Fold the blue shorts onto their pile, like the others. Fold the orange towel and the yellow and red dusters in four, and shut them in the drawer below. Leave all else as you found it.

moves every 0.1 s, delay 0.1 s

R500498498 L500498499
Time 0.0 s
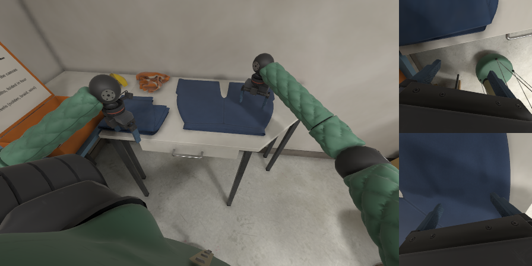C547 R570635428500600500587500450110e620604314 L427627363500600500587500450110e337620290 E531546

R509495489 L506495501e496487513
R523488474e528495485 L514489505e491468527
R534484463e545487476 L520485508e488453538
R536483461e549478473 L522483509e490449540
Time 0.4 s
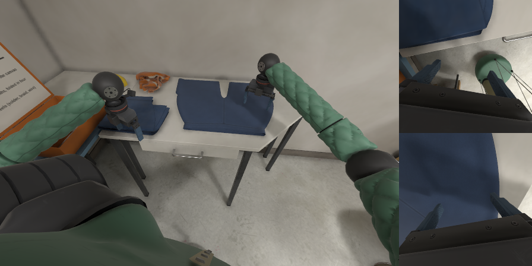C547 R577632422501600500587500450110e626604311 L431624365500600500587500450110e335614295 E531546

R536483460e546479472 L522484509e493448539
R535482460e544476471 L521484510e496447538
R534483460e539482470 L521486509e500452537
R535483460e536485468 L521485509e504458537
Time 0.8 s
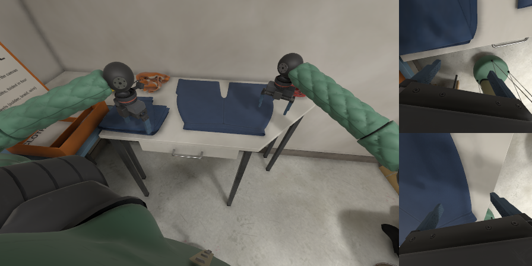C547 R591626406501600500587500450110e647595298 L439619370500600500587500450110e331594310 E531546

R535483460e536479467 L522484509
R535483460e534479466 L522484509
R535483461e529487465 L521484509
R534484460 L520485509
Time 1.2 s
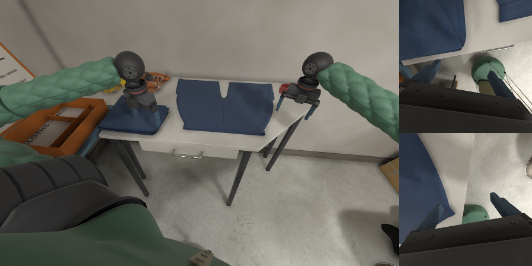C547 R605619390500600500587500450110e663586283 L448613374500600500587500450110e333578324 E531546

R535483460 L521484509
R534484461 L521484509
R535483461e524481461 L521484509
R535483461e524473460 L521485509
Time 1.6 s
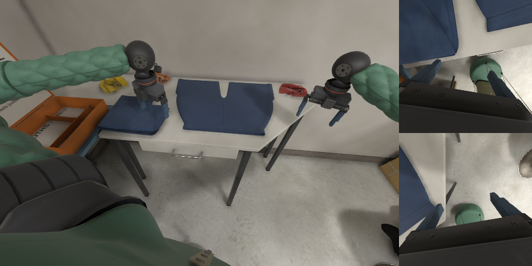C547 R620613375500600500587500450110e675584266 L457607379500600500587500450110e337562336 E531546

R536482460e522479457 L522484509
R534484460e517490459 L522484509
R534484461e514492461 L521484509
R535484461e513492459 L521485509
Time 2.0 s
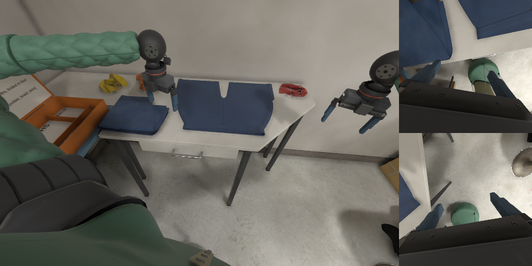C547 R634607359500600500587500450110e684575247 L466601383500600500587500450110e344546346 E531546

R535484460 L521485509e524458520
R534484460 L521484509e525460519
R535483460 L522483510
R535484461 L521485509
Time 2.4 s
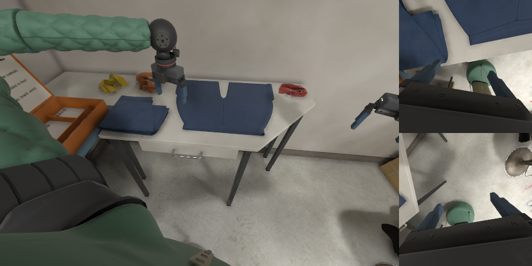C547 R649601343500600500587500450110e689571229 L474595388500600500587500450110e352531353 E531546

R525488471 L516488506
R513494485
hold
hold
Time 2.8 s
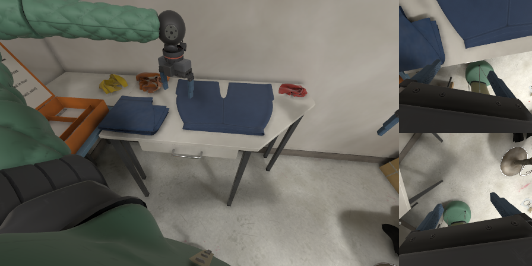C547 R657597334500600500587500450110e691569215 L479592391500600500587500450110e358522357 E531546

hold
hold
R500498498
R500497498 L500497497
L499497497
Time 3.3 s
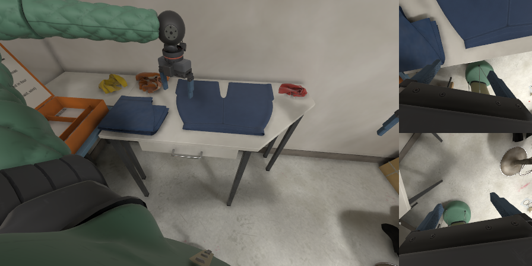C547 R657597334500600500587500450110e691569215 L479592391500600500587500450110e358523357 E531546

hold
hold
R500499498
hold
L500498499 B502500502
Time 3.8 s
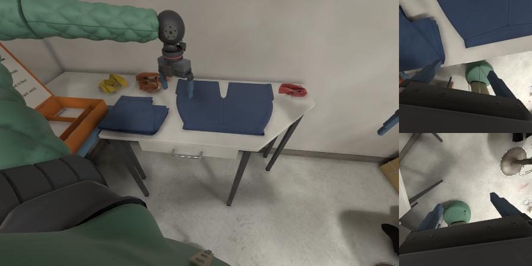C547 R657597334500600500587500450110e691569215 L479592390500600500587500450110e358523357 E531546

B506500506
R500499500 B511500511
B516500516
B521501520
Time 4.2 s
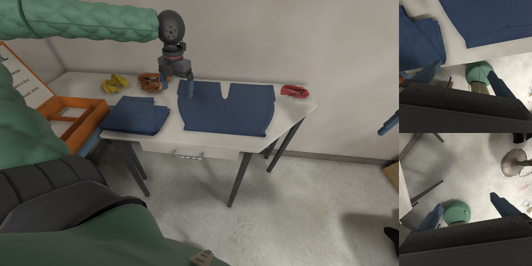C547 R658596334500600500587500450110e692569216 L479591391500600500587500450110e358523358 E531546

B526501525
B530501528
B533501532
B535501534
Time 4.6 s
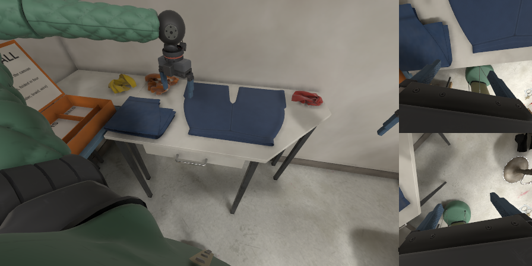C547 R658597334500600500587500450110e691569216 L479591391500600500587500450110e358523357 E531546

B539501538
B539502538
B540502539
B541502539
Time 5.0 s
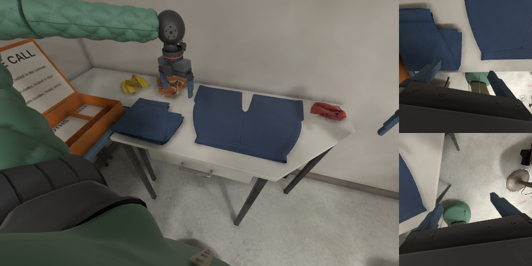C547 R657597334500600500587500450110e691569215 L479591391500600500587500450110e358523357 E531546

B540502538
B538502537
B536501536
B533501532
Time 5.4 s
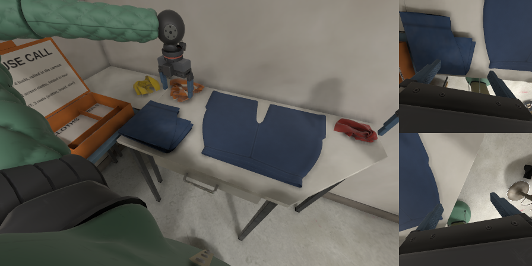C547 R657597334500600500587500450110e691569215 L479591390500600500587500450110e357523356 E531546

B530501529
B526501525
B522500522
B517500517
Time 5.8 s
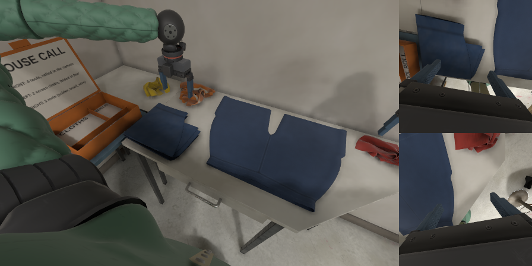C547 R657597333500600500587500450110e691568214 L479591390500600500587500450110e357523356 E531546

B512500512
B507500507
hold
hold
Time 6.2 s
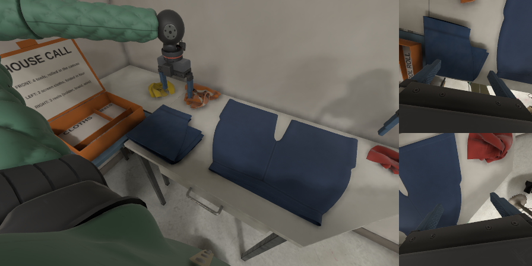C547 R657596333500600500587500450110e691568214 L479591390500600500587500450110e357523356 E531546

hold
hold
hold
E493501
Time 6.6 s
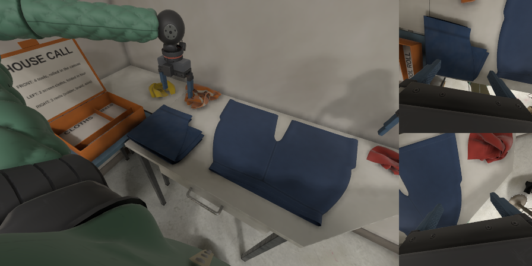C547 R657596334500600500587500450110e691569215 L479591390500600500587500450110e358523357 E531546

E471505
E439510
R500498498 E410515
E397518
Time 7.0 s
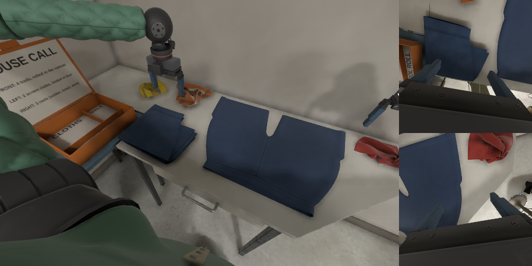C548 R647596348500600500591500458110e692568233 L465591388500600500591500458110e347522343 E525547

E406516
E435511
hold
hold
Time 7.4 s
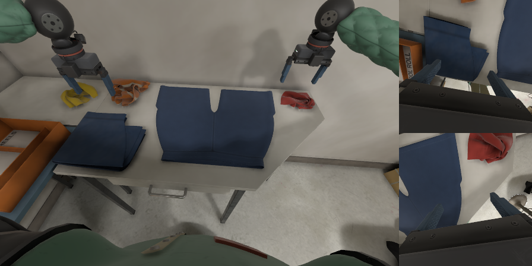C552 R592595395500600500600500496110e678567306 L408590362500600500600500496110e317521275 E503551

hold
hold
hold
hold
R498499498500500500497 L501499501500500500497
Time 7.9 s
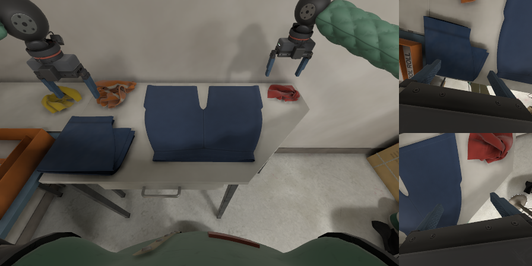C552 R584595399500600500600500501110e674567315 L402590357500600500600500501110e315521266 E500552

R495500496500500500494 L502500503500500500493
R490501494 L504501507
R486501493500500500497 L506502510500500500494
R481502491 L507503514
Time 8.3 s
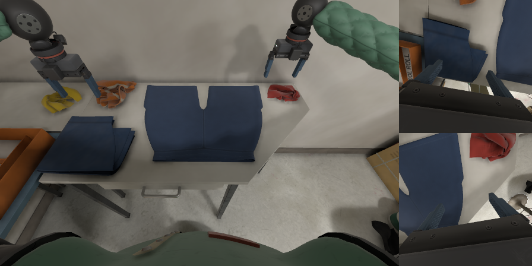C552 R581595398500600500600500501102e673567316 L403591359500600500600500501100e316519268 E500552

R476503488500500500497 L508504518500500500496
R471504486 L509505521
R467504484500500500497 L511505523501500500497
R464505483 L512506526e518486534
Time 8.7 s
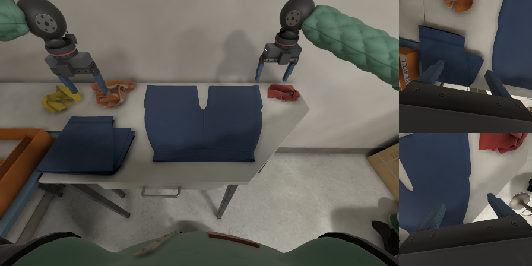C552 R570597393501600500600499501096e670569319 L406593367500600499600500501093e320513276 E500552

R461505482500500501497 L513507528501500500497e520488537
R459506481 L513509529e521489537
R457507480500500500497 L513509530500500500496e523490538
R454508478e474508526 L514509531e524493539
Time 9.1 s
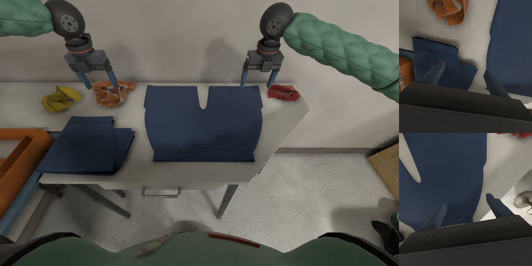C552 R554600385500600500600500501090e664572327 L411597380500600500600500501086e327508288 E500552

R453508478500500500497e472504527 L514509532501500500497
R451508477e472493528 L515510532501500500500
R451508477e471493528 L514511531501500500497
R451509477e467502528 L514511531
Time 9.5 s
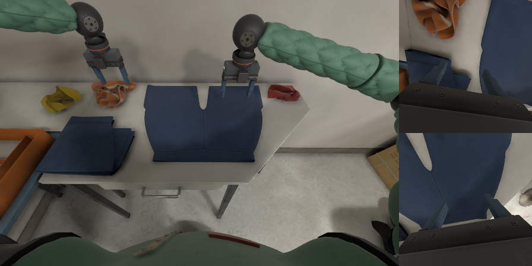C552 R534604376501600500600499501087e653572337 L417602393500600499600500501080e336505302 E500552

R451510476500500501495 L514510530501500500496
R452510477 L513511529
R451510476500500501497 L513511528500500500497
R453510478 L511511525
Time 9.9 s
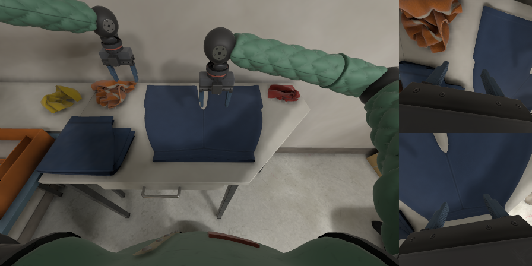C552 R513609366500600500600500501079e638574348 L422608406500600500600500501073e345505314 E500552

R455510478500500500497 L511511522501500500497
R457510478 L509511519
R458511479500500500497e459509518 L509510517501500500497
R462511481 L507511516
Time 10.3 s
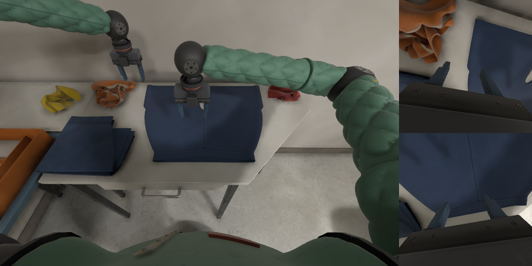C552 R494614357501600500600499501073e619578357 L426613416500600500600500501067e352507323 E500552

R464511482500500501497 L508514515500500500500
R468511483 L507516514
R471512484500499501496 L507518513500500500495
R474513486 L506518513
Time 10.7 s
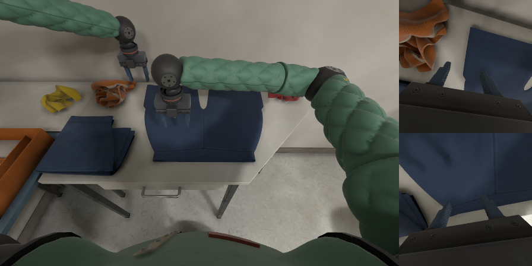C552 R479619350500600500600500501066e604582363 L429619422500600499600500501062e358510330 E500552

R474515485500500500497 L506520513
R474518485 L506519512e519512520
R475520485500500501496 L505518510501500500495e522506519
R478519487 L505515508e523502518
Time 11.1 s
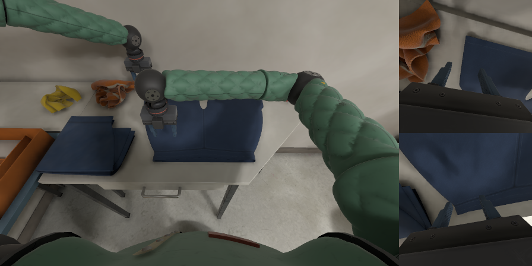C552 R468627344501600499600499501059e591587364 L431629428500600499600500501057e363514336 E500552

R480518488501500500496 L504513507e522502516
R485514491501500500500 L503508505e518504514
R491510494 L502505503e513507511
R496504497 Le508508508
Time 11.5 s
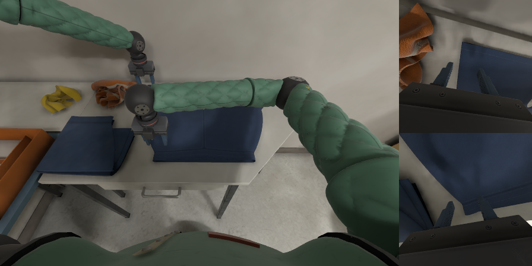C552 R460634340500600500600500501055e582592365 L432634431500600500600500501057e370512340 E500552

L501499499500500501497
R501498499
hold
hold
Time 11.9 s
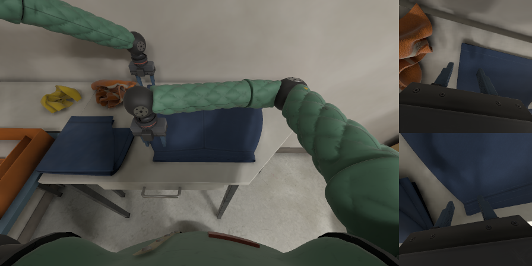C552 R460635339500600500600500501055e581593365 L432635431500600500600500501054e372512341 E500552

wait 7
L500495497
L498492494
L496486490
L494482485
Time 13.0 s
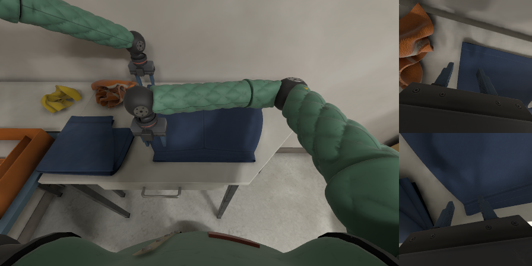C552 R460635339500600500600500501055e581593364 L431633430500600500600500501054e371511340 E500552

L493478482
L491475479
L490475477
L490475476
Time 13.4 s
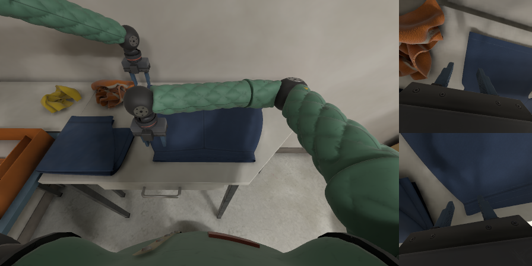C552 R460635339500600500600500501055e581593365 L428625424500600500600500501054e365505334 E500552

L490476475500500500500
L490477474
L488479471
L488480468
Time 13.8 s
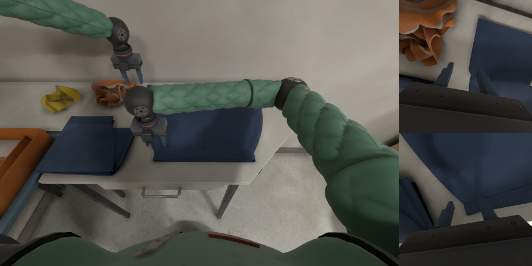C552 R460635339500600500600500501055e582593365 L424616414500600500600500501054e358499324 E500552

L487481462
L485481457
L483480452
L483480451e470503462
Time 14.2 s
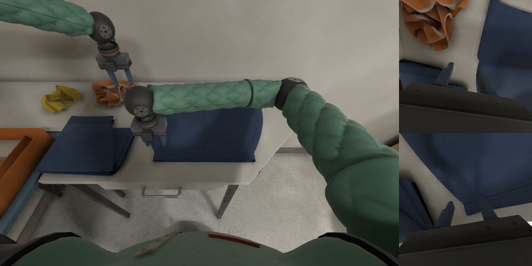C552 R460635339500600500600500501055e582593365 L418609398500600501600500501054e347495310 E500552

L483481449
L483482449
L484483451
L486485455
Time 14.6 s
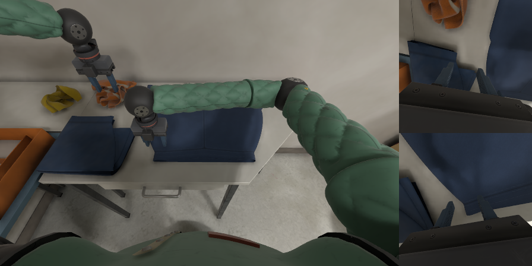C552 R460635340500600500600500501055e582593365 L411601378500600501600500501054e334496290 E500552

L488487461
L489489468e481518472
L492492476e486516480
L496494484
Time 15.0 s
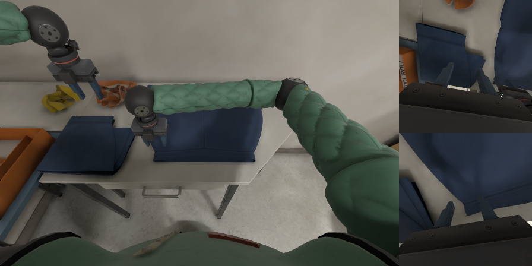C552 R460635340500600500600500501055e582593365 L406596362500600501600500501054e325501273 E500552

L499496492
hold
hold
hold
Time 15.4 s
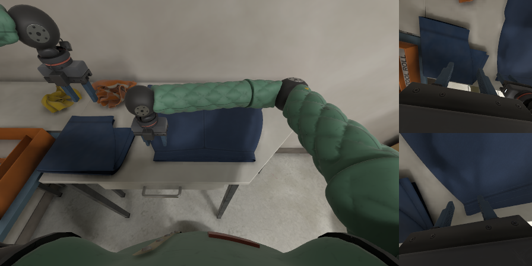C552 R460635340500600500600500501055e583593365 L404595358500600500600500501054e322504269 E500552

hold
hold
L500498499
L498497499500499500500
L496497498
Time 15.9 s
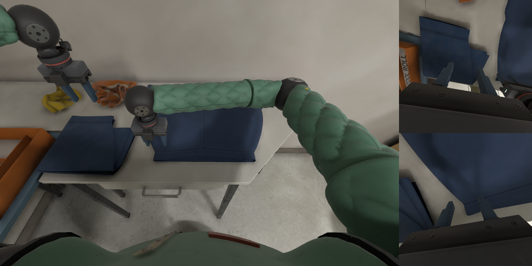C552 R460635340500600500600500501055e582593365 L404595358500600500600500501054e322504269 E500552

L495497498501499500500
L493498498501498500500e500500499
L492498498
L491496498500498500500
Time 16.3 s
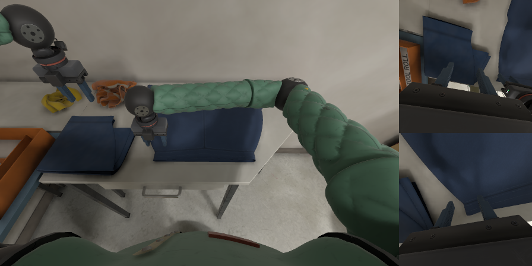C552 R460635340500600500600500501055e583593365 L401595358500600501600500504054e321506266 E500552

L489497497500497501500
L488497497501497501500e497503494
L487497497501497500500e497503492
L487497496501497500500e497505492
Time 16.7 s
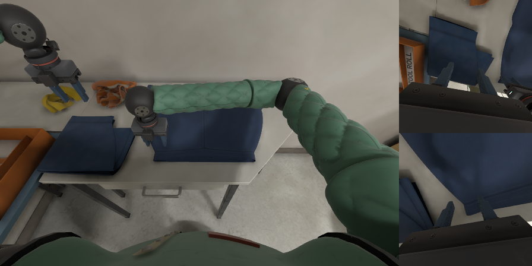C552 R460635340500600500600500501055e583593365 L396595357500600501600500507054e319508262 E500552

L486497496501496500500e496507491
L485497496501496500500e496507491
L485498496500496500500e495508491
L485499496500496500500e495509491
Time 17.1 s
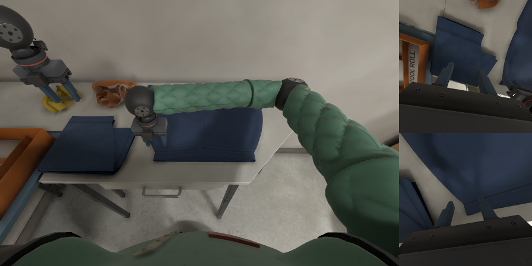C552 R460635340500600500600500501055e583593365 L390594356500600503599500513054e317512256 E500552

L485499495500496500500e496510492
L485500495501496499500e495512489
L485501495501496499500e496513491
L486502494500496499500e495514491
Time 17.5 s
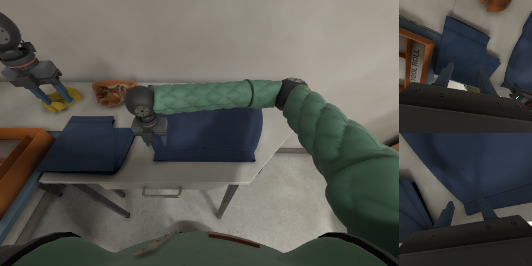C552 R460635340500600500600500501055e583593365 L383595355501600503598498519054e314517250 E500552

L487502494500497499500e496514492
L487503495500497499500
L488504495500497499500
L489505495500497499500
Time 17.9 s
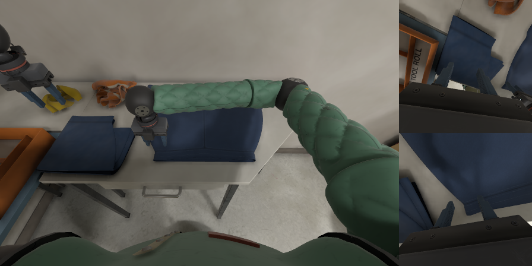C552 R460635340500600500600500501055e583593366 L378596353503600503597496523054e312525244 E500552

L491505495500497498500
L493506496500497498500e497517497
L495507497500498498500e496524498
L497508498500498498500e496533501
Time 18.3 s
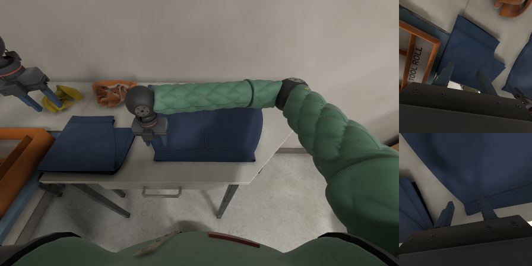C552 R460635340500600500600500501055e583593366 L374600352506600503596493527054e310532240 E500552

L499508499e496539504
L500507501499499499500e496543507
L503508502499499498500e496545508
L505509503500500497500e498542510
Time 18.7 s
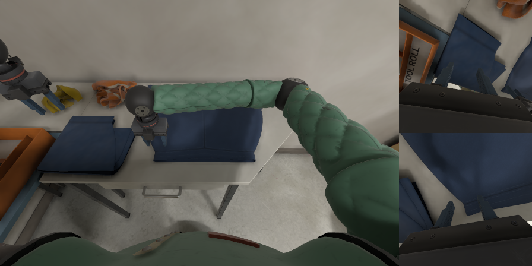C552 R460635340500600500600500501055e583593366 L374603353508600503595491529054e309541240 E500552

L506507504500501498500e499541510
L508507504e500541514
L510507505499501499500e501538517
L512506507500502498500e503535518
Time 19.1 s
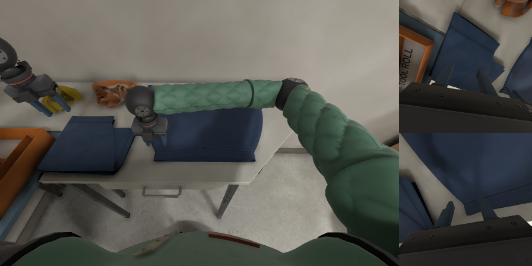C552 R460635340500600500600500501055e583593365 L376608355511599502595489529054e309554243 E500552

L513505508500502498500e504533520
L515505509499502499500e504530522
L515504509499502500500e505526524
L516503510500503500500e506524524
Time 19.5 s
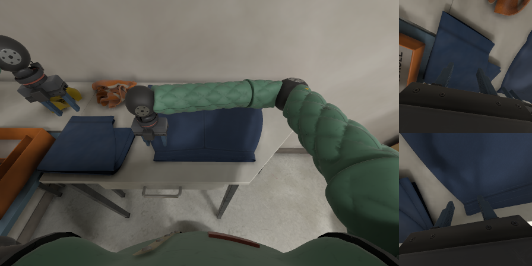C552 R460635340500600500600500501055e583593365 L381610359513599501596487526054e310564249 E500552

L517502510500503500500e506521524
L518501510500503500500e507520525
L518500510500503500500e507517525
L517499510500504501500e508514526
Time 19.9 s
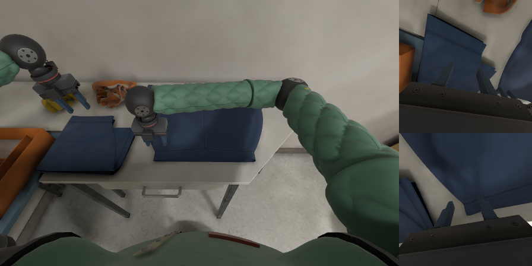C552 R460635340500600500600500501055e583593365 L388612364514599500597487522054e312572258 E500552

L518497510500504501500e509512528
L519497510500504501500e508511526
L518497510500503502500e509509527
L517496510501503502500e509508525
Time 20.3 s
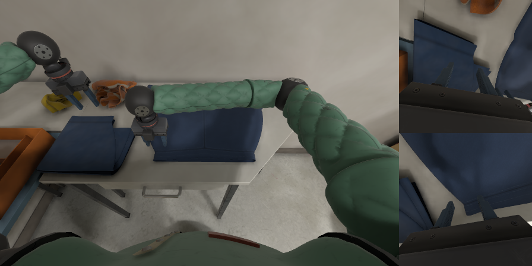C552 R460635340500600500600500501055e583593365 L395612368512599499598488516054e314576268 E500552

L517495509501503502500e508506523
L517495508501504502500e509504524
L516494508500504502500e509503524
L515494508500503502500e509502523
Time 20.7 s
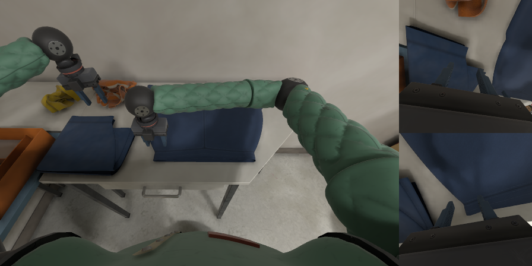C552 R460635340500600500600500501055e583593365 L402610373509600499599491511054e317577277 E500552

L514494508500503502500e509501522
L514494507501503502500e508500520
L513493506501503502500e508499519
L512494505501502503500e508500518
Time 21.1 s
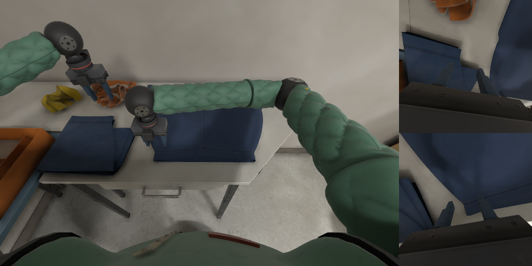C552 R460635340500600500600500501055e582593365 L407608376506600499600494507054e320576285 E500552

L511494505501502503500e508500517
L510494504501502502500e507498515
L509495503500502501500e506499513
L508495503500502501500e506500512
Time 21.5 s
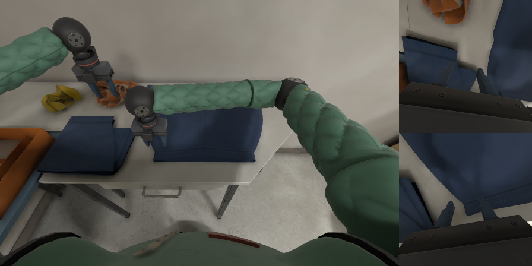C552 R460635340500600500600500501055e582593365 L411607379503600500600498504054e322575291 E500552

L507495503501502502500e506501511
L506495502e505499510
L505497501
L503497500
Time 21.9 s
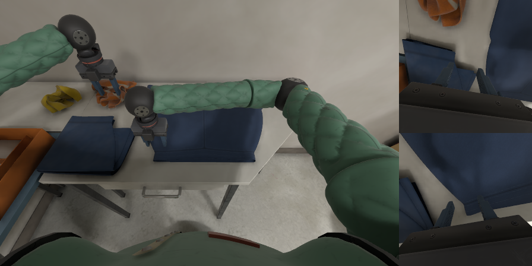C552 R460635340500600500600500501055e582593365 L413605380501600500600499502054e324574295 E500552

L502497500
L502498499500500501500
hold
hold
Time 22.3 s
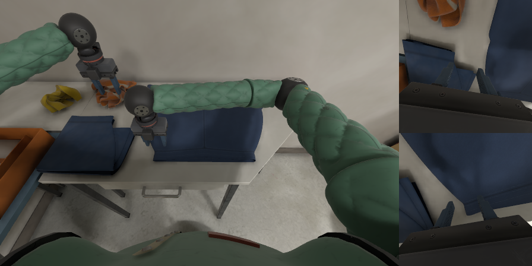C552 R460634340500600500600500501055e582593365 L414605380500600500600500502054e324573296 E500552

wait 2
L502499502
L504500507
L507503514
L509505519
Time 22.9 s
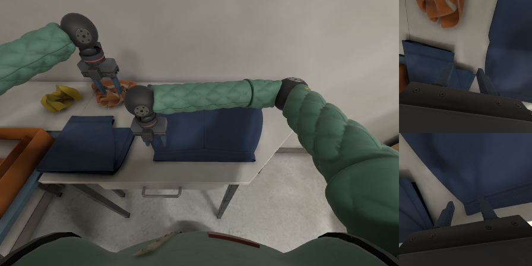C552 R460634340500600500600500501055e582593365 L415605382500600500600500502054e325574297 E500552

L511507524
L512509528
L514511532
L516512535e523509530
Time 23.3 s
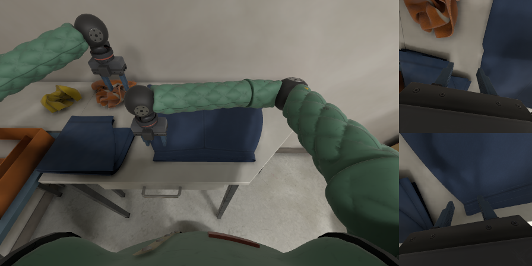C552 R460634340500600500600500501055e582593365 L418609392500600500600500502054e330577305 E500552

L516513537
L516513537
L516514536
L515514534
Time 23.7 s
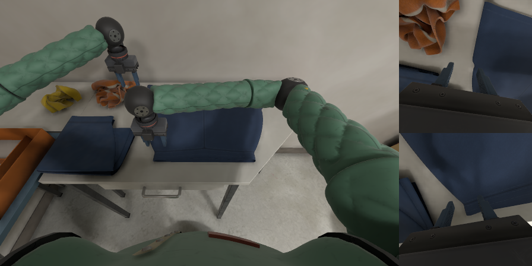C552 R460635340500600500600500501055e582593365 L424615407500600499600500502054e339581317 E500552

L514515532
L512515529
L510514524
L507514518
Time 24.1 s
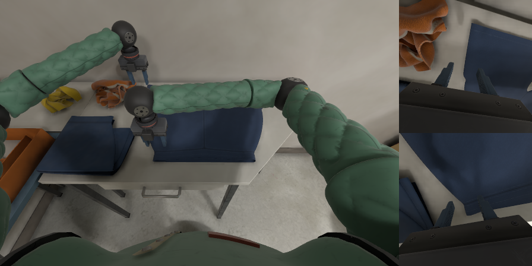C552 R460635339500600500600500501055e582593365 L430622421500600499600500502054e349585326 E500552

L506515514
L505516511e512506509
L504517509
L503517508
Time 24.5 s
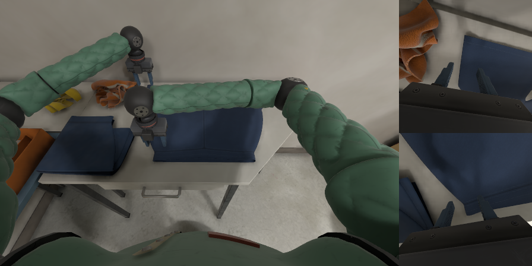C552 R460635339500600500600500501055e582593365 L432629428500600500600500502054e353587330 E500552

R501501499 L503517506
R501504499 L502514504
R501508499 L502512501
R500510499 L502509500
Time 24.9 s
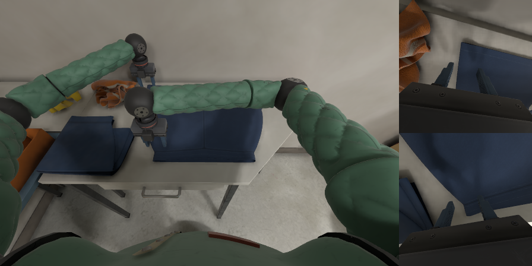C552 R460636339500600500600500501055e582593364 L432637431500600500600500502054e356590331 E500552

R500511499 L501507499
R501510499 L501506499
R501508499 L501505499
R501505499 L501503499
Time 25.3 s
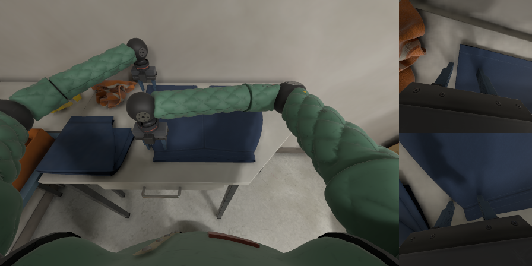C552 R460641339500600500600500501055e582596364 L433641431500600500600500502054e356592331 E500552

hold
R501500499
hold
hold
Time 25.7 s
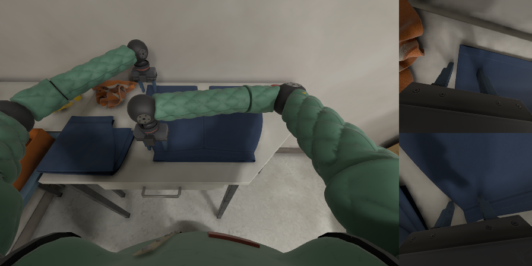C552 R460642340500600500600500501055e582597363 L433642432500600500600500502054e356592331 E500552

R501501499
R501501499500500500490 L501501499500500500494
R501501499500500501490
R501501499500500501490
R501501499500500501503
hold
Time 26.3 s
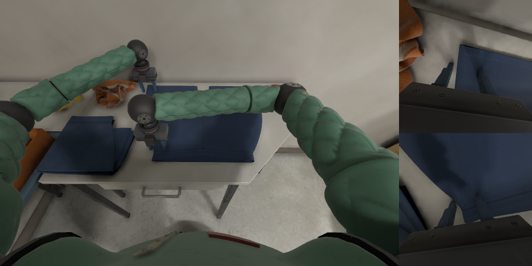C552 R460642340500600500600500501045e582597364 L433642432501600500600499502054e356592331 E500552

hold
R501501499500500500490 L501500499500500501493
R502501499500500500490 L502500499
R504501499500500501490 L503500499500500501490
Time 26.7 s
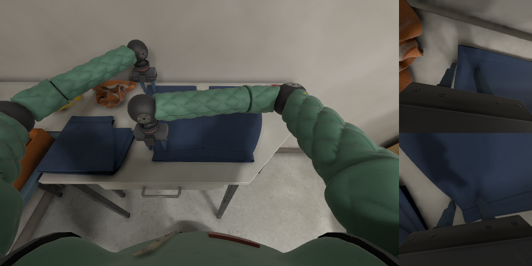C552 R460642340500600500600500501048e582597364 L433642432501600500600499502042e356592331 E500552

R505501499500500501490 L504500499500500501490
R505501498500500500490 L504500499500500501494
R506501498 L505500499
R506501499500500501490 L505500499500500500492
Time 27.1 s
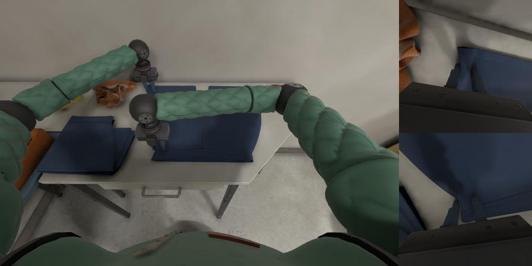C552 R461642340500600500600500501028e584597363 L434642432500600500600500501025e357593332 E500552

R506501499500500501490 L506501499
R506501499500500500493 L506501499500500501494
R506501499 L506500499
R506502499500500500496 L505501499500500500493
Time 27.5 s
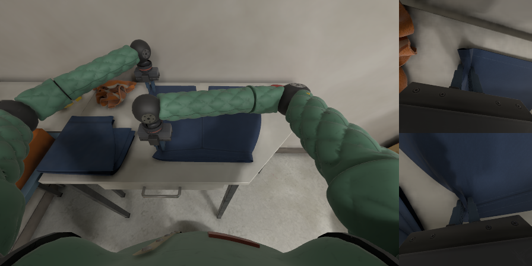C552 R463642340500600500600500501011e586597363 L436642432500600500600500501014e358593333 E500552

R506501499 L505501499500500500493
L504501498
R503502498 L504501499500500500494
R503502498 L503501499500500500494
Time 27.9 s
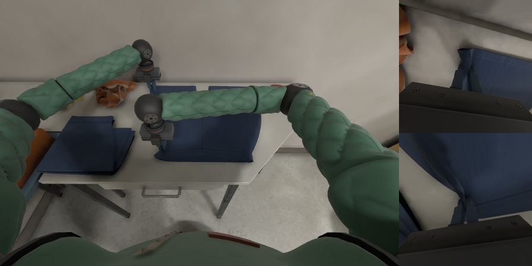C552 R465642340500600500600500501007e588597363 L438642432500600500600500501012e359593333 E500552

hold
hold
hold
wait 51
R503495499 L503490498
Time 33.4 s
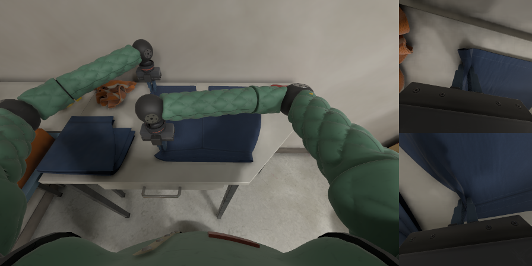C552 R465642340500600500600500501007e588597363 L438642432500600500600500501011e359593333 E500552

R503488499 L504479499e504492506
R504483498 L506471499500500500495e505489508
R504481498 L507469499500500500495e506490508
R506481498 L509469498500500500495e509492510
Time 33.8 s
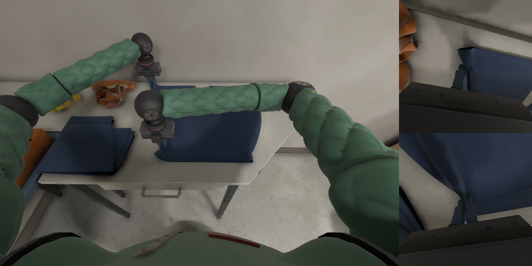C552 R466637339500600500600500501006e588595363 L439634431500600500600500501009e359590334 E500552

R507482498 L511471498e509491510
R509483499 L514471499
R510482500 L516472500
R511483499e510489501 L518473500
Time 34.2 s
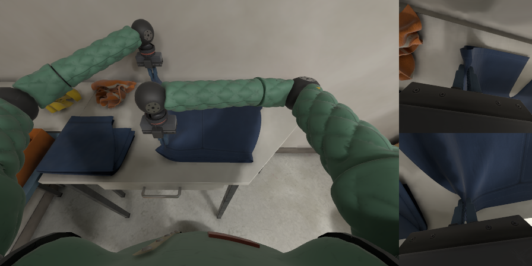C552 R469630339500600500600500501006e590591364 L444622431500600500600500501009e361585337 E500552

R512484499 L520473499
R513484498 L522474499
R514484499 L523475499
R515485499 L526476499e519489515
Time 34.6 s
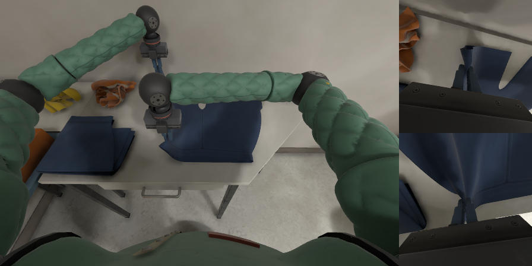C552 R474624339500600500600500501006e594587364 L452612432500600500600500501009e365582342 E500552

R517486498 L527479498e516478515
R518487498e520482498 L529478499e518478516
R518487499e522471499 L529479499e521487516
R519487499e523474498 L532481499
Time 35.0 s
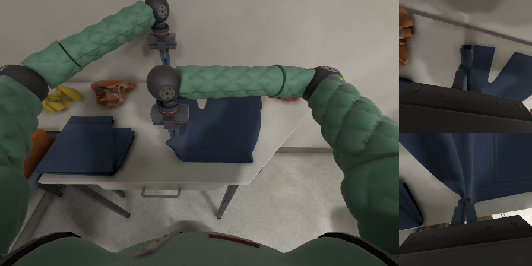C552 R480619339500600500600500501006e601582363 L463603432500600500600500501009e371574347 E500552

R520489499e522490494 L533483499e525487516
R521490499e523497492 L535485499e524478516
R521490499 L534484499
R522491499 L536486498
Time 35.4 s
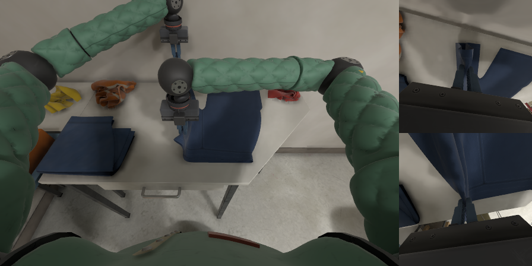C552 R489615340500600500600500501006e609574362 L477597432500600500600500501009e379567353 E500552

R522492499 L536489499
R523493499 L538490499
R522495499 L537492499
R523496499 L538493499e533497512
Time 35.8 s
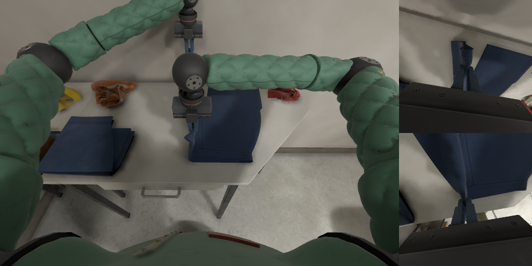C552 R498612340500600500600500501006e619572358 L492593432500600500600500501009e390564359 E500552

R522496498 L537495499e535498512
R522497498 L538497498e535498511
R523498499 L538499498
R523500499 L537500499
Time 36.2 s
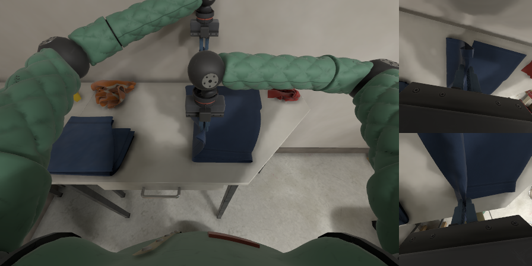C552 R507611340500600500600500501006e628571354 L507592432500600500600500501009e402562363 E500552

R522500499 L536501499
R521501499 L536503499
R520502499 L535505499
R520503499 L535507499
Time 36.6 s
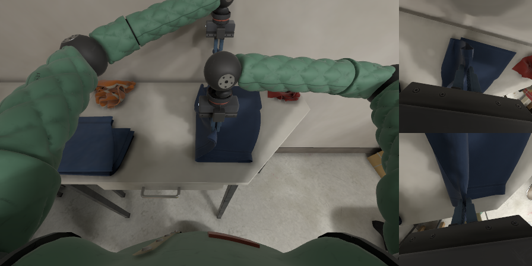C552 R516612340500600500600500501006e638571347 L523593432500600500600500501009e415562367 E500552

R519504499 L533508499e535504504
R519505499 L532510498e533502503
R518506498 L531511498e535504503
R518507498e520502482 L530513499
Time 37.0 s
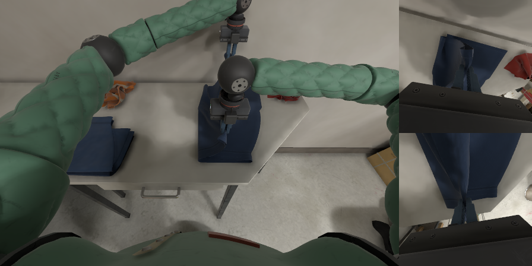C552 R525614340500600500600500501006e647572340 L537598432500600500600500501009e428562369 E500552

R516507499 L527513500
R509504499 L517508499
R502501499 L505502498
hold
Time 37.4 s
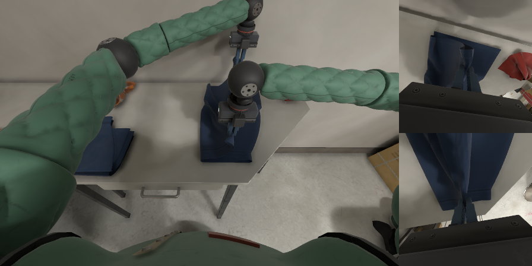C552 R530617340500600500600500501006e653572334 L546603433499600500600501501009e437564369 E500552

hold
hold
hold
hold
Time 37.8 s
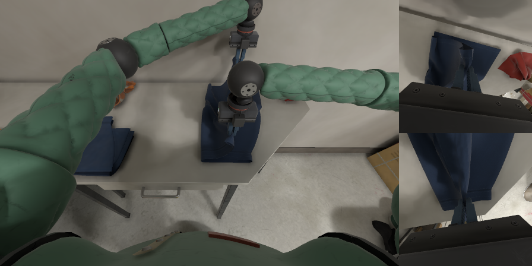C552 R530617340500600500600500501006e654572335 L546602433500600500600500501009e438564369 E500552

R498498499 L498498500
hold
hold
hold
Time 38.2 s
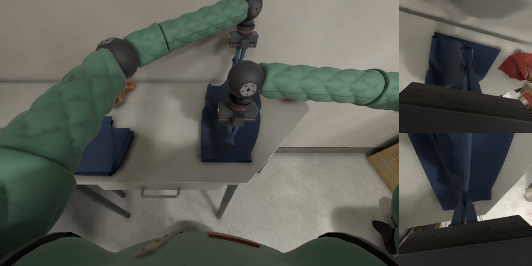C552 R530617340500600500600500501006e653572335 L546602433500600500600500501009e437564369 E500552

hold
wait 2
R505503499 L510506499
R512508499 L521514499
R516511499 L526519498
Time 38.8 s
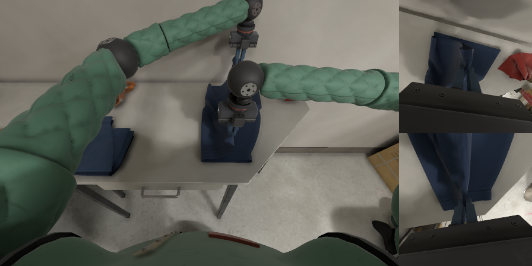C552 R531617340500600500600500501006e655572334 L547603433500600500600500501009e439565369 E500552

R514511499 L524518498
R511512498 L521520498
R510512498 L518521499
R509512499 L516522499
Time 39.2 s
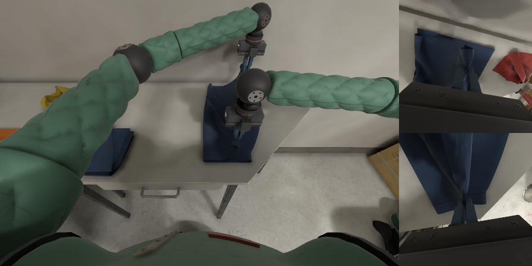C552 R536623340500600500600500501006e660574328 L557612433499600500600501501009e448569369 E500552

R509513499 L514522499
R508514499 L513524498e523511496
R506514499 L511524499e521510496
R504514499 L508524500
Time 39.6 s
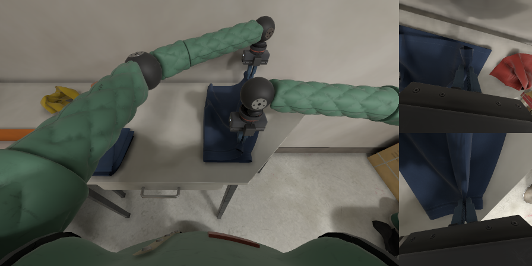C552 R541629340500600500600500501006e664577323 L564623433500600500600500501009e455574368 E500552

R503515498 L506525499
R502515499 L504526499
R501514499 L502524499
R500508499 L500514499
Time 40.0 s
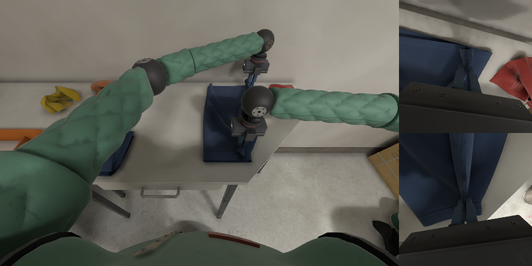C552 R542636341500600500600500501006e665580320 L567634433500600500600500501009e459579366 E500552

R499502499
hold
hold
hold
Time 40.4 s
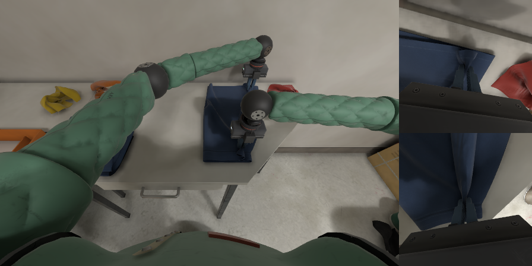C552 R543638341500600500600500501006e665581320 L567638433500600500600500501009e459581366 E500552

hold
hold
R498499499
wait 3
R500498499500500500509 L500499499500500500510
R501498499500500500524 L501498499500500500521
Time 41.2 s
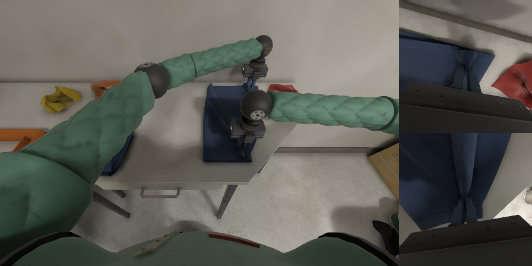C552 R542638341500600500600500501006e665581320 L567638433500600500600500501009e459581366 E500552

R503498499e505496495 L503498499
R504498499500500500527 L504497499500500500519
R505498499 L505497499
R505499499500500500515 L505498499500500500515
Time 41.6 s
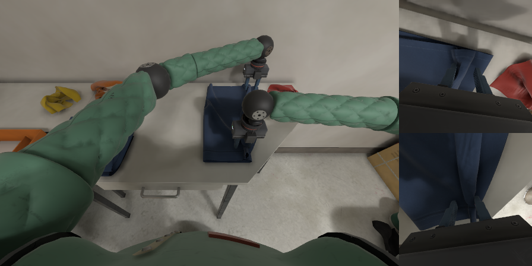C552 R544638341500600500600500501045e666580319 L569638433500600500600500501045e461581366 E500552

R504498499 L504498499
R502498499
L500497499
hold
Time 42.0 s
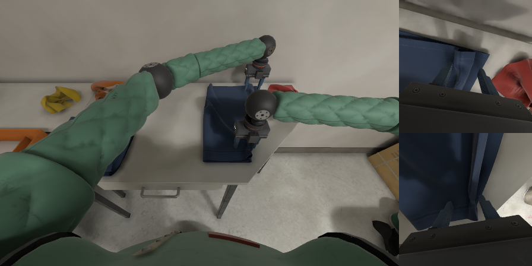C552 R546638341500600500600500501060e668580317 L570638434499600499600501501060e463581365 E500552

hold
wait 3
R502498499 L501498498
R505499500 L503498498501500499497
R509499500 L508498497
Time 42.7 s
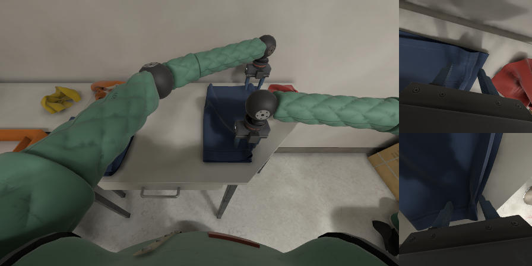C552 R546638341500600500600500501060e669579316 L571638433500600499600500501060e464581365 E500552

R513499500 L511498497500500500497
R516499500 L515498496
R518499500 L515497496
R519499501 L516497495
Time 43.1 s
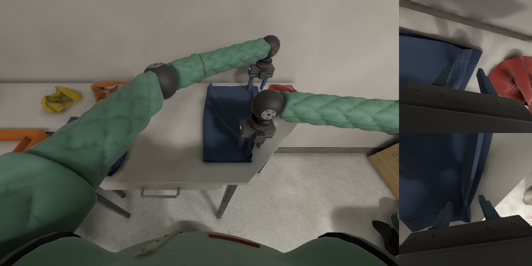C552 R551638341500600500600500501060e673578311 L576638433500600500600500501055e468581364 E500552

R518499501 L516497496500500500496e528496493
R516499501 L514498496
R515499500 L512497497
R511498500e507494488 L509498497
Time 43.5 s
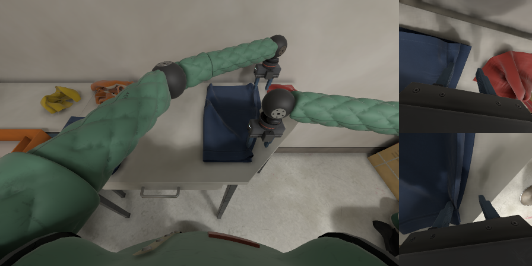C552 R559638342500600500600500501060e678576303 L582637432500600499600500501051e475579363 E500552

R507499500e505495492 L505498498
L502498498
hold
hold
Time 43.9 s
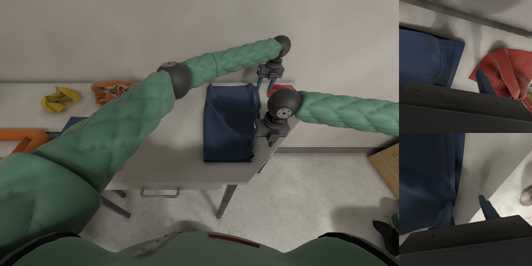C552 R563638342500600500600500501060e680574300 L585637431500600500600500501051e478578363 E500552

hold
R499494498500500500490 L498494498501500500492
R498488498500500500480 L497489497501500500485
R498482498 L496483496
R497480498500500500484 L495481495500500499494
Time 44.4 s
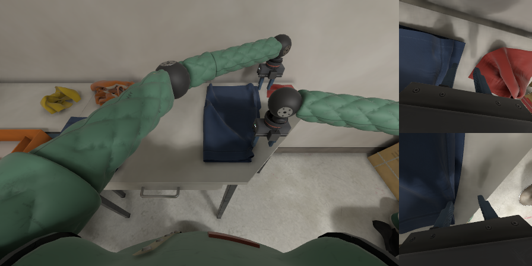C552 R563636342500600500600500501046e680573300 L585636431500600500600500501036e477578363 E500552

R496482498 L494483494
R495486498500500499495 L492487492499500500495
R492491499 L489492488
R488496500500500500495 L484497484500500500495
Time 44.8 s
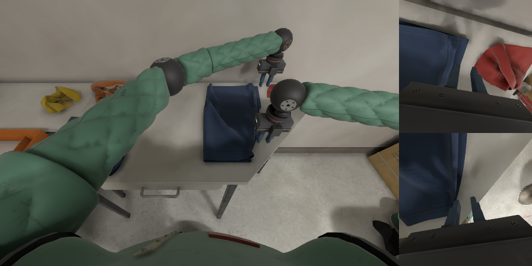C552 R562630342500600500600500501025e680571301 L583630429500600500600500501025e473576364 E500552

R482499501 L476499477e472508505
R478500501500500500495 L469499471500500500495e463509505
R474499501 L465499466e460511504
R473499501500500500495 L463499464499500500495e459512502
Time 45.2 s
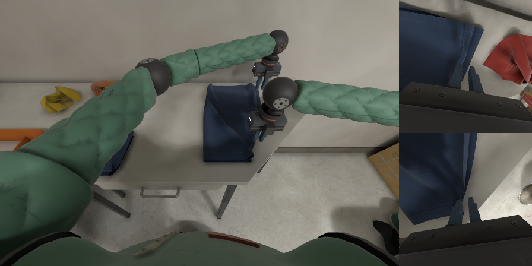C552 R555629342500600500600500501015e675573308 L574629420500600501600500501015e458578367 E500552

R474500501 L465499466e462512500
R475501501 L467500468499500500497e466511499
R479501501 L473501473
R484502500 L479501479
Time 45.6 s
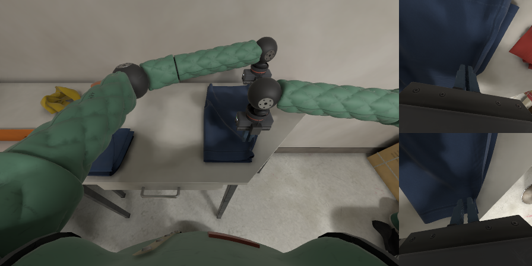C552 R545630343500600500600500501009e667576319 L560630406500600500600500501005e440583367 E500552

R488506499 L485505485
R492510499501500500503 L490510491
R494515499500500500503e496507503 L492516494
R495519499500500500503 L494519495
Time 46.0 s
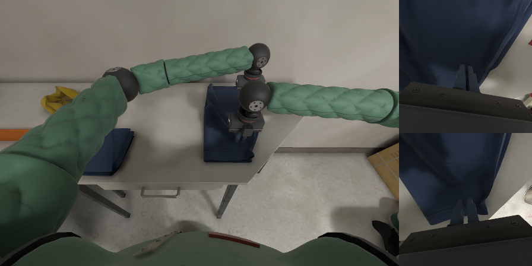C552 R540633343500600500600500501009e663579323 L554633400500600500600500501005e432586366 E500552

R495517499500500500503 L495517496
R497512499500500500495 L497512497
R501506499 L501506497
R505502499 L506501498
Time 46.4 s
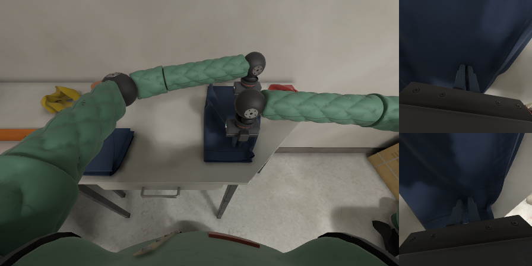C552 R539640343500600500600500501012e662582324 L552640398500600500600500501005e430590365 E500552

R510499499 L513498499
R513498499 L518499499e521499501
R518499500 L523499499e527498501
R520499500 L526498500e531500500
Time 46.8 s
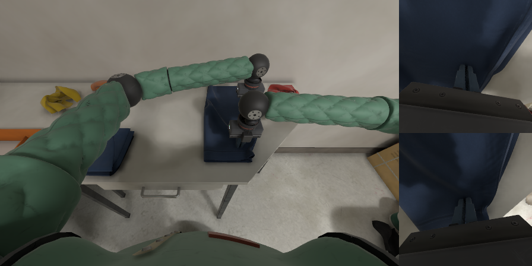C552 R542641343500600500600500501005e665581320 L557641398500600500600500501005e435590365 E500552

R522499499 L530498499e534501499
R523498499 L530499499e535500499
R522498499 L529498499
R521499499 L528498499
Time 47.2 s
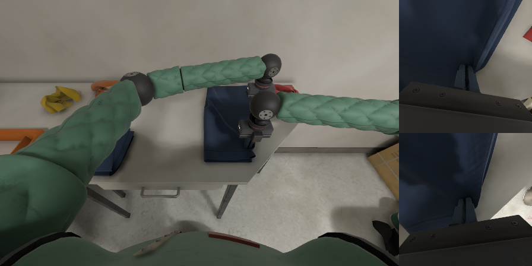C552 R551641344500600500600500501005e672578312 L569641399500600499600500501005e447589365 E500552

R518499499 L525498498
R516499499 L520498499
R511498499 L514498500
R506498499 L509498499
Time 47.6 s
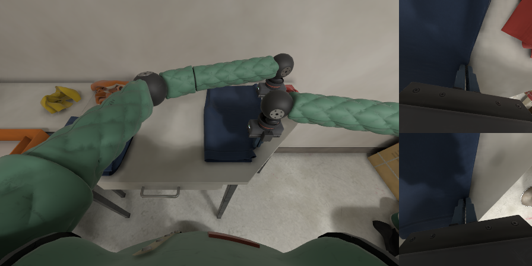C552 R560641344500600500600500501005e678576303 L579641399500600499600500501005e457588365 E500552

R503499499
L501498499
hold
hold
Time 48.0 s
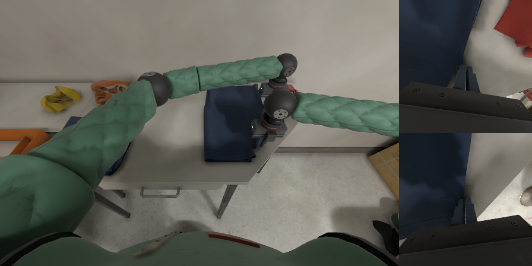C552 R562641344500600500600500501005e679575301 L582641399500600500600500501005e460588364 E500552

R499498499
hold
hold
R499498499501500500509 L499497499500500500505
R498494499 L498493498
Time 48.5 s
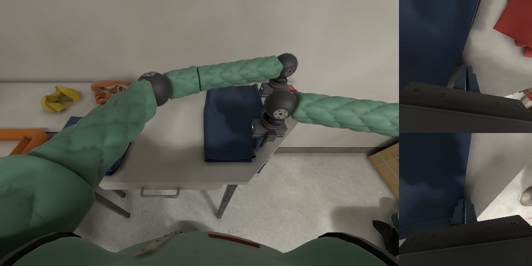C552 R562641344500600500600500501005e679575301 L582640399500600500600500501005e460588364 E500552

R498488499500500500517 L497487498500500500506
R497481499e500490503 L496480498
R497478499500500499508e501491503 L495475497500500500505
R497479499e499492504 L494474496
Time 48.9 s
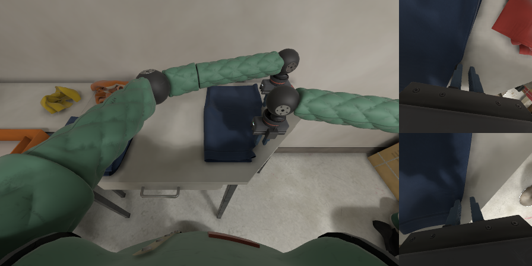C552 R561635344500600500600500501029e679573302 L581635398500600500600500501020e459586365 E500552

R496484499500500500514e499495503 L493477496500501500500
R494489500e498499504 L491481497500506500500
R492494500500500500514 L486484496500512500505
R489497499 L481486494500515500500
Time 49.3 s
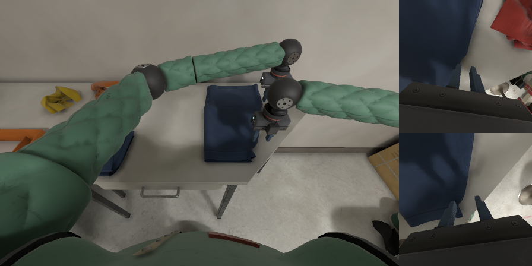C552 R559630344500600500600500501054e678571304 L578627397500600500600500495025e456582366 E500552

R485497499500500500514 L475487494500514500503e479495503
R482497499 L469487494500512500500e473495503
R481497499500500500514 L464488493500512500503e468497502
R480498499 L461488492500511500500e466498501
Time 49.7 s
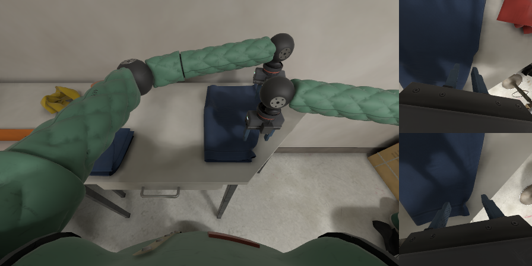C552 R554629344500600500600500501082e675572309 L567622395500600500597500476031e446579368 E500552

R480498499500500500514 L458489491500510500500e463498500
R481498499 L455490491500509500500e459500498
R482498499 L453491491499509500505e460499497
R482499499 L450491490499509501500
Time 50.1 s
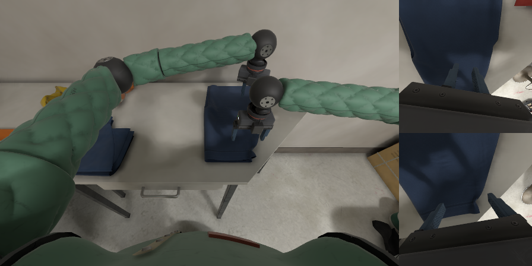C552 R546629343500600500600500501100e669574317 L550618391501600501593500462036e429578367 E500552

R482499499500500500504 L450491489500508501503
R482500499 L449492489500508500500
R482500499 L450493489499508500503
R481501500 L451493489499509500500
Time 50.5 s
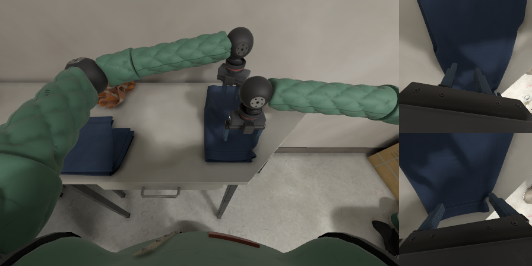C552 R539629343500600500600500501104e664576324 L530615387500600500587500451042e409577364 E500552

R481501500500500500503 L454494489500509500500
R483502500 L456495489500510500500e460497486
R484502500 L458495489500510501503
R486503500 L459495488500510501500
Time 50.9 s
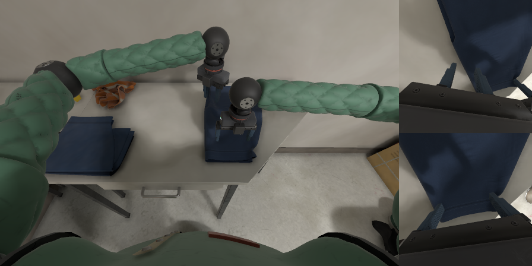C552 R533631344500600500600500501107e658579330 L511613382501600500580500439045e391576358 E500552

R488503499501500500503 L460496486499511500500
R491503499 L458496484499512500500
R493504499e495501505 L456496483500512500500
R497506499e497502502 L454497481500511500500
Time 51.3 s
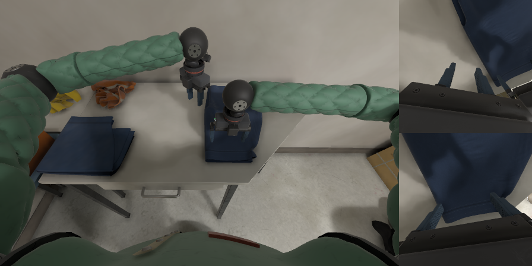C552 R528632344500600500600500501110e653581334 L494612377500600500568500427045e375575351 E500552

R499507499 L455497480500511500503
R500510499 L456497479500512501500e461495472
R500512499 L456497479500512501500e459494469
R500513499 L457497480499512500500
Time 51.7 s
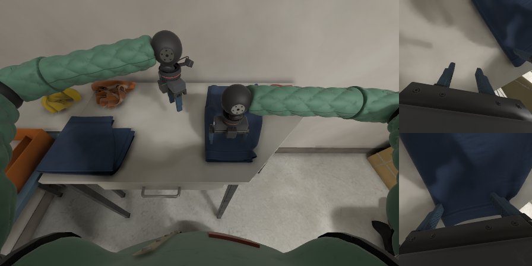C552 R528636344500600500600500501110e653582334 L476611368500600501555500417048e358573339 E500552

R499512500 L459497480499512500500
R499508500 L463497482500512500500
R500506500 L467498483500512501500
R501503499 L473498485500512501500
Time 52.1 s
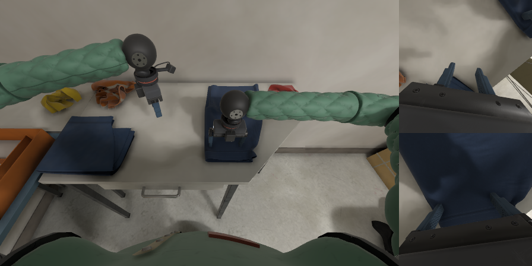C552 R528641344500600500600500501110e653585334 L459610361501600500540500408048e342571324 E500552

L479498488500512500500
L485498492500512500500
L490499494500511500500
L496499497500507500500
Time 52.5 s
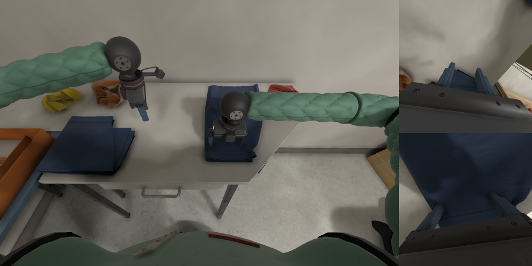C552 R528642344500600500600500501109e653585334 L451610357500600500523500403048e334570315 E500552

hold
L501498499
L501498499500500501500
hold
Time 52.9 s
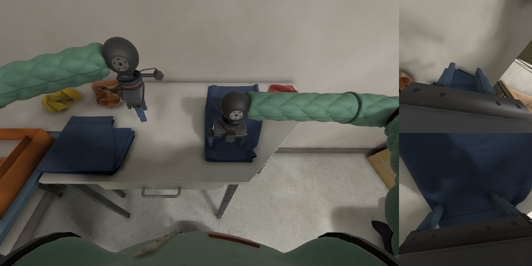C552 R528642344500600500600500501109e653585334 L450610356500600500519500402048e333570313 E500552

hold
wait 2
L502499499
L503499498
hold
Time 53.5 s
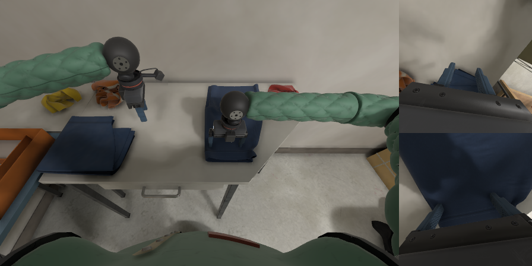C552 R528641344500600500600500501109e653585334 L451610356500600500519500402048e333570314 E500552

hold
hold
R500500497
R500500495
R499500492
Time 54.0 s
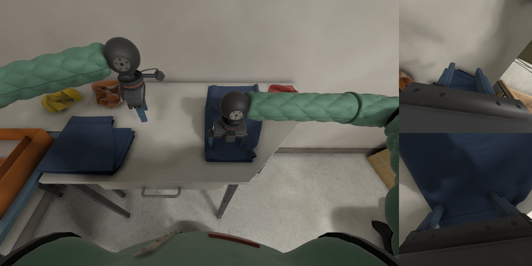C552 R528641344500600501600500501109e653585334 L451610356500600500519500402048e334570314 E500552

R499500489
R499500487
R498500487
R498501489
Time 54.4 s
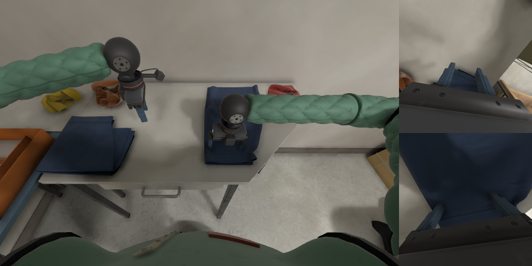C552 R527641340500600501600500501109e653586334 L451610356500600500519500402048e334570314 E500552

R499501492
hold
hold
hold
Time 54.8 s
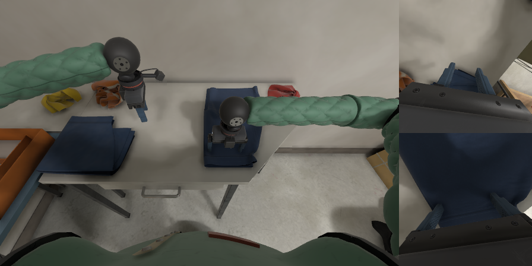C552 R527642338500600501600500501109e653587334 L451610356500600500519500402048e334570314 E500552

B496501500
B484503500
R500500496 B469506500
B457509500
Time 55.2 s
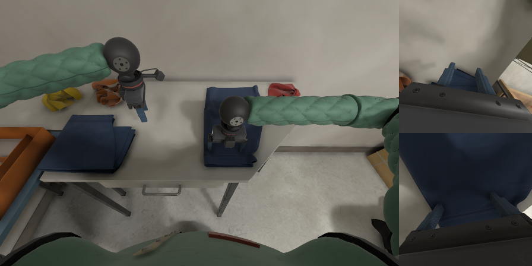C552 R527641337500600500600500501109e652586333 L451611355500600500519500402048e333569313 E500552

B452510500
B455509500
B466506500
L502502506499500500500 B482503500
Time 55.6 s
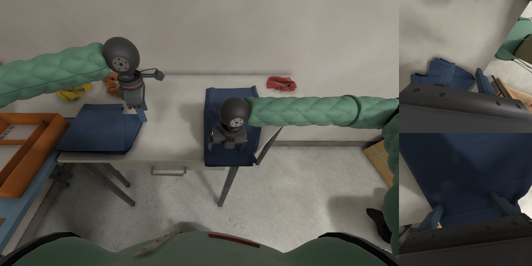C552 R527641339500600501600500501110e653587338 L451609356500600501519501402048e334570318 E500552

hold
hold
hold
hold
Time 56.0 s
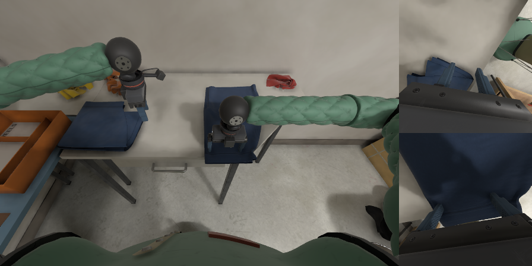C552 R527642338500600500600500501109e652587334 L451611357500600499519499402048e334570314 E500552

R500497496 L500497496
R500497497500500500500
hold
hold
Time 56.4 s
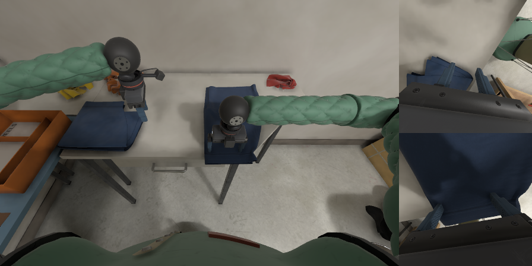C552 R527641338500600500600500501110e652586334 L451610357500600500519500402048e334570314 E500552

R501499499
R501499498
R501499497
R500499495
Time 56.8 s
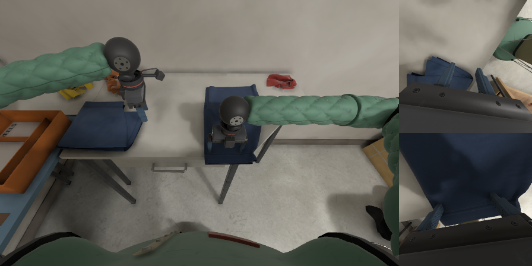C552 R527641338500600500600500501110e652586334 L451610356500600500519500402048e334570314 E500552

R500499493
R500500493
R501500493
hold
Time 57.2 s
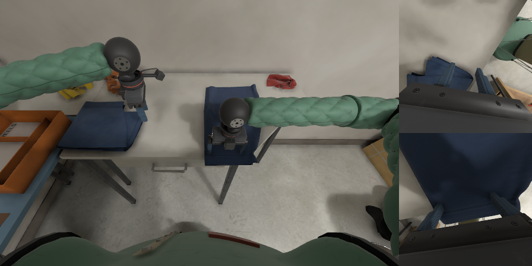C552 R527641336500600500600500501110e652587334 L451610356500600500519500402048e334570314 E500552

R501499497
hold
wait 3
R500498499 L501497499
R500494499e500495500 L501492499e502496502
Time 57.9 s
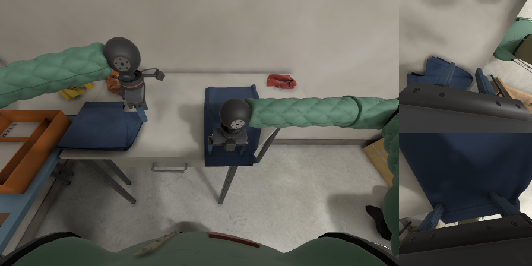C552 R527641335500600500600500501110e652587334 L451610356500600500519500402048e334570314 E500552

R500488499e500488500 L501486499e502489502
R501481499e500482500 L501481499e502483502
R501476499e500480500 L501477498e502481503
R501473499e500478500 L501473499e502480503
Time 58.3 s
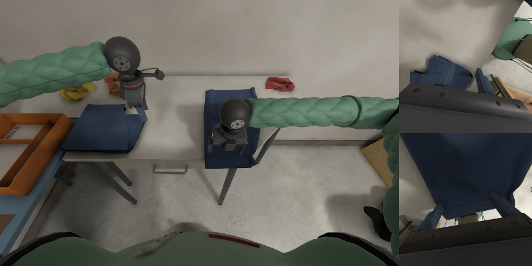C552 R527641335500600500600500501110e652588334 L451610356500600500519500402048e334571314 E500552

R500473499e500477500 L501473499e502479503
R500475499e500477500 L500475499e502478502
R500475499e500477500 L500475499e502478502
R501476499e500477500 L501475499e502479502
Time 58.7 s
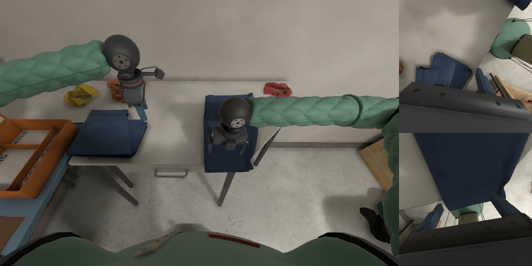C552 R527640335500600500600500501110e652588334 L451609356500600500519500402048e334571314 E500552

R501476499e500477500 L501476499e502479503
R501479499e500480500 L501479499e502481502
R500479499e500481500 L501478499e502482502
R500478499e500480500 L501477499e502481502
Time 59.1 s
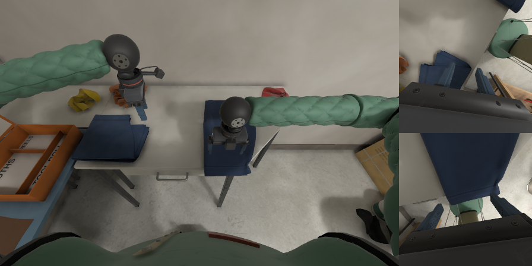C552 R527639335500600500600500501110e652587334 L451609356500600500519500402048e334570314 E500552

R500477499e500478500 L501477499e502480502
R501477499e500478500 L500477499e502479502
R501478499e500480500 L501478498e502481502
R501479499e500481500 L501479498e502482502
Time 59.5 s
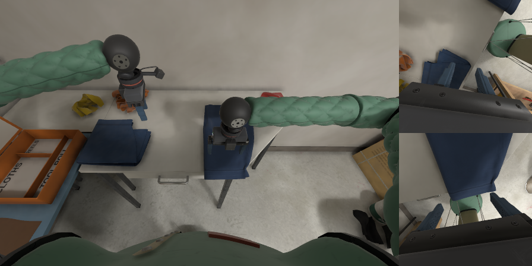C552 R527639335500600500600500501110e652587334 L451609356500600500519500402048e334570314 E500552

R500479499e500481500 L501478499e502482502
R500478499e500480499 L500478499e502481502
R501480499e500480499 L501480499e502481502
R501485499e500483499 L501485499e502484502
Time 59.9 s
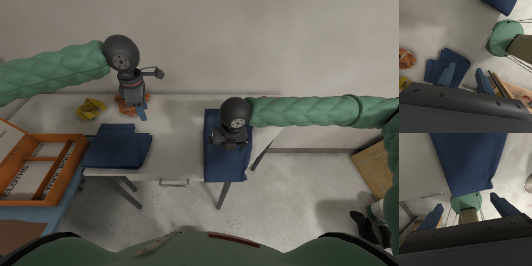C552 R527640335500600500600500501110e652588334 L451609356500600500519500402048e334571314 E500552

R501492499e500491499 L501491499
hold
hold
hold
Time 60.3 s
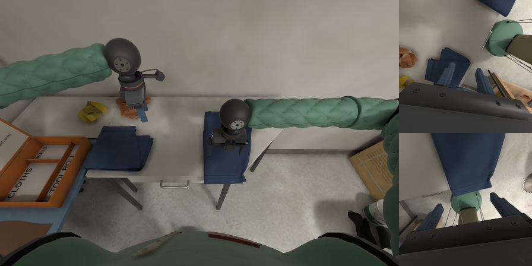C552 R527641335500600500600500501110e652587333 L451611356500600500519500402048e334570314 E500552

hold
hold
R500496498 L501496498
R500490498e500491500 L501489498e502494503
R501482499e500482500 L501481499e502484503
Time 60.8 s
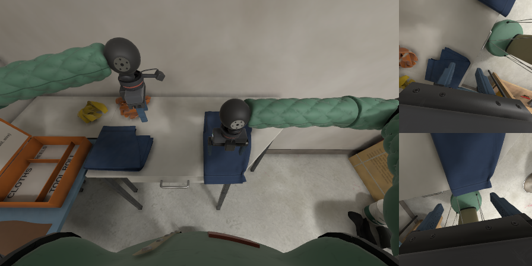C552 R527641335500600500600500501110e652587333 L451610356500600500519500402048e334570314 E500552

R501475499e500477500 L501474499e502478503
R501474498e500479500 L501474498e502480503
R500474499e500478500 L501475499e502480503
R501481499e500480499 L501481499e502482502
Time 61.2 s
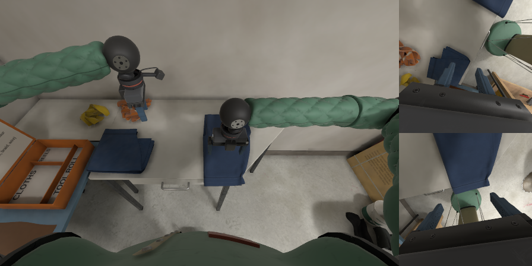C552 R527640334500600500600500501110e652587333 L451609356500600500519500402048e334569314 E500552

R501491499e500489499 L500490499
hold
L501499499
hold
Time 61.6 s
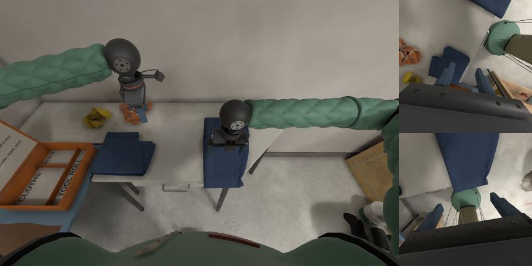C552 R527642335500600500600500501110e652587333 L451611356500600500519500402048e334570314 E500552

hold
R501499499500500500497 L502499499501501500500
R501499499500499500500 L503501499502501499503
R501501499501498500500 L504505499502501499500
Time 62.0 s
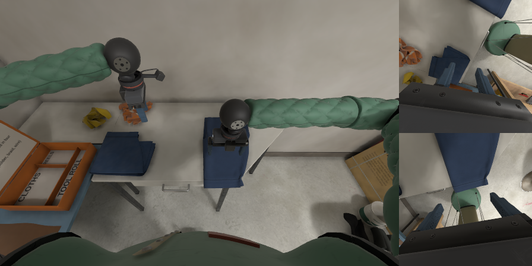C552 R527641334500600500600500501110e653587333 L451611356500600500518500402048e334570313 E500552

R502502500501498500494 L505508500502501499500
R503503501501497500500 L506511500502502498500
R504504502501496500497 L508514500502502498500
R504505502501495500500 L509516501502502498500
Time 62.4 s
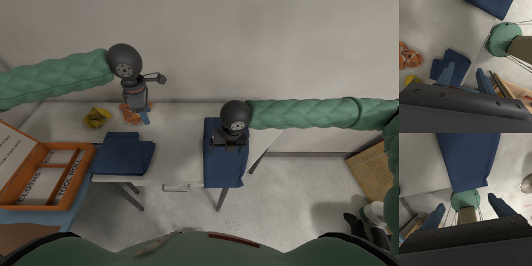C552 R528642335500600501600500504101e653587333 L453614356502600503516503401051e334572313 E500552

R505506502501494500497 L510518501503502499500
R505507502502493500500 L511520501503501499500
R505507502502493500497 L512522500503501498500
R506508503502492500500 L513524501503502498500
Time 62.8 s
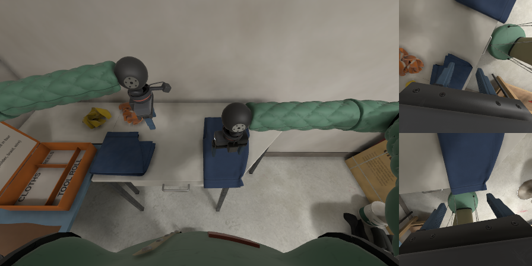C552 R529645337500600503599500513095e655588331 L456622357504600506514506401051e335577314 E500552

R506509504502492500497 L514525501503502498500
R506510503503491500500 L515526501503502498500
R506510504503490500497 L515527501503502498500e511515507
R506510504503489500500 L515527501503502498500
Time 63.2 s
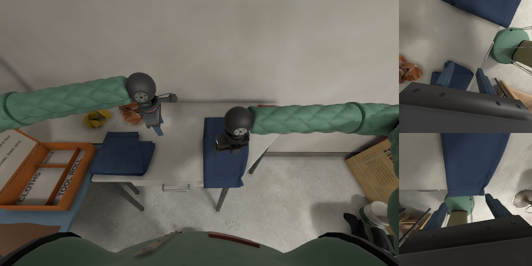C552 R531650338499600506597499525089e657588329 L462634358507599510512509401051e338584316 E500552

R506510504503489499497 L515527501503502498500
R507511504503489499500 L515527500503502498500
R507512504503488500497 L516528501503502498503
R507512504503487500500e507497494 L516527501503502498500
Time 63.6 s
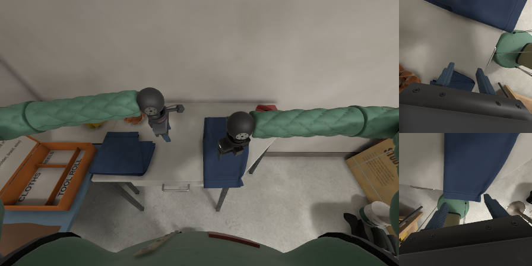C552 R534655340499600509592497540083e659588326 L468646359510599514509513401051e342590317 E500552

R507512504503486500497e505496495 L516527501504502498500
R506512505503486499500 L516525501504502498500
R506512505504486500497 L515524501503502498500
R506512504504485500500 L515522501503503498500
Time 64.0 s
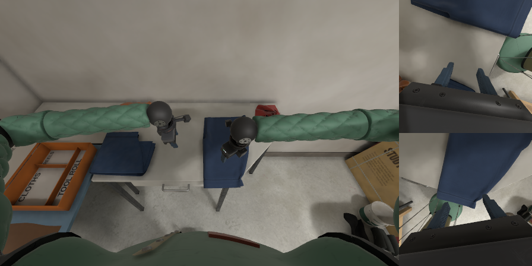C552 R536660343497599513582495557077e662587324 L475658360513597518507517402054e346598319 E500552

R506512503504484500497 L515521500504503498500
R505512503504484499500 L514519500504502497500
R505511503504484499497 L514517500504502497500e509511503
R505511504504484500500 L513515500503502498500
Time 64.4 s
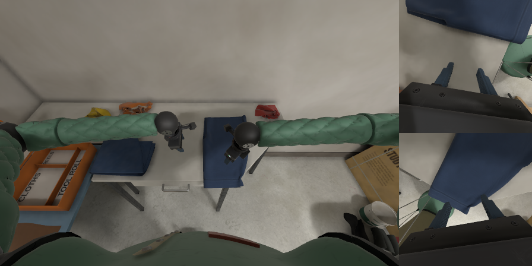C552 R539666345494598518567491574071e664587320 L481667361517596522504522402054e350605319 E500552

R505511504504483500497 L512512500504502498500
R505511503504483499500e505495497 L512511499504502499500
R504510502504482499497e503495498 L512509497505501499500
R503510502505482500500e504496496 L512508495505500500500
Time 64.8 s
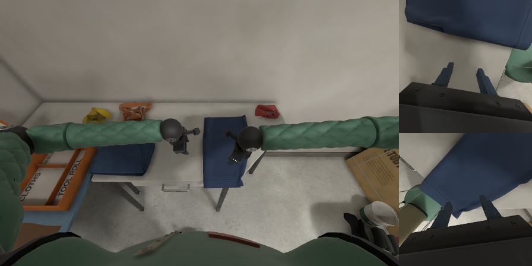C552 R541671347490597521547486587065e667586318 L486673361520594526501527404054e353609321 E500552

R503510501505482500497 L511506493505500500500
R503509501505482499500 L512506490505500500500
R502508501504481499496 L512506487506500500500
R501507501504481500500 L512506486506500500500
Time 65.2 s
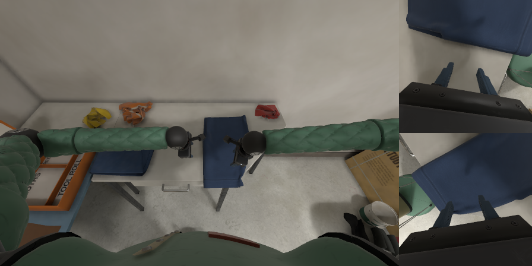C552 R543676348484596524522479595059e669585315 L492677359520592533501534406054e357614321 E500552

R501507499505482500500 L513505485506500500500
R501506498505489499500 L512505483506500499500
R501505497506496499500 L511505482506500499500
R501505494507499500500 L511505481506500500500
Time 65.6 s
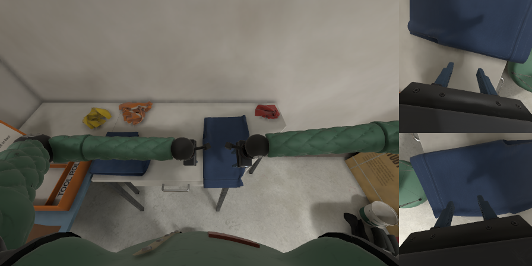C552 R543679349479594526499473596055e671584313 L497679353520589541501542409054e361621321 E500552

R501505491507500500500 L512504481506500500500
R501504488508500500500e502509493 L511504480507500500500
R501504487509500500500e502510492 L510505480507500500500
R501504485510500500500e503512490 L509505480507500500500
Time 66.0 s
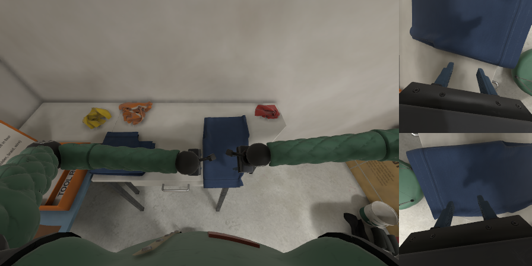C552 R544682346478591535498463593055e672588310 L502682346520585549501550413054e366628319 E500552

R501504484510501500500 L508504481507500500500e511513498
R501504483511501500500 L507504482507500500500e510512498
R500503483511500500500 L507504482508500500500e510513496
R500504483511500500500 L505505482508500500500
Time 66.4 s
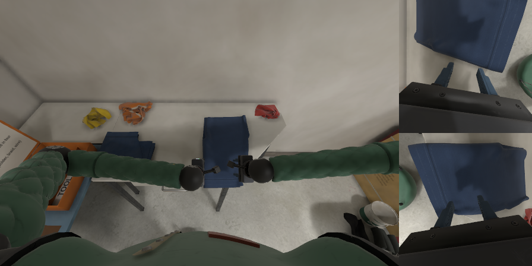C552 R545684340478585549499450587055e674593304 L506684338520580557501558419054e370634318 E500552

R499504483511500500500 L505504481508500500500
R499504482511500500500 L504504480507500500500
R499504481511500500500 L505504479508500500500
R499505478511500500500 L504504479509500500500
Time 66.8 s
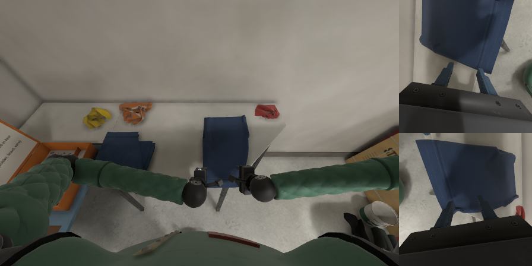C552 R545686333478576561499437578055e674600299 L509686331520573565501567425054e374641315 E500552

R499505477511500500500 L504504478509500500500e510513493
R499505477511500500500 L503504480509500500500e510512494
R499504480512500500500 L503504483510500500500e509511494
R499505484512500500500 L501505487511500500500e508510494
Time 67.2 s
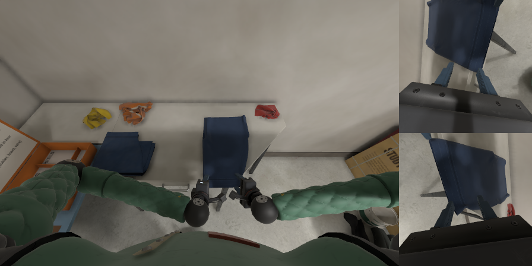C552 R545689324478565572499426567055e674608293 L511688323520564574501576435054e378647311 E500552

R499506488512500500500 L501505490510500500500e507508495
R499510491509500500500 L500510493508500500500e505507496
R499512494506500500500 L499512495506500500500e503505496
R499514497505500500500 L499514497504500500500e502504496
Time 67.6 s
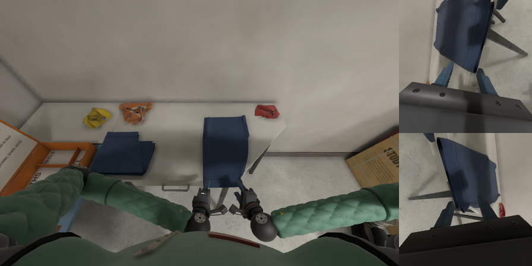C552 R545692319478553582500416554055e672616289 L511692319520553582500584446054e381651309 E500552

R499515497504500499500 L499515497504500499500e502504496
R499512498504500499500 L499513497504500499500
R499508498504500500500 L499508498504500500500
L499503499
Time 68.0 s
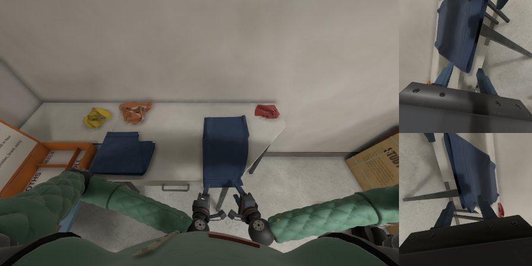C552 R545698318478548585499413549055e670620288 L511698318520548586501587451054e382653306 E500552

L499500499501500500500
hold
hold
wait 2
L499499499
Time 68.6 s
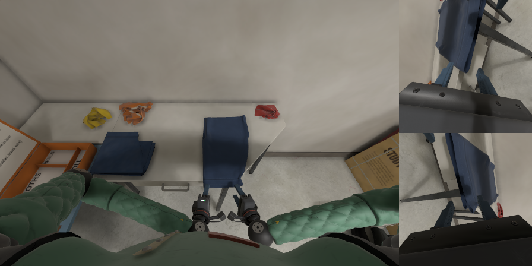C552 R545699318478546586500412547055e669621288 L511699318520546587501588453054e382654306 E500552

L498500500
hold
L499499499
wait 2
R500501501e499498505 L499501501
R501504502 L499503502
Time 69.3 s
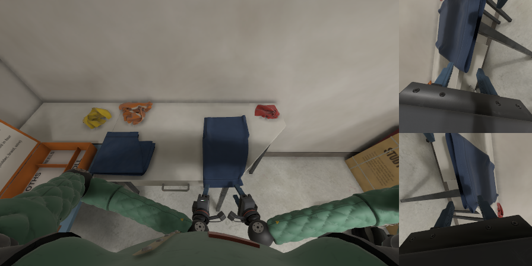C552 R545699318478546586500412547055e669621288 L511699318520546587501588453054e382653306 E500552

R501507504 L499505504
R501508505 L500507505
R501507507 L500506506
R501505507 L500504507
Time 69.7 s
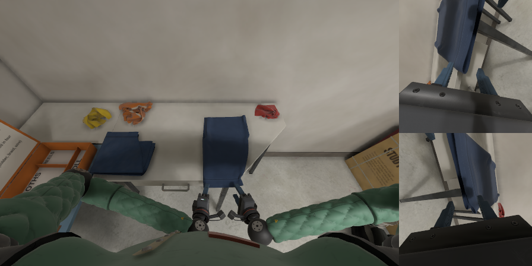C552 R546702320478546586500412547055e669621289 L511701320520546587501588453054e382653306 E500552

R500502508 L499502509e501495507
R499500509 L499500510
R499498511 L499498511
R500498513 L499499512
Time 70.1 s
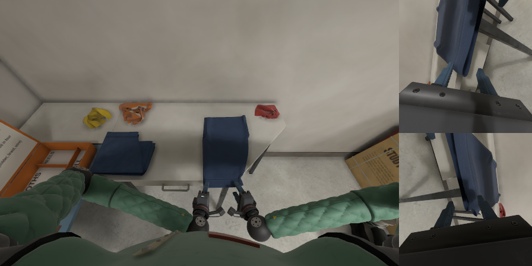C552 R546704324478546586500412547055e668621290 L511703324520546587501588453054e382652308 E500552

R500498513e499495509 L499499513
R499498511 L499498511
R499497509 L499498508
R499497506 L499498506
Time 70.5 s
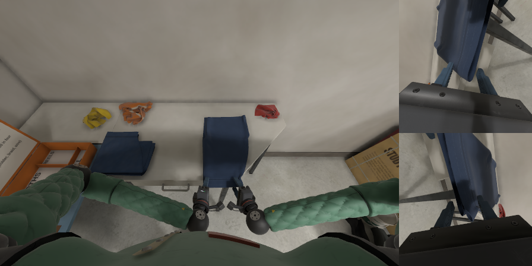C552 R546703329478546586500412547055e668619292 L511703329520546587501588453054e381650309 E500552

hold
hold
R499499499500500500489 L499499499500500500490
hold
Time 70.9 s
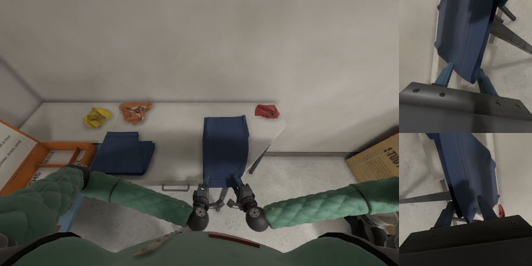C552 R546703331478546586500412547055e668619293 L511702330520546587501588453054e381650310 E500552

R500498499
hold
R499498499501500500489 L500498499500500500489
hold
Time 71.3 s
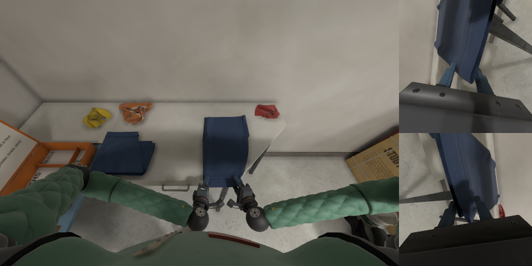C552 R546703331478546586500412547044e668618293 L511702331520546587501588453044e381650310 E500552

R499498500500500500490 L499498499500500500490
R499497500 L499498499
R499497499500500499497 L499498499500500500497
hold
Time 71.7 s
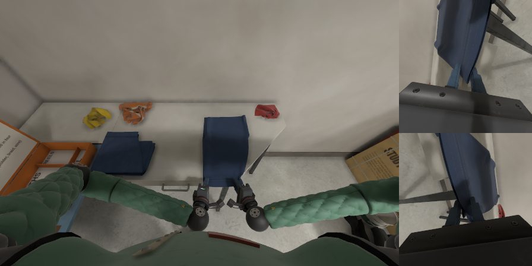C552 R546702331477546586500412547023e668618293 L511702330519546586500588453023e381650310 E500552

hold
R499499499500500500490 L499499499501500500490
L499498499
R500499499
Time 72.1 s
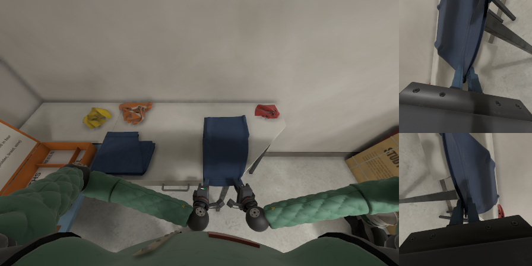C552 R546702331478546586499412547010e668619293 L511702330519546587500588453011e381650310 E500552

hold
R499499499500500500495 L499499499500500500495
R499498499500500500495 L499499499500500500495
L499500499
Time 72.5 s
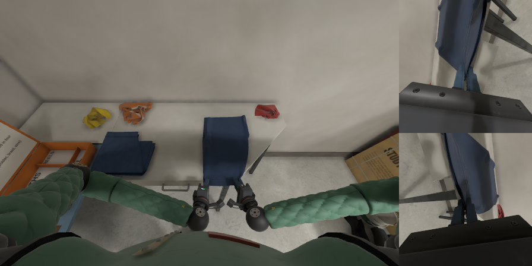C552 R546702331478546586499412547006e669618293 L511701331519545587500589454006e381650310 E500552

hold
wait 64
R499499499498500500500 L499499499498500500500e500496504
R499497500497500500500 L499496500497500500500e499495505
R499493501496500500500 L499492501496500500500e498494505
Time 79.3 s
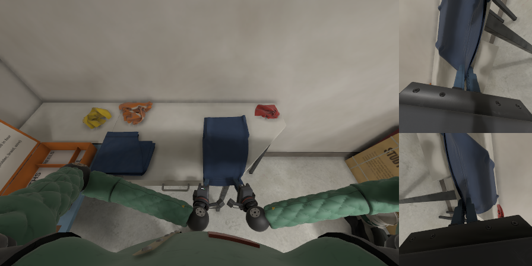C552 R546701331478546586500412547006e669618293 L511701331519546587500588453006e381650310 E500552

R499489502497500500490 L499489501496500500500e498494505
R499485503497500500500 L500485503497500499490e498493507
R499483503497500500500 L499484504497500499500e498493507
R499481505497500500500 L499482505497500500500e498492508
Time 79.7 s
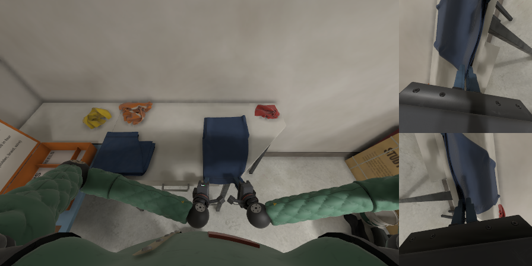C552 R546698332478550584500414552005e670615293 L511698332520550584501586449005e380647312 E500552

R499481505 L499480505498500500500e498491508
R500481506498500499500 L500480506498500500500
R499482506497500500500 L499482506497500500500
R499482507496500500500 L499483507496500500500
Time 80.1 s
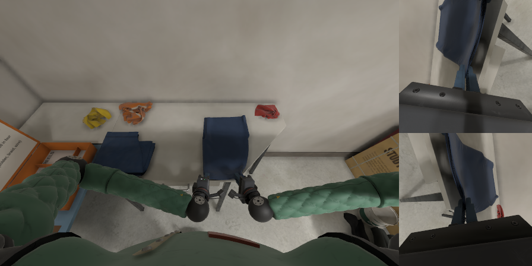C552 R546690334478554582499416555005e672610294 L511690334520554582501584445005e379644315 E500552

R499482508496500500500e504483509 L499482507496500500500
R500483509495500500500e503483509 L499483509496500500500
R499482511495500500500 L499482511495500500500
R499481512495500500500 L499481513495500500500
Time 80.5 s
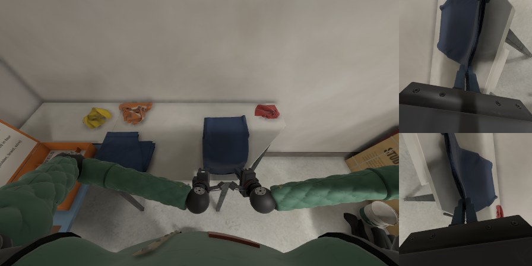C552 R546684338478558578499420560005e674604296 L511683338520558579501580440005e377641318 E500552

R499480514495500499500 L499481514495499500500e498484513
R499480515495500500500 L499480515495499500500e498483514
R499480516496500500500 L499480516495500500500e498484513
R499480517496500500500 L499479517496500500500e497485512
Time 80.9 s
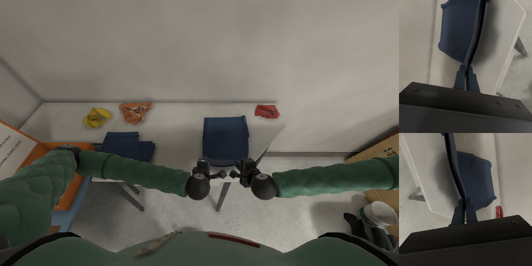C552 R546676344478564573499425566005e675598299 L511676344519564574501576435005e377635322 E500552

R499479517495500500500 L499479517496500500500e498484512
R499477517495500500500 L499478517496500500500e498483513
R499478517495500500500 L499478517495500500500e498483513
R499478516496500500500 L500478516495500500500e499484512
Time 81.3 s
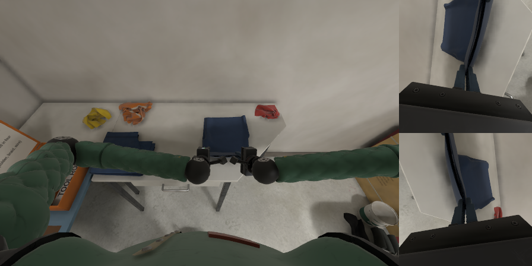C552 R546668351478569569499429571005e676590302 L511668351519569570501571430005e375629327 E500552

R499476516496500499500 L500477516495500499500e499483512
R499477515495500499500 L499477515496500499500
R499476516495500500500 L498476516496500500500
R499475517495500500500 L499475516495500500500
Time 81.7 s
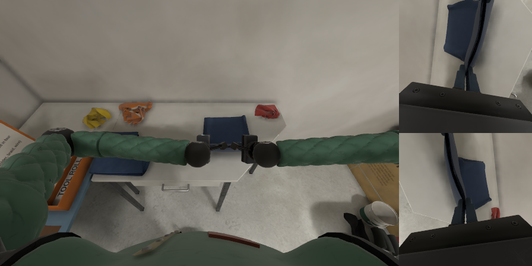C552 R546659358478573564499434575005e676583305 L511659358520573565501566425005e375622331 E500552

R499474517495500500500 L499474517495500500500
R499474517495500500500e497478511 L499475517495500500500
R499473517495500500500e497477511 L499473518495500500500
R499473517495500500500 L499472517495500500500
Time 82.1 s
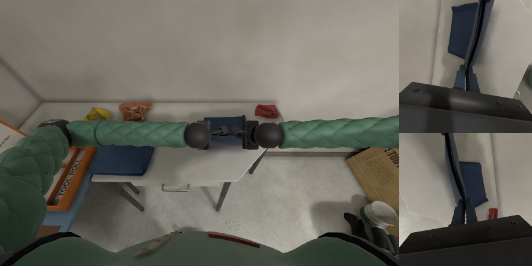C552 R546649366478578559499440580005e676574308 L511649365520578560501561421005e374615335 E500552

R499472517495500500500 L499472517495500500500
R499471517495500500500 L499472517495500500500
R499471516495500500500 L499472516495500500500e502480511
R499471516495500500500 L499471515495500500500e502480511
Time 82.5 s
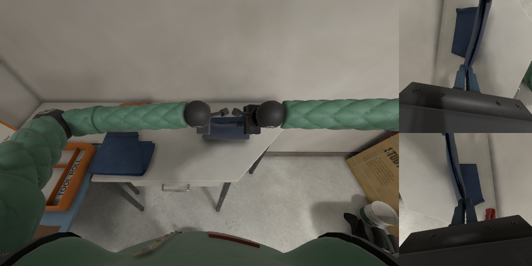C552 R546638373478582553499445584005e676566310 L511638373520582554501555416005e375608340 E500552

R499472514496500499500 L499472514495500500500e503482510
R499472514496500499500 L499472514496500500500
R498472512496500500500 L499472512496500500500
R499472512496500500500 L499471512496499500500
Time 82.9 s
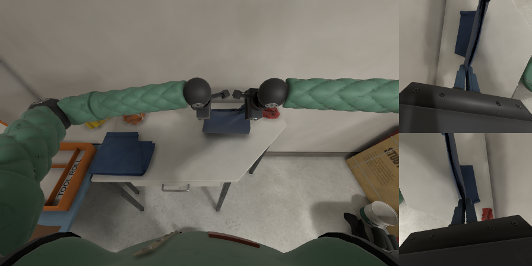C552 R545627380478585548499451587005e674559313 L511627380520585548501549413005e376599344 E500552

R499470511496500500500e495484509 L499471511496500500500
R499468511496500500500 L499469511496500500500
R499467511496500500500 L498468511496500500500
R498466511496500500500 L498466511496500500500
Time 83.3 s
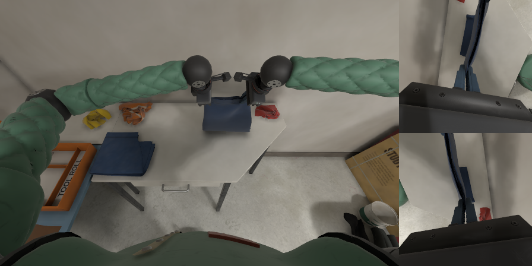C552 R545615385478588543499456590005e673553315 L511615385520588543501544410005e377593347 E500552

R499464512496500500500e494484508 L499464512497500500500
R499464511496500500500e492483509 L499463512497500500500
R499464511497500499500e493486509 L499465510496500500500
R498464510497500499500e492486510 L499464510496500500500
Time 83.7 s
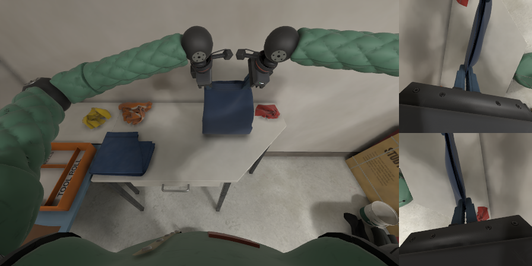C552 R545601391478590537499462592005e671545316 L510601390520590538501539408005e380585351 E500552

R499466509496500500500e492487509 L499467509497500499500
R499467509496500500500 L499468509497500499500
R499469508497500500500 L499470508497500500500
R498472507497500500500 L499471507497500500500
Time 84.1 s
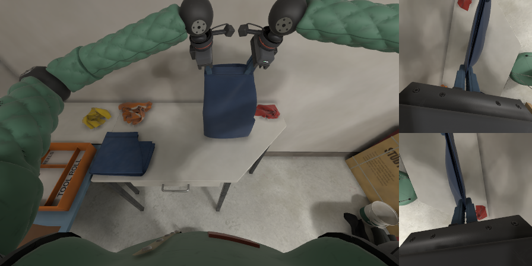C552 R545587395478592533499466594005e669539318 L510587395521592534501534406005e382577353 E500552

R498475506497500500500 L499475506497500500500
R499479505497500500500 L498479504497500500500
R499482503497500500500 L498483503496500500500
R499486501497500500500 L499487501497500500500
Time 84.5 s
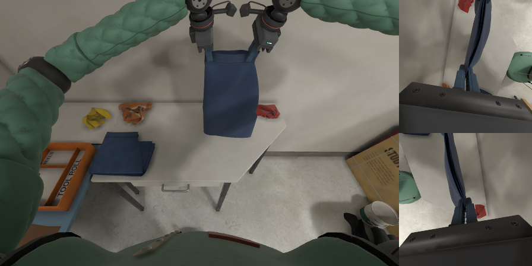C552 R545578398478593528499470596005e667535320 L510577398520593529501530405005e385572355 E500552

R498491500497500499500 L499491500497500500500
R499495499 L499495499
hold
hold
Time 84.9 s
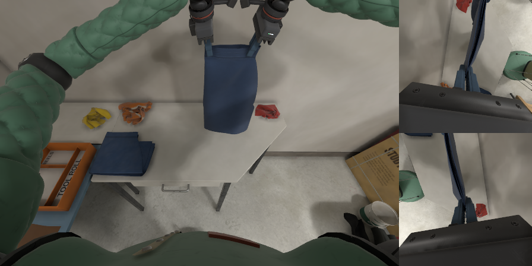C552 R545574399479595525498474597005e665534322 L510574399520595525501526403005e386570356 E500552

hold
hold
hold
R498498498 L498498498
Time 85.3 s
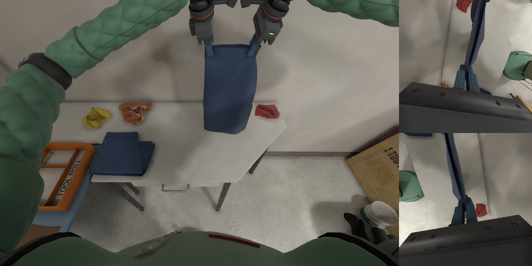C552 R545574399479594525498474597005e665534322 L510574399520594526501526403005e386570356 E500552

hold
hold
R499497498 L499498498
Re498500503
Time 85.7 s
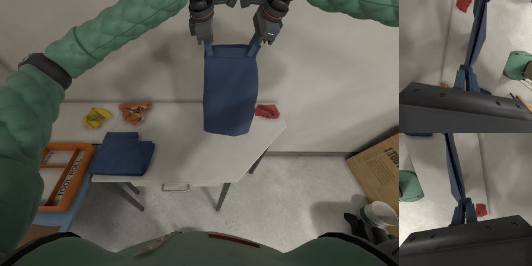C552 R545574399479594525498474597005e665534322 L510574398520594526501526403005e386570356 E500552

hold
hold
hold
hold
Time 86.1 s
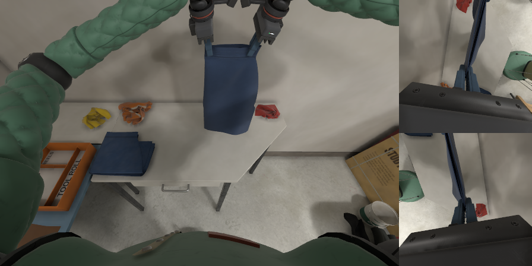C552 R545574399479594525498474597005e665533321 L510574398520594526501526403005e386570356 E500552

hold
hold
B501500500
B504502500
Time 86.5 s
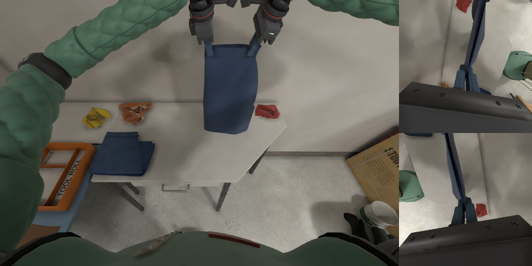C552 R545574399479594525498474597005e666533321 L510574398520594526501526403005e386570356 E500552

B510504500
B516505501
B520507501
R498500501 B523509501
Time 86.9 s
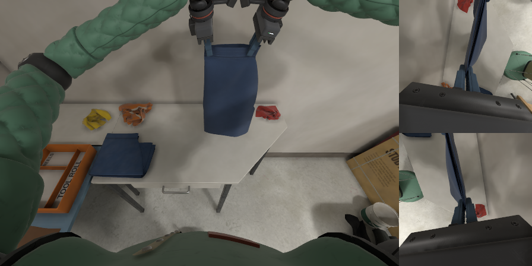C552 R545574400479594525498474596005e665533323 L510573399520594526501526403005e386570358 E500552

B525509501
B527509501
B526509501
B524509501
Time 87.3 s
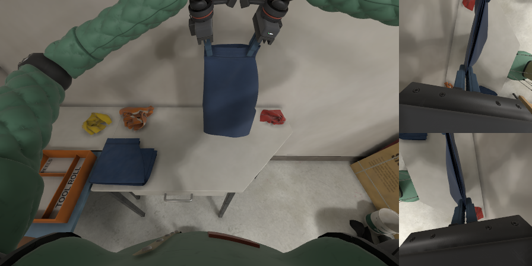C552 R545574399479595525498474597005e666533321 L510574399521595525501526403005e386570356 E500552

B520507501
B516506501
B510504501
B505502500
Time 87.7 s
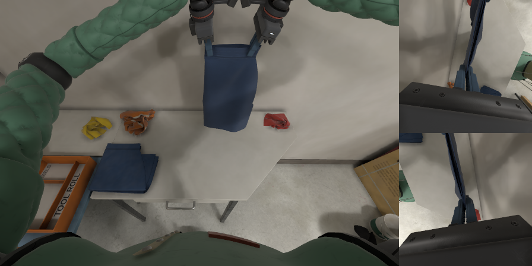C552 R545574398479594525498474597005e666533320 L510574398520595525501526403005e386570356 E500552

hold
hold
hold
hold
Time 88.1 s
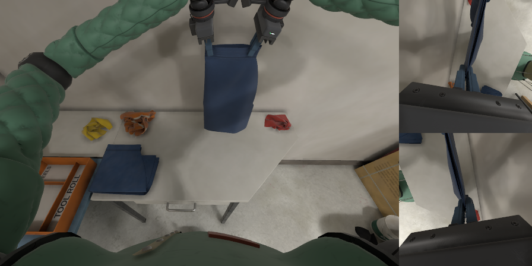C552 R546574398479594525498474597005e666533321 L510573398520594526501526403005e386569356 E500552

hold
hold
hold
hold
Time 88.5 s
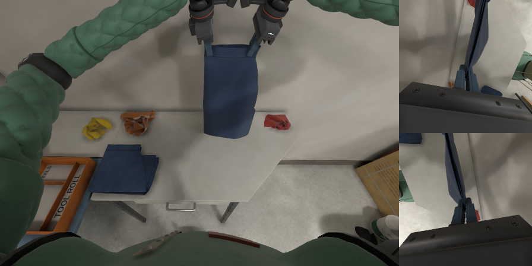C552 R545574399479595525498474597005e665533322 L510574399520595525501526403005e386570356 E500552

hold
R499498498 L499498498
L498499499
R497499499 L497499499
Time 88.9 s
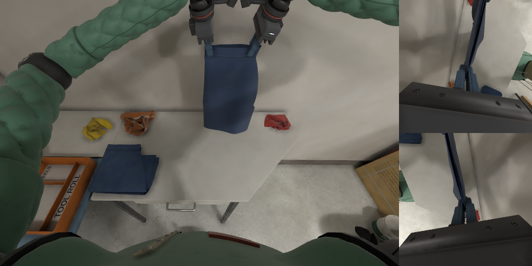C552 R545574399479594525498474597005e666533321 L510574398520594526501526403005e386570356 E500552

R495498498 L495499498
R493498497 L492498497
R490498497 L490498497
R487498496 L487498496
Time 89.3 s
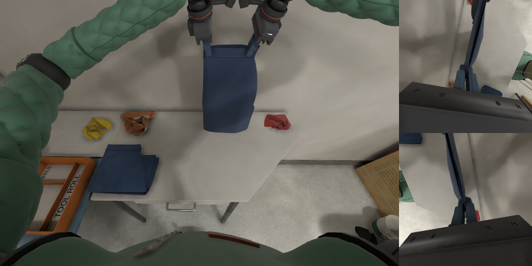C552 R544574398479594525498474597005e665533322 L509574398520594526501526403005e385570355 E500552

R485497496 L484498496
R482497495 L482498495
R479498495 L480498495
R477499494 L477499494
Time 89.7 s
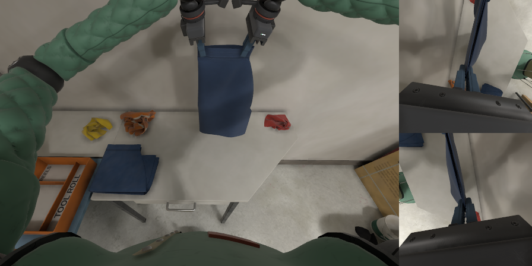C552 R538574397479594525498474597005e661532326 L503574397521594526501526403005e380571353 E500552

R475498494e482497518 L475499494
R473498493e479494519 L472498493
R471497492 L471498493
R469498492 L469498493
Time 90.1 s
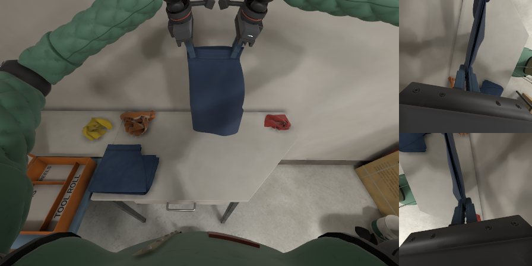C552 R529574395479594525499474597005e656530331 L493574395521594526501526403005e371571348 E500552

R467498492 L468498492
R466498492 L466498492
R466498492e471496522 L466499492
R464498492e470495522 L464499492
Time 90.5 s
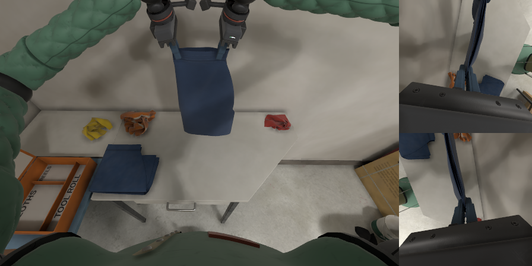C552 R516574393479595525499474597005e647528339 L481574392521594526501526403005e361572340 E500552

R463498491e468496522 L463498491
R462498491 L462498491
R462498491 L462498491
R462498491 L462498491
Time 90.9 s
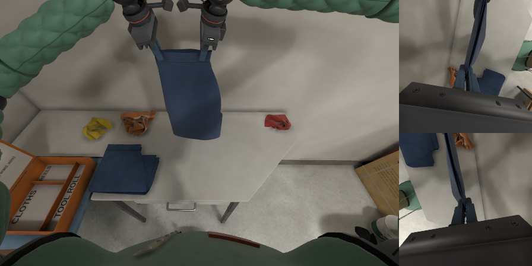C552 R501574389479595525498474597005e635525347 L466574389521594526501526403005e349572330 E500552

R462498491e463497520 L462498491e473498471
R462498490e462497519 L462499491
R462497490e462498518 L462498491
R462498491e461499517 L461498491
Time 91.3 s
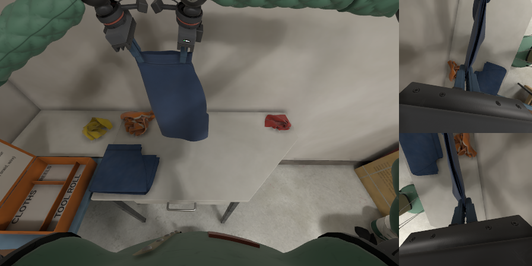C552 R484574386479595525498474597005e621522354 L450574386521594526501526403005e337571316 E500552

R462498491 L462498491
R463498491 L463498491
R463497491 L463497491
R463498491e459499512 L463498491
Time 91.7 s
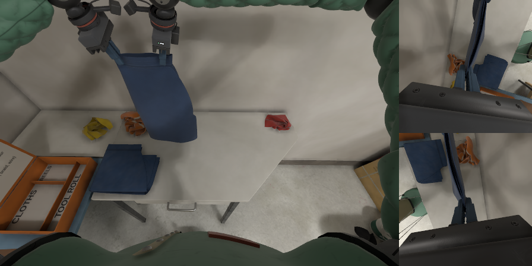C552 R468574383479595525498474597005e606520360 L433574383521594526501526403005e327569301 E500552

R463498491 L463499491
R464498491 L464498491
R465498491 L465498491
R466498491 L466498492
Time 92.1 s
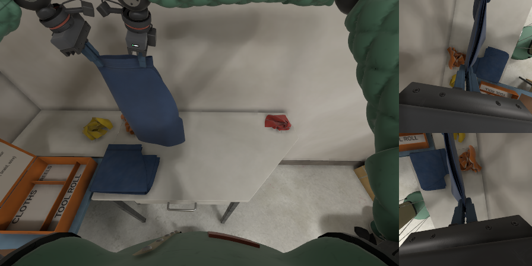C552 R452574380479595525498474597005e591519364 L417574379521594526501526403005e319567286 E500552

R468498492e462500505 L468497492
R469498492 L469497493
R470497492500501500500 L470498493
R471497492 L471498493
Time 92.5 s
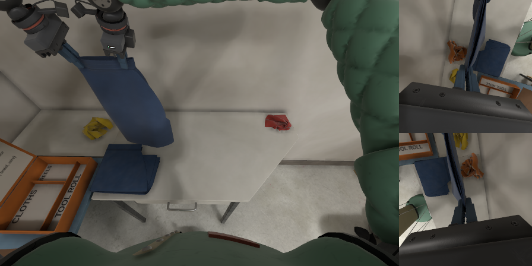C552 R438574377479595525498474597005e576517366 L403574376521594526501526403005e314563272 E500552

R473498493 L473498493
R475498494 L475498493
R477498494e471504501 L478498493
R480498495e473502500 L480497494
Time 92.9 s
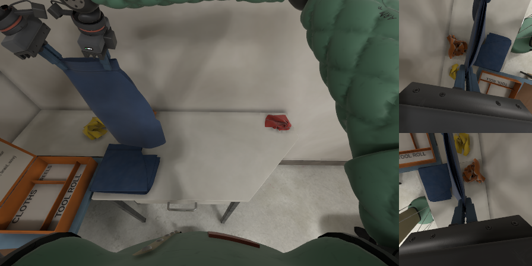C552 R426574374480595525499474597005e564517367 L391574374521594525501526403005e312559261 E500552

R481498494e474504500 L481497495
R483498495e477505500 L483498495
R486498495e480505500 L486498496
R489498496e483505500 L489498496
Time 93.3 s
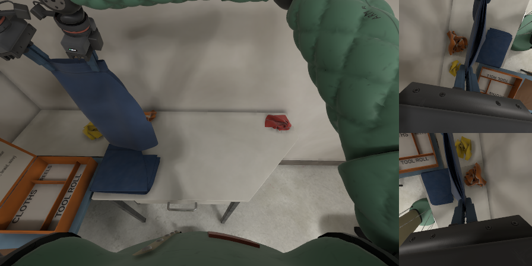C552 R417574373480595525499474597005e556517366 L383574372521594526501526403005e311556253 E500552

R492498497e484505500 L492498497
R495498498 L495498497
R498497497 L497498498
hold
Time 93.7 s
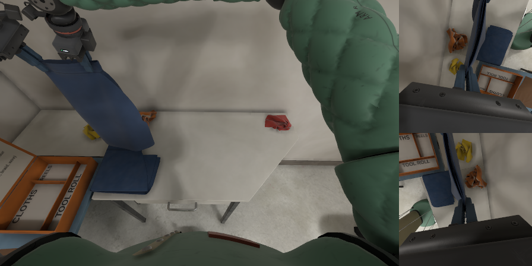C552 R413574372480595525499474597005e552517366 L379574371521594526501526403005e310555250 E500552

R501498498
hold
hold
hold
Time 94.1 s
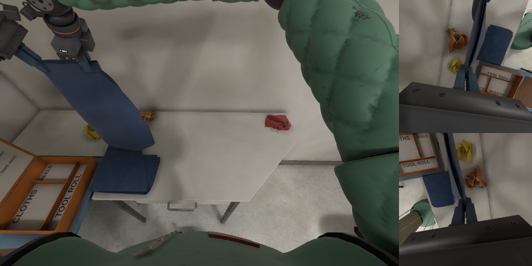C552 R413574372480595525499474597005e551517366 L378574371521594526501526403005e310555249 E500552

hold
R503497498 L503497499
L504497499
R503498499
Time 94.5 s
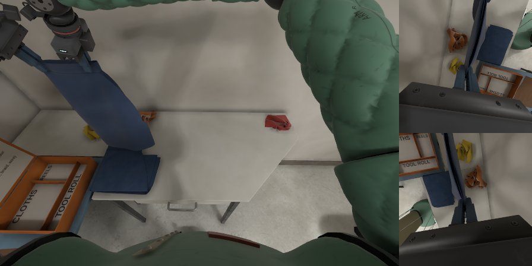C552 R413574372480595525499474597005e551517366 L378574371521594526501526403005e310555249 E500552

hold
hold
hold
hold
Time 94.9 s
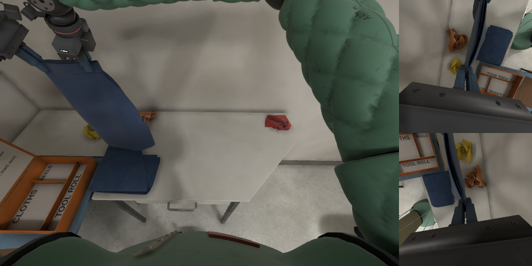C552 R413574372480595525499474597005e551517366 L379574371521594526501526403005e310555250 E500552

hold
hold
hold
hold
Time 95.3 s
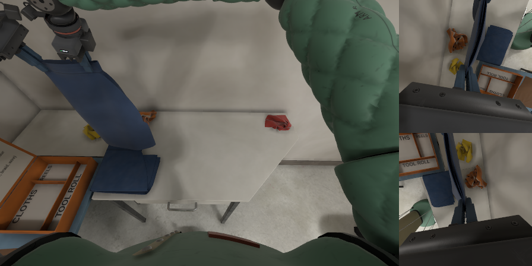C552 R413574372480595525499474597005e552517366 L379574371521594526501526403005e310555250 E500552

hold
hold
hold
hold
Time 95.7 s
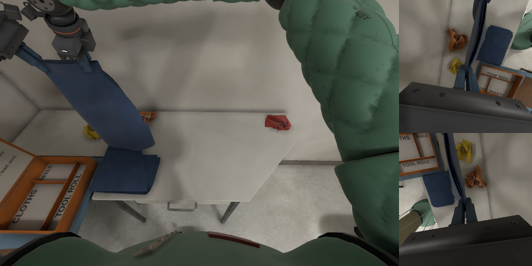C552 R413574372480595525499474597005e551517366 L379574371521594526501526403005e310555250 E500552

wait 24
R502499498 L502499498
R502500497 L502501497
R502503496 L501503497
R501506495 L501505496
R501508495 L501507495
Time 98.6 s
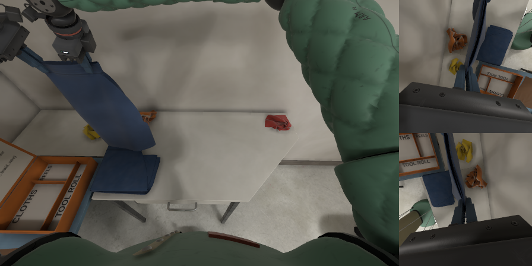C552 R413575371480595525499474597005e552517366 L379575371521594526501526403005e310555249 E500552

R501509495 L501509494
R501509494 L502510494
R502510493 L502510493
R502510493 L501510493
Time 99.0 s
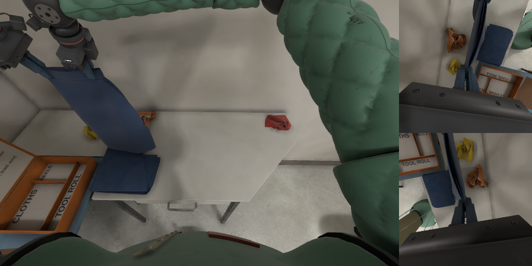C552 R413580370480595525499474597005e551519366 L379580369521594526501526403005e310554246 E500552

R502510493 L501509493
R501509491e492508501 L501509491
R501508490e492505500 L501508490
R501508488 L501508488
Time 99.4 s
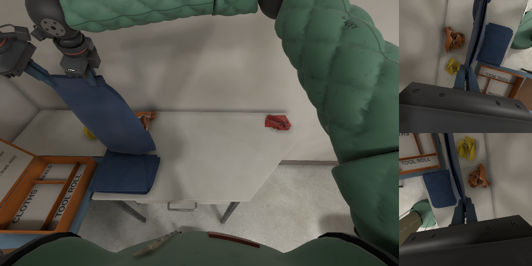C552 R413585367480595525499474597005e551522367 L379585367521594526501526403005e310552242 E500552

R501508486 L502508487
R501508485 L502508485
R502508485 L501509484
R502508485 L501509485
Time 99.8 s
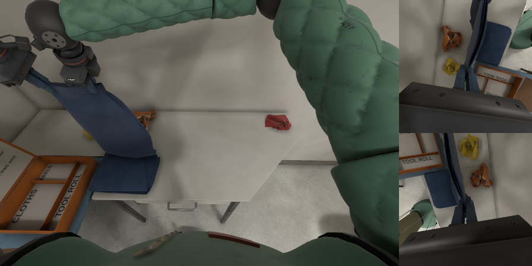C552 R413589362479595525499474597005e550522367 L379588362521594526501526403005e309549237 E500552

R502509484 L501509485
R501510484 L501509485
R501511485 L501510484
R501512484 L502512483
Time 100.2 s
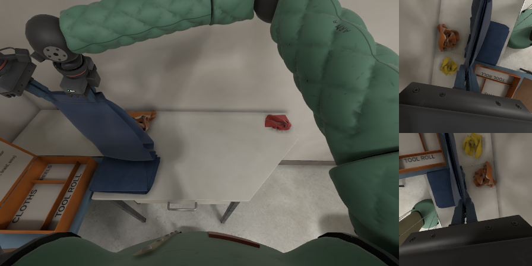C552 R413593357479595525499474597005e548524367 L379593356521594526501526403005e310545230 E500552

R501513483e489507500 L501513483
R501514482 L501514482
R502514481 L501514482e501496489
R502515481 L501514482e501497489
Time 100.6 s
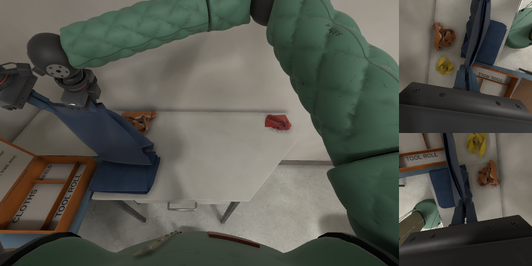C552 R413599350480595525499474597005e546526367 L379599350521594526501526403005e310541223 E500552

R501513483 L501513483
R501512484 L501513484
R501511485 L502511485
R501510487 L502509487
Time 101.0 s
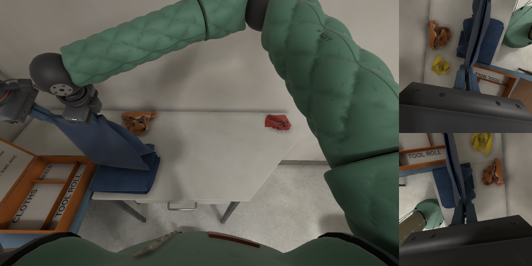C552 R414606343480595525499474597005e543529368 L379606343521594526501526403005e312538217 E500552

R501508489 L501507489
R502505492 L501505492
R502502494 L501503495
L501500497
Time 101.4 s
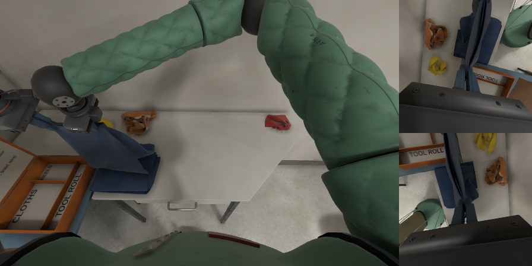C552 R414610340480595525499474597005e541531368 L379610339521594526501526403005e312535214 E500552

R501499498
hold
hold
hold
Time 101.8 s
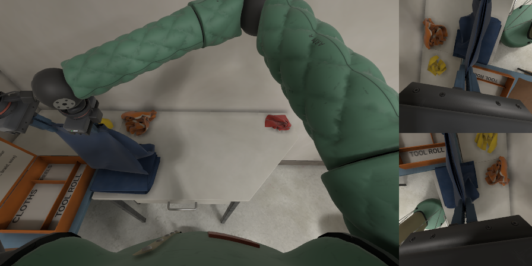C552 R414611339480595525499474597005e541531368 L379610339521594526501526403005e312535213 E500552

hold
hold
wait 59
R501498497499500500500 L502499496499500500500
R501498494497500500500 L502499494497500500500
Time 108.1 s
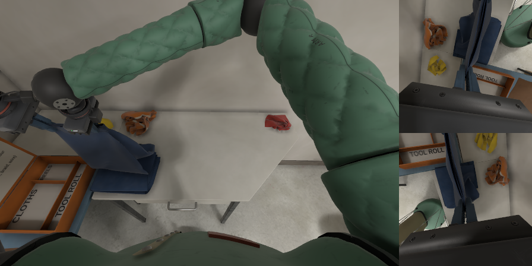C552 R414611339480595525499474597005e541531368 L379610339521594525501526403005e313535213 E500552

R502498490496500500500 L501498490496500500500
R502499487496500501500 L501498488496500500500
R501499483497500501500 L501499484496500500500
R501499481496500500500 L501499481496500500500
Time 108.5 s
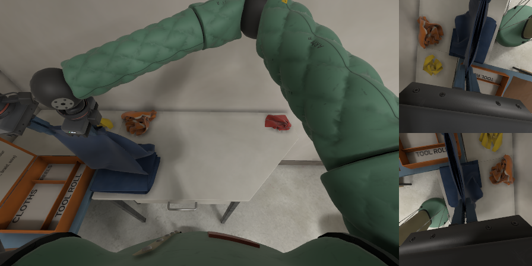C552 R414611335479596520499479598005e541533368 L379611335521596521501521402005e313534212 E500552

R501499479496500500500e491505499 L501499479496501500500
R501500478495500500500 L501499478496501500500
R501499477495500500500 L501499478495500500500
R501500477495500500500 L501500478495500500500e502497493
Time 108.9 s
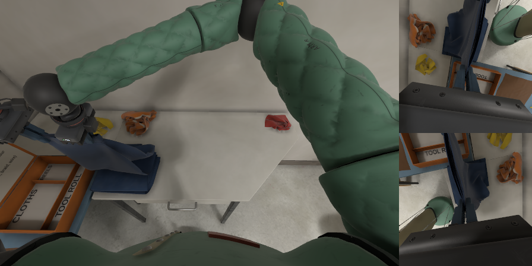C552 R414611327479597515499485599005e539534368 L379611327521597515500515401005e314530208 E500552

R501499479495500500500 L501500478494500500500e501498493
R501500480495500500500 L501500479494500500500
R501500480494500500500 L501500481494500501500
R502500482494500500500 L502500483495500501500
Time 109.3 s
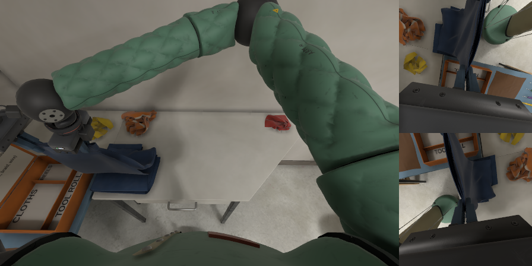C552 R414612319479598508499492600005e538537369 L379612318521597508501508400005e316528203 E500552

R502500486494500500500 L502500486495500500500
R502500490495500500500 L501501490495500500500
R501504493 L501504493496500500500
R501508495 L501508495
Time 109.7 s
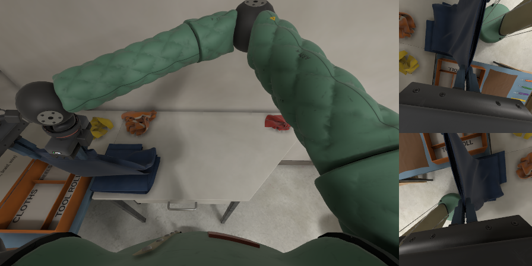C552 R414613314480598500499499600005e537542369 L379613313521598501501501400005e317526202 E500552

R501514496 L501513496
R501518496 L501518496
R501521496 L501522497
R501522497e495514500 L501523497
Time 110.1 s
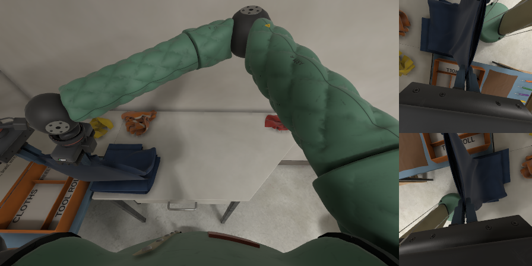C552 R414620312480598500499500600005e536546369 L379620312521598500501500400005e316526203 E500552

R502522498e495514499 L501522497e496509512
R501520498e496513500 L501519498
R501515497 L501515498
R501508498 L502509498
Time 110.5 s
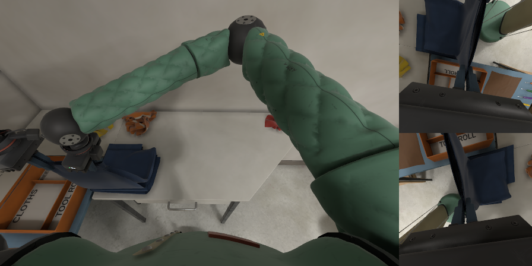C552 R414630312480598500499500600005e535551369 L379629312521598500501500400005e315528206 E500552

R502504498 L502504498
hold
hold
hold
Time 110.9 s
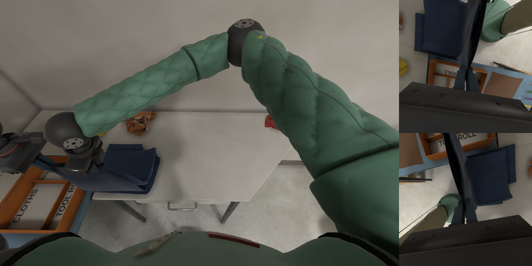C552 R414632312480598500499500600005e535552369 L379632311521598500501500400005e315529208 E500552

hold
hold
hold
hold
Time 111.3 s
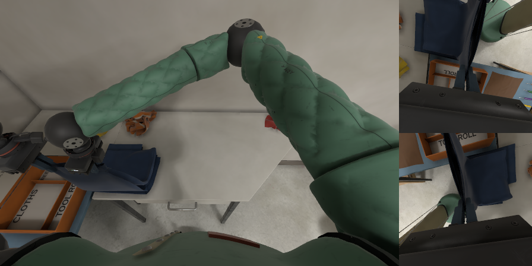C552 R414632312480598500499500600005e535552369 L379632311521598500501500400005e315529208 E500552

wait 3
R501500500497500500500 L501499500498500500500
R501501502495500500500 L501501502496500500500
R501504506495500501500 L501504506495500500500
R501506510495500501500 L502506510495500500500
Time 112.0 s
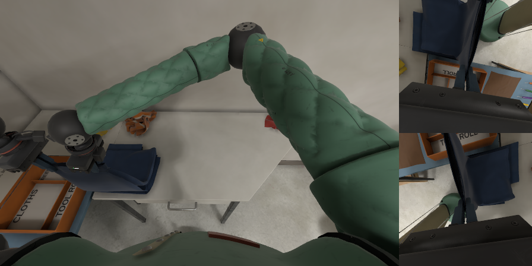C552 R414632313480598496499504600005e536554369 L379632313521598497501496400005e314530210 E500552

R502508512495500500500 L501508512495500501500
R501509514495500500500 L501509514495500501500
R501510516496500500500 L501511516495500500500
R501512517495500500500 L502512517495500500500
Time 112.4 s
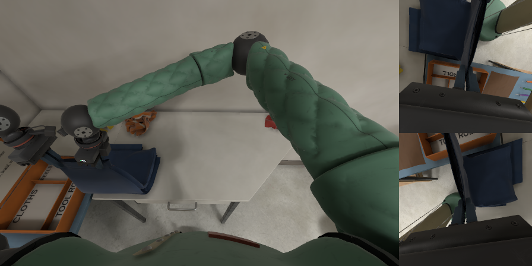C552 R414637318480597489499511599005e540560370 L379636318521597489501489401005e312537218 E500552

R502512518495500500500 L501512518496500501500
R502513518495500501500 L501513519496500501500
R501513518496500501500e503516499 L502513518495500500500
R501513518496500500500 L502512517495500500500
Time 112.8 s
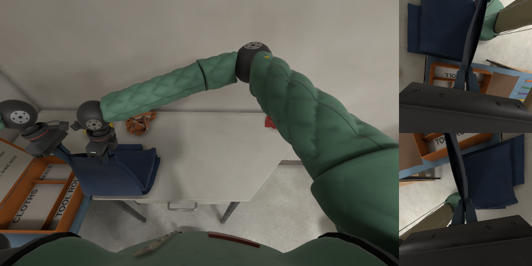C552 R414643326479596482499518598005e545567370 L379643326521596483501483402005e310546230 E500552

R501513518494500500500 L501512517495500500500
R501513517493500500500 L501513518494500500500
R502514518493500500500 L501515519493500500500
R502515519493500500500 L501516519492500501500
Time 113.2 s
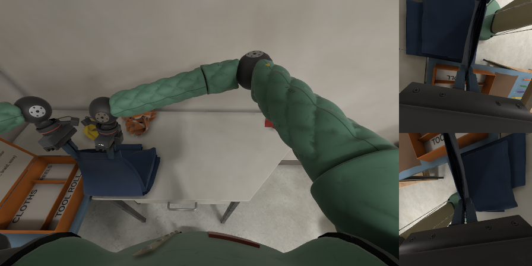C552 R414648334480594474499526597005e548573369 L379648334521594475501474403005e309556240 E500552

R501516521493500500500 L501516520492500501500
R501517520493500500500 L502516520493500500500
R501517520493500501500e496522495 L501517520493500500500
R501517520493501501500 L501518519493500501500
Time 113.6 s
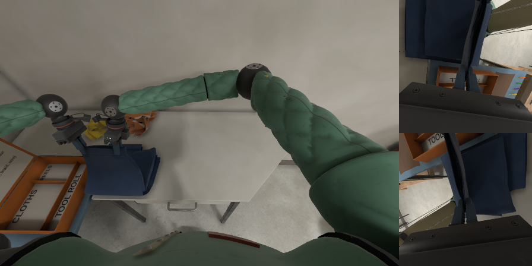C552 R414656342480591464499536593005e549582368 L379656342522591465501464407005e311567252 E500552

R501517519493501500500 L501517519493500501500
R502517518493500500500 L501517519494500500500e512524533
R501516516493500500500 L501516517493500500500
R501516515493500500500 L501515516493500501500
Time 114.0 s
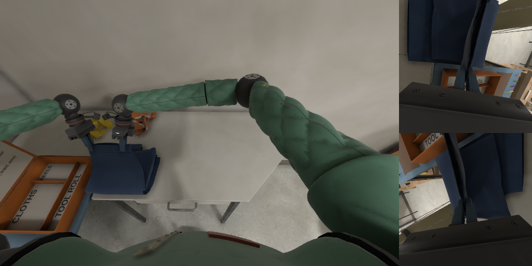C552 R414664351480587455499546589005e549591365 L379664351522587456501455411005e315577264 E500552

R501517515494500500500 L502516514493500501500
R501516515494500501500 L501516514494500500500
R501516514494500500500 L501516514495500500500
R501517513494500500500 L501517514495500500500
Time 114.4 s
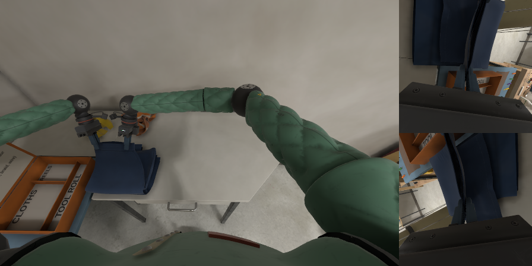C552 R413672357479582447499554584005e547598362 L379672357522582447501446416005e319585274 E500552

R501518513494500500500e480516491 L502518513494500500500
R501517513495500500500 L501518513494500501500
R502516513495500500500 L501516512494501501500
R501515510494500500500 L501514511494500500500
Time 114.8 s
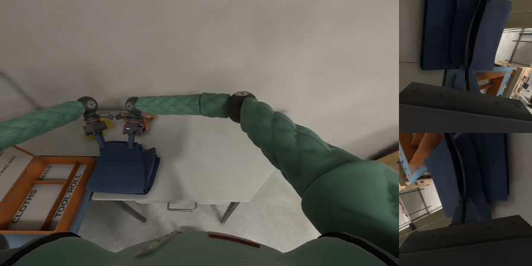C552 R413679364480578440499561579005e543604359 L379680363521577440501439421005e324593282 E500552

R501512508494500500500 L501512509494500500500
R501509507495500500500 L501509507495500501500
R502506505494500500500 L501506504495500501500
R501503502494500501500 L501503502495500500500
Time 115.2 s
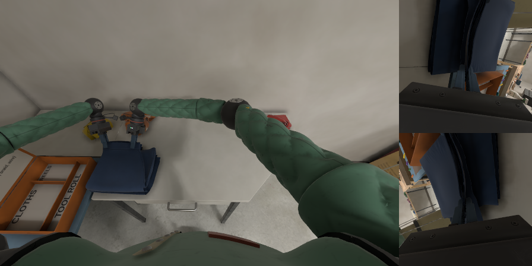C552 R413685367480572434500567574005e538609356 L379685367521572434501433426005e329598289 E500552

L501500500496500500500
R501499499499500500500
L501498499
hold
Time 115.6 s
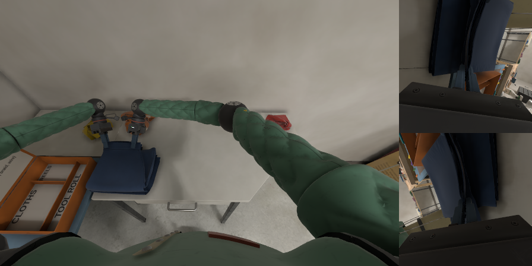C552 R413686368480569431499571571005e536612354 L378686367521569431501429429005e331600292 E500552

hold
hold
hold
R501498500 L501499500
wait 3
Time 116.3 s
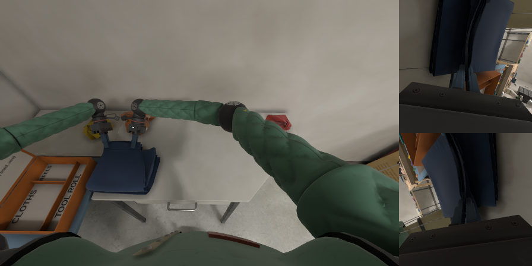C552 R413686368480569431499571571005e536612354 L378686368521569431501429429005e332601292 E500552

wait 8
R501498500500500500510 L501497499500500500510
R501498500500500500515 L500497500500500500515
R502497501 L500497501
R502497502500500500507 L500497502500500500503
R502496504 L500496504e507501512
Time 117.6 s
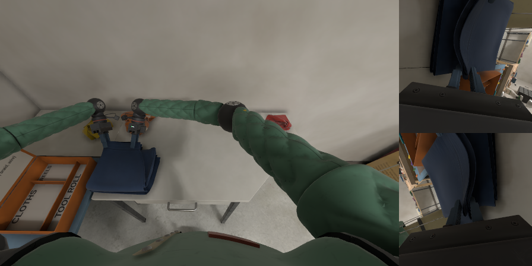C552 R413686369480569431499571571021e535611354 L378686368521569431501429429021e332601293 E500552

R502496505 L500496506
R502495507 L500495508
R502495510500500500504 L500495510500500500503
R503494512e481494497 L499493512
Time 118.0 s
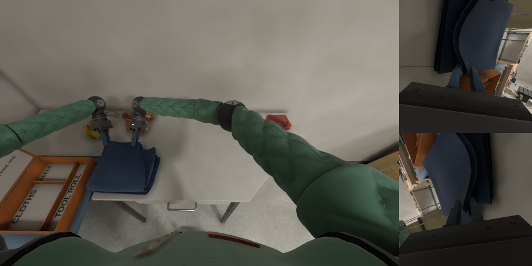C552 R414685372480569431499571571025e535611355 L378685372522569431501429429024e333600295 E500552

R503493513 L499493514
R503493514 L499493514
R503492515500500500503 L500493514500500500504
R505492515 L499492514e513499521
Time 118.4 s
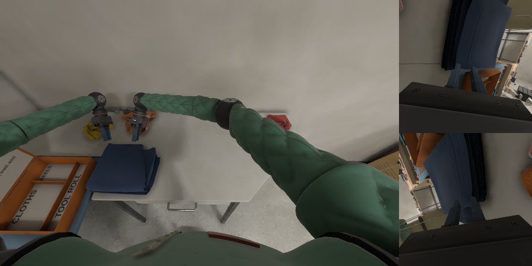C552 R414683378480569430499571570028e532608355 L377683378522569431501429429028e335600299 E500552

R505491513501500500503 L498491514501500500503e511492522
R506490513505500500500 L496489514505500500500
R507488513509500500504 L495488514509500501503
R510486513511500500500 L493485513511500501500
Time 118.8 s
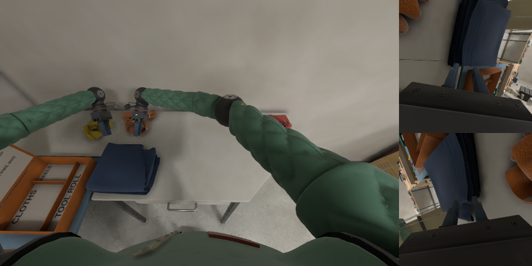C552 R416680384480572433499568573035e532605356 L375680384522572434501432427034e336597303 E500552

R513482514512500500503e508482509 L491482513512500500504
R515481514512500500500e510481509 L489480514512500500500
R515479515511500500503e510481508 L489480515511500500503
R515481514511500500500e509484507 L489480515511500500500
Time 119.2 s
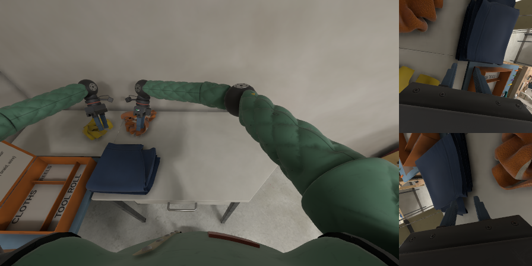C552 R421673391480582446499555584041e540597361 L371673390521582446501445416041e333592300 E500552

R515481515511500500504e508483507 L488482515511500500504
R514483515511500500500 L488484515511500500500
R512486514511500500500 L489486514511500500500
R511489515511499498500 L490488515511501502500
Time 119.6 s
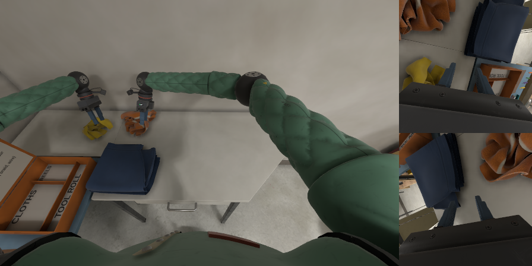C552 R426666397480589460499541591045e549589365 L365666397521589460501459409045e330588297 E500552

R510491516510499496504 L491490517511501505504
R510491519510499494500 L490491519511501506500
R510492520510499494500 L488492520511501506500
R509492519511499494500e484484501 L489492519511501506500
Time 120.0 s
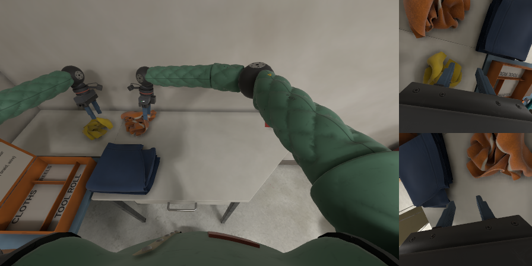C552 R430663405486595473500527596049e551581367 L361663405515595474501473404049e328585296 E500552

R510493518511499494504e484484501 L490492519511501506504
R508492516511499495500 L491493516510501505500
R508494515511499495500 L493494515511501506500
R506495512511499494500 L495495512511501506500
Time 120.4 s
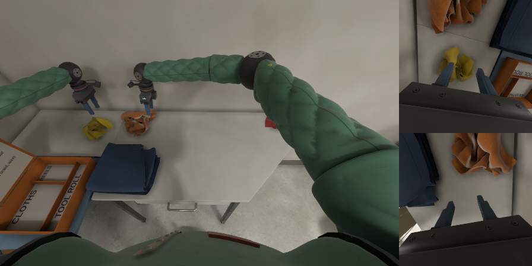C552 R433661413494599489500511599053e550573368 L356661412507599488502488401053e328584295 E500552

R505497508510499494500 L497496508510501505500e501499503
L498497504507501503500
R502498501502500499503
R502498499
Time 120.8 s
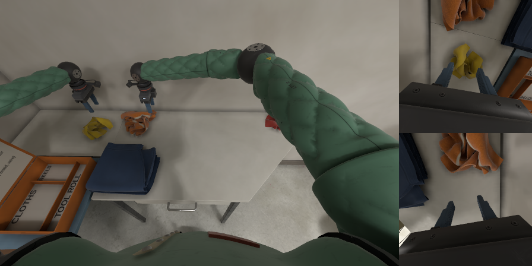C552 R434660417500600500499500600053e548568369 L354660416500600500500500400053e326582293 E500552

hold
hold
hold
hold
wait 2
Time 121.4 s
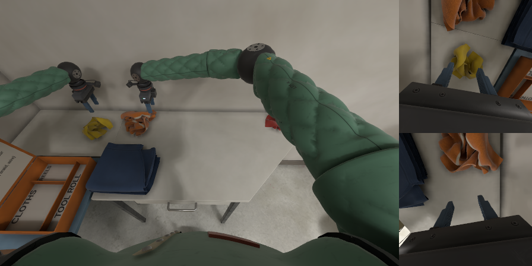C552 R435660416500600500499500600056e548568369 L354660416500600500500500400053e326582293 E500552

R501498498
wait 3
R503498498 L503498499501495500503
R506498497 L505498500502490499500
R511497495 L509499501502488499500
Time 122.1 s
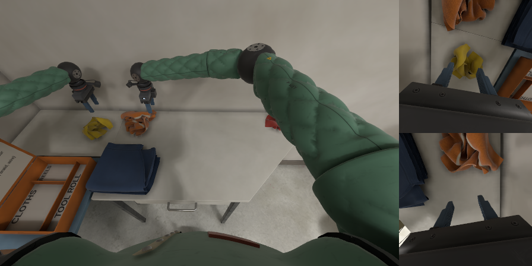C552 R435660416500600500499500600056e548568369 L355660416500600501503501400053e326582293 E500552

R515497494 L513499501502488499500
R520496493e508500501 L518499502502488499500
R524496492 L520499503503488499500
R528495491 L522499504503488499500
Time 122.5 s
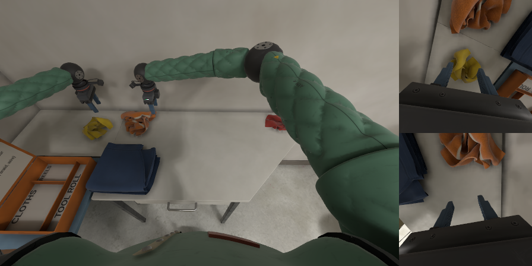C552 R440660414500600500499500600056e555566370 L359660417502600504521503402056e326583293 E500552

R532496489 L524500504503487499503
R535495488e527498500 L527500505503487498500
R538495487e527496500 L528500505503488498500
R541495486 L529500505503487499500
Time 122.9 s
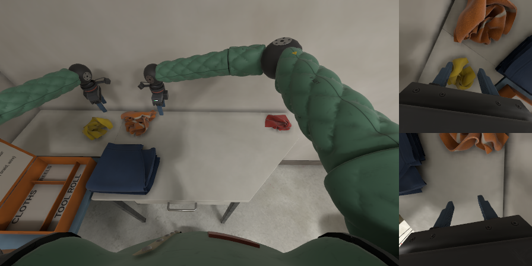C552 R452658411500600500499500600056e568564370 L369661419502600508538507408059e328585295 E500552

R543494485 L529500506502487499500
R545494485 L529501506502487499500
R548494484e538496494 L530502506503486498500e514509518
R548494484e536495493 L528502506503486498500
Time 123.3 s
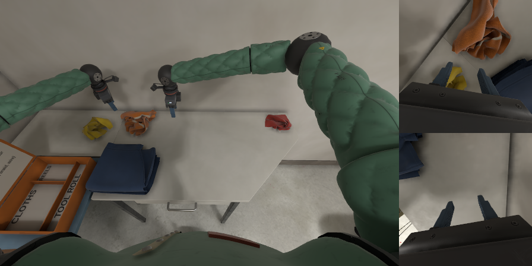C552 R470656405500600500499500600056e586560369 L380662423502599512555509417059e331588299 E500552

R549493483e538495491 L529501507503486498503
R550494483e539498489 L526502507503486499500
R550494483e540498487 L524502507503486499500
R551494483e541497485 L522502506503486499500
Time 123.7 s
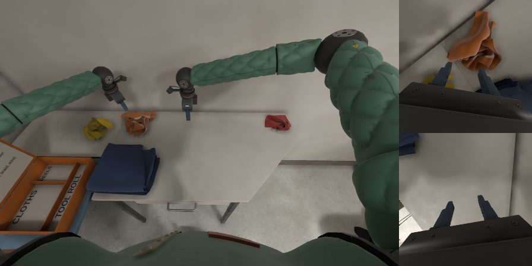C552 R490655399500600500499500600056e605557365 L391665426501599517571511430062e334591304 E500552

R551494483e542495483 L520502506503486498500
R551494483 L518504507503488498500
R550493483500500499500 L517506508503490498500
R549494483 L517508509503491497500
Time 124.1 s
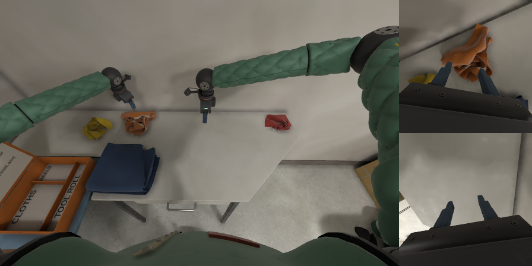C552 R511652393499600500499500600056e625553357 L399665429500598521583512446062e337594307 E500552

R548495484e536496478 L518511510503491497500
R546495485 L518513511503491497500
R544494485 L518515512503490497500
R541495485 L517516512503490497500
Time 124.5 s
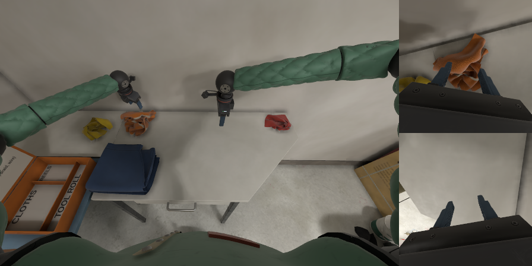C552 R530651387500600500499500600056e642551346 L406671434501597525590510458062e342599311 E500552

R539495487e528498477 L516516513503490497500
R536496488e524497479 L516516513504490497500
R533496488 L515516512503490497503
R529496490 L513515510503490497500
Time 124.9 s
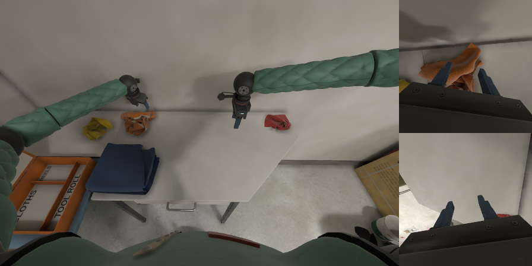C552 R546649382500600500499500600056e655549335 L412679440501596529596507473062e347606315 E500552

R525497491 L511514510503490497500
R521496493 L509512509504490497500
R516497494 L508509507504490497500
R511497495 L506507504503489497500
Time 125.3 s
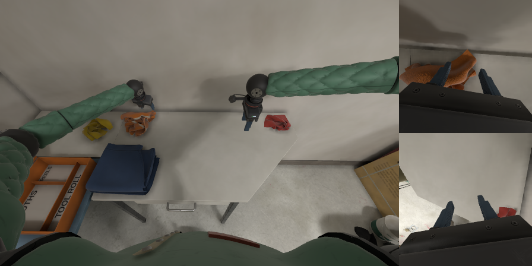C552 R557649379500600500499500600056e664550327 L416685445501594533599504487065e353611318 E500552

R507498496 L503503503503490497500
L501500501502494498500
hold
hold
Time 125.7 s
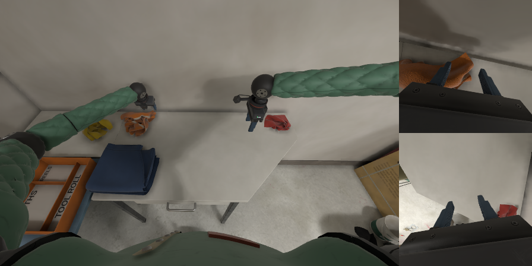C552 R560649377500600500499500600056e666550324 L418688447500593537600500500065e355615318 E500552

L500499499
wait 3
R499499499 L499498498
hold
hold
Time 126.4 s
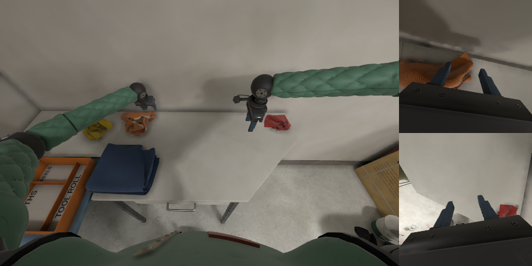C552 R560649377500600500499500600056e666550324 L418688447500593537600500500065e355615318 E500552

hold
L500501500
L500503501
L500507501
L499510502
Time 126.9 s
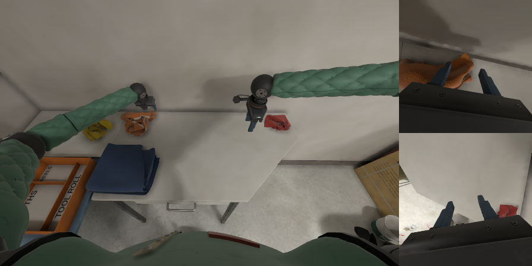C552 R560649378500600500499500600056e666550324 L418689447500593537600500500065e355615318 E500552

L499513503
L499513504
L499514504
L500515503
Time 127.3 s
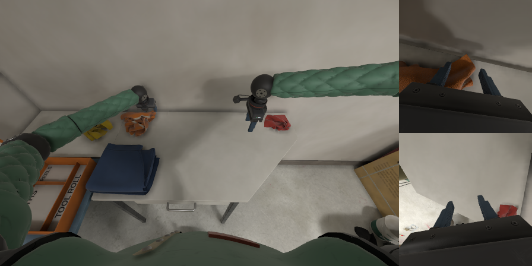C552 R560649378500600500499500600056e666550324 L418695448500593537600500500065e358617319 E500552

L500514503
L500511502e512506509
Re495500505 L499507502e510504509
L499504501
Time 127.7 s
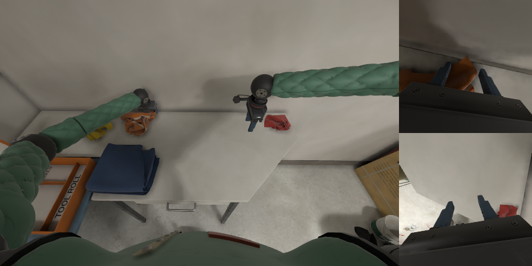C552 R560648377500600500499500600056e666550324 L418701450500593537600500500065e360619320 E500552

L500501500
R500499499
hold
L500501499500500500491
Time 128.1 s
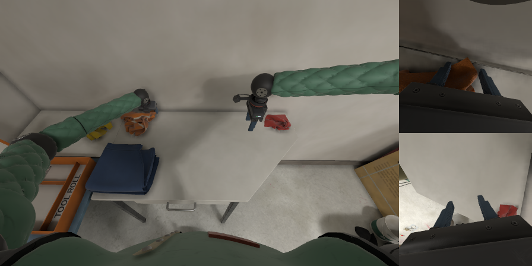C552 R560648378500600500499500600056e666549324 L417701451500593537600500500065e361619321 E500552

hold
hold
hold
L500501499500500499490
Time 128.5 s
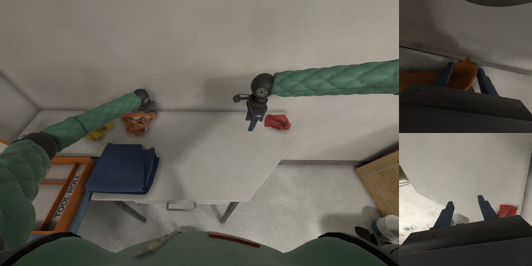C552 R560648378500600500499500600056e666549324 L417701451499593537600501501056e361619321 E500552

hold
hold
hold
L501501499500500499490
hold
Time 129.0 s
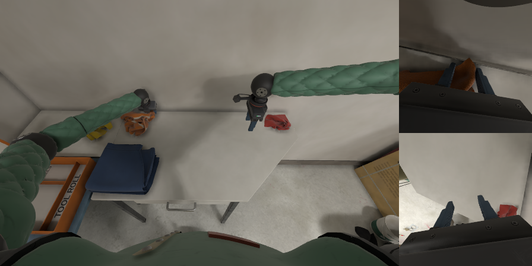C552 R560648378500600500499500600056e666549324 L417701451499593537600501501047e361619321 E500552

hold
hold
L501501498500500500490
hold
hold
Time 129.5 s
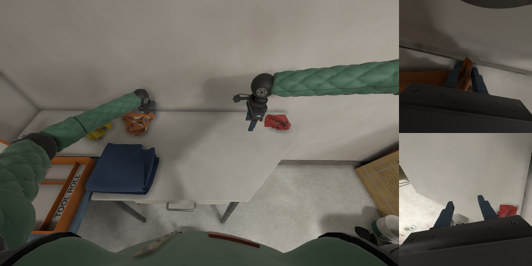C552 R560648378500600500499500600056e666549324 L417701451499593537600501501027e361619321 E500552

hold
L500501499500500499490
L500501499500500499490
hold
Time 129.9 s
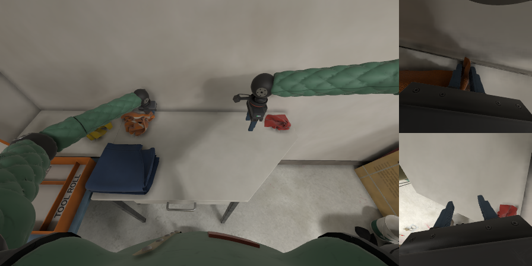C552 R560648378500600500499500600056e666549324 L417701451499593538600501501017e361619321 E500552

hold
L501501498500500499491
hold
hold
hold
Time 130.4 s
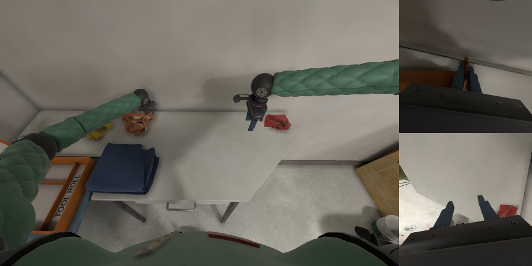C552 R560648378500600500499500600056e666549324 L417701451500593538600500501010e360619320 E500552

L500501499500500500495
L500501499500500500495
hold
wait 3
L501498498
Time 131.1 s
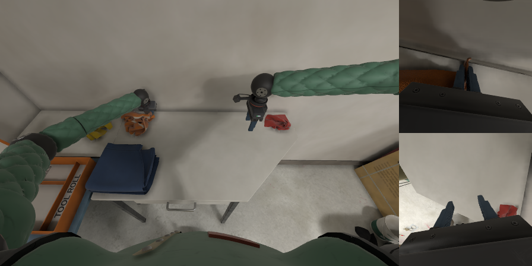C552 R560648378500600500499500600056e666549324 L417701451499593538600500501007e360619320 E500552

L502495497
L502489496
L503483495
L504477494
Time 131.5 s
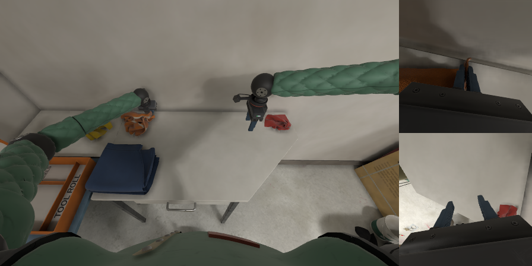C552 R560648378500600500499500600056e666548324 L418698450500593538600500501006e360619320 E500552

L506473494
L506471493
L507470493e499490506
L507469492
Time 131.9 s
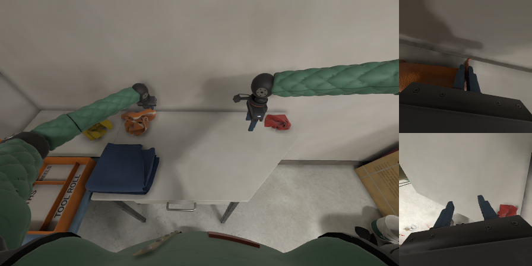C552 R560648378500600500499500600056e666548324 L421688448500593538600500501006e357616319 E500552

L507469492
L508469492
L508469492
L508471492499498499500
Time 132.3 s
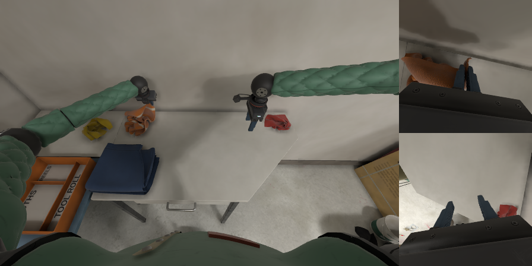C552 R560648378500600500499500600056e666549324 L424675445500593538600500501006e353611319 E500552

L508470492498495498500
L508470493498494498500
L509467493499495498500e504491509
L510467492499495498500
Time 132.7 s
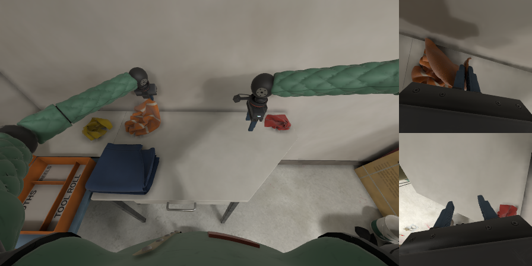C552 R560648378500600500499500600056e666549324 L427663442499593536600498507006e352608319 E500552

L510467491499495498500
L511466492499495498500
L511465492499496498500
L512464492499496498500
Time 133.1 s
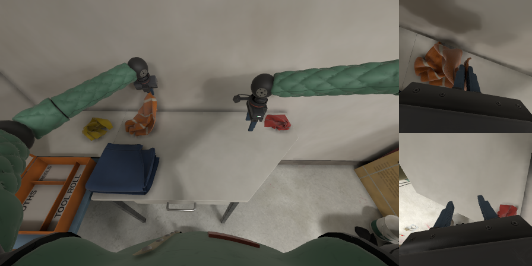C552 R560648378500600500499500600056e666549324 L432650439500594535599495514006e351604321 E500552

L513465491499496499500e507491512
L513463491499495499500e508490513
L513463491499495498500e508490513
L513464491499496498500
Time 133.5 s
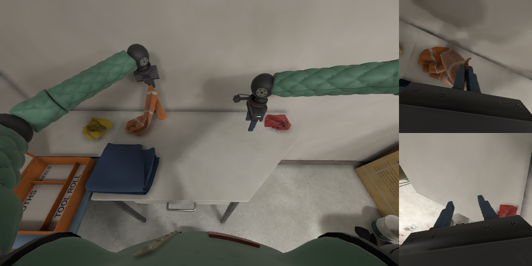C552 R560648378500600500499500600056e666549324 L437635436499594534598494520006e352600324 E500552

L513464490499496499500
L513464490499495499500
L513465489499496498500
L513467488499496498500
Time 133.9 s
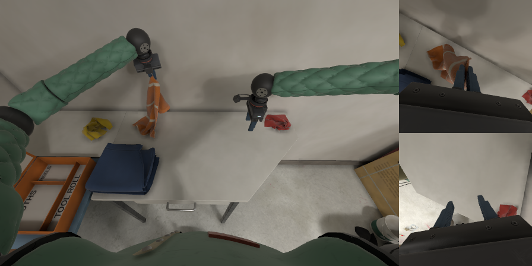C552 R560648378500600500499500600056e666549324 L442621432499595533596492526006e354595328 E500552

L513466488499496498500
L514469488499495498500
L513470488499495498500e511491513
L513470486499495499500
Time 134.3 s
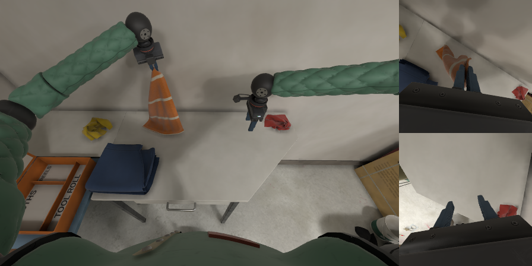C552 R560648378500600500499500600056e666548324 L448608428500595531594490532006e356592331 E500552

L515469483499495499500
L516469480499494498500
L517468478499494498500e508482512
L518467475499494498500e504470512
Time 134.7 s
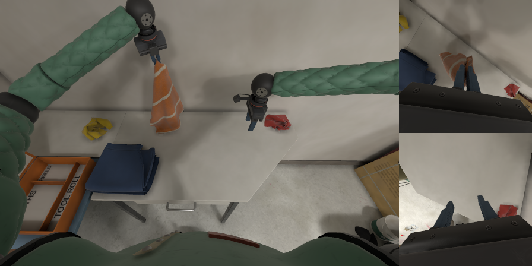C552 R560648377500600500499500600056e666548324 L455596421500595530591488539006e358588335 E500552

L519465473499494498500e501460511
L519466471499494498500e502460510
L519466470499494498500e502458509
L520468469499494498500e503457508
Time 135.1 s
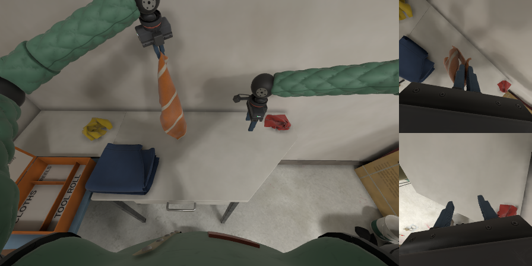C552 R560648377500600500499500600056e666549324 L463582410499596530587486547006e358573338 E500552

L520468470499494498500e504457507
L519469470499494498500e506461507
L518471470498494498500e506462505
L517473471498494498500e508466505
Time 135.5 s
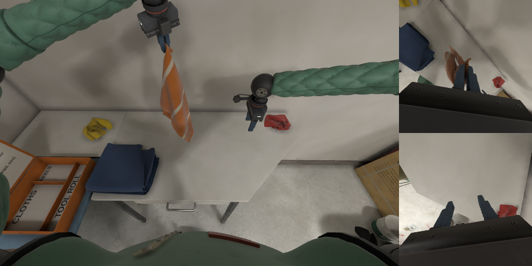C552 R560648378500600500499500600056e666549324 L471570398499596529583485554006e358554340 E500552

L516474473499494498500e510475506
L514478476499495498500e509480505
L512480478499495497500e508475502
L509483481499494498500e506477501
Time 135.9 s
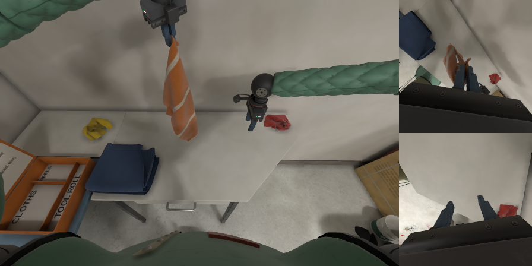C552 R560648378500600500499500600056e666549324 L479560388499596527578483561006e361541342 E500552

L507486484499494498500e507488503
L506490488499494498500e506496504
L503493492499494498500
hold
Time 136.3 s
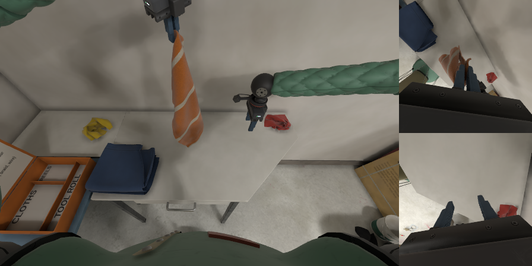C552 R560648378500600500499500600056e666548324 L482556383500596526572482567006e363533342 E500552

hold
hold
hold
hold
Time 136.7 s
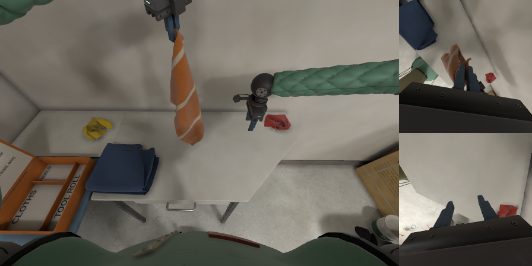C552 R560648378500600500499500600056e666548324 L482555382500597526570482569006e363532342 E500552

hold
hold
L498498498
hold
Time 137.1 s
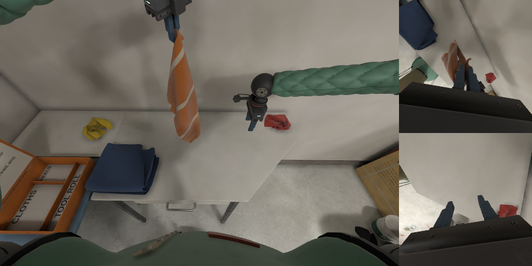C552 R560648378500600500499500600056e666548324 L482555382499597526570482569006e363532342 E500552

hold
hold
hold
hold
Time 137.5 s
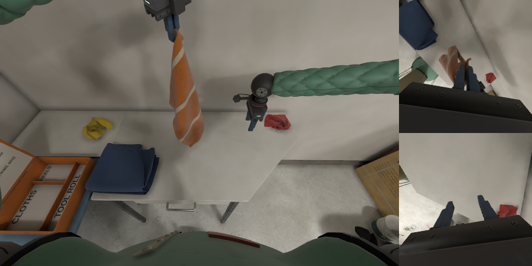C552 R560648378500600500499500600056e666548324 L482555382500597526570482569006e363532342 E500552

hold
hold
hold
hold
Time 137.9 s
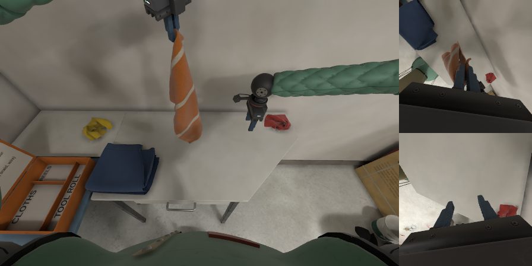C552 R560648378500600500499500600056e666548324 L482555382499597526570482569006e363532342 E500552

hold
hold
hold
hold
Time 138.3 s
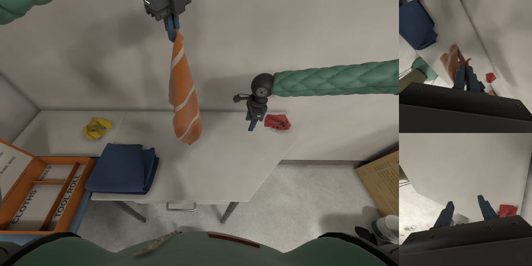C552 R560648378500600500499500600056e666548324 L482555382499597526570482569006e363532342 E500552

hold
hold
hold
hold
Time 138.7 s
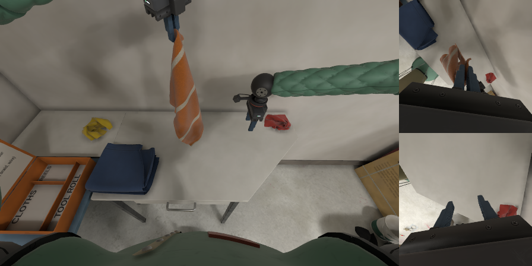C552 R560648378500600500499500600056e666548324 L482555382499597526570482569006e363532342 E500552

hold
hold
hold
hold
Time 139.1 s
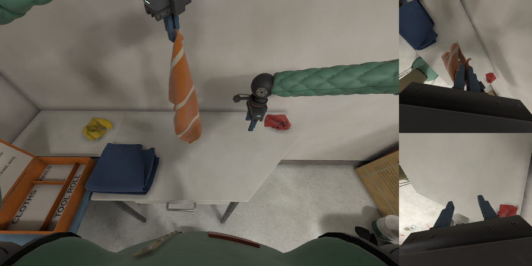C552 R560648378500600500499500600056e666548324 L482555382499597526570482569006e363532342 E500552

hold
hold
hold
hold
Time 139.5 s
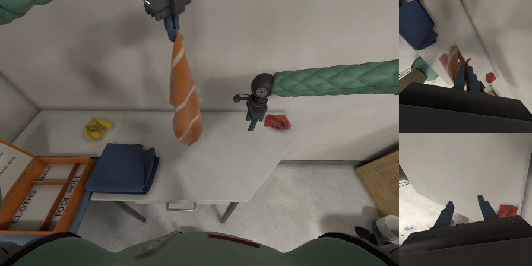C552 R560648378500600500499500600056e666548324 L482555382499597526570482569006e363532342 E500552

hold
hold
hold
hold
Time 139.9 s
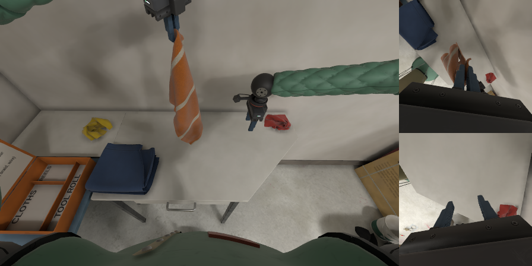C552 R560648378500600500499500600056e666548324 L482555382499597526570482569006e363532342 E500552

hold
hold
hold
hold
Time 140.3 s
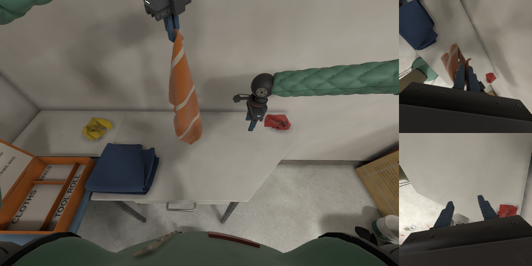C552 R560648378500600500499500600056e666548324 L482555382499597526570482569006e363532342 E500552

R498498499500500503500 L499499498500505500500
R497498499500500506497 L499499498499511502500
R496499499500500508500 L499498498499514502500
R496499498501500508500 L499497498499514502500
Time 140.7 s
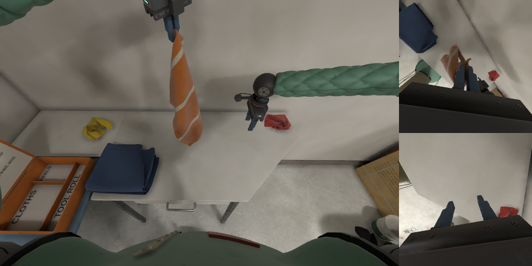C552 R559648378495600500499500600053e667549322 L482555382500597525577484561006e363533342 E500552

R496498498501500508500 L499498498500514502500
R495498498500500508500 L499498498500515503500
R494499499500500508500 L499497498500515503500
R494499498500500508500 L499497498499515503500
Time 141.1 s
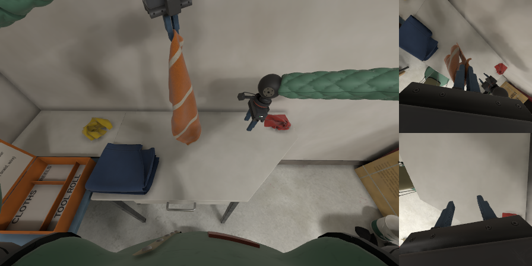C552 R558648378483599500499500600053e670552318 L482555382502597524589487544006e362534342 E500552

R493498498500500508500 L499497497499515502500
R493498498500500508500 L499497497499515502500
R493499498500500508500 L499497497500515502500
R493499497500500508500e501505498 L499497497500515503500e501500501
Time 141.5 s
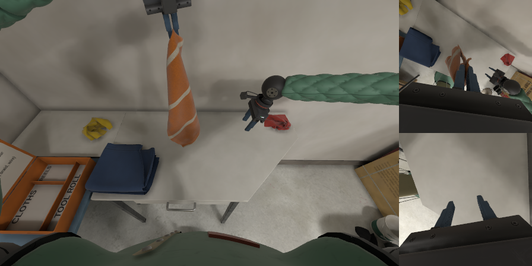C552 R555648377472596500499500600053e673555315 L482554381504597522597491524006e362535342 E500552

R492498497500500508500 L499496497500515503500
R492498498501500508500 L499496497499515503500
R492499498501500508500 L499497497499514502500
R492499497500500508500 L499496498500514502500
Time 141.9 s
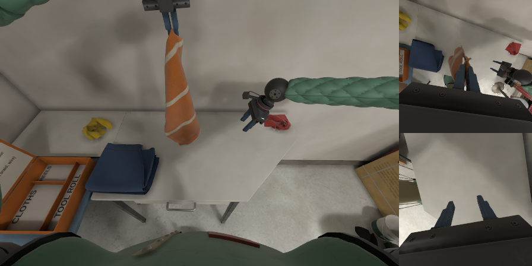C552 R552648377461592500499500600053e675557312 L482553381504598521600495503006e362534342 E500552

R492499497500500508500 L498496497500515502500
R492498497500500507497 L499496497499515503500
R491498497500500507500 L499496497499514503500
R491498497500500508500 L499496497500514503500
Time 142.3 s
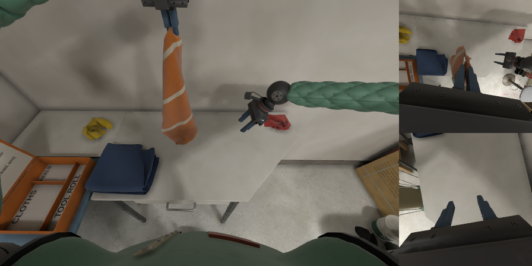C552 R549648376451587500499500600052e677560310 L482552380505598519598498482006e362535342 E500552

R492499497500500508500 L498496497500515502500
R492498497500500508500 L498496497499515502500
R491498498500500508500 L498496497499514503500e504501503
R491498497500500508500 L499496497500515503500e502492500
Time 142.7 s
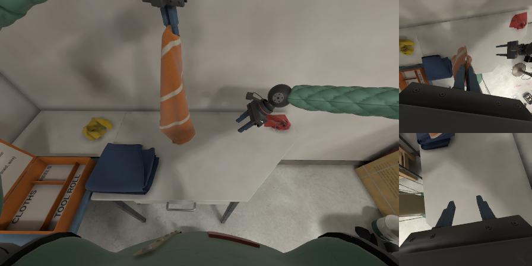C552 R546648375441581499499500600050e678563308 L482551380506598517592501462006e362535342 E500552

R492498497500500508500 L499496497500515502500e500486497
R492498497501500508500 L498496496500514502500e500491498
R492498497501500508500 L498496496499514502500e502498501
R491498498500500508500 L499496497499515503500
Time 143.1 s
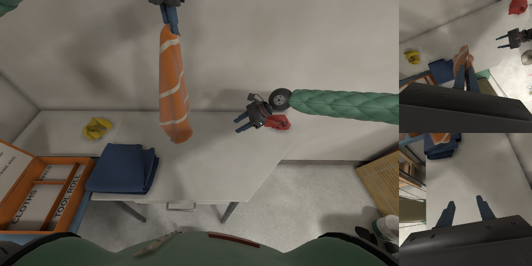C552 R543648375432574500499500600050e678566306 L482550379505599516582505444006e362531341 E500552

R492498498500500508500 L499496498500515503500
R492498498500500508497 L499497498500515502500
R493498497500500507500 L499497497499515502500
R492497497500500508500e498511501 L498496496499515503500
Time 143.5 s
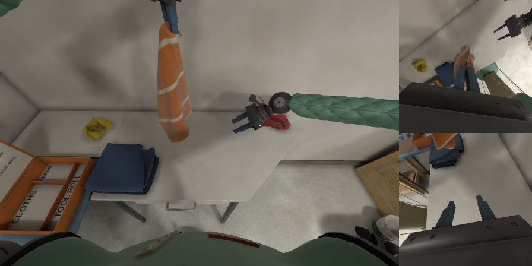C552 R540647374424565499499500600050e679570304 L482549379505599514568506427006e362531341 E500552

R493497497500500508500 L498496496500515503500e503491500
R494498497500500508500 L498496497500514503500e500485497
R494498497500500508500 L498496497500514502500e501489498
R494498497500500508500 L499497497499515502500
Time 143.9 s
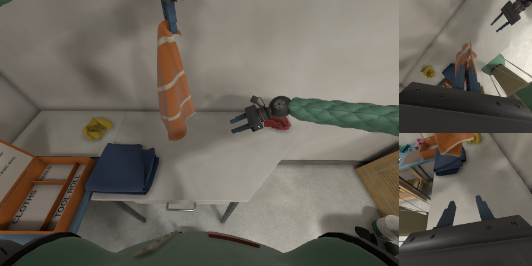C552 R538647373417556499499500600047e679574302 L482549378503599512551509415006e362527341 E500552

R494497499501500508500 L499497498499515502500
R495497499501501508500 L499498499500515503500
R495498498500501508500 L498498499500514503500
R495497498500500508500 L498497497500515503500e505502504
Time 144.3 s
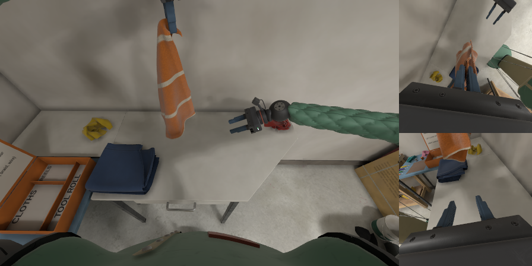C552 R536646373411547500500500600047e680580300 L482548378502599511532509406006e363526341 E500552

R496497498500500508500 L498497497499515502500e503493500
R497496498500500507500 L498498497499515502500e502485497
R497497498500500507500 L498497498500514503500
R497497499500500507500 L498498498500514503500
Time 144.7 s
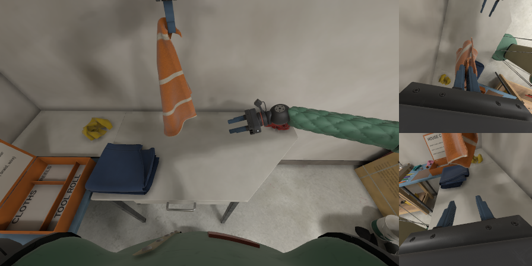C552 R535646373407537499499500600047e680586297 L482548377501600509511509401006e363523340 E500552

R498498499500500505500 L499499499500509501500
hold
hold
hold
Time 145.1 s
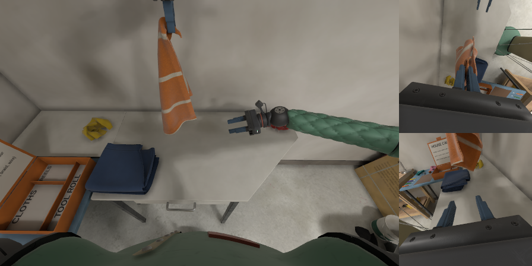C552 R534646373405531499499500600047e679591295 L482548378500600509501509400006e363522340 E500552

hold
hold
hold
hold
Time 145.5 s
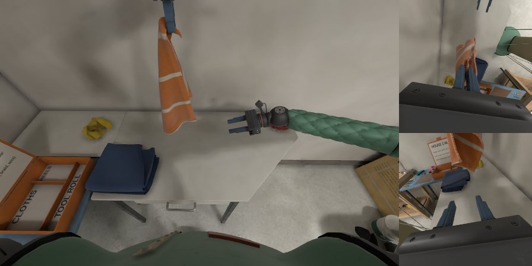C552 R534645373405531499499500600047e679590295 L482548377500600509501509400006e363522340 E500552

hold
hold
hold
hold
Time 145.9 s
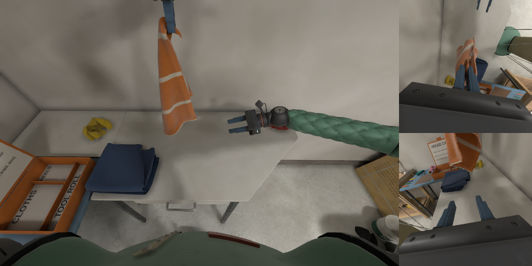C552 R534645373405531499499500600047e679590295 L482548377500600509501509400006e363522340 E500552

hold
hold
hold
hold
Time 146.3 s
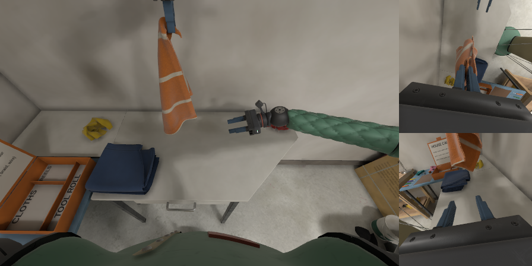C552 R534645373405531499499500600047e679590295 L482548377500600509501509400006e363522340 E500552

hold
hold
hold
hold
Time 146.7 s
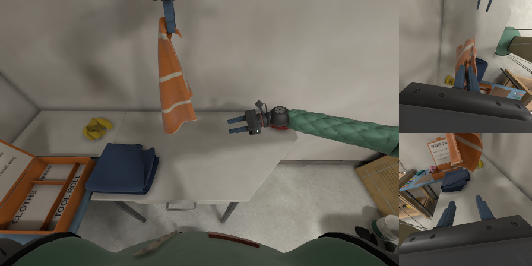C552 R534645373405531499499500600047e679590295 L482548377500600509501509400006e363522340 E500552

hold
hold
hold
hold
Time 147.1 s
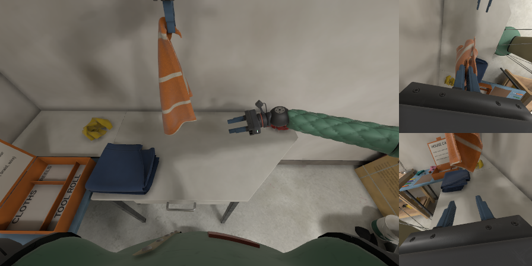C552 R534645373405531499499500600047e679590295 L482548377500600509501509400006e363522340 E500552

hold
hold
hold
hold
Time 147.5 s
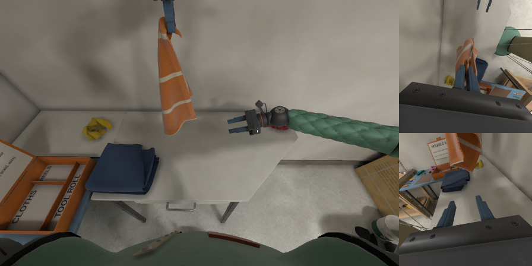C552 R534645373405531499499500600047e679590295 L482548377500600509501509400006e363522340 E500552

hold
hold
hold
hold
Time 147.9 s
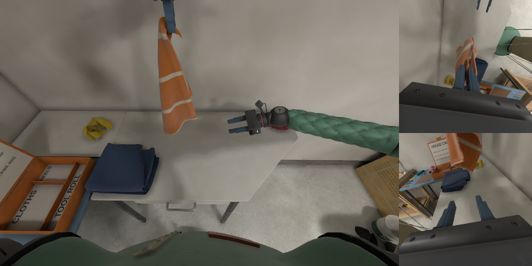C552 R534645373405531499499500600047e679590295 L482548377500600509501509400006e363522340 E500552

hold
hold
hold
hold
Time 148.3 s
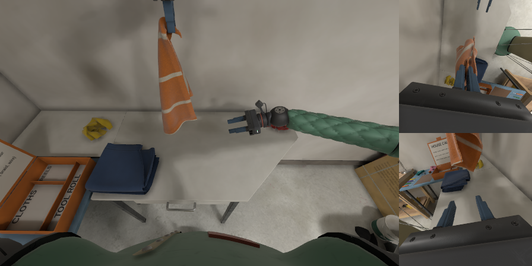C552 R534645373405531499499500600047e679590295 L482548377500600509501509400006e363522340 E500552

hold
hold
hold
hold
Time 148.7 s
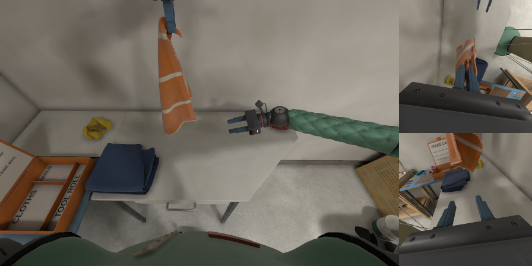C552 R534645373405531499499500600047e679590295 L482548377500600509501509400006e363522340 E500552

hold
hold
hold
hold
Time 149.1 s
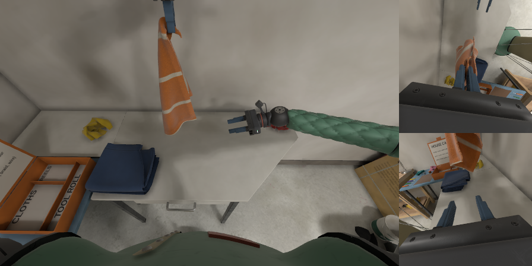C552 R534645373405531499499500600047e679590295 L482548377500600509501509400006e363522340 E500552

R497497499500500502500
R495495499500500503500
R492494499500500504500e494516502
R489492500501500504500e492520502
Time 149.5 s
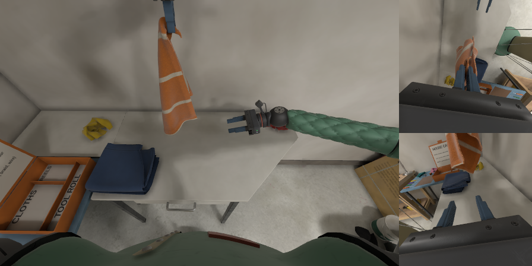C552 R533644373404529499499500600047e679592295 L482548377500600509501509400006e363522340 E500552

R486491500501500504500e490523503
R484489500500500505500e489524503
R482489500500500505500e487528503
R480487500500500505500e485529504
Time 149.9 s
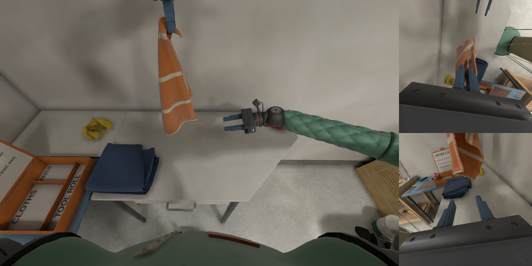C552 R528641373402522499499500600047e677599294 L482548377500600509501509400006e363522340 E500552

R478487500500500506500e484530504
R478487501500500506500e483530505
R477488501500500506500e483528506
R478489500500500506500e481529506
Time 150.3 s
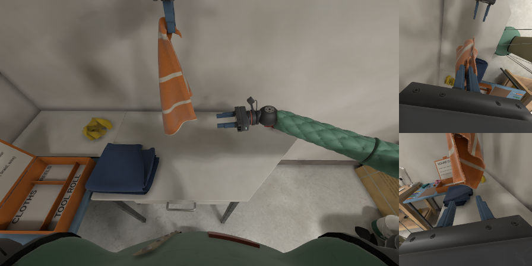C552 R520636374401514499499500600047e671610295 L482548377500600509501509400006e364522340 E500552

R478489500500501506500e479531503
R478491499500501507500e479530504
R479492499501500507500e479527505
R481494500500500506500e478529503
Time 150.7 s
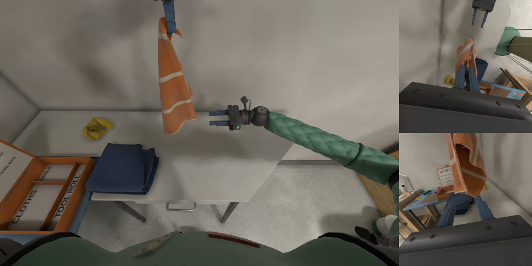C552 R511633374400505499499500600047e665621295 L482548377500600509501509400006e364522340 E500552

R481496500500500504500e478527503
R481498499e481520507
R480499499e484511511
R479499499
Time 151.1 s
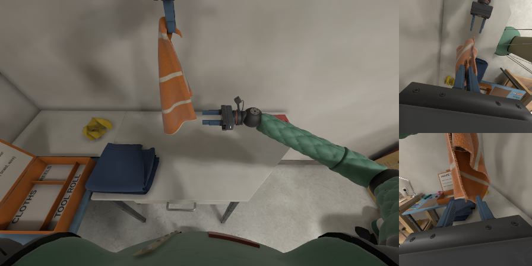C552 R503631374400500499499500600047e658630296 L482548377500600509501509400006e364522340 E500552

R479499499
R479499499
R482498499
R484498499
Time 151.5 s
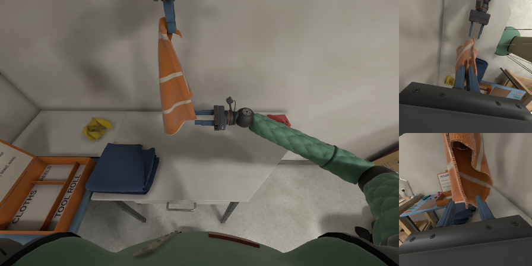C552 R495632374400500499499500600047e653633300 L482548377500600509501509400006e364522340 E500552

R489499498
R493499498
R497498499e496499507
R498498499
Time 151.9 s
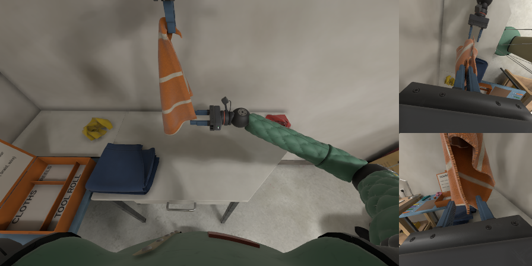C552 R491632374400500499499500600047e650634303 L482548377500600509501509400006e364522340 E500552

hold
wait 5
R500499499500500500487
hold
hold
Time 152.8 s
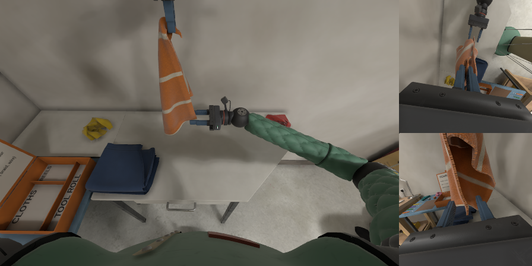C552 R491632374400500499499500600047e650633304 L482548377500600509501509400006e364522340 E500552

hold
R499498499500500500488
hold
hold
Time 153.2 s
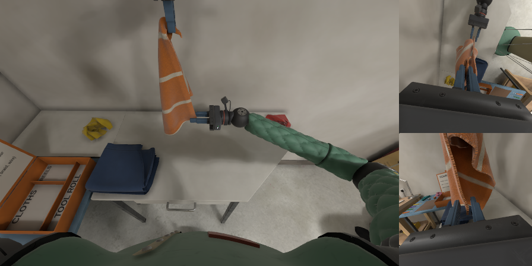C552 R491632374400500499499500600022e650633304 L482548377500600509501509400006e364522340 E500552

hold
R500499498500500500489
hold
hold
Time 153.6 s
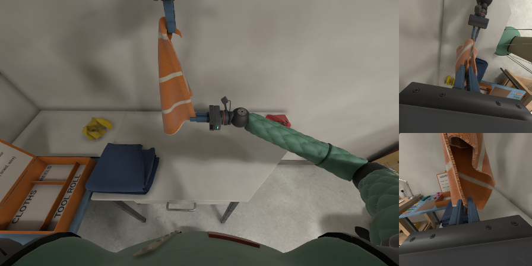C552 R491632374400500499499500600011e650633304 L482548377500600509501509400006e364522340 E500552

hold
R499499499501500500494
R499499499501500500494
hold
hold
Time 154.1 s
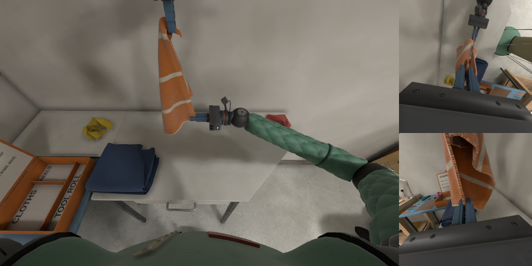C552 R491632374400500499499500600003e650633303 L482548377500600509501509400006e364522340 E500552

hold
R500498499
hold
hold
hold
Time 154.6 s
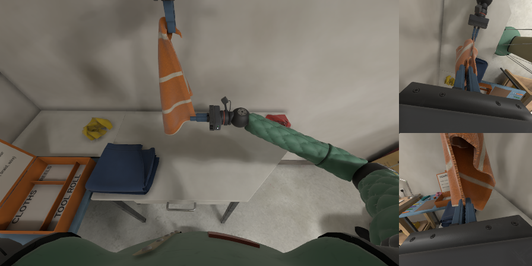C552 R491632374400500499499500600003e650633303 L482548377500600509501509400006e364522340 E500552

hold
hold
hold
hold
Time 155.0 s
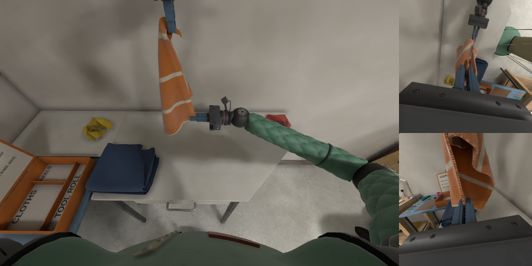C552 R491632374400500499499500600003e650633303 L482548377500600509501509400006e364522340 E500552

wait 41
R501499499500500496500 L500499498499501497500
R503499499500500492500 L499500498499501493500
R507499499500500490500 L497502498499500492500
R510498498500500490500 L495505497499500491500
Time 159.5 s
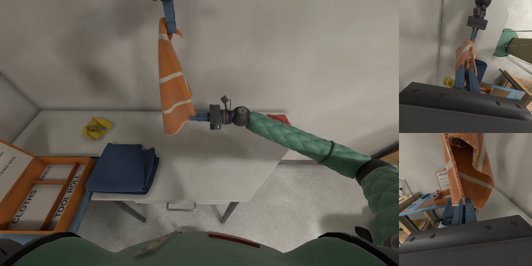C552 R491632374400505499499500600003e652628306 L482548377504600508500508400006e362524340 E500552

R514496497500500491500 L495507496499501491500
R516495497500500491500e514469509 L494508496498501492500
R519494498500500491500e515468507 L493509496498501492500
R521494498500500491500e514470504 L492510497498501492500
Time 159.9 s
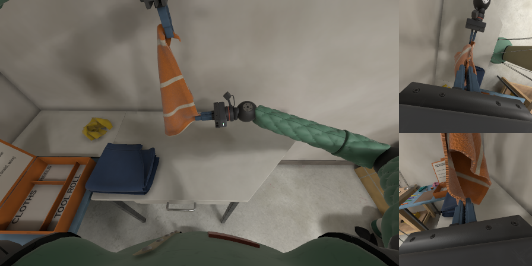C552 R497631374402518500500500600003e660615309 L480551376517598506501506400006e356531336 E500552

R523493498500500491500e514472501 L491512497499500491500
R523493497500500491500e513473500 L491512496499500492500
R523492497500499491500e512475499 L490514496499501492500
R524491498500499491500e511477498 L490514496498501492500
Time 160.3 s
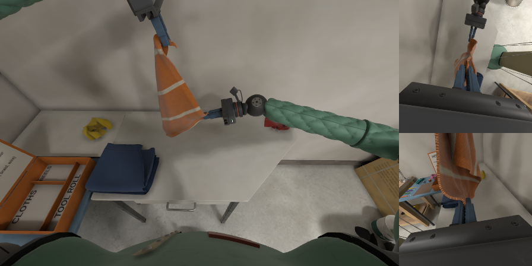C552 R507629373405531500500500600003e667601309 L477556376528596505502504400006e348538331 E500552

R523492498500500492500e510479497 L489514496498500492500
R521492497500500492500e509481497 L490514496499501492500
R521491498500500492500e508480498 L491514496499501492500
R520492498500500492500 L491514496499500493500
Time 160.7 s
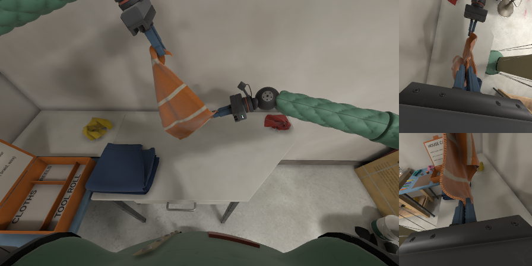C552 R516626373409542500500500600003e673591306 L473563375539592502501502400006e341546324 E500552

R517492498500500492500 L492514496498500493500
R515493497500499492500 L493514497498501492500e489516488
R512492497500499491500 L494514497499501492500
R511493498500500491500 L494514497500500493500
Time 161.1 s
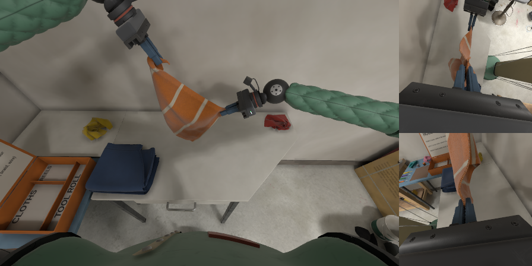C552 R524623373415552500499500600003e677583305 L470569374549587500501500400006e335553317 E500552

R511492498500500491500 L494515497500500493500
R511492497500500491500 L493516497500500492500
R511491497500500491500 L494517496500500492500
R511490497500500491500 L494519496500500493500
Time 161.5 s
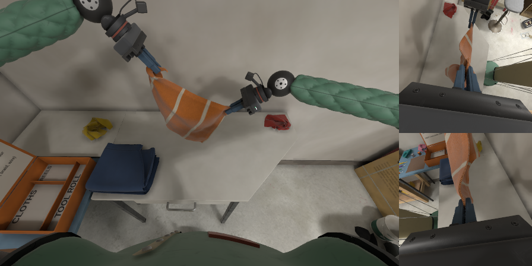C552 R529620372422563500499500600003e678576305 L468576373558581500501500400006e330559310 E500552

R511489498500500491500 L494520496500500493500
R511490498500500491500 L493521497500500492500
R510490498500500491500 L494521497500500492500e492513485
R510490497500500491500e498487507 L494521497500500493500
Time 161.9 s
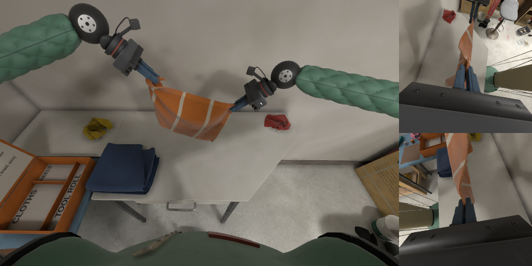C552 R534617372431572500500500600003e679571305 L465585372567575501501500400006e325566302 E500552

R510490497500500492500 L494520497500500493500
R510490497500500492500 L494520496500500493500
R510491497500500492500 L495519496500500493500
R509490498500500492500 L495518497500501494500
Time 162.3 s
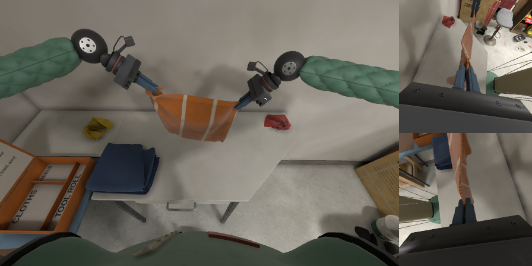C552 R538613371440580500500500600003e679566306 L463595371574567501501500400006e322570294 E500552

R509491498500500492500 L496517497500501494500
R508492498500499492500 L497516498500500493500
R507493498500500492500 L497514498500500493500
R506493498500500492500 L496512497500500493500
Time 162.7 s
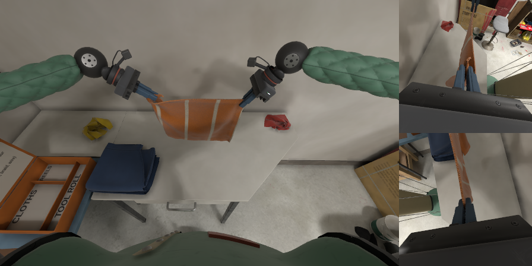C552 R542610371449586500499500600003e679563307 L461602371580560501501500400006e320574289 E500552

R506494498500500492500 L497509497500500494500
R505495498500500492500 L498507498500500494500
R505496498500500492500 L500504498500500494500
R504498498500500493500 L500501498500500494500
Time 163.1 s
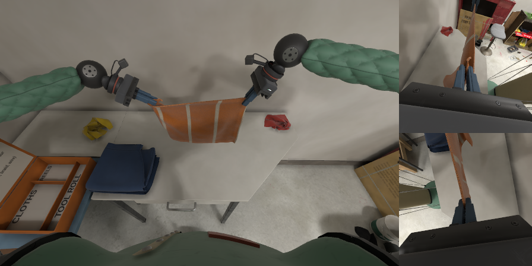C552 R544608371460591500499500600003e677560310 L460607370585552501501500400006e319578285 E500552

R502498499500500495500 L500500499
R501498499500500498500 L500499499
hold
hold
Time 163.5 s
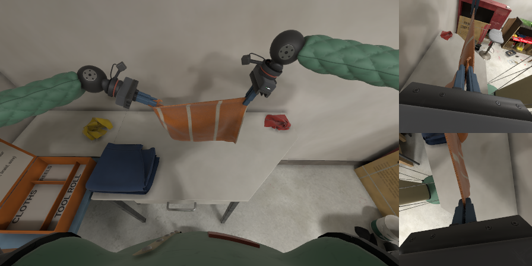C552 R545608371466594500499500600003e676558313 L460608370588547501501500400006e319579283 E500552

hold
hold
hold
R501499499
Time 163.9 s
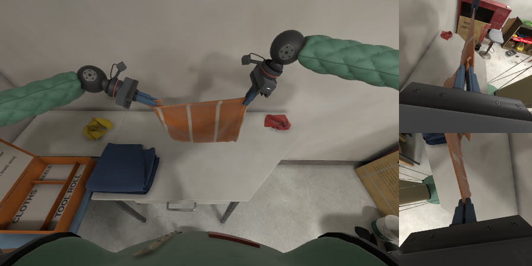C552 R545608371466594500499500600003e676558313 L460608370588547501501500400006e319579283 E500552

hold
hold
hold
hold
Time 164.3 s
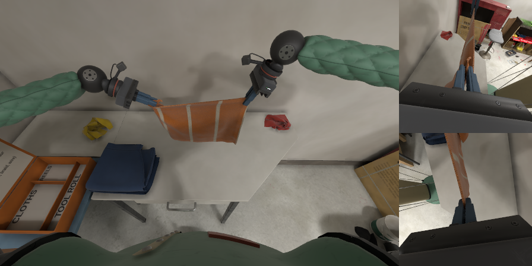C552 R545608371466594500499500600003e676558313 L460608370588547501501500400006e319579283 E500552

hold
hold
hold
hold
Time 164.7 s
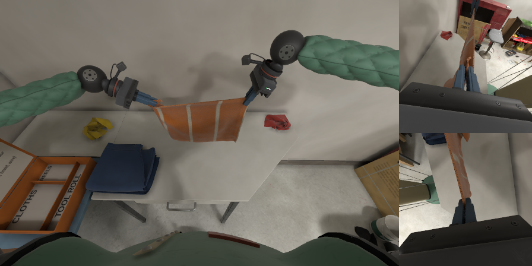C552 R545608371466594500499500600003e676558313 L460608370588547501501500400006e319579283 E500552

hold
hold
hold
hold
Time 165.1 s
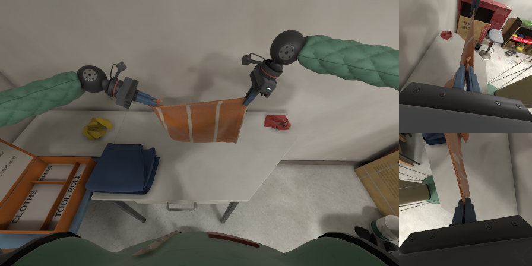C552 R545608371466594500499500600003e676558313 L460608370588547501501500400006e319579283 E500552

hold
hold
hold
hold
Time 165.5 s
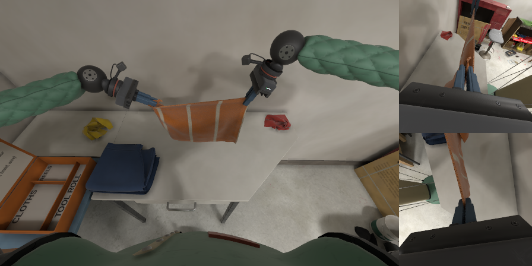C552 R545608371466594500499500600003e676558313 L460608370588547501501500400006e319579283 E500552

hold
hold
hold
hold
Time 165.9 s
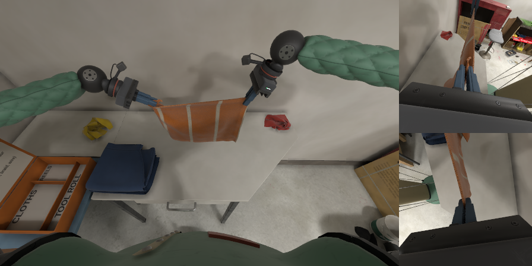C552 R545608371466594500499500600003e676558313 L460608370588547501501500400006e319579283 E500552

hold
hold
hold
hold
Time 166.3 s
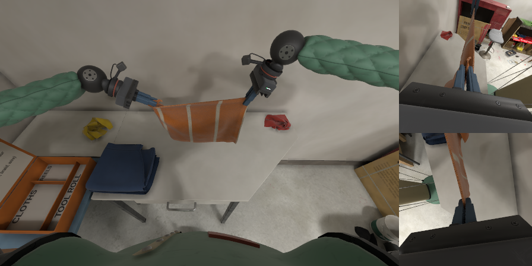C552 R545608371466594500499500600003e676558313 L460608370588547501501500400006e319579283 E500552

hold
R501496499500500498500 L500499499500500498500
R500493499500500497500 L501499499500500497500
R498489499500500496500e491490513 L501500499500501496500
R497485499500500495500e490489514 L501500499500501496500e502504504
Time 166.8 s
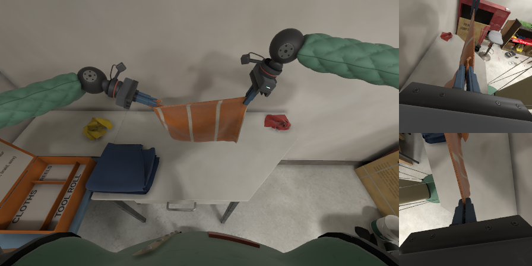C552 R545607371468595500499500600003e675557314 L460608370589545501501500400006e318580283 E500552

R495480499500500495500 L502502499500500496500e503505504
R494477499500500496500 L503502499500500496500
R493475499500500496500 L504504499500500496500
R492472499500500495500 L504503499501500496500
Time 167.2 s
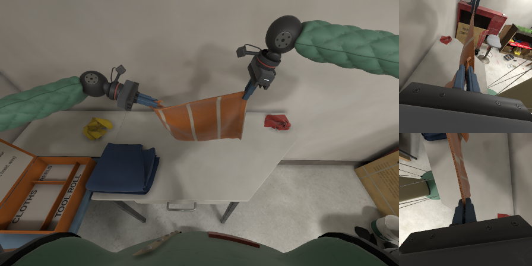C552 R543600371475597500500500600003e672552318 L461609370592540501501500400006e319582282 E500552

R491469500500500495500 L504504499500500496500
R490469500500500496500 L504505499500500496500
R489469500500500496500e484483518 L504505500500500496500
R489470499500500495500e482482519 L505505500500500496500
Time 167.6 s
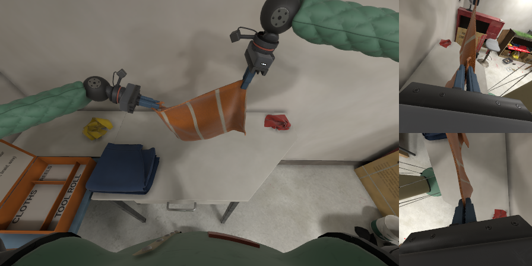C552 R539588371481598500500500600003e666546325 L462612371594534501501500400006e320585282 E500552

R490469499500499495500e481480518 L505504500500500496500
R490471500500500496500 L505504499500500497500
R490474500500500496500 L505503499500500497500
R490477499500500495500 L506504499500501496500
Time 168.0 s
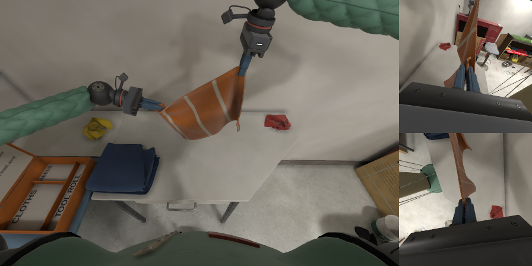C552 R534576372488599500499500600003e660537331 L464614371596529501501500400006e321589282 E500552

R489478499500500495500 L506504499500501496500
R488480500500500495500 L507503500501500496500
R487479500500500494500 L509503500500500497500
R485479499500500494500 L511503499500500497500
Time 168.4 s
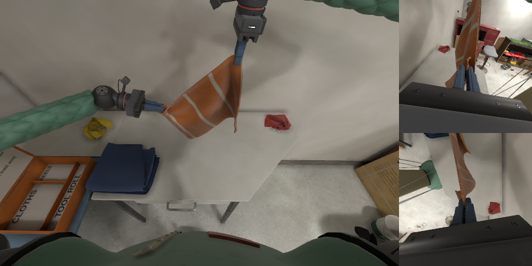C552 R529567372495600500499500600003e652531337 L466616371597524501501500400006e322593282 E500552

R484479499500500494500e473481517 L512503499500500497500
R483479500500500494500e473481516 L513504499500500497500
R483479500500500494500e471482516 L514503500500500497500
R482481499500500495500e471484515 L514503500500500497500
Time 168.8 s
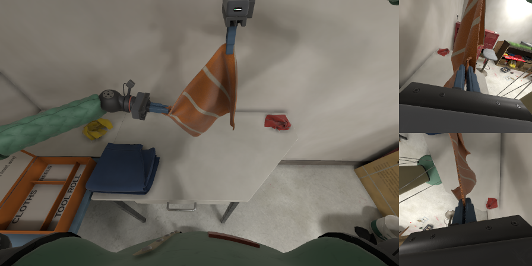C552 R522559372504600500499500600003e641522343 L471618372598519501501500400006e325598284 E500552

R482481499501500495500e470475511 L515503500501500497500
R483482499501500494500e471465505 L514503499501500497500
R485482499500500494500e471460501 L514502499500500496500e511514509
R486484499500500494500e473463500 L512501499500500496500e511515508
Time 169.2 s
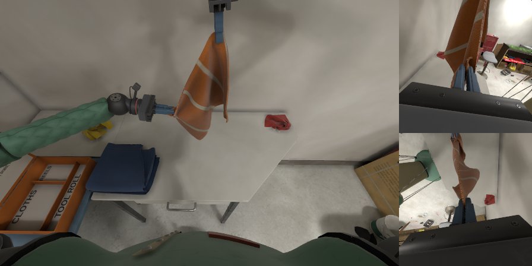C552 R514552372512599500499500600003e630510346 L476620372599515501501500400006e328603287 E500552

R489486499500500494500e474469500 L511501499500500496500e512519505
R491489499500500494500e476476500 L509502499500500496500e512523501
R495491499500500495500e479481500 L507501499500500495500e512525499
R498493499500500495500e483484500 L505501499500500495509e512524497
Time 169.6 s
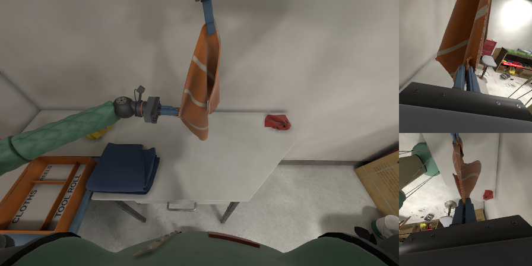C552 R509547373522598500499500600003e621495344 L481621372600508501501500400006e332610288 E500552

R500495499e488491501 L503501499e510520497
L501500499500500499524e507514498
L500500499
L500500499500500500515
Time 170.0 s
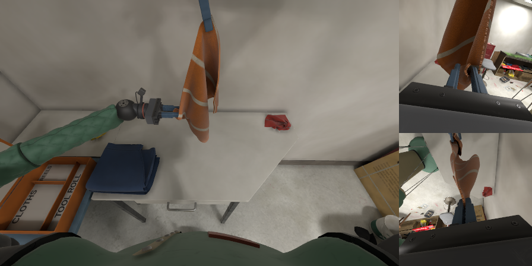C552 R508545373526597500499500600003e617490343 L481622372600504501501500400030e335617285 E500552

L499499499
L497500498
L494501498
L490503499e502509493
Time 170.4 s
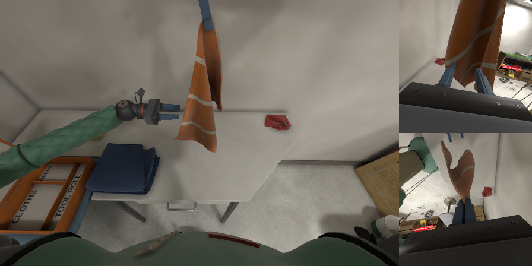C552 R508545373526597500499500600003e617490343 L480622372600503501501500400045e334617284 E500552

L484505499e502513488
L479507499
L474508499
L471508499e496504484
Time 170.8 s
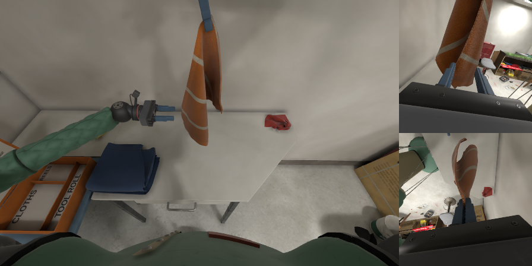C552 R508545373526597500499500600003e617490343 L474624372600503501501500400045e333619279 E500552

L471508499e499509482
L471509499
L473508499
L477506499e500505491
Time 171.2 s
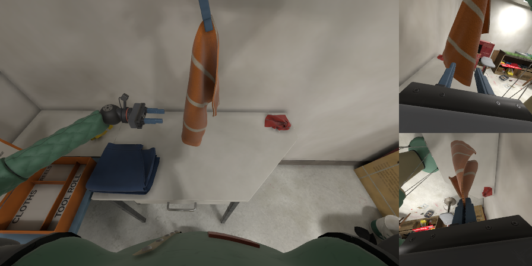C552 R508545373526597500499500600003e617490343 L461629372600504501501500400045e331620270 E500552

L485504499e503510493
L490503499e506512496
L496500499
hold
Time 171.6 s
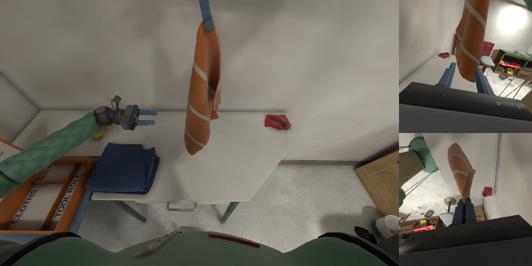C552 R508545373526597500499500600003e617490343 L453631372600503501501500400045e330621266 E500552

hold
hold
hold
hold
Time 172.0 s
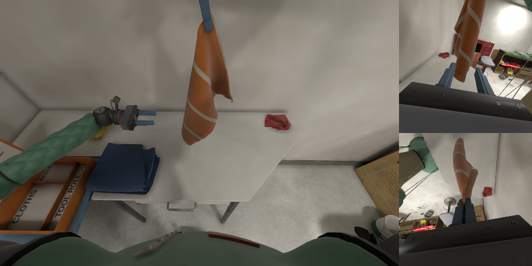C552 R508545373526597500499500600003e617490343 L453631372600503501501500400045e330622265 E500552

L502498499
L503498499
hold
hold
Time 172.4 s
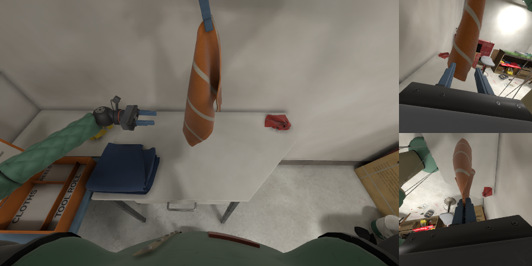C552 R508545373526597500499500600003e617490343 L453631372600503501501500400045e330622265 E500552

hold
hold
hold
hold
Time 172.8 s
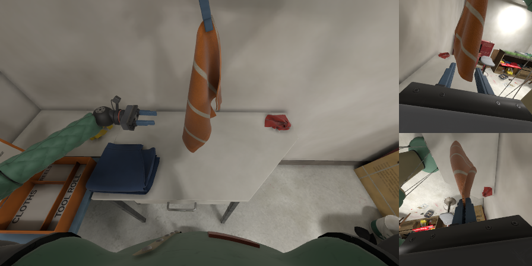C552 R508545373526597500499500600003e617490343 L453631372600503501501500400045e330622265 E500552

hold
hold
hold
hold
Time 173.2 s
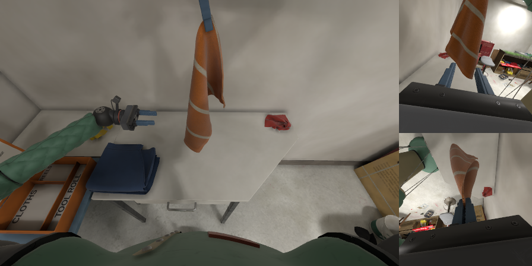C552 R508545373526597500499500600003e617490343 L453631372600503501501500400045e330622265 E500552

hold
hold
hold
hold
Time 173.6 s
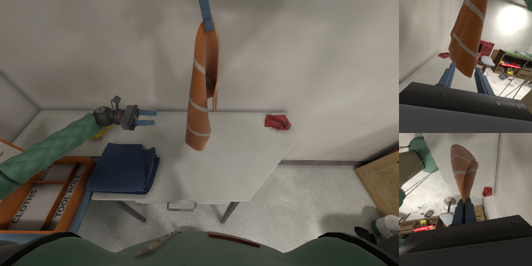C552 R508545373526597500499500600003e617490343 L453631372600503501501500400045e330622265 E500552

hold
hold
hold
hold
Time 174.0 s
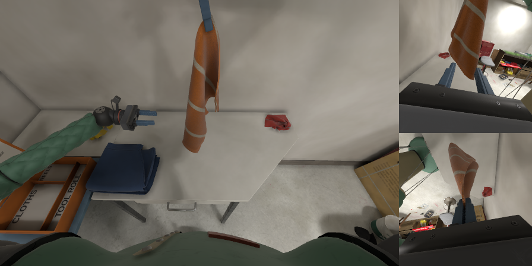C552 R508545373526597500499500600003e617490343 L453631372600503501501500400045e330622265 E500552

hold
hold
hold
hold
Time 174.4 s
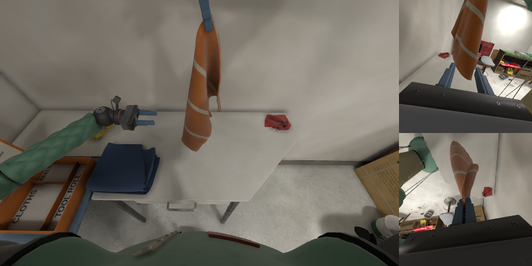C552 R508545373526597500499500600003e617490343 L453631372600503501501500400045e330622265 E500552

hold
hold
hold
hold
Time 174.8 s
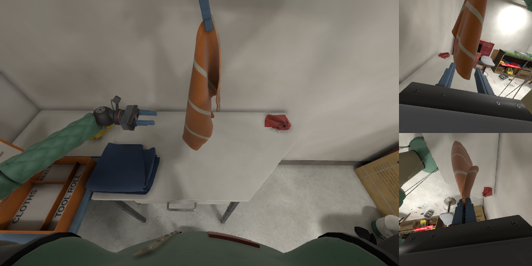C552 R508545373526597500499500600003e617490343 L453631372600503501501500400045e330622265 E500552

hold
hold
hold
hold
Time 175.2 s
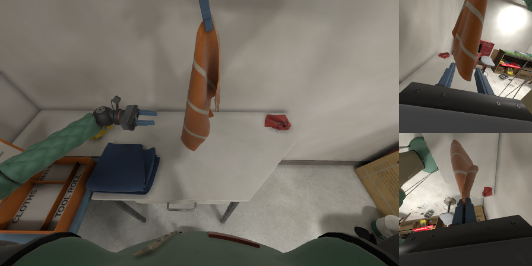C552 R508545373526597500499500600003e617490343 L453631372600503501501500400045e330622265 E500552

hold
hold
hold
hold
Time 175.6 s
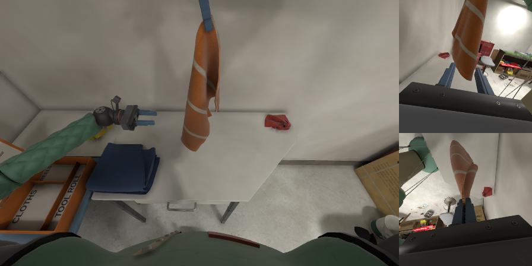C552 R508545373526597500499500600003e617490343 L453631372600503501501500400045e330622265 E500552

hold
hold
hold
hold
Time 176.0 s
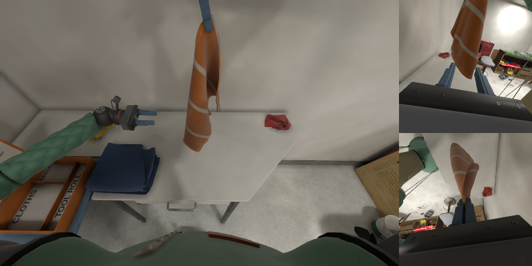C552 R508545373526597500499500600003e617490343 L453631372600503501501500400045e330622265 E500552

hold
hold
hold
hold
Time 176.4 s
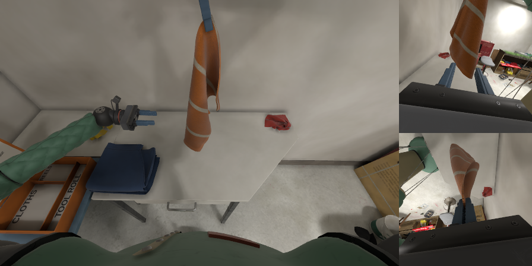C552 R508545373526597500499500600003e617490343 L453631372600503501501500400045e330622265 E500552

hold
hold
hold
hold
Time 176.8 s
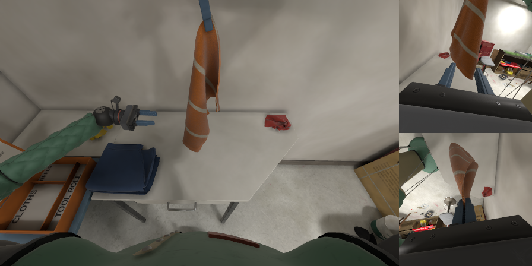C552 R508545373526597500499500600003e617490343 L453631372600503501501500400045e330622265 E500552

hold
hold
hold
hold
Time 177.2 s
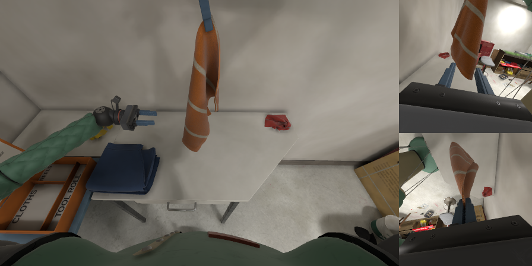C552 R508545373526597500499500600003e617490343 L453631372600503501501500400045e330622265 E500552

hold
hold
hold
hold
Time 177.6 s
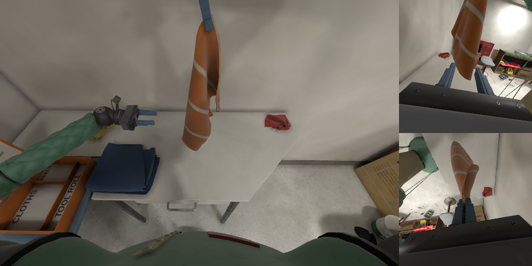C552 R508545373526597500499500600003e617490343 L453631372600503501501500400045e330622265 E500552

hold
hold
hold
hold
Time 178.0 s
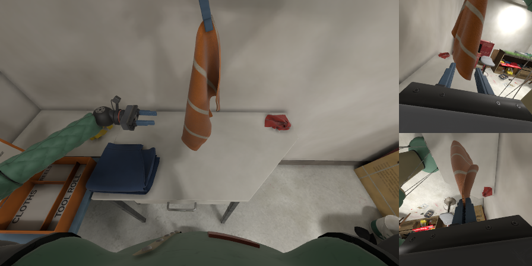C552 R508545373526597500499500600003e617490343 L453631372600503501501500400045e330622265 E500552

hold
hold
hold
hold
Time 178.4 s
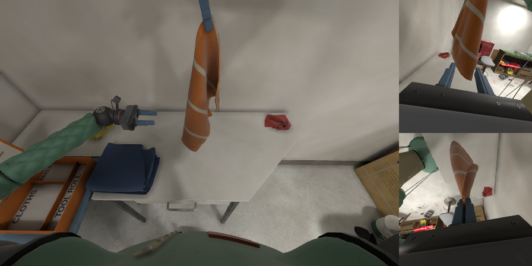C552 R508545373526597500499500600003e617490343 L453631372600503501501500400045e330622265 E500552

hold
hold
hold
hold
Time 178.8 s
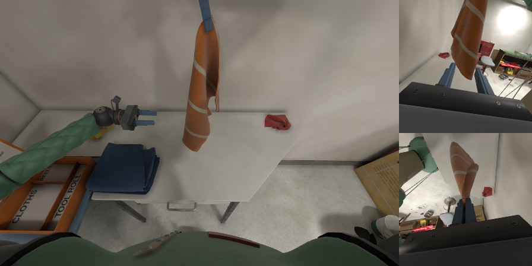C552 R508545373526597500499500600003e617490343 L453631372600503501501500400045e330622265 E500552

hold
hold
hold
hold
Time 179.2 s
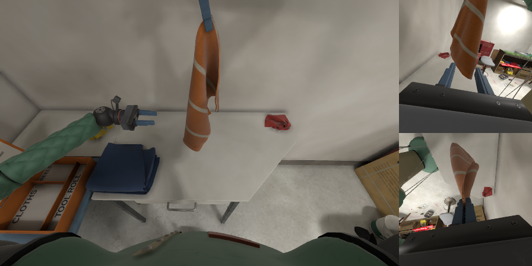C552 R508545373526597500499500600003e617490343 L453631372600503501501500400045e330622265 E500552

hold
hold
R502498499500493500500 L501499499
R502498499500487500500
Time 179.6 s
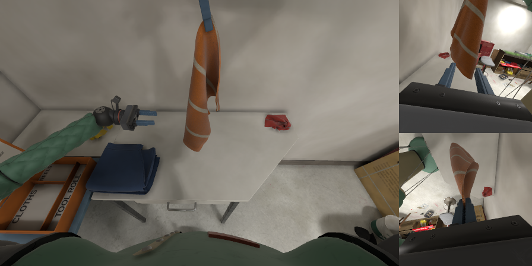C552 R508545373526597500499500600003e617490343 L453631372600503501501500400045e330622265 E500552

R501499500500485501500
R501499500500485501500 L501499499
R502499500500484501500
R502498500500484500500e499507504 L501500500
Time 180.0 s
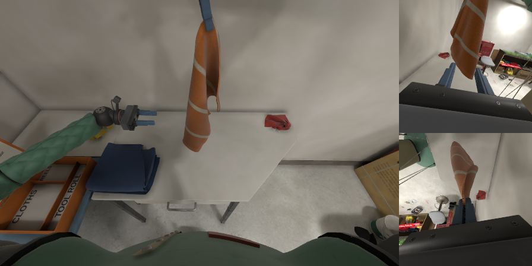C552 R508545374525597505480500598003e618492344 L453632372600503501501500400045e330622265 E500552

R501498500500484500500
R501498500499485501500 L501500499
R501499500499485501500 L501500499
R502499501500484501500e501508504 L501501500
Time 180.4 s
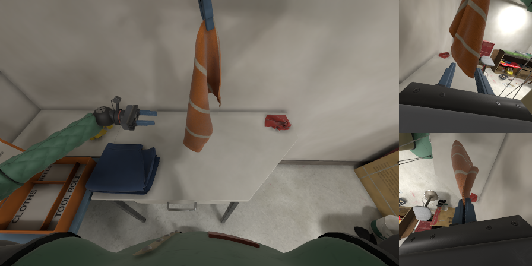C552 R508545374523597510458501591003e620494345 L453632373600503501501500400045e330622266 E500552

R502499501500484501500 L501501500
R502498501500484501500 L501501500
R501499500500485500500 L501501500
R501498500500485500500 L501501500
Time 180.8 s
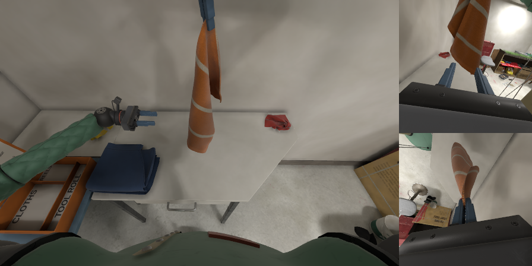C552 R508545375519597514438501579003e622497345 L453633373600503501501500400045e331623266 E500552

R501498501500485501500 L501501500
R501499501499484501500e503509503 L501501500
R502499501499484501500 L501501500
R502498501500484500500 L501502500
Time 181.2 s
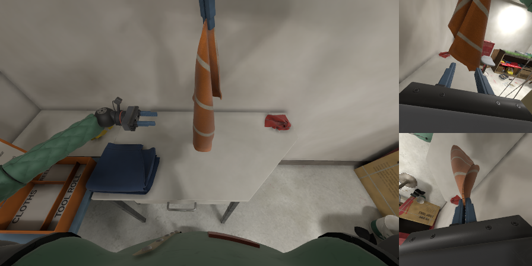C552 R508545376515597517422501563003e624500345 L453634374600503501501500400045e331623266 E500552

R501499500500485501500 L502502500
R501499500500484501500 L501502500
R501499501500485501500 L501501500
R501499501500485500500e502509503 L501502500
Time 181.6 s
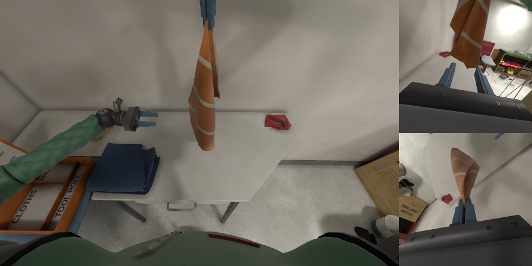C552 R508545377510598519410500544003e627503345 L453636374600503501501500400045e332624266 E500552

R501498500499484500500 L501502500
R501498500499484501500 L501502500
R501499500500485501500 L501501500
R502499501500485500500 L501502501
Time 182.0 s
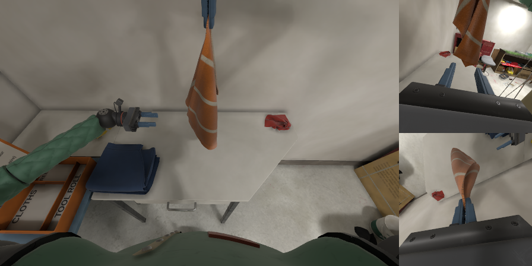C552 R508545378505598520402500522003e629506345 L453637375600503501501500400045e332625266 E500552

R502498501500485500500e501508503 L501502501
R501498501500485500500 L501502500
R501499501500485500500 L501501500
R501499501499485500500 L501502500
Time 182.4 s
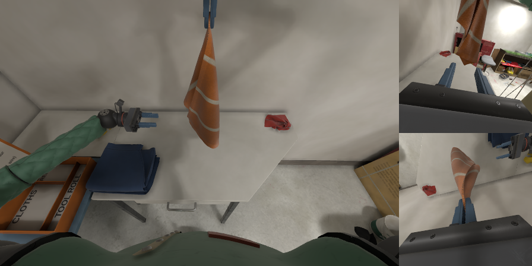C552 R508545379500598521400500500003e631509345 L453638375600503501501500400045e333626267 E500552

R501499501499485500500 L501502500
R501498501500484500500 L501502500
R502498501500484500500e501508502 L501501500
R502499501500485500500 L501501500
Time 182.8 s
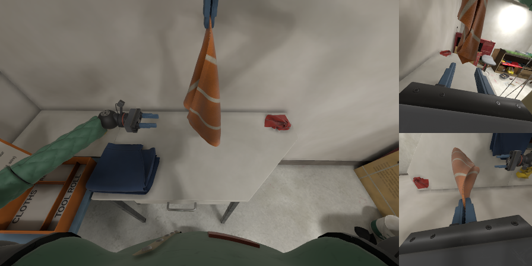C552 R508545380496598519402500478003e632513346 L453640376600503501501500400045e334627267 E500552

R502499501500485500500 L501501500
R501498501500485500500 L501501500
R502498501499485500500 L501501500
R502498501499484500500 L501501500
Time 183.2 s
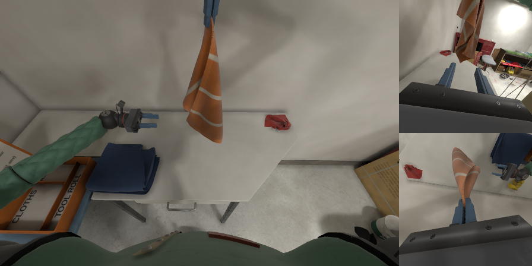C552 R508545381492598518410501457003e633515346 L453641377600503501501500400045e334628267 E500552

R501499501500485500500e500508503 L501500500
R501499501500485500500 L501500500
R501498500500485500500 L501500499
R501498500500484500500 L501501499
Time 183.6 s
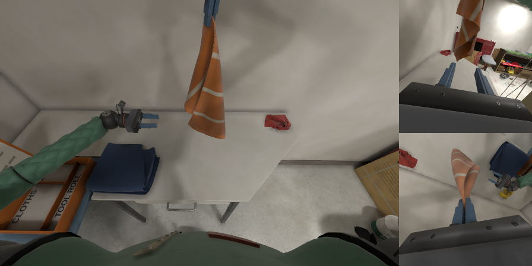C552 R508545382489598515421501438003e634517346 L453642377600503501501500400045e334628267 E500552

R501498500500484500500
R502499500499485500500 L501500500
R502499500499485500500
R501498499500485500500e497507504
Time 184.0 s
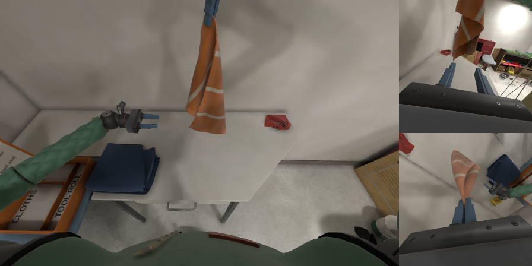C552 R508545383486598511438500422003e635521347 L453642377600503501501500400045e335629267 E500552

R501498498500485500500
R501498498500486500500
R501499498500491500500
R501499498500496500500 L501499499
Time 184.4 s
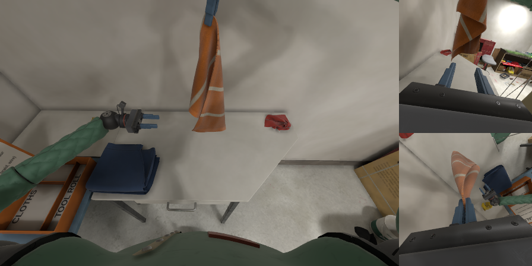C552 R508545383484598508456500410003e635523348 L453642377600503501501500400045e335629267 E500552

hold
hold
hold
hold
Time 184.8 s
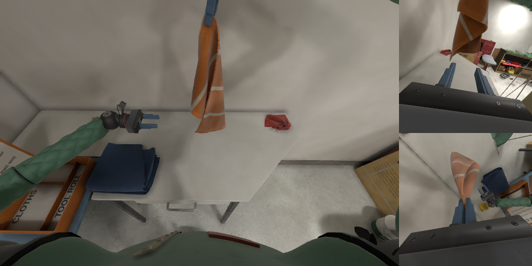C552 R508545383484598507459500409003e635524348 L453643377600503501501500400045e335629267 E500552

R503499499
R504499499
hold
R502498498
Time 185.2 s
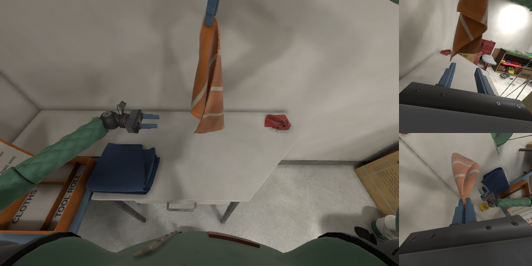C552 R508546383484598507459500409003e635524348 L453643377600503501501500400045e335629267 E500552

hold
hold
hold
hold
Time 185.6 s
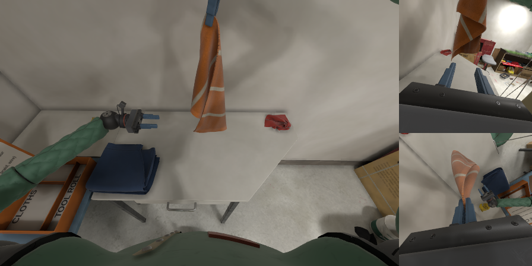C552 R508545383484598507459500409003e635524348 L453643377600503501501500400045e335629267 E500552

hold
hold
hold
hold
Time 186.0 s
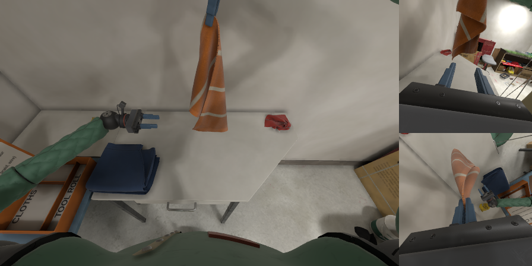C552 R508545383484598507459500409003e635524348 L453643377600503501501500400045e335629267 E500552

hold
hold
hold
hold
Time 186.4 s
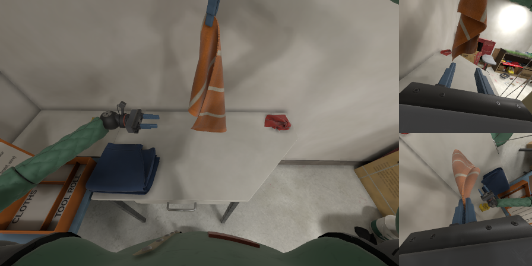C552 R508545383484598507459500409003e635524348 L453643377600503501501500400045e335629267 E500552

hold
hold
hold
hold
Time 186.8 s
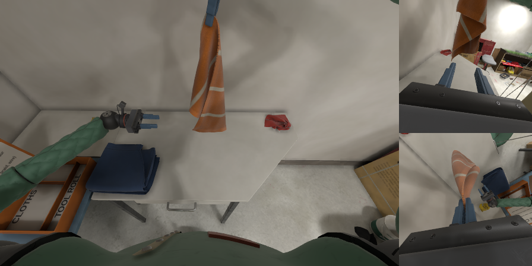C552 R508545383484598507459500409003e635524348 L453643377600503501501500400045e335629267 E500552

hold
hold
hold
hold
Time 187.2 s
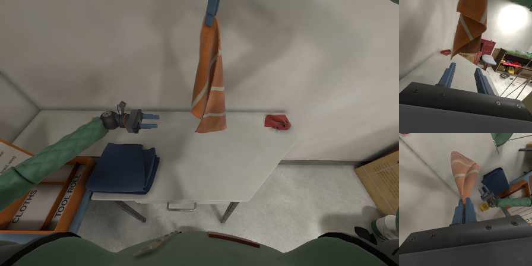C552 R508545383484598507459500409003e635524348 L453643377600503501501500400045e335629267 E500552

hold
hold
hold
hold
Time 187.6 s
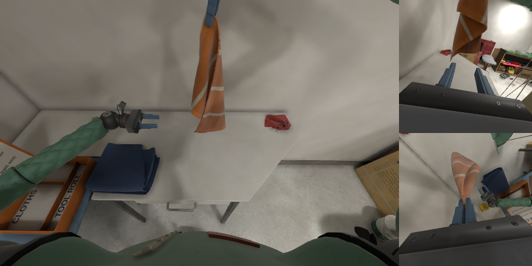C552 R508545383484598507459500409003e635524348 L453643377600503501501500400045e335629267 E500552

hold
hold
hold
hold
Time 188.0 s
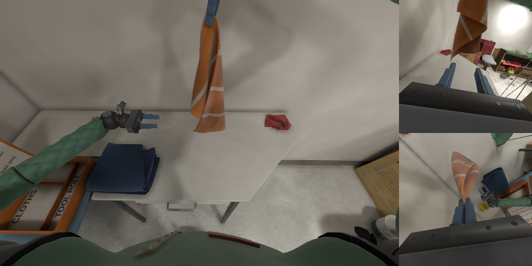C552 R508545383484598507459500409003e635524348 L453643377600503501501500400045e335629267 E500552

hold
hold
hold
hold
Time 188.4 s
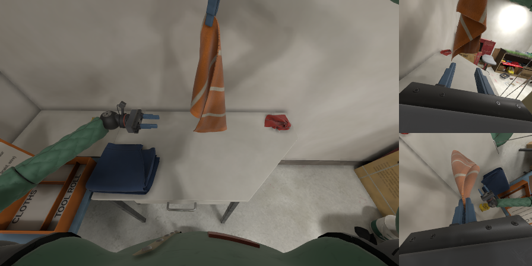C552 R508545383484598507459500409003e635524348 L453643377600503501501500400045e335629267 E500552

hold
hold
hold
hold
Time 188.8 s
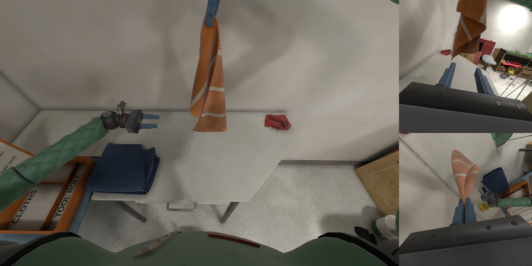C552 R508545383484598507459500409003e635524348 L453643377600503501501500400045e335629267 E500552

hold
hold
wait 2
L504498497
L508498496e504502507
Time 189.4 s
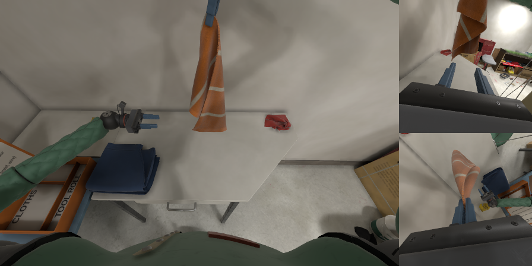C552 R508545383484598507459500409003e635524348 L453643377600503501501500400045e335629267 E500552

L515498493e505504507
L520498491501500500503e507506507
L526498488
L529497486
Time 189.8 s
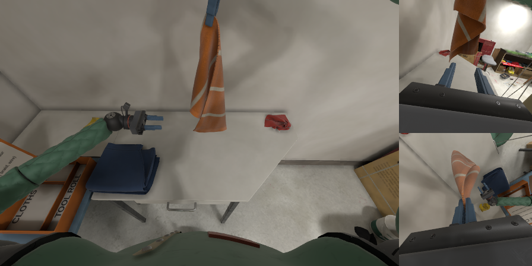C552 R508546383484598507459500409003e635524348 L460642375600503501501500400046e336629268 E500552

L530498485
L532497485e510510509
L531497486e509508511
L529497486
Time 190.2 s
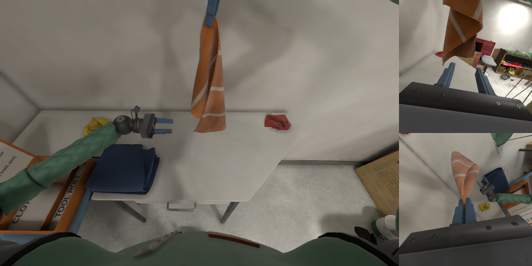C552 R508545383484598507459500409003e635524348 L472642369600503501501500400048e338633269 E500552

L527498487
L523498489500500500503
L517498492
L511497495
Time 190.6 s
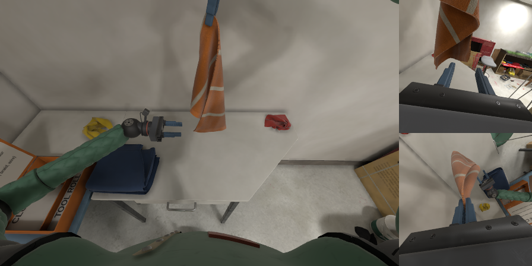C552 R508545383484598507459500409003e635524348 L482641365600503501501500400048e341635271 E500552

L506498497
L502499498500500500503
L501499499500500500503
hold
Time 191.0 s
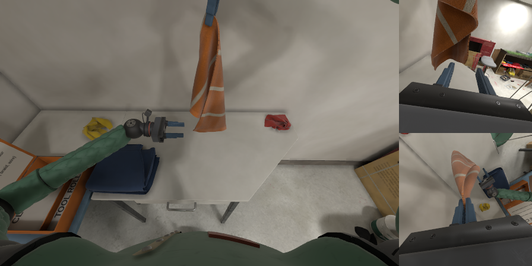C552 R508545383484598507459500409003e635524348 L484641364600503501501500400051e342636272 E500552

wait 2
L504499499
L508499499500500501497
L514498499
L519498499e511505514
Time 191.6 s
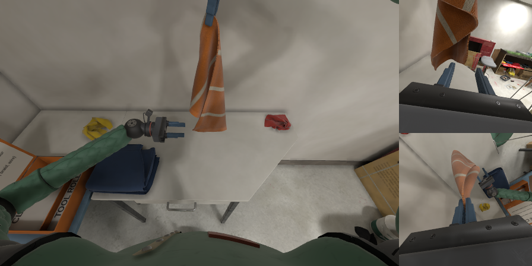C552 R508545383484598507459500409003e635524348 L486641364600503501501500400048e343637273 E500552

L522499499e513507516
L523499499500500500500e514508516
L523498499e515509516
L521498499500500500497e514507514
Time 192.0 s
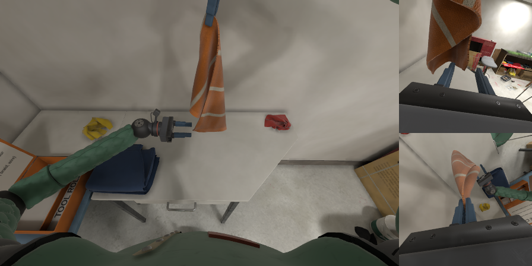C552 R508545383484598507459500409003e635524348 L494641364600504501501500400048e346639278 E500552

L516498500
L511499499
hold
hold
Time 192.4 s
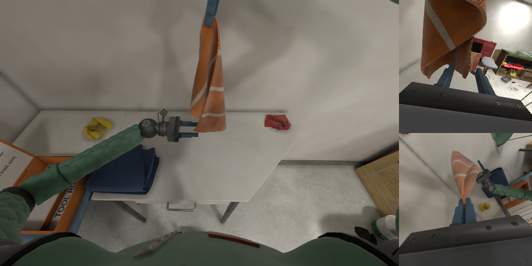C552 R508546383484598507459500409003e634524348 L501641365600503501501500400048e350641282 E500552

L501498499
L501498499500500500489
hold
hold
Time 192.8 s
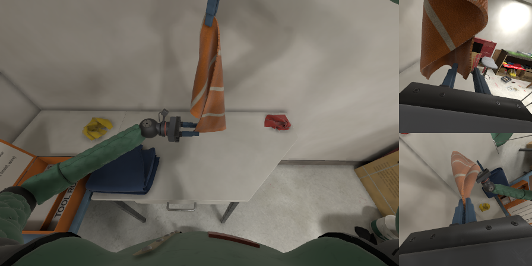C552 R508545383484598507459500409003e634524348 L501641365600503501501500400034e350641282 E500552

hold
L501499499500500500488
hold
hold
hold
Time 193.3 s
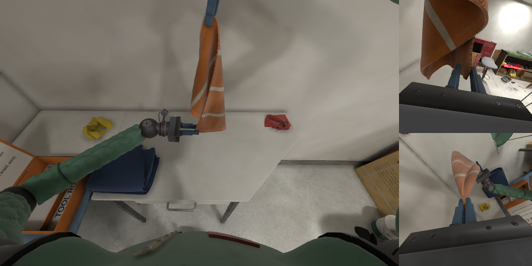C552 R508545383484598507459500409003e634524348 L501641365600503501501500400022e350641282 E500552

L501499499500500500489
hold
hold
hold
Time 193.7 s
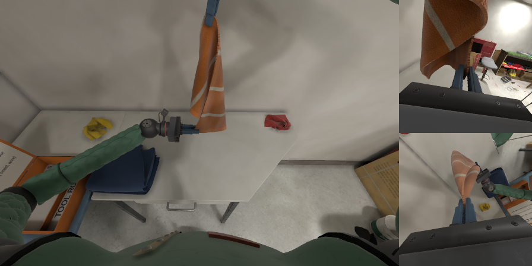C552 R508546383484598507459500409003e634524348 L501641365600503501501500400011e350641282 E500552

L501498498501500500494
L501498498501500500494
L501499499
hold
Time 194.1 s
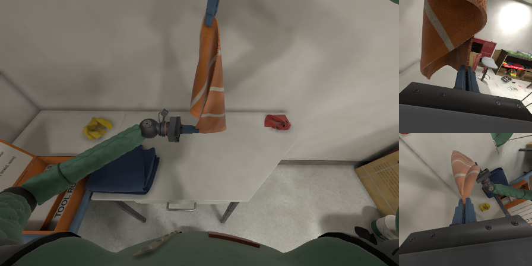C552 R508545383484598507459500409003e634524348 L501641365600503501501500400003e350641282 E500552

hold
hold
hold
hold
hold
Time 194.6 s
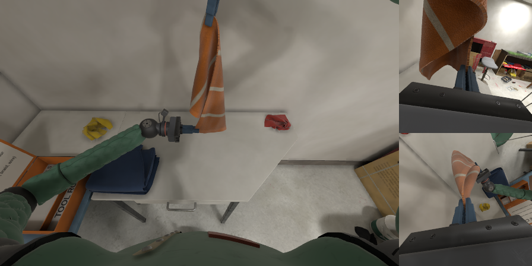C552 R508546383484598507459500409003e634524348 L501641365600503501501500400003e351641282 E500552

hold
hold
hold
hold
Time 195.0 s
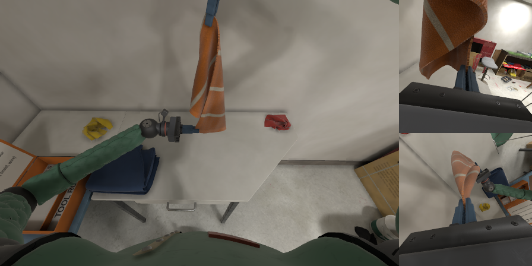C552 R508546383484598507459500409003e634524348 L501641365600503501501500400003e351641282 E500552

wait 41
R501498498500505500500 L500499499500500502500
R502499498499510500500 L499499499500500503500
R502499498499512500500e498496500 L498498499500500503500
R503500498500512499500 L498498499500500503500
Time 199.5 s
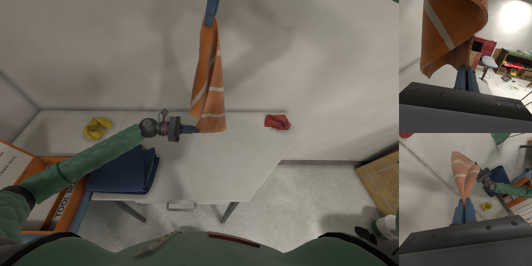C552 R508545383484598508453499412003e634524348 L501641365600505501501500400003e349640282 E500552

R503499497500513499500 L497497499500500503500
R504500496499513500500 L496497499500500503500
R505500496499514500500 L495497500500500503500
R505501496500514500500 L494496501500500503500
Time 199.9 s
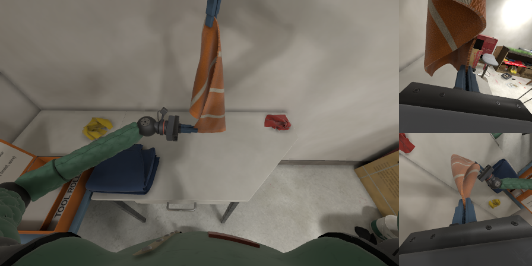C552 R509546382487599510437499422003e635521347 L499641365600509501501500400003e347636284 E500552

R505501496500515500500 L494496500500500503500
R506502496499515500500e500497499 L493496500500500504500
R506501495499516499500 L492496500500500504500
R506501495499516499500 L492495500500500504500
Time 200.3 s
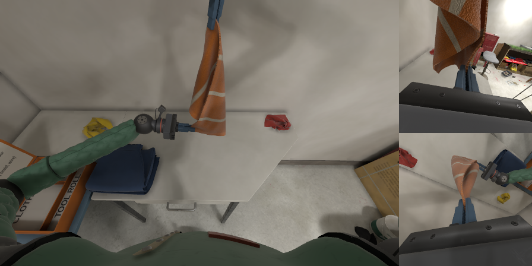C552 R511547381489599511422499437003e636519345 L496640365599514501501500400003e344632285 E500552

R507502495499516500500 L492496500501500504500
R508502495499516500500 L491495500501500504500e494488506
R508503494499517500500 L491495500500500504500e494487506
R507503494499517499500 L491494501500500504500e494488506
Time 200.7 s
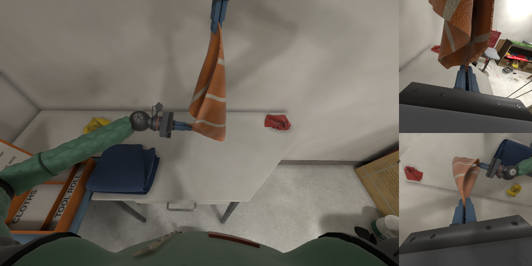C552 R513549380493599512410499457003e637518344 L492639366598519501501500400003e340626285 E500552

R507503495500517499500 L491495500500500504500
R508503495500518500500 L490495500500500504500
R508503495499518500500e502497498 L491495500500500504500
R509503494499518500500 L492494500500500504500
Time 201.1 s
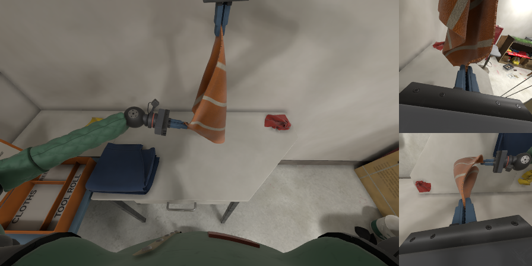C552 R516550378497599513402499481003e639516343 L488637366597525501501500400003e336620286 E500552

R509503494499519499500 L491493501500500504500
R509504495499519499500 L492495500500500505500
R508504496499519500500 L493495500500500505500
R509505496499518500500 L493494500500500504500
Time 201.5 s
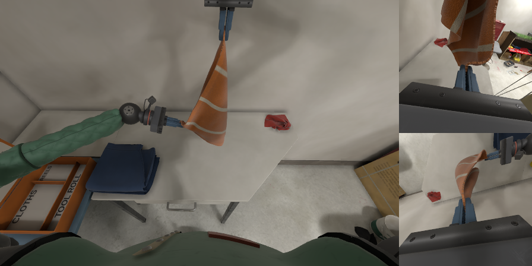C552 R519553377501599511400500508003e640514341 L484635367595531501501500400003e334615286 E500552

R510505495498516501500e503502498 L493495499500500505500
R510506495498515501500e506503497 L493494499501500506500
R511507495498514502500e507506497 L493493500501500507500
R512510495498514502500e509509497 L492494500500500507500
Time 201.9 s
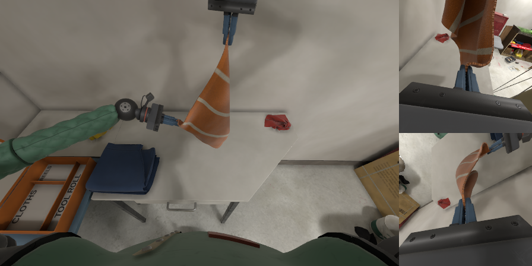C552 R522555375502600509405499532003e643514339 L480633367593537501501500400003e331610287 E500552

R514511495497515503500e510511496 L492494500500500507500
R515513495497516503500e511512495 L492493500500500508500
R516514496497516503500e511512494 L492492499500500508500
R516515496497516502500 L491492499500500508500
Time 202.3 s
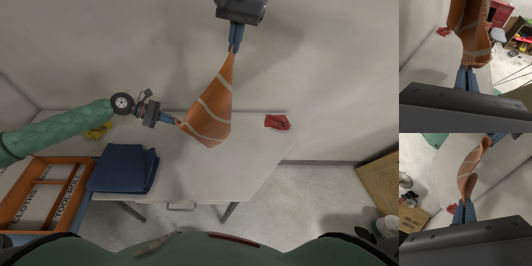C552 R527561374500600505415498552003e648517336 L477631368588547501501500400003e329603288 E500552

R517516495497516502500 L491493499500500508500
R517517495497517503500 L492491500500500508500
R517517496497517503500 L493492499500501508500
R517517496497517503500 L493492500500501508500
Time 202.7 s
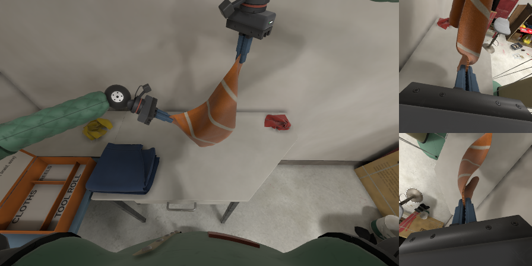C552 R534568373497600500429498571003e654522332 L472628368582557501501500400003e327598290 E500552

R516517496497517502500e513512491 L494492500500500508500
R515517496497517503500e512511490 L494492499500500508500e501489510
R514517496498516503500 L494492499500500508500
R514517496498515503500 L495492500501500508500
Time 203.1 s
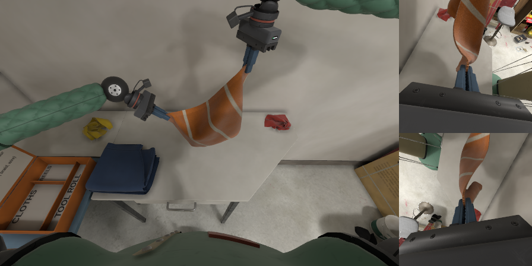C552 R540576372493600497449499586003e661526327 L469626368575566500501500400003e326593292 E500552

R513517497498512503500 L496492499500500508500
R512518497498509503500 L496491499500500508500
R512520497499507504500 L496491499500500508500
R512522496500506504500 L496490500500500507500
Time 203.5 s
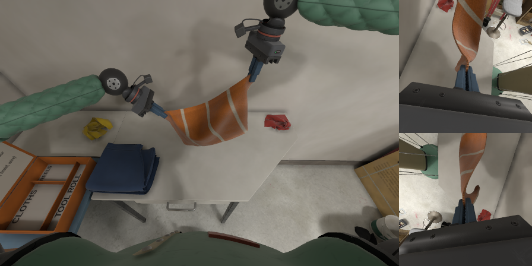C552 R545584371488599496465500594003e667532322 L467623368567574501501500400003e327589295 E500552

R512523496500506504500e511515489 L497490499500500507500
R512524497499507505500e511514488 L497489499500500508500
R512524497499507505500 L496490499500500508500
R512524497499506504500 L496490500500500507500
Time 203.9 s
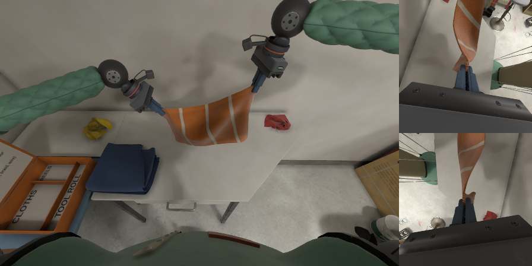C552 R550594370482598496474499597003e673538315 L465619368559581501501500400003e327586299 E500552

R511523497500506504500 L496490500500500508500
R510522498500507504500 L496490500500500508500
R509520498499507504500 L496492499500500507500
R508518498499507504500 L497492499501500507500
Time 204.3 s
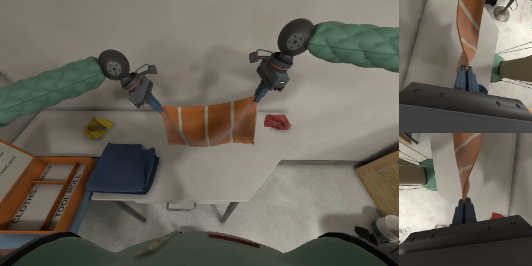C552 R554604370476597497484499599003e677545309 L463616369550587500501500400003e329583303 E500552

R506515497500507504500 L497493499501500508500
R505512497500506504500 L497493499500500508500
R503508498499506504500 L497496499500500507500
R501504499499506504500e501502498 L498497499500500507500
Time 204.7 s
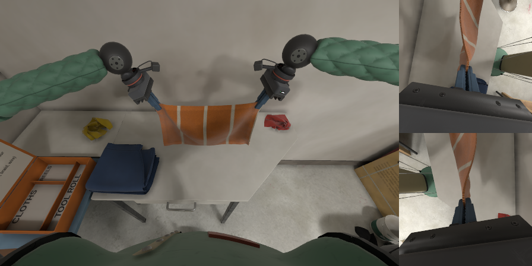C552 R557611369470595499493499600003e681549304 L462613369540592501501500400003e331580307 E500552

L498498499
R500499499500502501500
hold
hold
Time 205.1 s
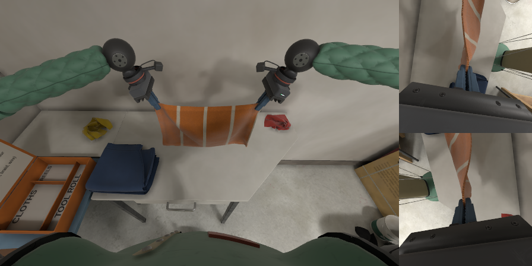C552 R557613369466594500499500600003e682550301 L461613369534594500501500400003e332579310 E500552

hold
hold
R499498499 L499499498
R498498500
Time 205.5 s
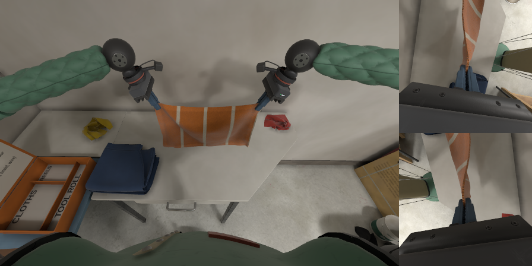C552 R557613369466594500499500600003e682550301 L461613369534594501501500400003e332579310 E500552

hold
R499499499 L499499499
hold
hold
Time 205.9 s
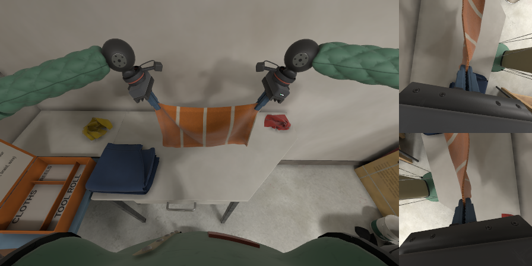C552 R557613370466594500499500600003e682550302 L461613369534594501501500400003e332579309 E500552

hold
hold
hold
hold
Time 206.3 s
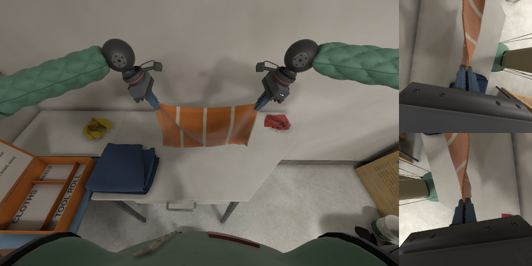C552 R557613370466594500499500600003e682550302 L461613369534594501501500400003e332579309 E500552

hold
hold
hold
hold
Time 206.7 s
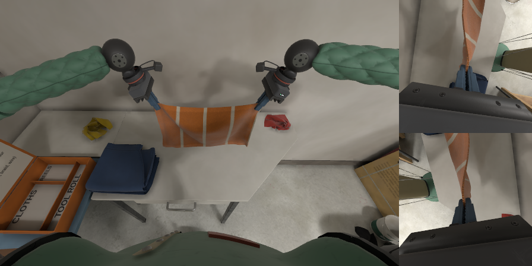C552 R557613370466594500499500600003e682550302 L461613369534594500501500400003e332579309 E500552

hold
hold
hold
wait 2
R500501498 L500501498
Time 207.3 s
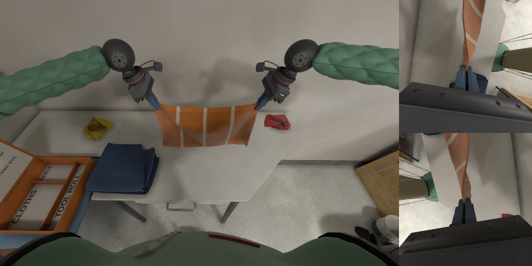C552 R557613370466594500499500600003e682550302 L461613369534594501501500400003e332579309 E500552

R500504498 L499504498
R501508498 L499509498
R501512498 L499513497
R502516497 L499516497
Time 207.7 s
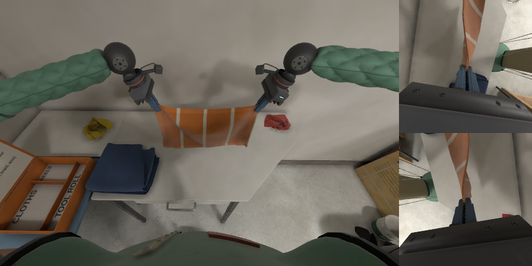C552 R557616369466594500499500600003e682551302 L461616368534594500501500400003e332580309 E500552

R502518496 L498517497
R503519495 L498519496
R502519495 L499520495
R501518495 L499519495e501506499
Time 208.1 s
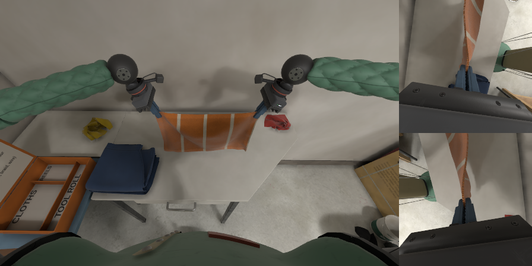C552 R559624368466594499499500600003e683554301 L460624367534594500501500400003e331583307 E500552

R500517495 L499517495
R500516494 L499515494
R500515492e498503504 L499515491
R500513490 L499514489
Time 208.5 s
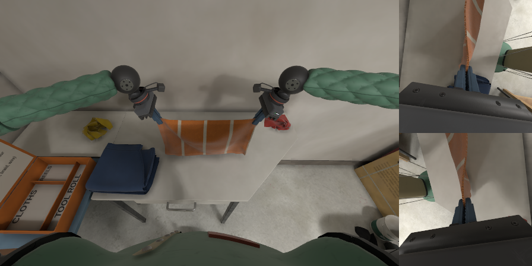C552 R559632366466594500499500600003e683557300 L460632365534594500501500400003e331585305 E500552

R499512488 L499512488
R499513486 L499512487
R500512486 L500512486
R500511485499500500500 L500511485499500500500
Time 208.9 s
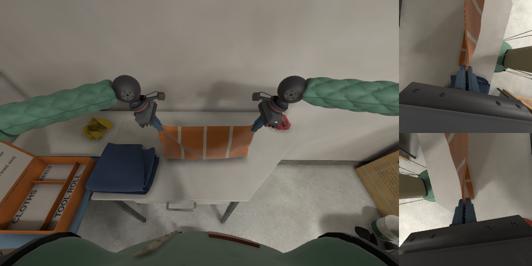C552 R559638362466594500499500600003e684558299 L460637361534594501501500400003e330587302 E500552

R500510484498500500500 L500511484498501500500
R500509484498500500500 L499510484497500500500
R500509483497500500500 L499509483497500500500
R499509481497500500500 L499509481498500500500
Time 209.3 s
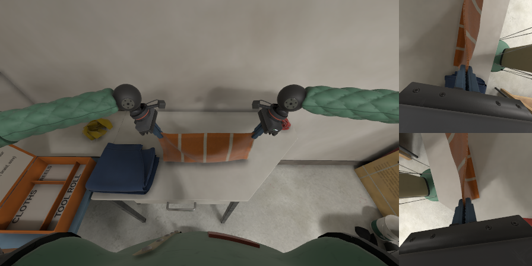C552 R559642356466594497499503600003e684560297 L460642355534594497501497400003e329589300 E500552

R499509480498500500500 L500509480498500500500
R499509480498500500500 L499509481498500500500
R500510480498500500500e500501500 L499510481498500500500
R499511479497500500500e500501501 L500511479497500500500
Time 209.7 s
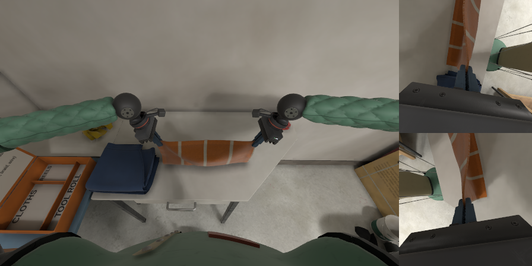C552 R559647348466594494499506600003e686562295 L460647347534594495501494400003e327591297 E500552

R499512478496500500500e499505501 L500513477496500500500
R500514476496500500500 L499515476496500500500
R500516474496500500500 L499516474496500500500
R500517472496500500500 L500516473496500500500e499505495
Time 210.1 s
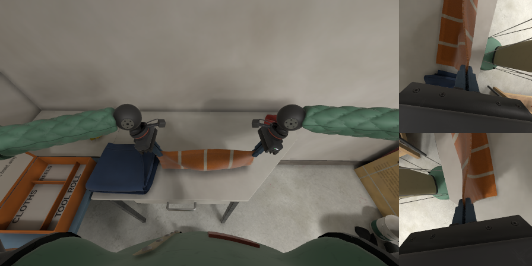C552 R559653339466593489499511599003e686564293 L460653338534593490501489401003e326593294 E500552

R499517472497500500500 L500517472497500500500
R499516475497500500500 L499516474497500500500
R499515475497500500500 L499516475497500500500
R500513478497500500500 L499513479497500500500
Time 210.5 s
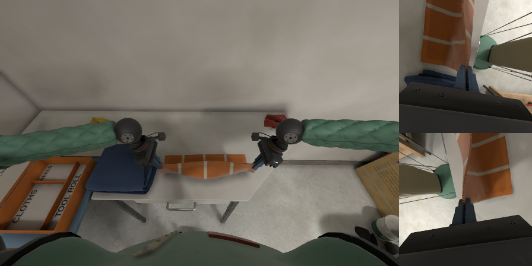C552 R559660328466593485499516599003e687567291 L461660327534593486501484401003e325595290 E500552

R500511482497500500500 L500511482497500500500
R500508487497500500500 L500508486497500500500
R500505491497500500500 L500505490497500500500
R500501495 L499502495
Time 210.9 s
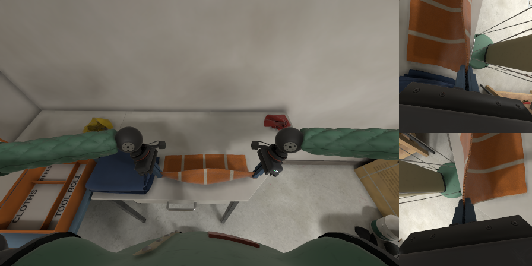C552 R559665322466592481499520598003e688569289 L461665321534592482501480402003e325597288 E500552

hold
hold
R499499499
hold
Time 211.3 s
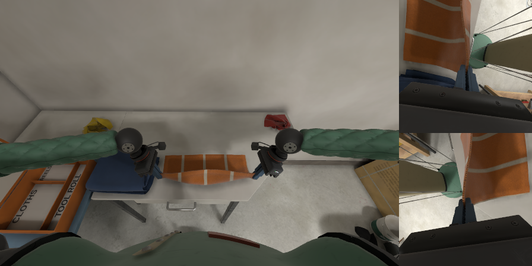C552 R559665321466592480499521598003e688570289 L461665320534592481501479402003e325597287 E500552

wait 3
R500499500499500500500e497498507 L499499500499500500500
R500499501497500500500 L498499501497500500500
R501500504496500500500 L497500504496500500500
R501502506496500500500 L496501506496500500500
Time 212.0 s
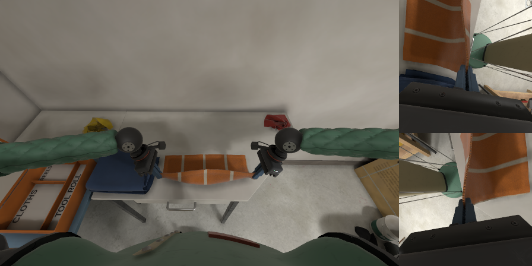C552 R559666322466591478499523597003e687569290 L460665321534592479501477403003e325597288 E500552

R502502508496500500500 L495502509496500500500
R502502509496500500500 L494503510496500500500
R502503511497500500500 L494504511496500500500
R501504513497500499500 L495504512496500500500
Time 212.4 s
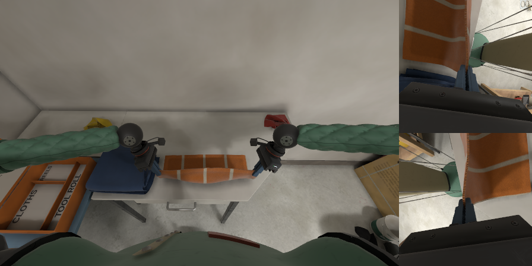C552 R560667325466590473499529596003e686570293 L458667324534590474501472404003e325597289 E500552

R501504513496500499500 L496504512497500500500
R500504512496500500500 L497504512497500500500
R500505513495500500500 L498505513495500500500
R500506513495500500500 L500506513494500500500
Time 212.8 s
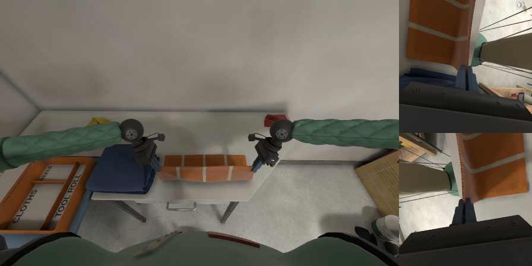C552 R561669331466589468499534594003e684571297 L457669330535589469501467406003e327598291 E500552

R500508515494500500500e488505521 L500508515494500500500
R500510516494500500500e487504522 L500510516494500500500e512507517
R499510517494500500500 L500511516494500500500
R500511517494500500500 L500511517494500500500
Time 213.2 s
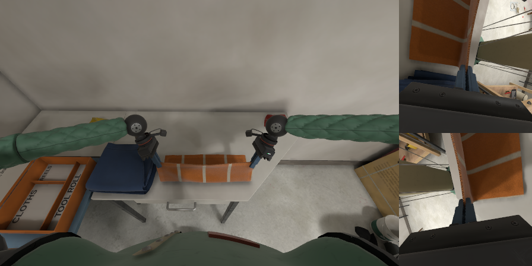C552 R561673337466585460499542591003e680572304 L457672336535585461501458409003e330601295 E500552

R500512517494500500500 L499512517494500500500
R500513516494500500500 L500513517494500500500
R500513515494500500500 L500513515494500500500
R500512514494500500500 L500512514494500501500
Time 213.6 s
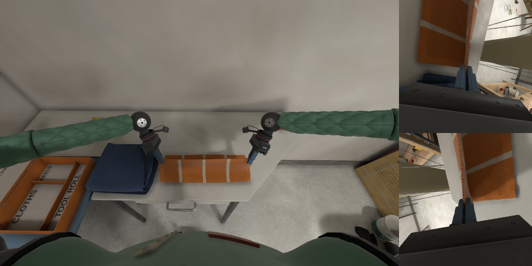C552 R560678344466581453499550587003e675576311 L457678344535581453501450413003e335604300 E500552

R500512514495500500500 L499512513495500501500
R500513513495500500500e484509519 L500513513495500500500
R500514513495500500500 L500514513495500500500
R500515514495500500500 L500515514495500500500
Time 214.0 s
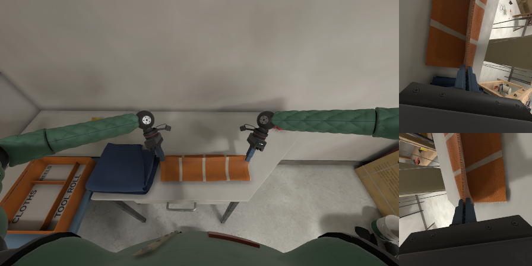C552 R560684350466577446499557582003e670580316 L456684349535577447501443418003e340608305 E500552

R500516513496500499500 L499516514496500500500
R500516513496500499500 L500516514496500500500
R500515512495500500500 L500515512496500500500
R500514511495500500500 L500514510495500500500
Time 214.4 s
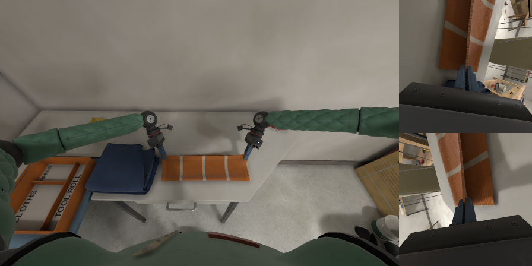C552 R561691356467573441499563578003e664584322 L456691356535573441500437422003e345613309 E500552

R500511510496500500500 L500512509495500500500e517508514
R499509508496500500500 L500510507496500500500
R500507504496500500500 L500506505496500500500
R500504502496500500500e487507511 L499503502496500501500
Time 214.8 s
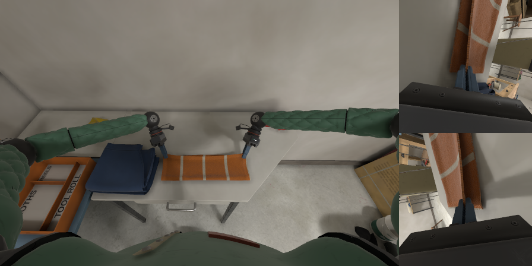C552 R560697361467569436499568573003e659589326 L457697360535569436500432426003e350615312 E500552

L499501501
hold
hold
hold
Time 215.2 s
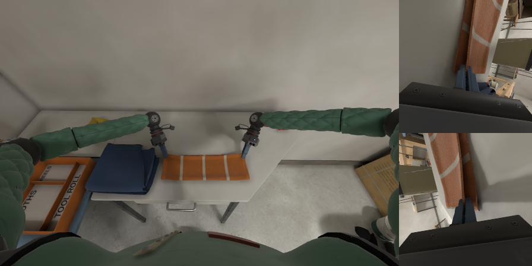C552 R560698361467567433499571571003e657590327 L456698360534567434501430429003e352616313 E500552

hold
R501499500 L500499501
R501499502 L501499502
R502499503 L501498503
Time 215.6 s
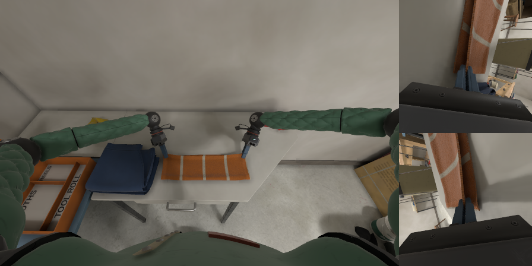C552 R561698362467567433499570571003e657590327 L456698361534567434501430429003e352617314 E500552

R501498503500500500506 L501498503500500499506
R501498502 L500498502
R500497501500500500508 L500498501500500500513
R500496500 L500496501
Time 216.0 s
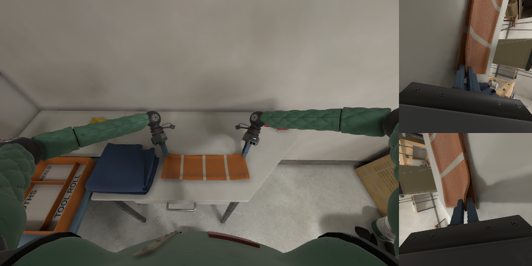C552 R561698363467567433499571571009e656590327 L457698362535567434500430429009e353617314 E500552

R499495501 L500495501
R500495503 L499494502
R500494505 L499494504
R500493508 L499492507
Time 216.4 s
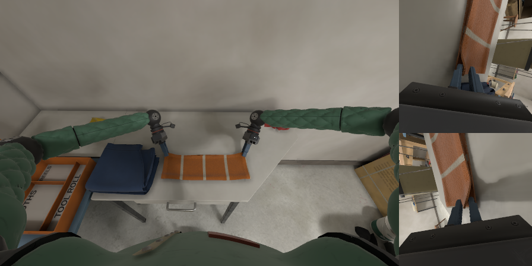C552 R561697364467566433499571571016e656590328 L457696363535567434500430429016e353616315 E500552

R499492511500500500503 L500490509500500500503
R500491513 L499489511
R500490514500500500503e489497512 L499489512500500500504
R500489514e489497512 L498487512
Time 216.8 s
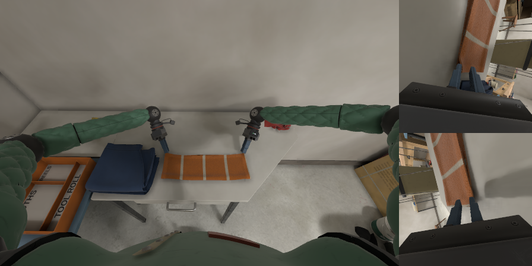C552 R561694369466566433499571571019e655589329 L457693367535567434500430429019e354615317 E500552

R499488514 L498486513
R500489512 L498486512
R500489510501500500504 L498486512501500500504
R500489508504501500500 L495487512504501501500
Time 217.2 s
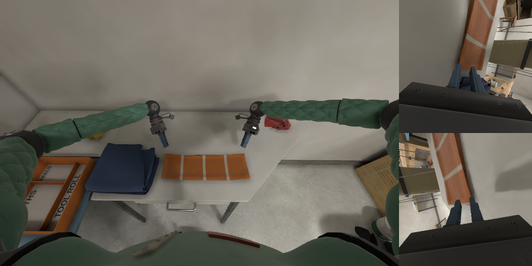C552 R561690375466566433499571571020e653586332 L456688373535567434500430429020e355613319 E500552

R499489508507501501503 L492486512508502503503e501488508
R499488507509501501500 L487484512510502504500e496484506
R499487506509501501503 L483483511510502503503
R499487506509501501500 L478482512510502503500
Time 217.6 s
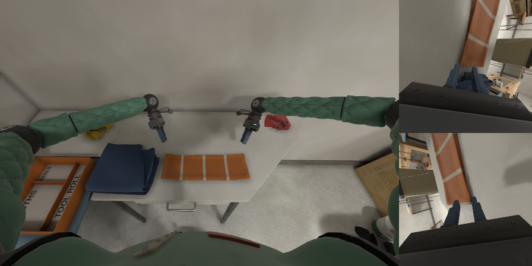C552 R561686378465571439499565576027e656584330 L453683378531574440501436423027e353608320 E500552

R499487507508501501503 L475481512509502503503
R499486506508501501500 L470480513509501503500
R499485506508501501503 L469481513508501503503
R500485505508500502500e502493499 L466480513508502503500e489483497
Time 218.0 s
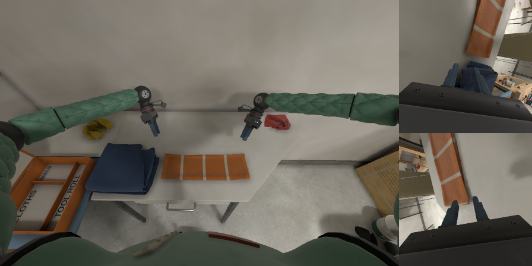C552 R561681382463578449499555584033e659580328 L442675384526582450502447415033e347601317 E500552

R499486505507500502503 L466481512508502503503e489483496
R499485505507501501500 L463482512509502503500e488484493
R499485505507501501503 L464484511508502503503
R499485504508501501500 L463485512508502503500
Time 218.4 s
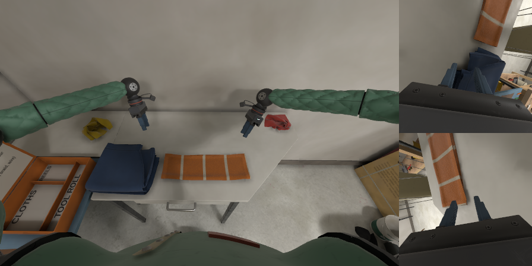C552 R560675384461582458499546589039e663576325 L428668389521589459502458409039e339593313 E500552

R499487504508501501503 L464489512509501503500
R500486505508501501500 L465492512509502503500
R500486505508501501500 L465494513509502503504
R499487505507500502500 L465496513508501503500
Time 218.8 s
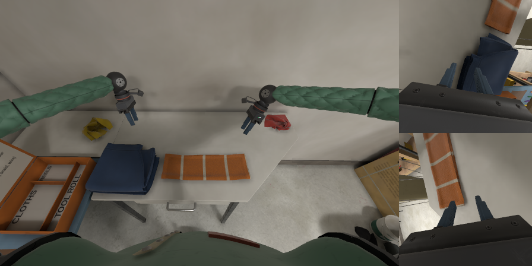C552 R560670387459585468499535594045e666573322 L413664394516594470501470405042e333588307 E500552

R499487505507500502500 L463498513506500503500e496493497
R499487506506501502500 L460499513505500503500
R499486505506501502500 L457498514505500503503
R498486504506500502500 L456499514505501503500
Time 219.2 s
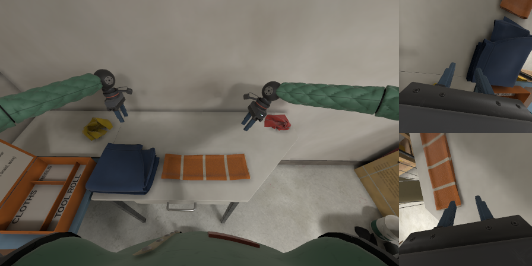C552 R560665390457587477499525597045e669571319 L397663400512597479501479402046e329584302 E500552

R498485505506500501500 L455498514505501503500
R498485505506500501500e499494503 L454498514506500503500
R499486505506500502500 L456498513506500503503e498495499
R499487505506500502500 L458499512505500503500
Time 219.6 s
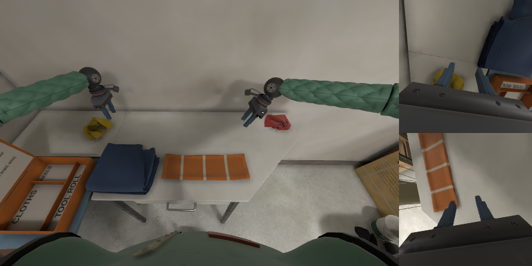C552 R558659392455588484499517599045e671569318 L378663406508599486501486401049e327582298 E500552

R499489504506500502500 L461497512505500503500
R499490503507500502500 L467499510506501503500
R499491503507501502500 L473498509506501504500
R500493502507501502500 L480498506506500504500
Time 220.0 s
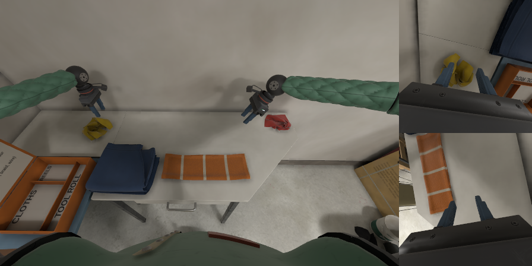C552 R558655394452588492498508600045e673567316 L361663411504600493501493400052e325580295 E500552

R500495501506500502500 L488497504505500503503
R501497500504500501500 L495498501
L500498500502500501500
hold
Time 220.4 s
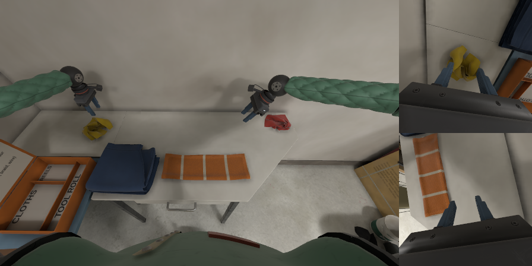C552 R557653395450587500499500600045e675567313 L355663414500600499501499400055e324580293 E500552

L501498499
hold
hold
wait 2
R503500499 L502497499
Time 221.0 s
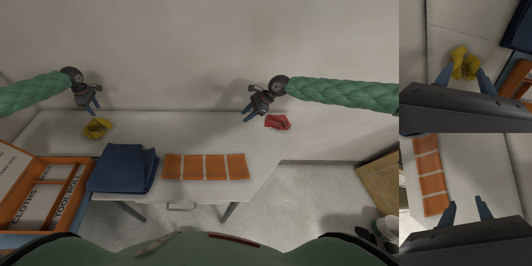C552 R557653395450587500499500600045e675567313 L355663414500600500501500400055e323580293 E500552

hold
hold
hold
L501499499500492500497
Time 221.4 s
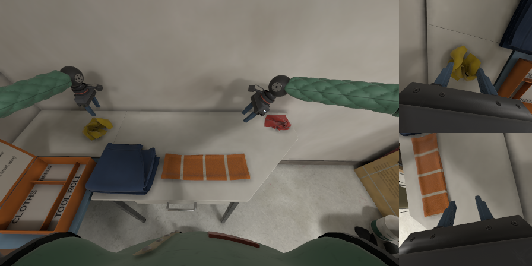C552 R558653395450587500499500600045e675567313 L355663414500600500501500400055e323580293 E500552

L501500498500484500500
L501501498500481500500
L500502497500481500500
L500504497500482500500
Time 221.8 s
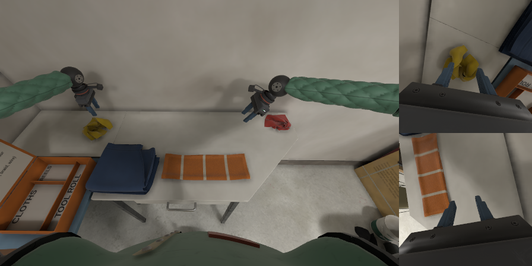C552 R558653395450587500499500600045e675567313 L355663414500600500519500402052e323580293 E500552

L499505497500482500496e505504508
L500507497500483500500e505504508
L499507496500484500500
L499508496500485500500
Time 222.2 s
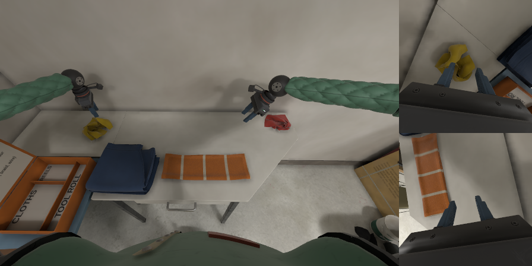C552 R558653395450587500499500600045e675567313 L354666413500600500543500410048e323581293 E500552

L499509496500485500497
L499511495500485500500
L499511495500486500500
L499511495500487500500
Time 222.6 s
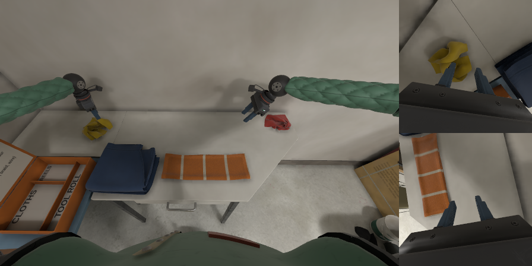C552 R558653395450587500499500600045e675567313 L354671411500600500562500421045e323582292 E500552

L499512495500488500497
L498512495500489500500
L498513496500489500500
L499512496501489501500
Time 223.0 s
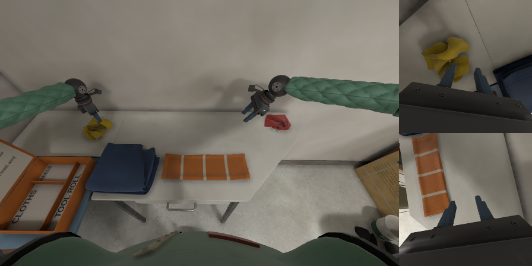C552 R558653395450587500499500600045e675567313 L353677410500600500575500434042e324585291 E500552

L500512495501490501497
L499512495500491500500
L499512496500492500500
L499512497500493500500
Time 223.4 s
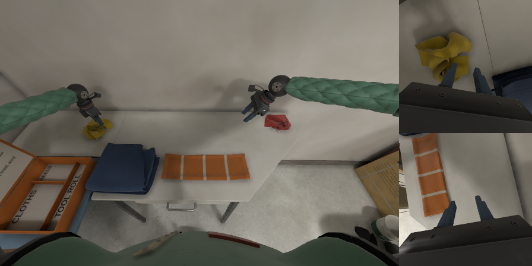C552 R558653395450587500499500600045e675567313 L352683408500600500584500445039e324587291 E500552

L499512497500493500497e506505508
L499511497500494500500
L499509497500494500500
L500511497500495500500
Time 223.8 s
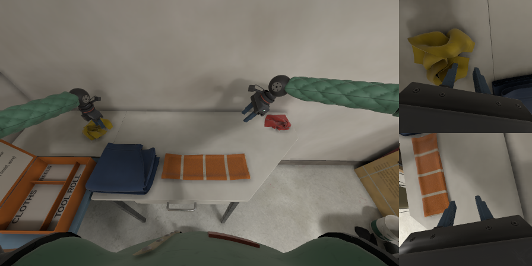C552 R558653396450587500499500600045e675567313 L351688408500600500589500454036e325588291 E500552

L500511498500496500500
L500511498500496500500
L500510498500497501500
L500509498501497501500
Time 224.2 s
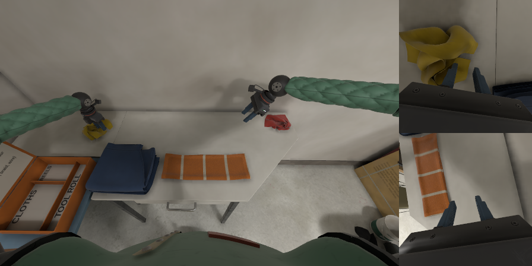C552 R558653395450587500499500600045e675567313 L351694407500600500592500460036e326590292 E500552

L501506499
L500501499500499500500
hold
hold
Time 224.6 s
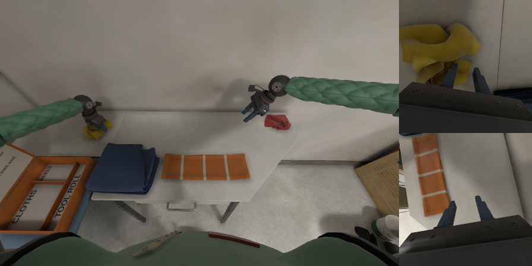C552 R558653395450587500499500600045e675567313 L351697407500600500593500463036e326592292 E500552

hold
L501500499
L501502499
L501505498
L501506498
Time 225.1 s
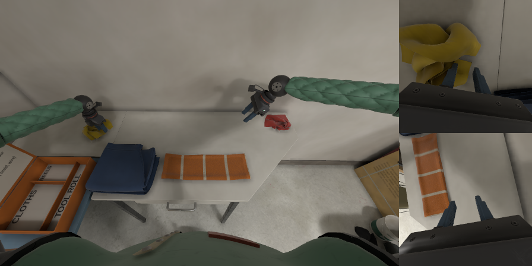C552 R558653396450587500499500600045e675567313 L351698407500600500593500463036e326592292 E500552

L501507498
L501506499
L500505499
L501503499
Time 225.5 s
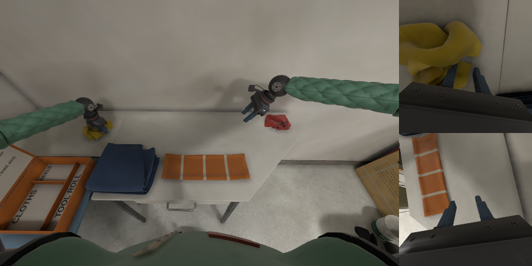C552 R558653395450587500499500600045e675567313 L351702407500600500593500463036e327594293 E500552

L501501499
hold
L501501499500500500495
hold
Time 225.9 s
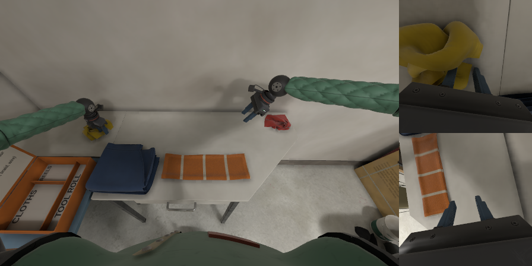C552 R558653396450587500499500600045e674567313 L350702407499600500593501463036e327594293 E500552

L500501499
hold
L501500498500500499495
L500500499500500499492
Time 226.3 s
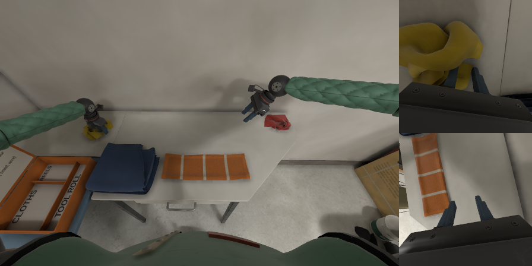C552 R558653396450587500499500600045e674567313 L350702407499600500593501463031e327594293 E500552

L499500499500500500490
L498500499499500500496
L498500499499500500497
L498501500
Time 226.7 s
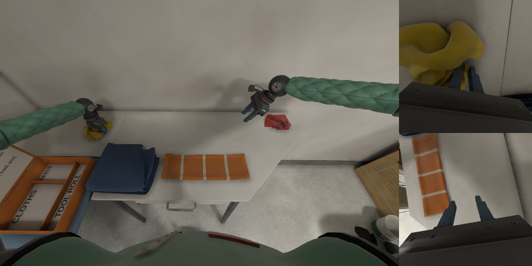C552 R558653396450587500499500600045e674567313 L350702407500600500593500463016e327594293 E500552

L497501500500500500492
L497500500500500500496
L497500500500500500497
L498501500500500500497
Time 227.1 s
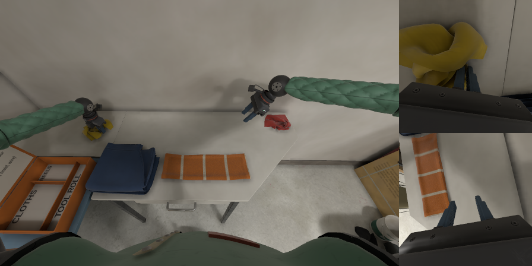C552 R558653396450587500499500600045e674567313 L348702408500600500593500463008e327595293 E500552

L498501500
L500501499500500500505
L500501499500500500495
hold
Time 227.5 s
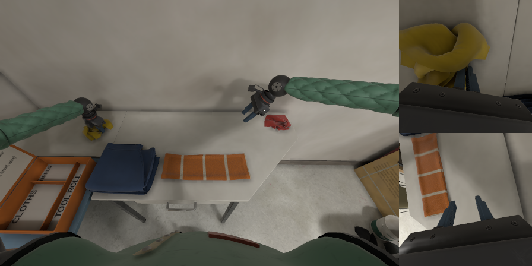C552 R558653396450587500499500600045e674567313 L347702408500600500593500463005e328595293 E500552

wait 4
L500501499
hold
hold
hold
R500498499500500502500 L501498499
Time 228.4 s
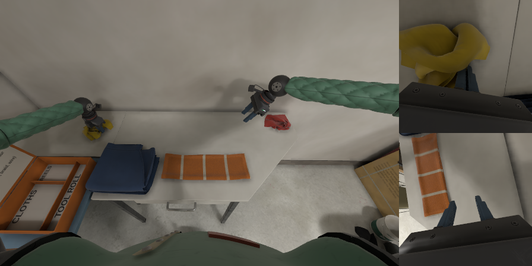C552 R558653396450587500499500600045e674567313 L347702408500600500593500463002e328595294 E500552

R499498499500500504500 L501494499500501500500
R499498498500500504500 L501487500
R499497498500500504500 L502479500500502500500
R499497498500500505500 L502473500500502500500
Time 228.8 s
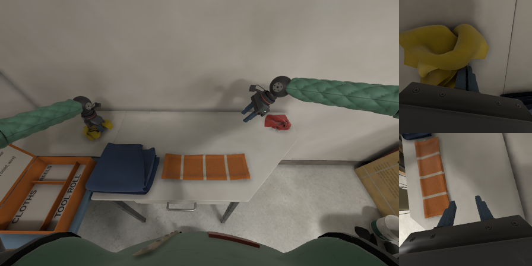C552 R557653395447585499499500600045e675568312 L347699408500600500593500462002e327594293 E500552

R499497497500500505500 L502471500500502500500e500491506
R499498497500500504500 L502468501500502500500
R498498497500500504500 L502466501500503500500
R497498498501500505500 L503465500500503500500
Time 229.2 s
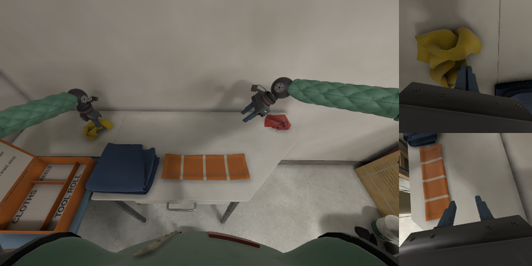C552 R556652395441581499499500600045e676570311 L348688409500600500591500459002e325589292 E500552

R497497497501500505500 L502464500500503500500
R498497496500500504500 L503465500500504500500
R497497496500500504500 L503464500500504500500
R497497497500500504500 L505465499500504499500
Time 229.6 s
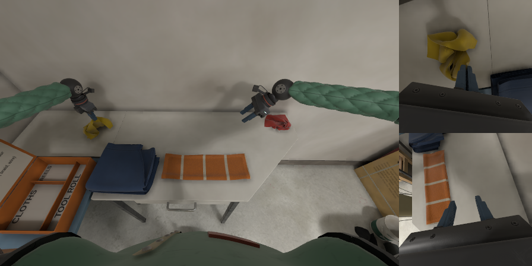C552 R555652394436577499499500600045e677572309 L349674409500600500589500454002e323584289 E500552

R496497496500500505500 L505463499501504499500e499489503
R496497496500500505500 L508463499501504499500
R497497496500500504500 L509460499502505499500
R497496496500500504500 L511456499502506498500
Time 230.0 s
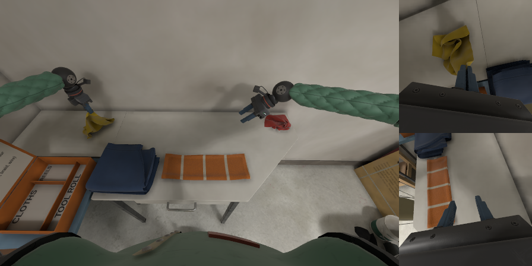C552 R553651393432573499499500600045e677574308 L351659410501600502586500450002e321579287 E500552

R496496496500500505500 L511454499502506498500
R496497495500500505500 L514454499502506498500
R496497496500500504500 L515454499502507498500
R496496496501500504500 L516455499503508498500e501490506
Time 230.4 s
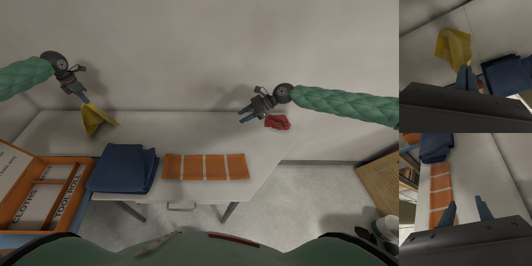C552 R551650391427568499499500600045e678576306 L356641410504600505581500442002e319574285 E500552

R496496495500500504500 L518455498503508497500e501489506
R496496495500500505500 L518457498503507497500
R496496495500500505500 L519459498502508498500
R496496495500500504500 L519464498502508498500
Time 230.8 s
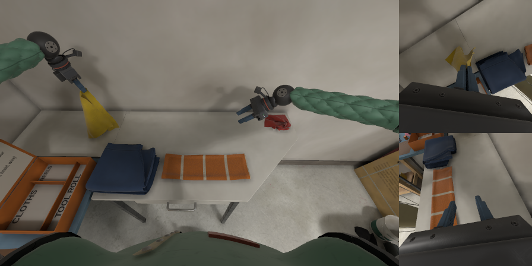C552 R549649390423564499499500600045e678577305 L363623409508599508575500433002e317569284 E500552

R495497495500500504500e497504504 L521466499503508498500
R495496495500500505500 L521470499503507498500
R495496495500500505500 L521474498502507498500
R496496495500500504500 L522479497502507497500
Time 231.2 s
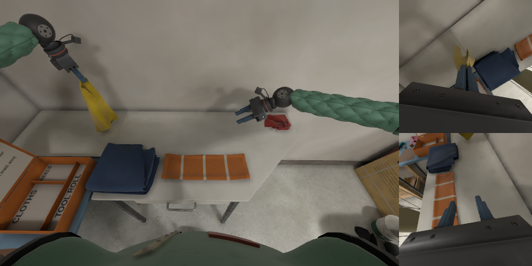C552 R547648389419559499499500600045e679579304 L371610409512599511567500426002e318566285 E500552

R495496495501500504500 L526480496502507496500
R495496495501500504500 L530482494502507496500
R495496495500500505500 L533483493501506496500e506498514
R496496495500500505500 L537483491501506496500
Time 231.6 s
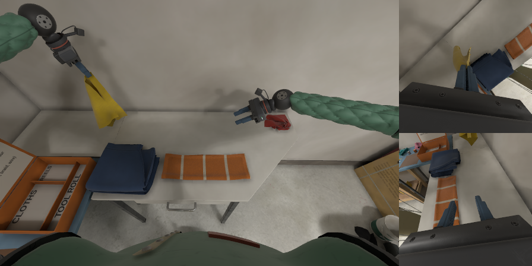C552 R544646387416554499499500600045e679581303 L382603408518598512559499419002e318566287 E500552

R496496495500500504500 L539483490501506496500
R496496495500500504500 L543483489501507495500
R495496496500500505500 L546483489502507495500
R496497496500500505500 L548485488502507496500
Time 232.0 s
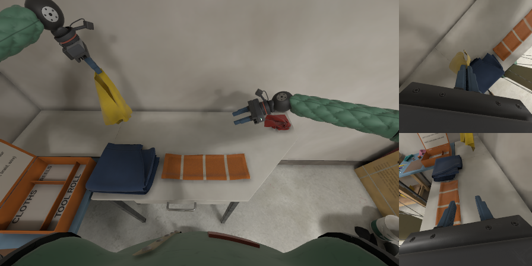C552 R542645385413549499499500600045e679583302 L398596405525596512551497414002e320565290 E500552

R496496496500500504500 L549485487501507496500
R496496495500500504500 L550485486501507496500e513502524
R496496495500500505500 L551485485501507495500e514501525
R496496496500500504500 L551486485502507495500e515503525
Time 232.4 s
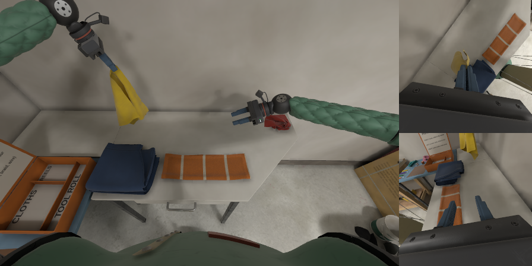C552 R540644384410543499499500600045e679586300 L419590400531594511543497410002e323566297 E500552

R496496496500500504500 L551487485502507496500e516505526
R495496496501500504500 L552487485502507496500e518504528
R496497496500501505500 L550488485501507495500e519505528
R497496496500500505500 L549488485501506495500
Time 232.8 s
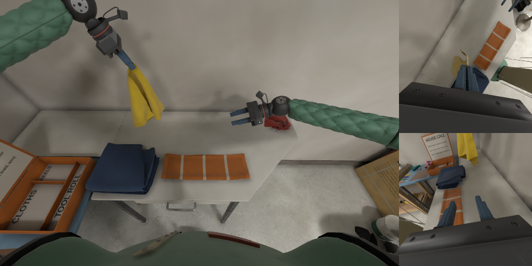C552 R538643383407538499499500600045e678589299 L440585394538592510533497406002e328566306 E500552

R497497496500500504500 L547490485501507496500
R496496497500500504500 L545490486501507496500
R496497496500500504500 L543490486502507495500
R497496497500500504500 L539491487502507495500e520505523
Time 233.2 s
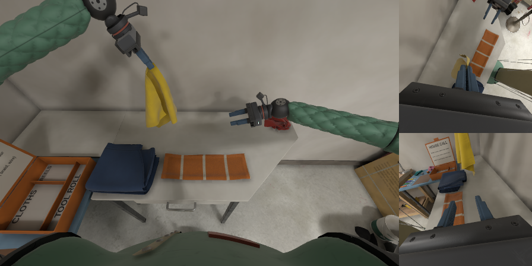C552 R537642382405532499499500600045e678592298 L460582389544590508524497403002e335568316 E500552

R497496497501500504500 L535492488501507495500e519504521
R497497497500500505500e495517498 L532493489501507495500
R498497497500500505500e494520497 L528494490502507495500
R498498498500500504500e494520497 L523495491502507496500
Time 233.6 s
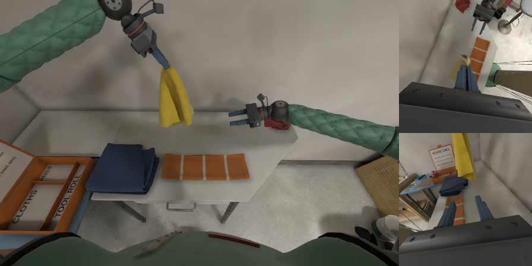C552 R536642381403525499499500600045e677595296 L474579385550586505514497401002e341569323 E500552

R498496499501500504500e494518498 L519494492502507496500
R498498498500500504500e493519498 L513496494502507495500
R498498498500500504500e493518498 L507497496501507495500
R498498499500500503500 L503497497501505497500
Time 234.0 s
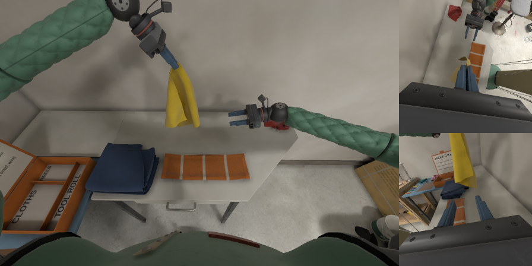C552 R535641380402520499499500600045e676602293 L482578383556583502504500400002e344572327 E500552

hold
R499498499 L499499499
hold
hold
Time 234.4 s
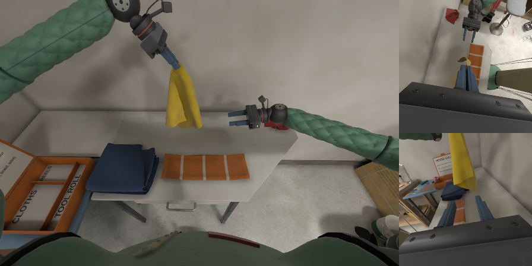C552 R535641380402518499499500600045e676605292 L483578383557582501501500400002e345573327 E500552

hold
R498498499 L498499498
R497498499 L497499498
L497499498
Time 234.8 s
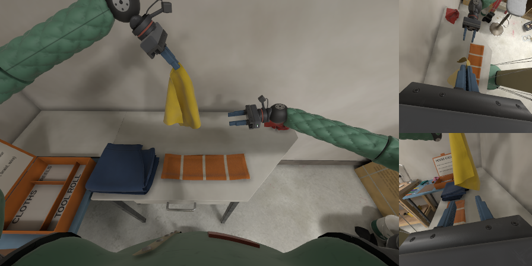C552 R535641381402518499499500600045e676605292 L482578382557582501501500400002e345573327 E500552

hold
hold
hold
hold
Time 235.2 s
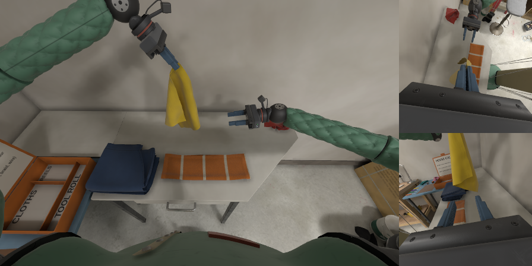C552 R535641381402518499499500600045e676605292 L482578382557582501501500400002e345573327 E500552

hold
hold
hold
hold
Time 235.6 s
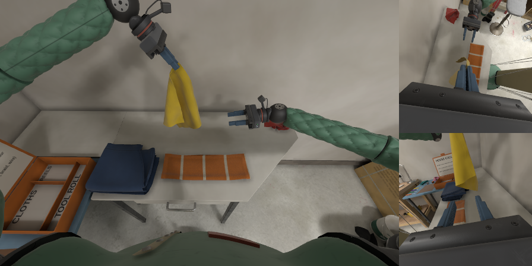C552 R535641381402518499499500600045e676605292 L482578382557582501501500400002e345573327 E500552

hold
hold
hold
hold
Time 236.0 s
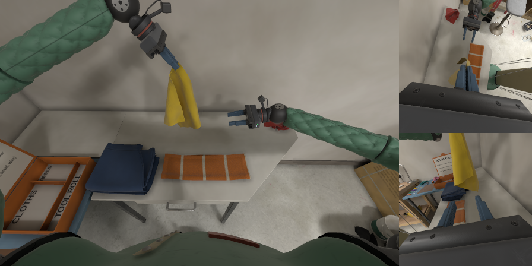C552 R535641381402518499499500600045e676605292 L482578382557582501501500400002e345573327 E500552

hold
hold
hold
hold
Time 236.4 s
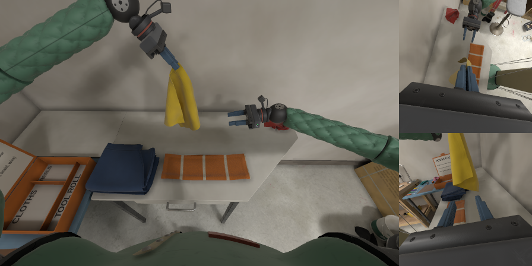C552 R535641381402518499499500600045e676605292 L482578382557582501501500400002e345573327 E500552

hold
hold
hold
hold
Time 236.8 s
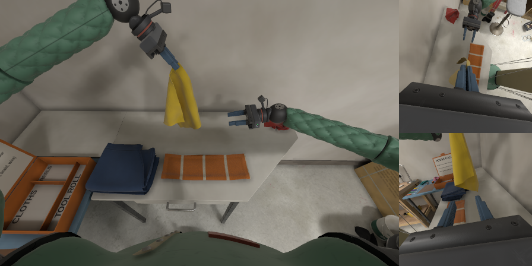C552 R535641381402518499499500600045e676605292 L482578382557582501501500400002e345573327 E500552

hold
hold
hold
hold
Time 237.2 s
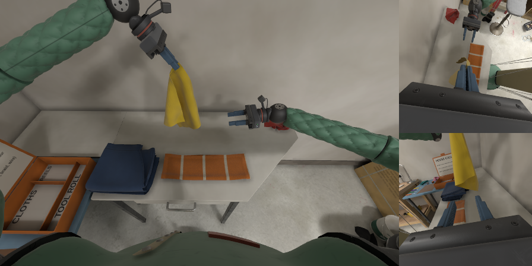C552 R535641381402518499499500600045e676605292 L482578382557582501501500400002e345573327 E500552

hold
hold
hold
hold
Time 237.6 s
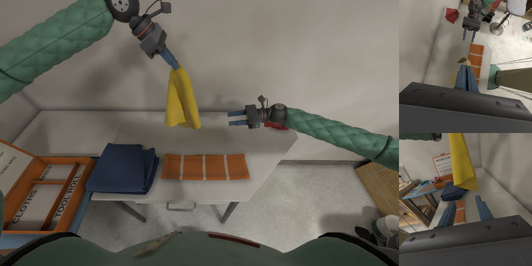C552 R535641381402518499499500600045e676605292 L482578382557582501501500400002e345573327 E500552

hold
hold
hold
hold
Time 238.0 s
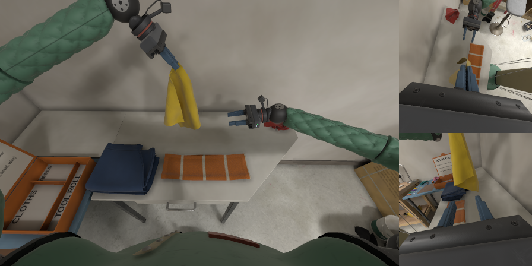C552 R535641381402518499499500600045e676605292 L482578382557582501501500400002e345573327 E500552

hold
hold
hold
hold
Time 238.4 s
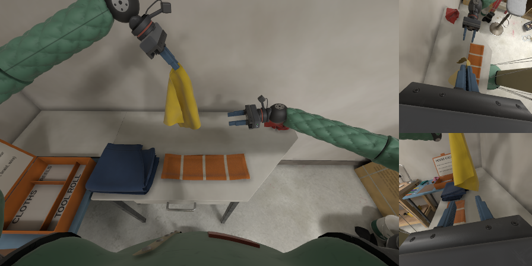C552 R535641381402518499499500600045e676605292 L482578382557582501501500400002e345573327 E500552

hold
hold
hold
hold
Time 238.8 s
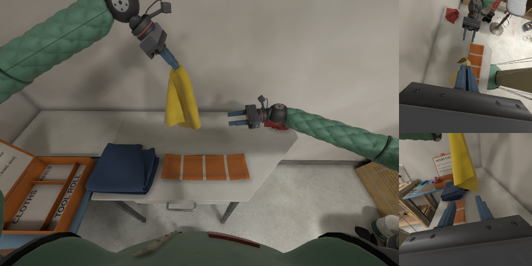C552 R535641381402518499499500600045e676605292 L482578382557582501501500400002e345573327 E500552

hold
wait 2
L499499499500499500500
R498498498500500501500 L499499499500495500500
R497497498500500502500e494513501 L500498500500490500500
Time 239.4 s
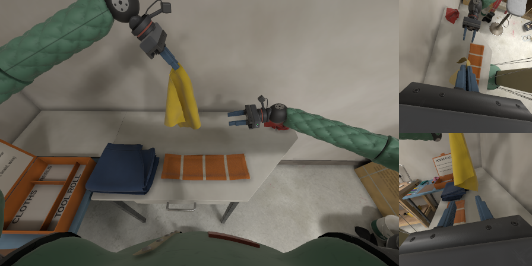C552 R535641381402518499499500600045e676605292 L482578382557582501501500400002e345573327 E500552

R495497497500500502500e493517499 L500498500500487500500
R493497496500500502500e492517500 L500498499500486500500
R491496496500500502500e491516501 L501499498500486500500
R489496495500500503500e491517501 L501499498500487499500
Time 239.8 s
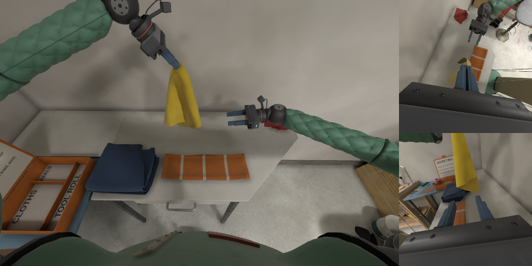C552 R533640380401515499499500600045e674609291 L482578383556582510518500402002e343571326 E500552

R489496495e491517501 L502499498501487499500
R489496495500500502500e491517501 L501498498501487500500
R488496495500500503500e491516501 L502498498500486500500
R488496494500500503500e489517501 L502498498500486500500
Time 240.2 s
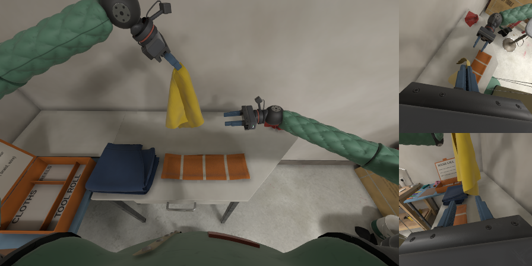C552 R529639378401512499499500600045e672614290 L484578383554582521537500407002e343570325 E500552

R489495495500500502500e490517500 L501499498500487500500
R490496495500500502500e490517500 L501499498500487500500
R491497495501500503500 L500499498500487500500
R492497496 L500498498500486500500
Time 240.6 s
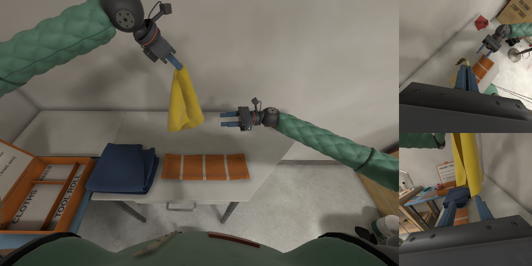C552 R525638377400508499499500600045e669620289 L484578383548582531554500416002e344569326 E500552

R494496497500500502500 L500498499500486500500
R496497498500500502500e492513499 L500498500500487500500
R498498498500500502500 L499499499500492500500
R499499498 L499499498
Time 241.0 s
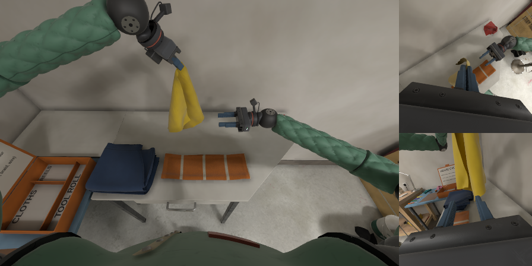C552 R522637376400505499499500600045e667624288 L485578383541582540570500428002e346568329 E500552

hold
hold
hold
hold
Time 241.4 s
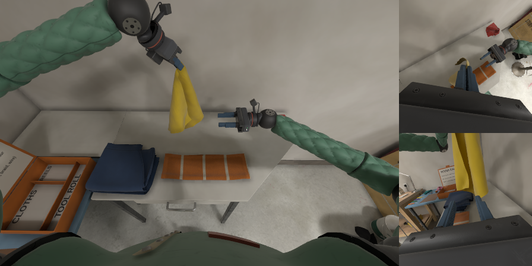C552 R522637375400504499499500600045e667625287 L485578383540582541571500430002e346568329 E500552

hold
hold
hold
hold
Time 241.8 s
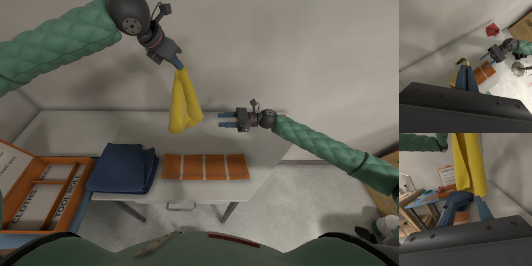C552 R522637375400504499499500600045e667625287 L485578383540582541571500430002e346568329 E500552

hold
hold
hold
hold
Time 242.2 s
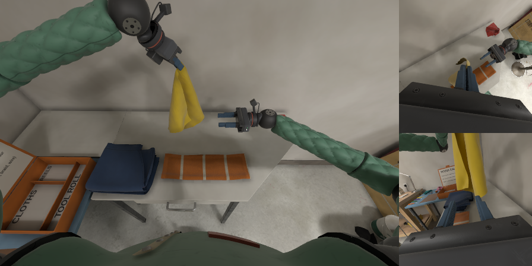C552 R522637375400504499499500600045e667625287 L485578383540582541571500430002e346568329 E500552

hold
hold
hold
hold
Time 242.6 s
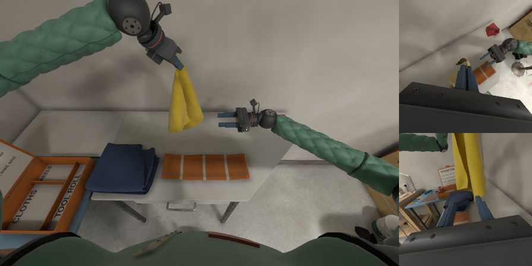C552 R522637375400504499499500600045e667625287 L485578383540582541571500430002e346568329 E500552

hold
hold
hold
hold
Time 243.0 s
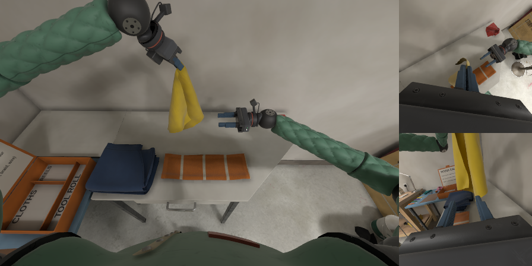C552 R522637375400504499499500600045e667625287 L485578383540582541571500430002e346568329 E500552

hold
hold
hold
hold
R496499500500497500500
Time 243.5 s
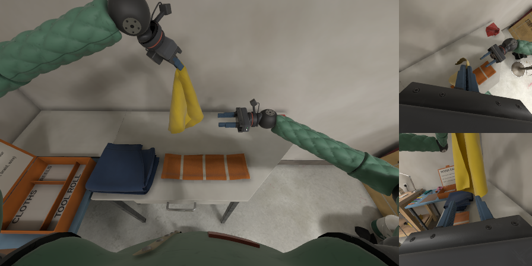C552 R522637375400504499499500600045e667625287 L485578383540582541571500430002e346568329 E500552

R491499501500494501497
R483499503500492502500
R478500504500492502500
R475501505500493501500e475512527
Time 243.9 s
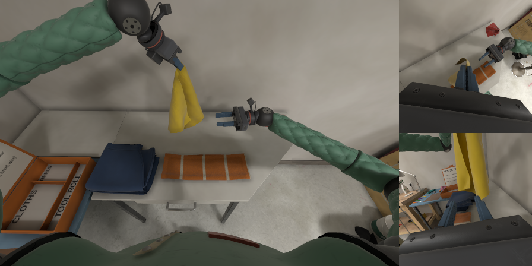C552 R519637376400502492492500600042e663628291 L485578383540582541571500430002e346568329 E500552

R472501505500494501500e475511527
R473500503500496501500e476510524
R476500502500497500500
R478499500500499500497
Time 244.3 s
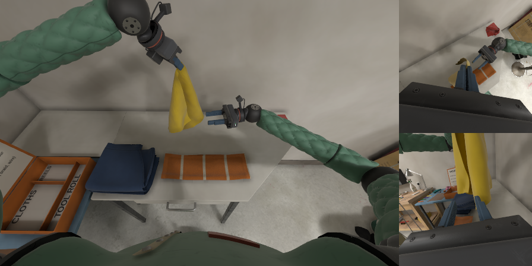C552 R508638378401500483483500599042e654632300 L485578382540582541571500430002e346567329 E500552

R479498498
R480499497
R479498497
R479499497e485504513
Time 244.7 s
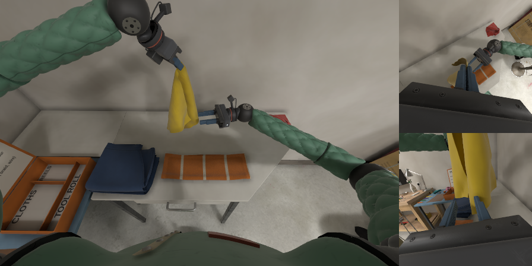C552 R499638378402500482482500598039e648635304 L485578382540582541571500430002e346567329 E500552

R480499497
R481498496
R483499496500500500503
R485499496
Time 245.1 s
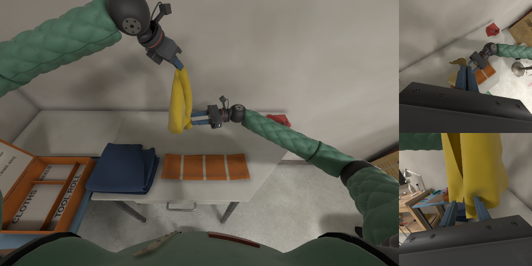C552 R491638377402500482482500598039e644637308 L485578382540582541571500430002e346567329 E500552

R488499496
R492498497
R495498498
hold
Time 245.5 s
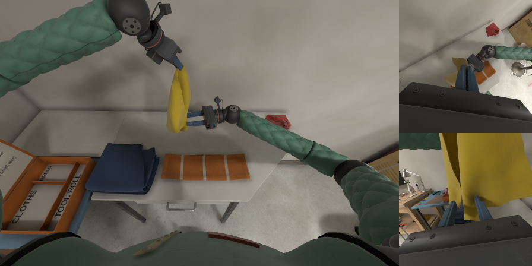C552 R485638376402500482482500598042e640638309 L485578382540582541571500430002e346567329 E500552

hold
hold
hold
hold
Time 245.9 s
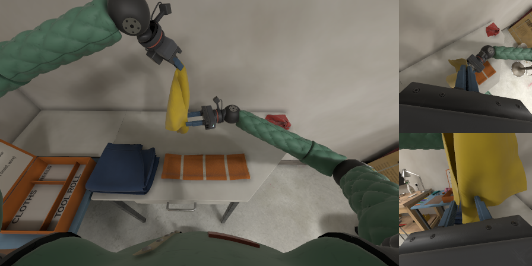C552 R485638376402500482482500598042e640638310 L485578382540582541571500430002e346567329 E500552

R502499499
hold
hold
hold
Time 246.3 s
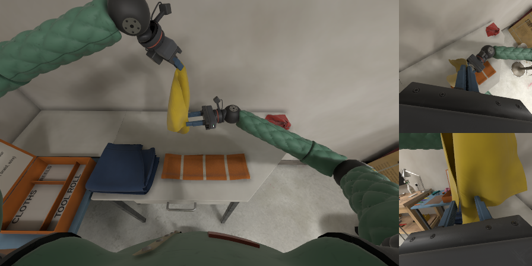C552 R485638376402500482482500598042e640638309 L485578382540582541571500430002e346567329 E500552

hold
hold
hold
hold
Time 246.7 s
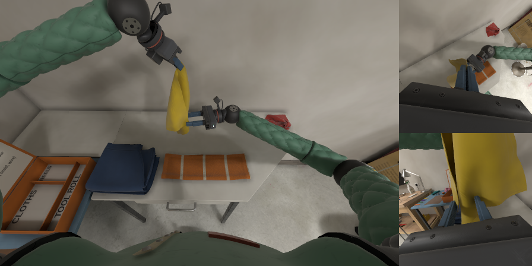C552 R485638376402500482482500598042e640638309 L485578382540582541571500430002e346567329 E500552

hold
hold
hold
hold
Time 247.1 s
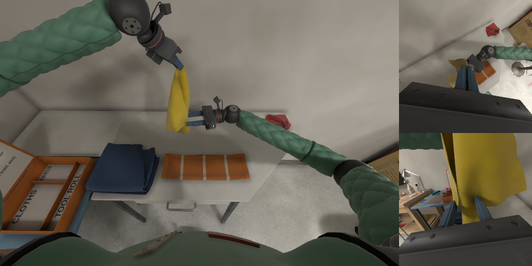C552 R485638376402500482482500598042e640638309 L485578382540582541571500430002e346567329 E500552

R502498499e498497505
R504498499e499497504
R507499500
R509499500
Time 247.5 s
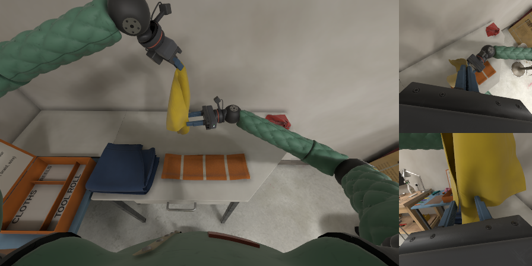C552 R486638376402500482482500598042e641637310 L485578382540582541571500430002e346567329 E500552

R512499500
R514498500
R517499501
R518499501
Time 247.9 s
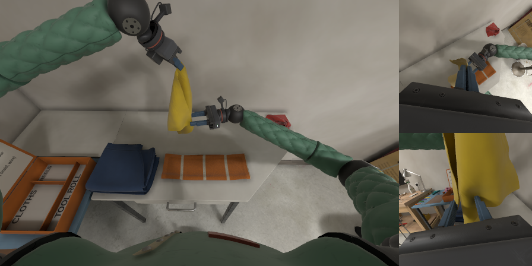C552 R490638377402500482482500598042e644637307 L485578382540582541571500430002e346567329 E500552

R520499502e507495497
R521499502
R521499502
R522499502
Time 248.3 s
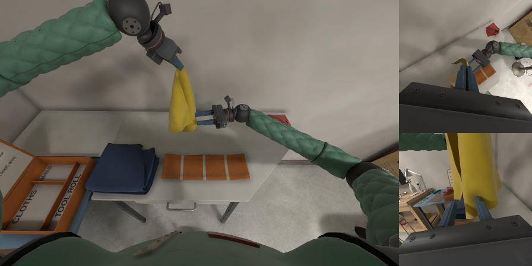C552 R498638378402500482482500598042e648635305 L485578382540582541571500430002e346568329 E500552

R522499502 L500499499500501500500
R522499502e507495497
R522499501 L500498499500502500500
R521499501 L501498499
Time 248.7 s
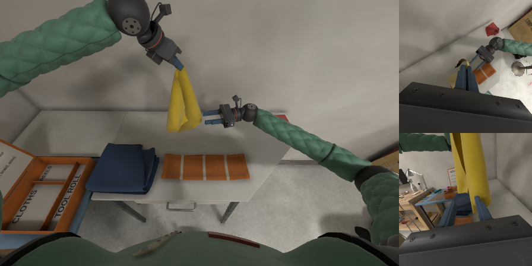C552 R507638379402500482482500598042e652633301 L484578383541582540571500429002e346568328 E500552

R519500501 L501498499501502500500
R518499502501500500503 L501499498501503500500
R517498502 L500499498500504500500
R515498501 L500499499500504500500
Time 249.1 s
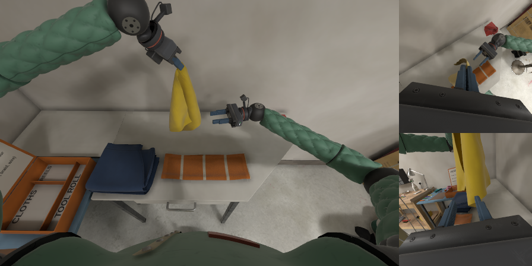C552 R516639381402500482482500598042e656631298 L485578383542582539568500427002e346568328 E500552

R512499500e503495502 L500498499500504500500
R509499500e501496503 L500498499500504500500
R507499500e499499503 L500498499500505500500
R504499499e497502503 L501498499500505500500
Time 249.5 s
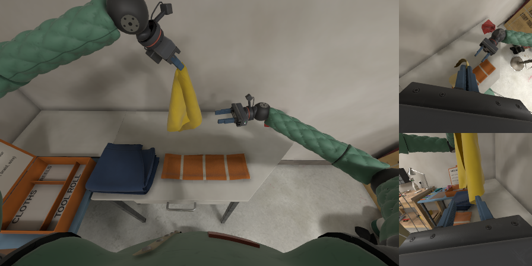C552 R521639381402500482482499598045e659629296 L485578383544582537564500423002e345568328 E500552

Re496502504 L501498499500506500500
R500498499 L501498499500507500500
L500499498500507500500
L500499498500507500500
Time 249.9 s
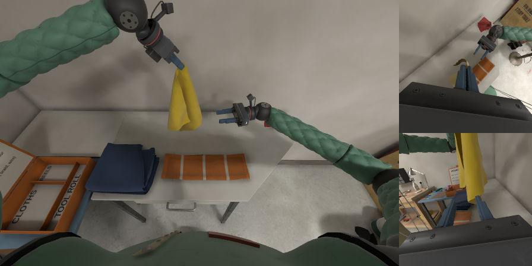C552 R522639382402500482482499598045e659629296 L486578383547582532557500418002e345569328 E500552

L500498499500507500500
L501498499500508500500
L501499499500508500500
L501499498500508500500e500502501
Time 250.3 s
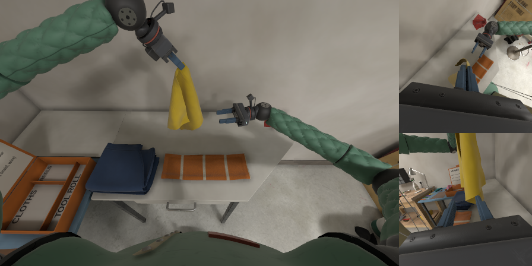C552 R522639382402500482482499598045e660629296 L486578383550582527547500412002e345569328 E500552

L501499498501509500500
L501498498500510500500
L500498499500510500500
L500499499500510500500
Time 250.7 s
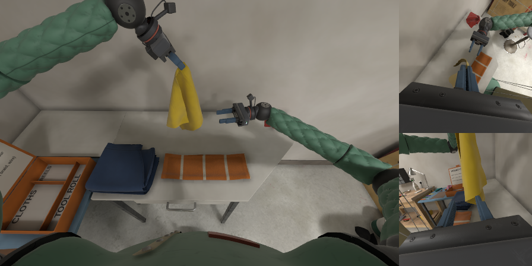C552 R522638382402500482482499598045e660628296 L487578383553582521536500407002e345569328 E500552

L501499498500510500500
L501499498500511500500
L500499498500511500500
L500499498500512499500
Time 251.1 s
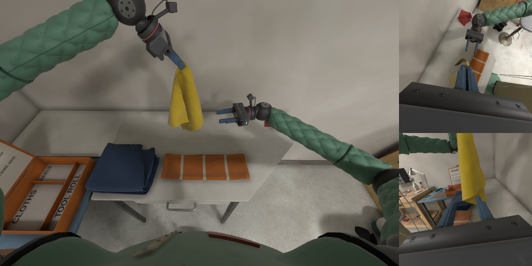C552 R522638382402500482482499598045e660628296 L487578383556582512521500402002e346571328 E500552

L500498498500512499500
L500498498500512500500
L500498498500513500500
L501499498500513500500
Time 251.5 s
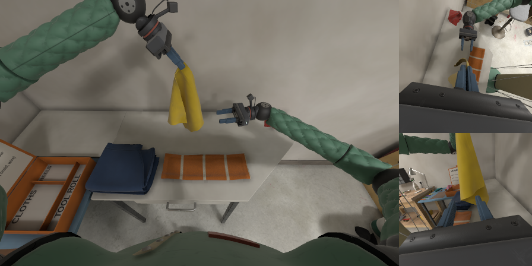C552 R522638382402500482482499598045e660628296 L487578382557582502504500400002e348572329 E500552

L501499498500513500500e509502508
L500499498500514500500
L499498498500514500500
L499499497500514500500
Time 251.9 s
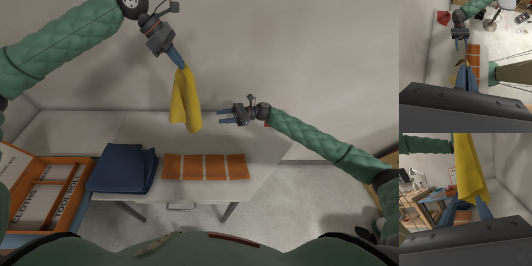C552 R522639381402500482482499598045e659628296 L487578382557582491485500401002e350573332 E500552

L499498497501515500500
L500498497500515500500
L499498498500515500500
L499499498500515500500
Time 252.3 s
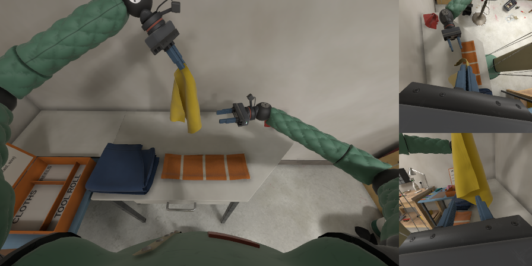C552 R522639381402500482482499598045e660629296 L487578382554582480464500407002e354575335 E500552

L499499497500516500500
L498499497500517500500
L498499497500517500500
L498499497500517500500e516500512
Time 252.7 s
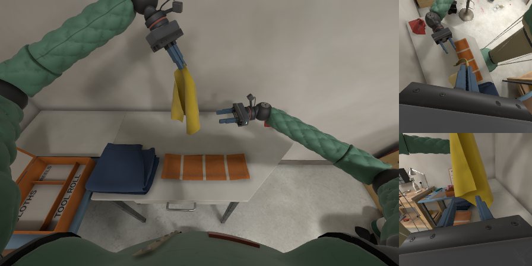C552 R522639381402500482482499598045e659628295 L487578381548582468444500417002e359576339 E500552

L498498497500517500500
L498498497501517500500
L497498498501518500500
L497498498500518500500e517498512
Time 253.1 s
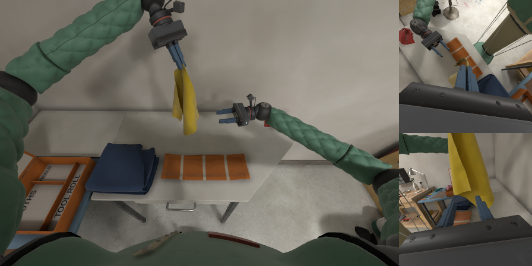C552 R522638381402500482482499598045e659628295 L486578380539582457426500433002e364576342 E500552

L497498497500518501500e515489512
L497499498500519501500e512481511
L497499497500519500500e510474510
L497498498500519500500e509469509
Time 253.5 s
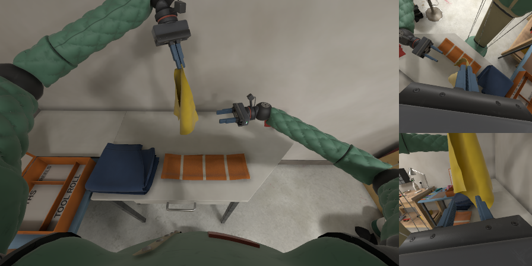C552 R522638381402500482482499598045e659628295 L486578380525582448410500456002e368571346 E500552

L496498498501519500500e510466509
L496498498501518500500e510465508
L496499499500511500500e507479505
L497498499500505500500
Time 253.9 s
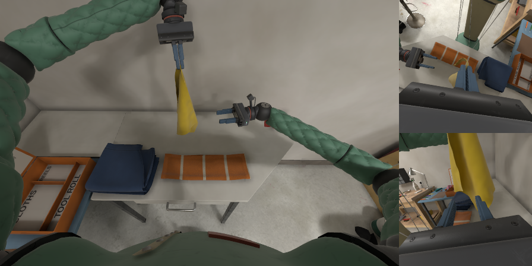C552 R522639381402500482482499598045e659628295 L485578380511582444402500481002e370556349 E500552

hold
hold
hold
hold
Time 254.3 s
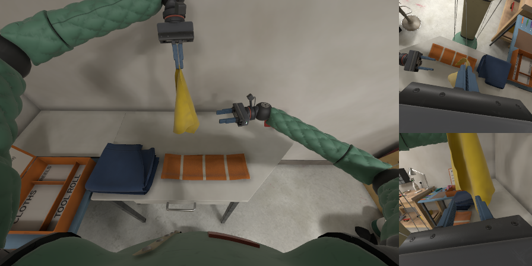C552 R522638381402500482482499598045e659628295 L484578380508582443401500486002e371554349 E500552

hold
R498499498
hold
hold
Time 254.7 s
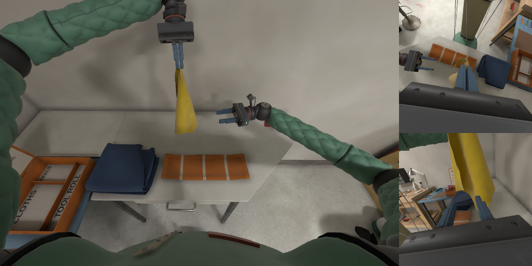C552 R522638381402500482482499598045e659628295 L484578380508582443401500485002e371554349 E500552

R499498499
hold
hold
hold
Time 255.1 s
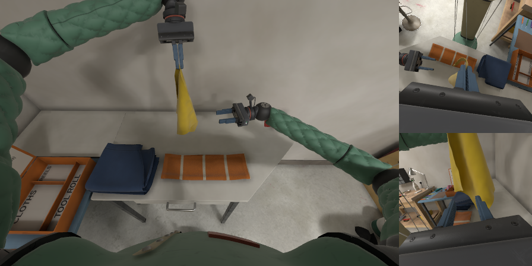C552 R522638381402500482482499598045e659629295 L484578380508582443401500485002e371554349 E500552

hold
hold
hold
hold
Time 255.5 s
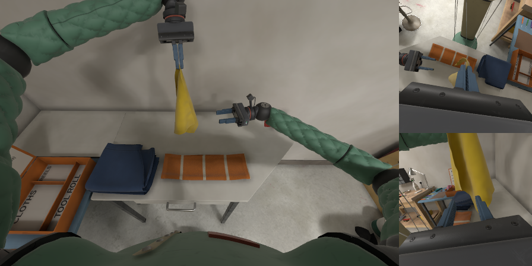C552 R522638381402500482482499598045e659629295 L484578380508582443401500485002e371554349 E500552

hold
hold
hold
hold
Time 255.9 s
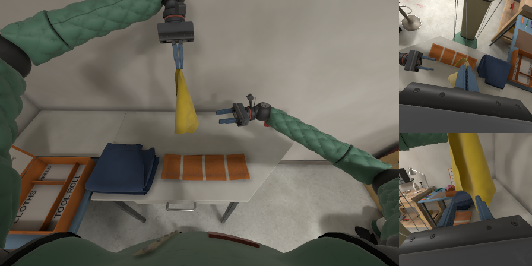C552 R522638381402500482482499598045e659629295 L484578380508582443401500485002e371554349 E500552

hold
hold
hold
hold
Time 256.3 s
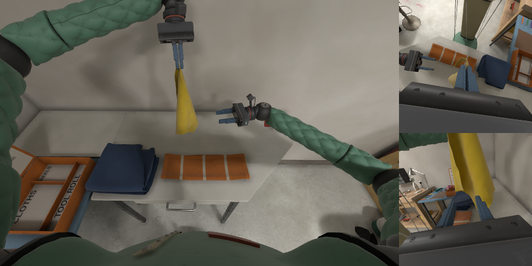C552 R522638381402500482482499598045e659629295 L484578380508582443401500485002e371554349 E500552

hold
hold
hold
hold
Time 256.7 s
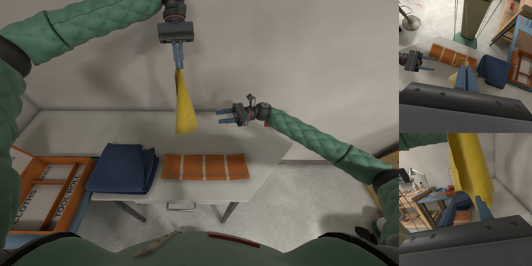C552 R522638381402500482482499598045e659629295 L484578380508582443401500485002e371554349 E500552

hold
hold
hold
hold
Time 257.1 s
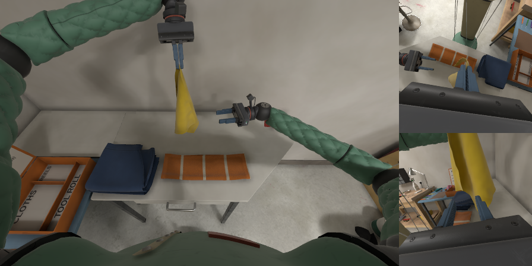C552 R522638381402500482482499598045e659629295 L484578380508582443401500485002e371554349 E500552

hold
R496498498500498500497
R493498497500497499500
R489498495500496499500
R485498494500497500495
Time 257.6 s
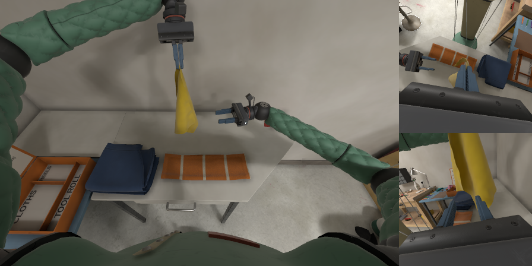C552 R521638381402500480480500598043e658629297 L484578380508582443401500485002e371554349 E500552

R481498493500497500500
R479498493500497500497
R478497493e485506514
R478498492500498500500e486505513
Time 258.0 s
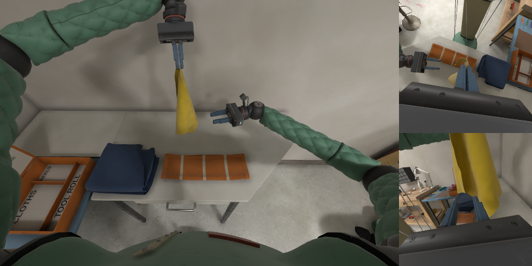C552 R514638378403500475475500597035e654631300 L484578380508582443401500485002e371554349 E500552

R479498493e486506512
R480498493e486507511
R481498494e487506510
R482498495500500500497
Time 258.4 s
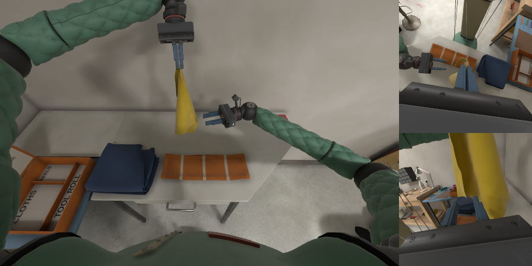C552 R505638376404500474474500596035e651633303 L484578380508582443401500485002e371554349 E500552

R482499494
R481499494
R482499495
R483499495
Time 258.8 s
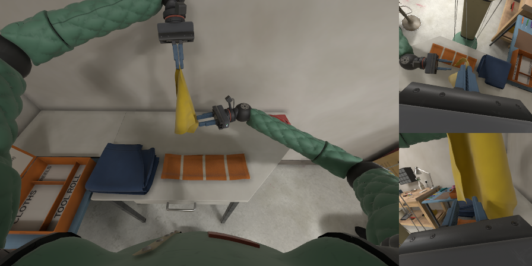C552 R498638374404500473473500596032e647635305 L484578380508582443401500485002e371554349 E500552

R484499495e489503510
R486498495e490502510
R491498496
R494499497
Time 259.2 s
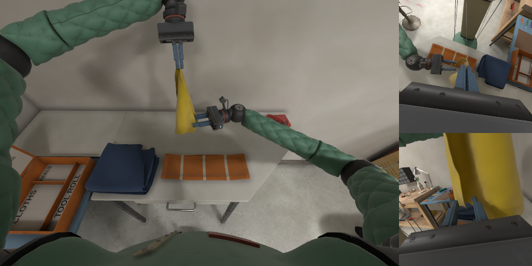C552 R492638372404500474474500596032e644636308 L484578380508582443401500485002e371554349 E500552

hold
hold
R499498499
hold
R499498499500500500492
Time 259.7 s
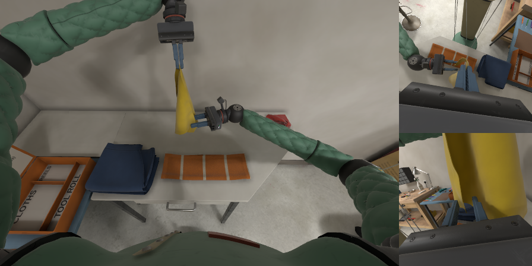C552 R490638372404500474474500596032e643636308 L484578380508582443401500485002e371554349 E500552

R500499499
hold
hold
R499498498500500500492
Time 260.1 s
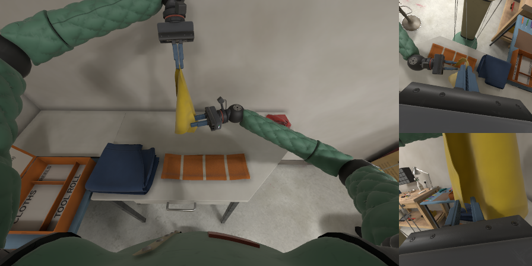C552 R490638372404500474474500596024e643636308 L484578380508582443401500485002e371554349 E500552

hold
R500499499
R500499499501500499493
hold
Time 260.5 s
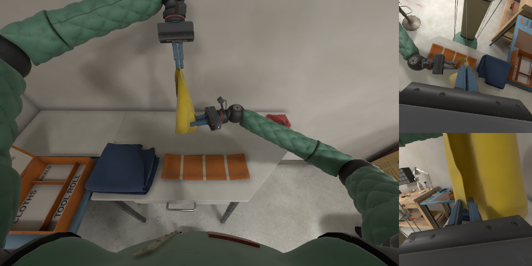C552 R490638372404500474474500596008e643636308 L484578380508582443401500485002e371554349 E500552

R499498499500500500500
hold
hold
R500499499500500500495
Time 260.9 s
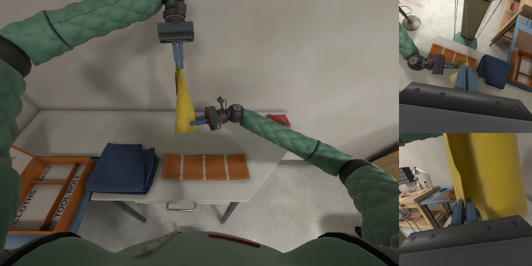C552 R490637372404500474474500596007e643636308 L484578380508582443401500485002e371554349 E500552

hold
hold
hold
hold
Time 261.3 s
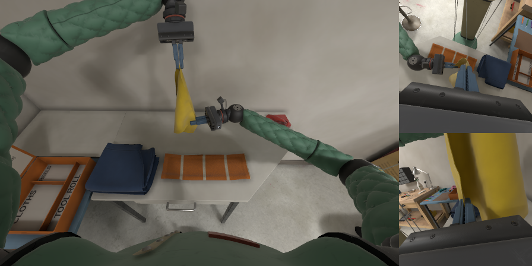C552 R490638372404500474474500596002e643636308 L484578380508582443401500485002e371554349 E500552

hold
hold
R500499499501501497500e494502503 L500499499499496499500e499494499
R501500500502501493500e503487510 L499499500497491498500e494488496
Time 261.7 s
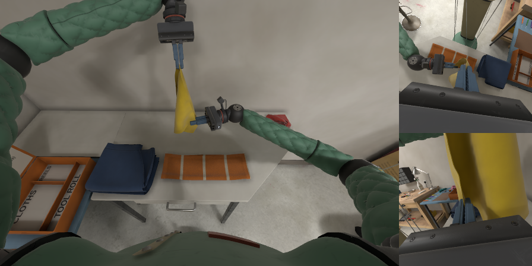C552 R490638372404501474474500596002e643636308 L484578380509582443401500485002e371554349 E500552

R503499502502502492500 L497500501497488498500
R505499504502502492500 L495502502497488498500
R506499505501502491500e500493507 L494504503497489498500e492507495
R508498506501501491500e506480513 L492504505497489498500
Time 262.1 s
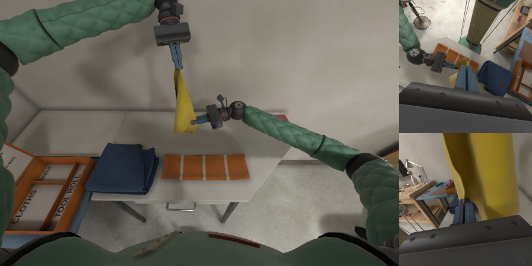C552 R492638373404512476476500597002e646630311 L483579381520579442405502469002e366551346 E500552

R509498507502501492500e508474516 L491506506497490498500
R511496509502502492500 L489507507497489498500
R510497509502502491500 L488507507497489498500
R511496509502502491500 L488507507497489498500
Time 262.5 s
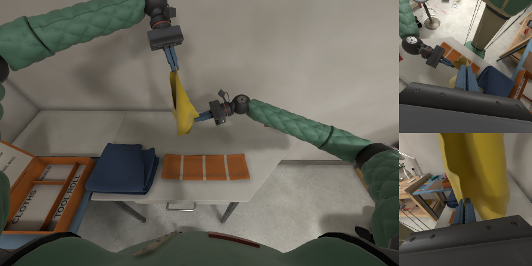C552 R496637377405524479479501598002e651621315 L479582384531575442411502455002e361554342 E500552

R511495510502502491500 L488509508497489499500e493518494
R511496510502502492500 L488509508497490499500
R511495511502502492500 L488509509497490498500
R511496510502502491500 L488509509497489498500
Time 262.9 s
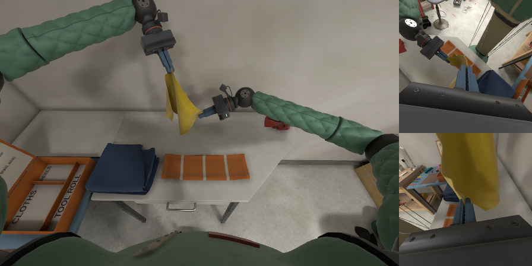C552 R501636382408536483481500598002e654612318 L474586388541572444419502442002e355559338 E500552

R509495510502502491500 L489509508497489499500
R509495510502502491500 L489510508497490499500
R508496509501501491500 L491509507498490498500
R507495509502502491500 L492509507498490498500
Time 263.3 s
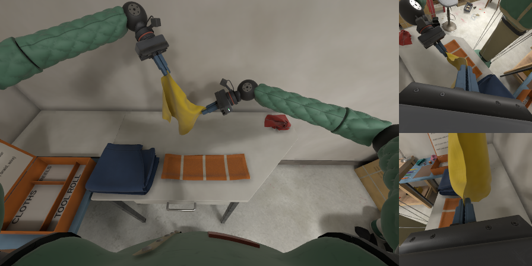C552 R505635386413548486484500599002e656604321 L470591392551568448428500430002e351563333 E500552

R505495508502502491500e496482514 L492509506498490498500
R505495508501502491500e495482515 L493510506498490497500
R505494509500501491500e493484516 L493511507499490497500e496508493
R505494510500501491500 L494513507499490497500
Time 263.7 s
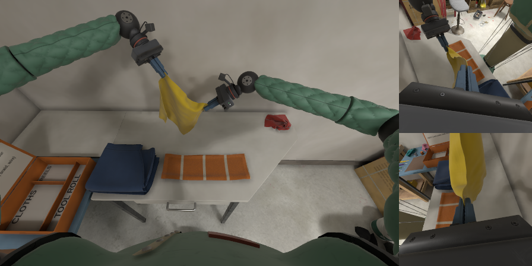C552 R507633390420559489487500599002e656595325 L466595395561565454440501420002e346566328 E500552

R505493510501502491500 L494513507499490497500
R505493511501502491500 L493514507499490497500
R505492511501502491500 L493515507499491497500
R505492511501501490500 L493516507499491497500
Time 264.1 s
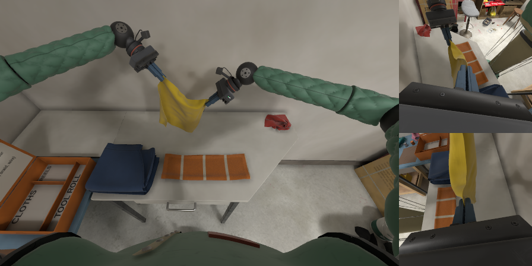C552 R509631395428569491489501599002e655588330 L464602398569561462451502413002e342570323 E500552

R505492510501501490500 L493516508499490497500e498509496
R505492510501502490500 L493516508499490497500
R505492510501502491500 L494516507499491497500
R505491511501502491500 L494515507500491497500
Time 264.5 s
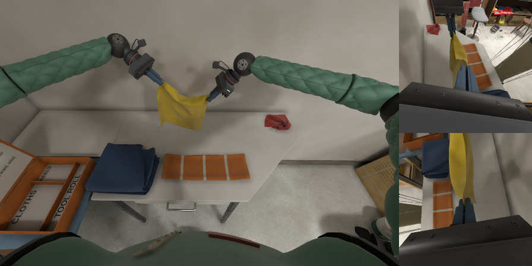C552 R511628400438578494491501600002e652582334 L461609402576558471463502407002e339573319 E500552

R505492510500502491500e486484516 L495515507499490497500
R505492509500502491500 L495514506499490497500
R505492509501502490500 L496514505499491498500
R505493508501502490500 L496512506499491498500
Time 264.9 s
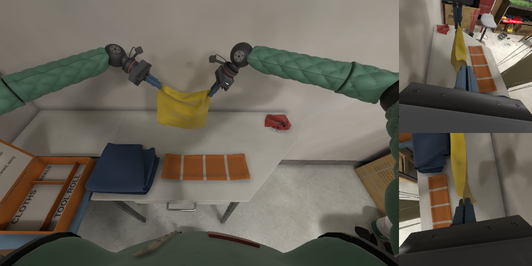C552 R513626405449586496494501600002e649574339 L458616405582554481476502403002e336577315 E500552

R504493507501502490500 L497511505499491497500
R505494506501502491500 L497510504499491497500
R505495505501501490500 L498507504499491497500e500505498
R504496503501501490500 L499505503499491498500
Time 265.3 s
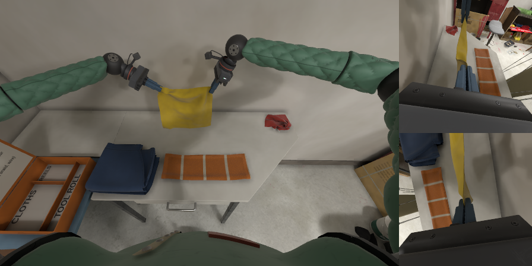C552 R514624408461592498497501600002e645568343 L456621408586550491489501401002e334580310 E500552

R504497502501502490500 L499502502500492498500
R504498501500502491500 L500501501500492498500
R503497500500501494500 L501499501500495498500
hold
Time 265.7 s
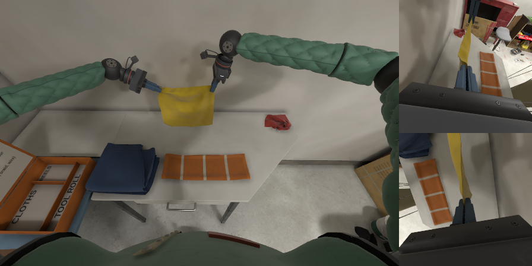C552 R515623410474597499499500600002e641563347 L456623409588547501501501400002e332581307 E500552

R502499499
hold
hold
hold
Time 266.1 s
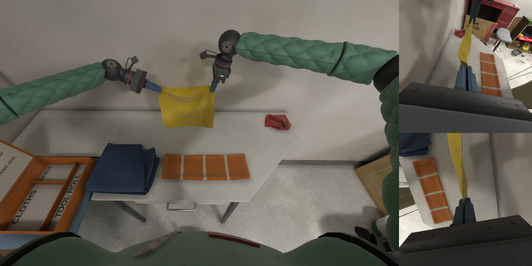C552 R516623410475597500499500600002e640563347 L456623409588547501501501400002e332581307 E500552

L502498498
R502498498 L503498498
hold
hold
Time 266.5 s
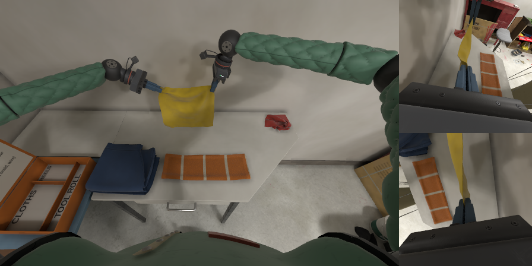C552 R516623409475597500499500600002e640563347 L456623409588547501501501400002e332581307 E500552

R501499499
hold
hold
hold
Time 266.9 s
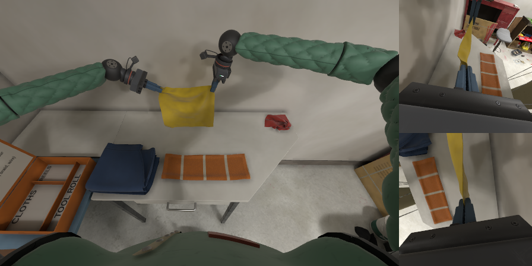C552 R516623410475597500499500600002e640563347 L456623409588547501501501400002e332581307 E500552

hold
hold
hold
hold
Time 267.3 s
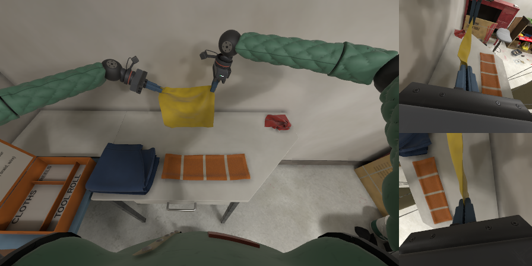C552 R516623410475597500499500600002e640563347 L456623409588547501501501400002e332581307 E500552

hold
hold
hold
R502500499 L501499500500500499500
R503502500500500499500 L500501501500500497500
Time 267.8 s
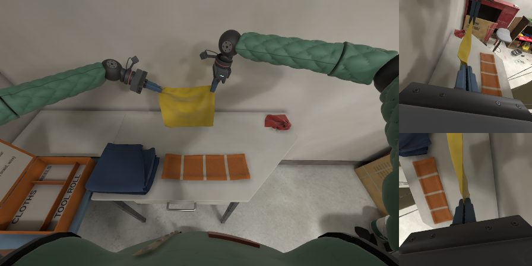C552 R516623410475597500499500600002e640563347 L456623409588547501501501400002e332581307 E500552

R503506502 L500503502500500497500
R503508503500500498500 L499505503500499497500
R504511503 L499507503500499497500
R504512502 L498508502
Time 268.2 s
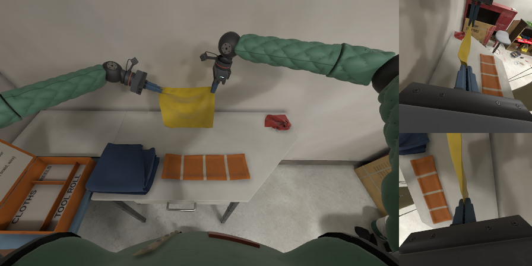C552 R517626411477597499499500600002e639563348 L456624410590543501501500400002e333584307 E500552

R503512501501500499500e493507504 L499508501500500499500
R503511501e493506504 L500509500500500499500
R502511498e493506504 L500510498
R501512495 L500511496
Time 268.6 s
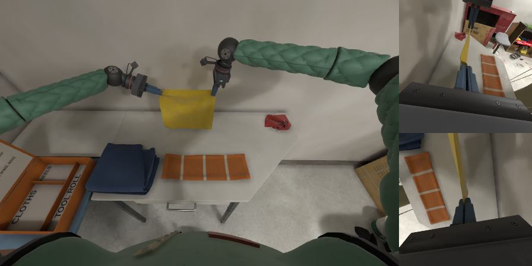C552 R517631412478598500499500600002e639565348 L455629411591541501501500400002e334587306 E500552

R501512492 L501512493
R501513490 L501513490
R501513488 L501512488e503506502
R501512487 L501512487
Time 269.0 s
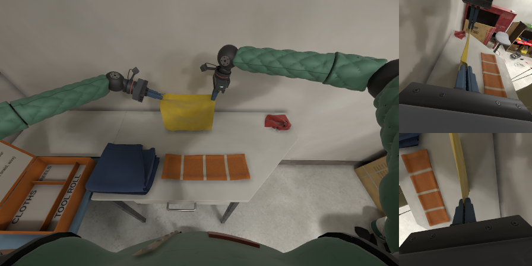C552 R518637410478598500499500600002e640568347 L455635409591541501501500400002e334590305 E500552

R501511487499501500500 L501511486
R501510486 L501511485499500501500
R501510484498500500500 L501510484498500501500
R501509482 L500509483498500501500
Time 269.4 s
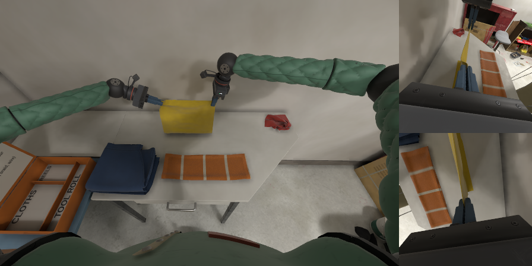C552 R517642405478598499499500600002e641570346 L455640404591541501501500400002e332591302 E500552

R501510481497500500500e499505500 L500509481497500501500
R501509481497500500500 L501508481497500502500
R501509481497500500500 L501508481497501502500e500500500
R501510481497500500500 L501509481497501502500
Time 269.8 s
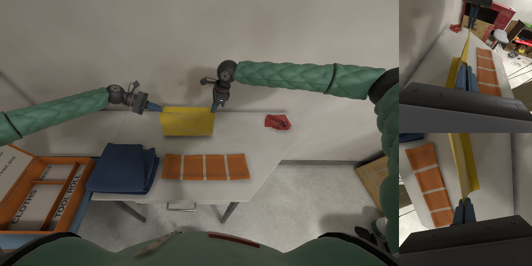C552 R518647397478598496499504600002e642572345 L455644397591542499501496400002e330591299 E500552

R501511480497500500500 L501511480497500502500
R501512478497500500500 L500513479497500502500
R501514476497500500500 L500514476497500502500
R501516474497500501500 L501515474497500502500e499502497
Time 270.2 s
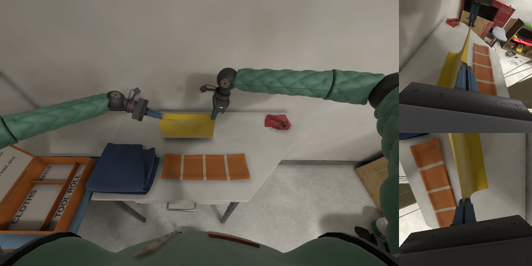C552 R518652390479597492499508600002e644575343 L455649389589545497501492400002e328591296 E500552

R501516474497500501500 L501516474497500503500e499500498
R501517475497500500500 L501516475497501503500
R501517475496500500500 L501517475497501503500
R501515477496500500500 L501515477497501502500
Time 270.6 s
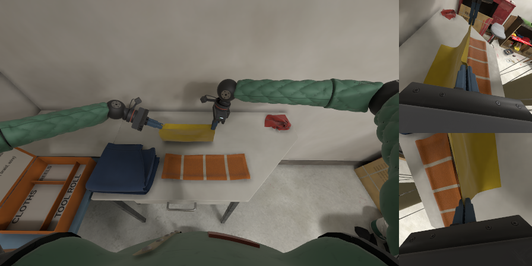C552 R518659379478597488499512599002e645580341 L455657379588547495501487401002e326590292 E500552

R501513479497500500500e498509499 L500512479497500503500
R501511482497500500500e497505501 L500511482496500503500
R501506487496500500500e496505502 L501507487496501503500
R501504491496500500500 L501504491497501503500
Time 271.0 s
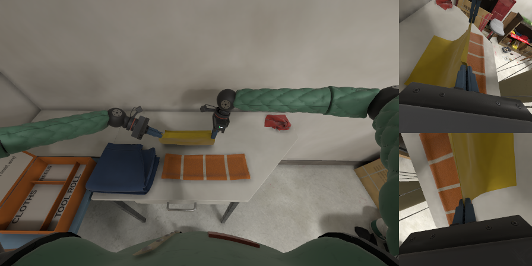C552 R518665371478596483499517598002e646583340 L455663371586550492501483402002e325590290 E500552

L500501495498500502500
L500500498
hold
hold
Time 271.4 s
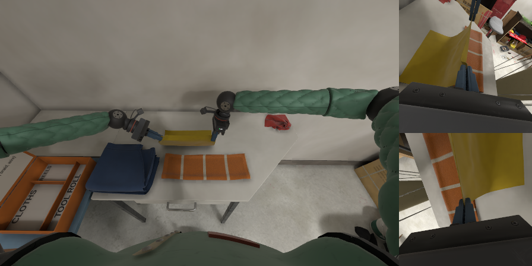C552 R518667369478595479499521598002e646584340 L455664368585552490501479402002e325590290 E500552

hold
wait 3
R501499500499500500500 L500499500499500501500
R500499501498500500500 L500499502498500502500
R500500504498500500500 L500500504497501502500
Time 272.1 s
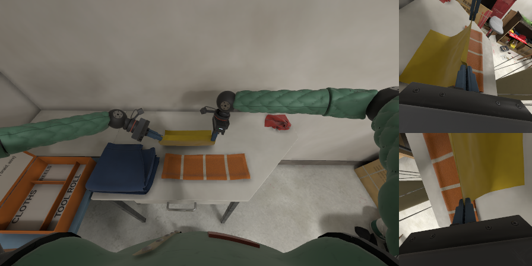C552 R518667369478595479499522598002e646584340 L455664369585552489501478402002e325590290 E500552

R500501506498500500500 L499501506497501502500
R500502508497500500500 L499501508497501502500e508501514
R499502509497500500500 L498501509498500502500e508501514
R499502511497500500500 L498502511498500502500e509502515
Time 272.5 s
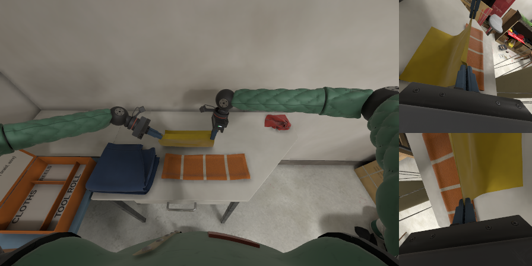C552 R517668372478594475499525597002e644585341 L454665372583554486500474403002e327590293 E500552

R500503511497500500500 L498504511497500502500
R500503512497500500500 L498503512497501503500
R500504511497500500500 L499503511497501503500
R500504511497500500500 L499504512497501503500
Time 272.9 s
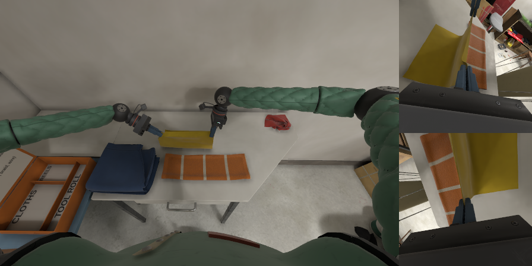C552 R516670378478593471499530595002e641586343 L453667377581556483501471404002e329590298 E500552

R501505512496501500500 L499506513496501503500
R500507513496500500500 L499507514496501503500
R500509515496500500500 L498509515496501503500
R500511515496500500500 L499511515496501503500
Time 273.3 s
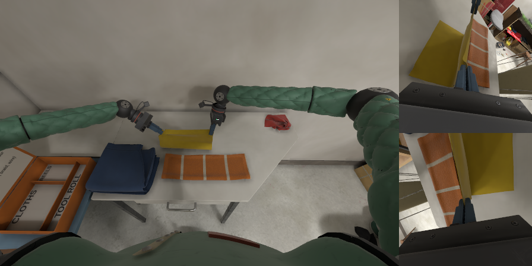C552 R516673383478591465499535594002e637588345 L452671383579557479500465406002e333592303 E500552

R501512515496500500500 L499512516496501503500e518507522
R501513515496500500500e480509510 L499513516497501503500e519507522
R501512515496500500500 L499513516497501503500e520508522
R501512514496500500500 L500513515496501504500
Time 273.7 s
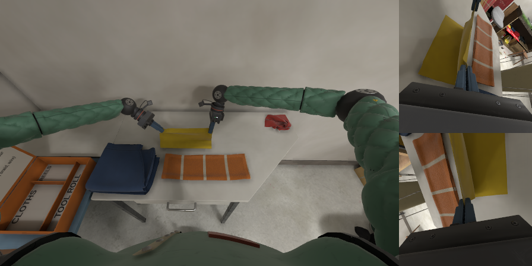C552 R516678390478589460499541591002e632592347 L452676390577559475500460408002e338594309 E500552

R501512513496500499500 L499512514496501504500
R502512512496500499500 L500512513497501503500
R501513511497500500500 L500513512497501503500
R502515512497500500500 L500514512497501503500
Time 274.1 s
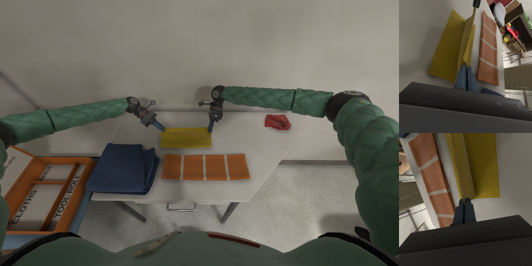C552 R515684395479586454499547588002e625595349 L451683396574560470501455411002e344596316 E500552

R502516512497500500500 L500515512497501503500
R502516512497500500500 L500517512497502503500e525511520
R502516511497500500500 L500517512498502503500e525510520
R501515511497500500500 L500515511498501503500e525510519
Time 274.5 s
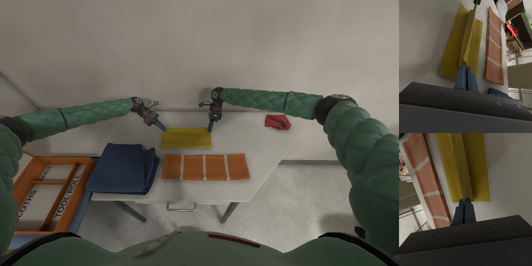C552 R515691401478584450499551586002e619600350 L451690401571561466500451413002e351600321 E500552

R502514510497500499500 L500514510497501502500e525511517
R502512508497500499500 L500512508497501502500
R502510506498500500500 L500510506498501503500
R502506504498500500500 L500507504498501503500
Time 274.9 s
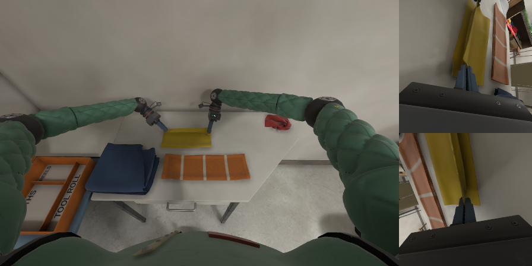C552 R515697405478581446499555583002e612603351 L451696406569561462500447415002e357603326 E500552

R502504501498500500500 L499504502498501502500
L500501500499501502500
hold
hold
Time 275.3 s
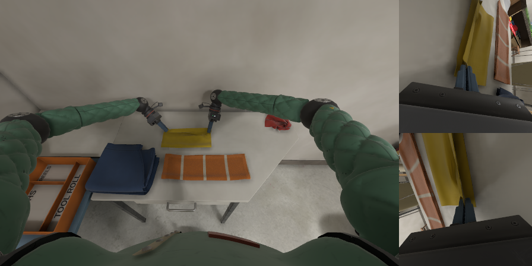C552 R515699406478580444499557582002e610606352 L451698407567562460501446416002e361604329 E500552

hold
R501495499e491498504 L499495498501500500500
R501490498502500499500 L499490497501500499500
R501483496504500499500 L499483495502500499500
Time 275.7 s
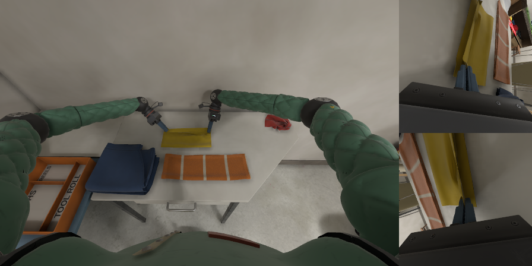C552 R515698406478580445499557582002e610605352 L451697407568563461501446416002e360603329 E500552

R502478493504500500500 L500477493503499499500
R502473492504500500500 L500472491503499499500e491490496
R501470490504500500500 L500469489503499499500e489488495
R500469489505500500500 L500468489504499498500e488488494
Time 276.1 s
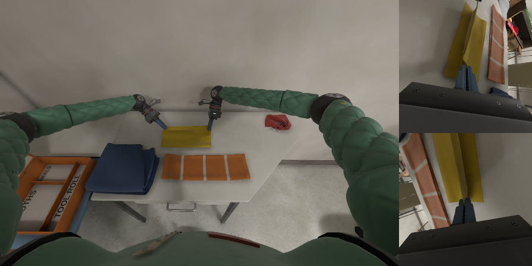C552 R515690403478583449500552586002e616600352 L451688404569563464501449414002e355600325 E500552

R501471488505499500500 L499470489504499498500e488491493
R501474488505499500500 L500474488504499498500e489493492
R501477487505500500500 L501477486504499498500e490495491
R501481485506500500500 L500481484505499497500e489497489
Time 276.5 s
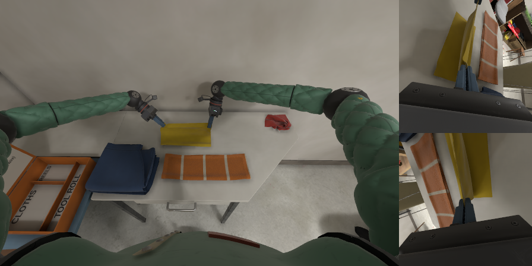C552 R515679399478587456499545589002e623593351 L451678400571563469501455411002e347594320 E500552

R501484481507500500500 L500483481507499497500e487498486
R501487478507500500500 L500486478508499496500e486500483
R501486475508500500500 L500486475508499496500e485498481
R501488473508500500500 L500488472508499496500
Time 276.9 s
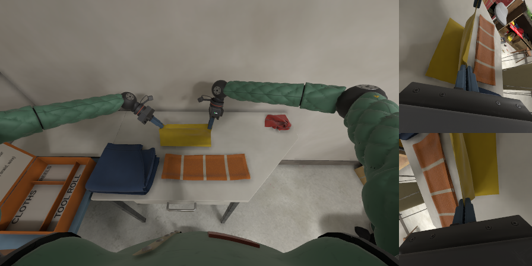C552 R515673392478591465499536593002e631589348 L451672392575562476501464407002e339591312 E500552

R501490473508500500500 L501489473508499496500
R501492474507500500500 L501491474508499497500
R501495477505500500500 L501494476506499497500
R501499479504500500500e505499497 L500497478505499498500
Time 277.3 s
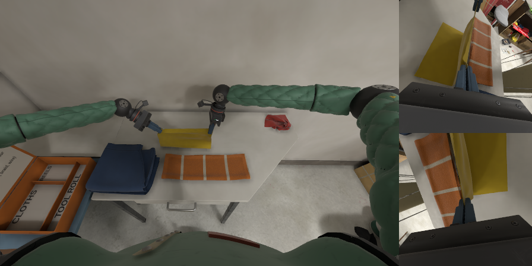C552 R515670381478594475499525597002e638586345 L451668382578561484501474403002e331590302 E500552

R501501480503500500500 L500501480503499498500
R502503480503500500500 L500503480502500499500e496501493
R501505481 L501504481502500499500e497502494
R501506482502500500500 L501505482503500499500e498504494
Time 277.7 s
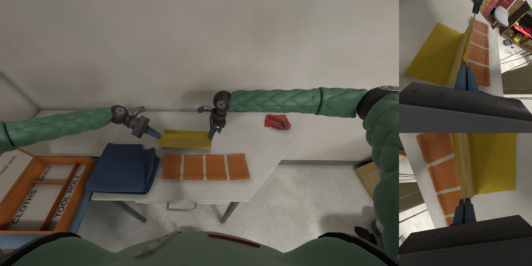C552 R515671373478595479499521598002e642585343 L451669374580559488501478402002e327589295 E500552

R501507484502500500500 L500507484e499505495
R501508488503500500500 L501508488502500499500e500506497
R501508493 L501508493502500499500e502507500
R501508498500500500500 L500508497500500500500
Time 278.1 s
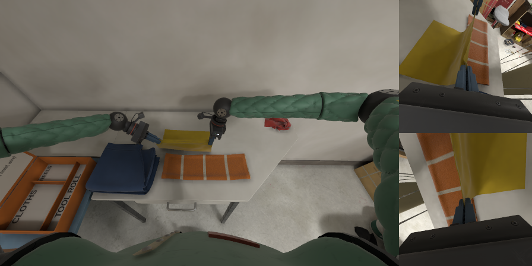C552 R515674368478596482499518598002e643587341 L451673369581558490501481402002e326590292 E500552

R501508502497500500500 L500508502498500502500
R501509506496500500500 L501509506496501503500
R501509509495500500500 L501510509495501503500
R501510512494500500500 L501510512494501503500
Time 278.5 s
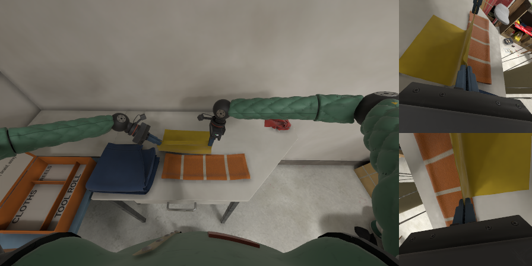C552 R515678370478595478499522597002e642589341 L451677370579559487500478403002e327592294 E500552

R501510514494500500500 L501510514494501503500
R502510515494500500500 L501509515494501504500
R502510516494500500500 L501509516494501504500e518506525
R501510516494500500500 L500509517494501504500e518506524
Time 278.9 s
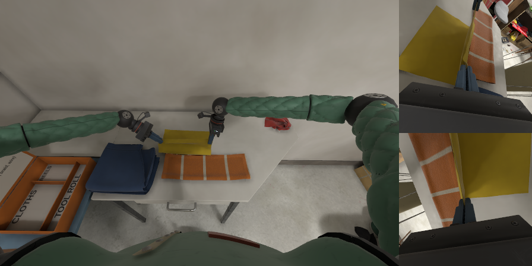C552 R515683376478593469499532595002e638593343 L451682376577561480500468405002e332594300 E500552

R501509516495500500500 L500509516495501503500e519507524
R501509516495500500500 L501509516495500503500
R501508517494500500500e480507510 L501508517494501503500
R502507518494500500500 L501507517494501503500
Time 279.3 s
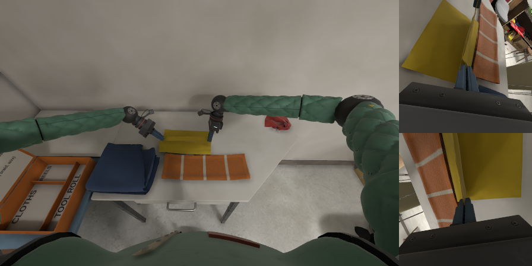C552 R515688383478590461499540592002e632596345 L451686384574562474501461408002e338596308 E500552

R501506519495500500500 L501507518494501503500
R502507519495500500500 L501507519495501503500
R501507518495500500500 L500506519495501503500
R501507517495500500500 L501506518495501503500
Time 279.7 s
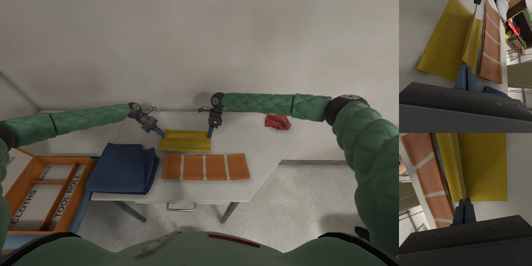C552 R515691391478586454499547588002e626598348 L451690391571562468501453412002e344598315 E500552

R501506516496500500500 L500505517496501502500e525507523
R502506515496500500500 L500505515497501502500e524506521
R502506515497500500500 L500506514497501502500e524508519
R501506514497500500500 L501507513497501502500e525510518
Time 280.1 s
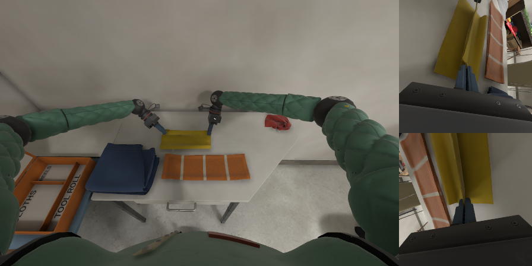C552 R515695398478583448499553585002e619601350 L451693399569562463501448415002e351600322 E500552

R501506514498500500500 L501506514497501502500e526510519
R501506512498500500500 L500505512498501502500e524509517
R502505510498500500500 L501505510498501501500e523509515
R501503507 L500503507498500501500
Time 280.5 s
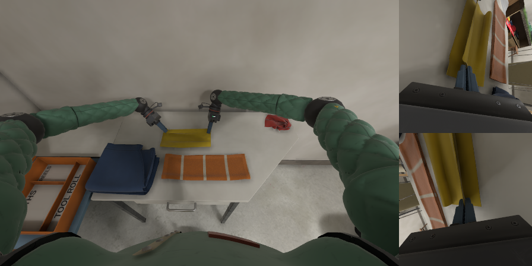C552 R515698404478581445499556583002e612604351 L451696404568561459500445417002e358602327 E500552

R501502504499499499500 L500502504
L500500502499500501500
hold
hold
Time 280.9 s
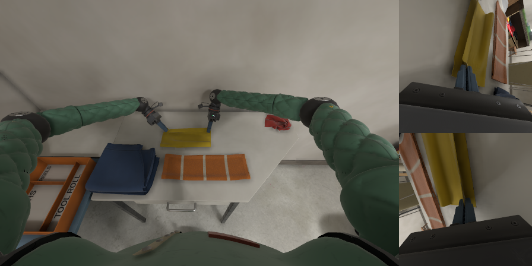C552 R514699406479580444499557582002e609604352 L451698406567561458501443418002e361603329 E500552

hold
R501498500500500500510 L500498499501500501510
R501498501500500500512 L500497500502500500512
R501497502501500500500 L499496501503500500500
R501496502502500500500 L500496501
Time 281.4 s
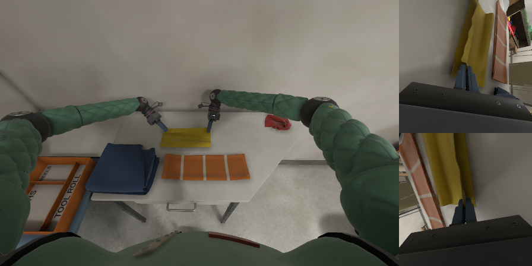C552 R514699406479580444499557582013e609604353 L451697407567562459501444417013e361603329 E500552

R501496503503500500500 L500496503502501501500
R501496504504500500500 L500496505503501501500
R501496507505500500500 L499496507503501501500
R502496508505500500504 L498496509503501502503
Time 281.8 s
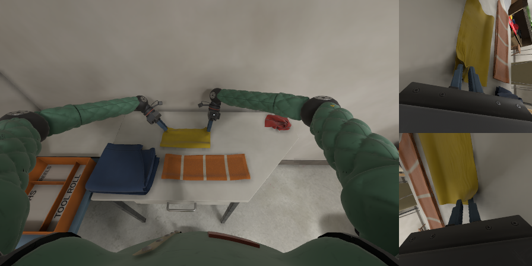C552 R515698408479582447499554584014e610603353 L451696408567563461501447415014e361602330 E500552

R502496510506500500500e492497504 L497495511504501502500
R502496510508500500505e494496504 L497495512504501502500
R501496510509500500500e496497503 L497495510503501502500
R501496509508500501500e496499502 L497495509504501502500
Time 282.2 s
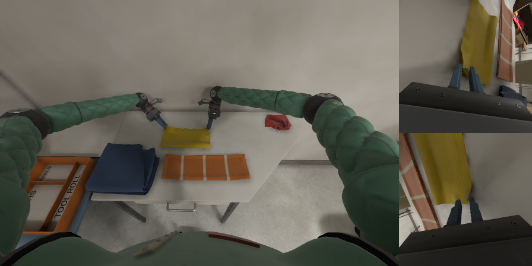C552 R515697412479587455499546589019e611601353 L449695413565567463501451413017e362601331 E500552

R502494509508500501500 L497494507504501502500
R503493508508500500503 L497492505504501502506
R504491506508500499500 L497491502505500501500
R507488505508500498500 L496489500506500500508e499496501
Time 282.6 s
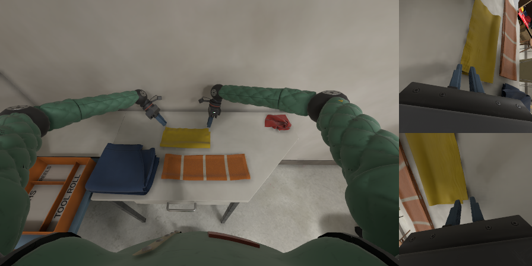C552 R515695416478591465499536593022e614598353 L447693416562570465501455410019e362599332 E500552

R512483504508500497500 L495486499506500499500
R516480505508499497504 L496482499506500499503
R520477506508499497500 L496480498506499499500
R522477504508499498500 L495478499507499499503
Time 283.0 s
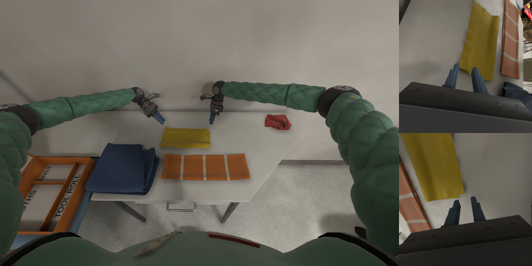C552 R519689419482595476499524597026e620592352 L445688417563573472500463407030e356595329 E500552

R524477504508500498500e515484497 L496478499507500499500
R525480503507500498504 L497478498507500499503
R526484502506499498500 L498479498507500499500e494492497
R527490501505499498500 L498480498507499499500
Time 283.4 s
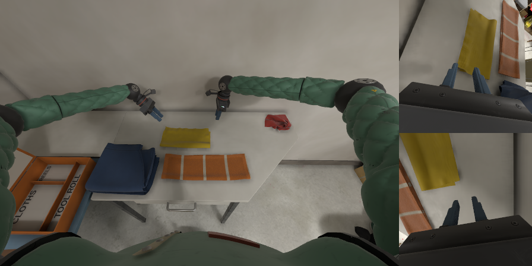C552 R529680421485598487499513599030e629584350 L443680417564574479501473404036e350591325 E500552

R527495500504500498500 L500480496506499497500
R529497500503500497500 L501480494504499494500
R532499499502500497500e509496495 L502479491502500492500
R537499499501500497503 L502479488502500492500
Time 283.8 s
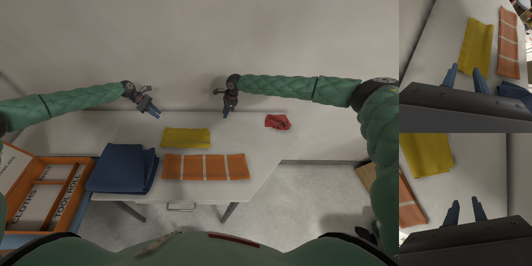C552 R540678422488599493499507600030e637581346 L443672416567573487501481402036e344588320 E500552

R541500499501500497500 L503477486502499492500
R544501498502500497500 L502477484503499492503e492501490
R546501498502500497500 L502477483503499492500
R547500499502500497500 L502477481502499492500
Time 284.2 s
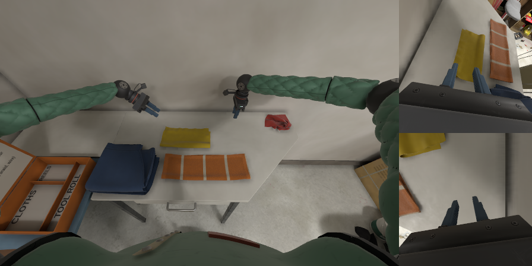C552 R556678422492600495499505600033e646578341 L443663410575565490500485401036e338587313 E500552

R547501499e514499488 L502478480502499492500
R547501499501500498500e513497489 L502478481503499492500
R546500499501500498500e512498489 L502479480503499491500
R545500498501500498500e511499490 L502480480503500491500
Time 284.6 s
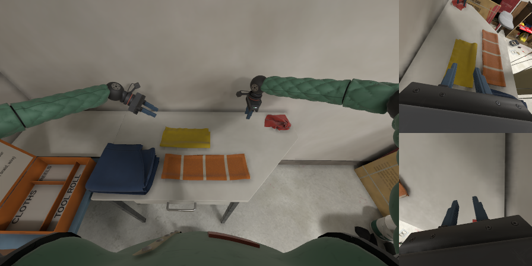C552 R575679423496600497499503600033e654576334 L444655403582557493500489401039e332587304 E500552

R542500498501500498500 L501480481503500491500
R541500499502500498503 L502481482503499491500
R537500499501500498500 L501482484502499491500
R533500499501499498500 L501485484502499491500
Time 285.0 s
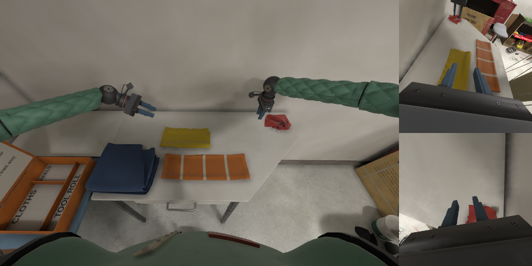C552 R593680423498600499500501600036e662575327 L444647396589546497500493400039e327587296 E500552

R527500499 L501487487503499491500
R522500499 L501489490503499490500
R516500499 L501491492503499490500
R509499499 L501493495503499491500e504520494
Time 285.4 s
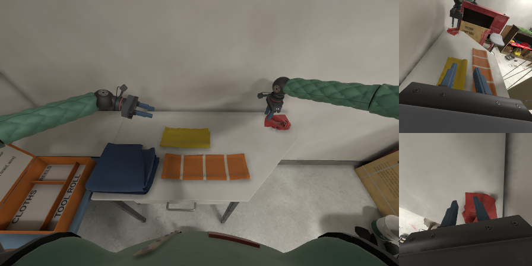C552 R605680423500600500499500600036e666575323 L445642391594534499500497400039e324590289 E500552

R504499499 L501495497502500494500e505518498
hold
hold
R500498499
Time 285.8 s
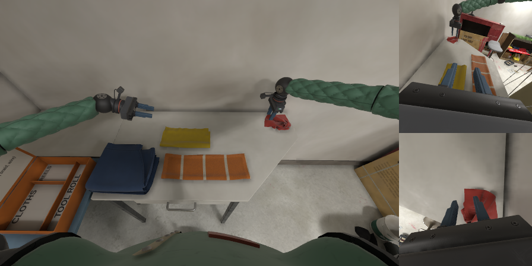C552 R607680423500600500499500600036e666575322 L445640390597526501501500400039e324595286 E500552

L500499499
hold
R499498499
Re493501508 L499499499
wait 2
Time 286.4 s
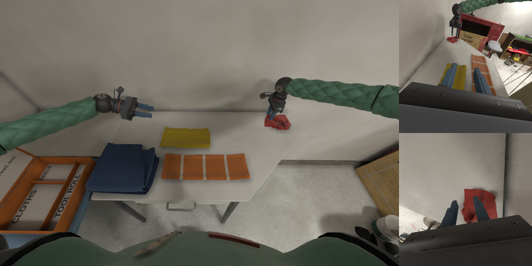C552 R607680423500600500499500600036e666574322 L445640390597526501501500400039e324595286 E500552

hold
hold
R501501499500504499500
R501504500500507499500
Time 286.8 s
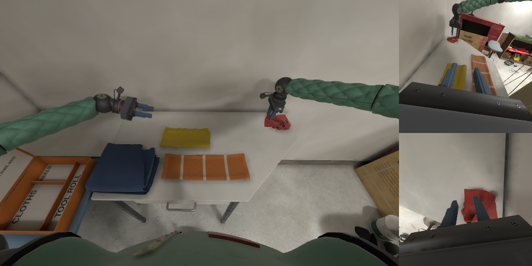C552 R607680423500600500499500600036e666574322 L445640390597526501501500400039e324595286 E500552

R502508500500508500500
R504511500501508500500
R505514501501507500500
R504516501500506500500
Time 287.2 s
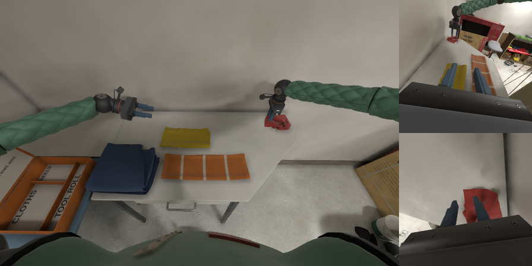C552 R608685424501600500511500599036e665576323 L445640390597526501501500400039e324595286 E500552

R504517501500505500500
R504517501500505500500e489511509
R502515501e489510509
R501513500500502500500e489508510
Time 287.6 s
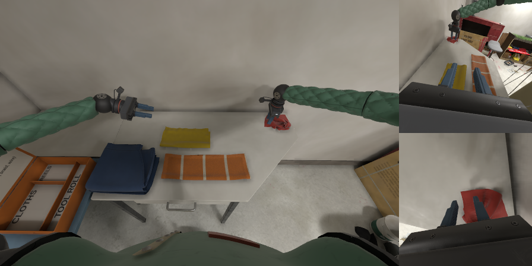C552 R610692425501600500518500598036e664580324 L445640390597526501501500400039e324595286 E500552

R501512499
R501510499
R501510499
R500510499
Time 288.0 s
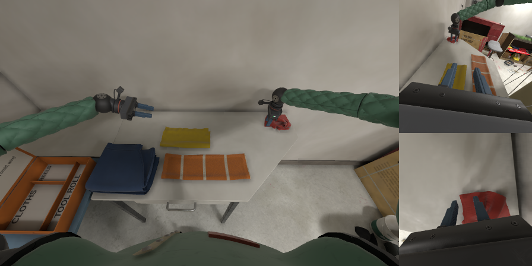C552 R610698425501600500519500598036e662582325 L445640390597526501501500400039e324594286 E500552

R500509499
R500507499
R500505499
R500503499
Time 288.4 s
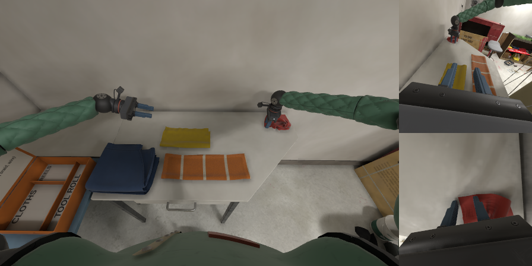C552 R610702425501600500519500598036e661584326 L445640390597526501501500400039e324594286 E500552

hold
hold
R500501499500500500494
hold
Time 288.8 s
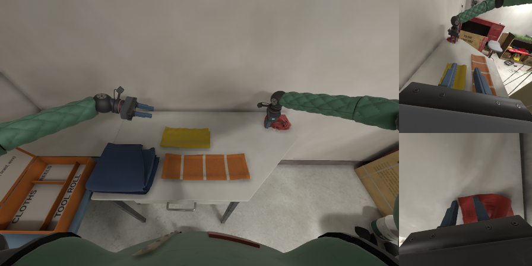C552 R610702425501600500519500598036e660585326 L445640390597526501501500400039e324595286 E500552

hold
hold
R501501499500500500492
hold
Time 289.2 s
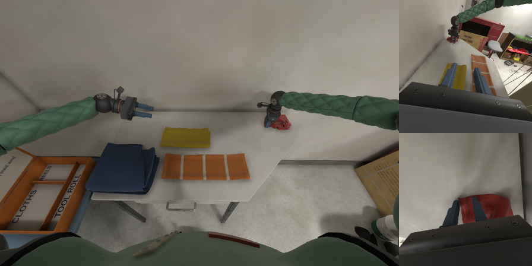C552 R610702425501600500519499598022e660585326 L445640390597526501501500400039e324595286 E500552

R501501500499500500497
R501501501
R502501502500500500494
R502501502
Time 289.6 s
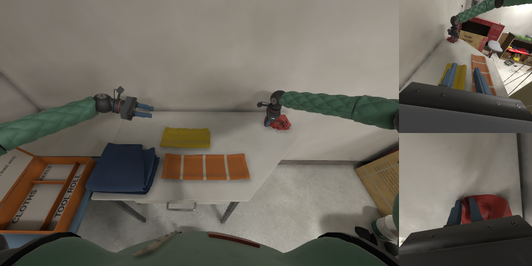C552 R610702426501600500519500598013e660585327 L445640390597526501501500400039e324595286 E500552

R502501502500500500497
R502501502
R502501501500500500497
R502501501
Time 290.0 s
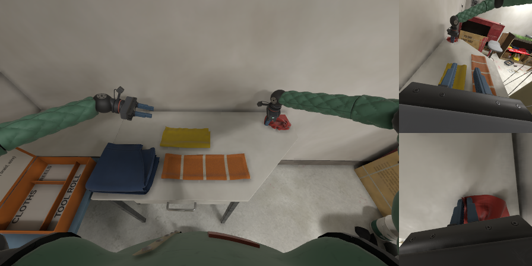C552 R610702428501600500519500598003e659585327 L445640390597526501501500400039e324595286 E500552

R501501501500500500504
R501501501499500500495
hold
hold
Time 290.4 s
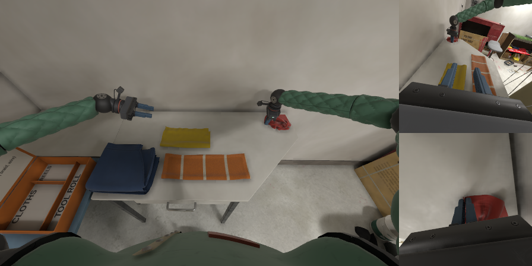C552 R611702429500600500519500598005e659585328 L445640390597526501501500400039e324595286 E500552

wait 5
R501498498
R501494498 L502498498500500499500e506512503
R502487498500499500500 L504498498e507515502
R502481498 L505499497500500499500e507515503
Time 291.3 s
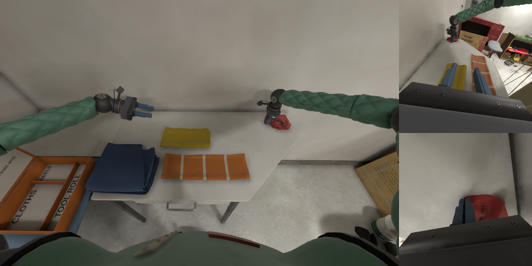C552 R611702428500600500519500598002e659585327 L445640390597525501501500400039e324596286 E500552

R502475498500499500500 L505498498501500499500
R502471498500499500500 L506499497
R502468498500498500500e502487501 L507497498500500498500
R502467497500498500500e502486501 L508498498e508514505
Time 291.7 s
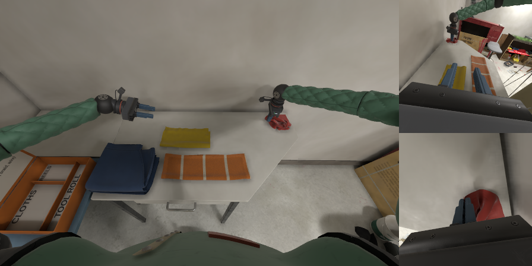C552 R611692428500600500518500598002e662581325 L447640389597524501501500400039e325599285 E500552

R502465498500498500500e502487501 L509498497e509517504
R501466497500498500500e502489500 L509499496500500499500e508516504
R501464497500498500500 L510498497
R500466497 L511499497500500499500
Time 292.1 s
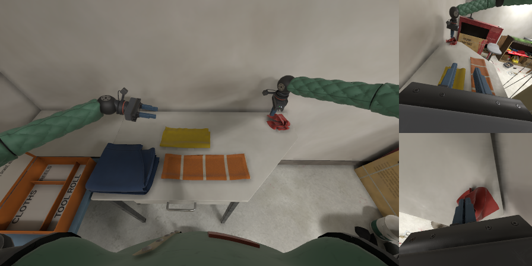C552 R612679428501600500515500599002e666574323 L450640389597522501501500400039e327603285 E500552

R499466497500498501500 L513498496501500499500
R498466496500498502500 L513498496500500498500
R498464495500498503500e503489498 L513498496
R496463494500498503500e502489499 L513498496500499499500
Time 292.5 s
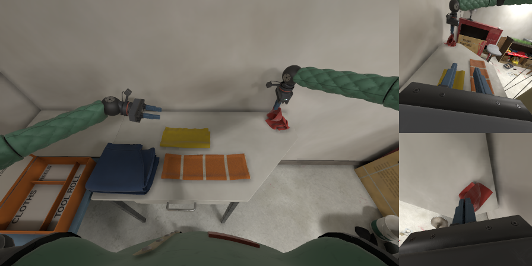C552 R612665427499600500512500599002e669568320 L455640388598520501501500400039e328606286 E500552

R494460493500498503500e502489499 L514499496
R493459492500498504500e502489499 L514499496500500499500
R492459491500497504500 L515499496
R491459491500497504500 L514498496500500498500
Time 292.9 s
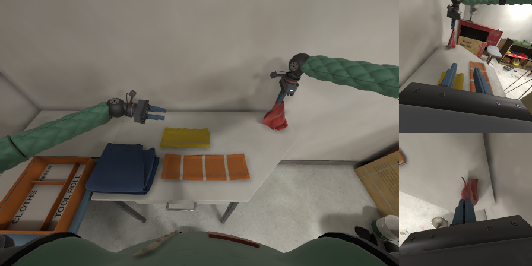C552 R609649424495600501509500600002e673563316 L461640387598519501501500400039e330608287 E500552

R490459490500497504500 L514498496
R489457490500497504500 L515498495
R488460488500497504500e501489499 L515498495501500499500e509506511
R488462489500497504500e501489499 L515499495
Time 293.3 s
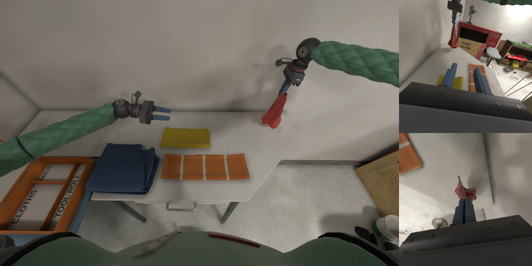C552 R605633420489599500505500600002e676558312 L467640385598517501501500400039e332610289 E500552

R486462488500497505500e500491500 L515499496500500498500
R487466488500498504500 L514499496
R486468488500498504500 L514498496500500499500
R486470488500498504500 L515498495500500499500
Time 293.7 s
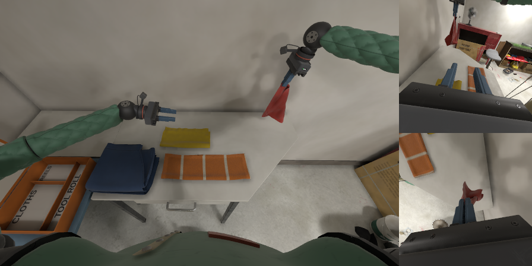C552 R600618416483599500501500600002e678554308 L474640384599515501501500400039e334612291 E500552

R483472487500498504500 L515498496
R480474486500499504500 L514499496500500499500
R475475484500500504500e496494506 L513499496500500499500
R470475482500500504500e496492506 L512499496500500498500
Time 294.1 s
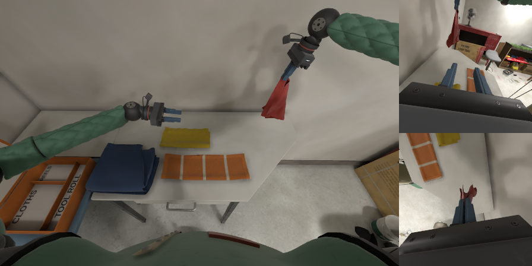C552 R594607411478597500499500600002e679552307 L480640383599514501501500400039e336615294 E500552

R465474480500500504500 L512498496e509506509
R462475479500500504500 L511498496
R459475478500499503500 L511497497500500499500
R457477477499499503500 L511500496500500499500
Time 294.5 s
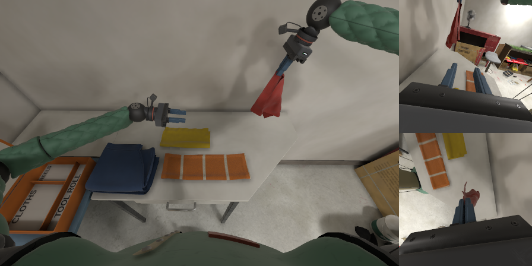C552 R580597404472596501500499600002e679547307 L485639382599512501501500400039e339617296 E500552

R457477478499500504500 L510498497500500499500
R458478478500500504500 L509498497500500499500
R459480479500500504500 L508499497500500498500
R460481480500500504500e487493518 L508499496
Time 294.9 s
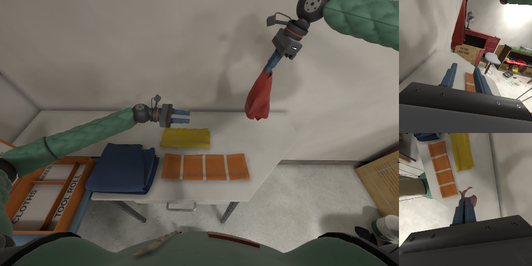C552 R563588394468595500499500600002e676546311 L490639381599511501501500400039e341619297 E500552

R463483481500500504500 L507499497
R467485483500500503500 L506497498501500499500e509510503
R471488485500500503500 L504498498e509514500
R476489488500499504500 L503498498500500499500e509514499
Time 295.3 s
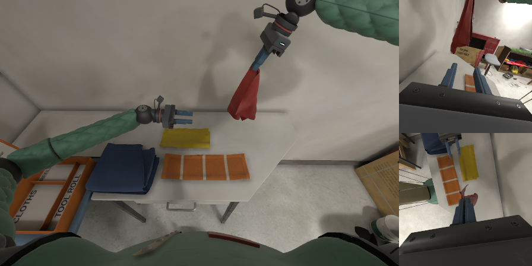C552 R548581387463593500500500600002e672543316 L493639381600509501501500400039e343622297 E500552

R483492491500499504500 L502499498500500499500
R489494494500500503500 L502498498500500498500
R495497496 L501498499
R498498498500500501500
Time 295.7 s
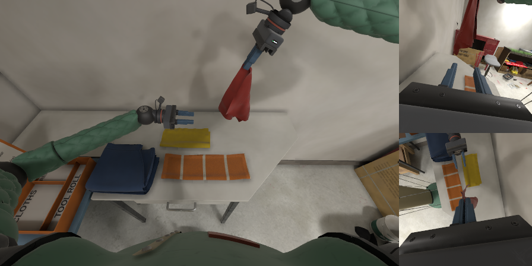C552 R540578383459591500499500600002e671542318 L495639380600507501501500400039e345625296 E500552

hold
hold
hold
hold
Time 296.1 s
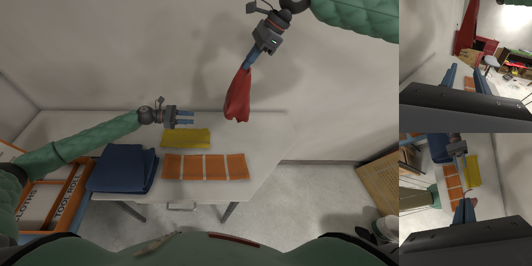C552 R540578383458591500499500600002e670543319 L495639380600507501501500400039e345626296 E500552

hold
hold
hold
hold
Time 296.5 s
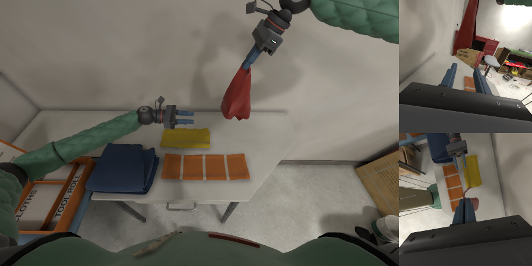C552 R540578383458591500499500600002e670543319 L495639380600507501501500400039e345626296 E500552

hold
hold
hold
hold
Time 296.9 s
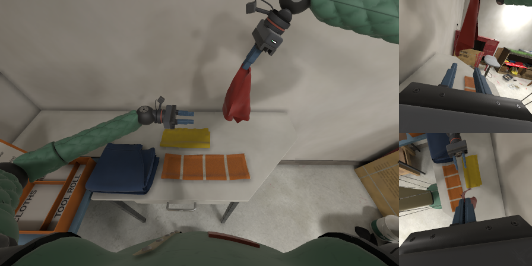C552 R540578383458591500499500600002e670543319 L495639380600507501501500400039e345626296 E500552

hold
hold
hold
hold
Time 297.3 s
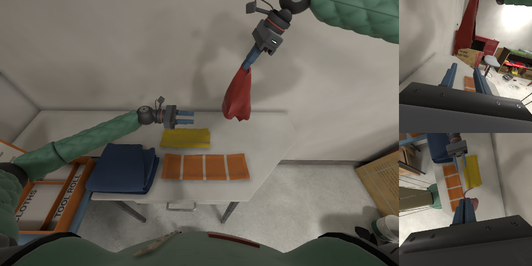C552 R540578383458591500499500600002e670543319 L495639380600507501501500400039e345626296 E500552

hold
hold
hold
hold
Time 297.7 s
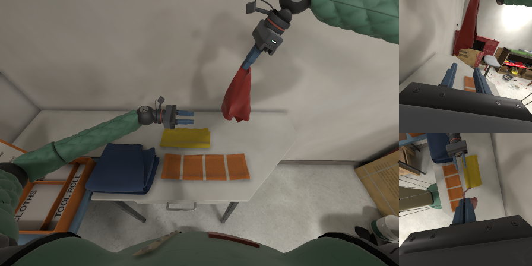C552 R540578383458591500499500600002e670543319 L495639380600507501501500400039e345626296 E500552

hold
hold
hold
hold
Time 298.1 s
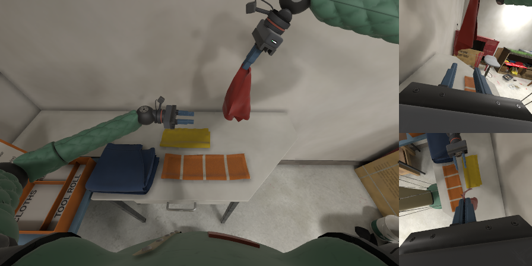C552 R540578383458591500499500600002e670543319 L495639380600507501501500400039e345626296 E500552

hold
hold
hold
hold
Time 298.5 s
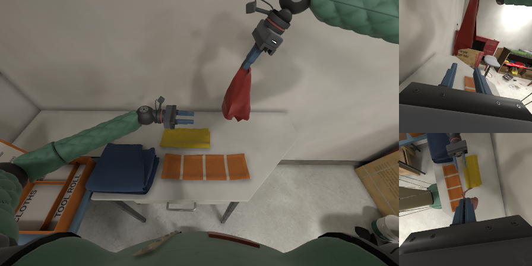C552 R540578383458591500499500600002e670543319 L495639380600507501501500400039e345626296 E500552

hold
hold
hold
hold
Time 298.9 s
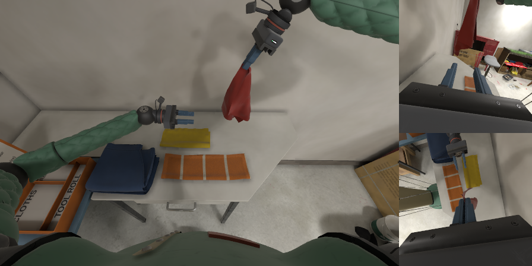C552 R540578383458591500499500600002e670543319 L495639380600507501501500400039e345626296 E500552

hold
hold
hold
hold
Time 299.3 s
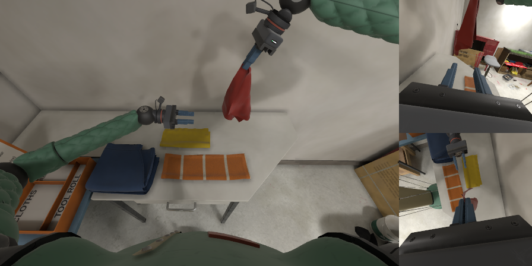C552 R540578383458591500499500600002e670543319 L495639380600507501501500400039e345626296 E500552

hold
hold
hold
hold
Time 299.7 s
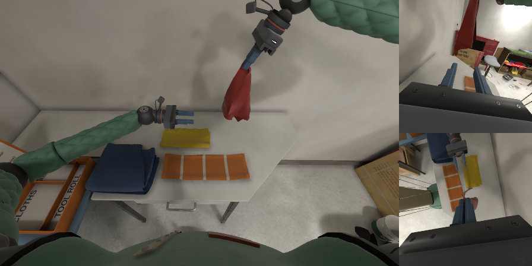C552 R540578383458591500499500600002e670543319 L495639380600507501501500400039e345626296 E500552

R500498498500494500500 L501498498
R500498497500488500500 L502498498
R499499498500486500500 L503497498
R499499498500486500500 L504496498500500499500
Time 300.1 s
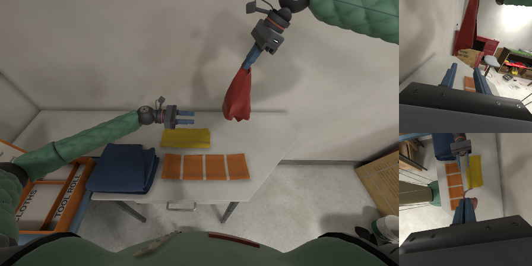C552 R540578383458591495489500599002e670543319 L495639380600507501501500400039e345626296 E500552

R499499498500486500500 L506494497
R499498498500486500500e490501512 L507494496
R499498498500485500500 L508493496
R499498499500485500500 L509493496500500499500
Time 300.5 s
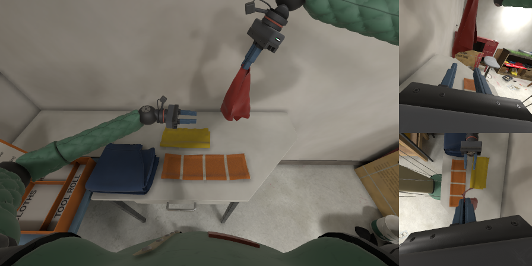C552 R539578382460591487469500595002e668544322 L498637379600506501501500400039e346626297 E500552

R499499499500486500500 L510492496
R499499499500486500500 L511492495500500499497e507501508
R499499499500486500500 L511492495500500499497
R499498499501486500500 L511492495
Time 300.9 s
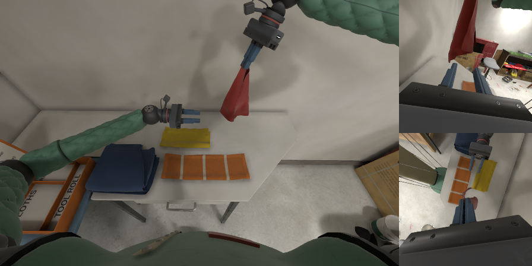C552 R539578383463591479450500586002e665545325 L502634378600505501501500400039e348627299 E500552

R499498499501486500500 L511493495
R500498499500486500500e488501513 L510492495
R500499499500486499500 L510492495500499499500
R499499499500486499500 L509492496
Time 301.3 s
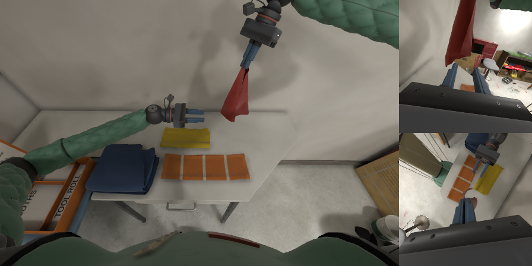C552 R539578383468591472433500575002e662546329 L507632376600504501501500400036e349627301 E500552

R499499499500485500500 L509493496500500499500
R500498499500485500500 L508493497
R501499499500486500500 L506495497
R500499498500486500500e489501511 L505495497501500499497
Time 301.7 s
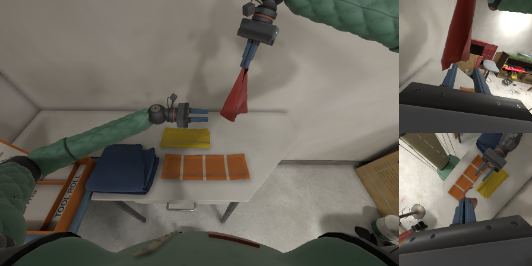C552 R539578383475591466419500559002e658546332 L511629375600503501501500400036e351627303 E500552

R500498498500486500500 L504496497500500499497
R500497498500487500500
R500498498500492500500
L500499499
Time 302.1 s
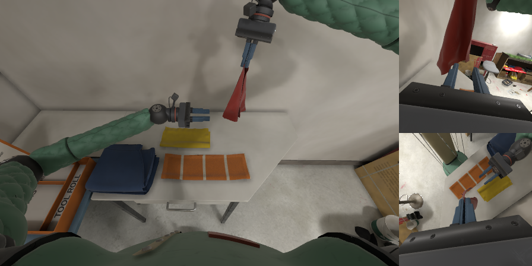C552 R540578383482591462409500543002e655546335 L512628375600502501501500400033e352628303 E500552

R500499498
hold
hold
hold
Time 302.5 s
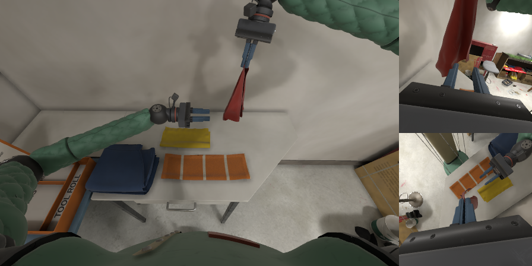C552 R540578383482591462409500542002e655546336 L512628375600502501501500400033e352628303 E500552

hold
hold
hold
hold
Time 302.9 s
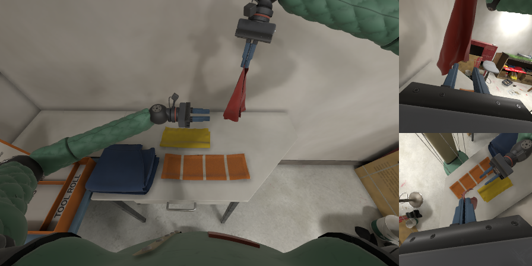C552 R540578383482591462409500542002e655546336 L512628375600502501501500400033e352628303 E500552

hold
hold
hold
hold
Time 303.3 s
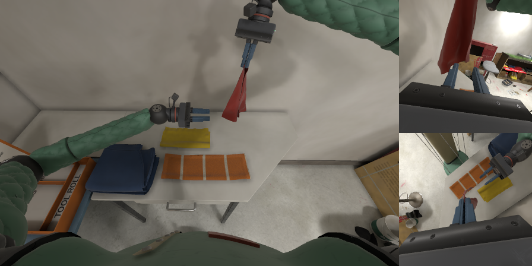C552 R540578383482591462409500542002e655546336 L512628375600502501501500400033e352628303 E500552

hold
hold
hold
hold
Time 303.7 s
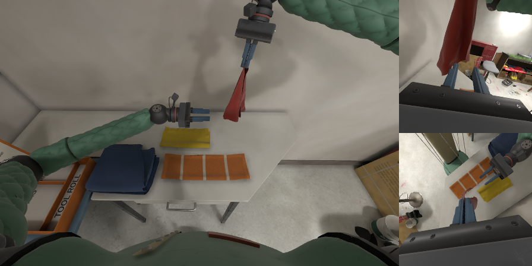C552 R540578383482591462409500542002e655546336 L512628375600502501501500400033e352628303 E500552

hold
hold
hold
hold
hold
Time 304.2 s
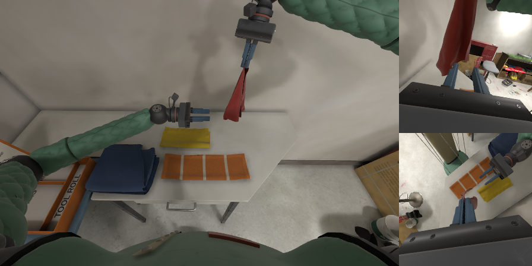C552 R540578383482591462409500542002e655546336 L512628375600502501501500400033e352628303 E500552

hold
hold
hold
hold
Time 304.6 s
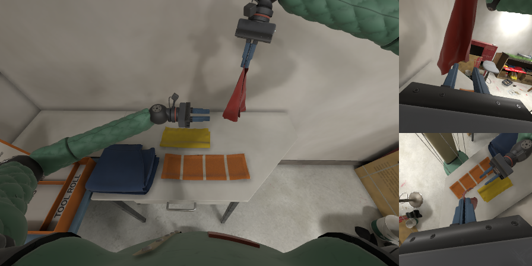C552 R540578383482591462409500542002e655546336 L512628375600502501501500400033e352628303 E500552

hold
L503498498500501500500
L507498498500502500500e509502509
L512499499e512503512
L516499499501502500500e515504514
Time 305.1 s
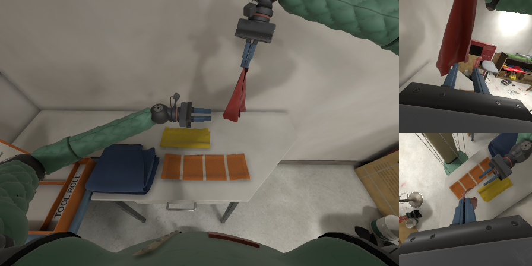C552 R540578383482591462409500542002e655546336 L514628375600502499499500400033e353628305 E500552

L521499499501502500500e519506516
L523498499500502500500e521505517
L524499499500502500500e522506517
L523499499500502500500e522506516
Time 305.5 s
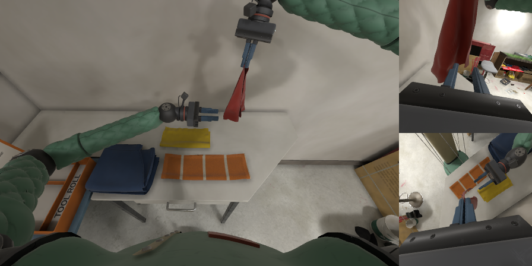C552 R540578383482591462409500542002e655546336 L523628375600502497497500400033e359629310 E500552

L521499499500502500500e520505515
L518498499500502500500e519504514
L513499499500502500500e515504510
L509499499
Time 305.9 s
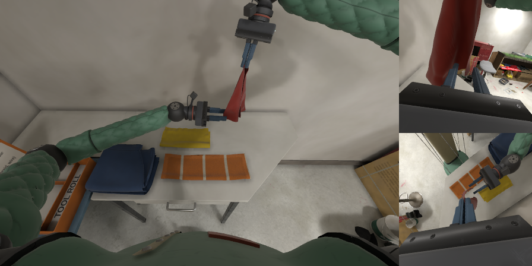C552 R540578383482591462409500542002e655546335 L531629375600502494494500400033e365630316 E500552

L503499499500501500500
hold
hold
hold
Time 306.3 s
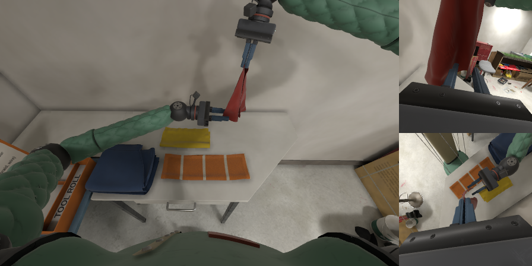C552 R540578383482591462409500542002e655546335 L533629375600502492492500400033e368630318 E500552

hold
hold
L498498499
hold
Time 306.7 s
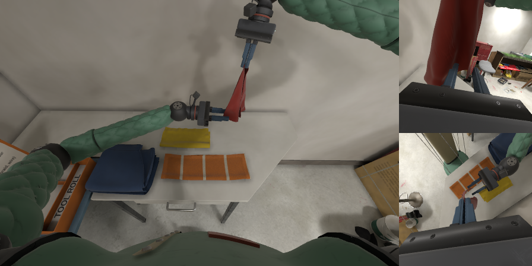C552 R540578383482591462409500542002e655546335 L533629375600502492492500400033e368630318 E500552

L499498498
hold
hold
L499498499500500500491
hold
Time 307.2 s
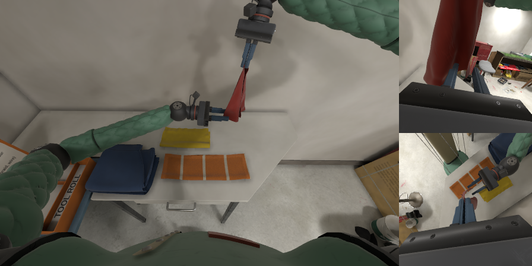C552 R540578383482591462409500542002e655546335 L533629375600502492492500400033e367630318 E500552

hold
hold
L499499499501500500492
hold
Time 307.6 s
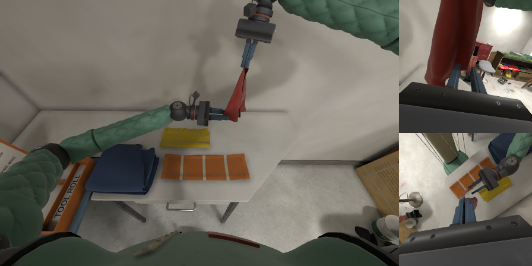C552 R540578383482591462409500542002e655546335 L533629375600502492492500400024e367630318 E500552

L499499499500500500500
hold
L500498498500500500493
hold
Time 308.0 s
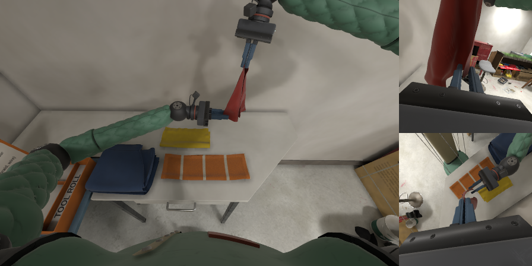C552 R540578383482591462409500542002e655546335 L533629375600502492492500400016e367630317 E500552

L499498499
hold
L499499499500500500495
hold
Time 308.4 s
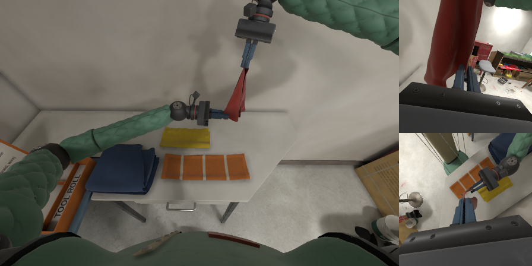C552 R540578383482591462409500542002e655546335 L533629375600502492492500400002e367630318 E500552

hold
hold
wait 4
R499499499499503501500 L499499499500500503500
R500500500497506502500 L499500500501499506500
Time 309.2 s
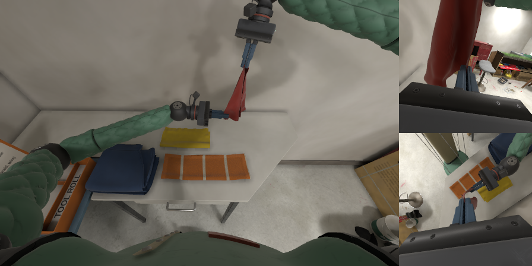C552 R540578383482591462409500542002e655546335 L533629375600502492492500400002e367630318 E500552

R502501501496508503500 L499500502501499508500
R504503502497508503500 L499501504501499509500
R507504502497509503500 L499500505501499509500
R508505503497509503500 L498500505501499508500e500470520
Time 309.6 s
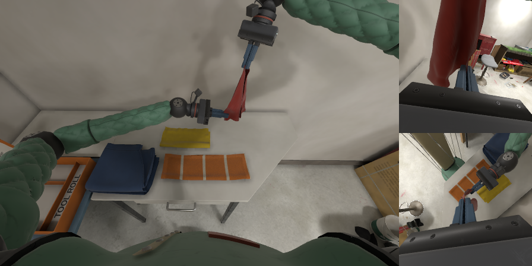C552 R541580384474588460415499552002e657548333 L533630377599514494494500400002e365620323 E500552

R509506504497508503500 L498500506500500508500e501471519
R510508505497508503500 L498500508500500509500
R511509505497508503500 L498500508501499509500
R512509506496509503500e506509494 L498500508501499508500
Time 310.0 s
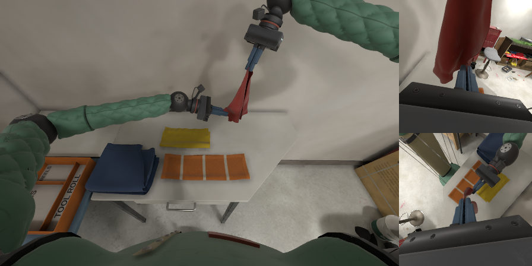C552 R545583386465585459422498562002e661552329 L532630380597525494494499400002e364607331 E500552

R513510506496509503500e506507494 L497499509501499508500
R513510506497508503500 L498499509501499508500
R513510506497508503500 L498499509501499509500
R513510507497508503500 L498499509500499509500
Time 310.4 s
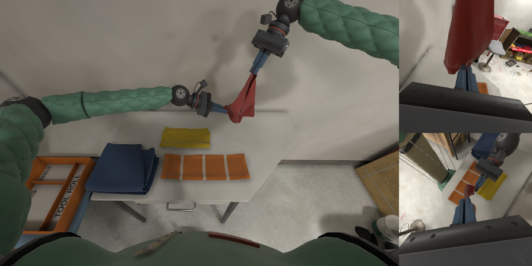C552 R551588389457581460430498571002e666554324 L531630384593536496496500400002e364594337 E500552

R513512506497508503500 L498499509500500509500
R513511506497508503500 L497500508501500508500
R512510506497508503500 L497499508501499509500e512474514
R511510506497508503500 L497500508501499509500e513473514
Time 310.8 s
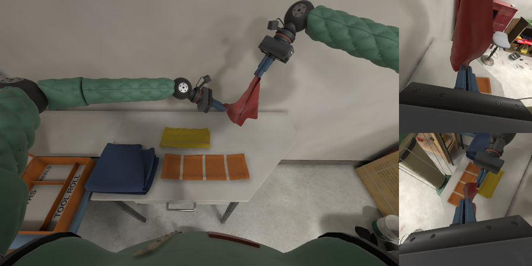C552 R557593392448576461439499579002e669558319 L530631388588548497497500400002e366581343 E500552

R510510505498508503500 L498499508501499509500
R510512505498508504500 L499499508500499509500
R511513506498508504500 L499498508500500509500
R513514507499508505500 L500498509500500509500
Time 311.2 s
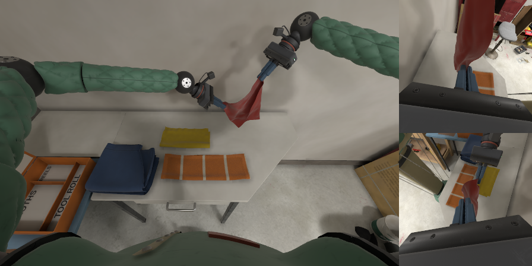C552 R562599395440572465448499585002e672561315 L530631392581559498498500400002e370568348 E500552

R513515507499508505500 L500499509501499508500
R513516507499508505500e502509496 L500498510501499509500e518482511
R514517507499507504500 L500498510500500509500e521482512
R513516507499507504500 L502497509500500509500e521484513
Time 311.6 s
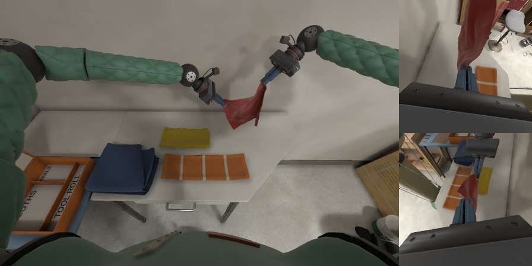C552 R568606399432567470458497591002e676565310 L530631397573568499498500400002e376559352 E500552

R513517507499508504500 L501497510500499509500e522488511
R514518507499508505500 L502497510501499509500e524486511
R515518508499508505500 L501497510501500509500
R514518507499507505500 L502498509501500509500
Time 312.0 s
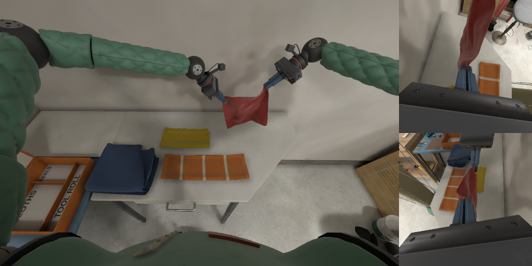C552 R574613403425562477468497595002e678567305 L531631401564577499499500400002e383549356 E500552

R512515507499507504500 L501497509500499509500
R511516507499508504500 L501497509500499509500
R511515506498508504500 L500497508500500509500
R510513505499507505500e498510500 L501497507501500509500
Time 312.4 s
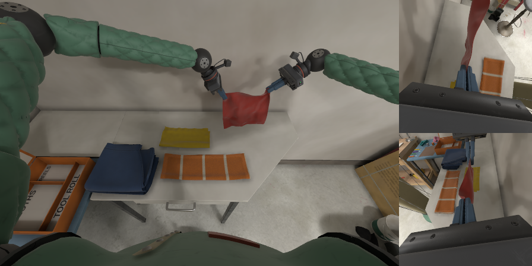C552 R579621406419556484479497598002e679572301 L532630406553585499499500400002e390542359 E500552

R509512505499507505500e497509502 L500497506501499509500
R508510505499507504500e497507503 L500498505501499509500
R506508504499508504500 L499498505500499509500
R505506503499508504500 L499498503500500509500
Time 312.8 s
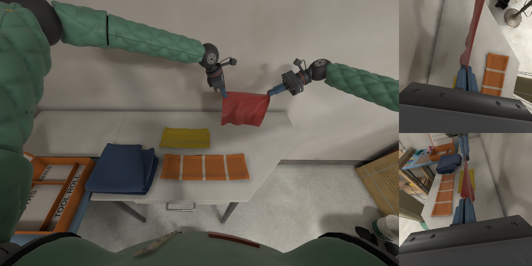C552 R583627409414550491489498599002e680575299 L532630409542591500500500400002e398536361 E500552

R503503502498507504500 L498498502500500510500
R502501501499506504500 L497498501500499509500e525491505
R501499500499504503500 L497498500501499506500
R500498500500502501500 L498498499501500502500
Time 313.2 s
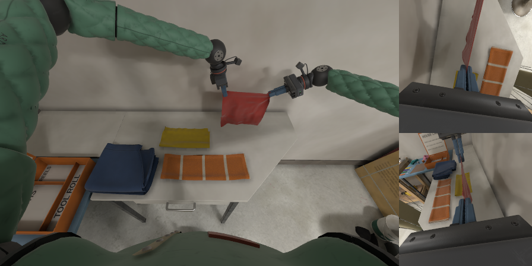C552 R585629410410544499498499600002e681576295 L532630410530595500501500400002e406530362 E500552

hold
hold
hold
hold
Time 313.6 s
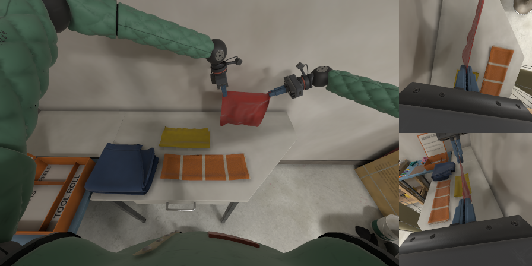C552 R584629410410544500499500600002e682577295 L532630410529596501501501400002e407529363 E500552

hold
hold
hold
hold
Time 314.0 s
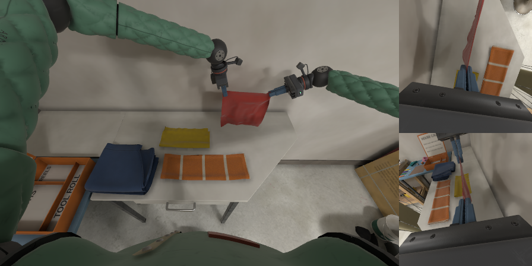C552 R585629410410544500499500600002e682577295 L532630410529596501501501400002e407529363 E500552

hold
hold
hold
hold
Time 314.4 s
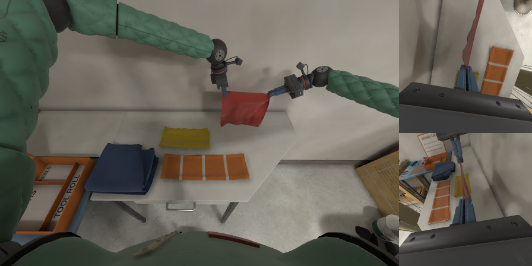C552 R584629410410544500499500600002e682577295 L532630410529596501501501400002e407529363 E500552

hold
hold
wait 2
R499499499500500504500 L498501499
R499501499500500509500 L498504500
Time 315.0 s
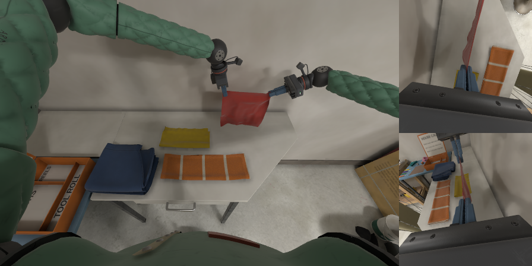C552 R584629410410543500499499600002e682577295 L532630410529596501501501400002e407529363 E500552

R500506500500500512500 L498509500
R500509501500500511500e489531506 L498513501
R500512501500500510500e488536504 L498516501
R500514500500500508500e487535505 L499517501
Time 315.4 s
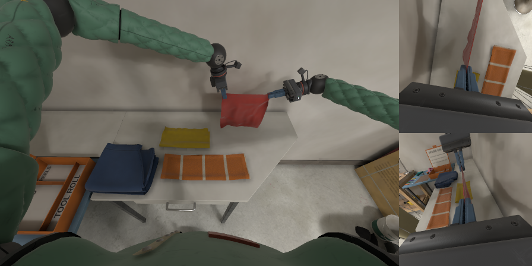C552 R585632411404529499499500600002e680584295 L532635411529596501501500400002e408532363 E500552

R501514500501500505500e487533505 L498517500
R500513499501500503500e488529504 L498516499
R500514497500501502500e489527502 L498515497
R500513495e490525500 L498514494
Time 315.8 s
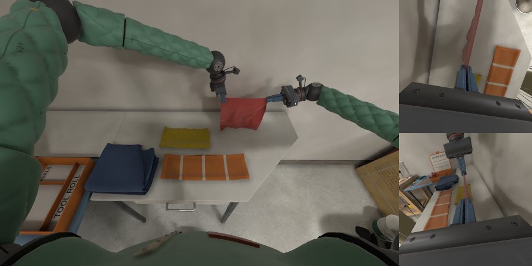C552 R585639411402521499499499600002e677596293 L532642411529596501501500400002e409536364 E500552

R500512492e491523499 L498513492
R500512489e491524498 L498513489
R500512487e492523496 L499512487
R500511486e493521495 L498511486
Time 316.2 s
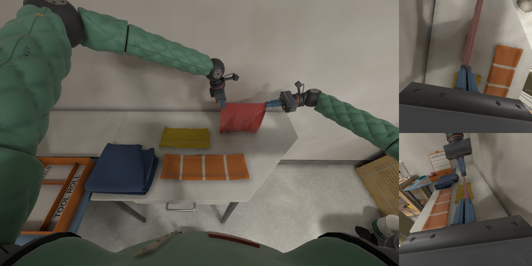C552 R585645408402521500500500600002e676604290 L532649408529596501501500400002e410539365 E500552

R500509487500500499500e495514497 L498510487
R499508486500500498500 L498509486499500500500
R500507485499500497500 L498508484
R500506484498500496500 L498507483498500500500
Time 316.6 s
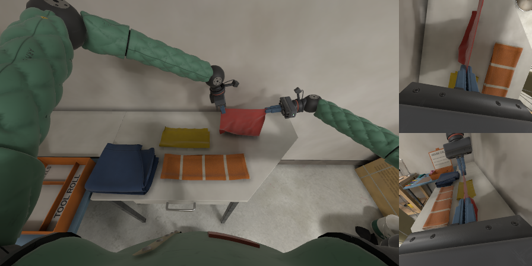C552 R585650403402522500500500600002e676608285 L532653403529596500501500400002e410540365 E500552

R500506483498500496500 L498507483498500500500e505510502
R500507482498500495500 L498508481498500500500e505510502
R500507482498500495500 L498508481498500500500e505510502
R500507482498499495500 L498509481497500500500
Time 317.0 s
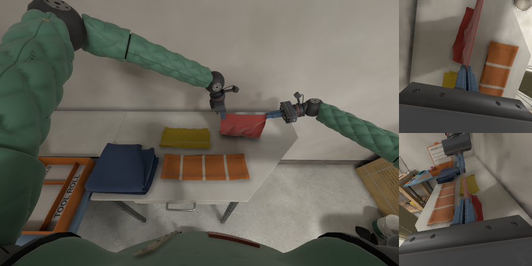C552 R585653396404528499500503600002e679606281 L532657396529596497501497400002e410541365 E500552

R500509482497499495500 L498509481497500500500
R500510481497500495500 L498511481
R499511480498500495500 L498512480498500500500
R500513478498499495500 L498513478497500500500e506512502
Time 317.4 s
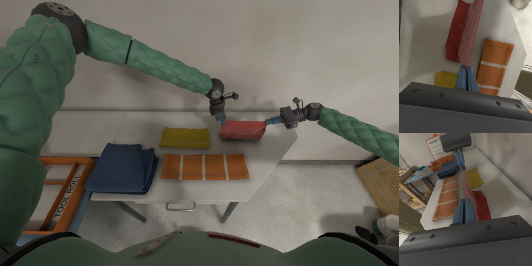C552 R585658389406533497500507600002e681603277 L532662389530595494501494400002e409544365 E500552

R500513478497499495500e502495498 L498514477497500501500e507513501
R500514477497499494500 L498515476497500501500e505514502
R500512479497499494500 L498514478497500500500
R500513480497500494500 L498514480497500500500
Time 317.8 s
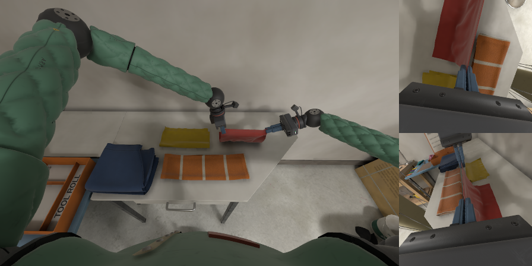C552 R585664380408540495499510599002e684600274 L532668380529595490501490401002e410546366 E500552

R500510483497500494500 L498510482497500500500
R500509484497499494500 L498509484497500500500
R501506488497499494500 L498507488497500500500
R501503492497499494500 L498504492497500500500
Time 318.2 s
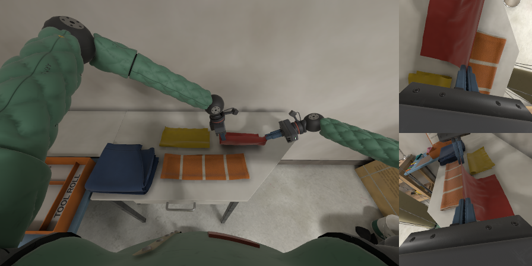C552 R585669374411546493499515599002e685598271 L532673374529595486501485401002e410551366 E500552

R501501495 L498501495
R501499498499500498500
hold
L498498499
hold
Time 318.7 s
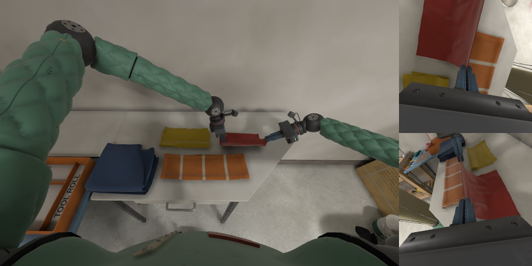C552 R585670373413549491499517599002e686597271 L532674372529594484501483401002e410553366 E500552

R501499499 L498499499
R501501498500500497500 L499500498
R501504497499499496500 L499502498499500500500
R502506496499499496500 L500505497e507508502
R502509496499499496500e496504508 L500507497499500500500e508511502
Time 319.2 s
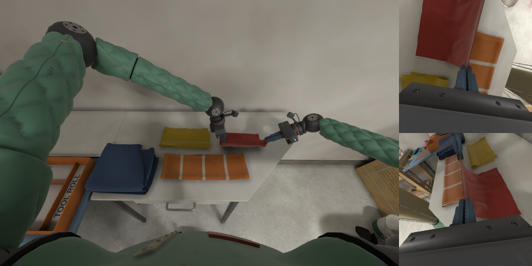C552 R585671372415551490499518598002e686596272 L533675372530594483501482402002e410554366 E500552

R503510496498499496500 L501508496499500501500
R503509496498499495500 L501508496498500500500
R502512495499499495500 L500510496498500500500
R501509498499500495500 L499508499498500500500
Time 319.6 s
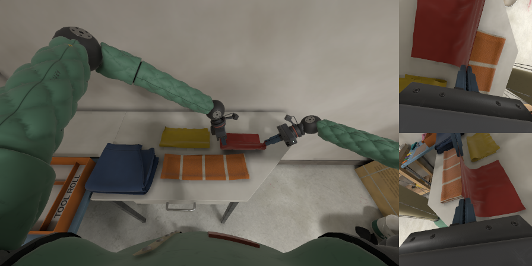C552 R586677371418555488499520598002e685597273 L534679371529594481501480402002e412557367 E500552

R501508500497500496500 L499507500498500500500
R501508503496499496500 L499508502497500500500
R501507506495499496500 L498507505496500500500
R501507509495499496500 L498508508495500500500
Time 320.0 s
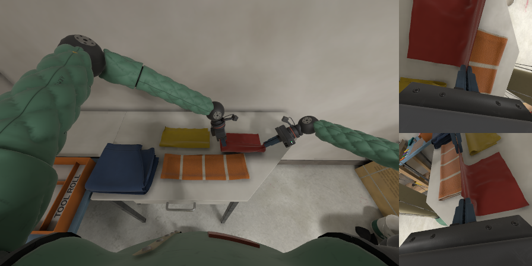C552 R586681371420559485499524597002e684599275 L534683372529593478501477403002e412562367 E500552

R501507510495499496500 L498508510495500500500e505521499
R500507512495499496500 L498507512495500500500
R500506513495499496500 L498507512495500500500
R501506513495499496500 L498508512494500500500
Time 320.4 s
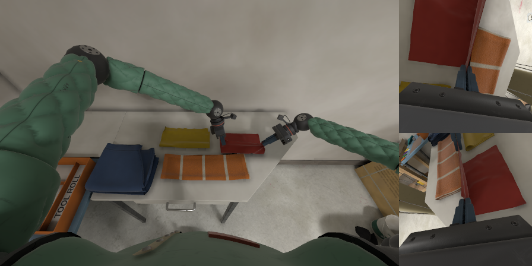C552 R586685376423560480499531595002e681603280 L534687377530591471501470405002e413568366 E500552

R501506512495499496500 L498507512494500500500
R501506512495499496500 L498506512495500500500
R501507511495499496500 L498506511495500501500
R501507511495498497500 L498505511495500501500
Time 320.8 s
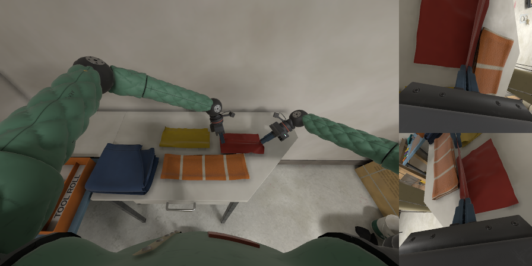C552 R586688381426562474499538593002e676606286 L534690382530588464500462407002e414576365 E500552

R501506512495498497500e484509526 L498505511495500500500e513517498
R501506512495499496500 L498505511495500500500
R501507512495499496500 L497505512495500500500
R501506511495499497500 L498505511496500500500
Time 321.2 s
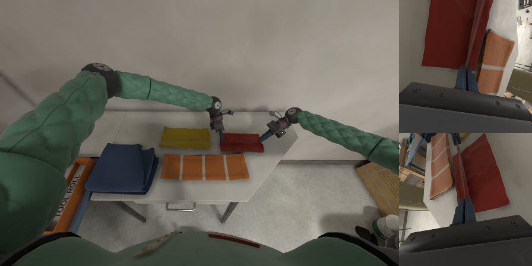C552 R586692386428562468499545590002e672609294 L534693387529586457501455411002e417581364 E500552

R500505511495498497500 L498505511496500500500
R501504512496499497500 L498504511496500500500
R501504512497499497500 L497504511496500500500
R501504511497499497500 L497504512497500500500
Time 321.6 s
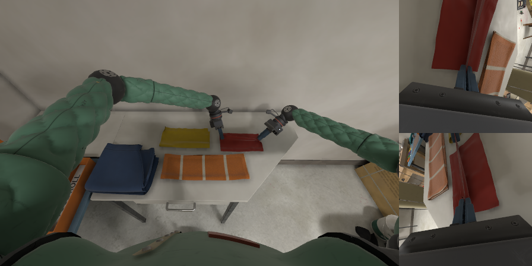C552 R586695391430562464499550586002e666612300 L534695391530583452500450414002e420587363 E500552

R501504512497499497500 L498504512497500500500e520513499
R501503512496499498500 L498504512497500500500
R501502511497499498500 L498504510497500501500
R501502509497499498500 L497503509497500501500
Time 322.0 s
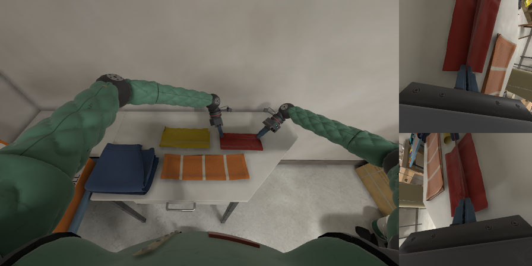C552 R586697396432561460499555584002e661614305 L534698397530580448501446416002e424590363 E500552

R501500506498499498500 L497501506498500500500
R501499504498499498500 L497499503498500500500
hold
hold
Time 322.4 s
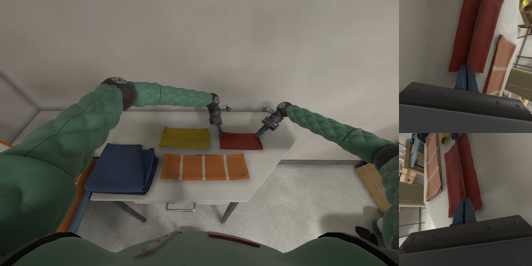C552 R586698398433560457499557582002e658615309 L534699399530578445501443418002e427593362 E500552

hold
R502498500
R502498502 L498498500
R502498503 L498497500
R501497504 L497497500
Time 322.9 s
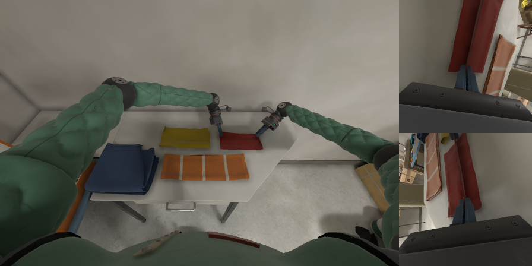C552 R586698399433560457499557582002e657615309 L534698399530578445501443418002e427593363 E500552

R501497504 L497497499
R501497503500499499510 L497496499500500500510
R502496502500499499506 L497496499500500500507
R501496501500500499512 L498497499500500500504
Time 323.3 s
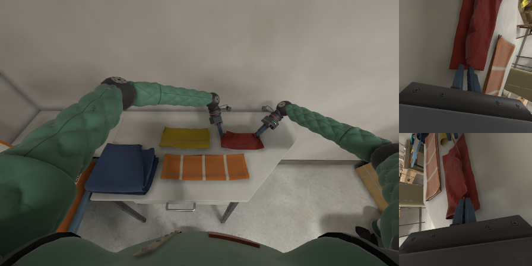C552 R587698401433561457499557582003e656615311 L534698399530578445501443418012e427593363 E500552

R499496500
R499496500e492500510 L499498499501501500507
R500495502501499499500 L499497501
R500495503 L499497503502500500500
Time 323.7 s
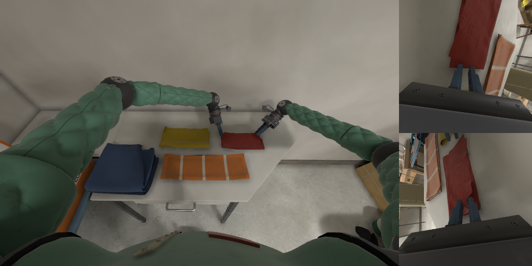C552 R587697401434561457499557582014e657614311 L533697399529579446500443418015e427592363 E500552

R501495506502499499500 L499496506503500500500
R502495508503499499503 L498495509504500500503
R503495510503499498500 L498494511505500500500
R503495510504499498505 L498494512506500500500e510497501
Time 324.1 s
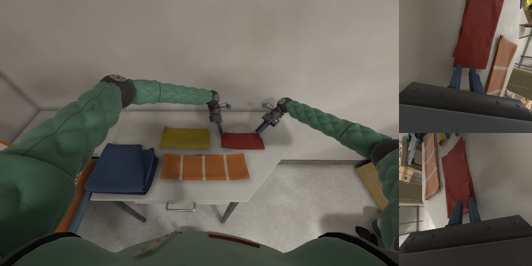C552 R588696404435563458499555584014e656613313 L533696403529581449501447415018e427591363 E500552

R504494510504499498500 L498493512507500500500e510495502
R505494509505499498500 L499493511507500500500e508496501
R504494507505499498500 L498493508507500499500e505497501
R503493504505499497504 L497492506507500500506e503496501
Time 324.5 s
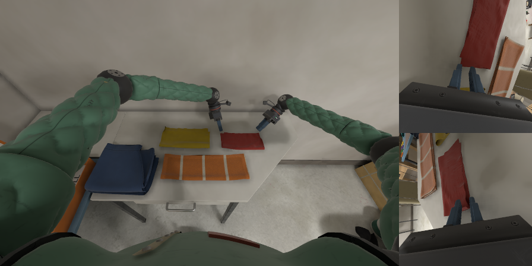C552 R590695409437567461499550587019e655612315 L533694408529585457501455411018e426587364 E500552

R502490502505499497500 L495489503507500501500e502493502
R502489499505499496503 L494487501507500502504
R503486498505498496500 L492482500507501502500
R503484498505498496504 L490481499507501503504
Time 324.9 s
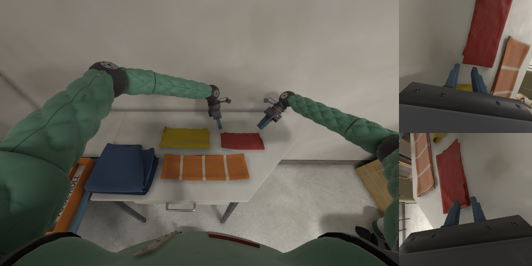C552 R591691410441573465500543590026e658609313 L531690409528590466501464407028e423581365 E500552

R503480498506499496500 L488479500507501503500
R503479497506499495503 L486479499507501503504e497480503
R504478497507498494500 L485480499508501503500e498477503
R503479497507498495503 L485482500508501504504e497479501
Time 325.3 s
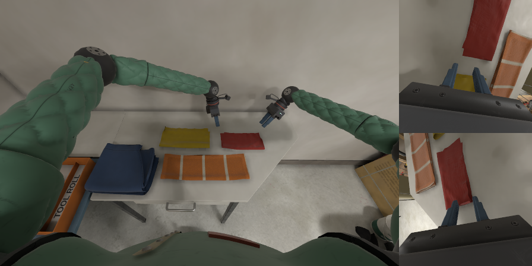C552 R593684409447579470500536593033e663604310 L526682409523594475501474403036e418570366 E500552

R503478496507498495500 L485486500509501504500e498484501
R502480496507498494504 L484491499508500504505e500485501
R502481496507498494500 L485494499505496503500e499490500
R501484496506498495500 L486497499502491502505
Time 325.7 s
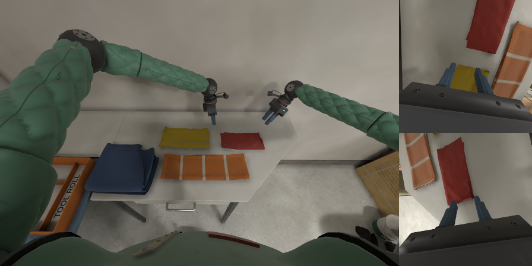C552 R594676408455586477500525597040e668598307 L520678409518597486502486401045e414559366 E500552

R500486495504502495500 L486500497500489502500
R499486494501506496500 L484499497500487503505
R498486491500509496500 L482499497500486503500
R498487489499509496504 L482499497500485502505
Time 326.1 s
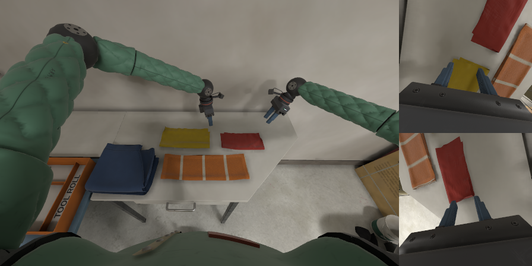C552 R595671406459590483506521598040e672594304 L515678409516598490519487403055e411555366 E500552

R497487487499509496500 L482500496500484502500
R495487486499509496504 L482500496500484503505
R495487484499509496500e504494497 L481500497500484503500e494504499
R495487483499509496500e505492496 L480500497500483503505e490510497
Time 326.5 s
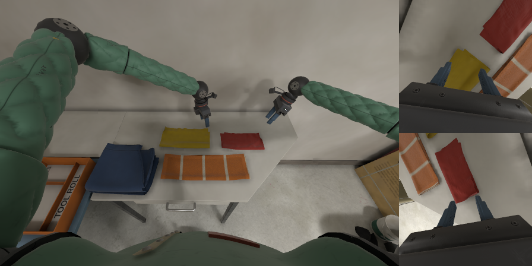C552 R594666401463592487520521596046e676591300 L507678408515599493542488410065e406551365 E500552

R495488483500509496500 L480501496500483503500e489511497
R494487482500510496500 L480501496500482503505e490512498
R494488480499510496500 L480501496500482503500e491510498
R494488479499510496504 L481502495500483503505e491510498
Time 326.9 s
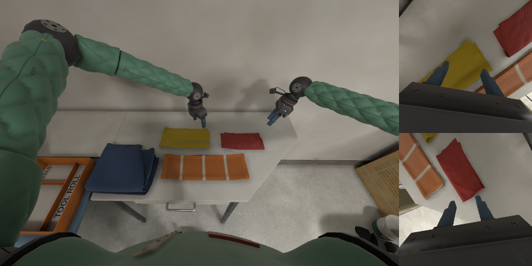C552 R592661394467594492534520592046e680586296 L500679407512599496563490423075e399552363 E500552

R493488479499510495500 L481501496500483503500e493509498
R493489479499510495500 L482502495500483503505e495508499
R493488479499510496500 L482502496500483503500e492511497
R493489478499510496500 L482502495500483503505e487519495
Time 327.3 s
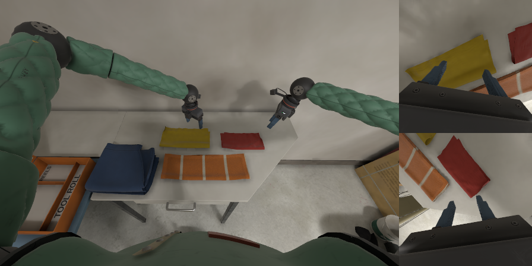C552 R590657386473596495549518585050e683583291 L492680405508600499581493442085e394552361 E500552

R494489479499510495500 L483502495500484503500
R493491479499511495504 L484504494500485503505
R494490480499511496500 L486502496500485502500
R494491480499511496505 L486503495500486502505
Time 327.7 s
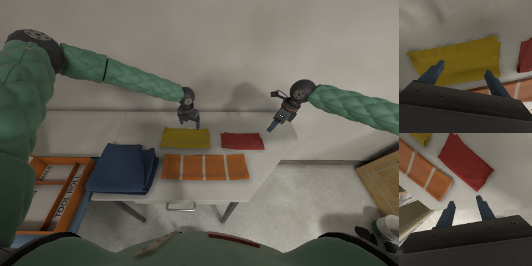C552 R588654378478598498563515576054e685580288 L486682404504600500592496462095e389556359 E500552

R494492481499511495500 L487503495500487502500
R494492482499511495500 L489503494500488502505e502502501
R494493483499511495500e498503504 L491504494500489502500
R495493485499511495503e498500505 L493504495500490502500
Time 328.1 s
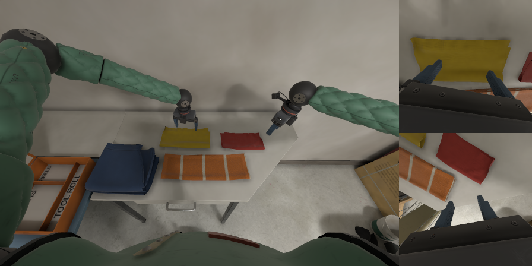C552 R586650370485599500575512565055e686578286 L481683402501600500598499480105e386554358 E500552

R496492487499512495500 L494506495500491501500e503512501
R497496487499512495500 L494512493500492500504e497524498
R497496489499512494500 L495514492500493500500e497523498
R497496491499512494500 L496516492500494500500
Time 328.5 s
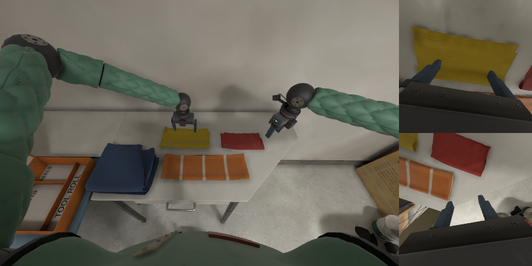C552 R585649365492600501586506551058e686578286 L479688400500600500600500493109e385558357 E500552

R498496493498512495500 L498514494500494500500
R500497496499512495503 L498509496500495500500
L499504497500497500500
R499499498500503498500
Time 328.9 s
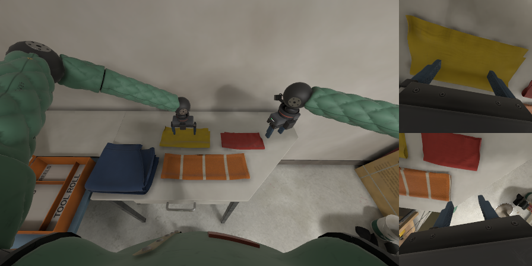C552 R584647363500600500593500536058e686579288 L478693398499600500600501500109e385562357 E500552

R499498498
hold
hold
L499499499
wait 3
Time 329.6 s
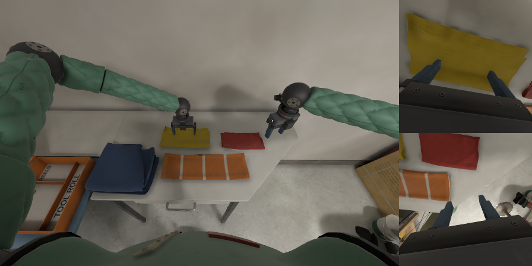C552 R584647363501600500594500535061e685579288 L478693398500600500600500501109e384563357 E500552

hold
hold
R498499499
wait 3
L499501498
L499504498
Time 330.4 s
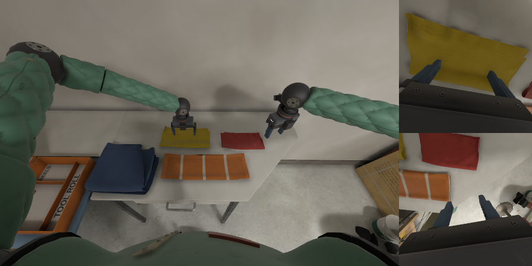C552 R584647363501600500594500535061e685579288 L478693398500600500600500501109e385563357 E500552

L499508498
L499510498
R499498499 L499511497
L499511497
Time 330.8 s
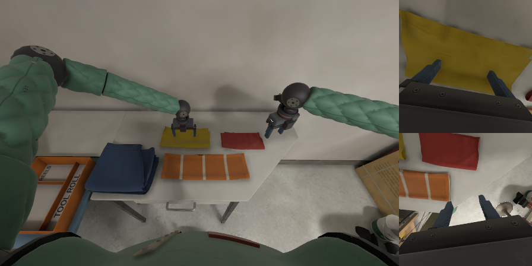C552 R584647363501600500594500535061e685579289 L478697397499600500600501501109e385565357 E500552

L499509497
L499506496e507506502
L499502495
L500499494
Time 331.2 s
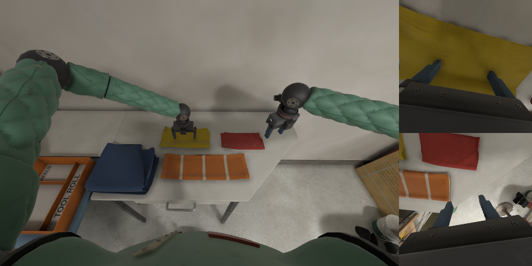C552 R584648363501600500594500535061e685580288 L478701396500600500600500501109e386568357 E500552

L500499492e500509499
L500498492e497513497
L500499490e496516496
L501499489e496515496
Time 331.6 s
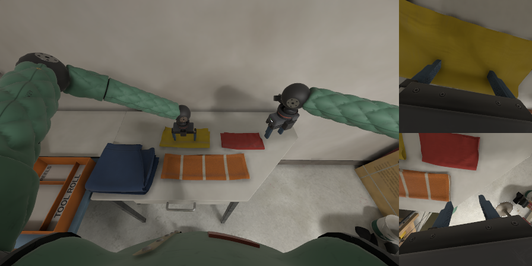C552 R584648363501600500594500535061e685579289 L478701394499600500600501501109e385570356 E500552

L500500488
L501498490
L501498491
L501499491
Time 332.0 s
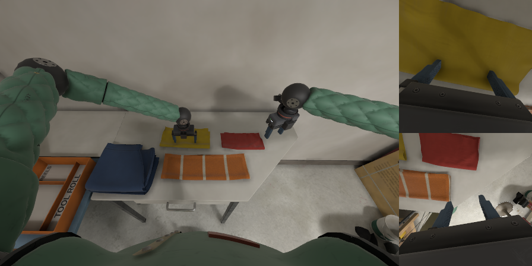C552 R584648363501600500594499535061e685579289 L479701390499600500600501501109e382573355 E500552

L500499493
L500499496
hold
hold
L499498498
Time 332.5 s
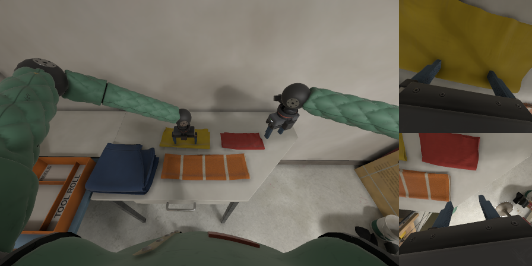C552 R584648363501600500594499535061e685579289 L480702388499600500600501501109e382573355 E500552

L499498497
L500499495
L500499494
L500499493
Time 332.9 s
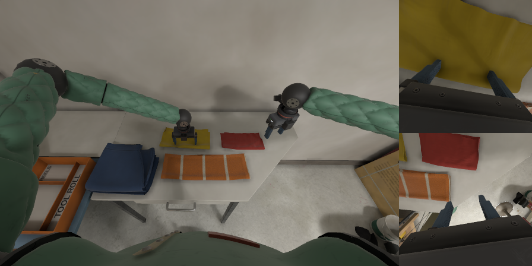C552 R584648363501600500594500535061e685579289 L480702387499600500600501501109e382573354 E500552

L499499493
L500499493
L500498493
L500498493
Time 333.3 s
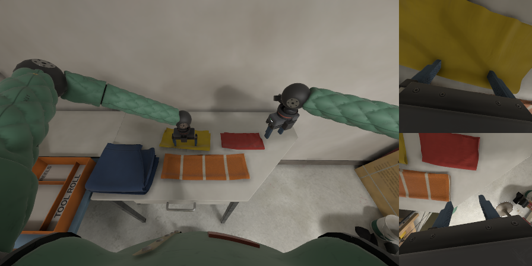C552 R584648363501600500594499535061e685579289 L480702384500600500600500501109e381573354 E500552

L499499494
L499499495
hold
L499499498
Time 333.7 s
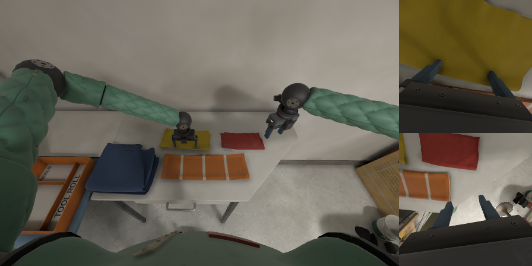C552 R584648363501600500594500535061e685579289 L480701382500600500600500501109e381573354 E500552

Le506500503
hold
L500498499
hold
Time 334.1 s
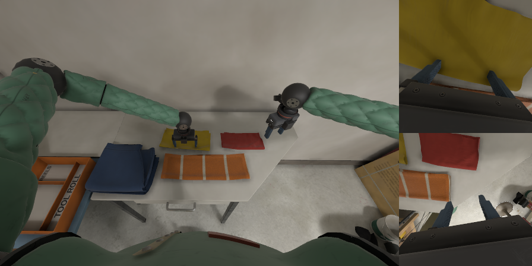C552 R584648363501600500594500535061e685579289 L480701382499600500600501501109e381572354 E500552

hold
L499497499
L499496499500500500497
L499493499
L499491499500500500495
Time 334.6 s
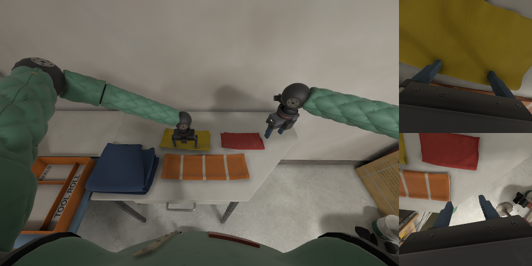C552 R584648363501600500594499535061e685579289 L480701382499600500600501501109e381572354 E500552

L499489500
L499488500
L498487500
L498487499
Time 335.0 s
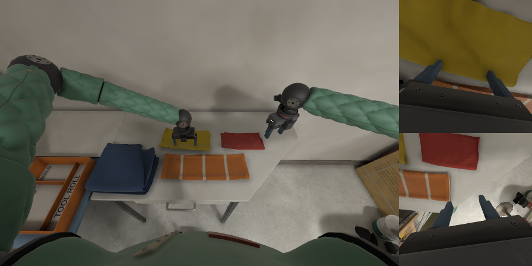C552 R584648363501600500594500535061e685579289 L480697382499600500600501501104e380570354 E500552

L499487499
L499487500500500500496
L498488500
L498490499500500500493e503495502
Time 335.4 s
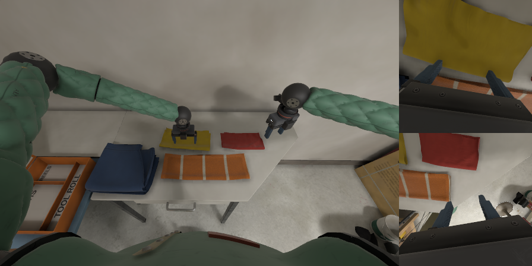C552 R584648363501600500594500535061e685579289 L480692383499600499600501501104e378567353 E500552

L498492498
L498493498500501500500
L497493497501502500496
L496493497501503500492
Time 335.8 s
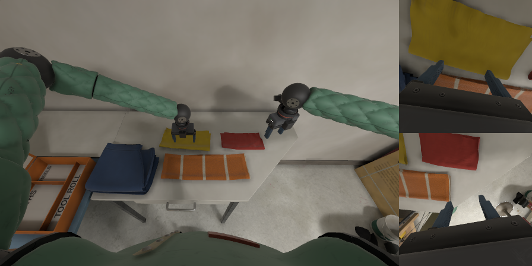C552 R584648363501600500594500535061e685579289 L479689382499600499600501500097e378565353 E500552

L495493496500503500500
L495493496500504500497
L494493496501505500500
L494493495501506501496
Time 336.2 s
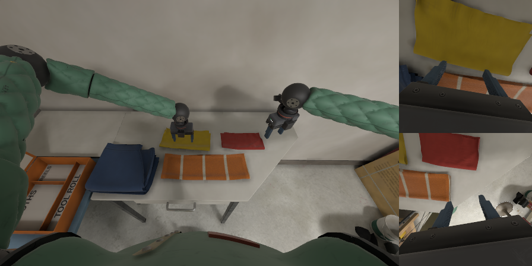C552 R584648363501600500594500535061e685579289 L478686381499600500600501495086e376563352 E500552

L493493494501507501500
L493493494501508501496
L492494493501508500500
L492494493501509500497e500494500
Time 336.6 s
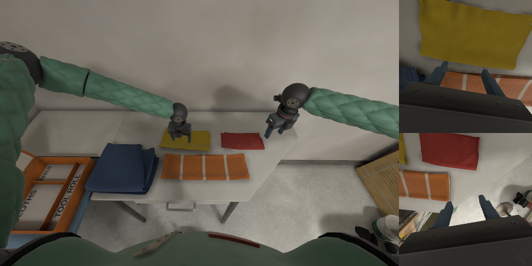C552 R584648363501600500594500535061e685579289 L476684379498600502599502486078e373560351 E500552

L491494493501509501500
L492494493502510501496
L492494493502511501500
L491494493501512501496e494503496
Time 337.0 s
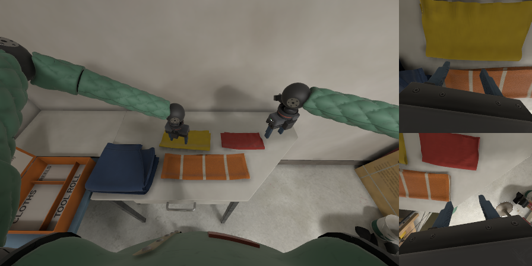C552 R584648363501600500594500535061e685579289 L473682377498600504596503472071e371556350 E500552

L491495493501512501500e494504496
L491496493502513501497e495500497
L492495494502513501500e497498498
L493494494502514501496e494502496
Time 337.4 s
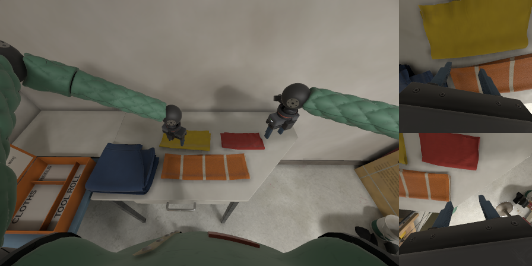C552 R584648363501600500594499535061e685579289 L469680374497600507589506456064e368556348 E500552

L493496493502515502500e496504497
L493497493502515502496e495503497
L493495495502515501500e493504495
L493497495502516501497e491511493
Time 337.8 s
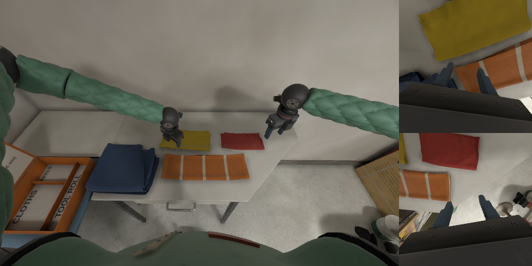C552 R584648363501600500594500535061e685580289 L467679372497599510578509438056e364556346 E500552

L494496495502517501500e494507495
L495498495502517502496
L496497497502517502500
L498497498503518501496e497501498
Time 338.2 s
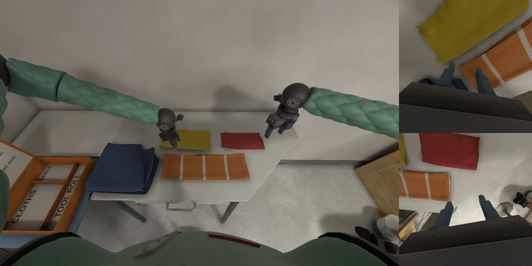C552 R584647363501600500594499535061e685579289 L465677371497599513561512422049e360557343 E500552

L498498498502519501500
L498499498502518502500
L498498499502511501500
hold
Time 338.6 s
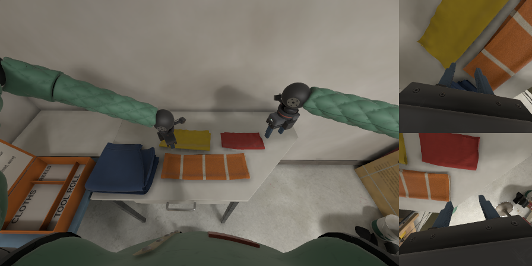C552 R584647363501600500594499535061e685579289 L464677370499599517538516409045e359555342 E500552

hold
hold
B496499500
B485497500
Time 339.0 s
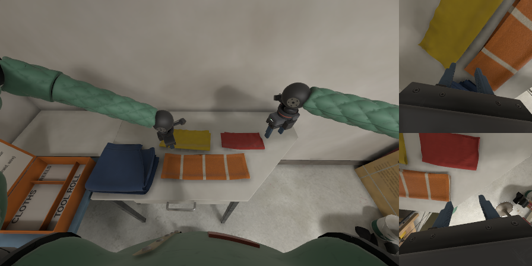C552 R584647363501600500594499535061e685579289 L464677370500598518535517408045e359555342 E500552

B469495499
B456492498
B447490498
B447490499
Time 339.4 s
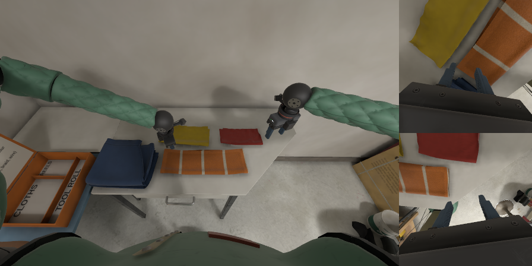C553 R585648361501600499594500535061e686578284 L464677367500598517535516408045e359555338 E500552

B452492499
R498502505499500500500 B465494499
B480497499
hold
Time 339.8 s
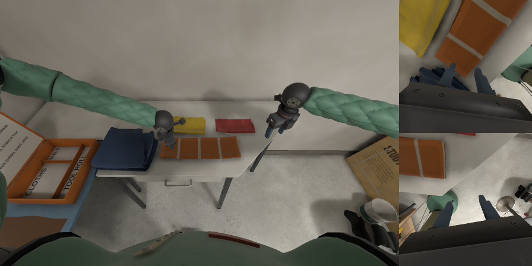C552 R584647365500600500594500535061e684580293 L464676372500598519535518408045e358556346 E500552

hold
hold
hold
hold
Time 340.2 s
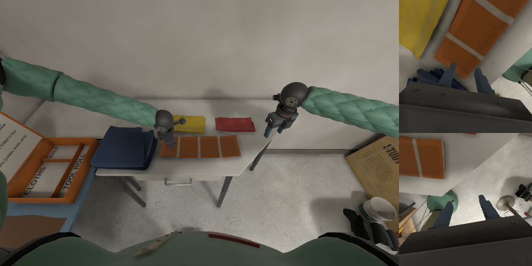C552 R584648364501600499594500535061e685580288 L464678370500599517535516408045e359555340 E500552

hold
hold
hold
hold
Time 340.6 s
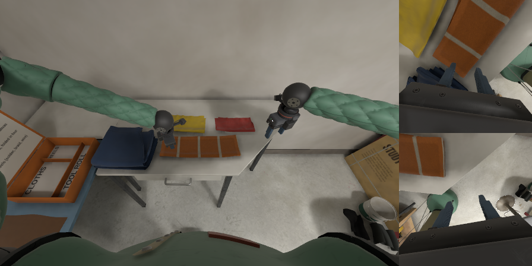C552 R584647364500600500594500535061e685579290 L464676370500598518535517408045e359555343 E500552

hold
L500498498504503500500e498510498
L500498496507507501500e492521493
L499499493508508502500
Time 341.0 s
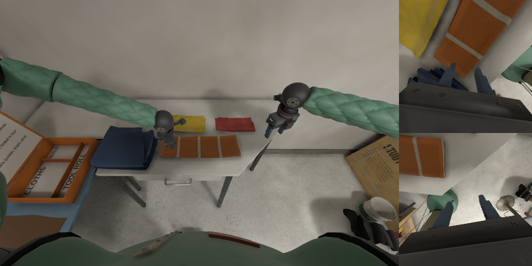C552 R584648363500600499594500535061e685579288 L464677370500598520533519408045e358556341 E500552

L499500491508508501500
L500502490509508501500
L501503487508508501500
L502503485508508501500
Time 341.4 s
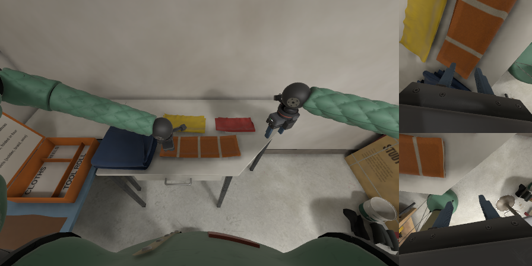C552 R585647364500600500594500535061e685579289 L464677368501595531522530407045e356562339 E500552

L501503482508507501497e498517496
L500504480508507502500e497520495
L501504479507507501500
L502504478507507501500e496522493
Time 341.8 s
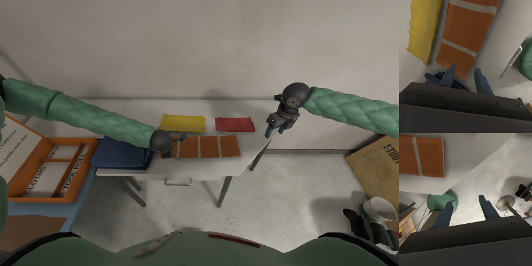C552 R584647363500600499594500535061e685579289 L465679361502591541511541409042e354568337 E500552

L502506477508507501500e493529489
L501506477508507501500e495526490
L501506478507507501500e498520493
L502506478507507501500e496522491
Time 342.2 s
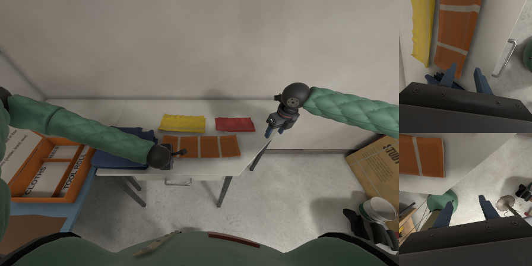C552 R585648364500600499594500535061e685579289 L466682352506586550501550414042e351578333 E500552

L502506478507507501500e494528486
L500507479506506501500e496525487
L501506480506506501500e498519491
L501506482507506501500e497520489
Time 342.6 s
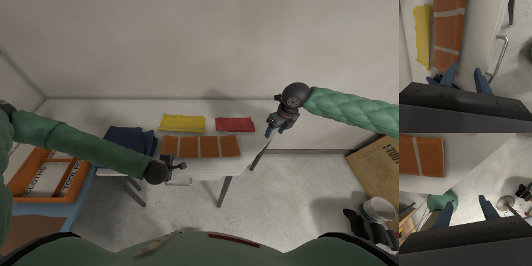C552 R585647364500600499594500535061e685579289 L467684343509581557492558419042e349588328 E500552

L501507483507506501497e494524484
L500508485507504500500e494523484
L500508486508502498500
L500509485508502498500e497524483
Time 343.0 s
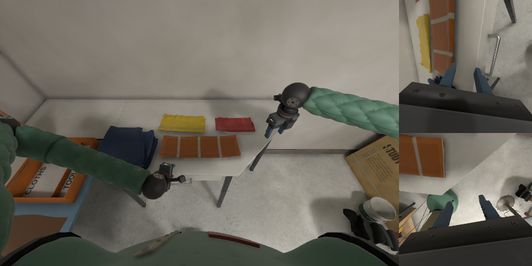C552 R585648364500600499594500535061e685579289 L468688337513576564485565426039e347598322 E500552

L500510484508502498500e495528477
L500512484508501498500e497526480
L500513485509501498500
L500513486508501498500
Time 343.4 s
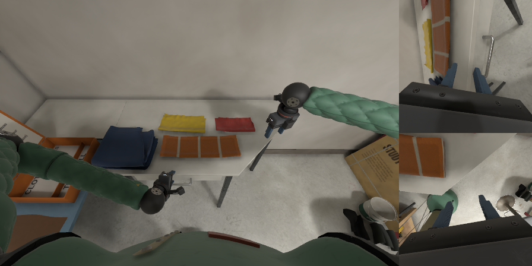C552 R585648364500600499594500535061e685579290 L469692331516567572485574434039e346608314 E500552

L500513487507501498497
L500514489507501498497e500519485
L500514490507502498500e497520479
L499513493506501498500e498516483
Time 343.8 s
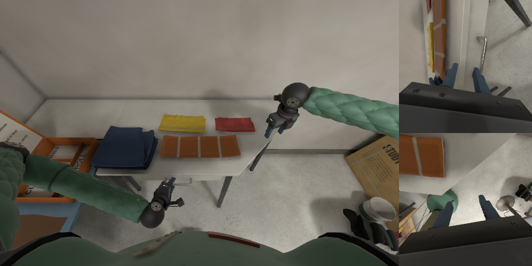C552 R585648364500600499594500535061e685579290 L469698326519559579486581443036e347617308 E500552

L499513495505501499500
L500513498504501499500
L500514499503500499500
L499515501503500499500
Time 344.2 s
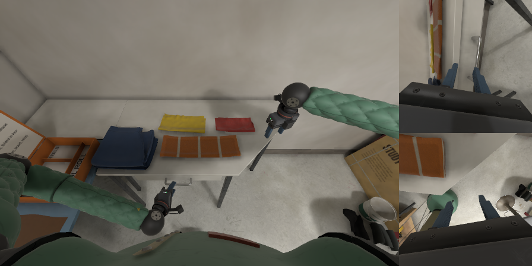C552 R585648364500600500594500535061e685579290 L470705324521552583487585449036e347623303 E500552

L499516501503500499500
L499514501
L499512501502500499500e506505503
L499509501
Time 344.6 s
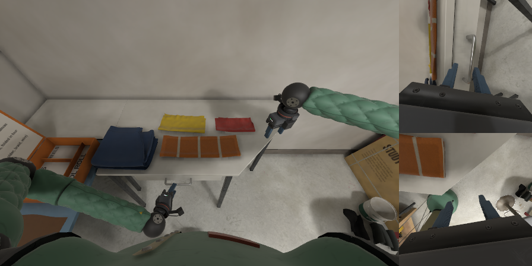C552 R585648364500600499594500535061e685579290 L469711325521549584488587453036e349627302 E500552

L499506500501500500500
L499503500501500500500
L500500499
hold
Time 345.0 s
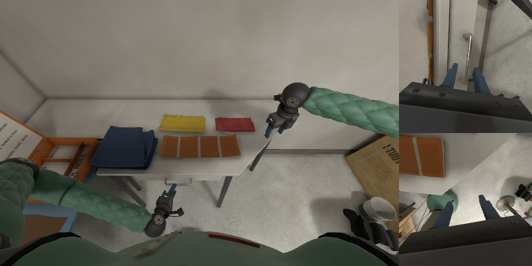C552 R585648364500600499594500535061e685579290 L469714325522547585488588454036e350628302 E500552

hold
L499499499
hold
L499500500500500498500
L500501501499499495500
L500502502499498493500
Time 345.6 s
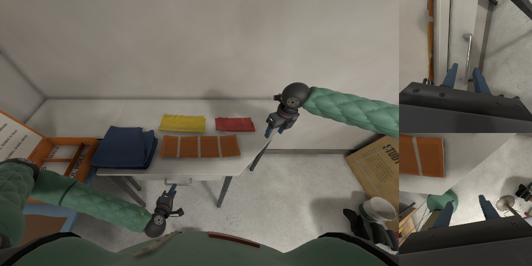C552 R585648364500600499594500535061e685579290 L469714325522547586489588454036e350628302 E500552

L501504504499498493500
L501505505500499495500
L501505506500499496500
L501505507
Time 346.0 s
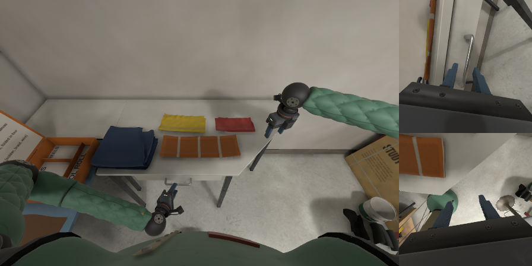C552 R585648364500600499594500535061e685579290 L470716327524546585498588453036e350629301 E500552

L502505508e506500508
L502505509
L503505510
L503505510
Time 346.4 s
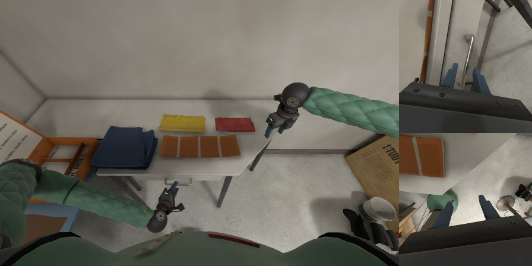C552 R585648364500600499594500535061e685579290 L471719331525545586500588453036e351629302 E500552

L502505510
L501504509
L501502506
L501501503
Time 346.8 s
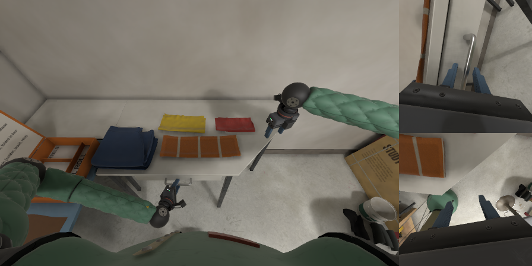C552 R585648364500600499594500535061e685579290 L472721335525545586500588453036e353630304 E500552

hold
hold
L499499499500500500492
hold
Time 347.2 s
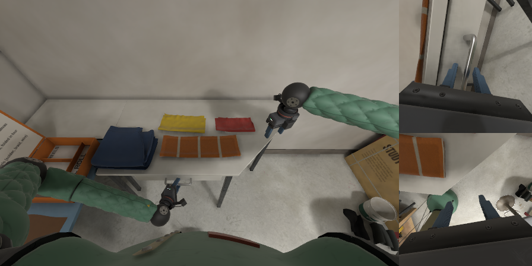C552 R585648364500600499594500535061e685579290 L472722336525545586500588453036e353630304 E500552

hold
hold
L499499499500500500493
hold
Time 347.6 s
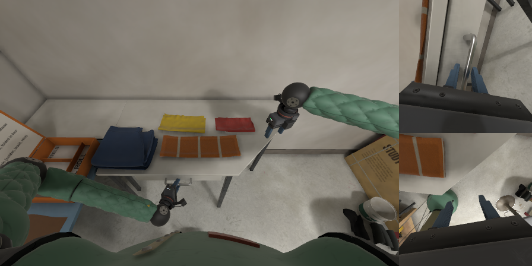C552 R585648364500600499594500535061e685579290 L472722336525546586500588453028e353630304 E500552

L500499499500500499493
hold
hold
L499499500500500500495
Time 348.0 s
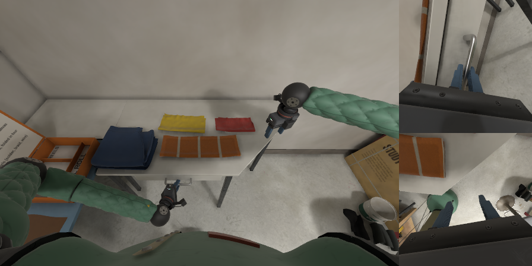C552 R585648364500600499594500535061e685579290 L472722336525545585501588453014e353630304 E500552

hold
L499498500501500500495
hold
hold
L499498500500500500500
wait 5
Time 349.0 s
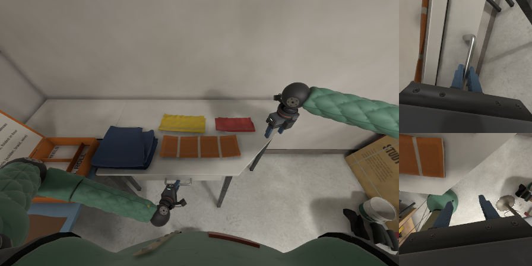C552 R585648364500600499594500535061e685579290 L472722336525546585501588453012e353630304 E500552

L499498498e502498505
L499498496
L499498493
L499498488
L499498483
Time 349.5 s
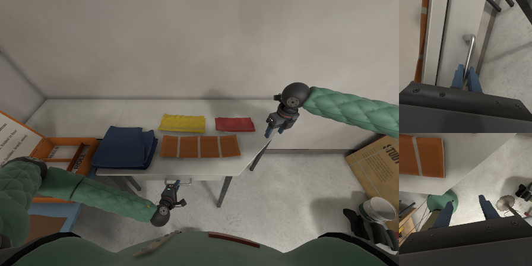C552 R585648364500600499594500535061e685579289 L472722335525545586501588453012e354630304 E500552

L499498481
L499498481
L499498481e501503497
L499498480e501503498
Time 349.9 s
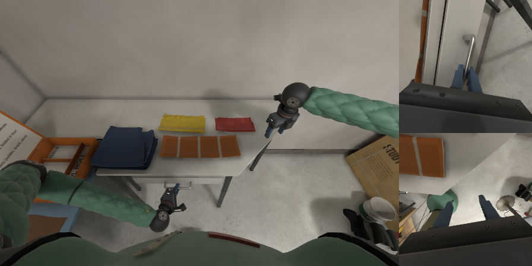C552 R585647364500600499594500535061e685579289 L472722330525545586501588453012e353632302 E500552

L499498481
L499498482
L499498484
L499498487
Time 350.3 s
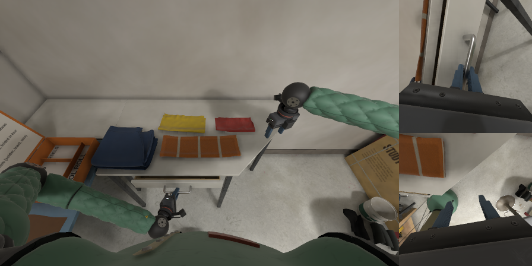C552 R585647364500600499594500535061e685579289 L473722324525545586501588453012e353633300 E500552

L499498490
hold
hold
hold
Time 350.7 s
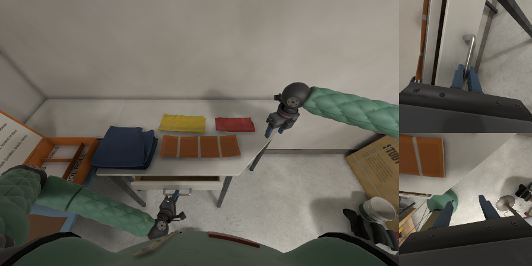C552 R585647364500600499594500535061e685579289 L473722322525545586501588453012e353634299 E500552

L499498493
L499498491
L499498487
L499498484e501502499
L499498480e501503498
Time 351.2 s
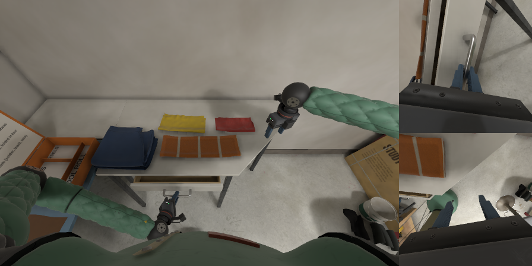C552 R585647364500600499594500535061e685579289 L473722320525545586501588453012e353635298 E500552

L499498478e501504495
L499498476e500505493
L499498475e501506493
L500498473e501506492
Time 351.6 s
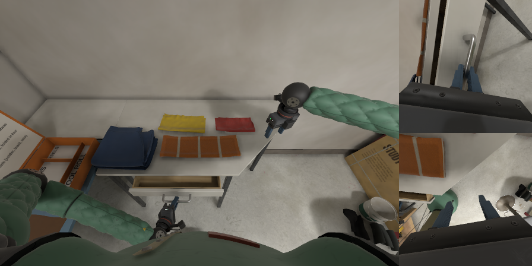C552 R585647364500600499594500535061e685579289 L473722313525545586501588453012e354637296 E500552

L500498472
L500498472e496508482
L500498473e493510475
L500498475e494508478
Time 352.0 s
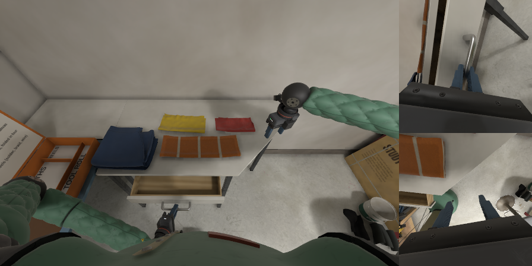C552 R585648364500600499594500535061e685579289 L473722303525545586501588453012e353640291 E500552

L500498476e498506487
L500498479
L500498482
L500498486
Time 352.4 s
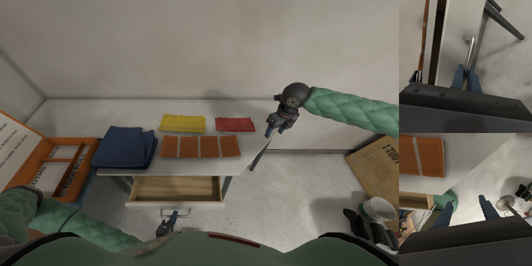C552 R585648364500600499594500535061e685579290 L473722296525545586501588453012e352643285 E500552

L500498489
hold
hold
hold
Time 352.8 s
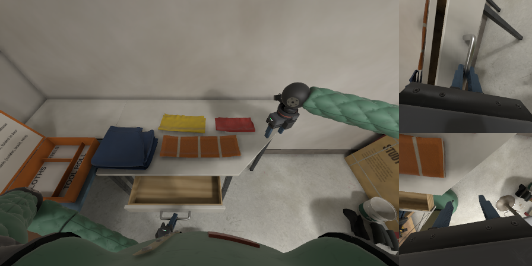C552 R585648364500600499594500535061e685579290 L473722294525545586501588453012e352644283 E500552

B495500500
B483500500
B468500500
B455500500
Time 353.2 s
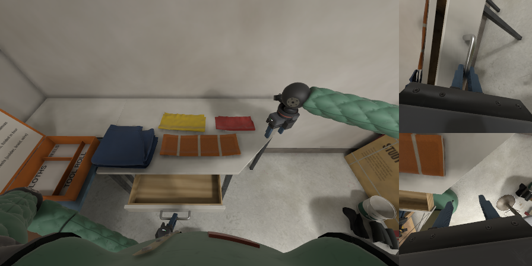C552 R585648363500600499594500535061e685579289 L473722292525545586501588453012e352644282 E500552

B450500500
B455500500
B469500500
B484500500
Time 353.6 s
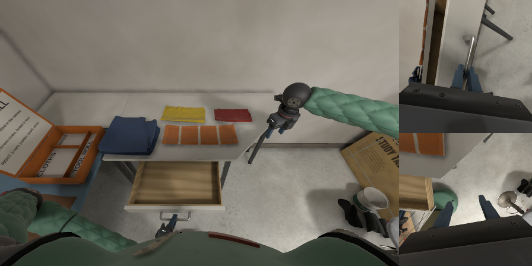C552 R585646365500600500594499535061e686579294 L473722295525545586501589453012e352644287 E500552

hold
hold
hold
hold
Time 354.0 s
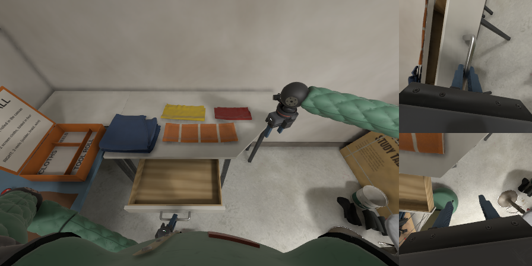C552 R585649365500600499594500535061e685580290 L473722293525546585501588452012e352644282 E500552

hold
hold
hold
hold
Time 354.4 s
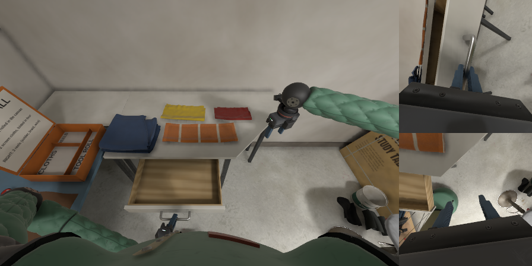C552 R585647364500600500594500535061e685579290 L473722294525546586501588453012e352644284 E500552

hold
hold
L499499499
B499500500
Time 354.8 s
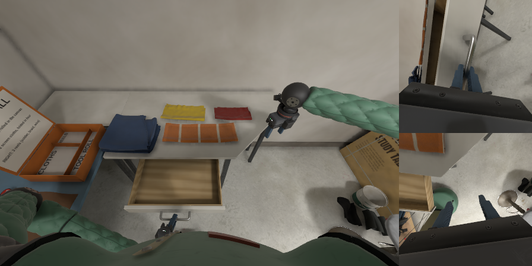C552 R585648364500600499594500535061e685580290 L473722293525546586501588453012e352644283 E500552

B497500500
B495500500
B494500500
B493500500
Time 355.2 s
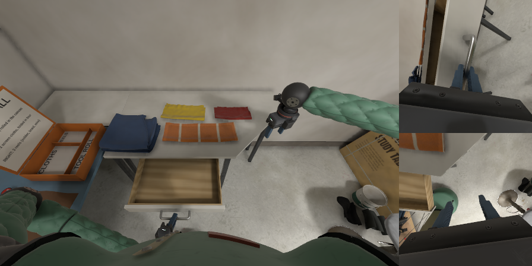C552 R585648364500600499594500535061e685579290 L473722294525545586501588453012e352643283 E500552

B491500500
B490500500
B490500500
B489500500
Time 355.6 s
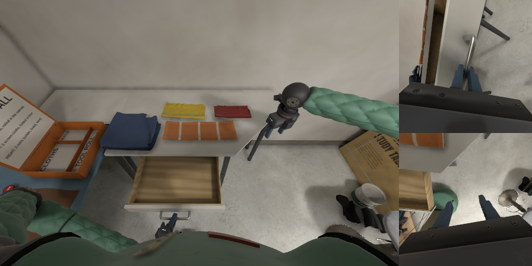C552 R585648364500600499594500535061e685579290 L473722294525545586501588453012e352644283 E500552

B489500500
B489500500
B490500500
B490500500
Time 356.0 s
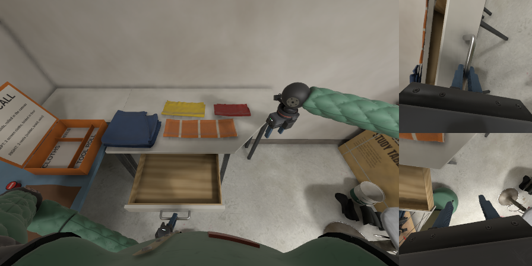C552 R585648364500600499594500535061e685579291 L473722294525545586501588453012e352644284 E500552

B491501500
B492501500
L499499496 B493500500
B494500500
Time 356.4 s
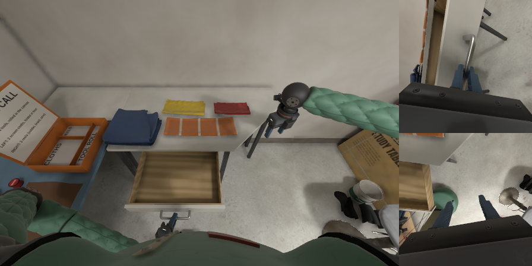C552 R585648364500600499594500535061e685580291 L473722295525545586501588453012e352644284 E500552

B496500500
B497500500
hold
B493500500
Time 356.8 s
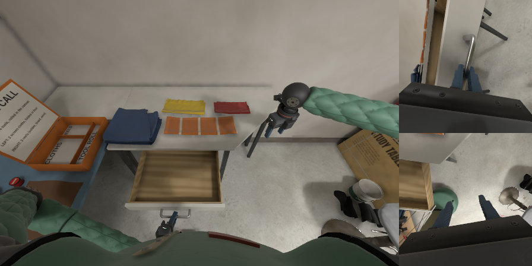C552 R585648364500600499594500535061e685579289 L473722296525545586501589454012e352643283 E500552

B486500500
B485500500
B491500500
hold
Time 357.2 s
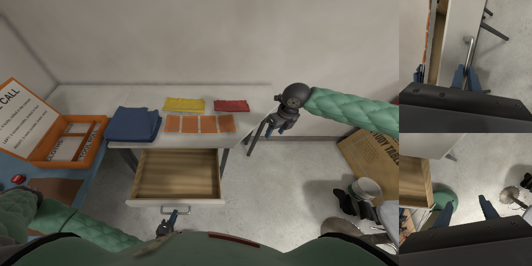C552 R585647363500600500594500535061e685579289 L473721297524542587501590456012e352643284 E500552

hold
hold
hold
hold
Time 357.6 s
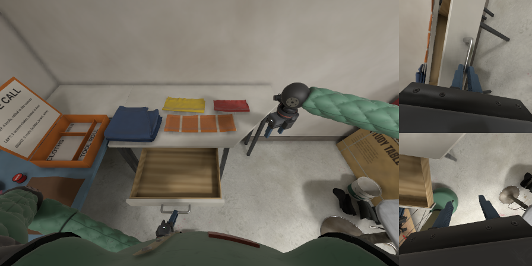C552 R584648364500600499594500535061e685580289 L473720296524541588501590457012e352643283 E500552

R499497497 L499499498500500500510
hold
hold
hold
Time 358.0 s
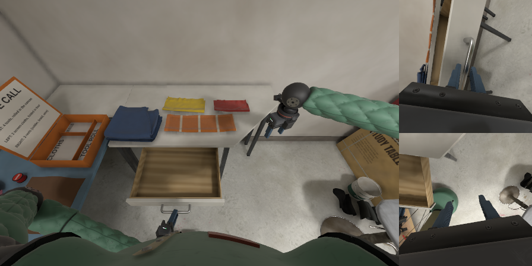C552 R584647364500600500594500535061e685579290 L473720297524540588501591459022e352644284 E500552

L500499501499500500514
hold
hold
hold
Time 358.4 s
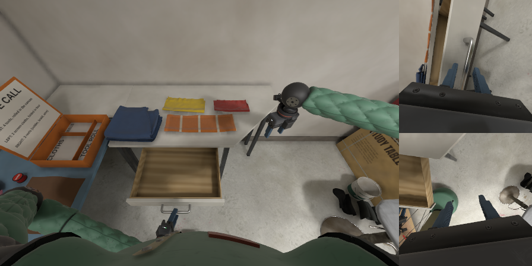C552 R585648365500600499594500535061e685580290 L473720297524541588501590457036e352644284 E500552

hold
hold
hold
L499500499
L499501500
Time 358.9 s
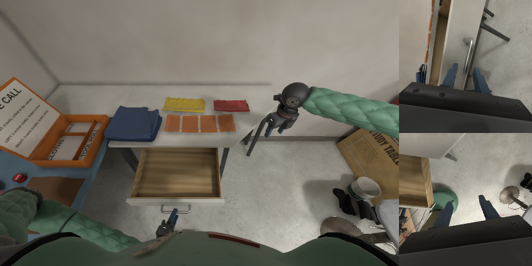C552 R585648365500600499594500535061e685580290 L473720297524541588501590457036e352644284 E500552

hold
hold
L499499498
R497499500500502500500 L499498496
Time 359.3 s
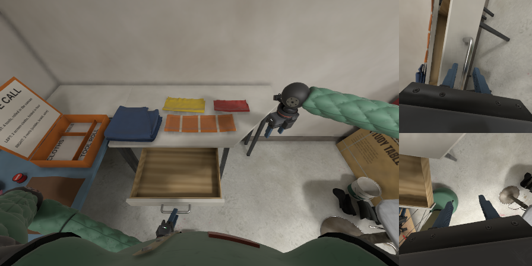C552 R585648365500600499594500535061e685580290 L473720297524541588501590457036e352644284 E500552

R495500502500503500500 L498498494
R491501506500504500500 L498497490
R488502509500504500503 L497496488499500500500e498498499
R485503512500504500500 L496494489e497497500
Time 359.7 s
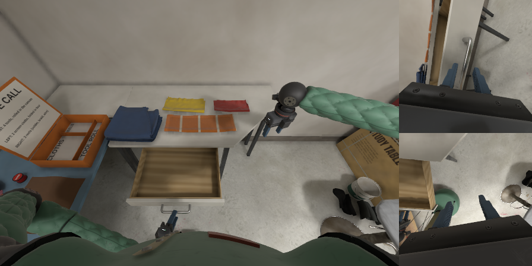C552 R582648367500600499595500531061e684581293 L473719294524541588501590457036e352644283 E500552

R482504514500504500500 L496493492
R478505517501503500500 L496492495499501500500
R476505519501503500500 L495489498
R474507521500503500500 L493485500498501499500
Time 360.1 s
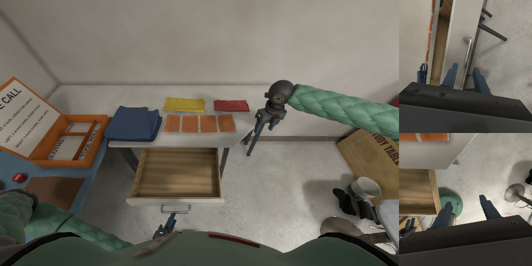C552 R575651373500600500597500526064e679585301 L471716292525543587501590456036e350643282 E500552

R473508522500503500500 L492482500
R470508524501503500500 L491478500498501499500e486482503
R469509525501503500503 L491478500497501499500e485480504
R468509526500503500500 L490478500497502499500
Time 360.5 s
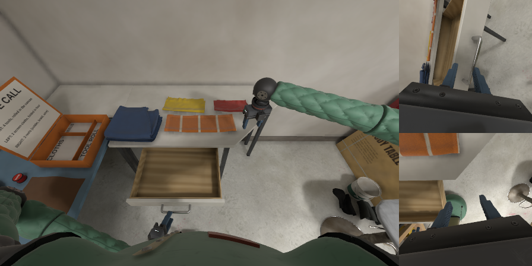C552 R563655383500600499598500522064e670592312 L468709292527545585501588453036e345637281 E500552

R467510527500503500500 L489477499497502499500e479478492
R466510527501503500500e466512533 L489478500497502499500e479477490
R466510527501503500500 L489481500496501499504e482478494
R466510528501503500500 L488483503496499499500
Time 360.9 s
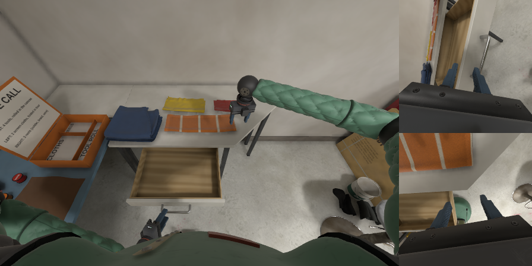C552 R549660394500600499598500517067e657597325 L464700292529549582501586448036e337628278 E500552

R467512527501503500500 L487486506496496499505
R468512526501503500503 L486486512495494498500
R468512525 L484486517494493498500
R470512524500502500500 L483486522493492497500
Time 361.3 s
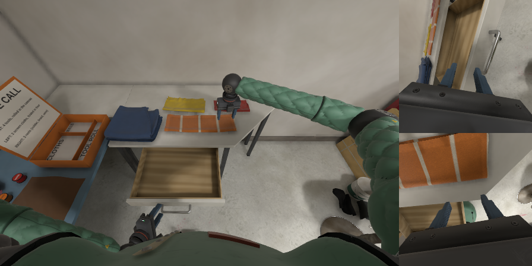C552 R535665406500600500599500513070e643602336 L459694296526554580507582442041e332620276 E500552

R471512523500502500500e463507522 L482487526492491497500e488473504
R474511521501502500500 L482488530492490497500e489473507
R475511520501502500500 L481488533491489497504e490473506
R476512518501502501500 L480488536490488497500e490472505
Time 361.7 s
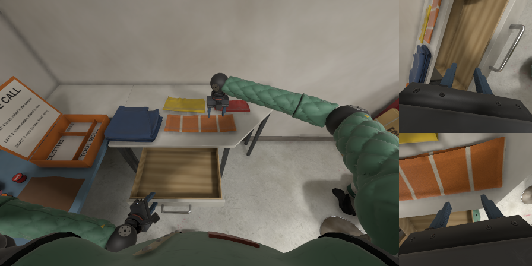C552 R523671415501600499599500510070e629605344 L451690307518562576518574435041e327610276 E500552

R479511515501502501503 L481488538490488497505e491473506
R482511512501502500500 L481489539490488496500e493474507
R485511510500502500500 L482490540490488496500e494475510
R487511507 L483490540490488497500
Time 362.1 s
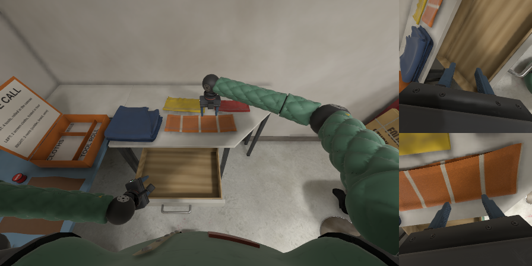C552 R514676422500600500600500507073e618608348 L442685323509572568534562429046e322599277 E500552

R488512506501502500500 L484490542489488497503
R489513505501502500500 L486491539490488496500
R489514505 L486490538491489497500
R489514505500501500500 L489491535491490497500e503486516
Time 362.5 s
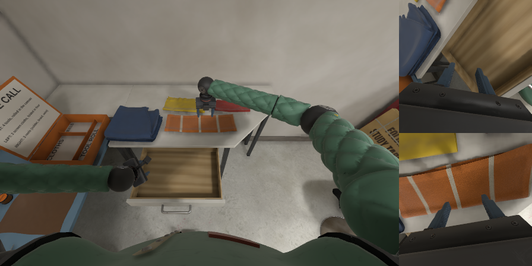C552 R509682424500600500600500505073e611611350 L435682340502582558550549429049e321590280 E500552

R489515505500501500503 L491492535492490497500e504487519
R490514505 L493492534493490497500
R492514503501501500500 L494493533495490497503
R493511502501502500500 L495491535496490497500
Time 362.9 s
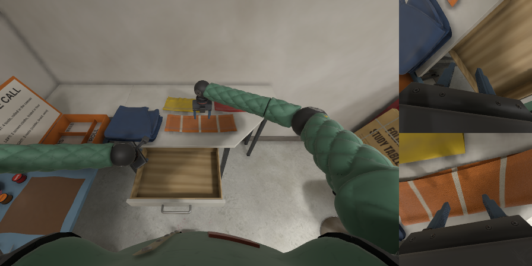C552 R505689427501600499600499504076e605614351 L431679355499588548562539432049e322585286 E500552

R495509501 L495492536496491497500
R497506501500501501500 L495491539496491497500
R498504501 L495492541496490497500e511497523
L496492541496490497500e513497525
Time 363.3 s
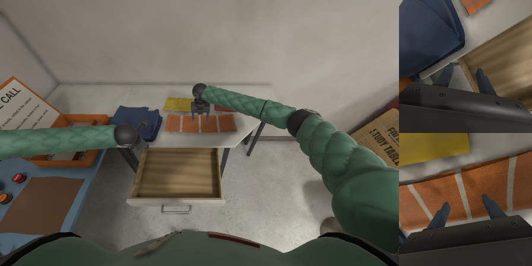C552 R502693428500600500600500502076e601616351 L428676371497590543573531439052e325584292 E500552

L495492542496491497500e513498524
L496492543496491497503e514500524
L495492543496491497500e516501525
L496491543497491497500e517500526
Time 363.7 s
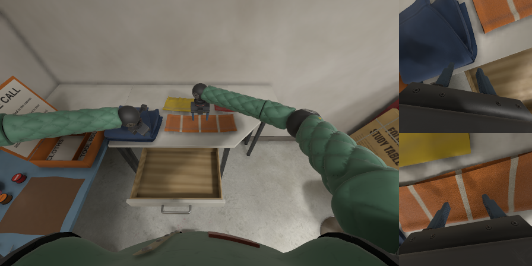C552 R502694428500600500600500502076e601617350 L426674389496593536582524448052e329583300 E500552

L496493541497491497500
L497493540496491497500
L497492541496491497500
L498493538497492498500
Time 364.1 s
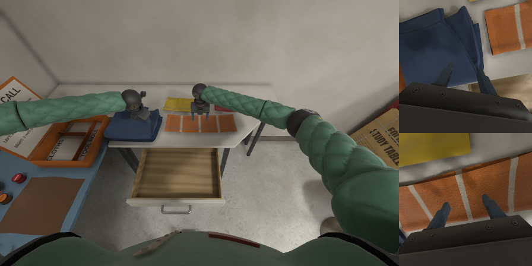C552 R502694427500600500600500502076e601616350 L424671407496595530589517458055e334582309 E500552

L498493537497492498500
L497494534497492497503e521502525
L498494533497492497500
L498494530497492498500
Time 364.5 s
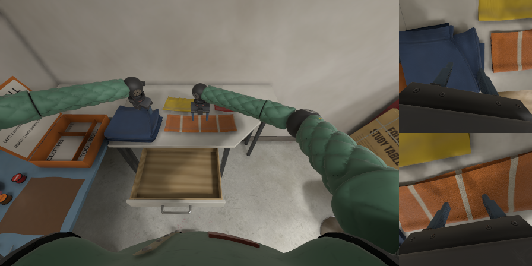C552 R502694427500600500600500502076e601616350 L422670423497597525594511468058e341583317 E500552

L499494527497492498500
L499495524497492497500
L499496521497492498500
L500496517497493498500
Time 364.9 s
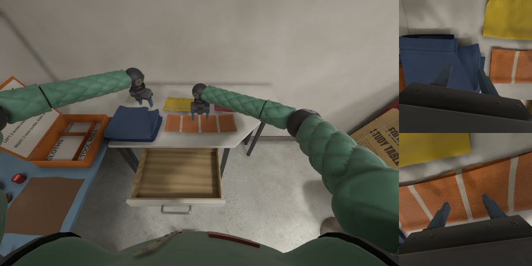C552 R502693427500600500600500502076e601616350 L421668434498598519598506479058e347583324 E500552

L501496513497493498503
L500497508497493498500
L501497504498494498500e513502512
L500497502499496499500
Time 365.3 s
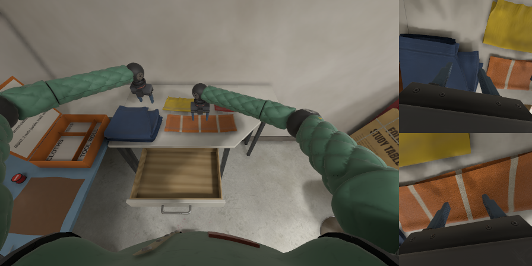C552 R502693427500600500600500502076e601616350 L420668439499599515599503489061e351584328 E500552

hold
hold
L501498499500500500500
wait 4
R502498498 L502497498
hold
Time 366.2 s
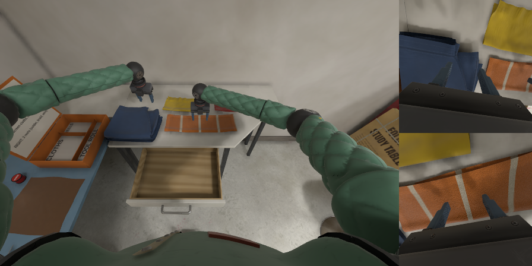C552 R502693427500600500600500502076e601616350 L420667440500599514600502491061e352583329 E500552

R502499499
hold
hold
R501500498
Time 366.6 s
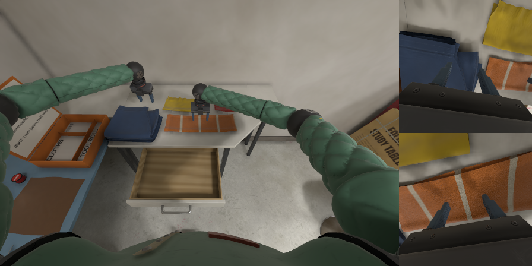C552 R502693427500600500600500502076e601616350 L421667440500599514600502491061e352583329 E500552

R501502498
R502504497
R502506497
R502508497
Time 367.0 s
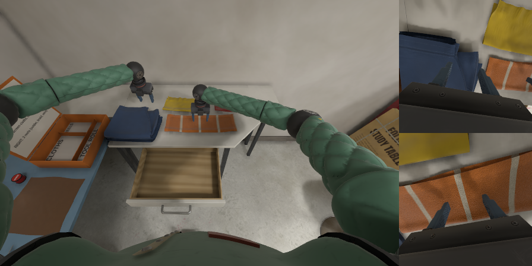C552 R502695426500600500600500502076e601617349 L421667440500599514600502491061e352583329 E500552

R502509497
R502509497
R501508496e490503501
R501506497
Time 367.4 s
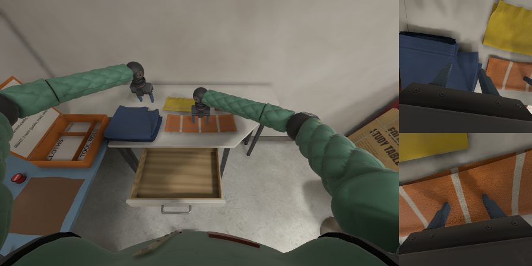C552 R503700426500600500600500502076e601619348 L421667440500599514600502491061e352583329 E500552

R501503498
hold
R501502498
hold
hold
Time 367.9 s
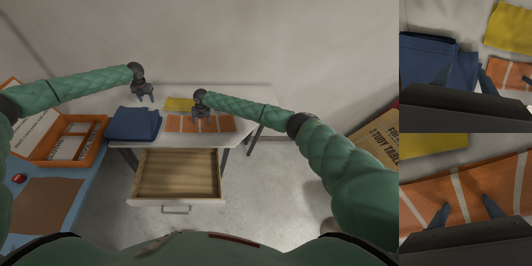C552 R503701426500600500600500502076e601619348 L421667440500599514600502491061e352583329 E500552

R501502498500500500490
R501502498500500500490
R501502498500500500490
hold
R501502498500500500496
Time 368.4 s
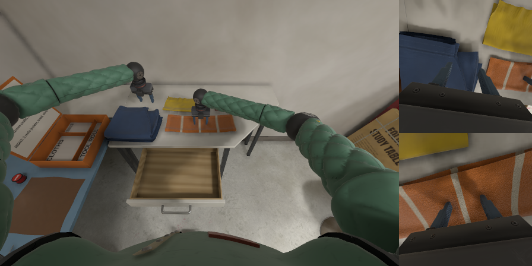C552 R503701426500600500600500502066e601619348 L421667440500599514600502491061e352583329 E500552

hold
R502502498500500500491
hold
R501502498500500500495
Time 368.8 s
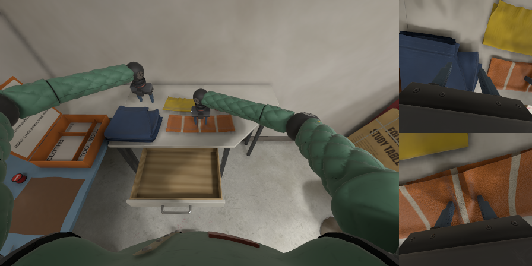C552 R503701426500600500600500501054e601619348 L421667440500599514600502491061e352583329 E500552

hold
R501502498500500500492
hold
R501502498500500500494
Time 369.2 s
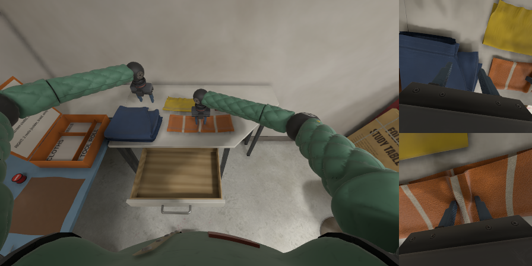C552 R503701426500600500600500501042e601619348 L421667440500599514600502491061e352583329 E500552

hold
R501502498500500500492
hold
R502502498499500500493
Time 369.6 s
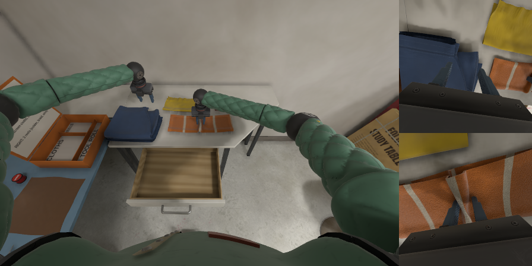C552 R503701426500600500600500501030e601619348 L421667440500599514600502491061e352583329 E500552

hold
hold
hold
R501502498500500499493
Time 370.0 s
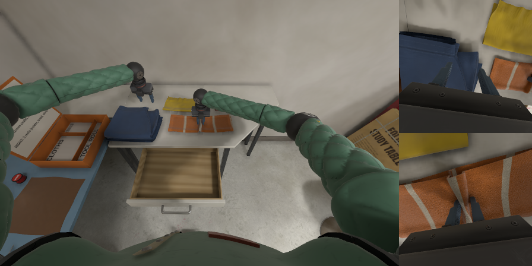C552 R503701426500600500600500501023e601619348 L421667440500599514600502491061e352583329 E500552

hold
R501502498500500500500
hold
R501502498500500500493
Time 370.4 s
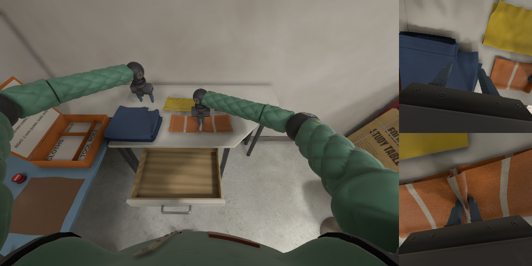C552 R503701426500600500600500501017e601619348 L421667440500599514600502491061e352583329 E500552

hold
hold
hold
R502502498500500500494
R501502498500500500494
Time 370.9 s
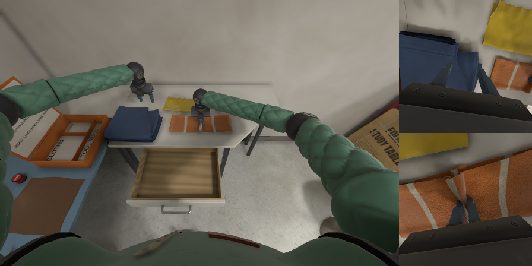C552 R503701426500600500600500501012e601619348 L421667440500599514600502491061e352583329 E500552

hold
hold
R501502498500500500495
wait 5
R501500499
R501497498
R501492498
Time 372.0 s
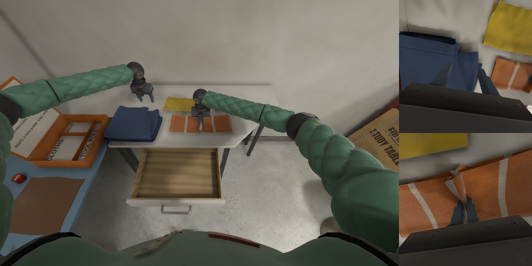C552 R503701426500600500600500501008e601619348 L421667440500599514600502491061e352583329 E500552

R501486499
R501480499
R501477499
R501475498
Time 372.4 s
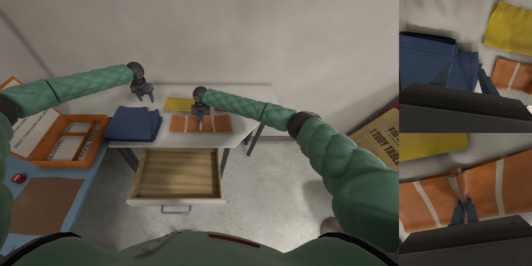C552 R503696425500600500600500501008e602617348 L421667440500599514600502491061e352583329 E500552

R501474499e497490507
R501474499e497489507
R501474499e496490507
R501473499
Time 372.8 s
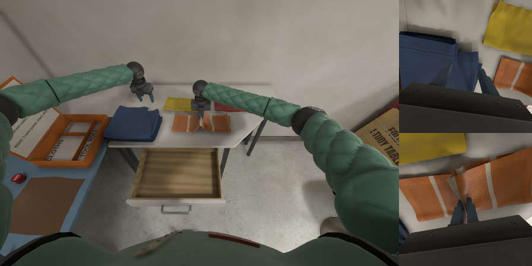C552 R503686425500600500600500501008e605613350 L421667440500599514600502491061e352583329 E500552

R501471498
R501468497
R501465496
R501461496
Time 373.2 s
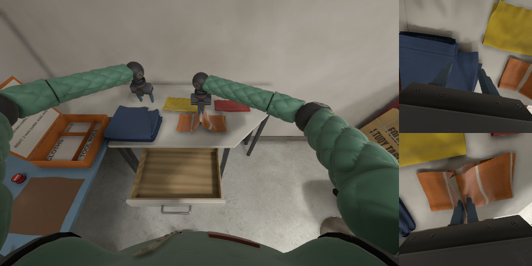C552 R503675425500600500600500501008e607609351 L421667440500599514600502491061e352583329 E500552

R501460496e499484507
R500461495e497484508
R500461495e497485507
R501464495e497488506
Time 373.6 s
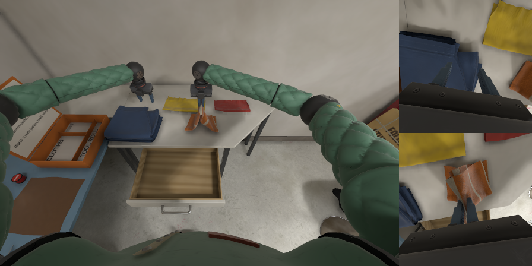C552 R503659423500600500600500501008e609602353 L421667440500599514600502491061e351583329 E500552

R501465495e497488506
R502470496e496491505
R501475496e495491505
R501481497
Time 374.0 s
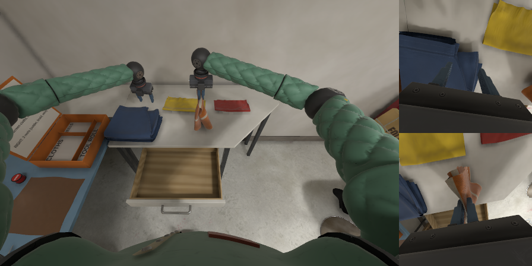C552 R503645422500600500600500501008e611596355 L421667440500599514600502491061e351583329 E500552

R501487497
R501494498
hold
hold
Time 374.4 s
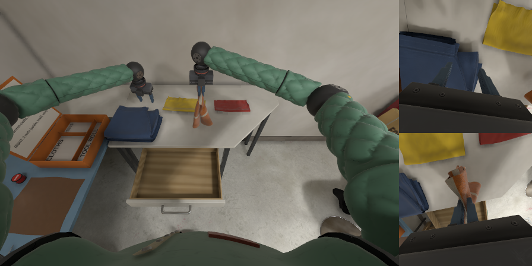C552 R503640421500600500600500501008e611594356 L421667440500599514600502491061e351583329 E500552

hold
hold
hold
hold
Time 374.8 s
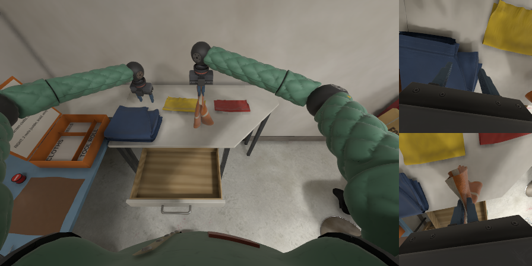C552 R503640421500600500600500501008e611594355 L421667440500599514600502491061e351583329 E500552

hold
hold
hold
hold
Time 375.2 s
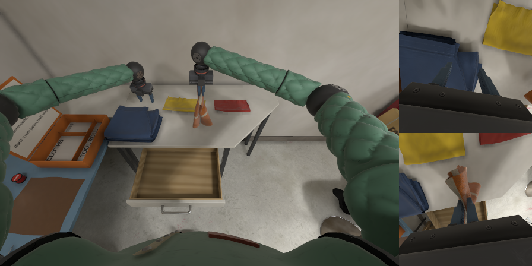C552 R503640421500600500600500501008e611594356 L421667440500599514600502491061e351583329 E500552

hold
hold
R501498497500494500500
R501498495500487500500
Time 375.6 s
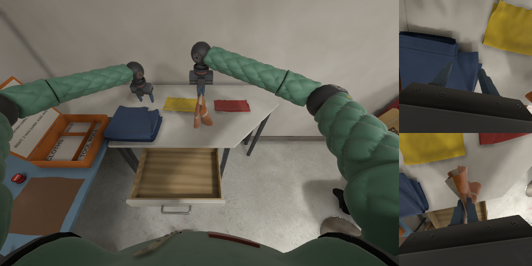C552 R503640421500600500600500501008e611594356 L421667440500599514600502491061e351583329 E500552

R501498491500484500500
R501498488500484501500
R502498485500484501500
R502498482500484500500
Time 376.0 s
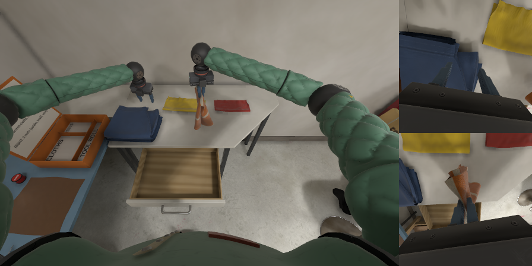C552 R503640418500600500598500521008e613593355 L421667440500599514600502491061e352583329 E500552

R502499479500484500500
R502499478500485500500
R502499476500484500500
R502498476500485500500e504498499
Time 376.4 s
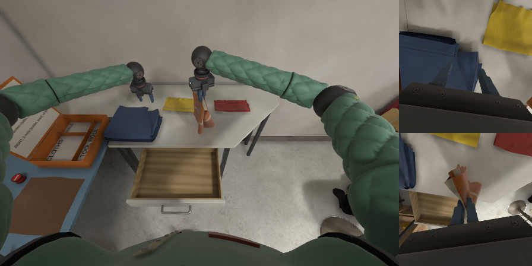C552 R504640410500600500591500542008e617593353 L421667440500599514600502491061e351583329 E500552

R502498475499485500500
R502498475499485500500
R502498474500485500500
R502498474500486500500
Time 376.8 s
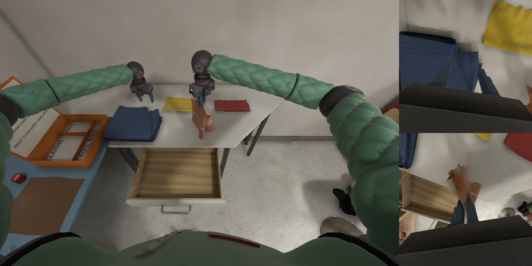C552 R504640401500600500580500561008e621592352 L420667440500599514600502491061e351583329 E500552

R502498476500486500500
R502499477500486500500
R502499479500486500500
R501499480499486500500
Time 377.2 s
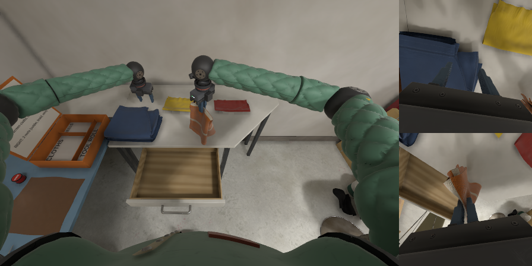C552 R505639391500600500566500575008e624593350 L420667440500599514600502491061e351583329 E500552

R501500482499486500500
R502502483500487500500
R502506482500487500500
R502508482500487500500e502502498
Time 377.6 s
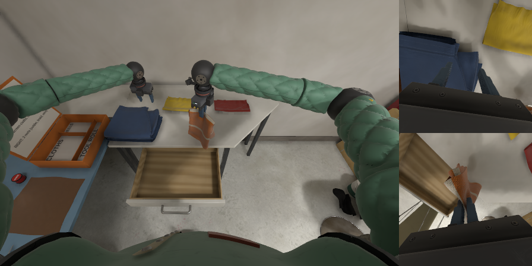C552 R505640384500600500550500586008e626593349 L420667440500599514600502491061e351583329 E500552

R501511482500487500500e501503498
R501513482500487500500e501505498
R501515482500487500500
R501514484500487500500
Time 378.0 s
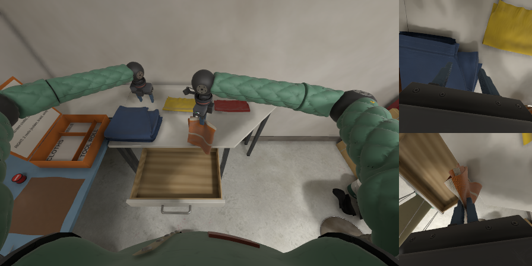C552 R505646377500600500534500594008e628594348 L420667440500599514600502491061e351583329 E500552

R501514485500487500500
R502513486500488501500
R502512487500488501500
R501510490500488500500
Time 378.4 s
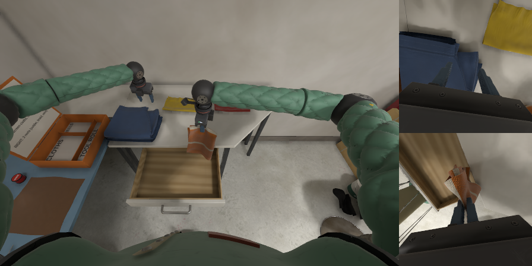C552 R505652371500600500517500599008e629596346 L420667440500599514600502491061e351583329 E500552

R501507493500488500500
R501504495500489500500
hold
hold
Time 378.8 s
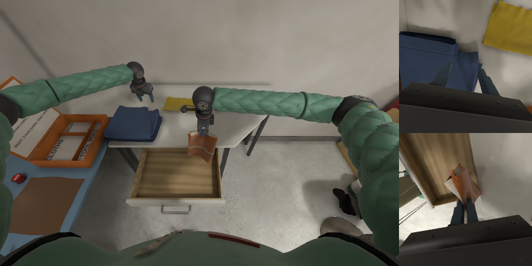C552 R506656368500600500500500600008e630597346 L420667440500599514600502491061e351583329 E500552

hold
hold
hold
R501499499500499500500
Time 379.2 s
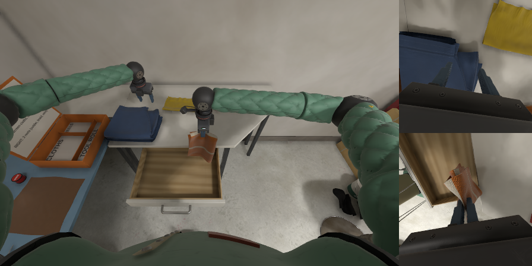C552 R506656368500600500499500600008e630597346 L420667440500599514600502491061e351583329 E500552

hold
hold
hold
hold
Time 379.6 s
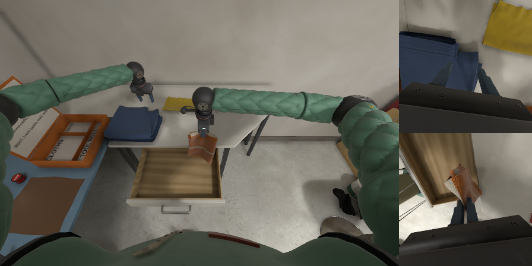C552 R506656368500600500499500600008e630597346 L420667440500599514600502491061e351583329 E500552

hold
hold
hold
hold
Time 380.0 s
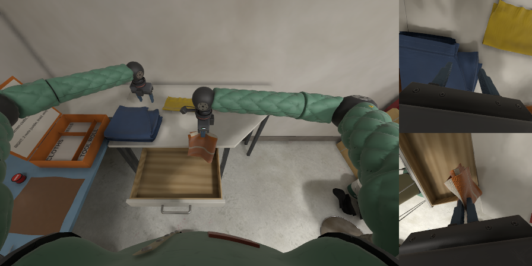C552 R506656368500600500499500600008e630597346 L420667440500599514600502491061e351583329 E500552

hold
hold
hold
hold
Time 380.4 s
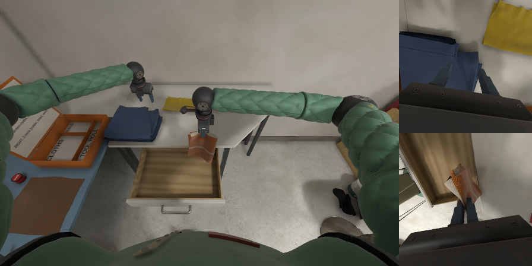C552 R506656368500600500499500600008e630597346 L420667440500599514600502491061e351583329 E500552

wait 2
R501494499
R500489501
R500484503
R500482504
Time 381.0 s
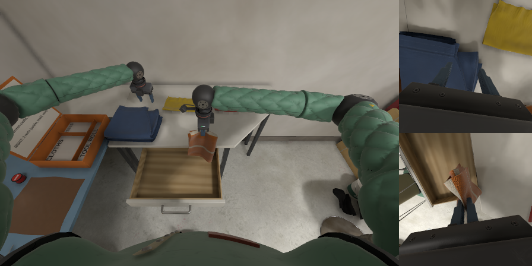C552 R505653368500600500499500600008e630596346 L420667440500599514600502491061e351583329 E500552

R501482506
R501485509
R501491513
R500496519501499500500
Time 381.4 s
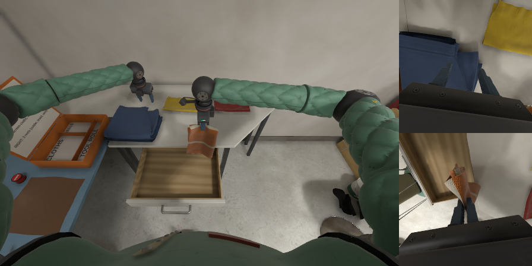C552 R505647372500600500499500600008e629593348 L420667440500599514600502491061e351583329 E500552

R500498528502499500500e492495506
R500498537503500500500e489494508
R500498544503500500500e488494509
R500499547504499500500e486496509
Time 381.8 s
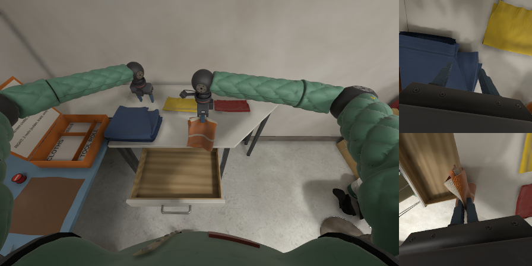C552 R505647385500600502499498600008e627591350 L420667440500599514600502491061e351583329 E500552

R501498548505499500500e485496509
R501498546505500501500e484497509
R500497542505500501500
R501497536505500500500
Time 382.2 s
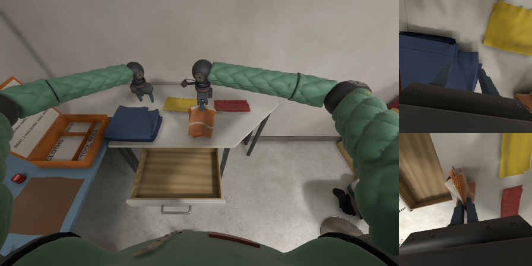C552 R504647405500600507499493600008e622588353 L420667440500599514600502491061e351583329 E500552

R501498528506500500500
R501499517506499500500
R501501506506499500500
R501503498505500500500
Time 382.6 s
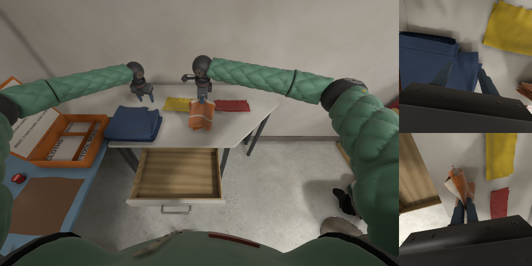C552 R504647416500599514498486599008e619587354 L421667440500599514600502491061e351583329 E500552

R501508491506500500500
R500512488506500500500
R501513487506500501500
R501512486507500501500
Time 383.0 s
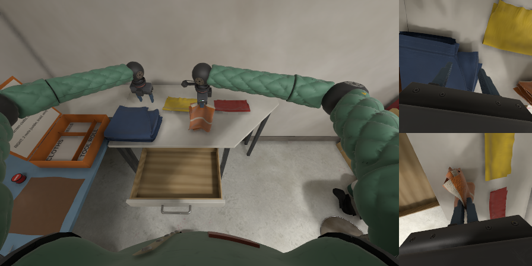C552 R504651413500598521498479598008e621589353 L420667440500599514600502491061e351583329 E500552

R502512484507500500500
R501510482506500500500e501507497
R500508480506500500500
R500508478507500500500
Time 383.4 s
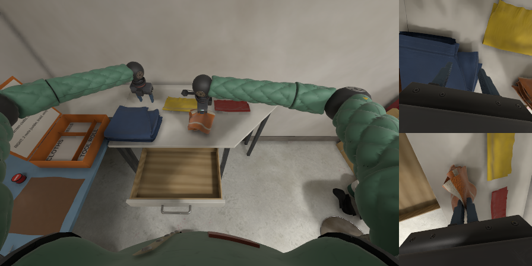C552 R504656406499595530498470595008e624592350 L420667440500599514600502491061e351583329 E500552

R501509477507500500500
R501508477507500500500
R501508476506500500500
R501509476506500500500
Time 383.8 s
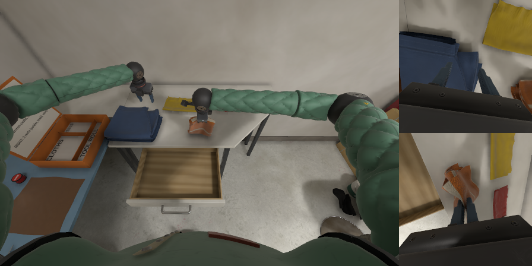C552 R504660397499592539498461592008e627596348 L420667440500599514600502491061e351583329 E500552

R501511476505500500500
R501512476505500500500e501511495
R501513473505500500500e500511495
R501514472505500500500e500513494
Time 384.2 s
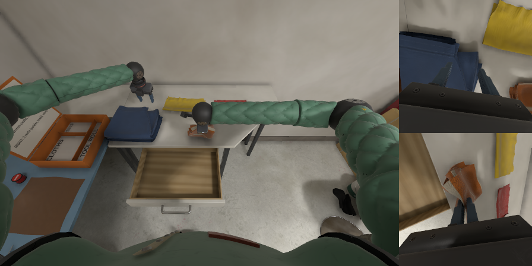C552 R504666388499589545498455589008e629600345 L420667440500599514600502491061e351583329 E500552

R501515472505500500500e500515493
R501515472505500500500e500516493
R501514473505500500500e499516493
R501514475504500500500e499515493
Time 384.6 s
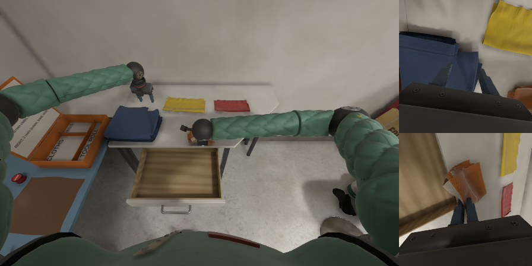C552 R505672376499586551498449586008e629606342 L420667440500599514600502491061e351583329 E500552

R501512479504500500500e498513494
R501510481504500500500e498510496
R501506486504500500500
R501503491503500500500
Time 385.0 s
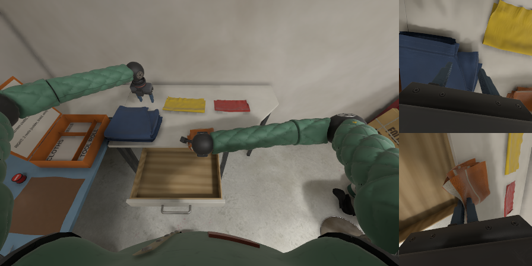C552 R505677368499583556498444583008e629611340 L420667440500599514600502491061e352583329 E500552

R501501495502500500500
hold
hold
hold
R500502497
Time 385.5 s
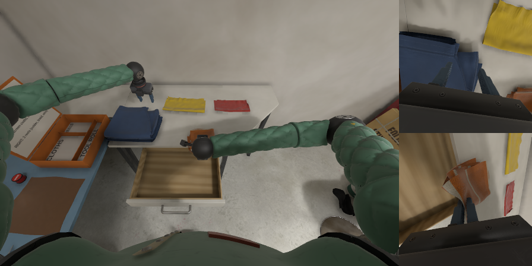C552 R505678367499582557498443582008e629613339 L420667440500599514600502491061e352583329 E500552

R500506494
R501512489
R501516485
R501520482501500501500
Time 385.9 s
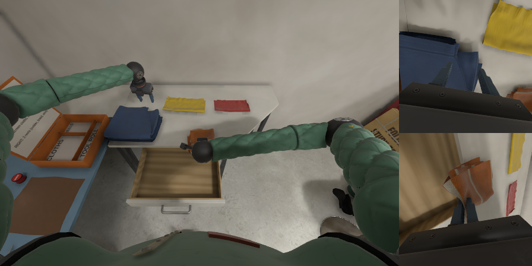C552 R505682364499582557498443582008e629615338 L420667440500599514600502491061e352583329 E500552

R501522480
R501520481e496511495
R501519482e495510496
R501516485
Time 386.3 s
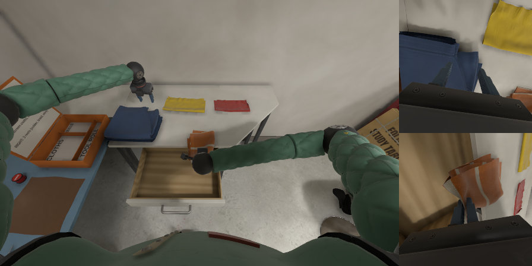C552 R505691356499582558499442582008e628621335 L420667440500599514600502491061e351583330 E500552

R501516485
R501516484500500500500
R501515484
R500514485500500500500
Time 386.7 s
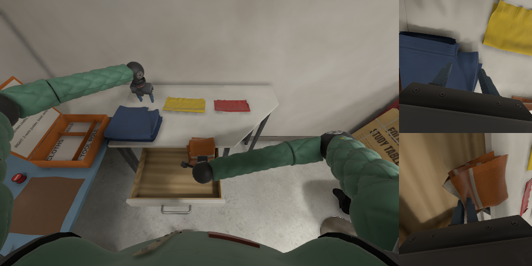C552 R505699350499582557499443582008e628625332 L420667440500599514600502491061e352583330 E500552

R500515485
R501514485500500500500
R501512486499500500500
R501510488e497504499
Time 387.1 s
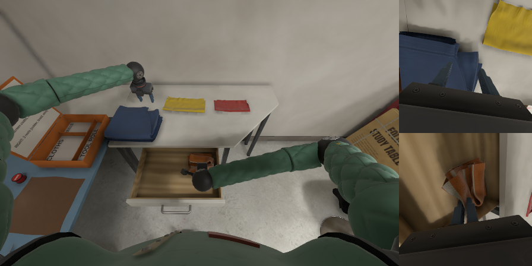C552 R505705344499583556499443582007e627630329 L420667441500599514600502491061e352583330 E500552

R501509490499500500500
R501506493
R501503495499500500500
R501501497
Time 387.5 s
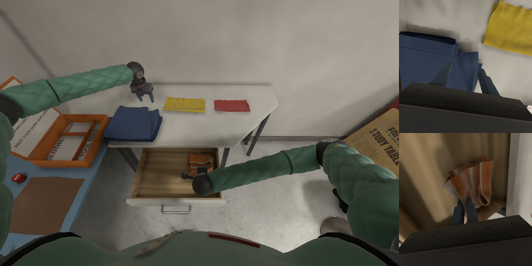C552 R505709341499583555499445583007e626632328 L420667441500599514600502491061e352583330 E500552

hold
hold
hold
R501496500500500500500
R501492502499500500500
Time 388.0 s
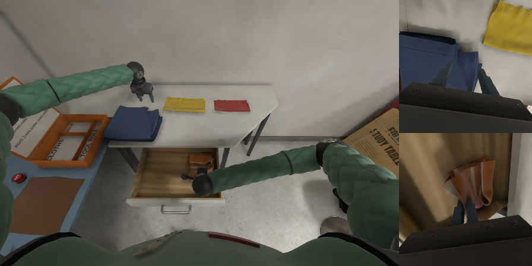C552 R505709341499584554499446584007e626632327 L420667441500599514600502491061e352583330 E500552

R501487505
R500483508499500500500
R500480509498500500500
R501479510498500500500
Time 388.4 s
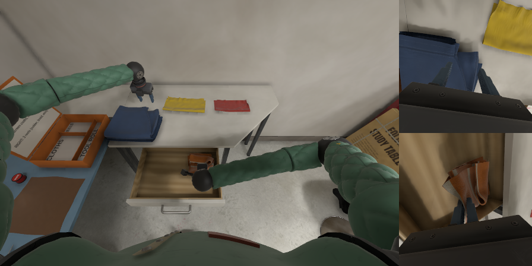C552 R505704343499585553499447585008e627630329 L420667441500599514600502491061e352583330 E500552

R501479511498500500500e502485510
R501480511498500500500e501485510
R500481512498500500500e501486509
R500483512498500500500e501487509
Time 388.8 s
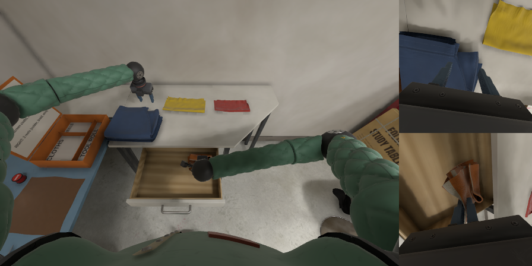C552 R505696348500587550498450587008e628625332 L420667441500599514600502491061e352583330 E500552

R500482515497500500500
R501482516497500500500
R501484516497500500500
R501486514497500501500
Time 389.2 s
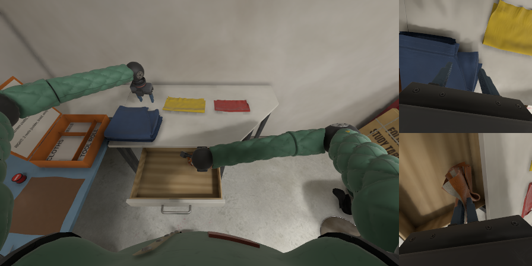C552 R505689355500588547498453588008e629619335 L420667440500599514600502491061e352583330 E500552

R501489510496500501500
R501491506496500500500
R501495503
hold
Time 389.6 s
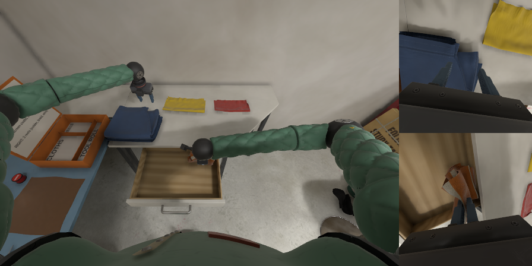C552 R505685359499590543498457590007e629616337 L420667440500599514600502491061e352583330 E500552

hold
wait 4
R501500499
hold
hold
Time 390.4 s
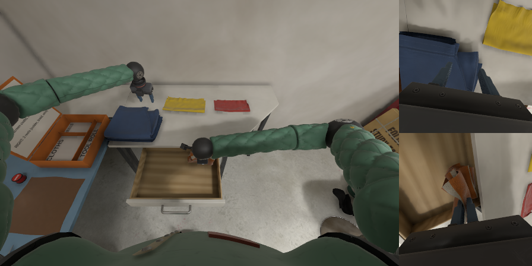C552 R505685359499591542499458591007e629616337 L420667440500599514600502491061e352583330 E500552

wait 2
R501500496
R501502494501500500500
R501504490
R501506487501500500500
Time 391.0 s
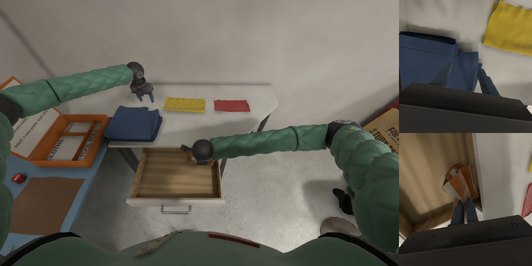C552 R505686358500590543499457590007e629616337 L420667440500599514600502491061e352583329 E500552

R501509484
R501510483501500500500
R501510482e498508496
R501511483501500500500e498507497
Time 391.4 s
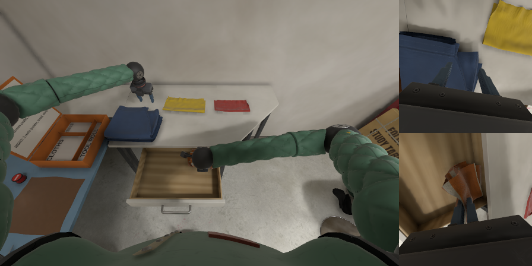C552 R505691352500589545499455589007e629620335 L420667440500599514600502491061e352583330 E500552

R501511485e498507497
R501512486e498508496
R501512486501500500500e498509495
R500513487e498509495
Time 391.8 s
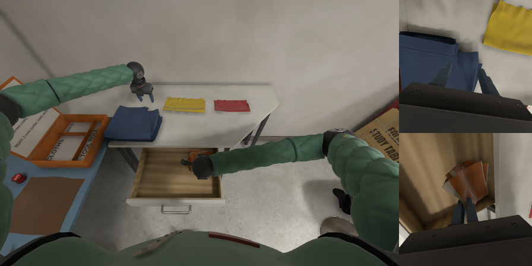C552 R505696346500589546499454589007e628623333 L420667441500599514600502491061e352583330 E500552

R500514487e497509495
R501514487e498508495
R501513487e498508495
R501513488e498507496
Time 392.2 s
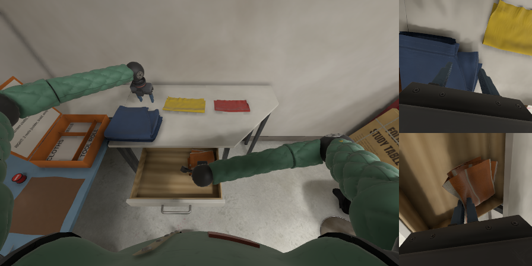C552 R505702341500589547499453589007e628628330 L420667441500599514600502491061e352583330 E500552

R500514488e497508496
R501514489e498508495
R501515489e498508495
R501515489e498507495
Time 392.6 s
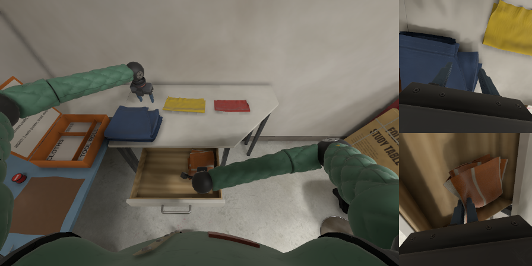C552 R505708337500589546499454589007e627631328 L420667441500599514600502491061e352583330 E500552

R501514489500500501500e497506496
R501511491
R501509493
R501506495
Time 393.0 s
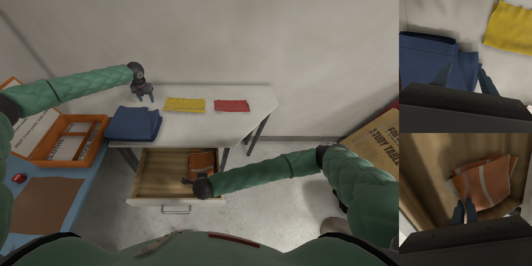C552 R505714333499588547499453588007e626634325 L420667441500599514600502491061e352583330 E500552

hold
hold
hold
R501500498
R501500496
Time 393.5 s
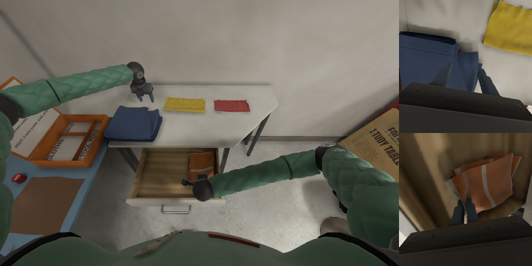C552 R505715333499588547499453588007e626635325 L420667441500599514600502491061e352583330 E500552

R501501494
R500501493
R500502492
R501502492
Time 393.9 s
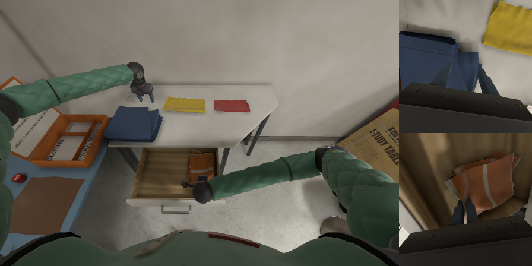C552 R505716330499588547499453588007e626636324 L420667441500599514600502491061e352583330 E500552

R501501493
R501500496
R501500498500500500500
hold
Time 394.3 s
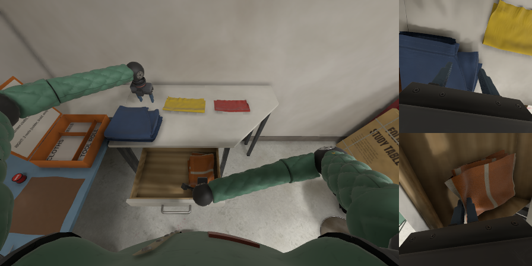C552 R506717329499588547499453588007e626637323 L420667441500599514600502491061e352583330 E500552

hold
hold
R500499499500500500510
R500499499500500500506
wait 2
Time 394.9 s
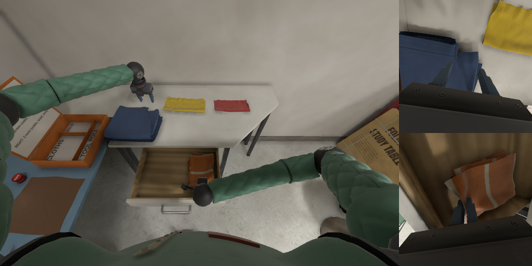C552 R505717328499588547499453588011e626638323 L420667441500599514600502491061e352583330 E500552

R501498499500500500514
hold
hold
hold
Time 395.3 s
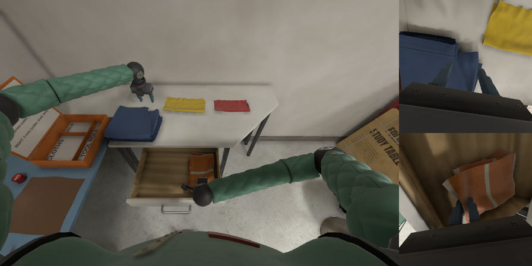C552 R505717328499588547499453588015e626638323 L420667441500599514600502491061e352583330 E500552

hold
hold
R501498499
R501496498
R501493497
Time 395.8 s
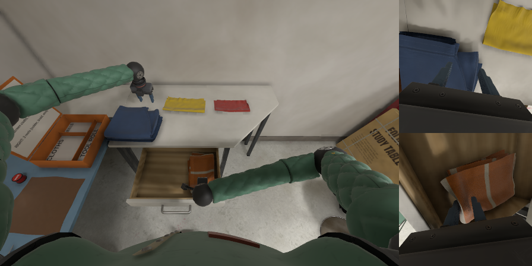C552 R506717328499588547499453588028e626638323 L420667441500599514600502491061e352583330 E500552

R500490495
R500487493
R501484491
R501483491e500495505
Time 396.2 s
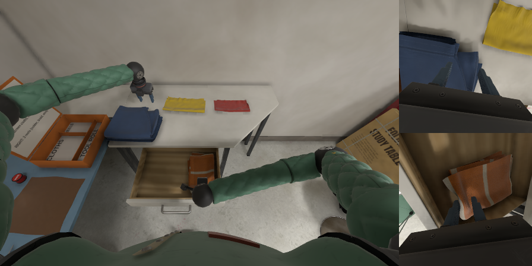C552 R505713326499588547499453588028e626637323 L420667441500599514600502491061e352583330 E500552

R501483491e500494506
R501485492
R501488494
R501491496
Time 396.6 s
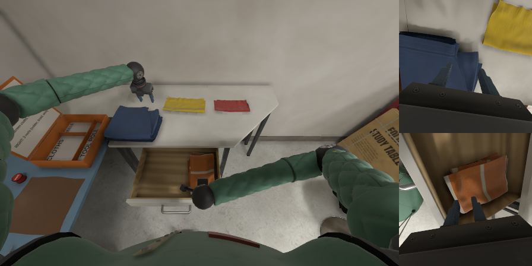C552 R506707323499588547499453588028e626636324 L420667441500599514600502491061e352583330 E500552

hold
R500498498
hold
hold
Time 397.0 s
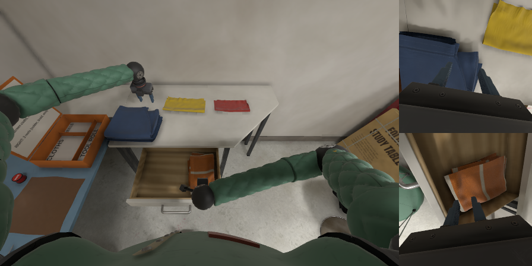C552 R505705323499588547499453588028e626636324 L420667441500599514600502491061e352583330 E500552

R502491502500500500503
R503481505499500500505
R504470509
R504465512498500500500e507480513
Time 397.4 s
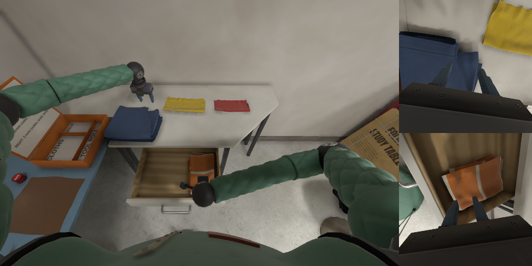C552 R506700324499589546499454589033e627634325 L420667441500599514600502491061e352583330 E500552

R504464515497500500500e507476515
R505468517497500500505 L501498499
R507476520497502501500
R509481523498505502503
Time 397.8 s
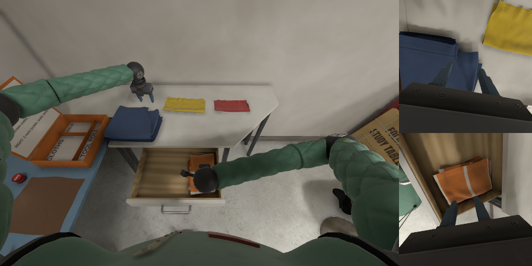C552 R508687331499590543499457590038e630626330 L420667441500599514600502491061e352583330 E500552

R511485527498507502500
R513486532497508503503
R515487537496510503500e515482501
R515487539496511504503e513483501
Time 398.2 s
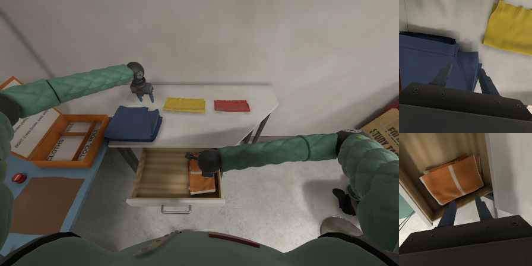C552 R512681344500592538510462592044e636620330 L420667441500599514600502491061e352583330 E500552

R516488541496512504500e513485500
R518489544495513505500e512486499
R519491545495514504500
R519492545495514505505
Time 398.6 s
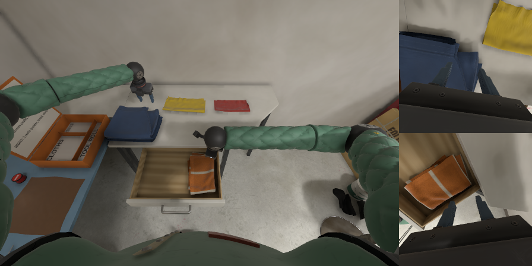C552 R518676362501595531529470591047e642614329 L420667441500599514600502491061e352583330 E500552

R518493544495514505500
R518494545495514505503
R517496543496513504500e500494504
R518497542496513504500e498494505
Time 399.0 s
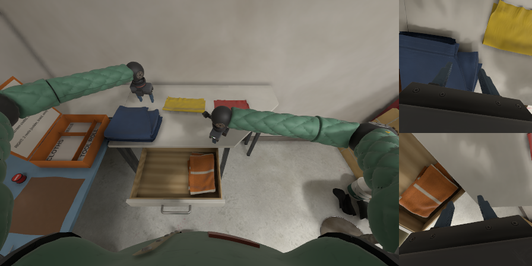C552 R525674381501597524548479585055e644610329 L420667440500599514600502491061e351583329 E500552

R517498541497513503500
R517499540498513502504
R517500542498514502500
R519500543498515502500
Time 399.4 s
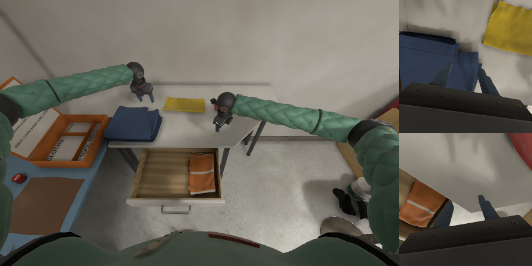C552 R532674399501598519565485575059e644609330 L420667440500599514600502491061e351583329 E500552

R519501544498516503500
R519501545498517503504e485500512
R518502543498516502500
R519502545498516502500
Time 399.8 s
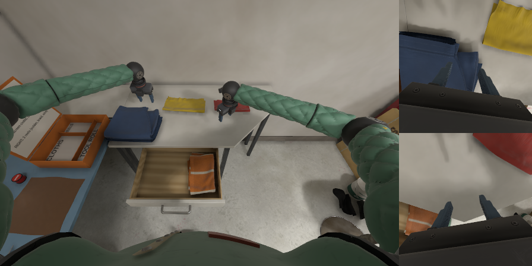C552 R539675418501599515581491558063e640609333 L420667440500599514600502491061e351583329 E500552

R519504543498516502500
R518504541498515502503
R518504540498515502500
R516504539499514502500e473500518
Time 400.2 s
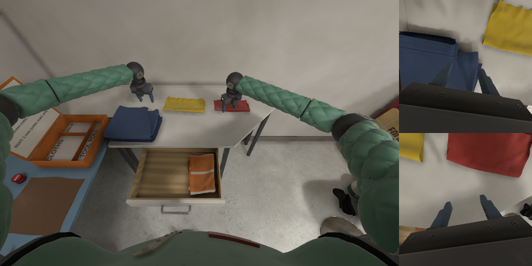C552 R547677436501599510592495539066e634609337 L420667440500599514600502491061e351583329 E500552

R515504536499513501500
R513504533499512501504
R511506530499510501500
R509506527499509501500
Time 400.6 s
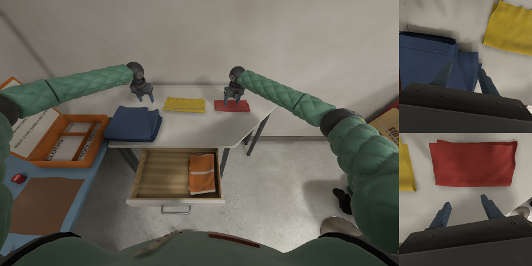C552 R552680451500600507598498521070e626609342 L420667440500599514600502491061e351583329 E500552

R508507524499508501500
R508509523499507501500
R507513522499506500500
R507515521499506500500
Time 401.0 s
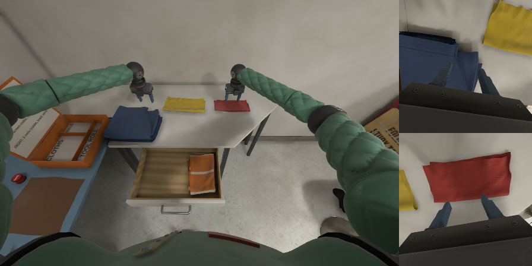C552 R555684462500600505599500510070e616609347 L420667440500599514600502491061e351583329 E500552

R506517518500505500500
R505517515500505500500
R504516511500504500500
R502513507
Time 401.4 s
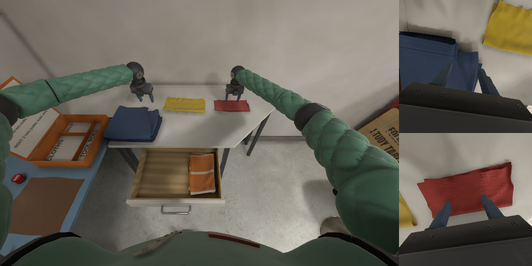C552 R557692470500600503600500503070e606610351 L420667440500599514600502491061e351583328 E500552

R501512502
R501510499
R501510498
R501509499
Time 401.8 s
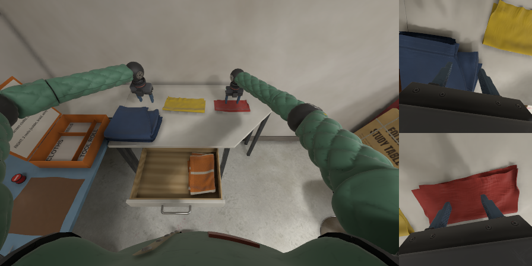C552 R558698471500600504600500502070e600612352 L420667440500599514600502491061e351583328 E500552

R500509499
R501507498
R501505498
R501502498
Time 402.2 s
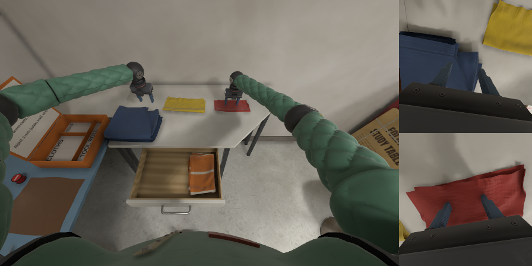C552 R558702471500600504600500502070e598613352 L420667440500599514600502491061e351583328 E500552

R501501498
hold
hold
hold
hold
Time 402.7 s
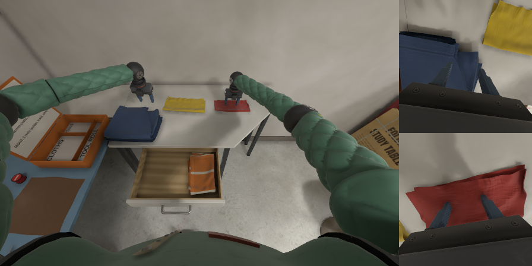C552 R558702472500600504600500502070e597613352 L421667440500599514600502491061e351583329 E500552

hold
hold
hold
R501502498
R501503498500500500494
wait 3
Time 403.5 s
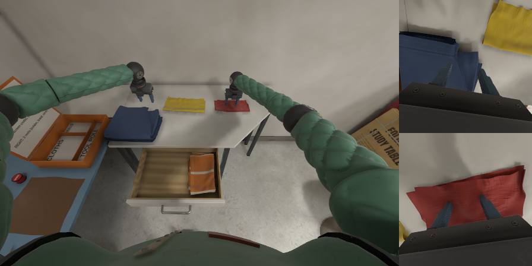C552 R558702472500600503600500502064e597613353 L421667440500599514600502491061e352583329 E500552

R501503498500500500495
hold
R501503497500500500494
Re481497507
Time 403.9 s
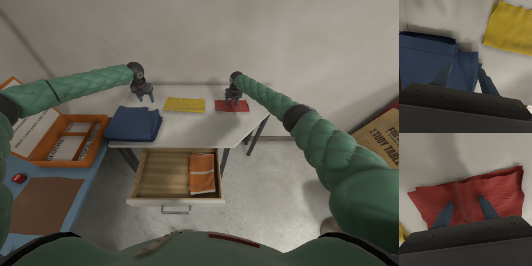C552 R558702472500600503600500502054e597613353 L421667440500599514600502491061e352583329 E500552

R501503497500500500495
hold
R501503498500500500494
hold
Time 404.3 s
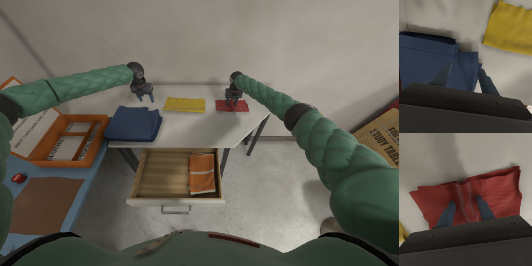C552 R558702472500600503600500502044e597612353 L421667440500599514600502491061e352583329 E500552

R501503497500500500494
hold
R501503498500500500494
hold
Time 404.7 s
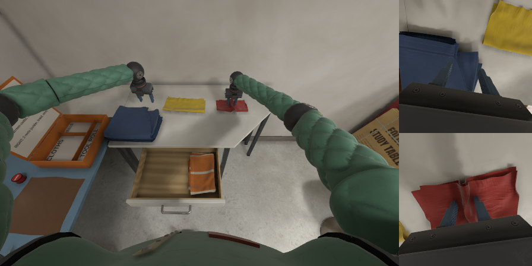C552 R558702472500600503600500502033e597612353 L421667440500599514600502491061e352583329 E500552

R501503497501500500495
hold
R501503498500500500494
hold
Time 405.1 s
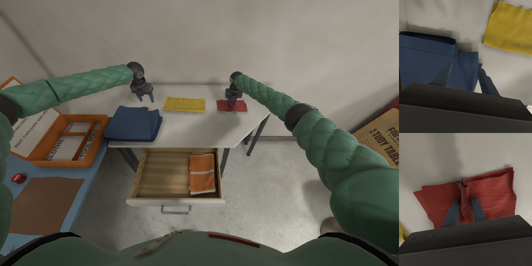C552 R558702472500600504600500502023e598612353 L421667440500599514600502491061e352583329 E500552

R501503498500500500494
hold
R501503497500500500494
hold
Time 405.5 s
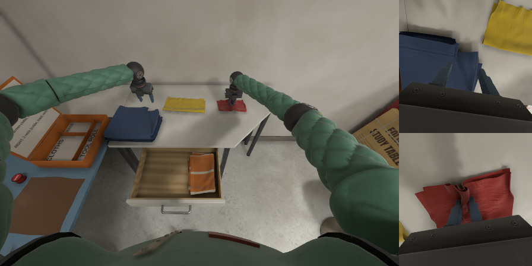C552 R558702472500600503600500501013e597612353 L421667440500599514600502491061e352583329 E500552

R501503497500500500493
R501503497500500500493
hold
hold
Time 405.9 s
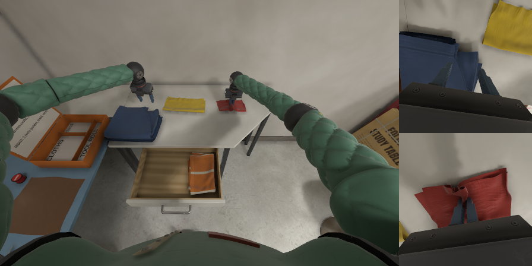C552 R558702472500600503600500501006e597612353 L421667440500599514600502491061e351583329 E500552

R501503498
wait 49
R501501498
R501499498
R501495498
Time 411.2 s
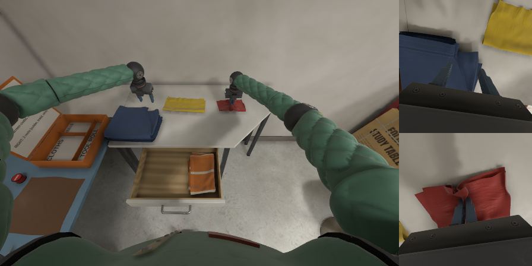C552 R558702472500600503600500501005e597612353 L421667440500599514600502491061e352583329 E500552

R501491498
R501486498
R501483498
R501480498
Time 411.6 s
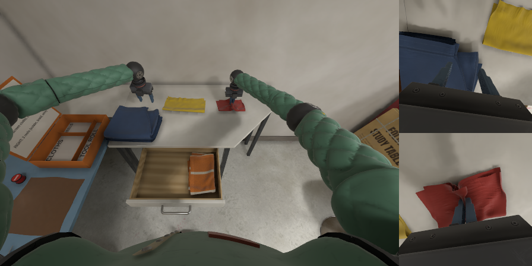C552 R558698471500600503600500501004e599611352 L420667440500599514600502491061e351583328 E500552

R500479497
R501477497
R501475497
R501474497
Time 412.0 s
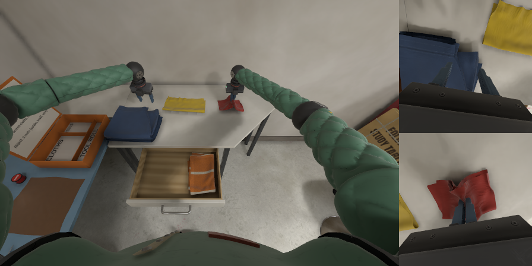C552 R558690471500600503600500501004e604609352 L420667440500599514600502491061e351583328 E500552

R500474497
R501476496e495490506
R501478496
R501481496
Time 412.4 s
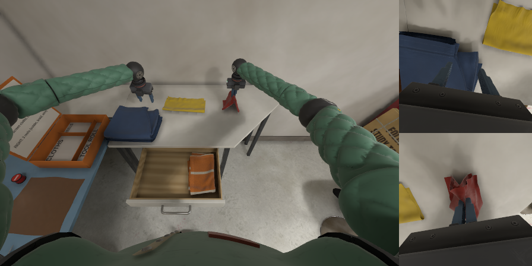C552 R558680470501600503600499501004e609606352 L420667440500599514600502491061e351583328 E500552

R500485494
R498488490
R494490486
R489491478
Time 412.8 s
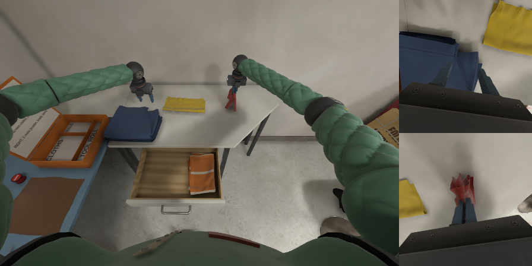C552 R557674467500600503600500501004e612604351 L420667440500599514600502491061e351583328 E500552

R486491471
R482492464e509506493
R479492461e508506493
R478493460e506507493
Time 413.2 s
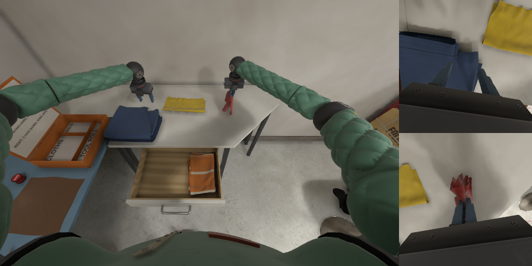C552 R550671455500600504600499501004e620605347 L420667440500599514600502491061e351583328 E500552

R477494461e503508494
R480496464 L501499499
R483496469
R488497477
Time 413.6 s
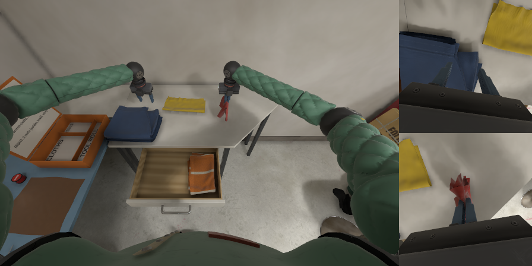C552 R541669440500600504600499501004e626608343 L420667440500599514600502491061e351583329 E500552

R492497485
R496498492
R499498496
hold
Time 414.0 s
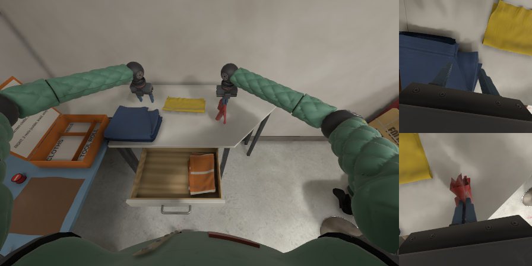C552 R538669434500600503600500501004e627609341 L420667440500599514600502491061e351583329 E500552

hold
hold
hold
hold
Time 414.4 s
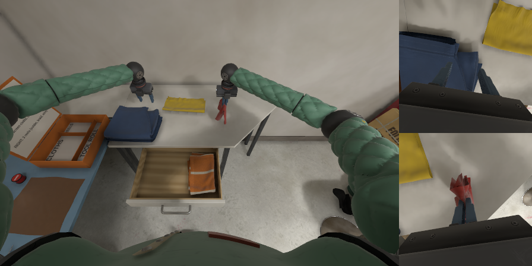C552 R538669434500600503600500501004e627609341 L420667440500599514600502491061e351583329 E500552

R501498499
hold
hold
hold
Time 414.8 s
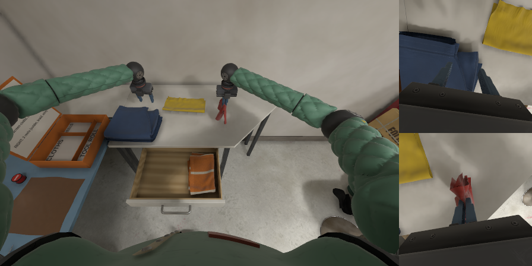C552 R538669434500600503600500501004e627609341 L420667440500599514600502491061e351583329 E500552

hold
hold
hold
hold
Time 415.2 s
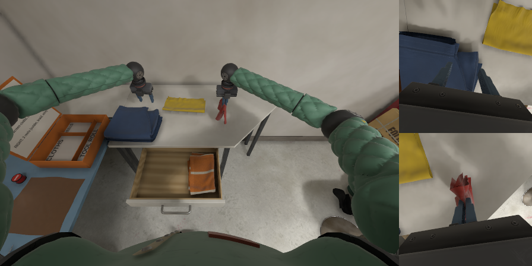C552 R538669434500600503600500501004e627609341 L420667440500599514600502491061e351583329 E500552

hold
hold
hold
hold
R497498496500500501500
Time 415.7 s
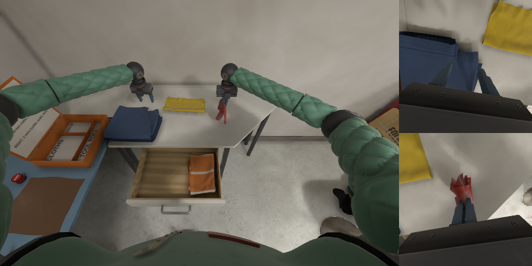C552 R538669434500600503600500501004e627609341 L420667440500599514600502491061e351583329 E500552

R493498492500500503500
R486499486500500504500
R481499480500500504500
R474499474500500504500
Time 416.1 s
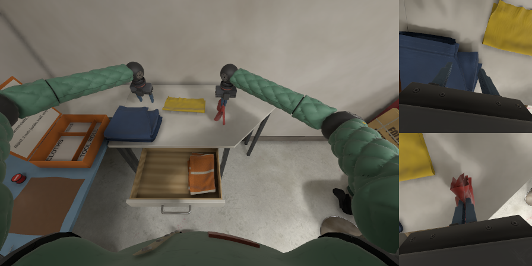C552 R535668432497600503600503501004e627611340 L420667440500599514600502491061e351583329 E500552

R470500471500500504500e491510500
R465500468500500504500e489510501
R463499466500500504500
R460500462500500504500
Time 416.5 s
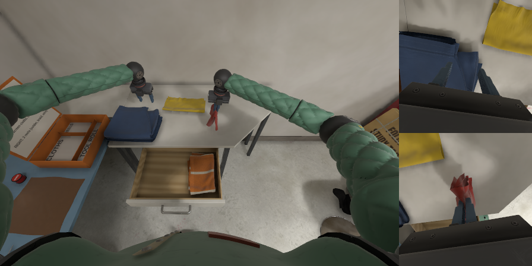C552 R522669420492600503600508501004e626614339 L420667440500599514600502491061e351583329 E500552

R460500463500500505500
R458500463500499505500
R459500465500499505500
R460499468500500505500e480514502
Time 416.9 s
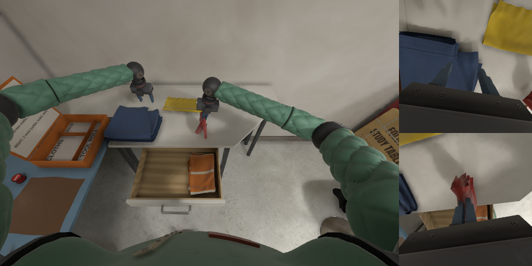C552 R505669405486599503599514502004e622621338 L420667440500599514600502491061e351583329 E500552

R462500471500500505500e480513502
R462501473499500506500e478514501
R461502474499500506500
R459503474499500507500
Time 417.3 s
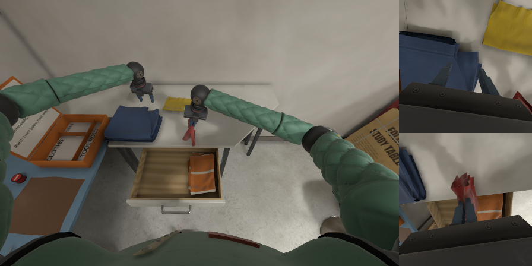C552 R489670393478598503598522502004e615627338 L421667440500599514600502491061e352583329 E500552

R457506474499500507500
R457507475499500507500
R455507475500500508500
R456508476500500508500e471518497
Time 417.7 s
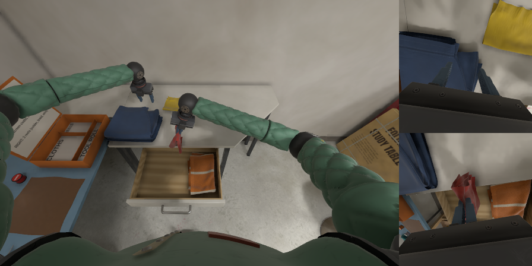C552 R471673382469595501595531501004e605635336 L421667440500599514600502491061e352583329 E500552

R458509477499499507500e471516497
R461510480499499507500e472516495
R465510482499500507500e475516493
R471510485499500506500
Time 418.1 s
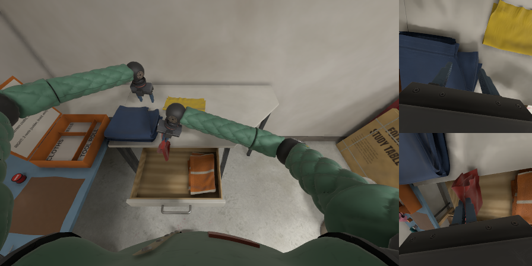C552 R453677373460592500592540502004e595642334 L421667440500599514600502491061e352583329 E500552

R476509489500500506500
R482510492500500505500
R486510493500500504500
R487510494500500504500
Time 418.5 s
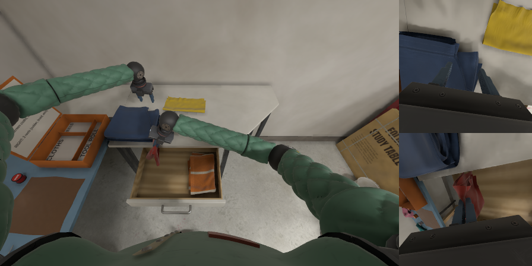C552 R443682368453588499588547501004e588648330 L421667440500599514600502491061e352583330 E500552

R488511494500500504500
R489513495500500504500
R490512496501500504500
R492512496501500504500
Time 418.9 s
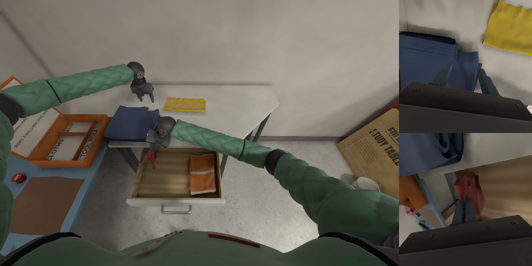C552 R437687366448585499585552501004e585652327 L421667440500599514600502491061e352583330 E500552

R494512496
R495512497500500502500
R497511498
R502511499
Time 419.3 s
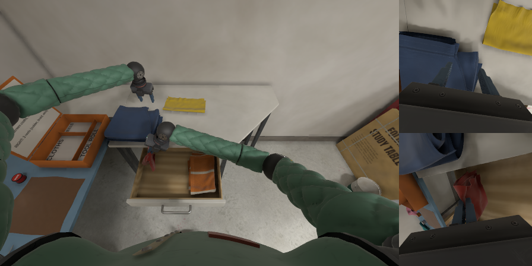C552 R434693365445583499583555501004e583655324 L421667440500599514600502491061e352583330 E500552

R505511499e500501499
R509511499e504500499
R512510499
R515510499
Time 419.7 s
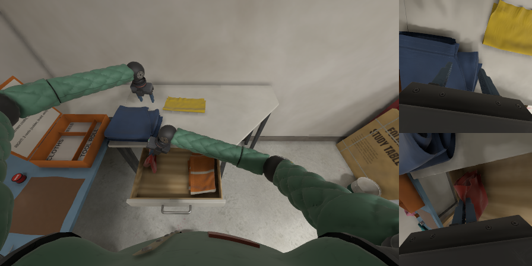C552 R435698365444583499583556501004e585656323 L421667440500599514600502491061e352583330 E500552

R515509499
R516508500
R516508499
R517508499
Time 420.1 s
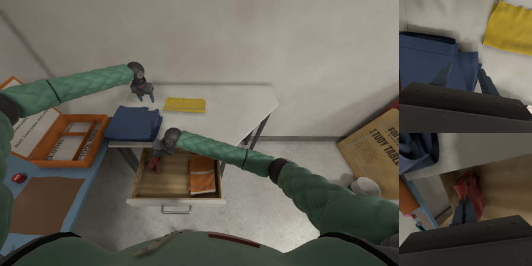C552 R441703365444583499583556501004e590657320 L421667440500599514600502491061e352583330 E500552

R518508499
R520507499
R522507499
R521506499
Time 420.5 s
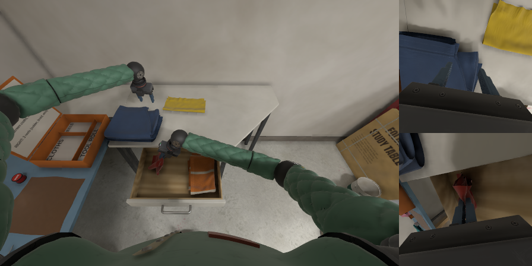C552 R448707365444583499583556501004e596657317 L421667440500599514600502491061e352583330 E500552

R519505499e512497499
R514503499e508497500
R510502499e504498500
R505500499e500499501
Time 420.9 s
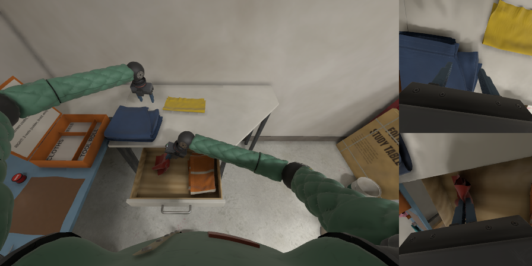C552 R456709366444583499583556501004e602657316 L421667440500599514600502491061e352583330 E500552

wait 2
R501499499
hold
R502499499
R503500499500500501500
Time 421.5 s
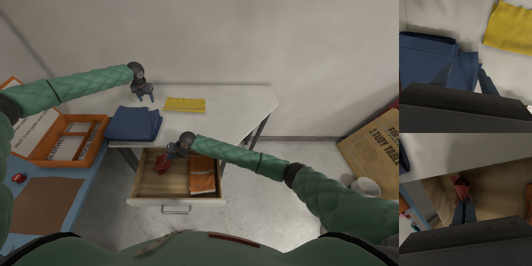C552 R457710365444583499583556501004e603656315 L421667440500599514600502491061e352583330 E500552

R505501499
R508503499500500501500
R511505499500500502500
R512506499
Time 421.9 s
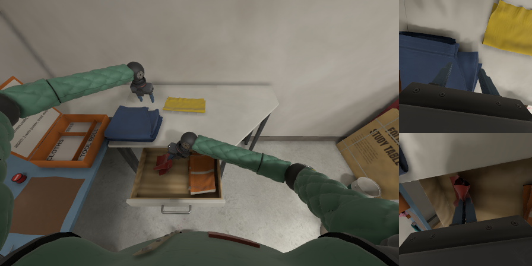C552 R459711366444583499583556501004e605657314 L421667440500599514600502491061e352583330 E500552

R513506499
R512505499500500501500
R512506499
R511505499500500502500
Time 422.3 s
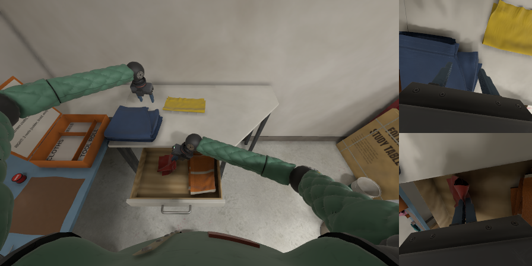C552 R464714366442581499581558501004e609657312 L421667441500599514600502491061e352583330 E500552

R511505499
R511505499
R511504499501500501500
R511504499500500502500
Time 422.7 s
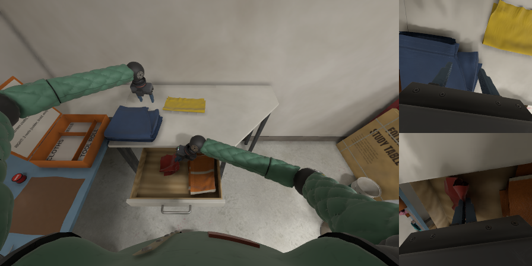C552 R468717366441581499581559501004e612657309 L421667441500599514600502491061e352583330 E500552

R509503499
R507502500500500501500
R504500499
hold
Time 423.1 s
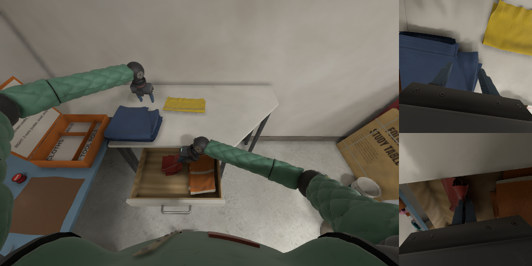C552 R471719366439579499579561501004e615657307 L421667441500599514600502491061e352583330 E500552

hold
R501498499500500501509
R502498499500500501522
R503498499
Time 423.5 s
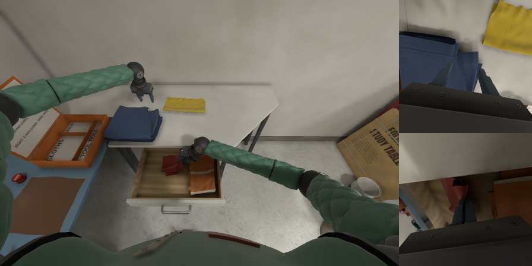C552 R472719366439579499579561501008e616657307 L421667441500599514600502491061e352583330 E500552

R503498499
R503498499
R503497499
R504496499
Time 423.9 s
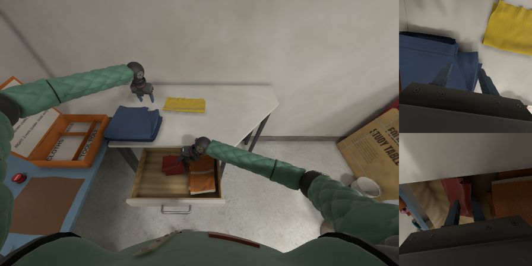C552 R473718366438579499579562501026e617657307 L421667441500599514600502491061e352583330 E500552

R507495499e503495504
R510493499
R512490499
R512489499
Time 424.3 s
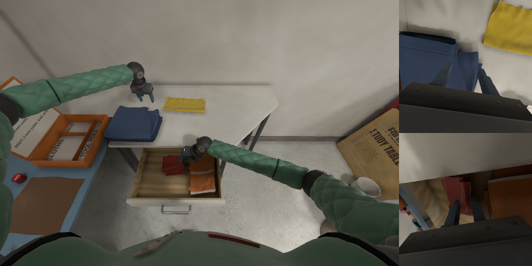C552 R475717366438579499579562501026e619655307 L421667441500599514600502491061e352583330 E500552

R512488500
R512485500500500499500
R513482499500500498503
R514479498500500497500
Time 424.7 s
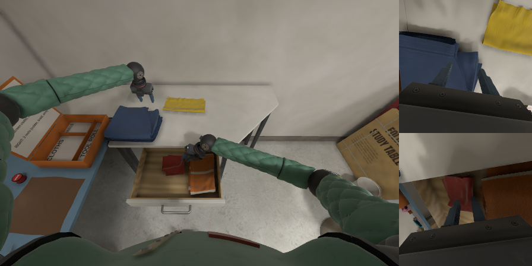C552 R480712366439579499579561501026e624653307 L421667441500599514600502491061e352583330 E500552

R515477499500500497500
R515477499500500495500
R514478499500500494500
R511483499500500494500
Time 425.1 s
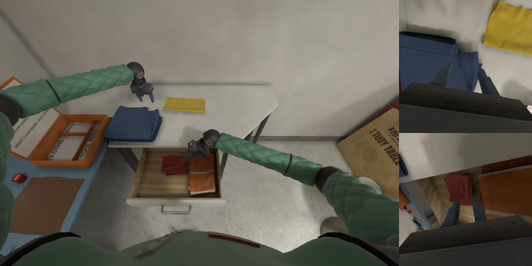C552 R486704366443582499582557501029e629649308 L420667441500599514600502491061e352583330 E500552

R508488499500500494500
R505494499500500496500
hold
hold
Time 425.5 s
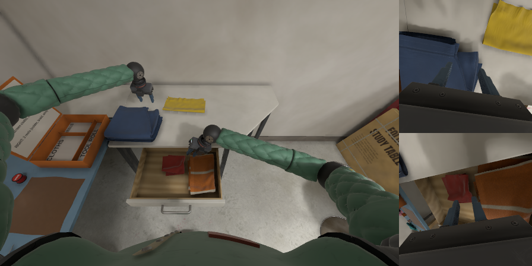C552 R489699366450586499586550501029e630645311 L420667441500599514600502491061e352583330 E500552

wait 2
R504496498501500498500 L505499501
R508492497502500497500 L510501504499499500500
R513487495503500496500e508490505 L519504508498499500500
R518483493503500496500 L526505512
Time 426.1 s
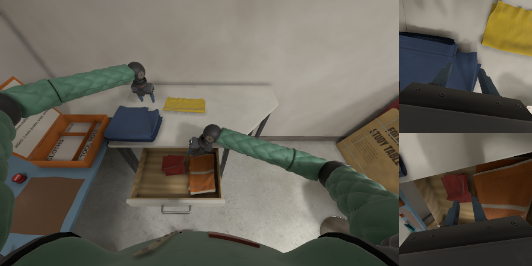C552 R490697366452588500588548502029e631644311 L422668442500599513600502491061e353584331 E500552

R523479492502500496500 L532507516498500500500
R526477491502500496500 L535509518
R527476489502500496500 L539511520498500500500
R528478488502500496500 L540512521e551511529
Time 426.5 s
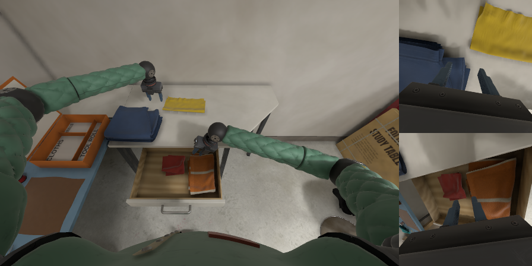C552 R499690363457590504590543503029e639639310 L434671448500599510600501492061e365587339 E500552

R527480489502500496500 L540512521499499500500
R526483489503500497500 L537511521
R526486489503500497500 L534513519499500500500
R526489489502501496500 L529513517499500500500
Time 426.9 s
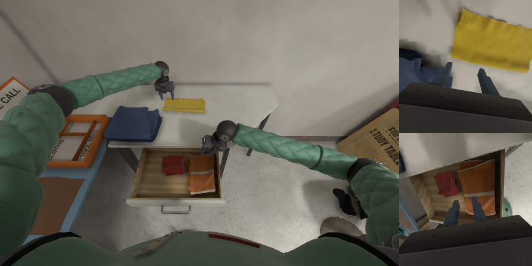C552 R510682359462592507592538505029e648633307 L450677458500600508600501493061e382591349 E500552

R527490489502501496500 L525513515
R529490487503500497500e522483489 L522514514499500500500
R531491486503500497500 L520516514
R532491486503501497500 L521518514499500500500
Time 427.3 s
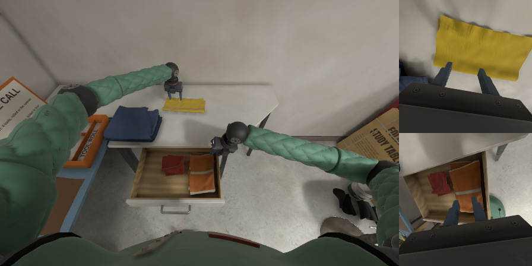C552 R521678354466594511594533505029e657626301 L460684465500600506600501493061e398595355 E500552

R532491486502501497500 L519518512e557510512
R532491486502500496500 L516518510499500500500
R530492486503500496500 L510515508
R529492486503501497500 L506514504
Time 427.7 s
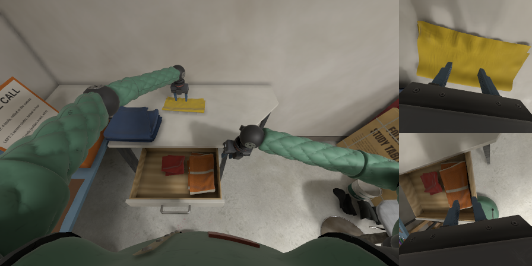C552 R535674349471594515596529506029e667618293 L468692471500600504600500493061e415598359 E500552

R529492487503501497500 L501510501
R528493487502500496500 L500509499
R524494488502500496500 L499508498
R523495490503501497500 L499508498
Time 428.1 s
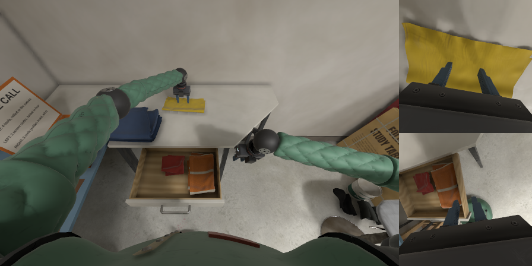C552 R547671344475595519597524506029e676610284 L470697473500600504600500493061e422601359 E500552

R520495491503501497500 L499507498500500500500
R516496492502500497500 L499505498
R510497495502500497500 L499502498
R506498497502501497500e502495501 L499501498
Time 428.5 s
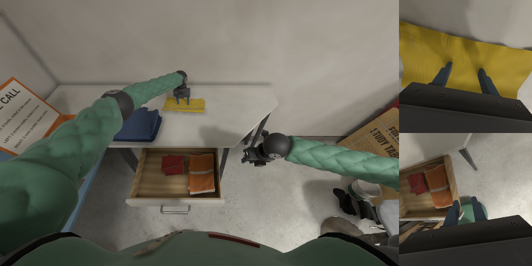C552 R556670341479595523598520506029e681603278 L470701473500600503600500493061e425603359 E500552

R502498498502501498500
hold
hold
hold
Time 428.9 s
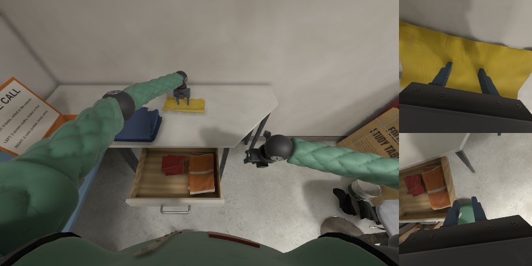C552 R558670341482595525598517506029e682602277 L470702473500600503600500493061e425604359 E500552

hold
R499499499
R498499499
R497499499
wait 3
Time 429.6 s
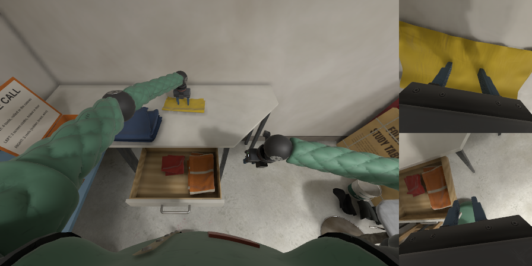C552 R558670341482595525598517506029e682602278 L470702473500600503600500493061e425604359 E500552

L499500498500500500494
hold
hold
hold
L498500498501500500496
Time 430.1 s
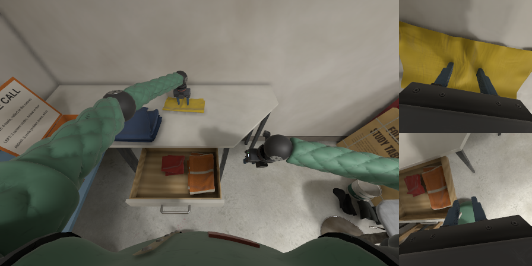C552 R558670341482595525598517506029e682602278 L470702473500600503600500493055e426604359 E500552

hold
hold
hold
L498500497500500501494
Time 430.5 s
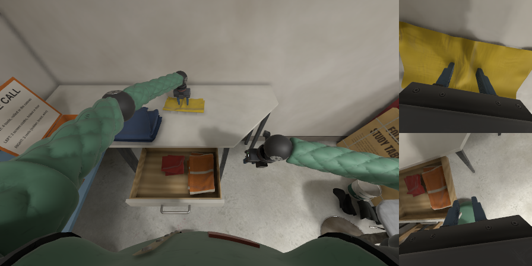C552 R558670341482595525598517506029e682602278 L470702473500600504600500493051e425604359 E500552

hold
hold
hold
L498500498500500500496
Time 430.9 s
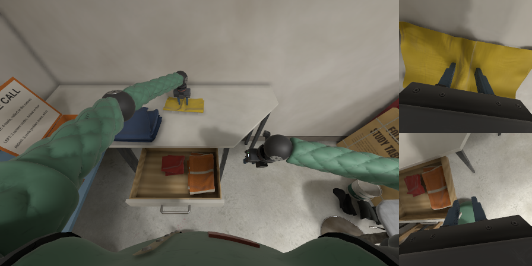C552 R558670341482595525598517506029e682602278 L470702473500600503600501493045e425604359 E500552

hold
hold
hold
L498500498500500500494
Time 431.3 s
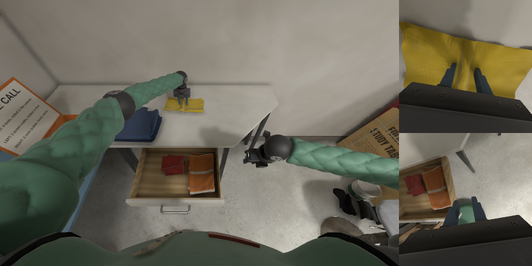C552 R558670341482595525598517506029e682602278 L470702473500600503600500493041e426604359 E500552

hold
hold
hold
L499500497501500500496
hold
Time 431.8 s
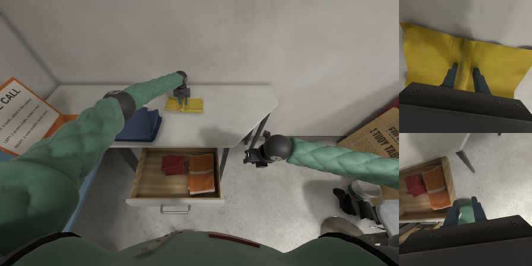C552 R558670341482595525598517506029e682602278 L470702473500600503600500493036e426604359 E500552

hold
hold
L498500498500500500495
hold
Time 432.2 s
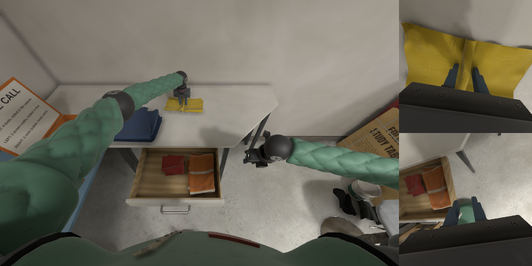C552 R558670341482595525598517506029e682602278 L470702473500600504600500493032e425604359 E500552

hold
hold
L499500498500500501495
hold
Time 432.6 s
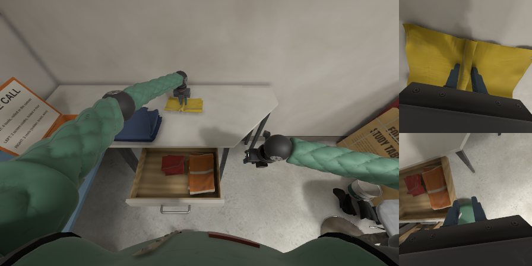C552 R558670341482595525598517506029e682602278 L470702473500600503600500493027e425604359 E500552

hold
hold
L498500497500500500495
hold
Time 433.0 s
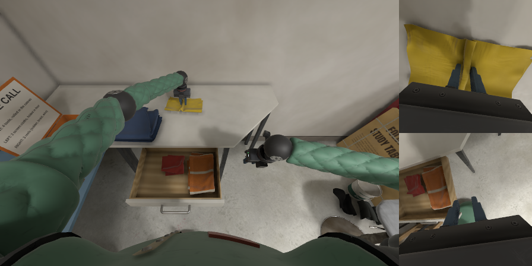C552 R558670341482595525598517506029e682602278 L470702474499600503600501493022e426604360 E500552

hold
hold
L498500498501500500494
hold
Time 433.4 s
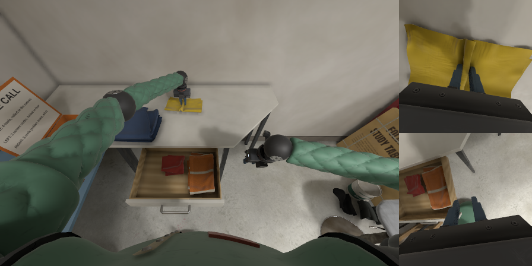C552 R557670341482595525598517506029e682602278 L470702473500600503600501493013e426604359 E500552

hold
hold
L499500498500500500494
L498500498500500500494
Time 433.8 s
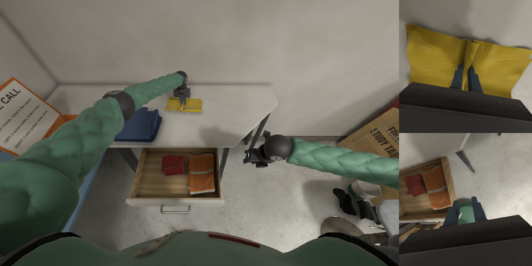C552 R558670341482595525598517506029e682602278 L470702474500600504600501493009e425604359 E500552

hold
hold
L499501497
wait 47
L499499497
L499497497
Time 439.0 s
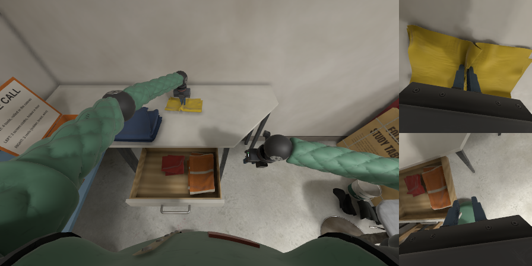C552 R558670341482595525598517506029e682602278 L470701474500600504600501493008e426604359 E500552

L499493498
L499489498500500500495
L499485498
L499483497
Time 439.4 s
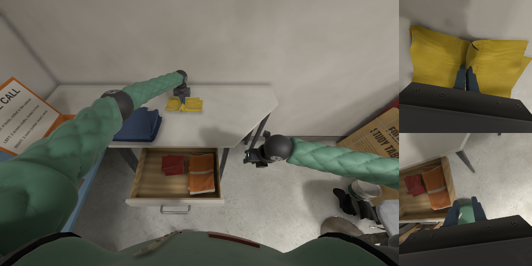C552 R558670340482595525598517506029e682602277 L470700473499600503600501493004e424603359 E500552

L499480497
L499478497
L499475498e505488505
L500473497
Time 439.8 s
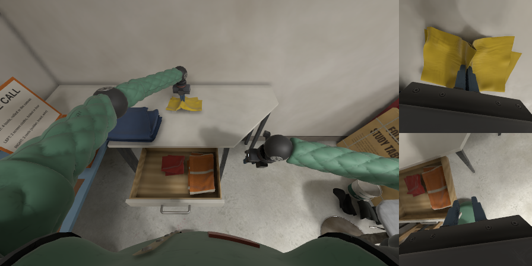C552 R558670340482595525598517506029e682602277 L470692473499600504600501493003e419600359 E500552

L499471497
L499472496
L499471496
L499473495
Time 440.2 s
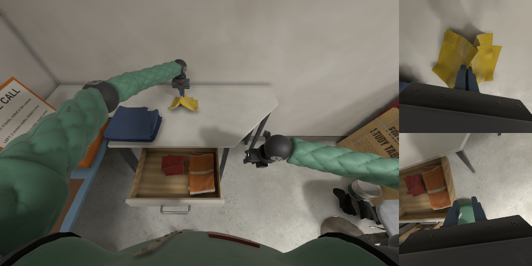C552 R558670340482595525598517506029e682602277 L470681472499600504600501493003e413594360 E500552

L499474495
L499476495
L499479494
L499483493e503493502
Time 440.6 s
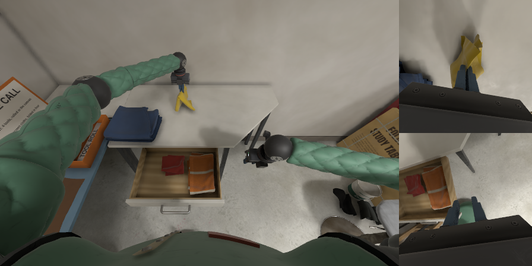C552 R558670340482595525598517506029e682602277 L470671471499600504600501493003e407589360 E500552

L498486488
L497487481
L495488471500499499500
L494488462
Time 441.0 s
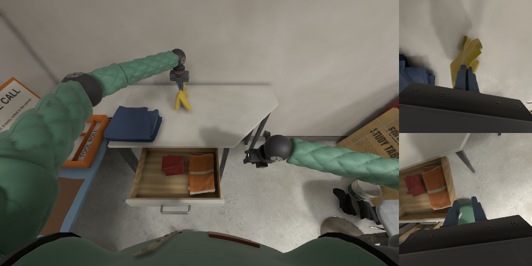C552 R558670340482595525598517506029e682602277 L470666466499600504600501493003e400587359 E500552

L493489454e467499488
L493490449499499500500e468498487
L493490447499498500500e468499485
L493492448e470501484
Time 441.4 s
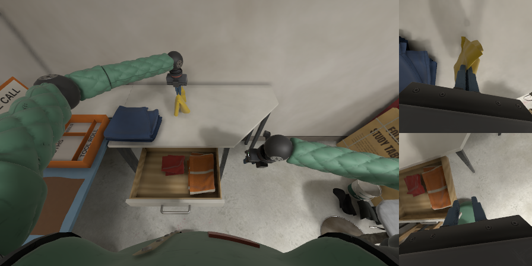C552 R558670340482595525598517506029e683602277 L468661448500600504600500494003e384585353 E500552

L493494453499499500500e476502486
L494495459499498500500e481502488
L495496470
L496498480500498500500
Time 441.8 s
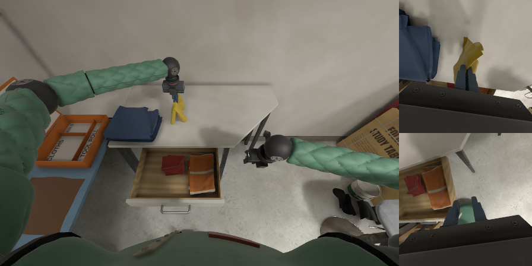C552 R558670341482595525598517506029e683602278 L466659429500600504600501497003e370584345 E500552

L498498489
hold
hold
hold
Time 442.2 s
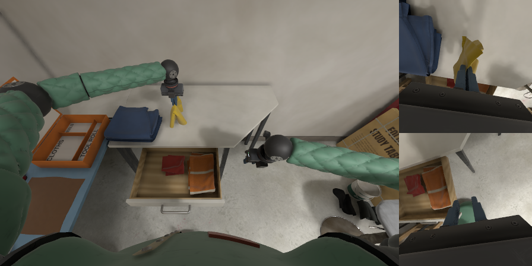C552 R558670341482595525598517506029e683602278 L465658424499600504600501498003e367585343 E500552

hold
L498499499
L497499499
L497499499
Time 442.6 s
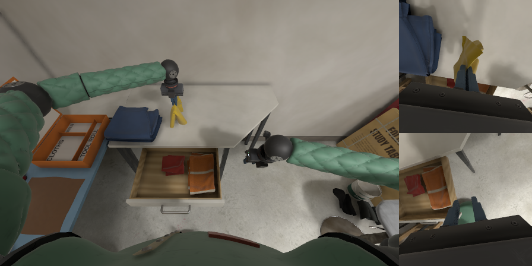C552 R558670341482595525598517506029e683602277 L465658424499600504600501498003e367585343 E500552

hold
hold
hold
hold
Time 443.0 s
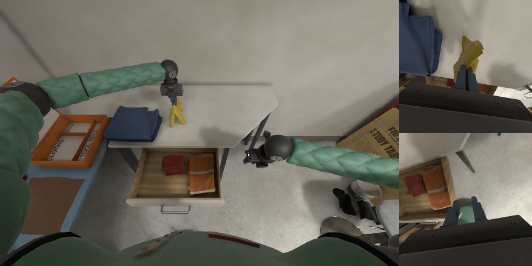C552 R558670341482595525598517506029e683602278 L465659424499600504600501498003e367585343 E500552

hold
hold
hold
hold
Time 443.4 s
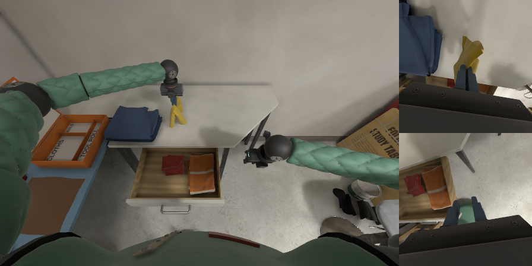C552 R558670341482595525598517506029e683602278 L465659424499600504600501498003e367585343 E500552

hold
L499499493500500498500
L499500487500500495500
L499501477500499494500
L499501468500499494500
L498502459500500494500e481506484
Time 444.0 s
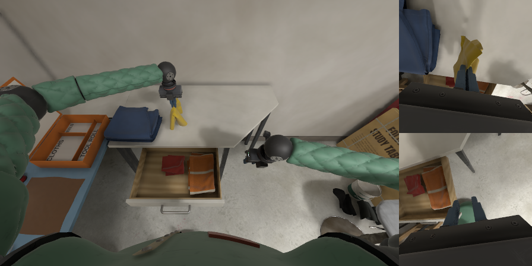C552 R558670341482595525598517506029e683602277 L465659419504600504600496499003e363586340 E500552

L498504454499500494500
L498504451499499494500
L498504447499499494500
L498505447500500494500e478507476
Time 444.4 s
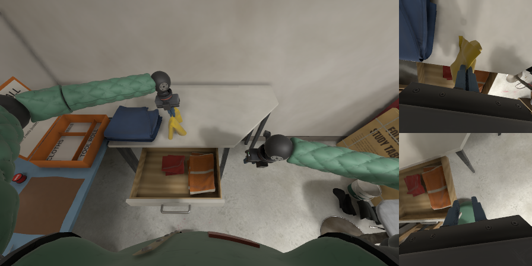C552 R558670341482595525598517506029e683602278 L465660401512599504599488500003e353588331 E500552

L498506448500500494500e479506476
L498507452499499494500e481508476
L497506456499499493500e482507476
L498507462499500493500
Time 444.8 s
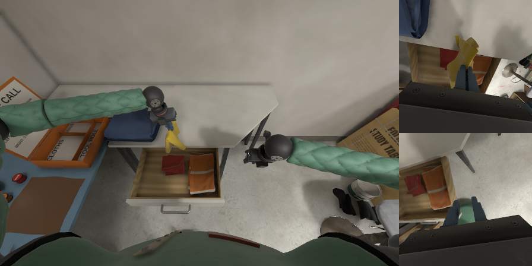C552 R558670341482595525598517506029e683602278 L465663380520598504598480500003e343591319 E500552

L498508463499500493500
L498509463499500493500
L498509464499500493500
L498511464499500493500
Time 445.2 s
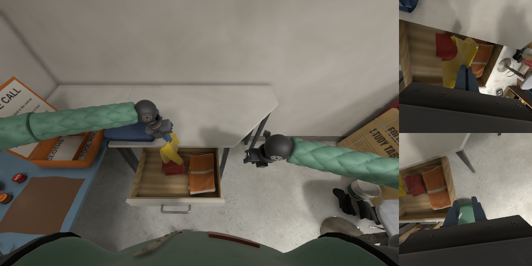C552 R558670341482595525598517506029e683602278 L464667365530595503595470501003e336593309 E500552

L498512465499500493500e489503480
L498513467499500493500
L498513468499501493500
L497514472499501493500
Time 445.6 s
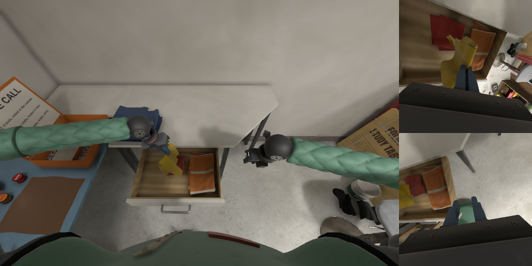C552 R558670341482595525598517506029e683602278 L464672351539592502592461501003e330595299 E500552

L497514474499500493500
L497513479500500494500
L497514483500500495500
L496515487500500495500
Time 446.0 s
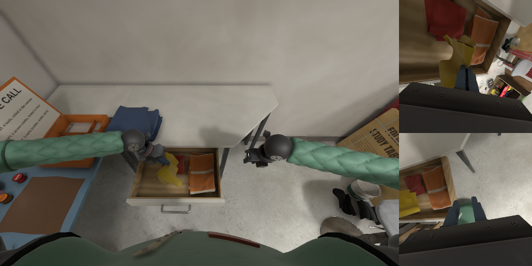C552 R558670342482595525598517506029e683602279 L463679341547588501588453501003e326597290 E500552

L496515490500500495500
L496516491500500495500
L495517492500500495500
L494517493500500495500
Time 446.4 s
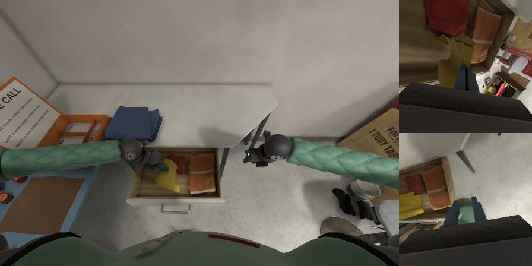C552 R558670342482595525598517506029e683602279 L461685337553585501585447501003e324598285 E500552

L493516494500500496500
L493516495
L493514496500500498500e500500500
L491512498
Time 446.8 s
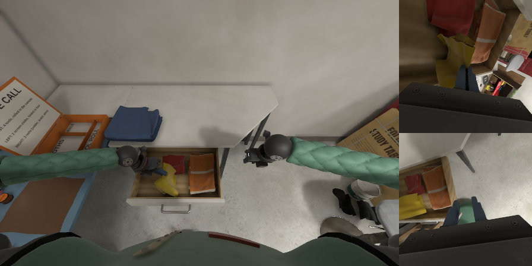C552 R558670342482595525598517506029e683602279 L459693334558581501581442501003e323599281 E500552

L489511499
L488510498
L487509499
L486508499
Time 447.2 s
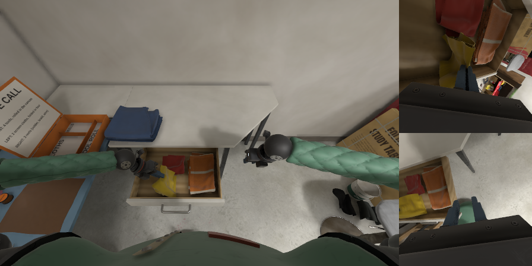C552 R558670342482595525598517506029e683602279 L454698334559581501581441501003e322598280 E500552

L485508499
L486507499
L487508499
L486508499
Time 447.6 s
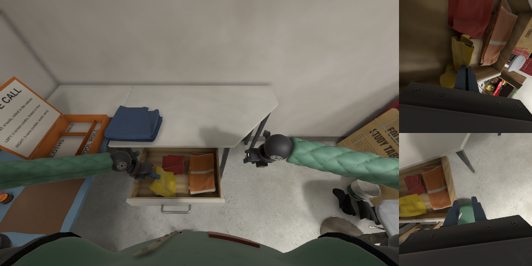C552 R558670342482595525598517506029e683602279 L448702334559581501581441501003e321597277 E500552

L486508499500500501500
L485508499
L485508499500500501500
L486507500500500501500
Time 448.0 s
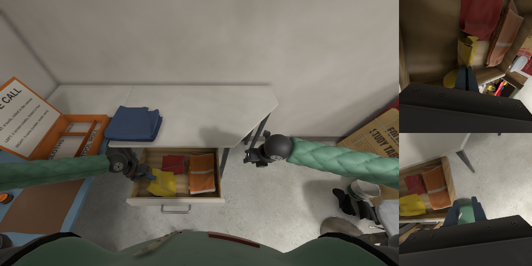C552 R558670342482595525598517506029e683602279 L442706334558581501581442501003e320596275 E500552

L488506500500500502500
L491505499
L494503499500500502500
hold
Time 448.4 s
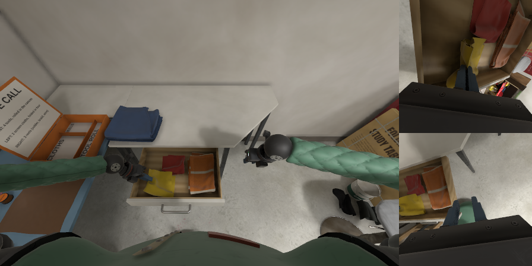C552 R558670342482595525598517506029e683602279 L437709334557582500582443502003e319595273 E500552

hold
L500499499
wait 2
L499500499
L496502499501500501500
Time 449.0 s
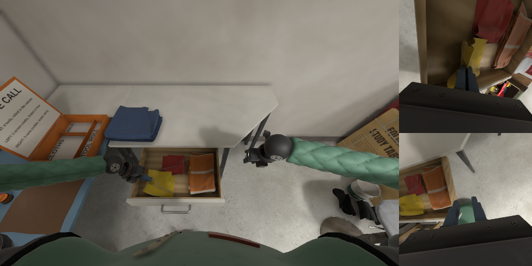C552 R558670342482595525598517506029e683602279 L436710334556583500583444502003e319595273 E500552

L493505499
L492507499500500502500
L491507500
L492507500500500502500
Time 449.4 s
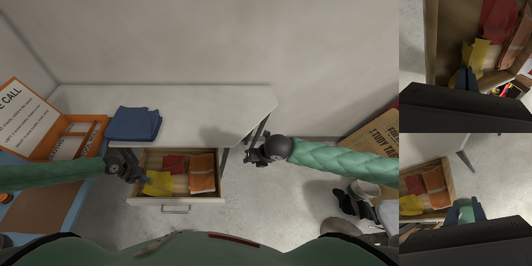C552 R558670342482595525598517506029e683602279 L433713334554584501584446501003e319595273 E500552

L492506499
L493505499500500502500
L494505499
L495504500500500502500
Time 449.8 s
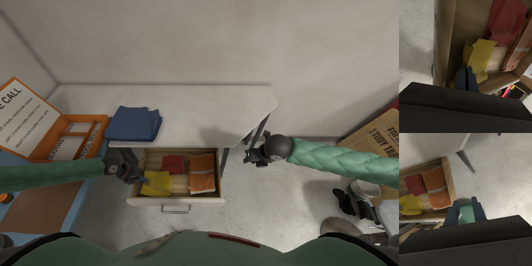C552 R558670342482595525598517506029e683602279 L430715334552586501586448501003e319595272 E500552

L496503500
L497502500500500502500
hold
hold
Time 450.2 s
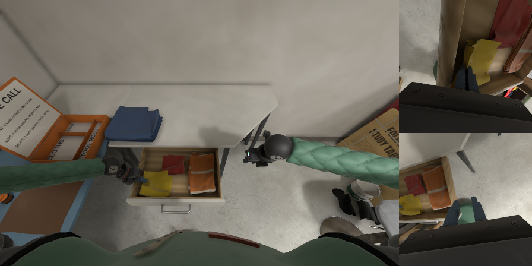C552 R558670342482595525598517506029e683602279 L428717334550587500587450501003e319596272 E500552

hold
hold
hold
L502498499
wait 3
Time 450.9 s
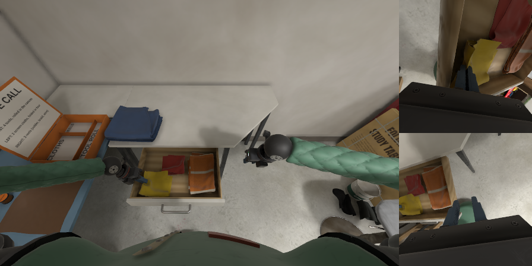C552 R558670342482595525598517506029e683602279 L429717334550587500587450502003e319596273 E500552

hold
L501499499500500500510
L501499499500500500509
hold
L500499499501500500497
L500499499501500500494e501499505
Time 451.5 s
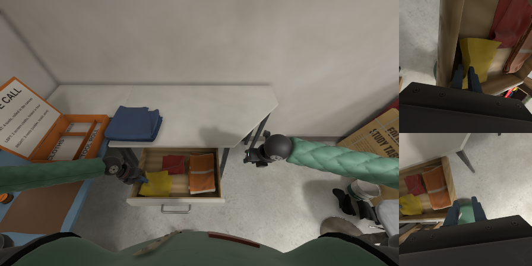C552 R558670342482595525598517506029e683602279 L429717334550587500587450502012e319596273 E500552

L500499499500500500500
L500498500500500500508
hold
hold
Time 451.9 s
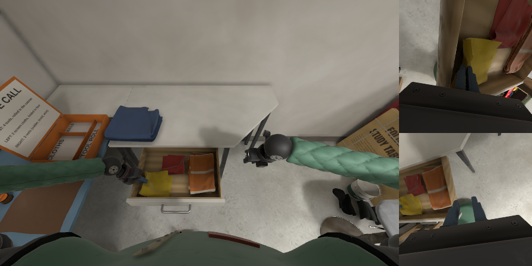C552 R558670342482595525598517506029e683602279 L428717334550587501587450501007e319595273 E500552

L501499499
L501499499500500500512
hold
hold
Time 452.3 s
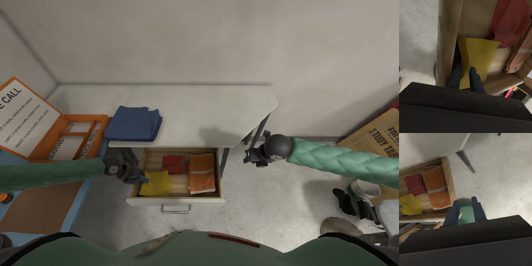C552 R558670342482595525598517506029e683602279 L429717334550587501587450501022e319595274 E500552

L497499499
L497498499
L495496499
L493492499
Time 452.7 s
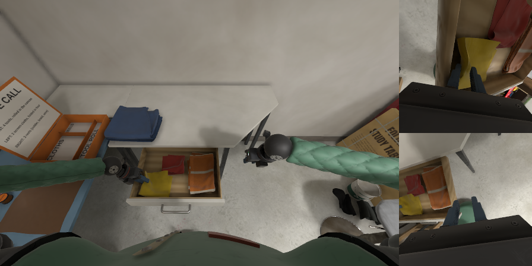C552 R558670342482595525598517506029e683602279 L429717334550587501587450501022e319595273 E500552

L490488499
L488485499
L487483499
L487482500
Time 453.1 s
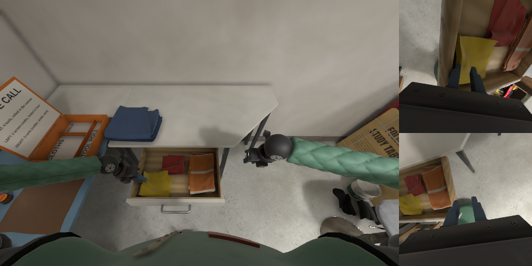C552 R558670342482595525598517506029e683602279 L426712334550587501587450501022e317592271 E500552

L488480499
L491478497501500501500
L491475495501500502500
L492473495502500502500
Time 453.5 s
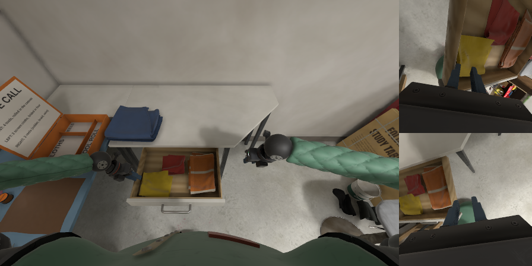C552 R559670342482595525598517506029e684602279 L422704333549587501587451501024e315586266 E500552

L492472495503500503500
L492474494504500504500
L494479495504500504500
L495485497504500504500
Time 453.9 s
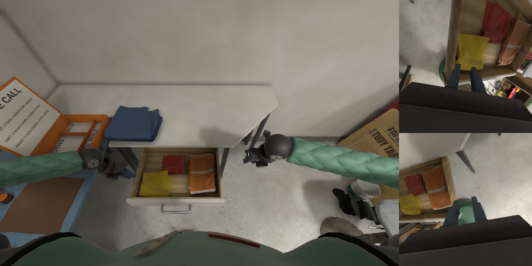C552 R558670342482595525598517506029e683602279 L418693332545589506589455499024e312579260 E500552

L498492498503500503500
hold
hold
L505498495504499503494
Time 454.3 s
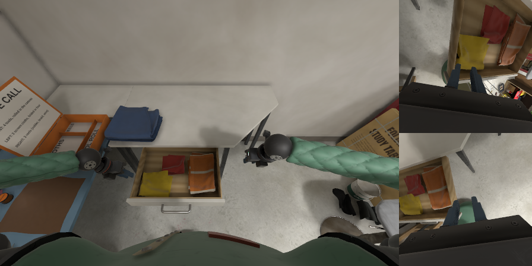C552 R558670342482595525598517506029e683602279 L417691331542590508591458498024e311576258 E500552

R501499499 L510497491508499505488
L519495484510498506500
L526493478511498507496
L532492473511499507500
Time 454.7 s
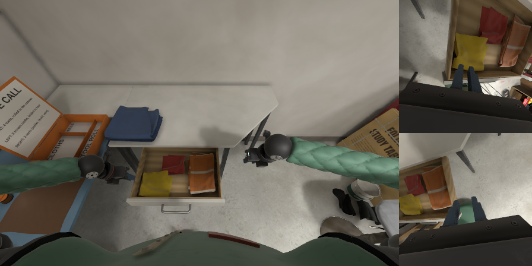C552 R559670342482595525598517506029e684602279 L422690327535592519594465496005e311577257 E500552

L535493472511499507495
L536494473510498506500e510529514
L534495475510498506500e512533516
L533498478511498506500e515540516
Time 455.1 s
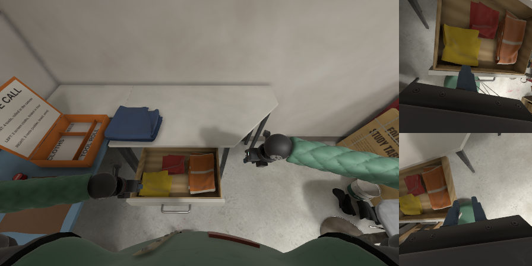C552 R558670342482595525598517506029e683602279 L436688316526591533597475493000e313586259 E500552

L533503478511497506500e519548515
L534507479512497506500
L534510479512497506500
L535512478512496506500
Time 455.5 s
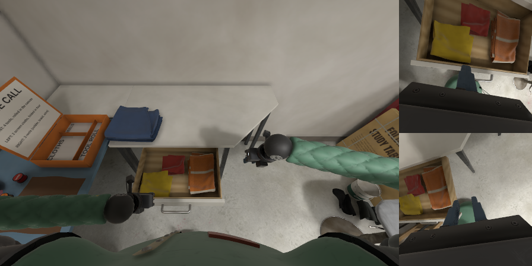C552 R558670342482595525598517506029e683602279 L450690308516586548599485494000e320604265 E500552

L533513481511496506500e536560508
L531515482510497505500e537555506
L527516485509497505500e535548503
L521516489508497504500e529538500
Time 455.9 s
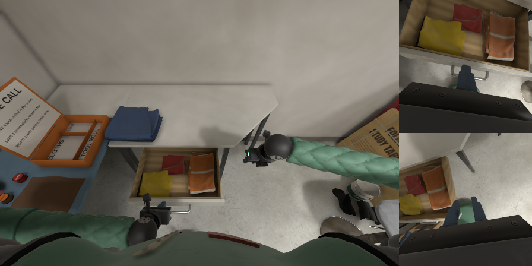C552 R558670342482595525598517506029e683602279 L463696300507579561600494497000e334630267 E500552

L516515493506498503500
L511517497504499502500
L508518502503499501500
L505519505503499501500
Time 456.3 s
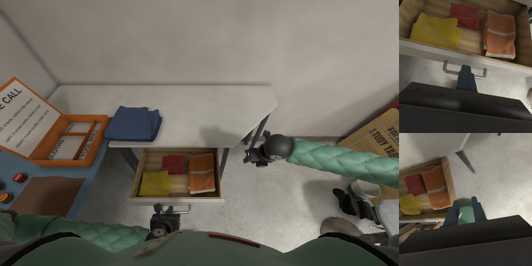C552 R558670342482595525598517506029e683602279 L470703298502574568600498500000e344643267 E500552

L504520507503499501500e511510505
L504519508502499501500e510508507
L503517507e508506506
L502513505501500500500
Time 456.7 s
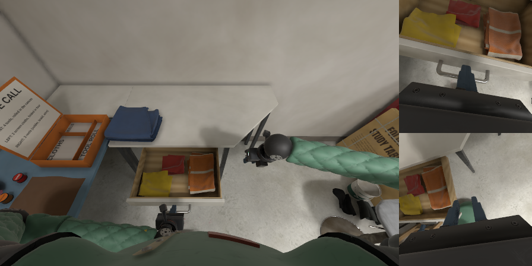C552 R558670342482595525598517506029e683602279 L472711302499571570600500501000e349647268 E500552

L501508503
L500503501
L499500500
hold
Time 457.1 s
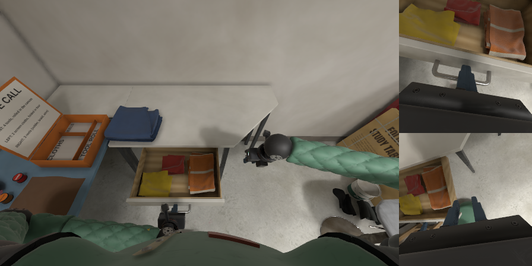C552 R558670342482595525598517506029e683602279 L473715303499571571600500501000e351649268 E500552

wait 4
L498500499
hold
hold
hold
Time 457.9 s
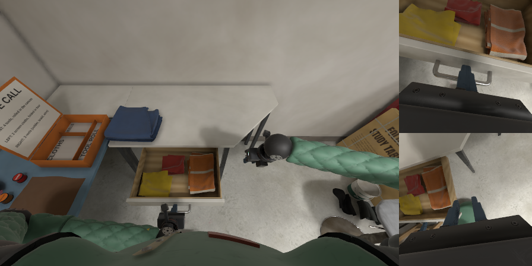C552 R558670342482595525598517506029e683602279 L472715303499571571600500501000e350648268 E500552

L499499501
L499499502
L499499504
L500499506
L500500508
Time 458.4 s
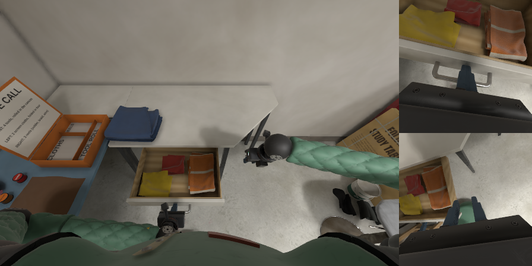C552 R558670342482595525598517506029e683602279 L472715305499571571600500501000e350648269 E500552

L499500510
L499500514
L499500517e502497512
L499500520e503497513
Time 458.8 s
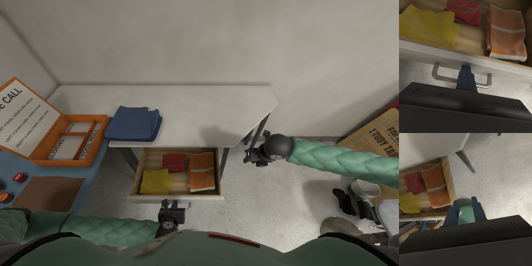C552 R558670343482595525598517506029e683602280 L472715309499571570600500501000e350648270 E500552

L499500523e503496513
L499500524
L499500524
L499500524
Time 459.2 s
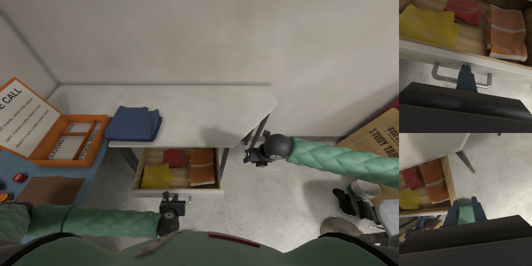C552 R558670342482595525598517506029e683602280 L472715317499571570600500501000e350647274 E500552

L499500526e503497514
L499500526e503496515
L499500528e504496515
L499499529e504496514
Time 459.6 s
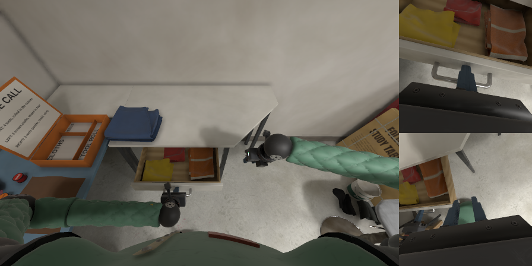C552 R558670342482595525598517506029e683602280 L472715326499571570600500501000e351645279 E500552

L499499531e504496514
L498499531e504496514
L498499531e504495515
L498499532e505496515
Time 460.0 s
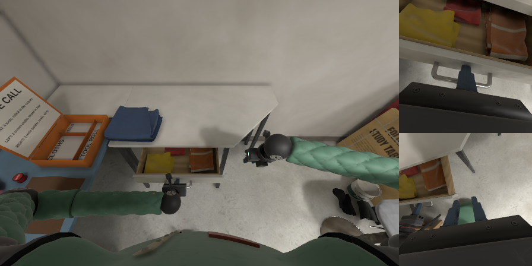C552 R558670342482595525598517506029e683602279 L472715338500571570600500501000e352643283 E500552

L499499531e506497514
L499499532e506497515
L498498532e506496515
L498498532e506497514
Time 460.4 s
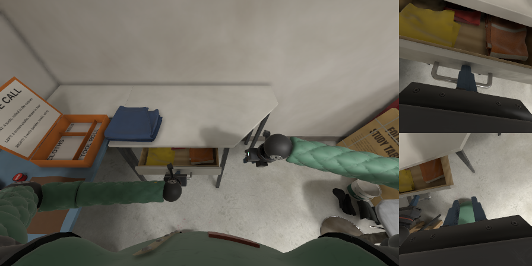C552 R558670342482595525598517506029e683602279 L472716350500571570600500501000e353642288 E500552

L498498531e506497514
L498498530e507497514
L498498528e507497513
L498498527e507497512
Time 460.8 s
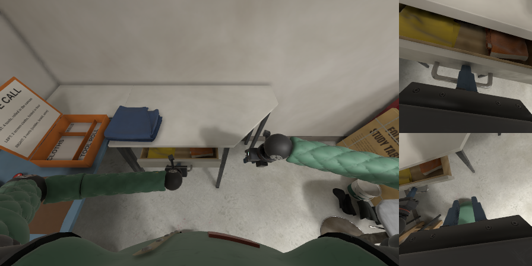C552 R558670342482595525598517506029e683602279 L471715361499571570600500501000e354640293 E500552

L498498526e507498512
L498498524e507498512
L499498522e507499511
L499498520e507499510
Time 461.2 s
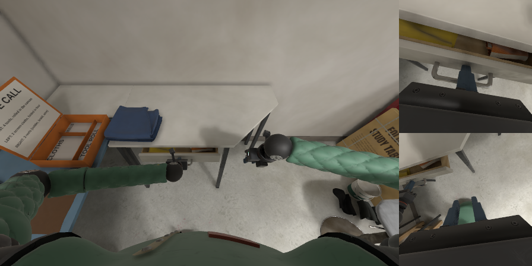C552 R558670342482595525598517506029e683602279 L471715370500571570600500501000e356639297 E500552

L498498519e507499509
L498498518e506498509
L498498518
L498498517
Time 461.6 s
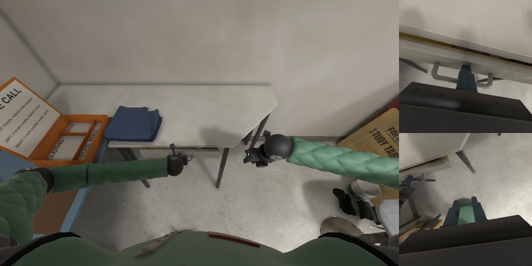C552 R558670342482595525598517506029e683602279 L471716377500571570600500501000e357638300 E500552

L498498515
L498498514
L499498513
L499498511
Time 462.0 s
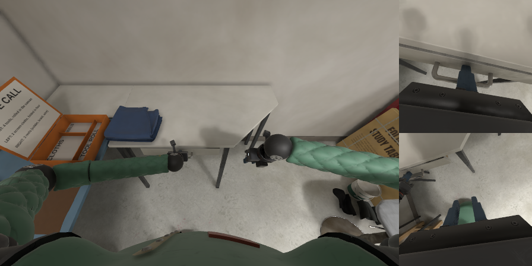C552 R558670342482595525598517506029e683602279 L471716382500571570600500501000e358638302 E500552

L499498509
L499498508
L498498508
L498498507
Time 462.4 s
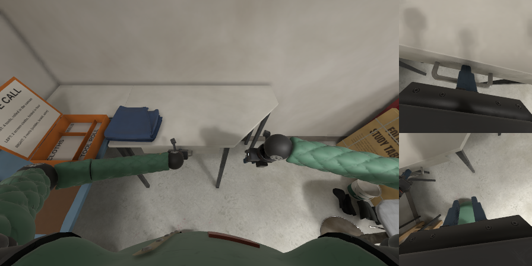C552 R558670342482595525598517506029e683602279 L471716384500571570600500501000e359638303 E500552

L498499508
Le505498507
hold
hold
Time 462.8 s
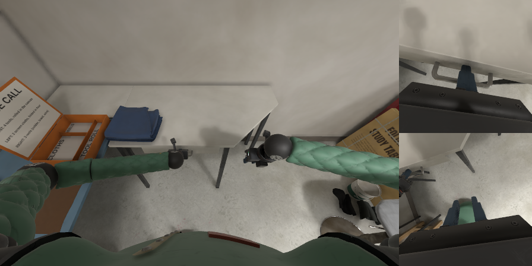C552 R558670342482595525598517506029e683602280 L471716385500572570600500501000e359638304 E500552

hold
R499499499500500499508 L498496505
R499499499500500499514 L498494501
L498489495
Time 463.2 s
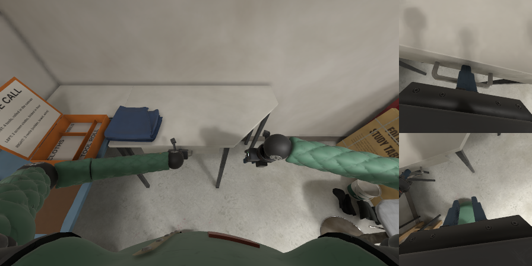C552 R558670342483595525598516506031e682603279 L471716385500572570600500501000e359637304 E500552

R499498498500500500509 L499484488
L500483481
R499498498500500500506 L499484480501499500515
L497482481500500500500e493494499
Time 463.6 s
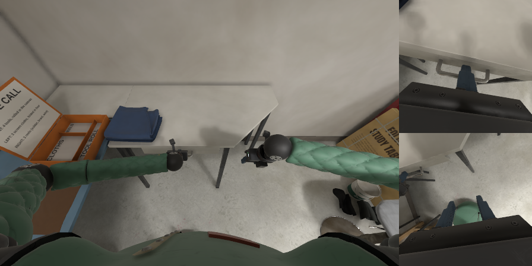C552 R558670341483595525598516506056e683603279 L471710379499571570600500501000e357636301 E500552

R499499500500500500507 L494481481498501500530
L489479482496501499500
R499498499500500500507 L485477481494501498515
L482475480493502498500
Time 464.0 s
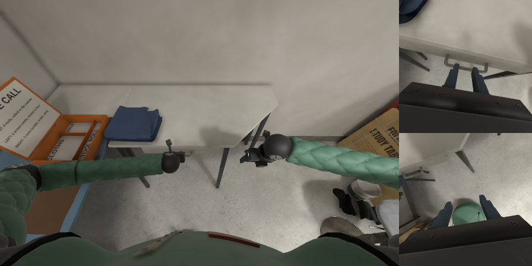C552 R558670342482595525598517506070e682603279 L468702372500574568600499501040e352633299 E500552

R499498499500500500506 L480474478493502498515e475474492
R499499499 L480476479493502498500e476474492
R500499499501500500507 L479476480493501497510e476473491
L478476480493501498500
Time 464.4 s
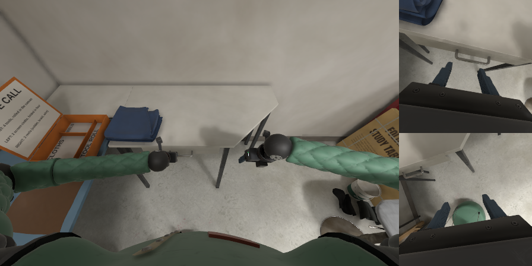C552 R558670342482595525598517506083e683602279 L460692363505580560600496498069e342623295 E500552

R499499499500500500507 L477476479493501498510
R499499499 L475475477493501498500
R499499499500500500507 L473475477493501498510
L472475477493501499500
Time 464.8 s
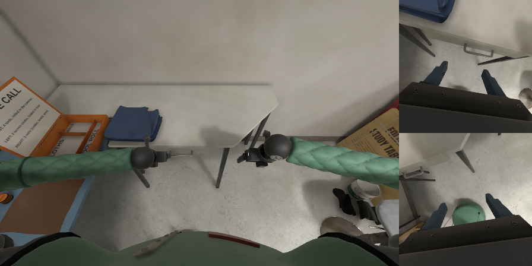C552 R558670342482595525598517506097e683602279 L451682354508585551600492497089e331611288 E500552

R500499499500500500506 L472475477492501499510
L475479480492501498500
R500499499500500500507 L478481483492501498510
L484487487493501498500
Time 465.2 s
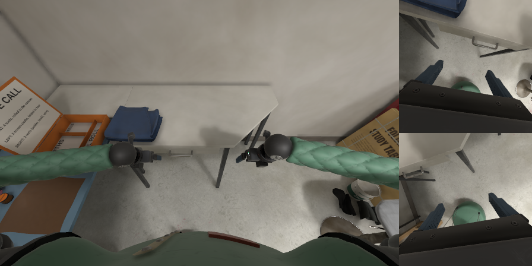C552 R559670342482595525598517506110e683602279 L440673345511590542599489497109e321597278 E500552

L490491490493501498500
hold
L499497498498500500500
hold
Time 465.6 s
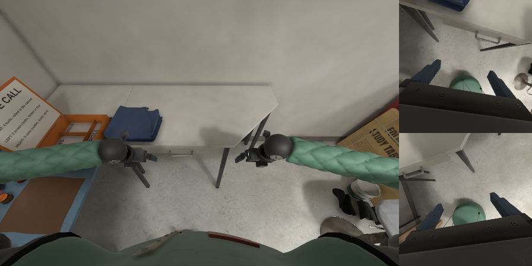C552 R558670342482595525598517506110e683602279 L437670342514593534599487497110e317590273 E500552

hold
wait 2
R501498499 L501499499
hold
R501499499
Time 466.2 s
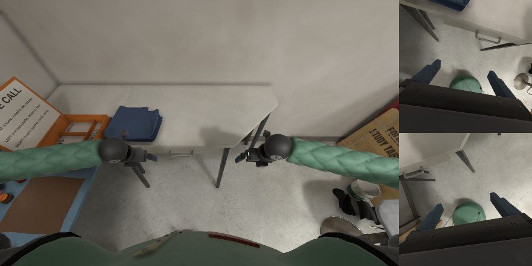C552 R559670342482595525598517506110e683602279 L437670342513593534599487497110e317590273 E500552

hold
hold
hold
hold
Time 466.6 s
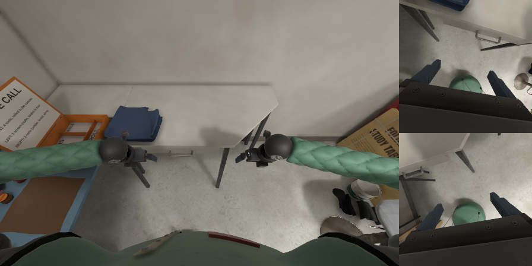C552 R559670342482595525598517506110e683602279 L437670342513593534599487497110e317590273 E500552

hold
hold
hold
hold
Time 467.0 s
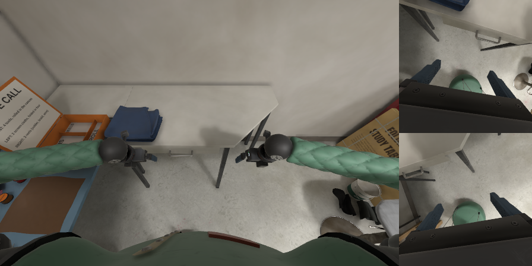C552 R559670342482595525598517506110e683602279 L437670342513593534599487497110e317590273 E500552

done
